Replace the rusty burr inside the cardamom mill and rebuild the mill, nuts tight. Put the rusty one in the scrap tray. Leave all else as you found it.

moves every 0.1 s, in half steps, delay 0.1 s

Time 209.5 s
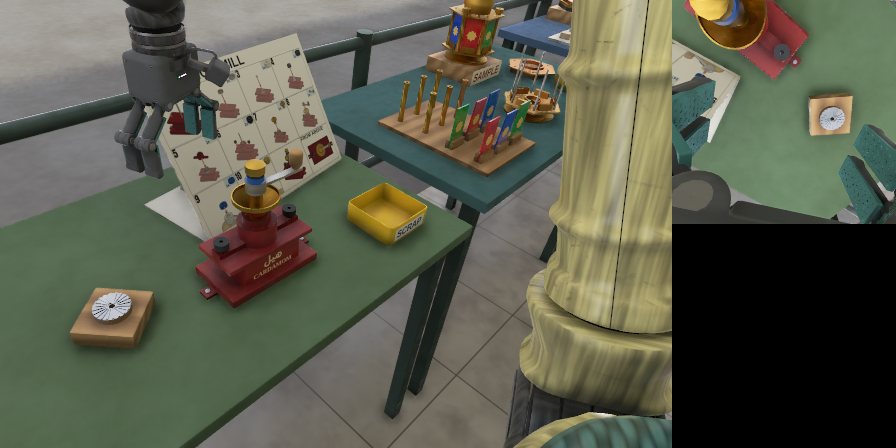C538 R450588398500600500462500407112e549483348

hold
R504498502500510500500
R510498504500524500500
R513496505500534500500e485492461
R514496506500536500500e481492454
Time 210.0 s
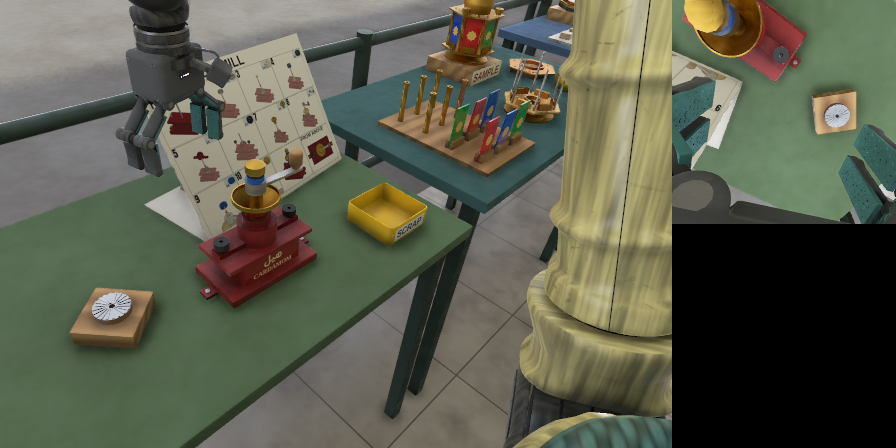C538 R452588399500600500448500414112e548482343

R514496506500536500500
R514496506500536500500
R514496506500536500500
R514496506501536499460
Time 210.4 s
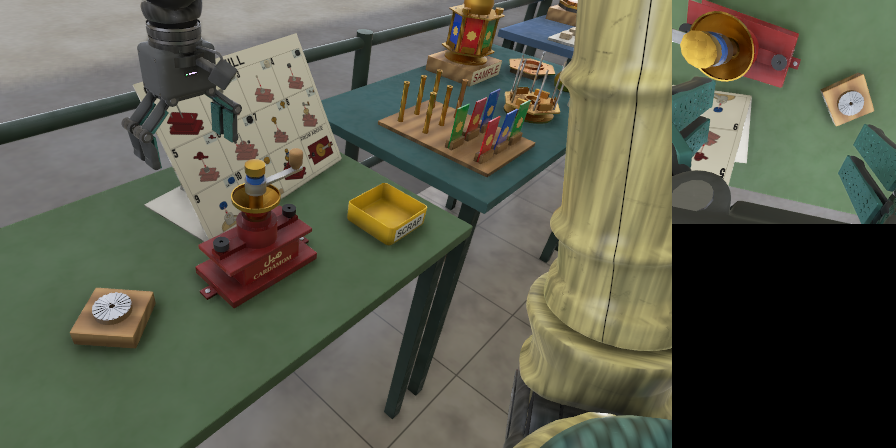C538 R455587400500600500426499432112e545481335

R514496506501534499460
R514496506500536500460
R514498506500536500460
R514498506500536500473
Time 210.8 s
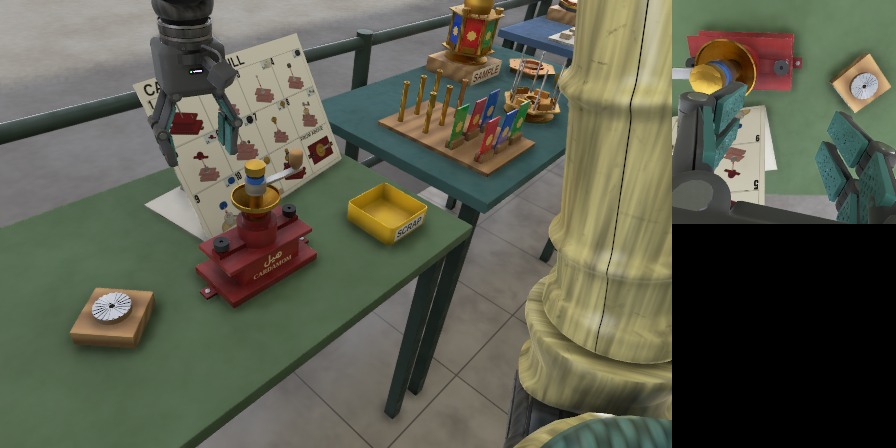C538 R458586402500600500411500455060e541480329

R514496506500534500500
R514496506500534500500
R515496507500536500500
R514496506501536499500
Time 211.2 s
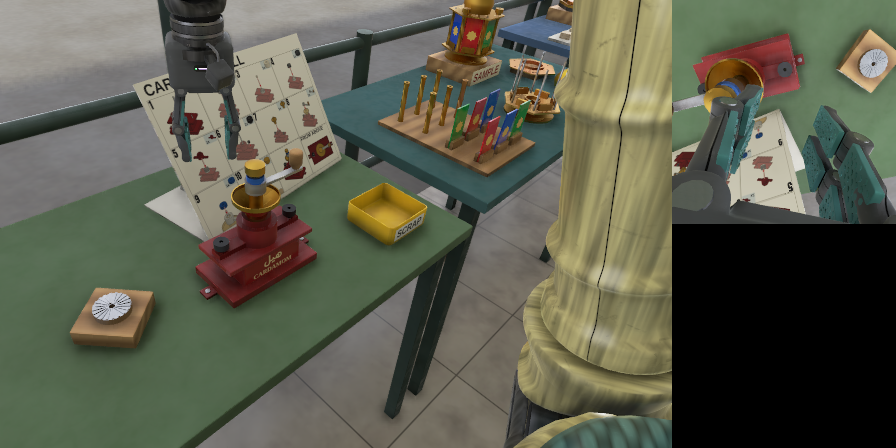C538 R462586403499600500402499481049e538481323

R514496506501536499500
R514496506500536500500
R514496506500534500500
R514498506500536500500
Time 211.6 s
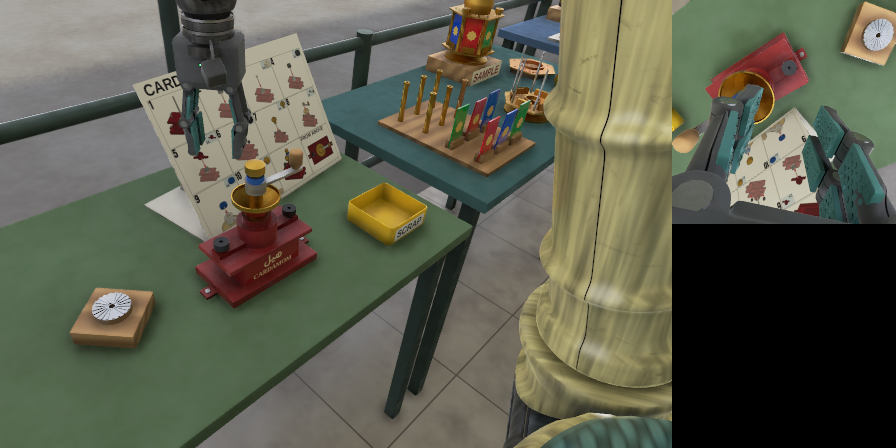C538 R465585405500600500400500509049e534481317

R514498506500536500500
R513496507500536500500
R513496507500534500500
R514496506500536500500
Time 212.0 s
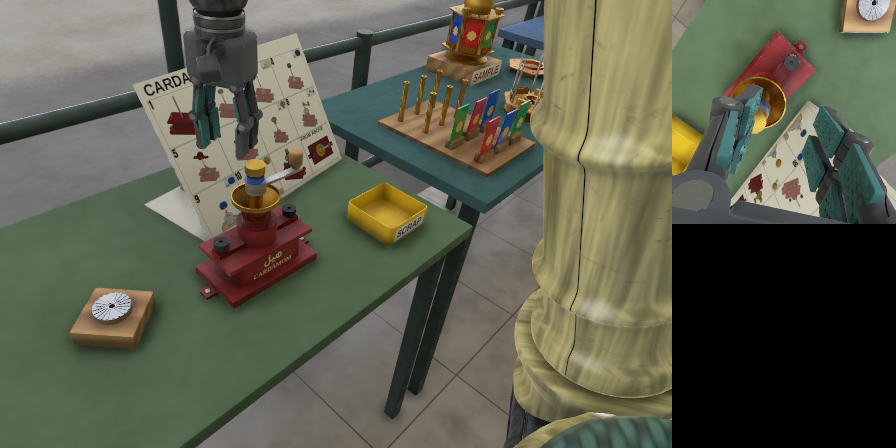C538 R468585406499600500407499536049e529483312

R515496505500536500500
R514496506500534497500
R514498506500536497500
R513498507500536500500
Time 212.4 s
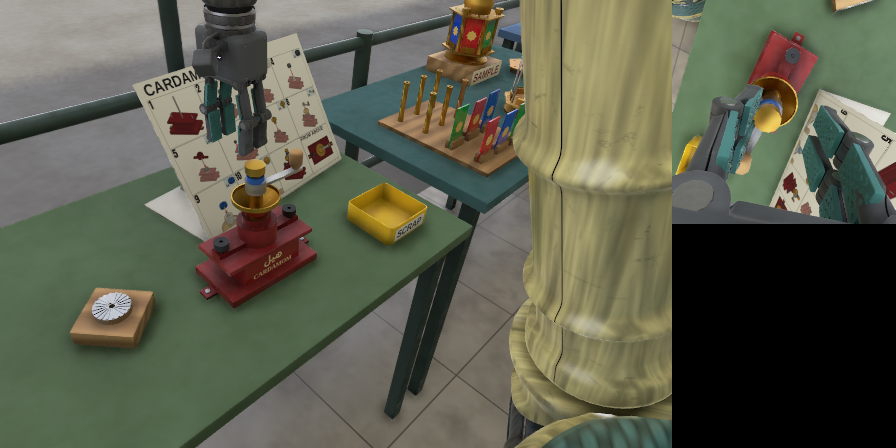C538 R471584408500600500420500560049e523485308

R514496506500536500500
R517496506500536500500
R514498506500534500500
R514496506500536500500
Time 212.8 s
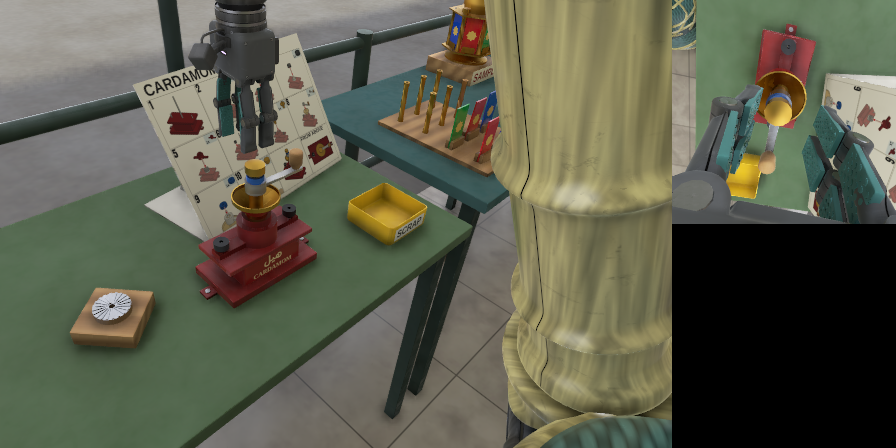C538 R474583409500600500440500580049e519487305

R514496506500536500500e486506491
R514496506501536499500e504498502
R511498506501526499500e511496506
R506500503500510500500
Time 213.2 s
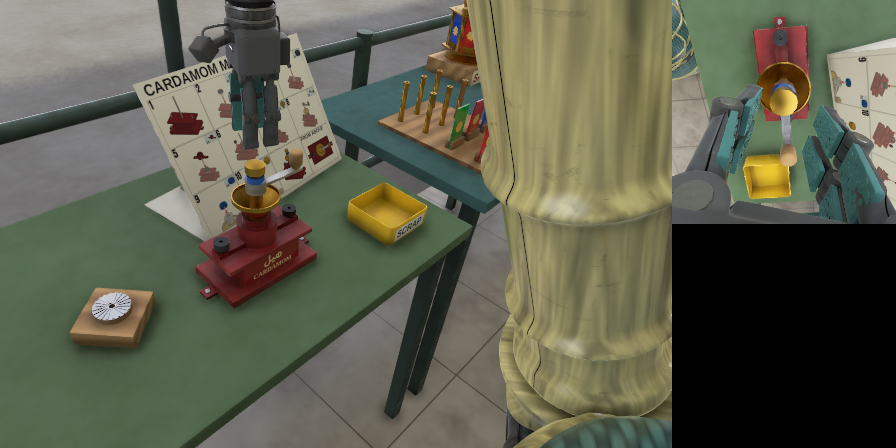C538 R477583411500600500462500592049e519487305

hold
R499498499
hold
hold
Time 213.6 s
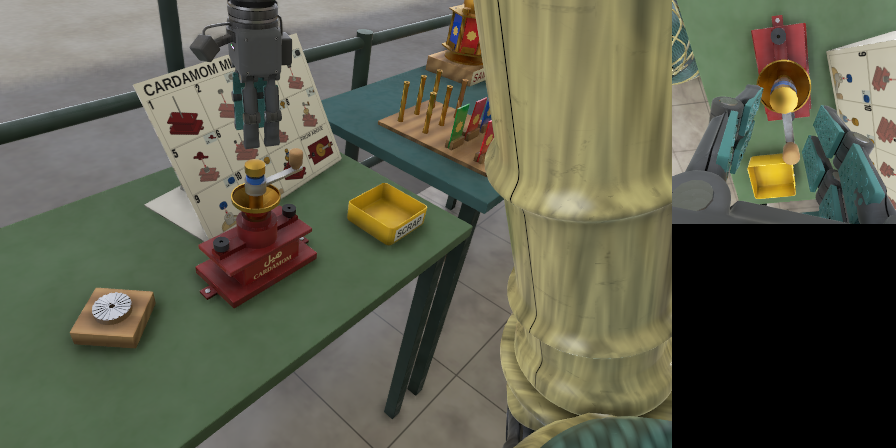C538 R477583411500600500462500593049e519487305

R497500497
R493500496 B500500496
R492500494500498500500 B500500492
R493500496 B500500488
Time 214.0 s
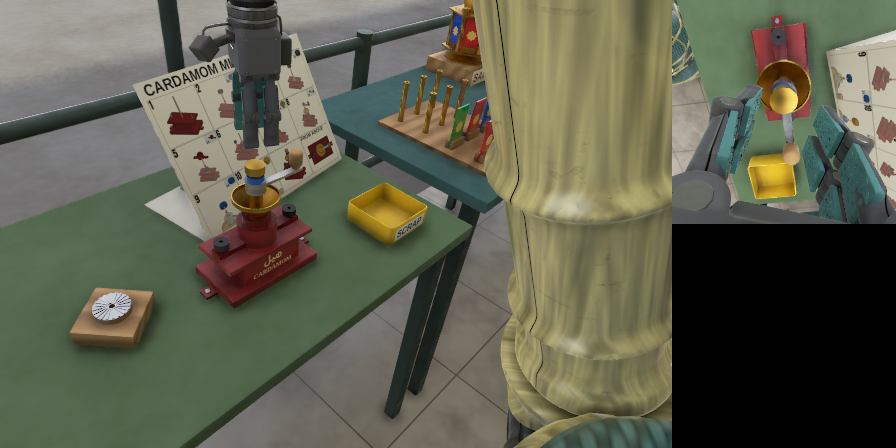C538 R477583411500600500463500593049e519487305

R493498496 B500500488
R492498494500498500500 B500500492
R487500493
R483500491500496500500
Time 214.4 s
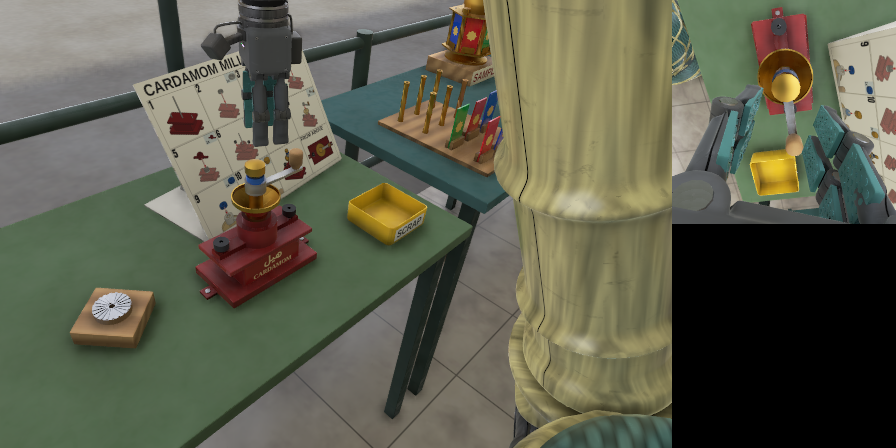C538 R479582412500600500464500593049e520487305

R486500491
R492500494
hold
hold
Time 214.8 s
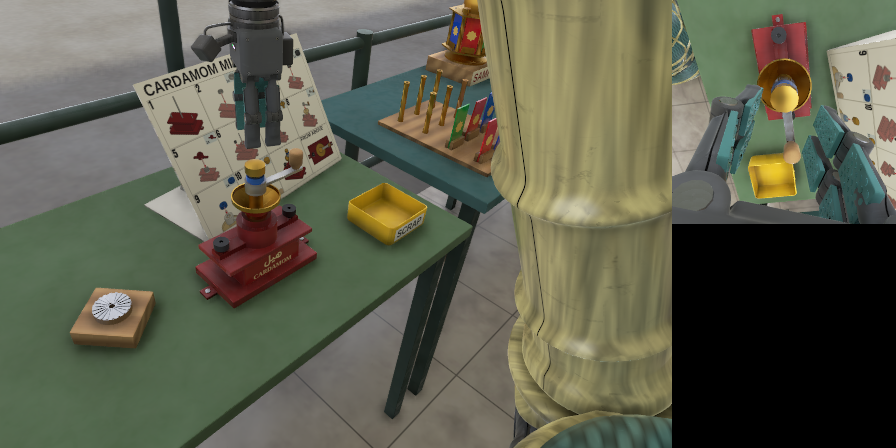C538 R477583411500600500463500593049e519488305

hold
Re510496504
Re532486519
Re552478531
Re559476535
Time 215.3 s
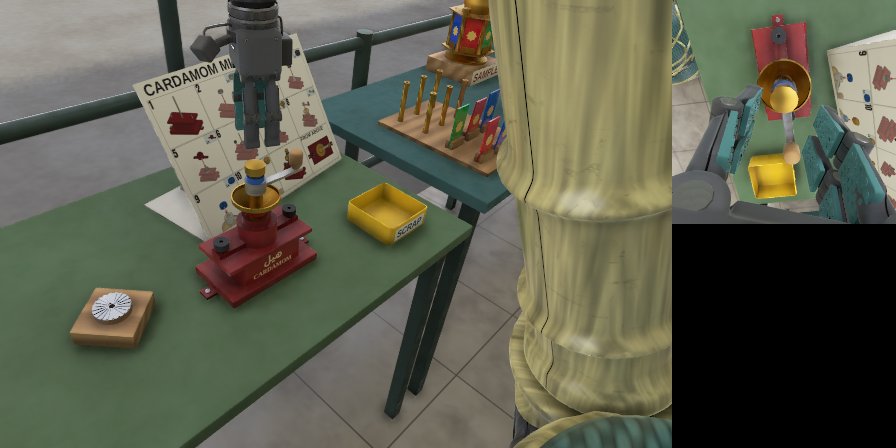C538 R477583411500600500463500593049e525485308

Re559478538
R499500499e559482541
Re557486542
Re539490529
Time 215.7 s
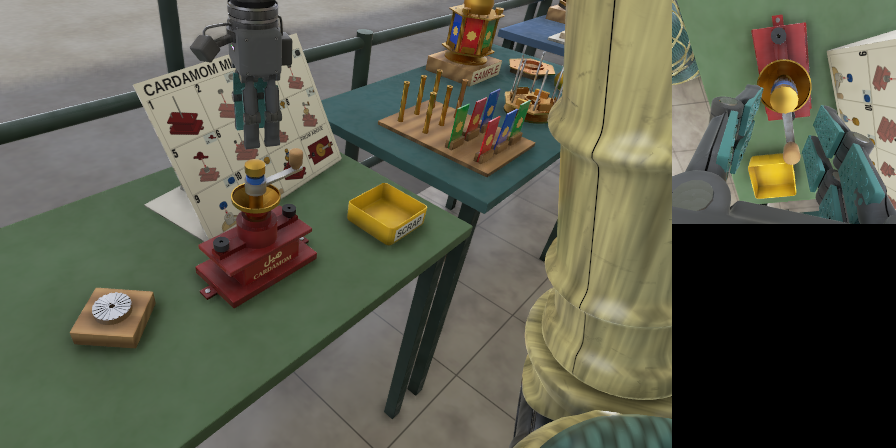C538 R477583411500600500463500593049e538481317

hold
hold
hold
hold
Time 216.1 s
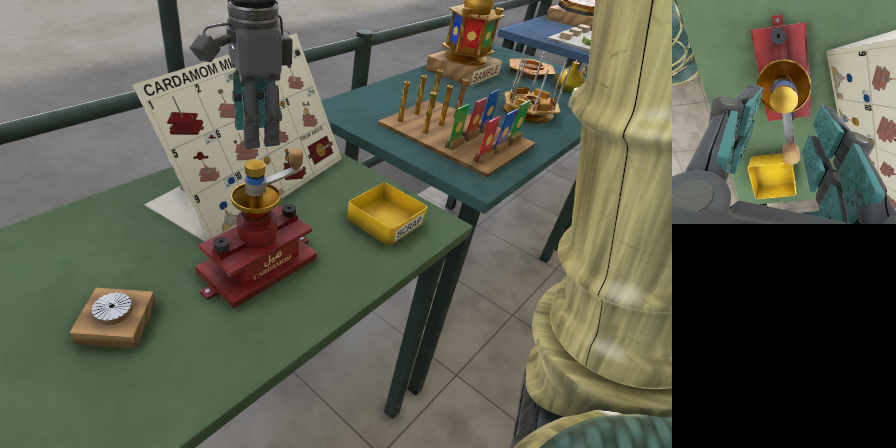C538 R477583411500600500463500593049e540480318

hold
R497500497 B500500499
R494500497 B500500497
R494500497500498500500 B500500494
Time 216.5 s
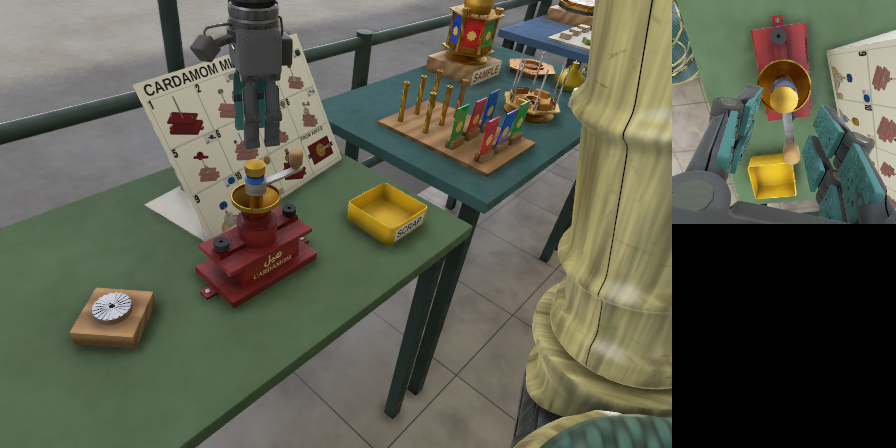C538 R477583411500600500463500593049e540480318

R493500496 B500500492
R490498493500498500500 B500500490
R483498488500498500500 B500500488
R479500487500496500500 B500500486
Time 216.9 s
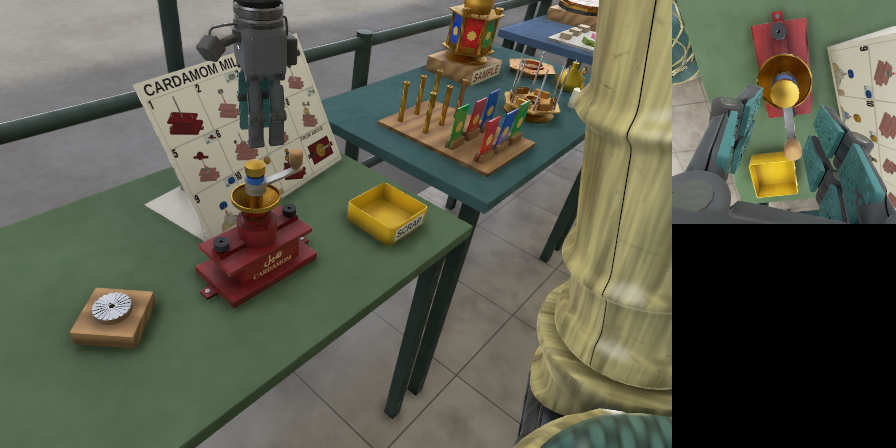C538 R479583412500600500464500593049e541481318

R476500487500494500500 B500500484
R472498485500494500500 B500500483
R466498482500494500500 B500500482
R464500479500494500500 B500500480
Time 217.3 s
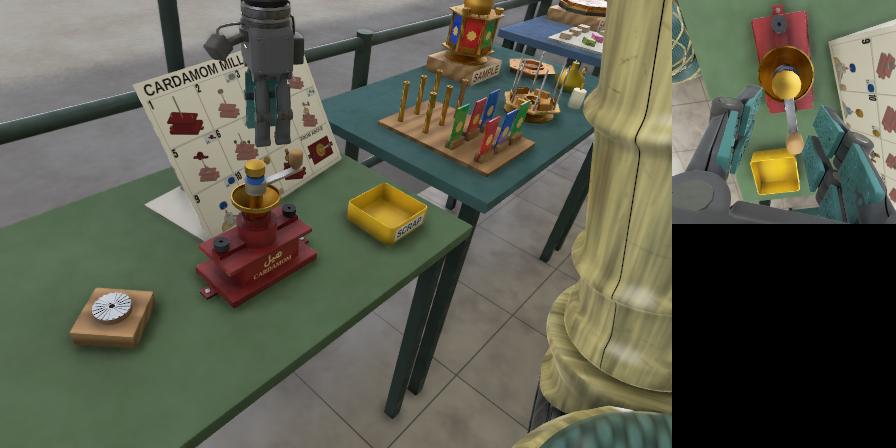C538 R481582413500600500465500594049e541481318

R462500478500494500500 B500500479
R459500478500492500500 B500500478
R455500476500492500500 B500500477
R452500476500492503500 B500500477
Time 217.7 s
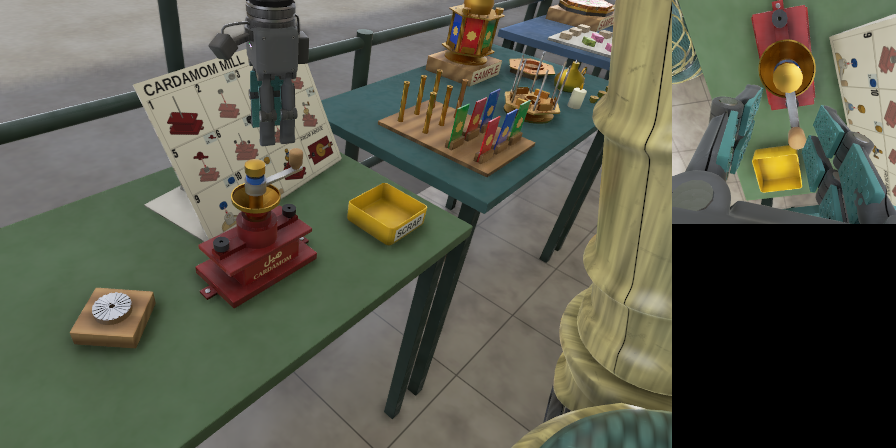C538 R483583414501600500466500594049e541482318

R451500475500492503500e492504497 B500500477
R452498474500492500500e487504495 B500500477
R451498472500490500500 B500500477
R450498473500490500500 B500500477
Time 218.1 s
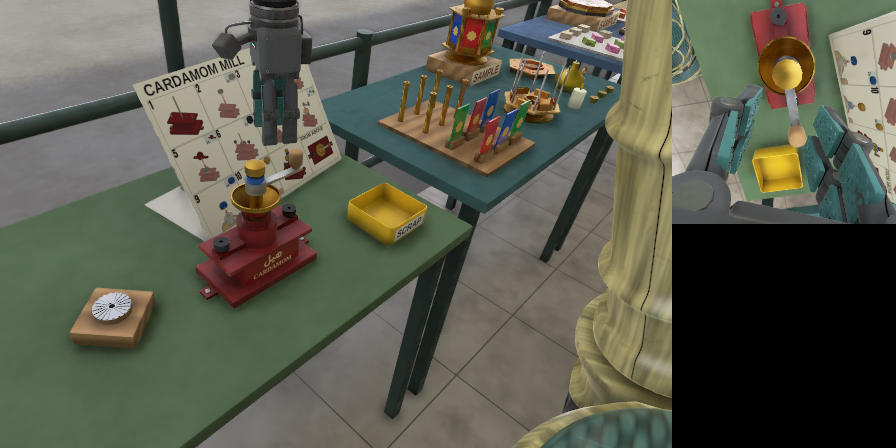C538 R483583414500600500466500594049e543483318

R452500474500492500500 B500500478
R452500474500492500500 B500500479
R451500475499490501500 B500500480
R454500475499492501500 B500500481
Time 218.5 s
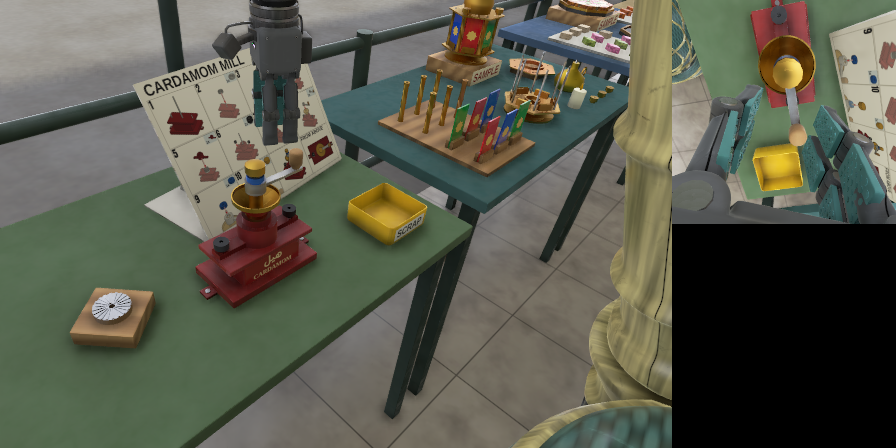C538 R483582414501600500466500594049e543485318

R458500476500492500500 B500500482
R459498478500492500500 B500500484
R461498479500494500500 B500500486
R465500484500494500500 B500500488
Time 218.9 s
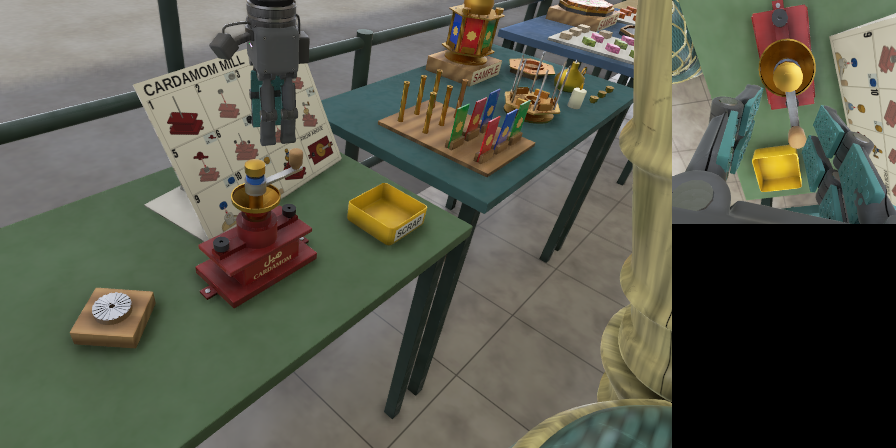C538 R482582414501600500465500594049e542486317

R468500484501494501500 B500500490
R473500484500496503500 B500500492
R479500487499496501500 B500500494
R483500491 B500500496
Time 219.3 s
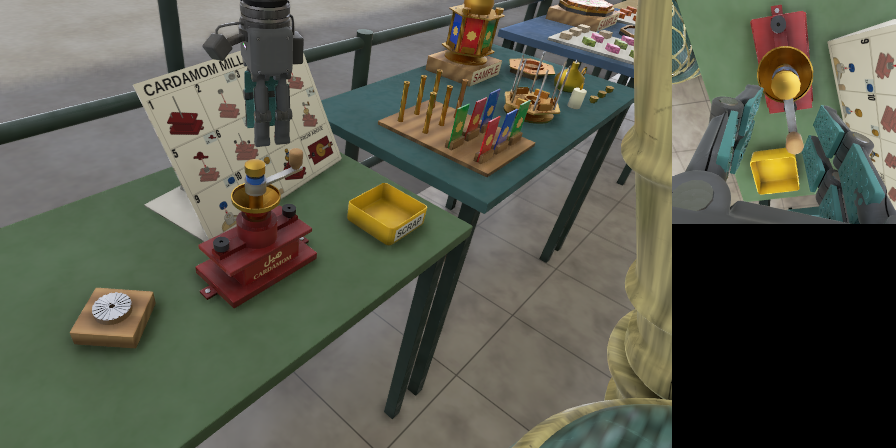C538 R480583413500600500465500594049e542487317

R485500493500498500500
R487498493500498500500
R492500494500498500500
hold
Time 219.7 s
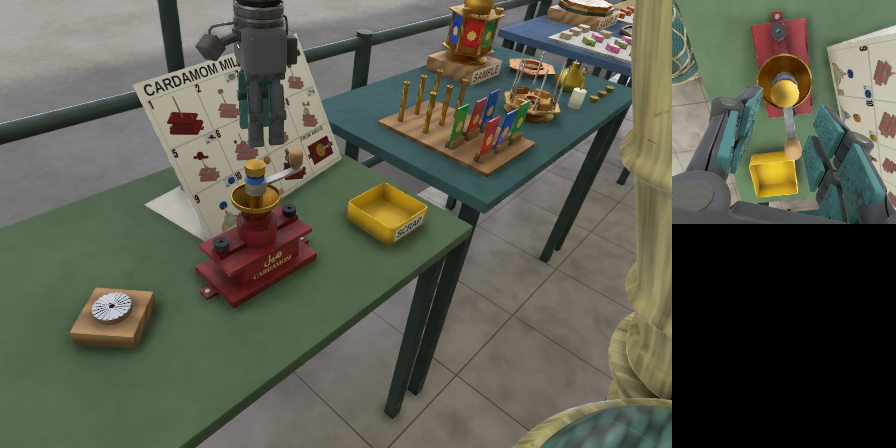C538 R478582411500600500463500593049e541487316

hold
hold
R499508499e504498507
R497520497e511496517
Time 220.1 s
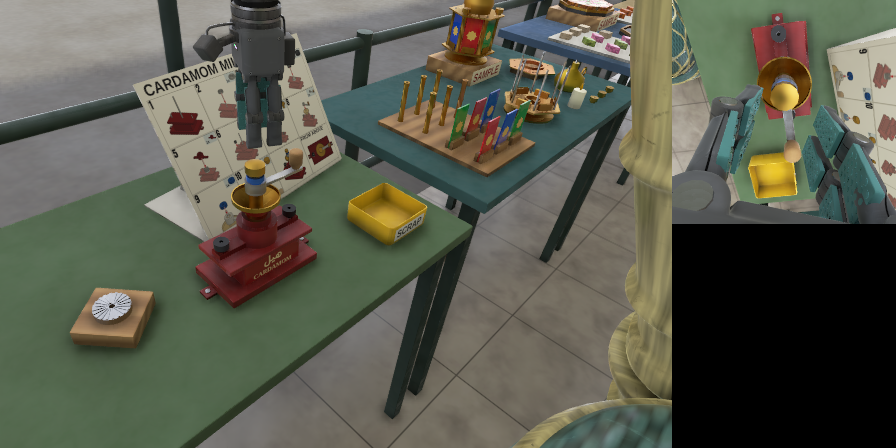C538 R478583411500600500463500593049e541487317

R494538497e512498527
R492552494e500504523
R492554494e488508514
R493546496e487508510
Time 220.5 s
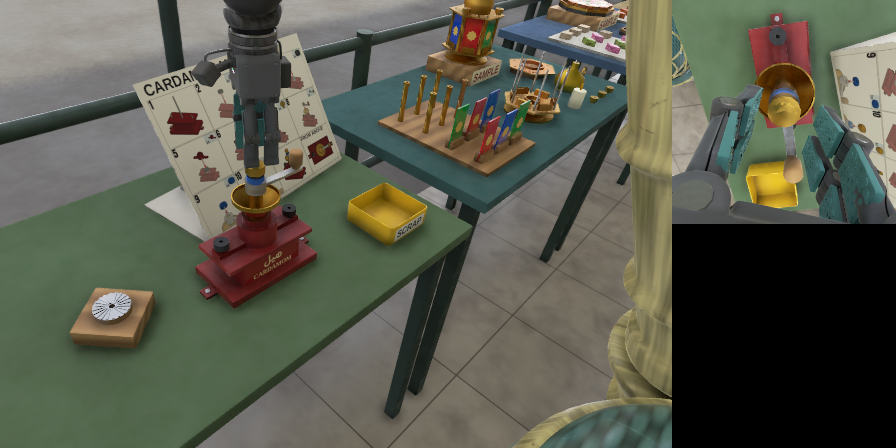C538 R476594410500600500463500593049e541488321

R499528499e491504508
R501514499
R501504499
hold
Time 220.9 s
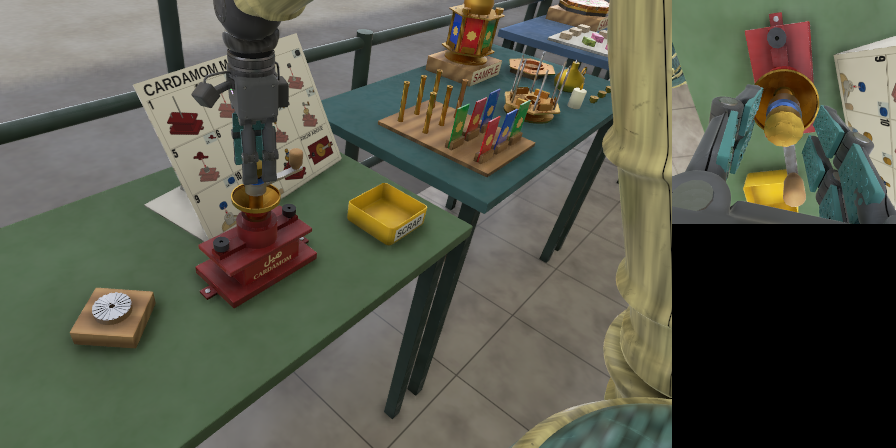C538 R476598410500600500463500593049e540488322

R500500500500500500472
hold
hold
hold
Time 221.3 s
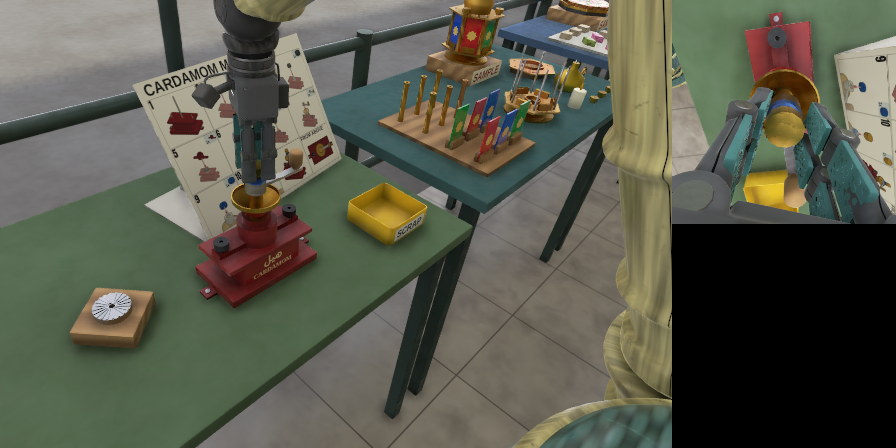C538 R476598410500600500463500593030e540488322

hold
hold
R500500500500454500500
R500500500500406500500
R500500500500390500500
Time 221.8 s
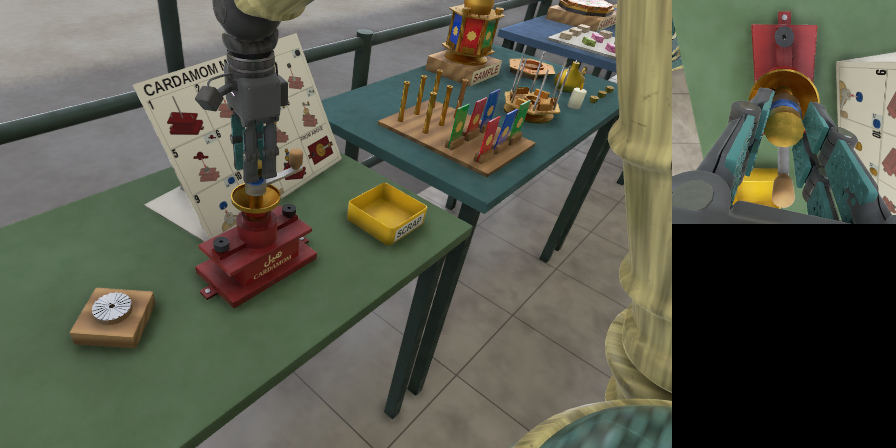C538 R476598410500600500434500575030e546487328

R500500500500390500500e580492584
R499500499499392501500
R500500500497392500500
R499500499497392500500
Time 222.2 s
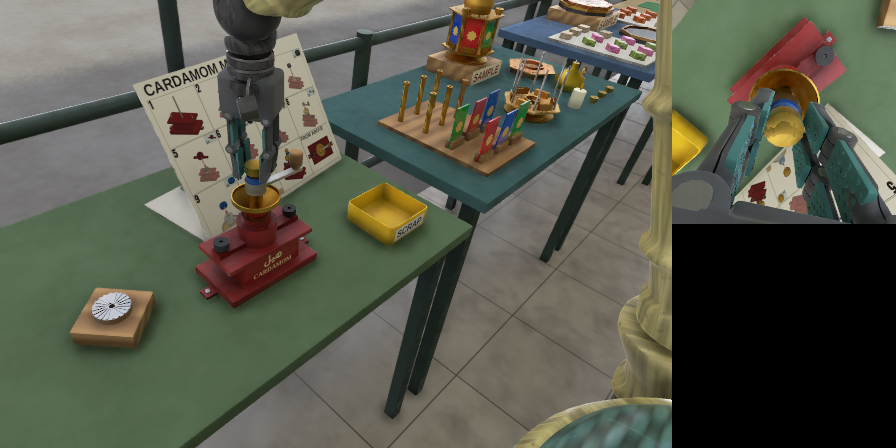C538 R476598410500600501400500500030e563486346

R499502499497392500500e569522592
R499502499497392500500
R499502499497392500500
R499502499499392499500
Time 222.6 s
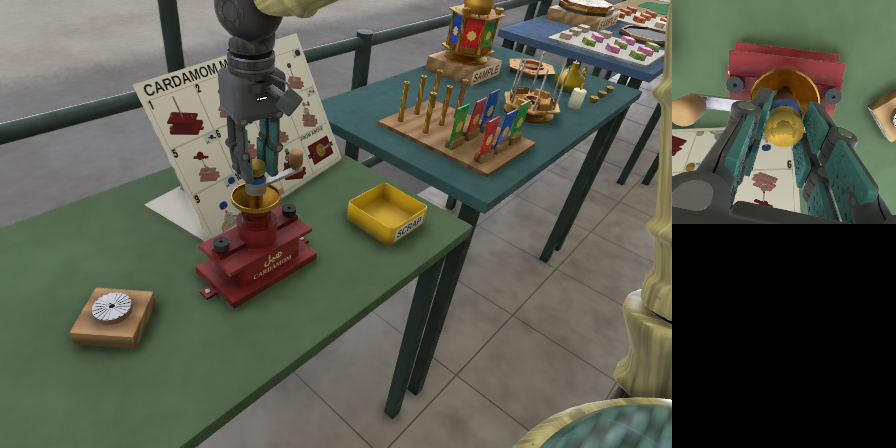C538 R476598410500600501433500426030e577491364

R499502499499392499500e550544587
R499502499499392499500
R499502499497392500500
R499502499497390500500
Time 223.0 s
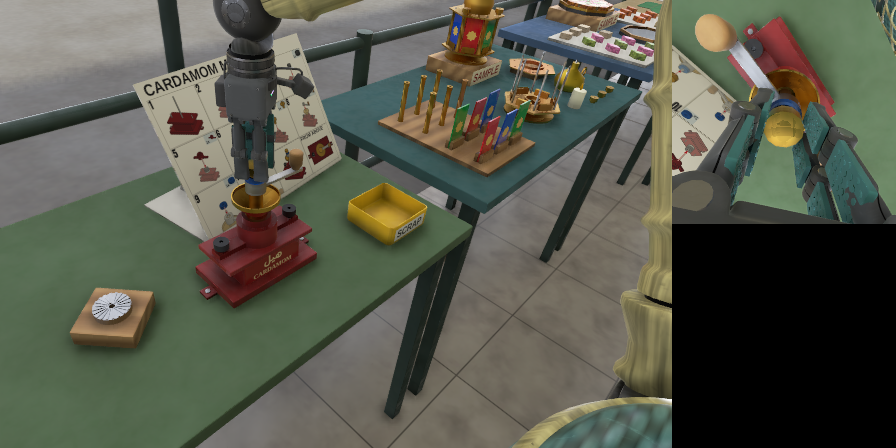C538 R476597410500600501510501400030e586501381

R499502499497392500500e530556571
R499502499497392500500
R497502500497392500500
R497502500497392500500e517556558
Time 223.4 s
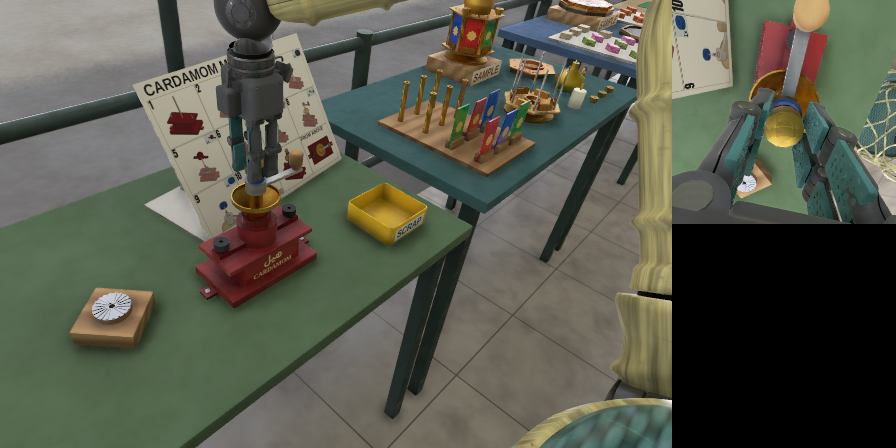C538 R476597410500600501580501440030e592512395

R497502500499390499500
R499502499499390499500
R496502498499392499500e508552545
R496502498499392499500
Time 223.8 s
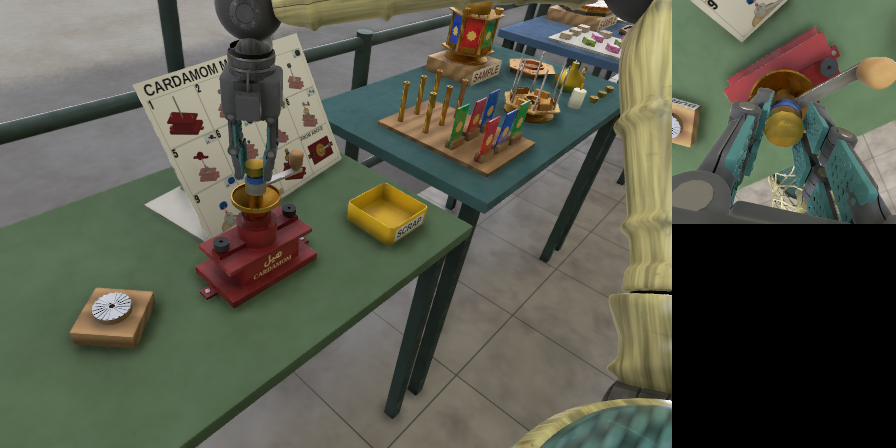C538 R476597410500600501598500520030e596523405

R496504498499392499500
R496504498499392499500e501544535
R496504498499392499500
R496504498499394499500
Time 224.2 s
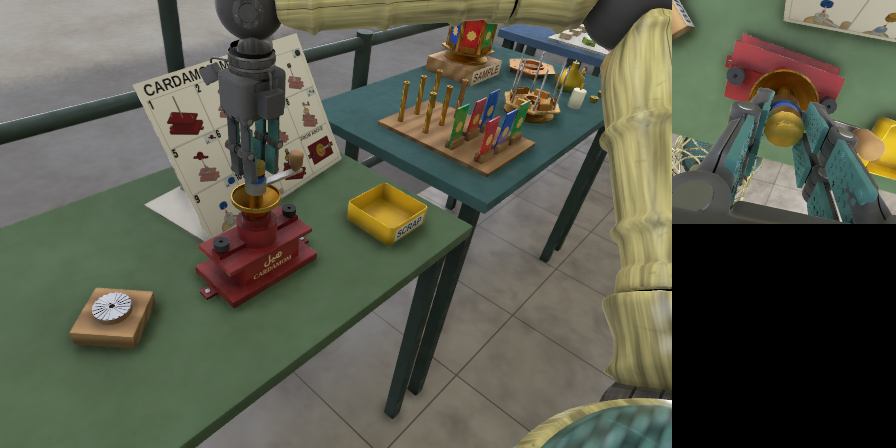C538 R476597410499600500551500586030e597532413

R496504498499400499500e495538524
R496504498499436499500
hold
R496504498500496500500
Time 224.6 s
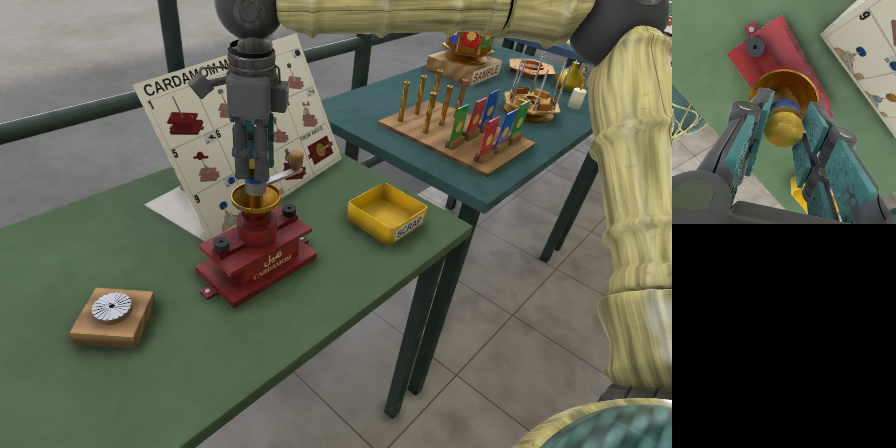C538 R476597410500600500505500600030e597537416

hold
R500500500
hold
hold
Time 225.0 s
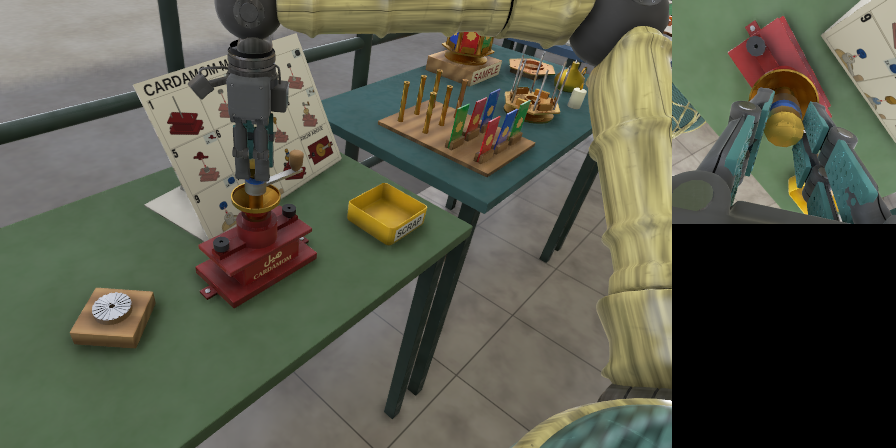C538 R476597410500600500504500600030e597538416

hold
R497500500500502500511
hold
hold
hold
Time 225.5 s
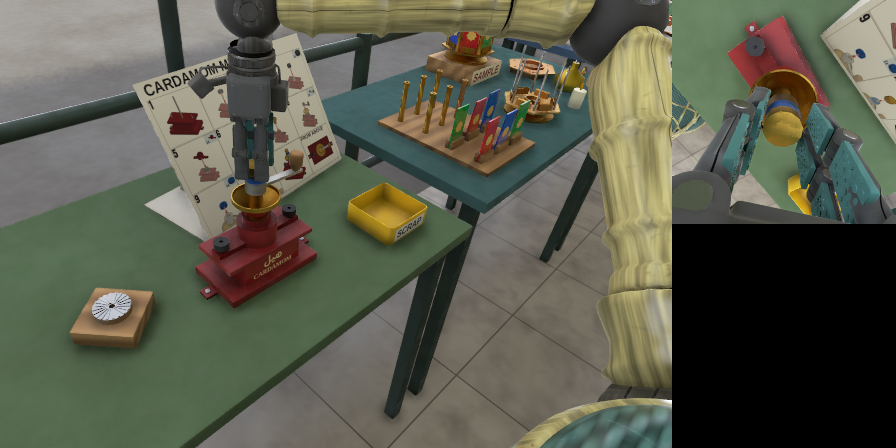C538 R476597411499600500504500600041e597537416

hold
R500502497500530500500
R500502497500574500500
R499500496500596500500e495466477
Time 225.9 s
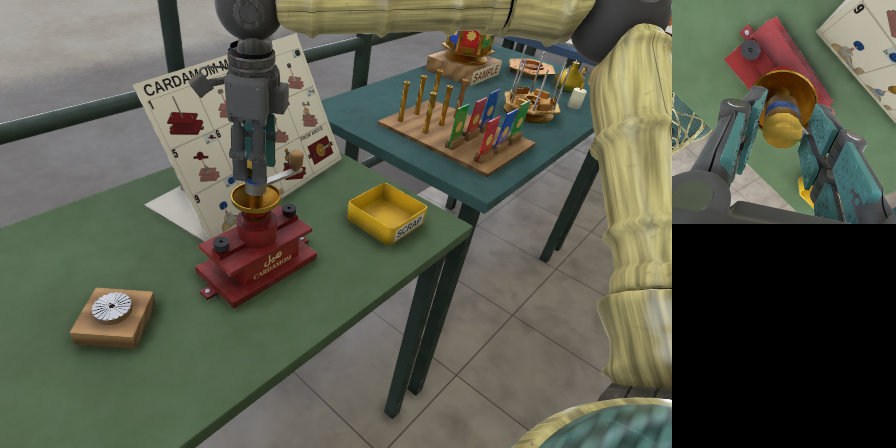C538 R476598410500600500531500595041e597534414

R497500497500602500500
R500500500500606500500e496462473
R500498500500606500500
R499498499500606500500
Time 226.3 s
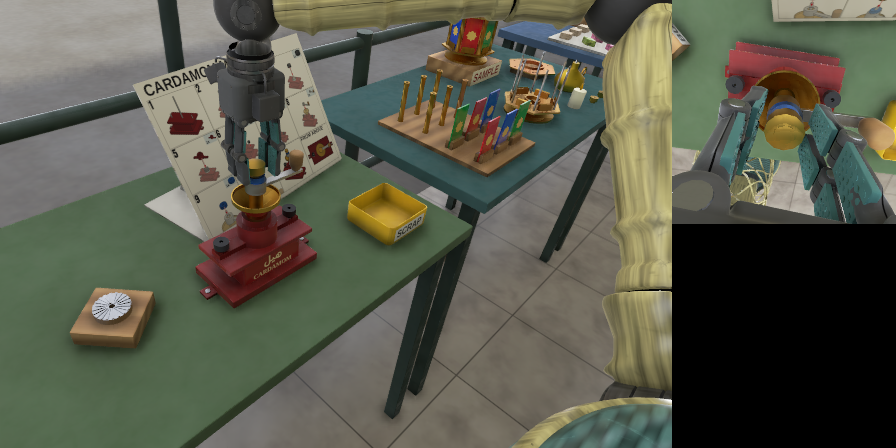C538 R476598410500600500590500544041e596526408

R499498499500608500500e492456463
R500498500500610500500
R501500499500610500500
R500500497500610500500e485452453
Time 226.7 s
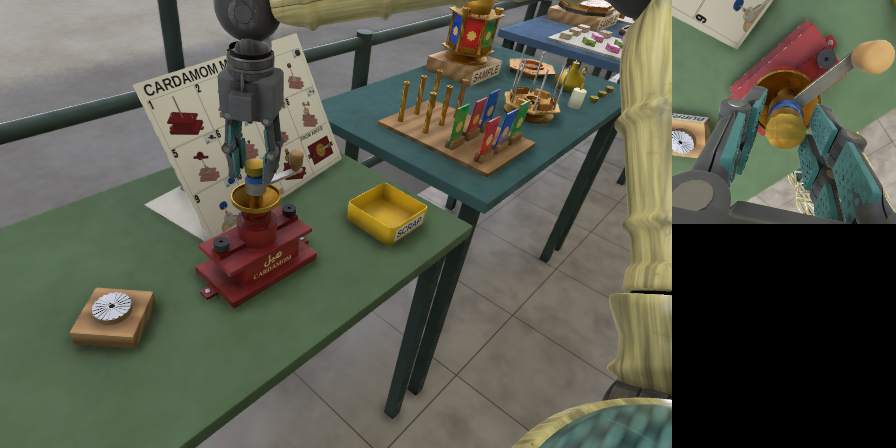C538 R476598410500600500593500463041e594515399

R499498499501612499500
R500498500501614499500e477448442
R500498500500616500500
R500500500500616500500
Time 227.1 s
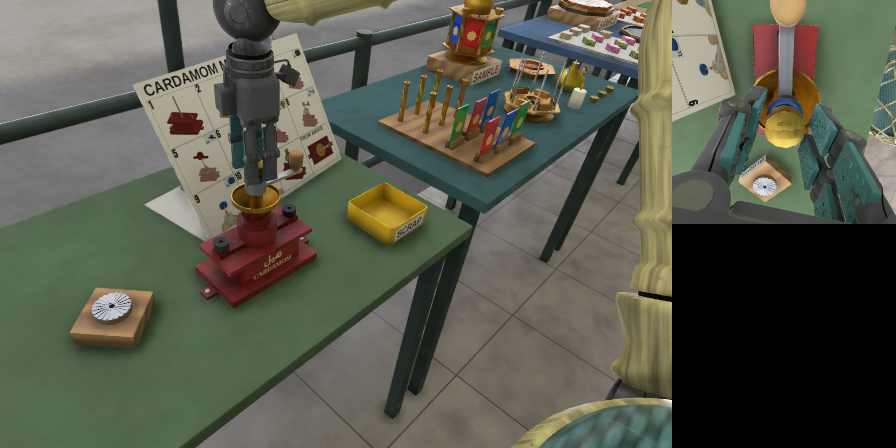C538 R476598410500600500530500405041e588504386

R500500500500616500500
R500498497501614499500e461452424
R501496499501614499500
R500500500500616500500
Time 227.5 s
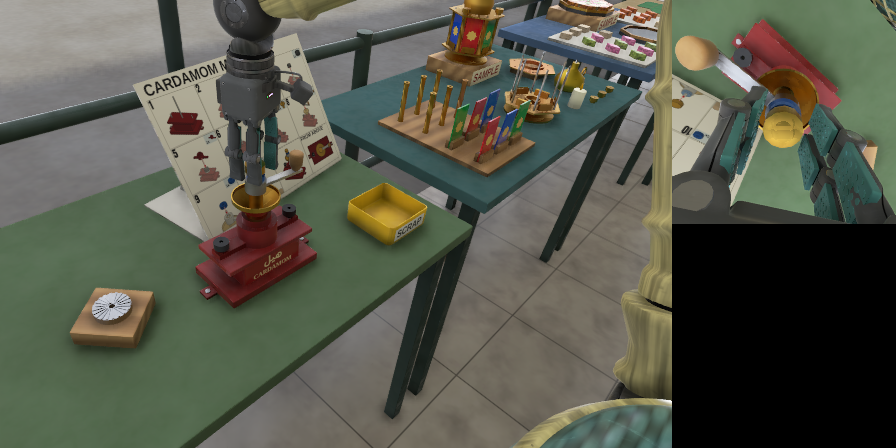C538 R476598410500600500445500417041e579493369

R499498499501616501500
R500498500501616499500e438472412
R500498500500616500500
R500500500500614500500
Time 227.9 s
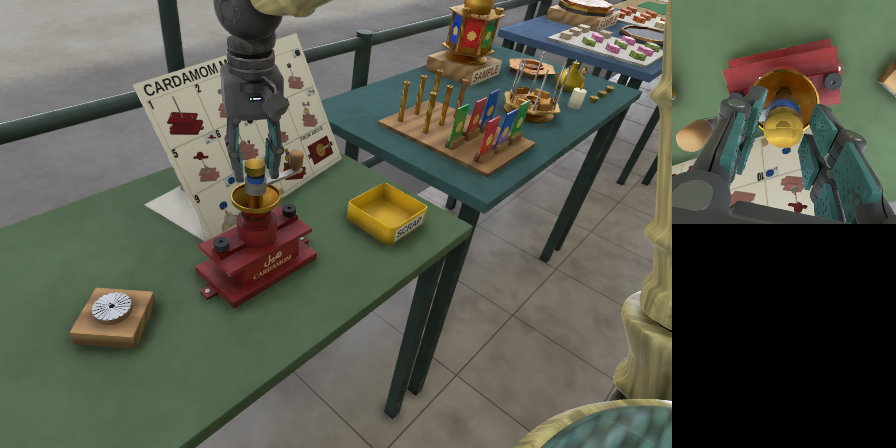C538 R476598410500600500400500492041e565487349

R500498497501614499500
R500498497501612499480e427498418
R500500500500576500500
R501502501500530500500
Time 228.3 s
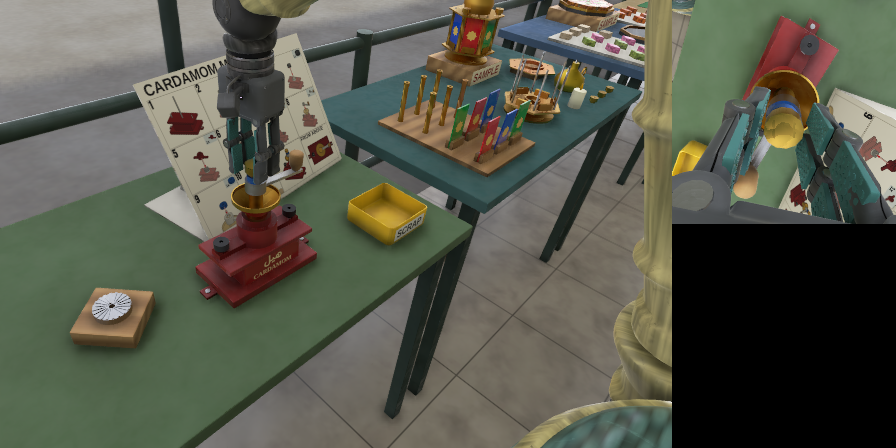C538 R476598410500600500422500563030e551486333

hold
R501502501500494500500
R501502501500458500500
R501502501500412500500
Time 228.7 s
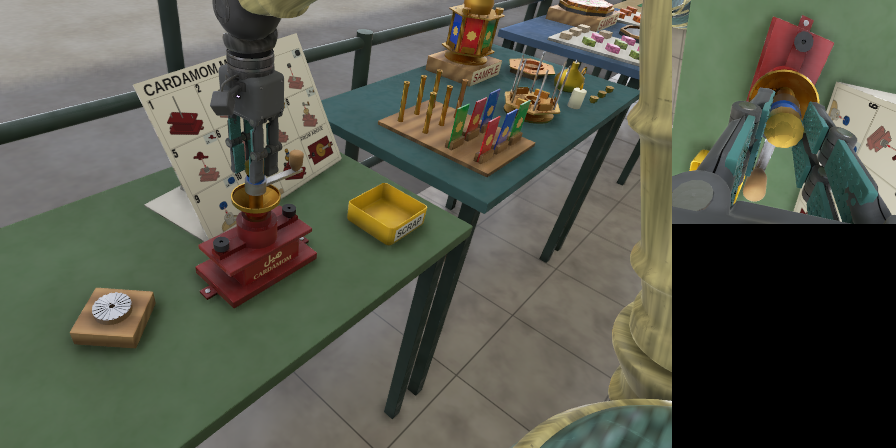C538 R476598410500600500416500554029e553486335

R501502501500388500500
R500502500499384501500e580510595
R499502501497382500500
R499502501497382500500
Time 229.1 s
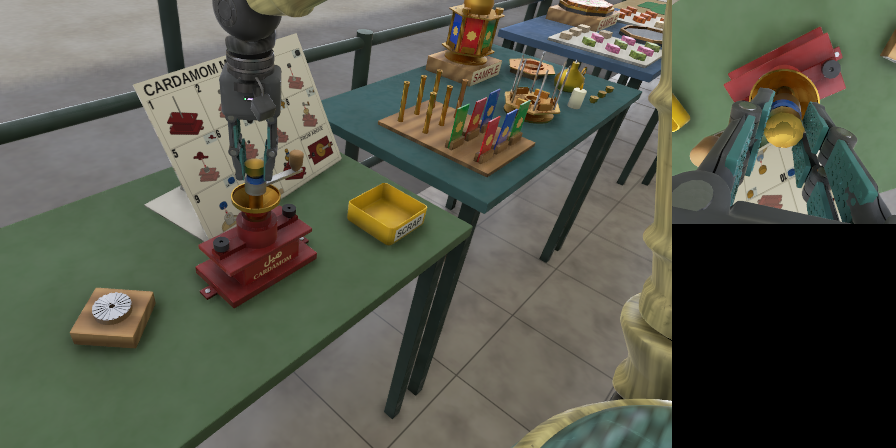C538 R476597410501600501404501471029e568487353

R499502501497382500500
R499502501497382500500e564542599
R499502501497382500500
R499502501499382501500
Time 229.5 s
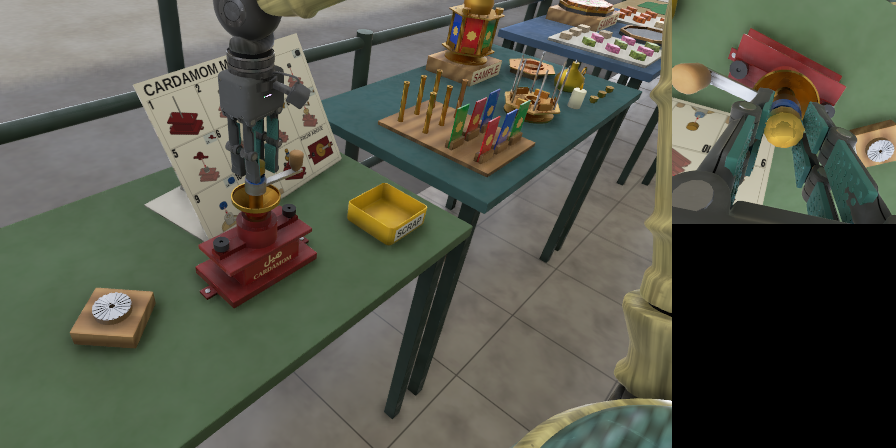C538 R476597410501600501462501407029e581495372

R497502500499382501500e548554587
R497502500497382500500
R497502500497382500500
R497502500497382500500e530562574
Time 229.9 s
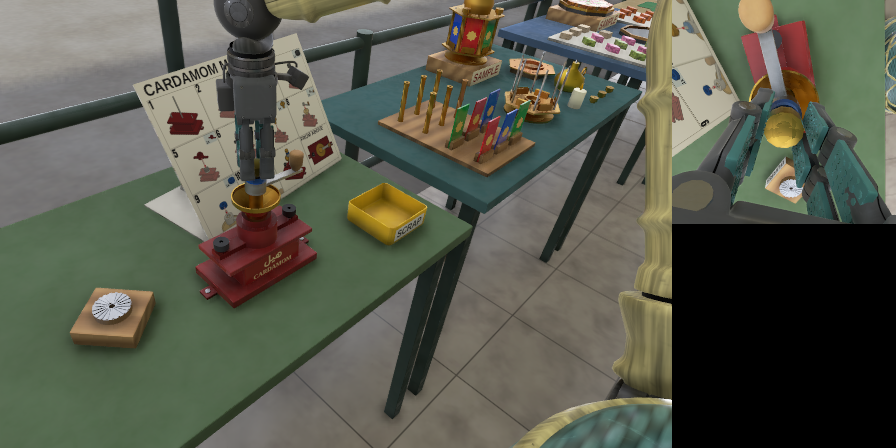C538 R476597410500600501549501413029e590506389

R497502500497384500500
R497502500497386500500
R497502500499388499500e513556554
R499502499499388499500
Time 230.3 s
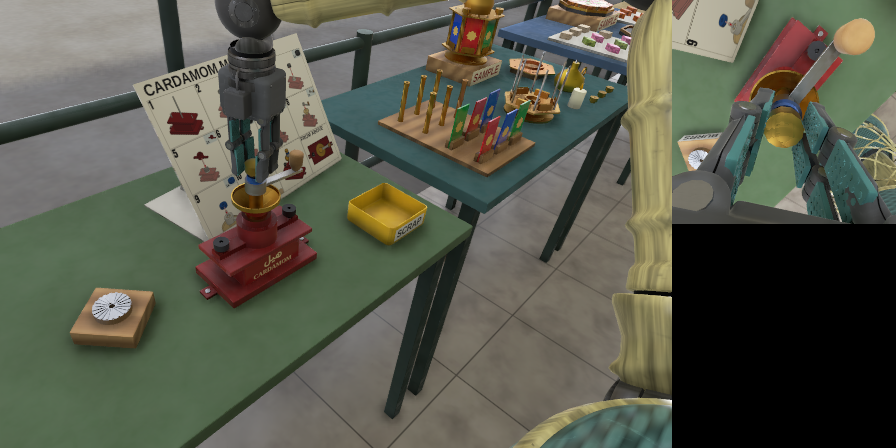C538 R476597410500600501598501481029e595518401

R499502499499388499500
R499500499499390499500e503548538
R499500499500392497500
R499500499500394497500
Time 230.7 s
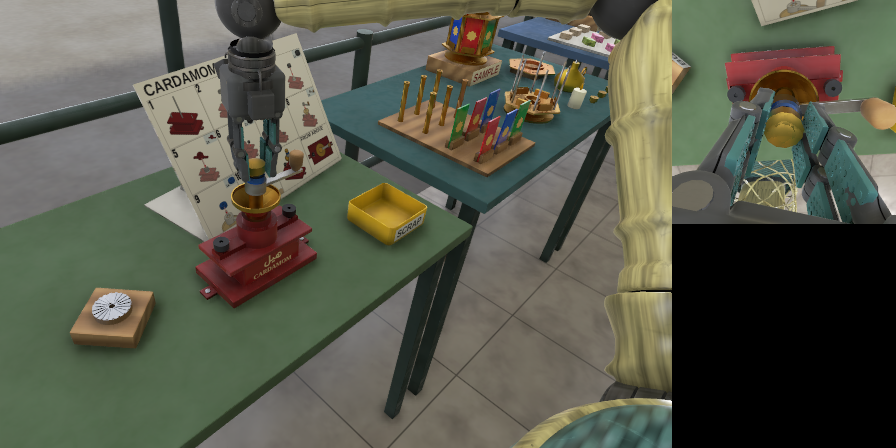C538 R476597410500600500580500560029e596528410

R499500499501394499500e499542531
R499500499501394499500
R500500500500400500500
R500500500500438500500
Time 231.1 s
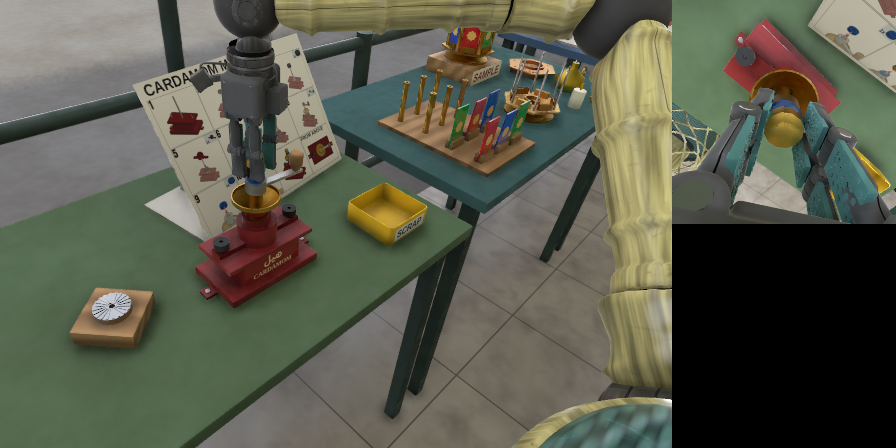C538 R476597410500600500514500599029e597536415

hold
hold
hold
R500500500500500500512
hold
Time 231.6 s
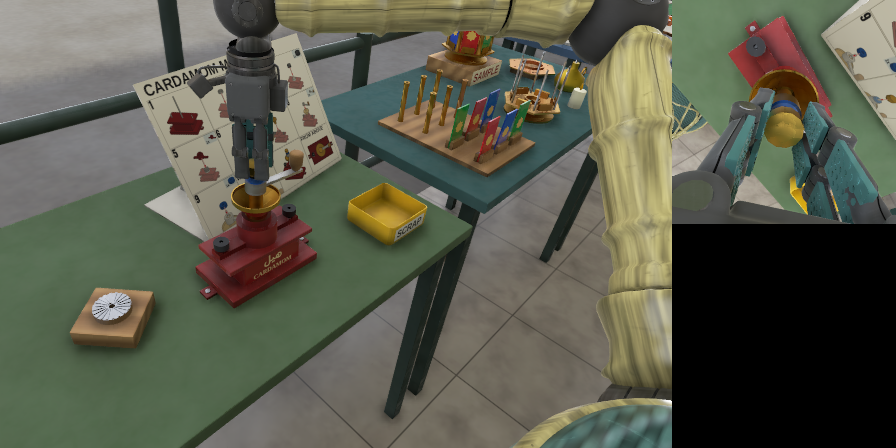C538 R476597410500600500505500600029e597537416

hold
hold
R499500499500524500500
R499500499500568500500e499482487
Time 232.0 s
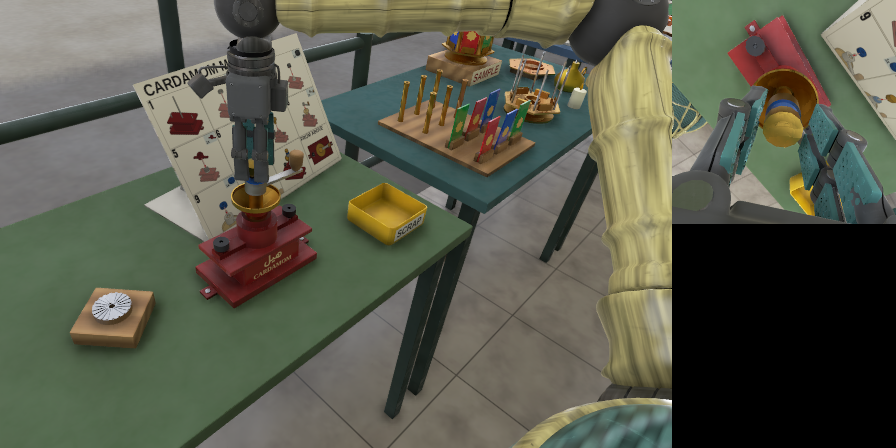C538 R476597410500600500507500600041e597537415

R499498499501596499500
R500498500501604499500
R499498499501606501500e501462475
R501500499501606501500
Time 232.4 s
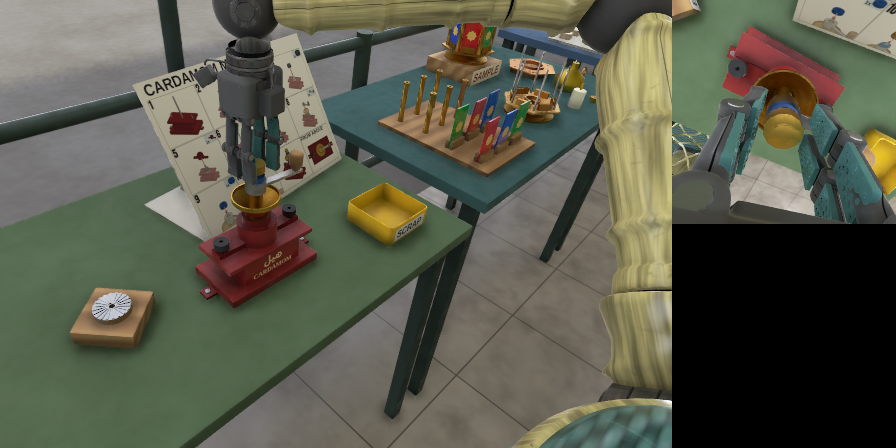C538 R476597410500600500571500570041e596529410

R501500499500606500500
R499498499500606500500e492458466
R499498499500608500500
R500500500500612500500
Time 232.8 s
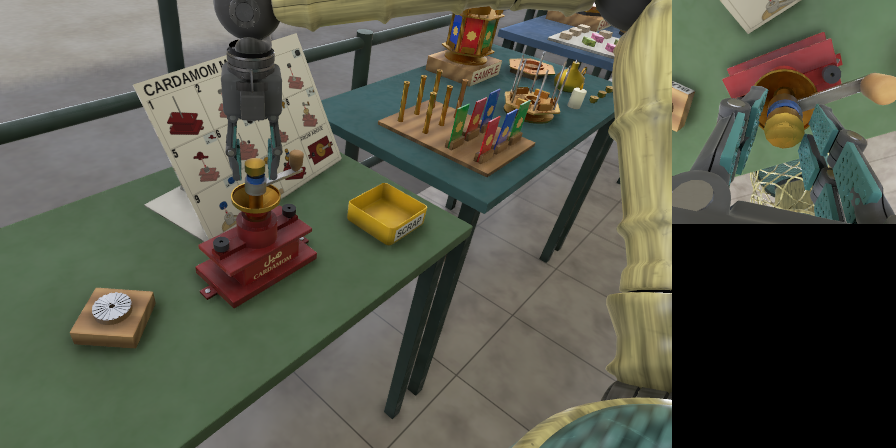C538 R476597410500600500600500496041e595519402

R500498500500612500500e485452453
R499498499500612500500
R500500500501614499500e479448443
R500500497501616499500
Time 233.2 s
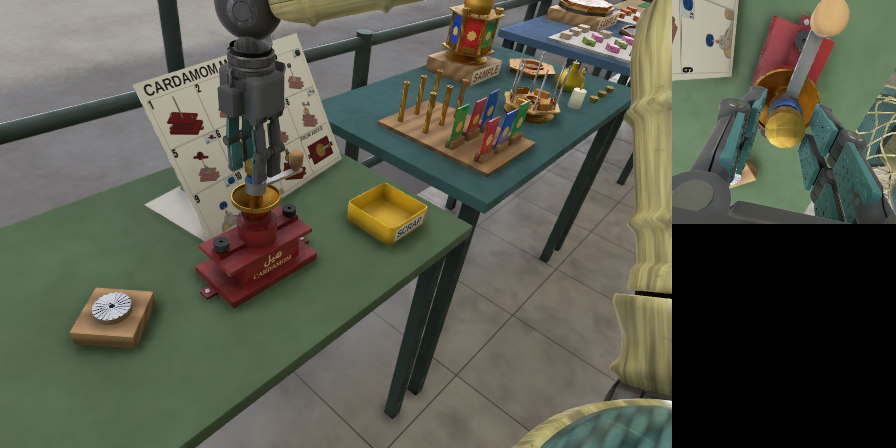C538 R476597411500600499561500421041e591508391

R500498497500616500500
R500498500500614500500e468450429
R500498500500616500500
R499500499501616499500e454454420
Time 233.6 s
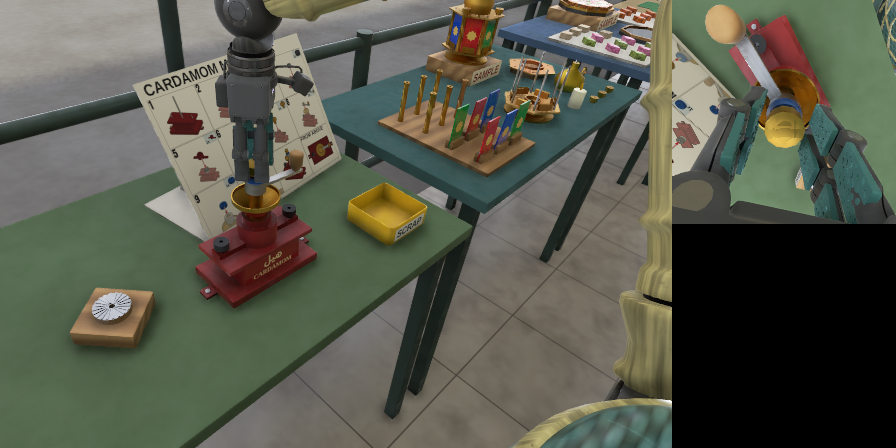C538 R476598410500600499477499403041e583497375

R500498497501616499500
R500498500500616500500
R500500500500616500500e440470414
R499500499501614499500
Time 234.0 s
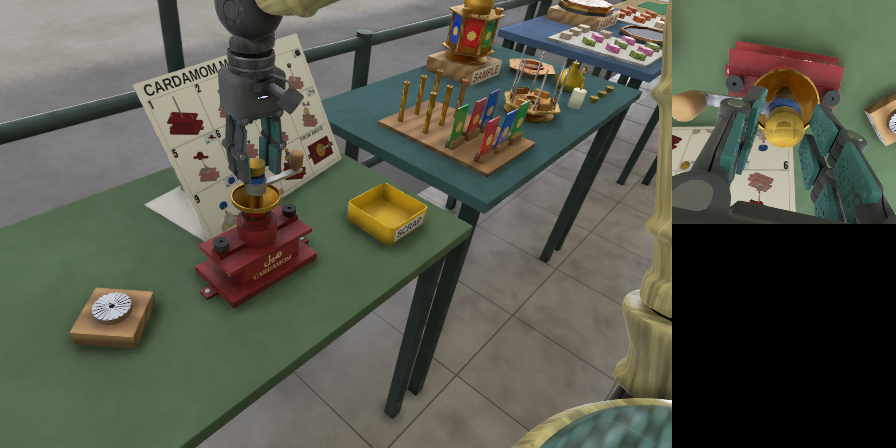C538 R476597410500600499409499458041e570488356

R500500497501614499500
R500498500503616500500e430488412
R500498500501614501480
R500500500500580500500
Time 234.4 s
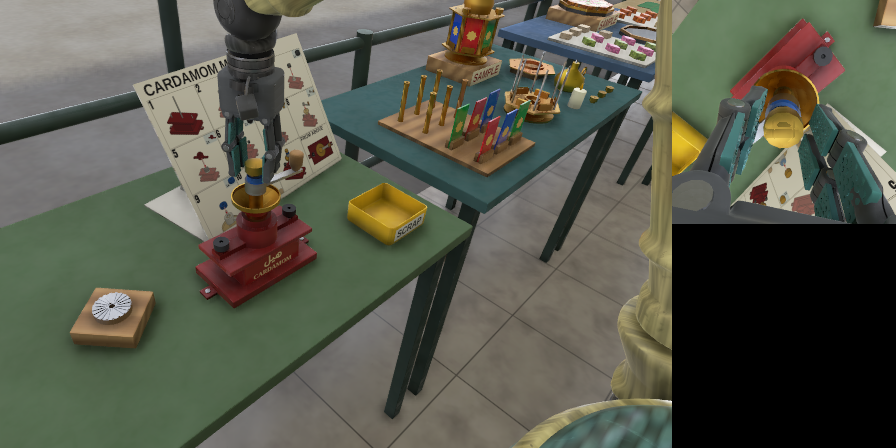C538 R476597410500600500410500544041e555486336

R499500499500532500500
hold
hold
R499500499500464500500
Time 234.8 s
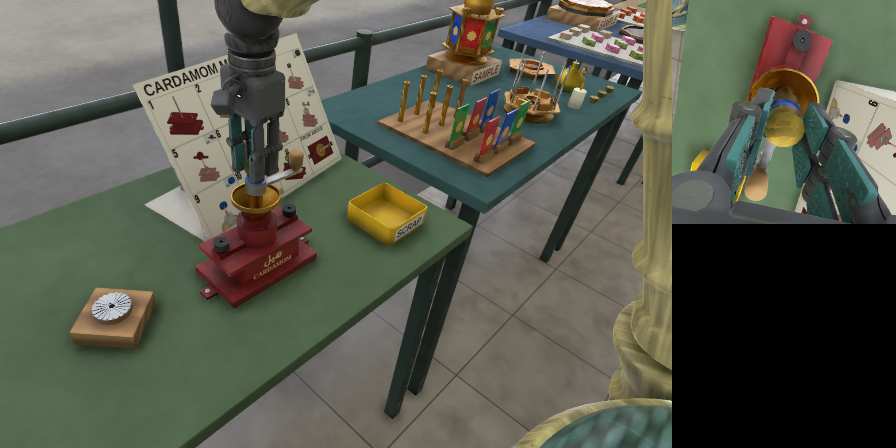C538 R476598410500600500424500565029e552486333

R499500499500414500500
R500500500499388499500
R500500500499384499500e579512596
R499500499499384499500
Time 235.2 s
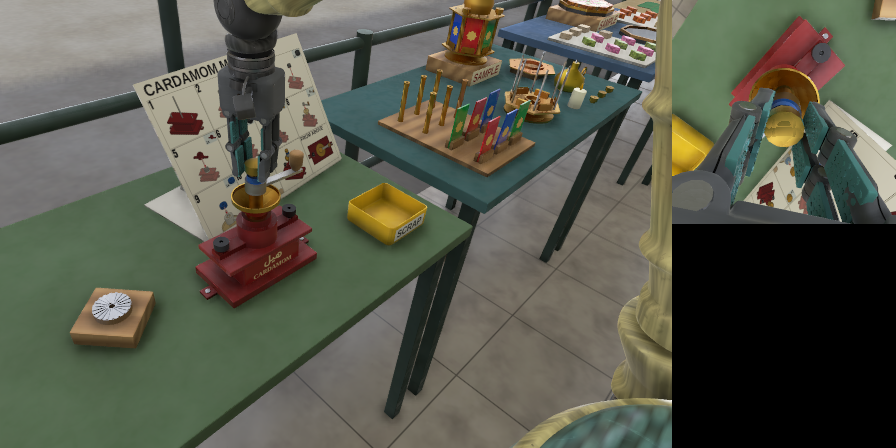C538 R476597410500600501400500507029e565487349

R499500499497382500500
R499500499497382500500
R499500499499382501500e563540595
R499500499499384501500
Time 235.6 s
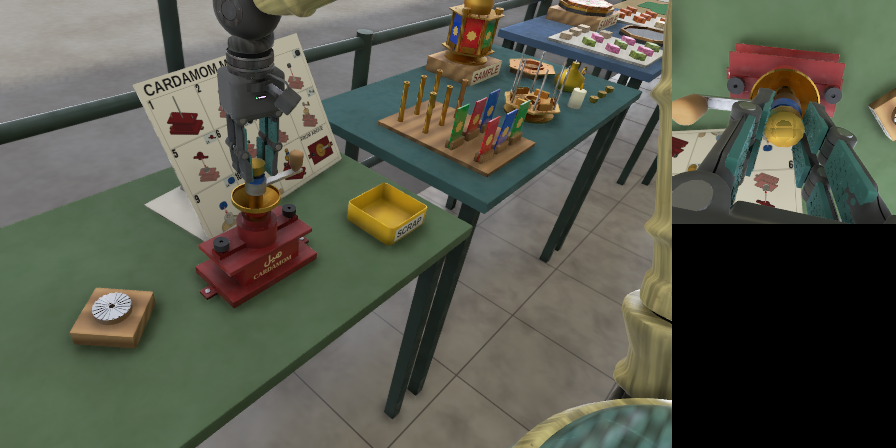C538 R476597410500600501433501426029e579493368

R500500500497384500500
R500500500497384500500e545554584
R500500500499384501500
R500500500499384501500e535558577
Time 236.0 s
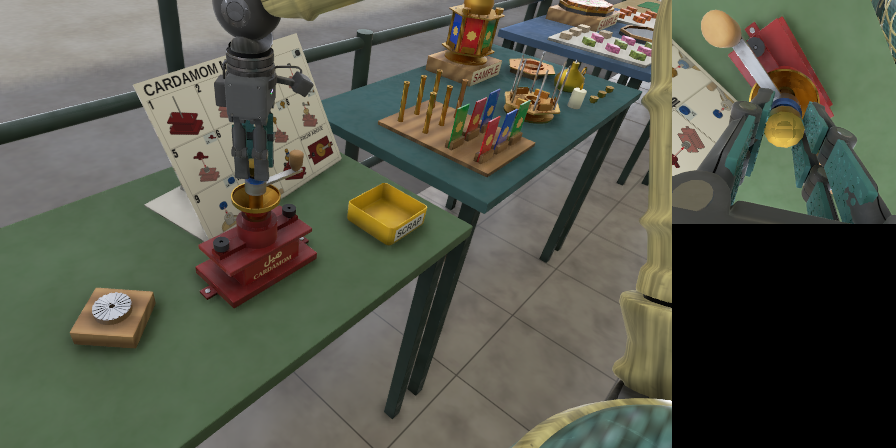C538 R476597410500600501516501401029e589504386

R500500500497384500500
R499500501497386500500
R499500501499388499500e517556556
R499500501499388499500
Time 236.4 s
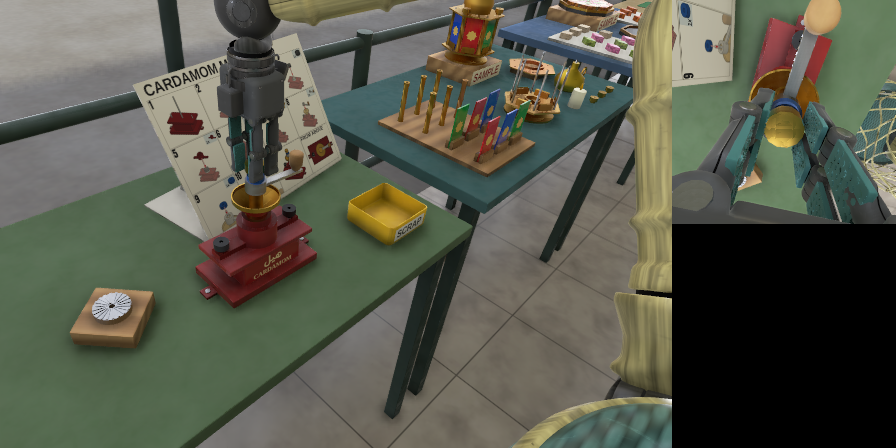C538 R476597410500600500586500450029e594516399

R499500501497390500500
R499500501500392500500e509550541
R499500501500392500500
R499498501500394500500
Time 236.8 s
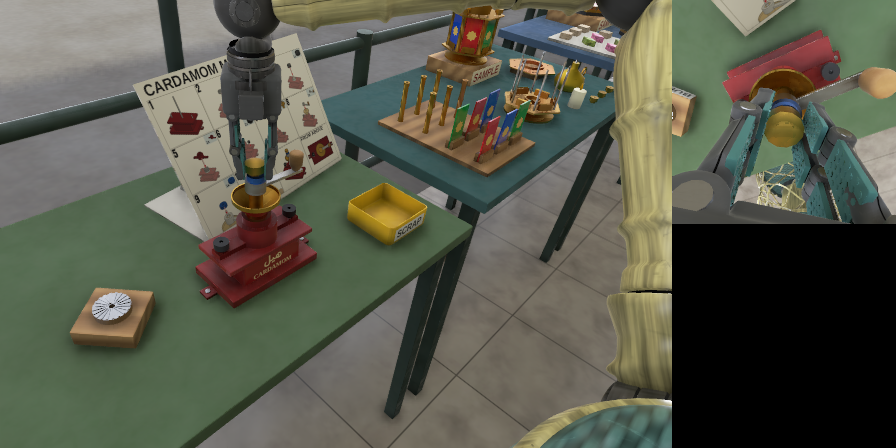C538 R476597410500600500595500531029e596527408

R497498500500394500500e504542533
R499498501499396499500
R499498501499394499500
R497498500500400500500e498536524
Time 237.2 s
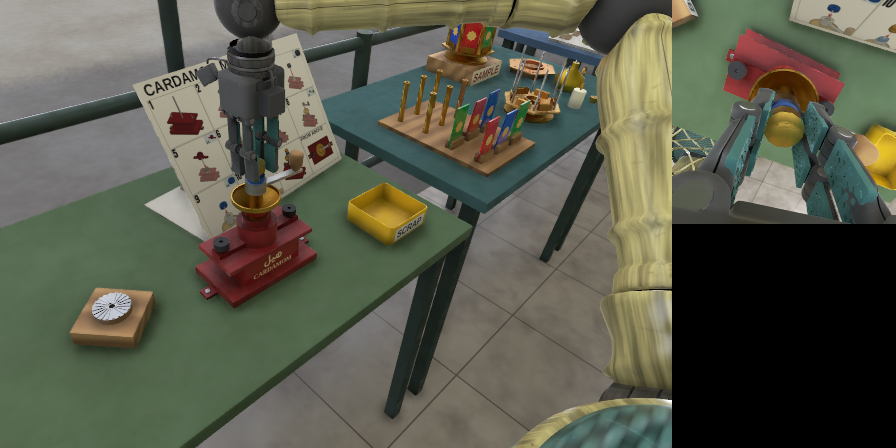C538 R476597410500600500543500590029e597535414

R497498500500434500500
hold
hold
R499498501500500500500
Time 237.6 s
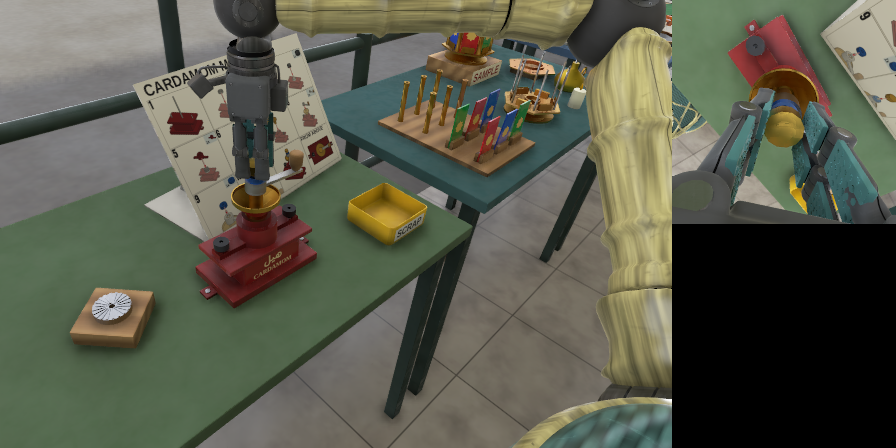C538 R476597410500600500505500600029e597538416

hold
R500500500
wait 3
R500500500500500500500
hold
hold
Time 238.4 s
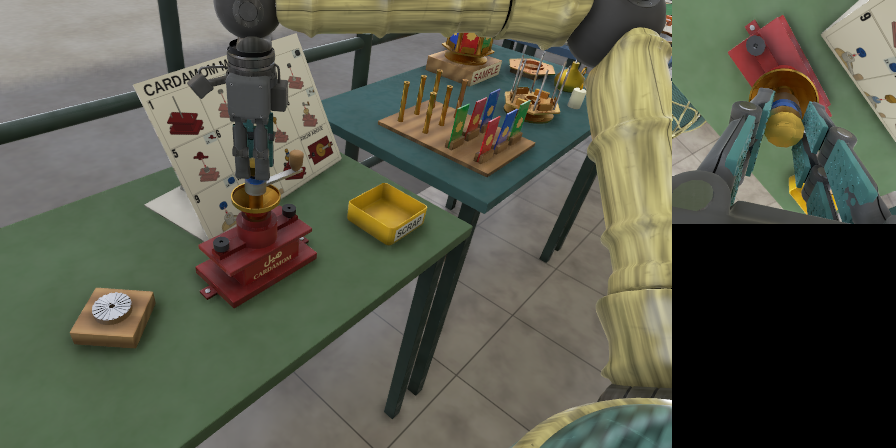C538 R476597410500600500504500600029e597538417

hold
hold
R500500500500502500512
hold
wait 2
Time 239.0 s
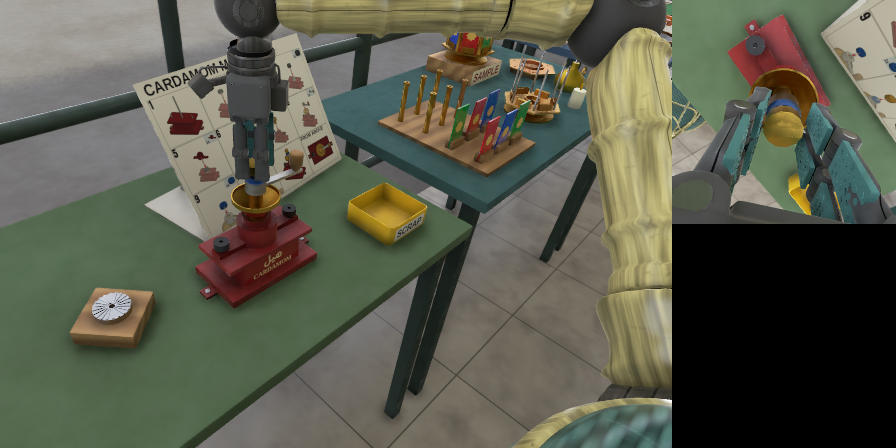C538 R477597411500600500504500600041e597538417

R499498499500524500500
R499498499500562500500
R497500497500590500500e498470480
R497500497500602500500
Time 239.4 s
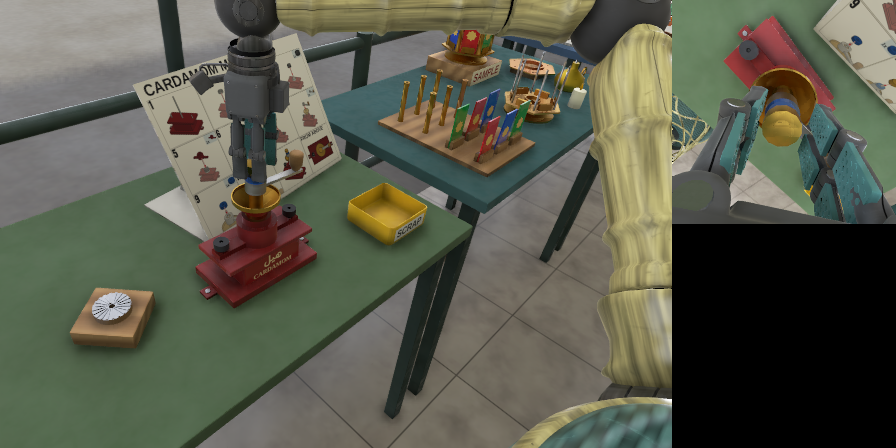C538 R476597411500600500535500594041e597534414

R500500500500606500500
R501498499500606500500e499462473
R499498499500606500500
R500500500500606500500
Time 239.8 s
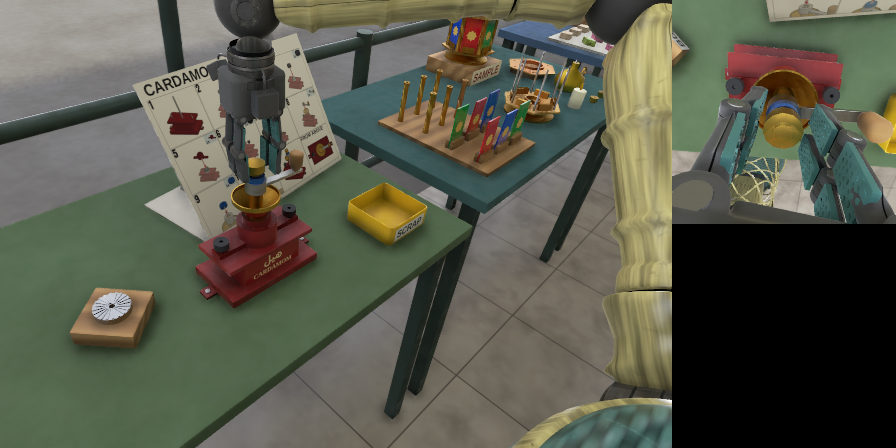C538 R476597410500600499592500539041e596525407

R499498499501606501500e492456463
R500498497503608500500
R500500500500610500500
R500500500500612500500e485454453
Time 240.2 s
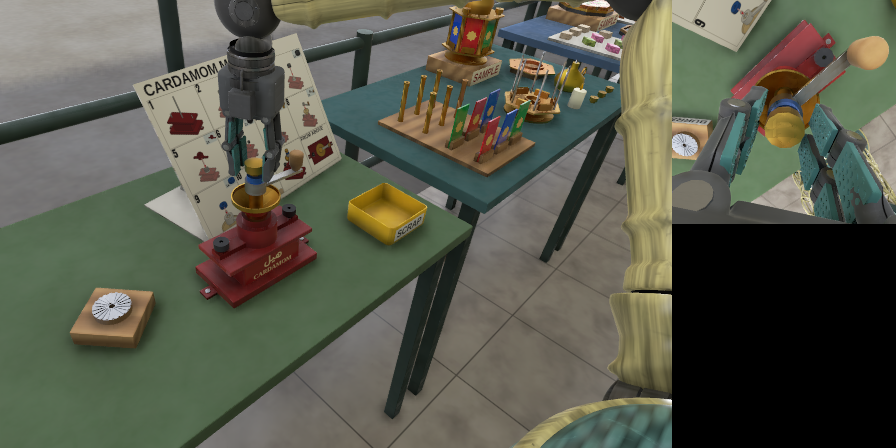C538 R476597410500600500591500459041e594515398

R500498500500612500500
R499498499500612500500
R500498497500606500480e473450440
R500498497501568499500
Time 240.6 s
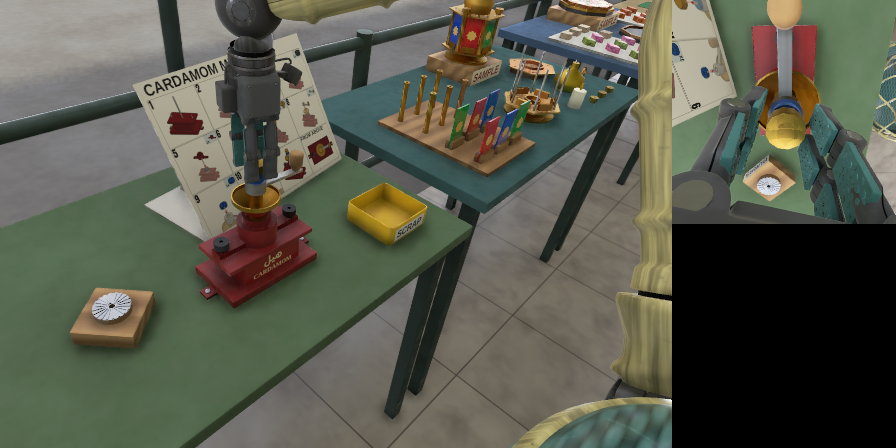C538 R476597410500600500528500404041e589504386

R500500500501524499500
hold
R500500500500494500500
R500500500500456500500
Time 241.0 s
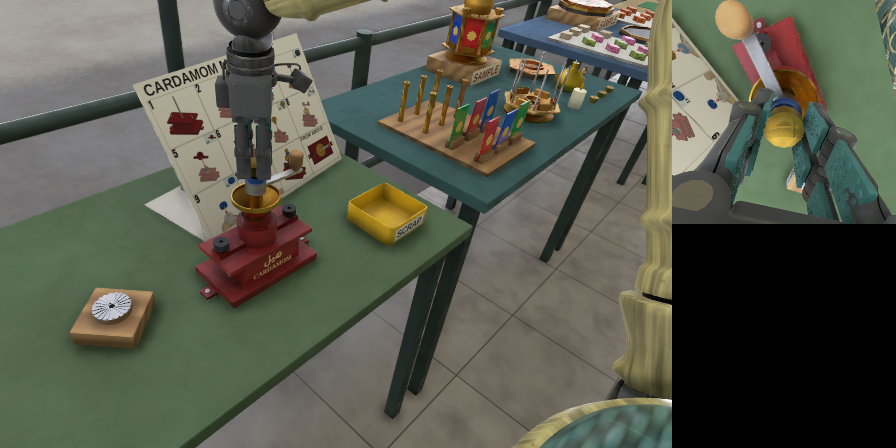C538 R476597410500600500508500400029e588502384

R500500500500412500500e526544556
R500500500500390500500
R500500500499388501500
R499500501500386500500e520556558
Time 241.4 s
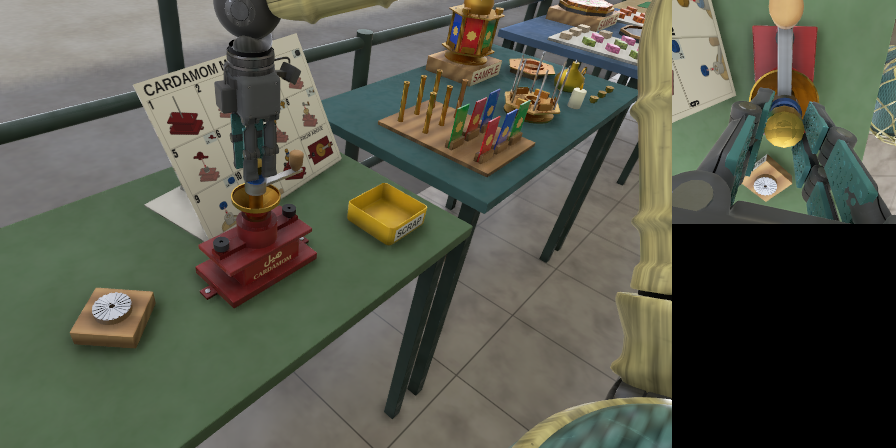C538 R476597410500600500567500426029e593512395

R499500501500386500500
R499500501499392499500
R499500501499394499500e509550541
R500500500500392500500
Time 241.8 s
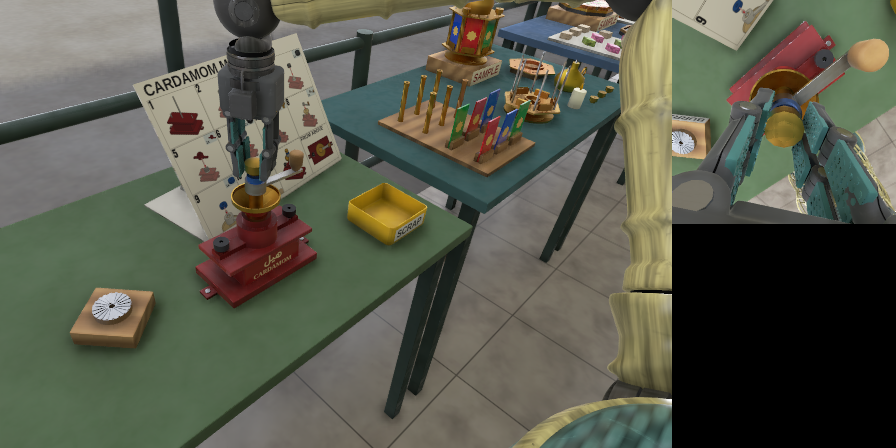C538 R476597410500600500600500502029e595523406

R500500500499394501500
R497500500500394500500e502544534
R497500500500394500500
R500500500500394500500
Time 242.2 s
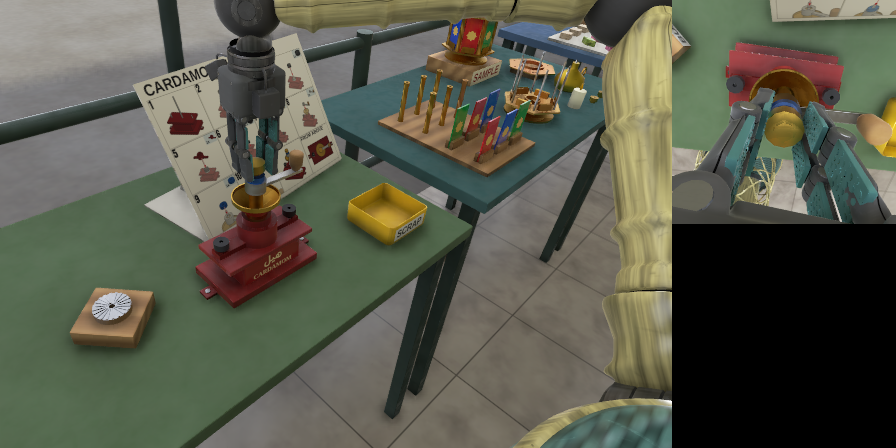C538 R476597410500600500566500575029e597533413

R500500500500394500500e499538525
R499498501500418500500
R499492501500462500500
hold
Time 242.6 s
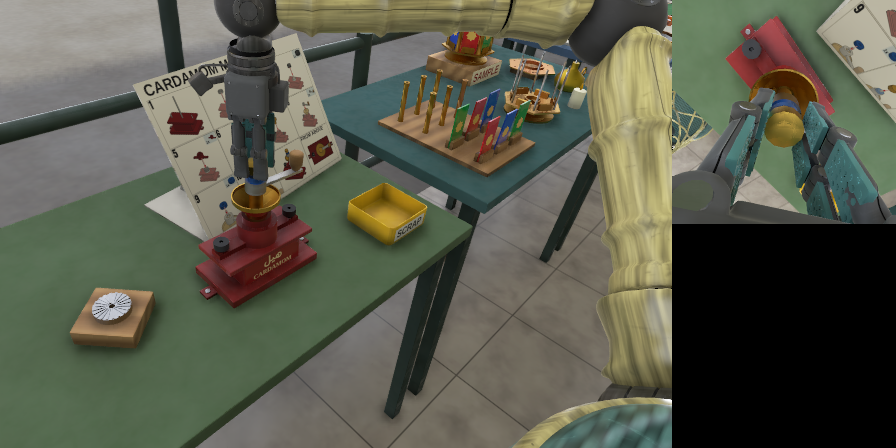C538 R476597410500600500505500600029e597538417

R499494499
R499496499500500500500
hold
hold
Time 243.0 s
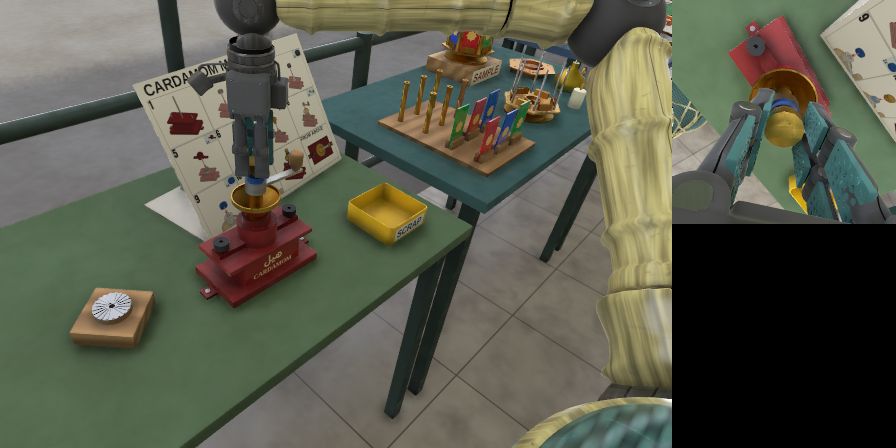C538 R476596410500600500504500600029e597538416

R500484500500504500500
R500464500500506500500
R501436501500510500500
R506414503500516500500e502472482
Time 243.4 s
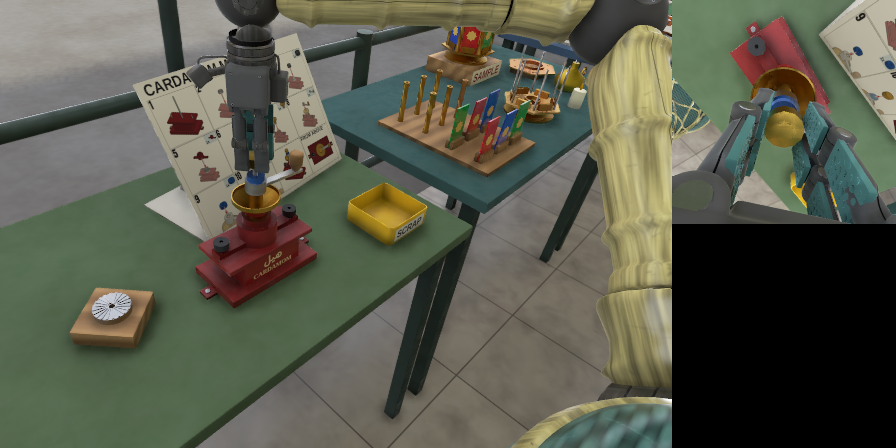C538 R476590411500600499507501600029e597535414

R513400507501520499500e508470479
R524404516501520499500
R540428528500518500500
R557462539500518500500
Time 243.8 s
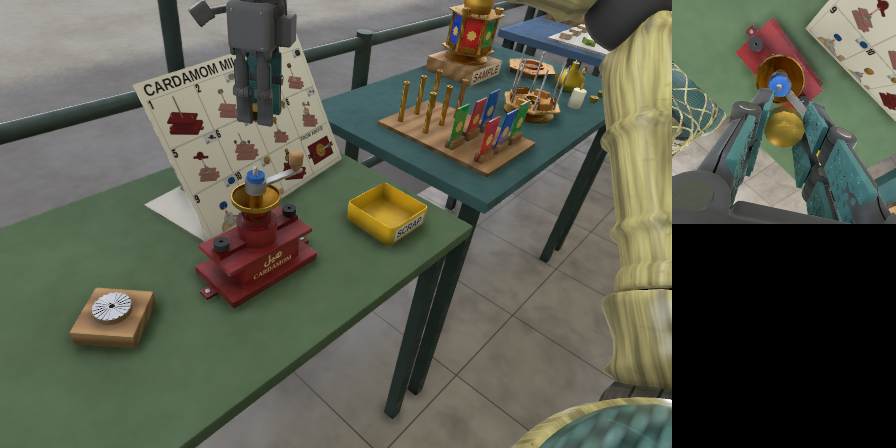C538 R480570413500600500521500598029e601529410

R568506548500518500500
R571542548501518499500
R564568544501518499500e563546520
R554580537500520500500
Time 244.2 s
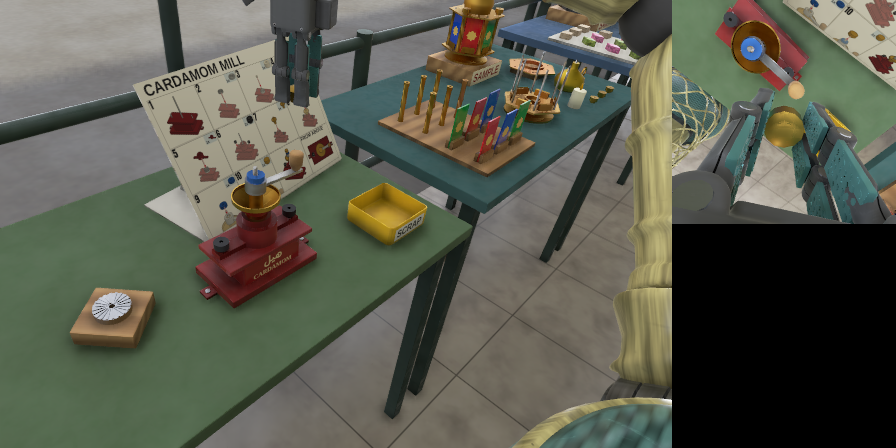C538 R495574424500600500535500594029e616536413

R543588531500520500500
R536592523500520500500
R529596519500520500500e532544516
R524598516500518500500e527544516
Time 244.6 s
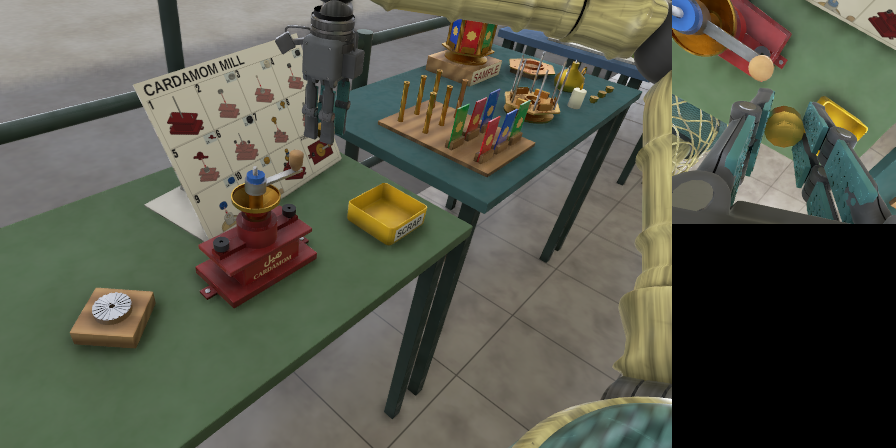C538 R505594430500600500549500587029e625546416

R520602512500518500500e519542515
R517602509500520500500e515538513
R511600506500520500500e510534513
R510602504500518500500e505534514
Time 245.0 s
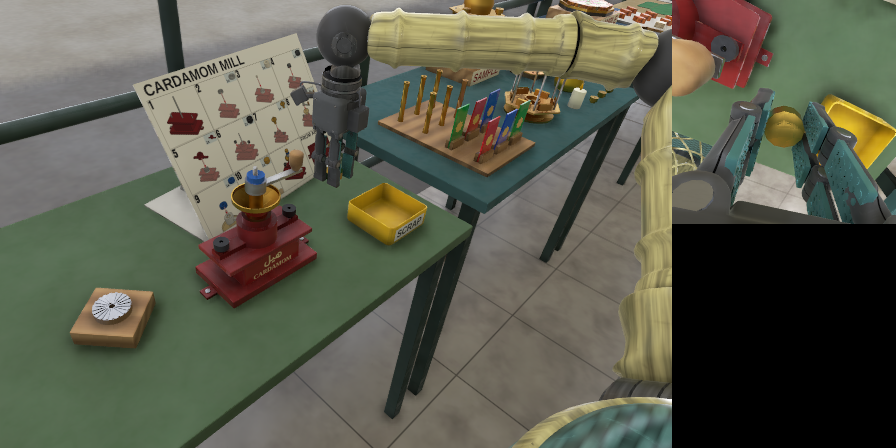C538 R509617433500600500562500579029e628555419

R506602503500518500500e501530513
R504598502501518501500e495530513
R503584500501516501500e497526511
R501566499500514500500e496520510
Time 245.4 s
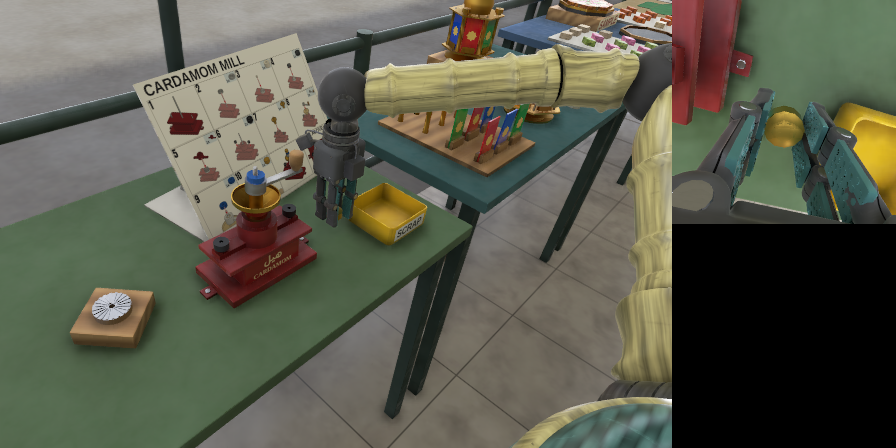C538 R510640434500600500572500570029e628561422

R501540499
R499516499
R499506499
R499506499500500500500
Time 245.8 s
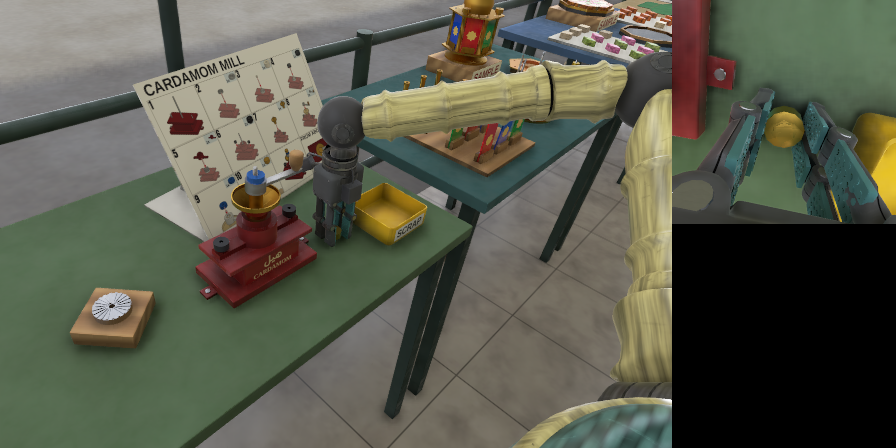C538 R511647434500600500575500566029e627562423

hold
hold
R500502500
R500500500500500500512
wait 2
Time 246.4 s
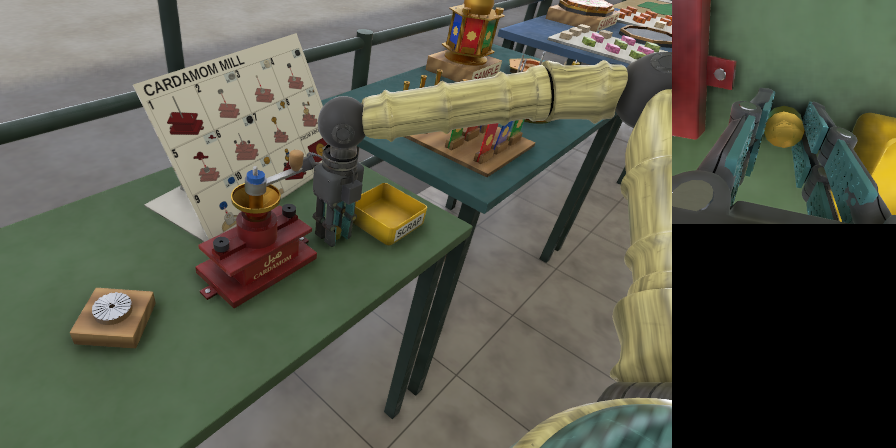C538 R511647434500600500575500566035e627563423

hold
R499496499
R499482499500504500500
R499464499500506500500
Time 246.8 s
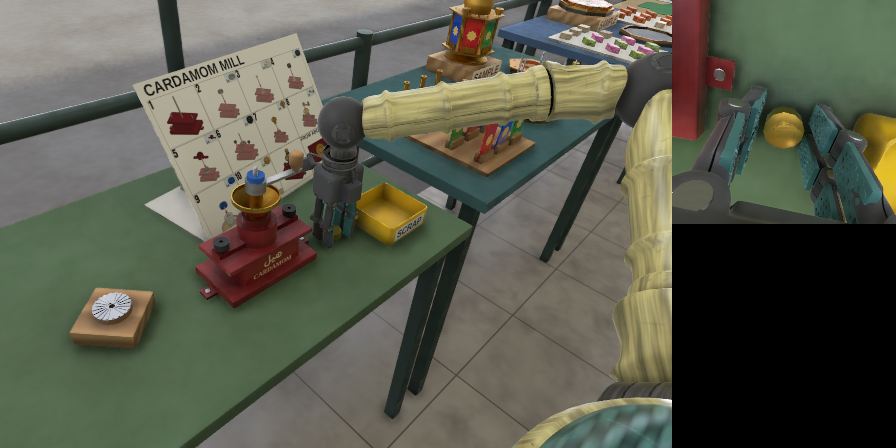C538 R510647434500600500575500566041e627562423

R497442497500510500500
R497426497500512500500e506476489
R496410496500516500500e505472487
R493398496500518500500e499464484
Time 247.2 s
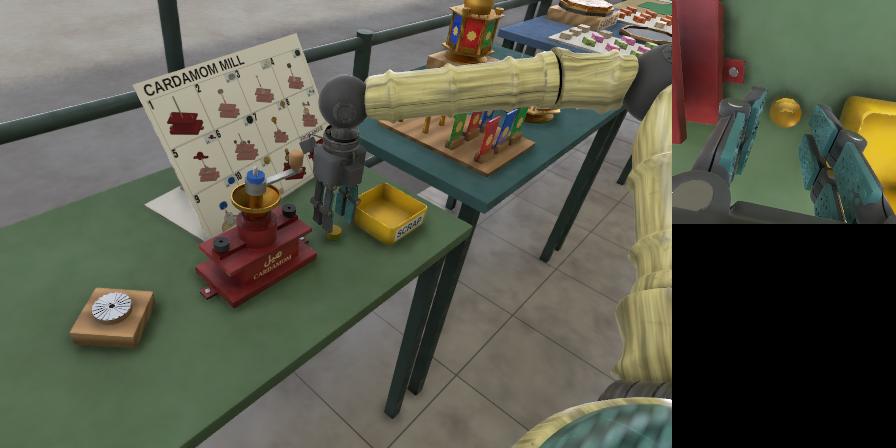C538 R510633434500600500581500559041e629557420

R490396493501518499500e492458483
R486396491500518497500e488456481
R485398490499518499500e483456483
R480398488500516500500e482454481
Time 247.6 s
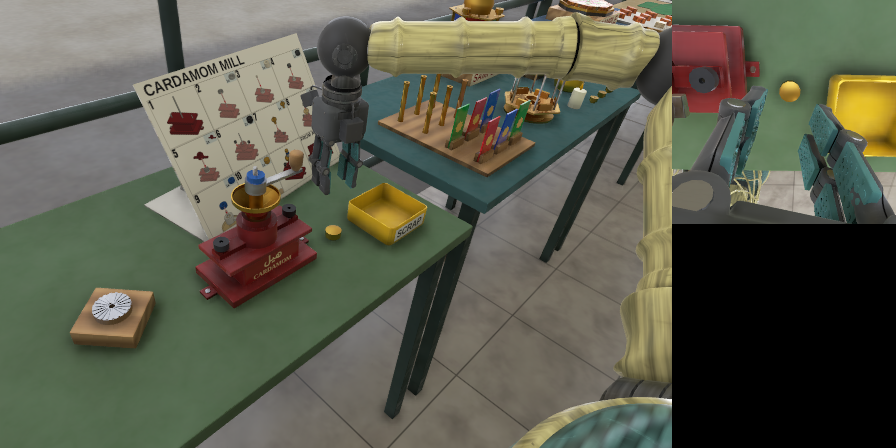C538 R508610433500600500588500547041e627547416

R475398482500516500500e475450480
R469402477500518500500e468448478
R461406474500518500500e461446477
R454412469500518500500e451446475
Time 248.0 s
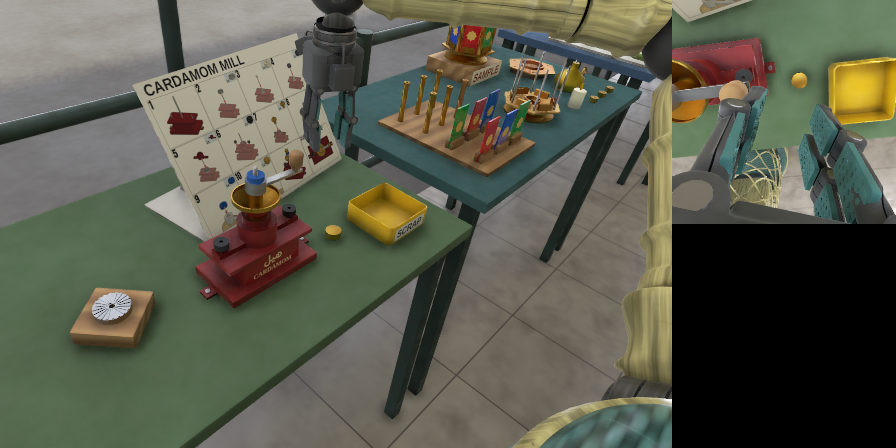C538 R502587428500600500594500535041e620536411

R444422462501518499500e443446475
R436434453500518500500
R429460449500518500500
R429490452500516500500
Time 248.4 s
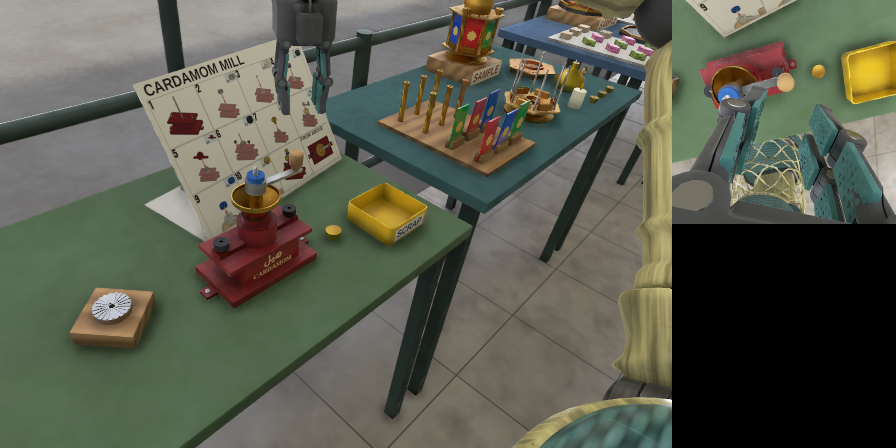C538 R489571419500600500598500521041e606524405

R440536461500516500500
R458576471500518500500e464506509
R475598482499518501500
R486600491500516503500
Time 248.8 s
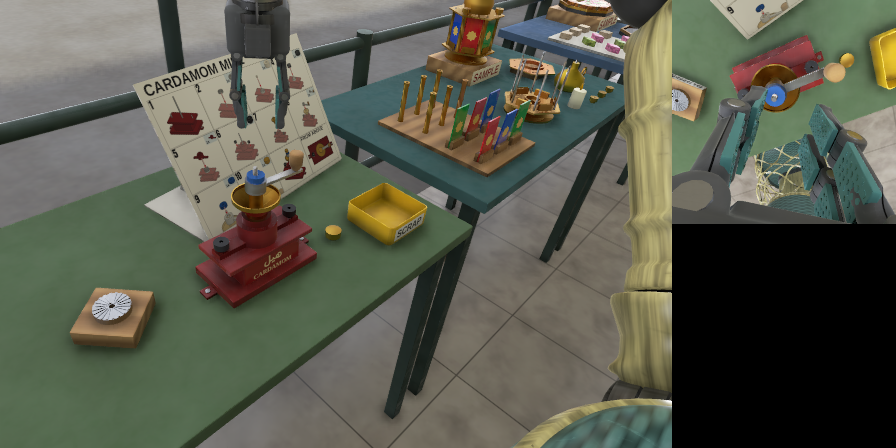C538 R477582411501600500600499508041e597523406

R494588494501514501500
R499568496500512500500
R499542499e498516513
R500520500
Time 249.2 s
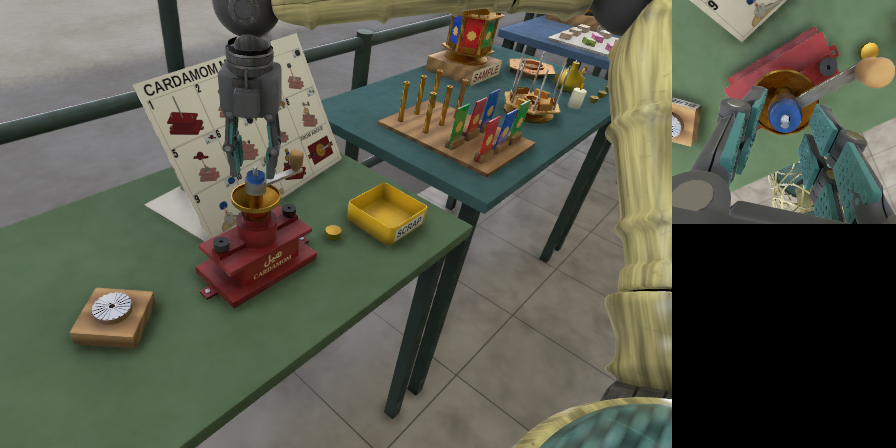C538 R476599410501600500600499498041e595526408

hold
R501500499
R500500500500500500475
R500500500
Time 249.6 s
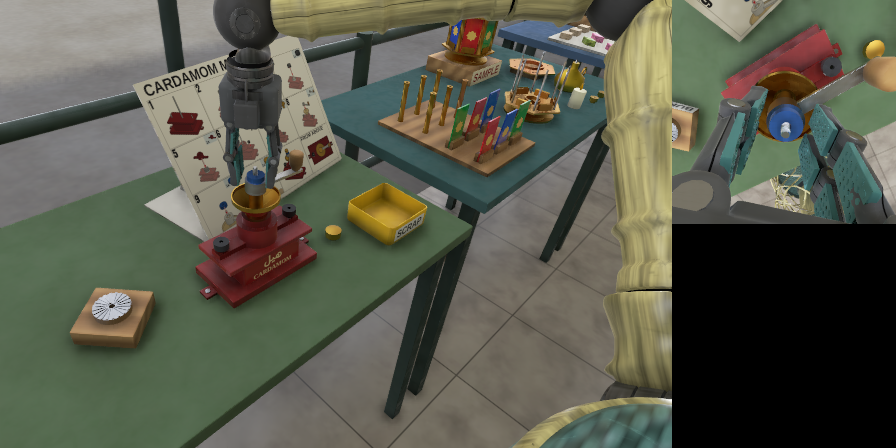C538 R476601410500600500600500498041e595527409

hold
hold
hold
hold
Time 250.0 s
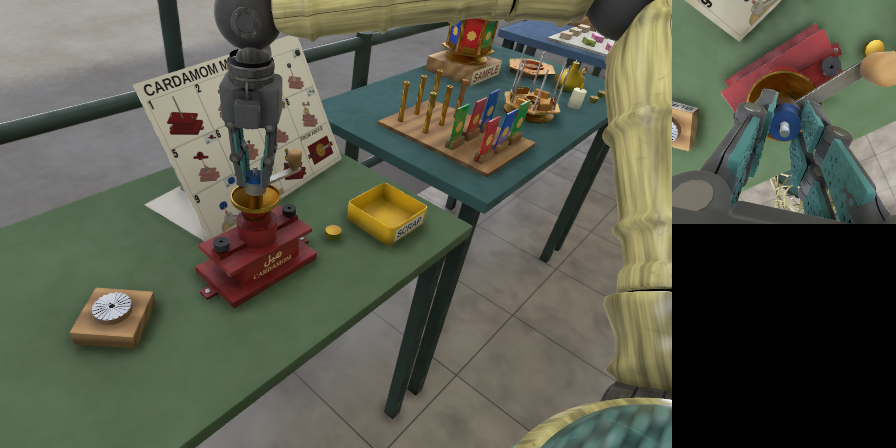C538 R476600410500600500600500498023e595527409

hold
hold
R500490500
R500476500
R499458499
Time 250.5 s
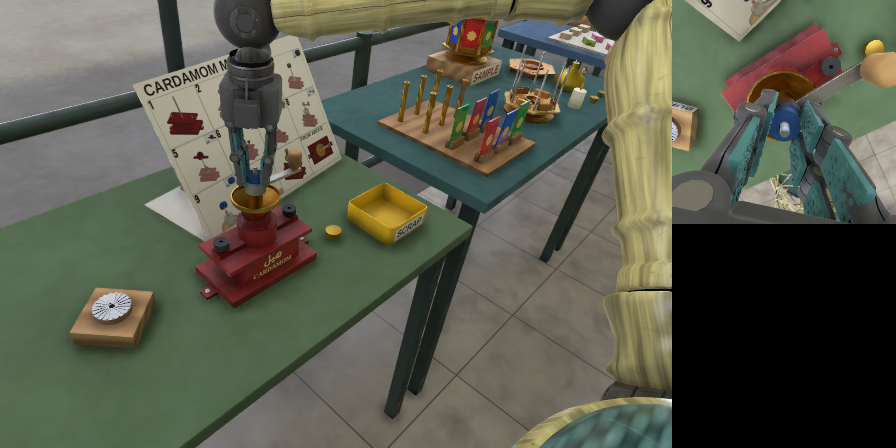C538 R476599410500600500600500498023e596526408

R499448496
R492460480
R484484460
R474518436e475490491
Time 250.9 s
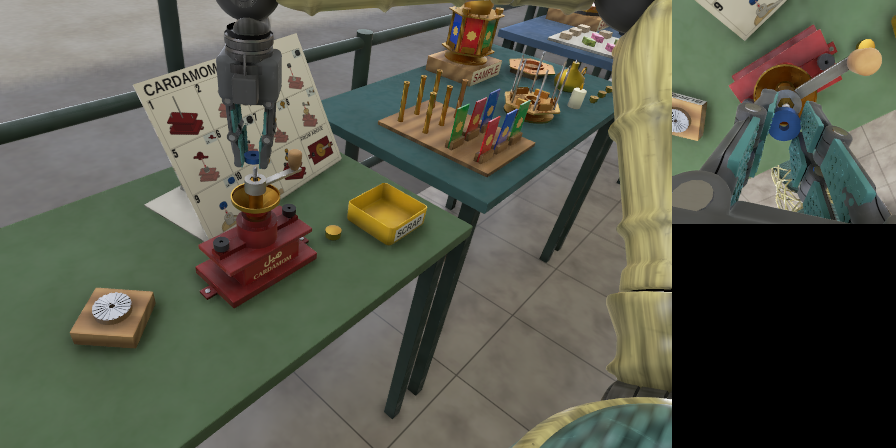C538 R475590407500600500600500498023e594522405

R469544419e463494494
R468556412e456492492
R467558410e451490489
R468560409e445492489
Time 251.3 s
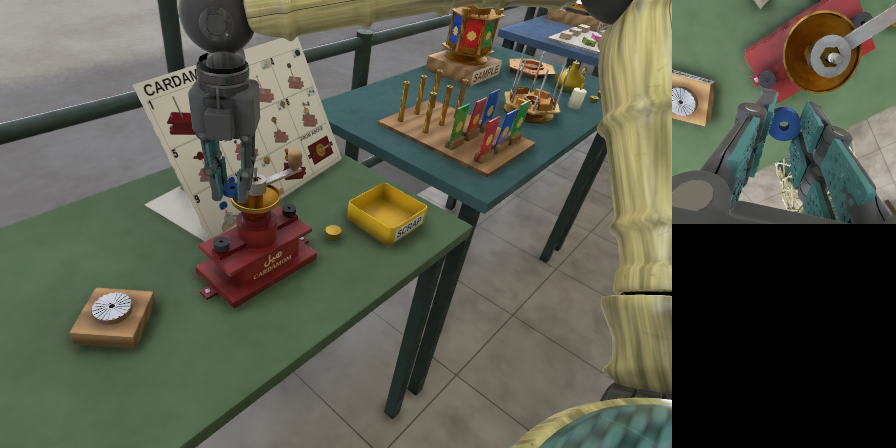C538 R469600390501600500600499498023e584520402

R467562410e441494487
R468566414e437496486
R471572417e434500486
R472580424e431504489
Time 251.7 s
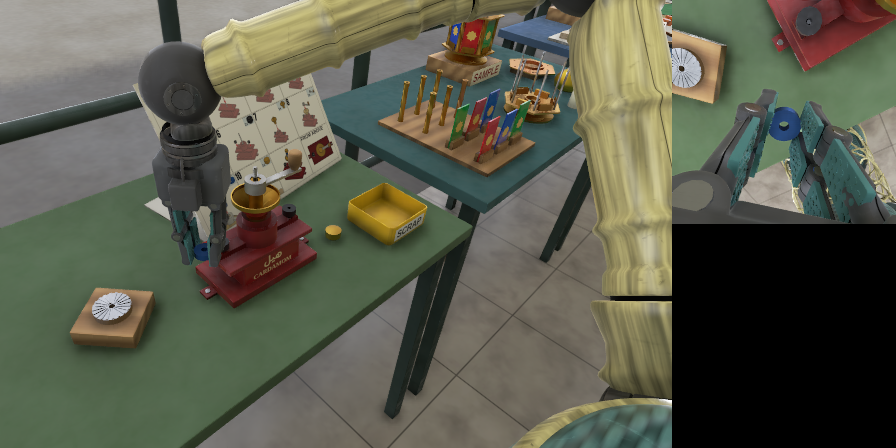C538 R462614370501600500600499498023e570519399

R475586433e429510490
R480594444e431516494
R484598457e434522497
R489592474
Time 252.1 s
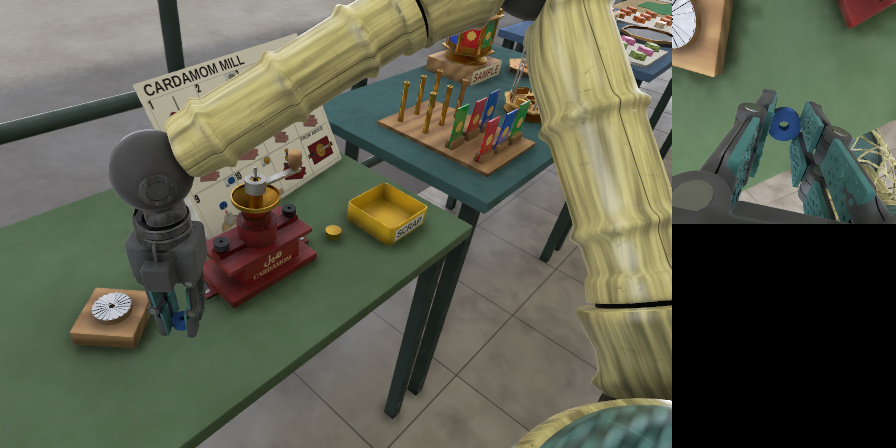C538 R457634357501600500600499498023e553522397

R496576487
R499546496
R499518499
R500504500
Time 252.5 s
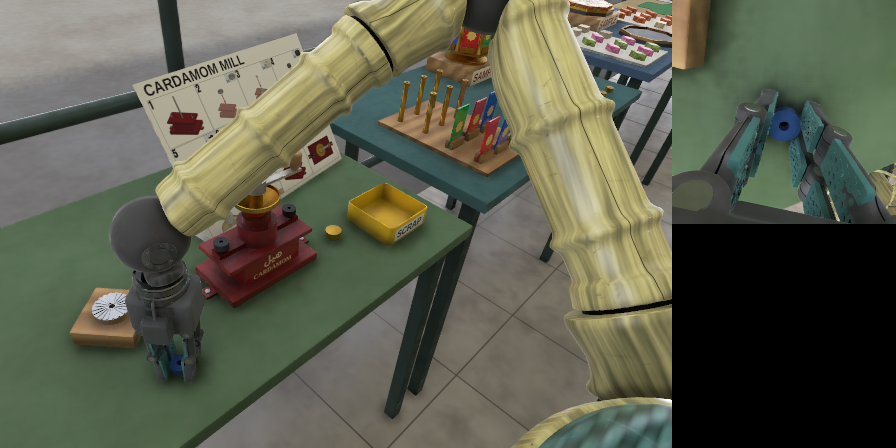C538 R455648354501600500600499498023e547525397

hold
hold
R500502500500500500517
hold
hold
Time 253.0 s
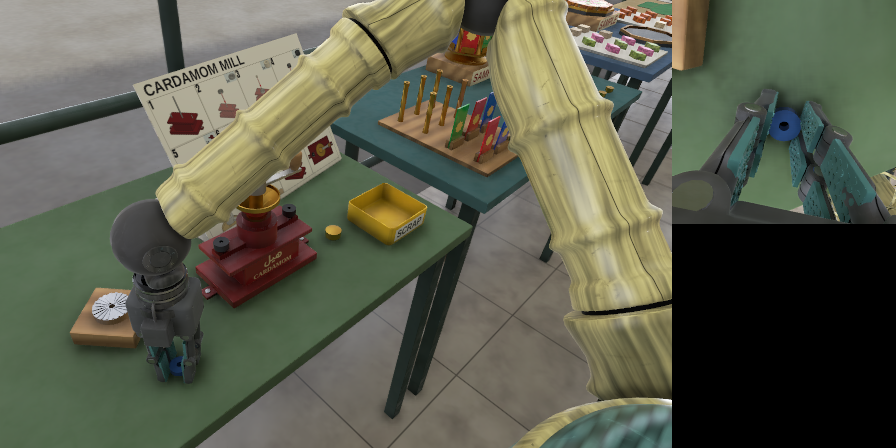C538 R455648354500600500600500498031e547525397

R500500500
R501492501500502500500
R501478501500506500500
R504454507500512500506
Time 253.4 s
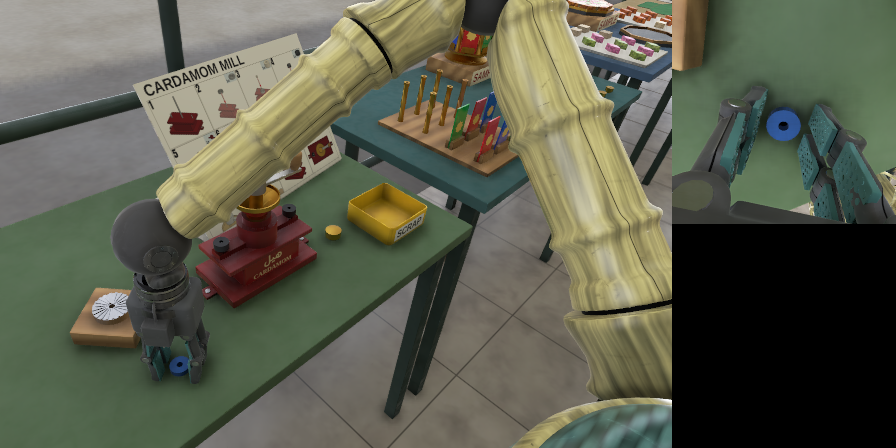C538 R456647354500600500600500497040e548524396

R508430520500518500500e547476500
R512416536500524500500e562474501
R519416551500526500500e569476500
R523422564500526500500
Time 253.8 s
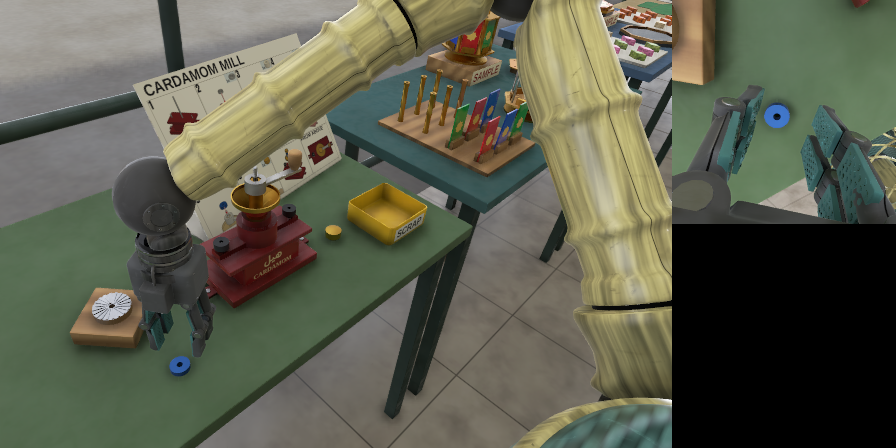C538 R458631360500600500598500481046e561518396

R528428573500526500500
R529434580500526500500
R528438578501526499500
R529438580500526497500e556494504
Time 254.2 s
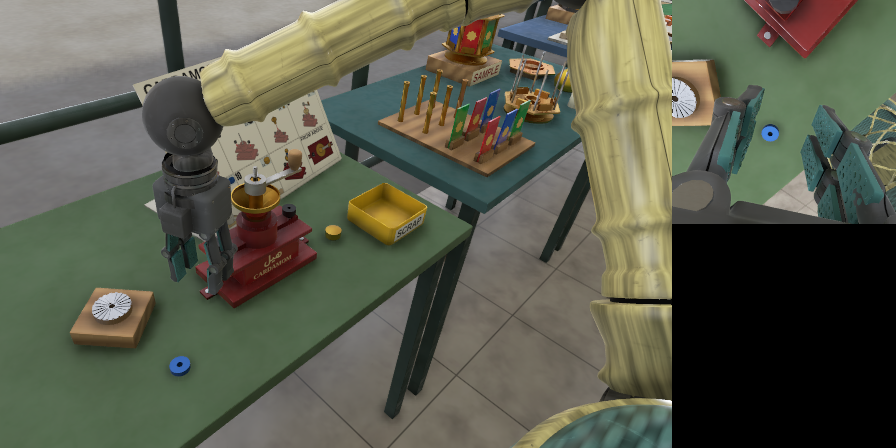C538 R464615377499600499593501462046e577515397

R529438580501526499500e555498505
R529440583501526499500
R529438580501526499500
R528442576501524499500
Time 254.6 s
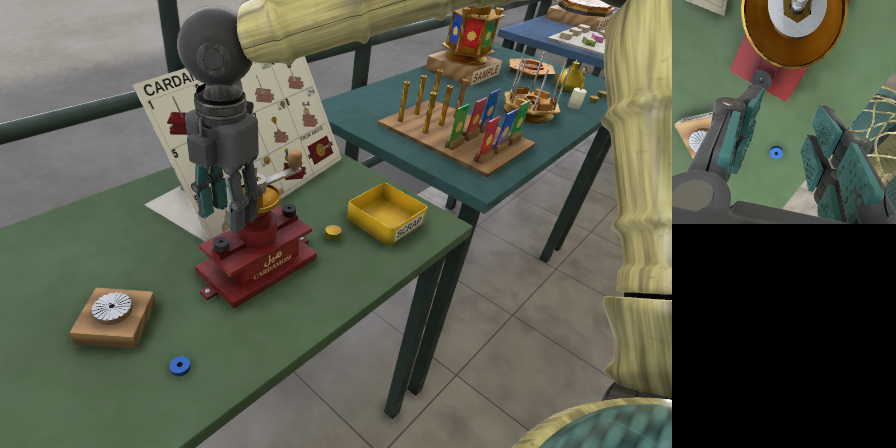C538 R471602395500600499583500444046e589514397

R527450574501522499500
R520476558501518499500
R511512534501512499500e508508509
R504542516501508499500e500514514
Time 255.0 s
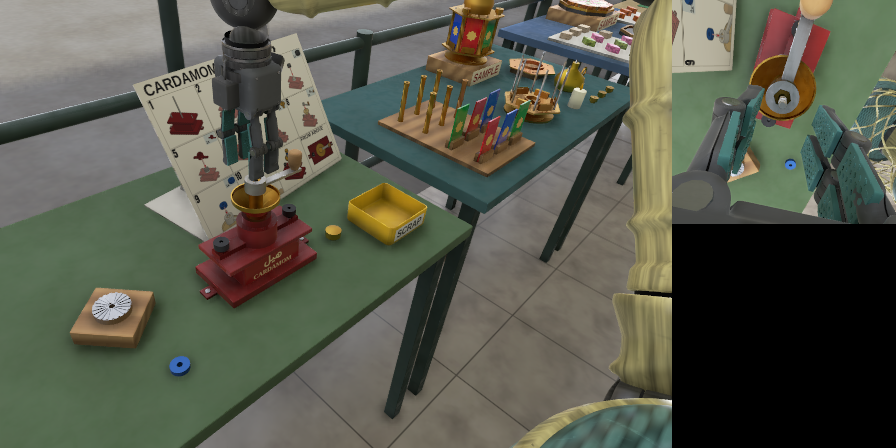C538 R476594409500600499574500432046e594515398

R501558504
R500552500
R499528499
R500510497
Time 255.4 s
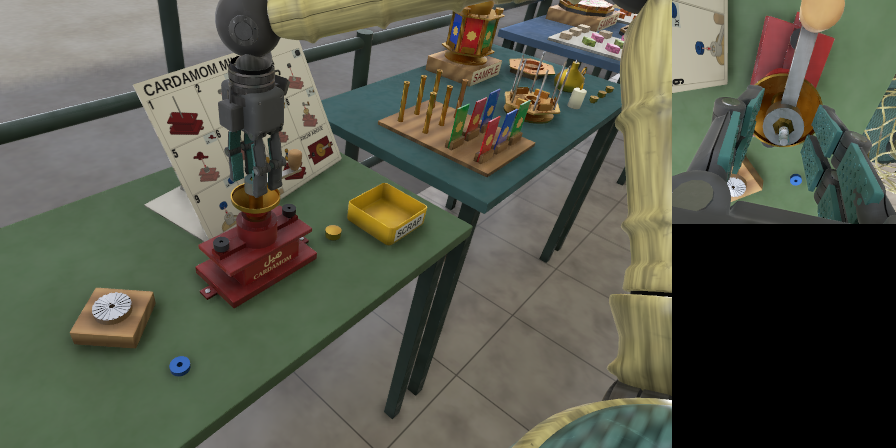C538 R476605410500600500572499430046e592517400

hold
hold
R500500500501500501476
hold
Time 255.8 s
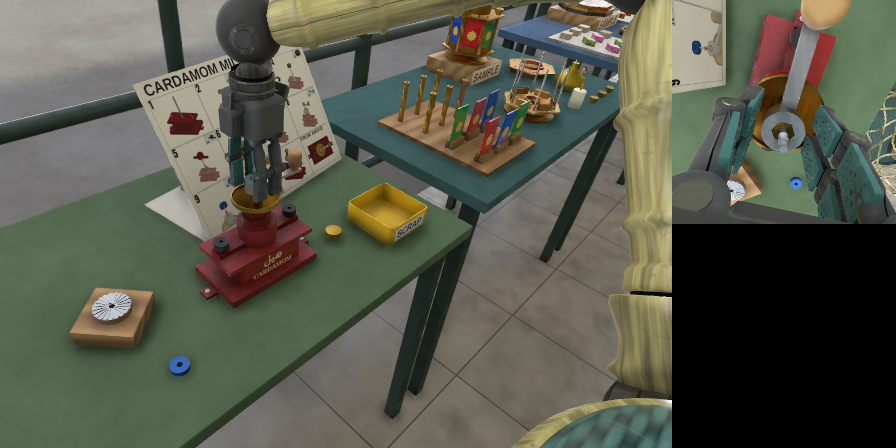C538 R476605410500600500572500430046e592517400

R500498500
hold
hold
hold
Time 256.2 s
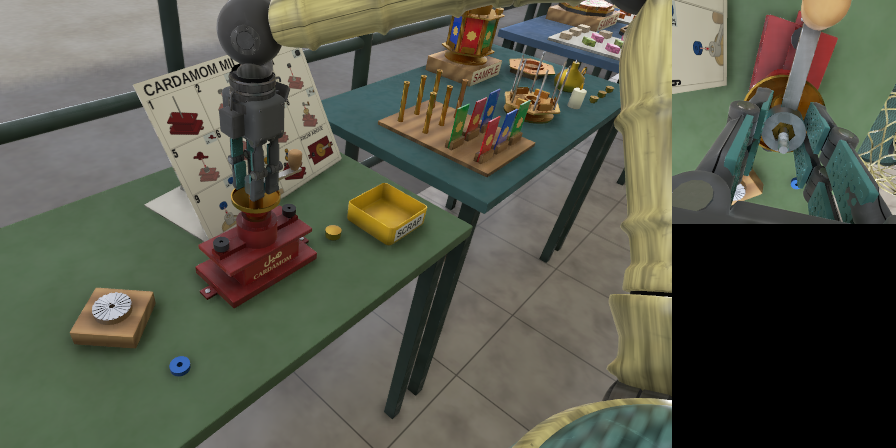C538 R476605410500600500572500430031e593517400

hold
hold
R499496499
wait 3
R499478499
R499458499
R499434499e510488490
R500422500
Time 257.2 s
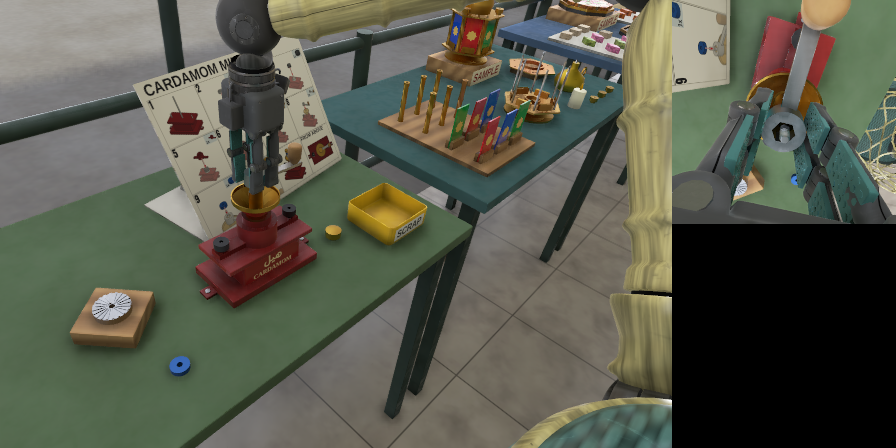C538 R476599410500600500572500430031e594515398

R507432510
R512458521
R522500540
R533538557
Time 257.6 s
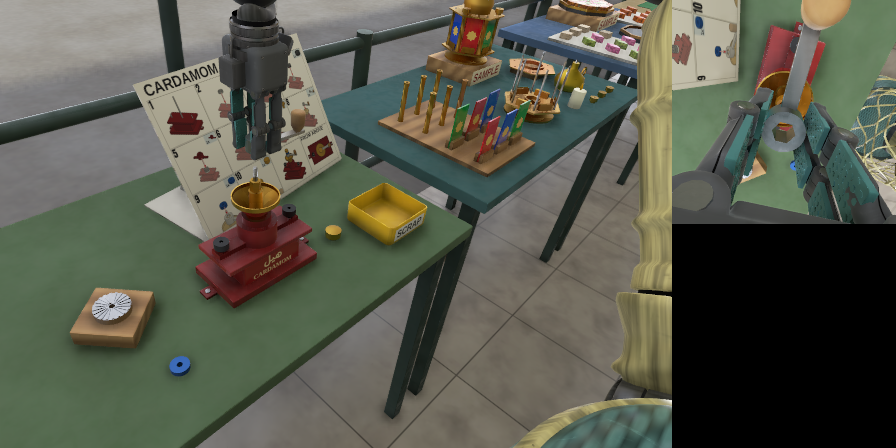C538 R478587414499600500572501431031e597514397

R537560564
R537566564e525542534
R535568563
R537570564
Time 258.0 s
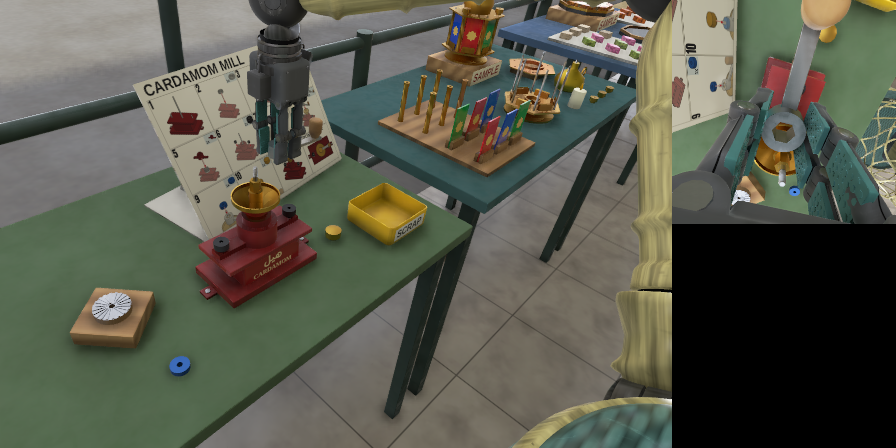C538 R486601428500600500572500430031e603523405

R537568564
R537566564
R537568564e519542529
R537568564e518544530
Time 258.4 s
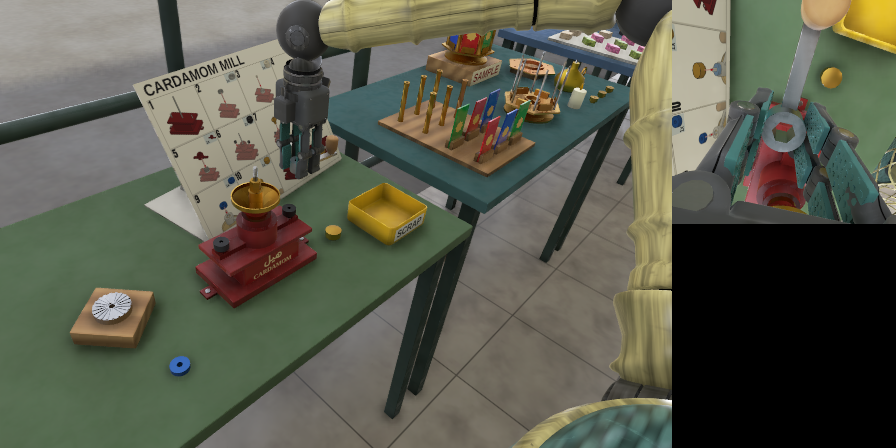C538 R494616443500600500572500431031e608532411

R537568564
R535568563
R535570563
R533570557
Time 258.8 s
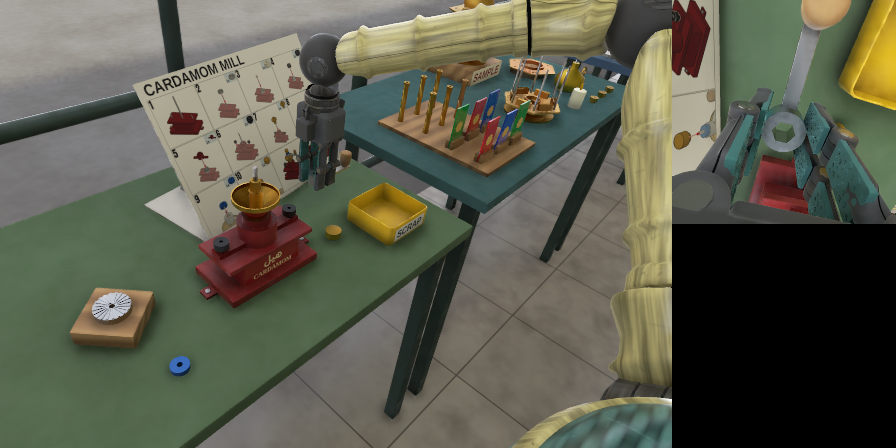C538 R503632458500600500572500430031e610540416

R523566539e504538521
R511558520
R503536506
R500514500
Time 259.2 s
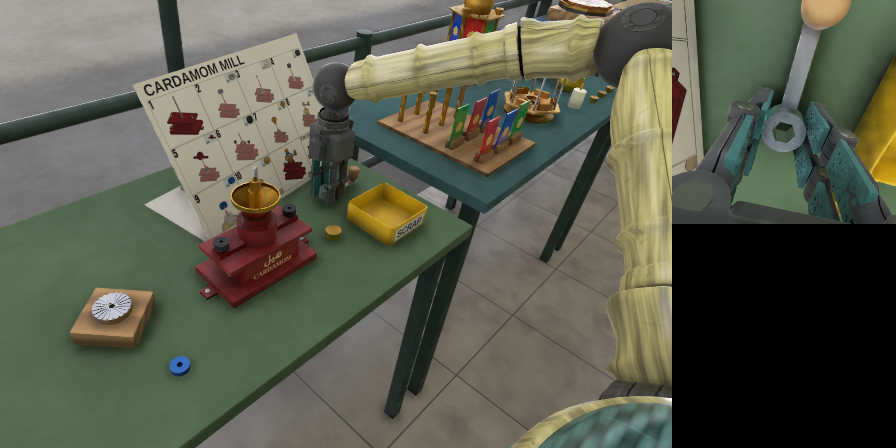C538 R507647466500600500572500430031e610547420

hold
hold
R500500497500500500515
hold
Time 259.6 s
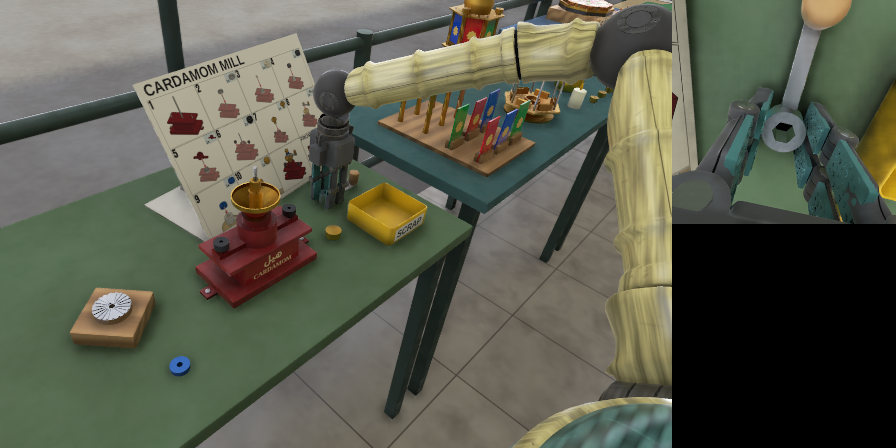C538 R507647466500600500572500430031e610547420

hold
hold
R500488500
R500466500
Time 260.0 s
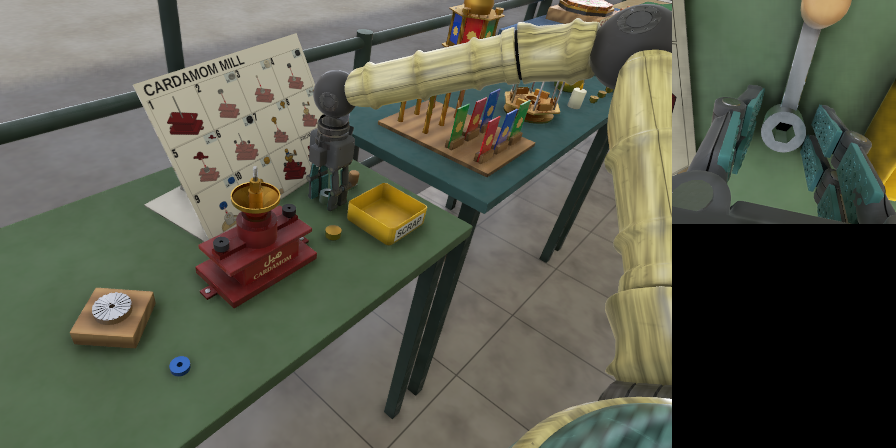C538 R507647465500600500572500430046e611546420

R492442489500516500500
R481422468500544500500
R471416450500564500484e487440466
R465418437500570500500e478436460
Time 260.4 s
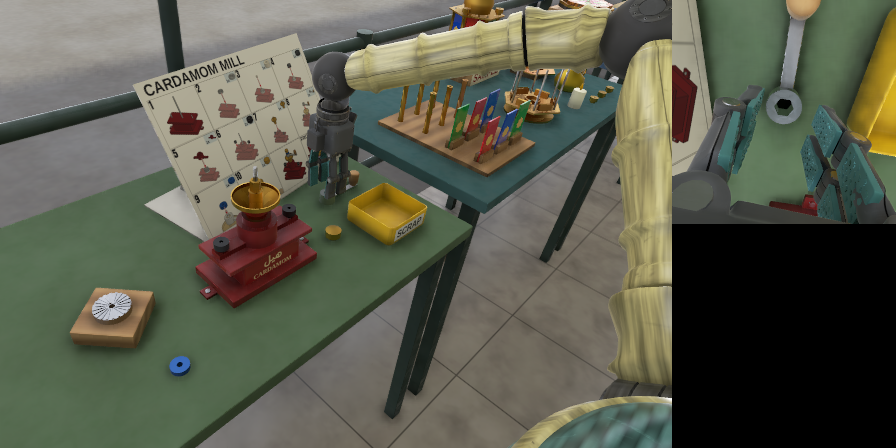C538 R504634461499600500555501416046e609537414

R460422430499572499500e470430454
R459424428499574499500e466426450
R459422428500574500500e463426444
R461424427500574500500e463428438
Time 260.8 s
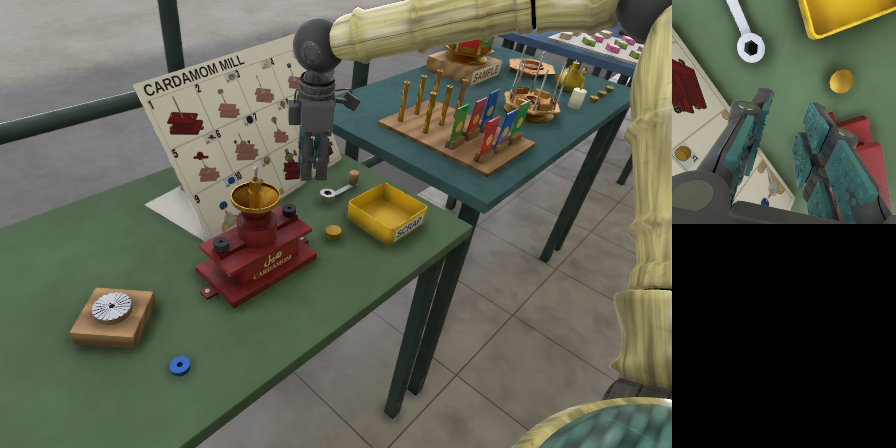C538 R496617446500600501501501400030e603520403

R459424428497574500500
R459424428497574500500
R458424427500572500500
R458424427500572500500e458436418
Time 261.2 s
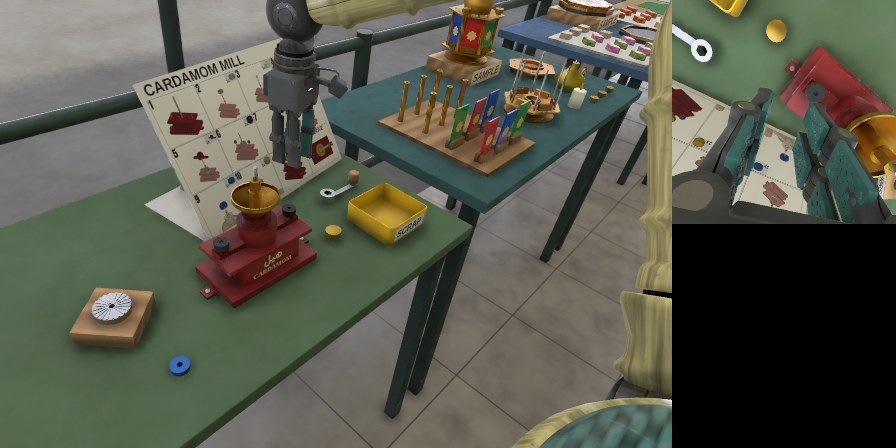C538 R487600430500600500447500415030e593504386

R458436427500570500500e458444421
R460456430499564501500
R466494441499558501500
R477544461499552499500
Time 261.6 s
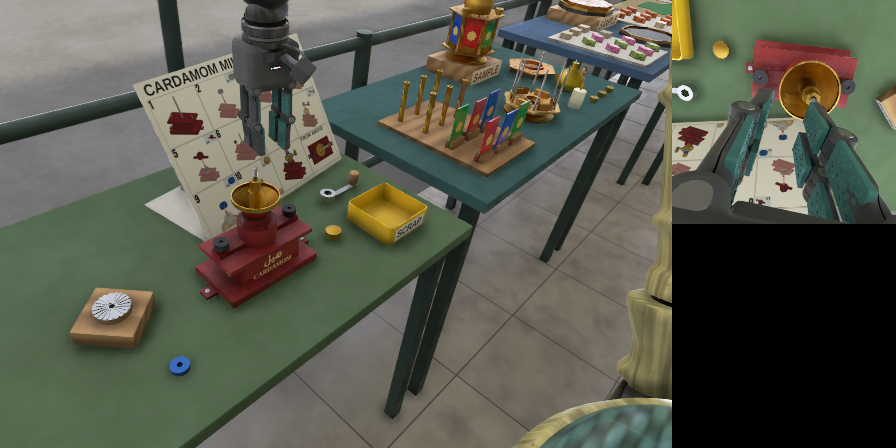C538 R478588414499600500412500452030e583493369

R489576483499536499500
R497580494499516501500e476508512
R501558499e488512520
R501530501
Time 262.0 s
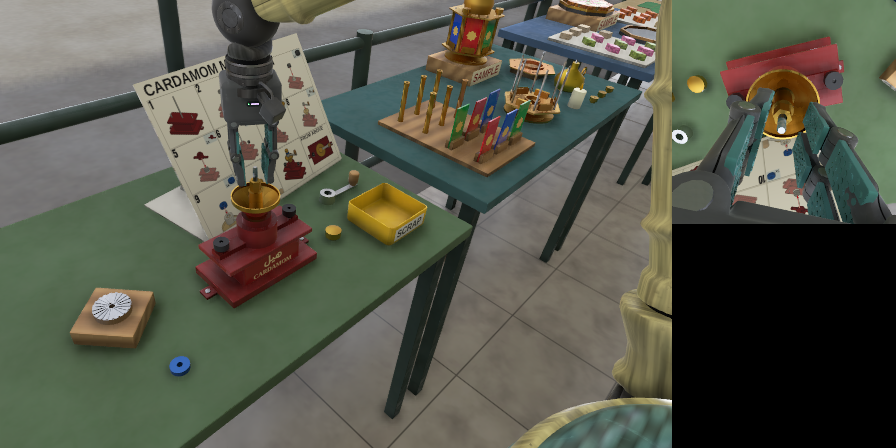C538 R476603410500600500404500473030e576494369

R499510499500498500476
hold
hold
hold
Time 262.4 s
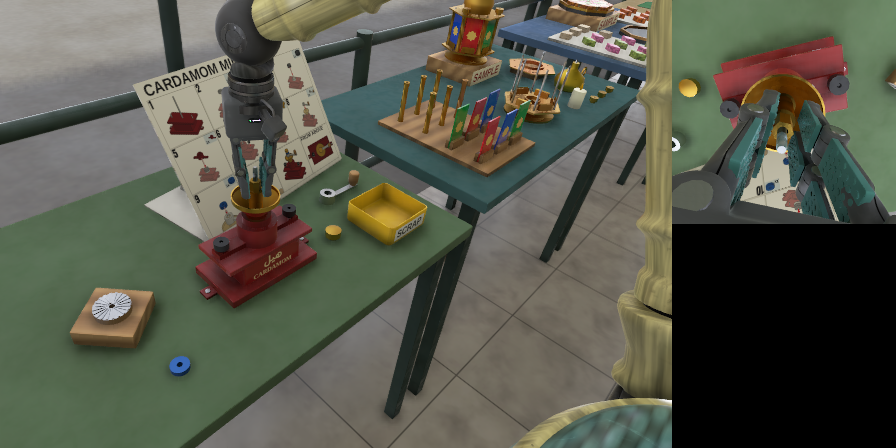C538 R476606410500600500404500472012e576494369

hold
hold
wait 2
R499482499
R499462499
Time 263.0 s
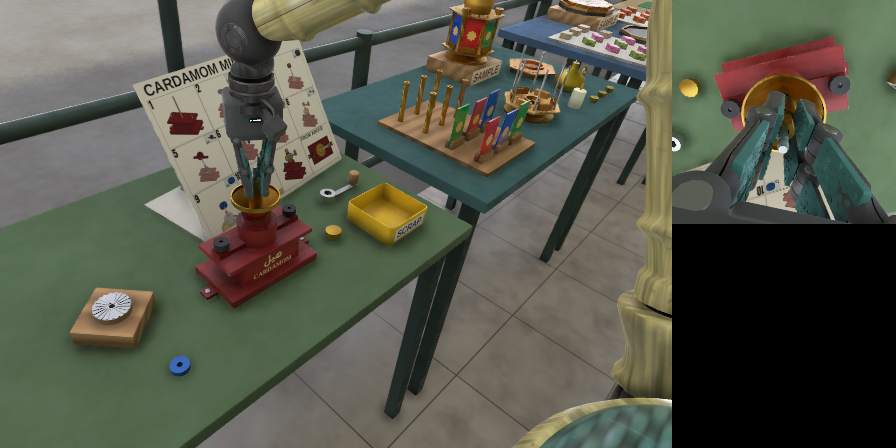C538 R476605410500600500404500472012e576494369

R499436499
R499418499e524486482
R499412499e526488484
R500410500e522488482
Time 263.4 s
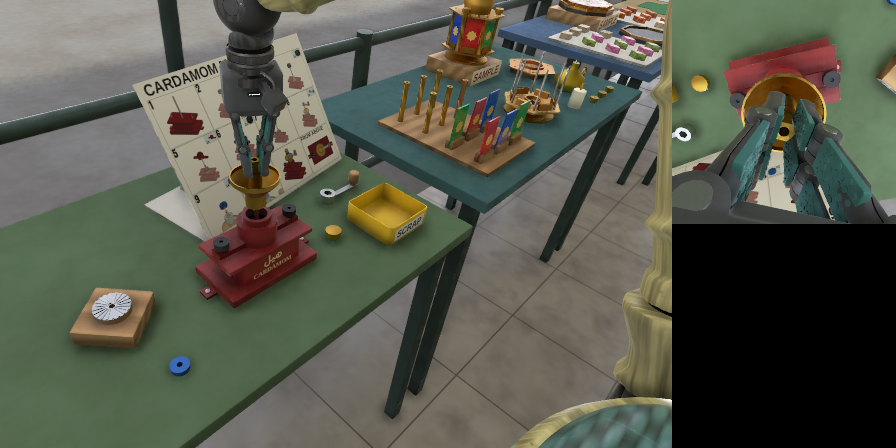C538 R476591410500600500404500472012e580491365

R500410500e517490481
R499414499e513490482
R487436498e500494486
R476462498e483498494
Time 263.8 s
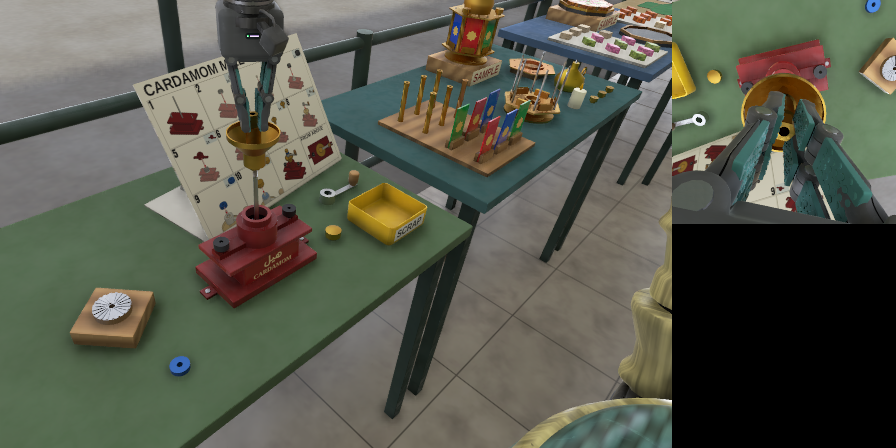C538 R476573410500600500404500472012e583489362

R458508496e462506503
R445544495e445512512
R436568494e435516516
R435576493e430520517
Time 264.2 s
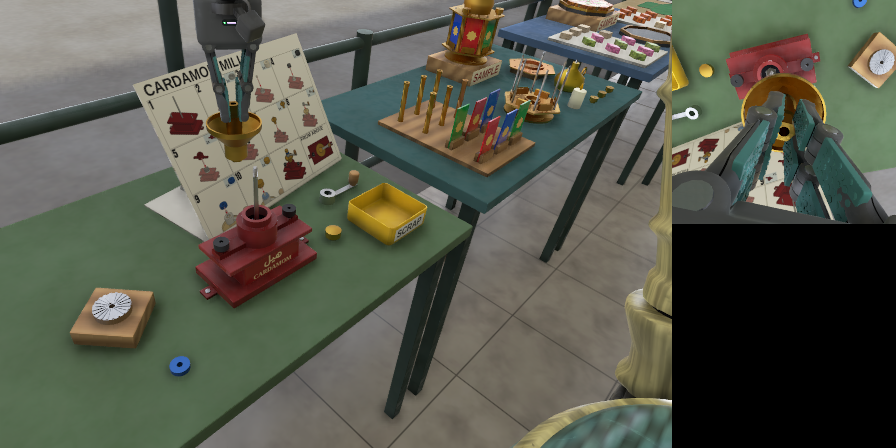C538 R466577409500600499404500472012e571492364

R434578492e428526517
R432580493e426530515
R434580494e426532515
R435580493e426534515
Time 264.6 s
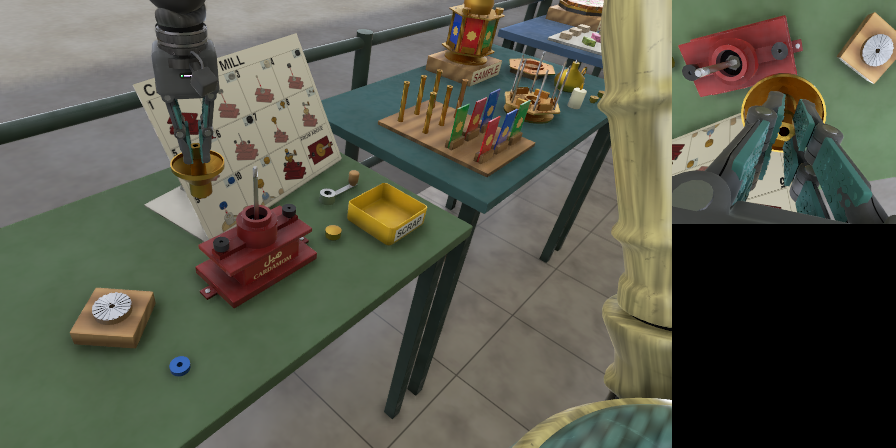C538 R451595408500600499404500472012e555498367

R432580493e425538514
R432580493e425542514
R435582493e426544513
R441580493e432544513
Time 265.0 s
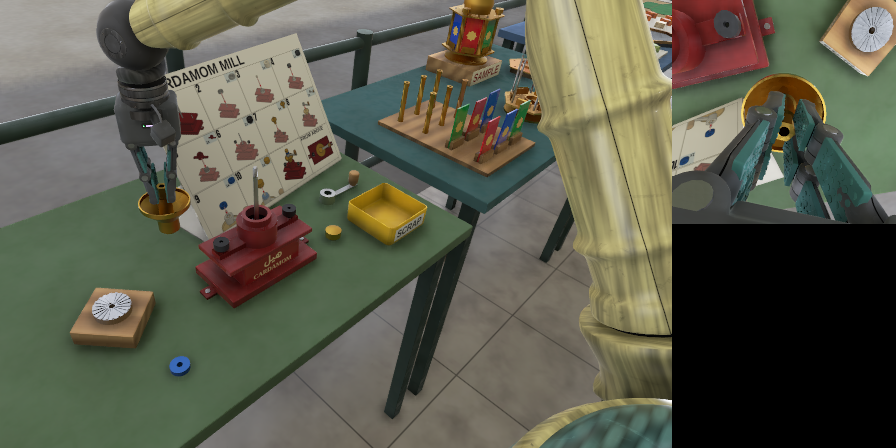C538 R436614406500600499404500472012e537508370

R459574495e447540512
R477564497e464530509
R492538500e481516507
R500512500e494504503
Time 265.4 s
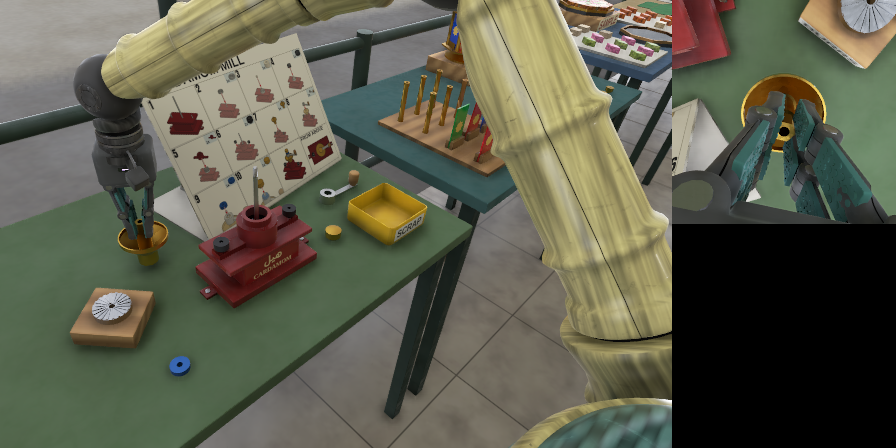C538 R428630405500600499404500472012e528514372

R501502499e500502500
Re500502500
hold
hold
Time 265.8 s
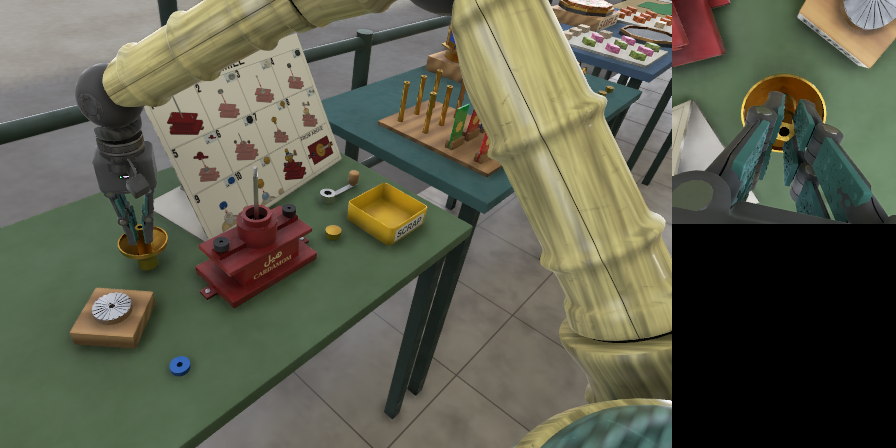C538 R428630405500600500404500472012e529514372

R500498500
hold
hold
hold
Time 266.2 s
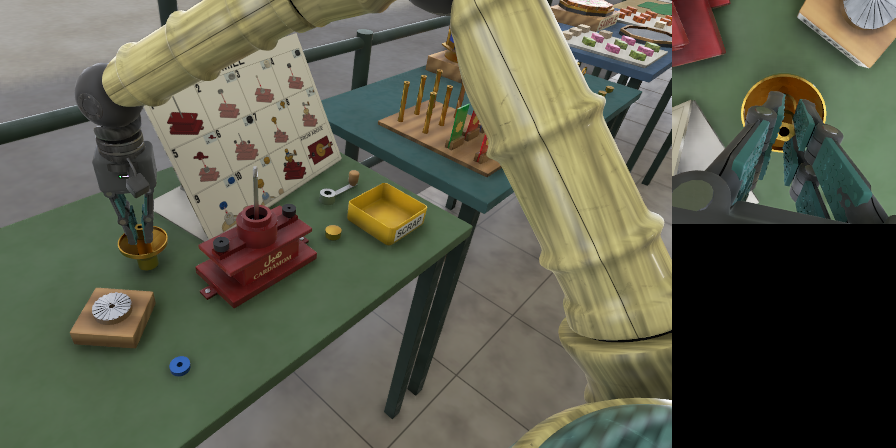C538 R428630405500600499404500472012e529515373

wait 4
R500500500500500500518
hold
hold
hold
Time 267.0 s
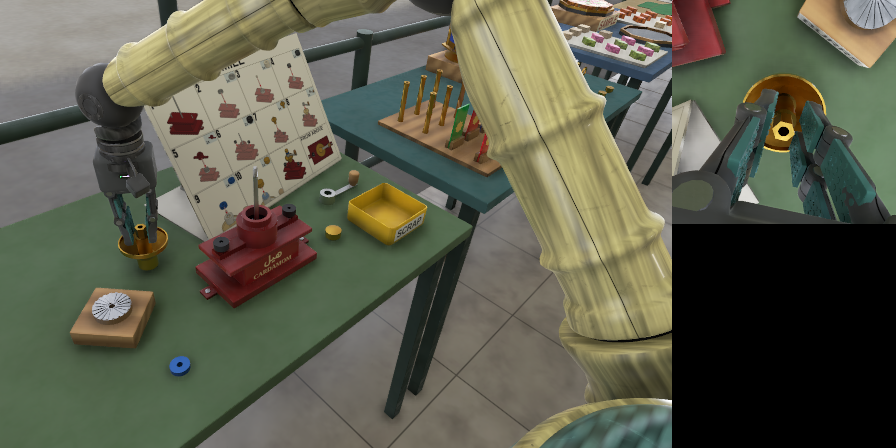C538 R428630405500600499404500472030e529515373

R501494499
R501478499
R506458500500504500500
R521436505500514500500
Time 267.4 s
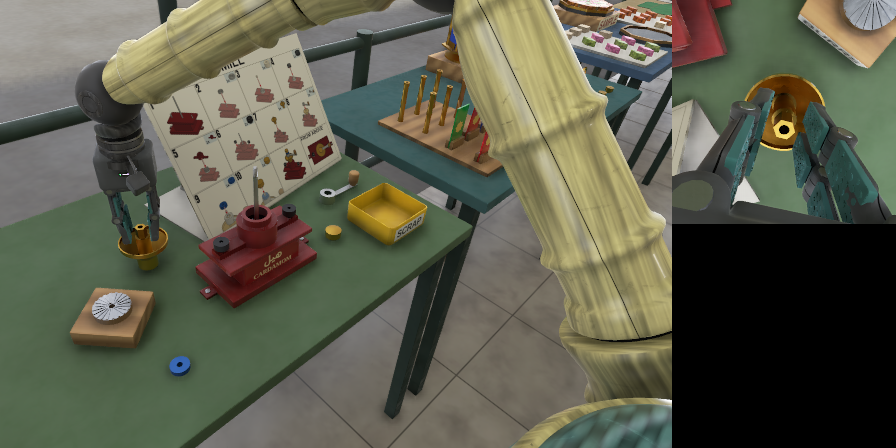C538 R428627405500600499404500472030e530513371

R541418511500524500500
R560416517500530500500e560450476
R576422521500532500500e570452477
R580428523500532500500e570454475
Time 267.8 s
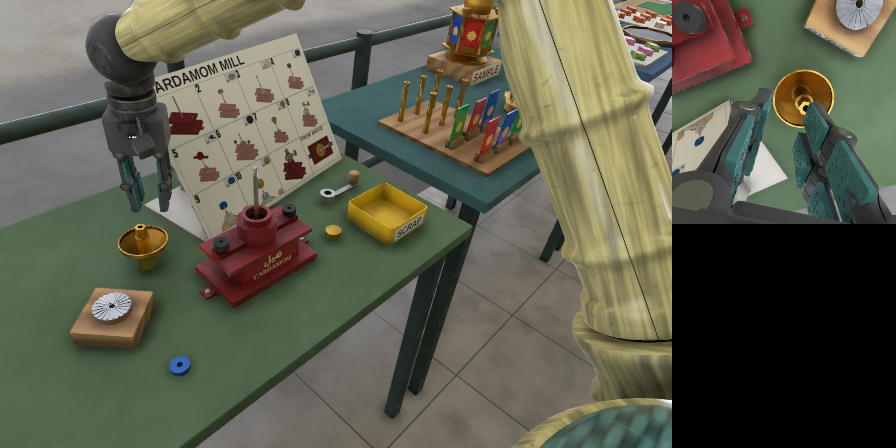C538 R439610408499600500400499491030e543502366

R583430523501532499500e568458473
R584434524500532497500
R589442526499532499500
R596454527499532499500
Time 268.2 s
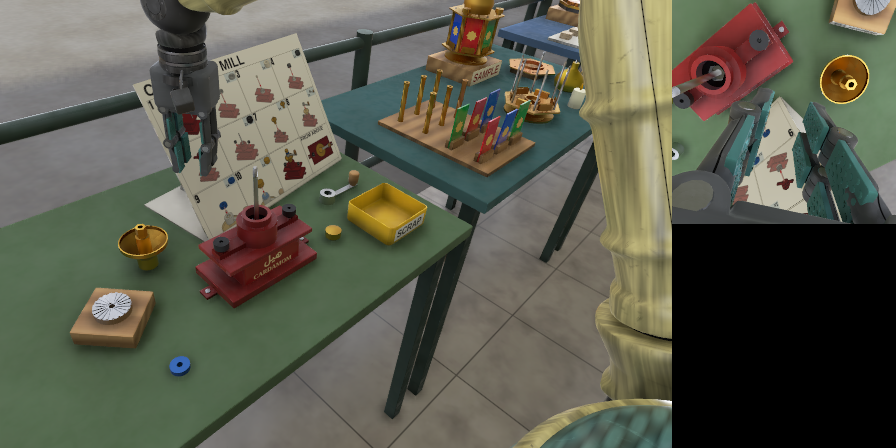C538 R457595414499600500401499516030e559493360

R598470528501532499500
R596502527501532499500e554480484
R589536526499532499500
R569572523499532499500
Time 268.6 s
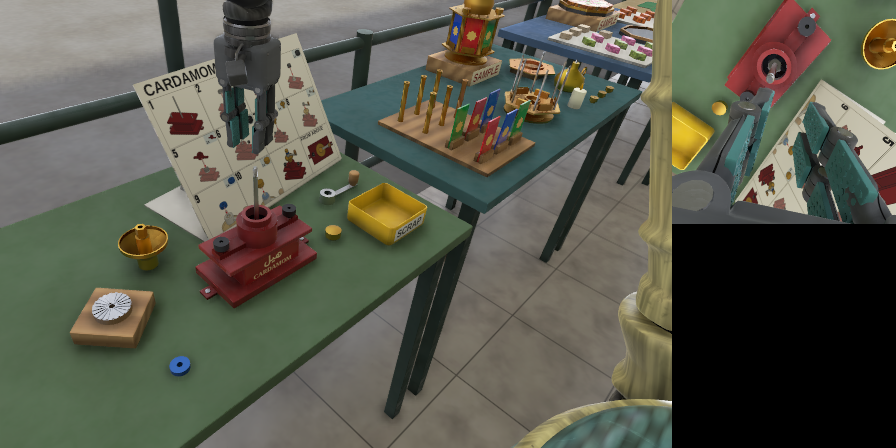C538 R478592420499600500408499540030e571488356

R546594514500530497500
R527602505500530497500e466512511
R517600503501530499500e459516515
R508588503501526499500
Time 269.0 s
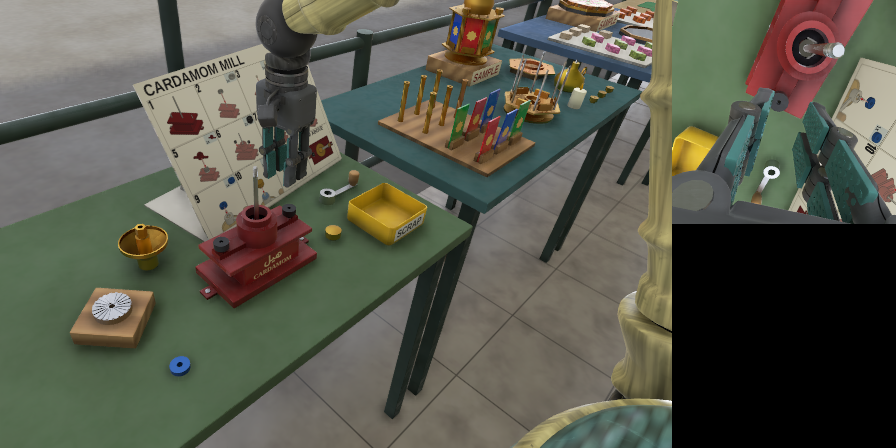C538 R488613423500600499420500560030e565491359

R503570500500520500500
R499540499501510501500
R501516499
R501502499
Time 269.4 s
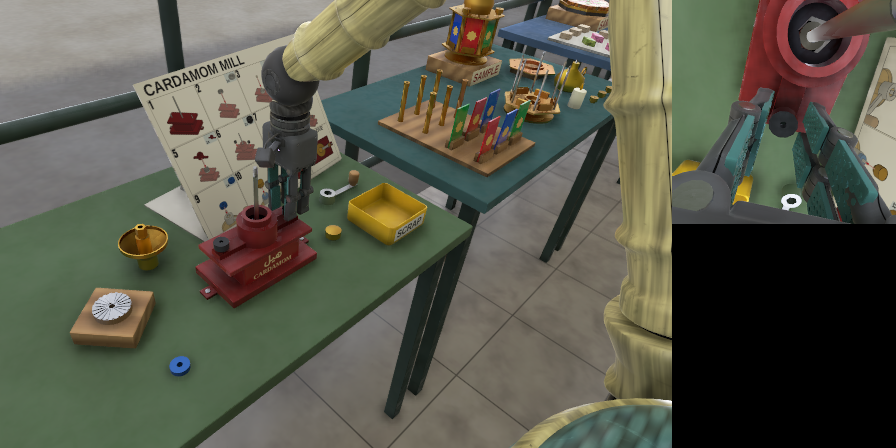C538 R489626423500600500428500570030e560493360

hold
R499500501500500500483
hold
hold
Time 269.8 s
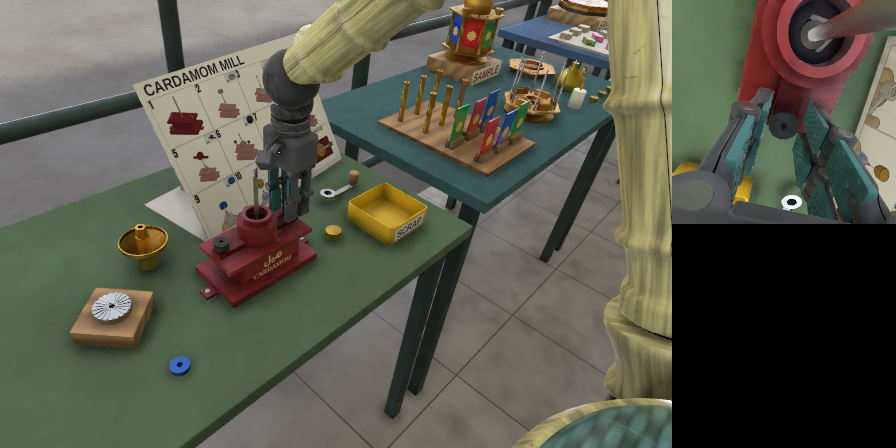C538 R489626423500600500428500570021e559493360

hold
hold
hold
R500500500500450500504
R499500499500400500500e568516565
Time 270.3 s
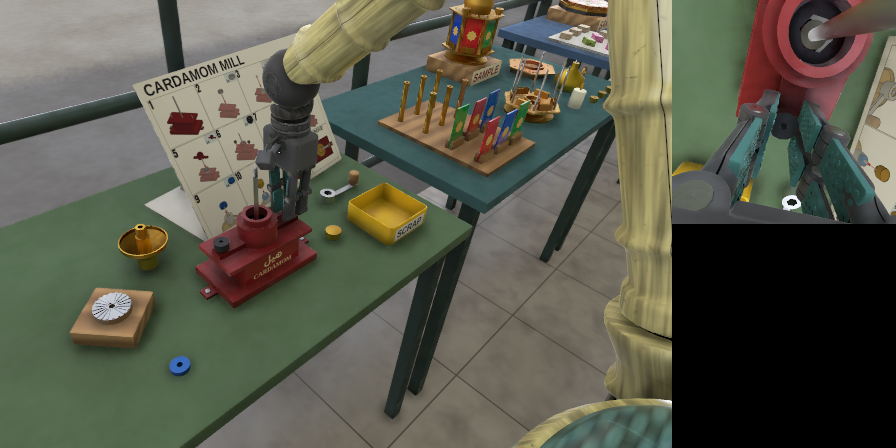C538 R489626423500600500418500558020e562494363

R500500500500384500500
R499500499497382500500e580534581
R499500499497384500500
R499500499497384500500e573546579
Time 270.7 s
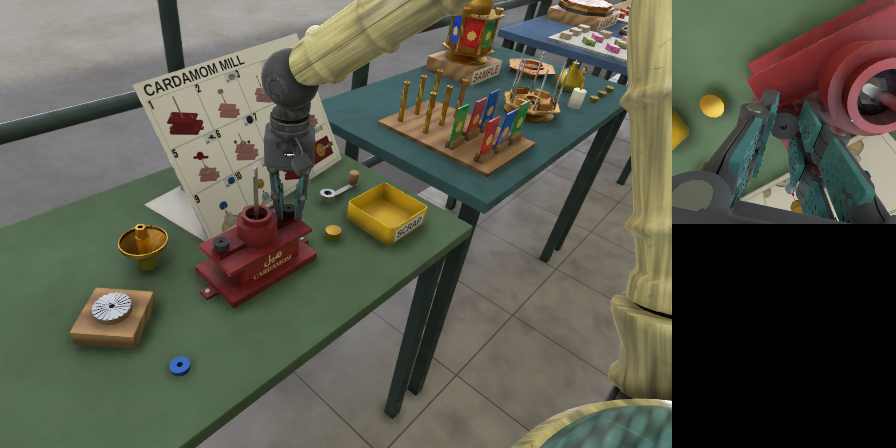C538 R489626423500600500404501473021e578500379

R499500499499384501500
R499500499499384501500e564554572
R499500499499382501500
R499500499497384500500e552560566
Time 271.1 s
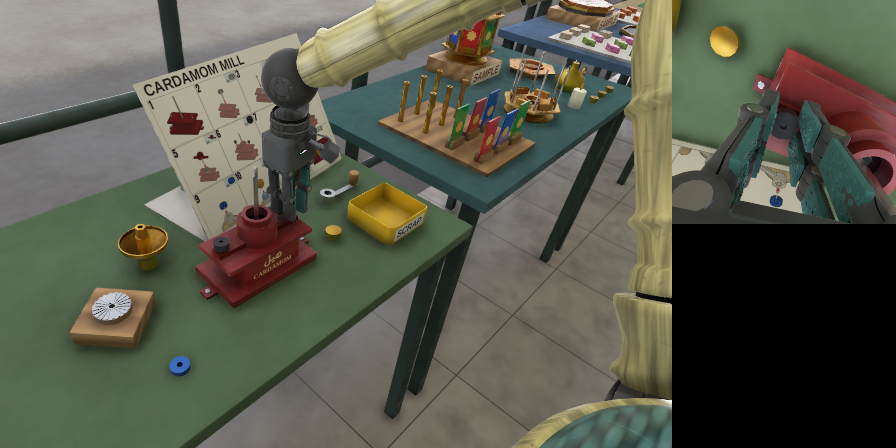C538 R489625423500600501461501408021e591511394

R499500499497386500500
R499500499497388500500e540560553
R499500499499390501500
R499500499499390501500
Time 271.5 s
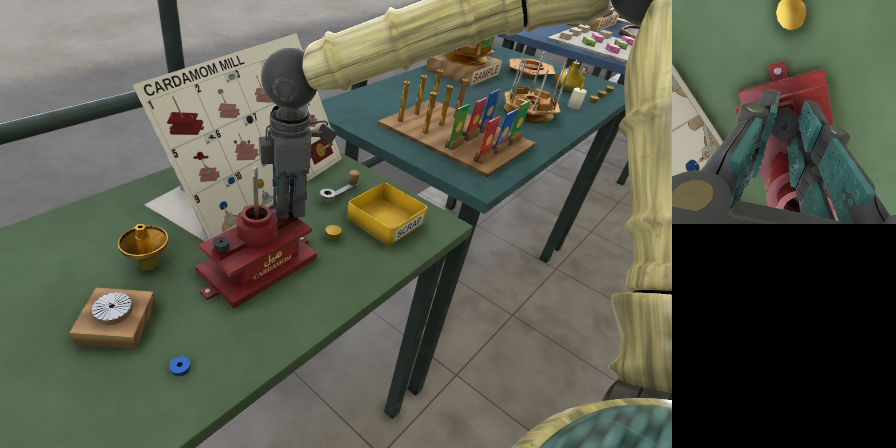C538 R489625423500600501545501411021e599523405

R499500499497390500500e526552542
R499500499497392500500
R500500497497394500500e519548532
R500500497500394500500
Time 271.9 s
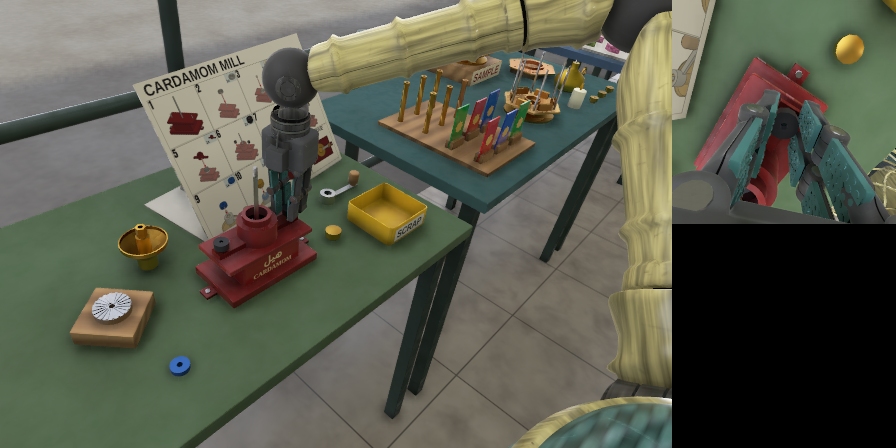C538 R489625423500600500596500473021e604533413

R500500497500394500500e514542526
R500500497500394500500
R500500497499394499500
R500500497499394499500e508538520
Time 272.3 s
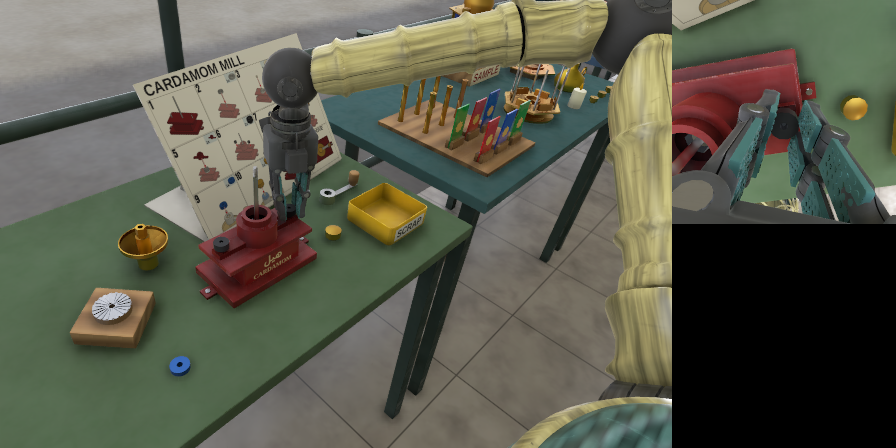C538 R489625423500600500586500552021e607541418

R500500497499394499500
R500500497499396499500
R500498497499398499500e504530516
R500498497499428499500
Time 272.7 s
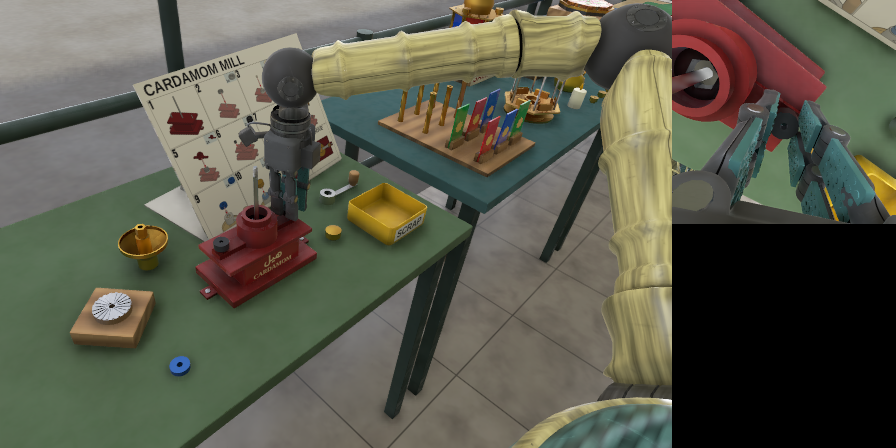C538 R489625423500600500523500597021e608549421

R500500497500472500500
hold
hold
R500500497500500500512
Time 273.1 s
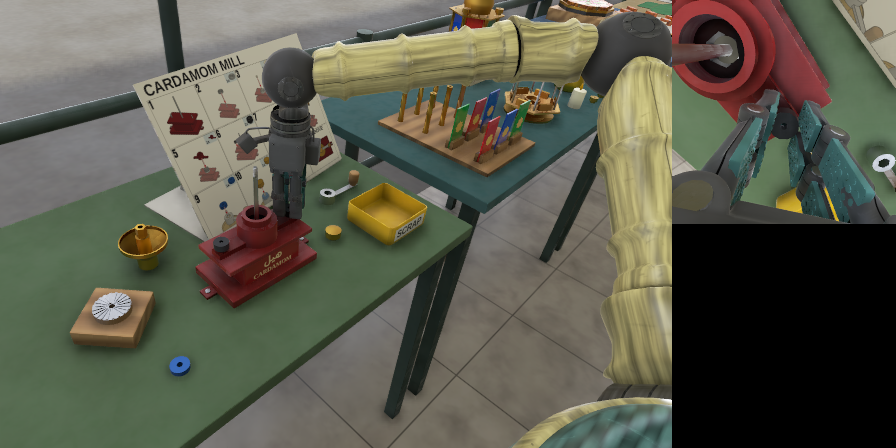C538 R489625423500600500510500599021e608550422

hold
hold
hold
R499498499500514500500
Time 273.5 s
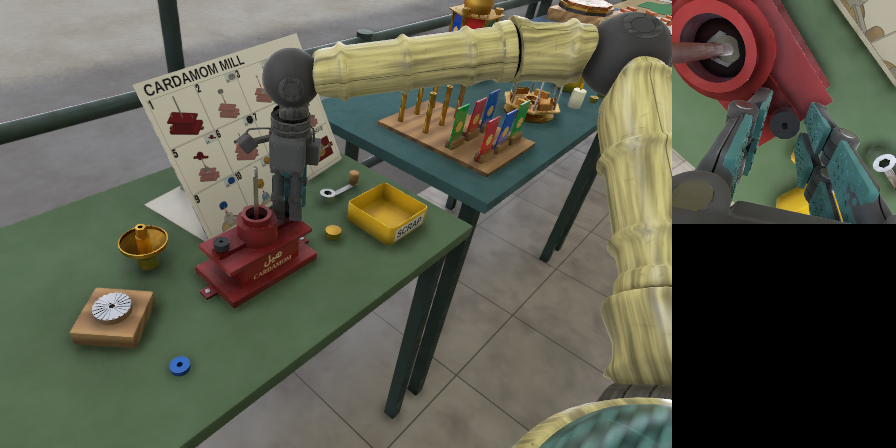C538 R489625423500600500510500600033e608550422

R500498497500554500500
R500498497500590500500e497478489
R499498499500602500500
R499500501500604500500
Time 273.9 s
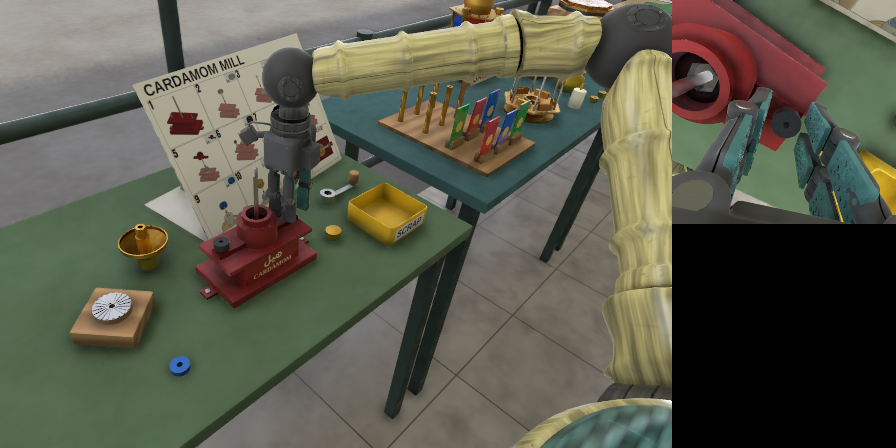C538 R489625423500600500563500578033e607545419

R497500503500604500500e493470484
R499500501500606500500
R500500503500604500500
R501498501500604500500e493464479
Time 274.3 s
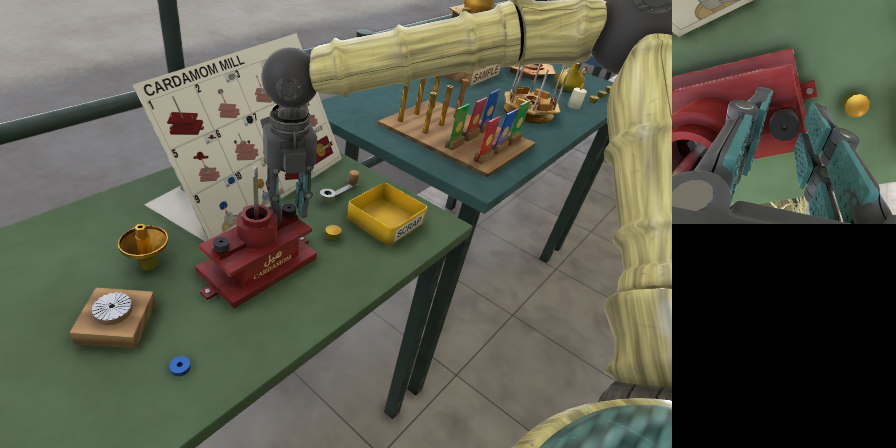C538 R489625424500600499600500509033e605537415

R503498500500606500500
R503498500500604500500e491462476
R503498497501606499500
R502500496501608499500e482454467
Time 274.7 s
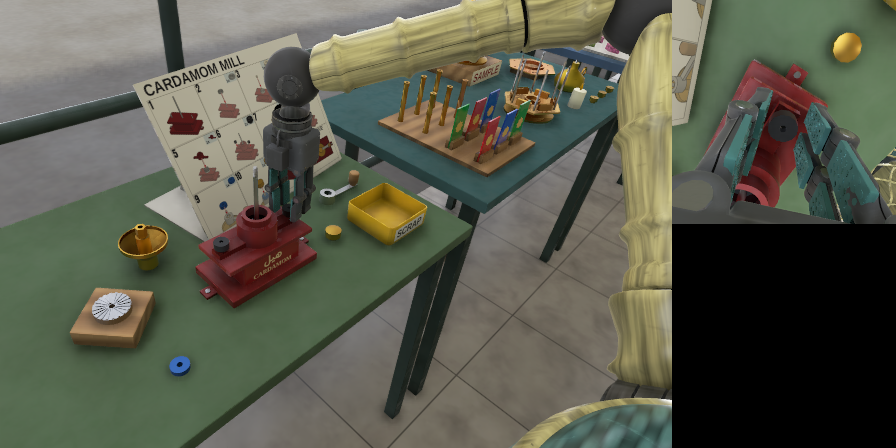C538 R490625424500600500575500434033e603529410

R500498494500610500500
R500498497500610500500e474450461
R499498499501610499500
R497500497501610499500e463448453
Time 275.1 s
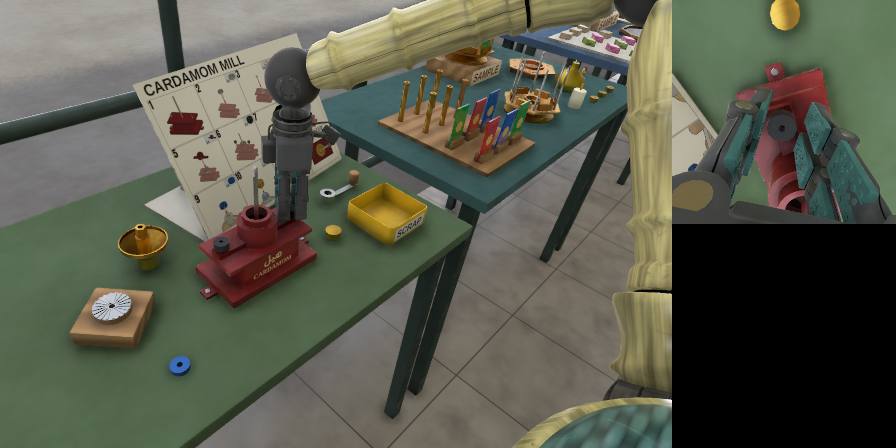C538 R490625423500600500500500400033e597517401

R496498498500610500500
R497498500500610500500
R499498501500608500500e450450442
R497498500500608500500
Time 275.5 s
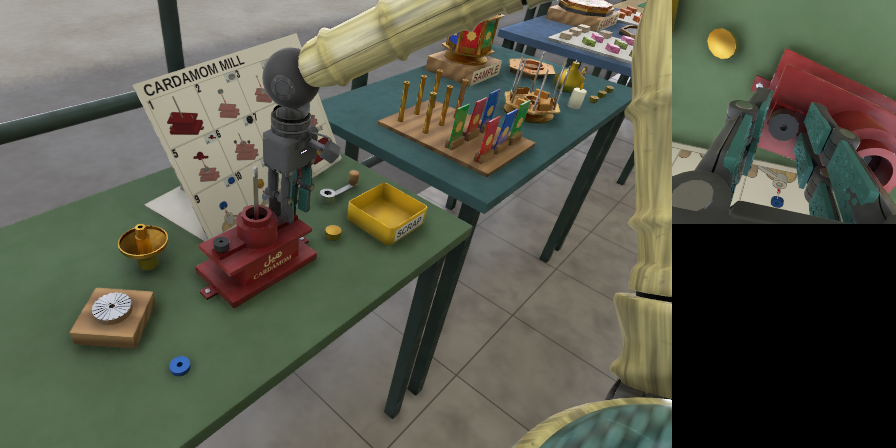C538 R489625423500600500425500434033e587506389

R500500503501608499500e443458438
R500500503501610499500
R501498501500610500500
R503498500501608501500e438468432
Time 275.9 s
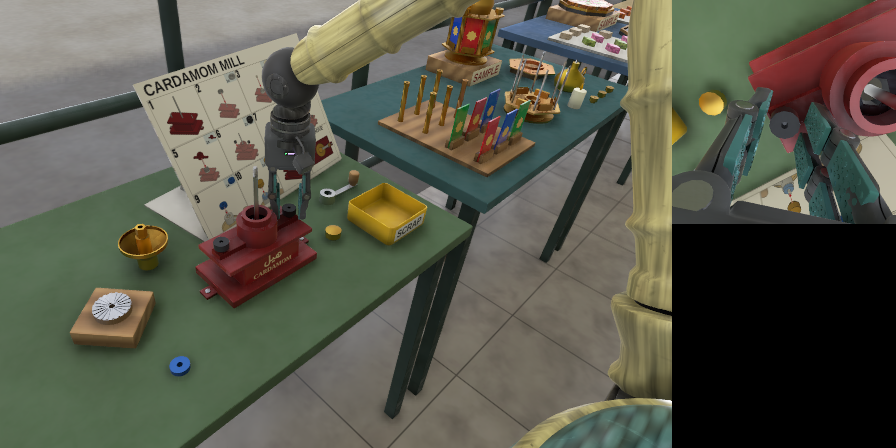C538 R489625424500600499401500513033e573497374

R500498497501608499500
R499500496500608500481e428480431
R496500496500576500500
R500498497500530500500
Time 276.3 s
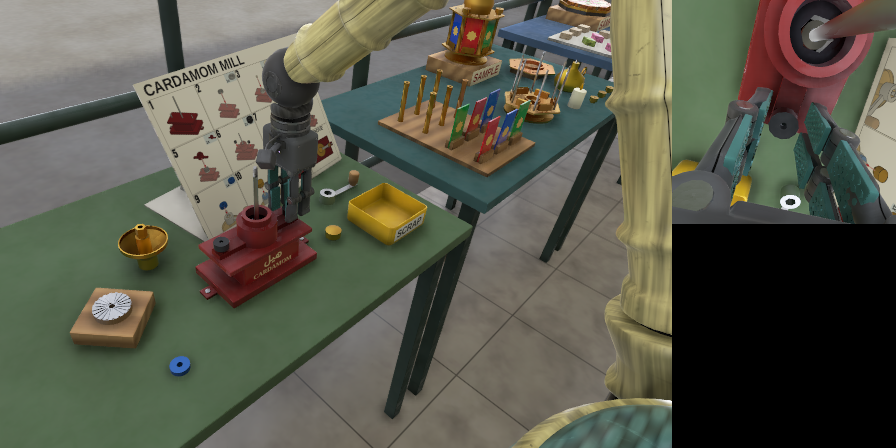C538 R489625423500600500435500576022e559493360

hold
hold
R501500499501464499500
R501500499501420499500e555512552
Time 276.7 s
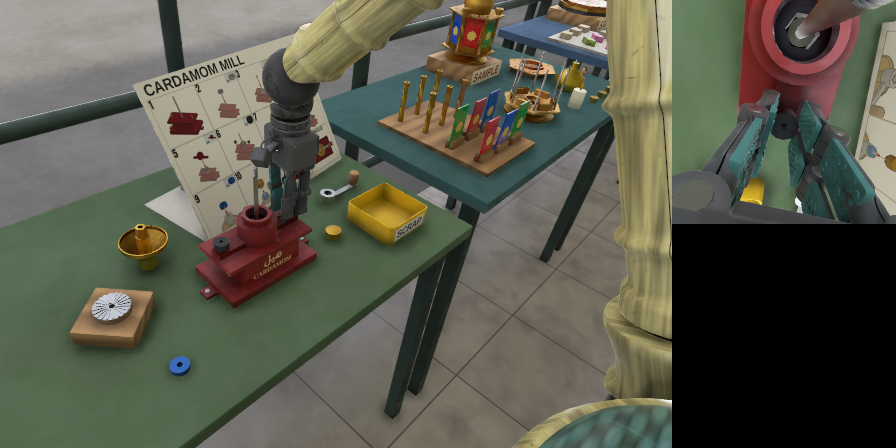C538 R489625423500600500429500571021e560493361

R501500499500396500500
R500500500497388500500
R499500499497388500500e576534579
R499500499497388500500
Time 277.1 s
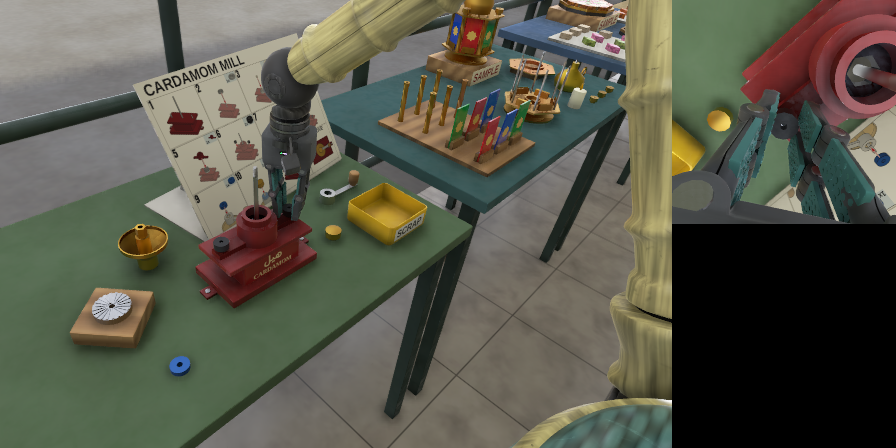C538 R489625423501600501400501497021e575498376

R499500499497388500500e569546575
R499500499499388501500
R499500499499390501500e559552568
R499500499499388501500
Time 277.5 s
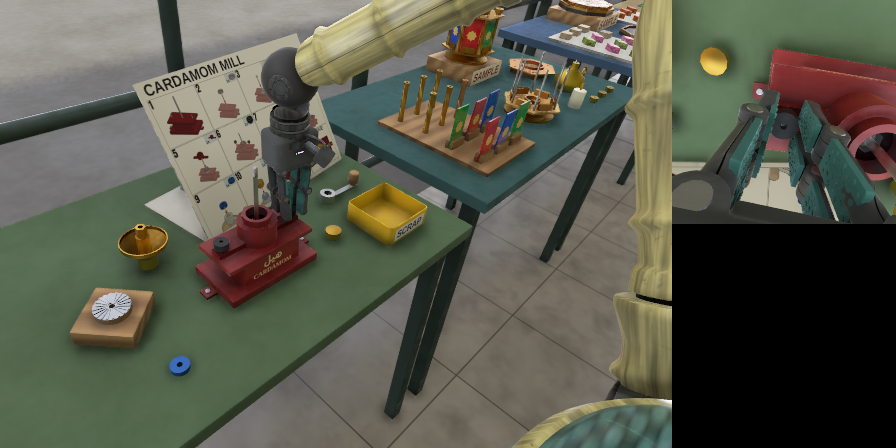C538 R489625423501600501436501423021e588508391

R499500499497388500500e550558563
R499500499497390500500
R499500499499390501500e540558553
R499500499499390501500
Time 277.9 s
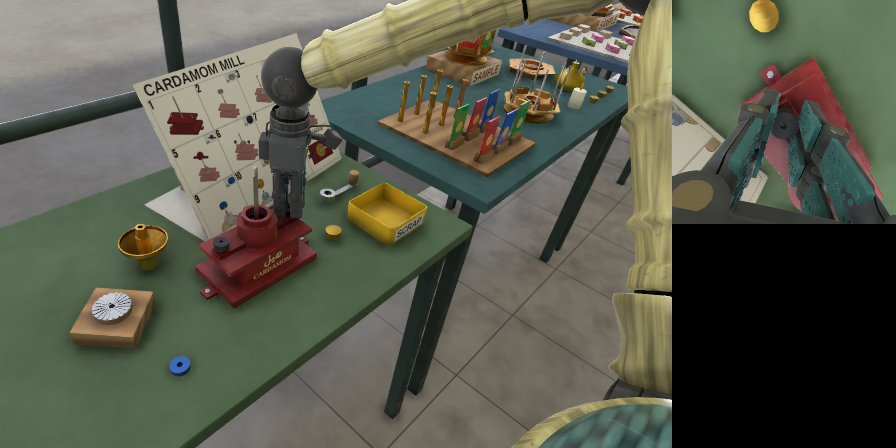C538 R489625423500600501516501401021e598520403

R499500499497390500504e530556546
R499500499497390500500
R499500499499392501500
R499500499499394501500e519550532
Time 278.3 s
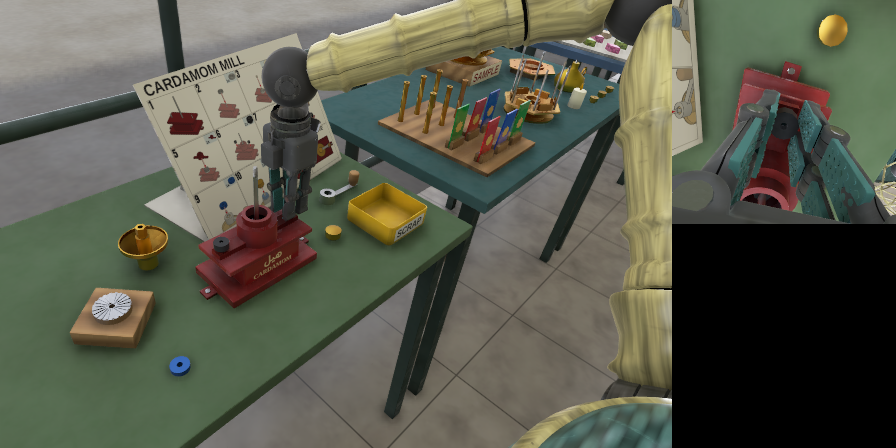C538 R489625423500600501584500446021e603530411

R499500499500394500500
R499500499499396501500e514544526
R499500499497396500500
R499500499500394500500e509540524
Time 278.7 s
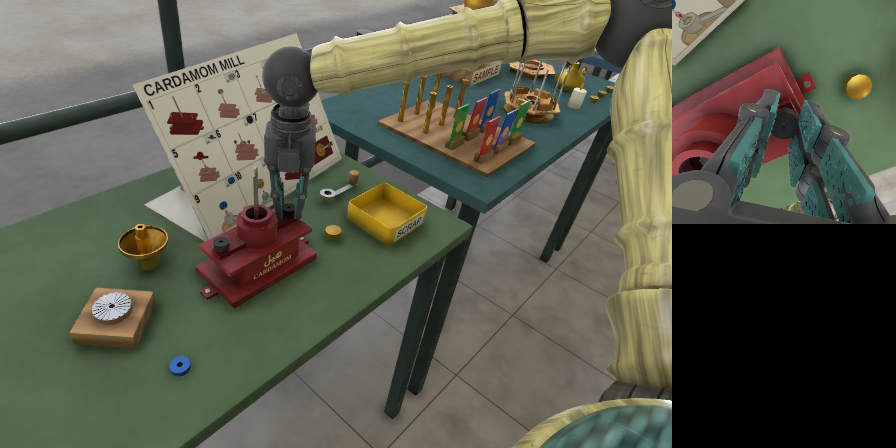C538 R489625423500600500597500523021e606540416

R499500499500394500500
R499500499500394500500
R499500499500396500500e507534516
R499500499500396500500
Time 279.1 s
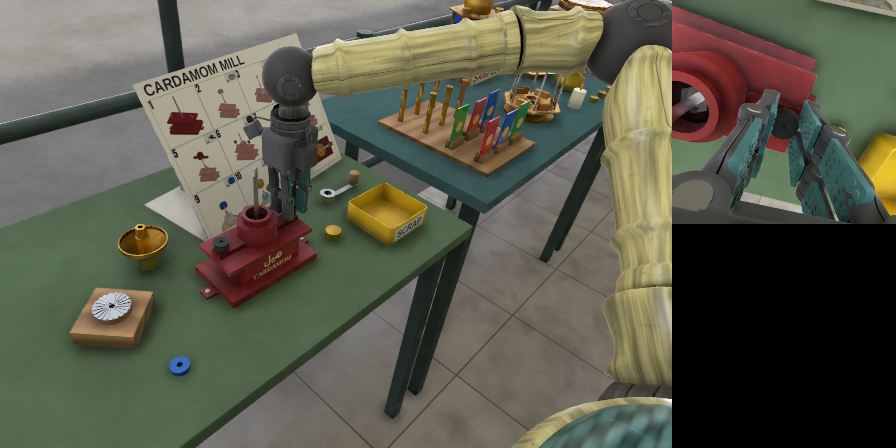C538 R489625423500600500550500586021e608547420

R499500499499408499500
R499500499499448499500
hold
hold
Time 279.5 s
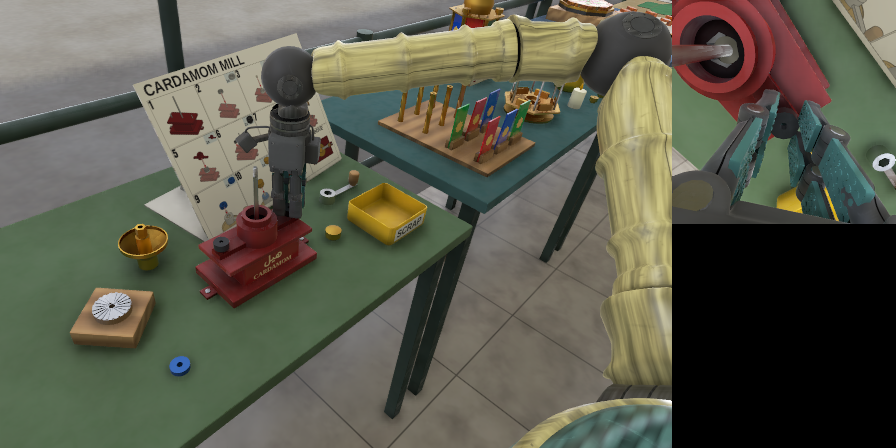C538 R489625423500600500510500600021e608550422

R499500499499500501512
hold
hold
hold
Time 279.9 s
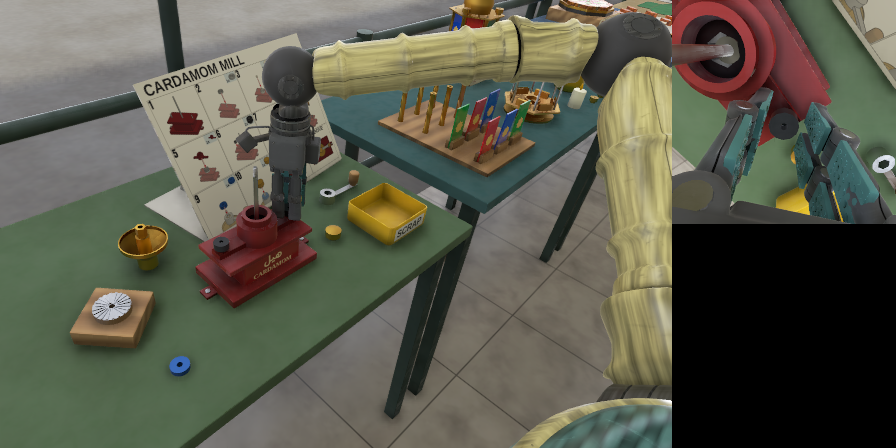C538 R489625423500600499509501600033e608550422

R499498499500502500500
R500498497500532500500e499496499
R500500497500576500500
R500500500500598500500e496474487
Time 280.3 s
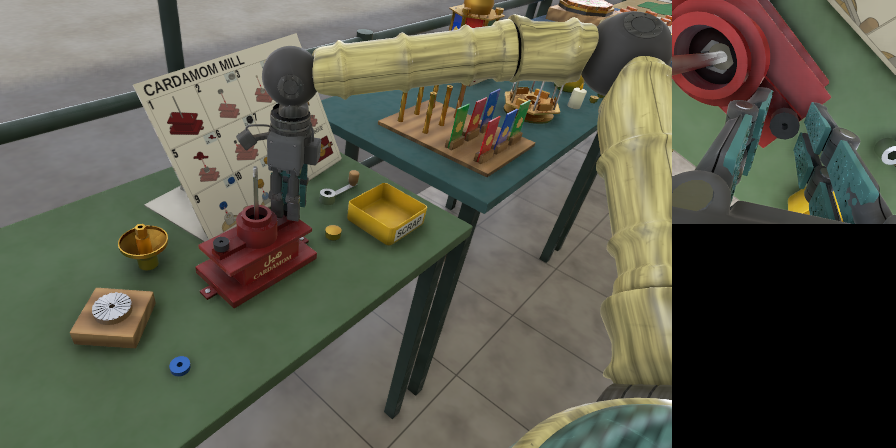C538 R489625423500600499537501593033e608548421

R499498501500602500500
R499498501500606500500e492470486
R499498501501606499500
R500500500501604499500e490468481
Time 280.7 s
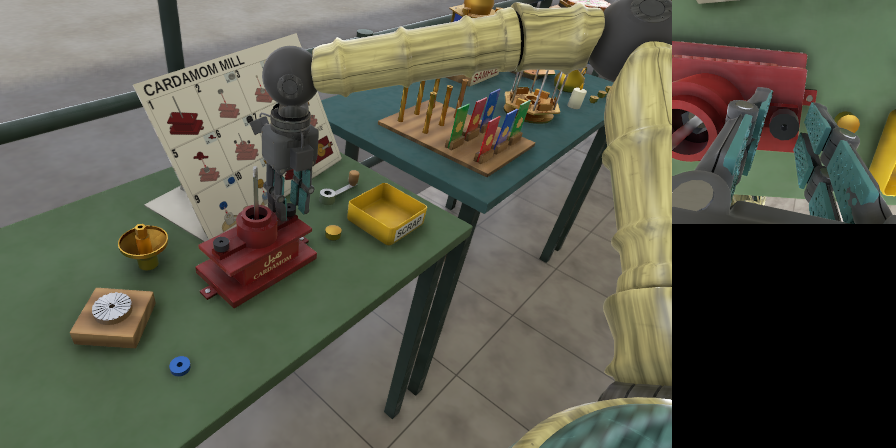C538 R489625424500600500593500538033e606541417

R501498501500604500500
R501498501500606500500
R503498500500604500500e489462477
R503500497500604500500
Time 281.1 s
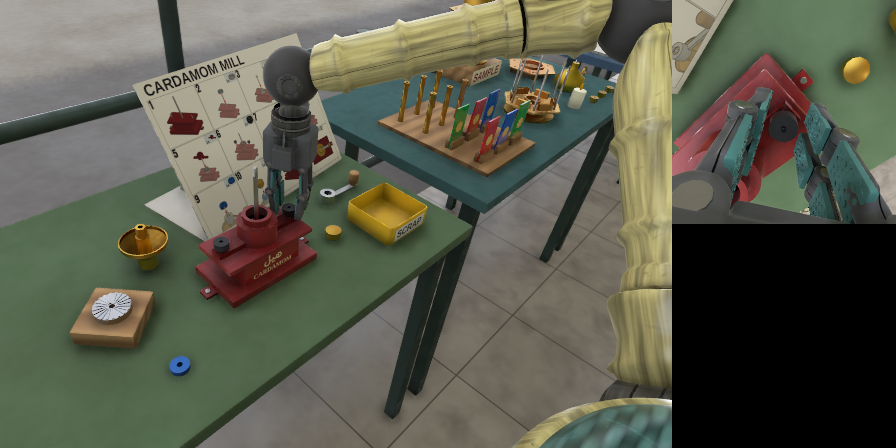C538 R489625424500600500592500460033e604533413

R503500497500608500500e486458471
R500498497501610499500
R499498496501610499500e475450463
R499498496500610500500
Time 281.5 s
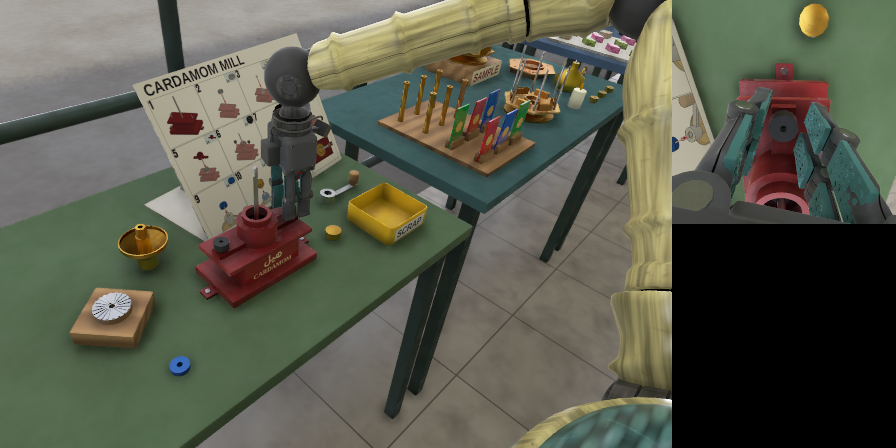C538 R489625423500600500531500405033e600523405

R500500497500610500500e468450455
R499498499501608499500
R496498498501608499500e457448450
R494498500500610500500
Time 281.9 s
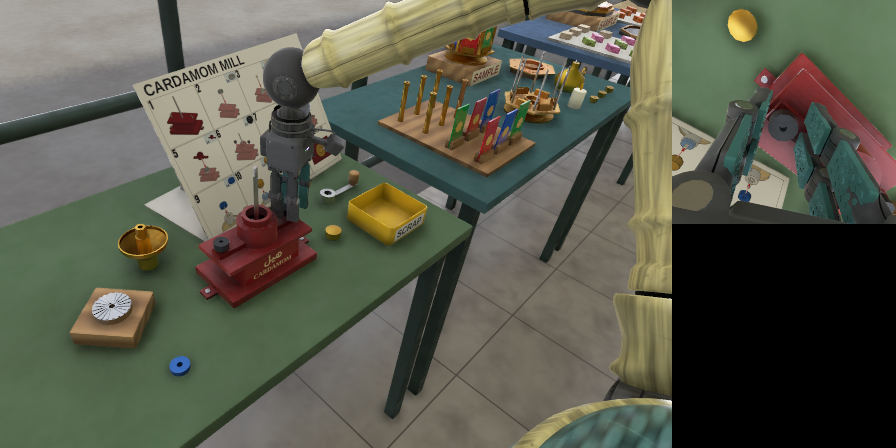C538 R489625423500600500450500413033e592512395

R497500503500610500500
R499498501500608500500e448454439
R500498500500610500500
R503498503500610500500e443462435
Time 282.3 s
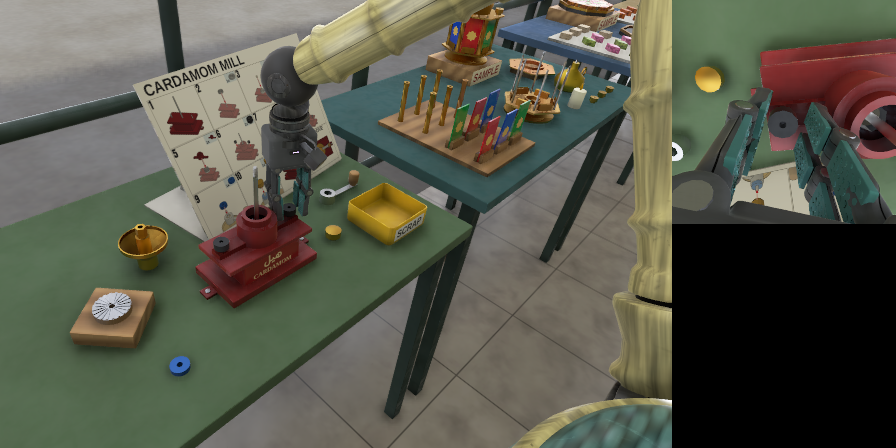C538 R489625423500600499402500480033e580501381

R501500501501610499500
R501498499501608499500e435470432
R499498496500608500500
R499500496500596500480
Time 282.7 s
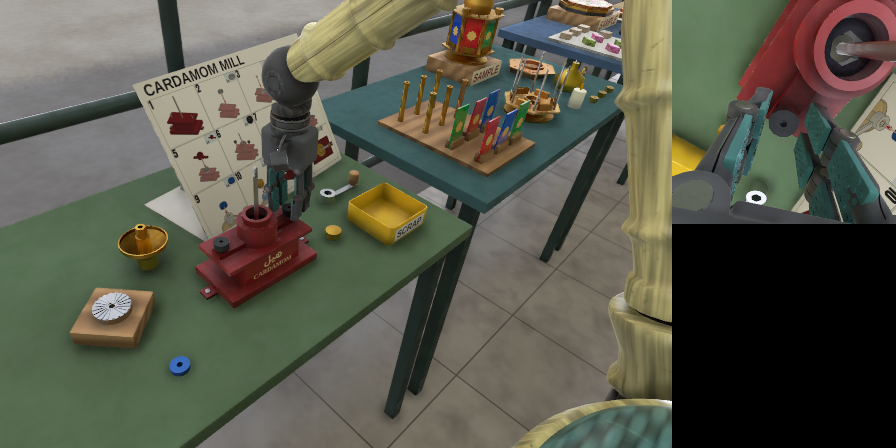C538 R489625423500600499420501560033e565494366

R497500497501554499500
hold
R503500500
hold
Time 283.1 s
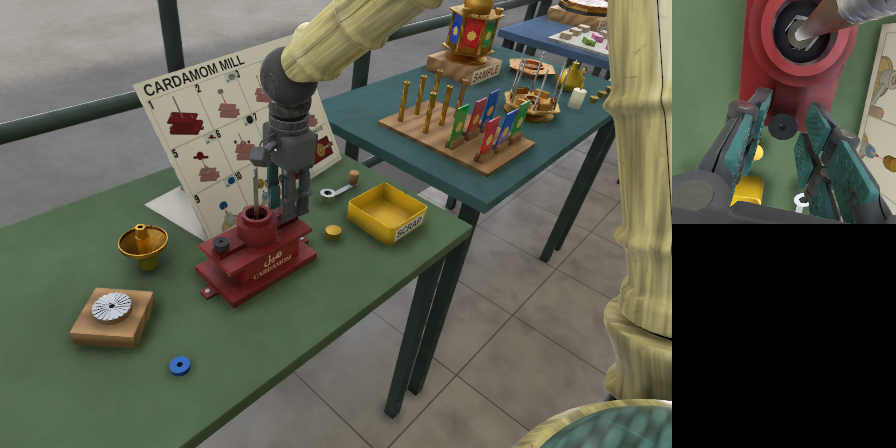C538 R489625423500600500437501577028e560493361

R499500499500500500500
hold
hold
R499500499500486500500e518502516
R499500499500444500504
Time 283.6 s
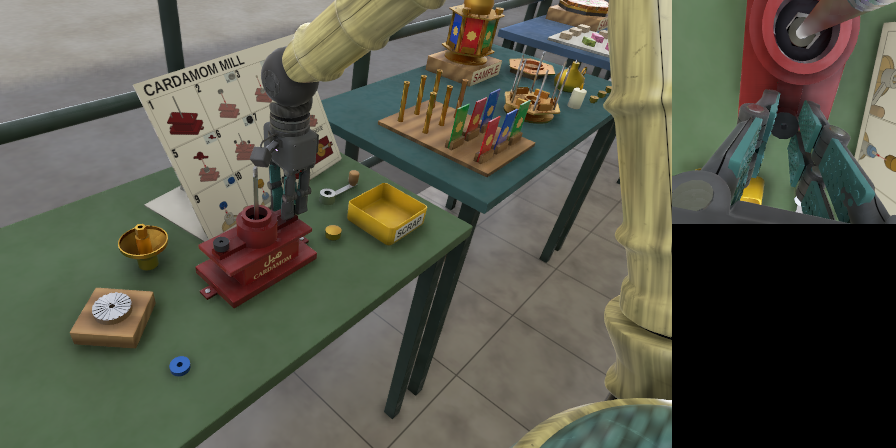C538 R489625423501600500436501577020e561493362

R499500499499406501500
R499500499499390501500e576526574
R499500499499388501500
R499500499497390500500e573540577
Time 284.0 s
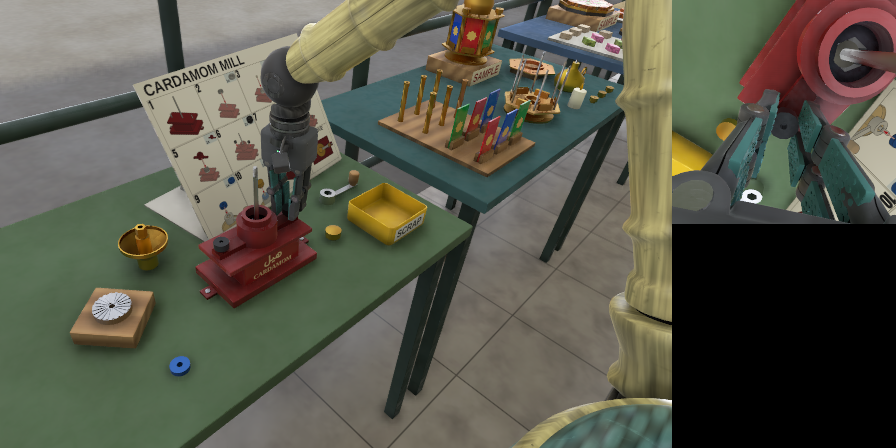C538 R489625423501600501401501517021e575498376

R499500499497390500500
R499500499497390500500
R499500499499388501500e559552571
R499500499499388501500
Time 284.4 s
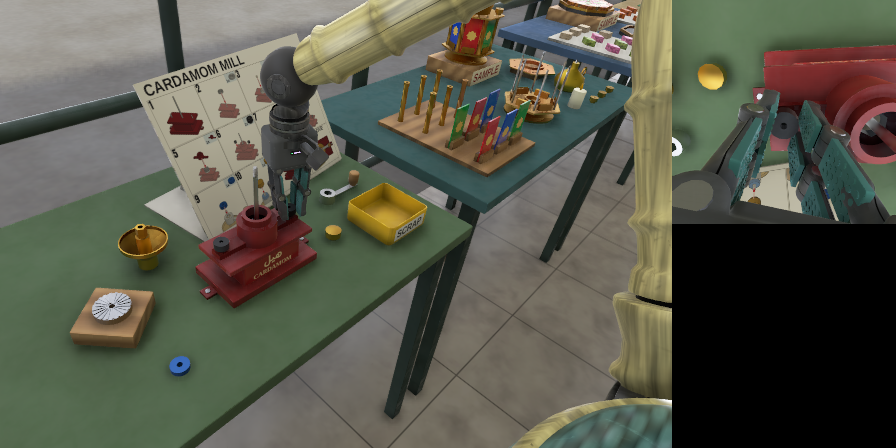C538 R489625423501600501422501438021e588508390

R499500499497390500500e550558563
R497500500497390500500
R497500500497390500500
R499500499499390501500e537558550
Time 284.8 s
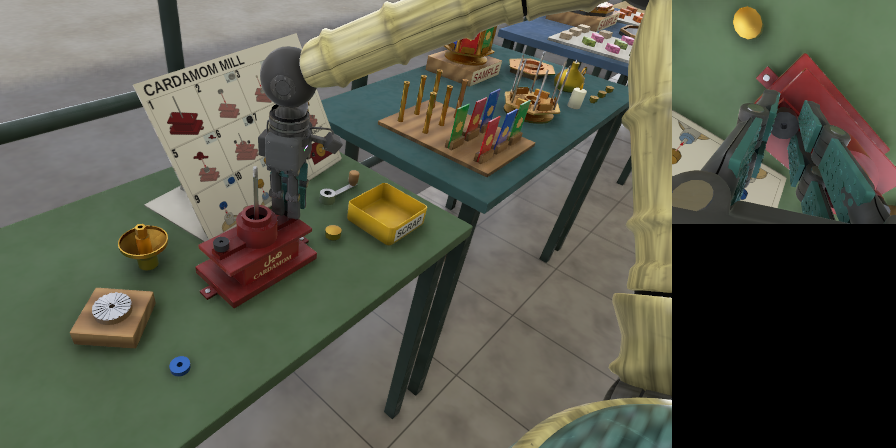C538 R489625423501600501495501400021e597519402

R499500499499388501500
R499500499496390501500
R497500500497392500500e525554537
R497500500499392501500
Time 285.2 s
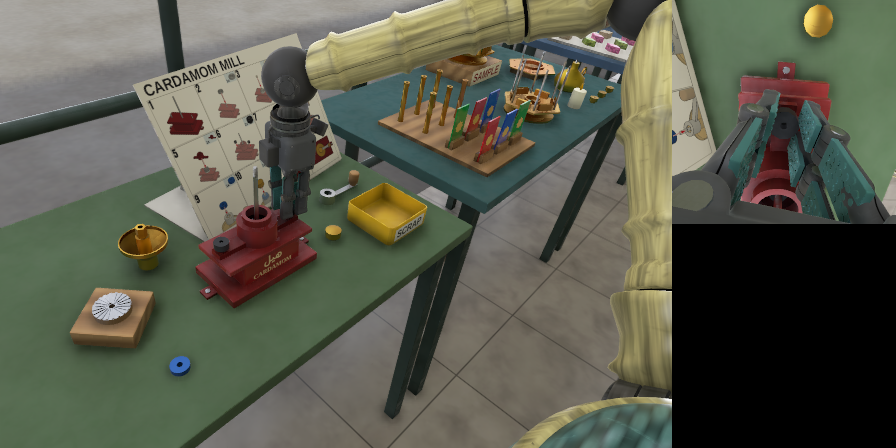C538 R489625423500600501571500430021e603530411

R497500500499394501500
R499500499500394500500e515542527
R499500499500394500500
R497500500499396501500
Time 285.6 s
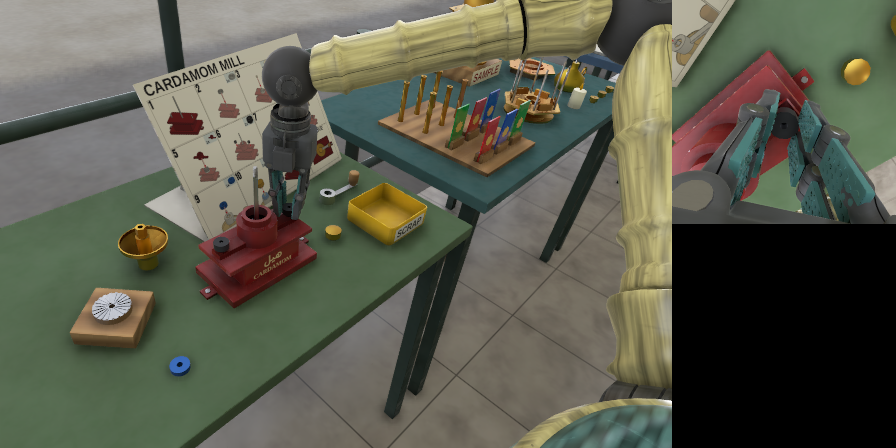C538 R489625423500600501600500504021e606539416

R497500500499396501500e508538520
R497498500500394500500
R497498500500394500500e507536519
R497498500500396500500
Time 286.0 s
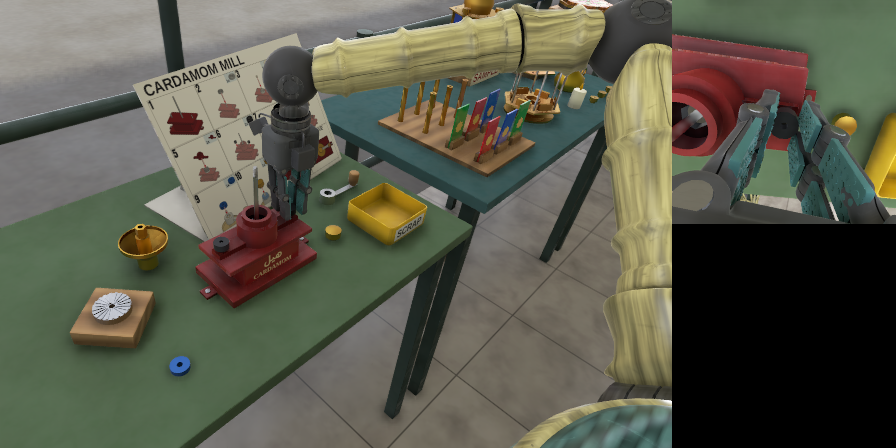C538 R489625423500600500566500575021e608547420

R497498500500398500500
R497498500500428500500e501520510
R499500499500470500500
hold
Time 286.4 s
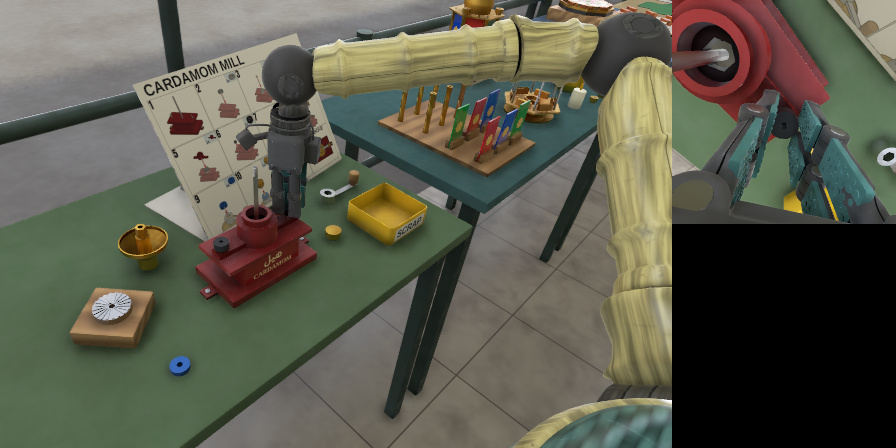C538 R489624423500600500511500599021e608551422

hold
R499498499500500500512
hold
hold
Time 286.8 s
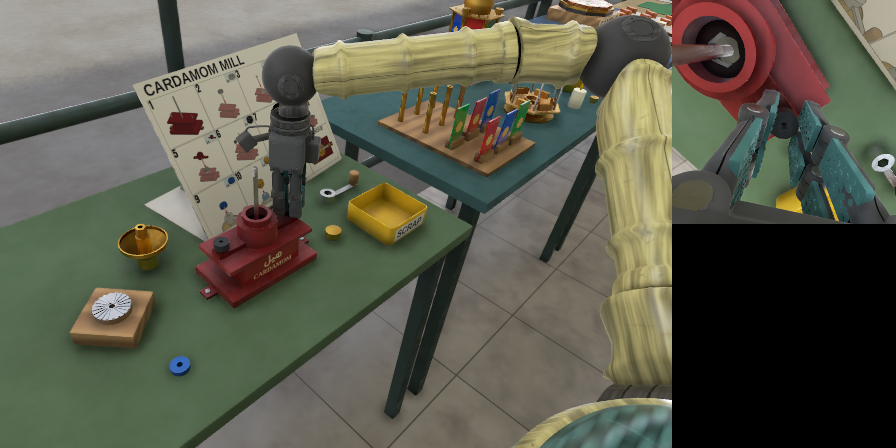C538 R489624423500600500510500600030e608551422

hold
R499500499500502500500
R499500499500532500500
R501500499500574500500
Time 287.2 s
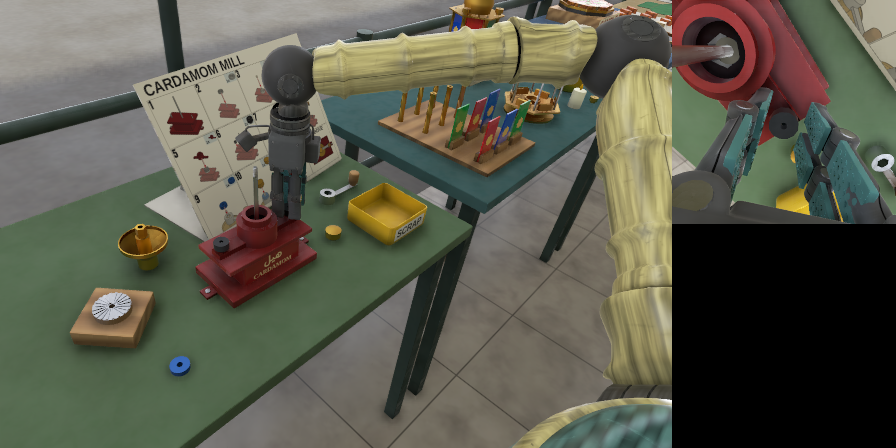C538 R489624423500600500514500599033e608550422

R501500499500596500500e497478489
R499498499500600500500
R499500501500602500500
R497498503500602500500e493470484
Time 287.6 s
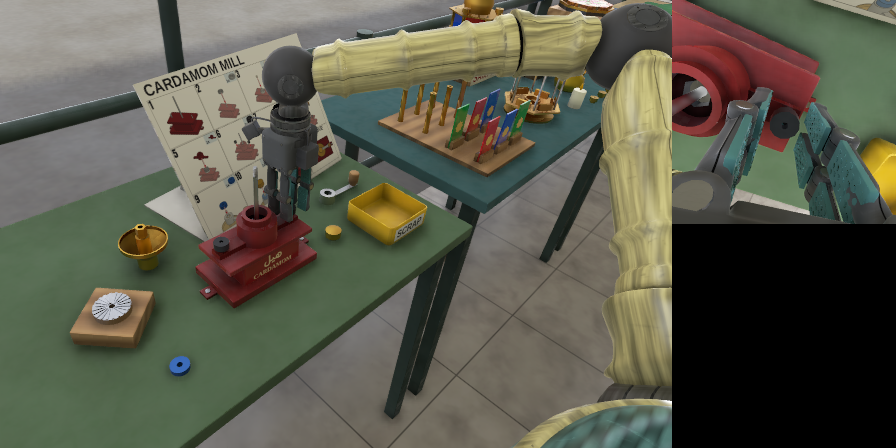C538 R489625423500600500576500565033e607544419

R500498500500602500500
R500500503500604500500e495470483
R501498501500602500500
R503498500500602500500
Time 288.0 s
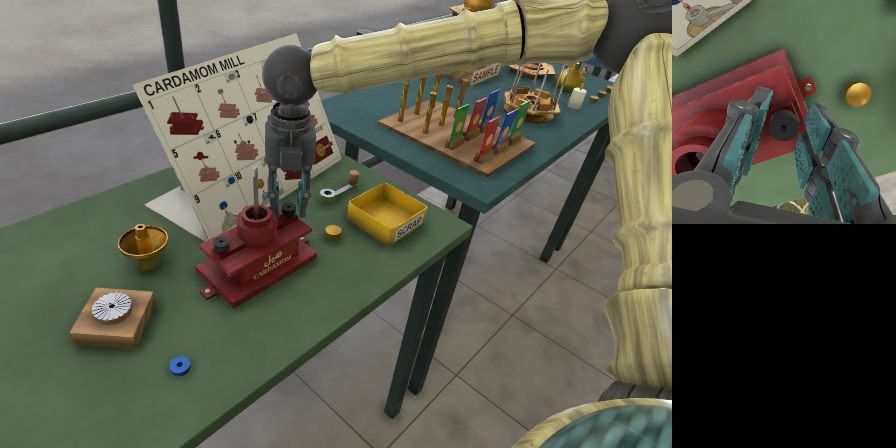C538 R489625424500600499600500492033e605537415

R502500496500602500500e489462477
R497500494500600500480
R497500497500570500500
R500498497501528499500
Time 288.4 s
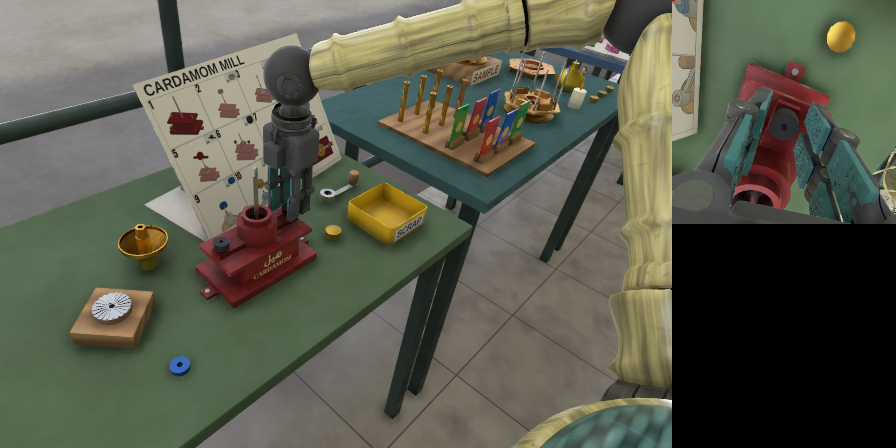C538 R489625424499600500568500427025e603529409

hold
R500500500500498500500
R499500499500466500500e508522514
R499500499500424500504
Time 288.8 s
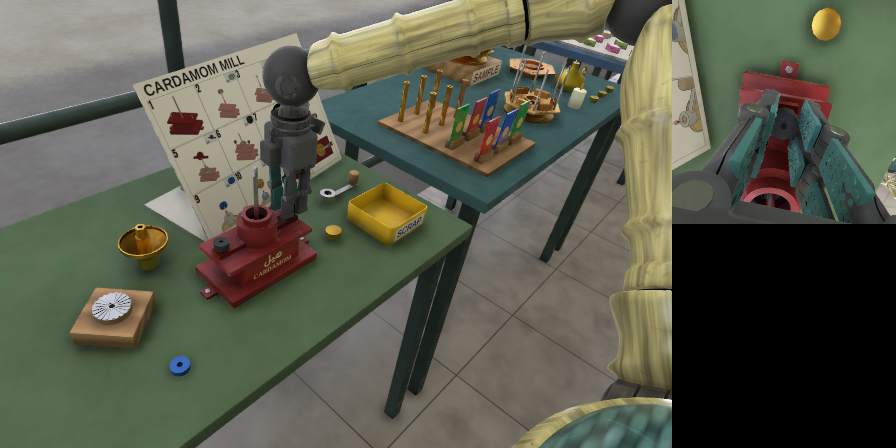C538 R489624423500600500566500425021e603530410

R499500501500400500500
R499498499500394500500e514544529
R499498499500396500500
R500500500500394500500
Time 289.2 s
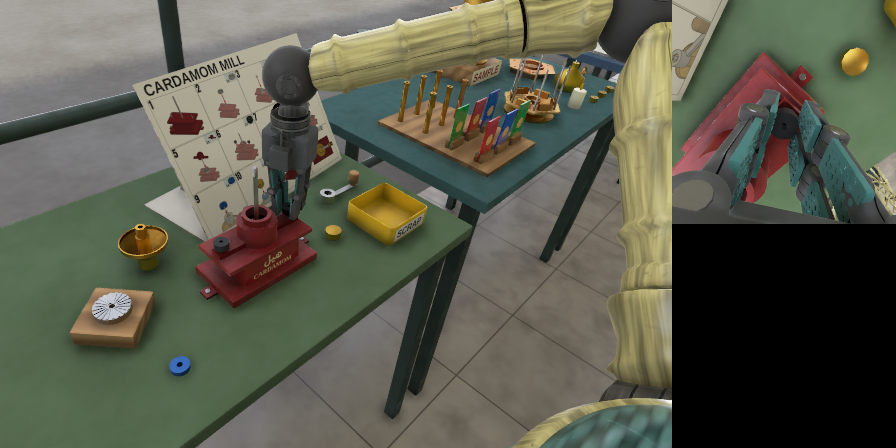C538 R489624423500600500600500490021e606538416

R499500499500394500500e509538521
R499498499500396500500
R499500501499398501500
R499500499499398501500e507534516
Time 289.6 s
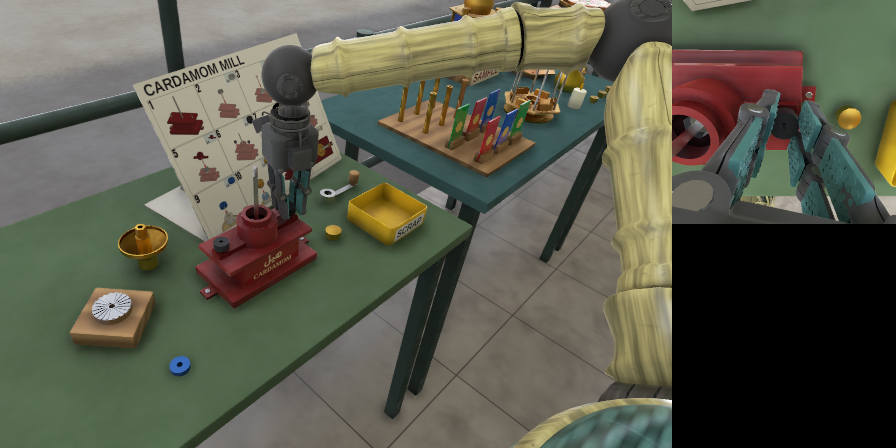C538 R489624423500600500576500565021e608546420

R499500499500400500500
R500498500500422500500
R499492499500462500500
R499492499
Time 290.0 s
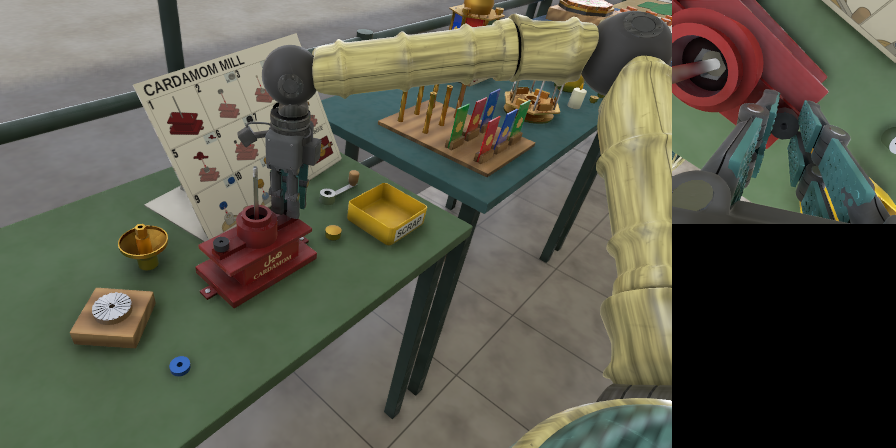C538 R489624423500600499522501598021e608550422

R499496499
hold
hold
R500484500500510500500e503500500
R501474504500526500500
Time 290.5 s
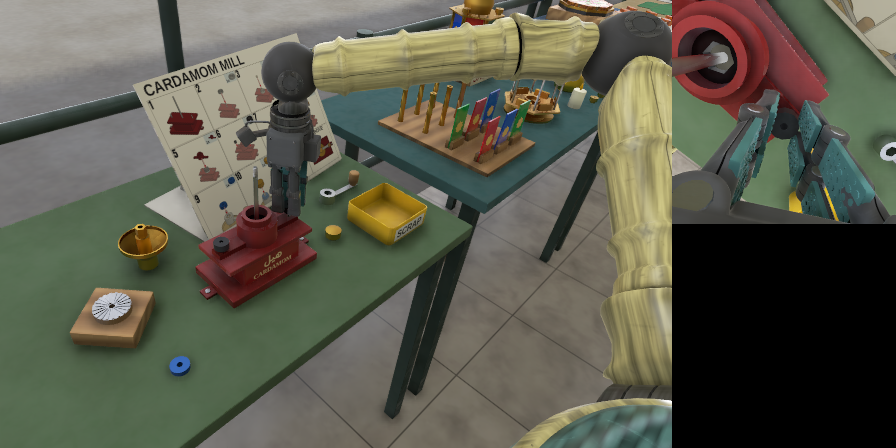C538 R489623423500600499522501598021e608549421

R504480518500552500500
R505492534500576500500
R508506540500580500500e503490494
R509516538503578500500e503496497
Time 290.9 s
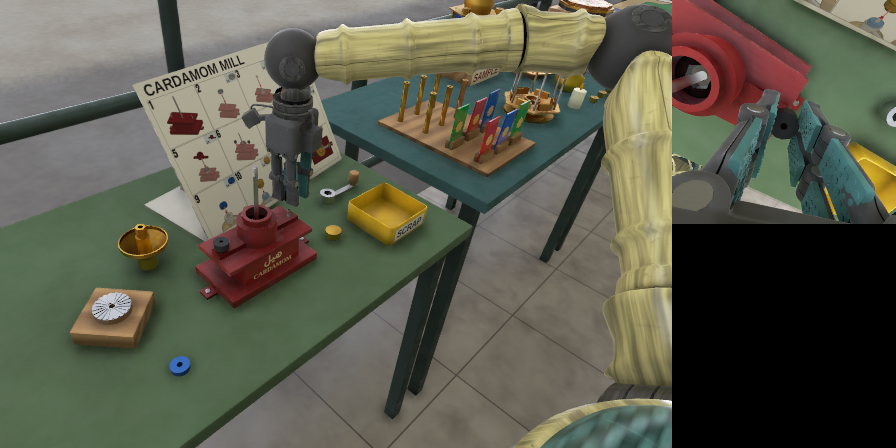C538 R490620429500600499562501578021e609546420

R510524540503586500500e500494497
R509528541500594500500e497492497
R509532541500596500500e494492497
R509536538501598499500e493490496
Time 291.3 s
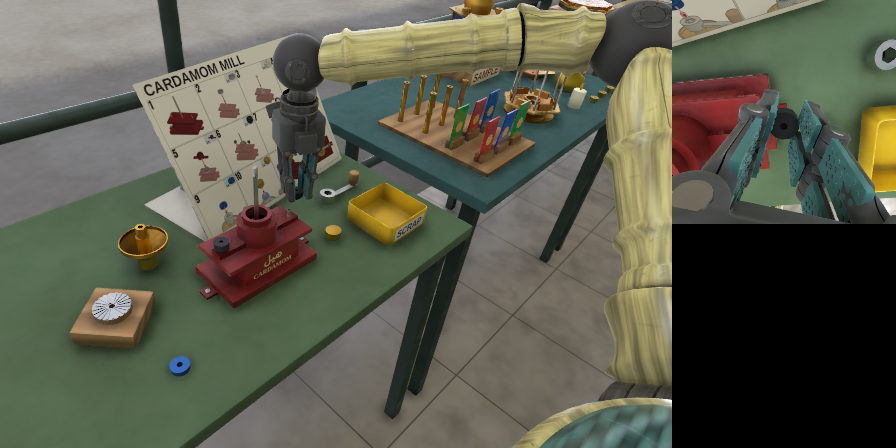C538 R492625438500600499598501522021e609545419

R509538536501598499500e490490496
R506540533501598501500e487490495
R507544527501598501500e485488495
R505548520500598500500e479488495
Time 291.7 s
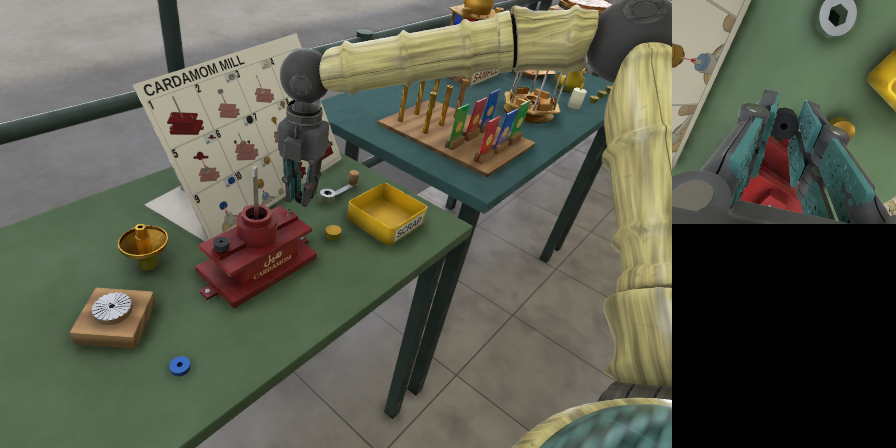C538 R494635446499600500586500449021e606543418

R503548514500596500500e475488497
R501546507501586499500e473488495
R501530501501552499500
R500514500
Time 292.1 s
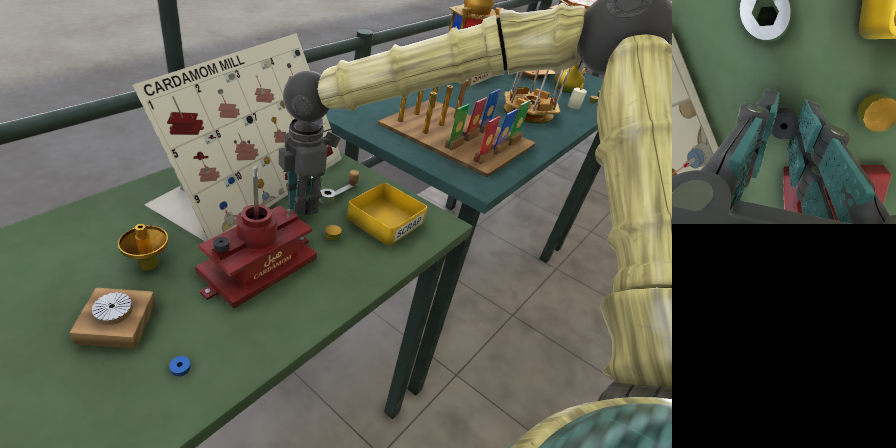C538 R494645449500600500536500407021e601541418

R500504500500502500500
hold
R500504500500500500500
hold
R500500500
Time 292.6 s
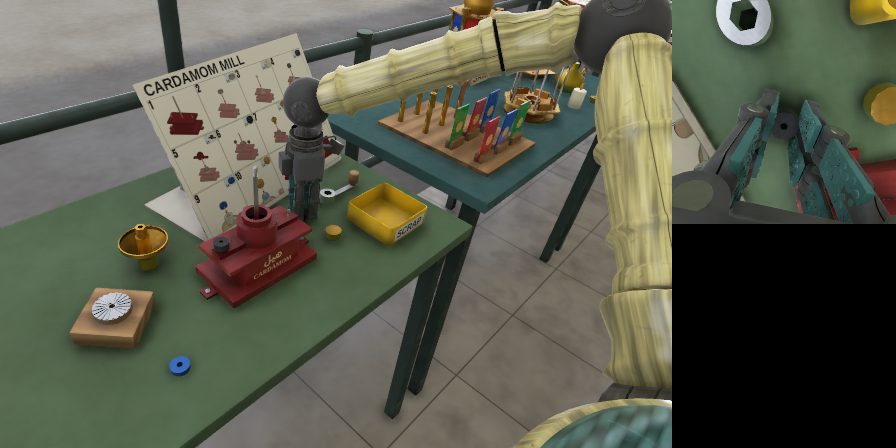C538 R494646449500600500532500405021e601540417

hold
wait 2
R499500499500500500517
hold
hold
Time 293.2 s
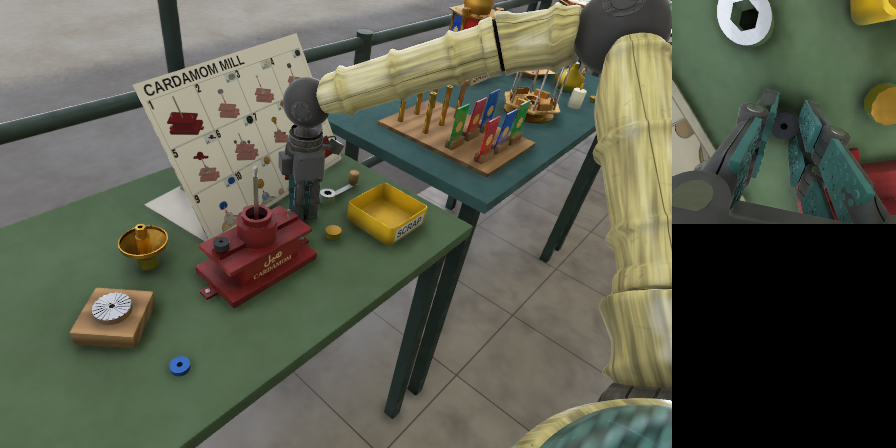C538 R494646449500600500532500405034e600540417

hold
hold
R500488500500506500500
R501474499500516500495
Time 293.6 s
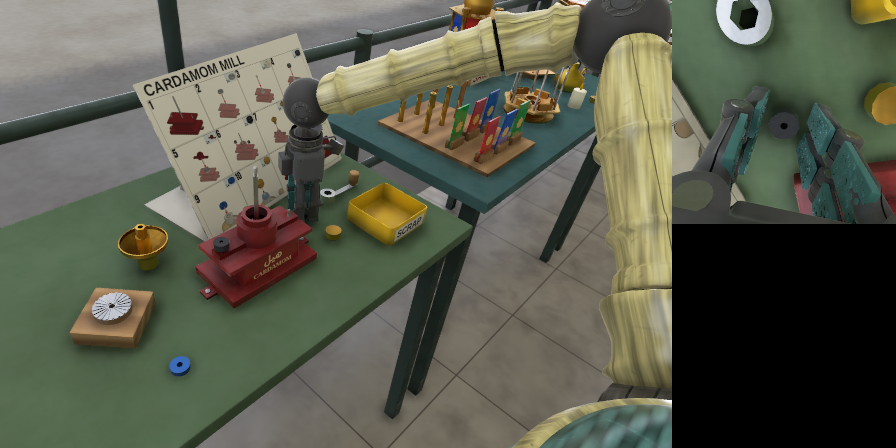C538 R494645449500600500531500405038e601540417

R497448494500532500500
R493422490500548500500e501456472
R488404481500558500500e498444463
R485400473500562500500e491438456
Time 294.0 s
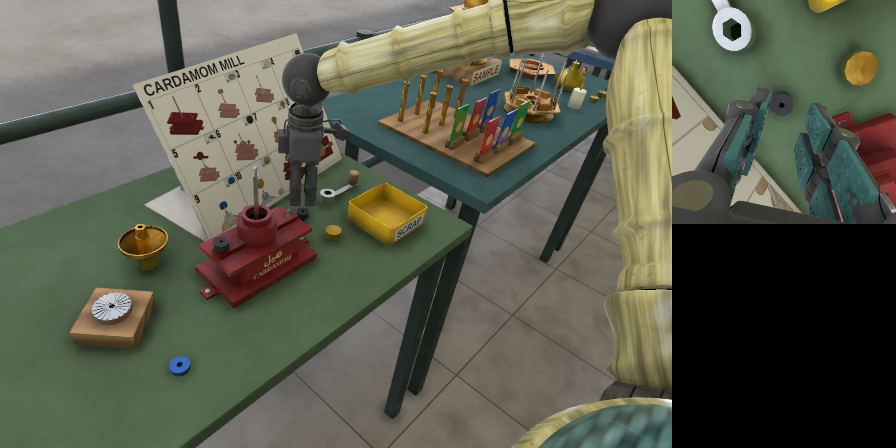C538 R493630447499600500497500400033e601531411

R478402466500564500500e484436449
R474406458500564497500e476434446
R469412450500562497500e470434443
R464418443500562500500e469436439
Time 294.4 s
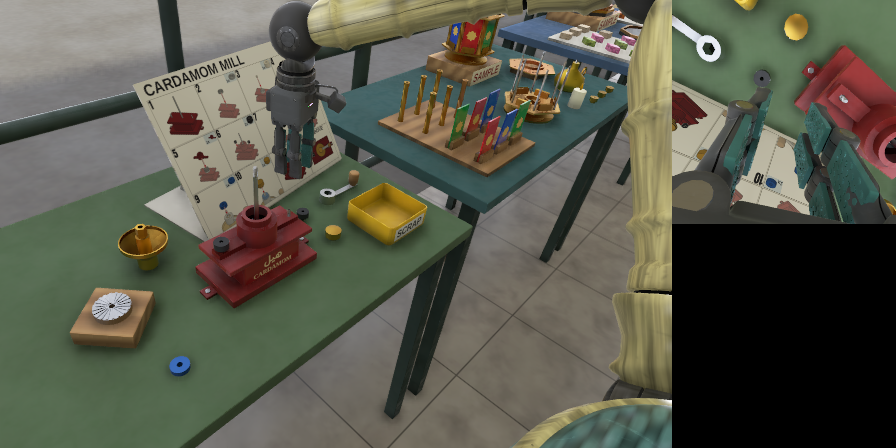C538 R488609438500600500451500413033e596516399

R463422438500564500500e466438433
R462424437500564500500e460438430
R458432433500564500500e458442427
R455438427499564501500e455446424
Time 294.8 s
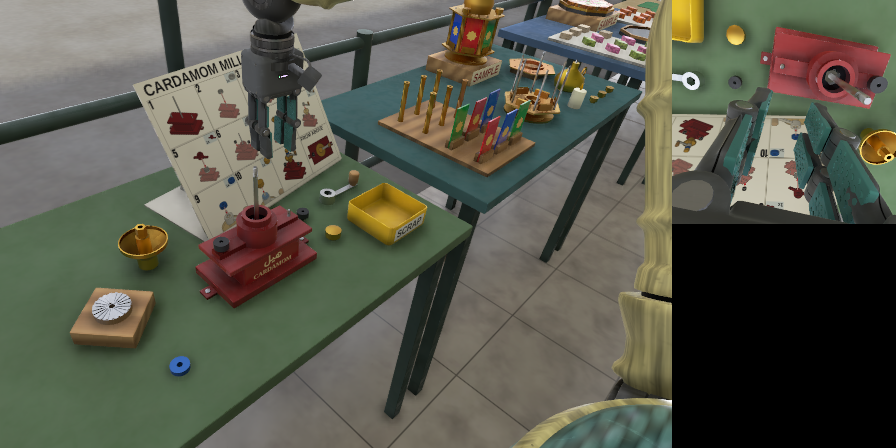C538 R479592423500600501415500447033e588502383

R452456421499564501500e449450421
R448476417500564500500e442456420
R452514424499562499500e438468429
R460552436500562500500e433478439
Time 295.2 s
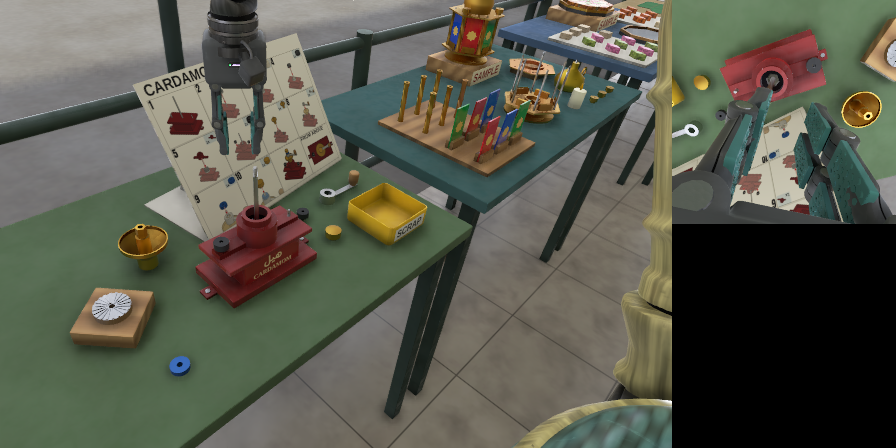C538 R468588406500600500400500494033e575492366

R473582454499564501500
R482596470499564501500
R489602483500564500500
R495600489500562500500e430508473
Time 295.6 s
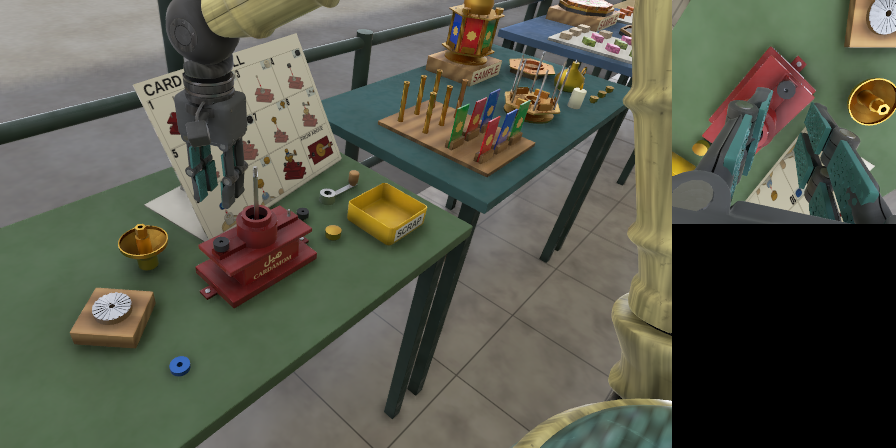C538 R464608398501600500409501542033e559491355

R497588494501554501500e441512485
R500574497500544503500e449512488
R500546497499526501500e466508491
R501520499500510500480e484506498
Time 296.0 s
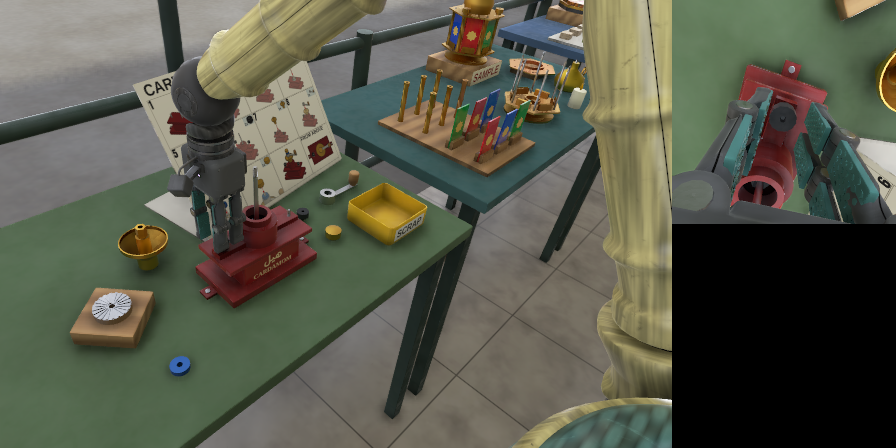C538 R463624397500600499428501569033e548493352

R500506500e499502501
hold
hold
hold
hold
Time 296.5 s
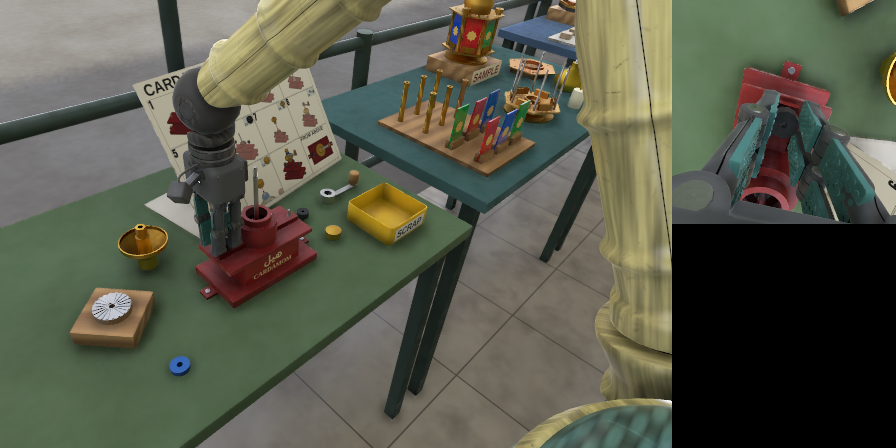C538 R463625397500600500429500570020e547494352

R500500500500450500504
R499500499500402500500
R500500500500386500500e556524590
R499500499499386501500
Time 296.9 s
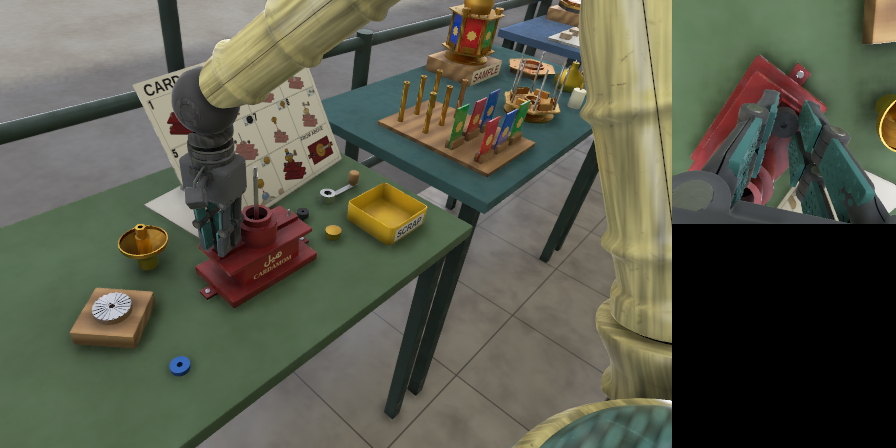C538 R463625397501600501402500520021e555496364

R497500500497386500500
R497500500497386500500e550544590
R497500500497388500500
R497500500499386501500e544552583
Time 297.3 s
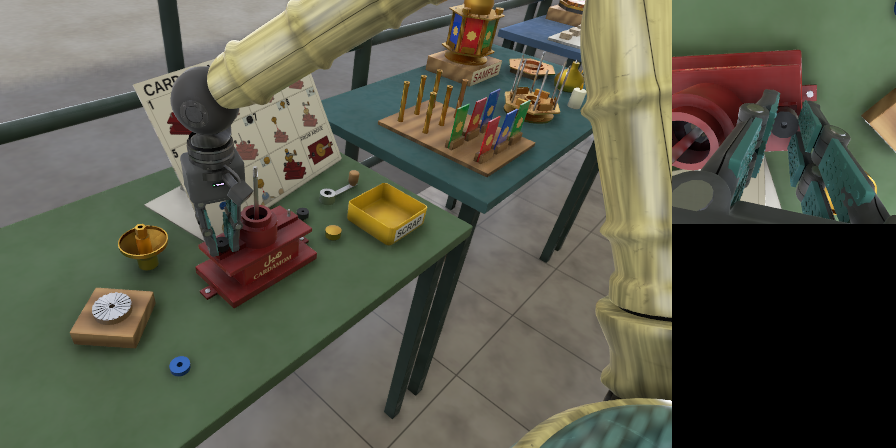C538 R463625397501600500421501438021e565505382

R499500499499386501500
R497500500499386501500e537558573
R497500500497388500500
R497500500497386500500e528558564
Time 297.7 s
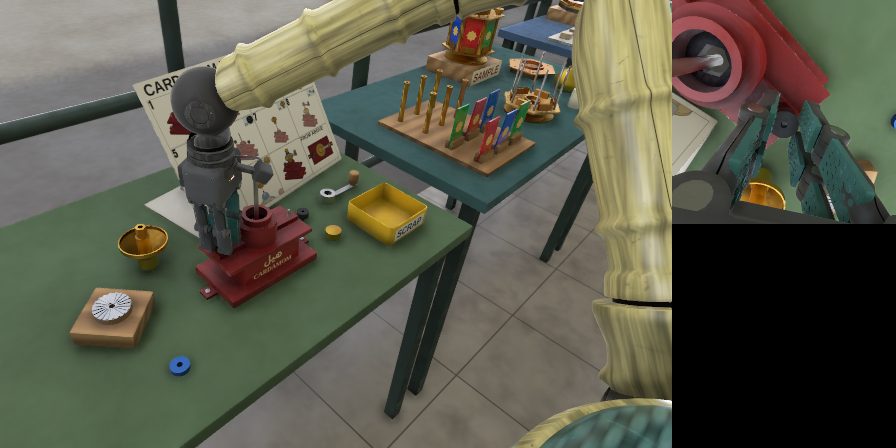C538 R464625397501600501496501400021e572516397

R497500500499386501500
R497500500499388501500e523556553
R497500500497390500500
R497500500497390500500e516552543
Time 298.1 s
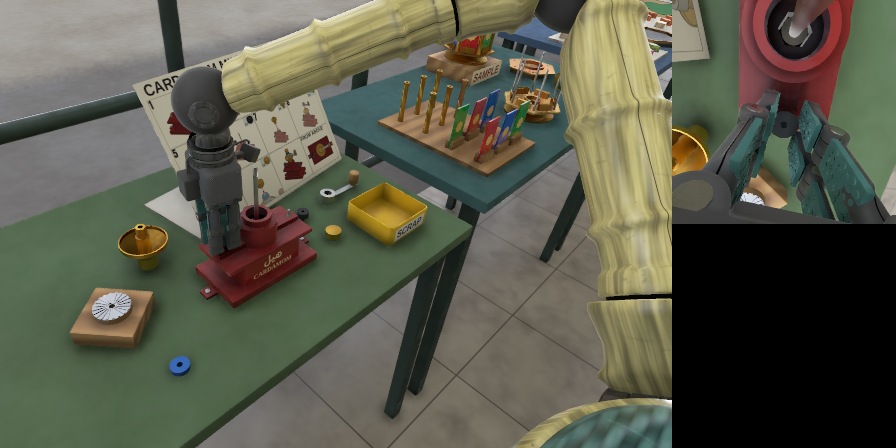C538 R464625397501600501573500432021e576528408

R497500500499392501500
R497500500499392501500e512550536
R497500500499392501500
R497500500499392501500e508544528
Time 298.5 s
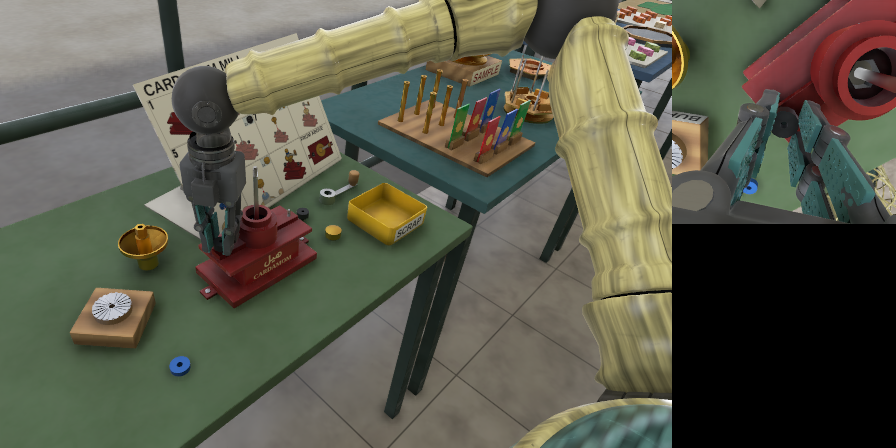C538 R464625397500600500600500508021e579538415

R497500500500394500500
R497500500500396500500e505540523
R497500500500396500500
R497500500500396500500e502538520
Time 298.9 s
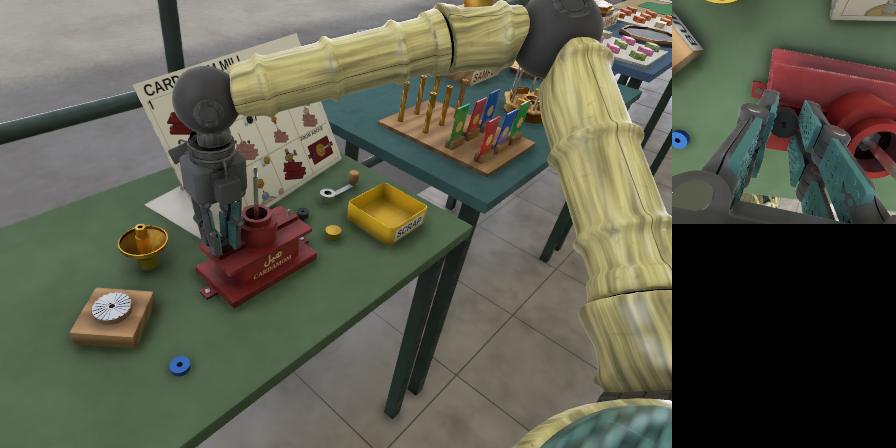C538 R464625397500600500564500577021e580546420

R497500500500396500500
R497500500499398501500e502534517
R497500500499408501500
R497500500500444500500
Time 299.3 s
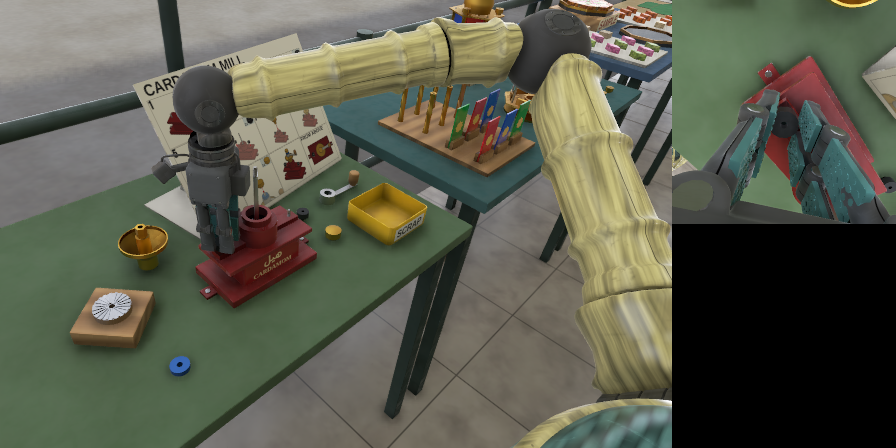C538 R464625397500600500494500600021e580553424

R497500500500482500500
hold
hold
R500500500
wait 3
R499500499500500500512
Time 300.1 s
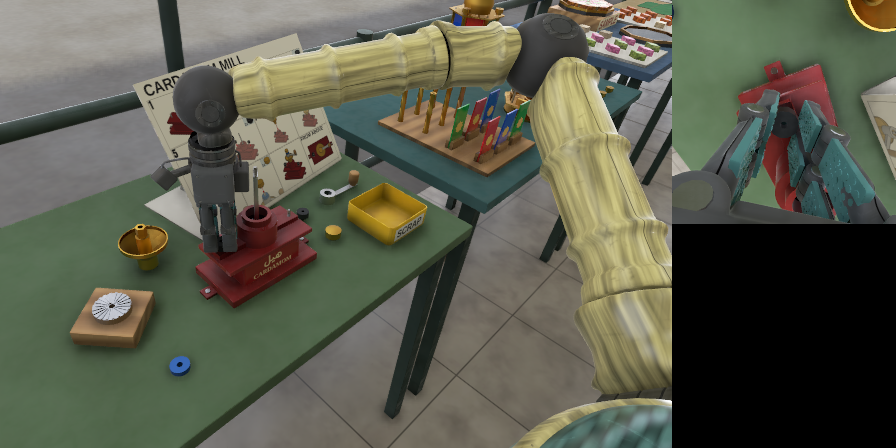C538 R464625397500600500486500599021e580553424

hold
hold
R500500500
R500500500500504500500
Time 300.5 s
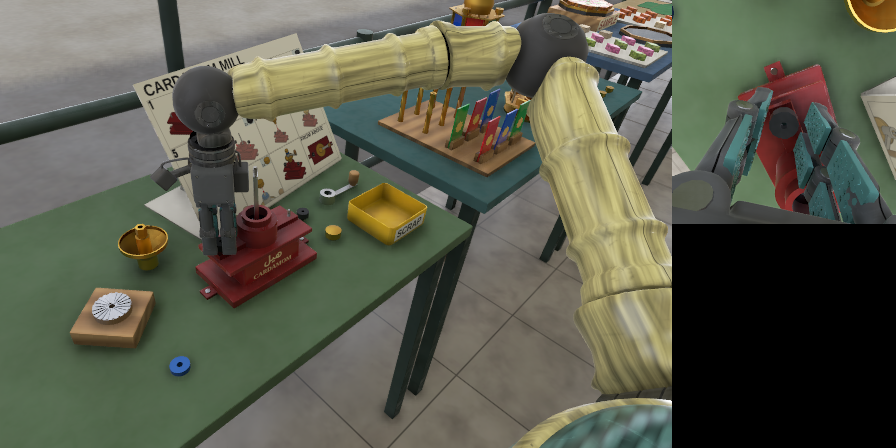C538 R464625397500600500486500599033e580553424

R497500500500540500500
R497498500500580500500e496478490
R499498499500598500500
R500498500500600500500
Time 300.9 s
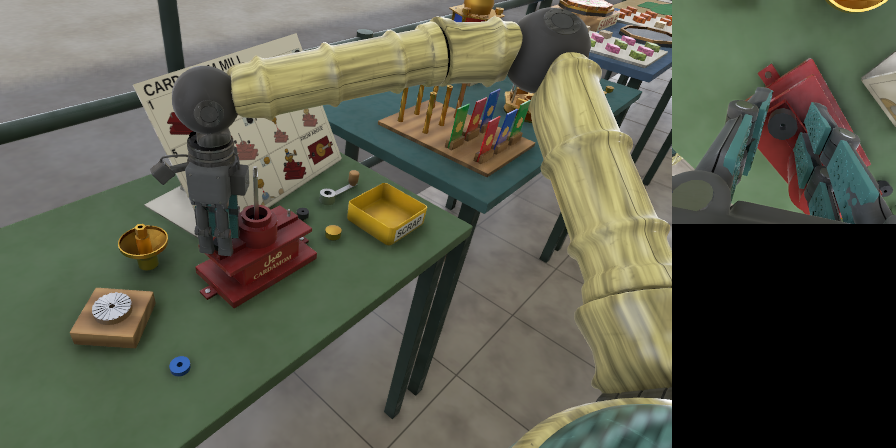C538 R463625397500600500526500597033e580548422

R501500499500600500500e500468483
R502498496500604500500
R500500497500606500500e499464479
R499498496501606501500
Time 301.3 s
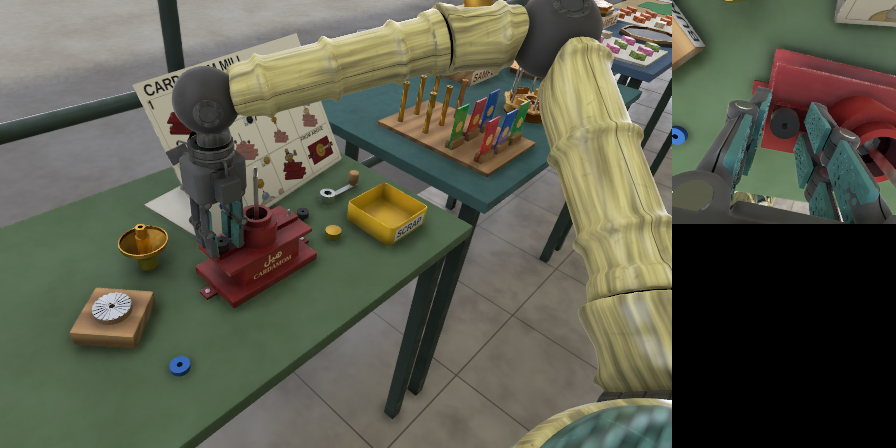C538 R463625397500600500587500550033e579541417

R499498496501606501500e495460474
R499498499500606500500
R497500500500606500500e488458470
R496500498500606500500
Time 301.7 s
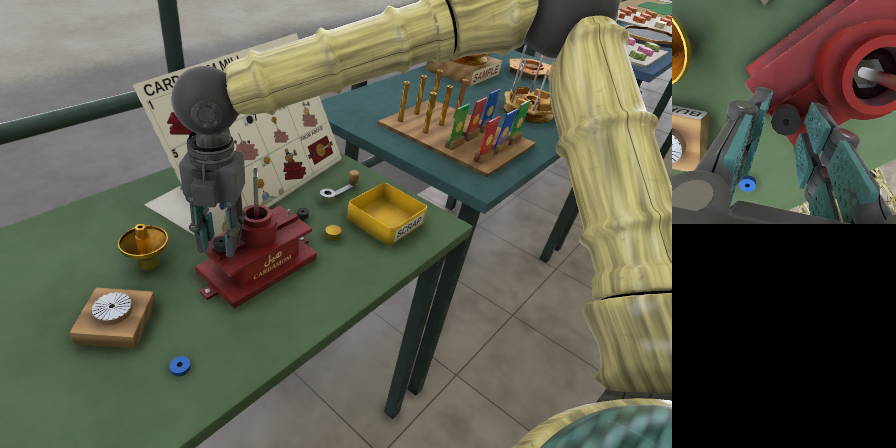C538 R463625397500600500596500471033e577531411

R497498500500610500500e484454463
R499498501500612500500
R499500501500610500500e483452456
R500498503500612500500
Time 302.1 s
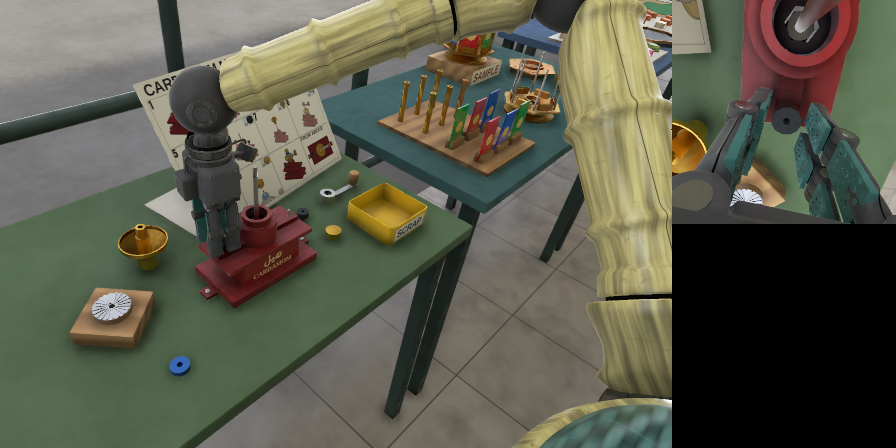C538 R463625397500600500541500409033e574521402

R503498503500614500500e479448446
R503498500500616500500
R503500497501616499500e472448436
R503498497501616499500
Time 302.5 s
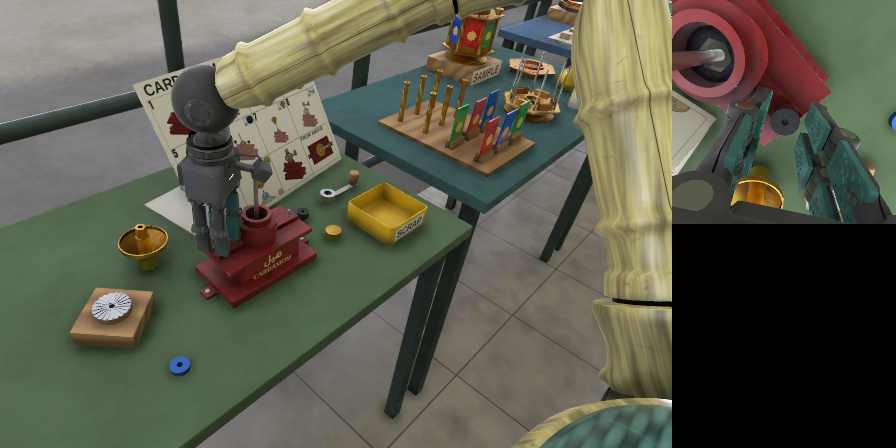C538 R463625397500600500456500410033e568509389

R501498499500616500500
R500498497501616501500e459454420
R499500496500616500500
R499500496500616500500
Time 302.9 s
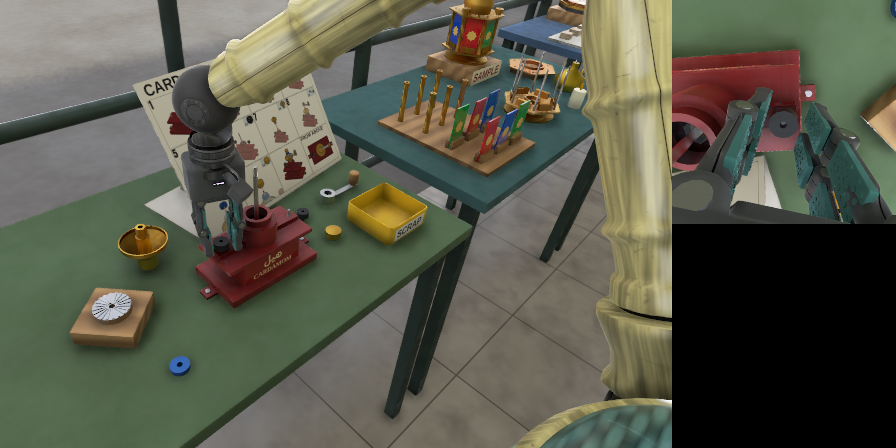C538 R463625397500600500402500478033e559499371

R497498497501616499500e445470411
R496498498500616500500
R497498503500616500500
R500500503500616500500e440490411
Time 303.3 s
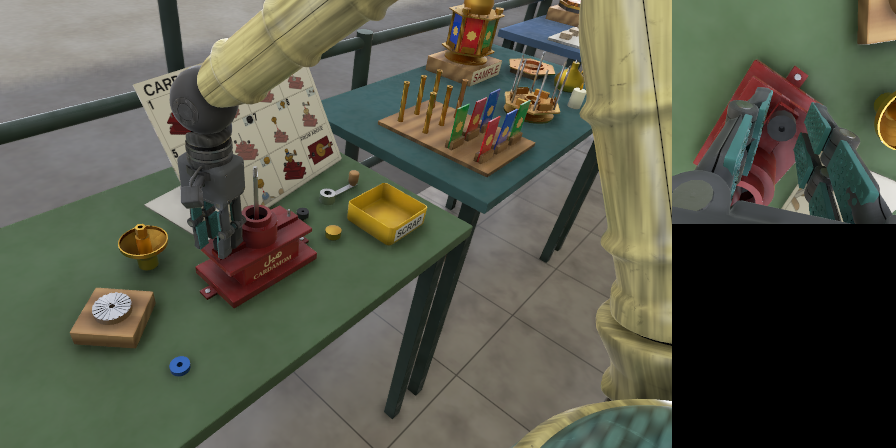C538 R463625397500600499422500563033e546494351

R501498501500616500500
R504500502500588500480e456498434
R503500500501542499500
R501500501
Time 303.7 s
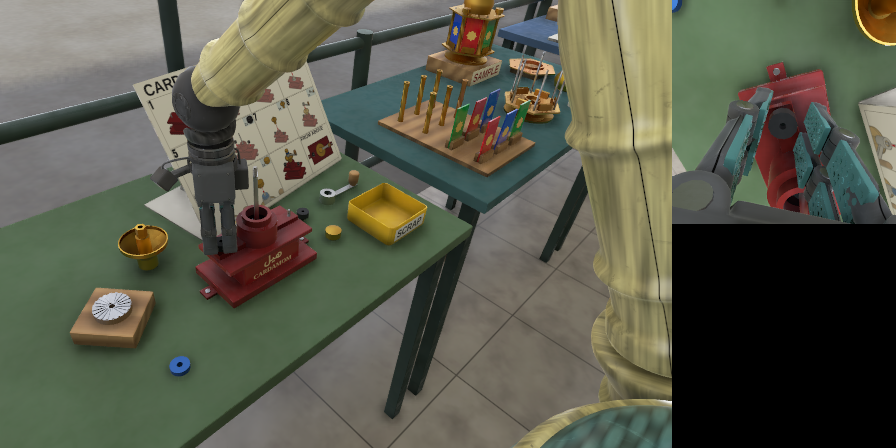C538 R463625397500600499484501599022e537493337

hold
R500500500500472500500
R500500500500424500500e545498562
R500500500500392500500
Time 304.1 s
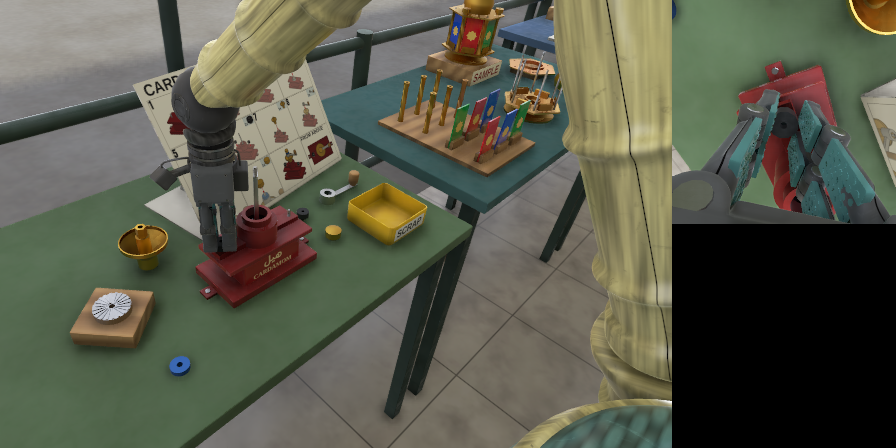C538 R463625397501600500470500596021e541493343

R500500500499382501500
R499500501499382501500e566516600
R499500501497382500500
R499500501497384500500e562532599
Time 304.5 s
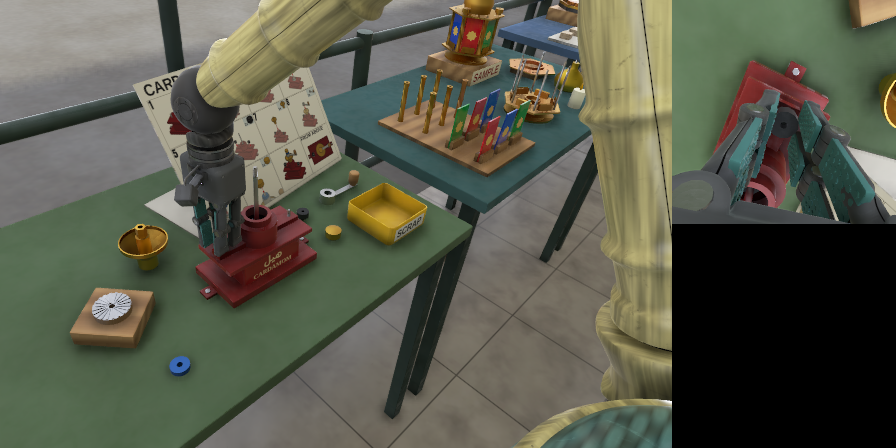C538 R463625397501600501407500537021e554496362

R499500501497384500500
R499500501499382501500
R497500500499382501500e549548592
R497500500499382501500
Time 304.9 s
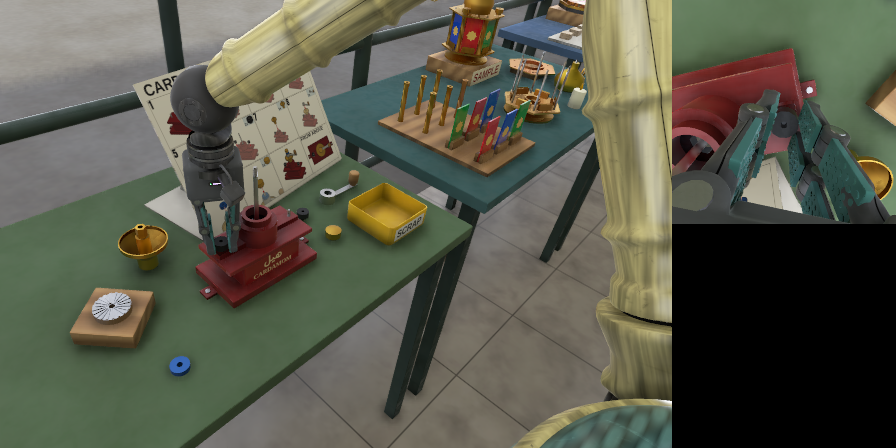C538 R463625397501600501413501451021e565504381

R497500500497382500500
R497500500499382501504e538560577
R497500500499384501500
R497500500497384500500e530560566
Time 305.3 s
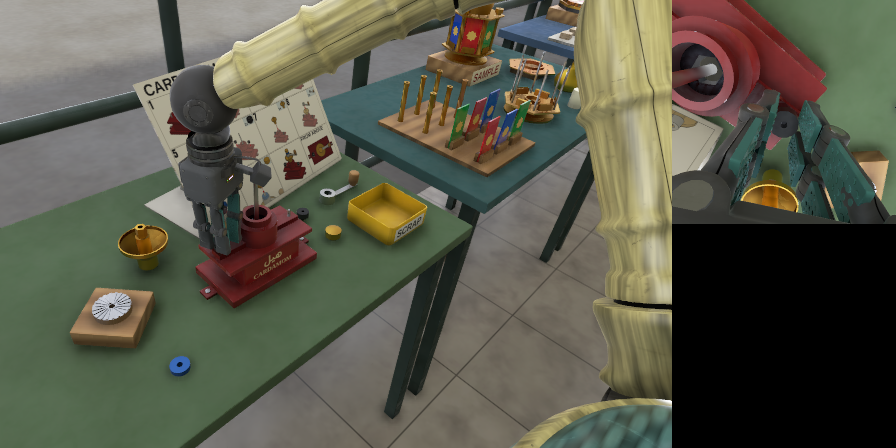C538 R464624397501600501484501401021e572516396

R497500500497386500500
R497500500499388501500e521556554
R497500500499390501500
R497500500499390501500e516552543
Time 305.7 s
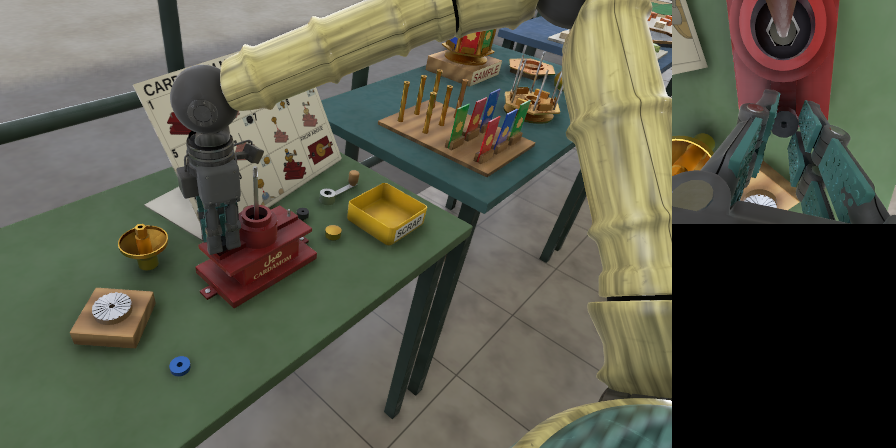C538 R464624397501600501565500424021e576527408

R497500500499390501500
R497500500497392500500e512550536
R497500500497394500500
R497500500499394501500e508544528
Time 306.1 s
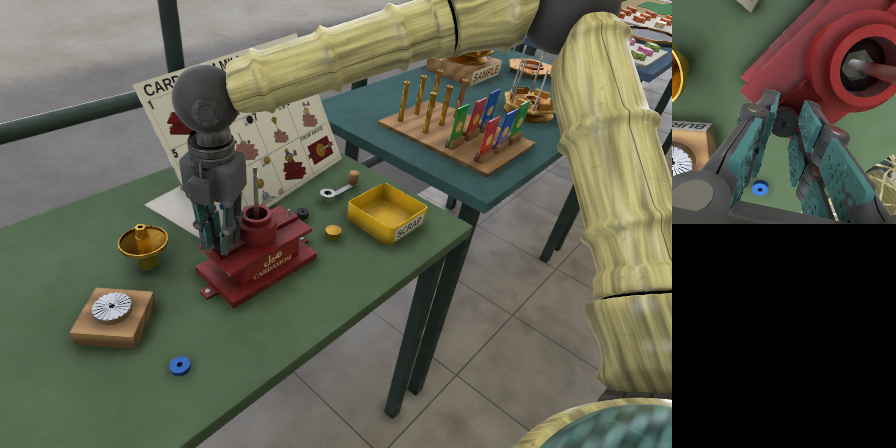C538 R464624397500600500600500497021e579537415

R497500500500392500500
R497500500500394500500e505542526
R497500500499394501500
R497500500499396501500
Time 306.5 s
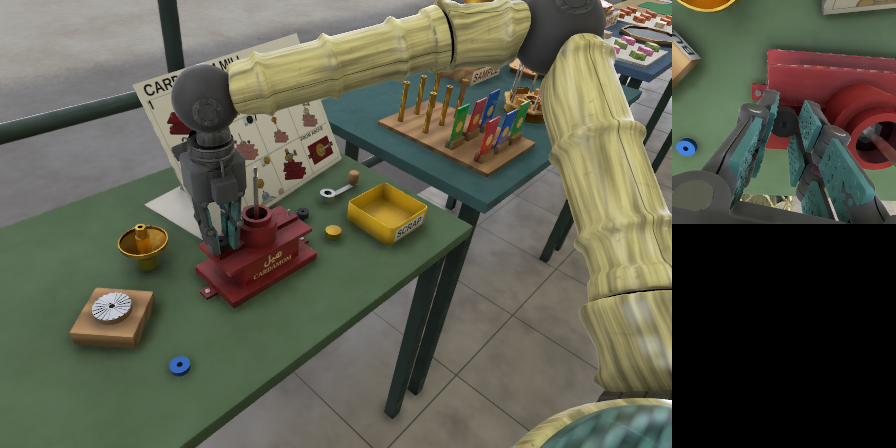C538 R464624397500600500571500570021e580546420

R497500500499398501500e504536518
R497500500499398501500
R497500500499408501500e501534516
R497500500500446500500
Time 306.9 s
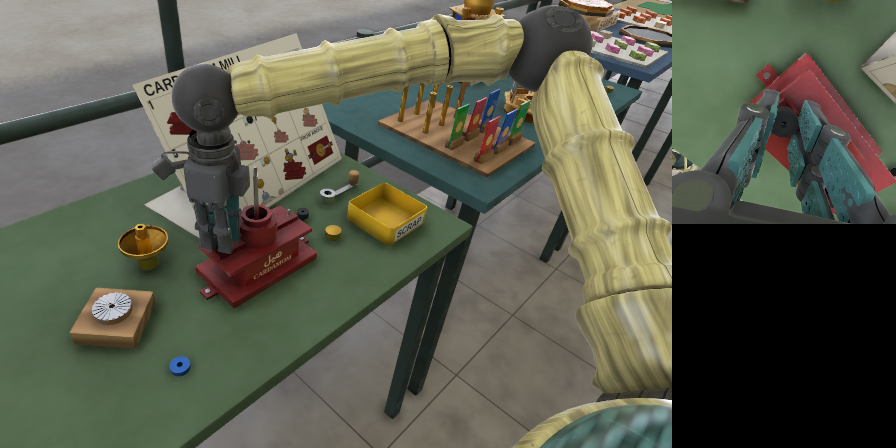C538 R464624397500600500502500600021e580553424

R497500500500482500500
hold
hold
R500500500
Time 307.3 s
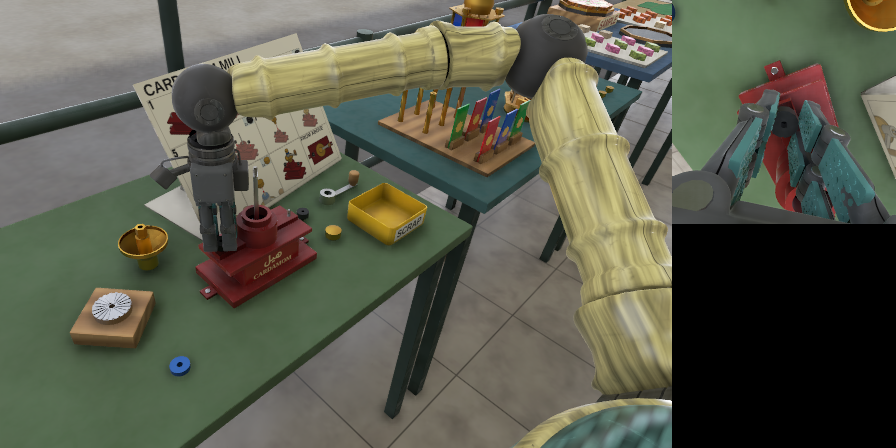C538 R464624397500600500486500599021e580553424

hold
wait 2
R499500499500500500512
hold
hold
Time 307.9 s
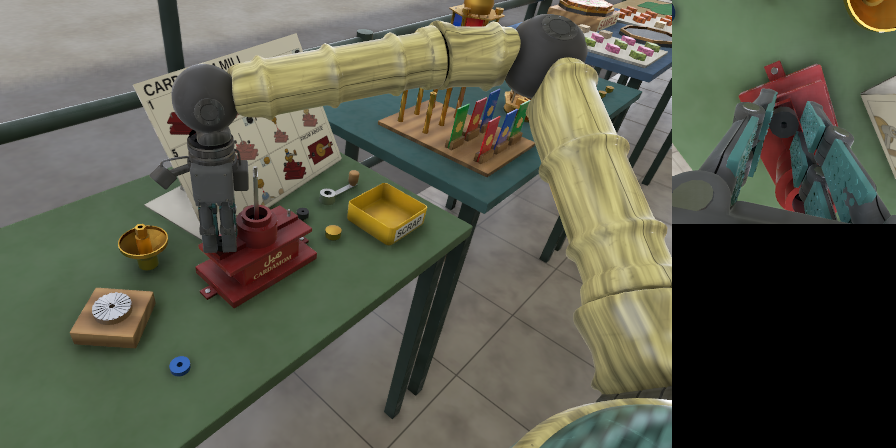C538 R463624397500600500486500599033e580553424

hold
R500500500500504500500
R499500501500540500500
R496500501500580500500e499478490
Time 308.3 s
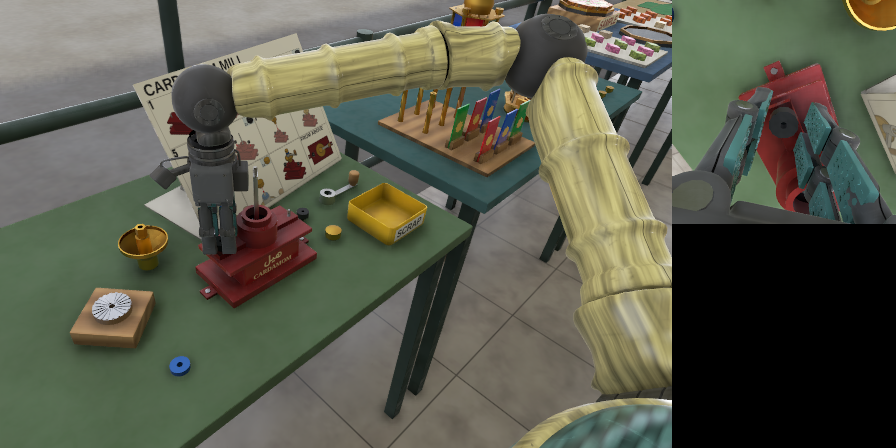C538 R463624398500600500499500600033e580552423

R496498498501598501500
R499500499501600501500e502468484
R503498497500602500500
R503500497500600500500e500468483
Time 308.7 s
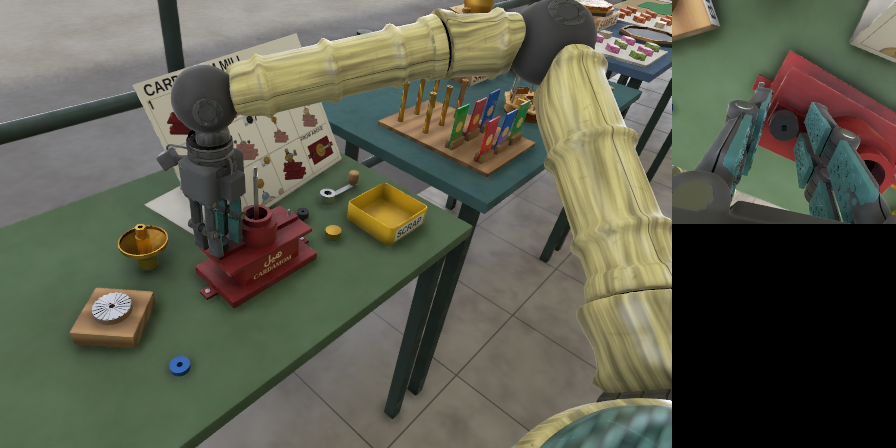C538 R463624397500600500569500573033e580545420

R500500497500600500500
R500498497500604500500e495464477
R499498496501606501500
R497500497500606500500e491458473
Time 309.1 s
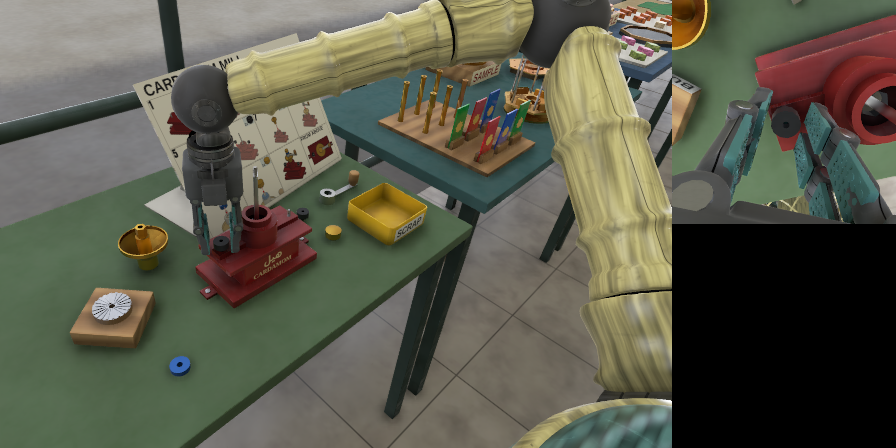C538 R463624397500600500600500502033e579537415

R497498500500604500500
R497500500500608500500e488456467
R499500499500610500500
R499500501500610500500e485454461
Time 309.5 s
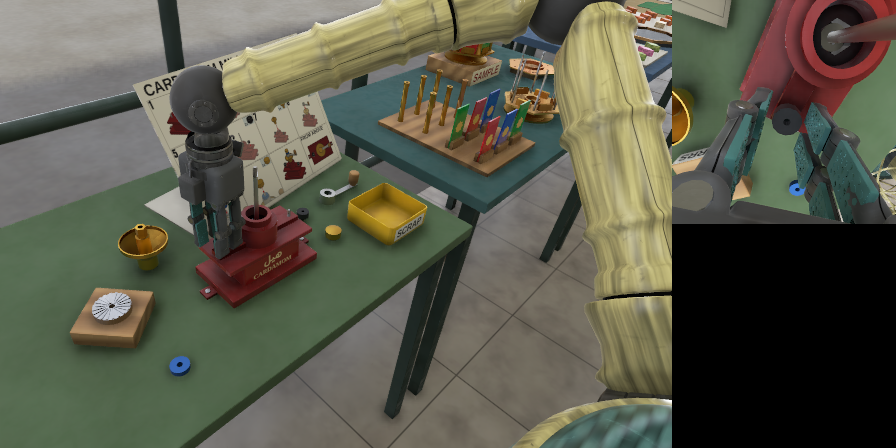C538 R463625397500600500569500428033e576527407

R497498503500610500500
R500498503500612500500e481452454
R501498501501614499500
R503500500501616499500e476448440
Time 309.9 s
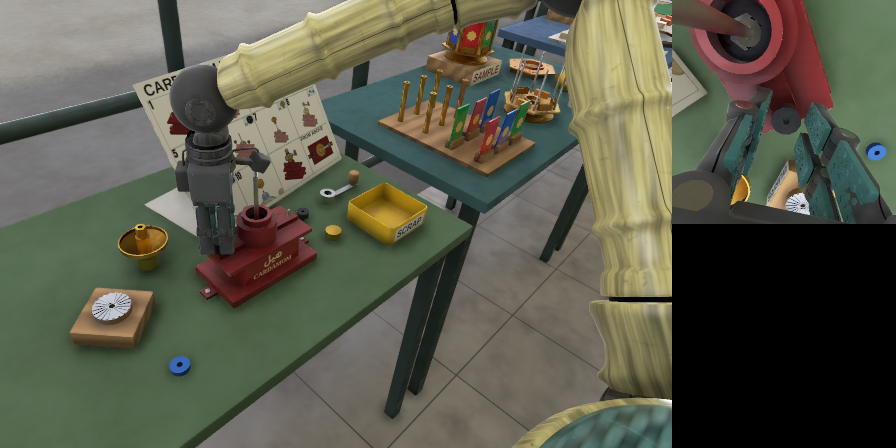C538 R463625397500600500490500400033e571516397

R501498499500616500500
R504498499500616500500e470448431
R503498497500616500500
R500500494501616499500e458452421
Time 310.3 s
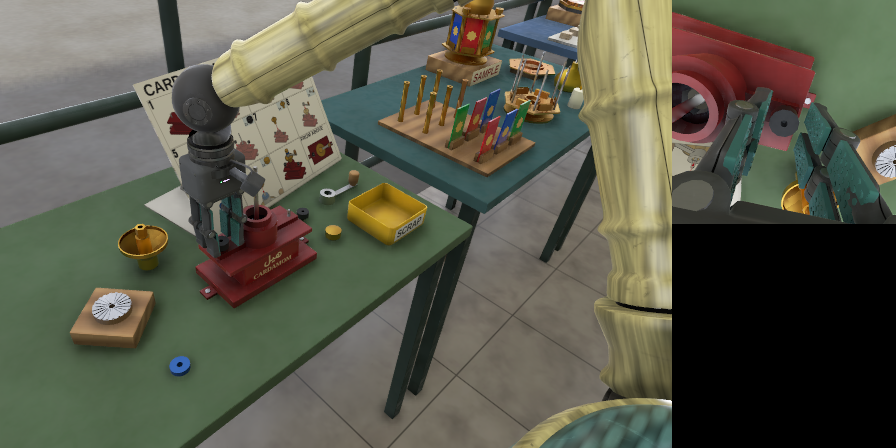C538 R463625397500600499416500446033e565504381

R499500496501616499500
R499500499500616500500
R497498497501616501500e448468414
R496498498501616501500
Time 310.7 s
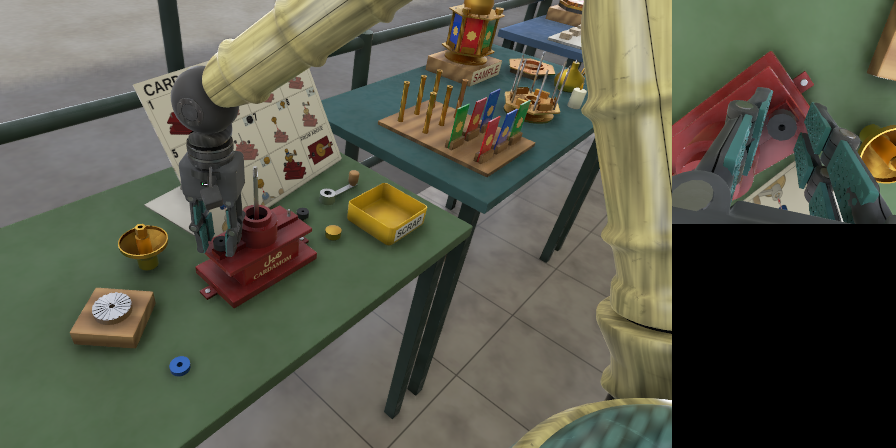C538 R463625396500600500405500532033e554496363

R497500503500616500500
R499500501500614500500e441490415
R503498503500616500500
R506498503500594500480
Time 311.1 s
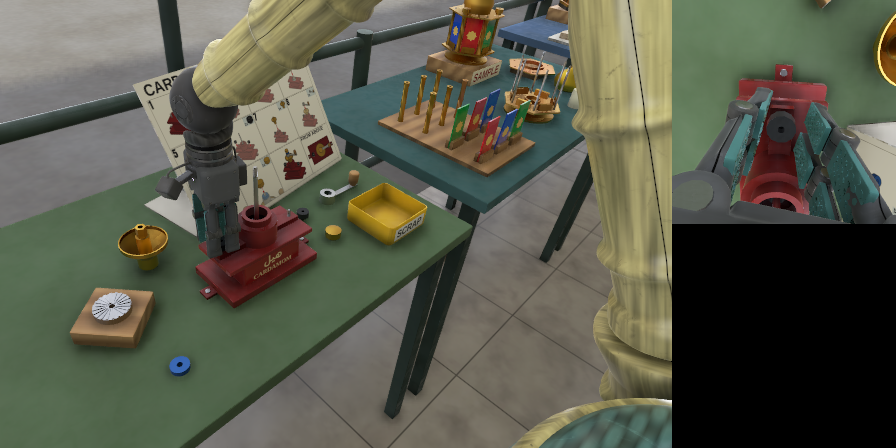C538 R463625397499600499467500594033e541493343

R501500501500546500500
hold
R501500501
R500500500501476499500e515500522
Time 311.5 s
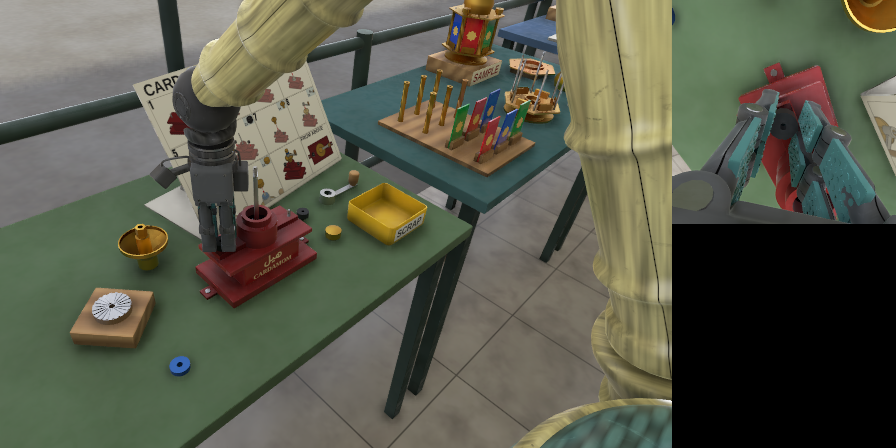C538 R463625397499600499487501599021e537493338

R500500500501428499500
R500500500500392500500
R499500501499382501500e566510598
R499500501497382500500
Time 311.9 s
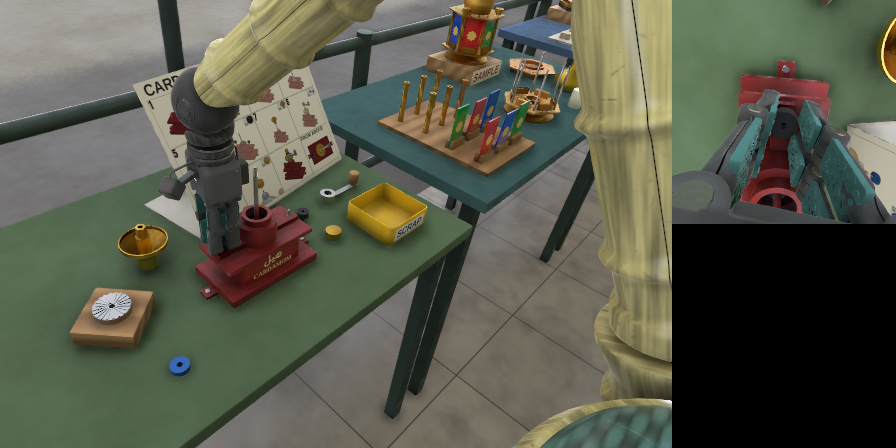C538 R463625397500600500427500568021e548494353

R499500501497380500500e563526600
R499500501499380501500
R499500501499382501500e557538597
R497500503499382501500
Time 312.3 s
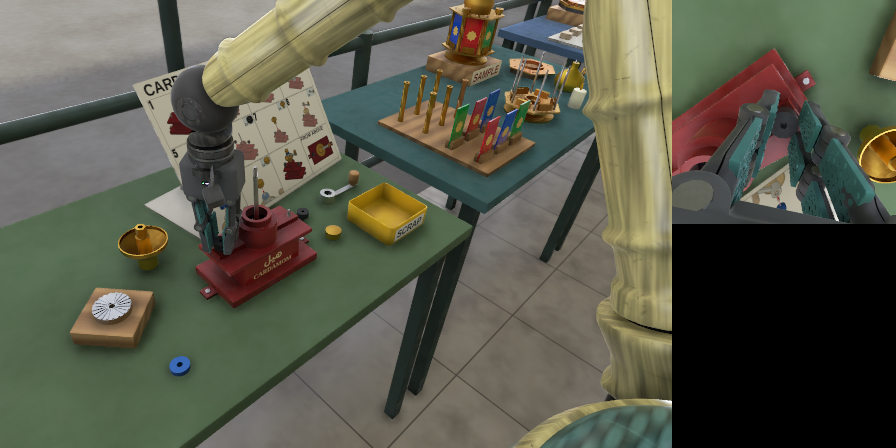C538 R463625397501600500401501486021e560500372

R496500501499382501500e549550592
R496500501499380501500
R496500501499380501500
R496500501499380501500e537558576
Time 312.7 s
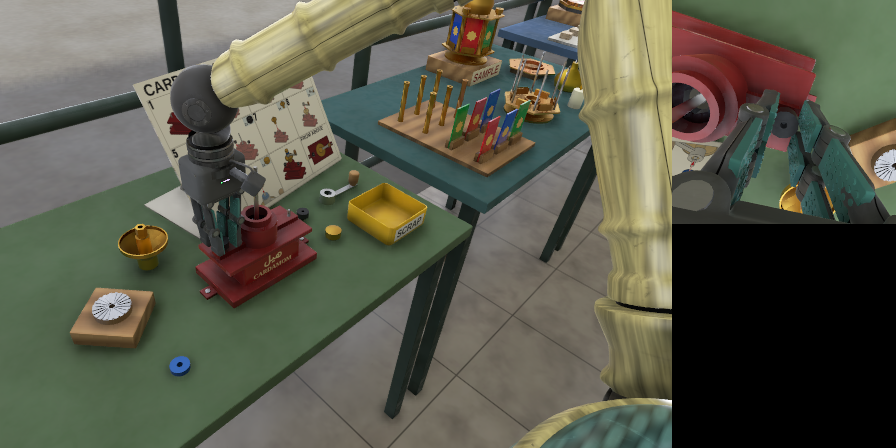C538 R464624397501600500449501414021e569510389

R496500501499380501504
R496500501499382501500e530562566
R496500501499386501500
R496500501499386501500e521558554
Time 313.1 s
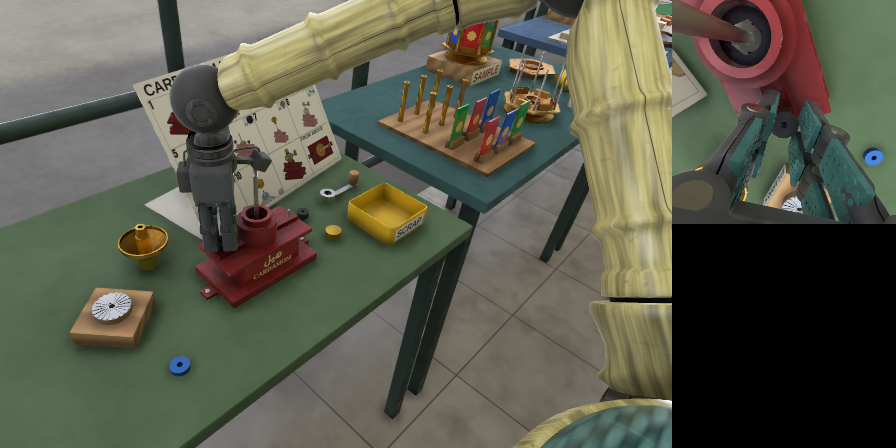C538 R464624397501600501535500406021e575522403

R497500500499386501500
R496500501499386501500e517554544
R496500501499390501500
R496500501499392501500e512548536
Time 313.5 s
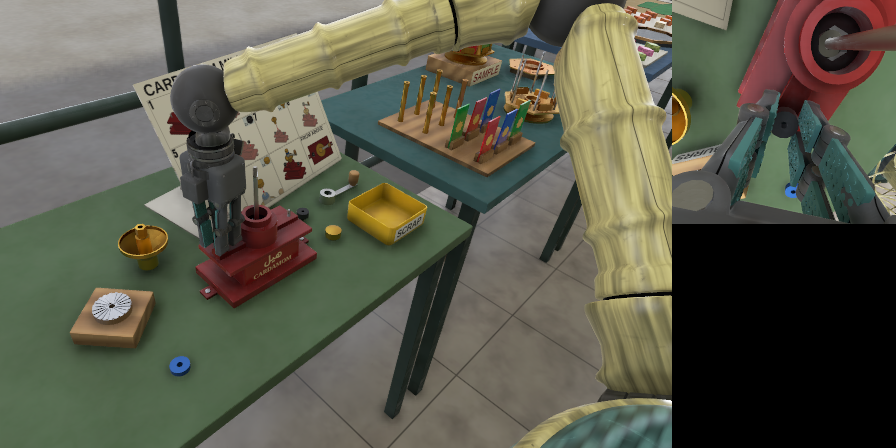C538 R464624397501600501593500464021e578533412

R497498500499392501500
R497498500499392501500e509546530
R497500500500394500500
R497500500500392500500e507542524
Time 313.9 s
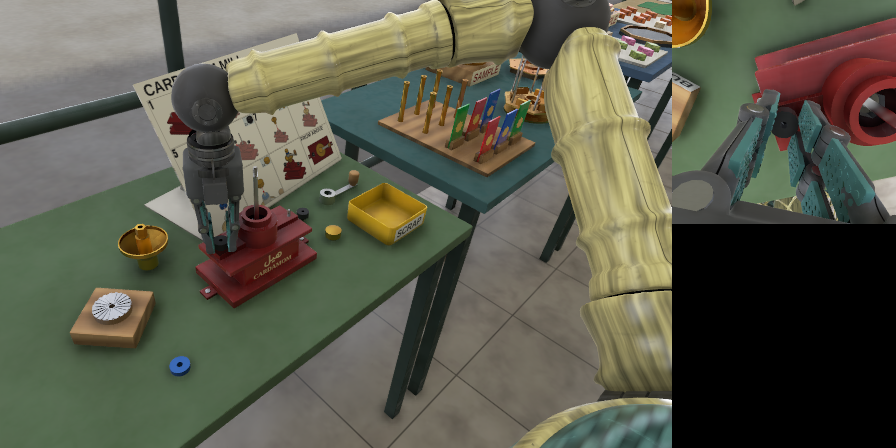C538 R463624397501600500590499543021e579542418

R497498500499394501500
R499498501499396501500e507538521
R499498501500398503500
R497498500501398501500e502534517
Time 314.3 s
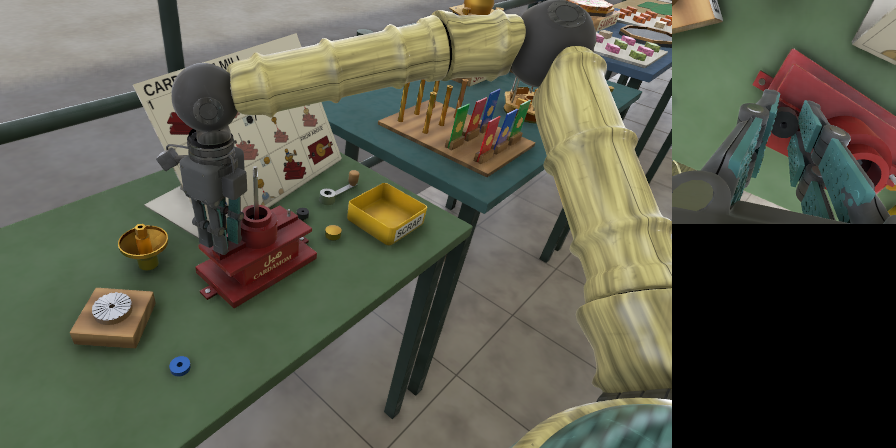C538 R463624397500600500531500595021e580550422

R497498500500406500500
R497496500500442500500
R497492500501480501500
R499492501
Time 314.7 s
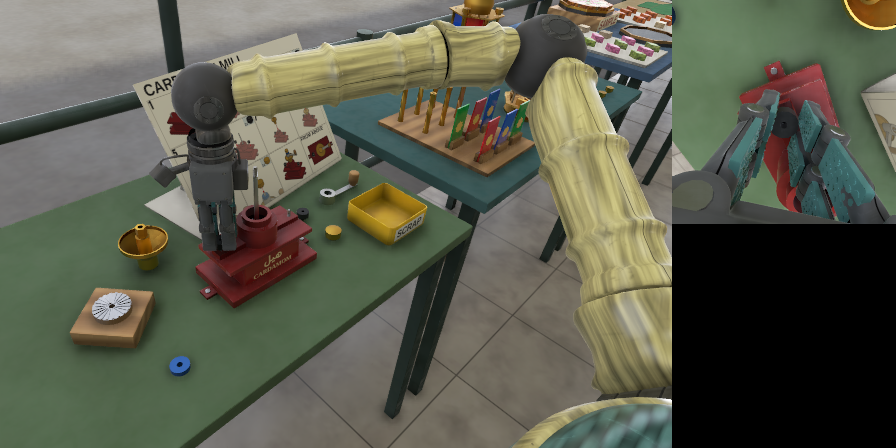C538 R463623397500600500486500599021e580553424

hold
hold
R497484500500504500500
R494474497500512500500
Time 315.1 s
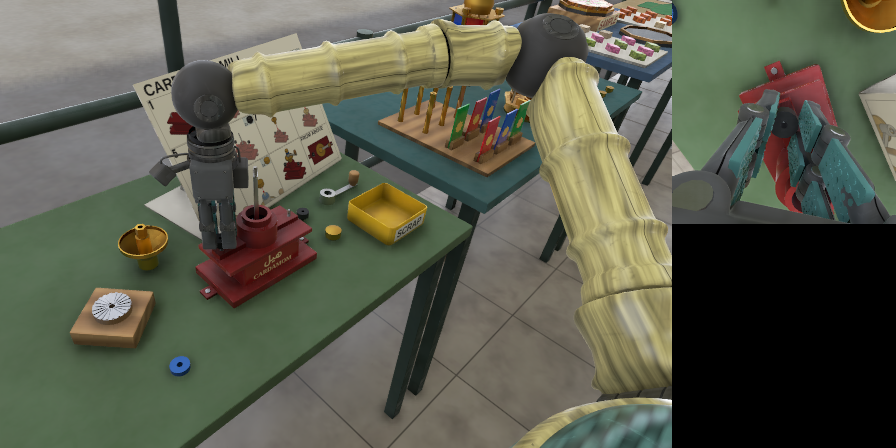C538 R463622397500600500487500599021e580552424

R485486478501528501500
R475510457500546500500e466484488
R466534441500566500500e451486486
R462552434500580500500e440482480
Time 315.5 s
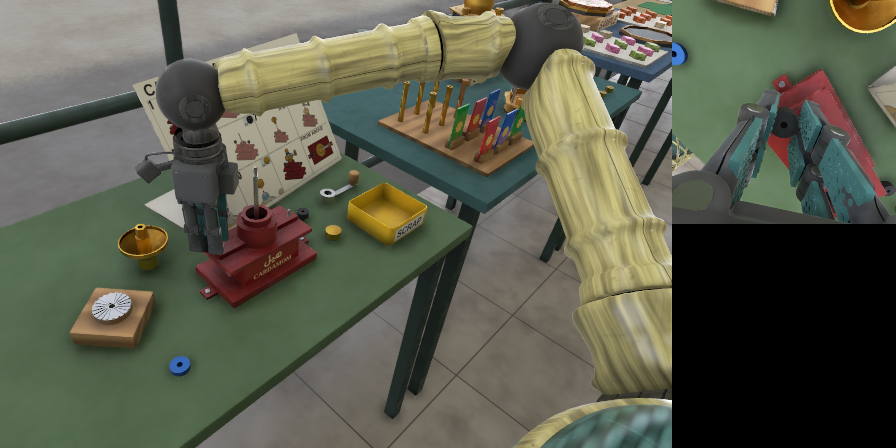C538 R458624389500600500521500598021e573549421

R463566433500584500500e435480476
R466572438500586503500e435484476
R475572457500578503500e448494483
R488566476499564501500e462500489
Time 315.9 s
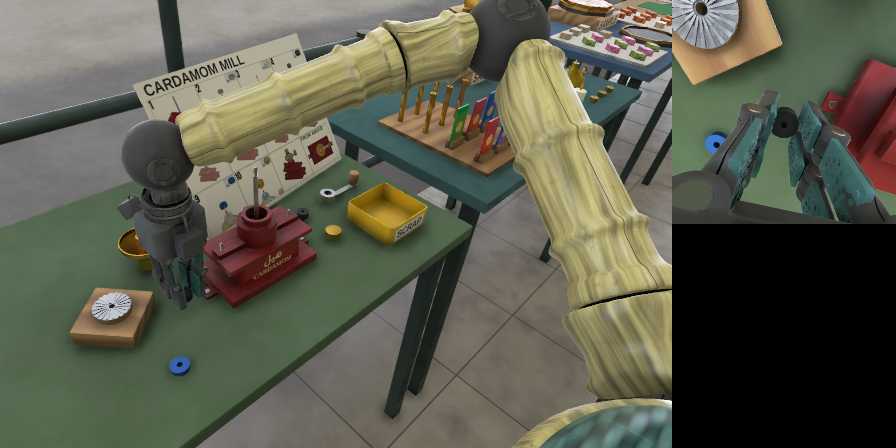C538 R451639376500600500575500566021e559545416

R495546489499540501500e477502494
R497520497e490504498
R500506500e499504501
R500504500500500500500
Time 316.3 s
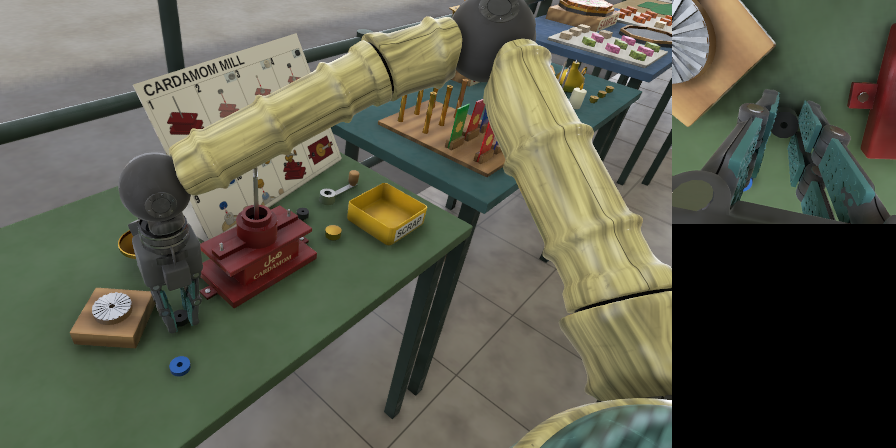C538 R450645375500600500586501552021e556545415

hold
hold
R500500500
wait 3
R500500500500500500517
hold
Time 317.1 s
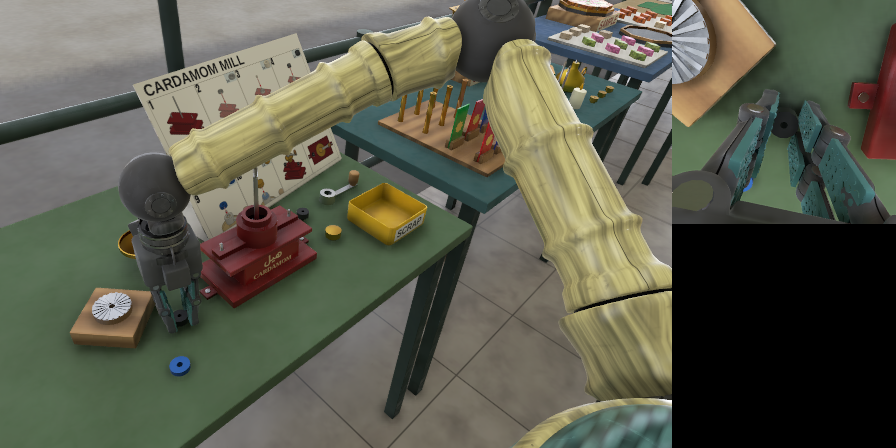C538 R450645375500600500586500552024e556545415

hold
hold
R500496500
R501486501504506502500
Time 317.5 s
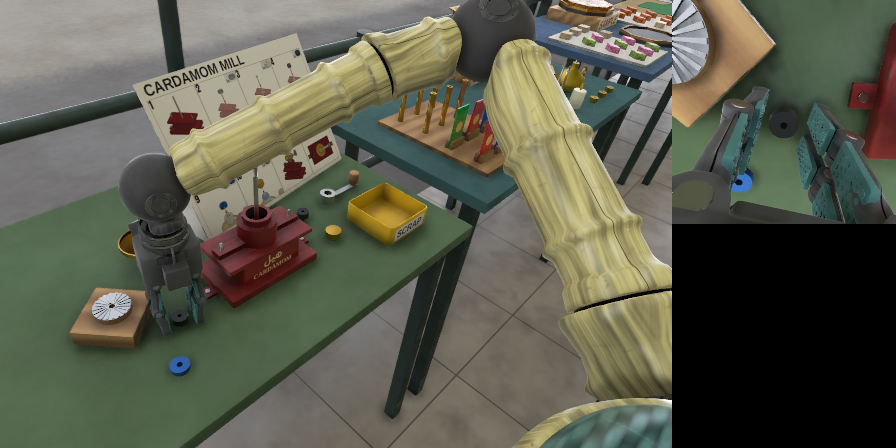C538 R450645375500600500586500552038e556545415

R506470506507512504540
R514444517511522506540
R522424532518530507540e543442475
R526412539521534508521e549436470
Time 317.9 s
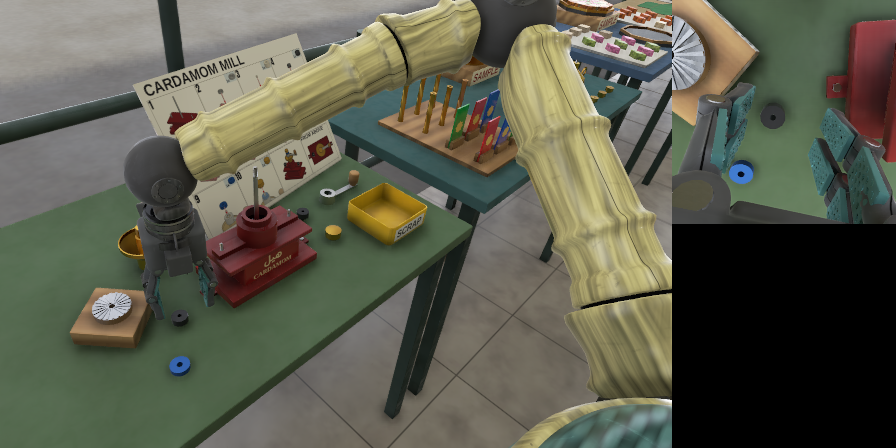C538 R453634379496599509593500537079e563536411

R530410543523538506500e547432463
R532410545524538505500e542434457
R533408546524538502500e536436454
R534408547524538499500e529438453
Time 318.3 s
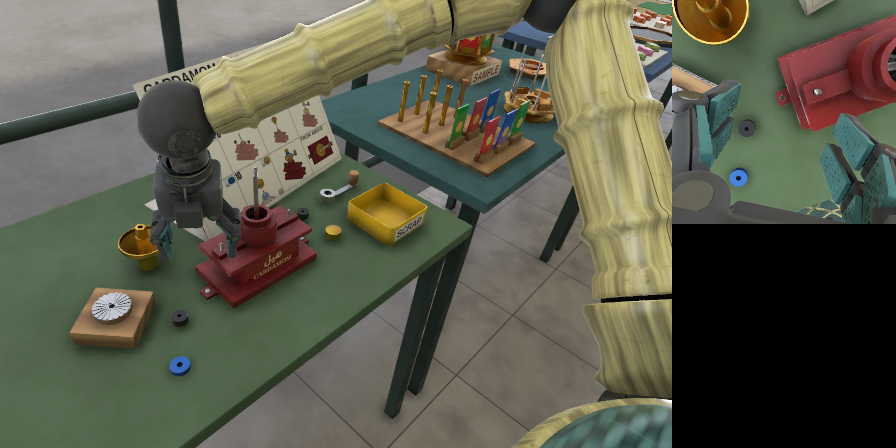C538 R460614389497596527600501509082e573522402

R534410547524538499500e524442450
R536414549526538498500e518448449
R539418552526538495500e512454452
R541428555524538493500e509460458
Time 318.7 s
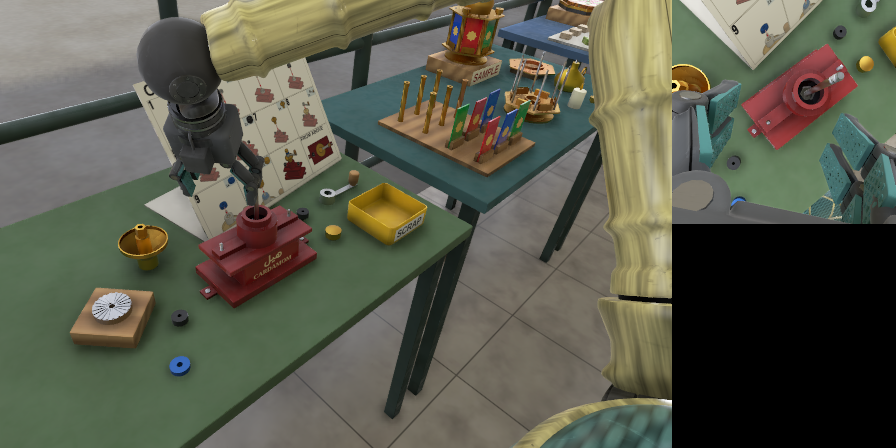C538 R468595400508590544598501480082e578510392

R543450556520534492500
R537494550519530490500
R529540539519530490500
R515576522519530490500e438506493
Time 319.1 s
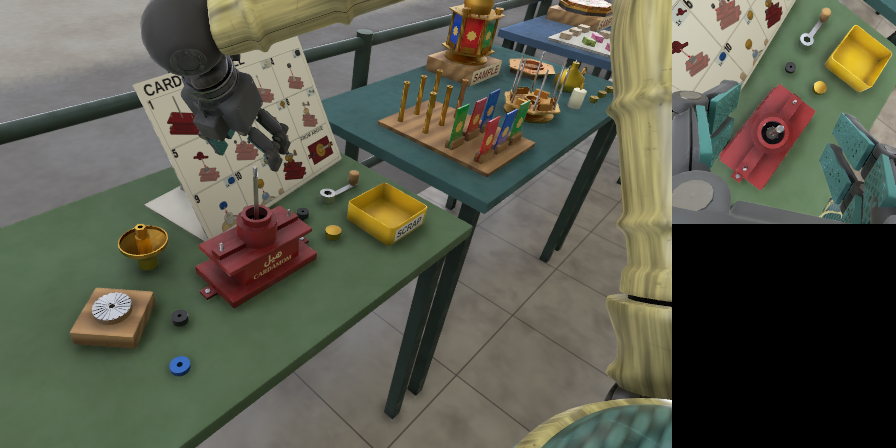C538 R477593411525582552590500457082e576506387

R505596509516528490500e422516500
R503606503510516493500e429524510
R500602500e452528519
R501586499e464528520
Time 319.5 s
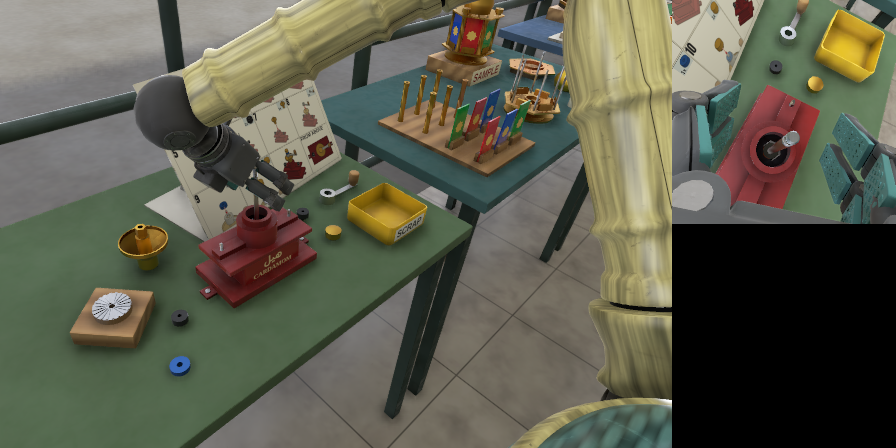C538 R478614412535576554584500445082e562511389

R500568500e474524516
R499540499
R500516497499500501477
hold
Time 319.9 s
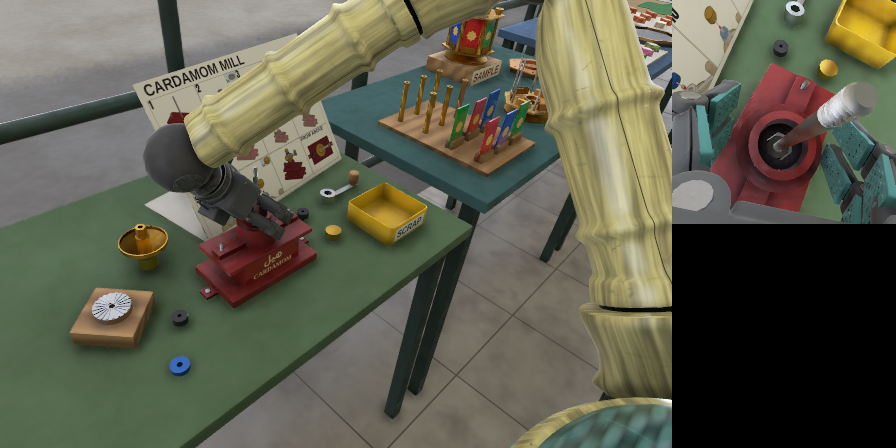C538 R478625412535577554584500445082e558514391

R500500500
hold
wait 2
R500484500
R500464500
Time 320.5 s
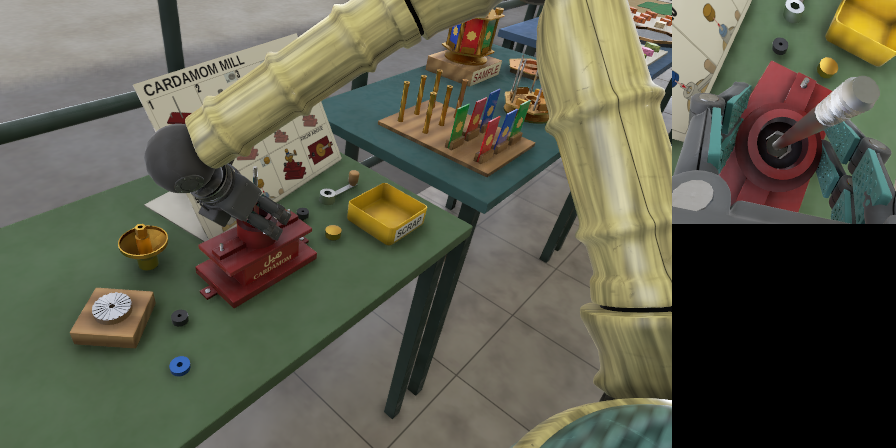C538 R478625412535577554584500445067e558514391

R499430499e527478485
R500404497e537470481
R499386496e540466475
R497382497e537468472
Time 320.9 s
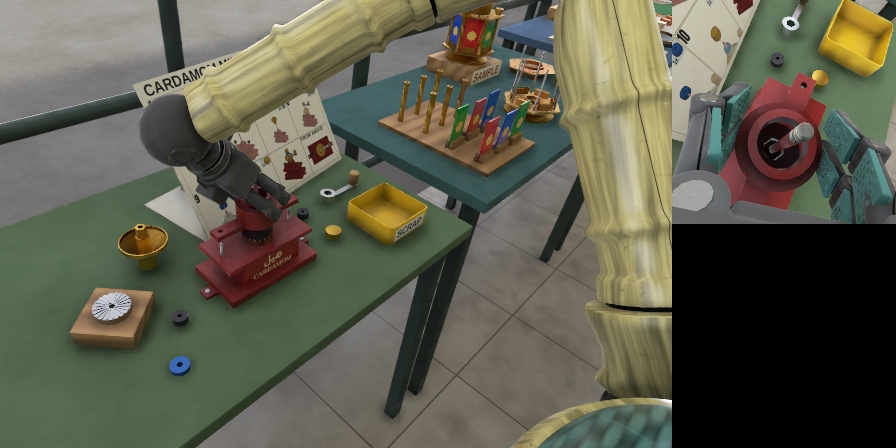C538 R478609412535577553584500446067e566508387

R499386496e535470472
R506398492e532472472
R523430481
R537468467
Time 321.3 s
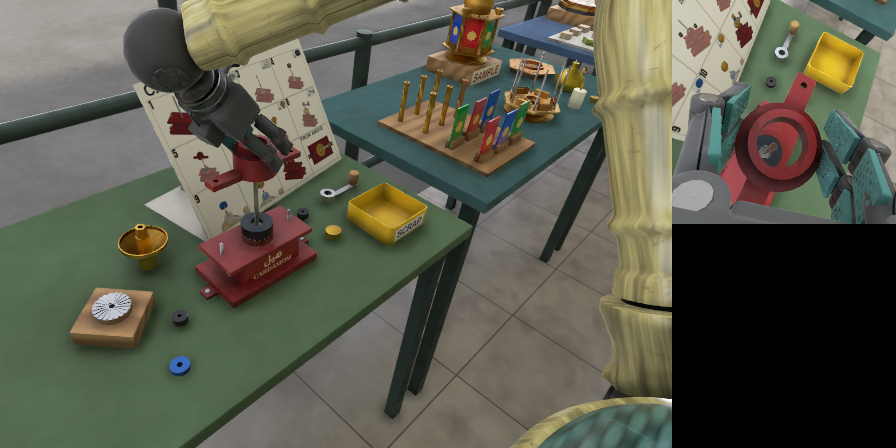C538 R479587411535577553584500446067e574502381

R555506453
R563536445e541494497
R562560443e530502508
R553574452e514506512
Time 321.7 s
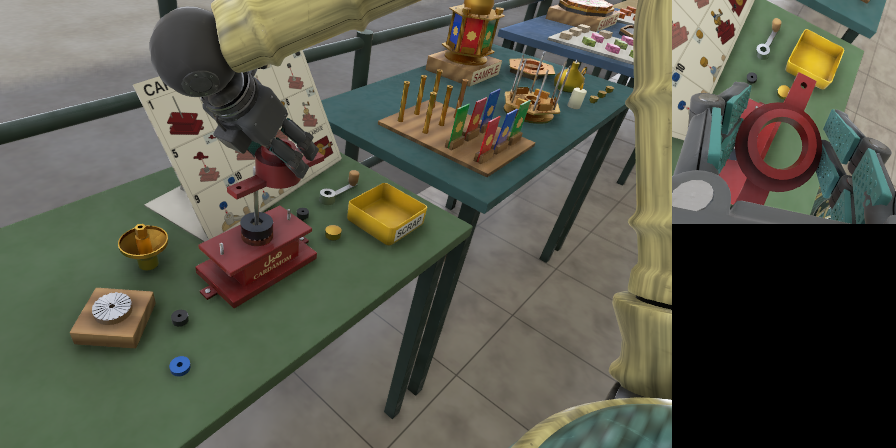C538 R491591401535577554584500446067e582500380

R543586461e497510514
R535594467e481514518
R526598475e467520521
R520598481e458524523
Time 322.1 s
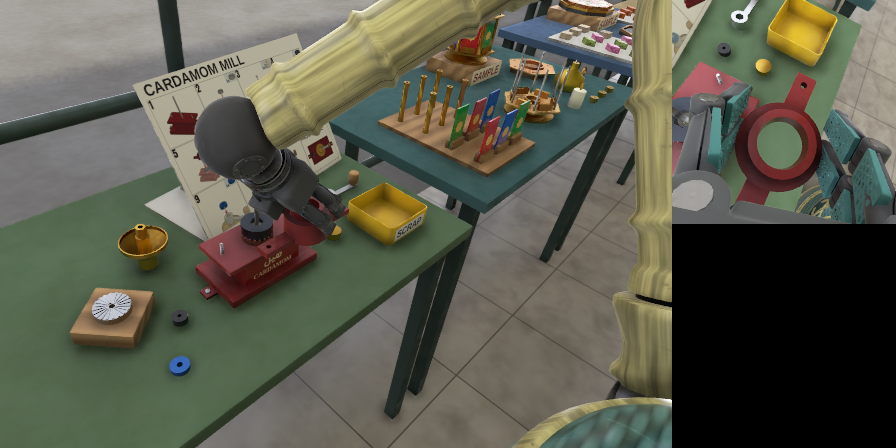C538 R501612393535576554584500446067e578503384

R514598483e450530526
R509596489e444534526
R504584493e447532523
R503566494e456528517
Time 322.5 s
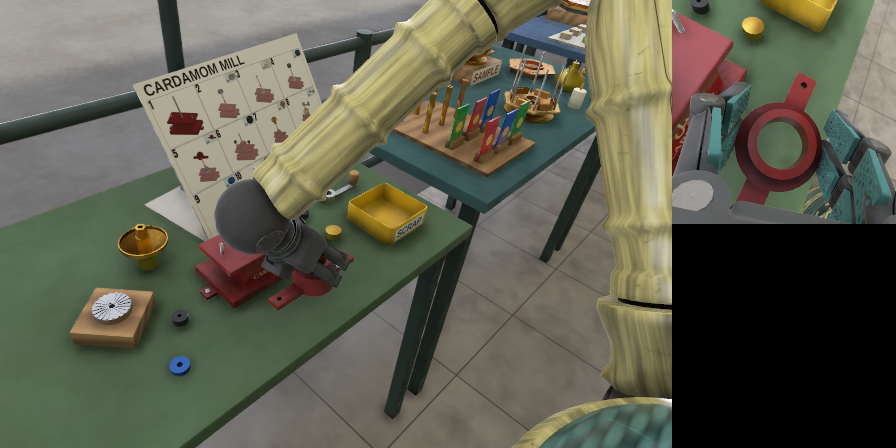C538 R503635391535576554584500445067e566511390

R500536494
R499512496
hold
hold
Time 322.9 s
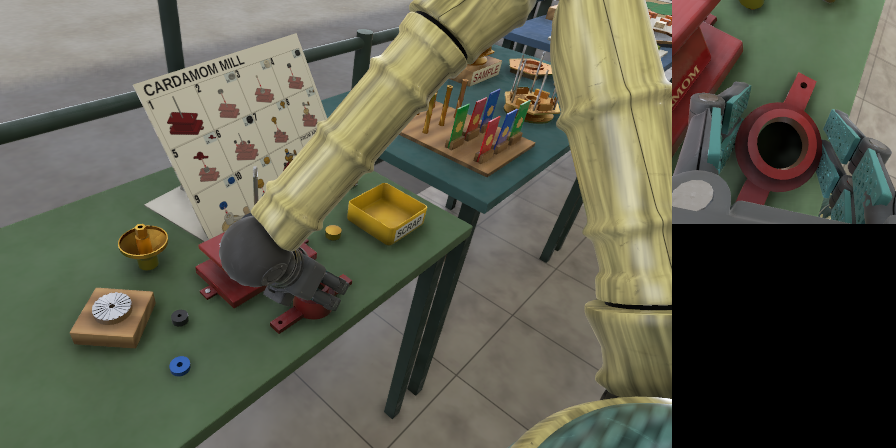C538 R504643391535577554584500445067e562513391

hold
R499498499
R499500499
R499494499
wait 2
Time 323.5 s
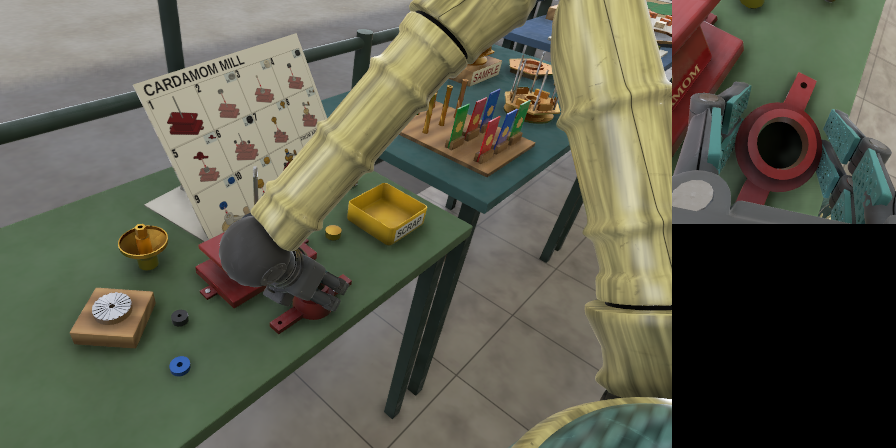C538 R504643391535577554584500445067e562513391

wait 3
R500498500
R501504501500500500514
hold
hold
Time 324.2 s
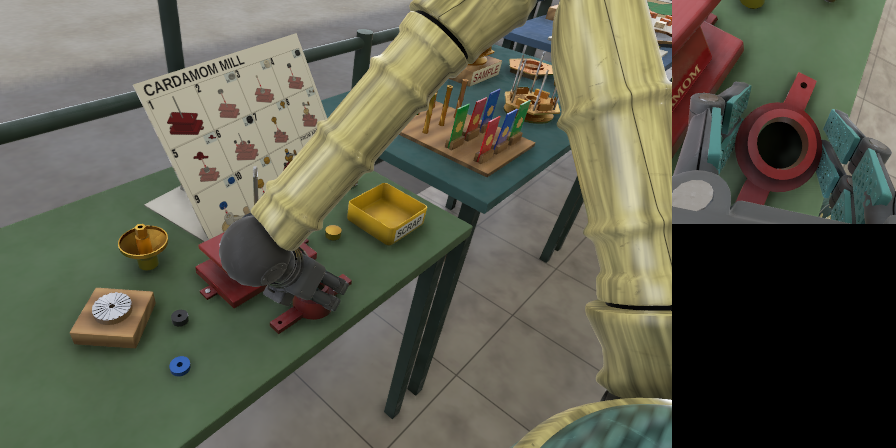C538 R504643391535577554584500445078e562513391

hold
R500496497
R499480499
R499460499
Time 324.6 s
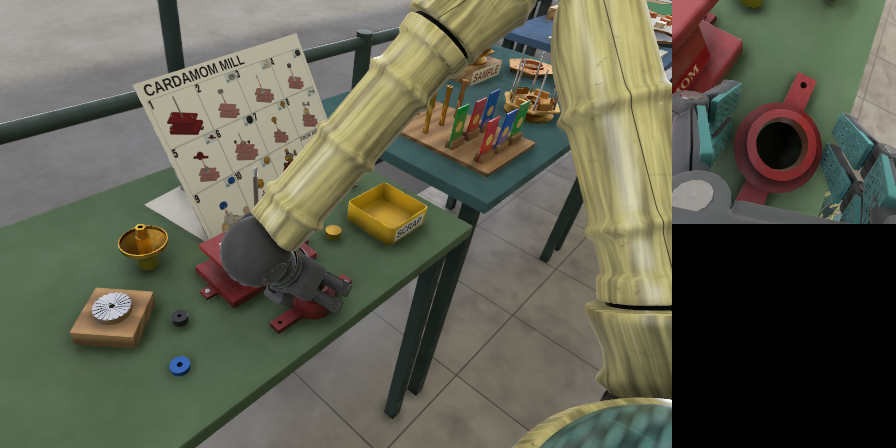C538 R504641391535577554584500446081e563512391

R497434500500498500500e546474484
R494414503500498500487e558470483
R493402507500498500500e561468477
R488396511e557468473
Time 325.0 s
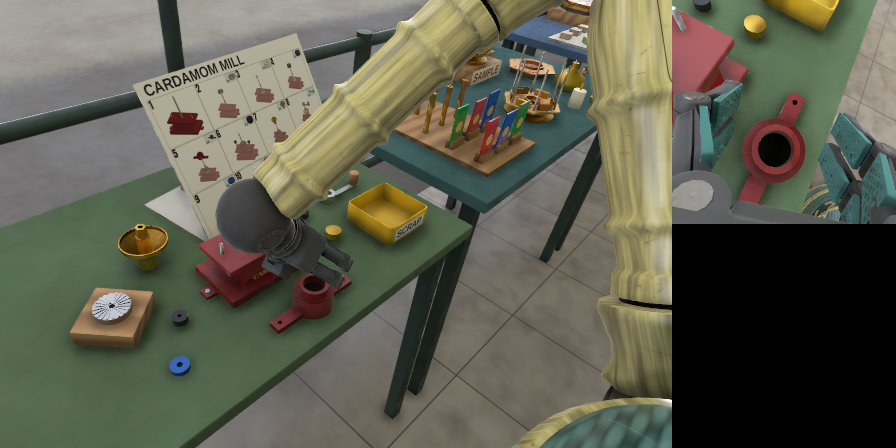C538 R503624392534577554585500447068e575506386

R481394515500498500500e550474474
R476398521e537480478
R464404529501496499500e519486482
R453412537e502490487
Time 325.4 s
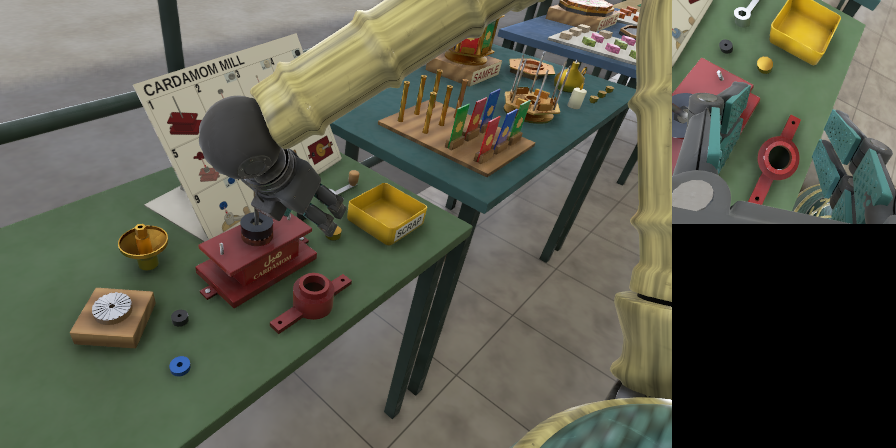C538 R497601396533577555586500449068e584501382

R441430548501498499500e480498494
R431450558500498500500e463504502
R431484555e450514509
R441518548503496500500e446520516
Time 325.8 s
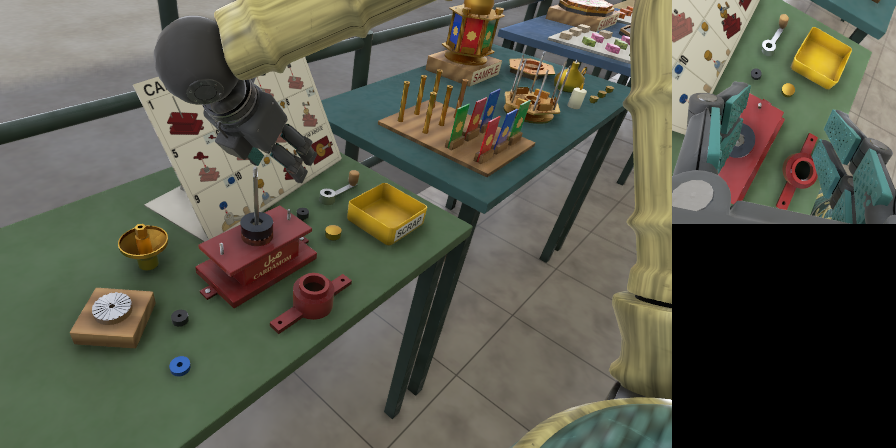C538 R483590407532578554586499450068e577502382

R460560533e450526523
R478592518e453530526
R490608507e457532527
R497608500500498500500e460532527
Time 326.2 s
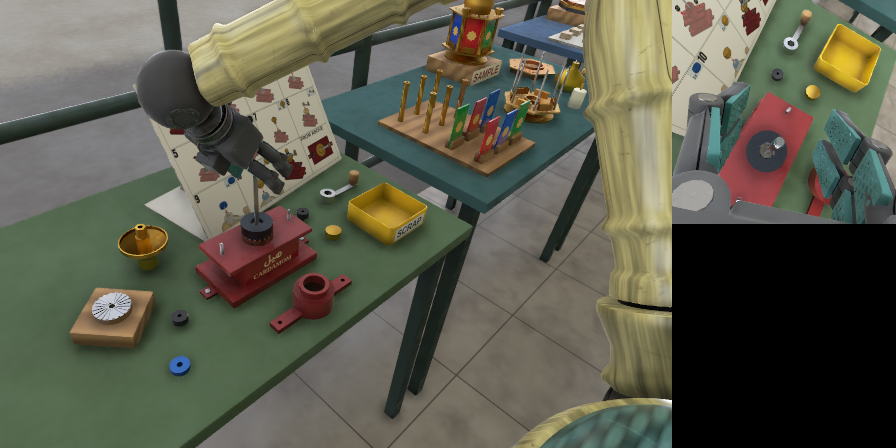C538 R477607412532577556587500451068e566508387

R500594497e464528523
R500574500e473524518
R500544500
R500518497
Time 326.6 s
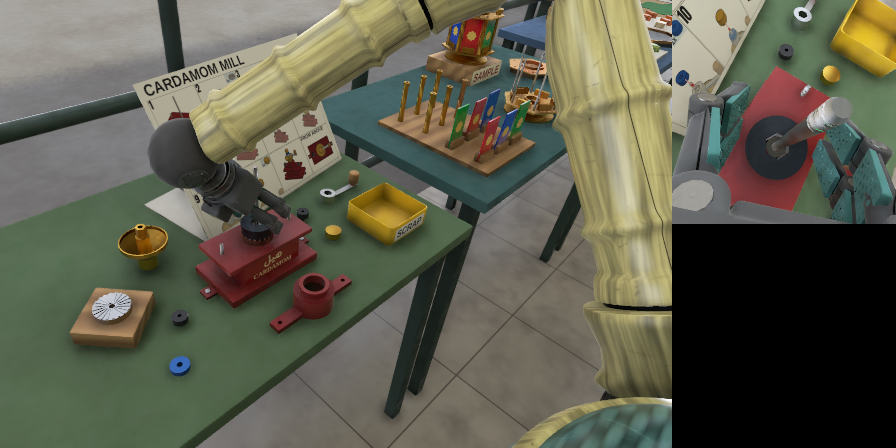C538 R477624412532577556587500451068e560514391

R500502497
R500500500
R499500501500500500476
R500500500
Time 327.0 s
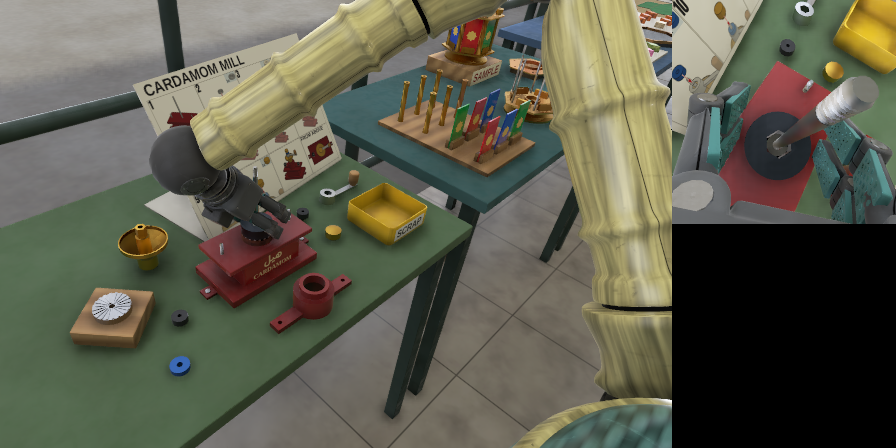C538 R477625412531577556587500451062e559514391

hold
hold
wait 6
R500484500
R500466500
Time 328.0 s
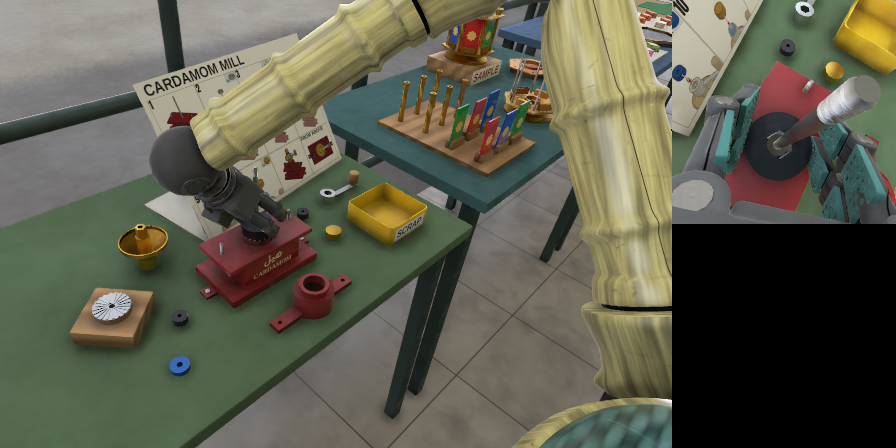C538 R477624412531577556587500451053e560513391

R501442499e527482491
R500426497e533478488
R501420499e533476482
R499420499e530476479
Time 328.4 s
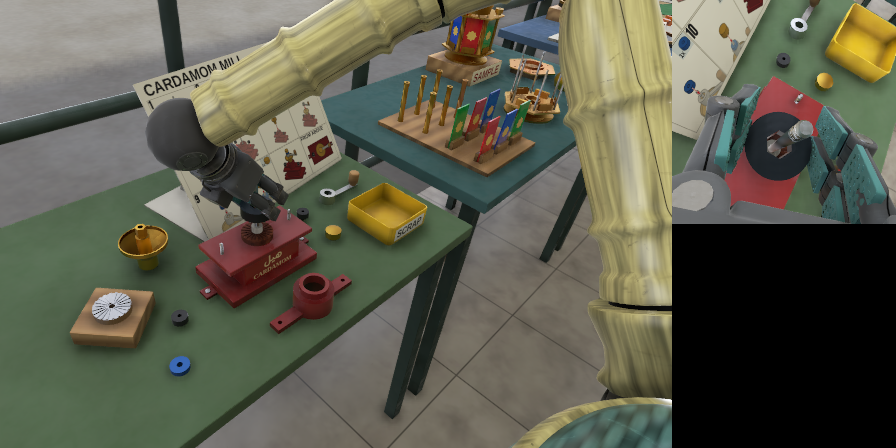C538 R478611412531577556587500452053e566509388

R499420499e527476479
R499420499e524478479
R497424489e520478478
R495438474
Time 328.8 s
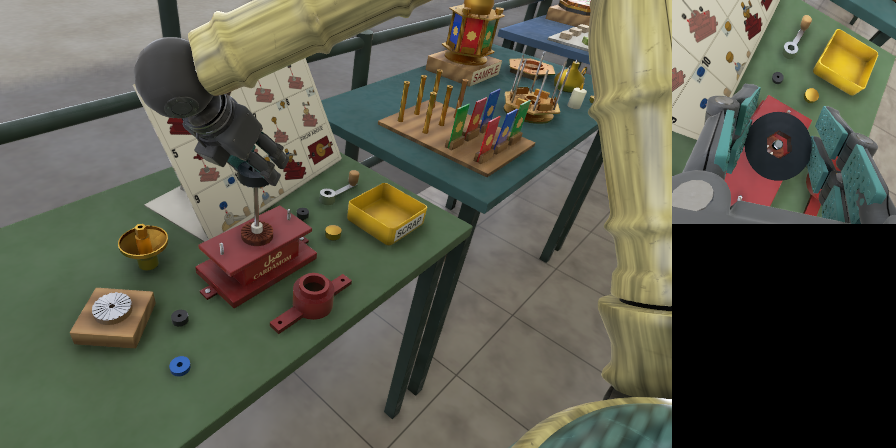C538 R477594412531577556587500452053e572504383

R491476453
R489516433
R486548425e462496484
R487564423e455504491
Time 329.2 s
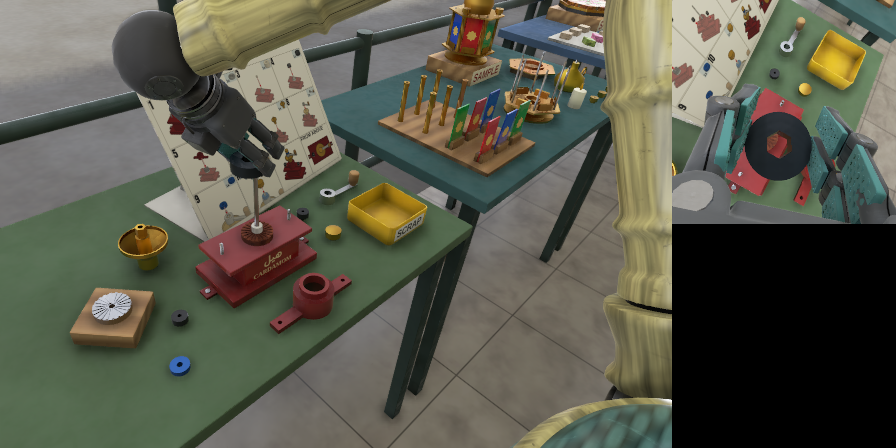C538 R476592400531577556588500452053e567501378

R487572426e448506489
R489576430e445508489
R489578433e441512490
R490582438e438518490
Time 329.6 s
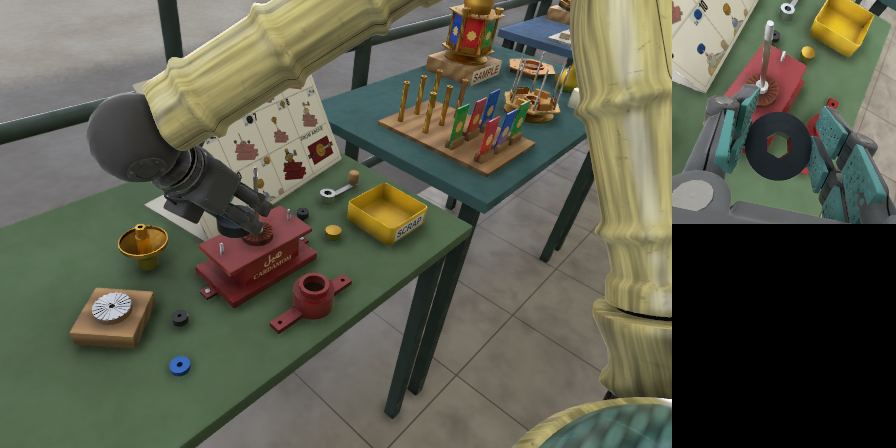C538 R473608384531576556587500452053e554503375

R491586445e435522493
R493588452e432526496
R492592460e432532499
R495594469e435538501
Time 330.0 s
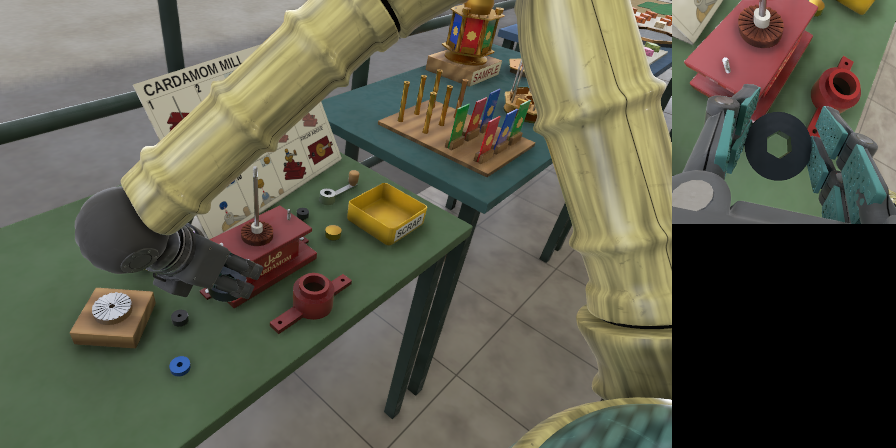C538 R471628373532576556587500451053e538509374

R498582483e446536505
R499564490e460530505
R500538494
R500516500
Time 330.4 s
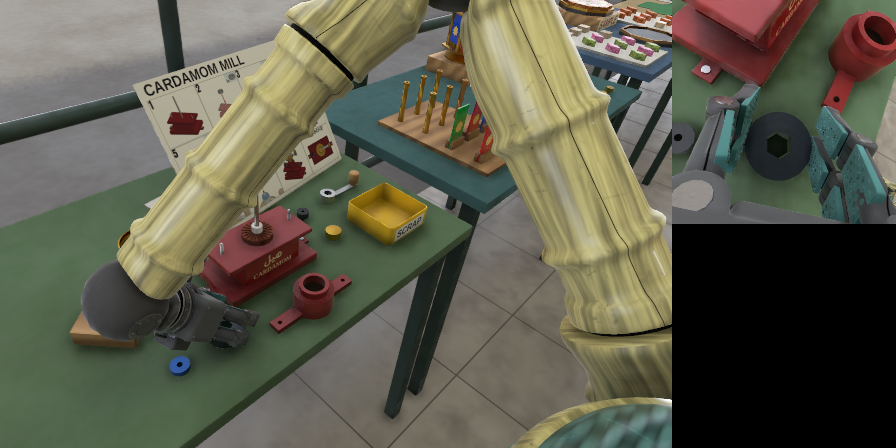C538 R471645369532577556587499451053e529516374

R500504500
hold
hold
R501502499
R503500500500500500515
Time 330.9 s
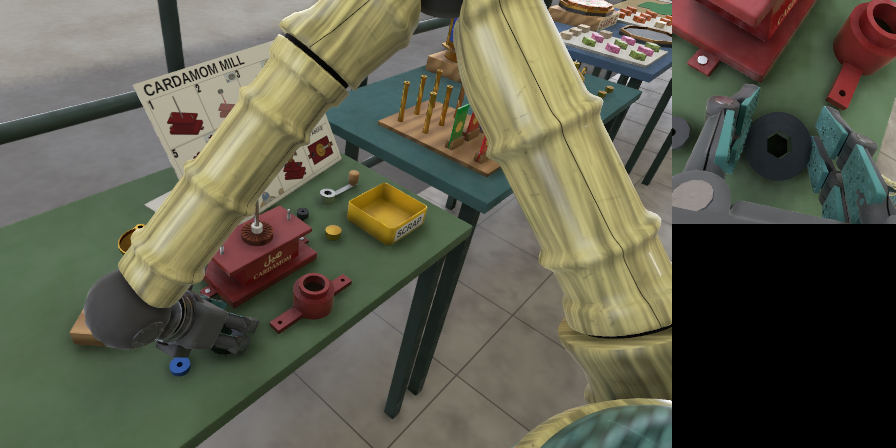C538 R471645369531577556587500451053e529516374

hold
hold
hold
R500496500
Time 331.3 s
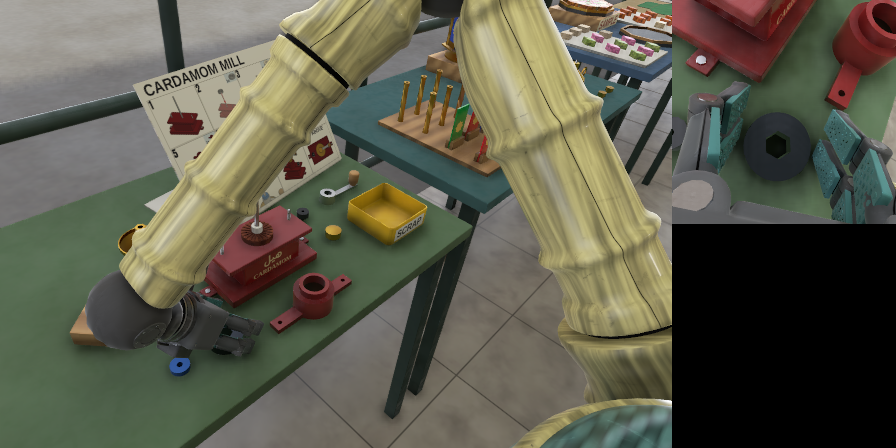C538 R471646369531577556587500451068e529516374

R499486501
R498470504
R501442510500498500500e541474502
R502418517500496500464e561464506
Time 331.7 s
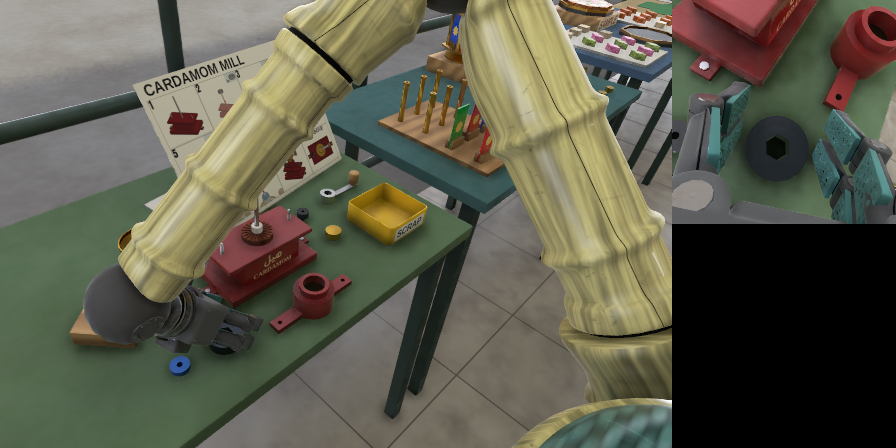C538 R471641370531577556588500452068e534512374

R505408531499494501500e572462506
R508406543500494500500e578466506
R509408553500496500500e576474510
R509412561500496500500e573480513
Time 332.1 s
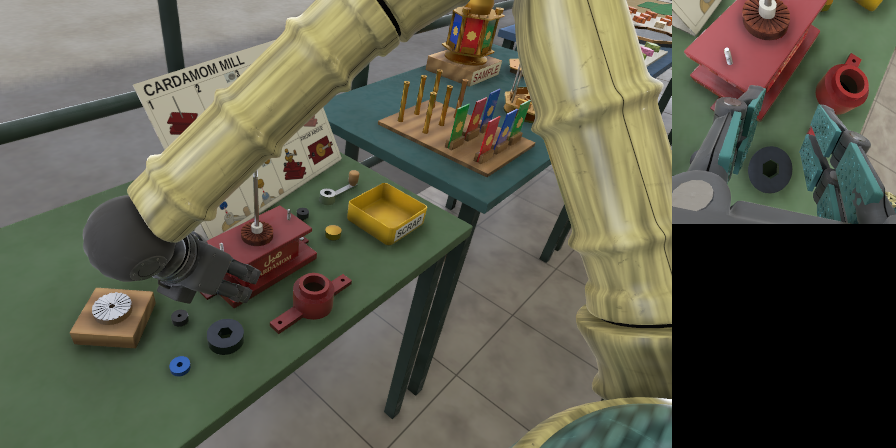C538 R472620378528577557590500456032e551505376

R510420568501494499500e569484514
R511424572503494500500e566490514
R511428575501496501500e565494516
R512430579501496499500e559498518
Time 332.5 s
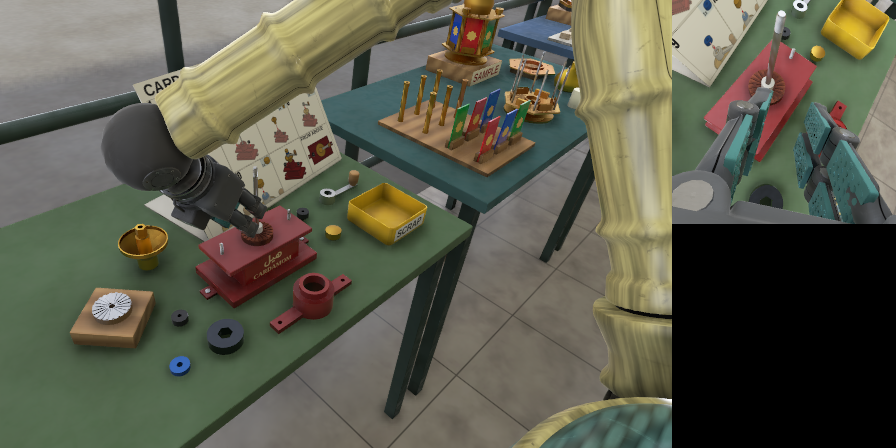C538 R474602393526577558591500459032e566502380

R511438578501496499500
R510450568503496500500
R507482548503496500500
R505516531
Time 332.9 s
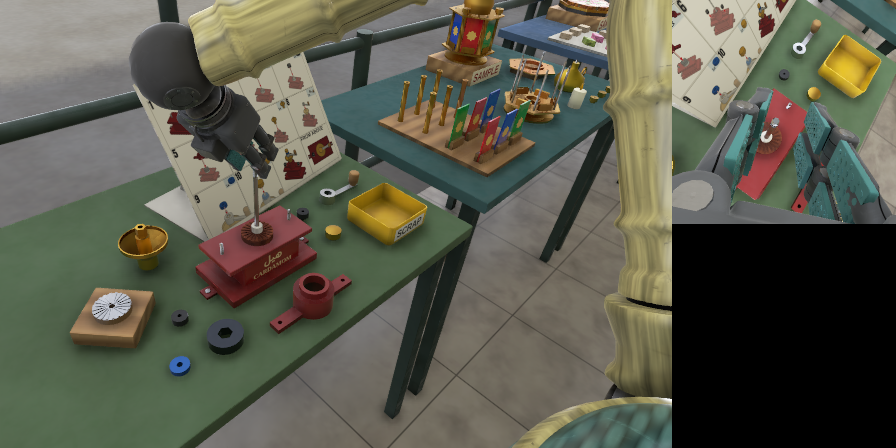C538 R477590409524577559592500462032e575503383

R500558514500498500500e488520522
R499586501e474526528
R501602499e464528526
R500602497e458530523
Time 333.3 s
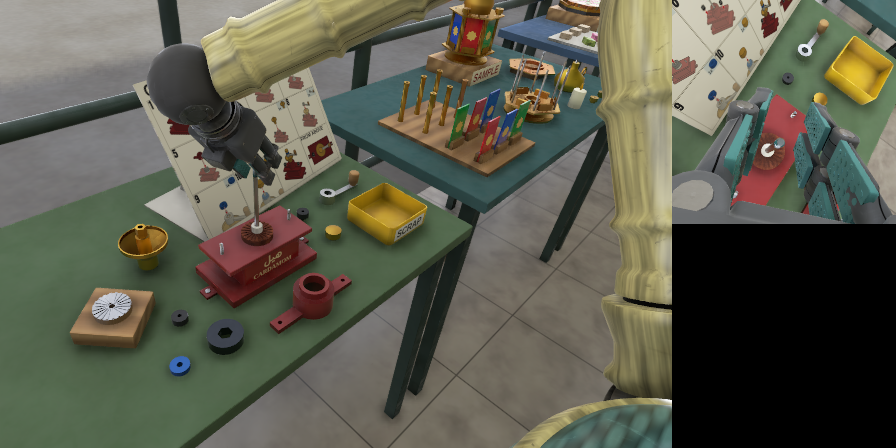C538 R477604412523577559593500463032e570508388

R499590499e461528520
R500572500e470524518
R501542499e483516511
R501516499e493508504
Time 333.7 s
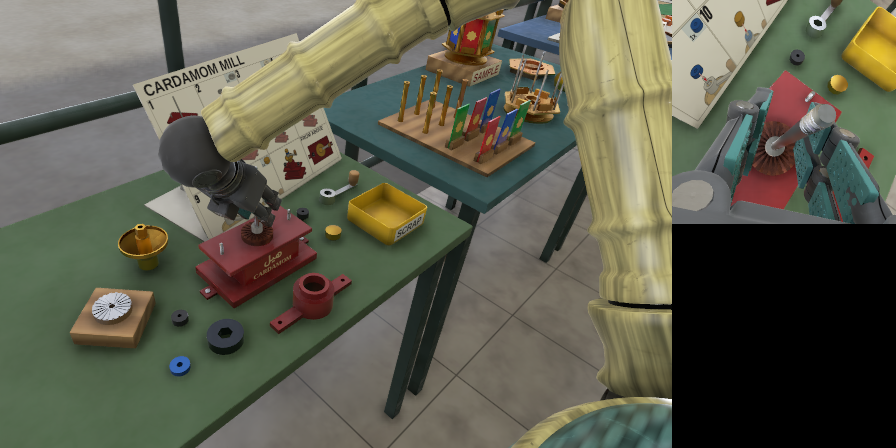C538 R477623412524577559593500463032e564513392

R500504497e497502503
Re499502501
hold
R500498500500500500480
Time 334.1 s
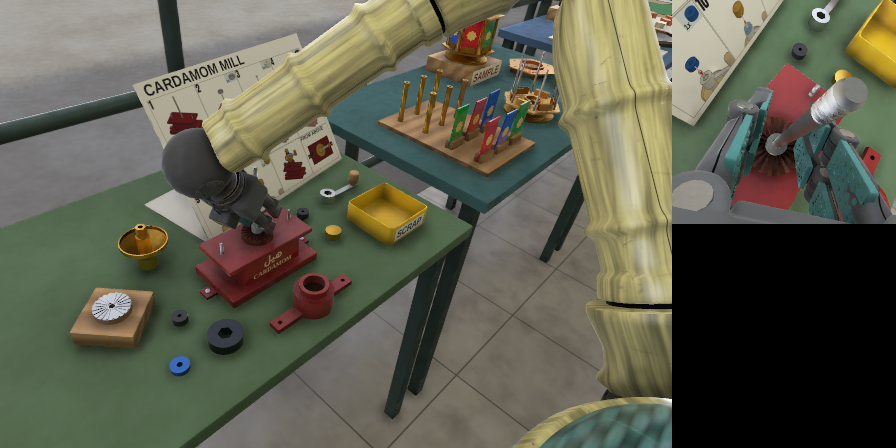C538 R477624412523577559593500463032e563513392

hold
hold
hold
hold
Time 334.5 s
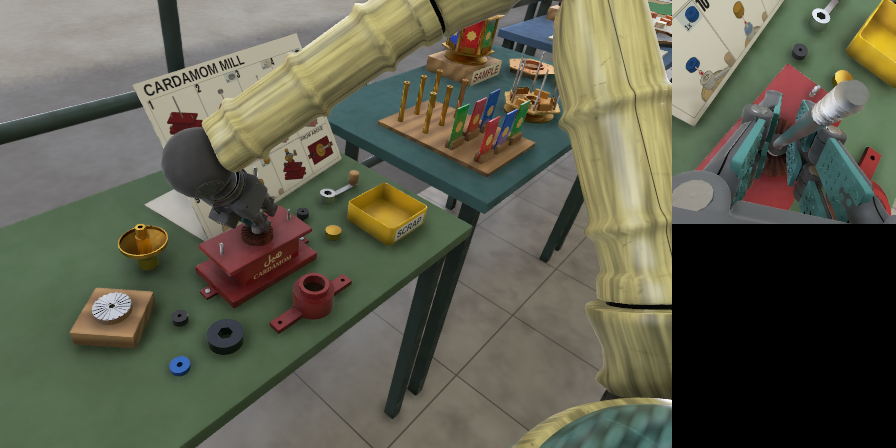C538 R477624412523577559593500463017e563513392

hold
R500486500
R500470500
R500450497e521484491
R499434499e527482488
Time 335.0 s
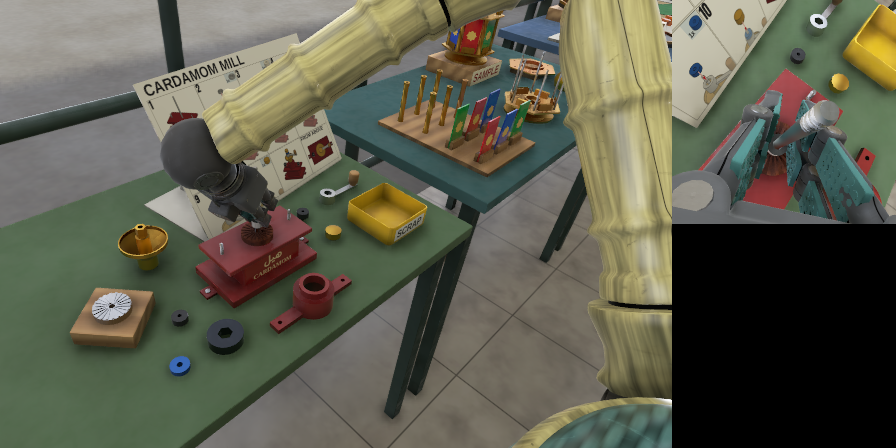C538 R477618412523577559593500463017e566511390

R500426500e530478482
R501426499e529478481
R500426500e526478481
R500424500e523480481
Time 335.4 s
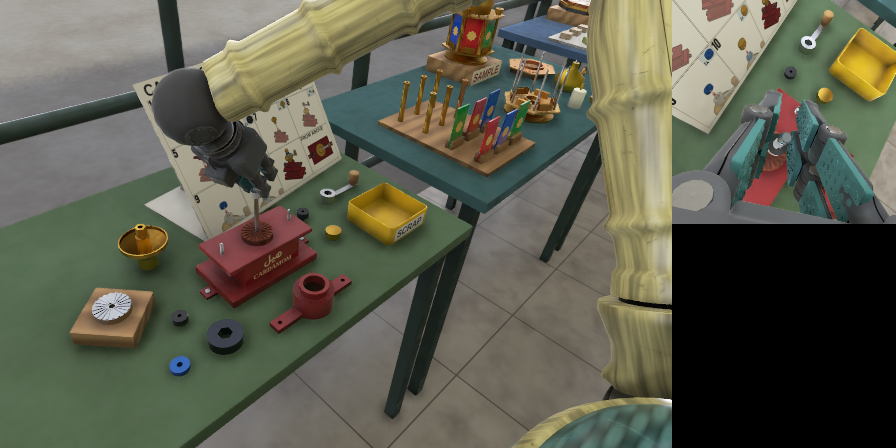C538 R477601412523577559593500463017e573506387

R499428499e522482482
R501436501e520484483
R513458502e524490491
R525488503e527498499
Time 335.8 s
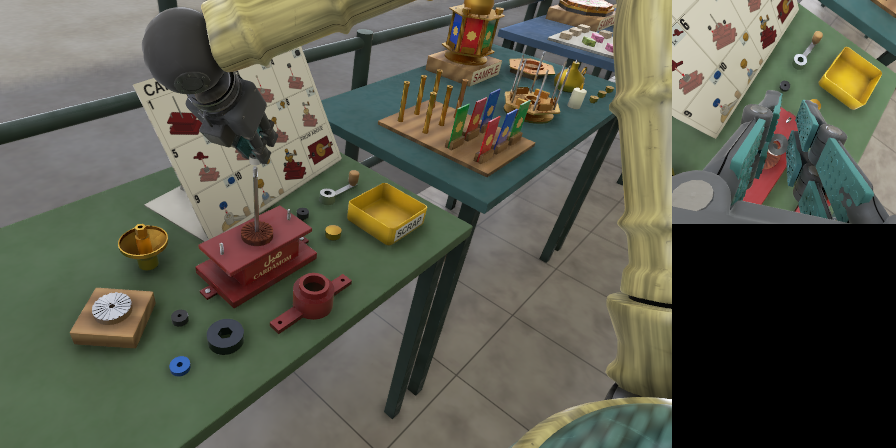C538 R478588412523577559593500463017e578503384

R542522507e532504511
R555550508e538510519
R563564508e542516524
R566570508e542520526
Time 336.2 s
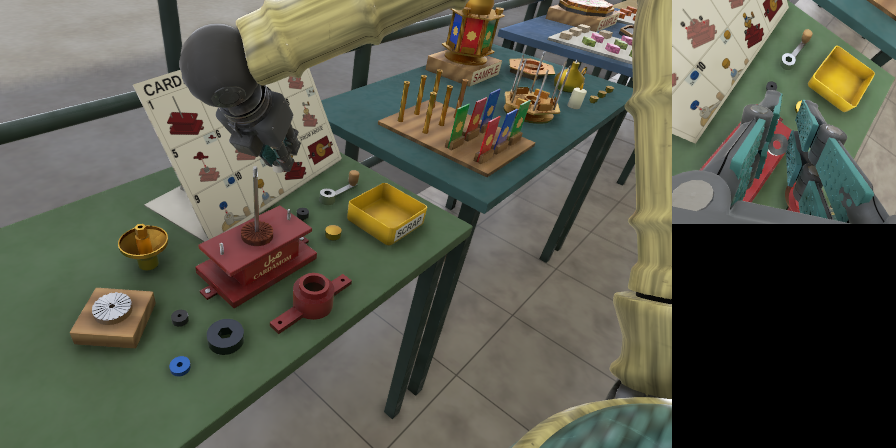C538 R490597414523577559593501463017e587505387

R566570508e542522526
R566570508e542522526
R566572508e539524526
R566574508e536526526
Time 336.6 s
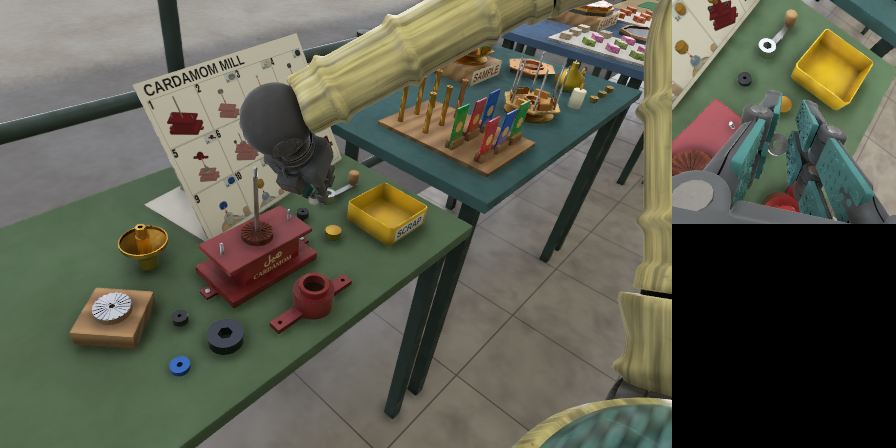C538 R505613416523577559593501463017e596510393

R561576508e529528527
R554578507e521530530
R545584504e506532533
R537586504e492534532
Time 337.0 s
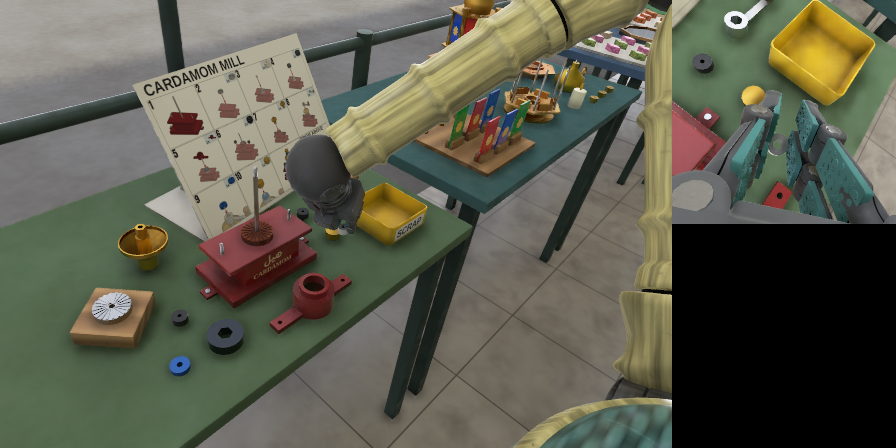C538 R517631418523577559593500463017e600517400

R523578503e482530531
R511562500e477526525
R503536497
R500516497
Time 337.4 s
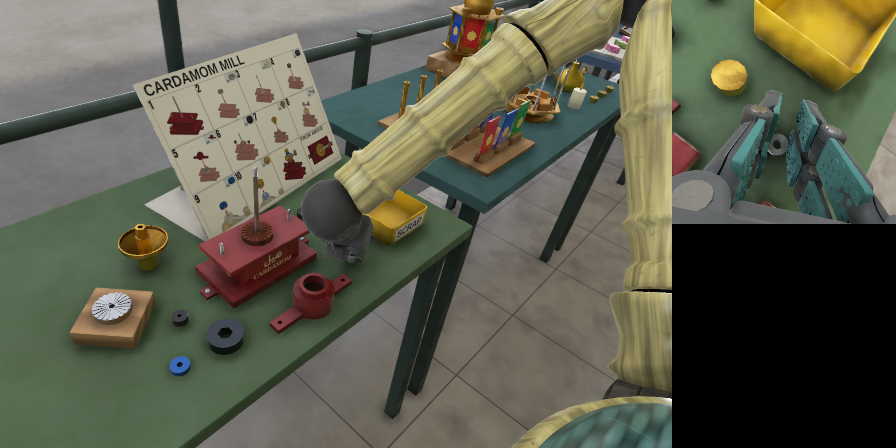C538 R520645419524577559593500463017e596522405

R500504500
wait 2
R500502500
R501502499500500500515
R501500499
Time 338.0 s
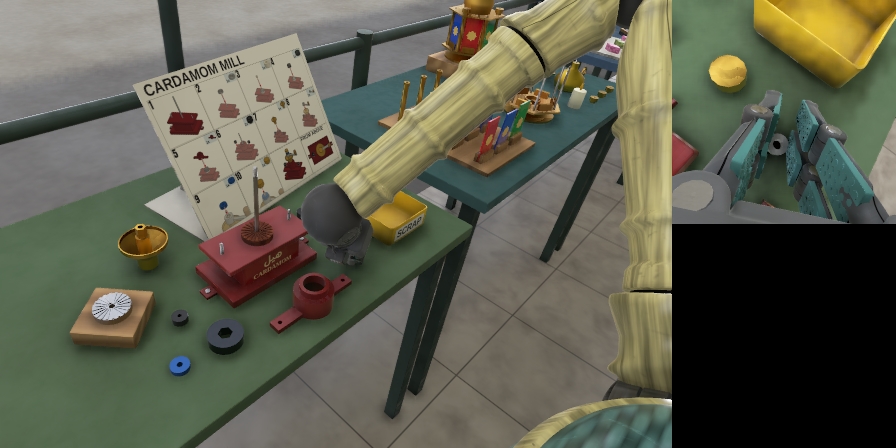C538 R520645419524577559593500463017e596522405

hold
hold
hold
R497486500
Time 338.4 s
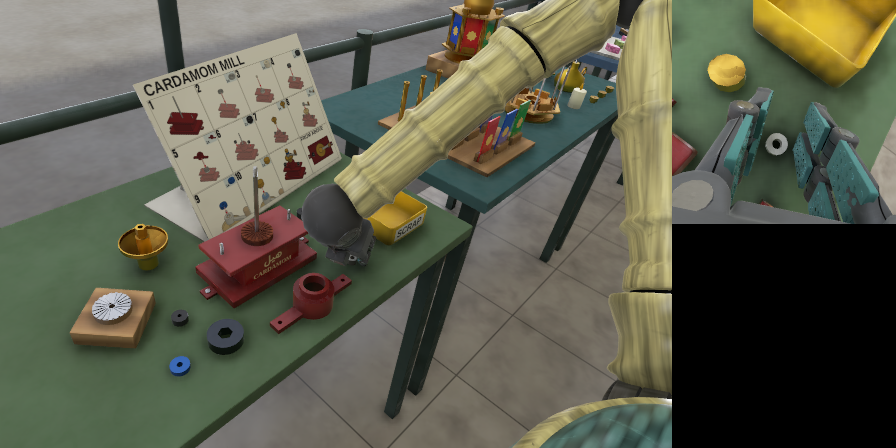C538 R521645418524577559593500463032e596522405

R496468501500502500500
R493440498500504500500e526478478
R486416497500504500537e530472471
R477402497500504500500e522464465
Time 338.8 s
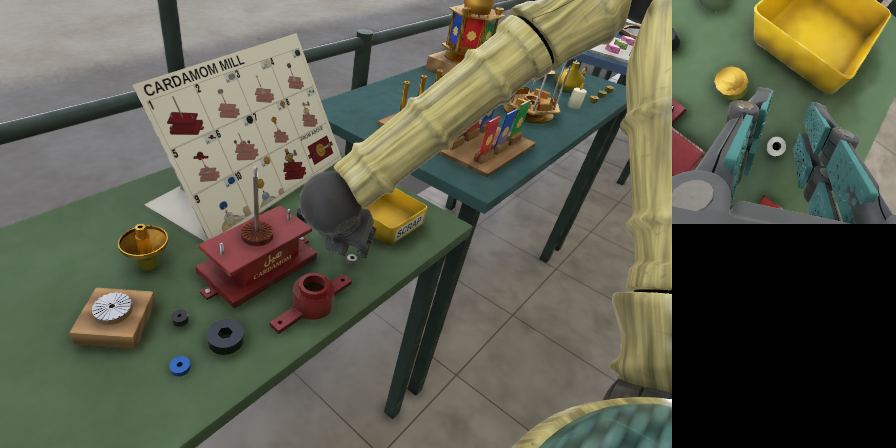C538 R519635418524577559592500461032e601517400

R465398495500506500500e508462462
R453402492500506500500e489464463
R445408492500506500500e475466466
R435414490e458468468
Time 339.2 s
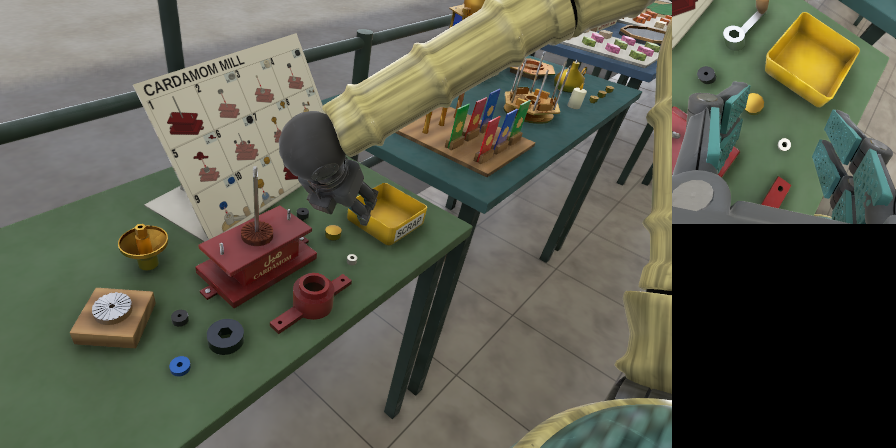C538 R511613417526577558591501458069e600509392

R428422489501504499500e447472471
R421428490501506499500e437476472
R417434488500506500500e431480472
R415446487500504500500e427484473
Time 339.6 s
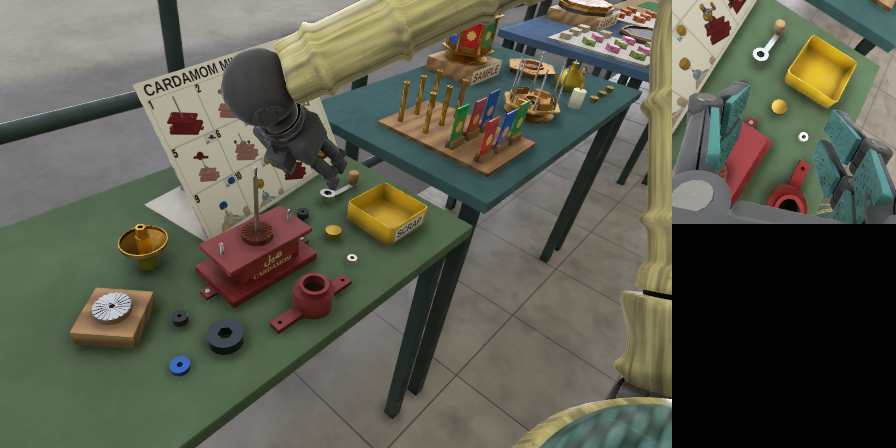C538 R494596415529577556589500454069e586504386

R417460486500504500500e424490479
R435498490e434502492
R459540495501502501500e445512503
R483578500e456522515
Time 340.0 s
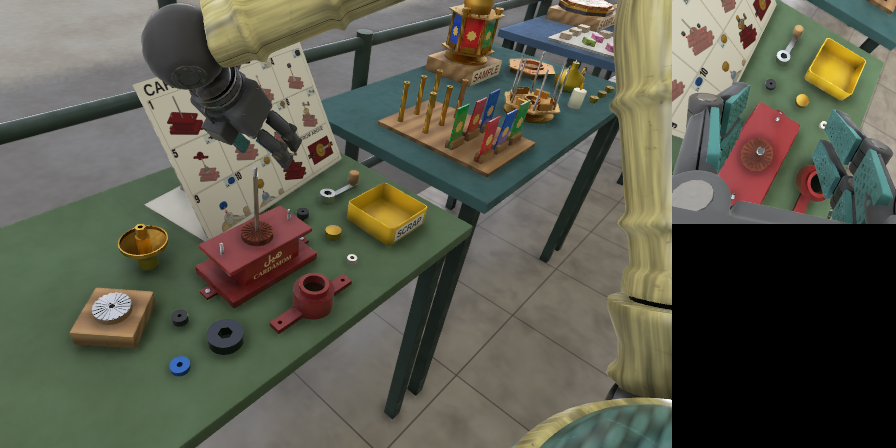C538 R478592412531577555587500451069e572504383

R497598500e461528523
R500608500e461532526
R499604499500500500500e458532526
R500592497e461530523
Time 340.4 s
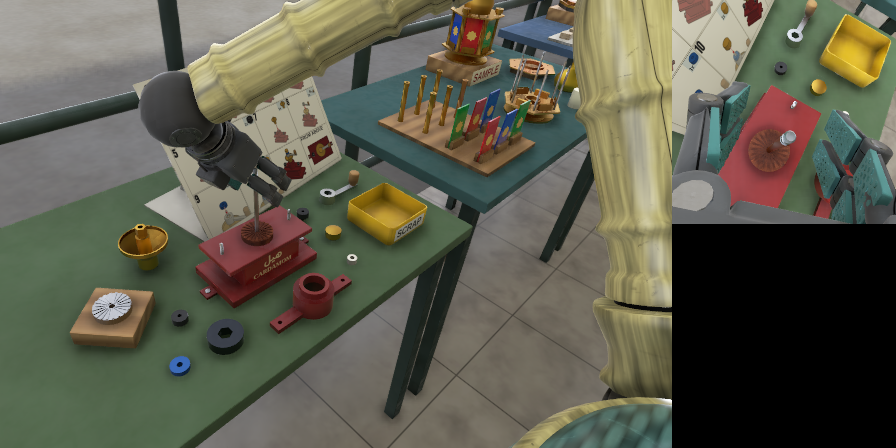C538 R477614412531577556587500451069e562510388

R501572499e471526519
R501542499
R500516500
R500504500
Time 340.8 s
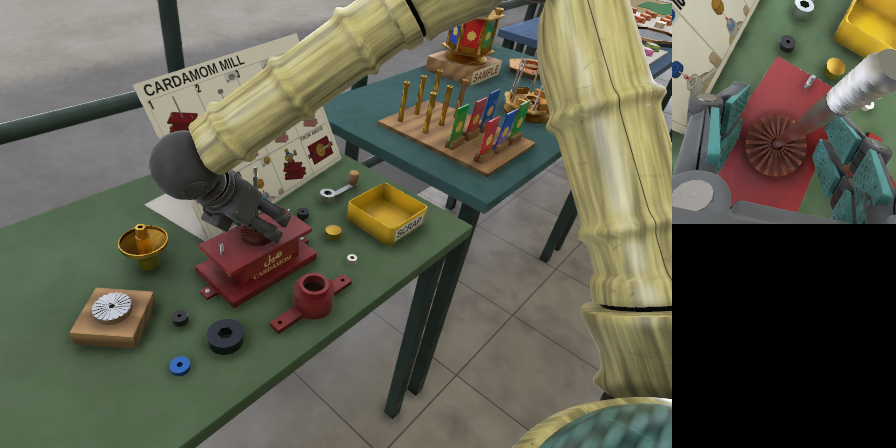C538 R477627412532577555587500451069e558514391

hold
hold
R499498499500500500476
hold
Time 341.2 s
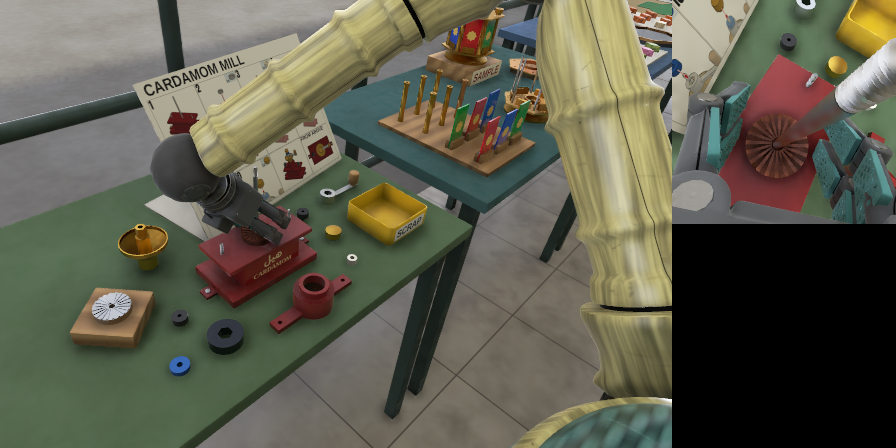C538 R477627412531577555587500451069e558514391

R500500500
hold
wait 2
R500486500
R500468500
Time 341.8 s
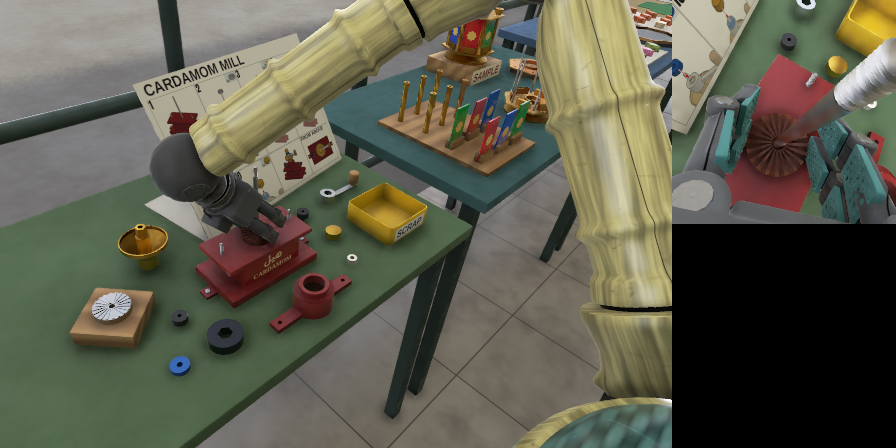C538 R477627412531577555587500451053e558514391

R500440500e527480488
R500420500e536476485
R501412499e536472480
R500404497e533470477
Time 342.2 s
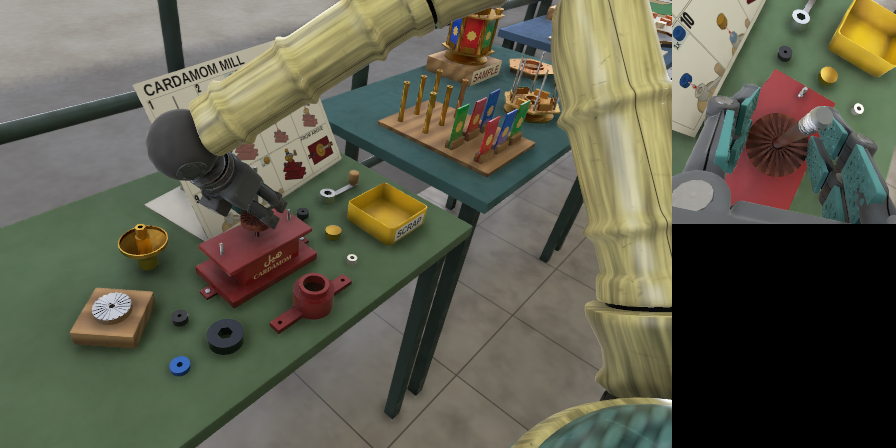C538 R477615412531578555587500451053e564509388

R497404497e530472477
R499408499e529476478
R499414499
R501420499
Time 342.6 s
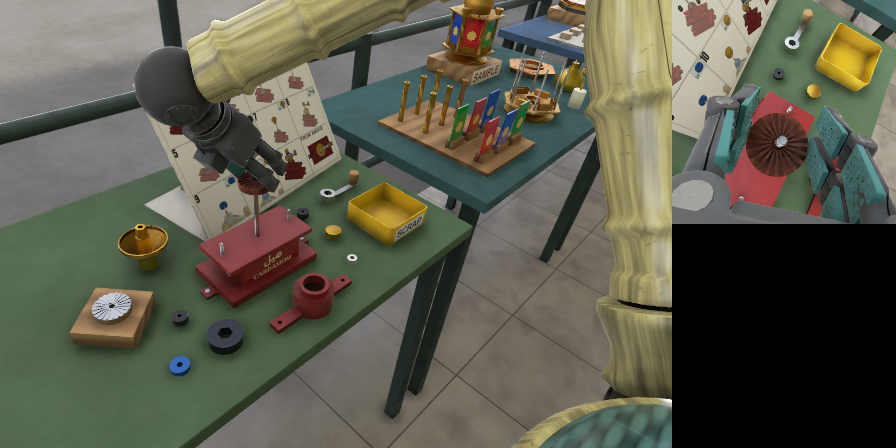C538 R477596412531577555587500451053e571504383

R515444507
R531474518500504500500e534498506
R553516535500508500500e541510522
R567542544500508500500e548514526
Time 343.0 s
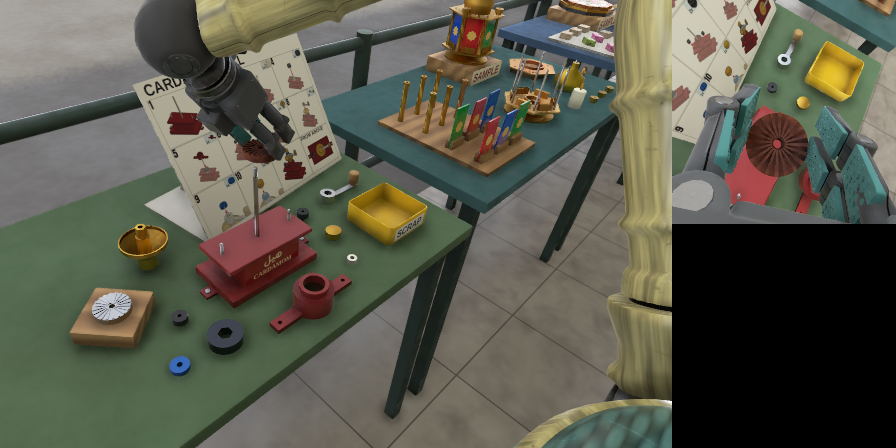C538 R482587415532577555586500449053e579503384

R574548545500508500500e552518528
R575546544500510500500e553520529
R575548544500510500500e550522529
R575550544500508500500e552524528
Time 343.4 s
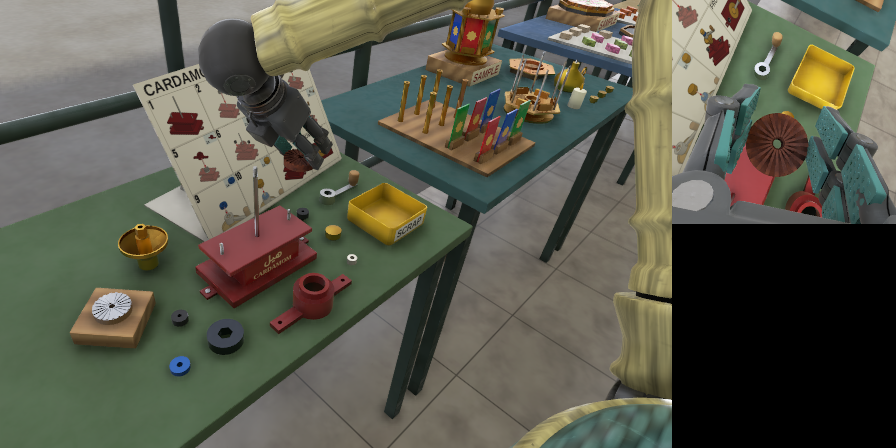C538 R499598425536577552582501443053e591508390

R574548545500508500500e550526527
R574548545500510500500e550526527
R574546545500510500500e550528524
R575546544501508499500e552530522
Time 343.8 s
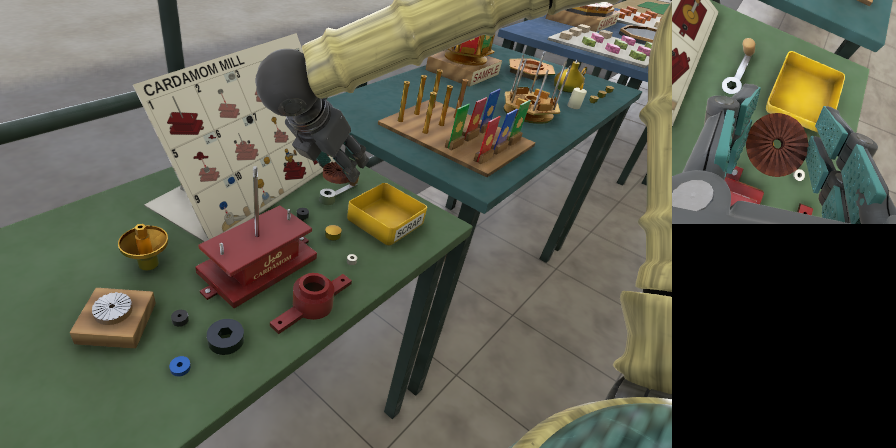C538 R515610436539578550578501437053e602514396

R575546544501508499500e552530522
R573548544500508500500e550530521
R567552541500508500500e542532521
R559550535500508500500e532530519
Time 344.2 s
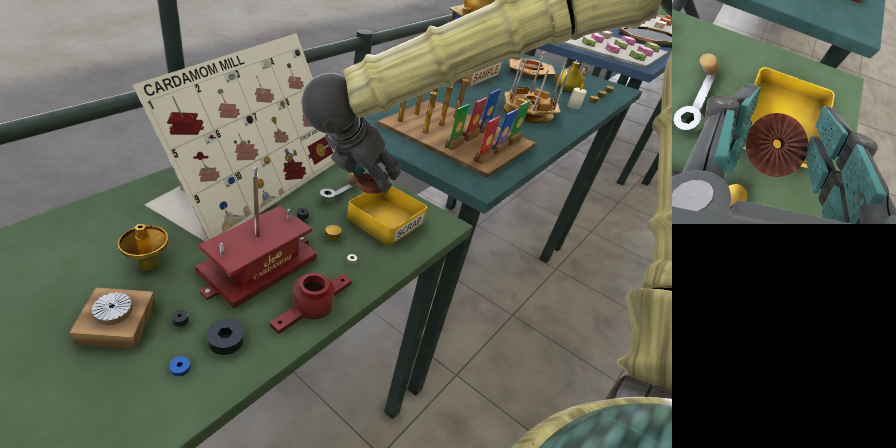C538 R532621446542577547574501433053e613521401

R535540522500506500500e515522516
R514528509500504500500e500514511
R503514500e497508506
hold
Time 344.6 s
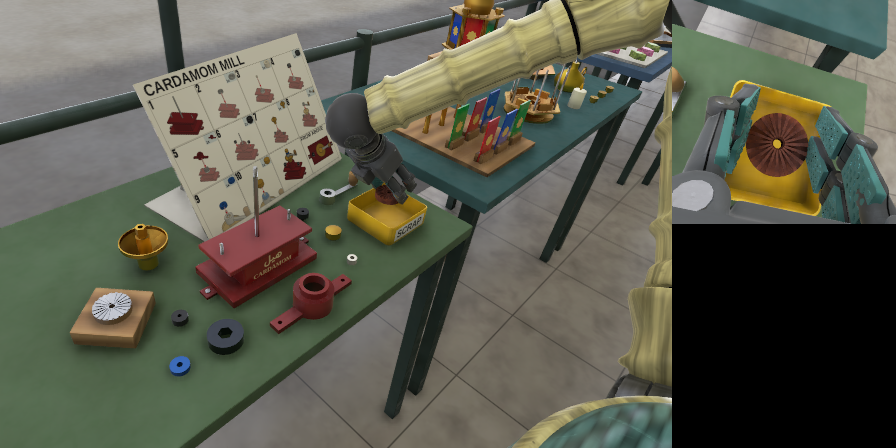C538 R539630451544577545571500430053e615524404

hold
hold
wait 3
R499496499
hold
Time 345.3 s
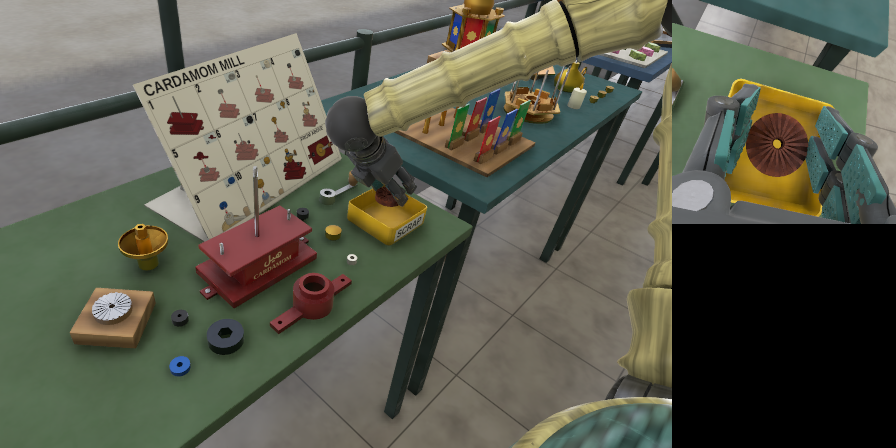C538 R539630451544577545571500430053e616524404

hold
hold
R499506499
R499518499
R499536499
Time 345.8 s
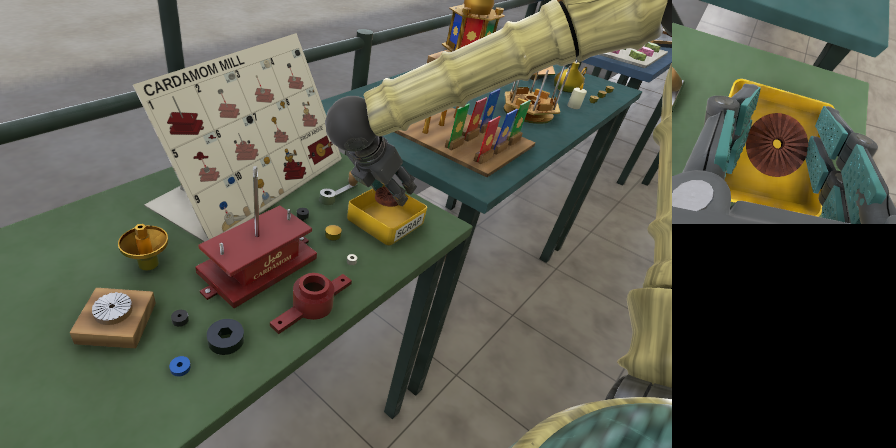C538 R539631451544577545571501430053e615525405

R500548500e481518518
R500550500501502499500e481522521
R500544497
R500528497500500500500
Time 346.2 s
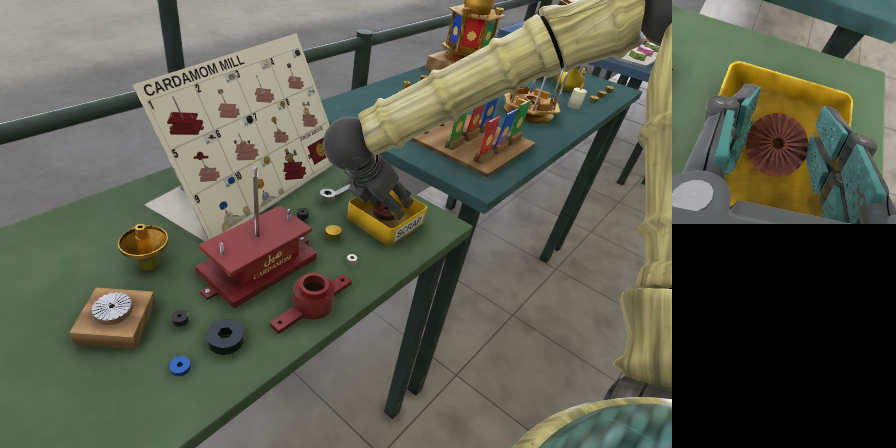C538 R539641451545577545570500429053e610529409

R500512497
hold
hold
R499498499
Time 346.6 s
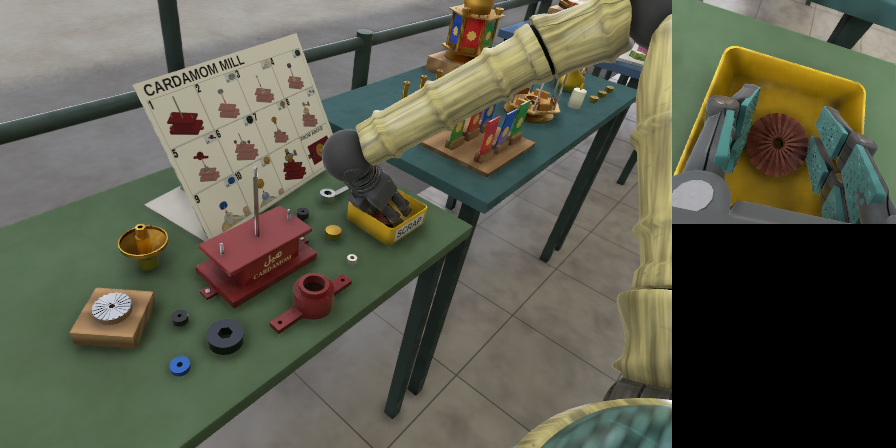C538 R539644451545577545571500429053e609529409

hold
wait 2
R500500500500500500510
hold
hold
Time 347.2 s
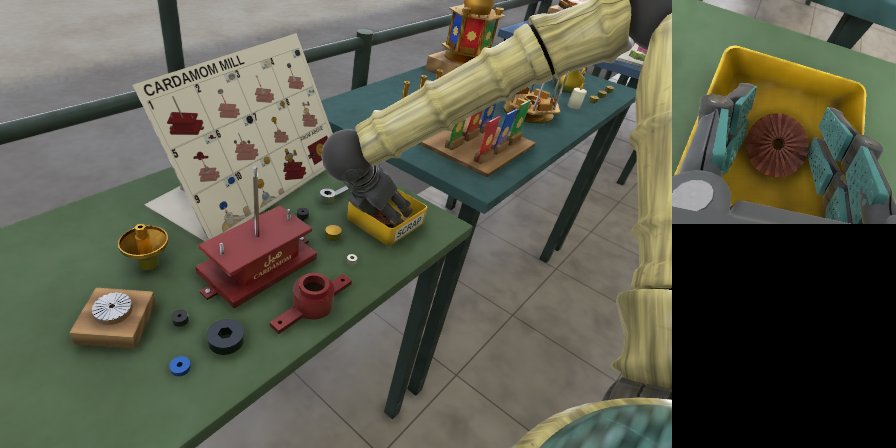C538 R539644451545577545570500429063e609529409

hold
hold
R499488499
R499474499
R499452499e520484483
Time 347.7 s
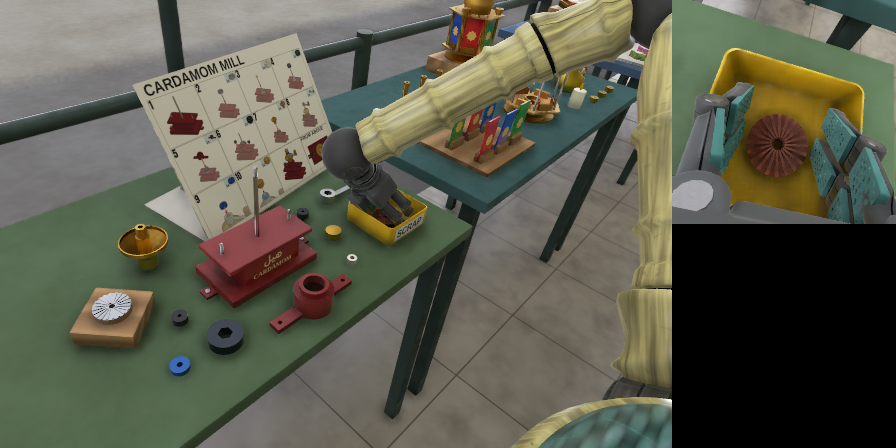C538 R539641451545577545570500429063e610528408

R499432499e529478478
R492416489500496500500e525470471
R478412474500490500505e516464465
R459428448500486500500e494462467
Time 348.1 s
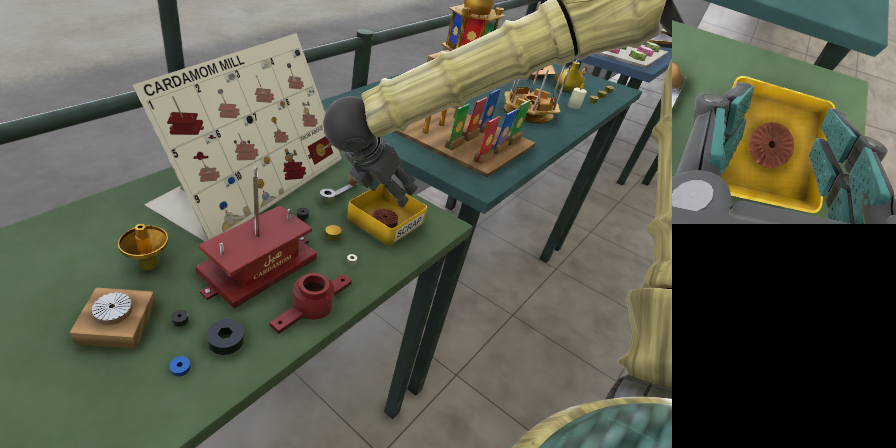C538 R537624448543577547573501432066e615522402

R442454425500486500500e468462472
R433478409499486499500e450466479
R433494401499486499500e438472482
R433502401500488500500e432474482
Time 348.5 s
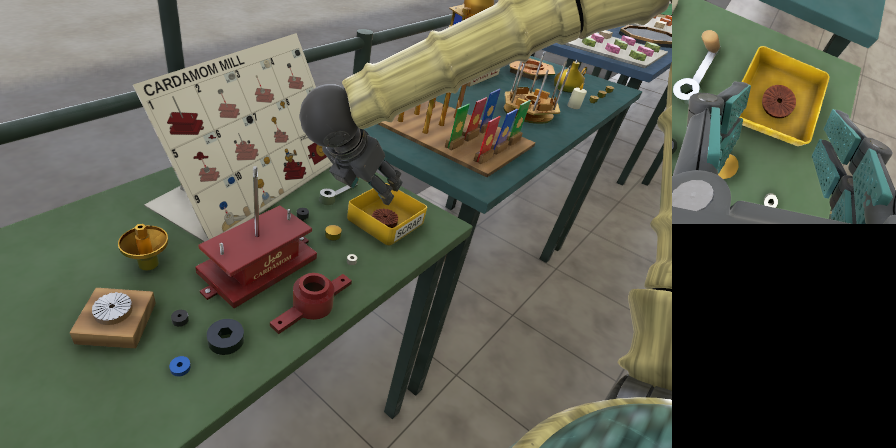C538 R523618429538577551580500441068e606514396

R431506402500488500500e424476481
R427508407500486500500e420478480
R424508412499486501500e417480480
R421508418499486501500e414484480
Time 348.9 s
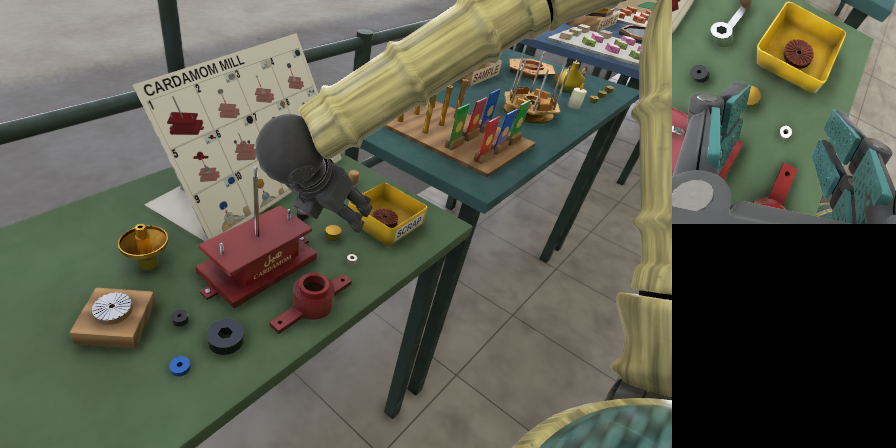C538 R507619409532577555586500449068e588508391

R418508423499486501500e411490477
R412508432497486500500e409496477
R408508439497486500500e409500477
R401508448499486501500e407504478
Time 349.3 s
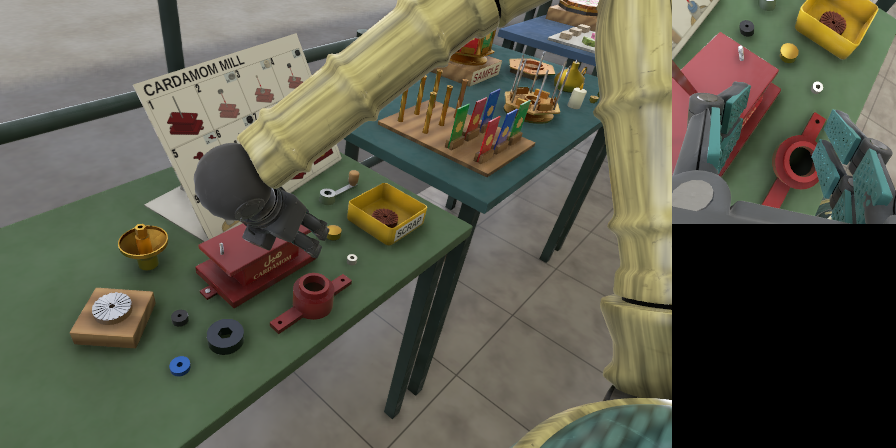C538 R489620393527577558591500459068e568506385

R395508454499486501500e407510478
R392508460500486500500e410516478
R388508467501486501500e411520477
R385506472500486503500e413522478
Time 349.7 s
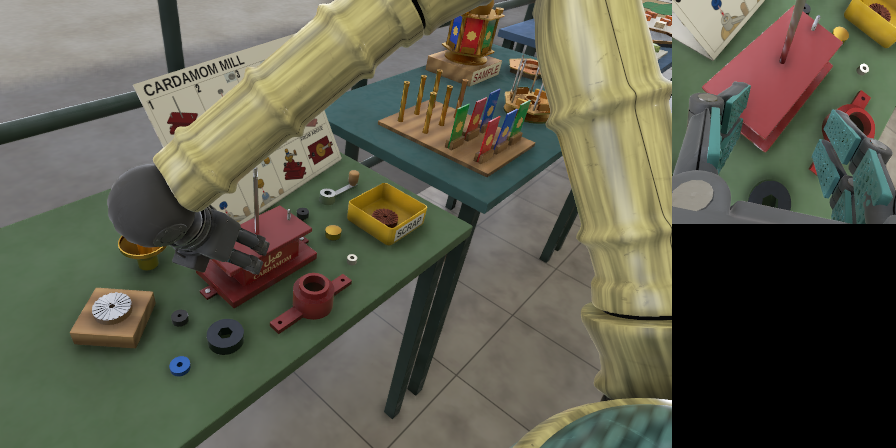C538 R465622384521577561595500468068e548509380

R382506475499484501500e414526477
R379508475499484501500e416530476
R382510475501486501500e416534476
R393522475501486501500e420538477
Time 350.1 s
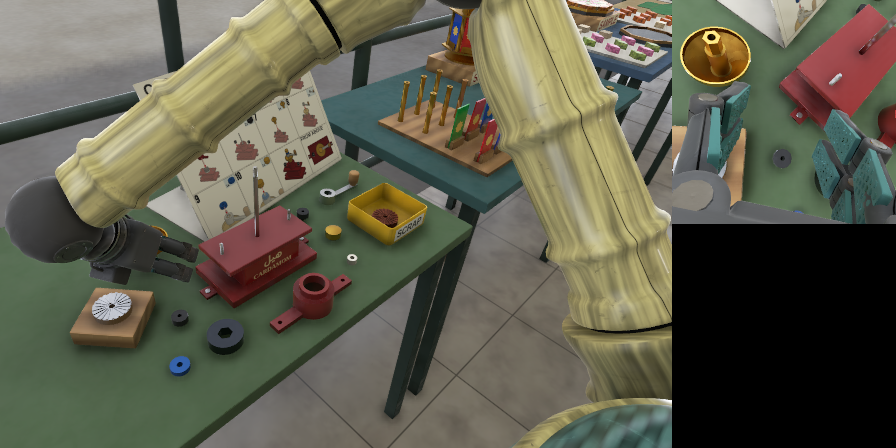C538 R439623378514577562598499478068e529515374

R407540475500486503500e427542481
R438546485500488503500e448536489
R473540492501492501500e472522497
R493524498
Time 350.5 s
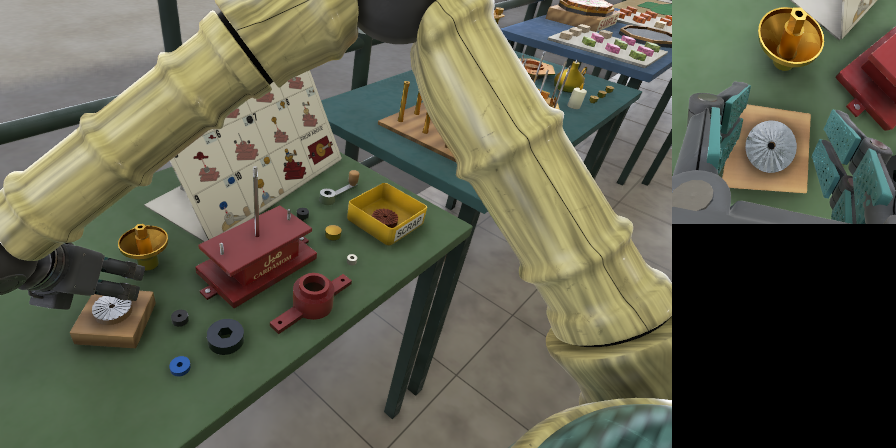C538 R426631374509577563599500486068e517523371

hold
R500502500499498501500
hold
hold
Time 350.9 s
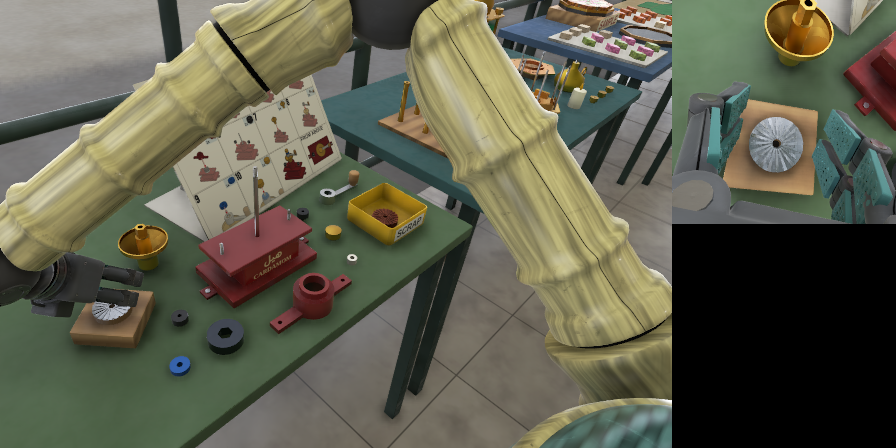C538 R426632374508577563599500487068e517523372

R500504500500504500500
R501510501500510500500
R503518503500518500500
R504526502500522500500
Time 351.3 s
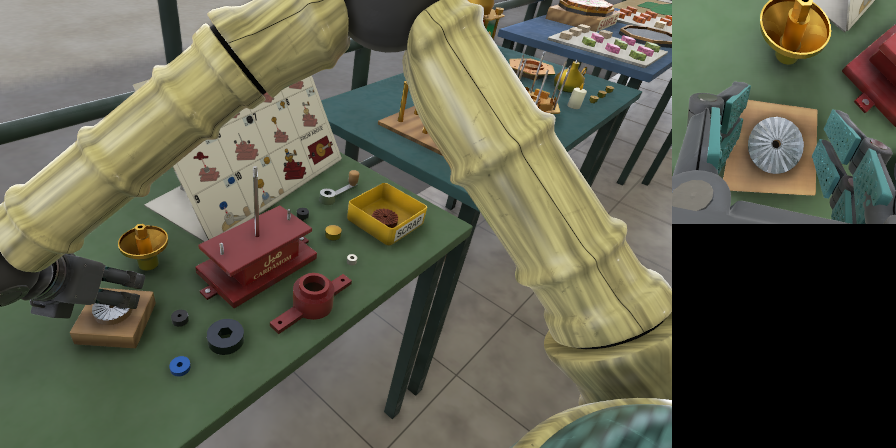C538 R426635375513577562598500479068e515525371

R501522501500516500500
R500514500
hold
hold
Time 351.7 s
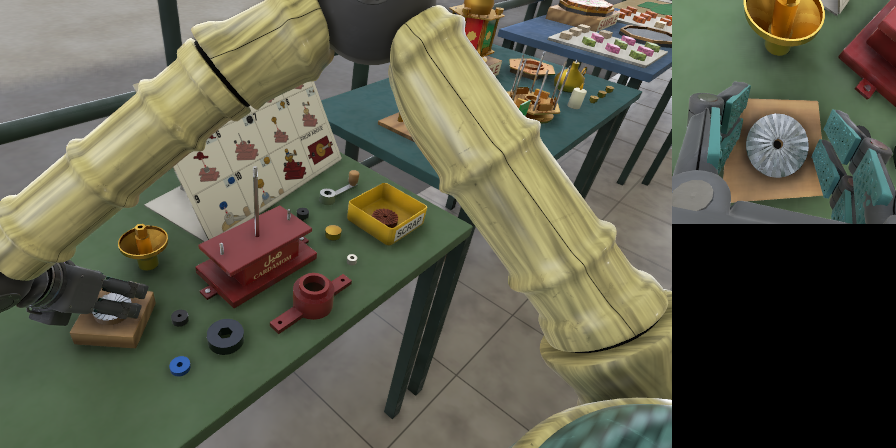C538 R426638375517577561596500472068e512527370

R500500500500500500476
hold
hold
hold
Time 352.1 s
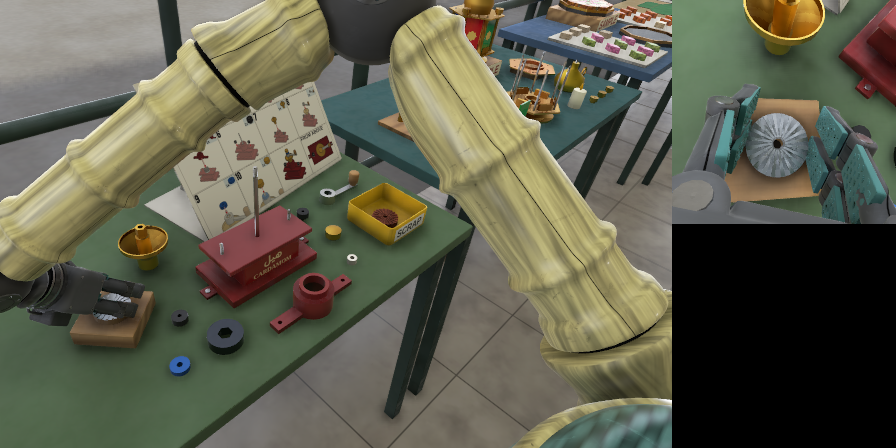C538 R426638375517577561596500473053e512527370

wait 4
R501500501
hold
hold
R501484501e506496503
R506466503500502500500e515488505
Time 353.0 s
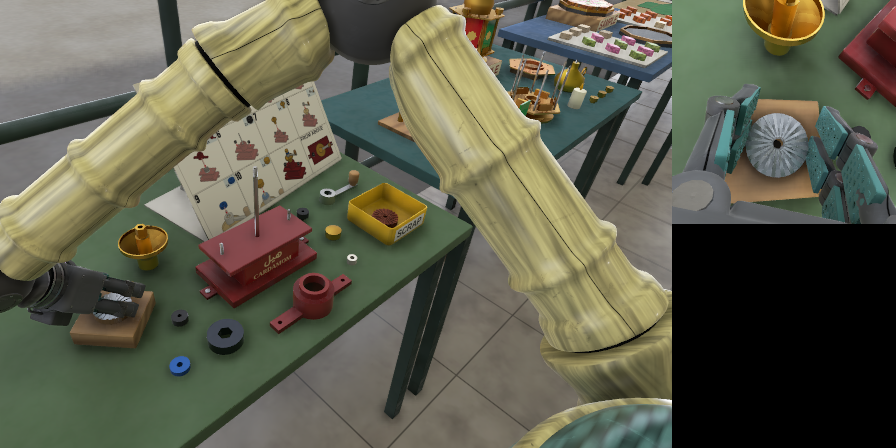C538 R427637375517577561596500473053e513527371

R522444515500504500500e535472508
R540428528500508500500e556460513
R557424539500508500500e572458520
R567428547500508500500e579458524
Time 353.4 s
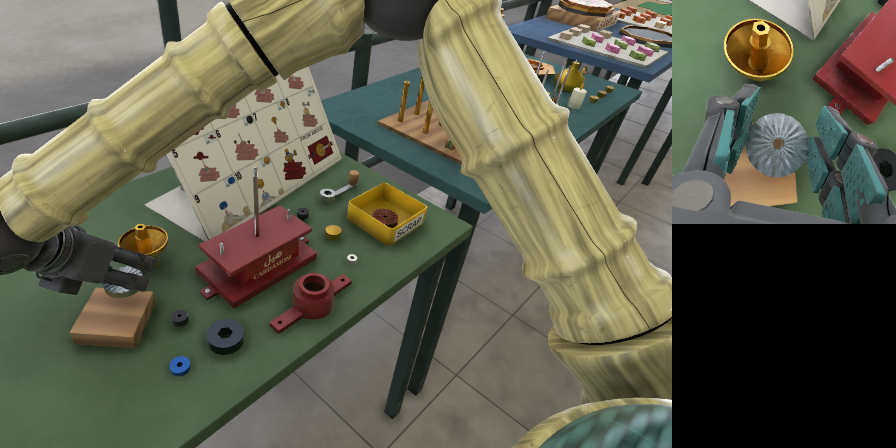C538 R435623381520577560595501468053e524519374

R570430550500510500500e580460523
R570430550500510500500e582464519
R570432550500510497500e583468517
R571430551500510497500e582472516
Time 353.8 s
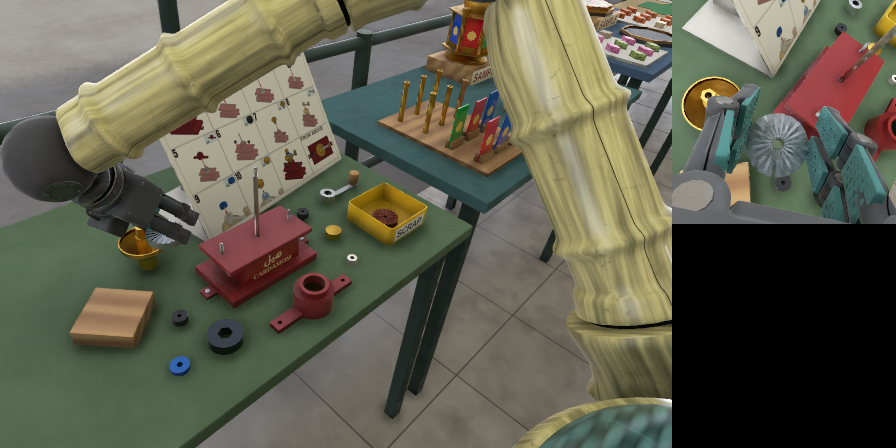C538 R450608392524577559592500462053e543511379

R568430551500510500500e583474514
R570430550500510500500e583476512
R570430550501508499500e582478510
R570434550501508499500e579482507
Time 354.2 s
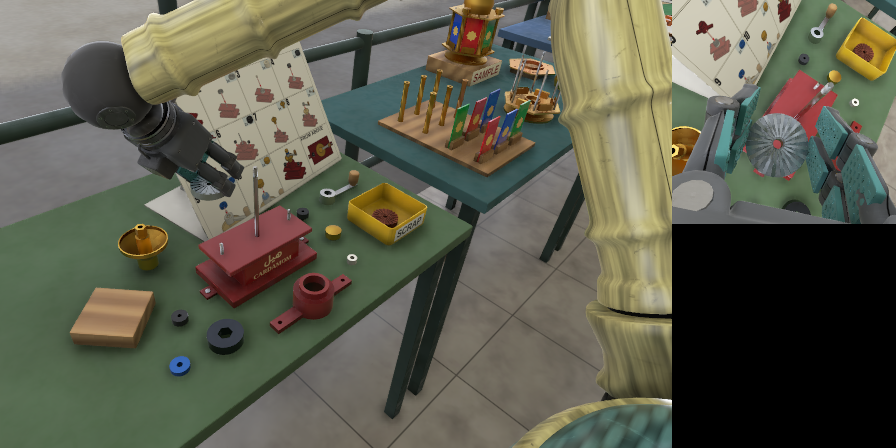C538 R466593404528577557590500456053e562505382

R563454545500508500500e568490510
R553478538500508500500e551498512
R532506525
R513522510501502499500
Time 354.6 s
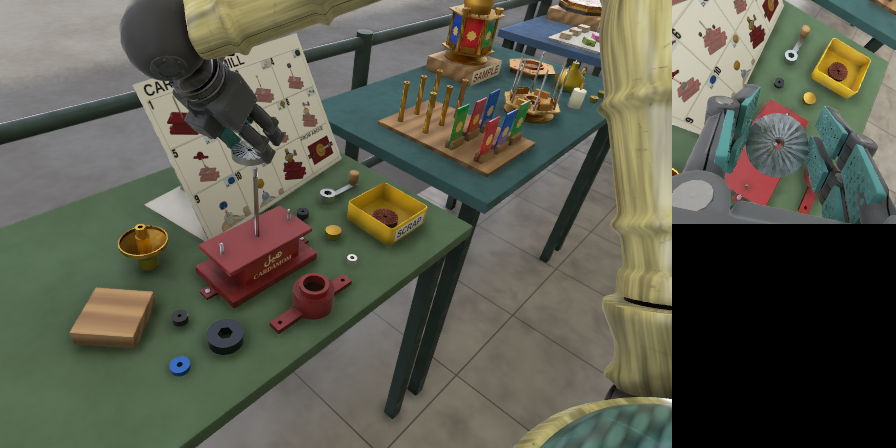C538 R477588412530578555588501452053e574505385

R501518501501502499500
R499504499
hold
hold
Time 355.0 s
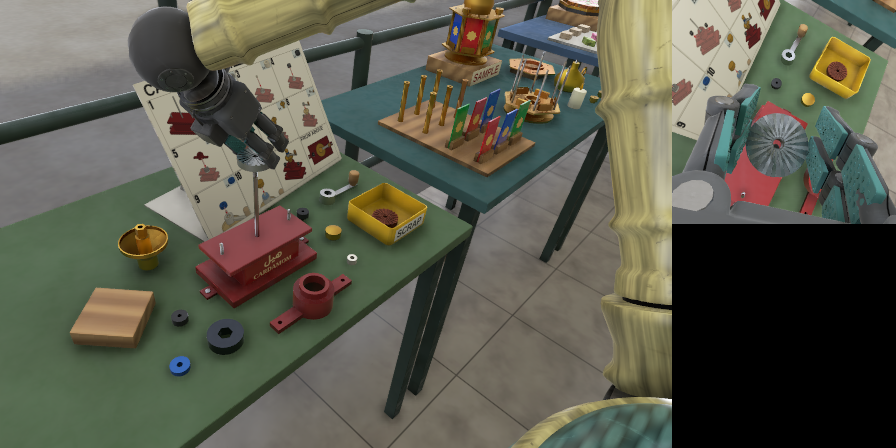C538 R477590412531577555587500451053e573505385

hold
R500500497
R499504496
R500506497
R499508499
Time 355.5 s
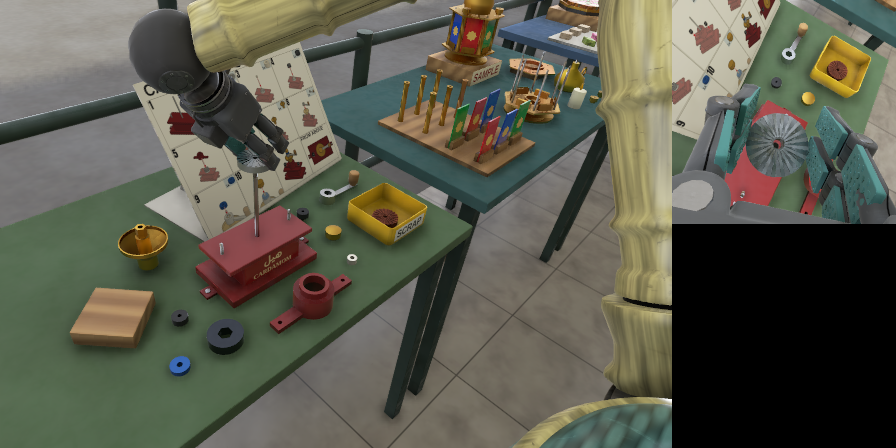C538 R477591412531577555587500451053e572505385

R500510500
R499510499
R500508497
R500508497
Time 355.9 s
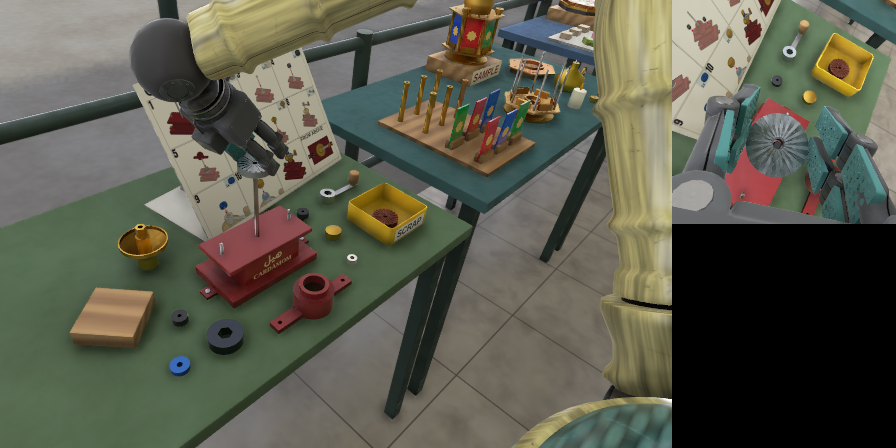C538 R477594412531577555587500451053e572505385

R500510500
R500510500
R499510499e497508508
R500510497
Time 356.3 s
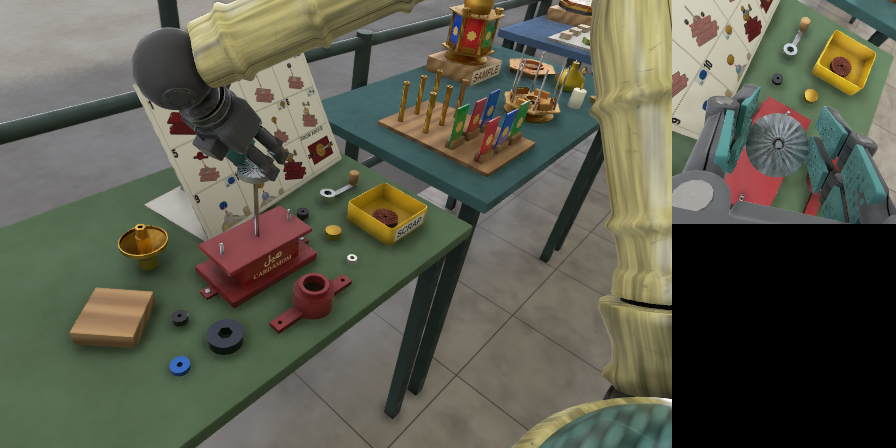C538 R477596412531577555587500451053e571506386

R501510499
R500506500
R499504499
hold
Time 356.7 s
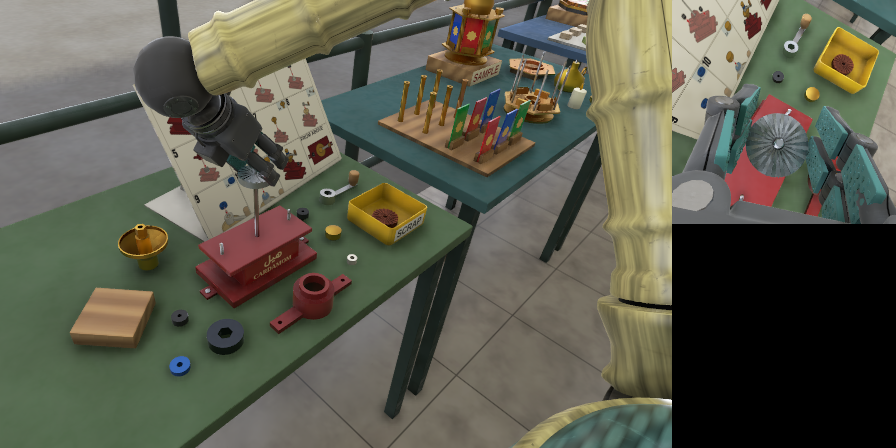C538 R477598412531577555587500451053e570507387

hold
R501496499
hold
hold
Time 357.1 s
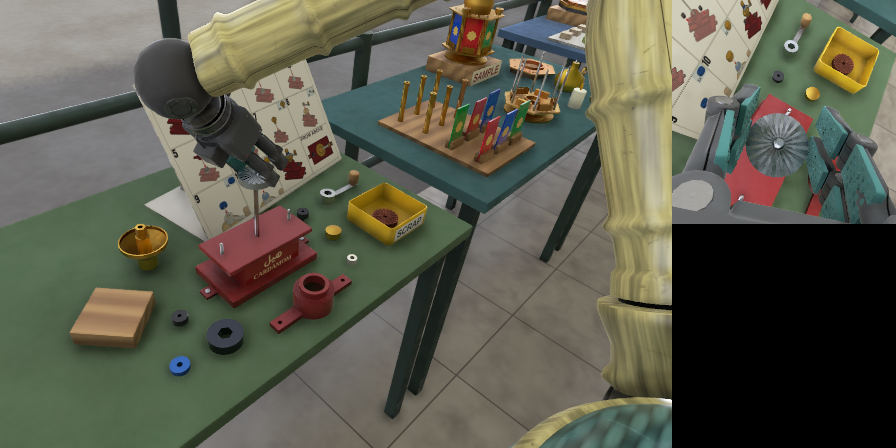C538 R477598412531577555587500451053e570507387

R500512500
R500530500
R500554500e480518514
R500570500e474524519
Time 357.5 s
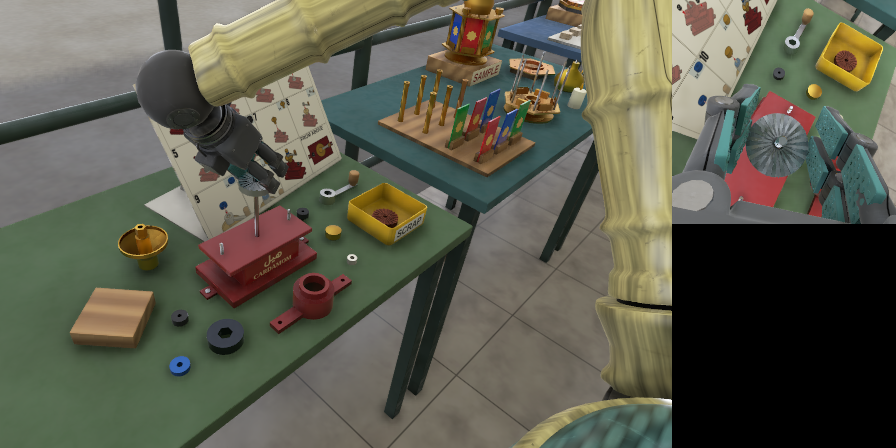C538 R477605412531577555587500451053e568509388

R500578500e470526521
R500576500e470526521
R500572500e473526518
R501562499e474524514
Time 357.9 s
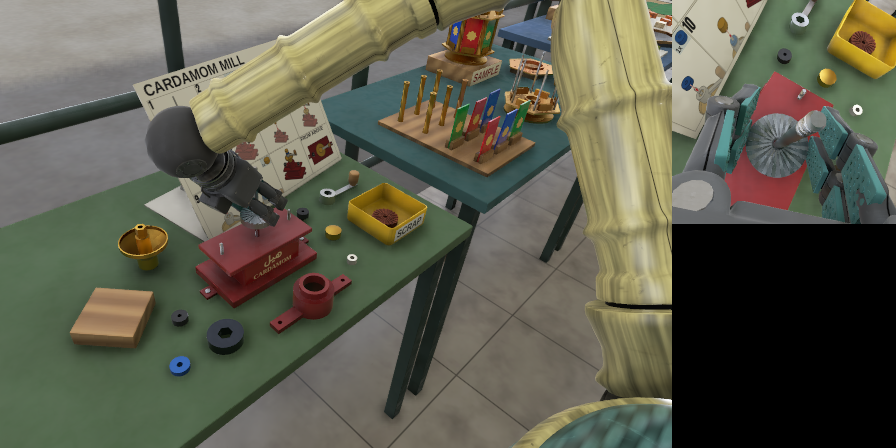C538 R477622412531577555587500451053e561515393

R501538499
R501516499
hold
R500504500
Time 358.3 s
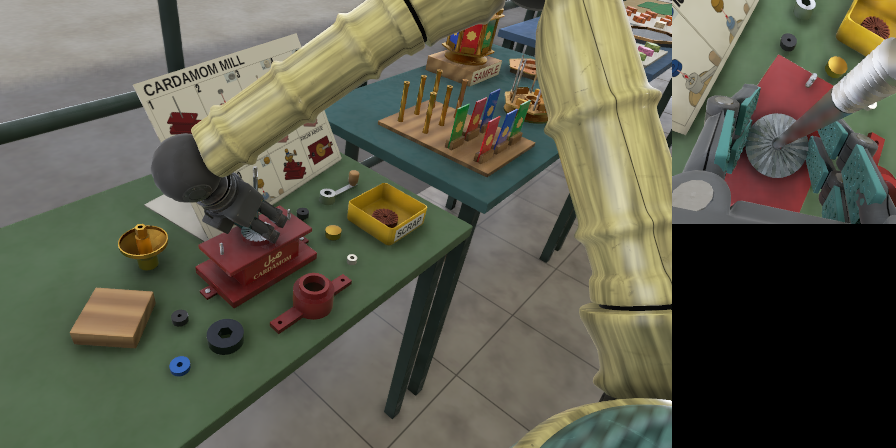C538 R477627412531577556587500451053e559516394

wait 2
R500502500
R500502500500500500515
hold
R500500500
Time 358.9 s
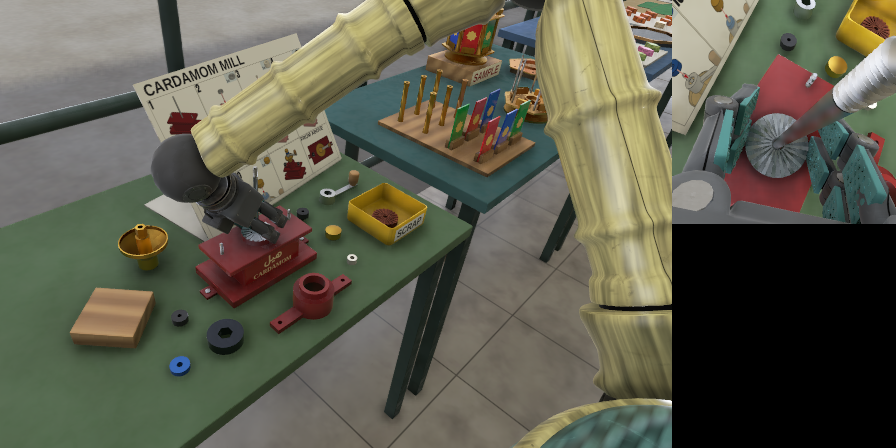C538 R477628412531577555587500451068e559517394

hold
R499496499
R500486500
R500470500
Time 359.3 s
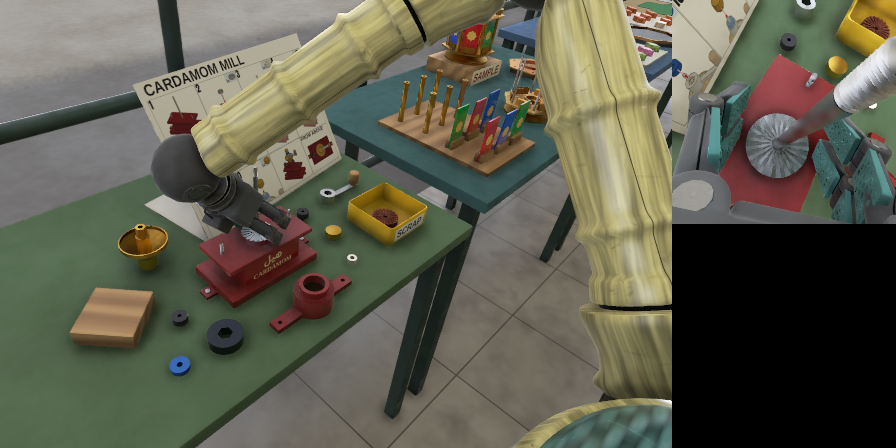C538 R477626412531577556587500451068e559516393

R500440500e526480489
R499416499e536474485
R500400500e540468478
R501396499e539468474
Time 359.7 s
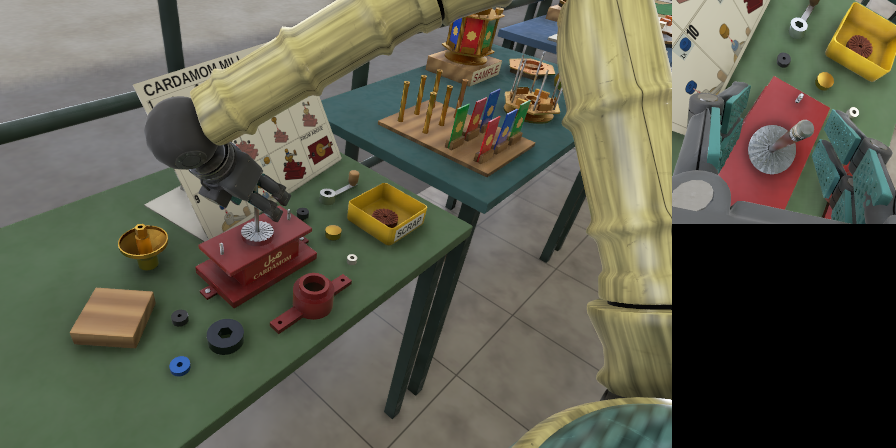C538 R477609412531577555587500451068e567510390

R506398500e540470475
R516410502500498500464e544474480
R539446506500496500500e557484493
R563486508501496499500e569496506
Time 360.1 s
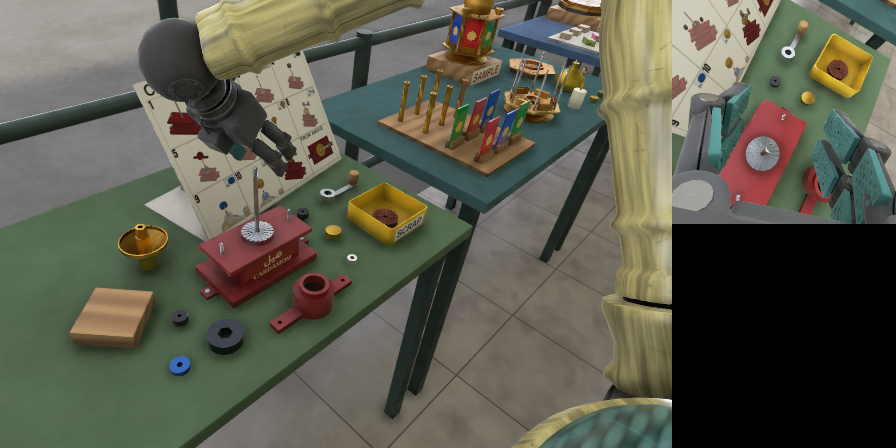C538 R482591412530577556588501452050e578505386

R579526513501496499500e573508516
R585552513500496500500e573516524
R582564510499496499500e567520527
R578570509499494499500e560524528
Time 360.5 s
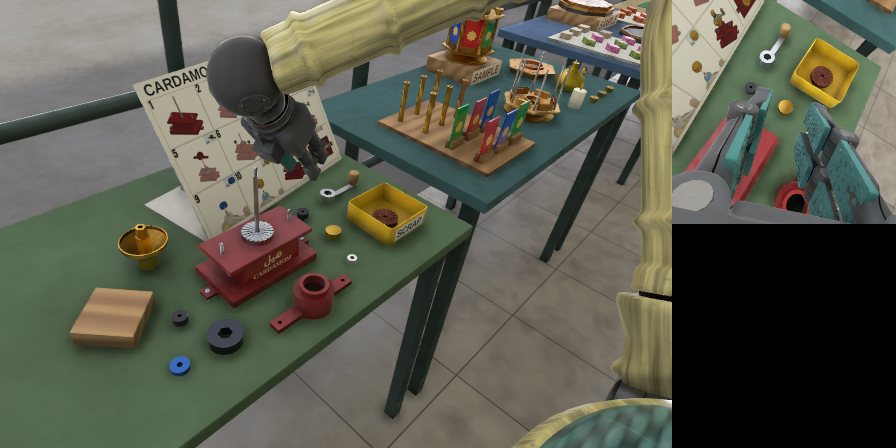C538 R500600415528577557590500456032e594508391

R572576509500494500500e552528528
R566582508500496500500e542532529
R556588507500496500500e528536532
R547592505500496500500e515536533
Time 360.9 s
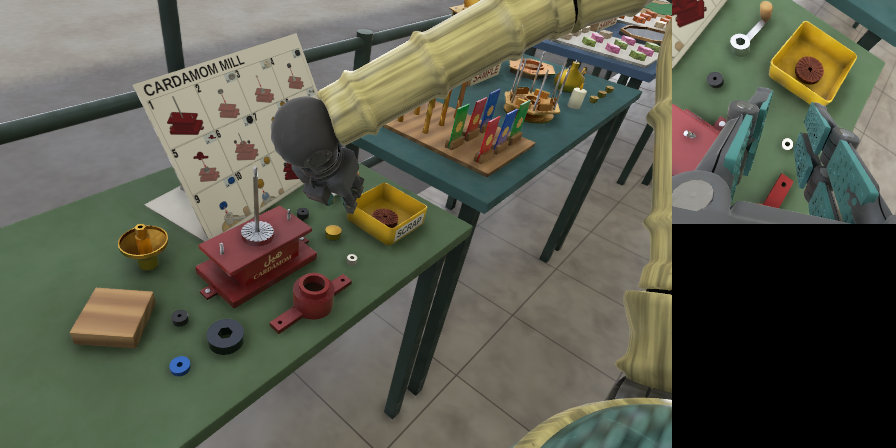C538 R514619418525577558591501459032e604515397

R534592504500496500500e498534532
R523588503499494499500e487534532
R511564500e482526525
R504540499500498500500e486516517
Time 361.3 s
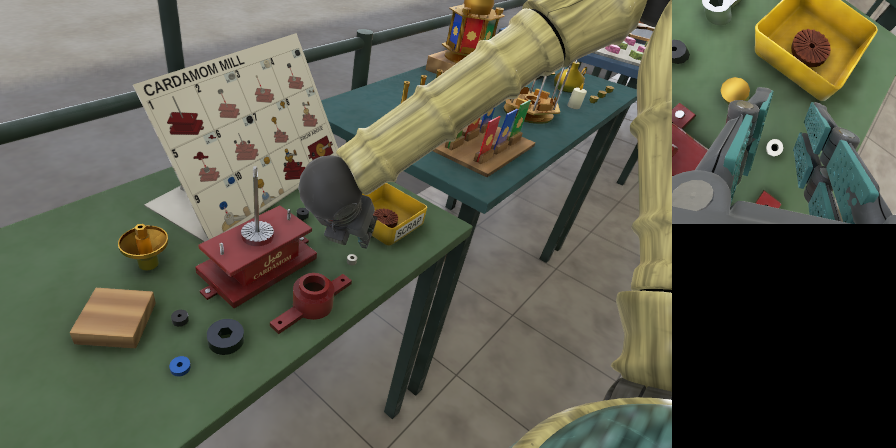C538 R520637418524577559593500462032e602522404

R501518499
hold
hold
hold
R499516499
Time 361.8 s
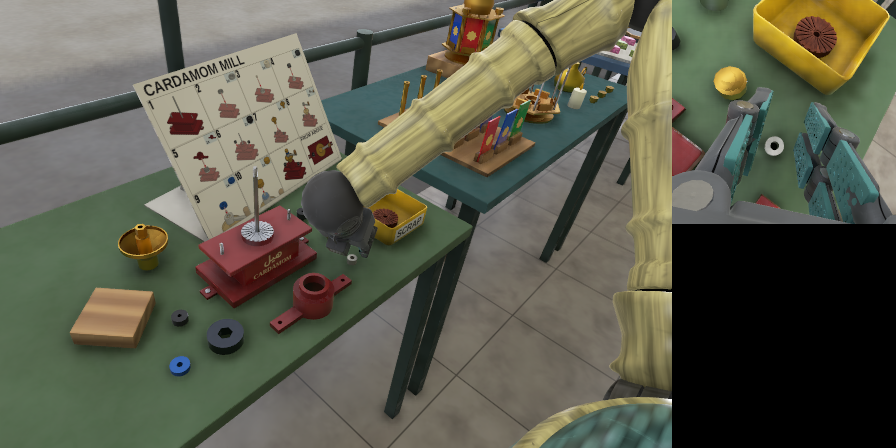C538 R520640418524577559593500463032e601523405

R499530499
R500526500
R500512500
R500504497
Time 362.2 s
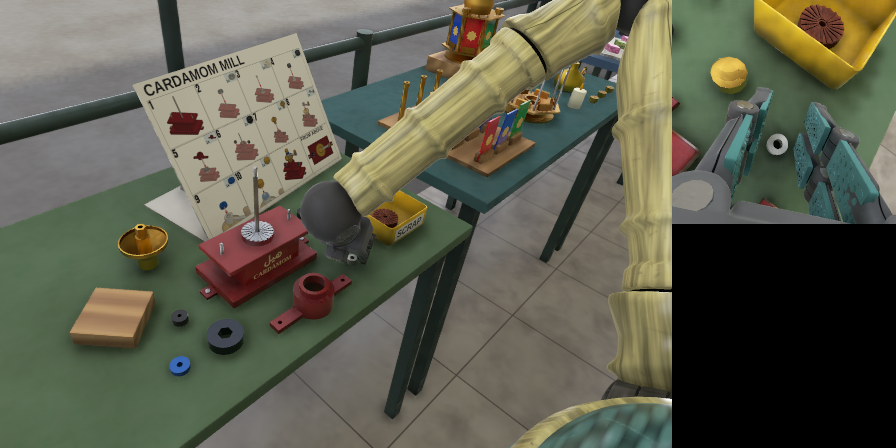C538 R520645418524577559593500463032e597524407

hold
R500500500
R500498500500500500480
hold
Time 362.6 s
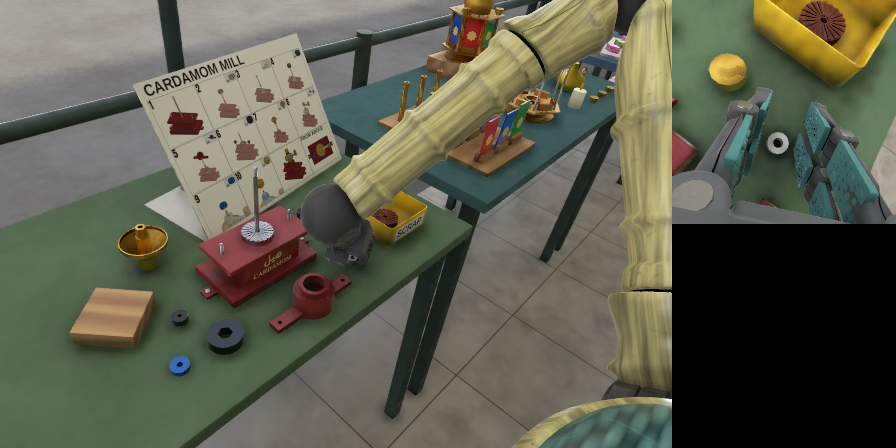C538 R520645418524577559593500463032e597524407

hold
hold
hold
hold
R499484499e511500497
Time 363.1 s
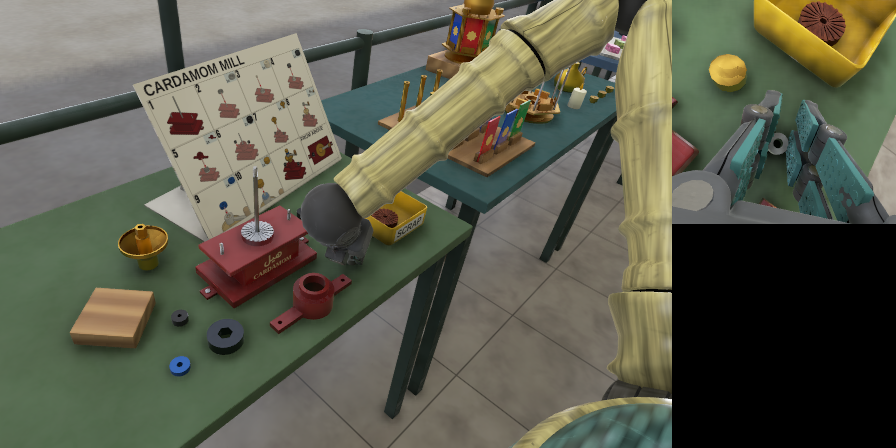C538 R520645418524577559593500463017e597524407

R497464500e520490489
R490436498e523476478
R479414495e522466468
R465404495e509462463
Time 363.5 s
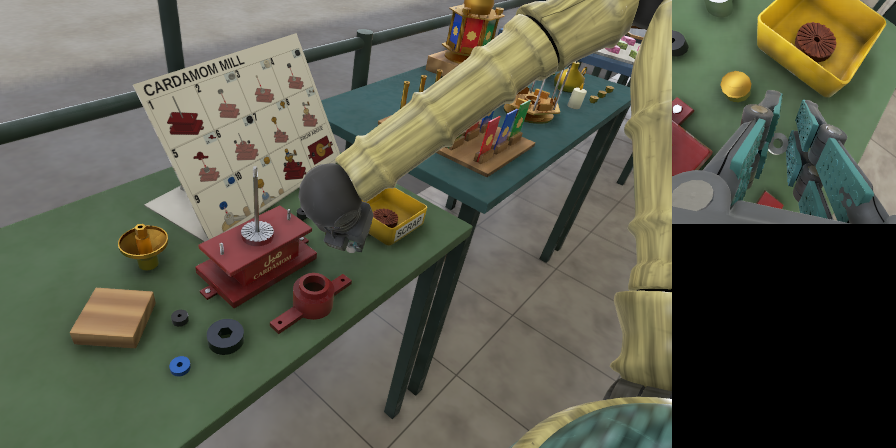C538 R518632418523577559593500463017e602520402

R453402495e494462465
R442408492e479464467
R435412490e467466468
R427418490e455470471
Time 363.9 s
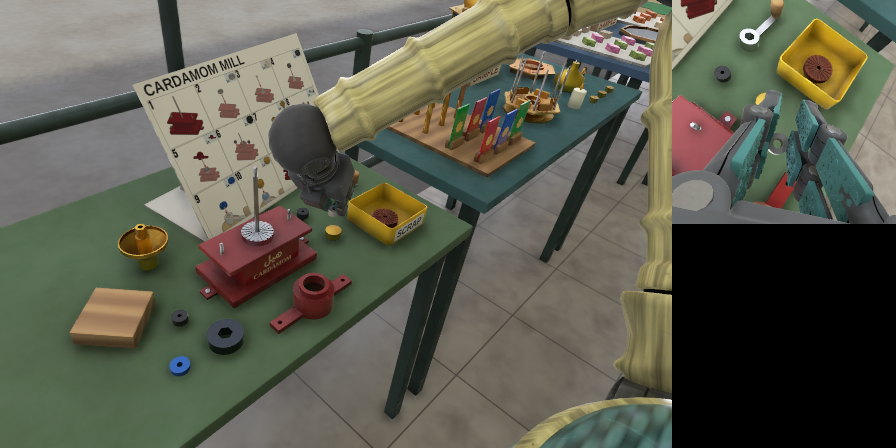C538 R506611416524577559593500463017e599512395

R422422488e448472472
R420428488e443476472
R417430488e440480472
R421440490e441484476
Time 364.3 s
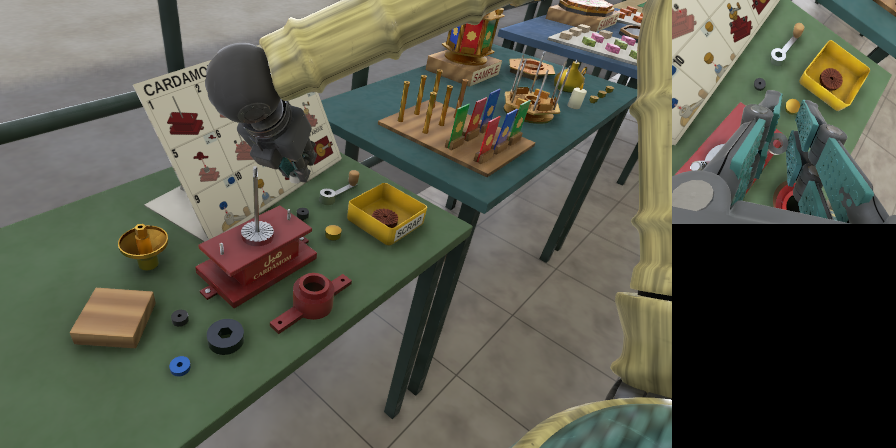C538 R488594413524577559593500463017e586506388

R432454490e447488479
R455482493e461496488
R476504498e476502498
R492508500
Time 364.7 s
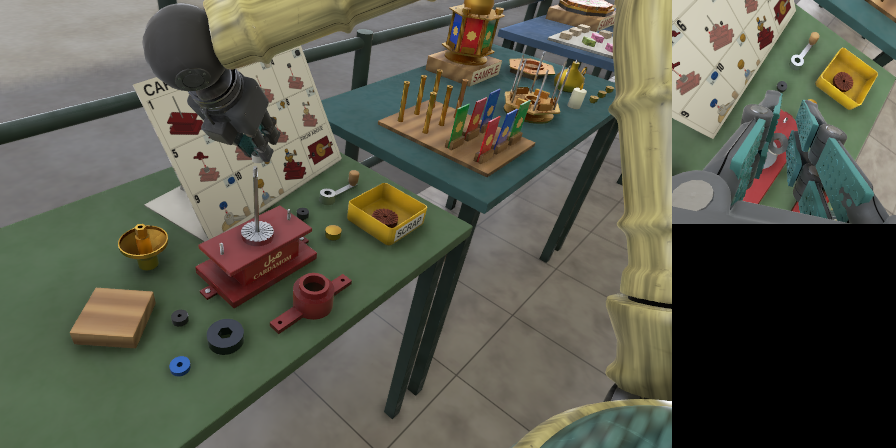C538 R477589412524577559593500463017e577505385

R497504500
hold
hold
hold
R501502499
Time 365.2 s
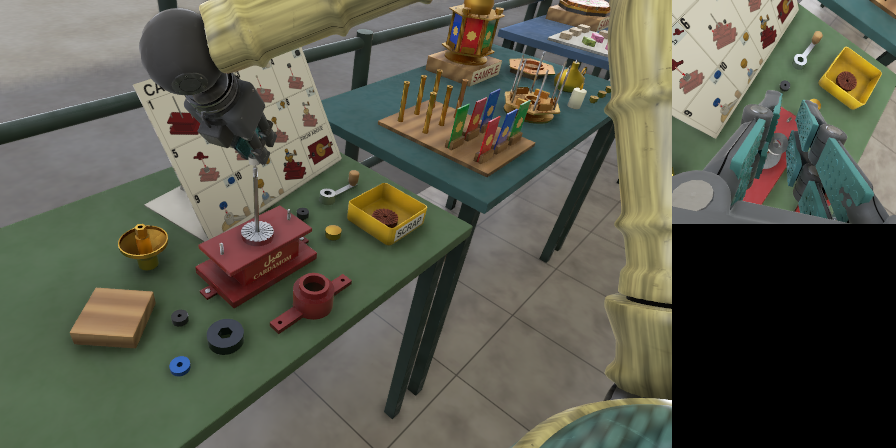C538 R477590412524577559593500463017e576505386

R500504497
R499508499
R500510500
R500510500
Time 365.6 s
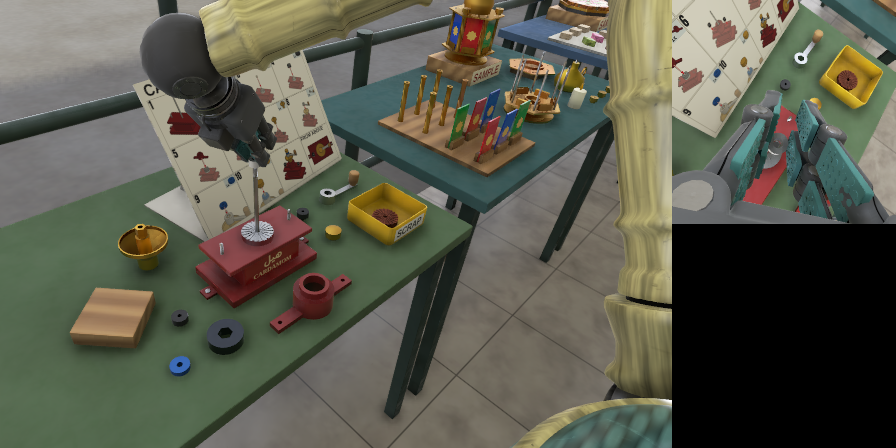C538 R477592412524577559593500463017e576505386

R500510500
R500510500
R500510500
R500510500
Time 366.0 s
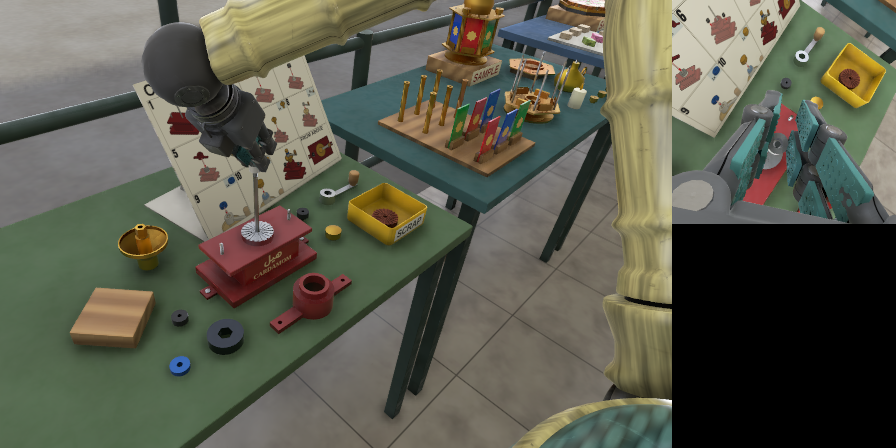C538 R477594412524577559593500463017e575506386

R499510499
R500510497
R501512499
R500510500
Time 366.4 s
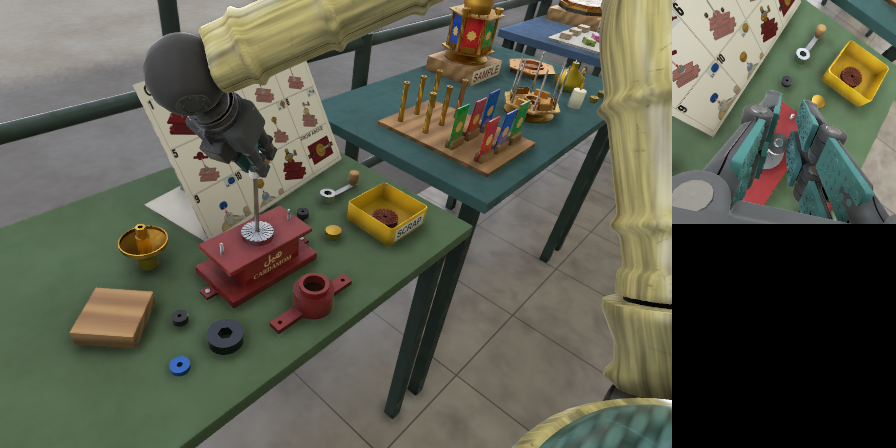C538 R477596412524577559593500463017e574506386

R500510500e497506508
hold
R500502500
hold
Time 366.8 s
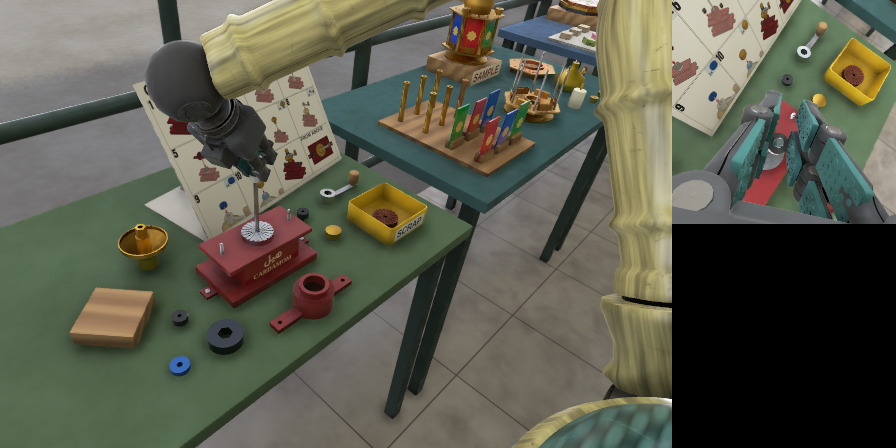C538 R477598412524577559593500463017e574507388

hold
R500512500
R500528500
R499548499e484514512
R499562499e478520518
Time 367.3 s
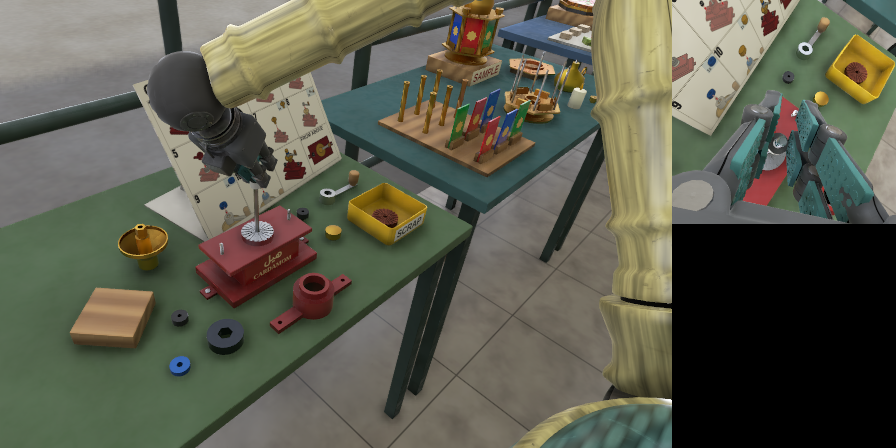C538 R477604412524577559593500463017e572508389

R500570500e476522518
R500570500e474522516
R501564499e474520516
R500558500e476520515
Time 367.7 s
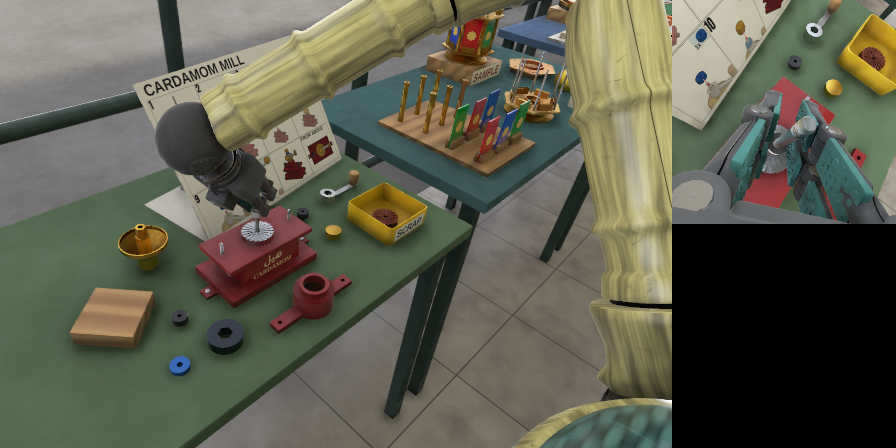C538 R477619412524577559593500463017e566513393

R500536500
R499516499
hold
R500504500
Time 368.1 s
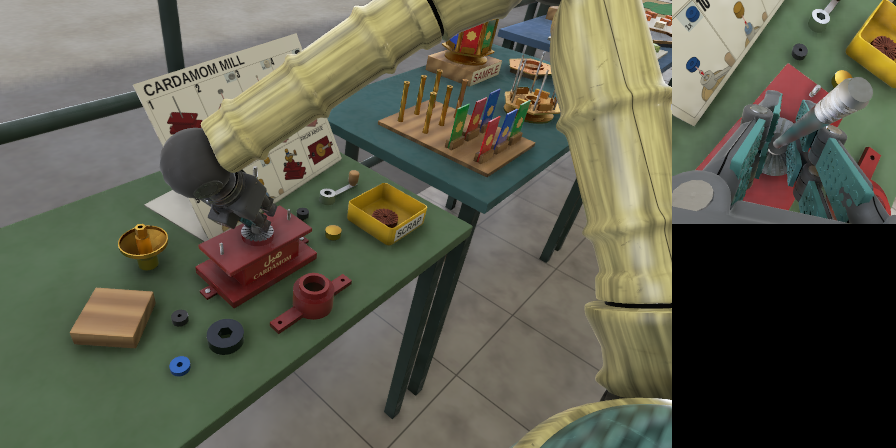C538 R477624412524577559593500463017e563515394

hold
hold
R500502500
R500500500500500500515
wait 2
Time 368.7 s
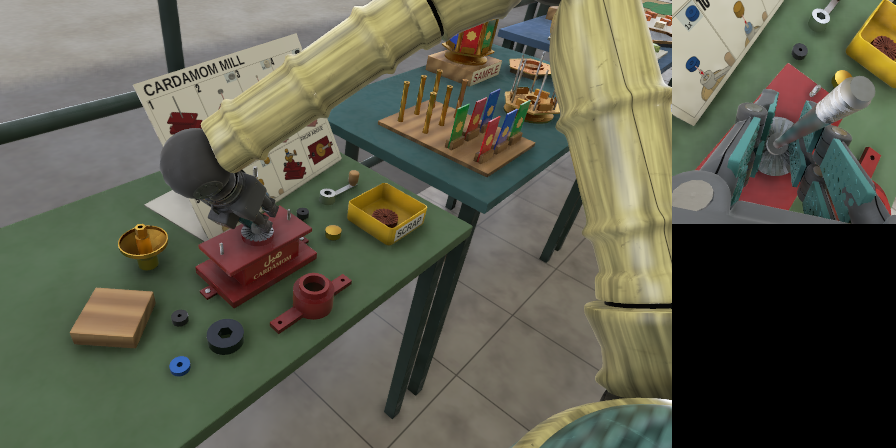C538 R477624412524577559593500463032e563515394

hold
R500496500
R500486500
R500470497
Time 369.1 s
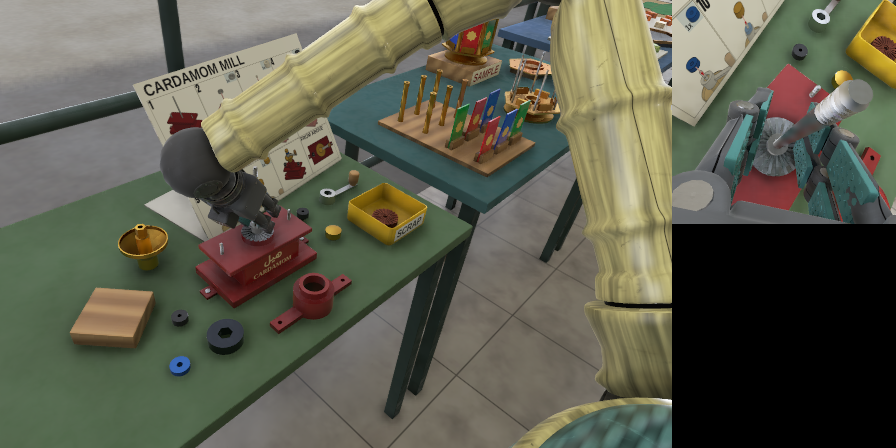C538 R477623412524577559593500463032e564514393

R500442497e526482489
R500418500e536478485
R500404500e539472480
R499398499e537470475
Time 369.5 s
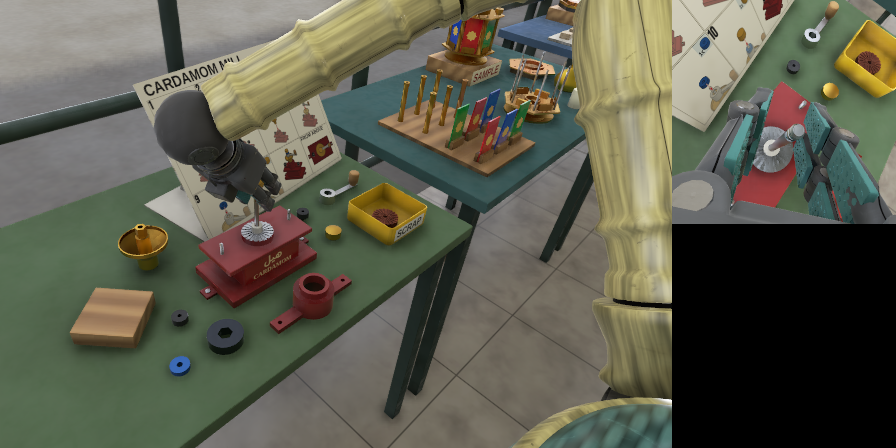C538 R477606412524577559593500463032e571509390

R499400496500502500500e530472474
R499416490500502500537e522476474
R495454474500504500500e502482476
R491494456e482488481
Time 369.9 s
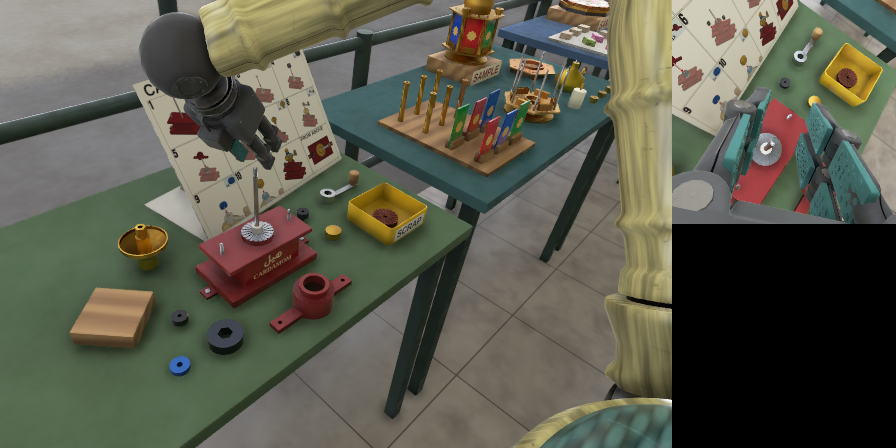C538 R477589409524578558592500461055e576504384

R490536443501504499500e464496485
R491568436501506499500e449502488
R490582435500506500500e441508490
R489584436500504500500e438510493
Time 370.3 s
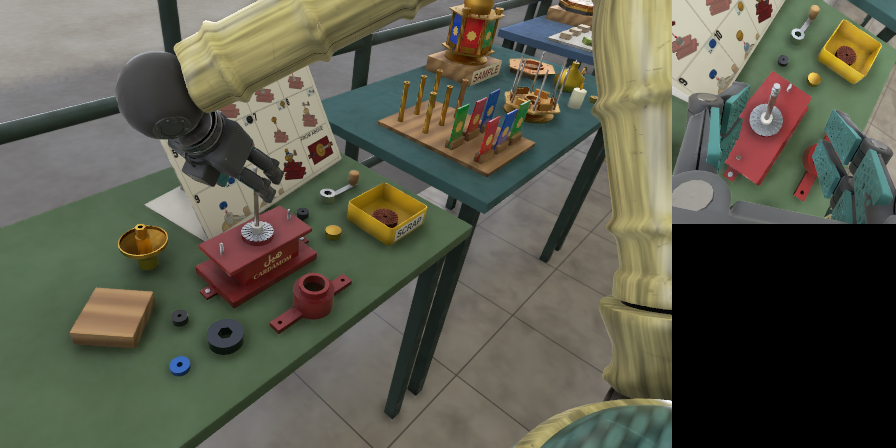C538 R475601396527577558591500458069e566504381

R490584438500504500500e432512493
R490584438499506501500e431516491
R489584436497506500500e429520490
R490582438497506500500e428524489
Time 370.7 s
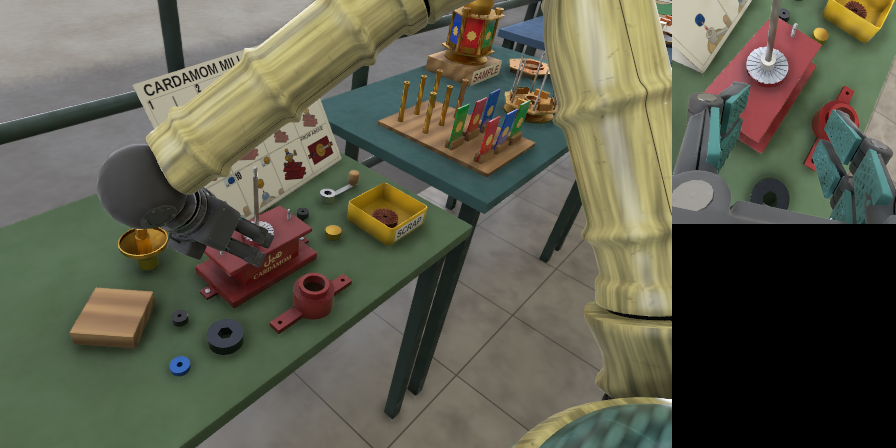C538 R472620382529577557589500454069e550507379

R491578442e430524487
R493572446500504500500e435524487
R495552460e451522492
R496534476499502501500
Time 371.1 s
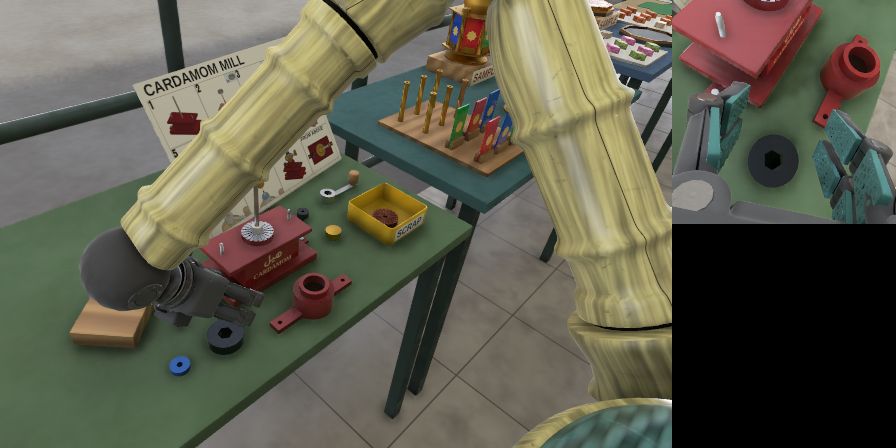C538 R471636370531576556588500452069e536512376

R497514489499502501500
hold
R500500500
hold
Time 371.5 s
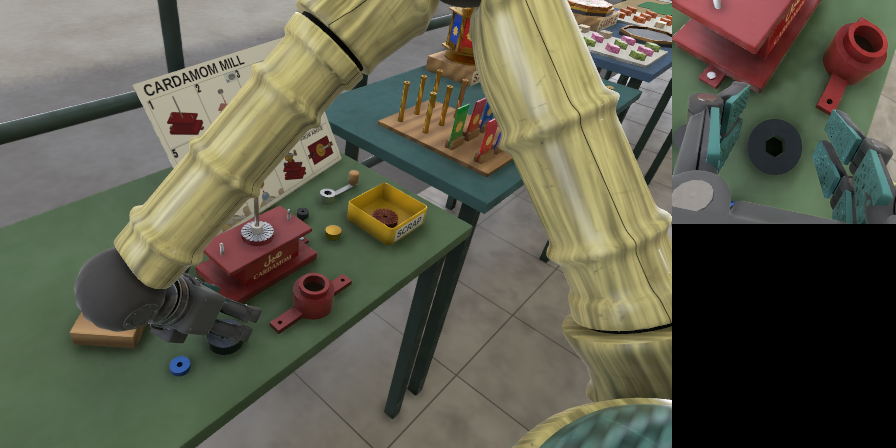C538 R470638369531577556587500451069e534513375

hold
R500506500500498500500
R500516500
R500526500500498500500
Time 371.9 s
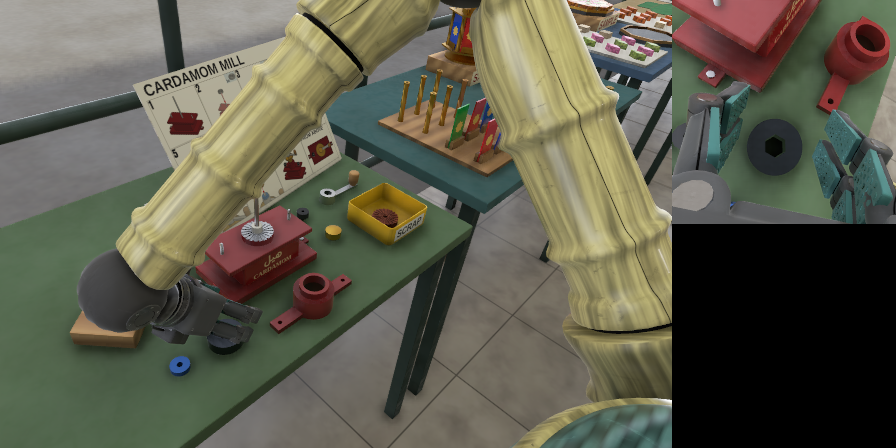C538 R470639369531577556588500452069e533514376

R500532500500496500500
R501524499
R500512497
R499504499
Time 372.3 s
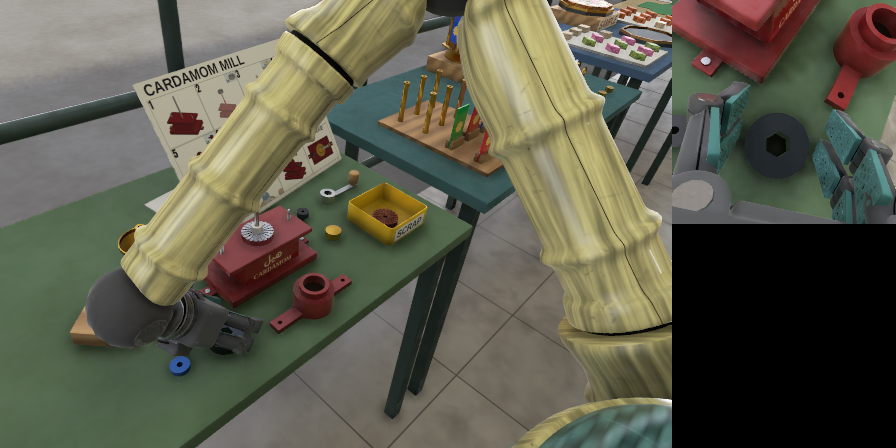C538 R471645369530577556588500453069e530516376

hold
R500500500500500500476
hold
hold
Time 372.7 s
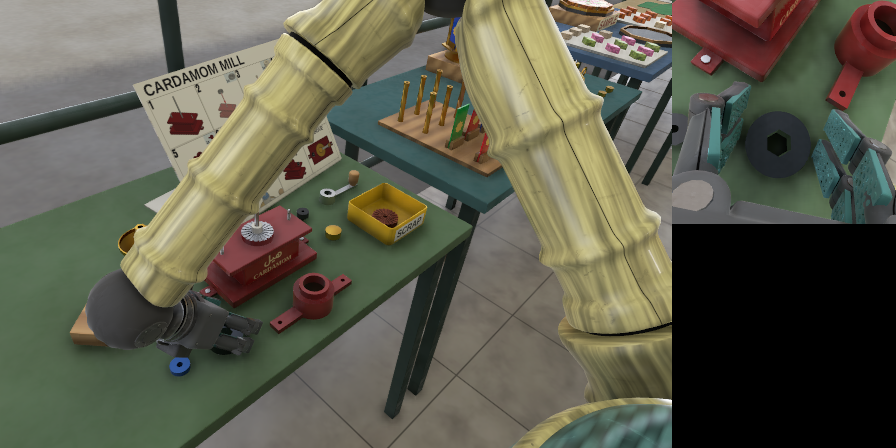C538 R470645369530577556588500453053e530516376

hold
hold
hold
R500484500e511496506
R500464503e523488503
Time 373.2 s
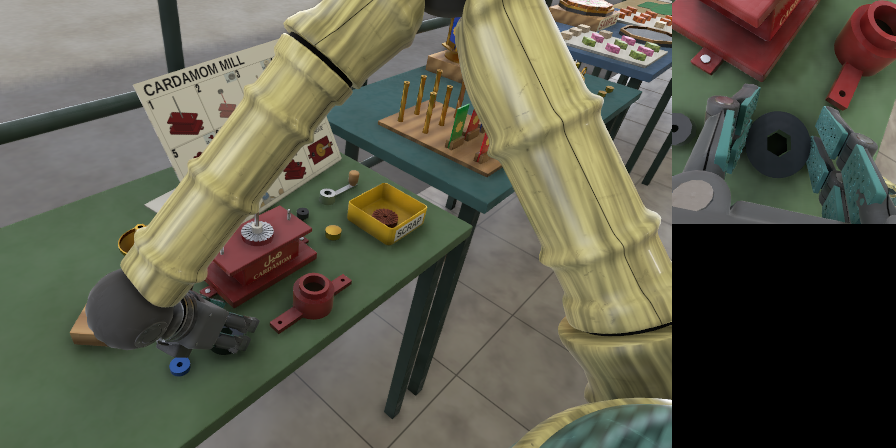C538 R470644369530577556588500453053e531516376

R501436507e541472497
R503412511500502500500e557464496
R505400523e568462499
R506398535e569464500
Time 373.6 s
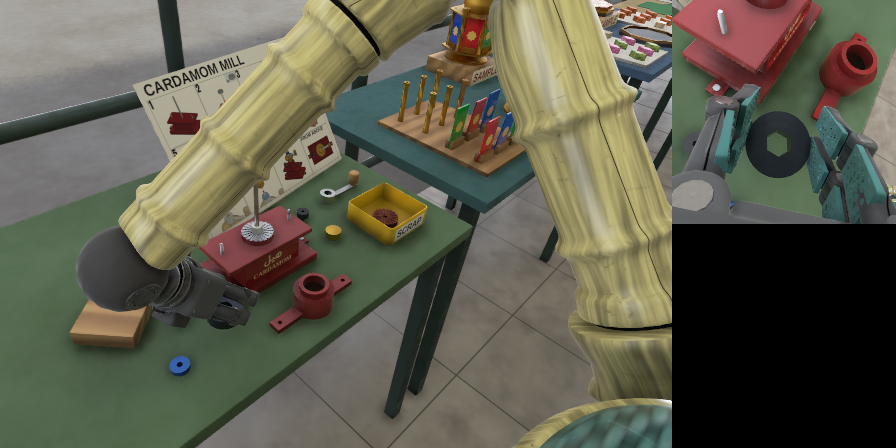C538 R471626372530577556588500453053e543509376

R506400547e569472503
R507406554e568478507
R511414564e565484510
R511418570e561488511
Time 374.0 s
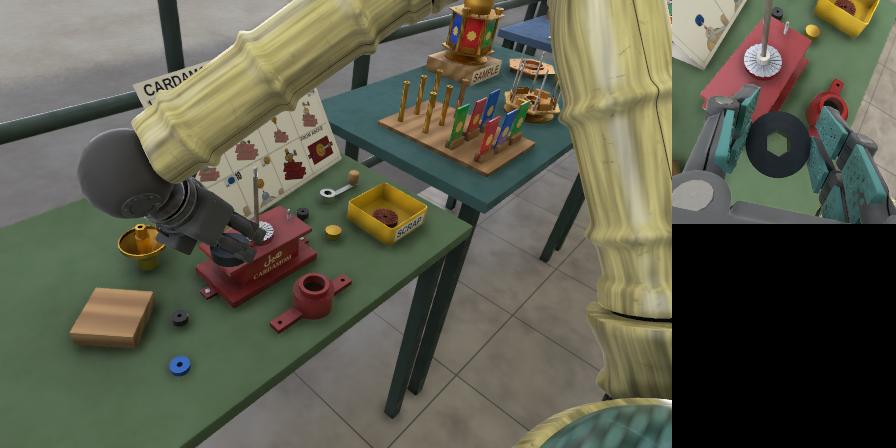C538 R473606384530577556588500453053e558503378

R511424575e555494514
R512430579503502500500e551498515
R512436582
R512446579
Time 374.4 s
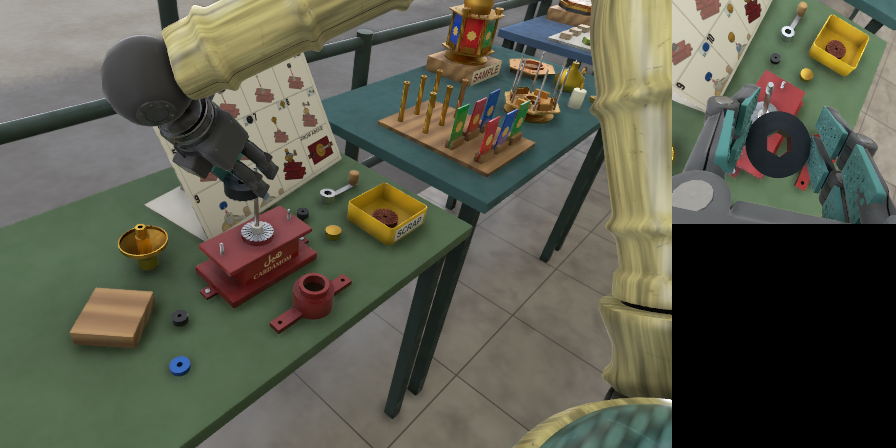C538 R476590402530577556588500452053e570503382

R509474561
R505510540
R500546520e491520522
R498568504500500500500e481524524
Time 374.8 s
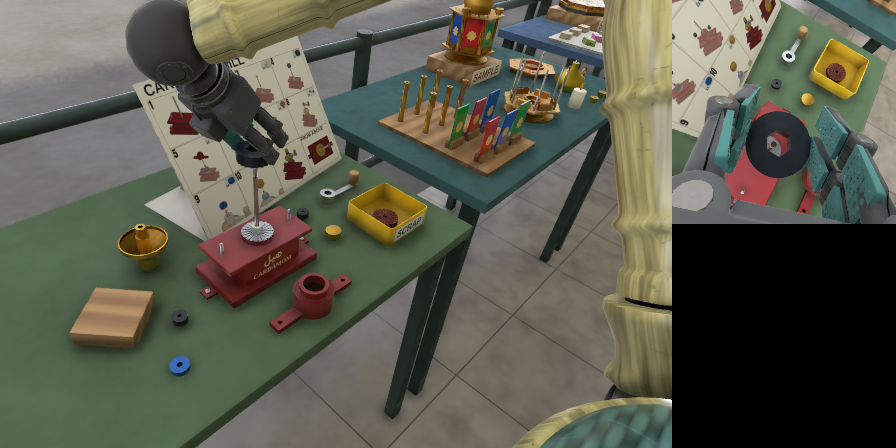C538 R477591412530577556588501452053e573505385

R500578500e476522521
R500580497e473522521
R500578497e471522519
R500576497e473524518
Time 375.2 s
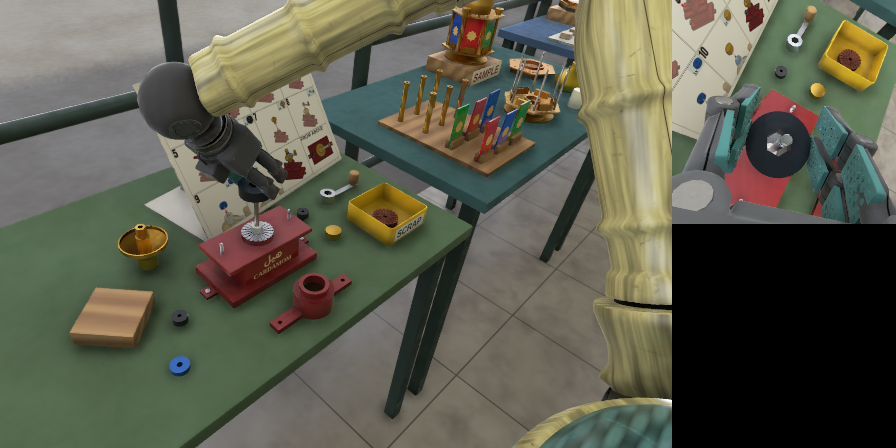C538 R477609412531577556587500452053e566510390

R500558497e478520515
R500538497e486514511
R500518497
hold
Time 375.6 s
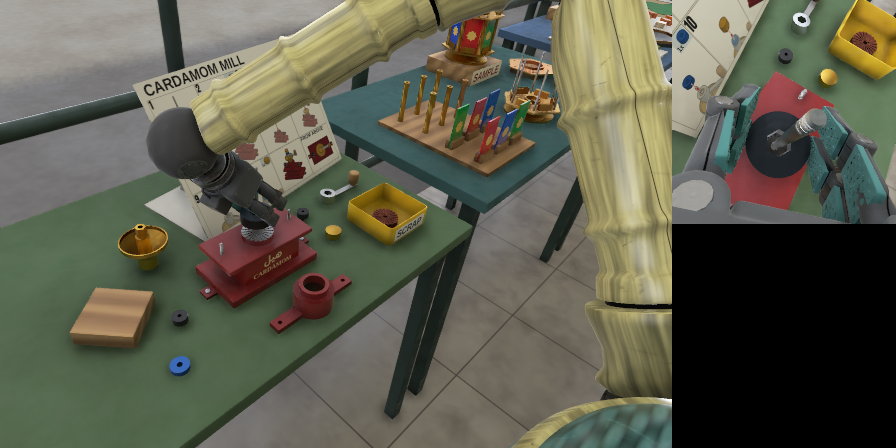C538 R477619412531577556588500452053e563514392

hold
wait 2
R500498500
R500500500
R500502500
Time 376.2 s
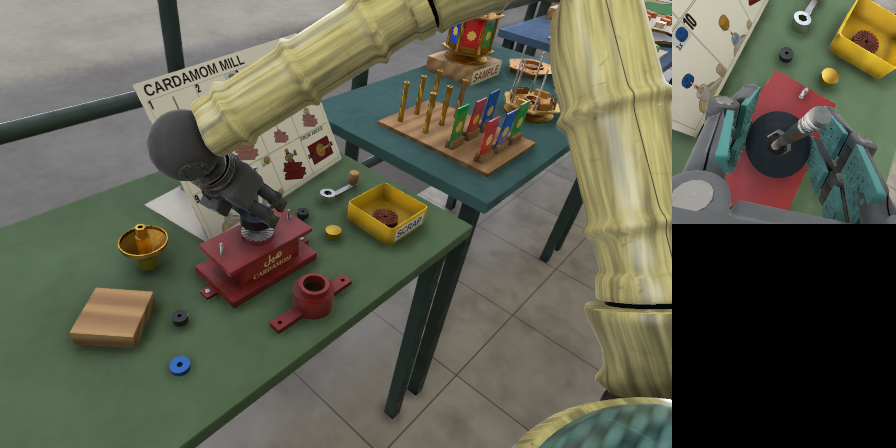C538 R477619412530577556588501452053e563514392

R500506497
R500508497
R500508500
R500508500
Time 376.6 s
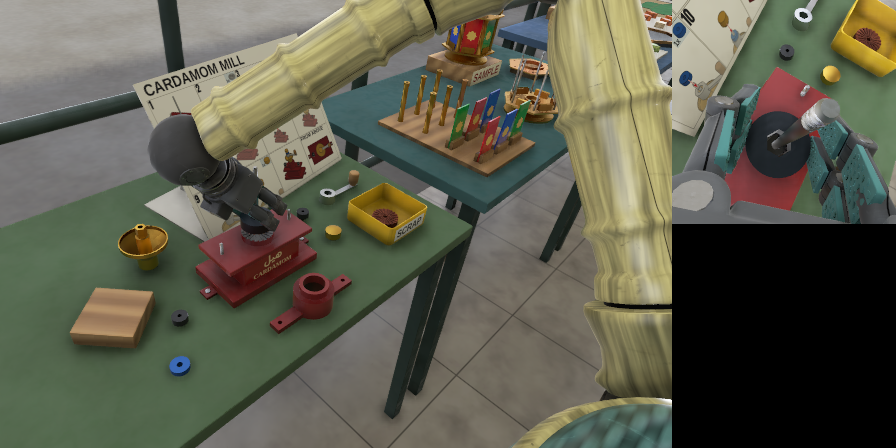C538 R477621412530577556588501452053e562514393

R500510497
R500510497
R500508500
R500508500
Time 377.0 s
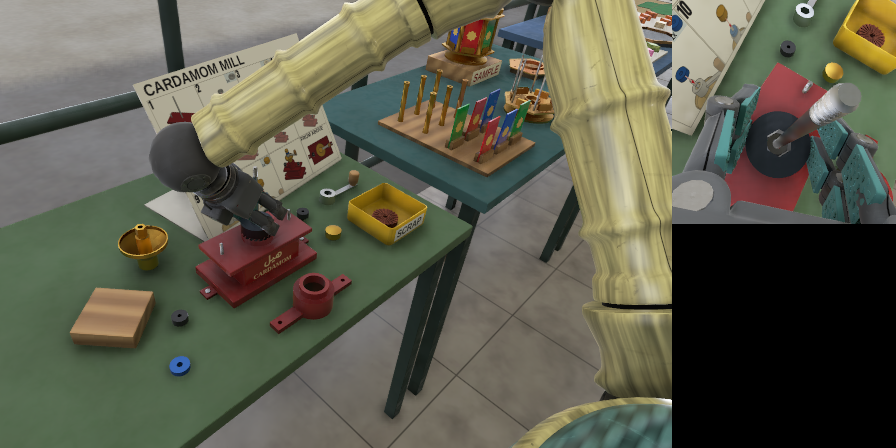C538 R477624412530577556588501452053e561515393

hold
hold
R500498500
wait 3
R499500499500500500515
hold
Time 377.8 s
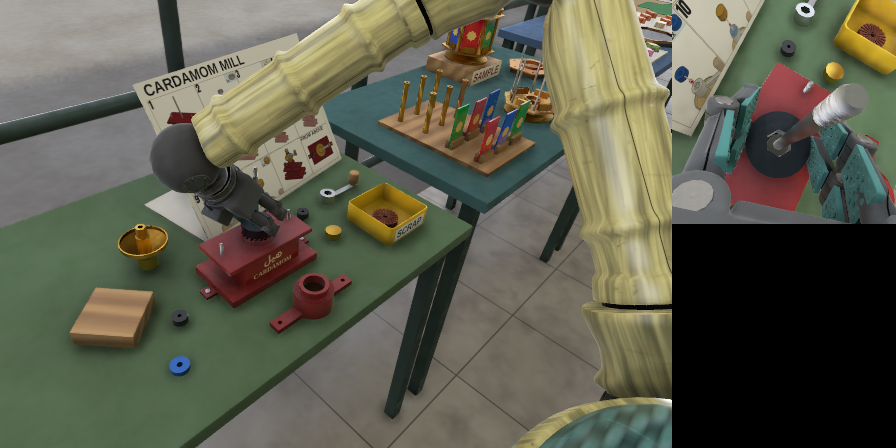C538 R477624412530577556588500452053e561515393

hold
hold
R501496499
R501484499
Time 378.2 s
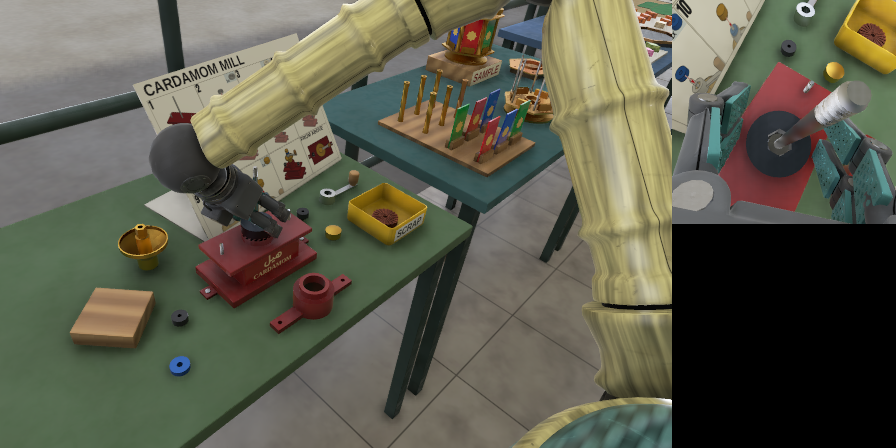C538 R477624412530577556588500452068e561515393

R500462500
R500432500e527478485
R501406499e537472481
R501396499e537470475
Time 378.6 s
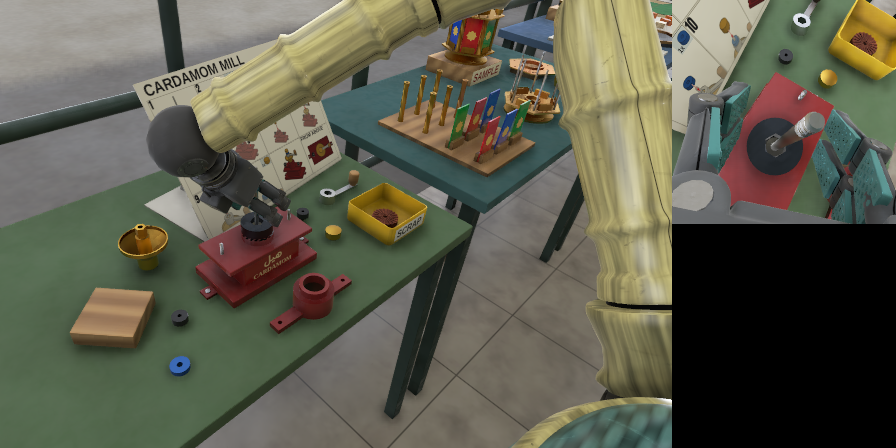C538 R477613412530577556588500452068e567510389

R503392497501502499500e536470474
R510396490e536470471
R523416481500502500514e540472473
R540458467500504500500e540478481
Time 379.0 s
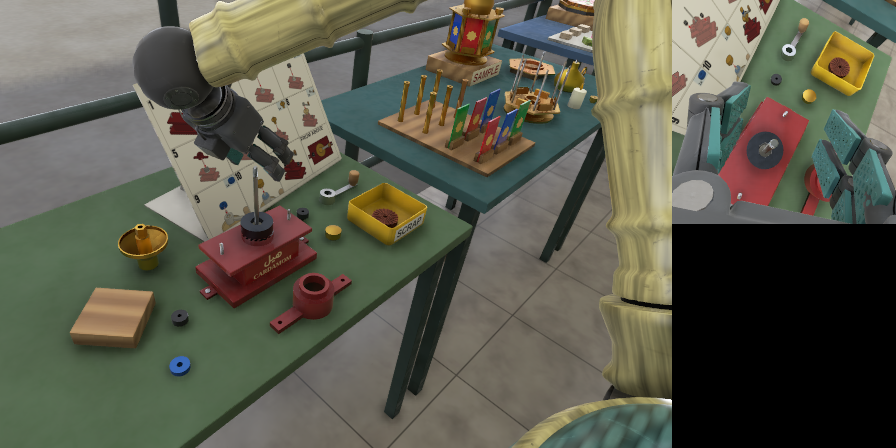C538 R479590410531577556587501451069e576503384

R550506457e536486488
R555546453500504497500e528496498
R558572453e515504505
R553584457500504500500e505506509
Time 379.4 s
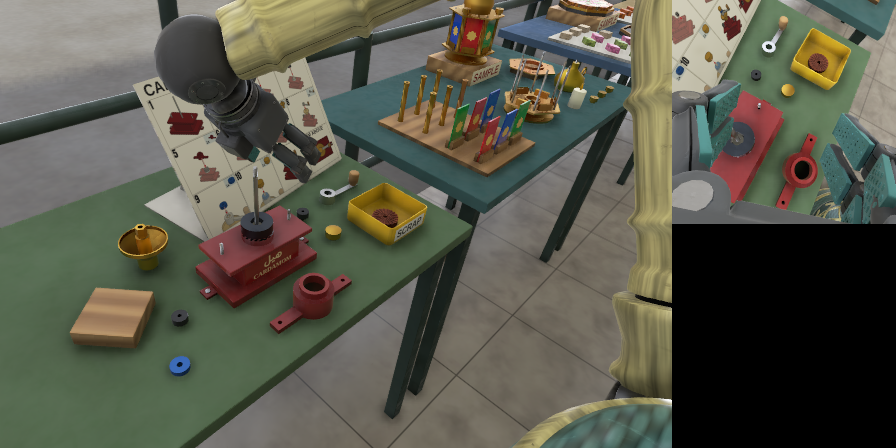C538 R491593401533577555586500449082e582502383

R548590460e494510514
R539594465497504500500e481514518
R533596471497504500500e471518519
R524596479499504499500e460524522
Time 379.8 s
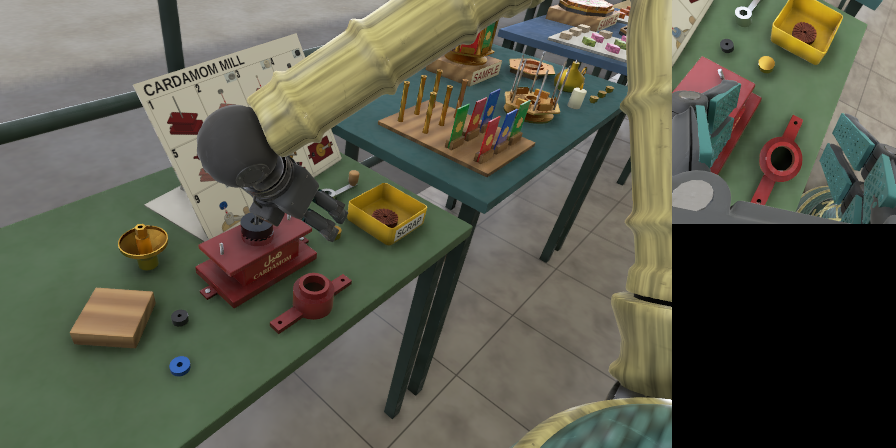C538 R501614393534577554585500447082e578505386

R514584486e457526522
R506560492500502500500e467520518
R503534497e480512511
R501514499
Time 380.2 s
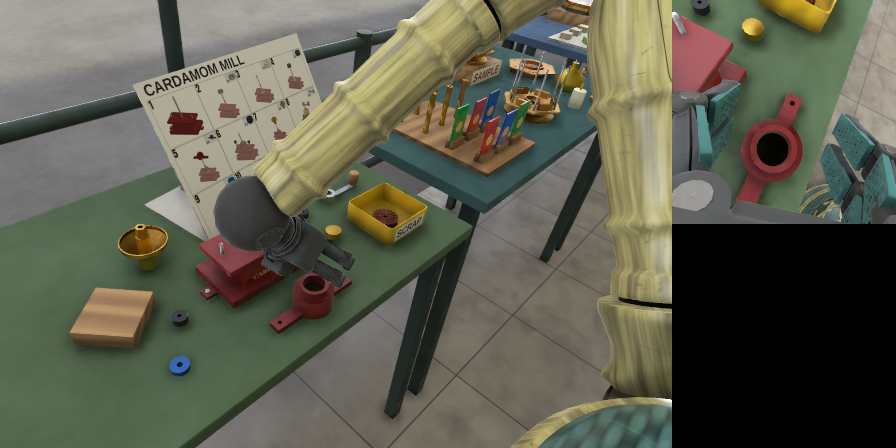C538 R504630390535576554584500445082e571509389

hold
hold
hold
hold
R500514500
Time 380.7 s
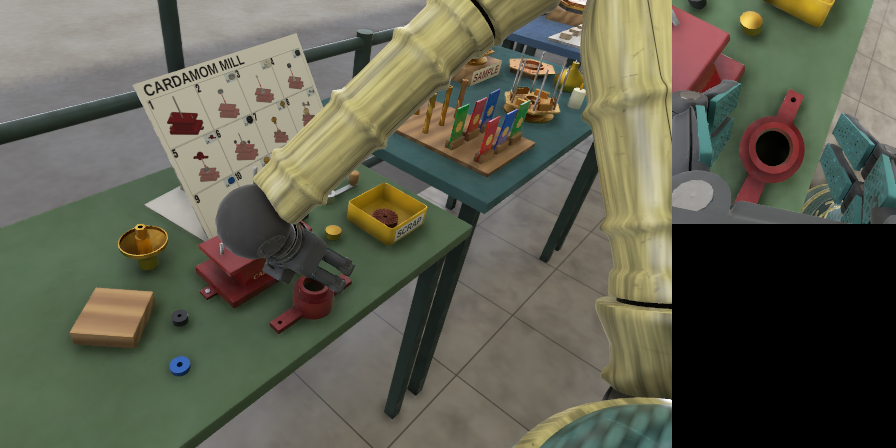C538 R504631390535577554584500445082e570509390

R500530500
R499546501
R500552500e467524518
R500538500
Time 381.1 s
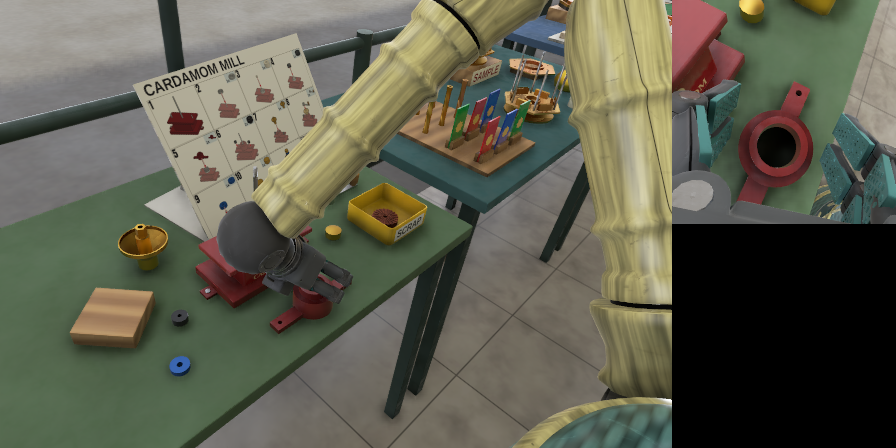C538 R503640391535577554584500445082e564513392

R500518500499500501500
hold
hold
R500500500500500500476
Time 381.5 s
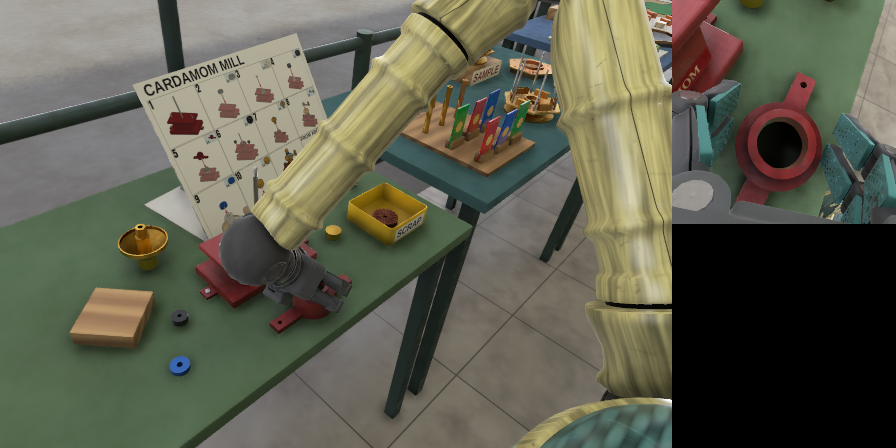C538 R504642391535577553584500445082e563514393

hold
hold
hold
hold
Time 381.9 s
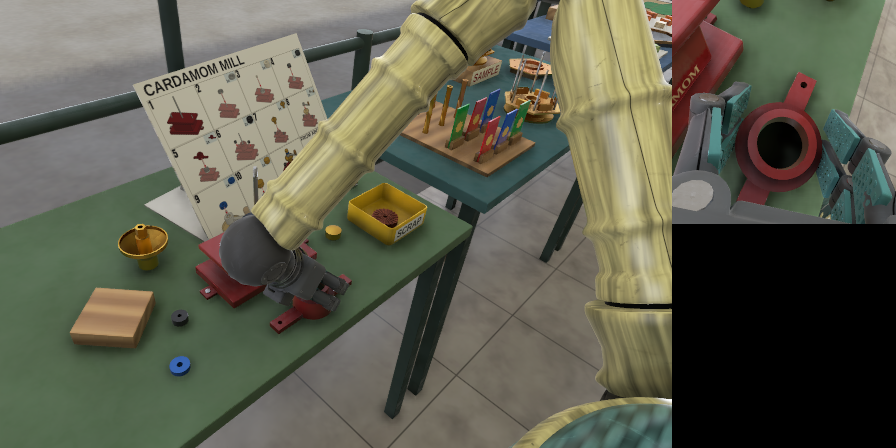C538 R504643391535577553584500445067e563514393

hold
R500482500
R499462501
R497434500e541474485
R493410498e551470481
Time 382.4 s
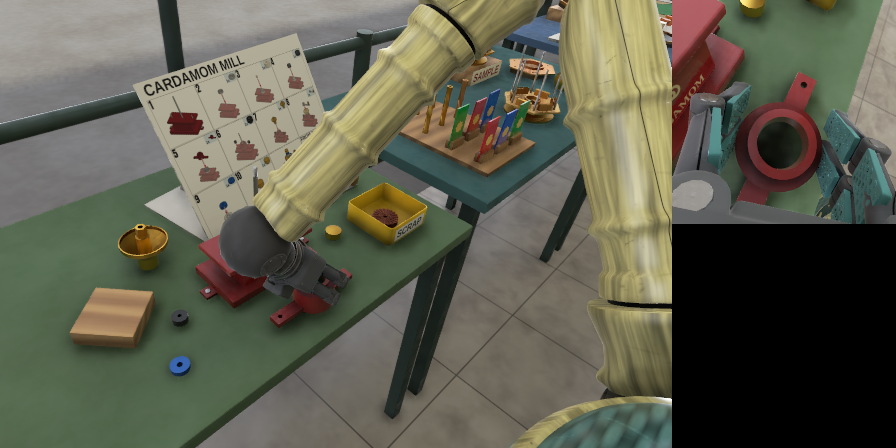C538 R503635391535577553584500445067e568511391

R491396503e556468474
R487392507e553468471
R481392512e546472473
R476394518e534478475
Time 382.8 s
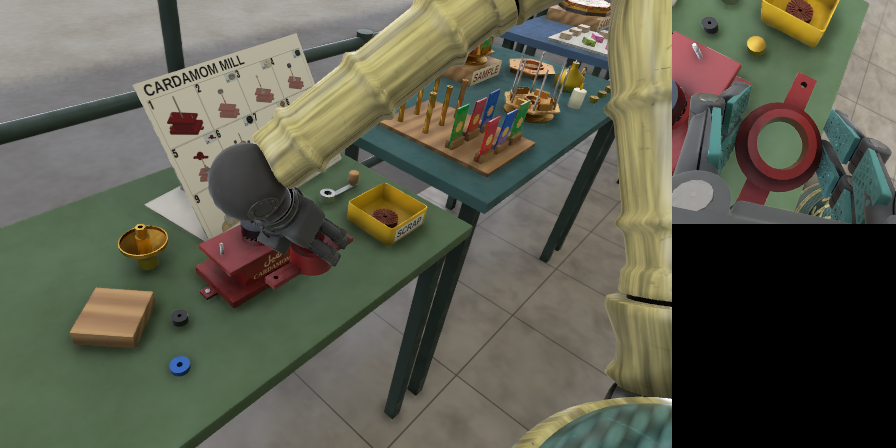C538 R501613393535577553584500445067e580504386

R468400525
R460406530
R450414537e493492487
R442424544e480500497
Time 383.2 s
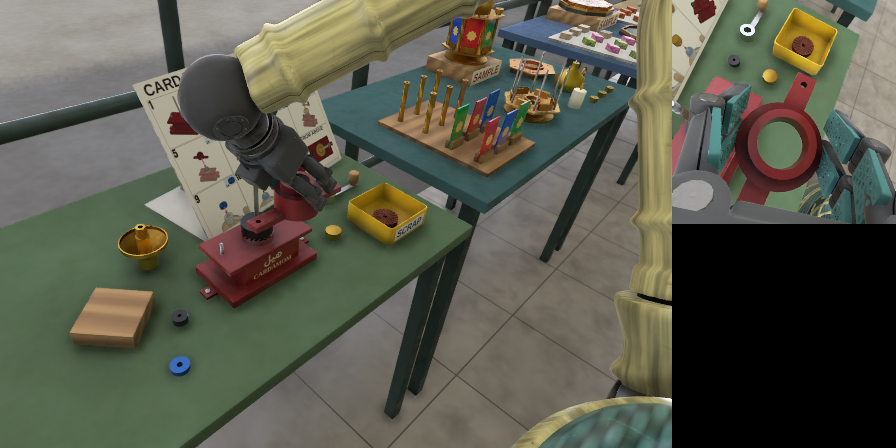C538 R492593400535577553584500445067e582501382

R438440551
R438460548
R450496537
R467534526e463522519
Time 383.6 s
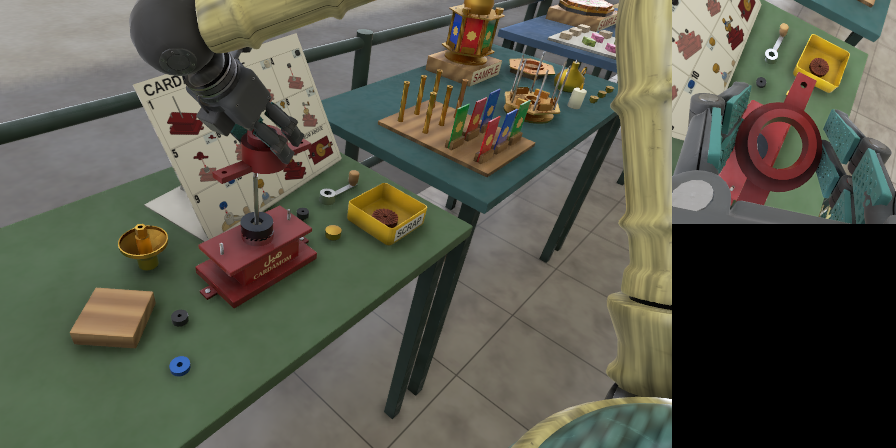C538 R479585410535577553583499445067e573503382

R484568512e468528528
R496592501e470528526
R500596497e468526525
R500588494e471526522
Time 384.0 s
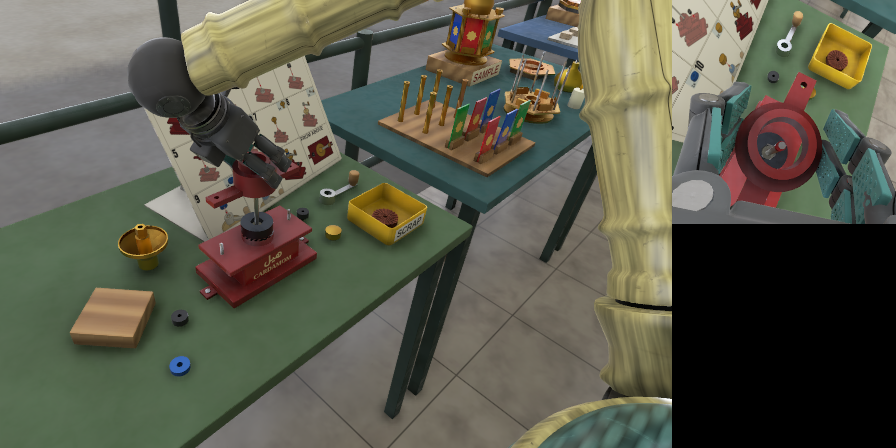C538 R477604412535577554584500445067e566509388

R502564496e478520515
R502536496
R500510494
hold
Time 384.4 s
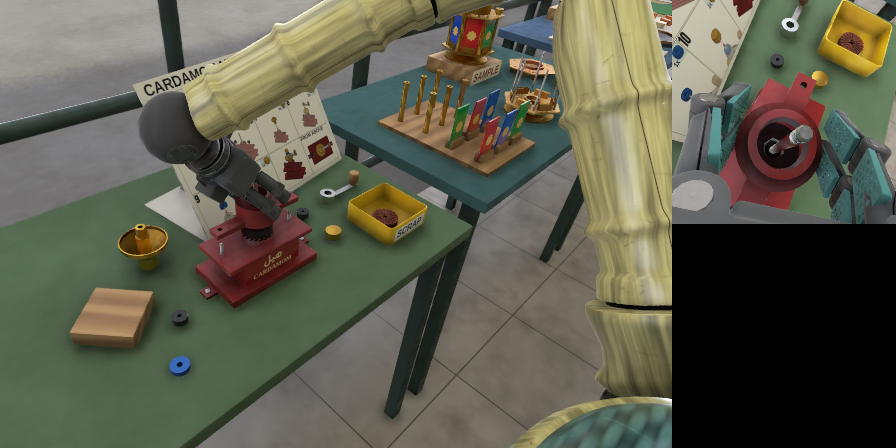C538 R477615412535577553584500445067e562512390

hold
hold
R500496497
R499498499499500501500
R499500499
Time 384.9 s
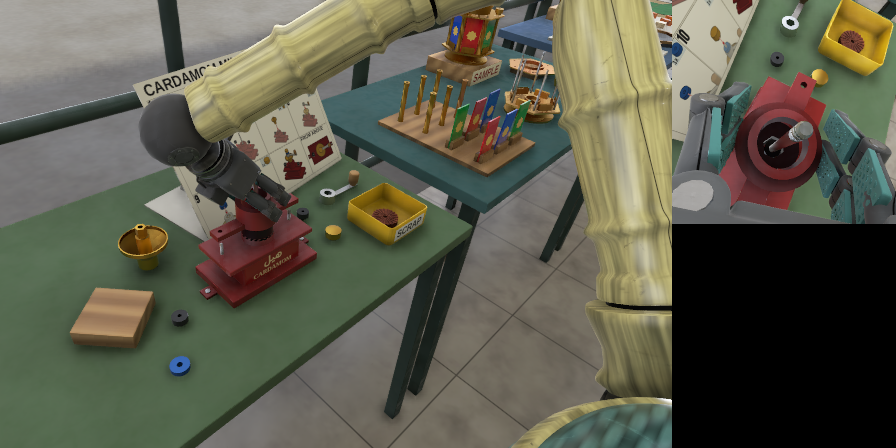C538 R477615412535577553584500445067e562512390

R500502497
R499504496500498500500
R499506496
R500506497
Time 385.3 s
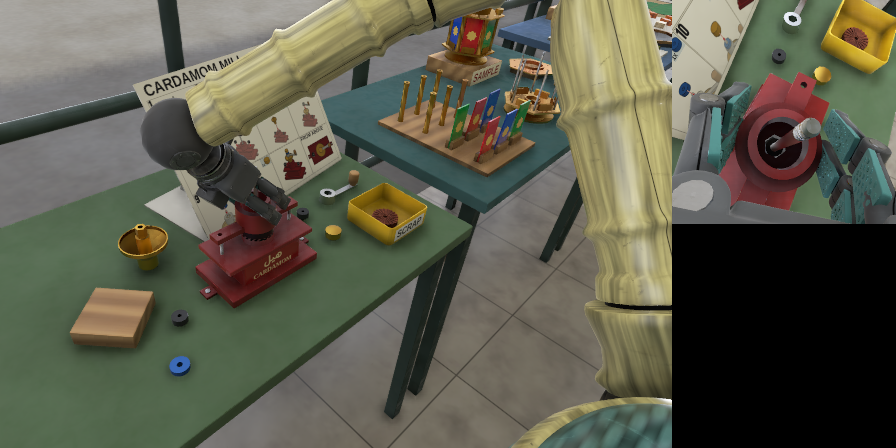C538 R477617412534578553584500446067e562513391

R500504497
R500502497
R500504497
R500504497
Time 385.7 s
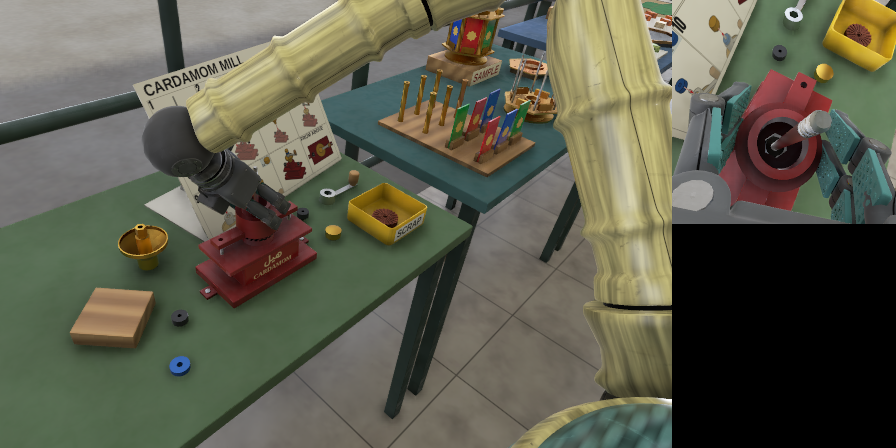C538 R477620412534578553584500446067e561513391

R499504499
R499504499
R500504497
R500504497
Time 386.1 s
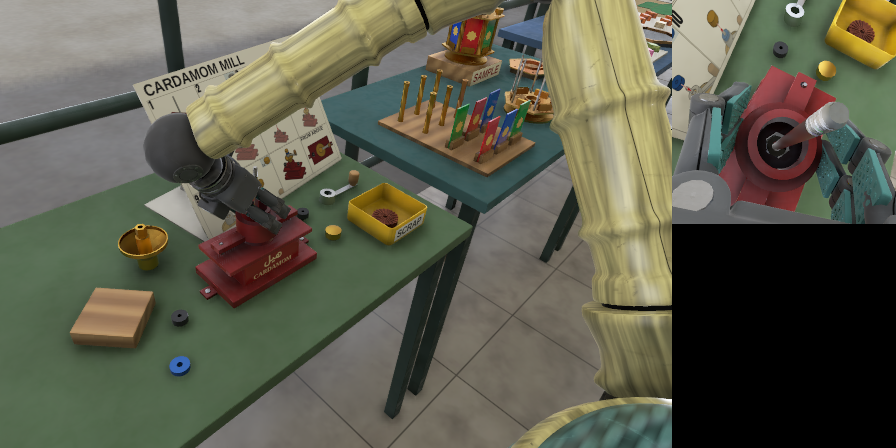C538 R477622412534578553584500446067e560514391

R500504497e497508508
R500504497e497508508
R499504499
R500504497
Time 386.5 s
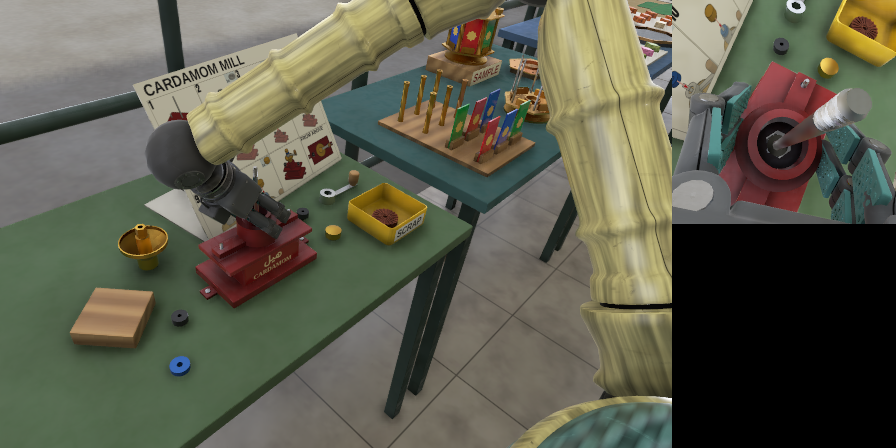C538 R477624412534578553584500446067e559515393

R500504497
R500504497
R499494499
hold
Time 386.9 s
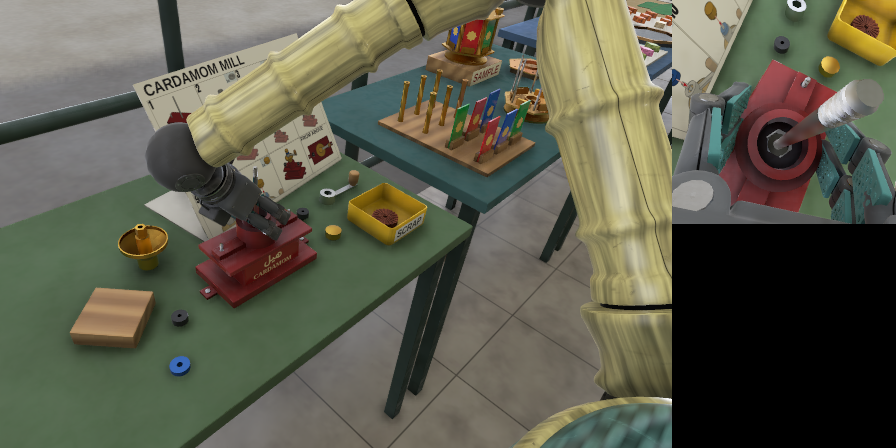C538 R477625412534578553584500446067e559515393

hold
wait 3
R500496497
R501504499500500500515
hold
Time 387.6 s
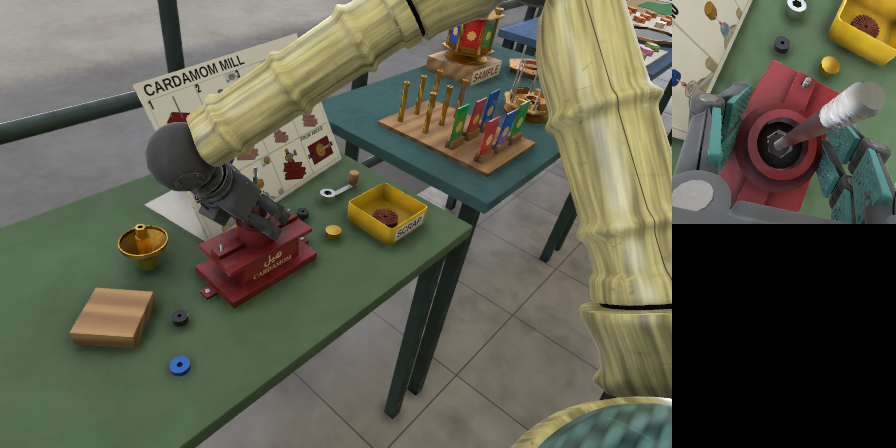C538 R477625412534578553584500446067e559515393

hold
hold
R500496500
R500484500
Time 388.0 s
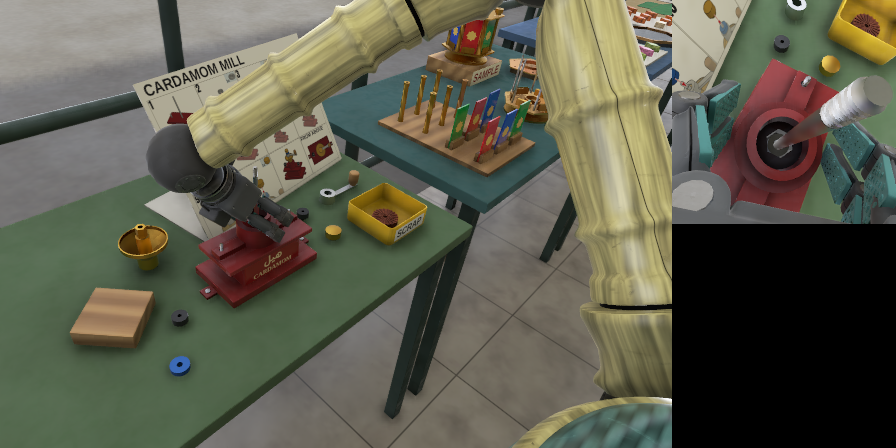C538 R478625412534578553584500446082e559515393

R499466499
R500438497e524480488
R499416499e534476484
R500404500499496501500e544472483
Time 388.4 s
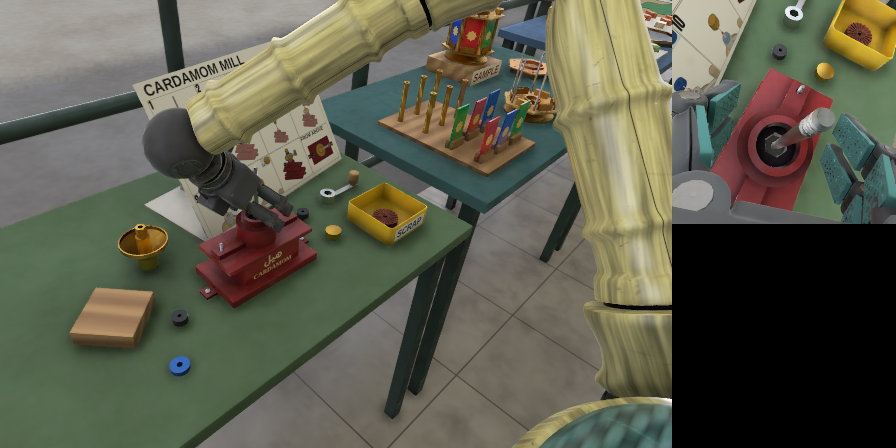C538 R477615412534578553584500446082e564511390

R497400497494490503500e553474486
R490406487489480505500e558482494
R479422473483468508460e556492504
R463462453480464508460e532504511
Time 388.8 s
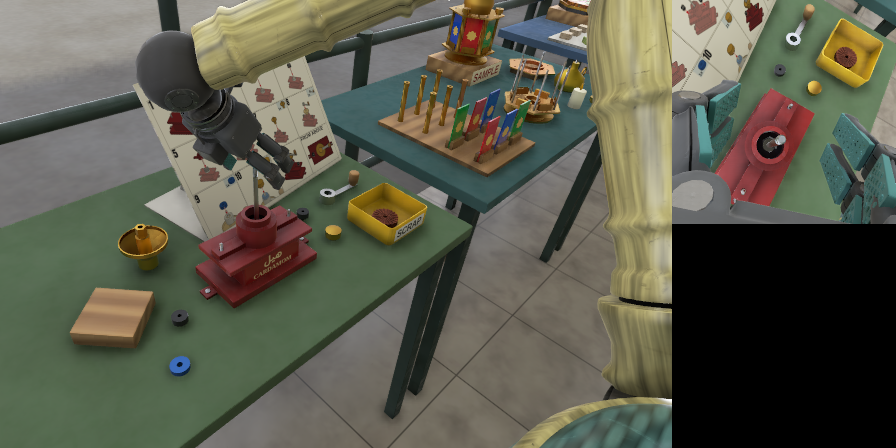C538 R476594410525582551590500456082e576507389

R452502435479464507460e502514517
R446538430477462505468e485526528
R448560431477462505500e479536536
R452572435476462504500e472544540
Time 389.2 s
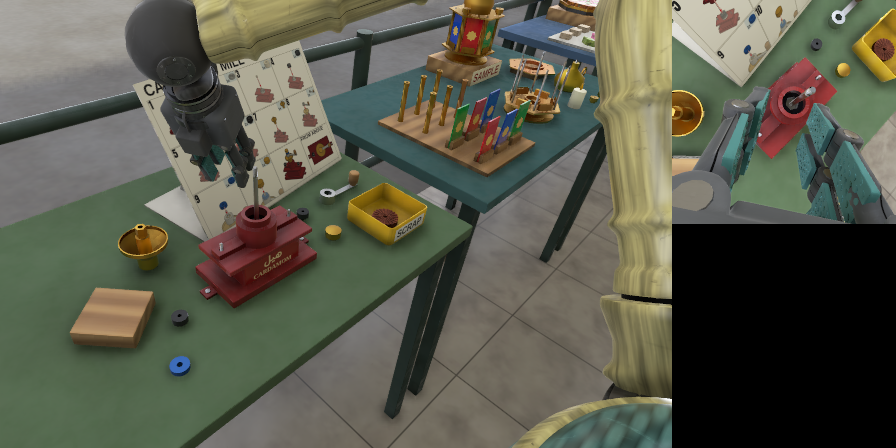C538 R465596396507591542599499484037e575512394

R455578438474460502500e469550543
R459582443475460499500e466556546
R463588447473460498500e464564549
R468596455475460497500e462572550
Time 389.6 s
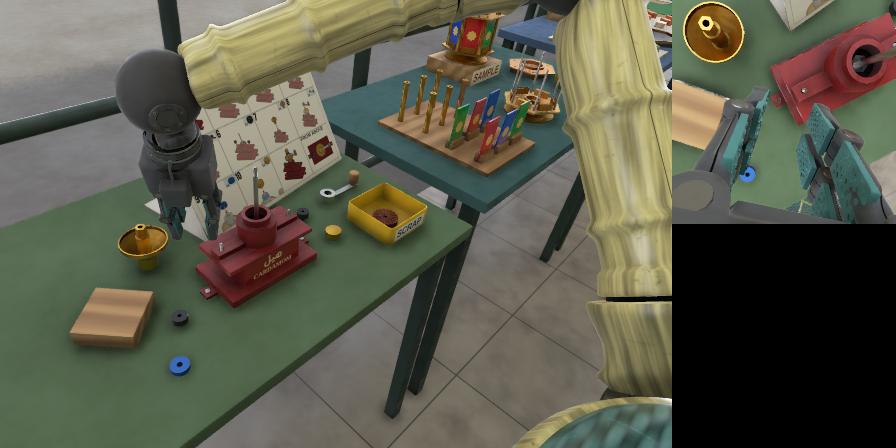C538 R456612383497597525599499514037e567523403

R475600463475460494500e464576549
R482598473476462492500e466578546
R488592481479466492500e471574542
R496570490485474495500e480558531
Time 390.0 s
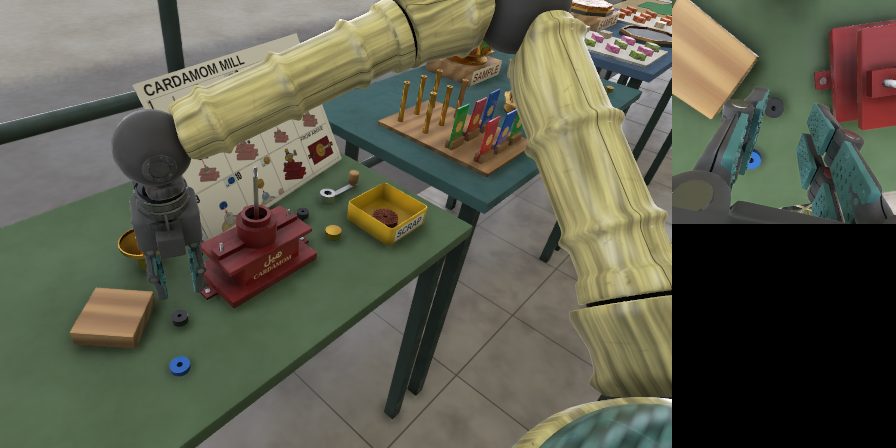C538 R451633376498600507591499542037e559539412

R499544496490484496500e488538520
R500518497496492498500
hold
hold
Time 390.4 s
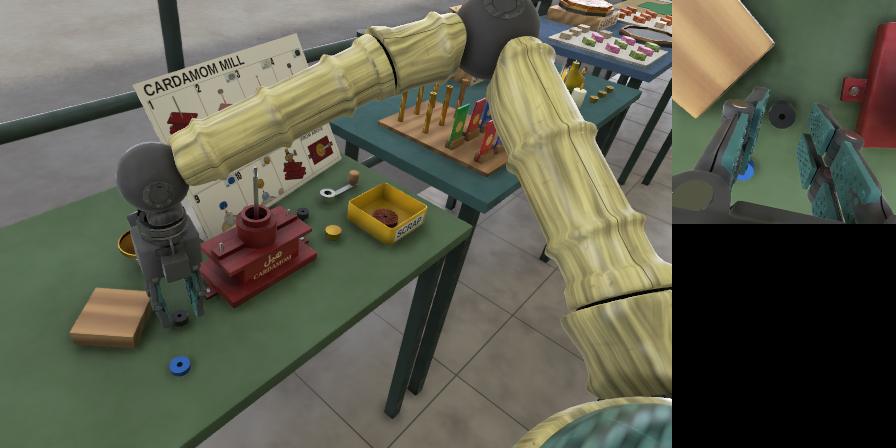C538 R451641375500600500585500552037e557544415

R499510499
R499522499
R499520499
R500510500
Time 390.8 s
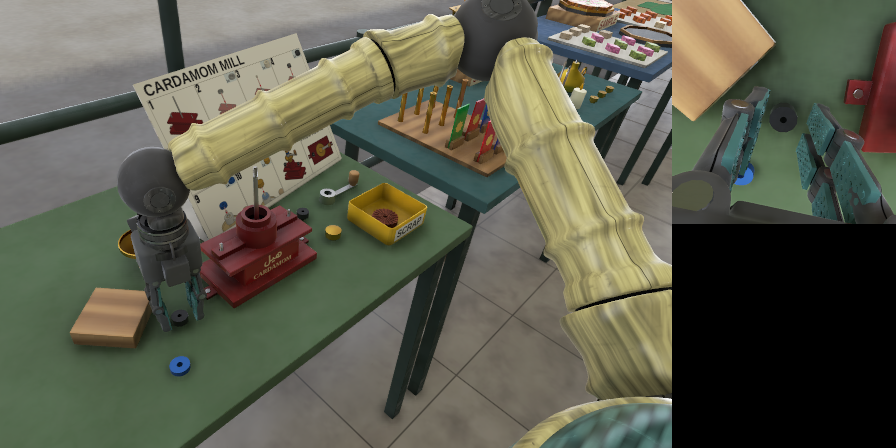C538 R450644375500600500585500552037e556545415

R501504499
hold
R500500500
R500500500500500500476
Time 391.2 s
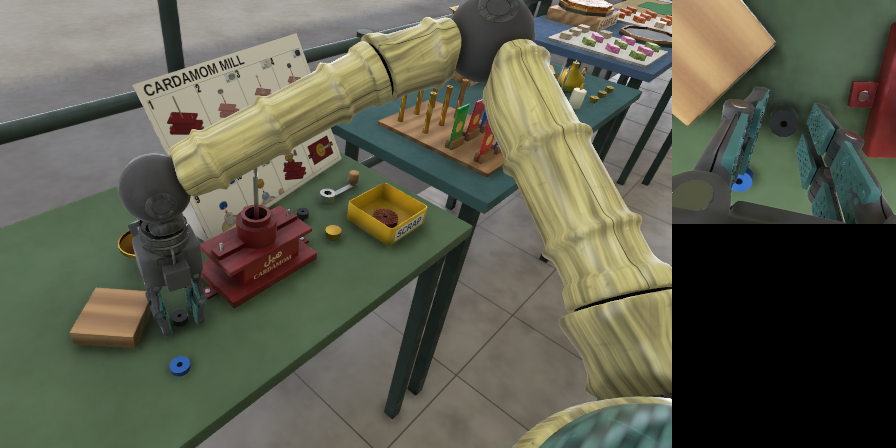C538 R450645375500600500585500552037e556546415

hold
hold
hold
hold
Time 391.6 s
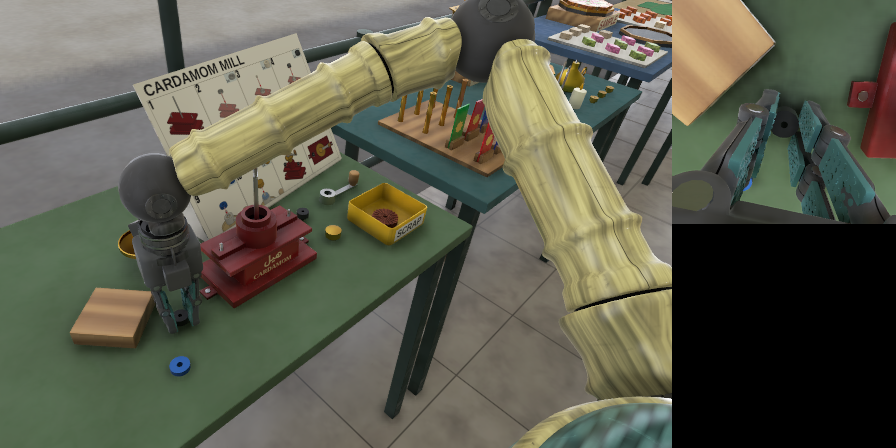C538 R450645375500600500585500552021e556546415

hold
R500484500500496500500
R501464504500486500504
R512442521500458500500e537502512
R525428540500430500500e559520527
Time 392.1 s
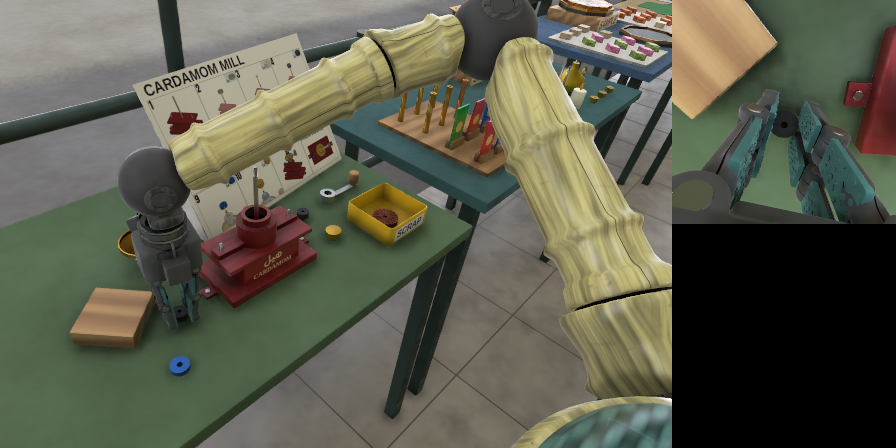C538 R451640376500600500580500560021e560545416

R536426557499418499500e569532534
R538432563500414497500e566540534
R537438564501416499500e562540530
R535446563500424500500e556528521
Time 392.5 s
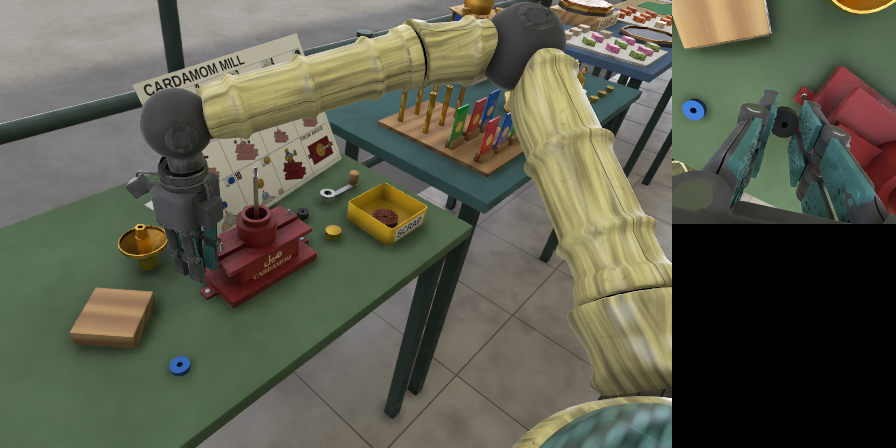C538 R459624388500600500530500595021e575553423

R527470546500442500500e541520514
R516498526501462499500
R505508511501480499500
R500502503
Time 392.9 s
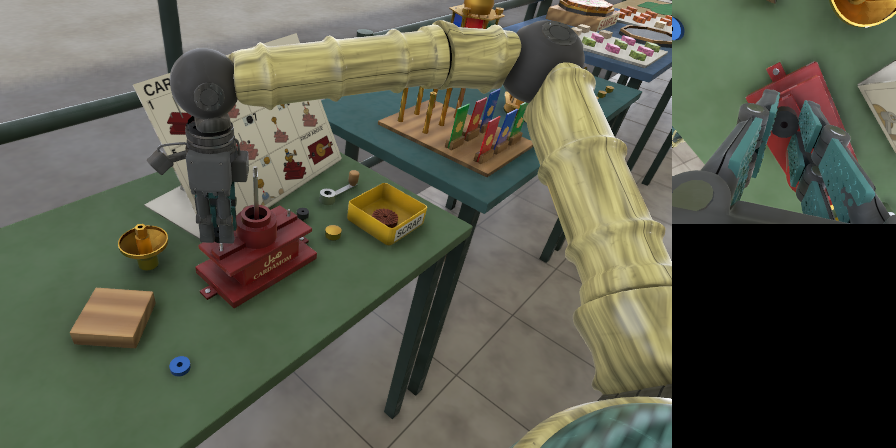C538 R464620397500600500491500600021e581556425

hold
hold
hold
R500502500
R500504500
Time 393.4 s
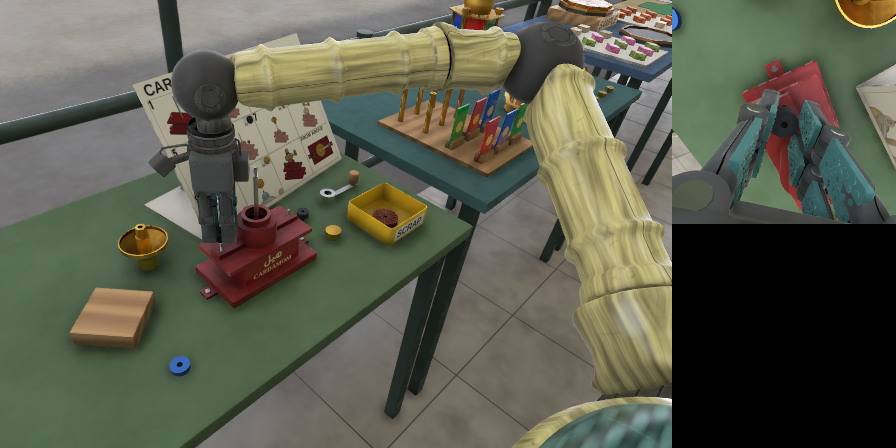C538 R464620397500600500491500600021e581556425

R499508499
R499510499
R499510499
R500510500
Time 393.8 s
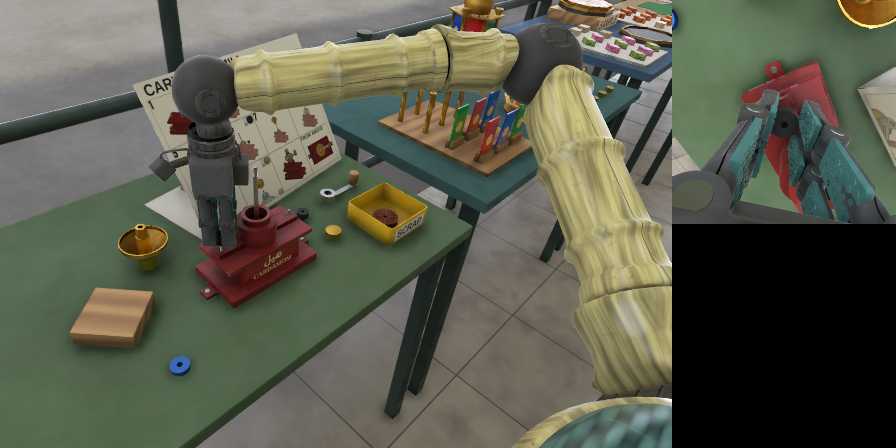C538 R464622397500600500491500600021e581557426

R500510500
R500510500
R500510500
R500510500
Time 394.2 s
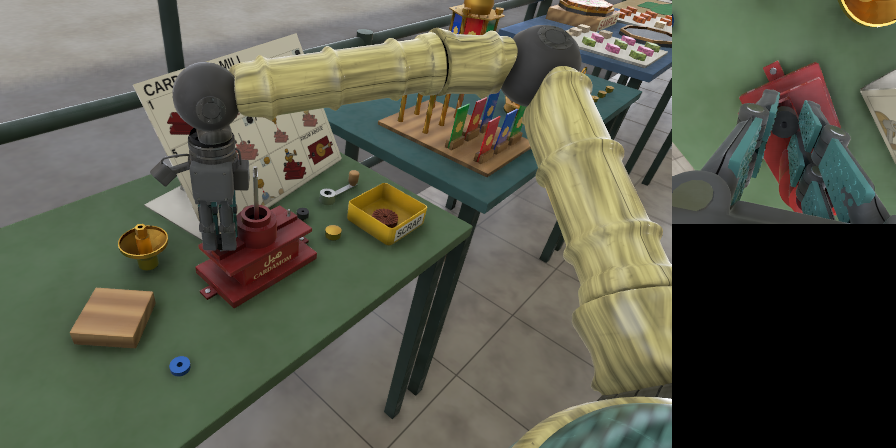C538 R464624397500600500491500600021e581558426

hold
R499504499
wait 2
R499504499500542500500e499496499
R499504499500586500500
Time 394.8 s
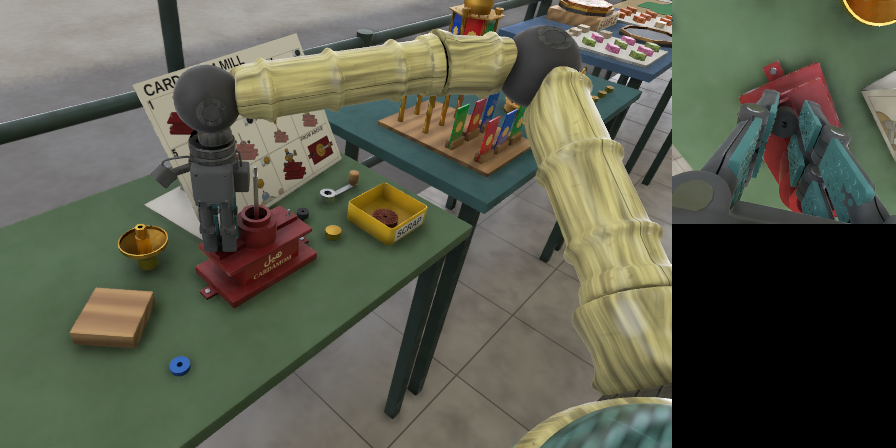C538 R464624397500600500495500600021e580557426

R499504499500602500500e499476490
R499504499500602500500
R500504500500602500500e499472487
R500504500500602500500
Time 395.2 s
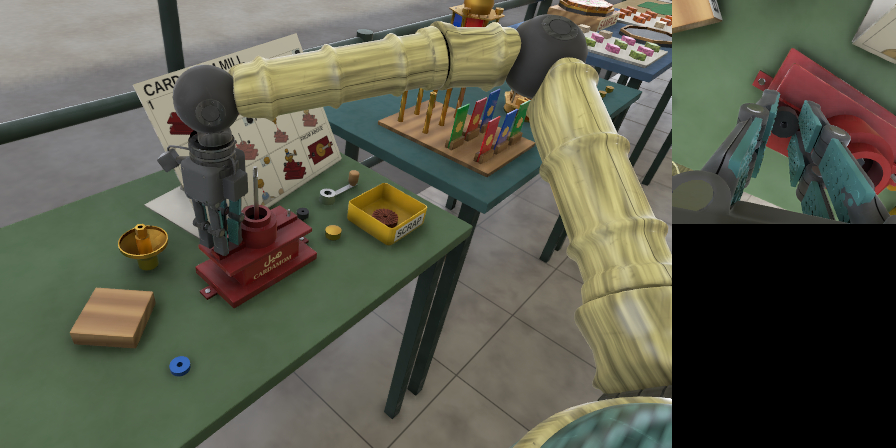C538 R464624397500600500565500576021e580551423

R500504500500604500500e499470484
R499504499500606500500
R499504499500608500500e496468482
R500504500500608500500
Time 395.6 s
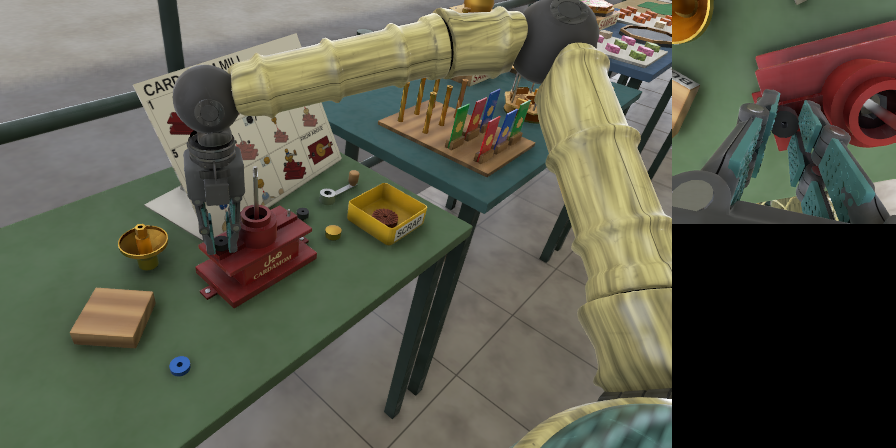C538 R464624397500600500600500506021e580544419

R500504500500606500500e496464479
R500504500500606500500
R500504500500608500500e492460474
R501504499500606500500
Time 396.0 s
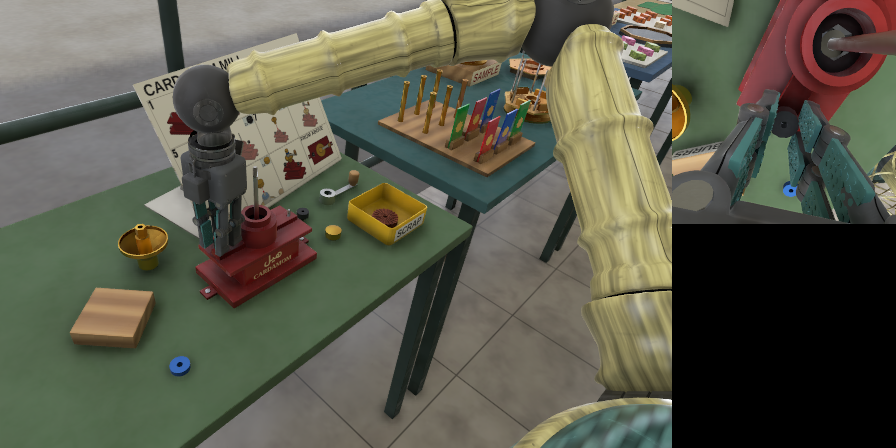C538 R464624397500600500573500432021e579535414

R501504499500606500500e489456469
R501504499501610499500e487456466
R501502499501612499500
R501502499500612500500e481450454
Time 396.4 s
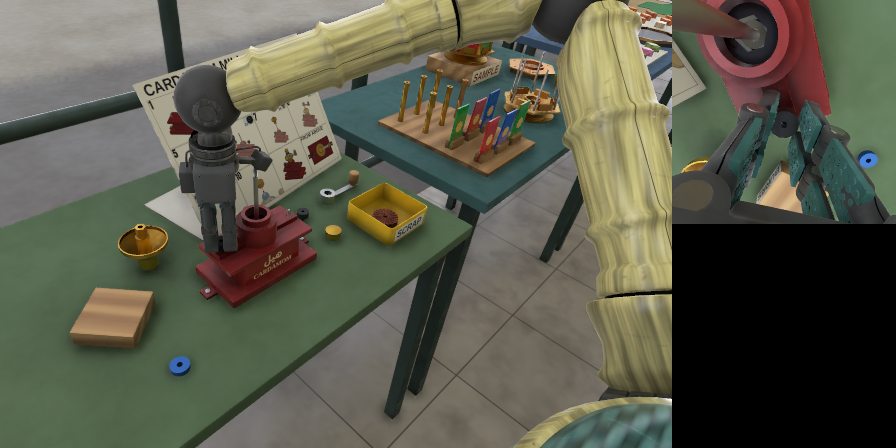C538 R464624397499600500499500400021e576525406

R500502497500612500500
R500502497499614499500e474448447
R500502497500612497500e473450446
R501502499501612499500
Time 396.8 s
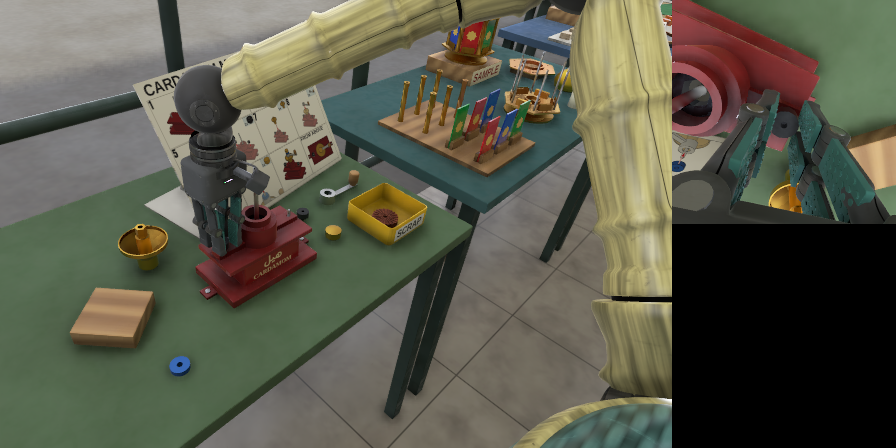C538 R464625397500600500424499435021e572514395

R501502499501612499500e466446433
R500502497501612499500
R500502497500612500500e458452424
R500500497500612497500
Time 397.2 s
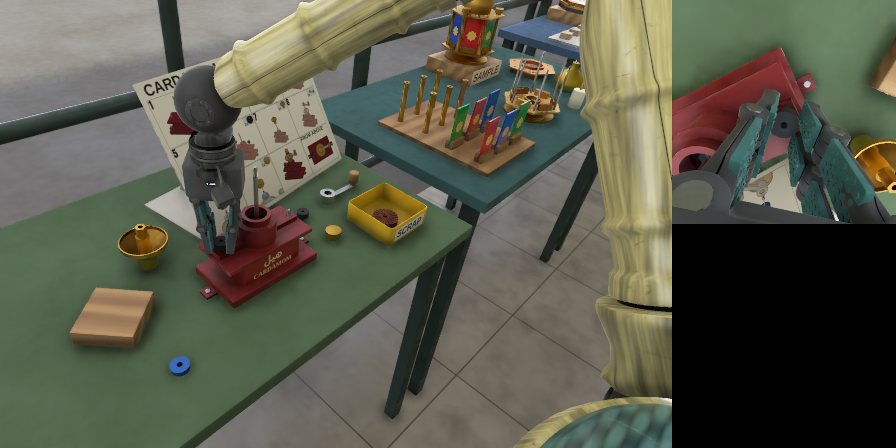C538 R464625397499600500401499515021e564503380

R500500497500612497500e451462417
R500500497501612499500
R500500497500612500500e447470413
R500500497501612499500e445476414
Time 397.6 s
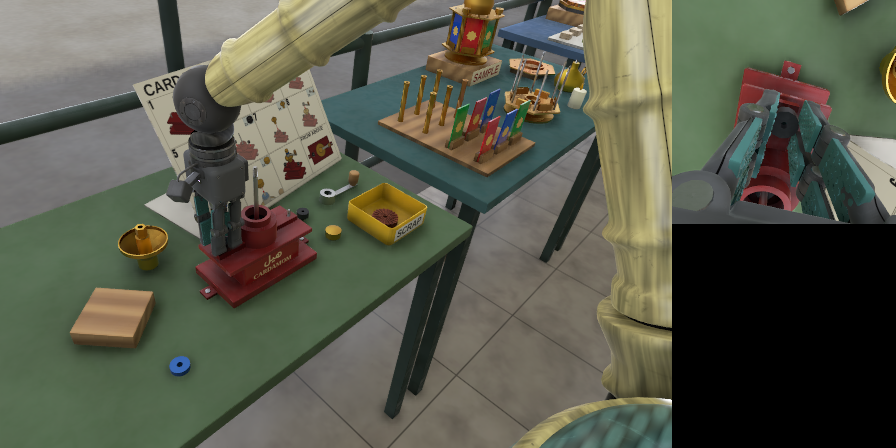C538 R463625397500600499447500585021e554495362

R500500497501612499500
R500498497501612499500e438486410
R500498497501604499500
R501498499501564499500
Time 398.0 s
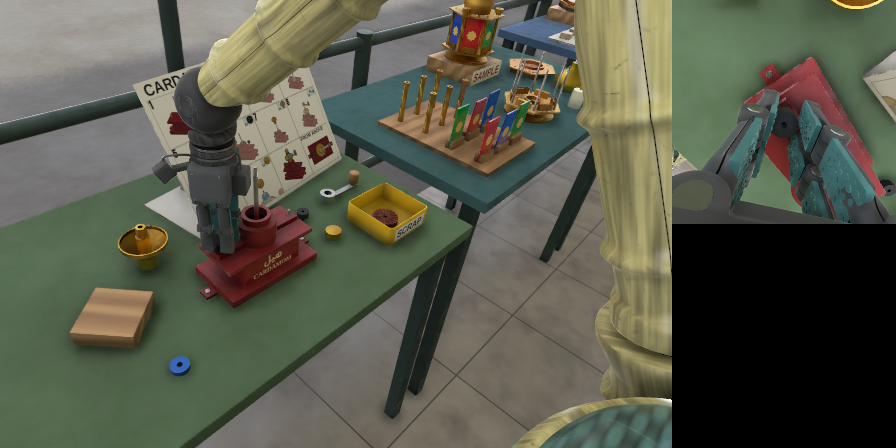C538 R463625397499600499529501596021e541492344

R500498497501520499500
hold
hold
R501498499500500500512
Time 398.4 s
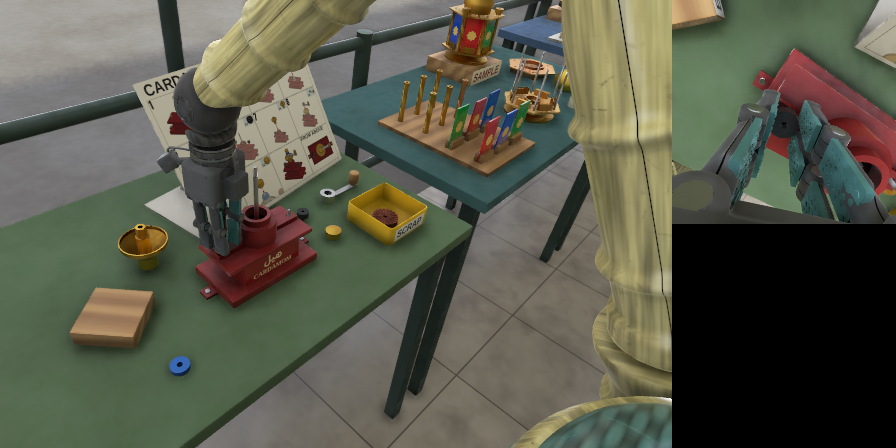C538 R463625397500600500546500589021e539492341

hold
hold
R499500499
R497500500501472499500
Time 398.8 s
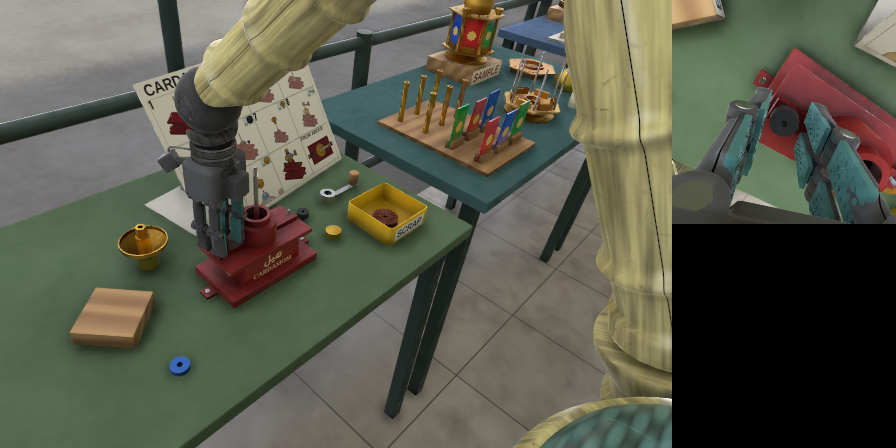C538 R464625397500600500547501589033e540492341

R496500498501424499500e538504560
R497500500499394499500
R499502501497384500500
R497500497500384500500e558520589
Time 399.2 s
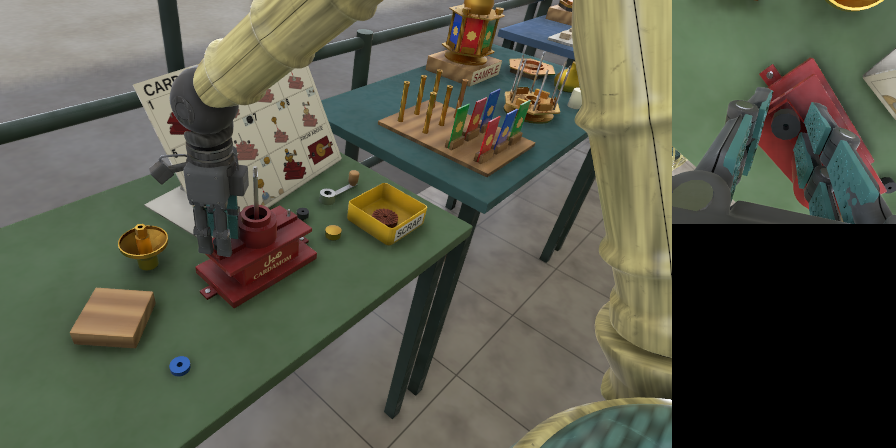C538 R463625397500600500488500599033e549494356

R500498494500384500500
R503500497500384500500e555532589
R501500499500384500500
R503502500499384499500e549544586
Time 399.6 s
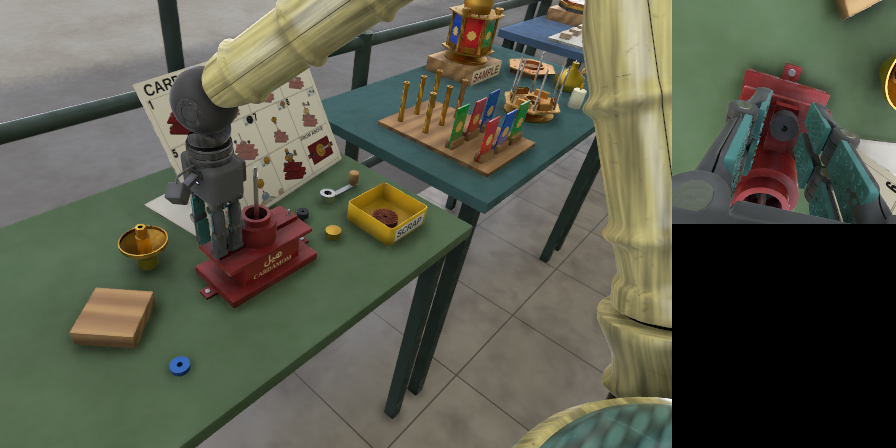C538 R463625396500600501414500552033e561501375

R503500500499386499500
R501500501500384500500e542552579
R501500501500384500500
R500502503499386499500e531556567
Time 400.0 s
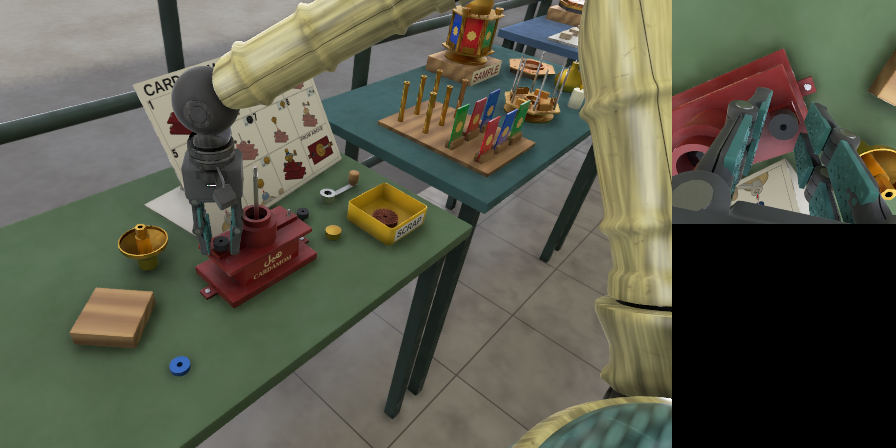C538 R464624397500600501406500465033e571512393

R497502503499388499500
R496500501500388500500e521556557
R496498498500390500500
R497500497499392499500e515550544
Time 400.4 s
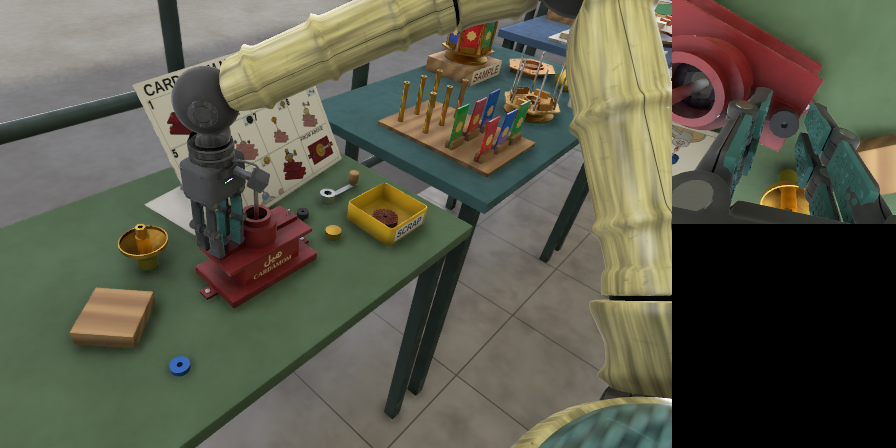C538 R463624397500600501466501406033e575524405

R497502497499392499500
R500502497500392500500e513548537
R502500496500394500500
R500500497500394500500e509544530
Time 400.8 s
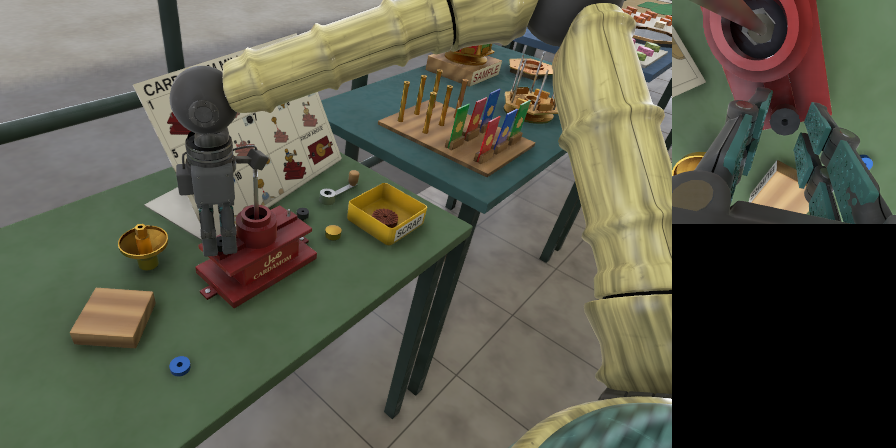C538 R463625397500600500546500411033e578534413

R500500497500396500500
R503500497500394500500e509540527
R503500497500396500500
R503502500499398499500e505538523
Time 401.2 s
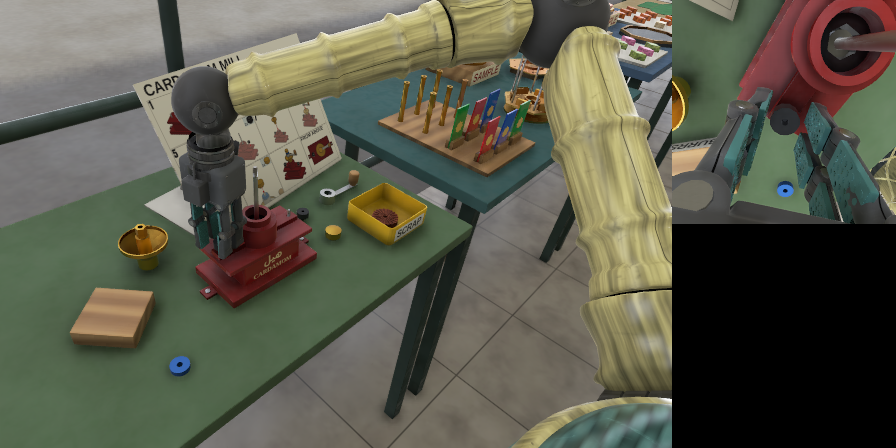C538 R464624396499600500596501472033e580542419

R501500501499398499500
R501500504500400500500e504536518
R500500503500400500500
R499500501500398500500e500532514
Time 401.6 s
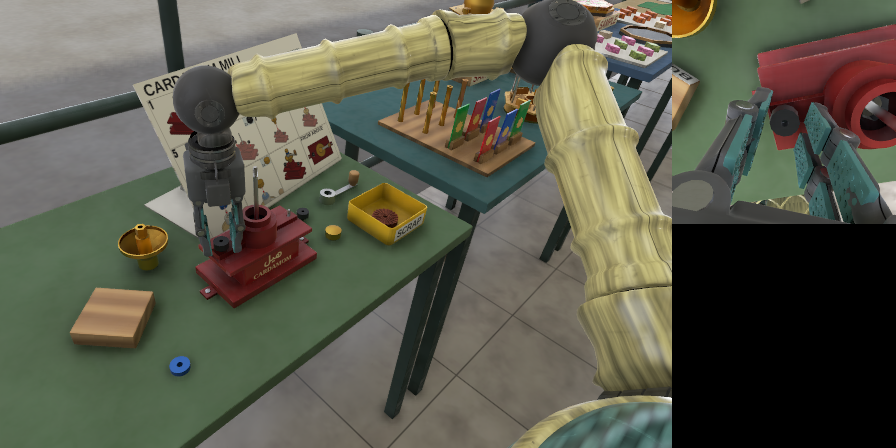C538 R464625397500600500588500548033e580550423

R499498499500402500481
R500500500500434500500
R500500500500474500500
hold
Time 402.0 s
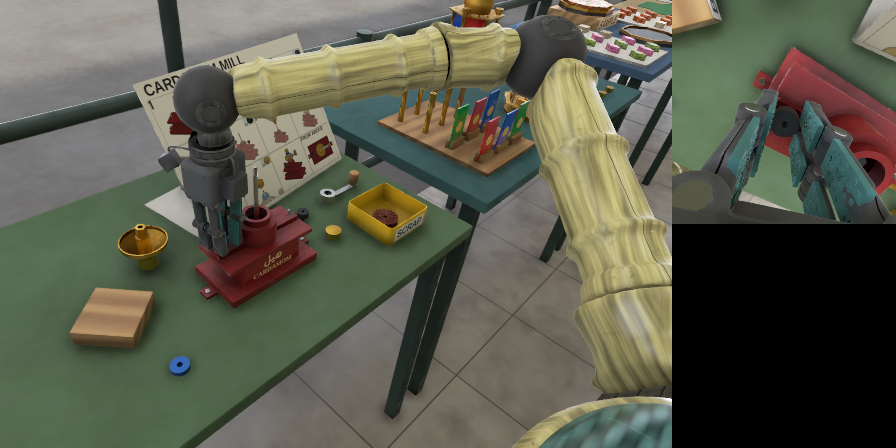C538 R464624397500600500546500589021e580554424

R499500499500504500500e500506503
R499500499500536500500e499496499
R499500499500576500500
R499500499500598500504e502472487
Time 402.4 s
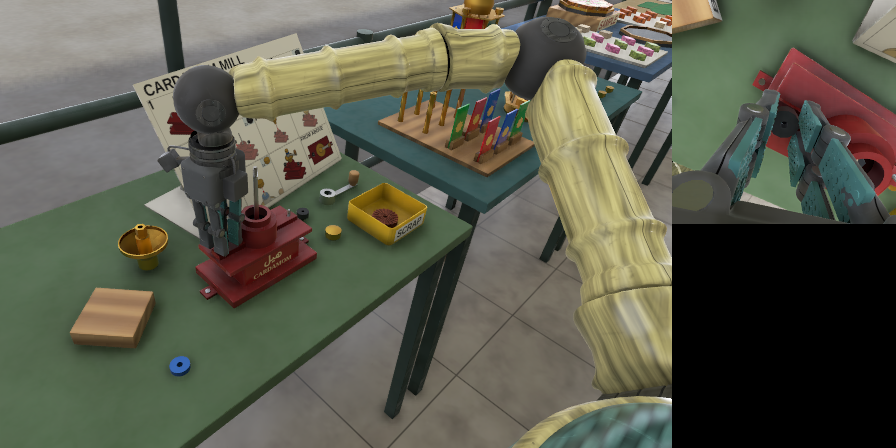C538 R464624397500600500562500578021e580552424

R500500500500602500500
R500500500500602500500e499470484
R500500500500604500500
R500500500500606500500e495464480
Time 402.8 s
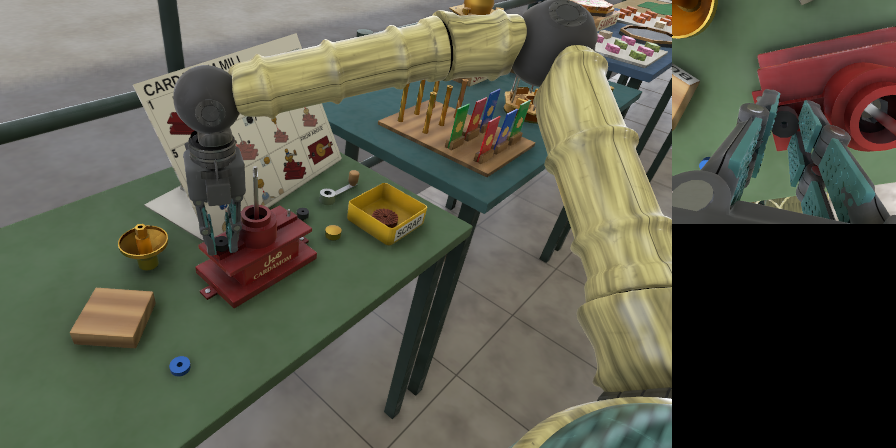C538 R464625397500600500599500512021e580545420

R501500499501606499500
R501500499501606499500e495462477
R501500499501606499500
R501500499500606500500e492460474
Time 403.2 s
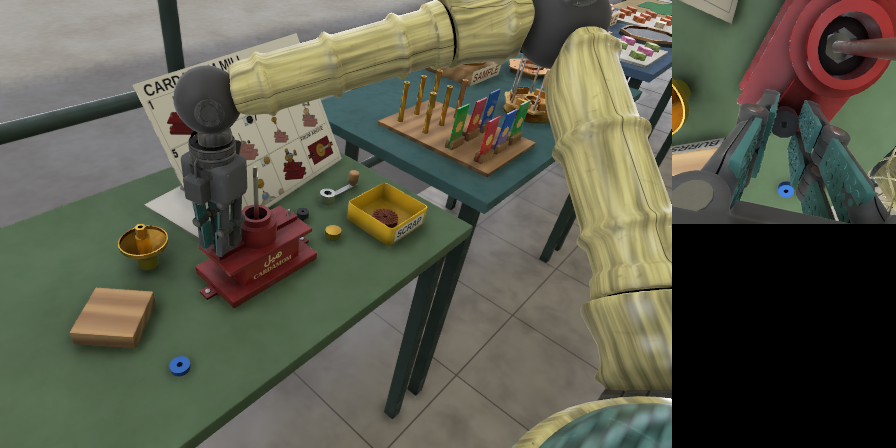C538 R464625397500600500577500436021e579536415

R501500499500606500500
R501502499500606500500e488456467
R501502499501606499500
R501502499500608497500e484452460
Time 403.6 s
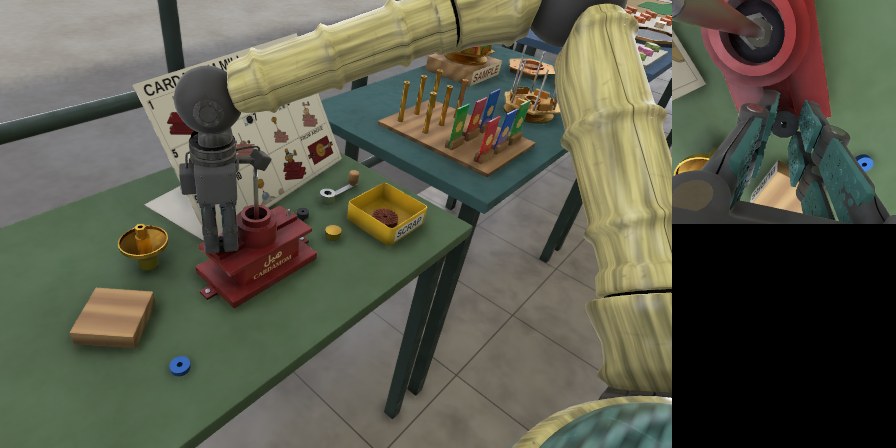C538 R464625397499600500505500400021e577527408

R501502499499610499500
R501502499500612500500e480450450
R501500499501612499500
R500500497501614499500e470446440
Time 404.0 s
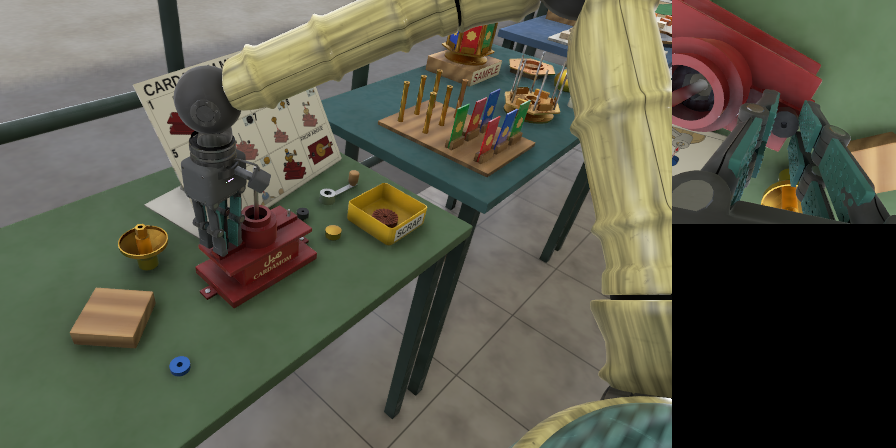C538 R464625397499600500429499430021e573516397

R500500497501616499500
R500500497499616499500e462446428
R500500497500618497500e459450426
R500500497501616499500
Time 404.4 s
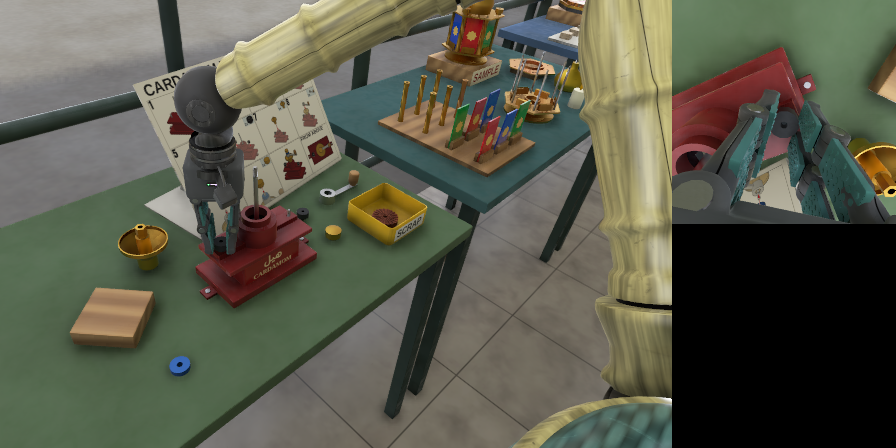C538 R464625397500600499401500512021e565504382

R500500497501616499500e452456416
R500500497501616499500
R501500499500616500500e444466410
R500500497501618499500e443472408
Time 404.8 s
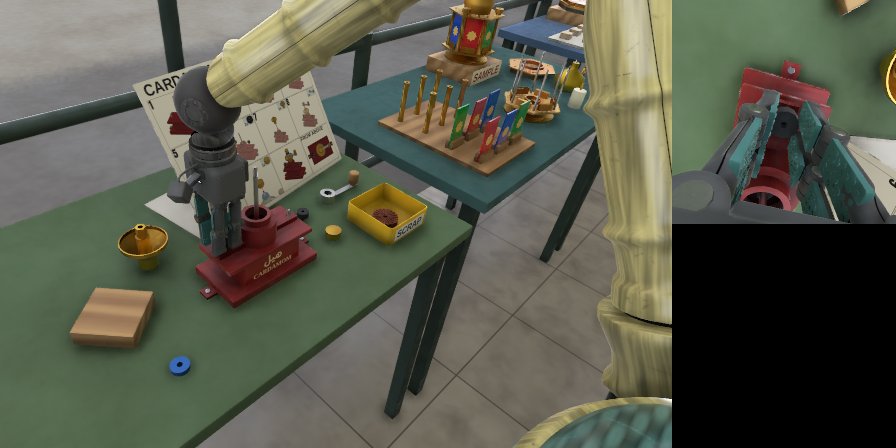C538 R464625397499600499447500585021e555496364

R500500497500616497500
R500500497500616497500e436486404
R500500497501602499500
R501500499501558499500
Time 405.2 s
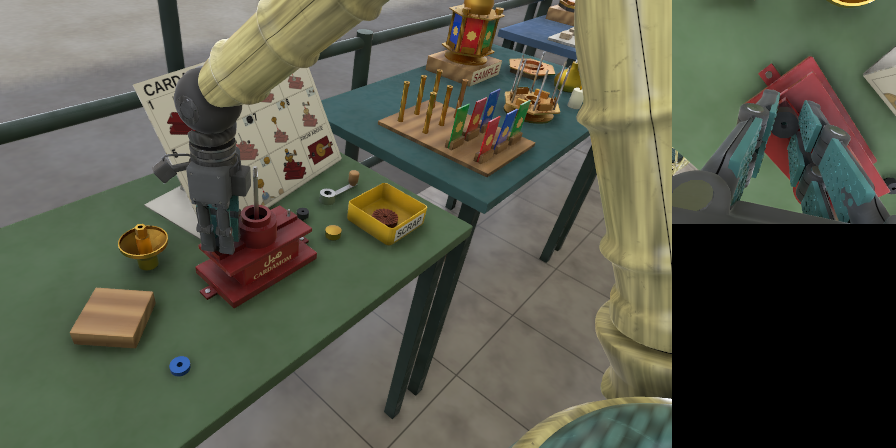C538 R463625397500600499532501595021e542493345

hold
hold
R501500499501500499512
hold
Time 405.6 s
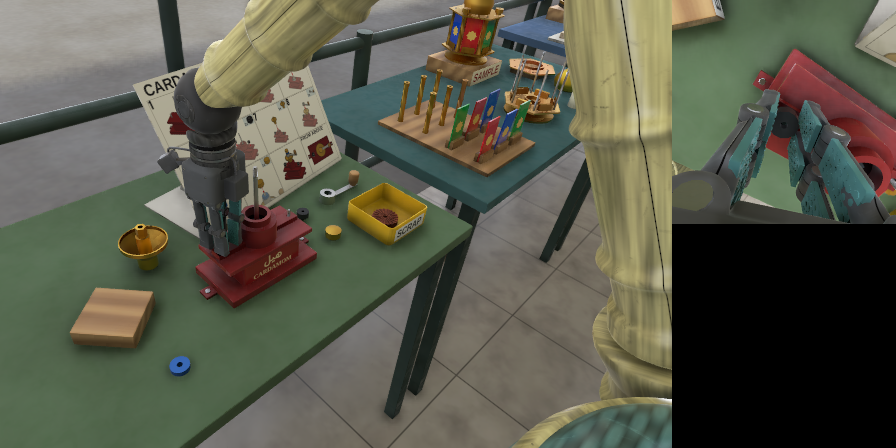C538 R463625397500600499547501588021e541493343

hold
hold
R499500499500498500500
R499500499500466500500
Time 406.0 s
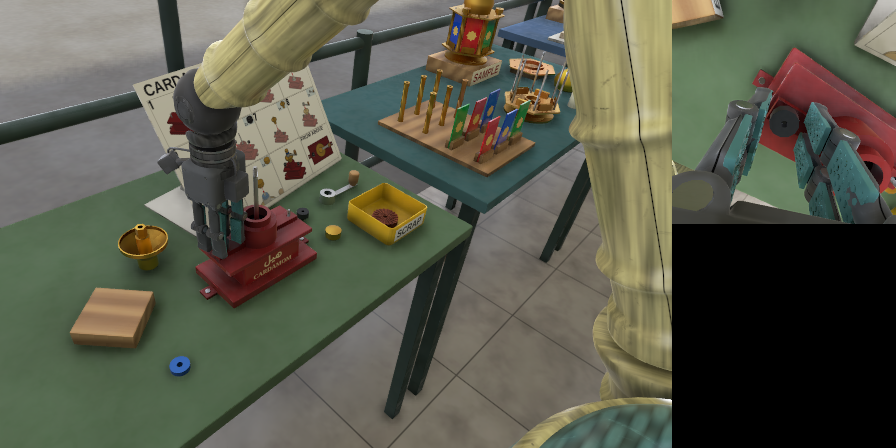C538 R464625397500600500547500588033e540493342

R497500500500420500500e540504564
R497500500500396500500
R497500500500392500500e555516586
R497498494500390500500
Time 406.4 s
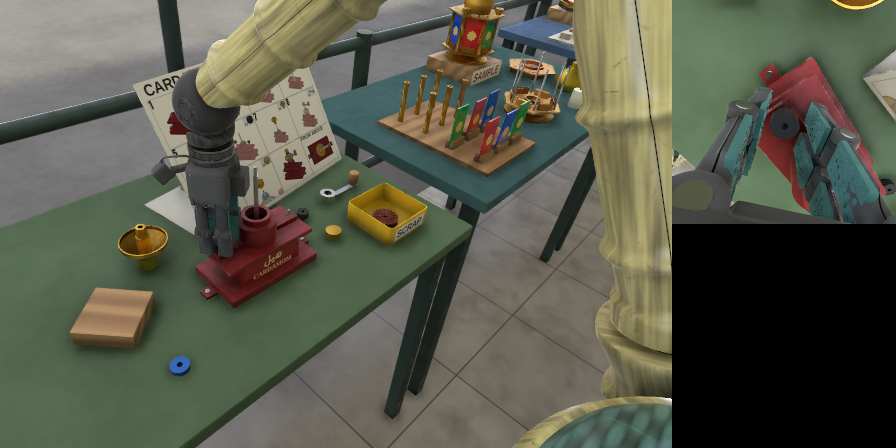C538 R463625397500600500488500599033e551494358

R500500497499390499500e553526585
R501500499499390499500
R501500499500390500500e549536583
R503500497500392500500
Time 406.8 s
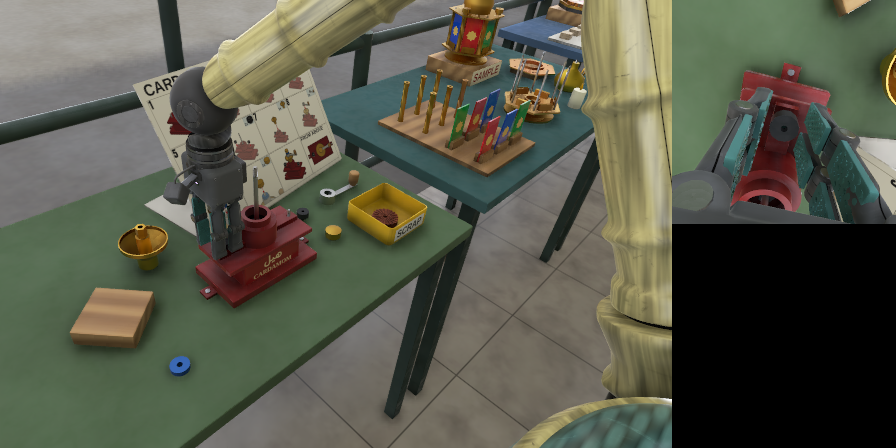C538 R463625396501600500417500556033e562501376

R504500499500392500500e544546577
R503500500500390500500
R501500501499390499500e535552571
R499500501499392499500
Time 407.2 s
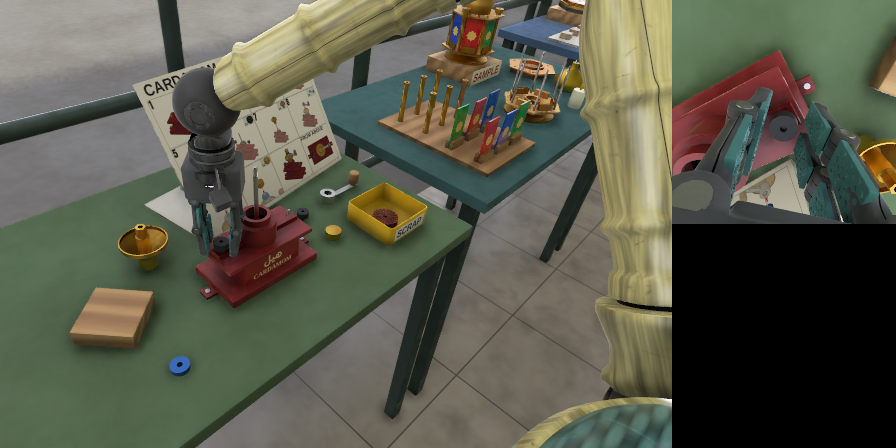C538 R464625397500600501403500476033e570511392

R497502503500390500500e526556561
R499500501500390500500
R499500501500390500500e519554551
R496500498500390500500
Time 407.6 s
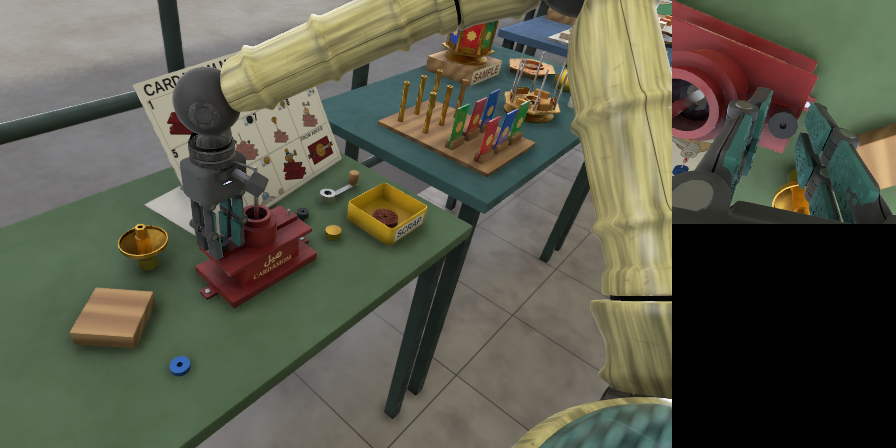C538 R464625397500600500454500411033e576523405

R496502498499392499500e510550543
R497500497499392499500
R499500496500390500500e511548534
R502498496500390500500
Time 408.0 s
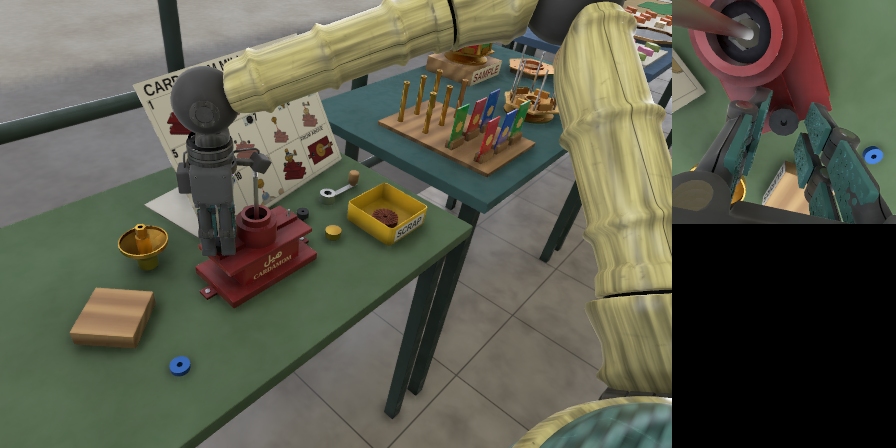C538 R463625397500600500535500406033e578534413

R503500497500394500500e508542528
R500500497500396500500
R501500499500396500500e507540524
R503500500500396500500
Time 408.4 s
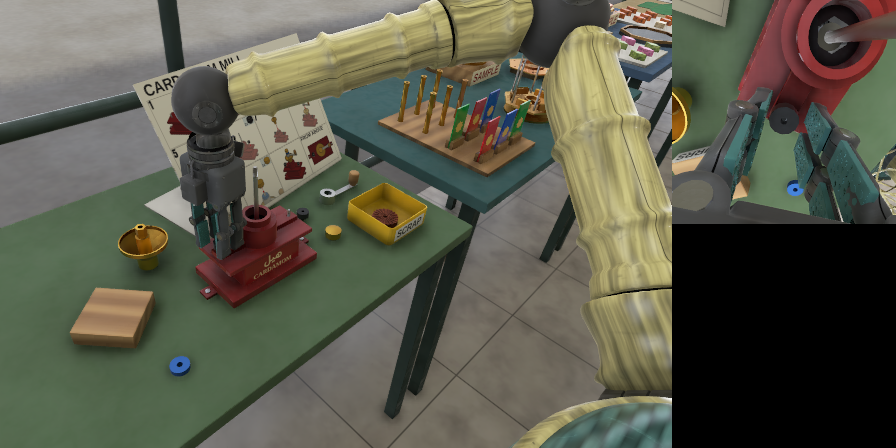C538 R463625396500600500592500462033e579542419

R503500503499396499500e505538520
R501500504500416500481
R499500501500458500500
R499498499500488500500
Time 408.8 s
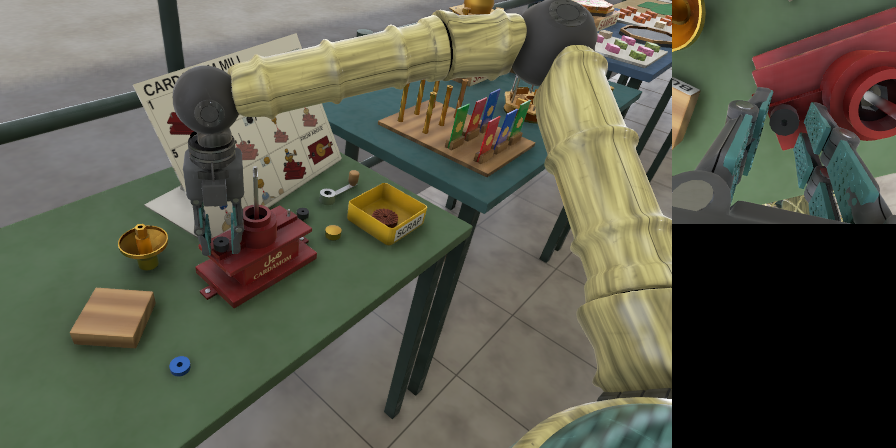C538 R464625397500600500596500528021e580548422

hold
R500498497500522500500
R501498499500564500500e499482490
R501498499500594500504
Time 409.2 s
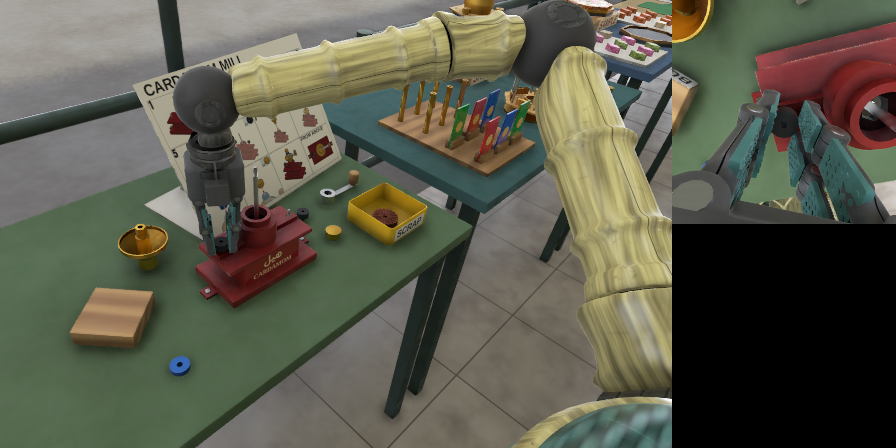C538 R464625397500600500599500517021e580546421

R501498499500604500500e496466482
R500498497500606500500
R500500497500606500500e495460477
R500500497500606500500
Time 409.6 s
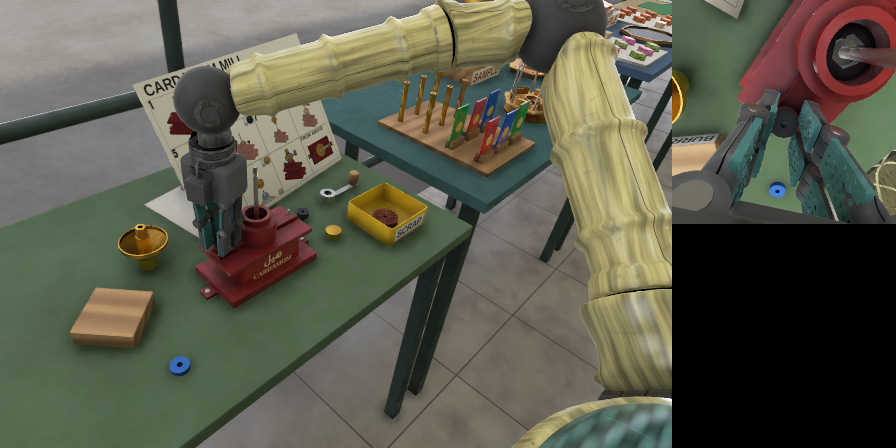C538 R464625397499600500582500442021e579538416

R501500499500606500500e493460473
R501500499500606500500
R501500499500606500500e489456466
R500500497500610500500
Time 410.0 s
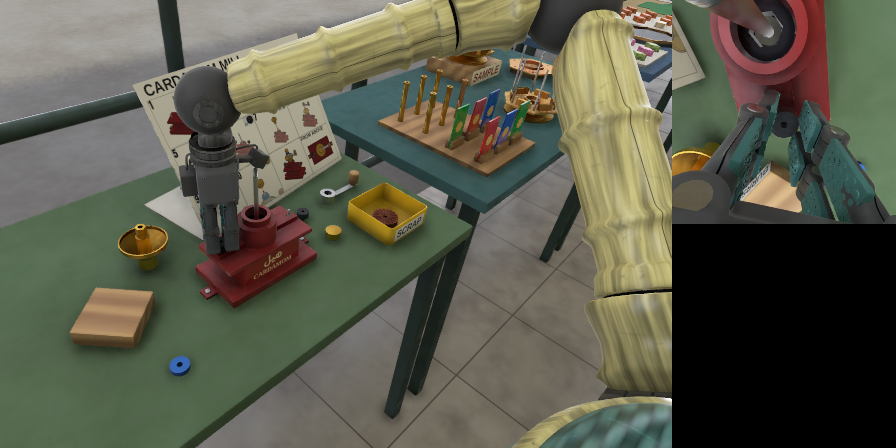C538 R464625397499600500515500401021e578529410

R500500497499610499500e482450459
R500500497499610499500e481452457
R502500496500610500500e481450452
R502500496501612499500
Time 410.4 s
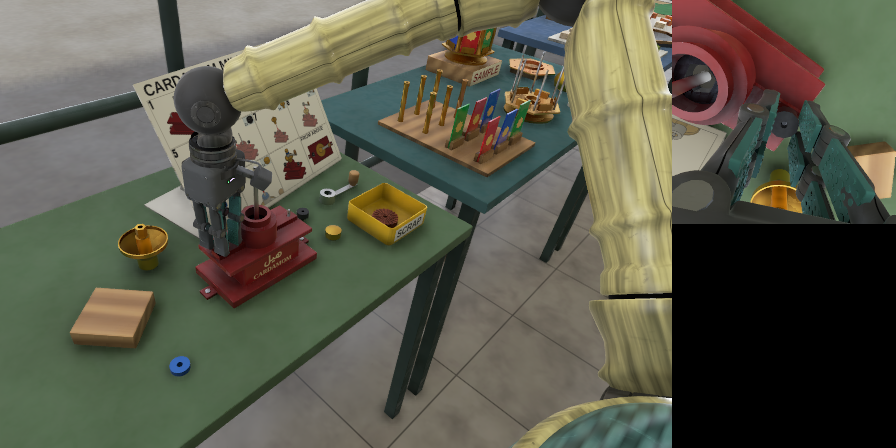C538 R464625397499600500437499423021e574518400

R502500496500612497500e472448441
R500500497499610499500
R500500497500610500500e466450433
R500500500500486500500
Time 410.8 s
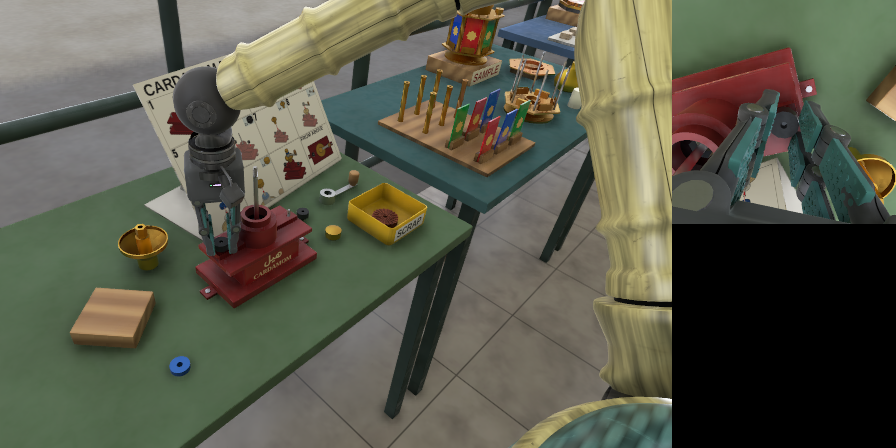C538 R464625397500600500400500495022e568507387

hold
hold
hold
hold
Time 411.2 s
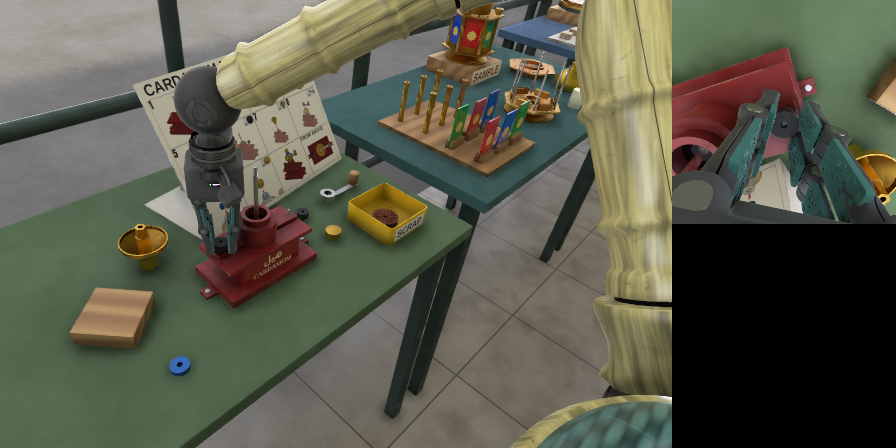C538 R464625397500600500402500480021e570510391

R500500497501522499500e495492489
R501500499501542499500
R500500500500530500500
R500500500500498500500
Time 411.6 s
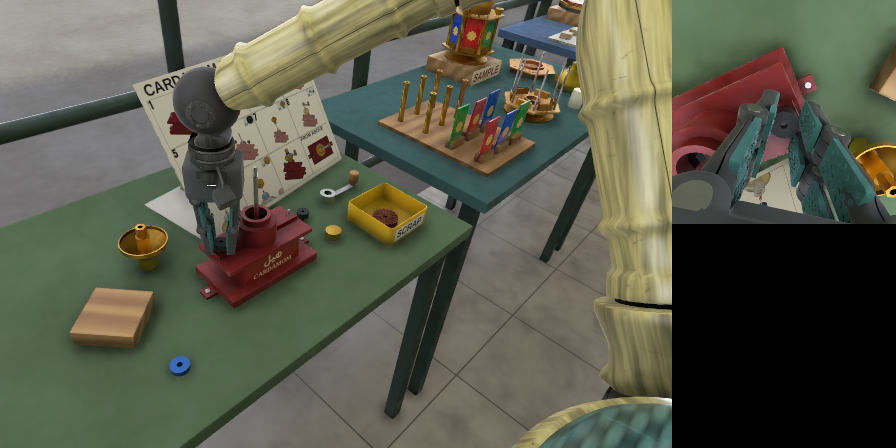C538 R464625397500600500400500497021e568508388

hold
hold
hold
hold
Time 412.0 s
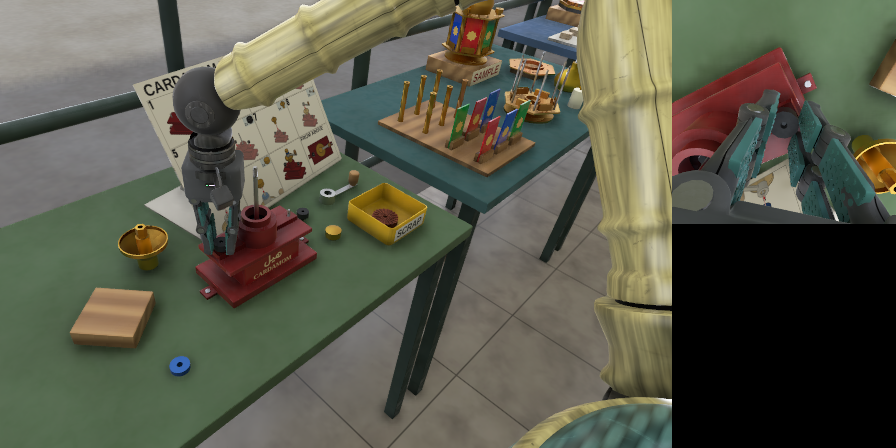C538 R464625397500600500400500494021e568509388

R500500500500500500512
hold
hold
hold
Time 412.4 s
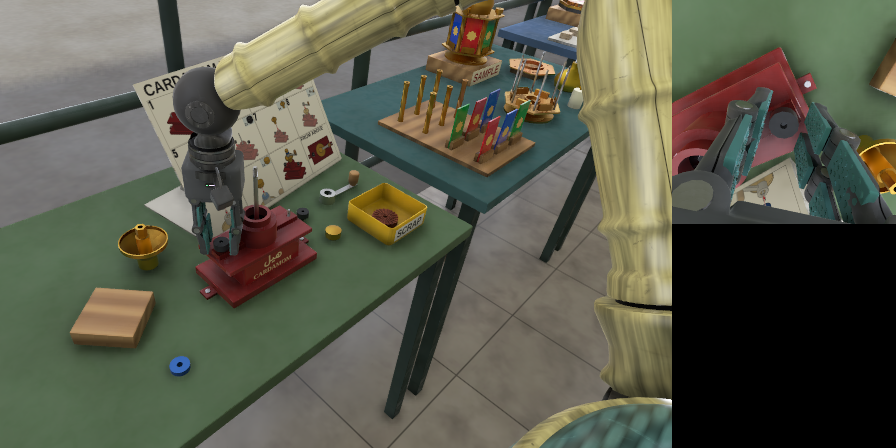C538 R463625397500600500400500494033e568509388

R500498500
R500486500500494500500
R500466500500486500505
R501442501500476500500e530498505
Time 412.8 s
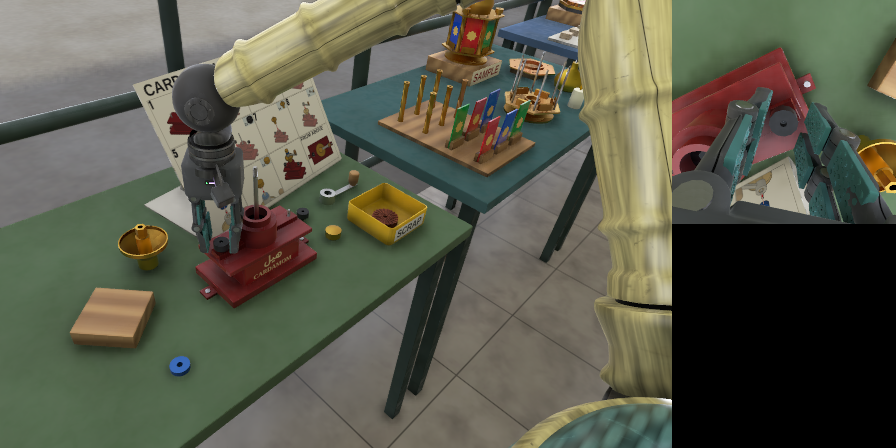C538 R463622397500600500401500489033e570508388

R501424504500468500500e538500508
R504410507501462499500e541500508
R508400511501456499500e544500508
R514398520500454500500e545504512
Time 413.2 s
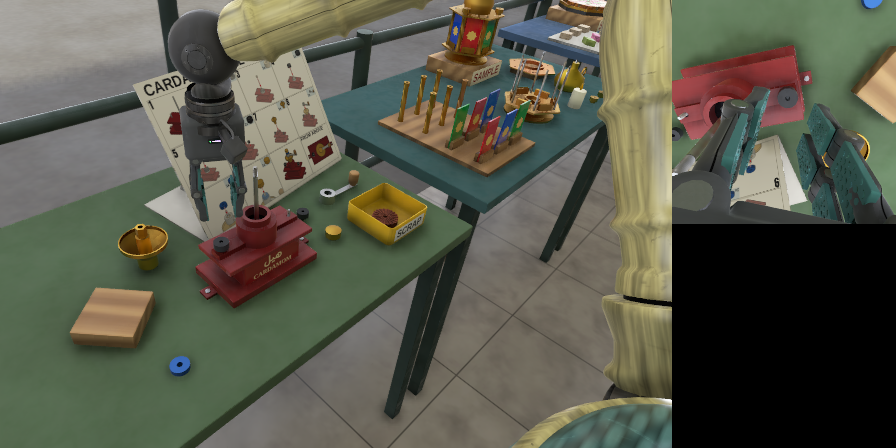C538 R465602399500600501408500461038e579508390

R521402533500454500500e546510517
R530424552499454499500e546520525
R542452570499454499500e549530534
R549490583500454500500e550540543
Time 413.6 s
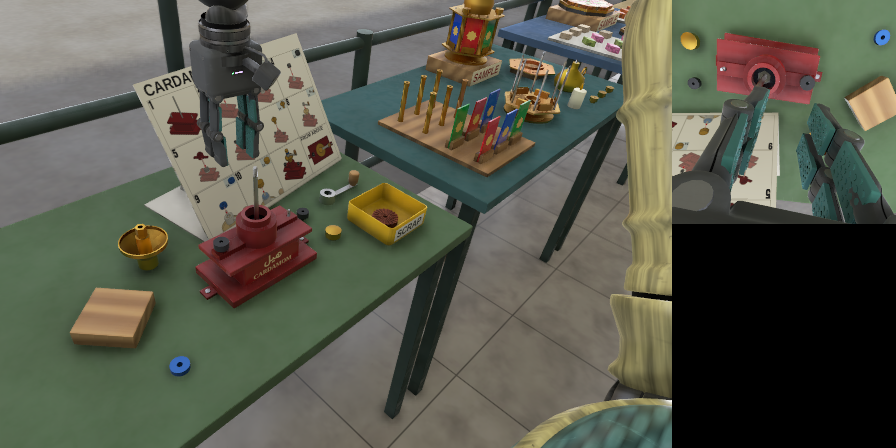C538 R471585410500600500427500432038e590512396

R552524586500454500500e547550549
R549550580501454499500e541556549
R544562574501456499500e539556546
R541568569501456499500e534558545
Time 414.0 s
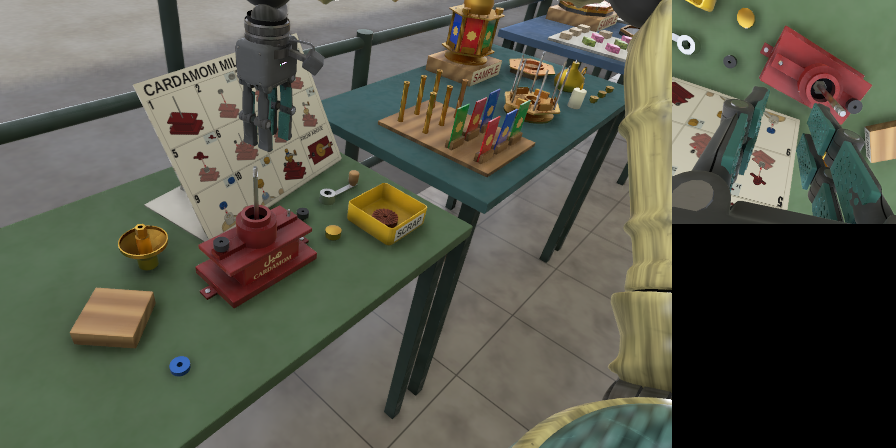C538 R482594428499600500455500411038e600524406

R541574566500454500500
R537580559500454500500
R533586552501454499500
R526592542501454499500e518556533
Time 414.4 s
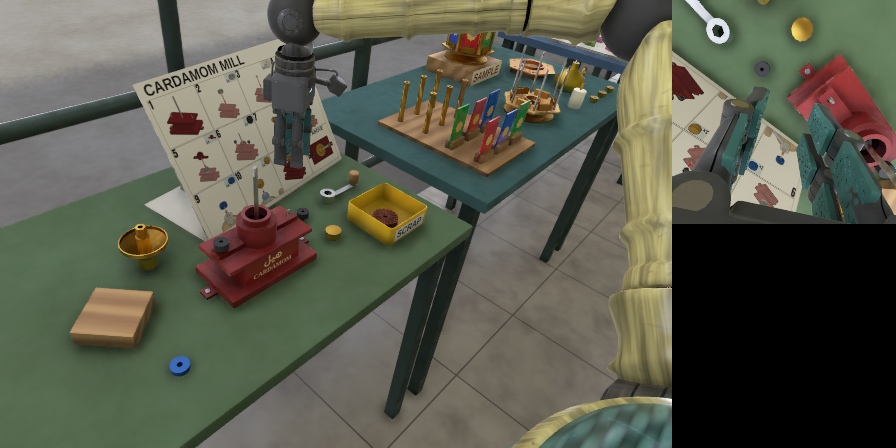C538 R491612442500600500489500401038e607537415

R520598536500454500500e516560534
R516598526500456500500e511554529
R510594516501460501500e505546523
R506574506501468501500e502536517
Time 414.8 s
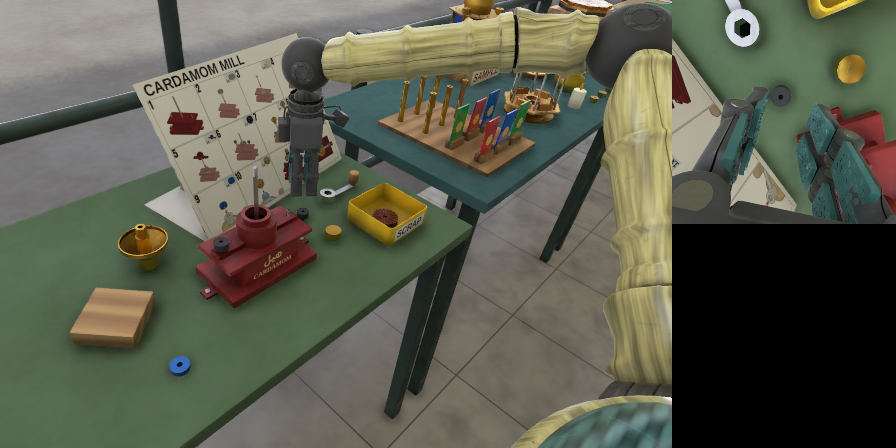C538 R494634448500600500523500403038e609549421

R501548501500478500500e500522511
R500524500500488500500e497512506
Re501504501
hold
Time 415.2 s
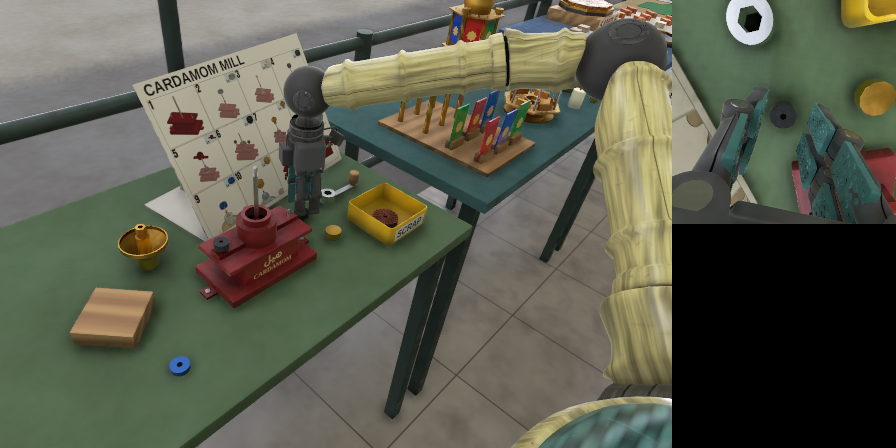C538 R495641449500600499533500406038e608552423

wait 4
R499498499
hold
hold
R499512499
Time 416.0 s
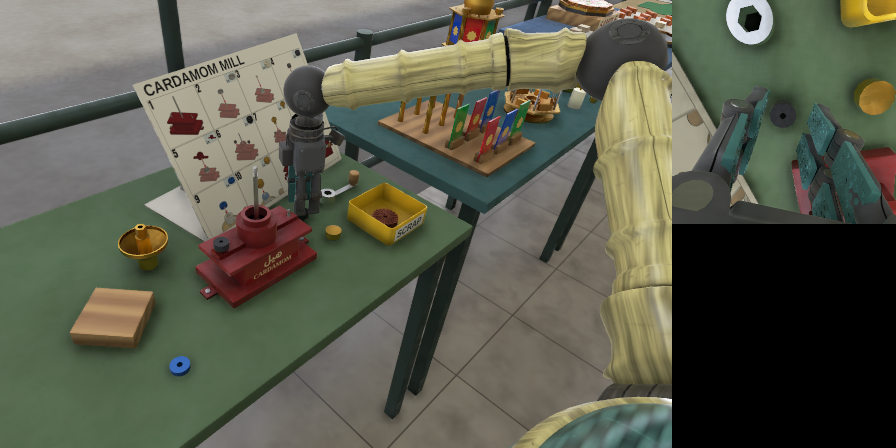C538 R494641449499600500533500406038e608552423

R499526499
R500524500
R500512500
R499502499
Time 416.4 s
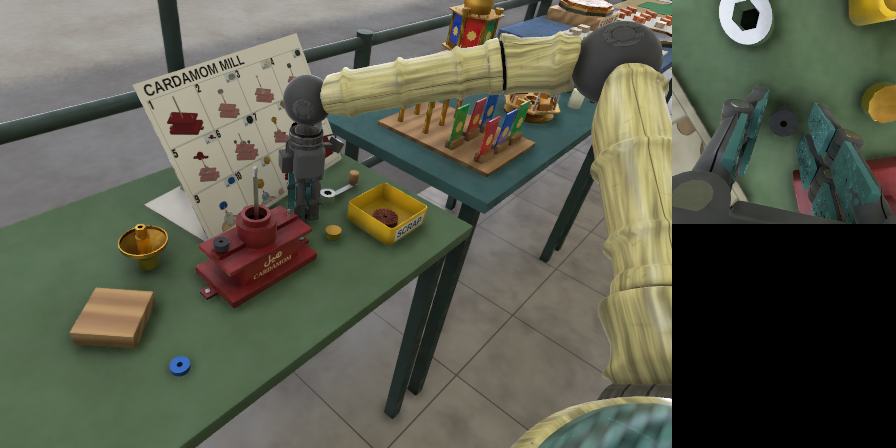C538 R494645449500600500533500406038e607553424

hold
R499500499501500499476
hold
hold
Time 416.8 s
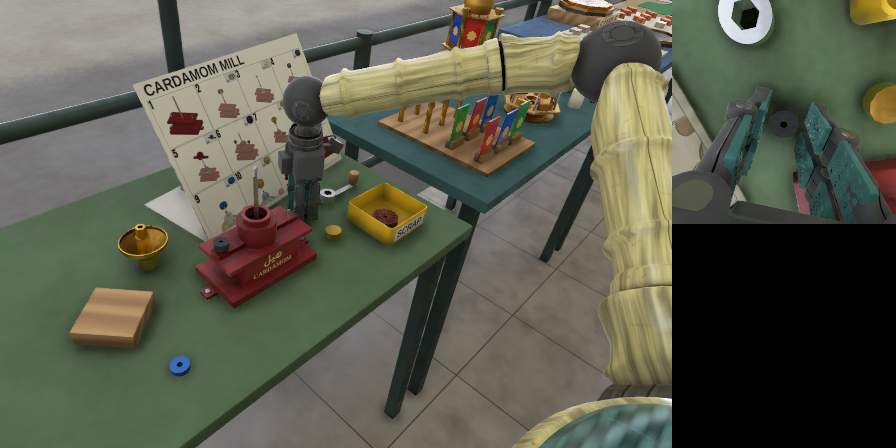C538 R494645449500600500533500406021e607553424

hold
hold
hold
R500484497500476500504
R499470496500448500500e513508502
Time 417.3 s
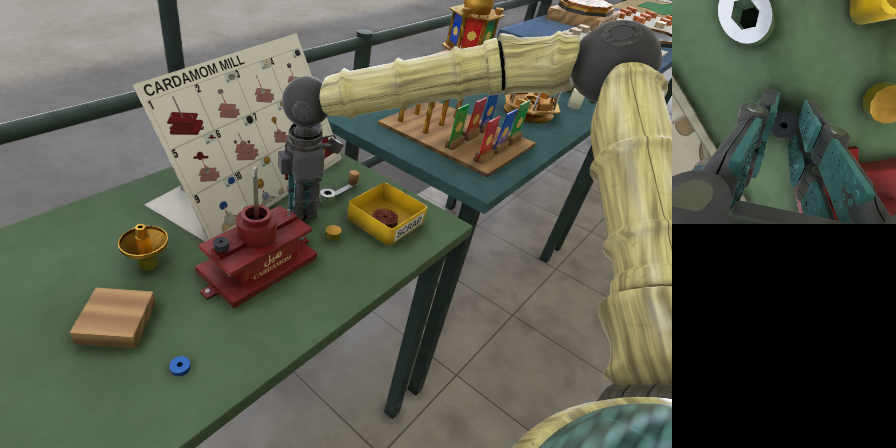C538 R494644448500600500540500408021e607553424

R497458491500424500500e516510502
R497452486500410500500e514506500
R496450479500404500500e511502500
R493452473500402500500e508502500
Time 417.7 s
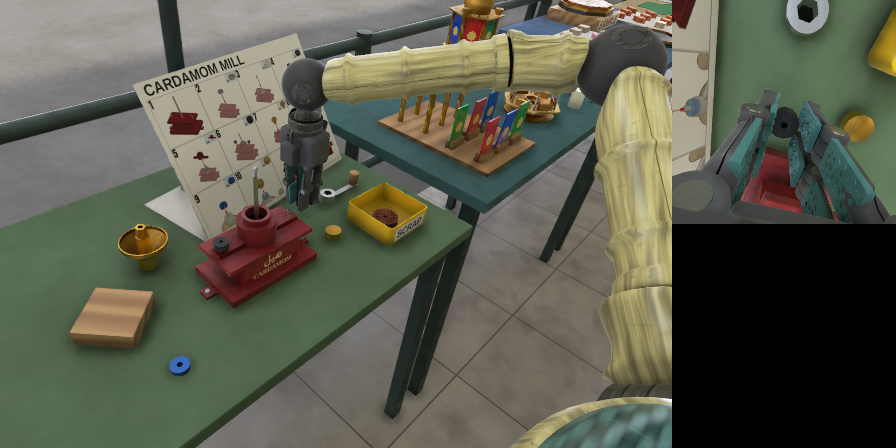C538 R494634446499600500587501451021e611555424

R492456469500402500500e503502500
R491460464499402499500e503502500
R491462462499402499500e500500500
R491466459500402500500e499502501
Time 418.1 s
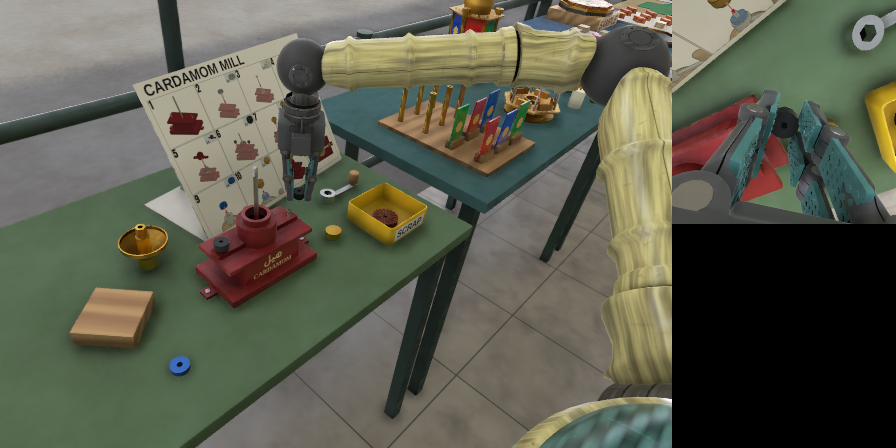C538 R492625438500600500597500525021e611555424

R491468456500402500500e499504501
R491472456500404500500e497504503
R490476455499406499500e494504503
R490482455499408499500e493506504
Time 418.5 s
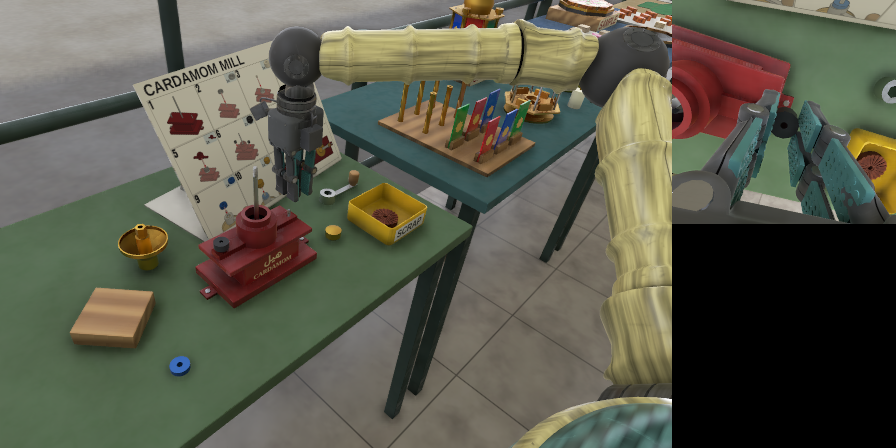C538 R490618428500600500554500584021e610555424

R492500466500422500500
R496514482499444501500
R499512493497470500500
R499504499500490500500
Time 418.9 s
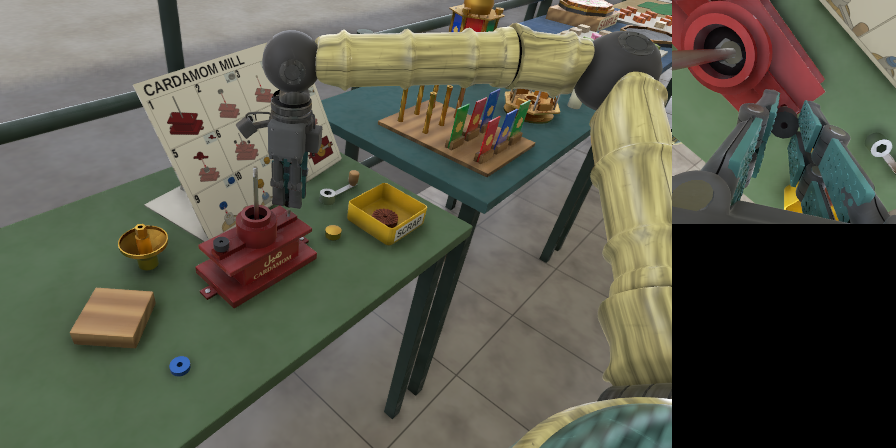C538 R489620423500600499513501599021e610557425

hold
hold
hold
R500502500
R500504497
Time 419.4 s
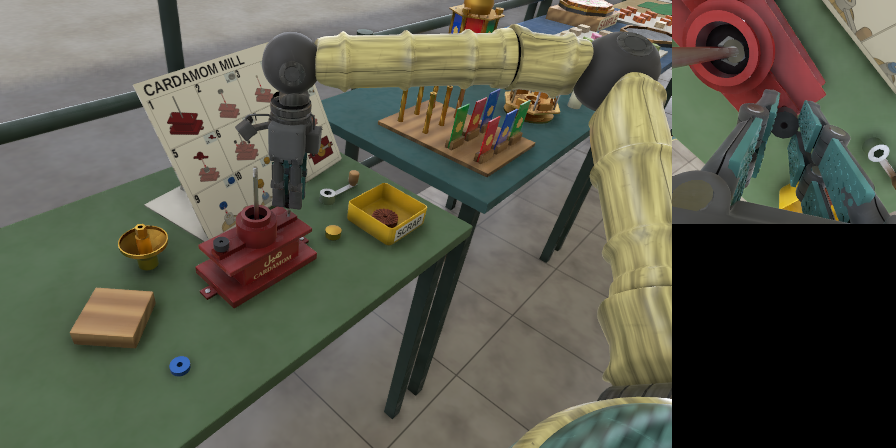C538 R489620423500600500512500599021e610557425

R500506497
R500508500
R500510500
R499510499
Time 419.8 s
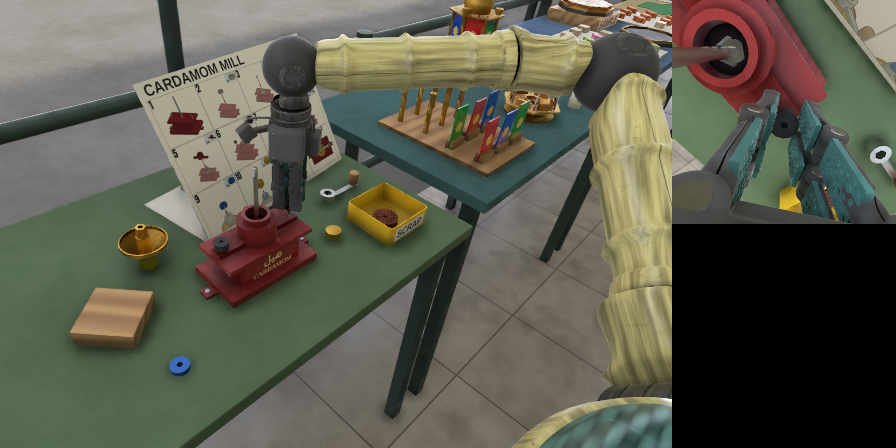C538 R489621423500600500513500599021e610558425

R499510499
R499510499
R500510500
R500508500
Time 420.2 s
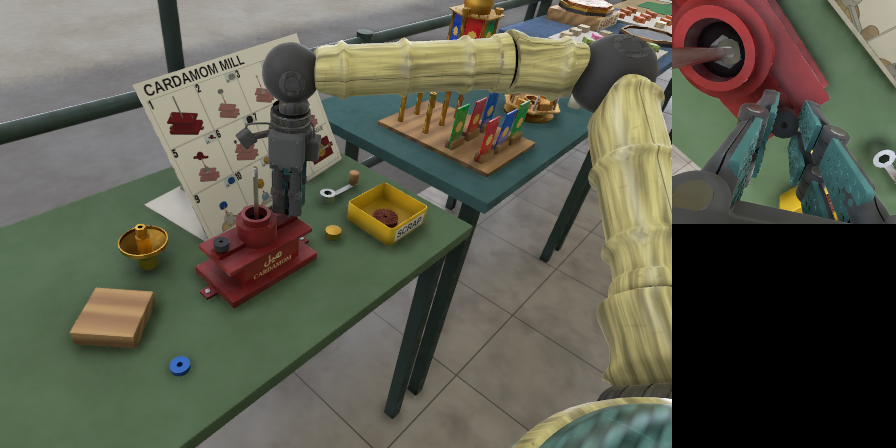C538 R489624423500600500513500599021e609559426

R499504499
hold
hold
R499504499500542500500e497500500
R499504499500584500500
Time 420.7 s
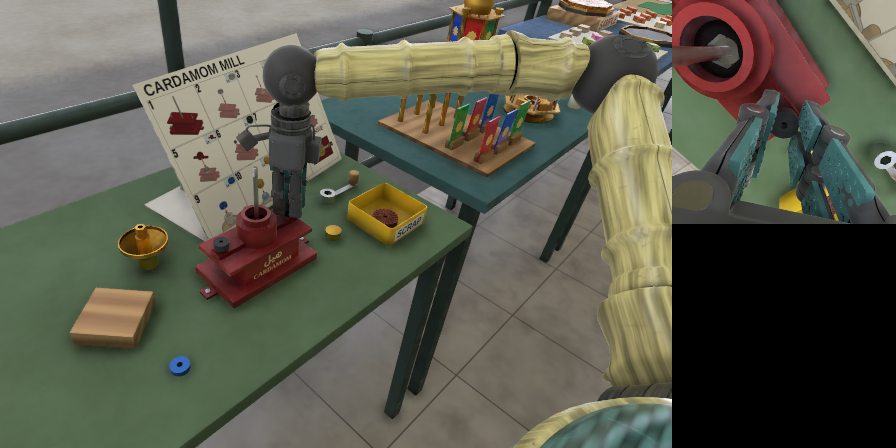C538 R489624423500600500517500599021e609558426

R499504499500600500500
R499504499500602500500e497480491
R499504499500602500500
R499504499500602500500e497480491
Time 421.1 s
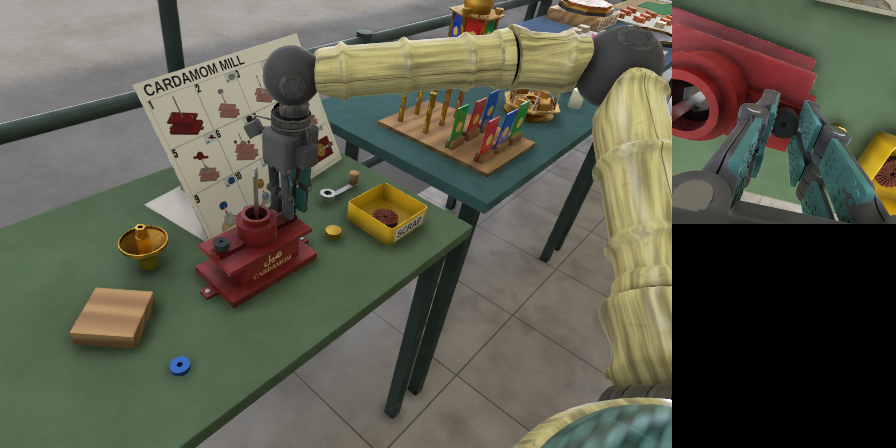C538 R489624423500600500580500560021e609553423

R499504499500606500500
R499504499500606500500e496476490
R499504499500606500500
R499504499500604500500
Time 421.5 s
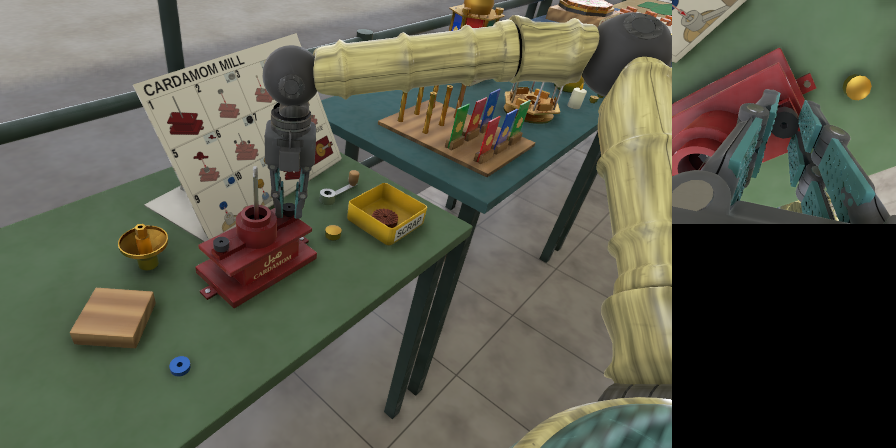C538 R489624423500600500599500485021e608548421

R499504499500604500500e495472486
R499504499500606500500
R499504499500606500500e492470483
R499504499500606500500
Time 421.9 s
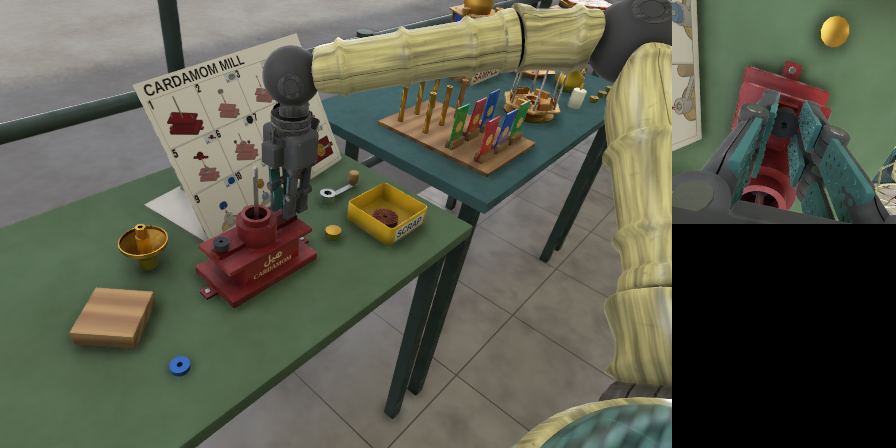C538 R489624423500600500558500419021e607541417

R499502499500606500500e489464480
R500502497500606500500
R500502497500604500500e485462476
R500502497500606500500
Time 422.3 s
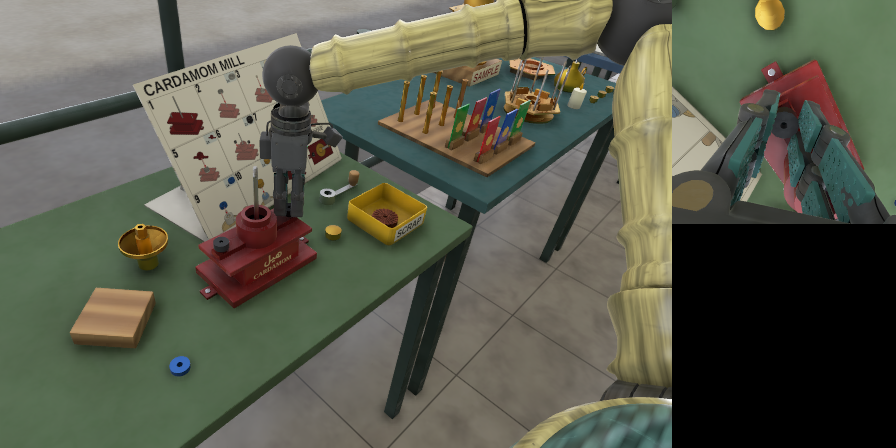C538 R489625423500600500482500402021e604533412

R500502497500608500500e479456470
R500502497501610499500e475456468
R500502497499610499500
R500502497499612499500e468448458
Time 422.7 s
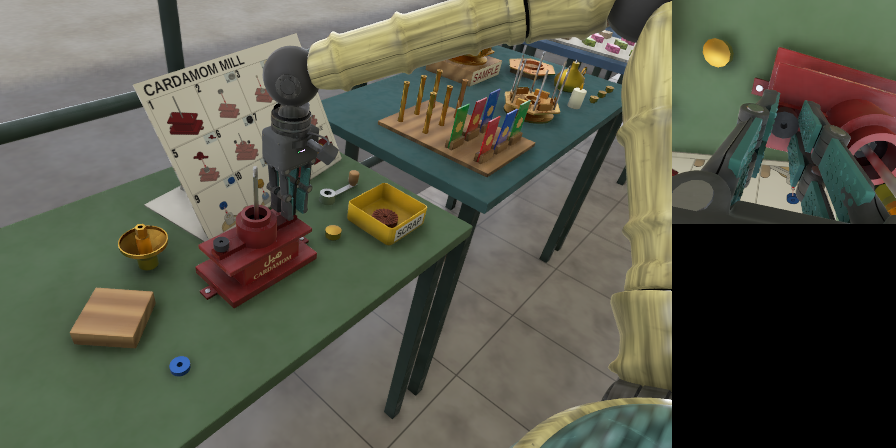C538 R489625423500600500416500446021e600523405

R500502497501614499500e463446455
R500502497501614499500
R500502497499616499500e455444444
R500502497499616499500e449448441
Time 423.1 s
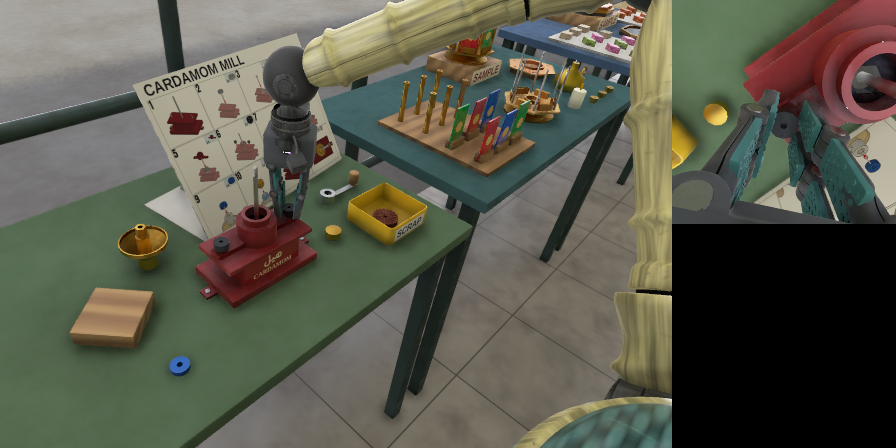C538 R489625423500600500404500530021e592511394

R500500497500616497500e445448437
R500500497500616497500
R500500497500614497500e435452429
R500500497501616499500
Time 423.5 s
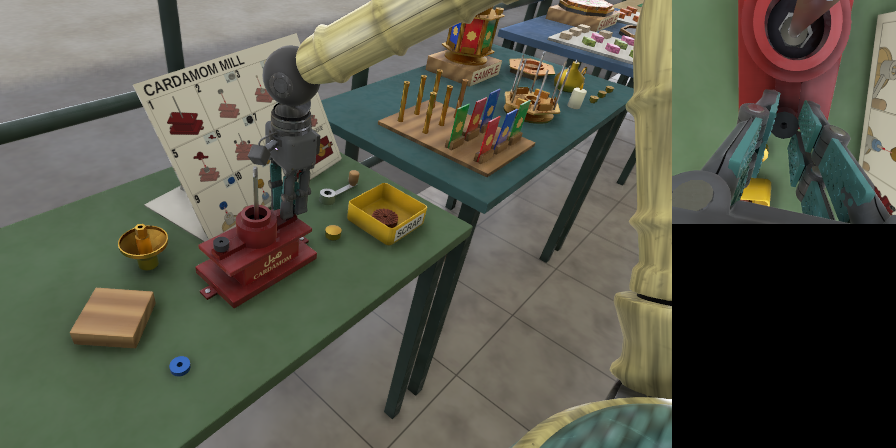C538 R489625423500600499462500593021e579500380

R500500497501616499500e428462425
R500500497501606499500
R500498497500566500500
hold
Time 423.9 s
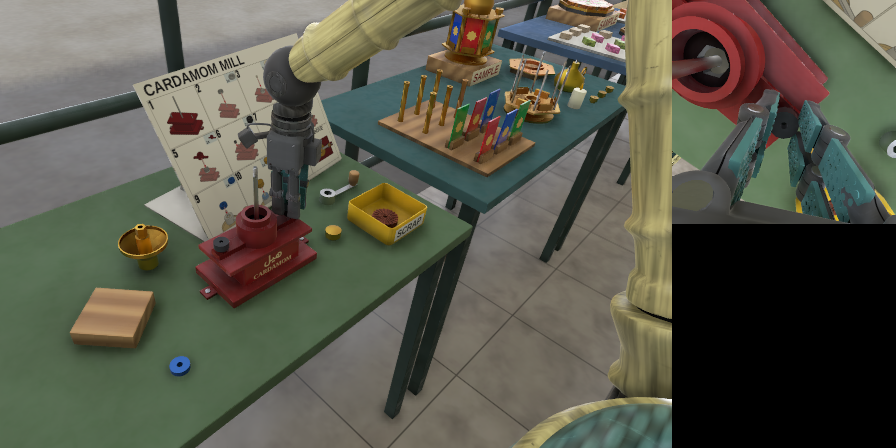C538 R489625423499600500541501591021e567494367

R500498497500504497500
hold
hold
R500498500500500500500
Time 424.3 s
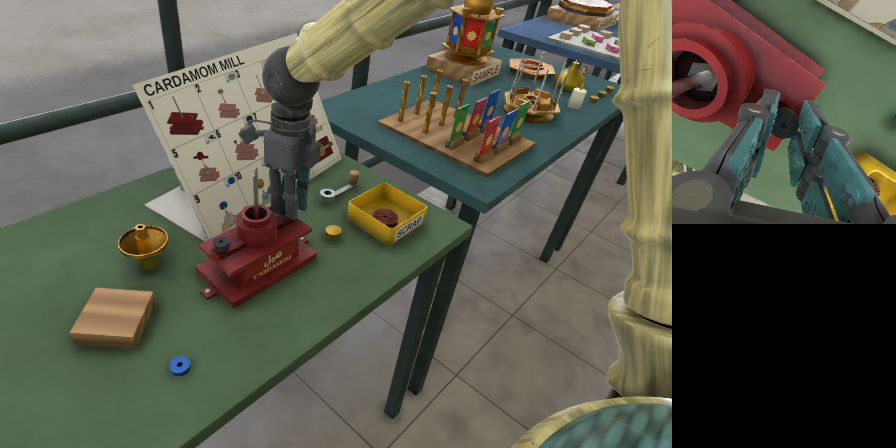C538 R489625423500600500545500589021e566494366

hold
hold
hold
R500500500
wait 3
R500500500500500500512
hold
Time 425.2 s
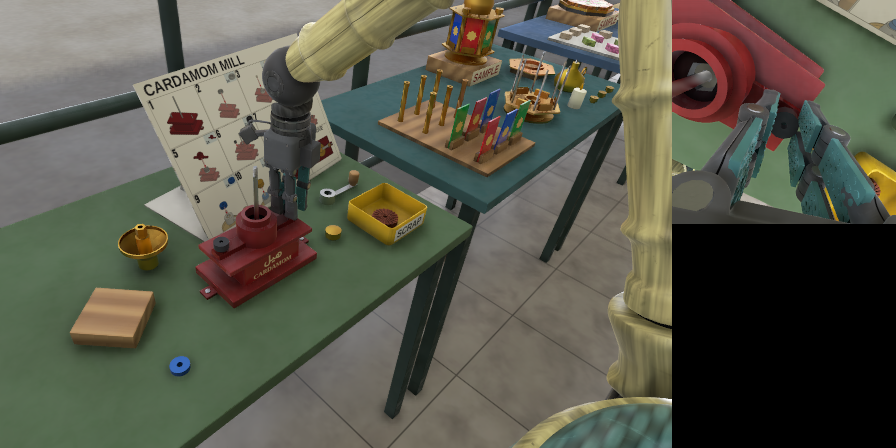C538 R489625423500600500545500589024e566494366

hold
hold
hold
R501498499500468500500
R504500496500420500500e556518549
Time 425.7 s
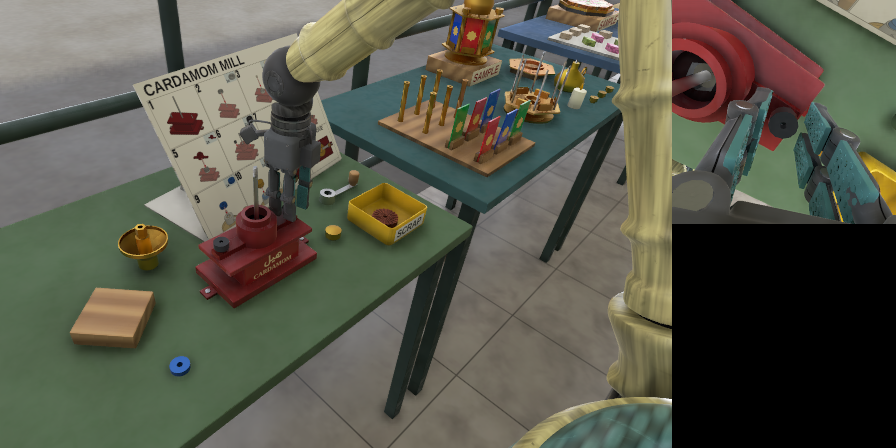C538 R489625423500600500542500591033e567495368

R504500499500392500500
R503500503500384500500e573538577
R500500503500382500500
R500500503500384500500e563550575
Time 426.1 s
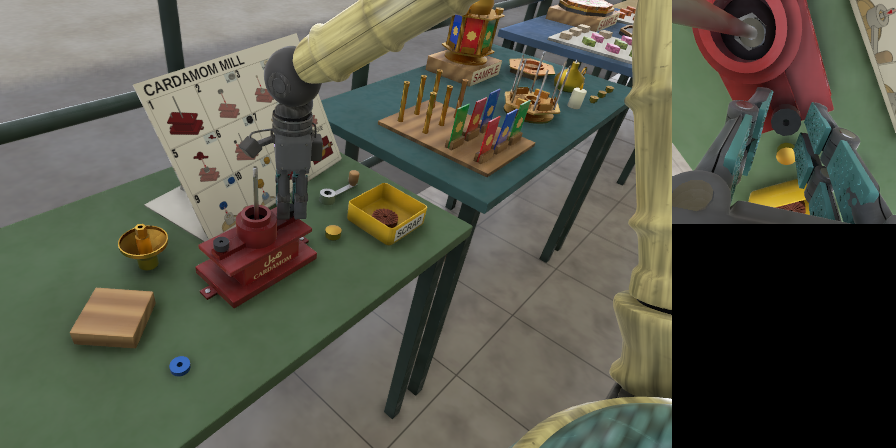C538 R489625423500600500462500593033e583502383

R499500501499384499500
R496500501499384499500e550556566
R496500498500384500500
R497500497499384501500e541556555
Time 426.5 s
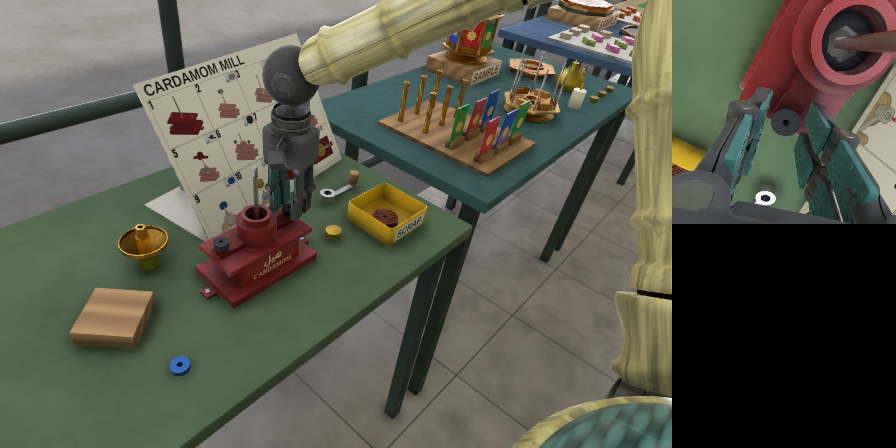C538 R489625424501600500404501529033e594514398

R499500496500386500500e536558552
R500500497500388500500
R500500497499388499500e526552539
R499500496499388499500
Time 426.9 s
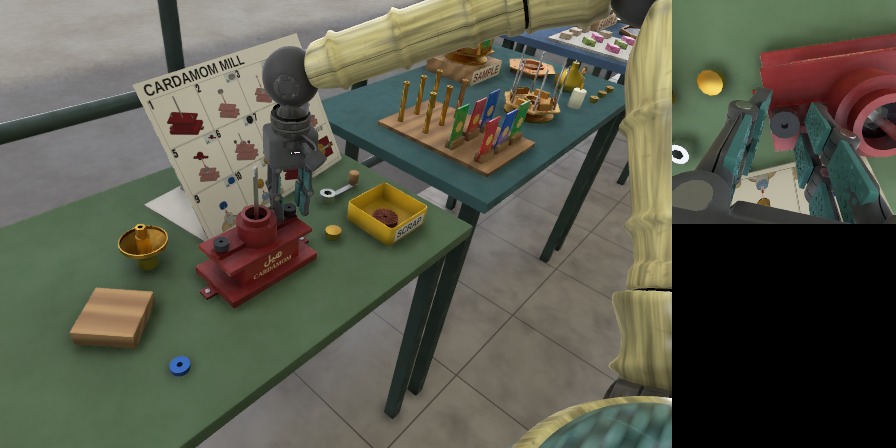C538 R489625423500600500417500444033e601526408

R501502499500392500500e523548533
R503500497500394500500
R503500500500392500500e518542527
R501500501500394500500
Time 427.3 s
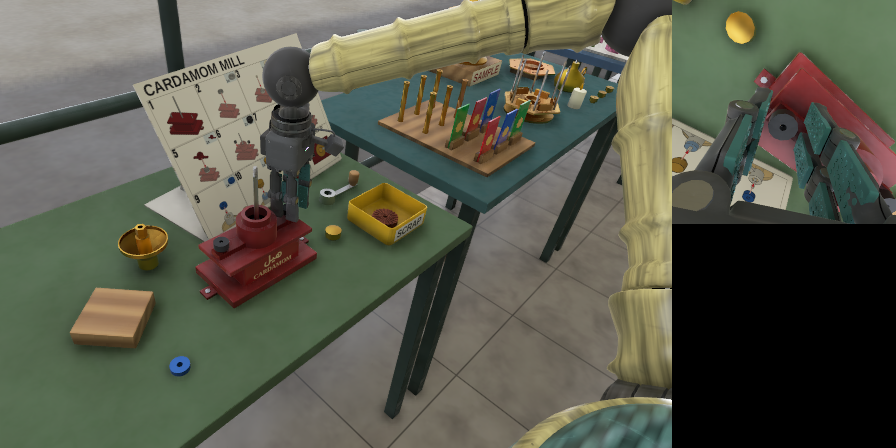C538 R490625423500600501486501401033e605536414

R501500501500394500500e514540523
R499498501500396500500
R497500503500398500500e507536519
R497500500499398499500
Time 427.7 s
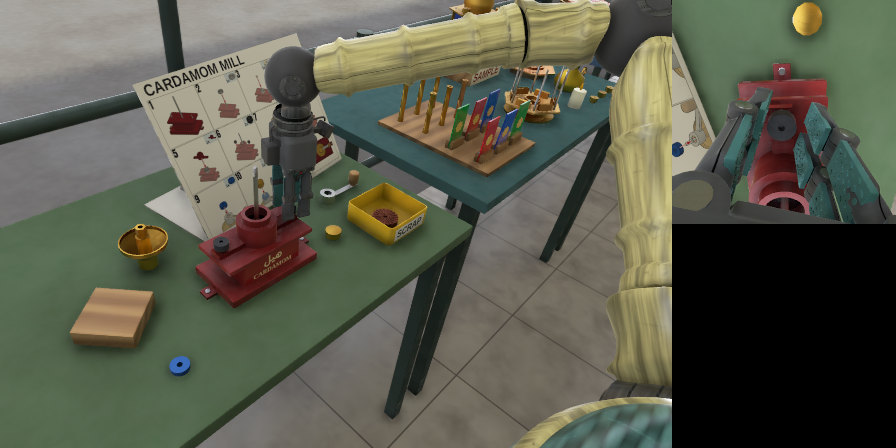C538 R490624424500600501562501421033e608544419

R497500500500400500500e504530516
R497500500500400500500
R499500499500398500500e503528514
R497500497500398500500
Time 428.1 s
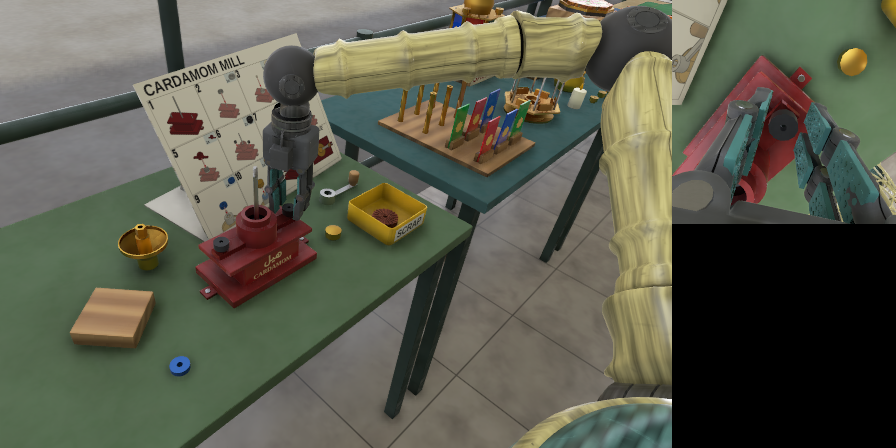C538 R489625424500600500599500487033e609550422

R499500496500398500500e503526511
R500498494500398500500
R500500497500400500500e503526511
R499500499500400500500
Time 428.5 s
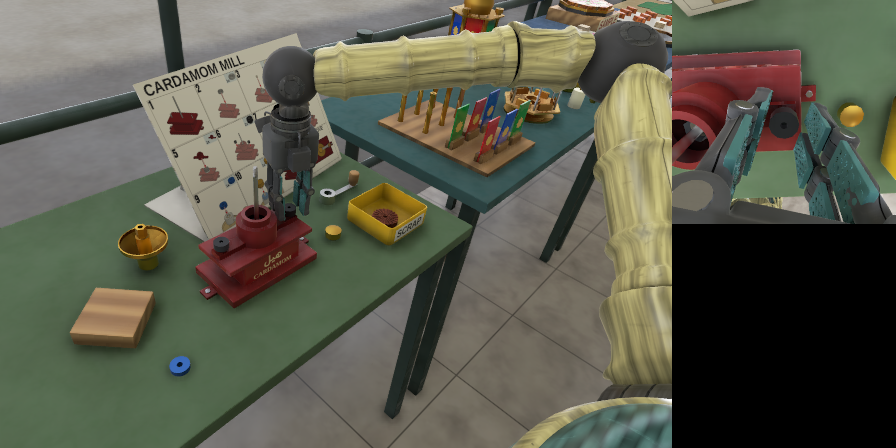C538 R489624423499600500579500561033e609555424

R499500499500422500481
R500498497500464500500
hold
hold
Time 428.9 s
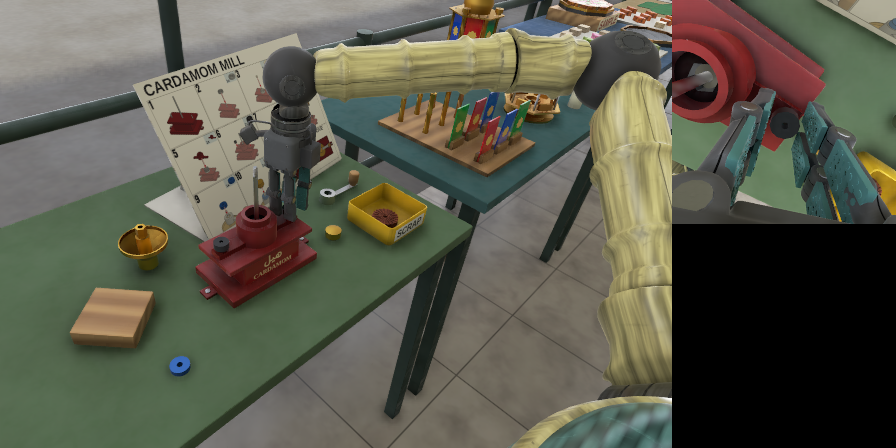C538 R489625423500600500545500589021e609557425

R499498499500500500500
hold
R499498499500524500504e500502500
R499498499500564500500
R499498499500592500500
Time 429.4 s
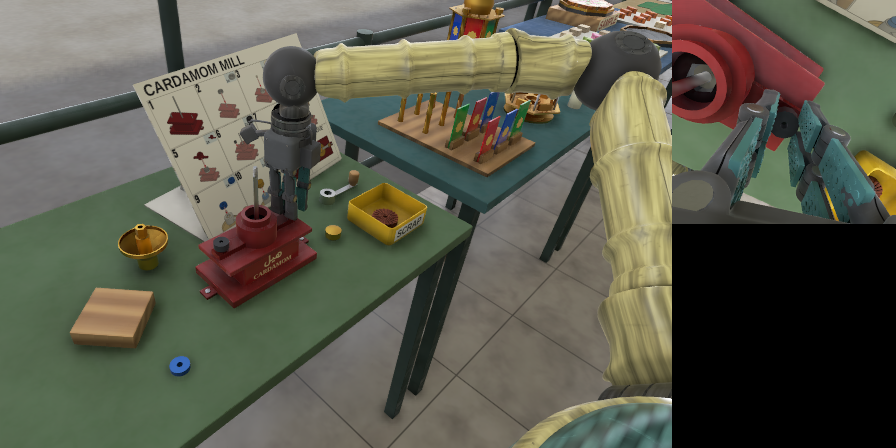C538 R489625423500600500557500582021e609556425

R499500499500600500500e497478491
R499500499500600500500
R499500499500602500500e496478490
R499500499500600500500
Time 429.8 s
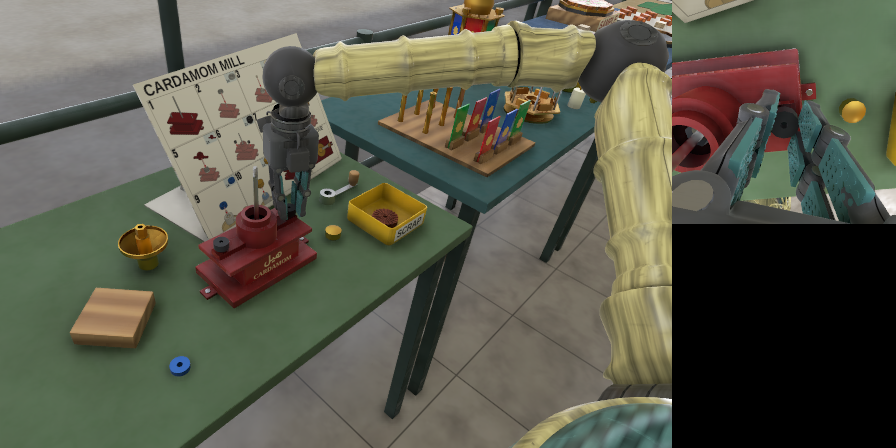C538 R489625423500600500598500520021e608551422

R499500499500600500500e497474489
R499500499500602500500
R499500499500602500500e495472486
R500500497500604500500
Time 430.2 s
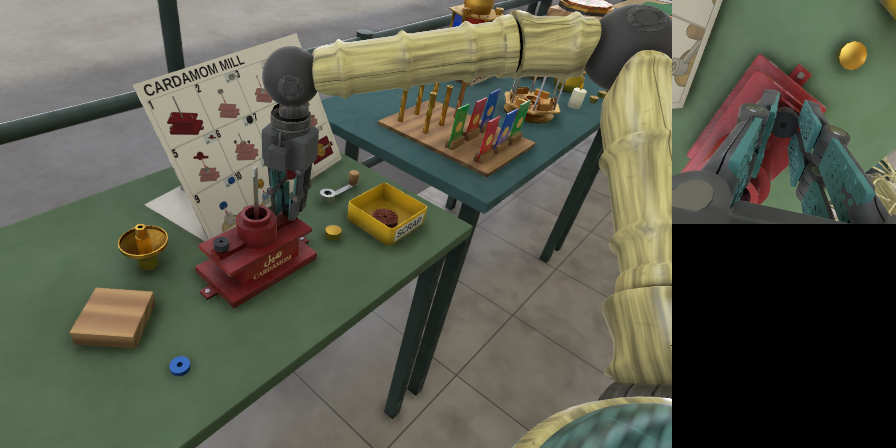C538 R489625423500600500584500445021e607545419

R500500497500604500500e492468483
R500500497500606500500e489468483
R500500497500606500500
R500500497501606499500e486462477
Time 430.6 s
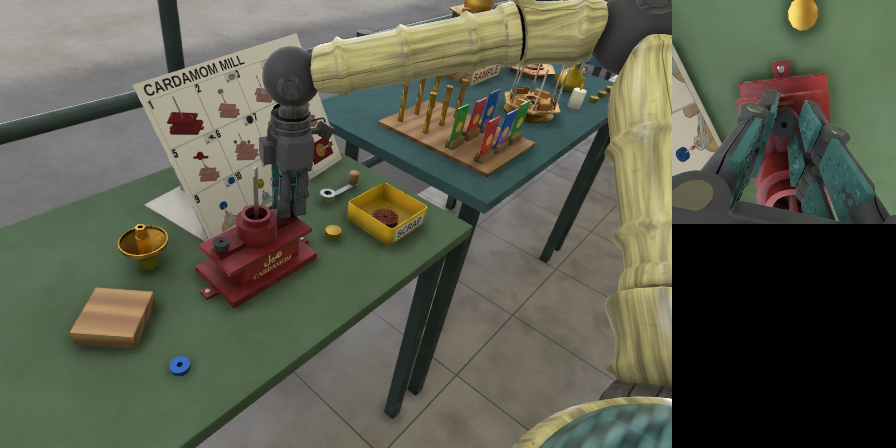C538 R489625423500600500519500402021e605537415

R500500497501606499500
R500500497500606500500e484460474
R500500497500606500500
R499500496500608500500e478456468
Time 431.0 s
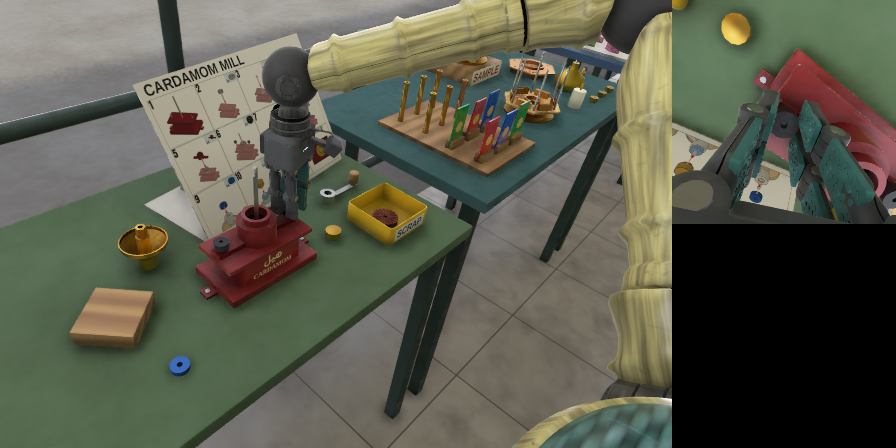C538 R489625423500600500441500419021e602528409

R499500496500610500500
R499500496499610499500e470450460
R499500496499612499500e467450457
R499500496500610500500e463448453
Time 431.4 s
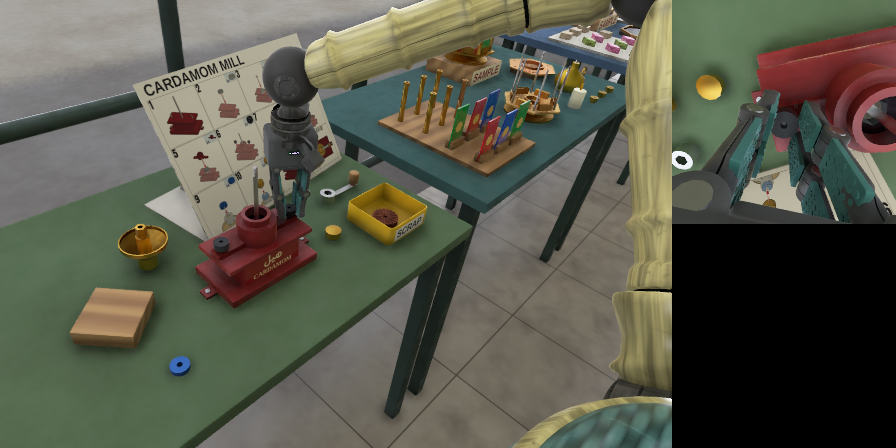C538 R489625423500600500400500490021e596517400

R499500496500610500500e459448448
R499500496500612500500e452448444
R499500496499612499500
R497500497500610497500e442452437
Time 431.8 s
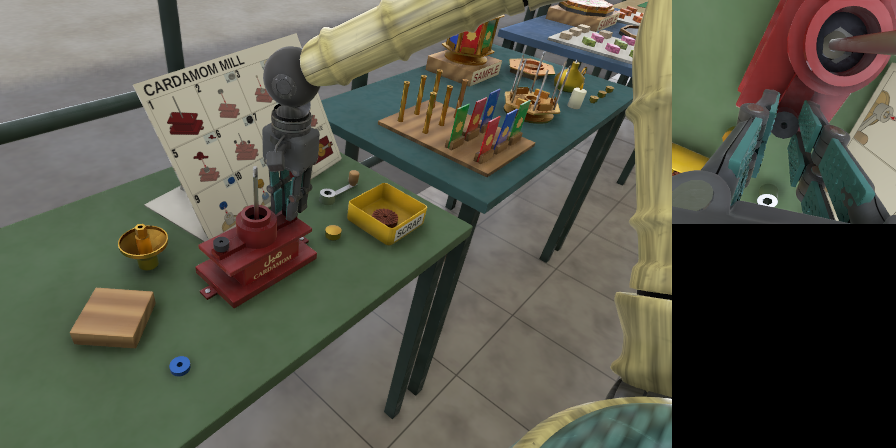C538 R489625423499600500427500569021e586506388

R497500497500610497500
R497500497500610500500e436460431
R497500497501600499500
R497500497501580499500e447476448
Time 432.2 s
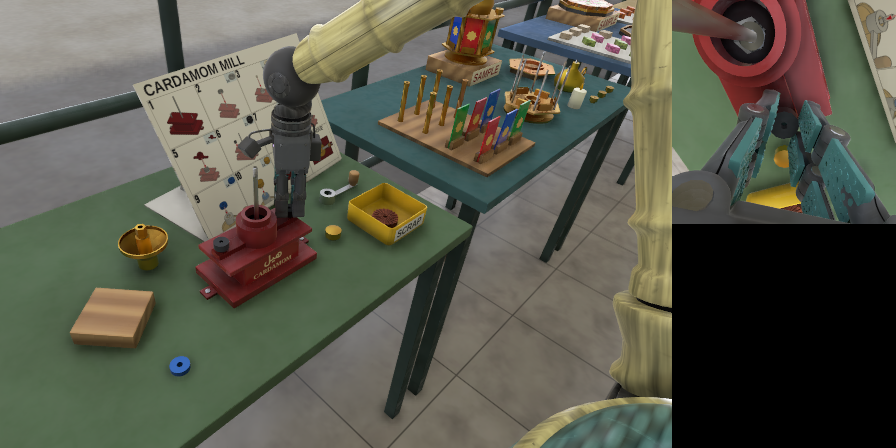C538 R489625423499600499503501600021e573497374

R497500497501562499500
R497500497500554500500e450482451
R497500497500546500500e433482436
R497500497501524499500
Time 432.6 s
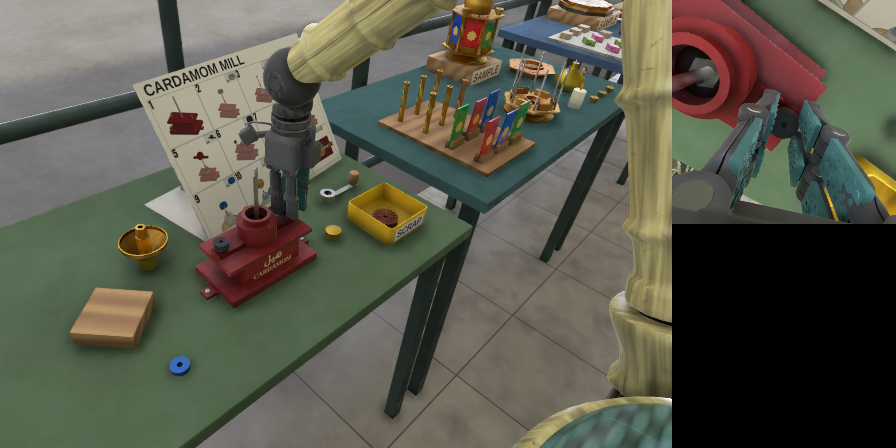C538 R489625423499600499549501587021e562493363

R497500497501506499500
hold
hold
R497498497500498500512
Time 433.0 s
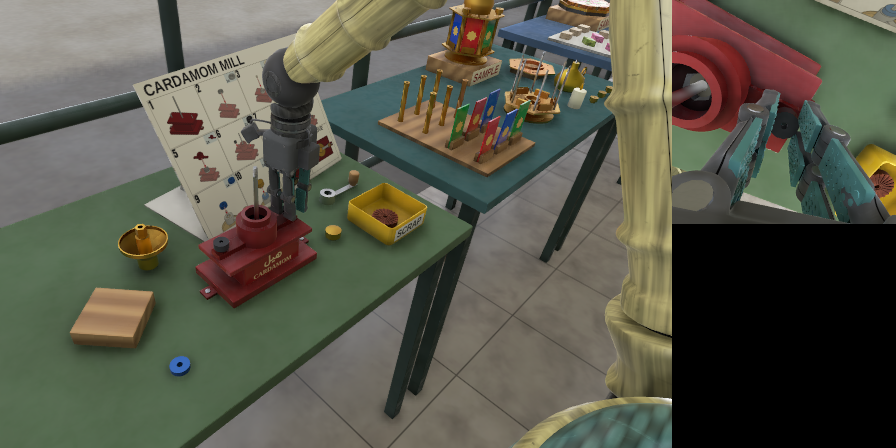C538 R489625423500600500555500584021e560493361

hold
hold
R500500500
R503502500500486500500
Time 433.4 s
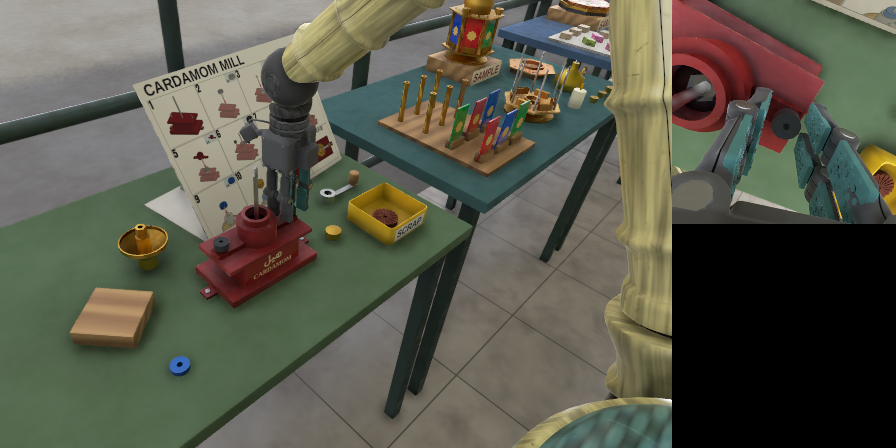C538 R488625423500600500554500584033e560493361

R504500499500444500500
R504500499500404500500e564516561
R504500502500390500500
R503500503499390499500e572532575
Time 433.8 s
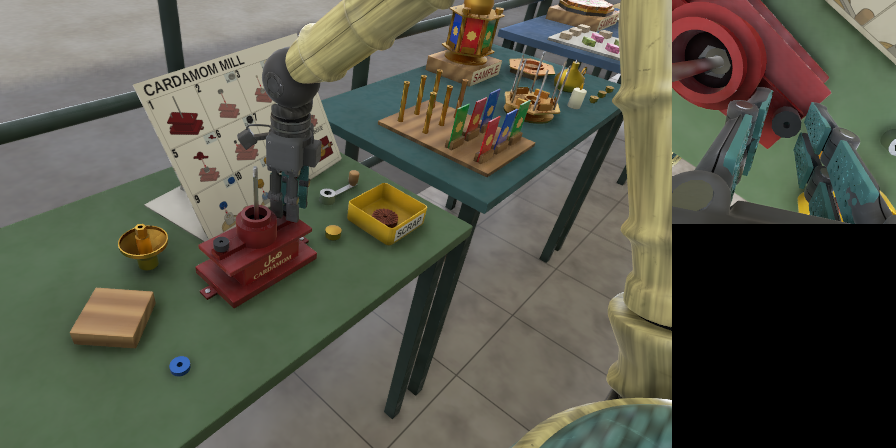C538 R489625423500600500506500600033e571496371

R499500501499390499500
R498500504499388501500e565544574
R497500503500390500500e562548571
R497500500500390500500
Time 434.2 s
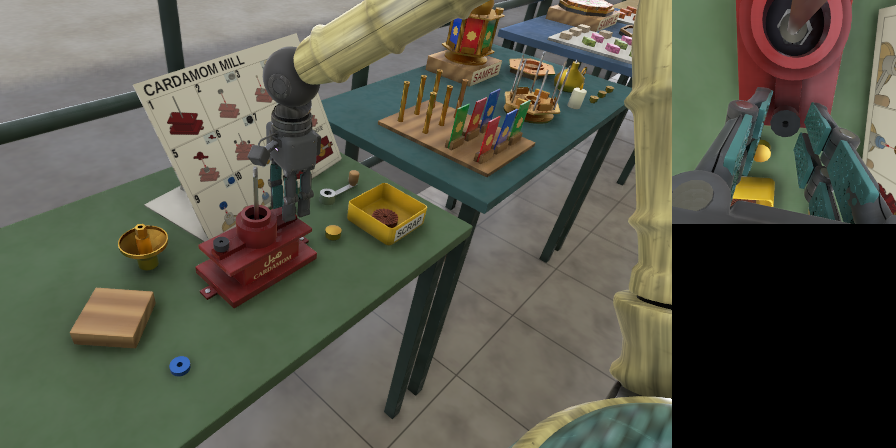C538 R489625424500600500429500570033e586505387

R496500498500388500500e547552560
R497500497500390500500
R499500499499390499500e539554552
R499500496499390499500
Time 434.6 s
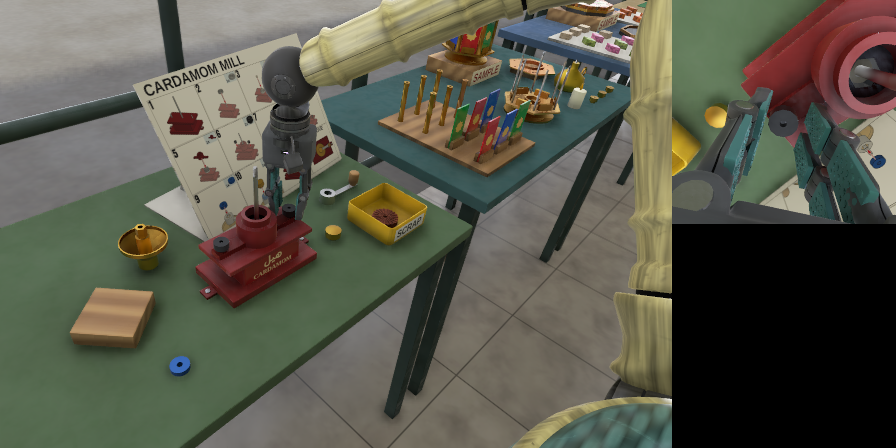C538 R489625424500600500400500492033e595517400

R499500496500390500500e533552546
R502500496500390500500
R503500497500392500500e528550537
R501500499500392500500
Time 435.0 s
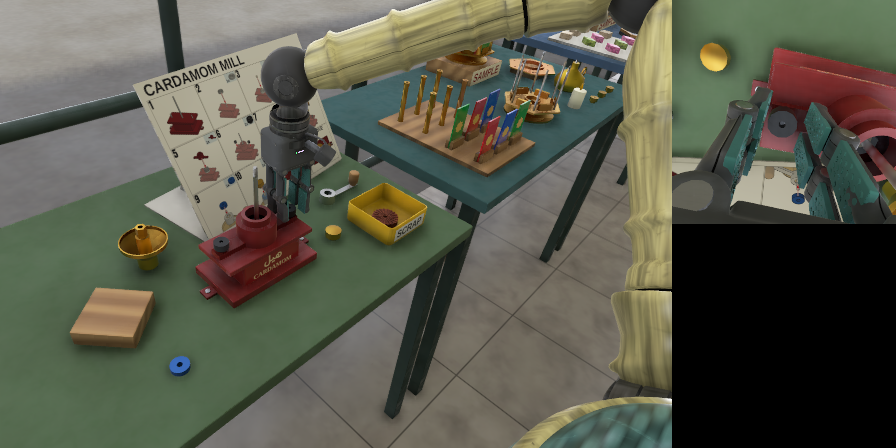C538 R489625423500600500440501420033e602528409

R503500500500394500500e522546532
R501500501500396500500
R501500501500394500500e514542526
R499500501499394499500
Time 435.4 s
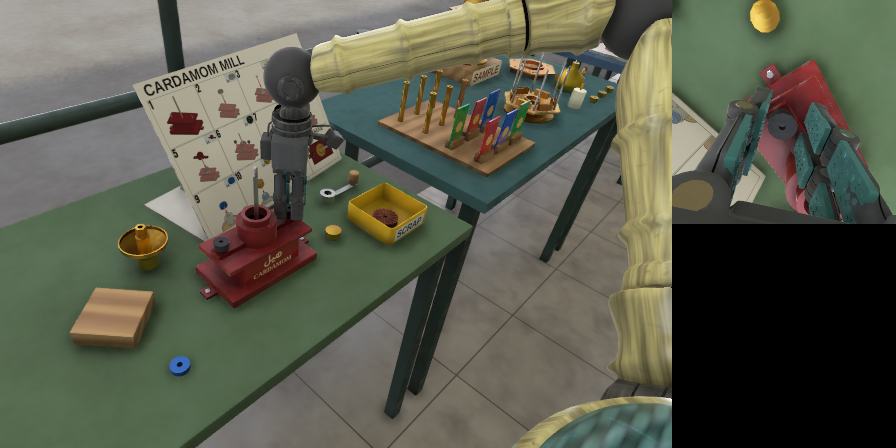C538 R490625423500600501517501401033e606537415

R497500500499394499500e507538521
R493500496500396500481
R496500496500432500500
R497498497500474500500
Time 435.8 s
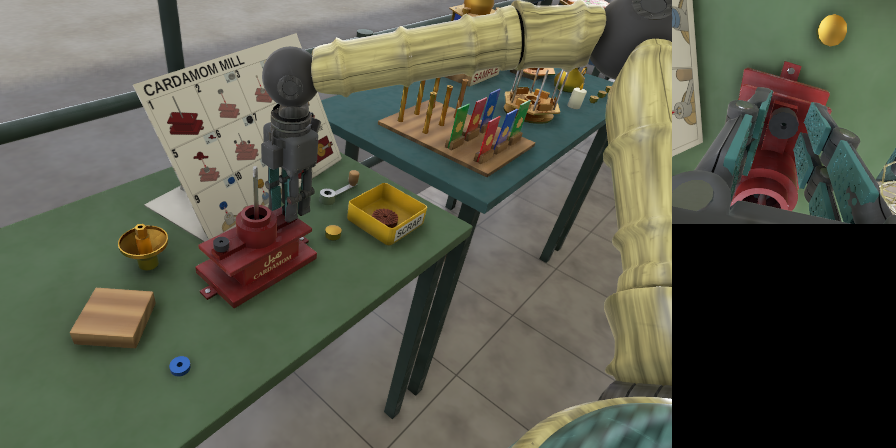C538 R489625423500600500581500441028e607543419

R499498499
R499498499500504500500
R499498499500538500500e500494497
R499498499500580500500
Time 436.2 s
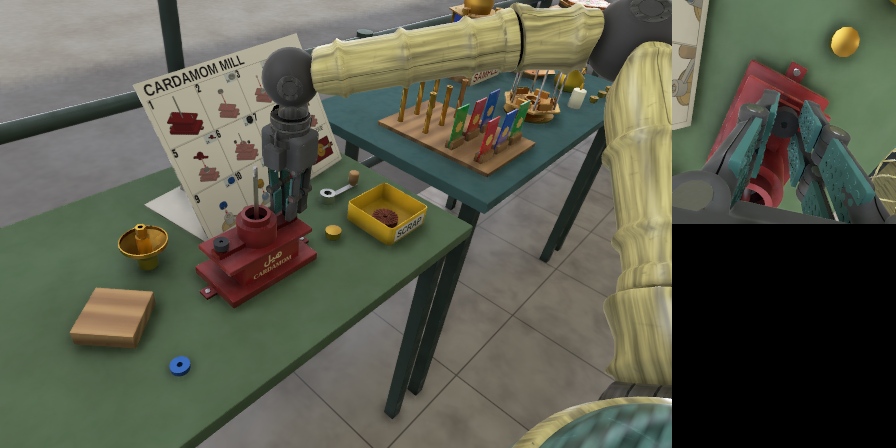C538 R489625423500600500581500442021e607543418

R499498499500600500500e493468481
R499498499500606500500
R499498499500606500500e489462477
R500498497500604500500
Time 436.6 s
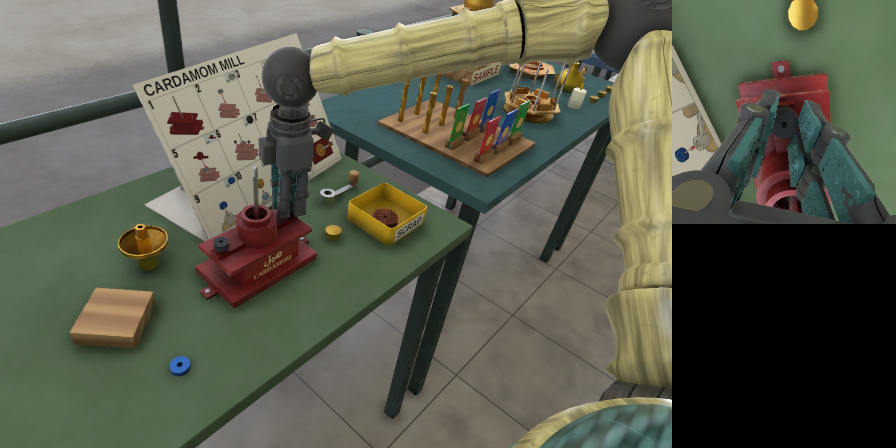C538 R489625423500600500519500402021e605535414

R500498497500606500500e485458473
R500498497501610499500
R499498496501610499500e477452467
R499498496500610500500
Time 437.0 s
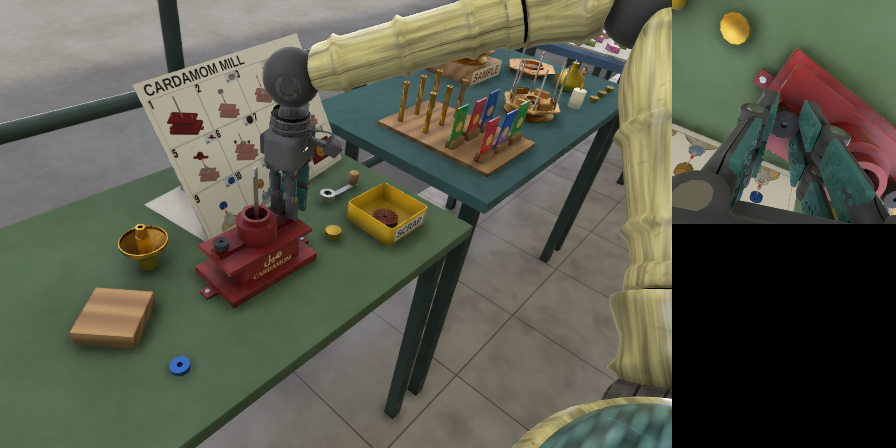C538 R489625423500600500440500420021e601525407

R499498496500610500500e470450460
R499498496500610500500
R499498496500610500504e461448451
R497498497499610499500
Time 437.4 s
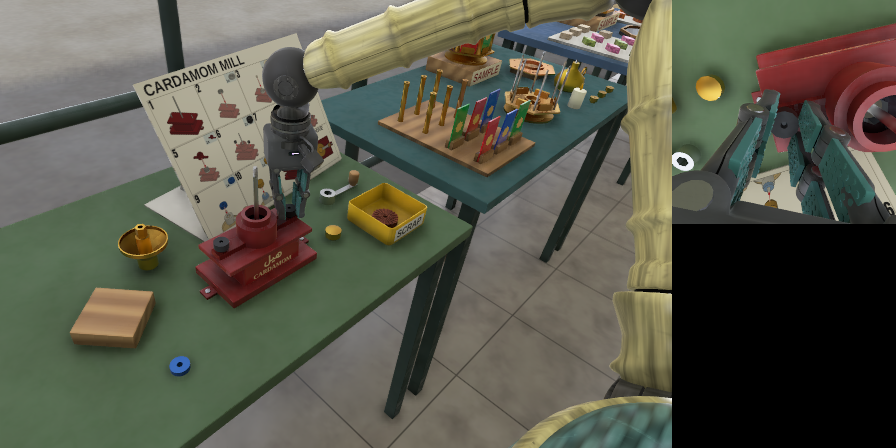C538 R489625423500600500400500491021e594514398

R497498497499610499500e453450445
R497498497501610499500
R497498497501610499500e443452435
R497498497500612500500
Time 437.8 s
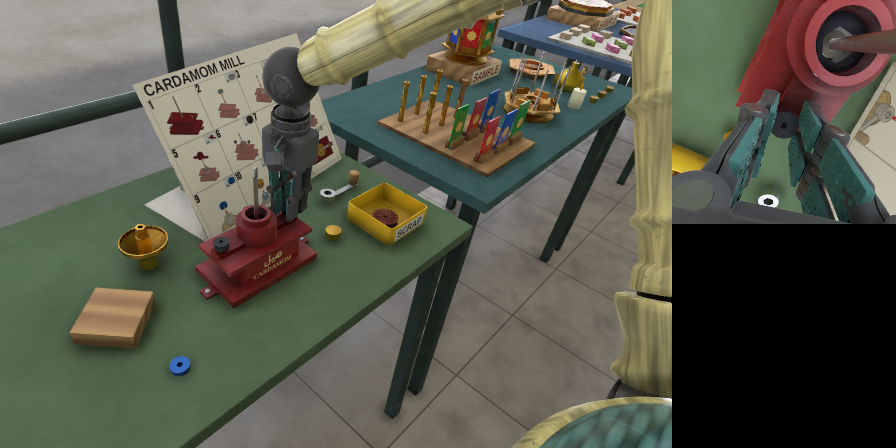C538 R489625423500600500427500569021e583503385

R500500500500486500500e507504507
hold
R500500500
hold
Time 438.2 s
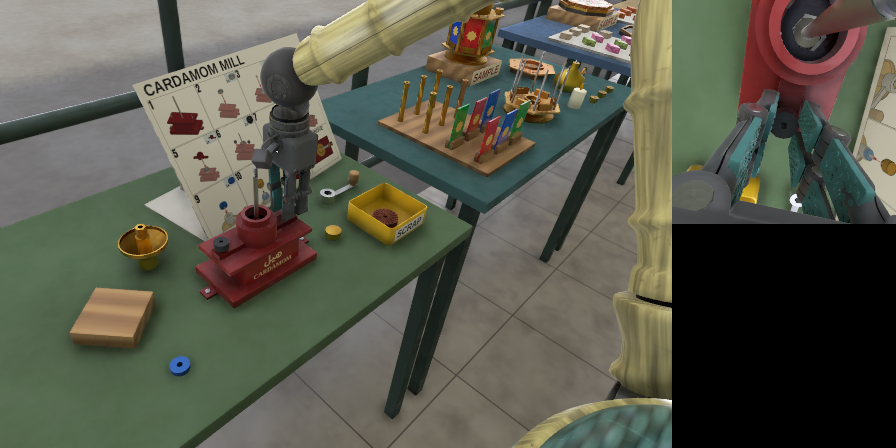C538 R489625423500600499431501573021e584504386

hold
R500500500500500500500
hold
hold
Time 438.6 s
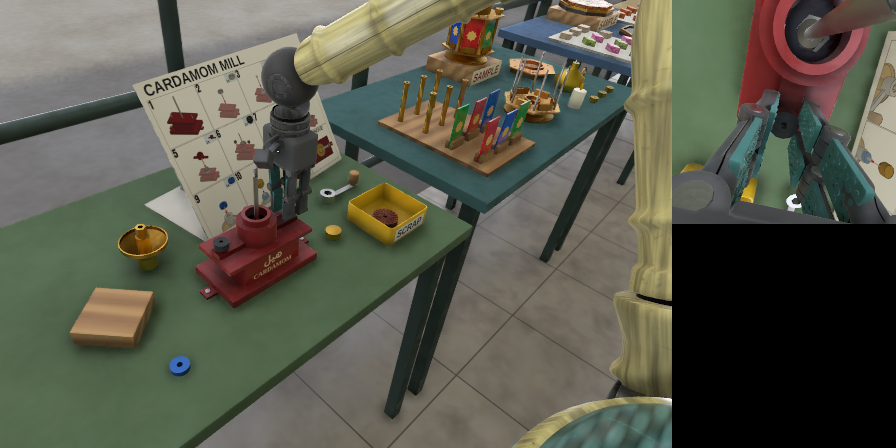C538 R489625423500600500431501572021e583504386

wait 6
R500500500500500500512
hold
hold
hold
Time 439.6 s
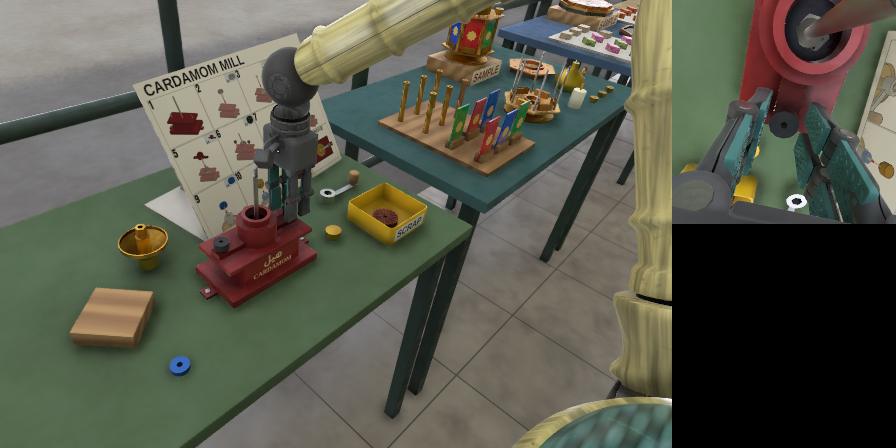C538 R489625423500600500431501572033e584504386

R499488499500496500500
R499470499500488500500
R497446497500482500500
R494426497500478500500e533494494
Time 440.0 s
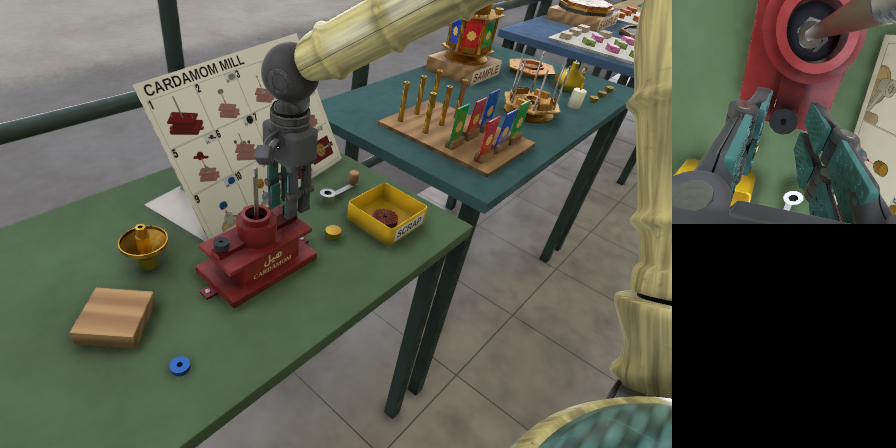C538 R489621423500600500427501568033e586503384

R487410495500474500500e533496496
R479400495500470500500e524494493
R462402489500466500500e502494493
R442410483500466500500e479496495
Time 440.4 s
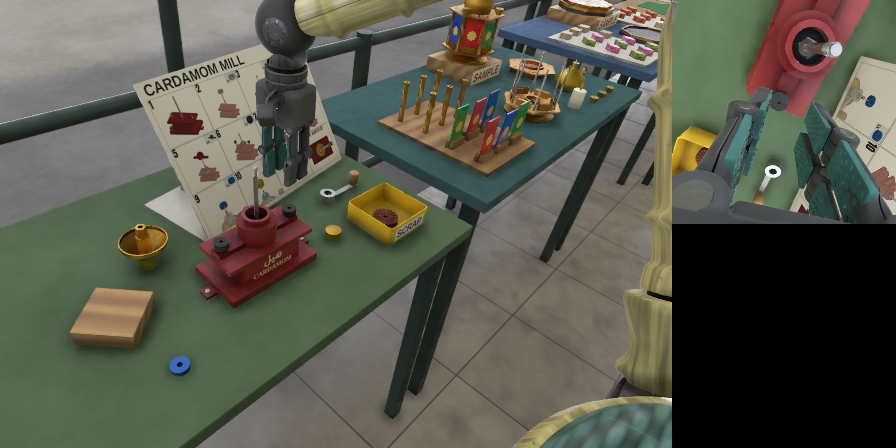C538 R485600422500600500414500551033e591501383

R424438479500468500500e453502500
R407476473500468500500e429510507
R396510470500466500500e413520514
R397534471500466500500e411528516
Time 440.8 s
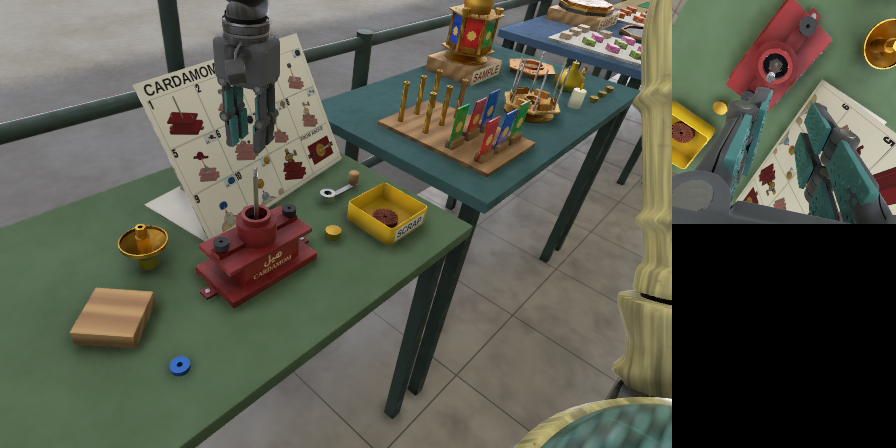C538 R468590417500600500404500527033e577503384

R404550473500466500500e413532519
R409560474499466501500e415536521
R413568476500468503500e418540518
R416574476501468501500e420546518
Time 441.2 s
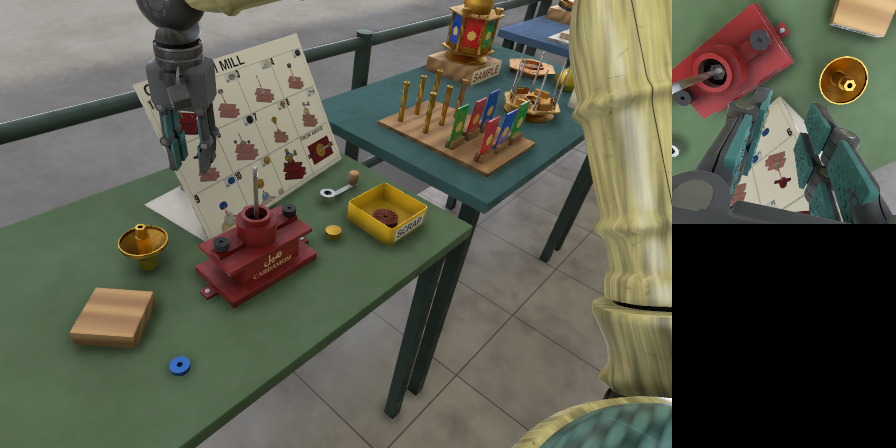C538 R447601411500600500400500502033e558511388

R421576476500468503500
R427578479499468501500
R447568485500474500500
R472552491501482501500
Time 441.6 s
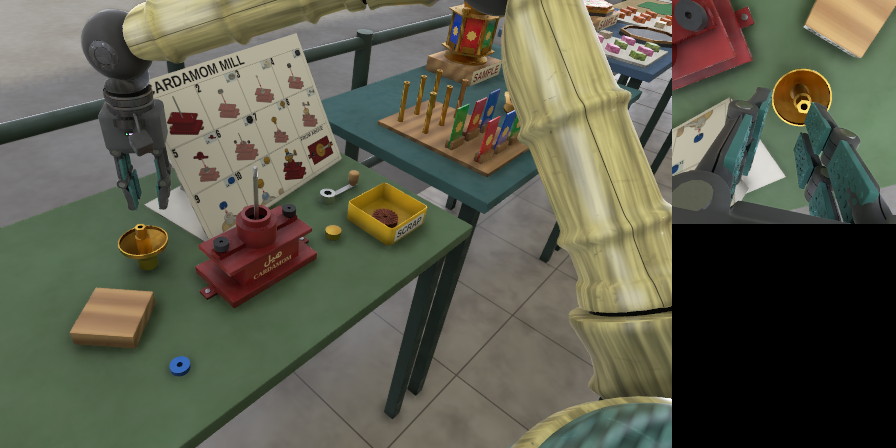C538 R430617406501600499403500478033e542521391

R492530494500490503500
R500512497
R500504500
hold
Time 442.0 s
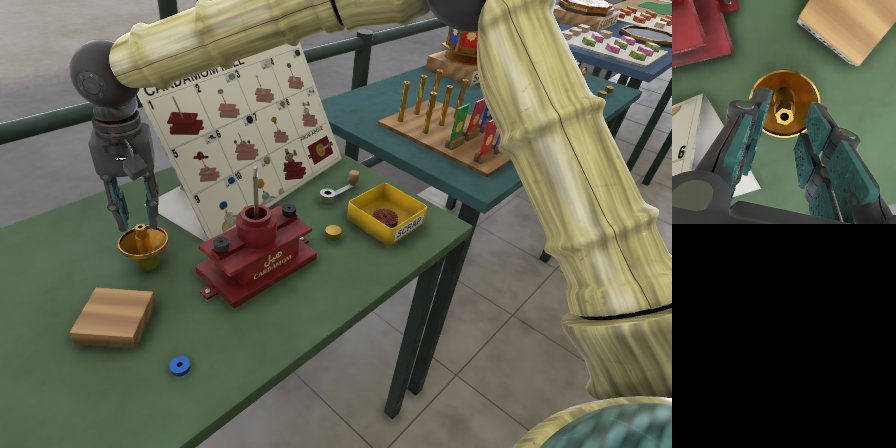C538 R428622405500600499404500471033e541523392

hold
hold
hold
R500500500
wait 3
R501508499500498500500e501508507
R500518497500496500500e498512510
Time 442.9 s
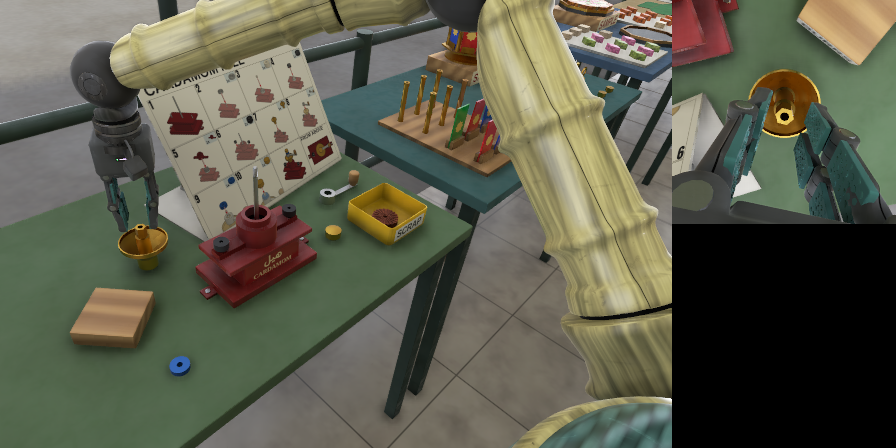C538 R428623405500600500404499471033e541524392

R499528499500496500500e494512508
R499530499500496500500e491512505
R500522500e494508503
R500512500e497504503
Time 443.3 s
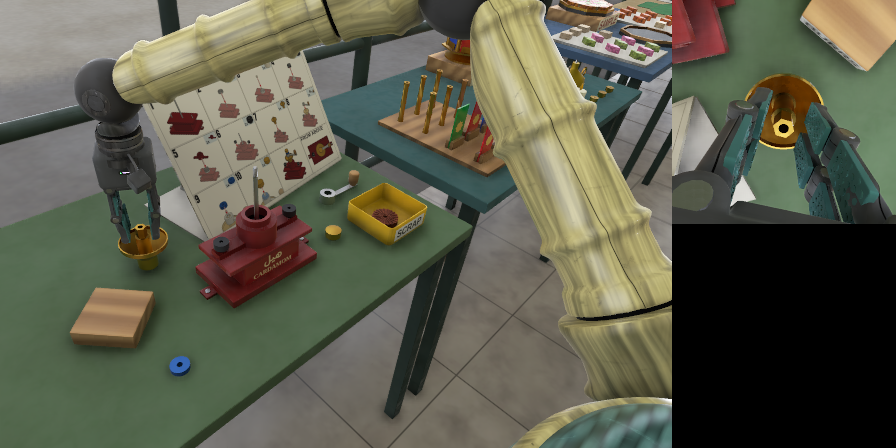C538 R428629405500600499405500469033e539526394

R500504500e499502501
R500502500
hold
R501500499500500500474
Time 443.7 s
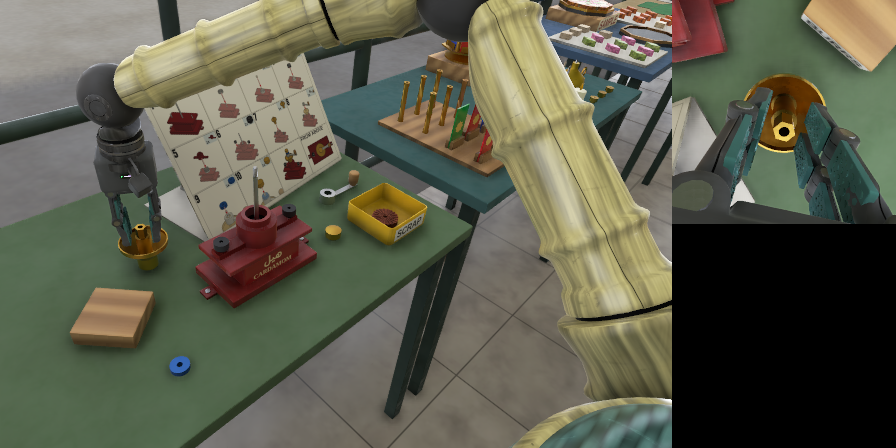C538 R428630406500600499405499469033e539526394

hold
hold
hold
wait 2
R500484500
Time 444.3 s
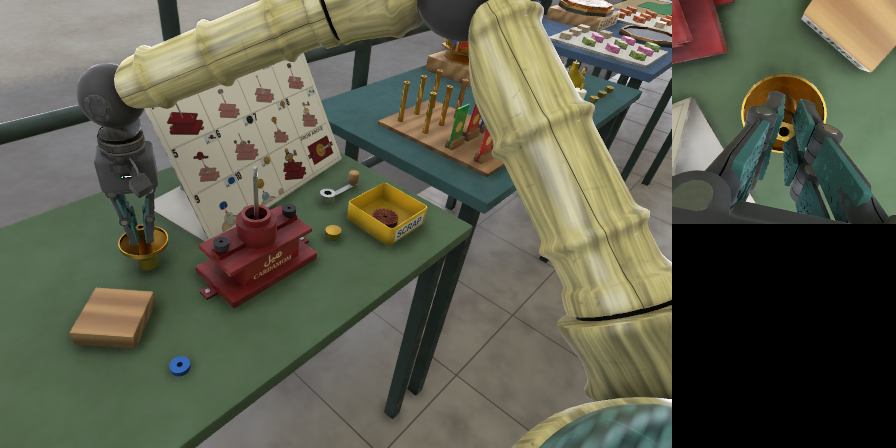C538 R428630405500600499405499469012e539526394

R503464500
R514432500e531472492
R530406502e548462493
R548400504500502500500e564458491
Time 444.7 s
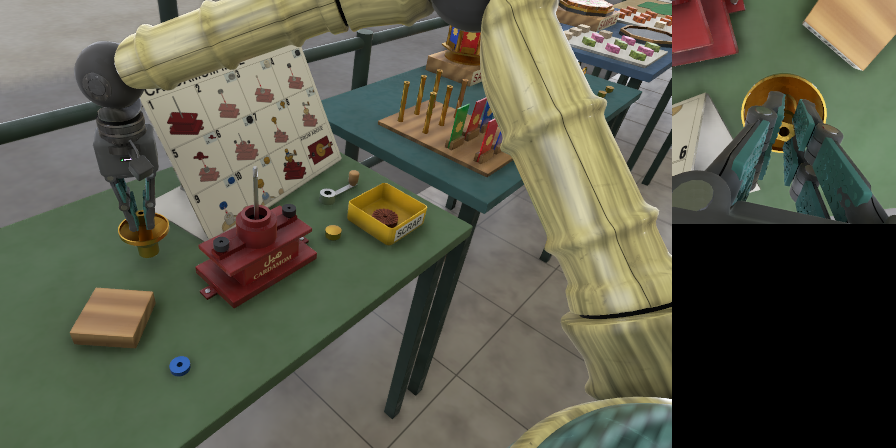C538 R432617406500600499405499469012e546521392

R559406504e572458492
R569414506e579460493
R578416506500502500500e585462493
R582420507e588468493
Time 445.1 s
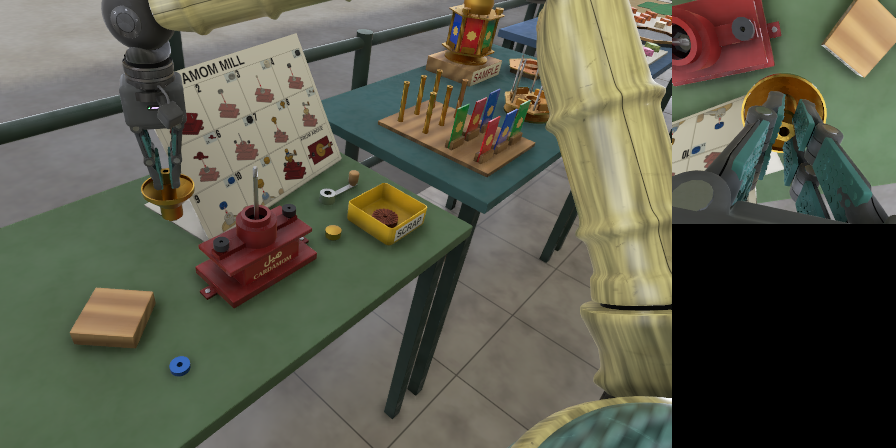C538 R447598407499600500405499470012e563512391

R582422507e586472492
R582422507e585476490
R581424506e584480489
R578430506499502499500e578484489
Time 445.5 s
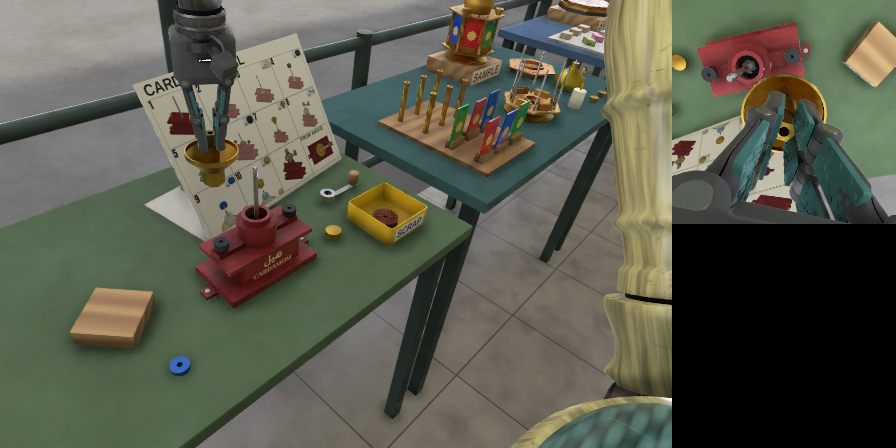C538 R465581409499600500405499470012e583507389

R569444506e568490490
R548472504e547496497
R527498502
R508508500
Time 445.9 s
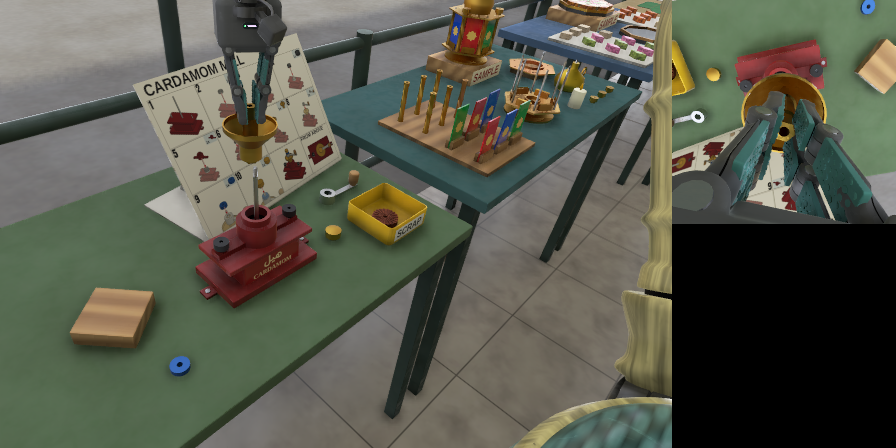C538 R476575410499600499404499471012e594505388

hold
hold
hold
hold
R500498500
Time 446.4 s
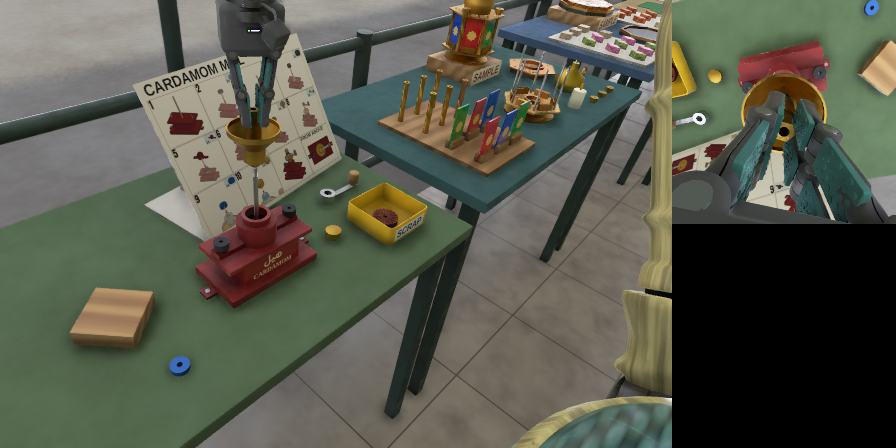C538 R476575410500600499404499471012e594505388

R500502500503502500500
R500506500
R499506499500500500500
R499508499
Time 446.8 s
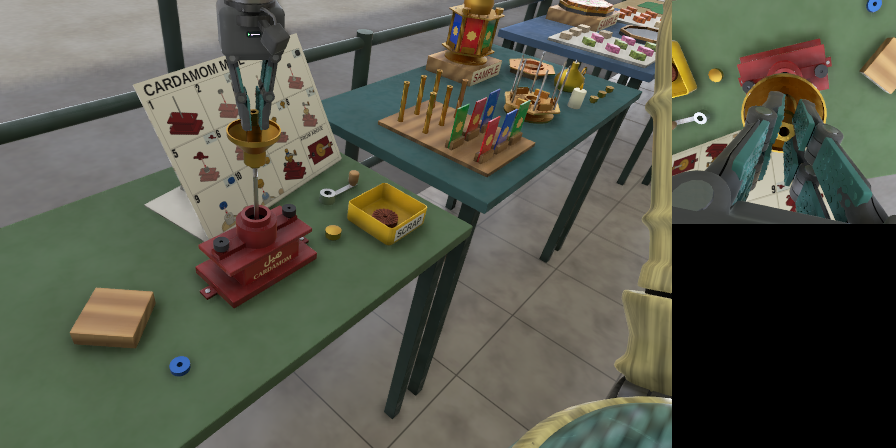C538 R476577410500600500404500472012e594505388

R500508500
R501508499
R501508499
R500508500
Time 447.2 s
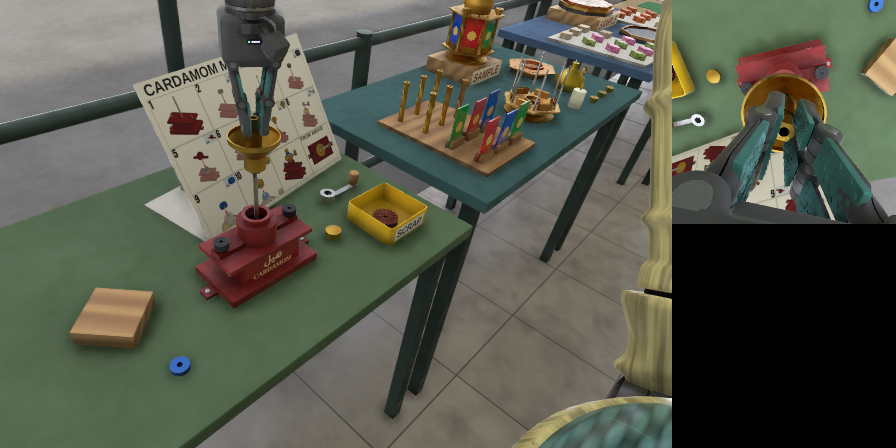C538 R476579410500600500404500471012e594506389

R499508499
R499508499
R501508499
R501508499
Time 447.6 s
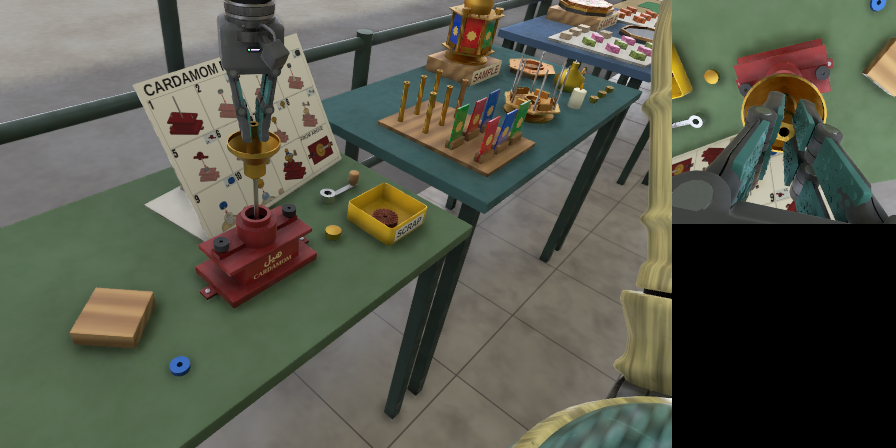C538 R476581410500600500404500471012e594506389

R500510500
R499504499
hold
hold
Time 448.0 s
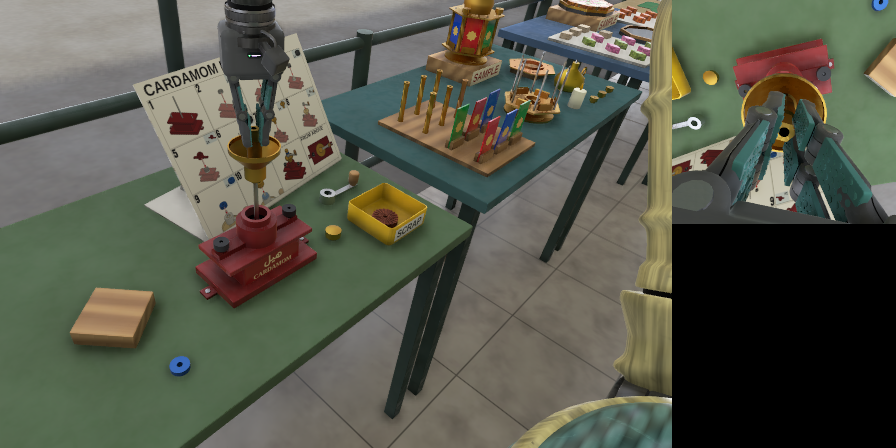C538 R476583410500600500404500471012e594506389

hold
R500508500e500508508
R500520500
R500538500
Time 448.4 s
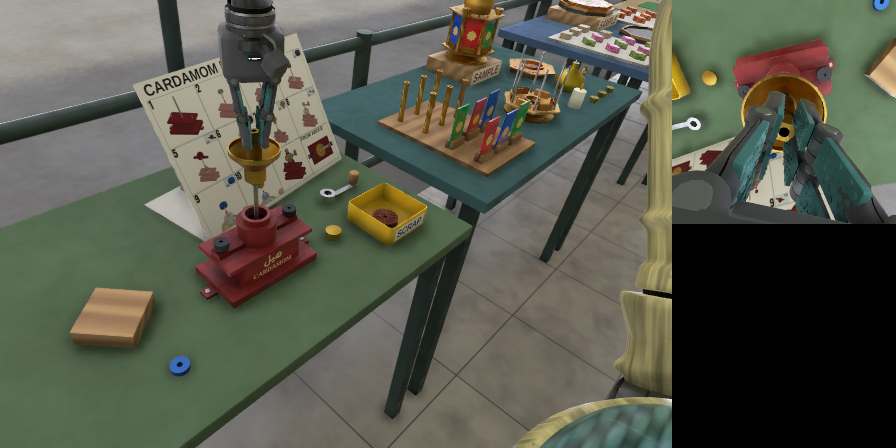C538 R476586410500600500404500472012e594507390

R500546497
R500540497
R500524500e498508510
R500508500
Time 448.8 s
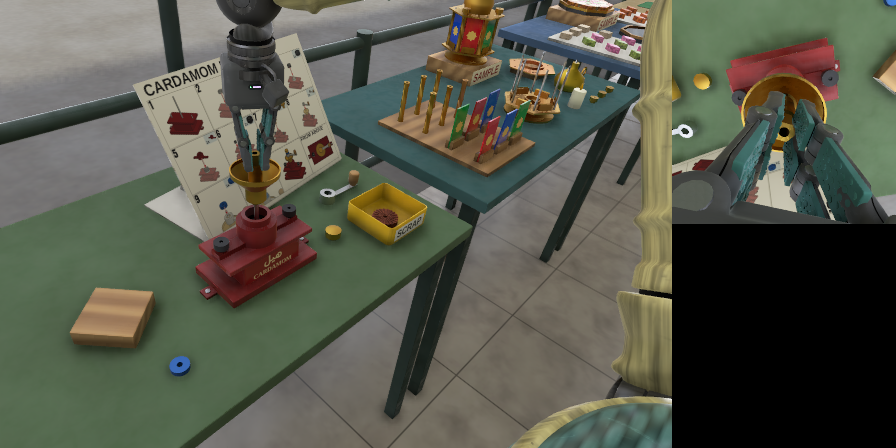C538 R476594410500600500404500471012e592509392

hold
R500498497
hold
hold
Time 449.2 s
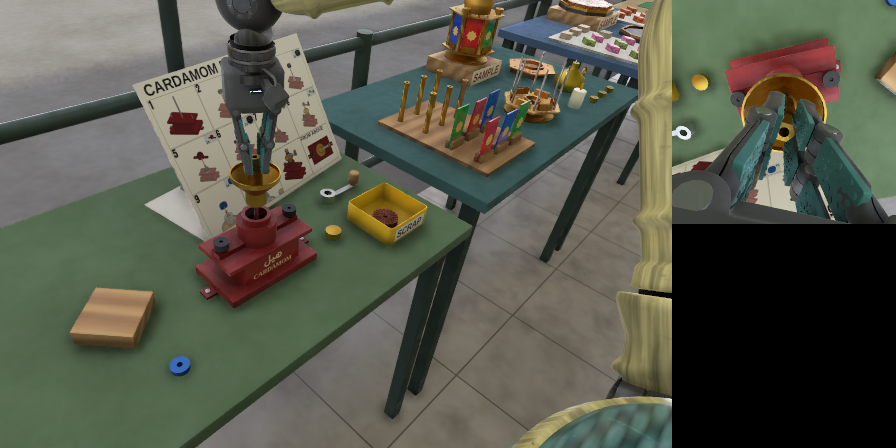C538 R476595410500600500404500471012e592509393

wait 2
R500500500
R500504500
R499506499
R500508497
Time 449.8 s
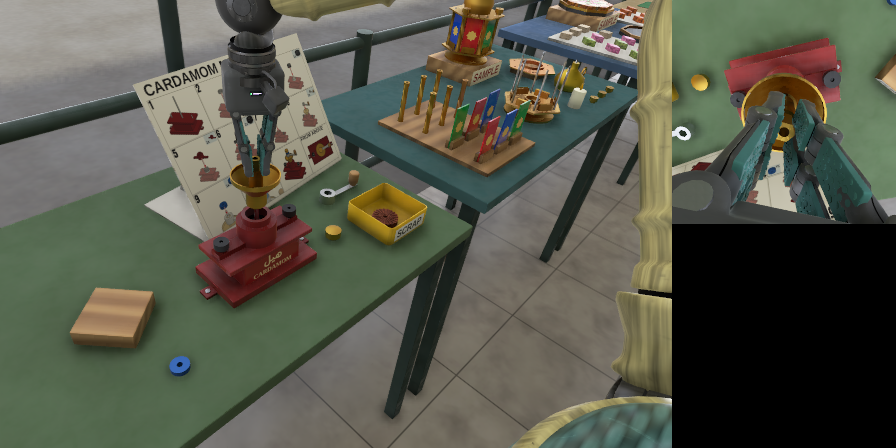C538 R476596410500600500404500471012e592509393

R500508497
R500508500
R500508500
R500508500
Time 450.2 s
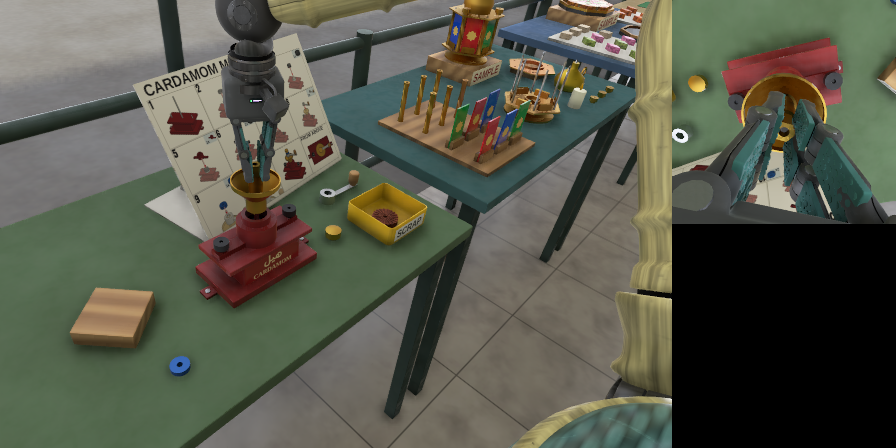C538 R476599410500600500404500471012e592510393

R500506500
R499506499
R500508497
R501508499
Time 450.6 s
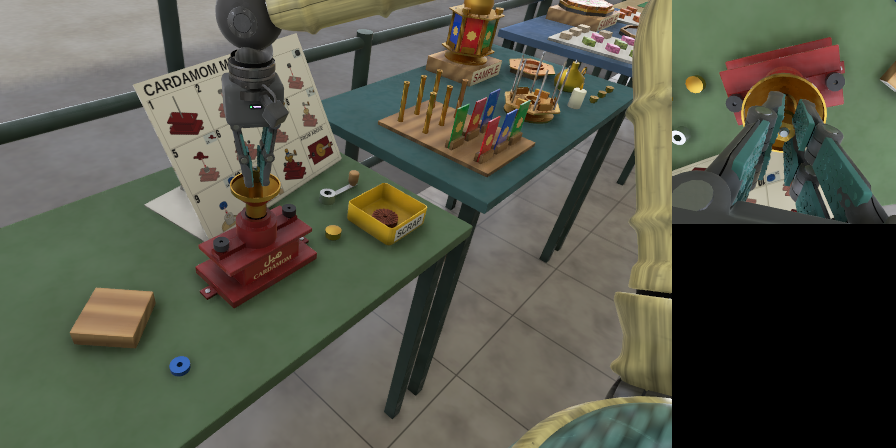C538 R476601410500600500404500472012e591510394

R500508500
R499508499
R500508497e498508507
R501508499
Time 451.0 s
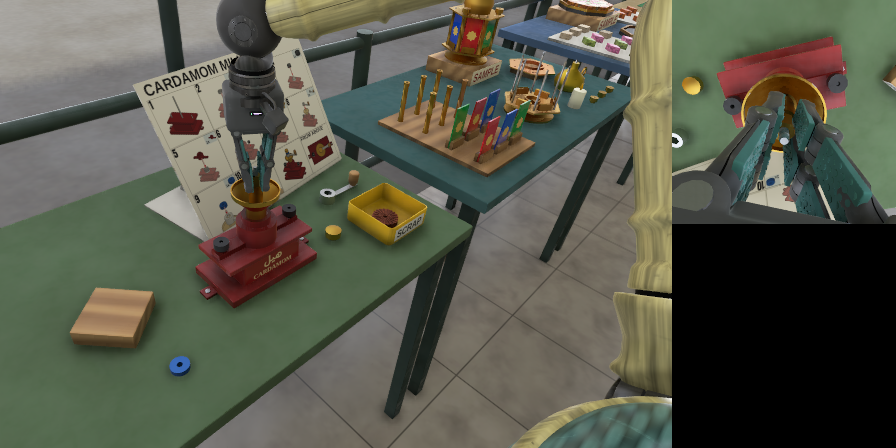C538 R476604410500600500404500472012e591511394

R500508500
R499508499
R500508497
R501506499
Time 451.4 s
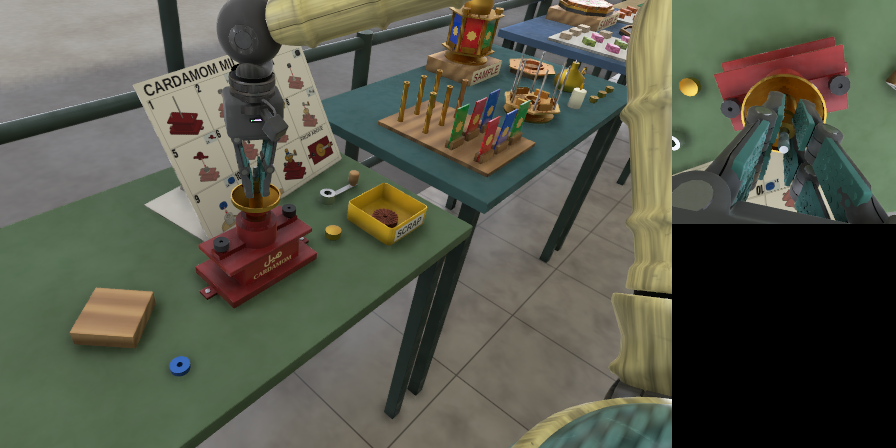C538 R476606410500600500404500472012e590511395

hold
R500504500
hold
hold
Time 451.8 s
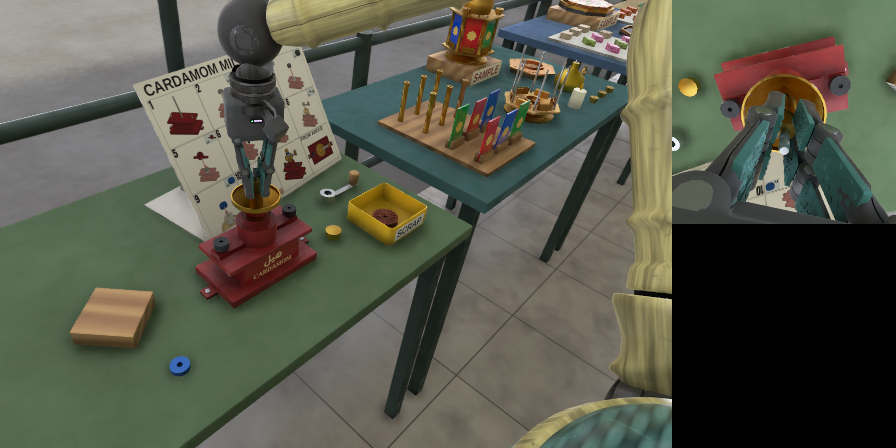C538 R476606410500600500404499472012e590512395

R500498500
hold
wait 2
R499500499500500500518
hold
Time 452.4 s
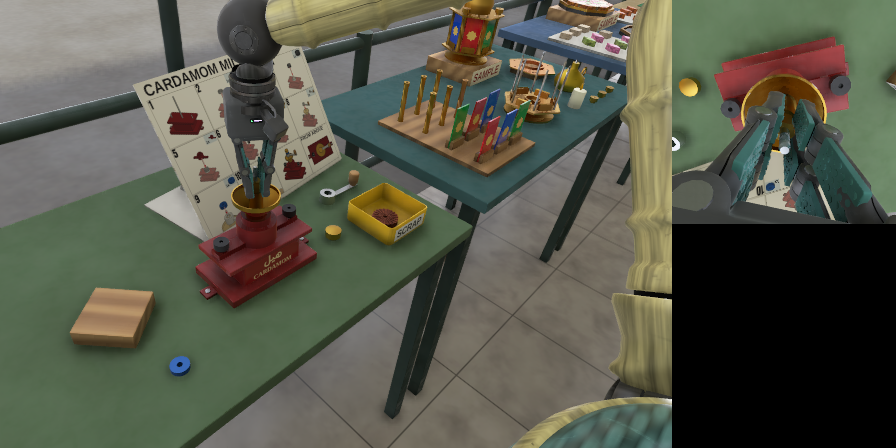C538 R476606410500600500404500472012e590512395

hold
hold
R501494499
R501486499
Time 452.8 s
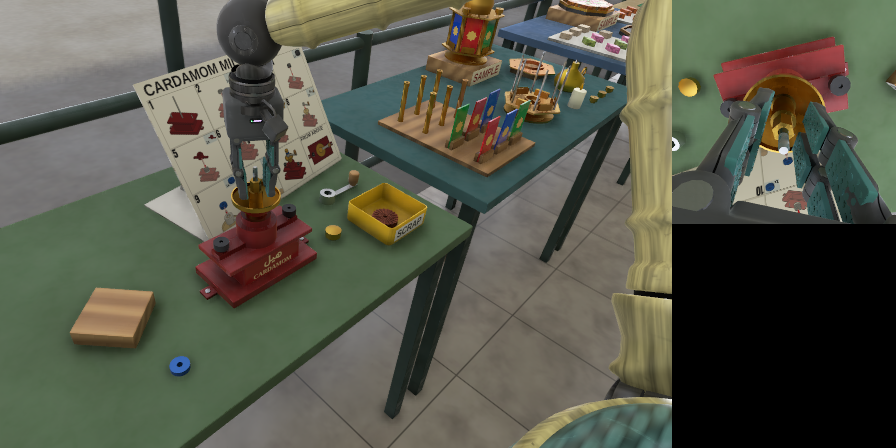C538 R476605410500600500404500472030e590511395

R500468500500496500500
R501440501500484500500e516496496
R507430510500470500517e524504505
R518448530500458500500e529518519
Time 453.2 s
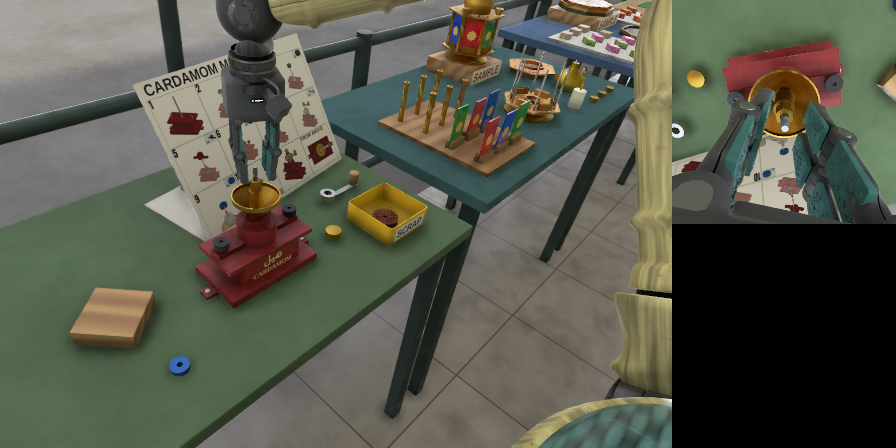C538 R477594411499600500408499460030e594511394

R527484551500448500500e533536535
R535522569500436500500e537554550
R541550572501428499500e538566557
R540562570501426499500e536570555
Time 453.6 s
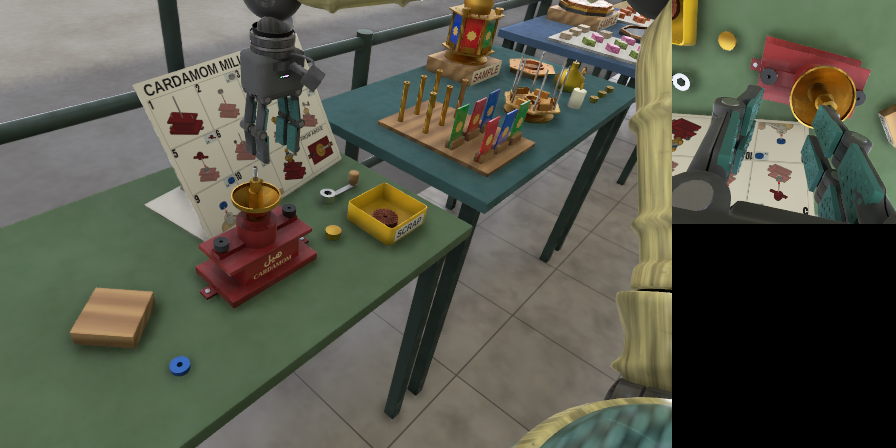C538 R484597425500600500437499422047e602522404

R538566569501426499500e534570550
R538568569500426500500
R538568569500424500500
R538566569500426500500
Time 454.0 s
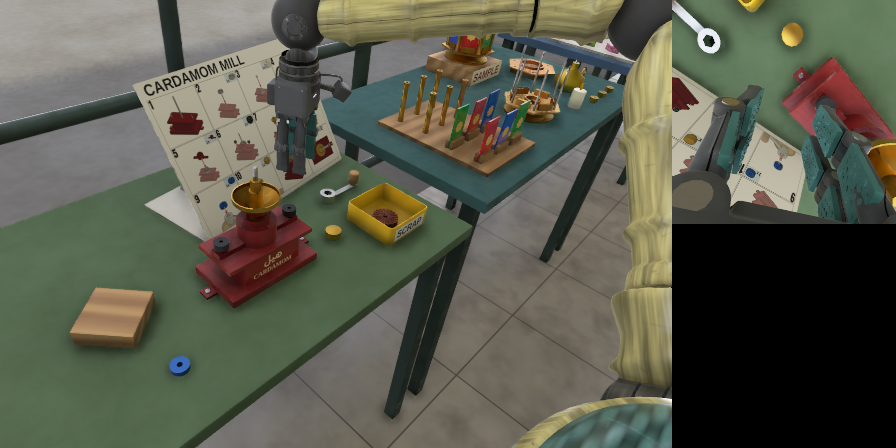C538 R493612441500600499490499401047e609537415

R538564566501426499500e530564532
R538564566503426500500e529566530
R538566569501426501500e528560526
R535560563500430500500e522552520
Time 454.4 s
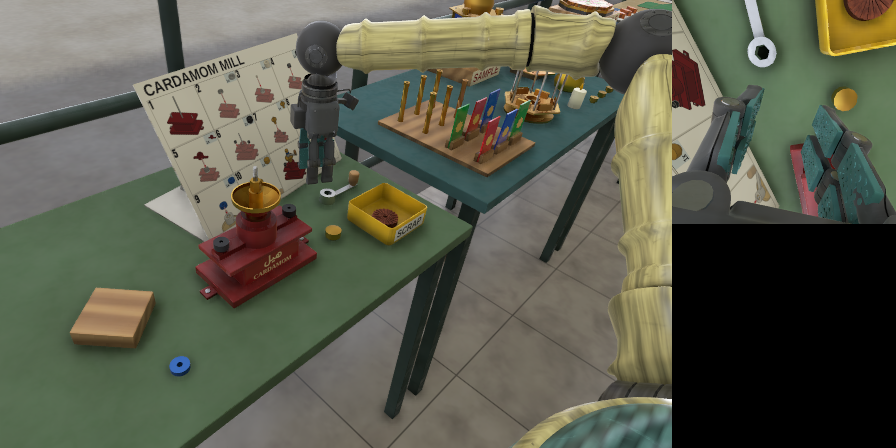C538 R502627456500600500545500411047e616551421

R530552552500440500500e518544516
R522536537501458501500
R512520521503476500500
R504506507501490499500
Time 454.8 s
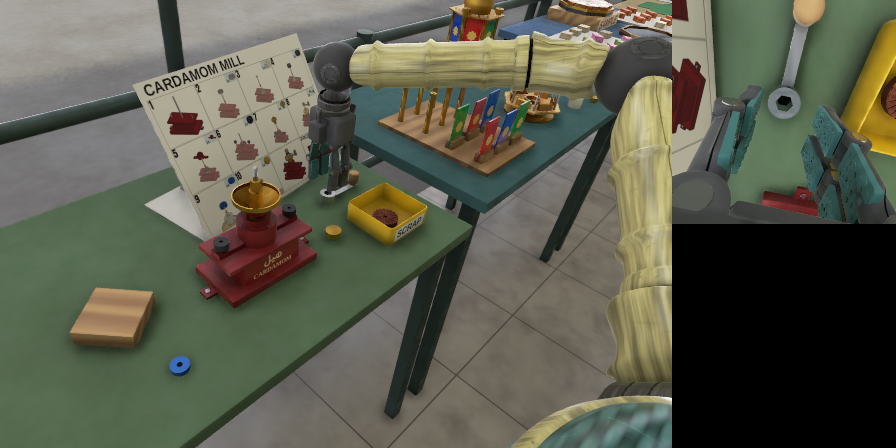C538 R507635465499600500572500431047e618558424

hold
R499498499
hold
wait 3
R499498499
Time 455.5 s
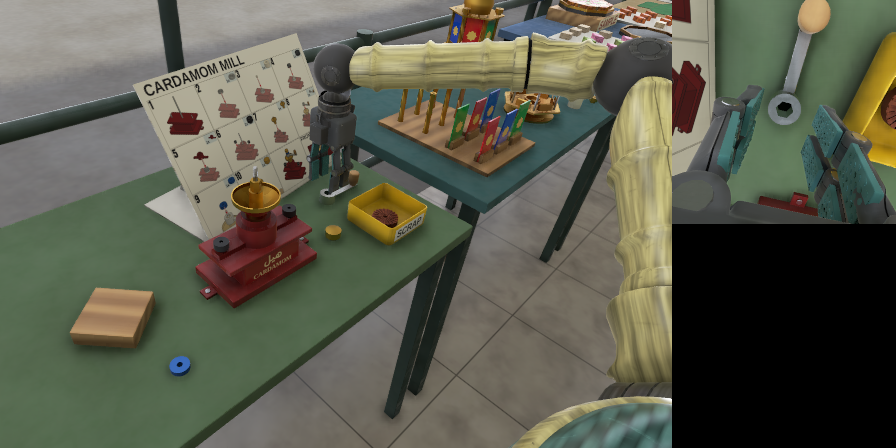C538 R507635465500600500573500431047e618558424

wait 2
R500512497501498501500
R500528497
R501546499500498500500
R499552499
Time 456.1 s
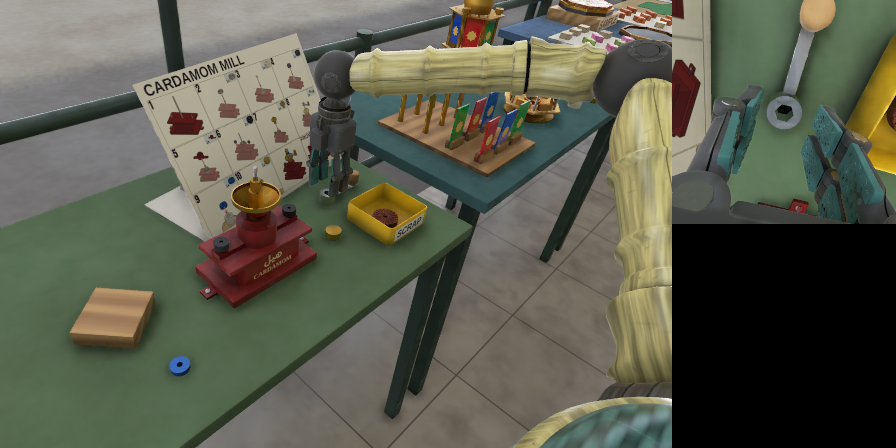C538 R507641465499600500574501432047e618560425

R499538499500498500500e498518507
R499516499
hold
hold
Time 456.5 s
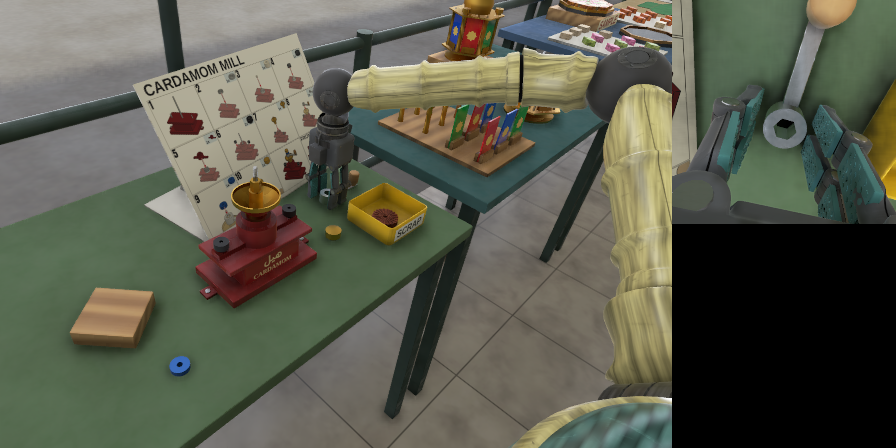C538 R507647465499600500574501433047e618562426

R500500500500500500476
hold
hold
R500498497
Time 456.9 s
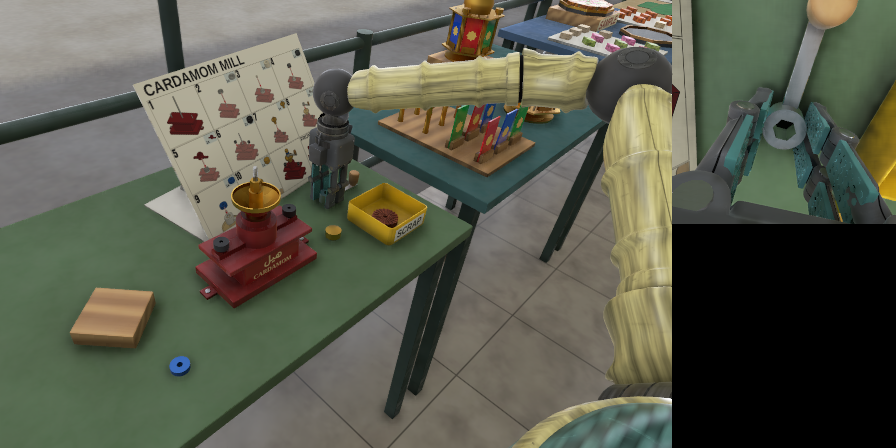C538 R507647465499600500574500433031e618562426

hold
hold
hold
R499484499
R497464494
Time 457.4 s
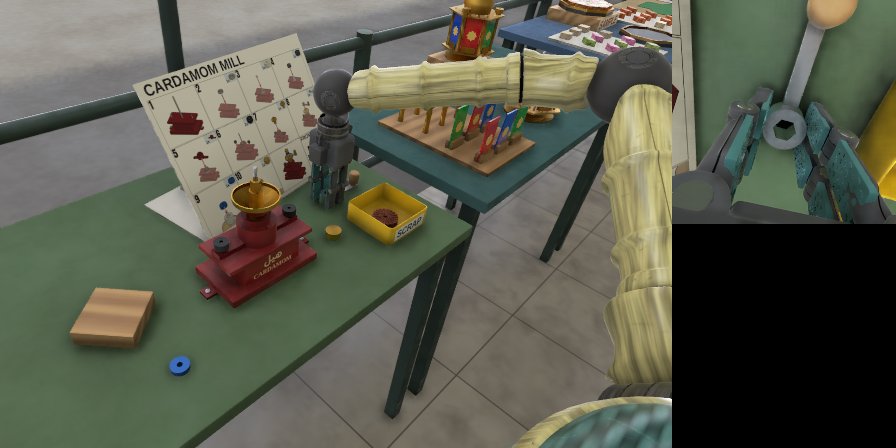C538 R507647465499600500574500433031e618562425

R490438484501500499500
R484418474e496466487
R475410457503502497500e490464487
R469416444
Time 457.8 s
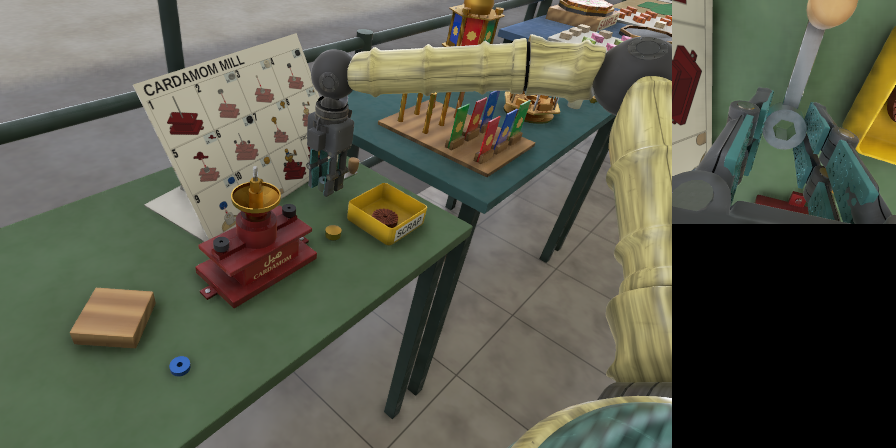C538 R504632461500600501574501433031e617555423

R463424436
R459428428500500497500
R458432427e471458484
R458436424501502499500e471462484
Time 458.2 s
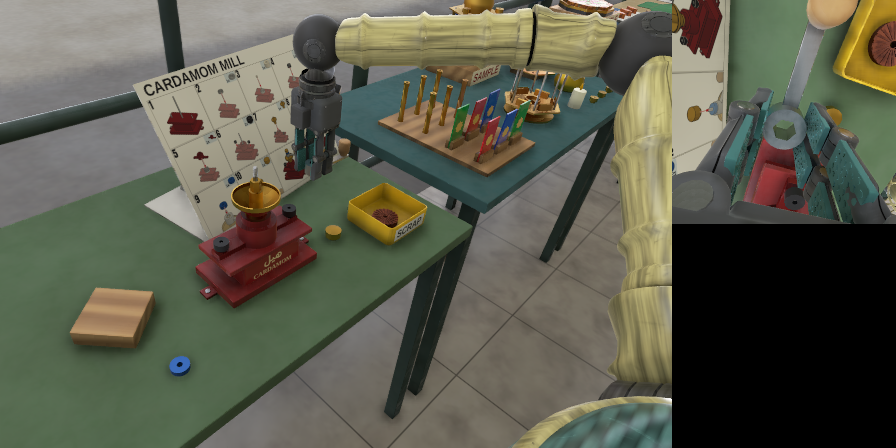C538 R496616446501600502573500432031e612545419

R458438424e468458481
R456436423e464456479
R455434424501500499500e462456478
R456436426501502499500
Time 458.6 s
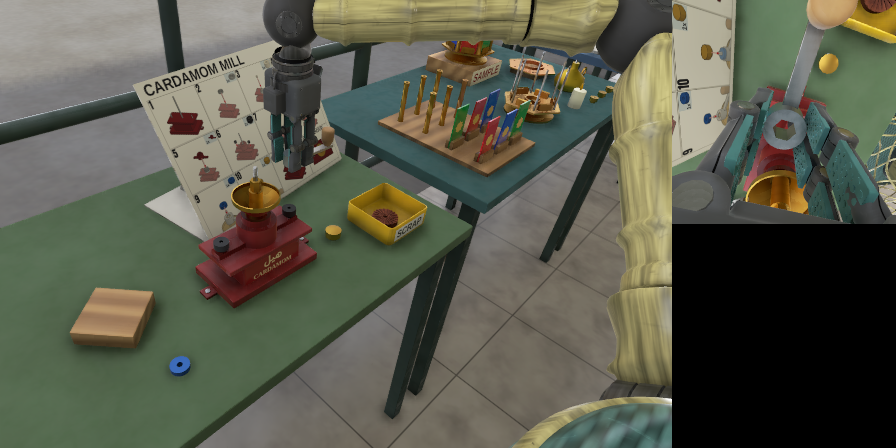C538 R487602429502600503573501431031e604535414

R459440426
R460446430
R469470444501500499500e468476484
R478500463
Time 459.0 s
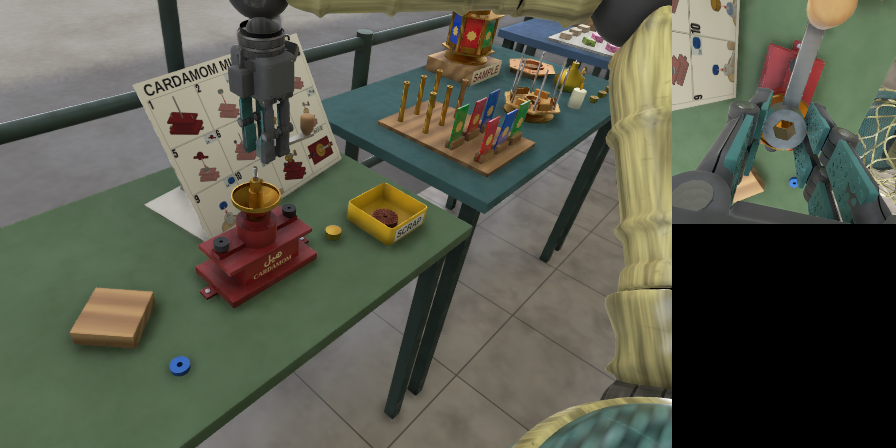C538 R478590413502600504572501431031e596527409

R489528483
R497540494
R499534499
R500522500
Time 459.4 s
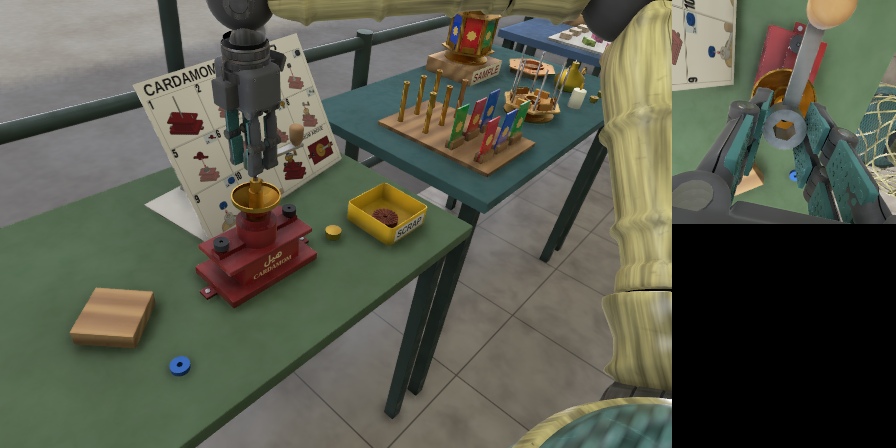C538 R476596410503600504572501431031e594528410

R501510499
hold
hold
hold
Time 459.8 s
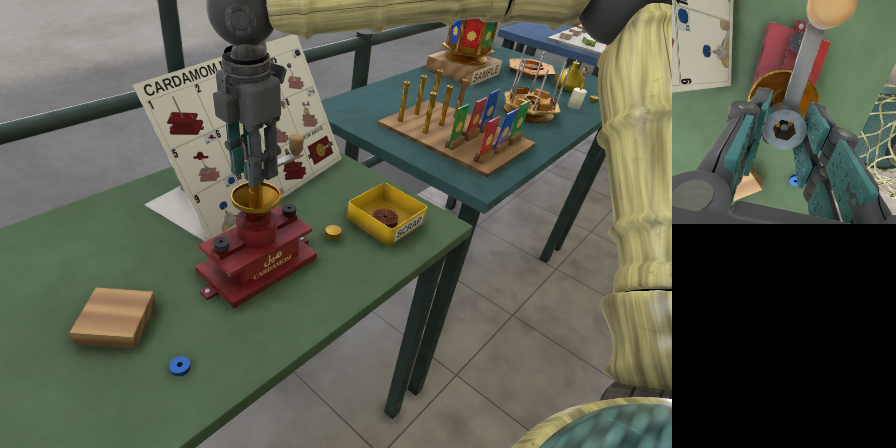C538 R476598410503600504572501431031e594528410

hold
R500502500
R500506500499500499500
R500508500
R499508499
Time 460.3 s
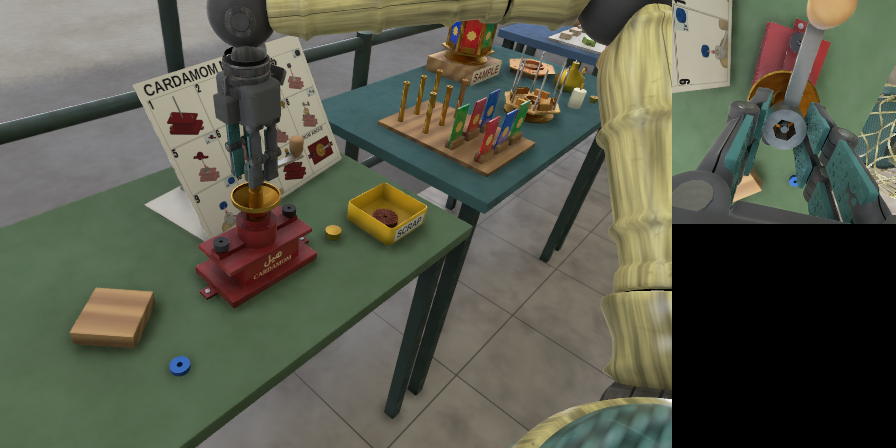C538 R476600410503600503572500431031e594529410

R499508499
R499508499
R500512500
R500516500
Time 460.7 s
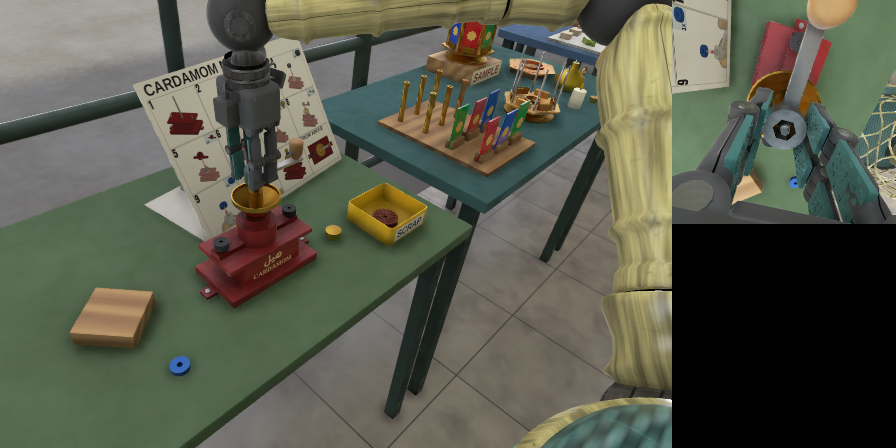C538 R476600410503600503572500431031e594529410

R500500500
R500500500500500500500
hold
hold
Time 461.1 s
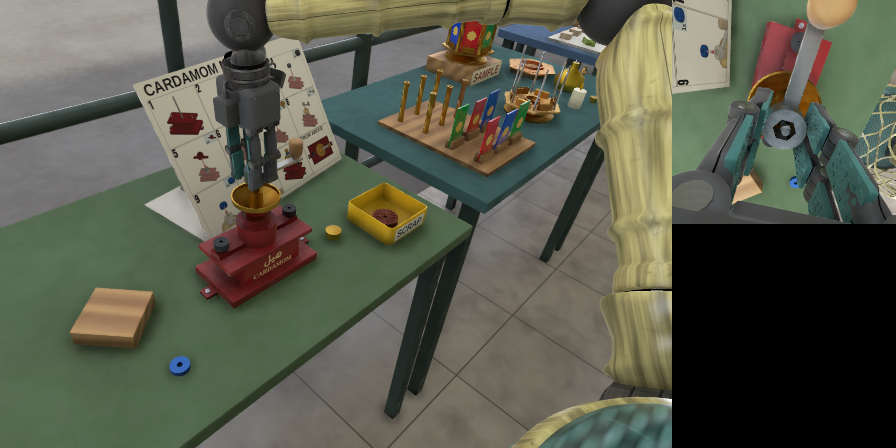C538 R476600410503600503572500431031e594529410

hold
hold
R497498497500494500500
R496498496500492500500
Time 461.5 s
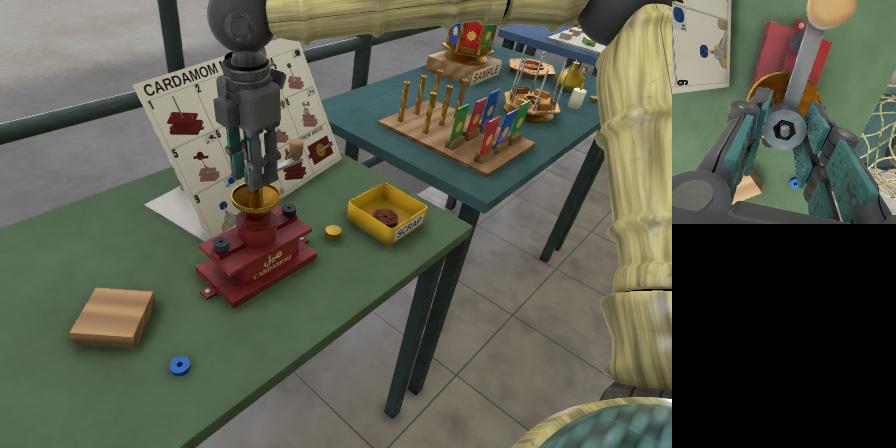C538 R476601410503600503573500432031e594529410

R500500500501504499500
R504498502500514500500
R504498499500502500500
R502498496500488500500
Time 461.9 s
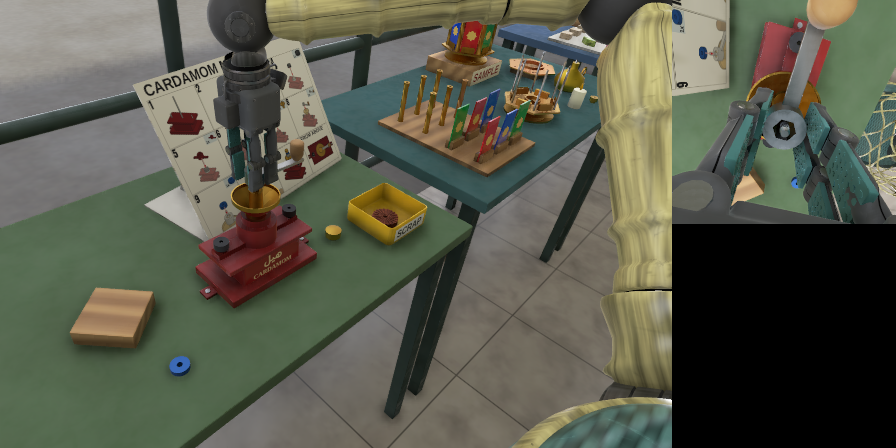C538 R476601410503600503572500430031e594529410

R497500500501498499500
R494498503501514499500
R497498500500508500500
R500502497500496500500
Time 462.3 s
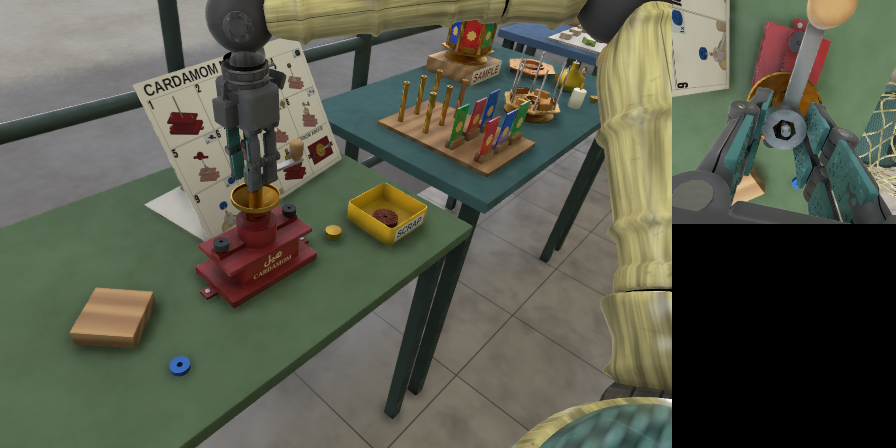C538 R476601410503600503570500429031e593528410

R501502499500494500500e503508506
hold
hold
hold
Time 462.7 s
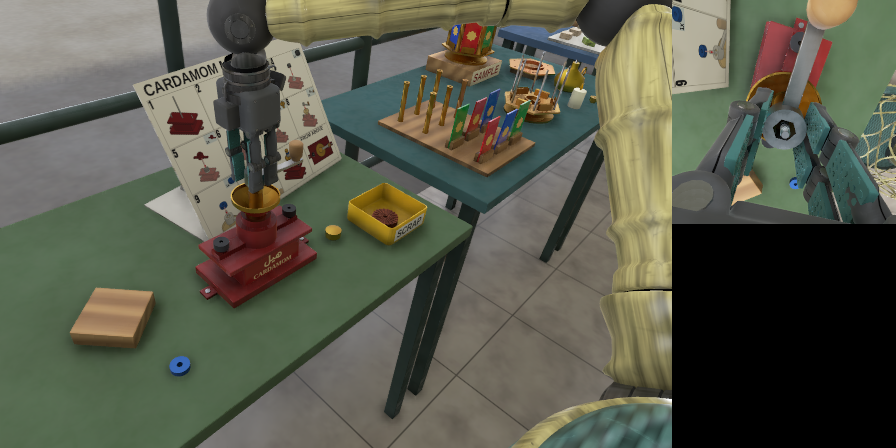C538 R476601410503600503572500431031e594529410

hold
R499502499
R499504499
R500506500
R500508500
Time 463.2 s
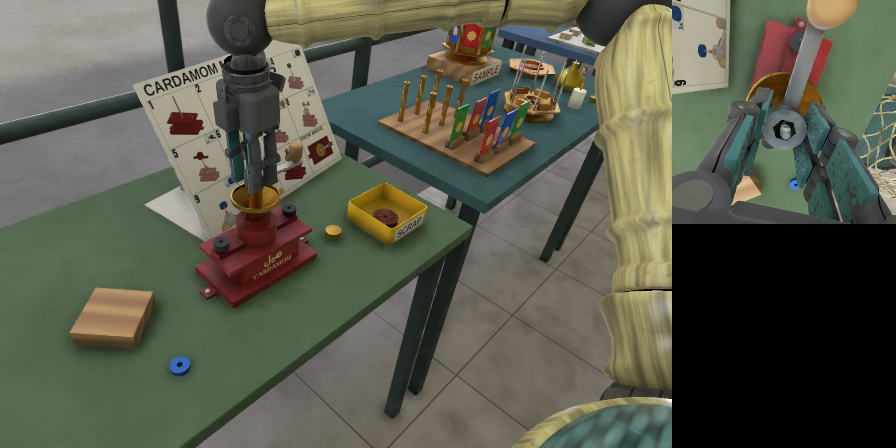C538 R476602410503600503572500431031e594529411

R500508500
R499508499
R499508499
R500508500
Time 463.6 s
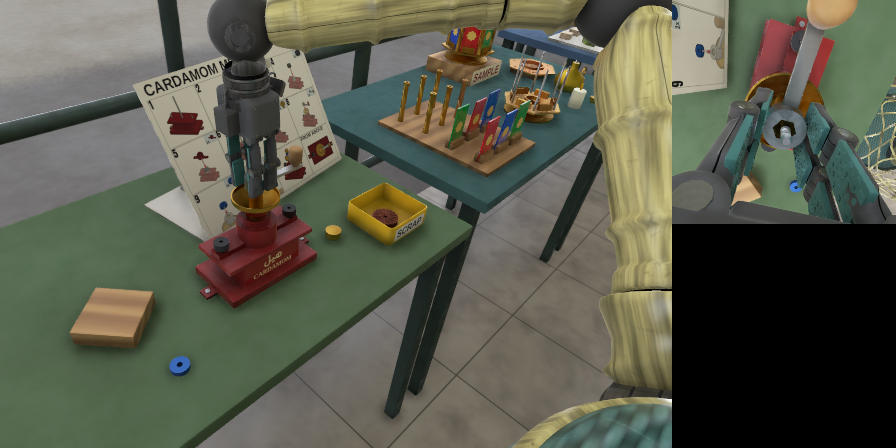C538 R476604410503600503572500431031e593530411

R500506500
R500504500
hold
hold
R500498500
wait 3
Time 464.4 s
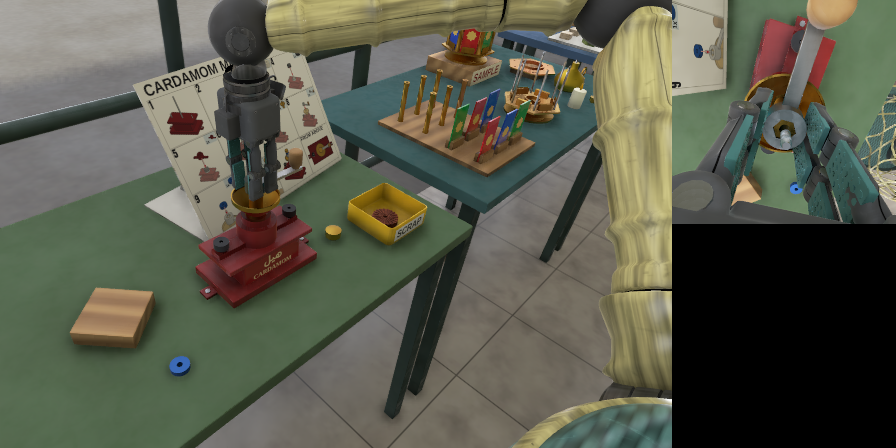C538 R476605410503600503572500431031e593530411

R499500499500500500515
hold
hold
hold
R500494500
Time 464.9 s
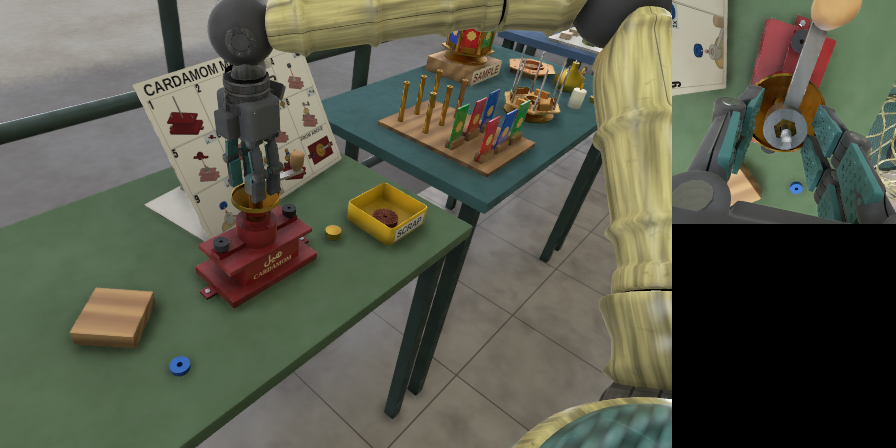C538 R476605410503600503572500431046e593530411

R500484500
R500466497500498500500
R499444493500494500500
R493440481500490500494e499484487
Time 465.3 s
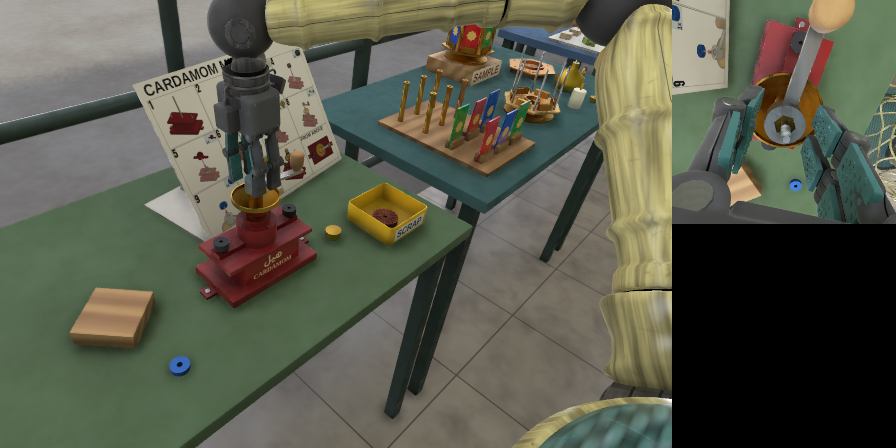C538 R476600410503600503573500431046e594527409

R484468460501486501500e487490493
R476508437500482500500
R471538423499478501500
R469552419499474501500
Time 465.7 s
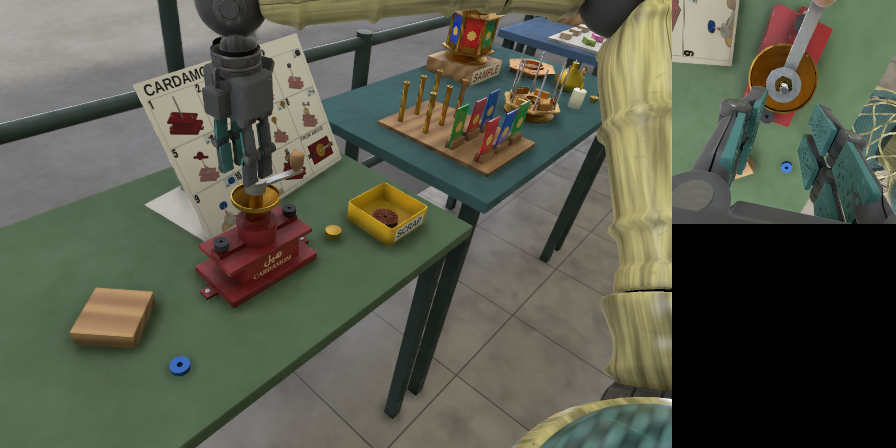C538 R472596400502600503580500441040e589525408

R469558416497472500500e452510505
R469560416497474500500e449512505
R469560416499474501500e446510502
R469558416499474501500e442510500
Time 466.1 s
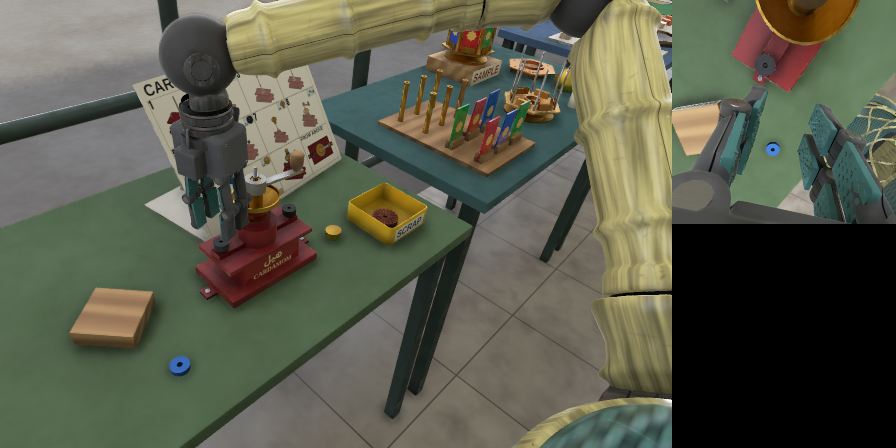C538 R465609381501600503591500458040e577527408

R471560417497474503500e438512499
R472566422496474501500e435516499
R473572429497474500500e432522499
R476580437499474501500e435528501
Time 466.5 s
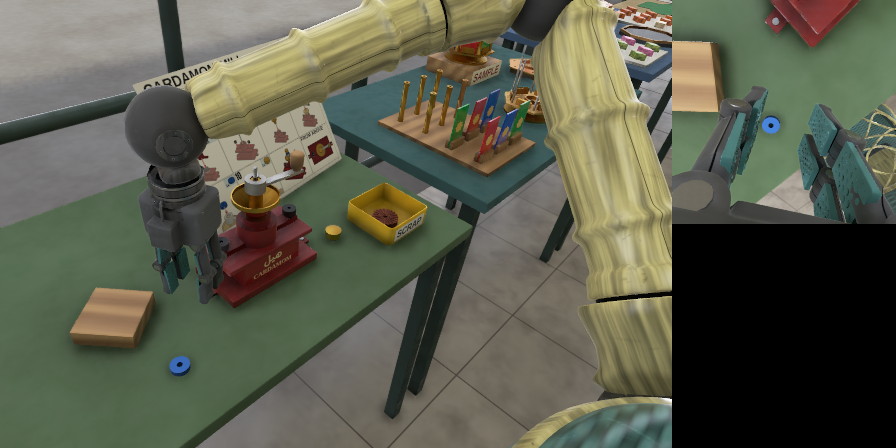C538 R459623363501600502597500477040e562530407

R481584452497474503500e443534507
R489576469497478500500e455536510
R495556486497486500500
R500536494499492501500
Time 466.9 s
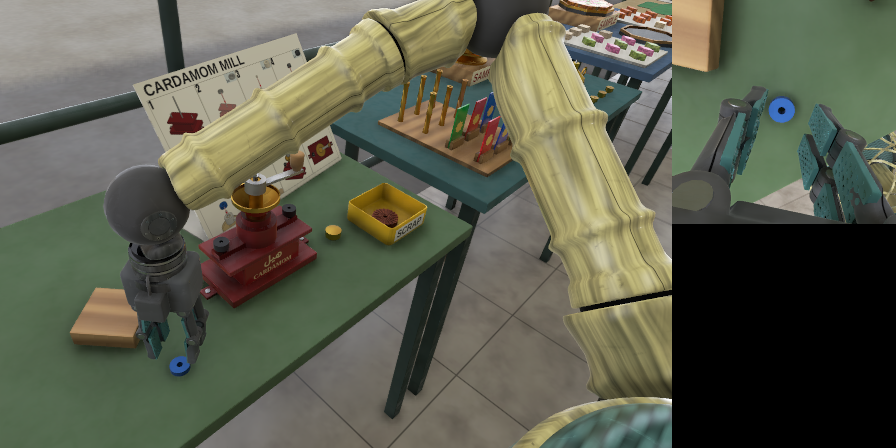C538 R455640354501600500600499495040e552537408

R501514499
hold
hold
hold
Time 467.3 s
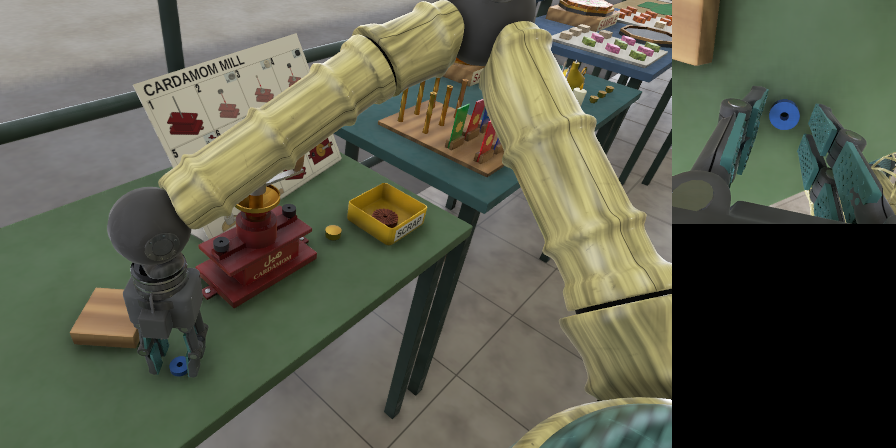C538 R455643354500600500600500497040e551538409

hold
hold
R500500500
R501500501
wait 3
R499512499
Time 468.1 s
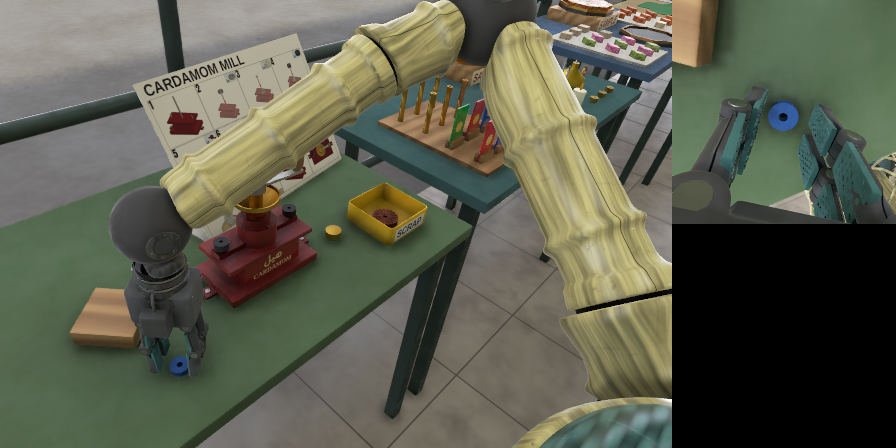C538 R456643354500600500600500497040e552538409

R499522499500498500500
R500520500
R500512500
hold
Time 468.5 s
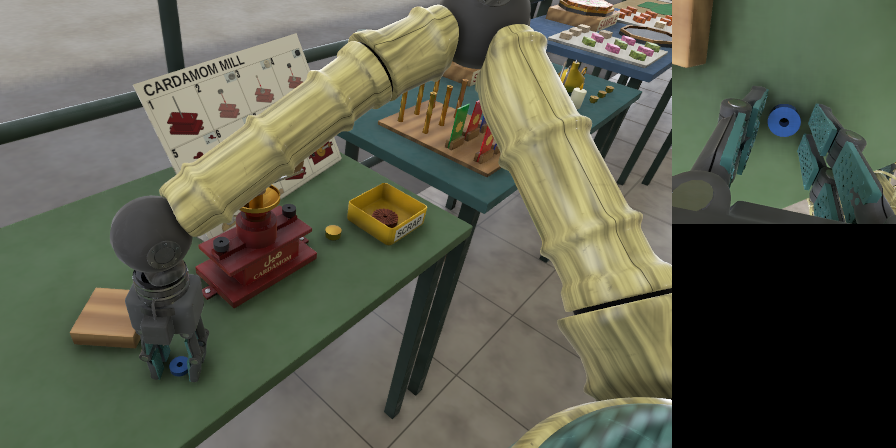C538 R456647354500600500600500498040e550539409

hold
R499500501500500500476
hold
R500500500
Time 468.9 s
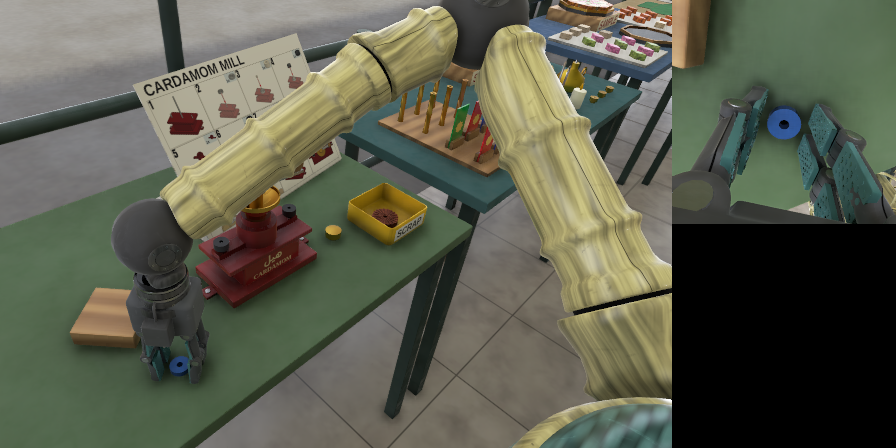C538 R455648354500600500600500498030e550539409

hold
hold
hold
R500484500
R501464504e517490500
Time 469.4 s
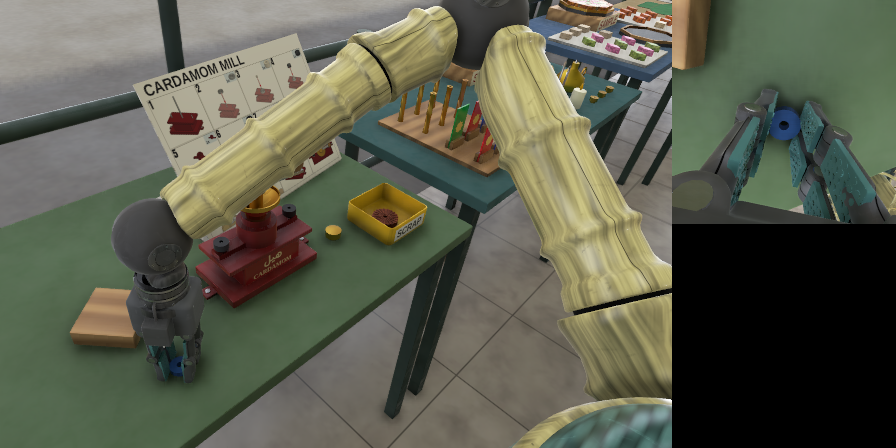C538 R455647354500600500600500498023e551539409

R509440524e539486506
R519426546e562484510
R524420563e573486513
R527420571e576490513
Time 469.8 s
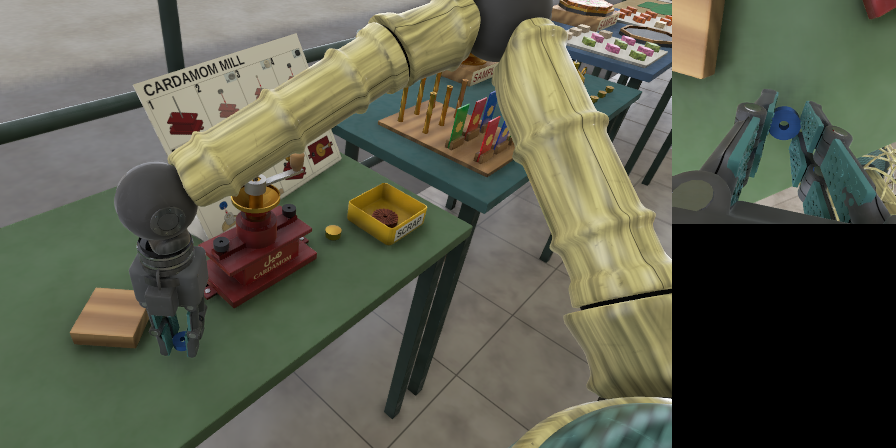C538 R458633361499600500600501498023e563536411

R527424574e572492511
R528424576e569494509
R528424576e564494506
R528424576e559496504
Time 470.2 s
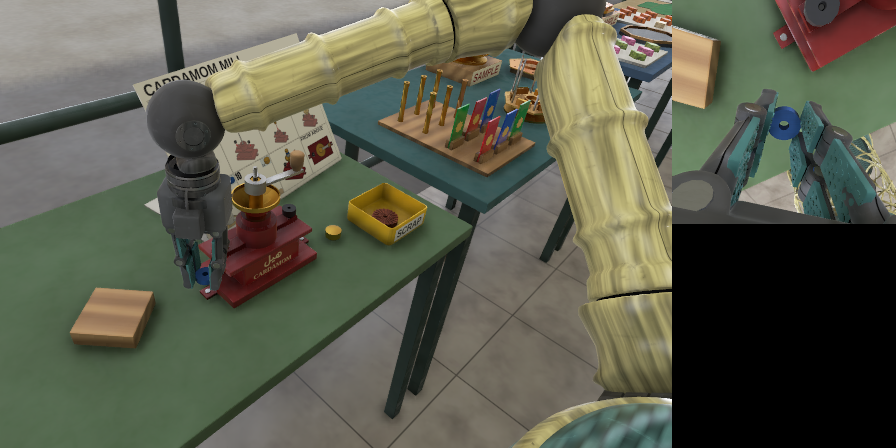C538 R464616378499600499600501498023e580534414

R527424577e554496501
R527424574e550496500
R527424574e544498500
R528426576e538498499
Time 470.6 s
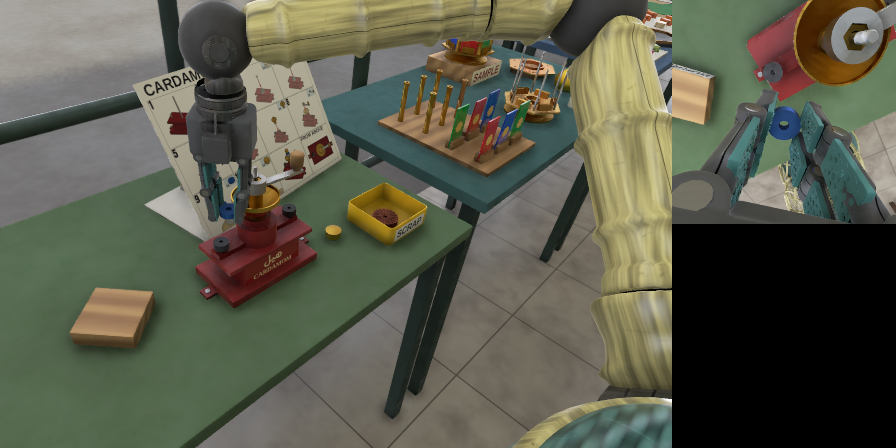C538 R471599395499600499600501498023e591534414

R525448570e531502501
R521474557e523506503
R512502536
R504520516
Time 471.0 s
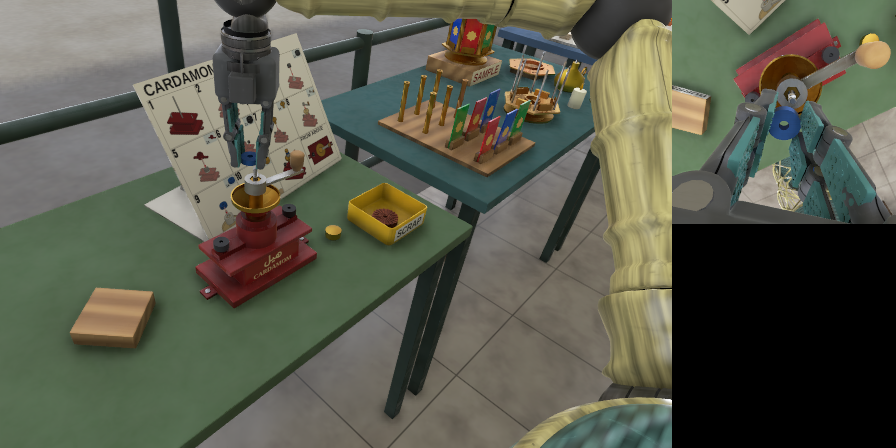C538 R476590409499600499600501498023e597535415

R500520503
hold
hold
hold
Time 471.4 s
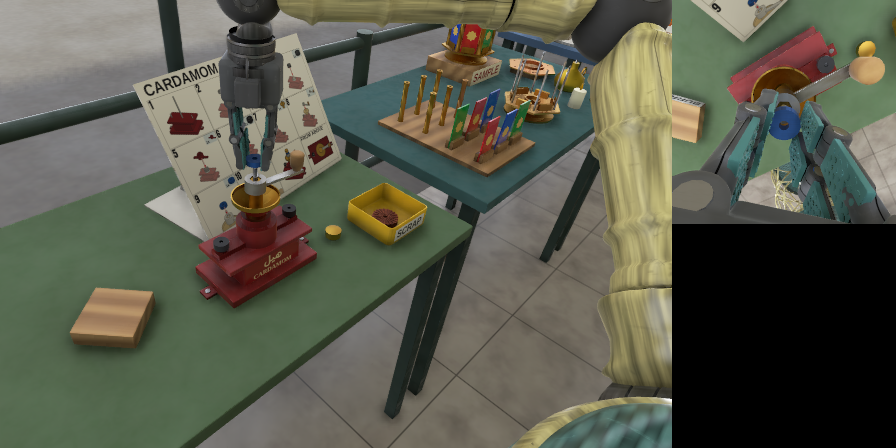C538 R477593410500600500600500498023e597536415

hold
R500502500
R500504500
R499506499
R499508499
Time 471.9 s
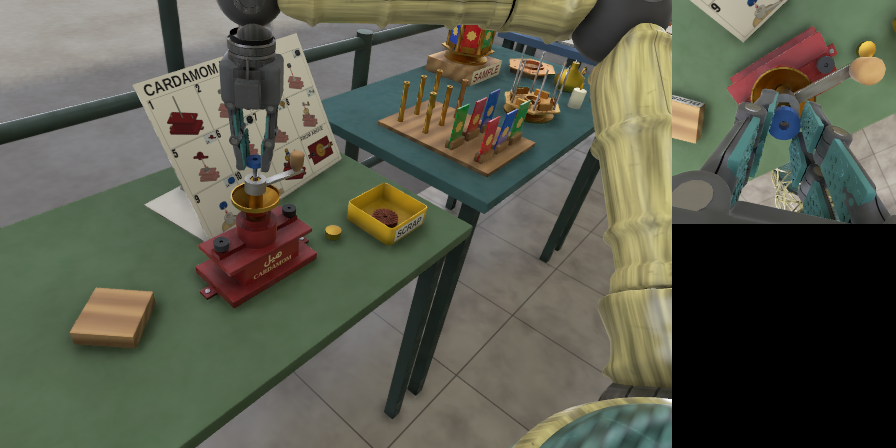C538 R476593410500600500600500498023e597536415

R500510500
R500510500
R499510499
R499510499
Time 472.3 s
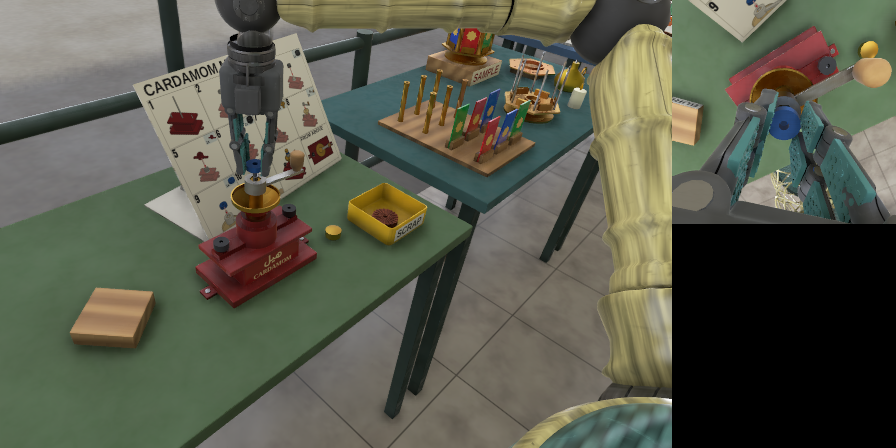C538 R476596410500600500600500498023e597537416

R500510500
R501508499
R501508499
R499508499
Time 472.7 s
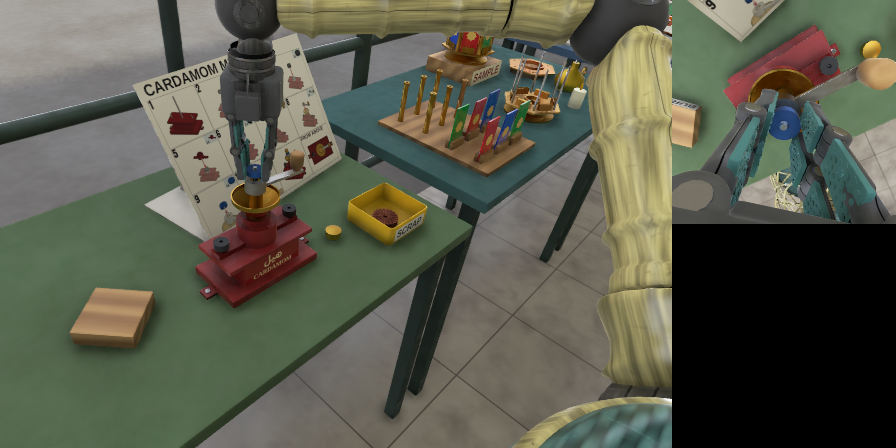C538 R477598410500600500600500498023e597538416

R497508500
R500510500
R500510500
R500508500
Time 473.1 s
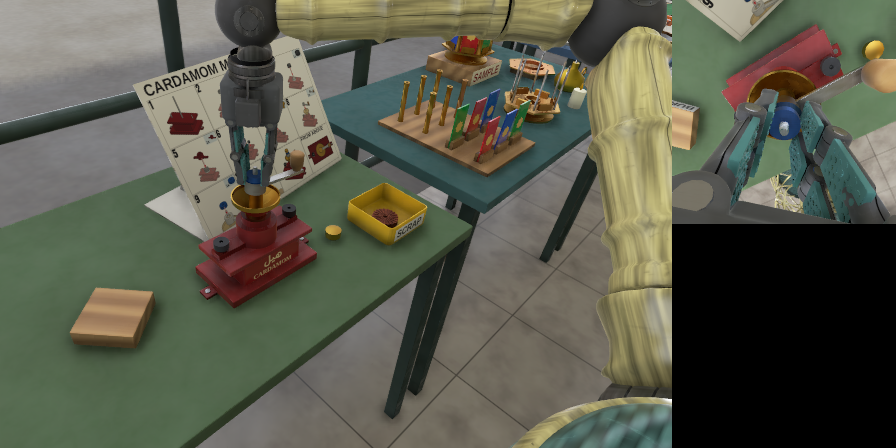C538 R476600410500600500600500498023e597538417

hold
hold
R500500500
hold
hold
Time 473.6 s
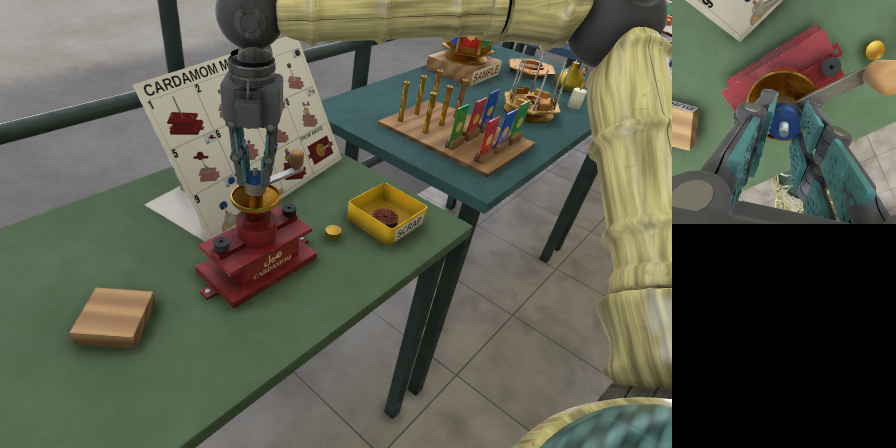C538 R476600410500600500600500498023e597538416

hold
hold
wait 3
R500500500500500500517
hold
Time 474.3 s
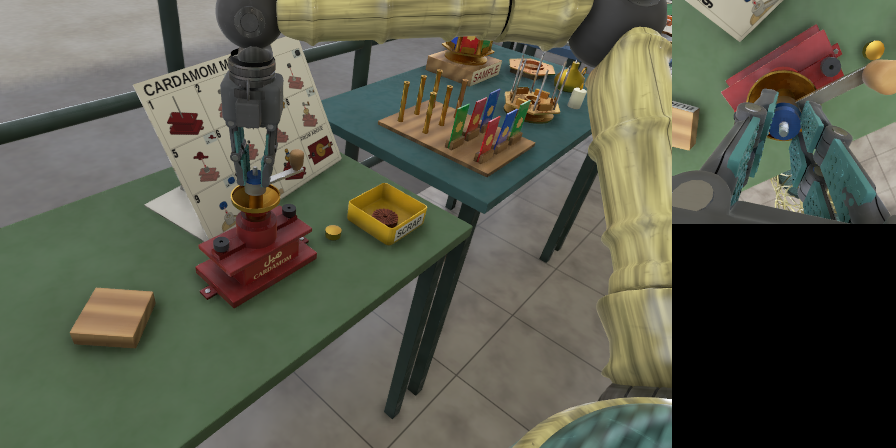C538 R476600410500600500600500498023e597538416

hold
hold
R499496499
R499486499500498500500
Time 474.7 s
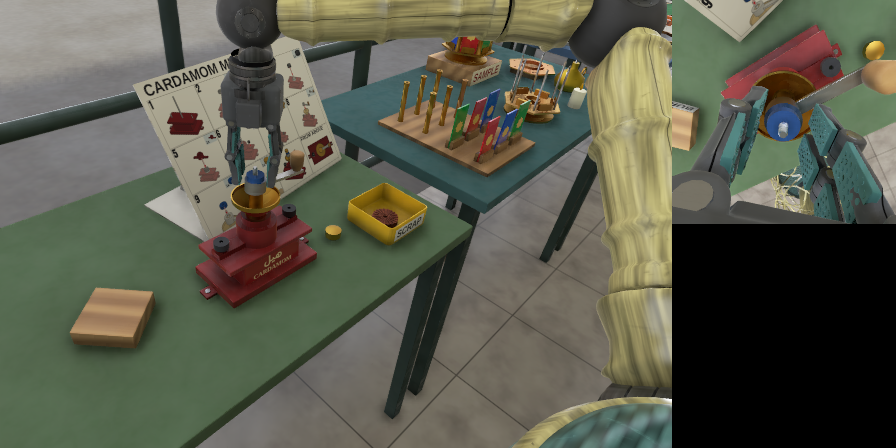C538 R476600410500600500600500498040e597538416

R501470499500494500500
R504440502500488500500
R511418506500484500500e509484489
R525410515501482499500e521488491
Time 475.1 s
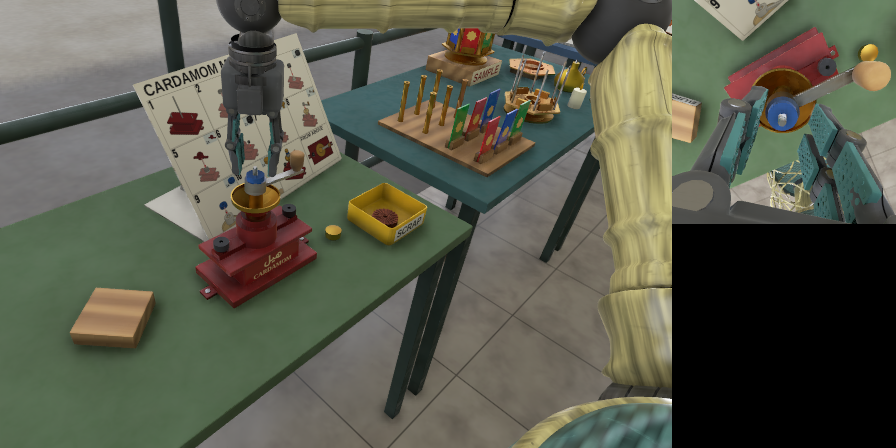C538 R477590411499600500600501505040e598535415

R542420529501480499500
R561452544500480500500
R575488553500480500500
R578522555500480500500e570544516
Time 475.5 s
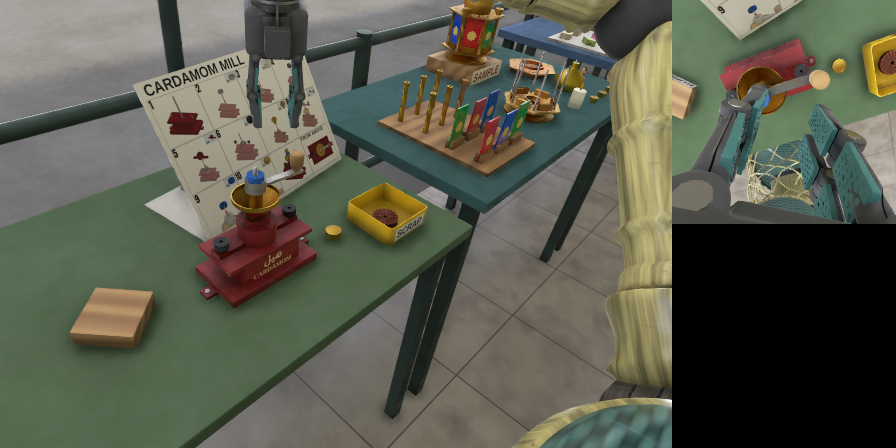C538 R488576418499600500598501520040e610537414

R573548550501480499500e566556520
R559570541500480497500
R547584532499480499500
R535592525500480500500
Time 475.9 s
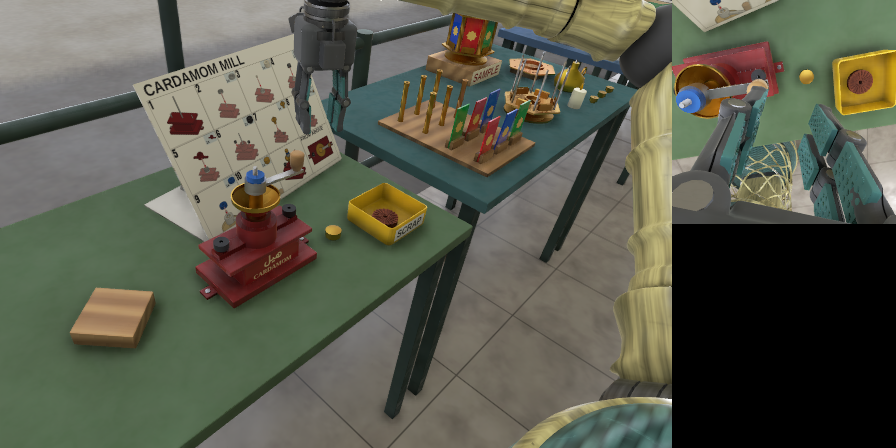C538 R503589429500600500594500535040e623549419

R528596518501480499500e532552516
R520602512501480499500e524552516
R514602509500480500500e519548515
R511602506500480500500e515544513
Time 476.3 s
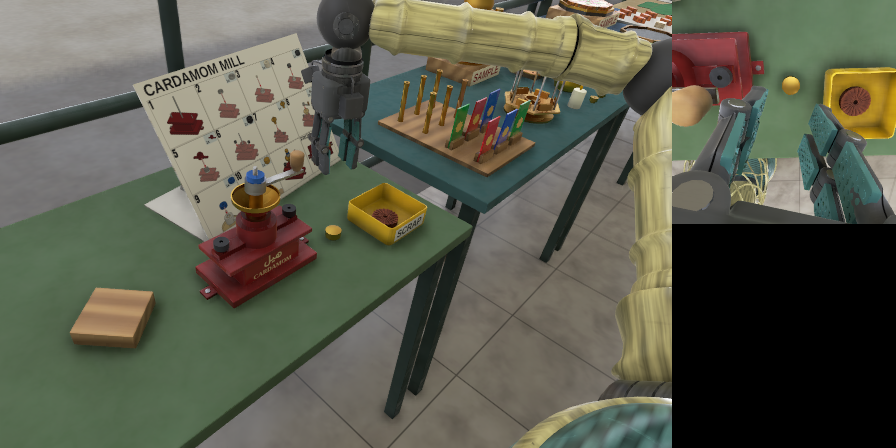C538 R509611433500600500587500549040e629561422

R507600504500480500500e511540512
R504592502500482500500e507536510
R503578500500484500500
R501560499501488501500
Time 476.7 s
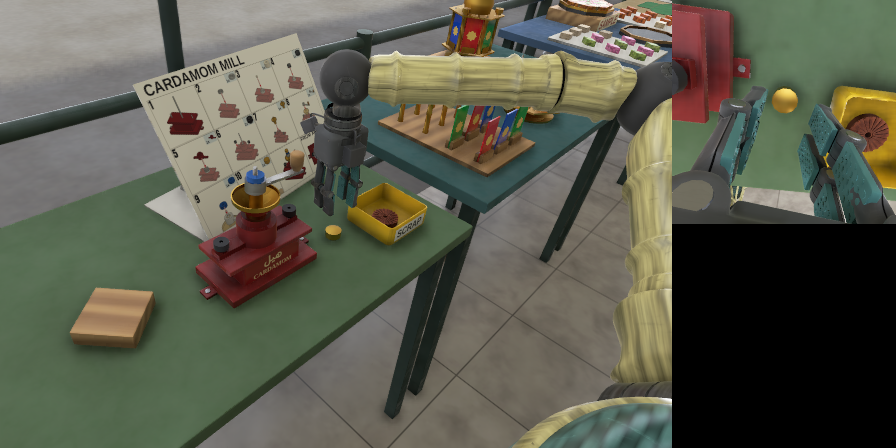C538 R510632434500600500579500561040e630568424

R500542500501492501500
R500520500500496500500
hold
hold
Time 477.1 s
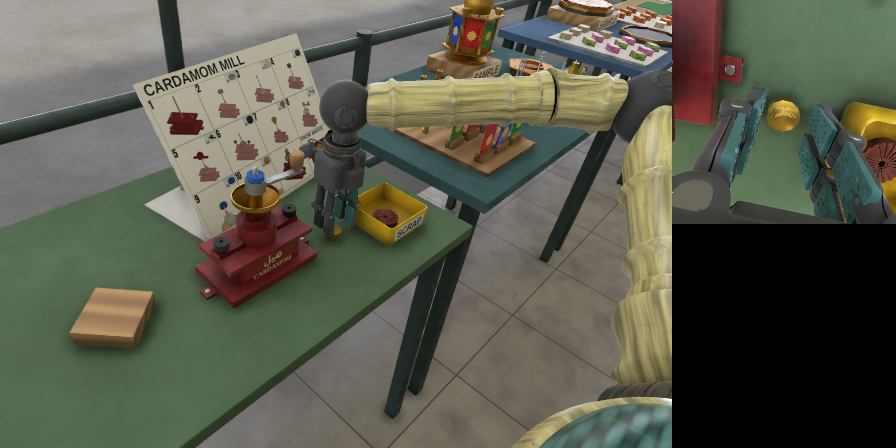C538 R511640434500600500575500566040e630570425

hold
hold
R500506500
R500514500
R499524499
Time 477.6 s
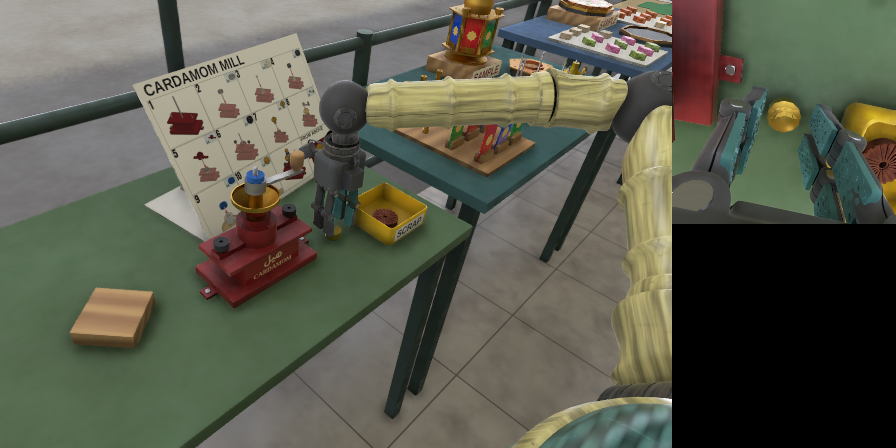C538 R511641434500600500576500566040e630570425

R499530499
R500524500
R500512500
hold
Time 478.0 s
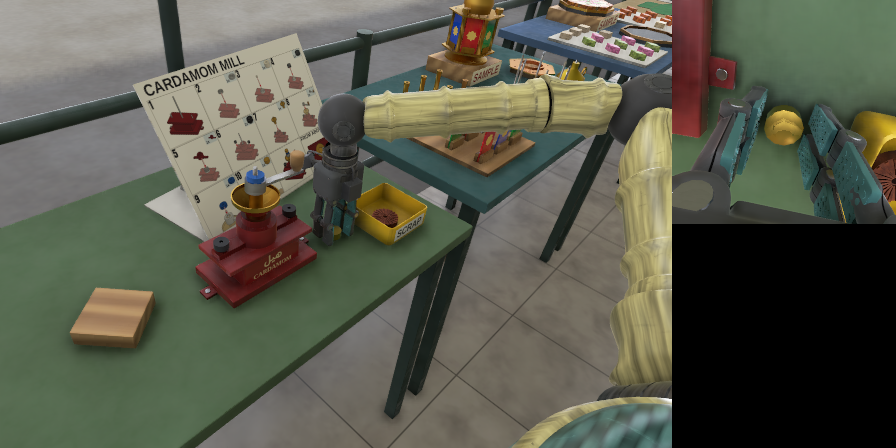C538 R511647435500600500576500566040e629572426

hold
R499500499500500500481
hold
hold
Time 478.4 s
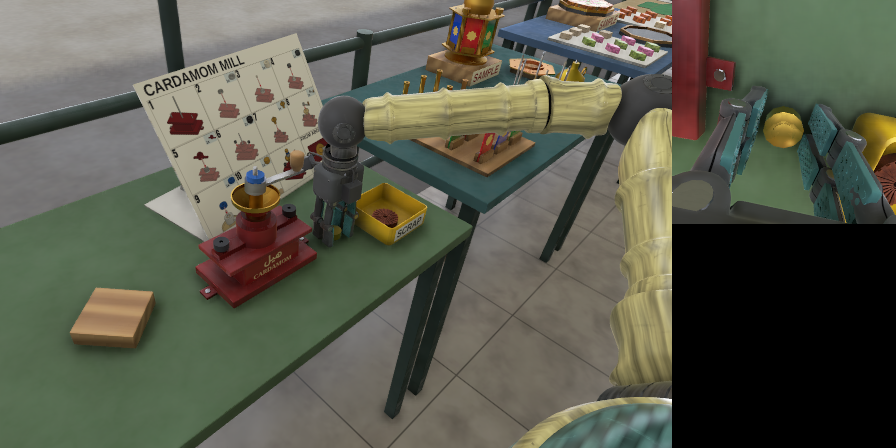C538 R510647434500600500576500566030e629572426

hold
hold
hold
R501478499500496500500e504502499
R499456499500492500500e506496497
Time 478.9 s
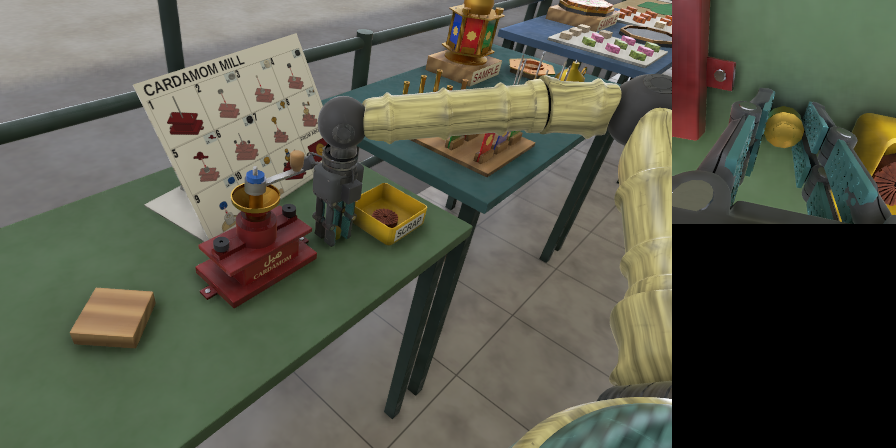C538 R511645434500600500575500567029e630572425

R499432499500488500500
R497412497500486500500
R494398494500484500500
R492392494500482500500e492466491
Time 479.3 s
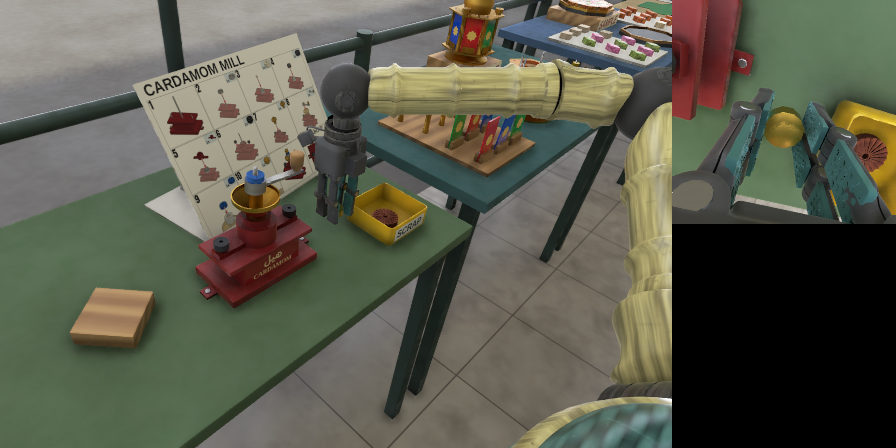C538 R510627434499600500567501574029e630566423

R487388493501482499500e485466493
R486390491501482499500
R482390487500482500500
R478392483500482500500
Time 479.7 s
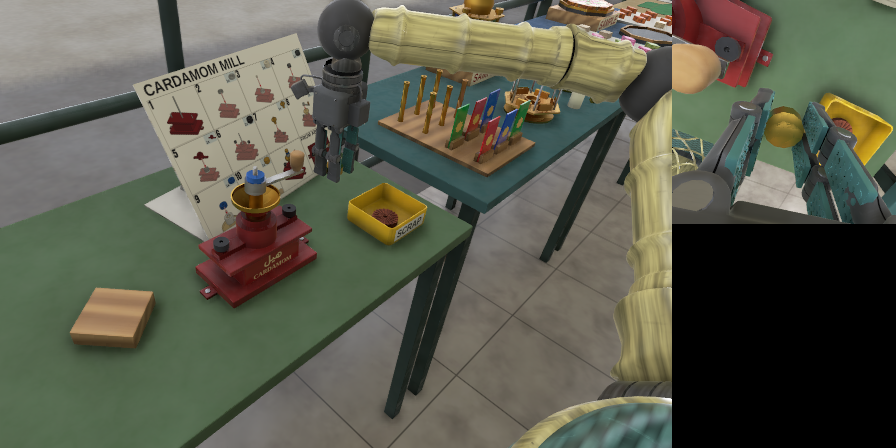C538 R507603432499600500556500583029e627557421

R472392480500482500500e463456491
R467396477500482500500e458458491
R460402472500482500500e449452488
R451406466501482499500e442448486
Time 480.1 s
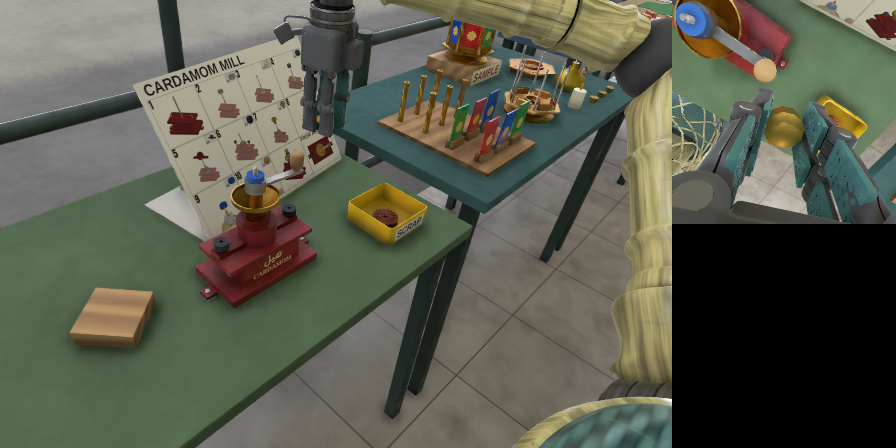C538 R500580427499600500544501590029e618547419

R440414458501480499500
R432430452500482500500
R429460449500484500500
R432496452500482500500
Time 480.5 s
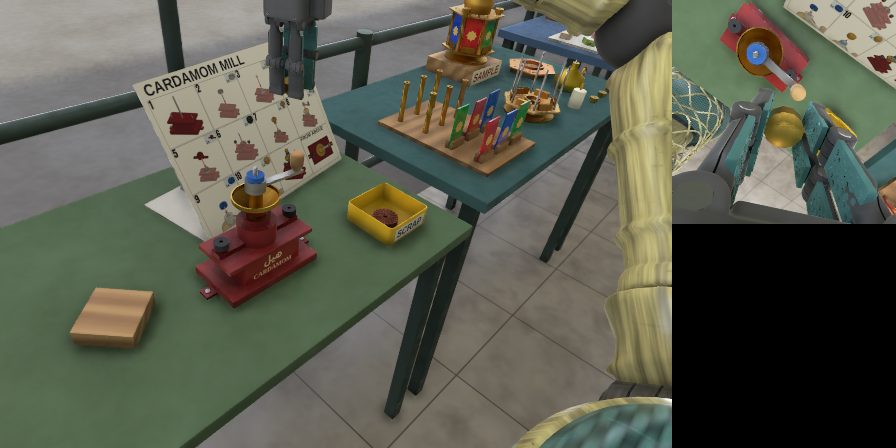C538 R486565417500600500531500595029e603536415

R444546462500482500500e456510509
R462584475499482501500e476532521
R482602487499484501500e492540524
R493598493499484501500e502540523
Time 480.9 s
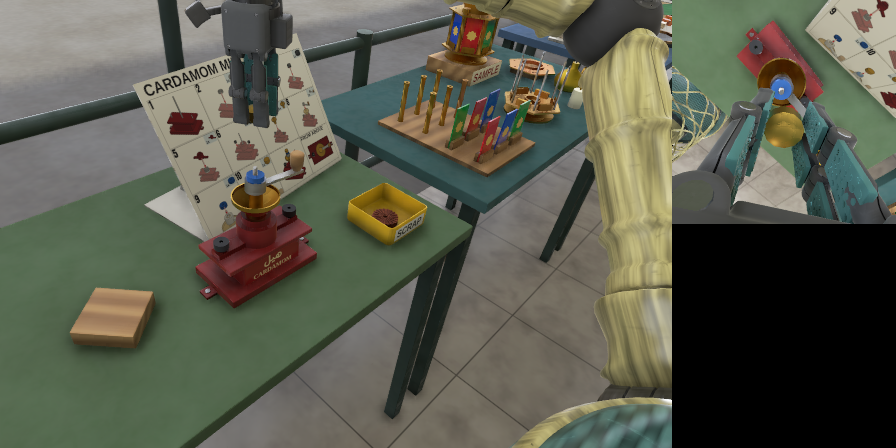C538 R477581411500600500517500598029e596541418

R497572497499488501500e505530517
R499546499500492500500e503520511
R500520497
R500506497
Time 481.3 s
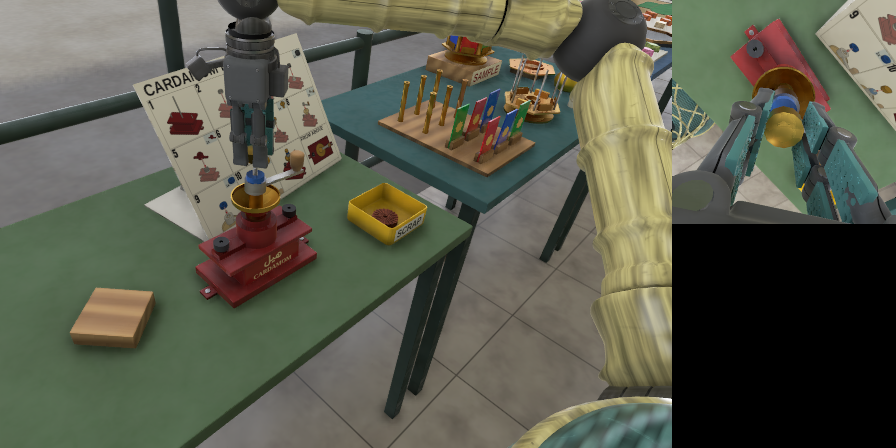C538 R476592410500600500511500599029e596545421

hold
hold
R500500500
R501502501
R501504501
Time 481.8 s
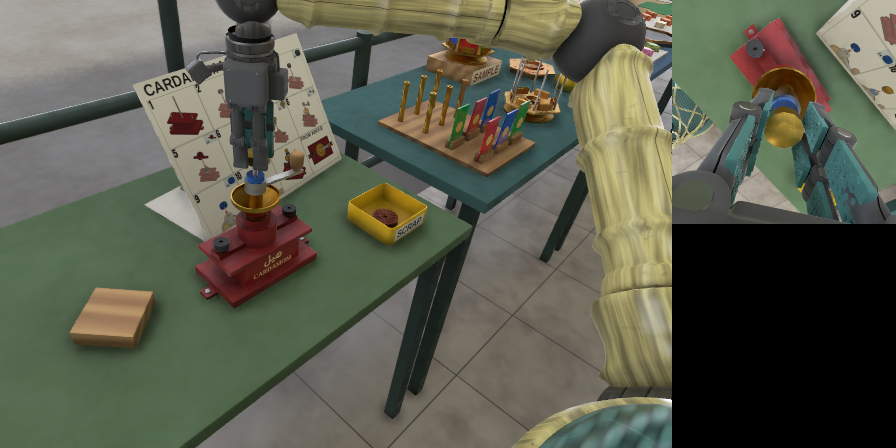C538 R476593410500600500511500599029e596546421

R500506500
R500508497
R500508497
R500508500
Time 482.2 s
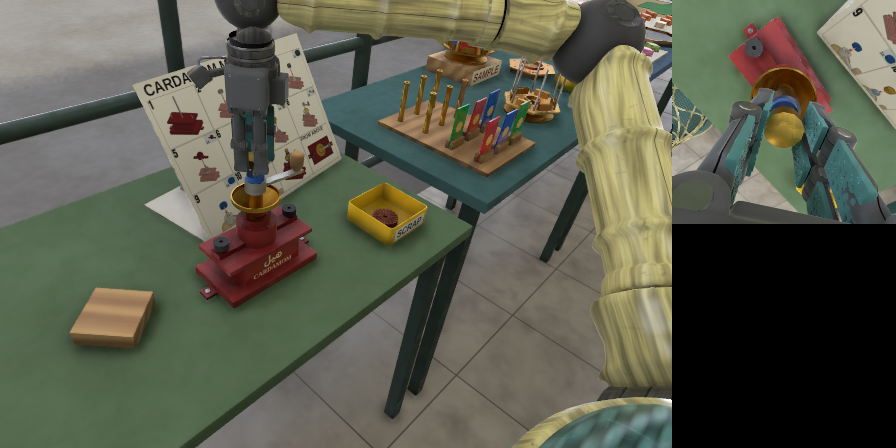C538 R476595410500600500511500599029e596546421

R500510500
R500510500
R500508500
R500506500
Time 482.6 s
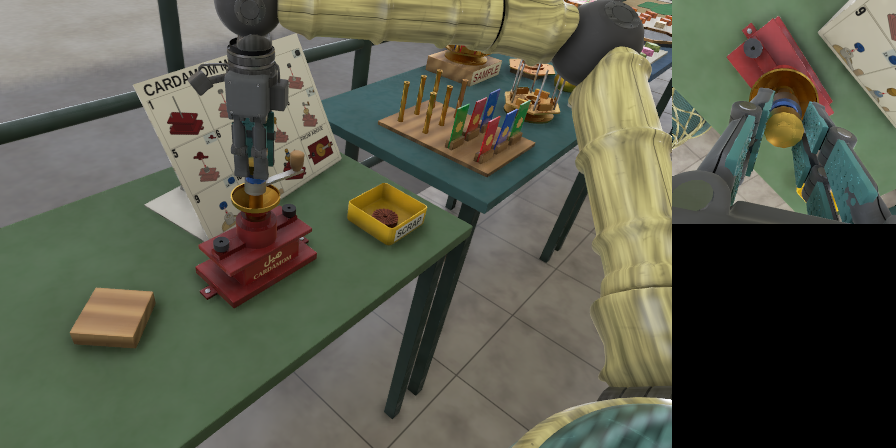C538 R476597410500600500511500599029e596547421

hold
hold
R500502500500544500500
R500504500500586500500e504480490
R500504500500600500500
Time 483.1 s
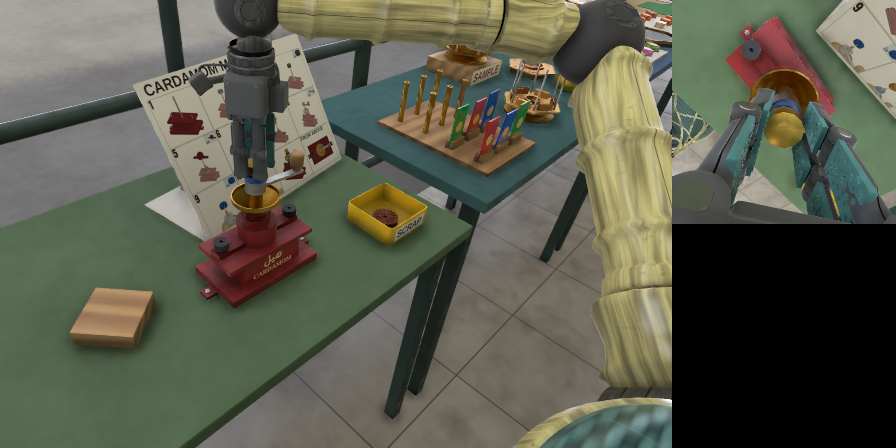C538 R476597410500600500533500594029e596544420

R500504500500604500500
R500504500501606501500e503470480
R500504500501606501500
R500504500500608500500e499466479
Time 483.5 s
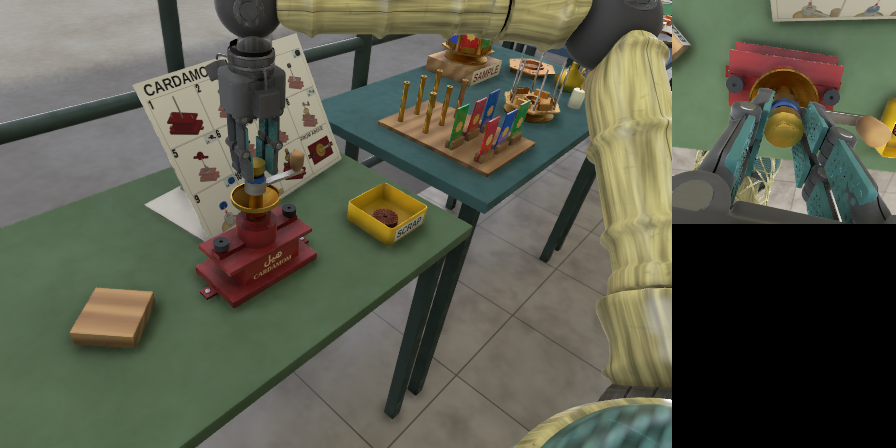C538 R476597410500600500590500543029e597537416

R500504500500610500500
R500502500500608500500e498462474
R500502500500606500500
R500502500500608500500e494460470
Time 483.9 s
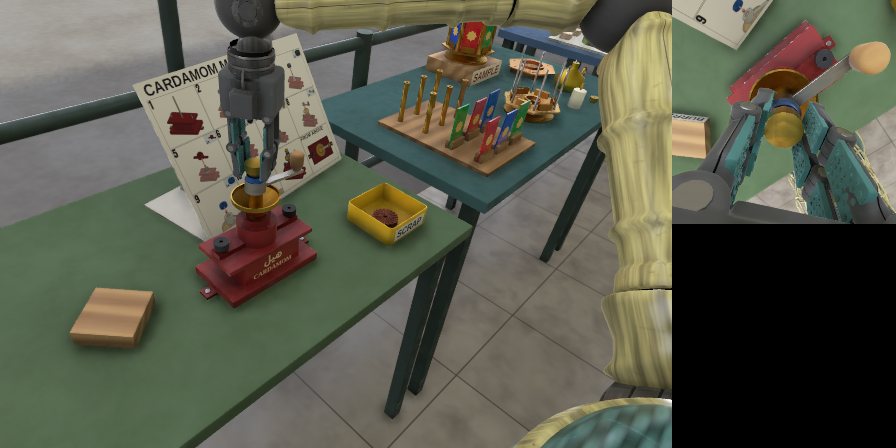C538 R476597410500600500593500463029e596528410

R500502500501608499500
R500502500501608499500e491456464
R500502500501610499500
R500502500501612499500e485452456
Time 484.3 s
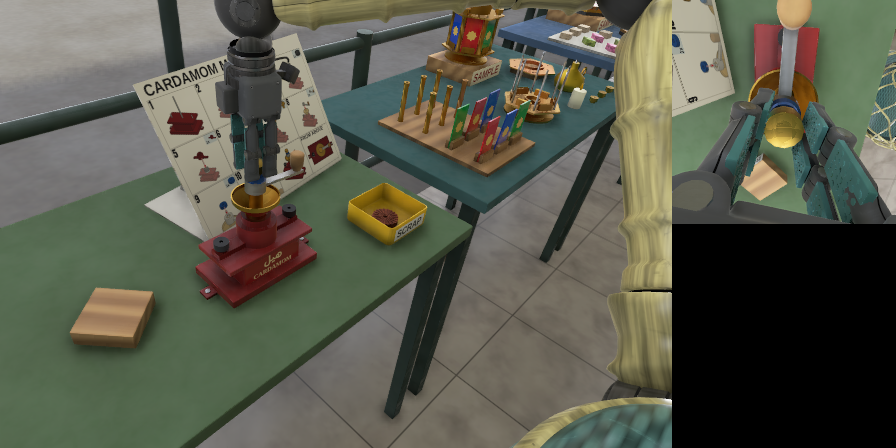C538 R476597410500600500535500406029e595519402

R500502500501612499500
R499502501501612499500
R499502501501612499500e474448444
R499502501501612499500
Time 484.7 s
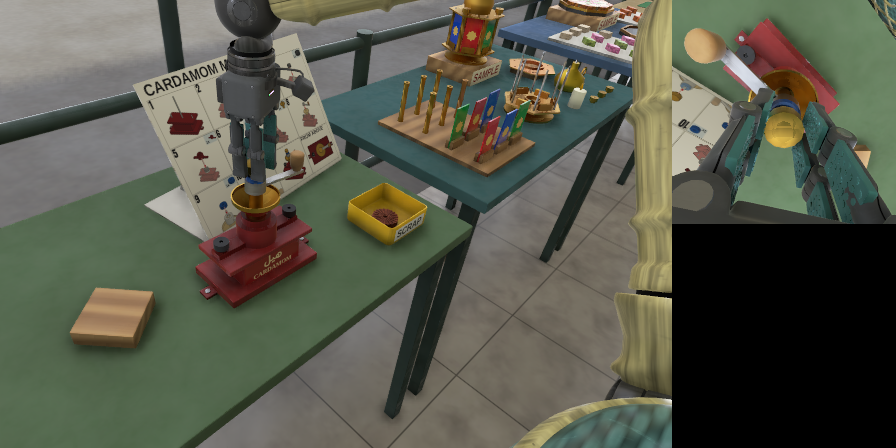C538 R476597410500600500451500413029e591508391

R500502500501612499500e467450434
R500502500501612499500
R500502500500612500500
R500502500501612499500e452454424
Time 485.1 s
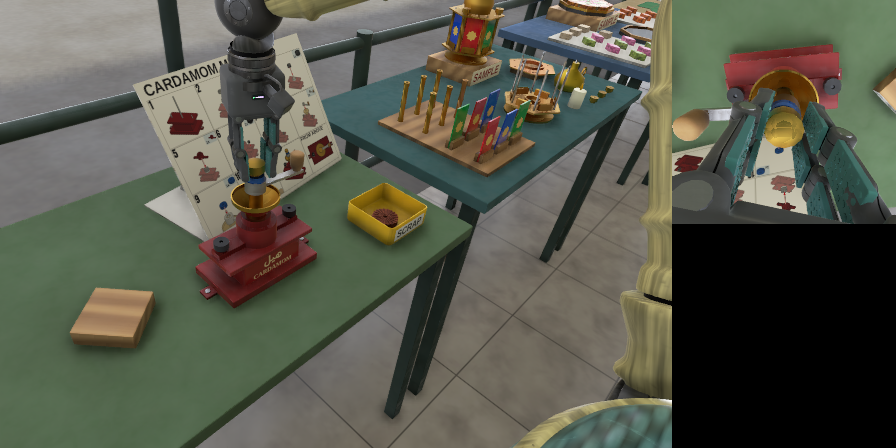C538 R476597410499600499402499480029e583497375

R500502500500612497500
R500502500500612497500
R500500500500612497500e435470412
R500500500500612497500
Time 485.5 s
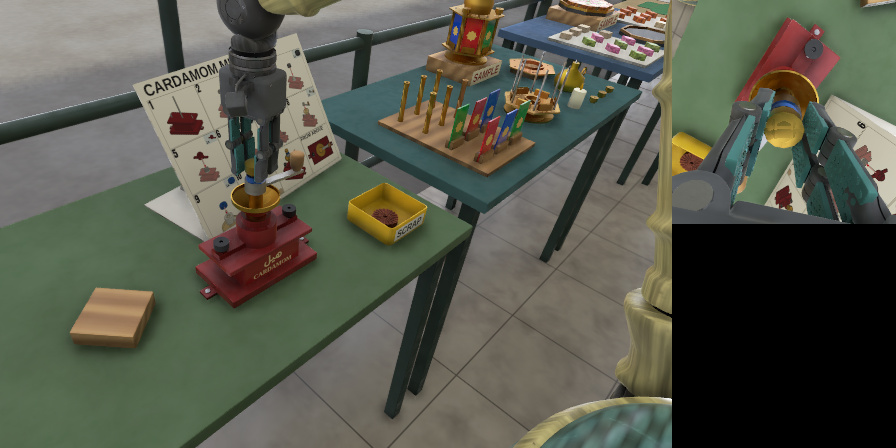C538 R476597410499600499422500562029e572488357

R500500500500612497500e428482414
R500500500500612497500
R500500500500612497500e420494413
R500500500500598497500
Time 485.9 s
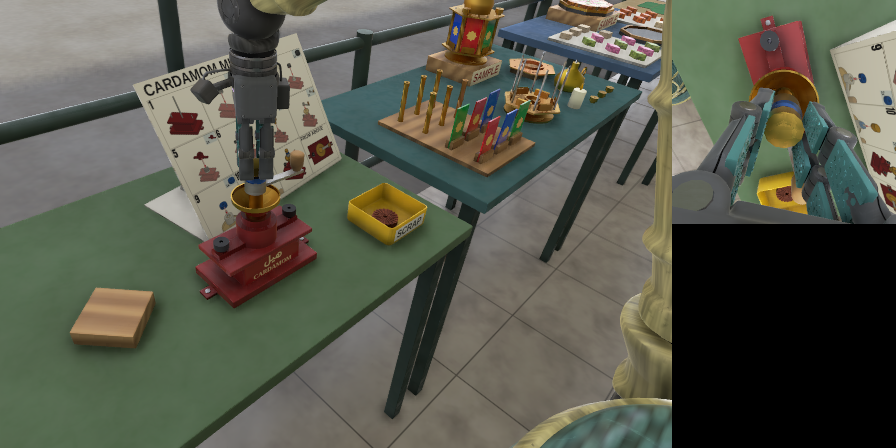C538 R476597410498600499497500600029e557485338

R500500500500554497500
hold
R500498500501502499500
hold
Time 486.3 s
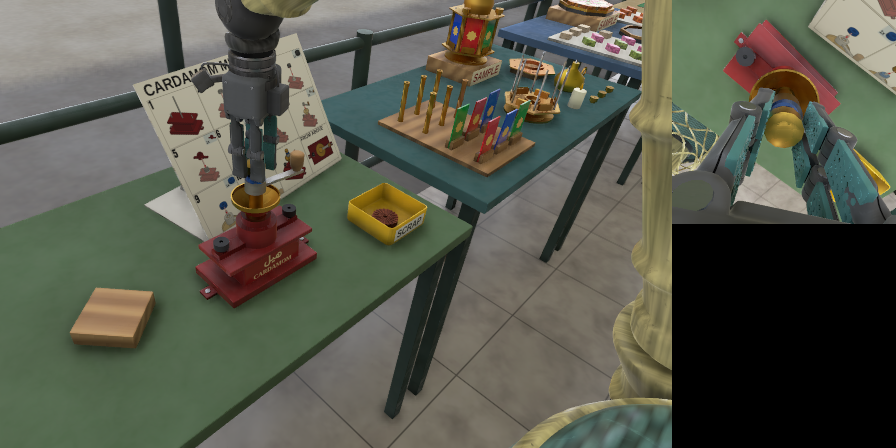C538 R476598410499600500531501595029e551486332

hold
R500500500500498500512
hold
hold
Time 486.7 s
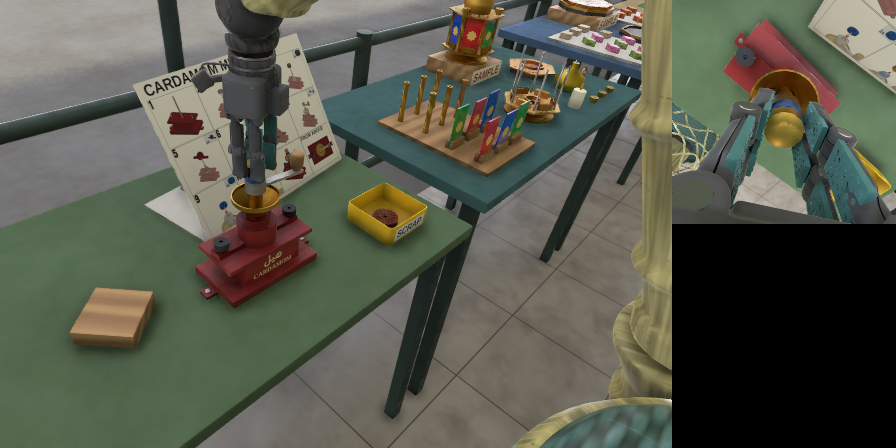C538 R476598410499600500531501595032e551486333

hold
R499500499500486500500e512500513
R499500499500442500500
R501500501500404500500e565500574
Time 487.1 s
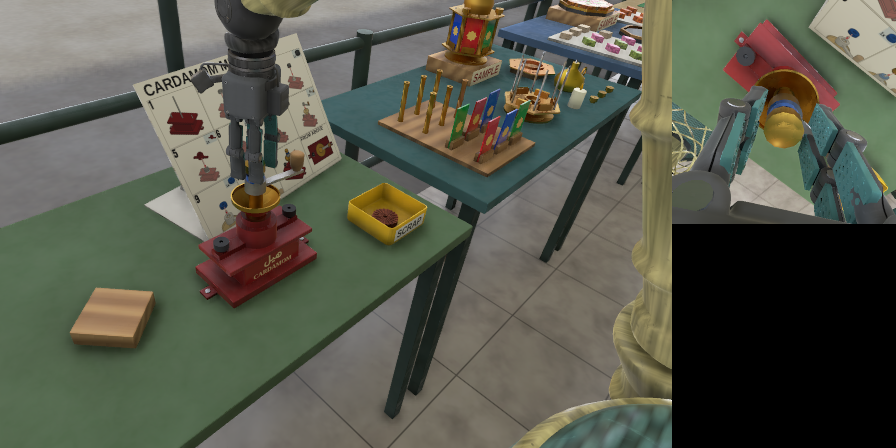C538 R476598410499600500521500598041e555486337

R501500501500388500500e574506589
R500500500500386500500
R499500499500386500500e567520588
R499500499500388500500
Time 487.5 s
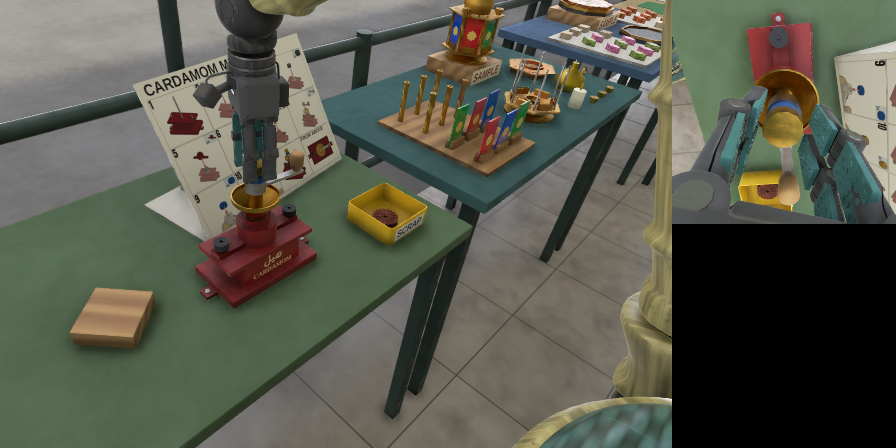C538 R476598410500600500440500580041e570488356

R501500501500388500500e559534588
R500500500500388500500
R500500500500388500500e551544585
R500502497499386499500
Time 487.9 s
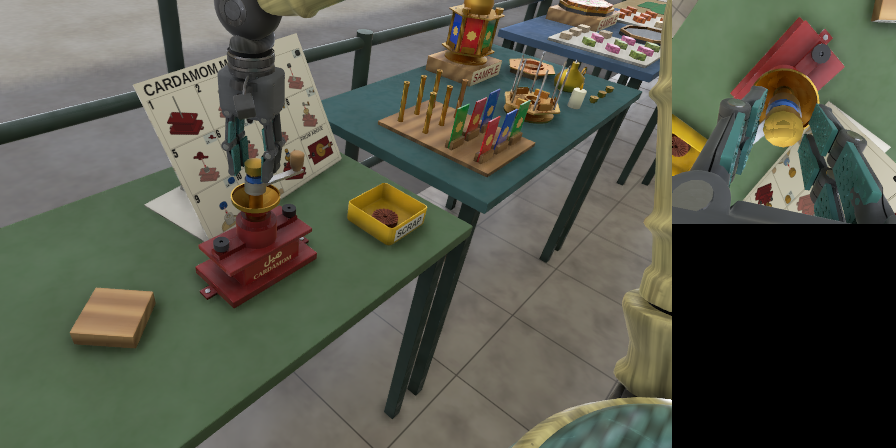C538 R476597410500600500400500506041e583496375

R499502499499388499500e539550576
R499500499500388500500
R500500500500388500500e531552567
R501500499500386500500
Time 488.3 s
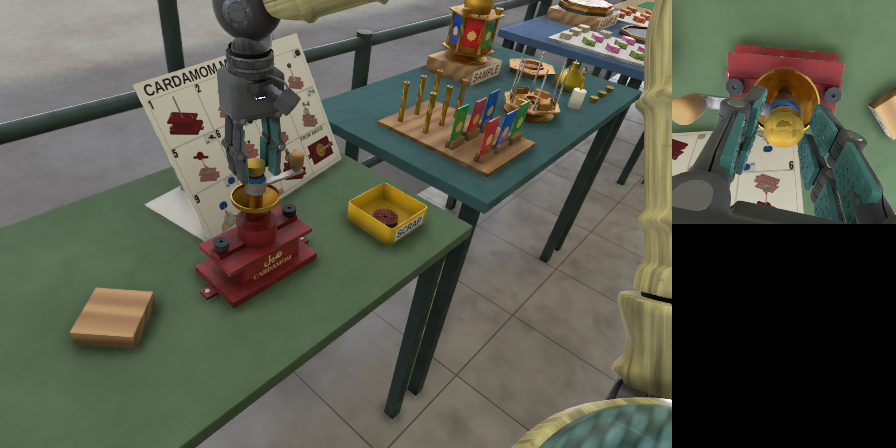C538 R476597410500600500431500427041e590507390

R500502500499386499500e521554557
R499500499499388499500
R499500499500390500500e516550548
R499500499500392500500
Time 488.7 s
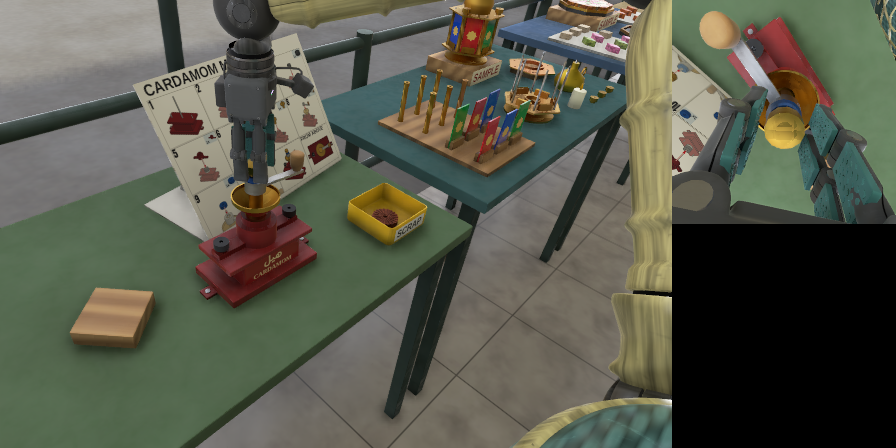C538 R476597410501600500511500401041e595519402

R500500500499394499500e510548540
R499500499499394499500
R500500500500392500500
R500500497500392500500e506542533
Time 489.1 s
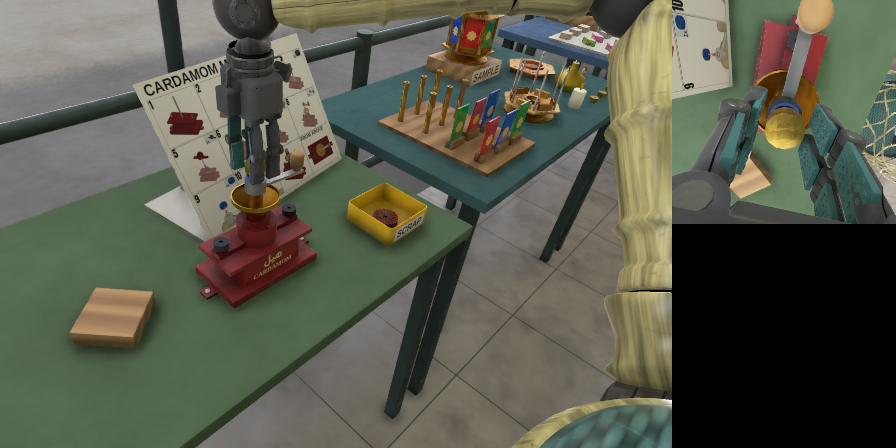C538 R476597411500600501581500441041e596528410

R500500497499392499500
R499502501499392499500
R500500500500394500500e502540526
R500498497500396500500
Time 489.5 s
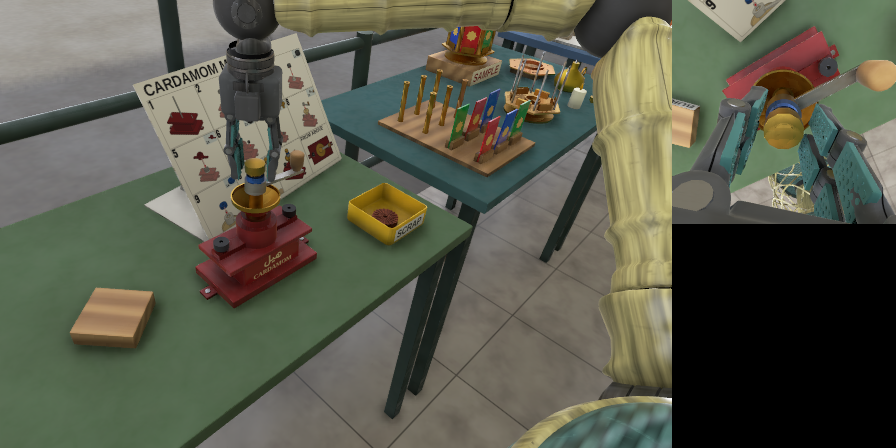C538 R476597411500600501598500520041e597537416

R500500500500398500500
R499500499500398500500e500536520
R500500497499396499500
R500500500499396499500
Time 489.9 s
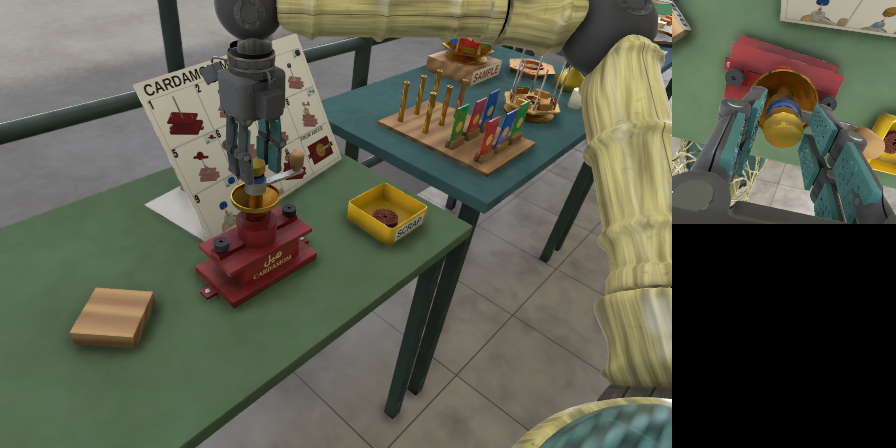C538 R476597410500600501555500584041e596545420

R499498499500410500480e498528516
R499500499500450500500
hold
R500502500
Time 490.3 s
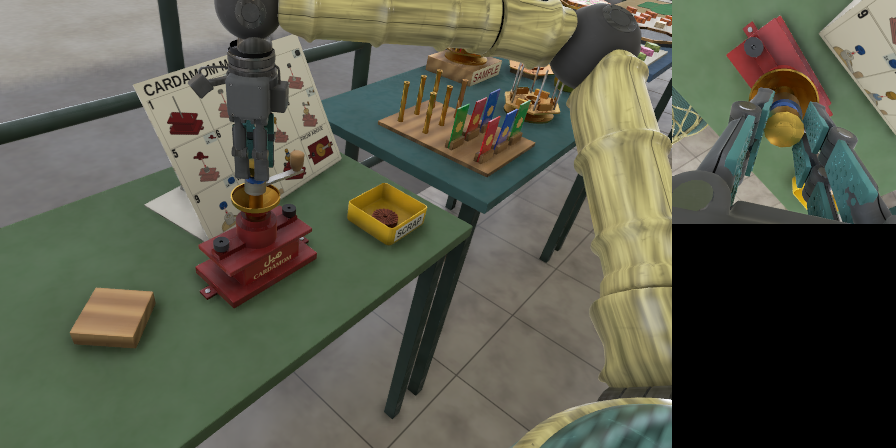C538 R476597410500600500505500600030e596548422

R500502500500514500500
R500502500500554500500
R500502500500590500500
R500502500500602500500e503474486
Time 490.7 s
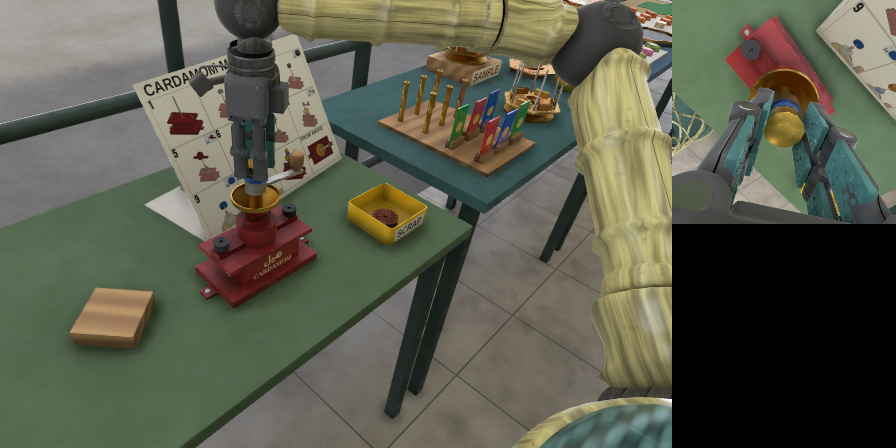C538 R476597410500600500532500595030e596544420

R500502500500606500500
R500502500500606500500
R500504500500606500500e502470482
R500504500500604500500
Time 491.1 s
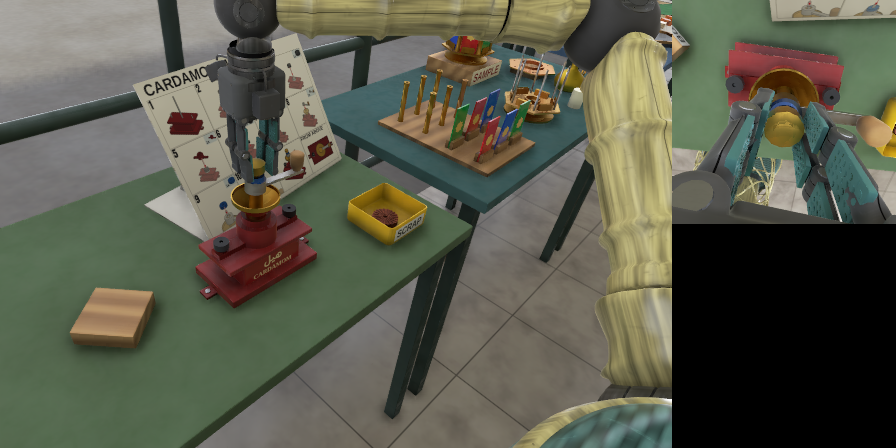C538 R476597410500600500591500542030e597538416

R500504500500604500500e499466479
R500504500500604500500
R500504500500606500500e498464474
R500504500500610500500
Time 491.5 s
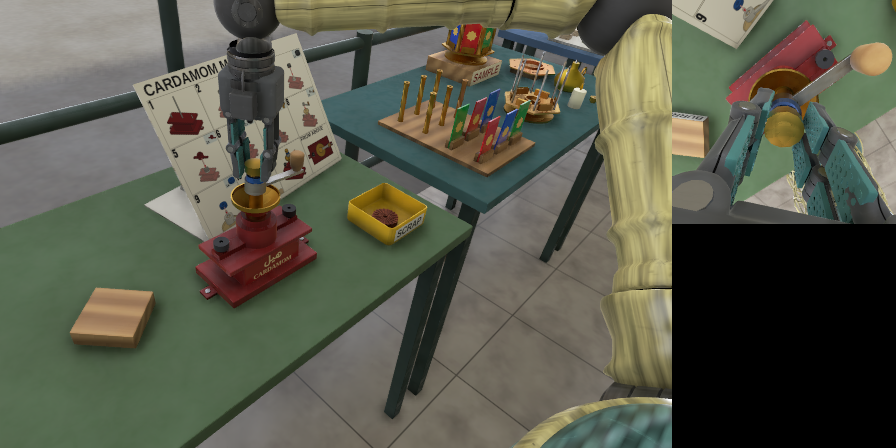C538 R476597410500600500593500464030e596530411

R500504500501610499500e494458467
R500504500501608499500
R500504500501610499500e490454460
R500504500501610499500
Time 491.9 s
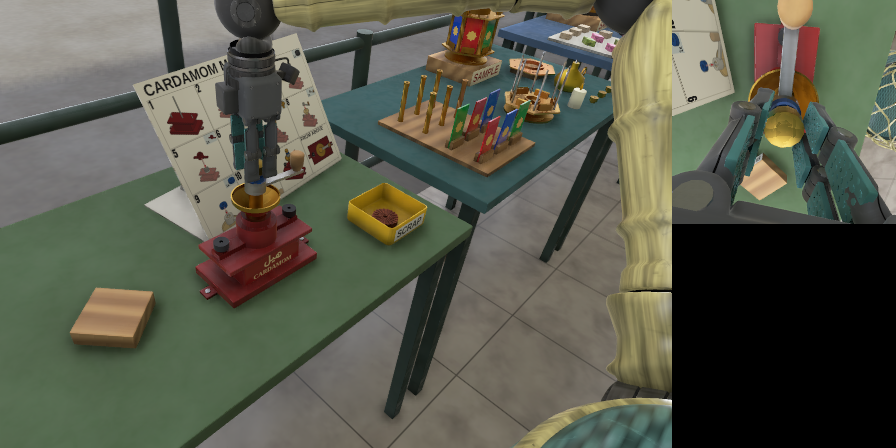C538 R476597410500600500536500407030e595520403

R500504500501612499500e483450453
R500504500501612499500
R500504500501614499500
R500504500501616499500e472446439
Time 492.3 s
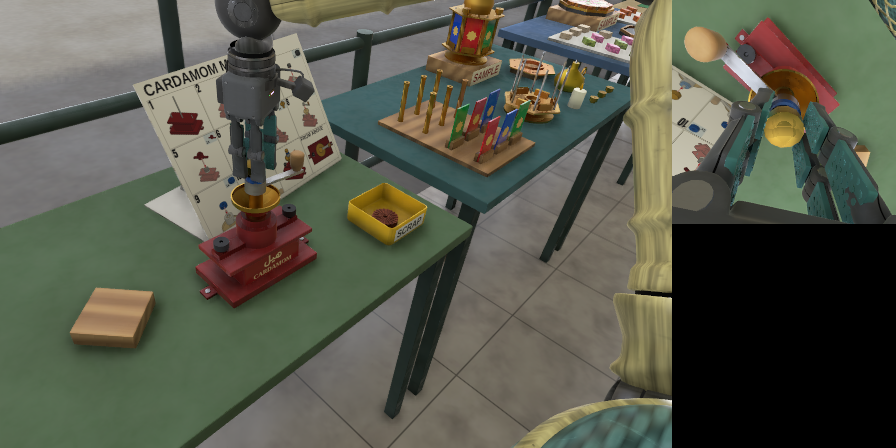C538 R476597410500600500452499412030e591509391

R500504500501616499500
R500504500501614499500e462448431
R500504500500614497500
R500504500499614499500
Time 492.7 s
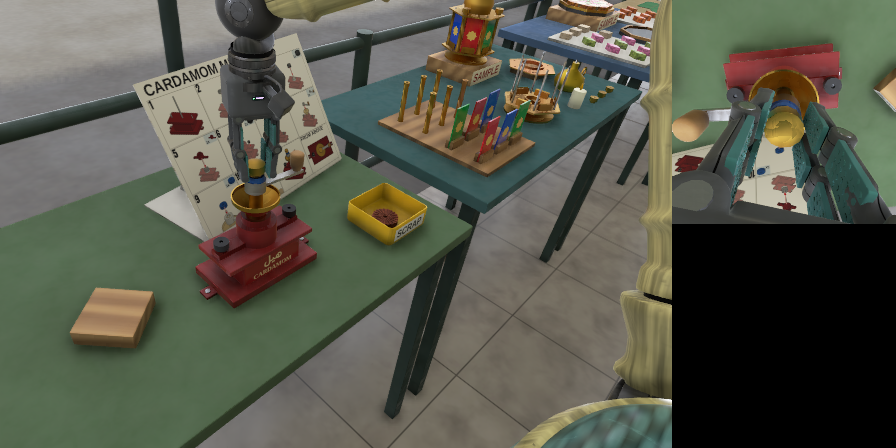C538 R476597410499600499402499481030e584498377

R500504500501614499500e447456415
R500504500501614499500
R500504500501614499500e434466411
R499504499502614496500
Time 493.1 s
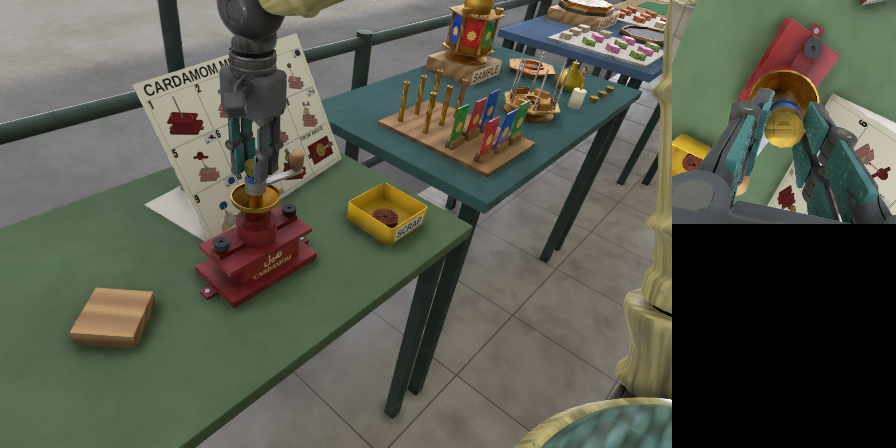C538 R476598410499600499423500564030e573489359

R500504500500616497500e424480409
R499504499500614497500
R500504500500614497500e418494412
R500504500500604497500
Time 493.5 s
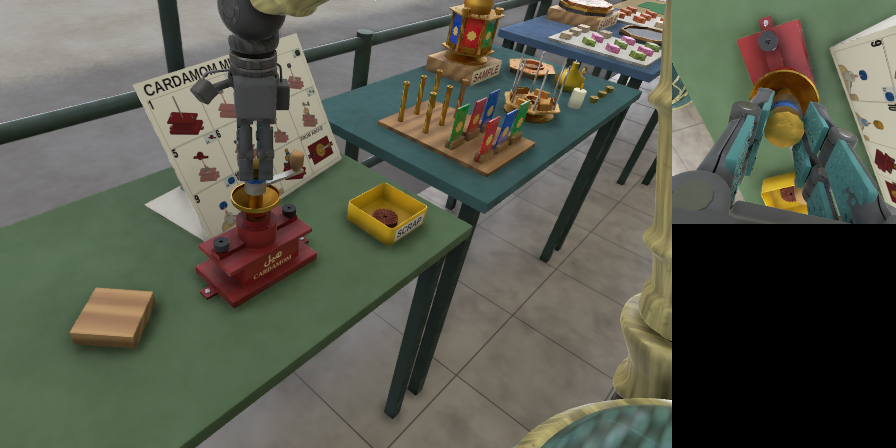C538 R476598410498600499500501600030e557485339

R499504501500560497500
R499504501500518497500
hold
hold
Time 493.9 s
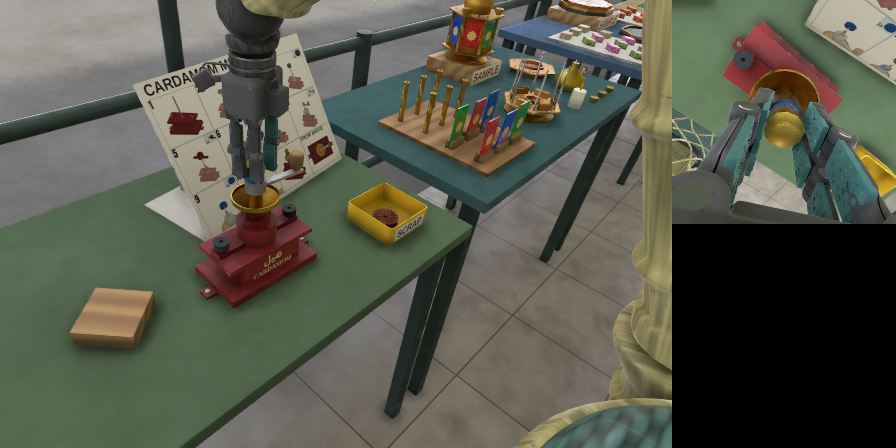C538 R476598410499600500538501592029e551486333

R500500500500500500500
hold
hold
hold
R500500500500500500500
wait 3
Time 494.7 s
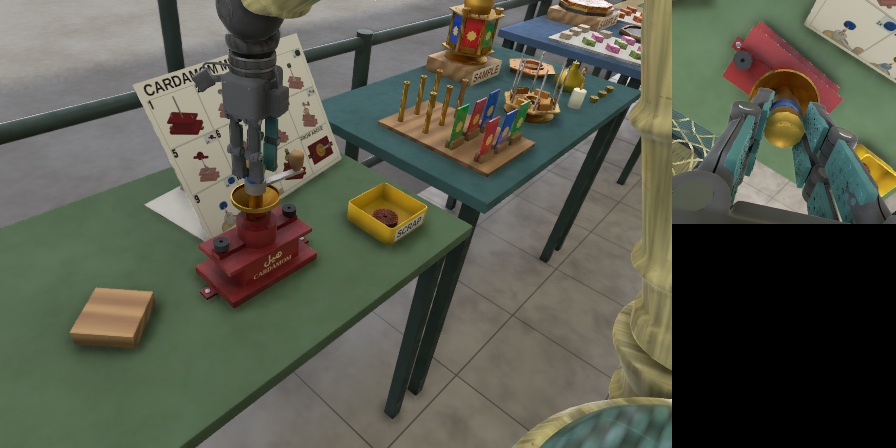C538 R476598410499600500539501592029e551486333

R500500500500500500511
hold
hold
hold
R500500500500498500500
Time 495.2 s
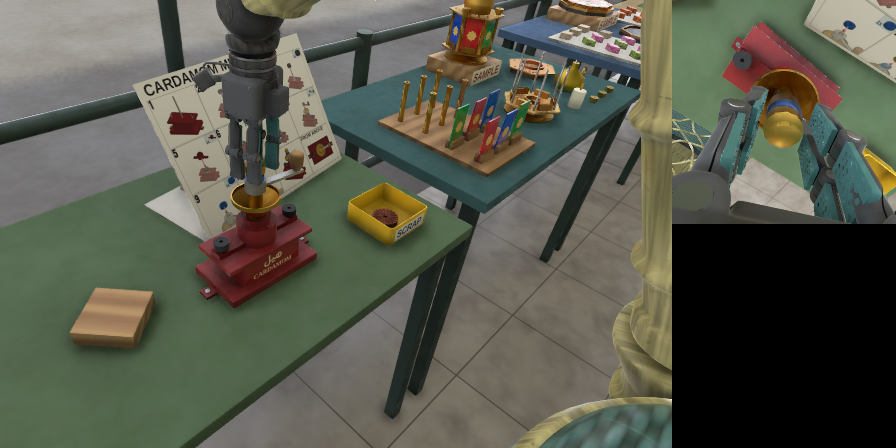C538 R476598410499600499539501592041e551486333

R500502500501462499500
R499502499501414499500e552500561
R500502500500390500500
R501502501500384500500e574510589
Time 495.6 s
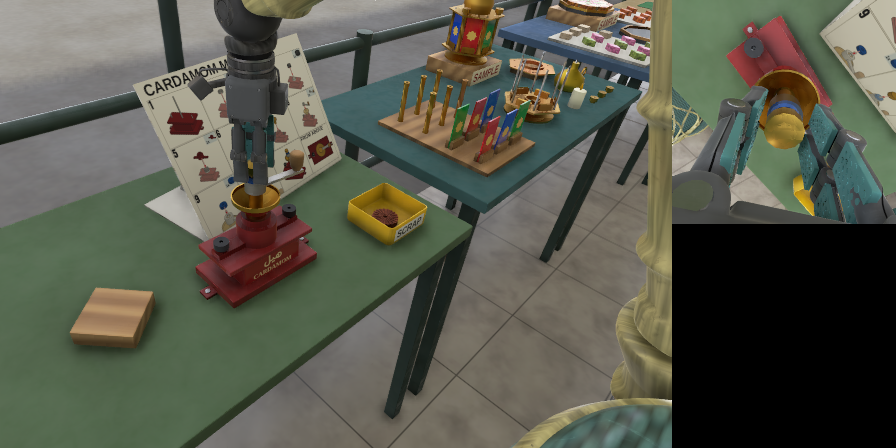C538 R476598410500600500486500599041e560486343

R499500499500384500500
R499498499500386500500e567524591
R500500500500386500500
R500502500499386499500e558536589
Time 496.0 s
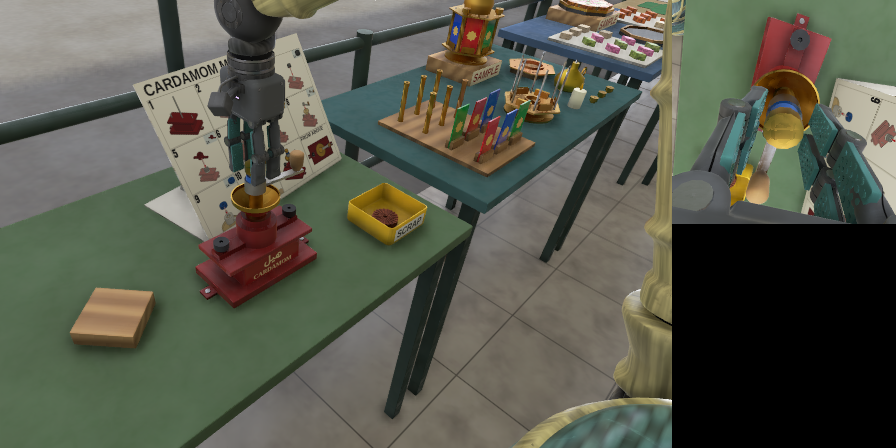C538 R476598410500600500414500551041e575491363

R499500499499384499500
R500500500500384500500e549546583
R500500500500386500500
R499500499500386500500e539552576
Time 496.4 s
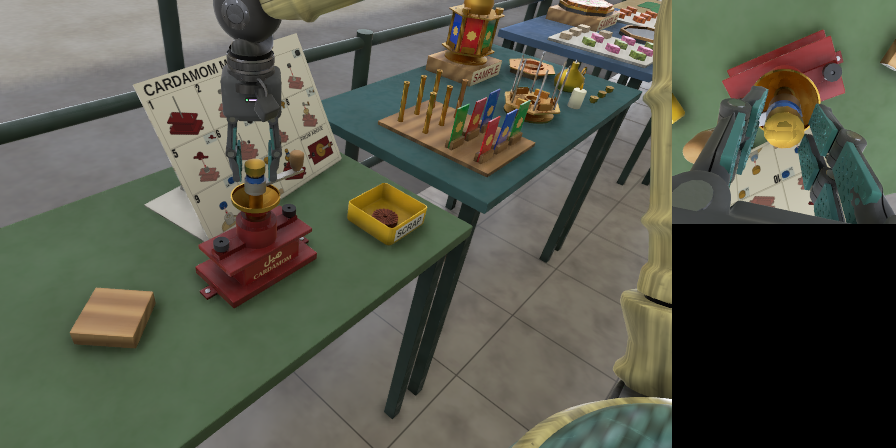C538 R476598410500600500406500465041e586500381

R499500499500386500500
R500500500499386499500e530556566
R501500499499386499500
R499502499499388499500
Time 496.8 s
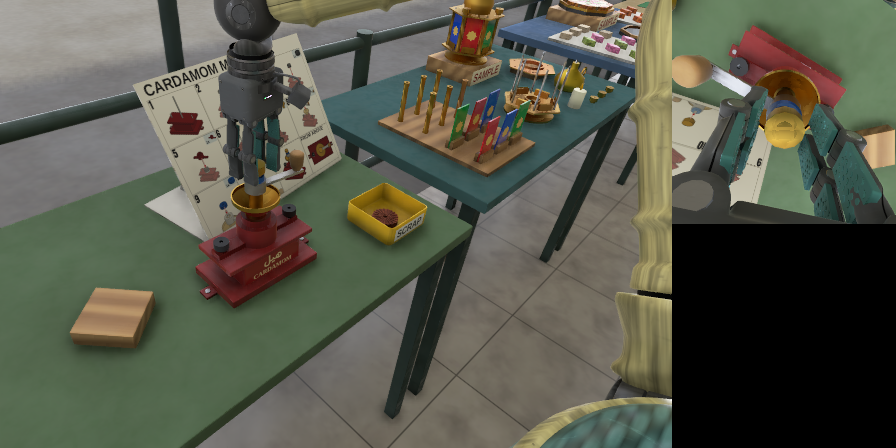C538 R476598410500600500467500406041e592512396

R499500499500390500500e516550551
R499500499500390500500
R501500501499390499500e513550543
R500500500499390499500
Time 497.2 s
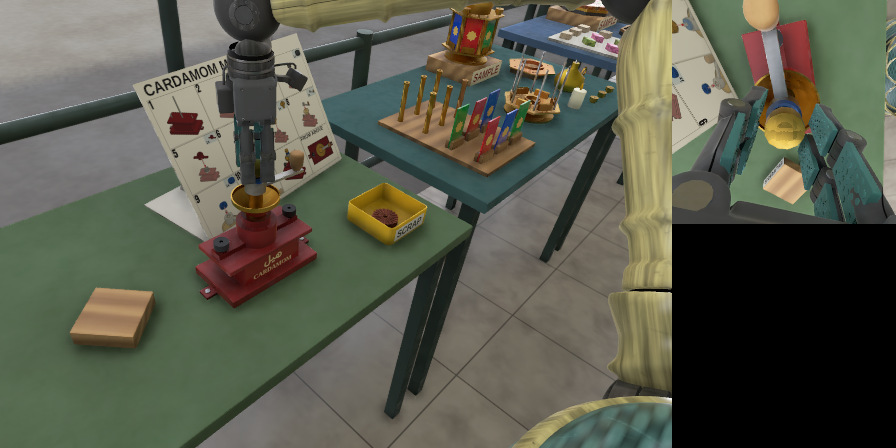C538 R476598410500600500549500413041e595523406

R499500499500392500500
R500500497500394500500e506544533
R500500497500394500500
R500502500499396499500
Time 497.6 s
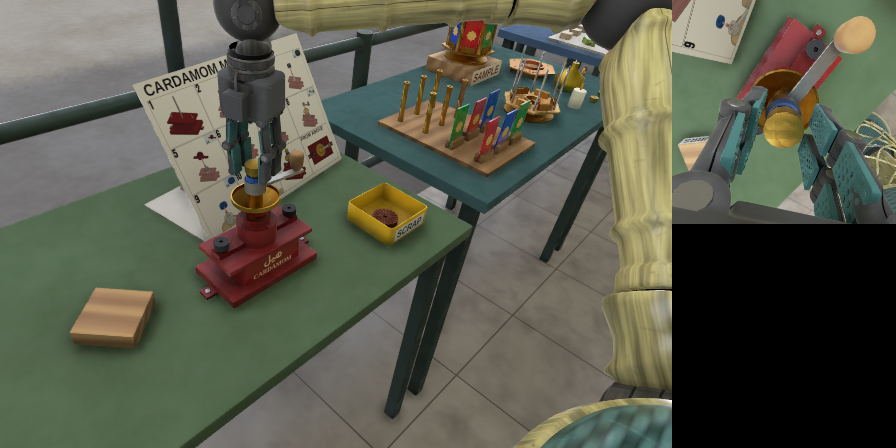C538 R476598410500600501597500477041e597532413

R499498499499396499500e501538527
R499498499500396500500
R500502500500394500500
R500500500500396500500e500536520
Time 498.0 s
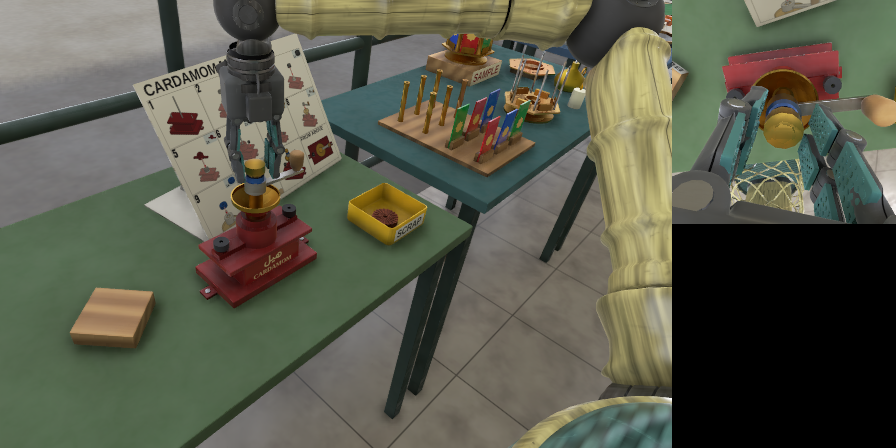C538 R476598410500600501584500555041e597540418

R499498499499396499500
R500500500499394499500
R501500499500394500500e500532517
R500500497500416500480
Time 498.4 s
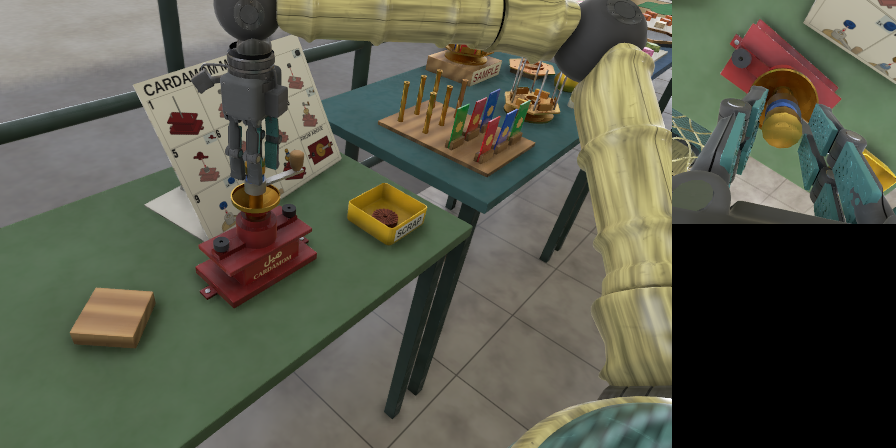C538 R477598410500600500518500598041e596547422

R500500500500458500500
hold
hold
R500498500500520500500
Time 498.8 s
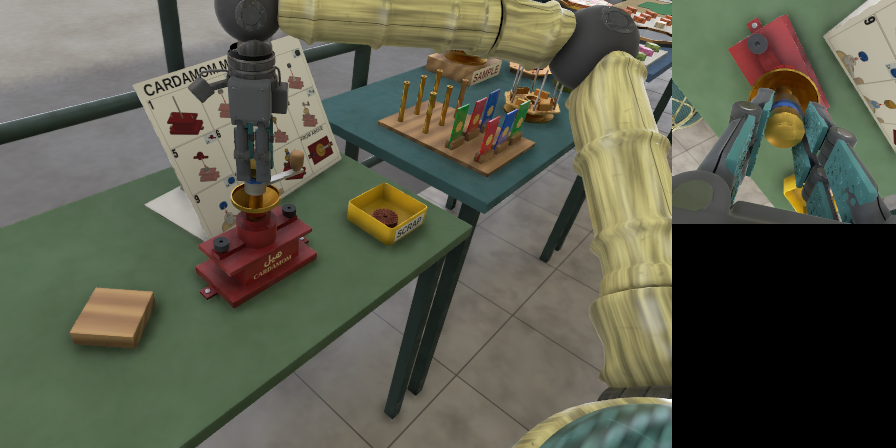C538 R477598410500600500499500600029e596549422

R500498500500562500500e502486493
R499498501500594500500
R499498501500604500500
R499498501500606500500e503470483
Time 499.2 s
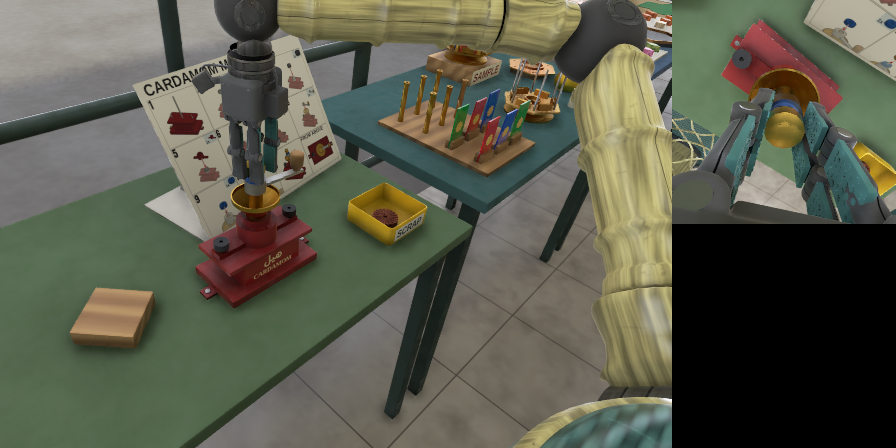C538 R477598410500600500557500582029e596543420

R499498501500606500500
R499498501500604500500e500468480
R499498501500606500500
R499498501501606501500e500464477
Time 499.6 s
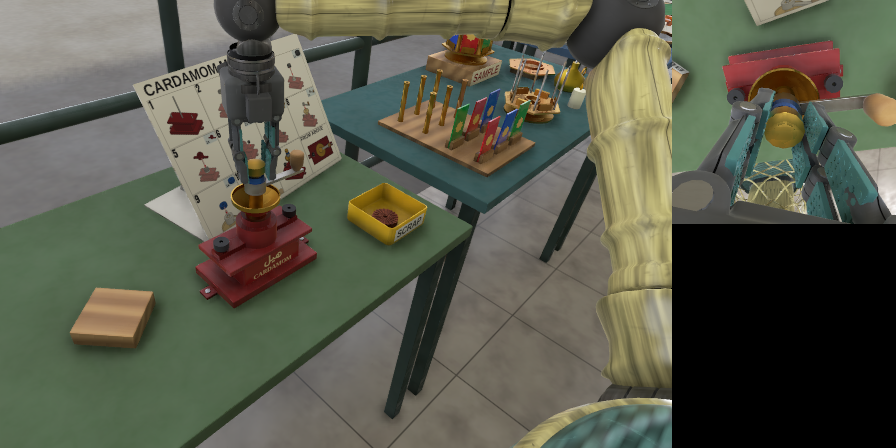C538 R476598410500600499599500517029e597537415

R499498501503606500500
R499498501501606499500e498462474
R500498500500608500500
R500498500500610500500
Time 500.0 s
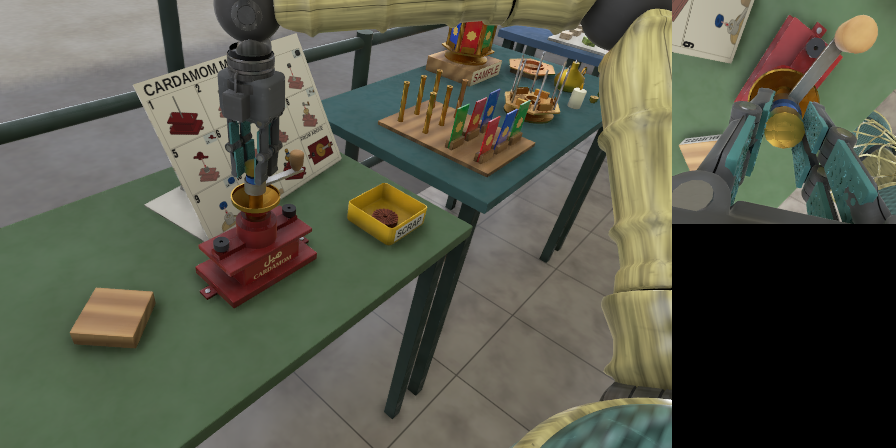C538 R476598410500600499580500439029e596528410

R500500500501610499500e494456465
R500500500501610499500
R500500500500610500500e488452459
R500500500501610499500
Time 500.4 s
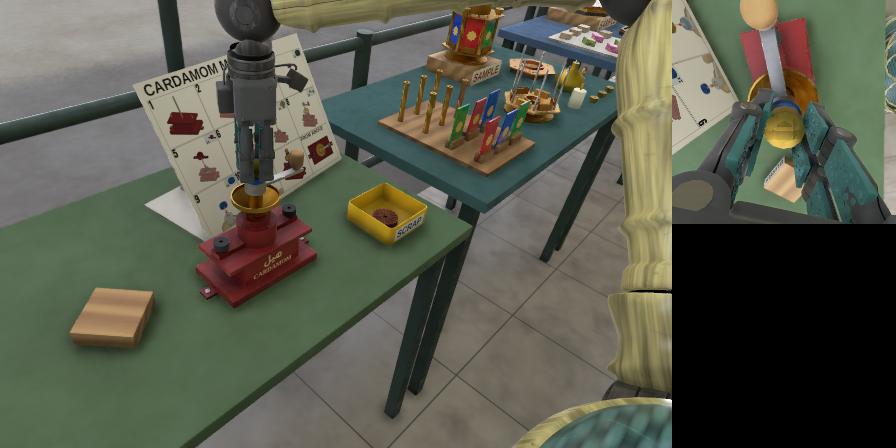C538 R476598410500600500507500400029e594518402

R500500500501608499500e484450452
R500500500501610499500
R500500500501610499500e477448442
R500500500501610499500
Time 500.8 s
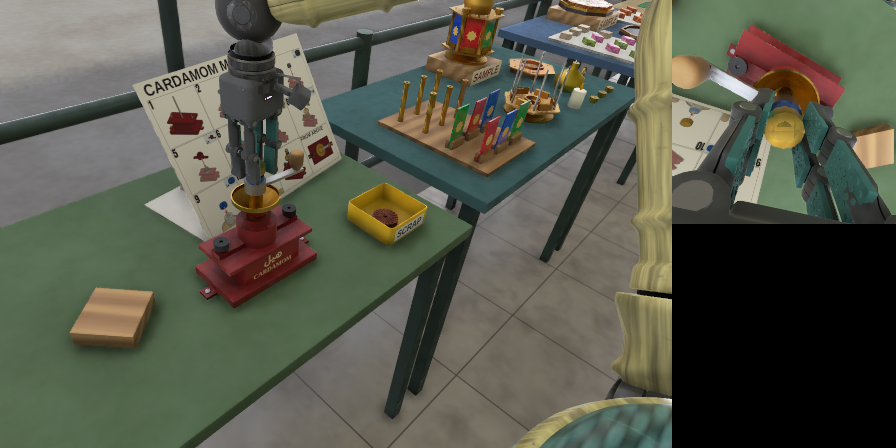C538 R476598410500600500430499428029e590507390

R500500500501610499500e467448434
R500500500501610499500
R500498500501610499500e458452424
R499498499501608499500
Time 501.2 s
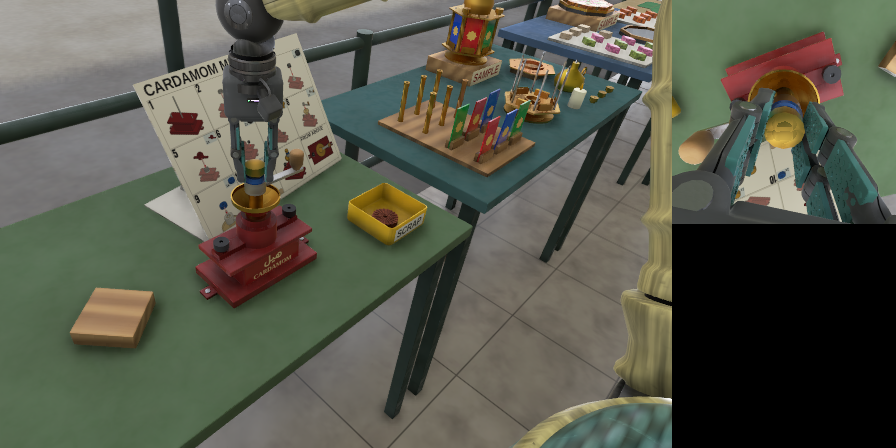C538 R476598410499600500400499504029e583497375

R499498499501610499500e447458418
R499498499501608499500
R500498500501582499500
R500500500500478500500e512508519
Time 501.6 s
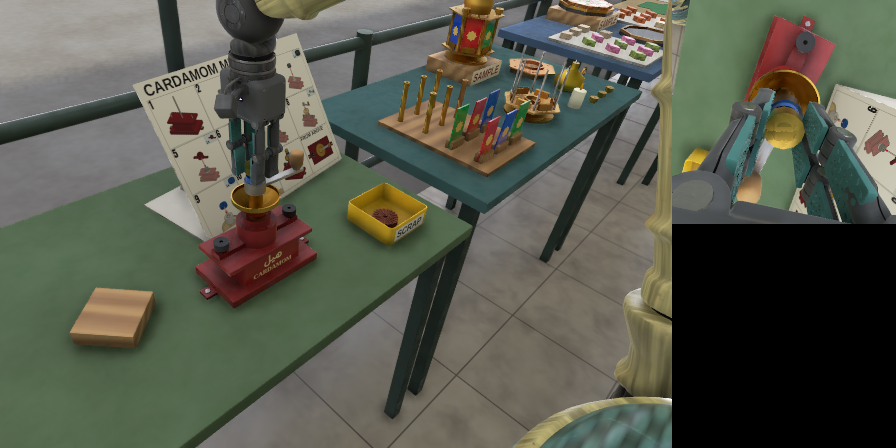C538 R476598410500600500429500570029e572489359

hold
hold
hold
hold
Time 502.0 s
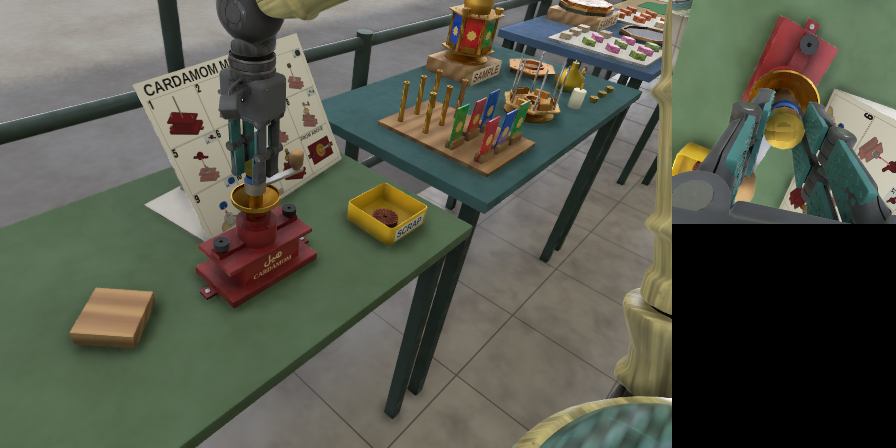C538 R476598410499600500416500554029e576491364

R500500500500496500512
hold
R499500499500498500500
hold
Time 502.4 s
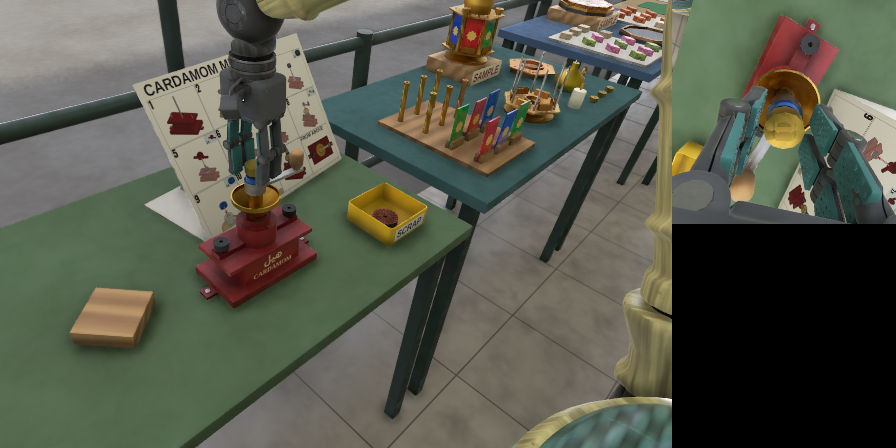C538 R476599410499600500415500553041e576491364

R499494499
R500478500
R504458496500494500500
R517440483500476500500
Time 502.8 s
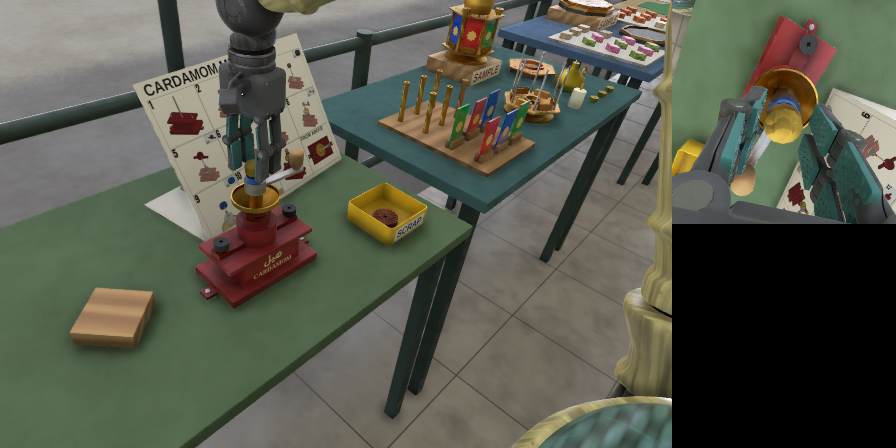C538 R476594410499600500414500552041e578490363

R530432471500458500540e568496501
R542436463500452500540e579498505
R545448463500456500540e575500503
R533462468500468500531e554502501
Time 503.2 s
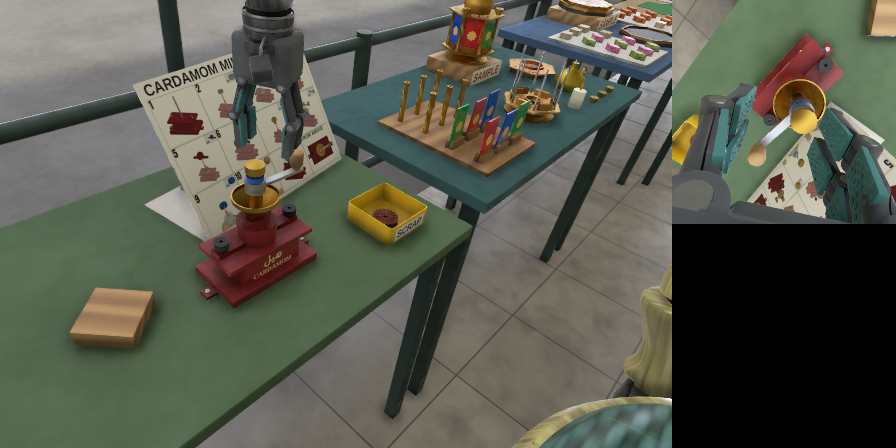C538 R485580403499600500402499521082e594489363

R519478479499480499500e531502501
R507492493e511502503
Re501500501
hold
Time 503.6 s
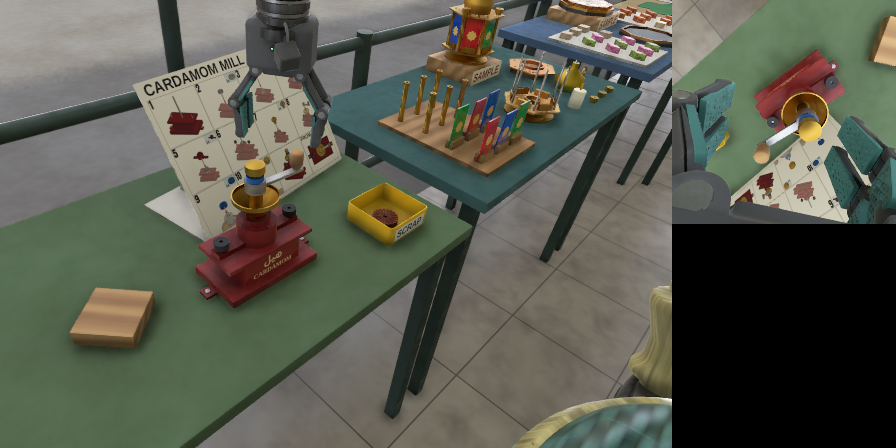C538 R487577400499600499401499512090e598490363

hold
hold
hold
hold
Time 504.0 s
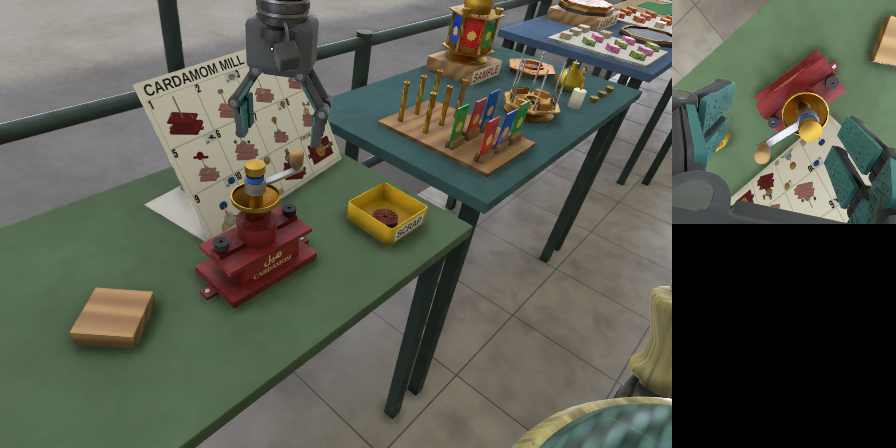C538 R487577400499600499401499513090e598490363

hold
hold
hold
hold
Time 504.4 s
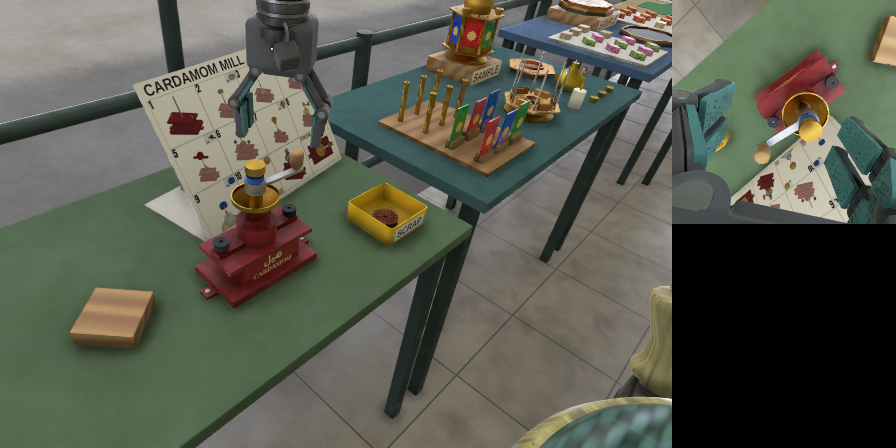C538 R487577400499600499401499513090e598490363

done
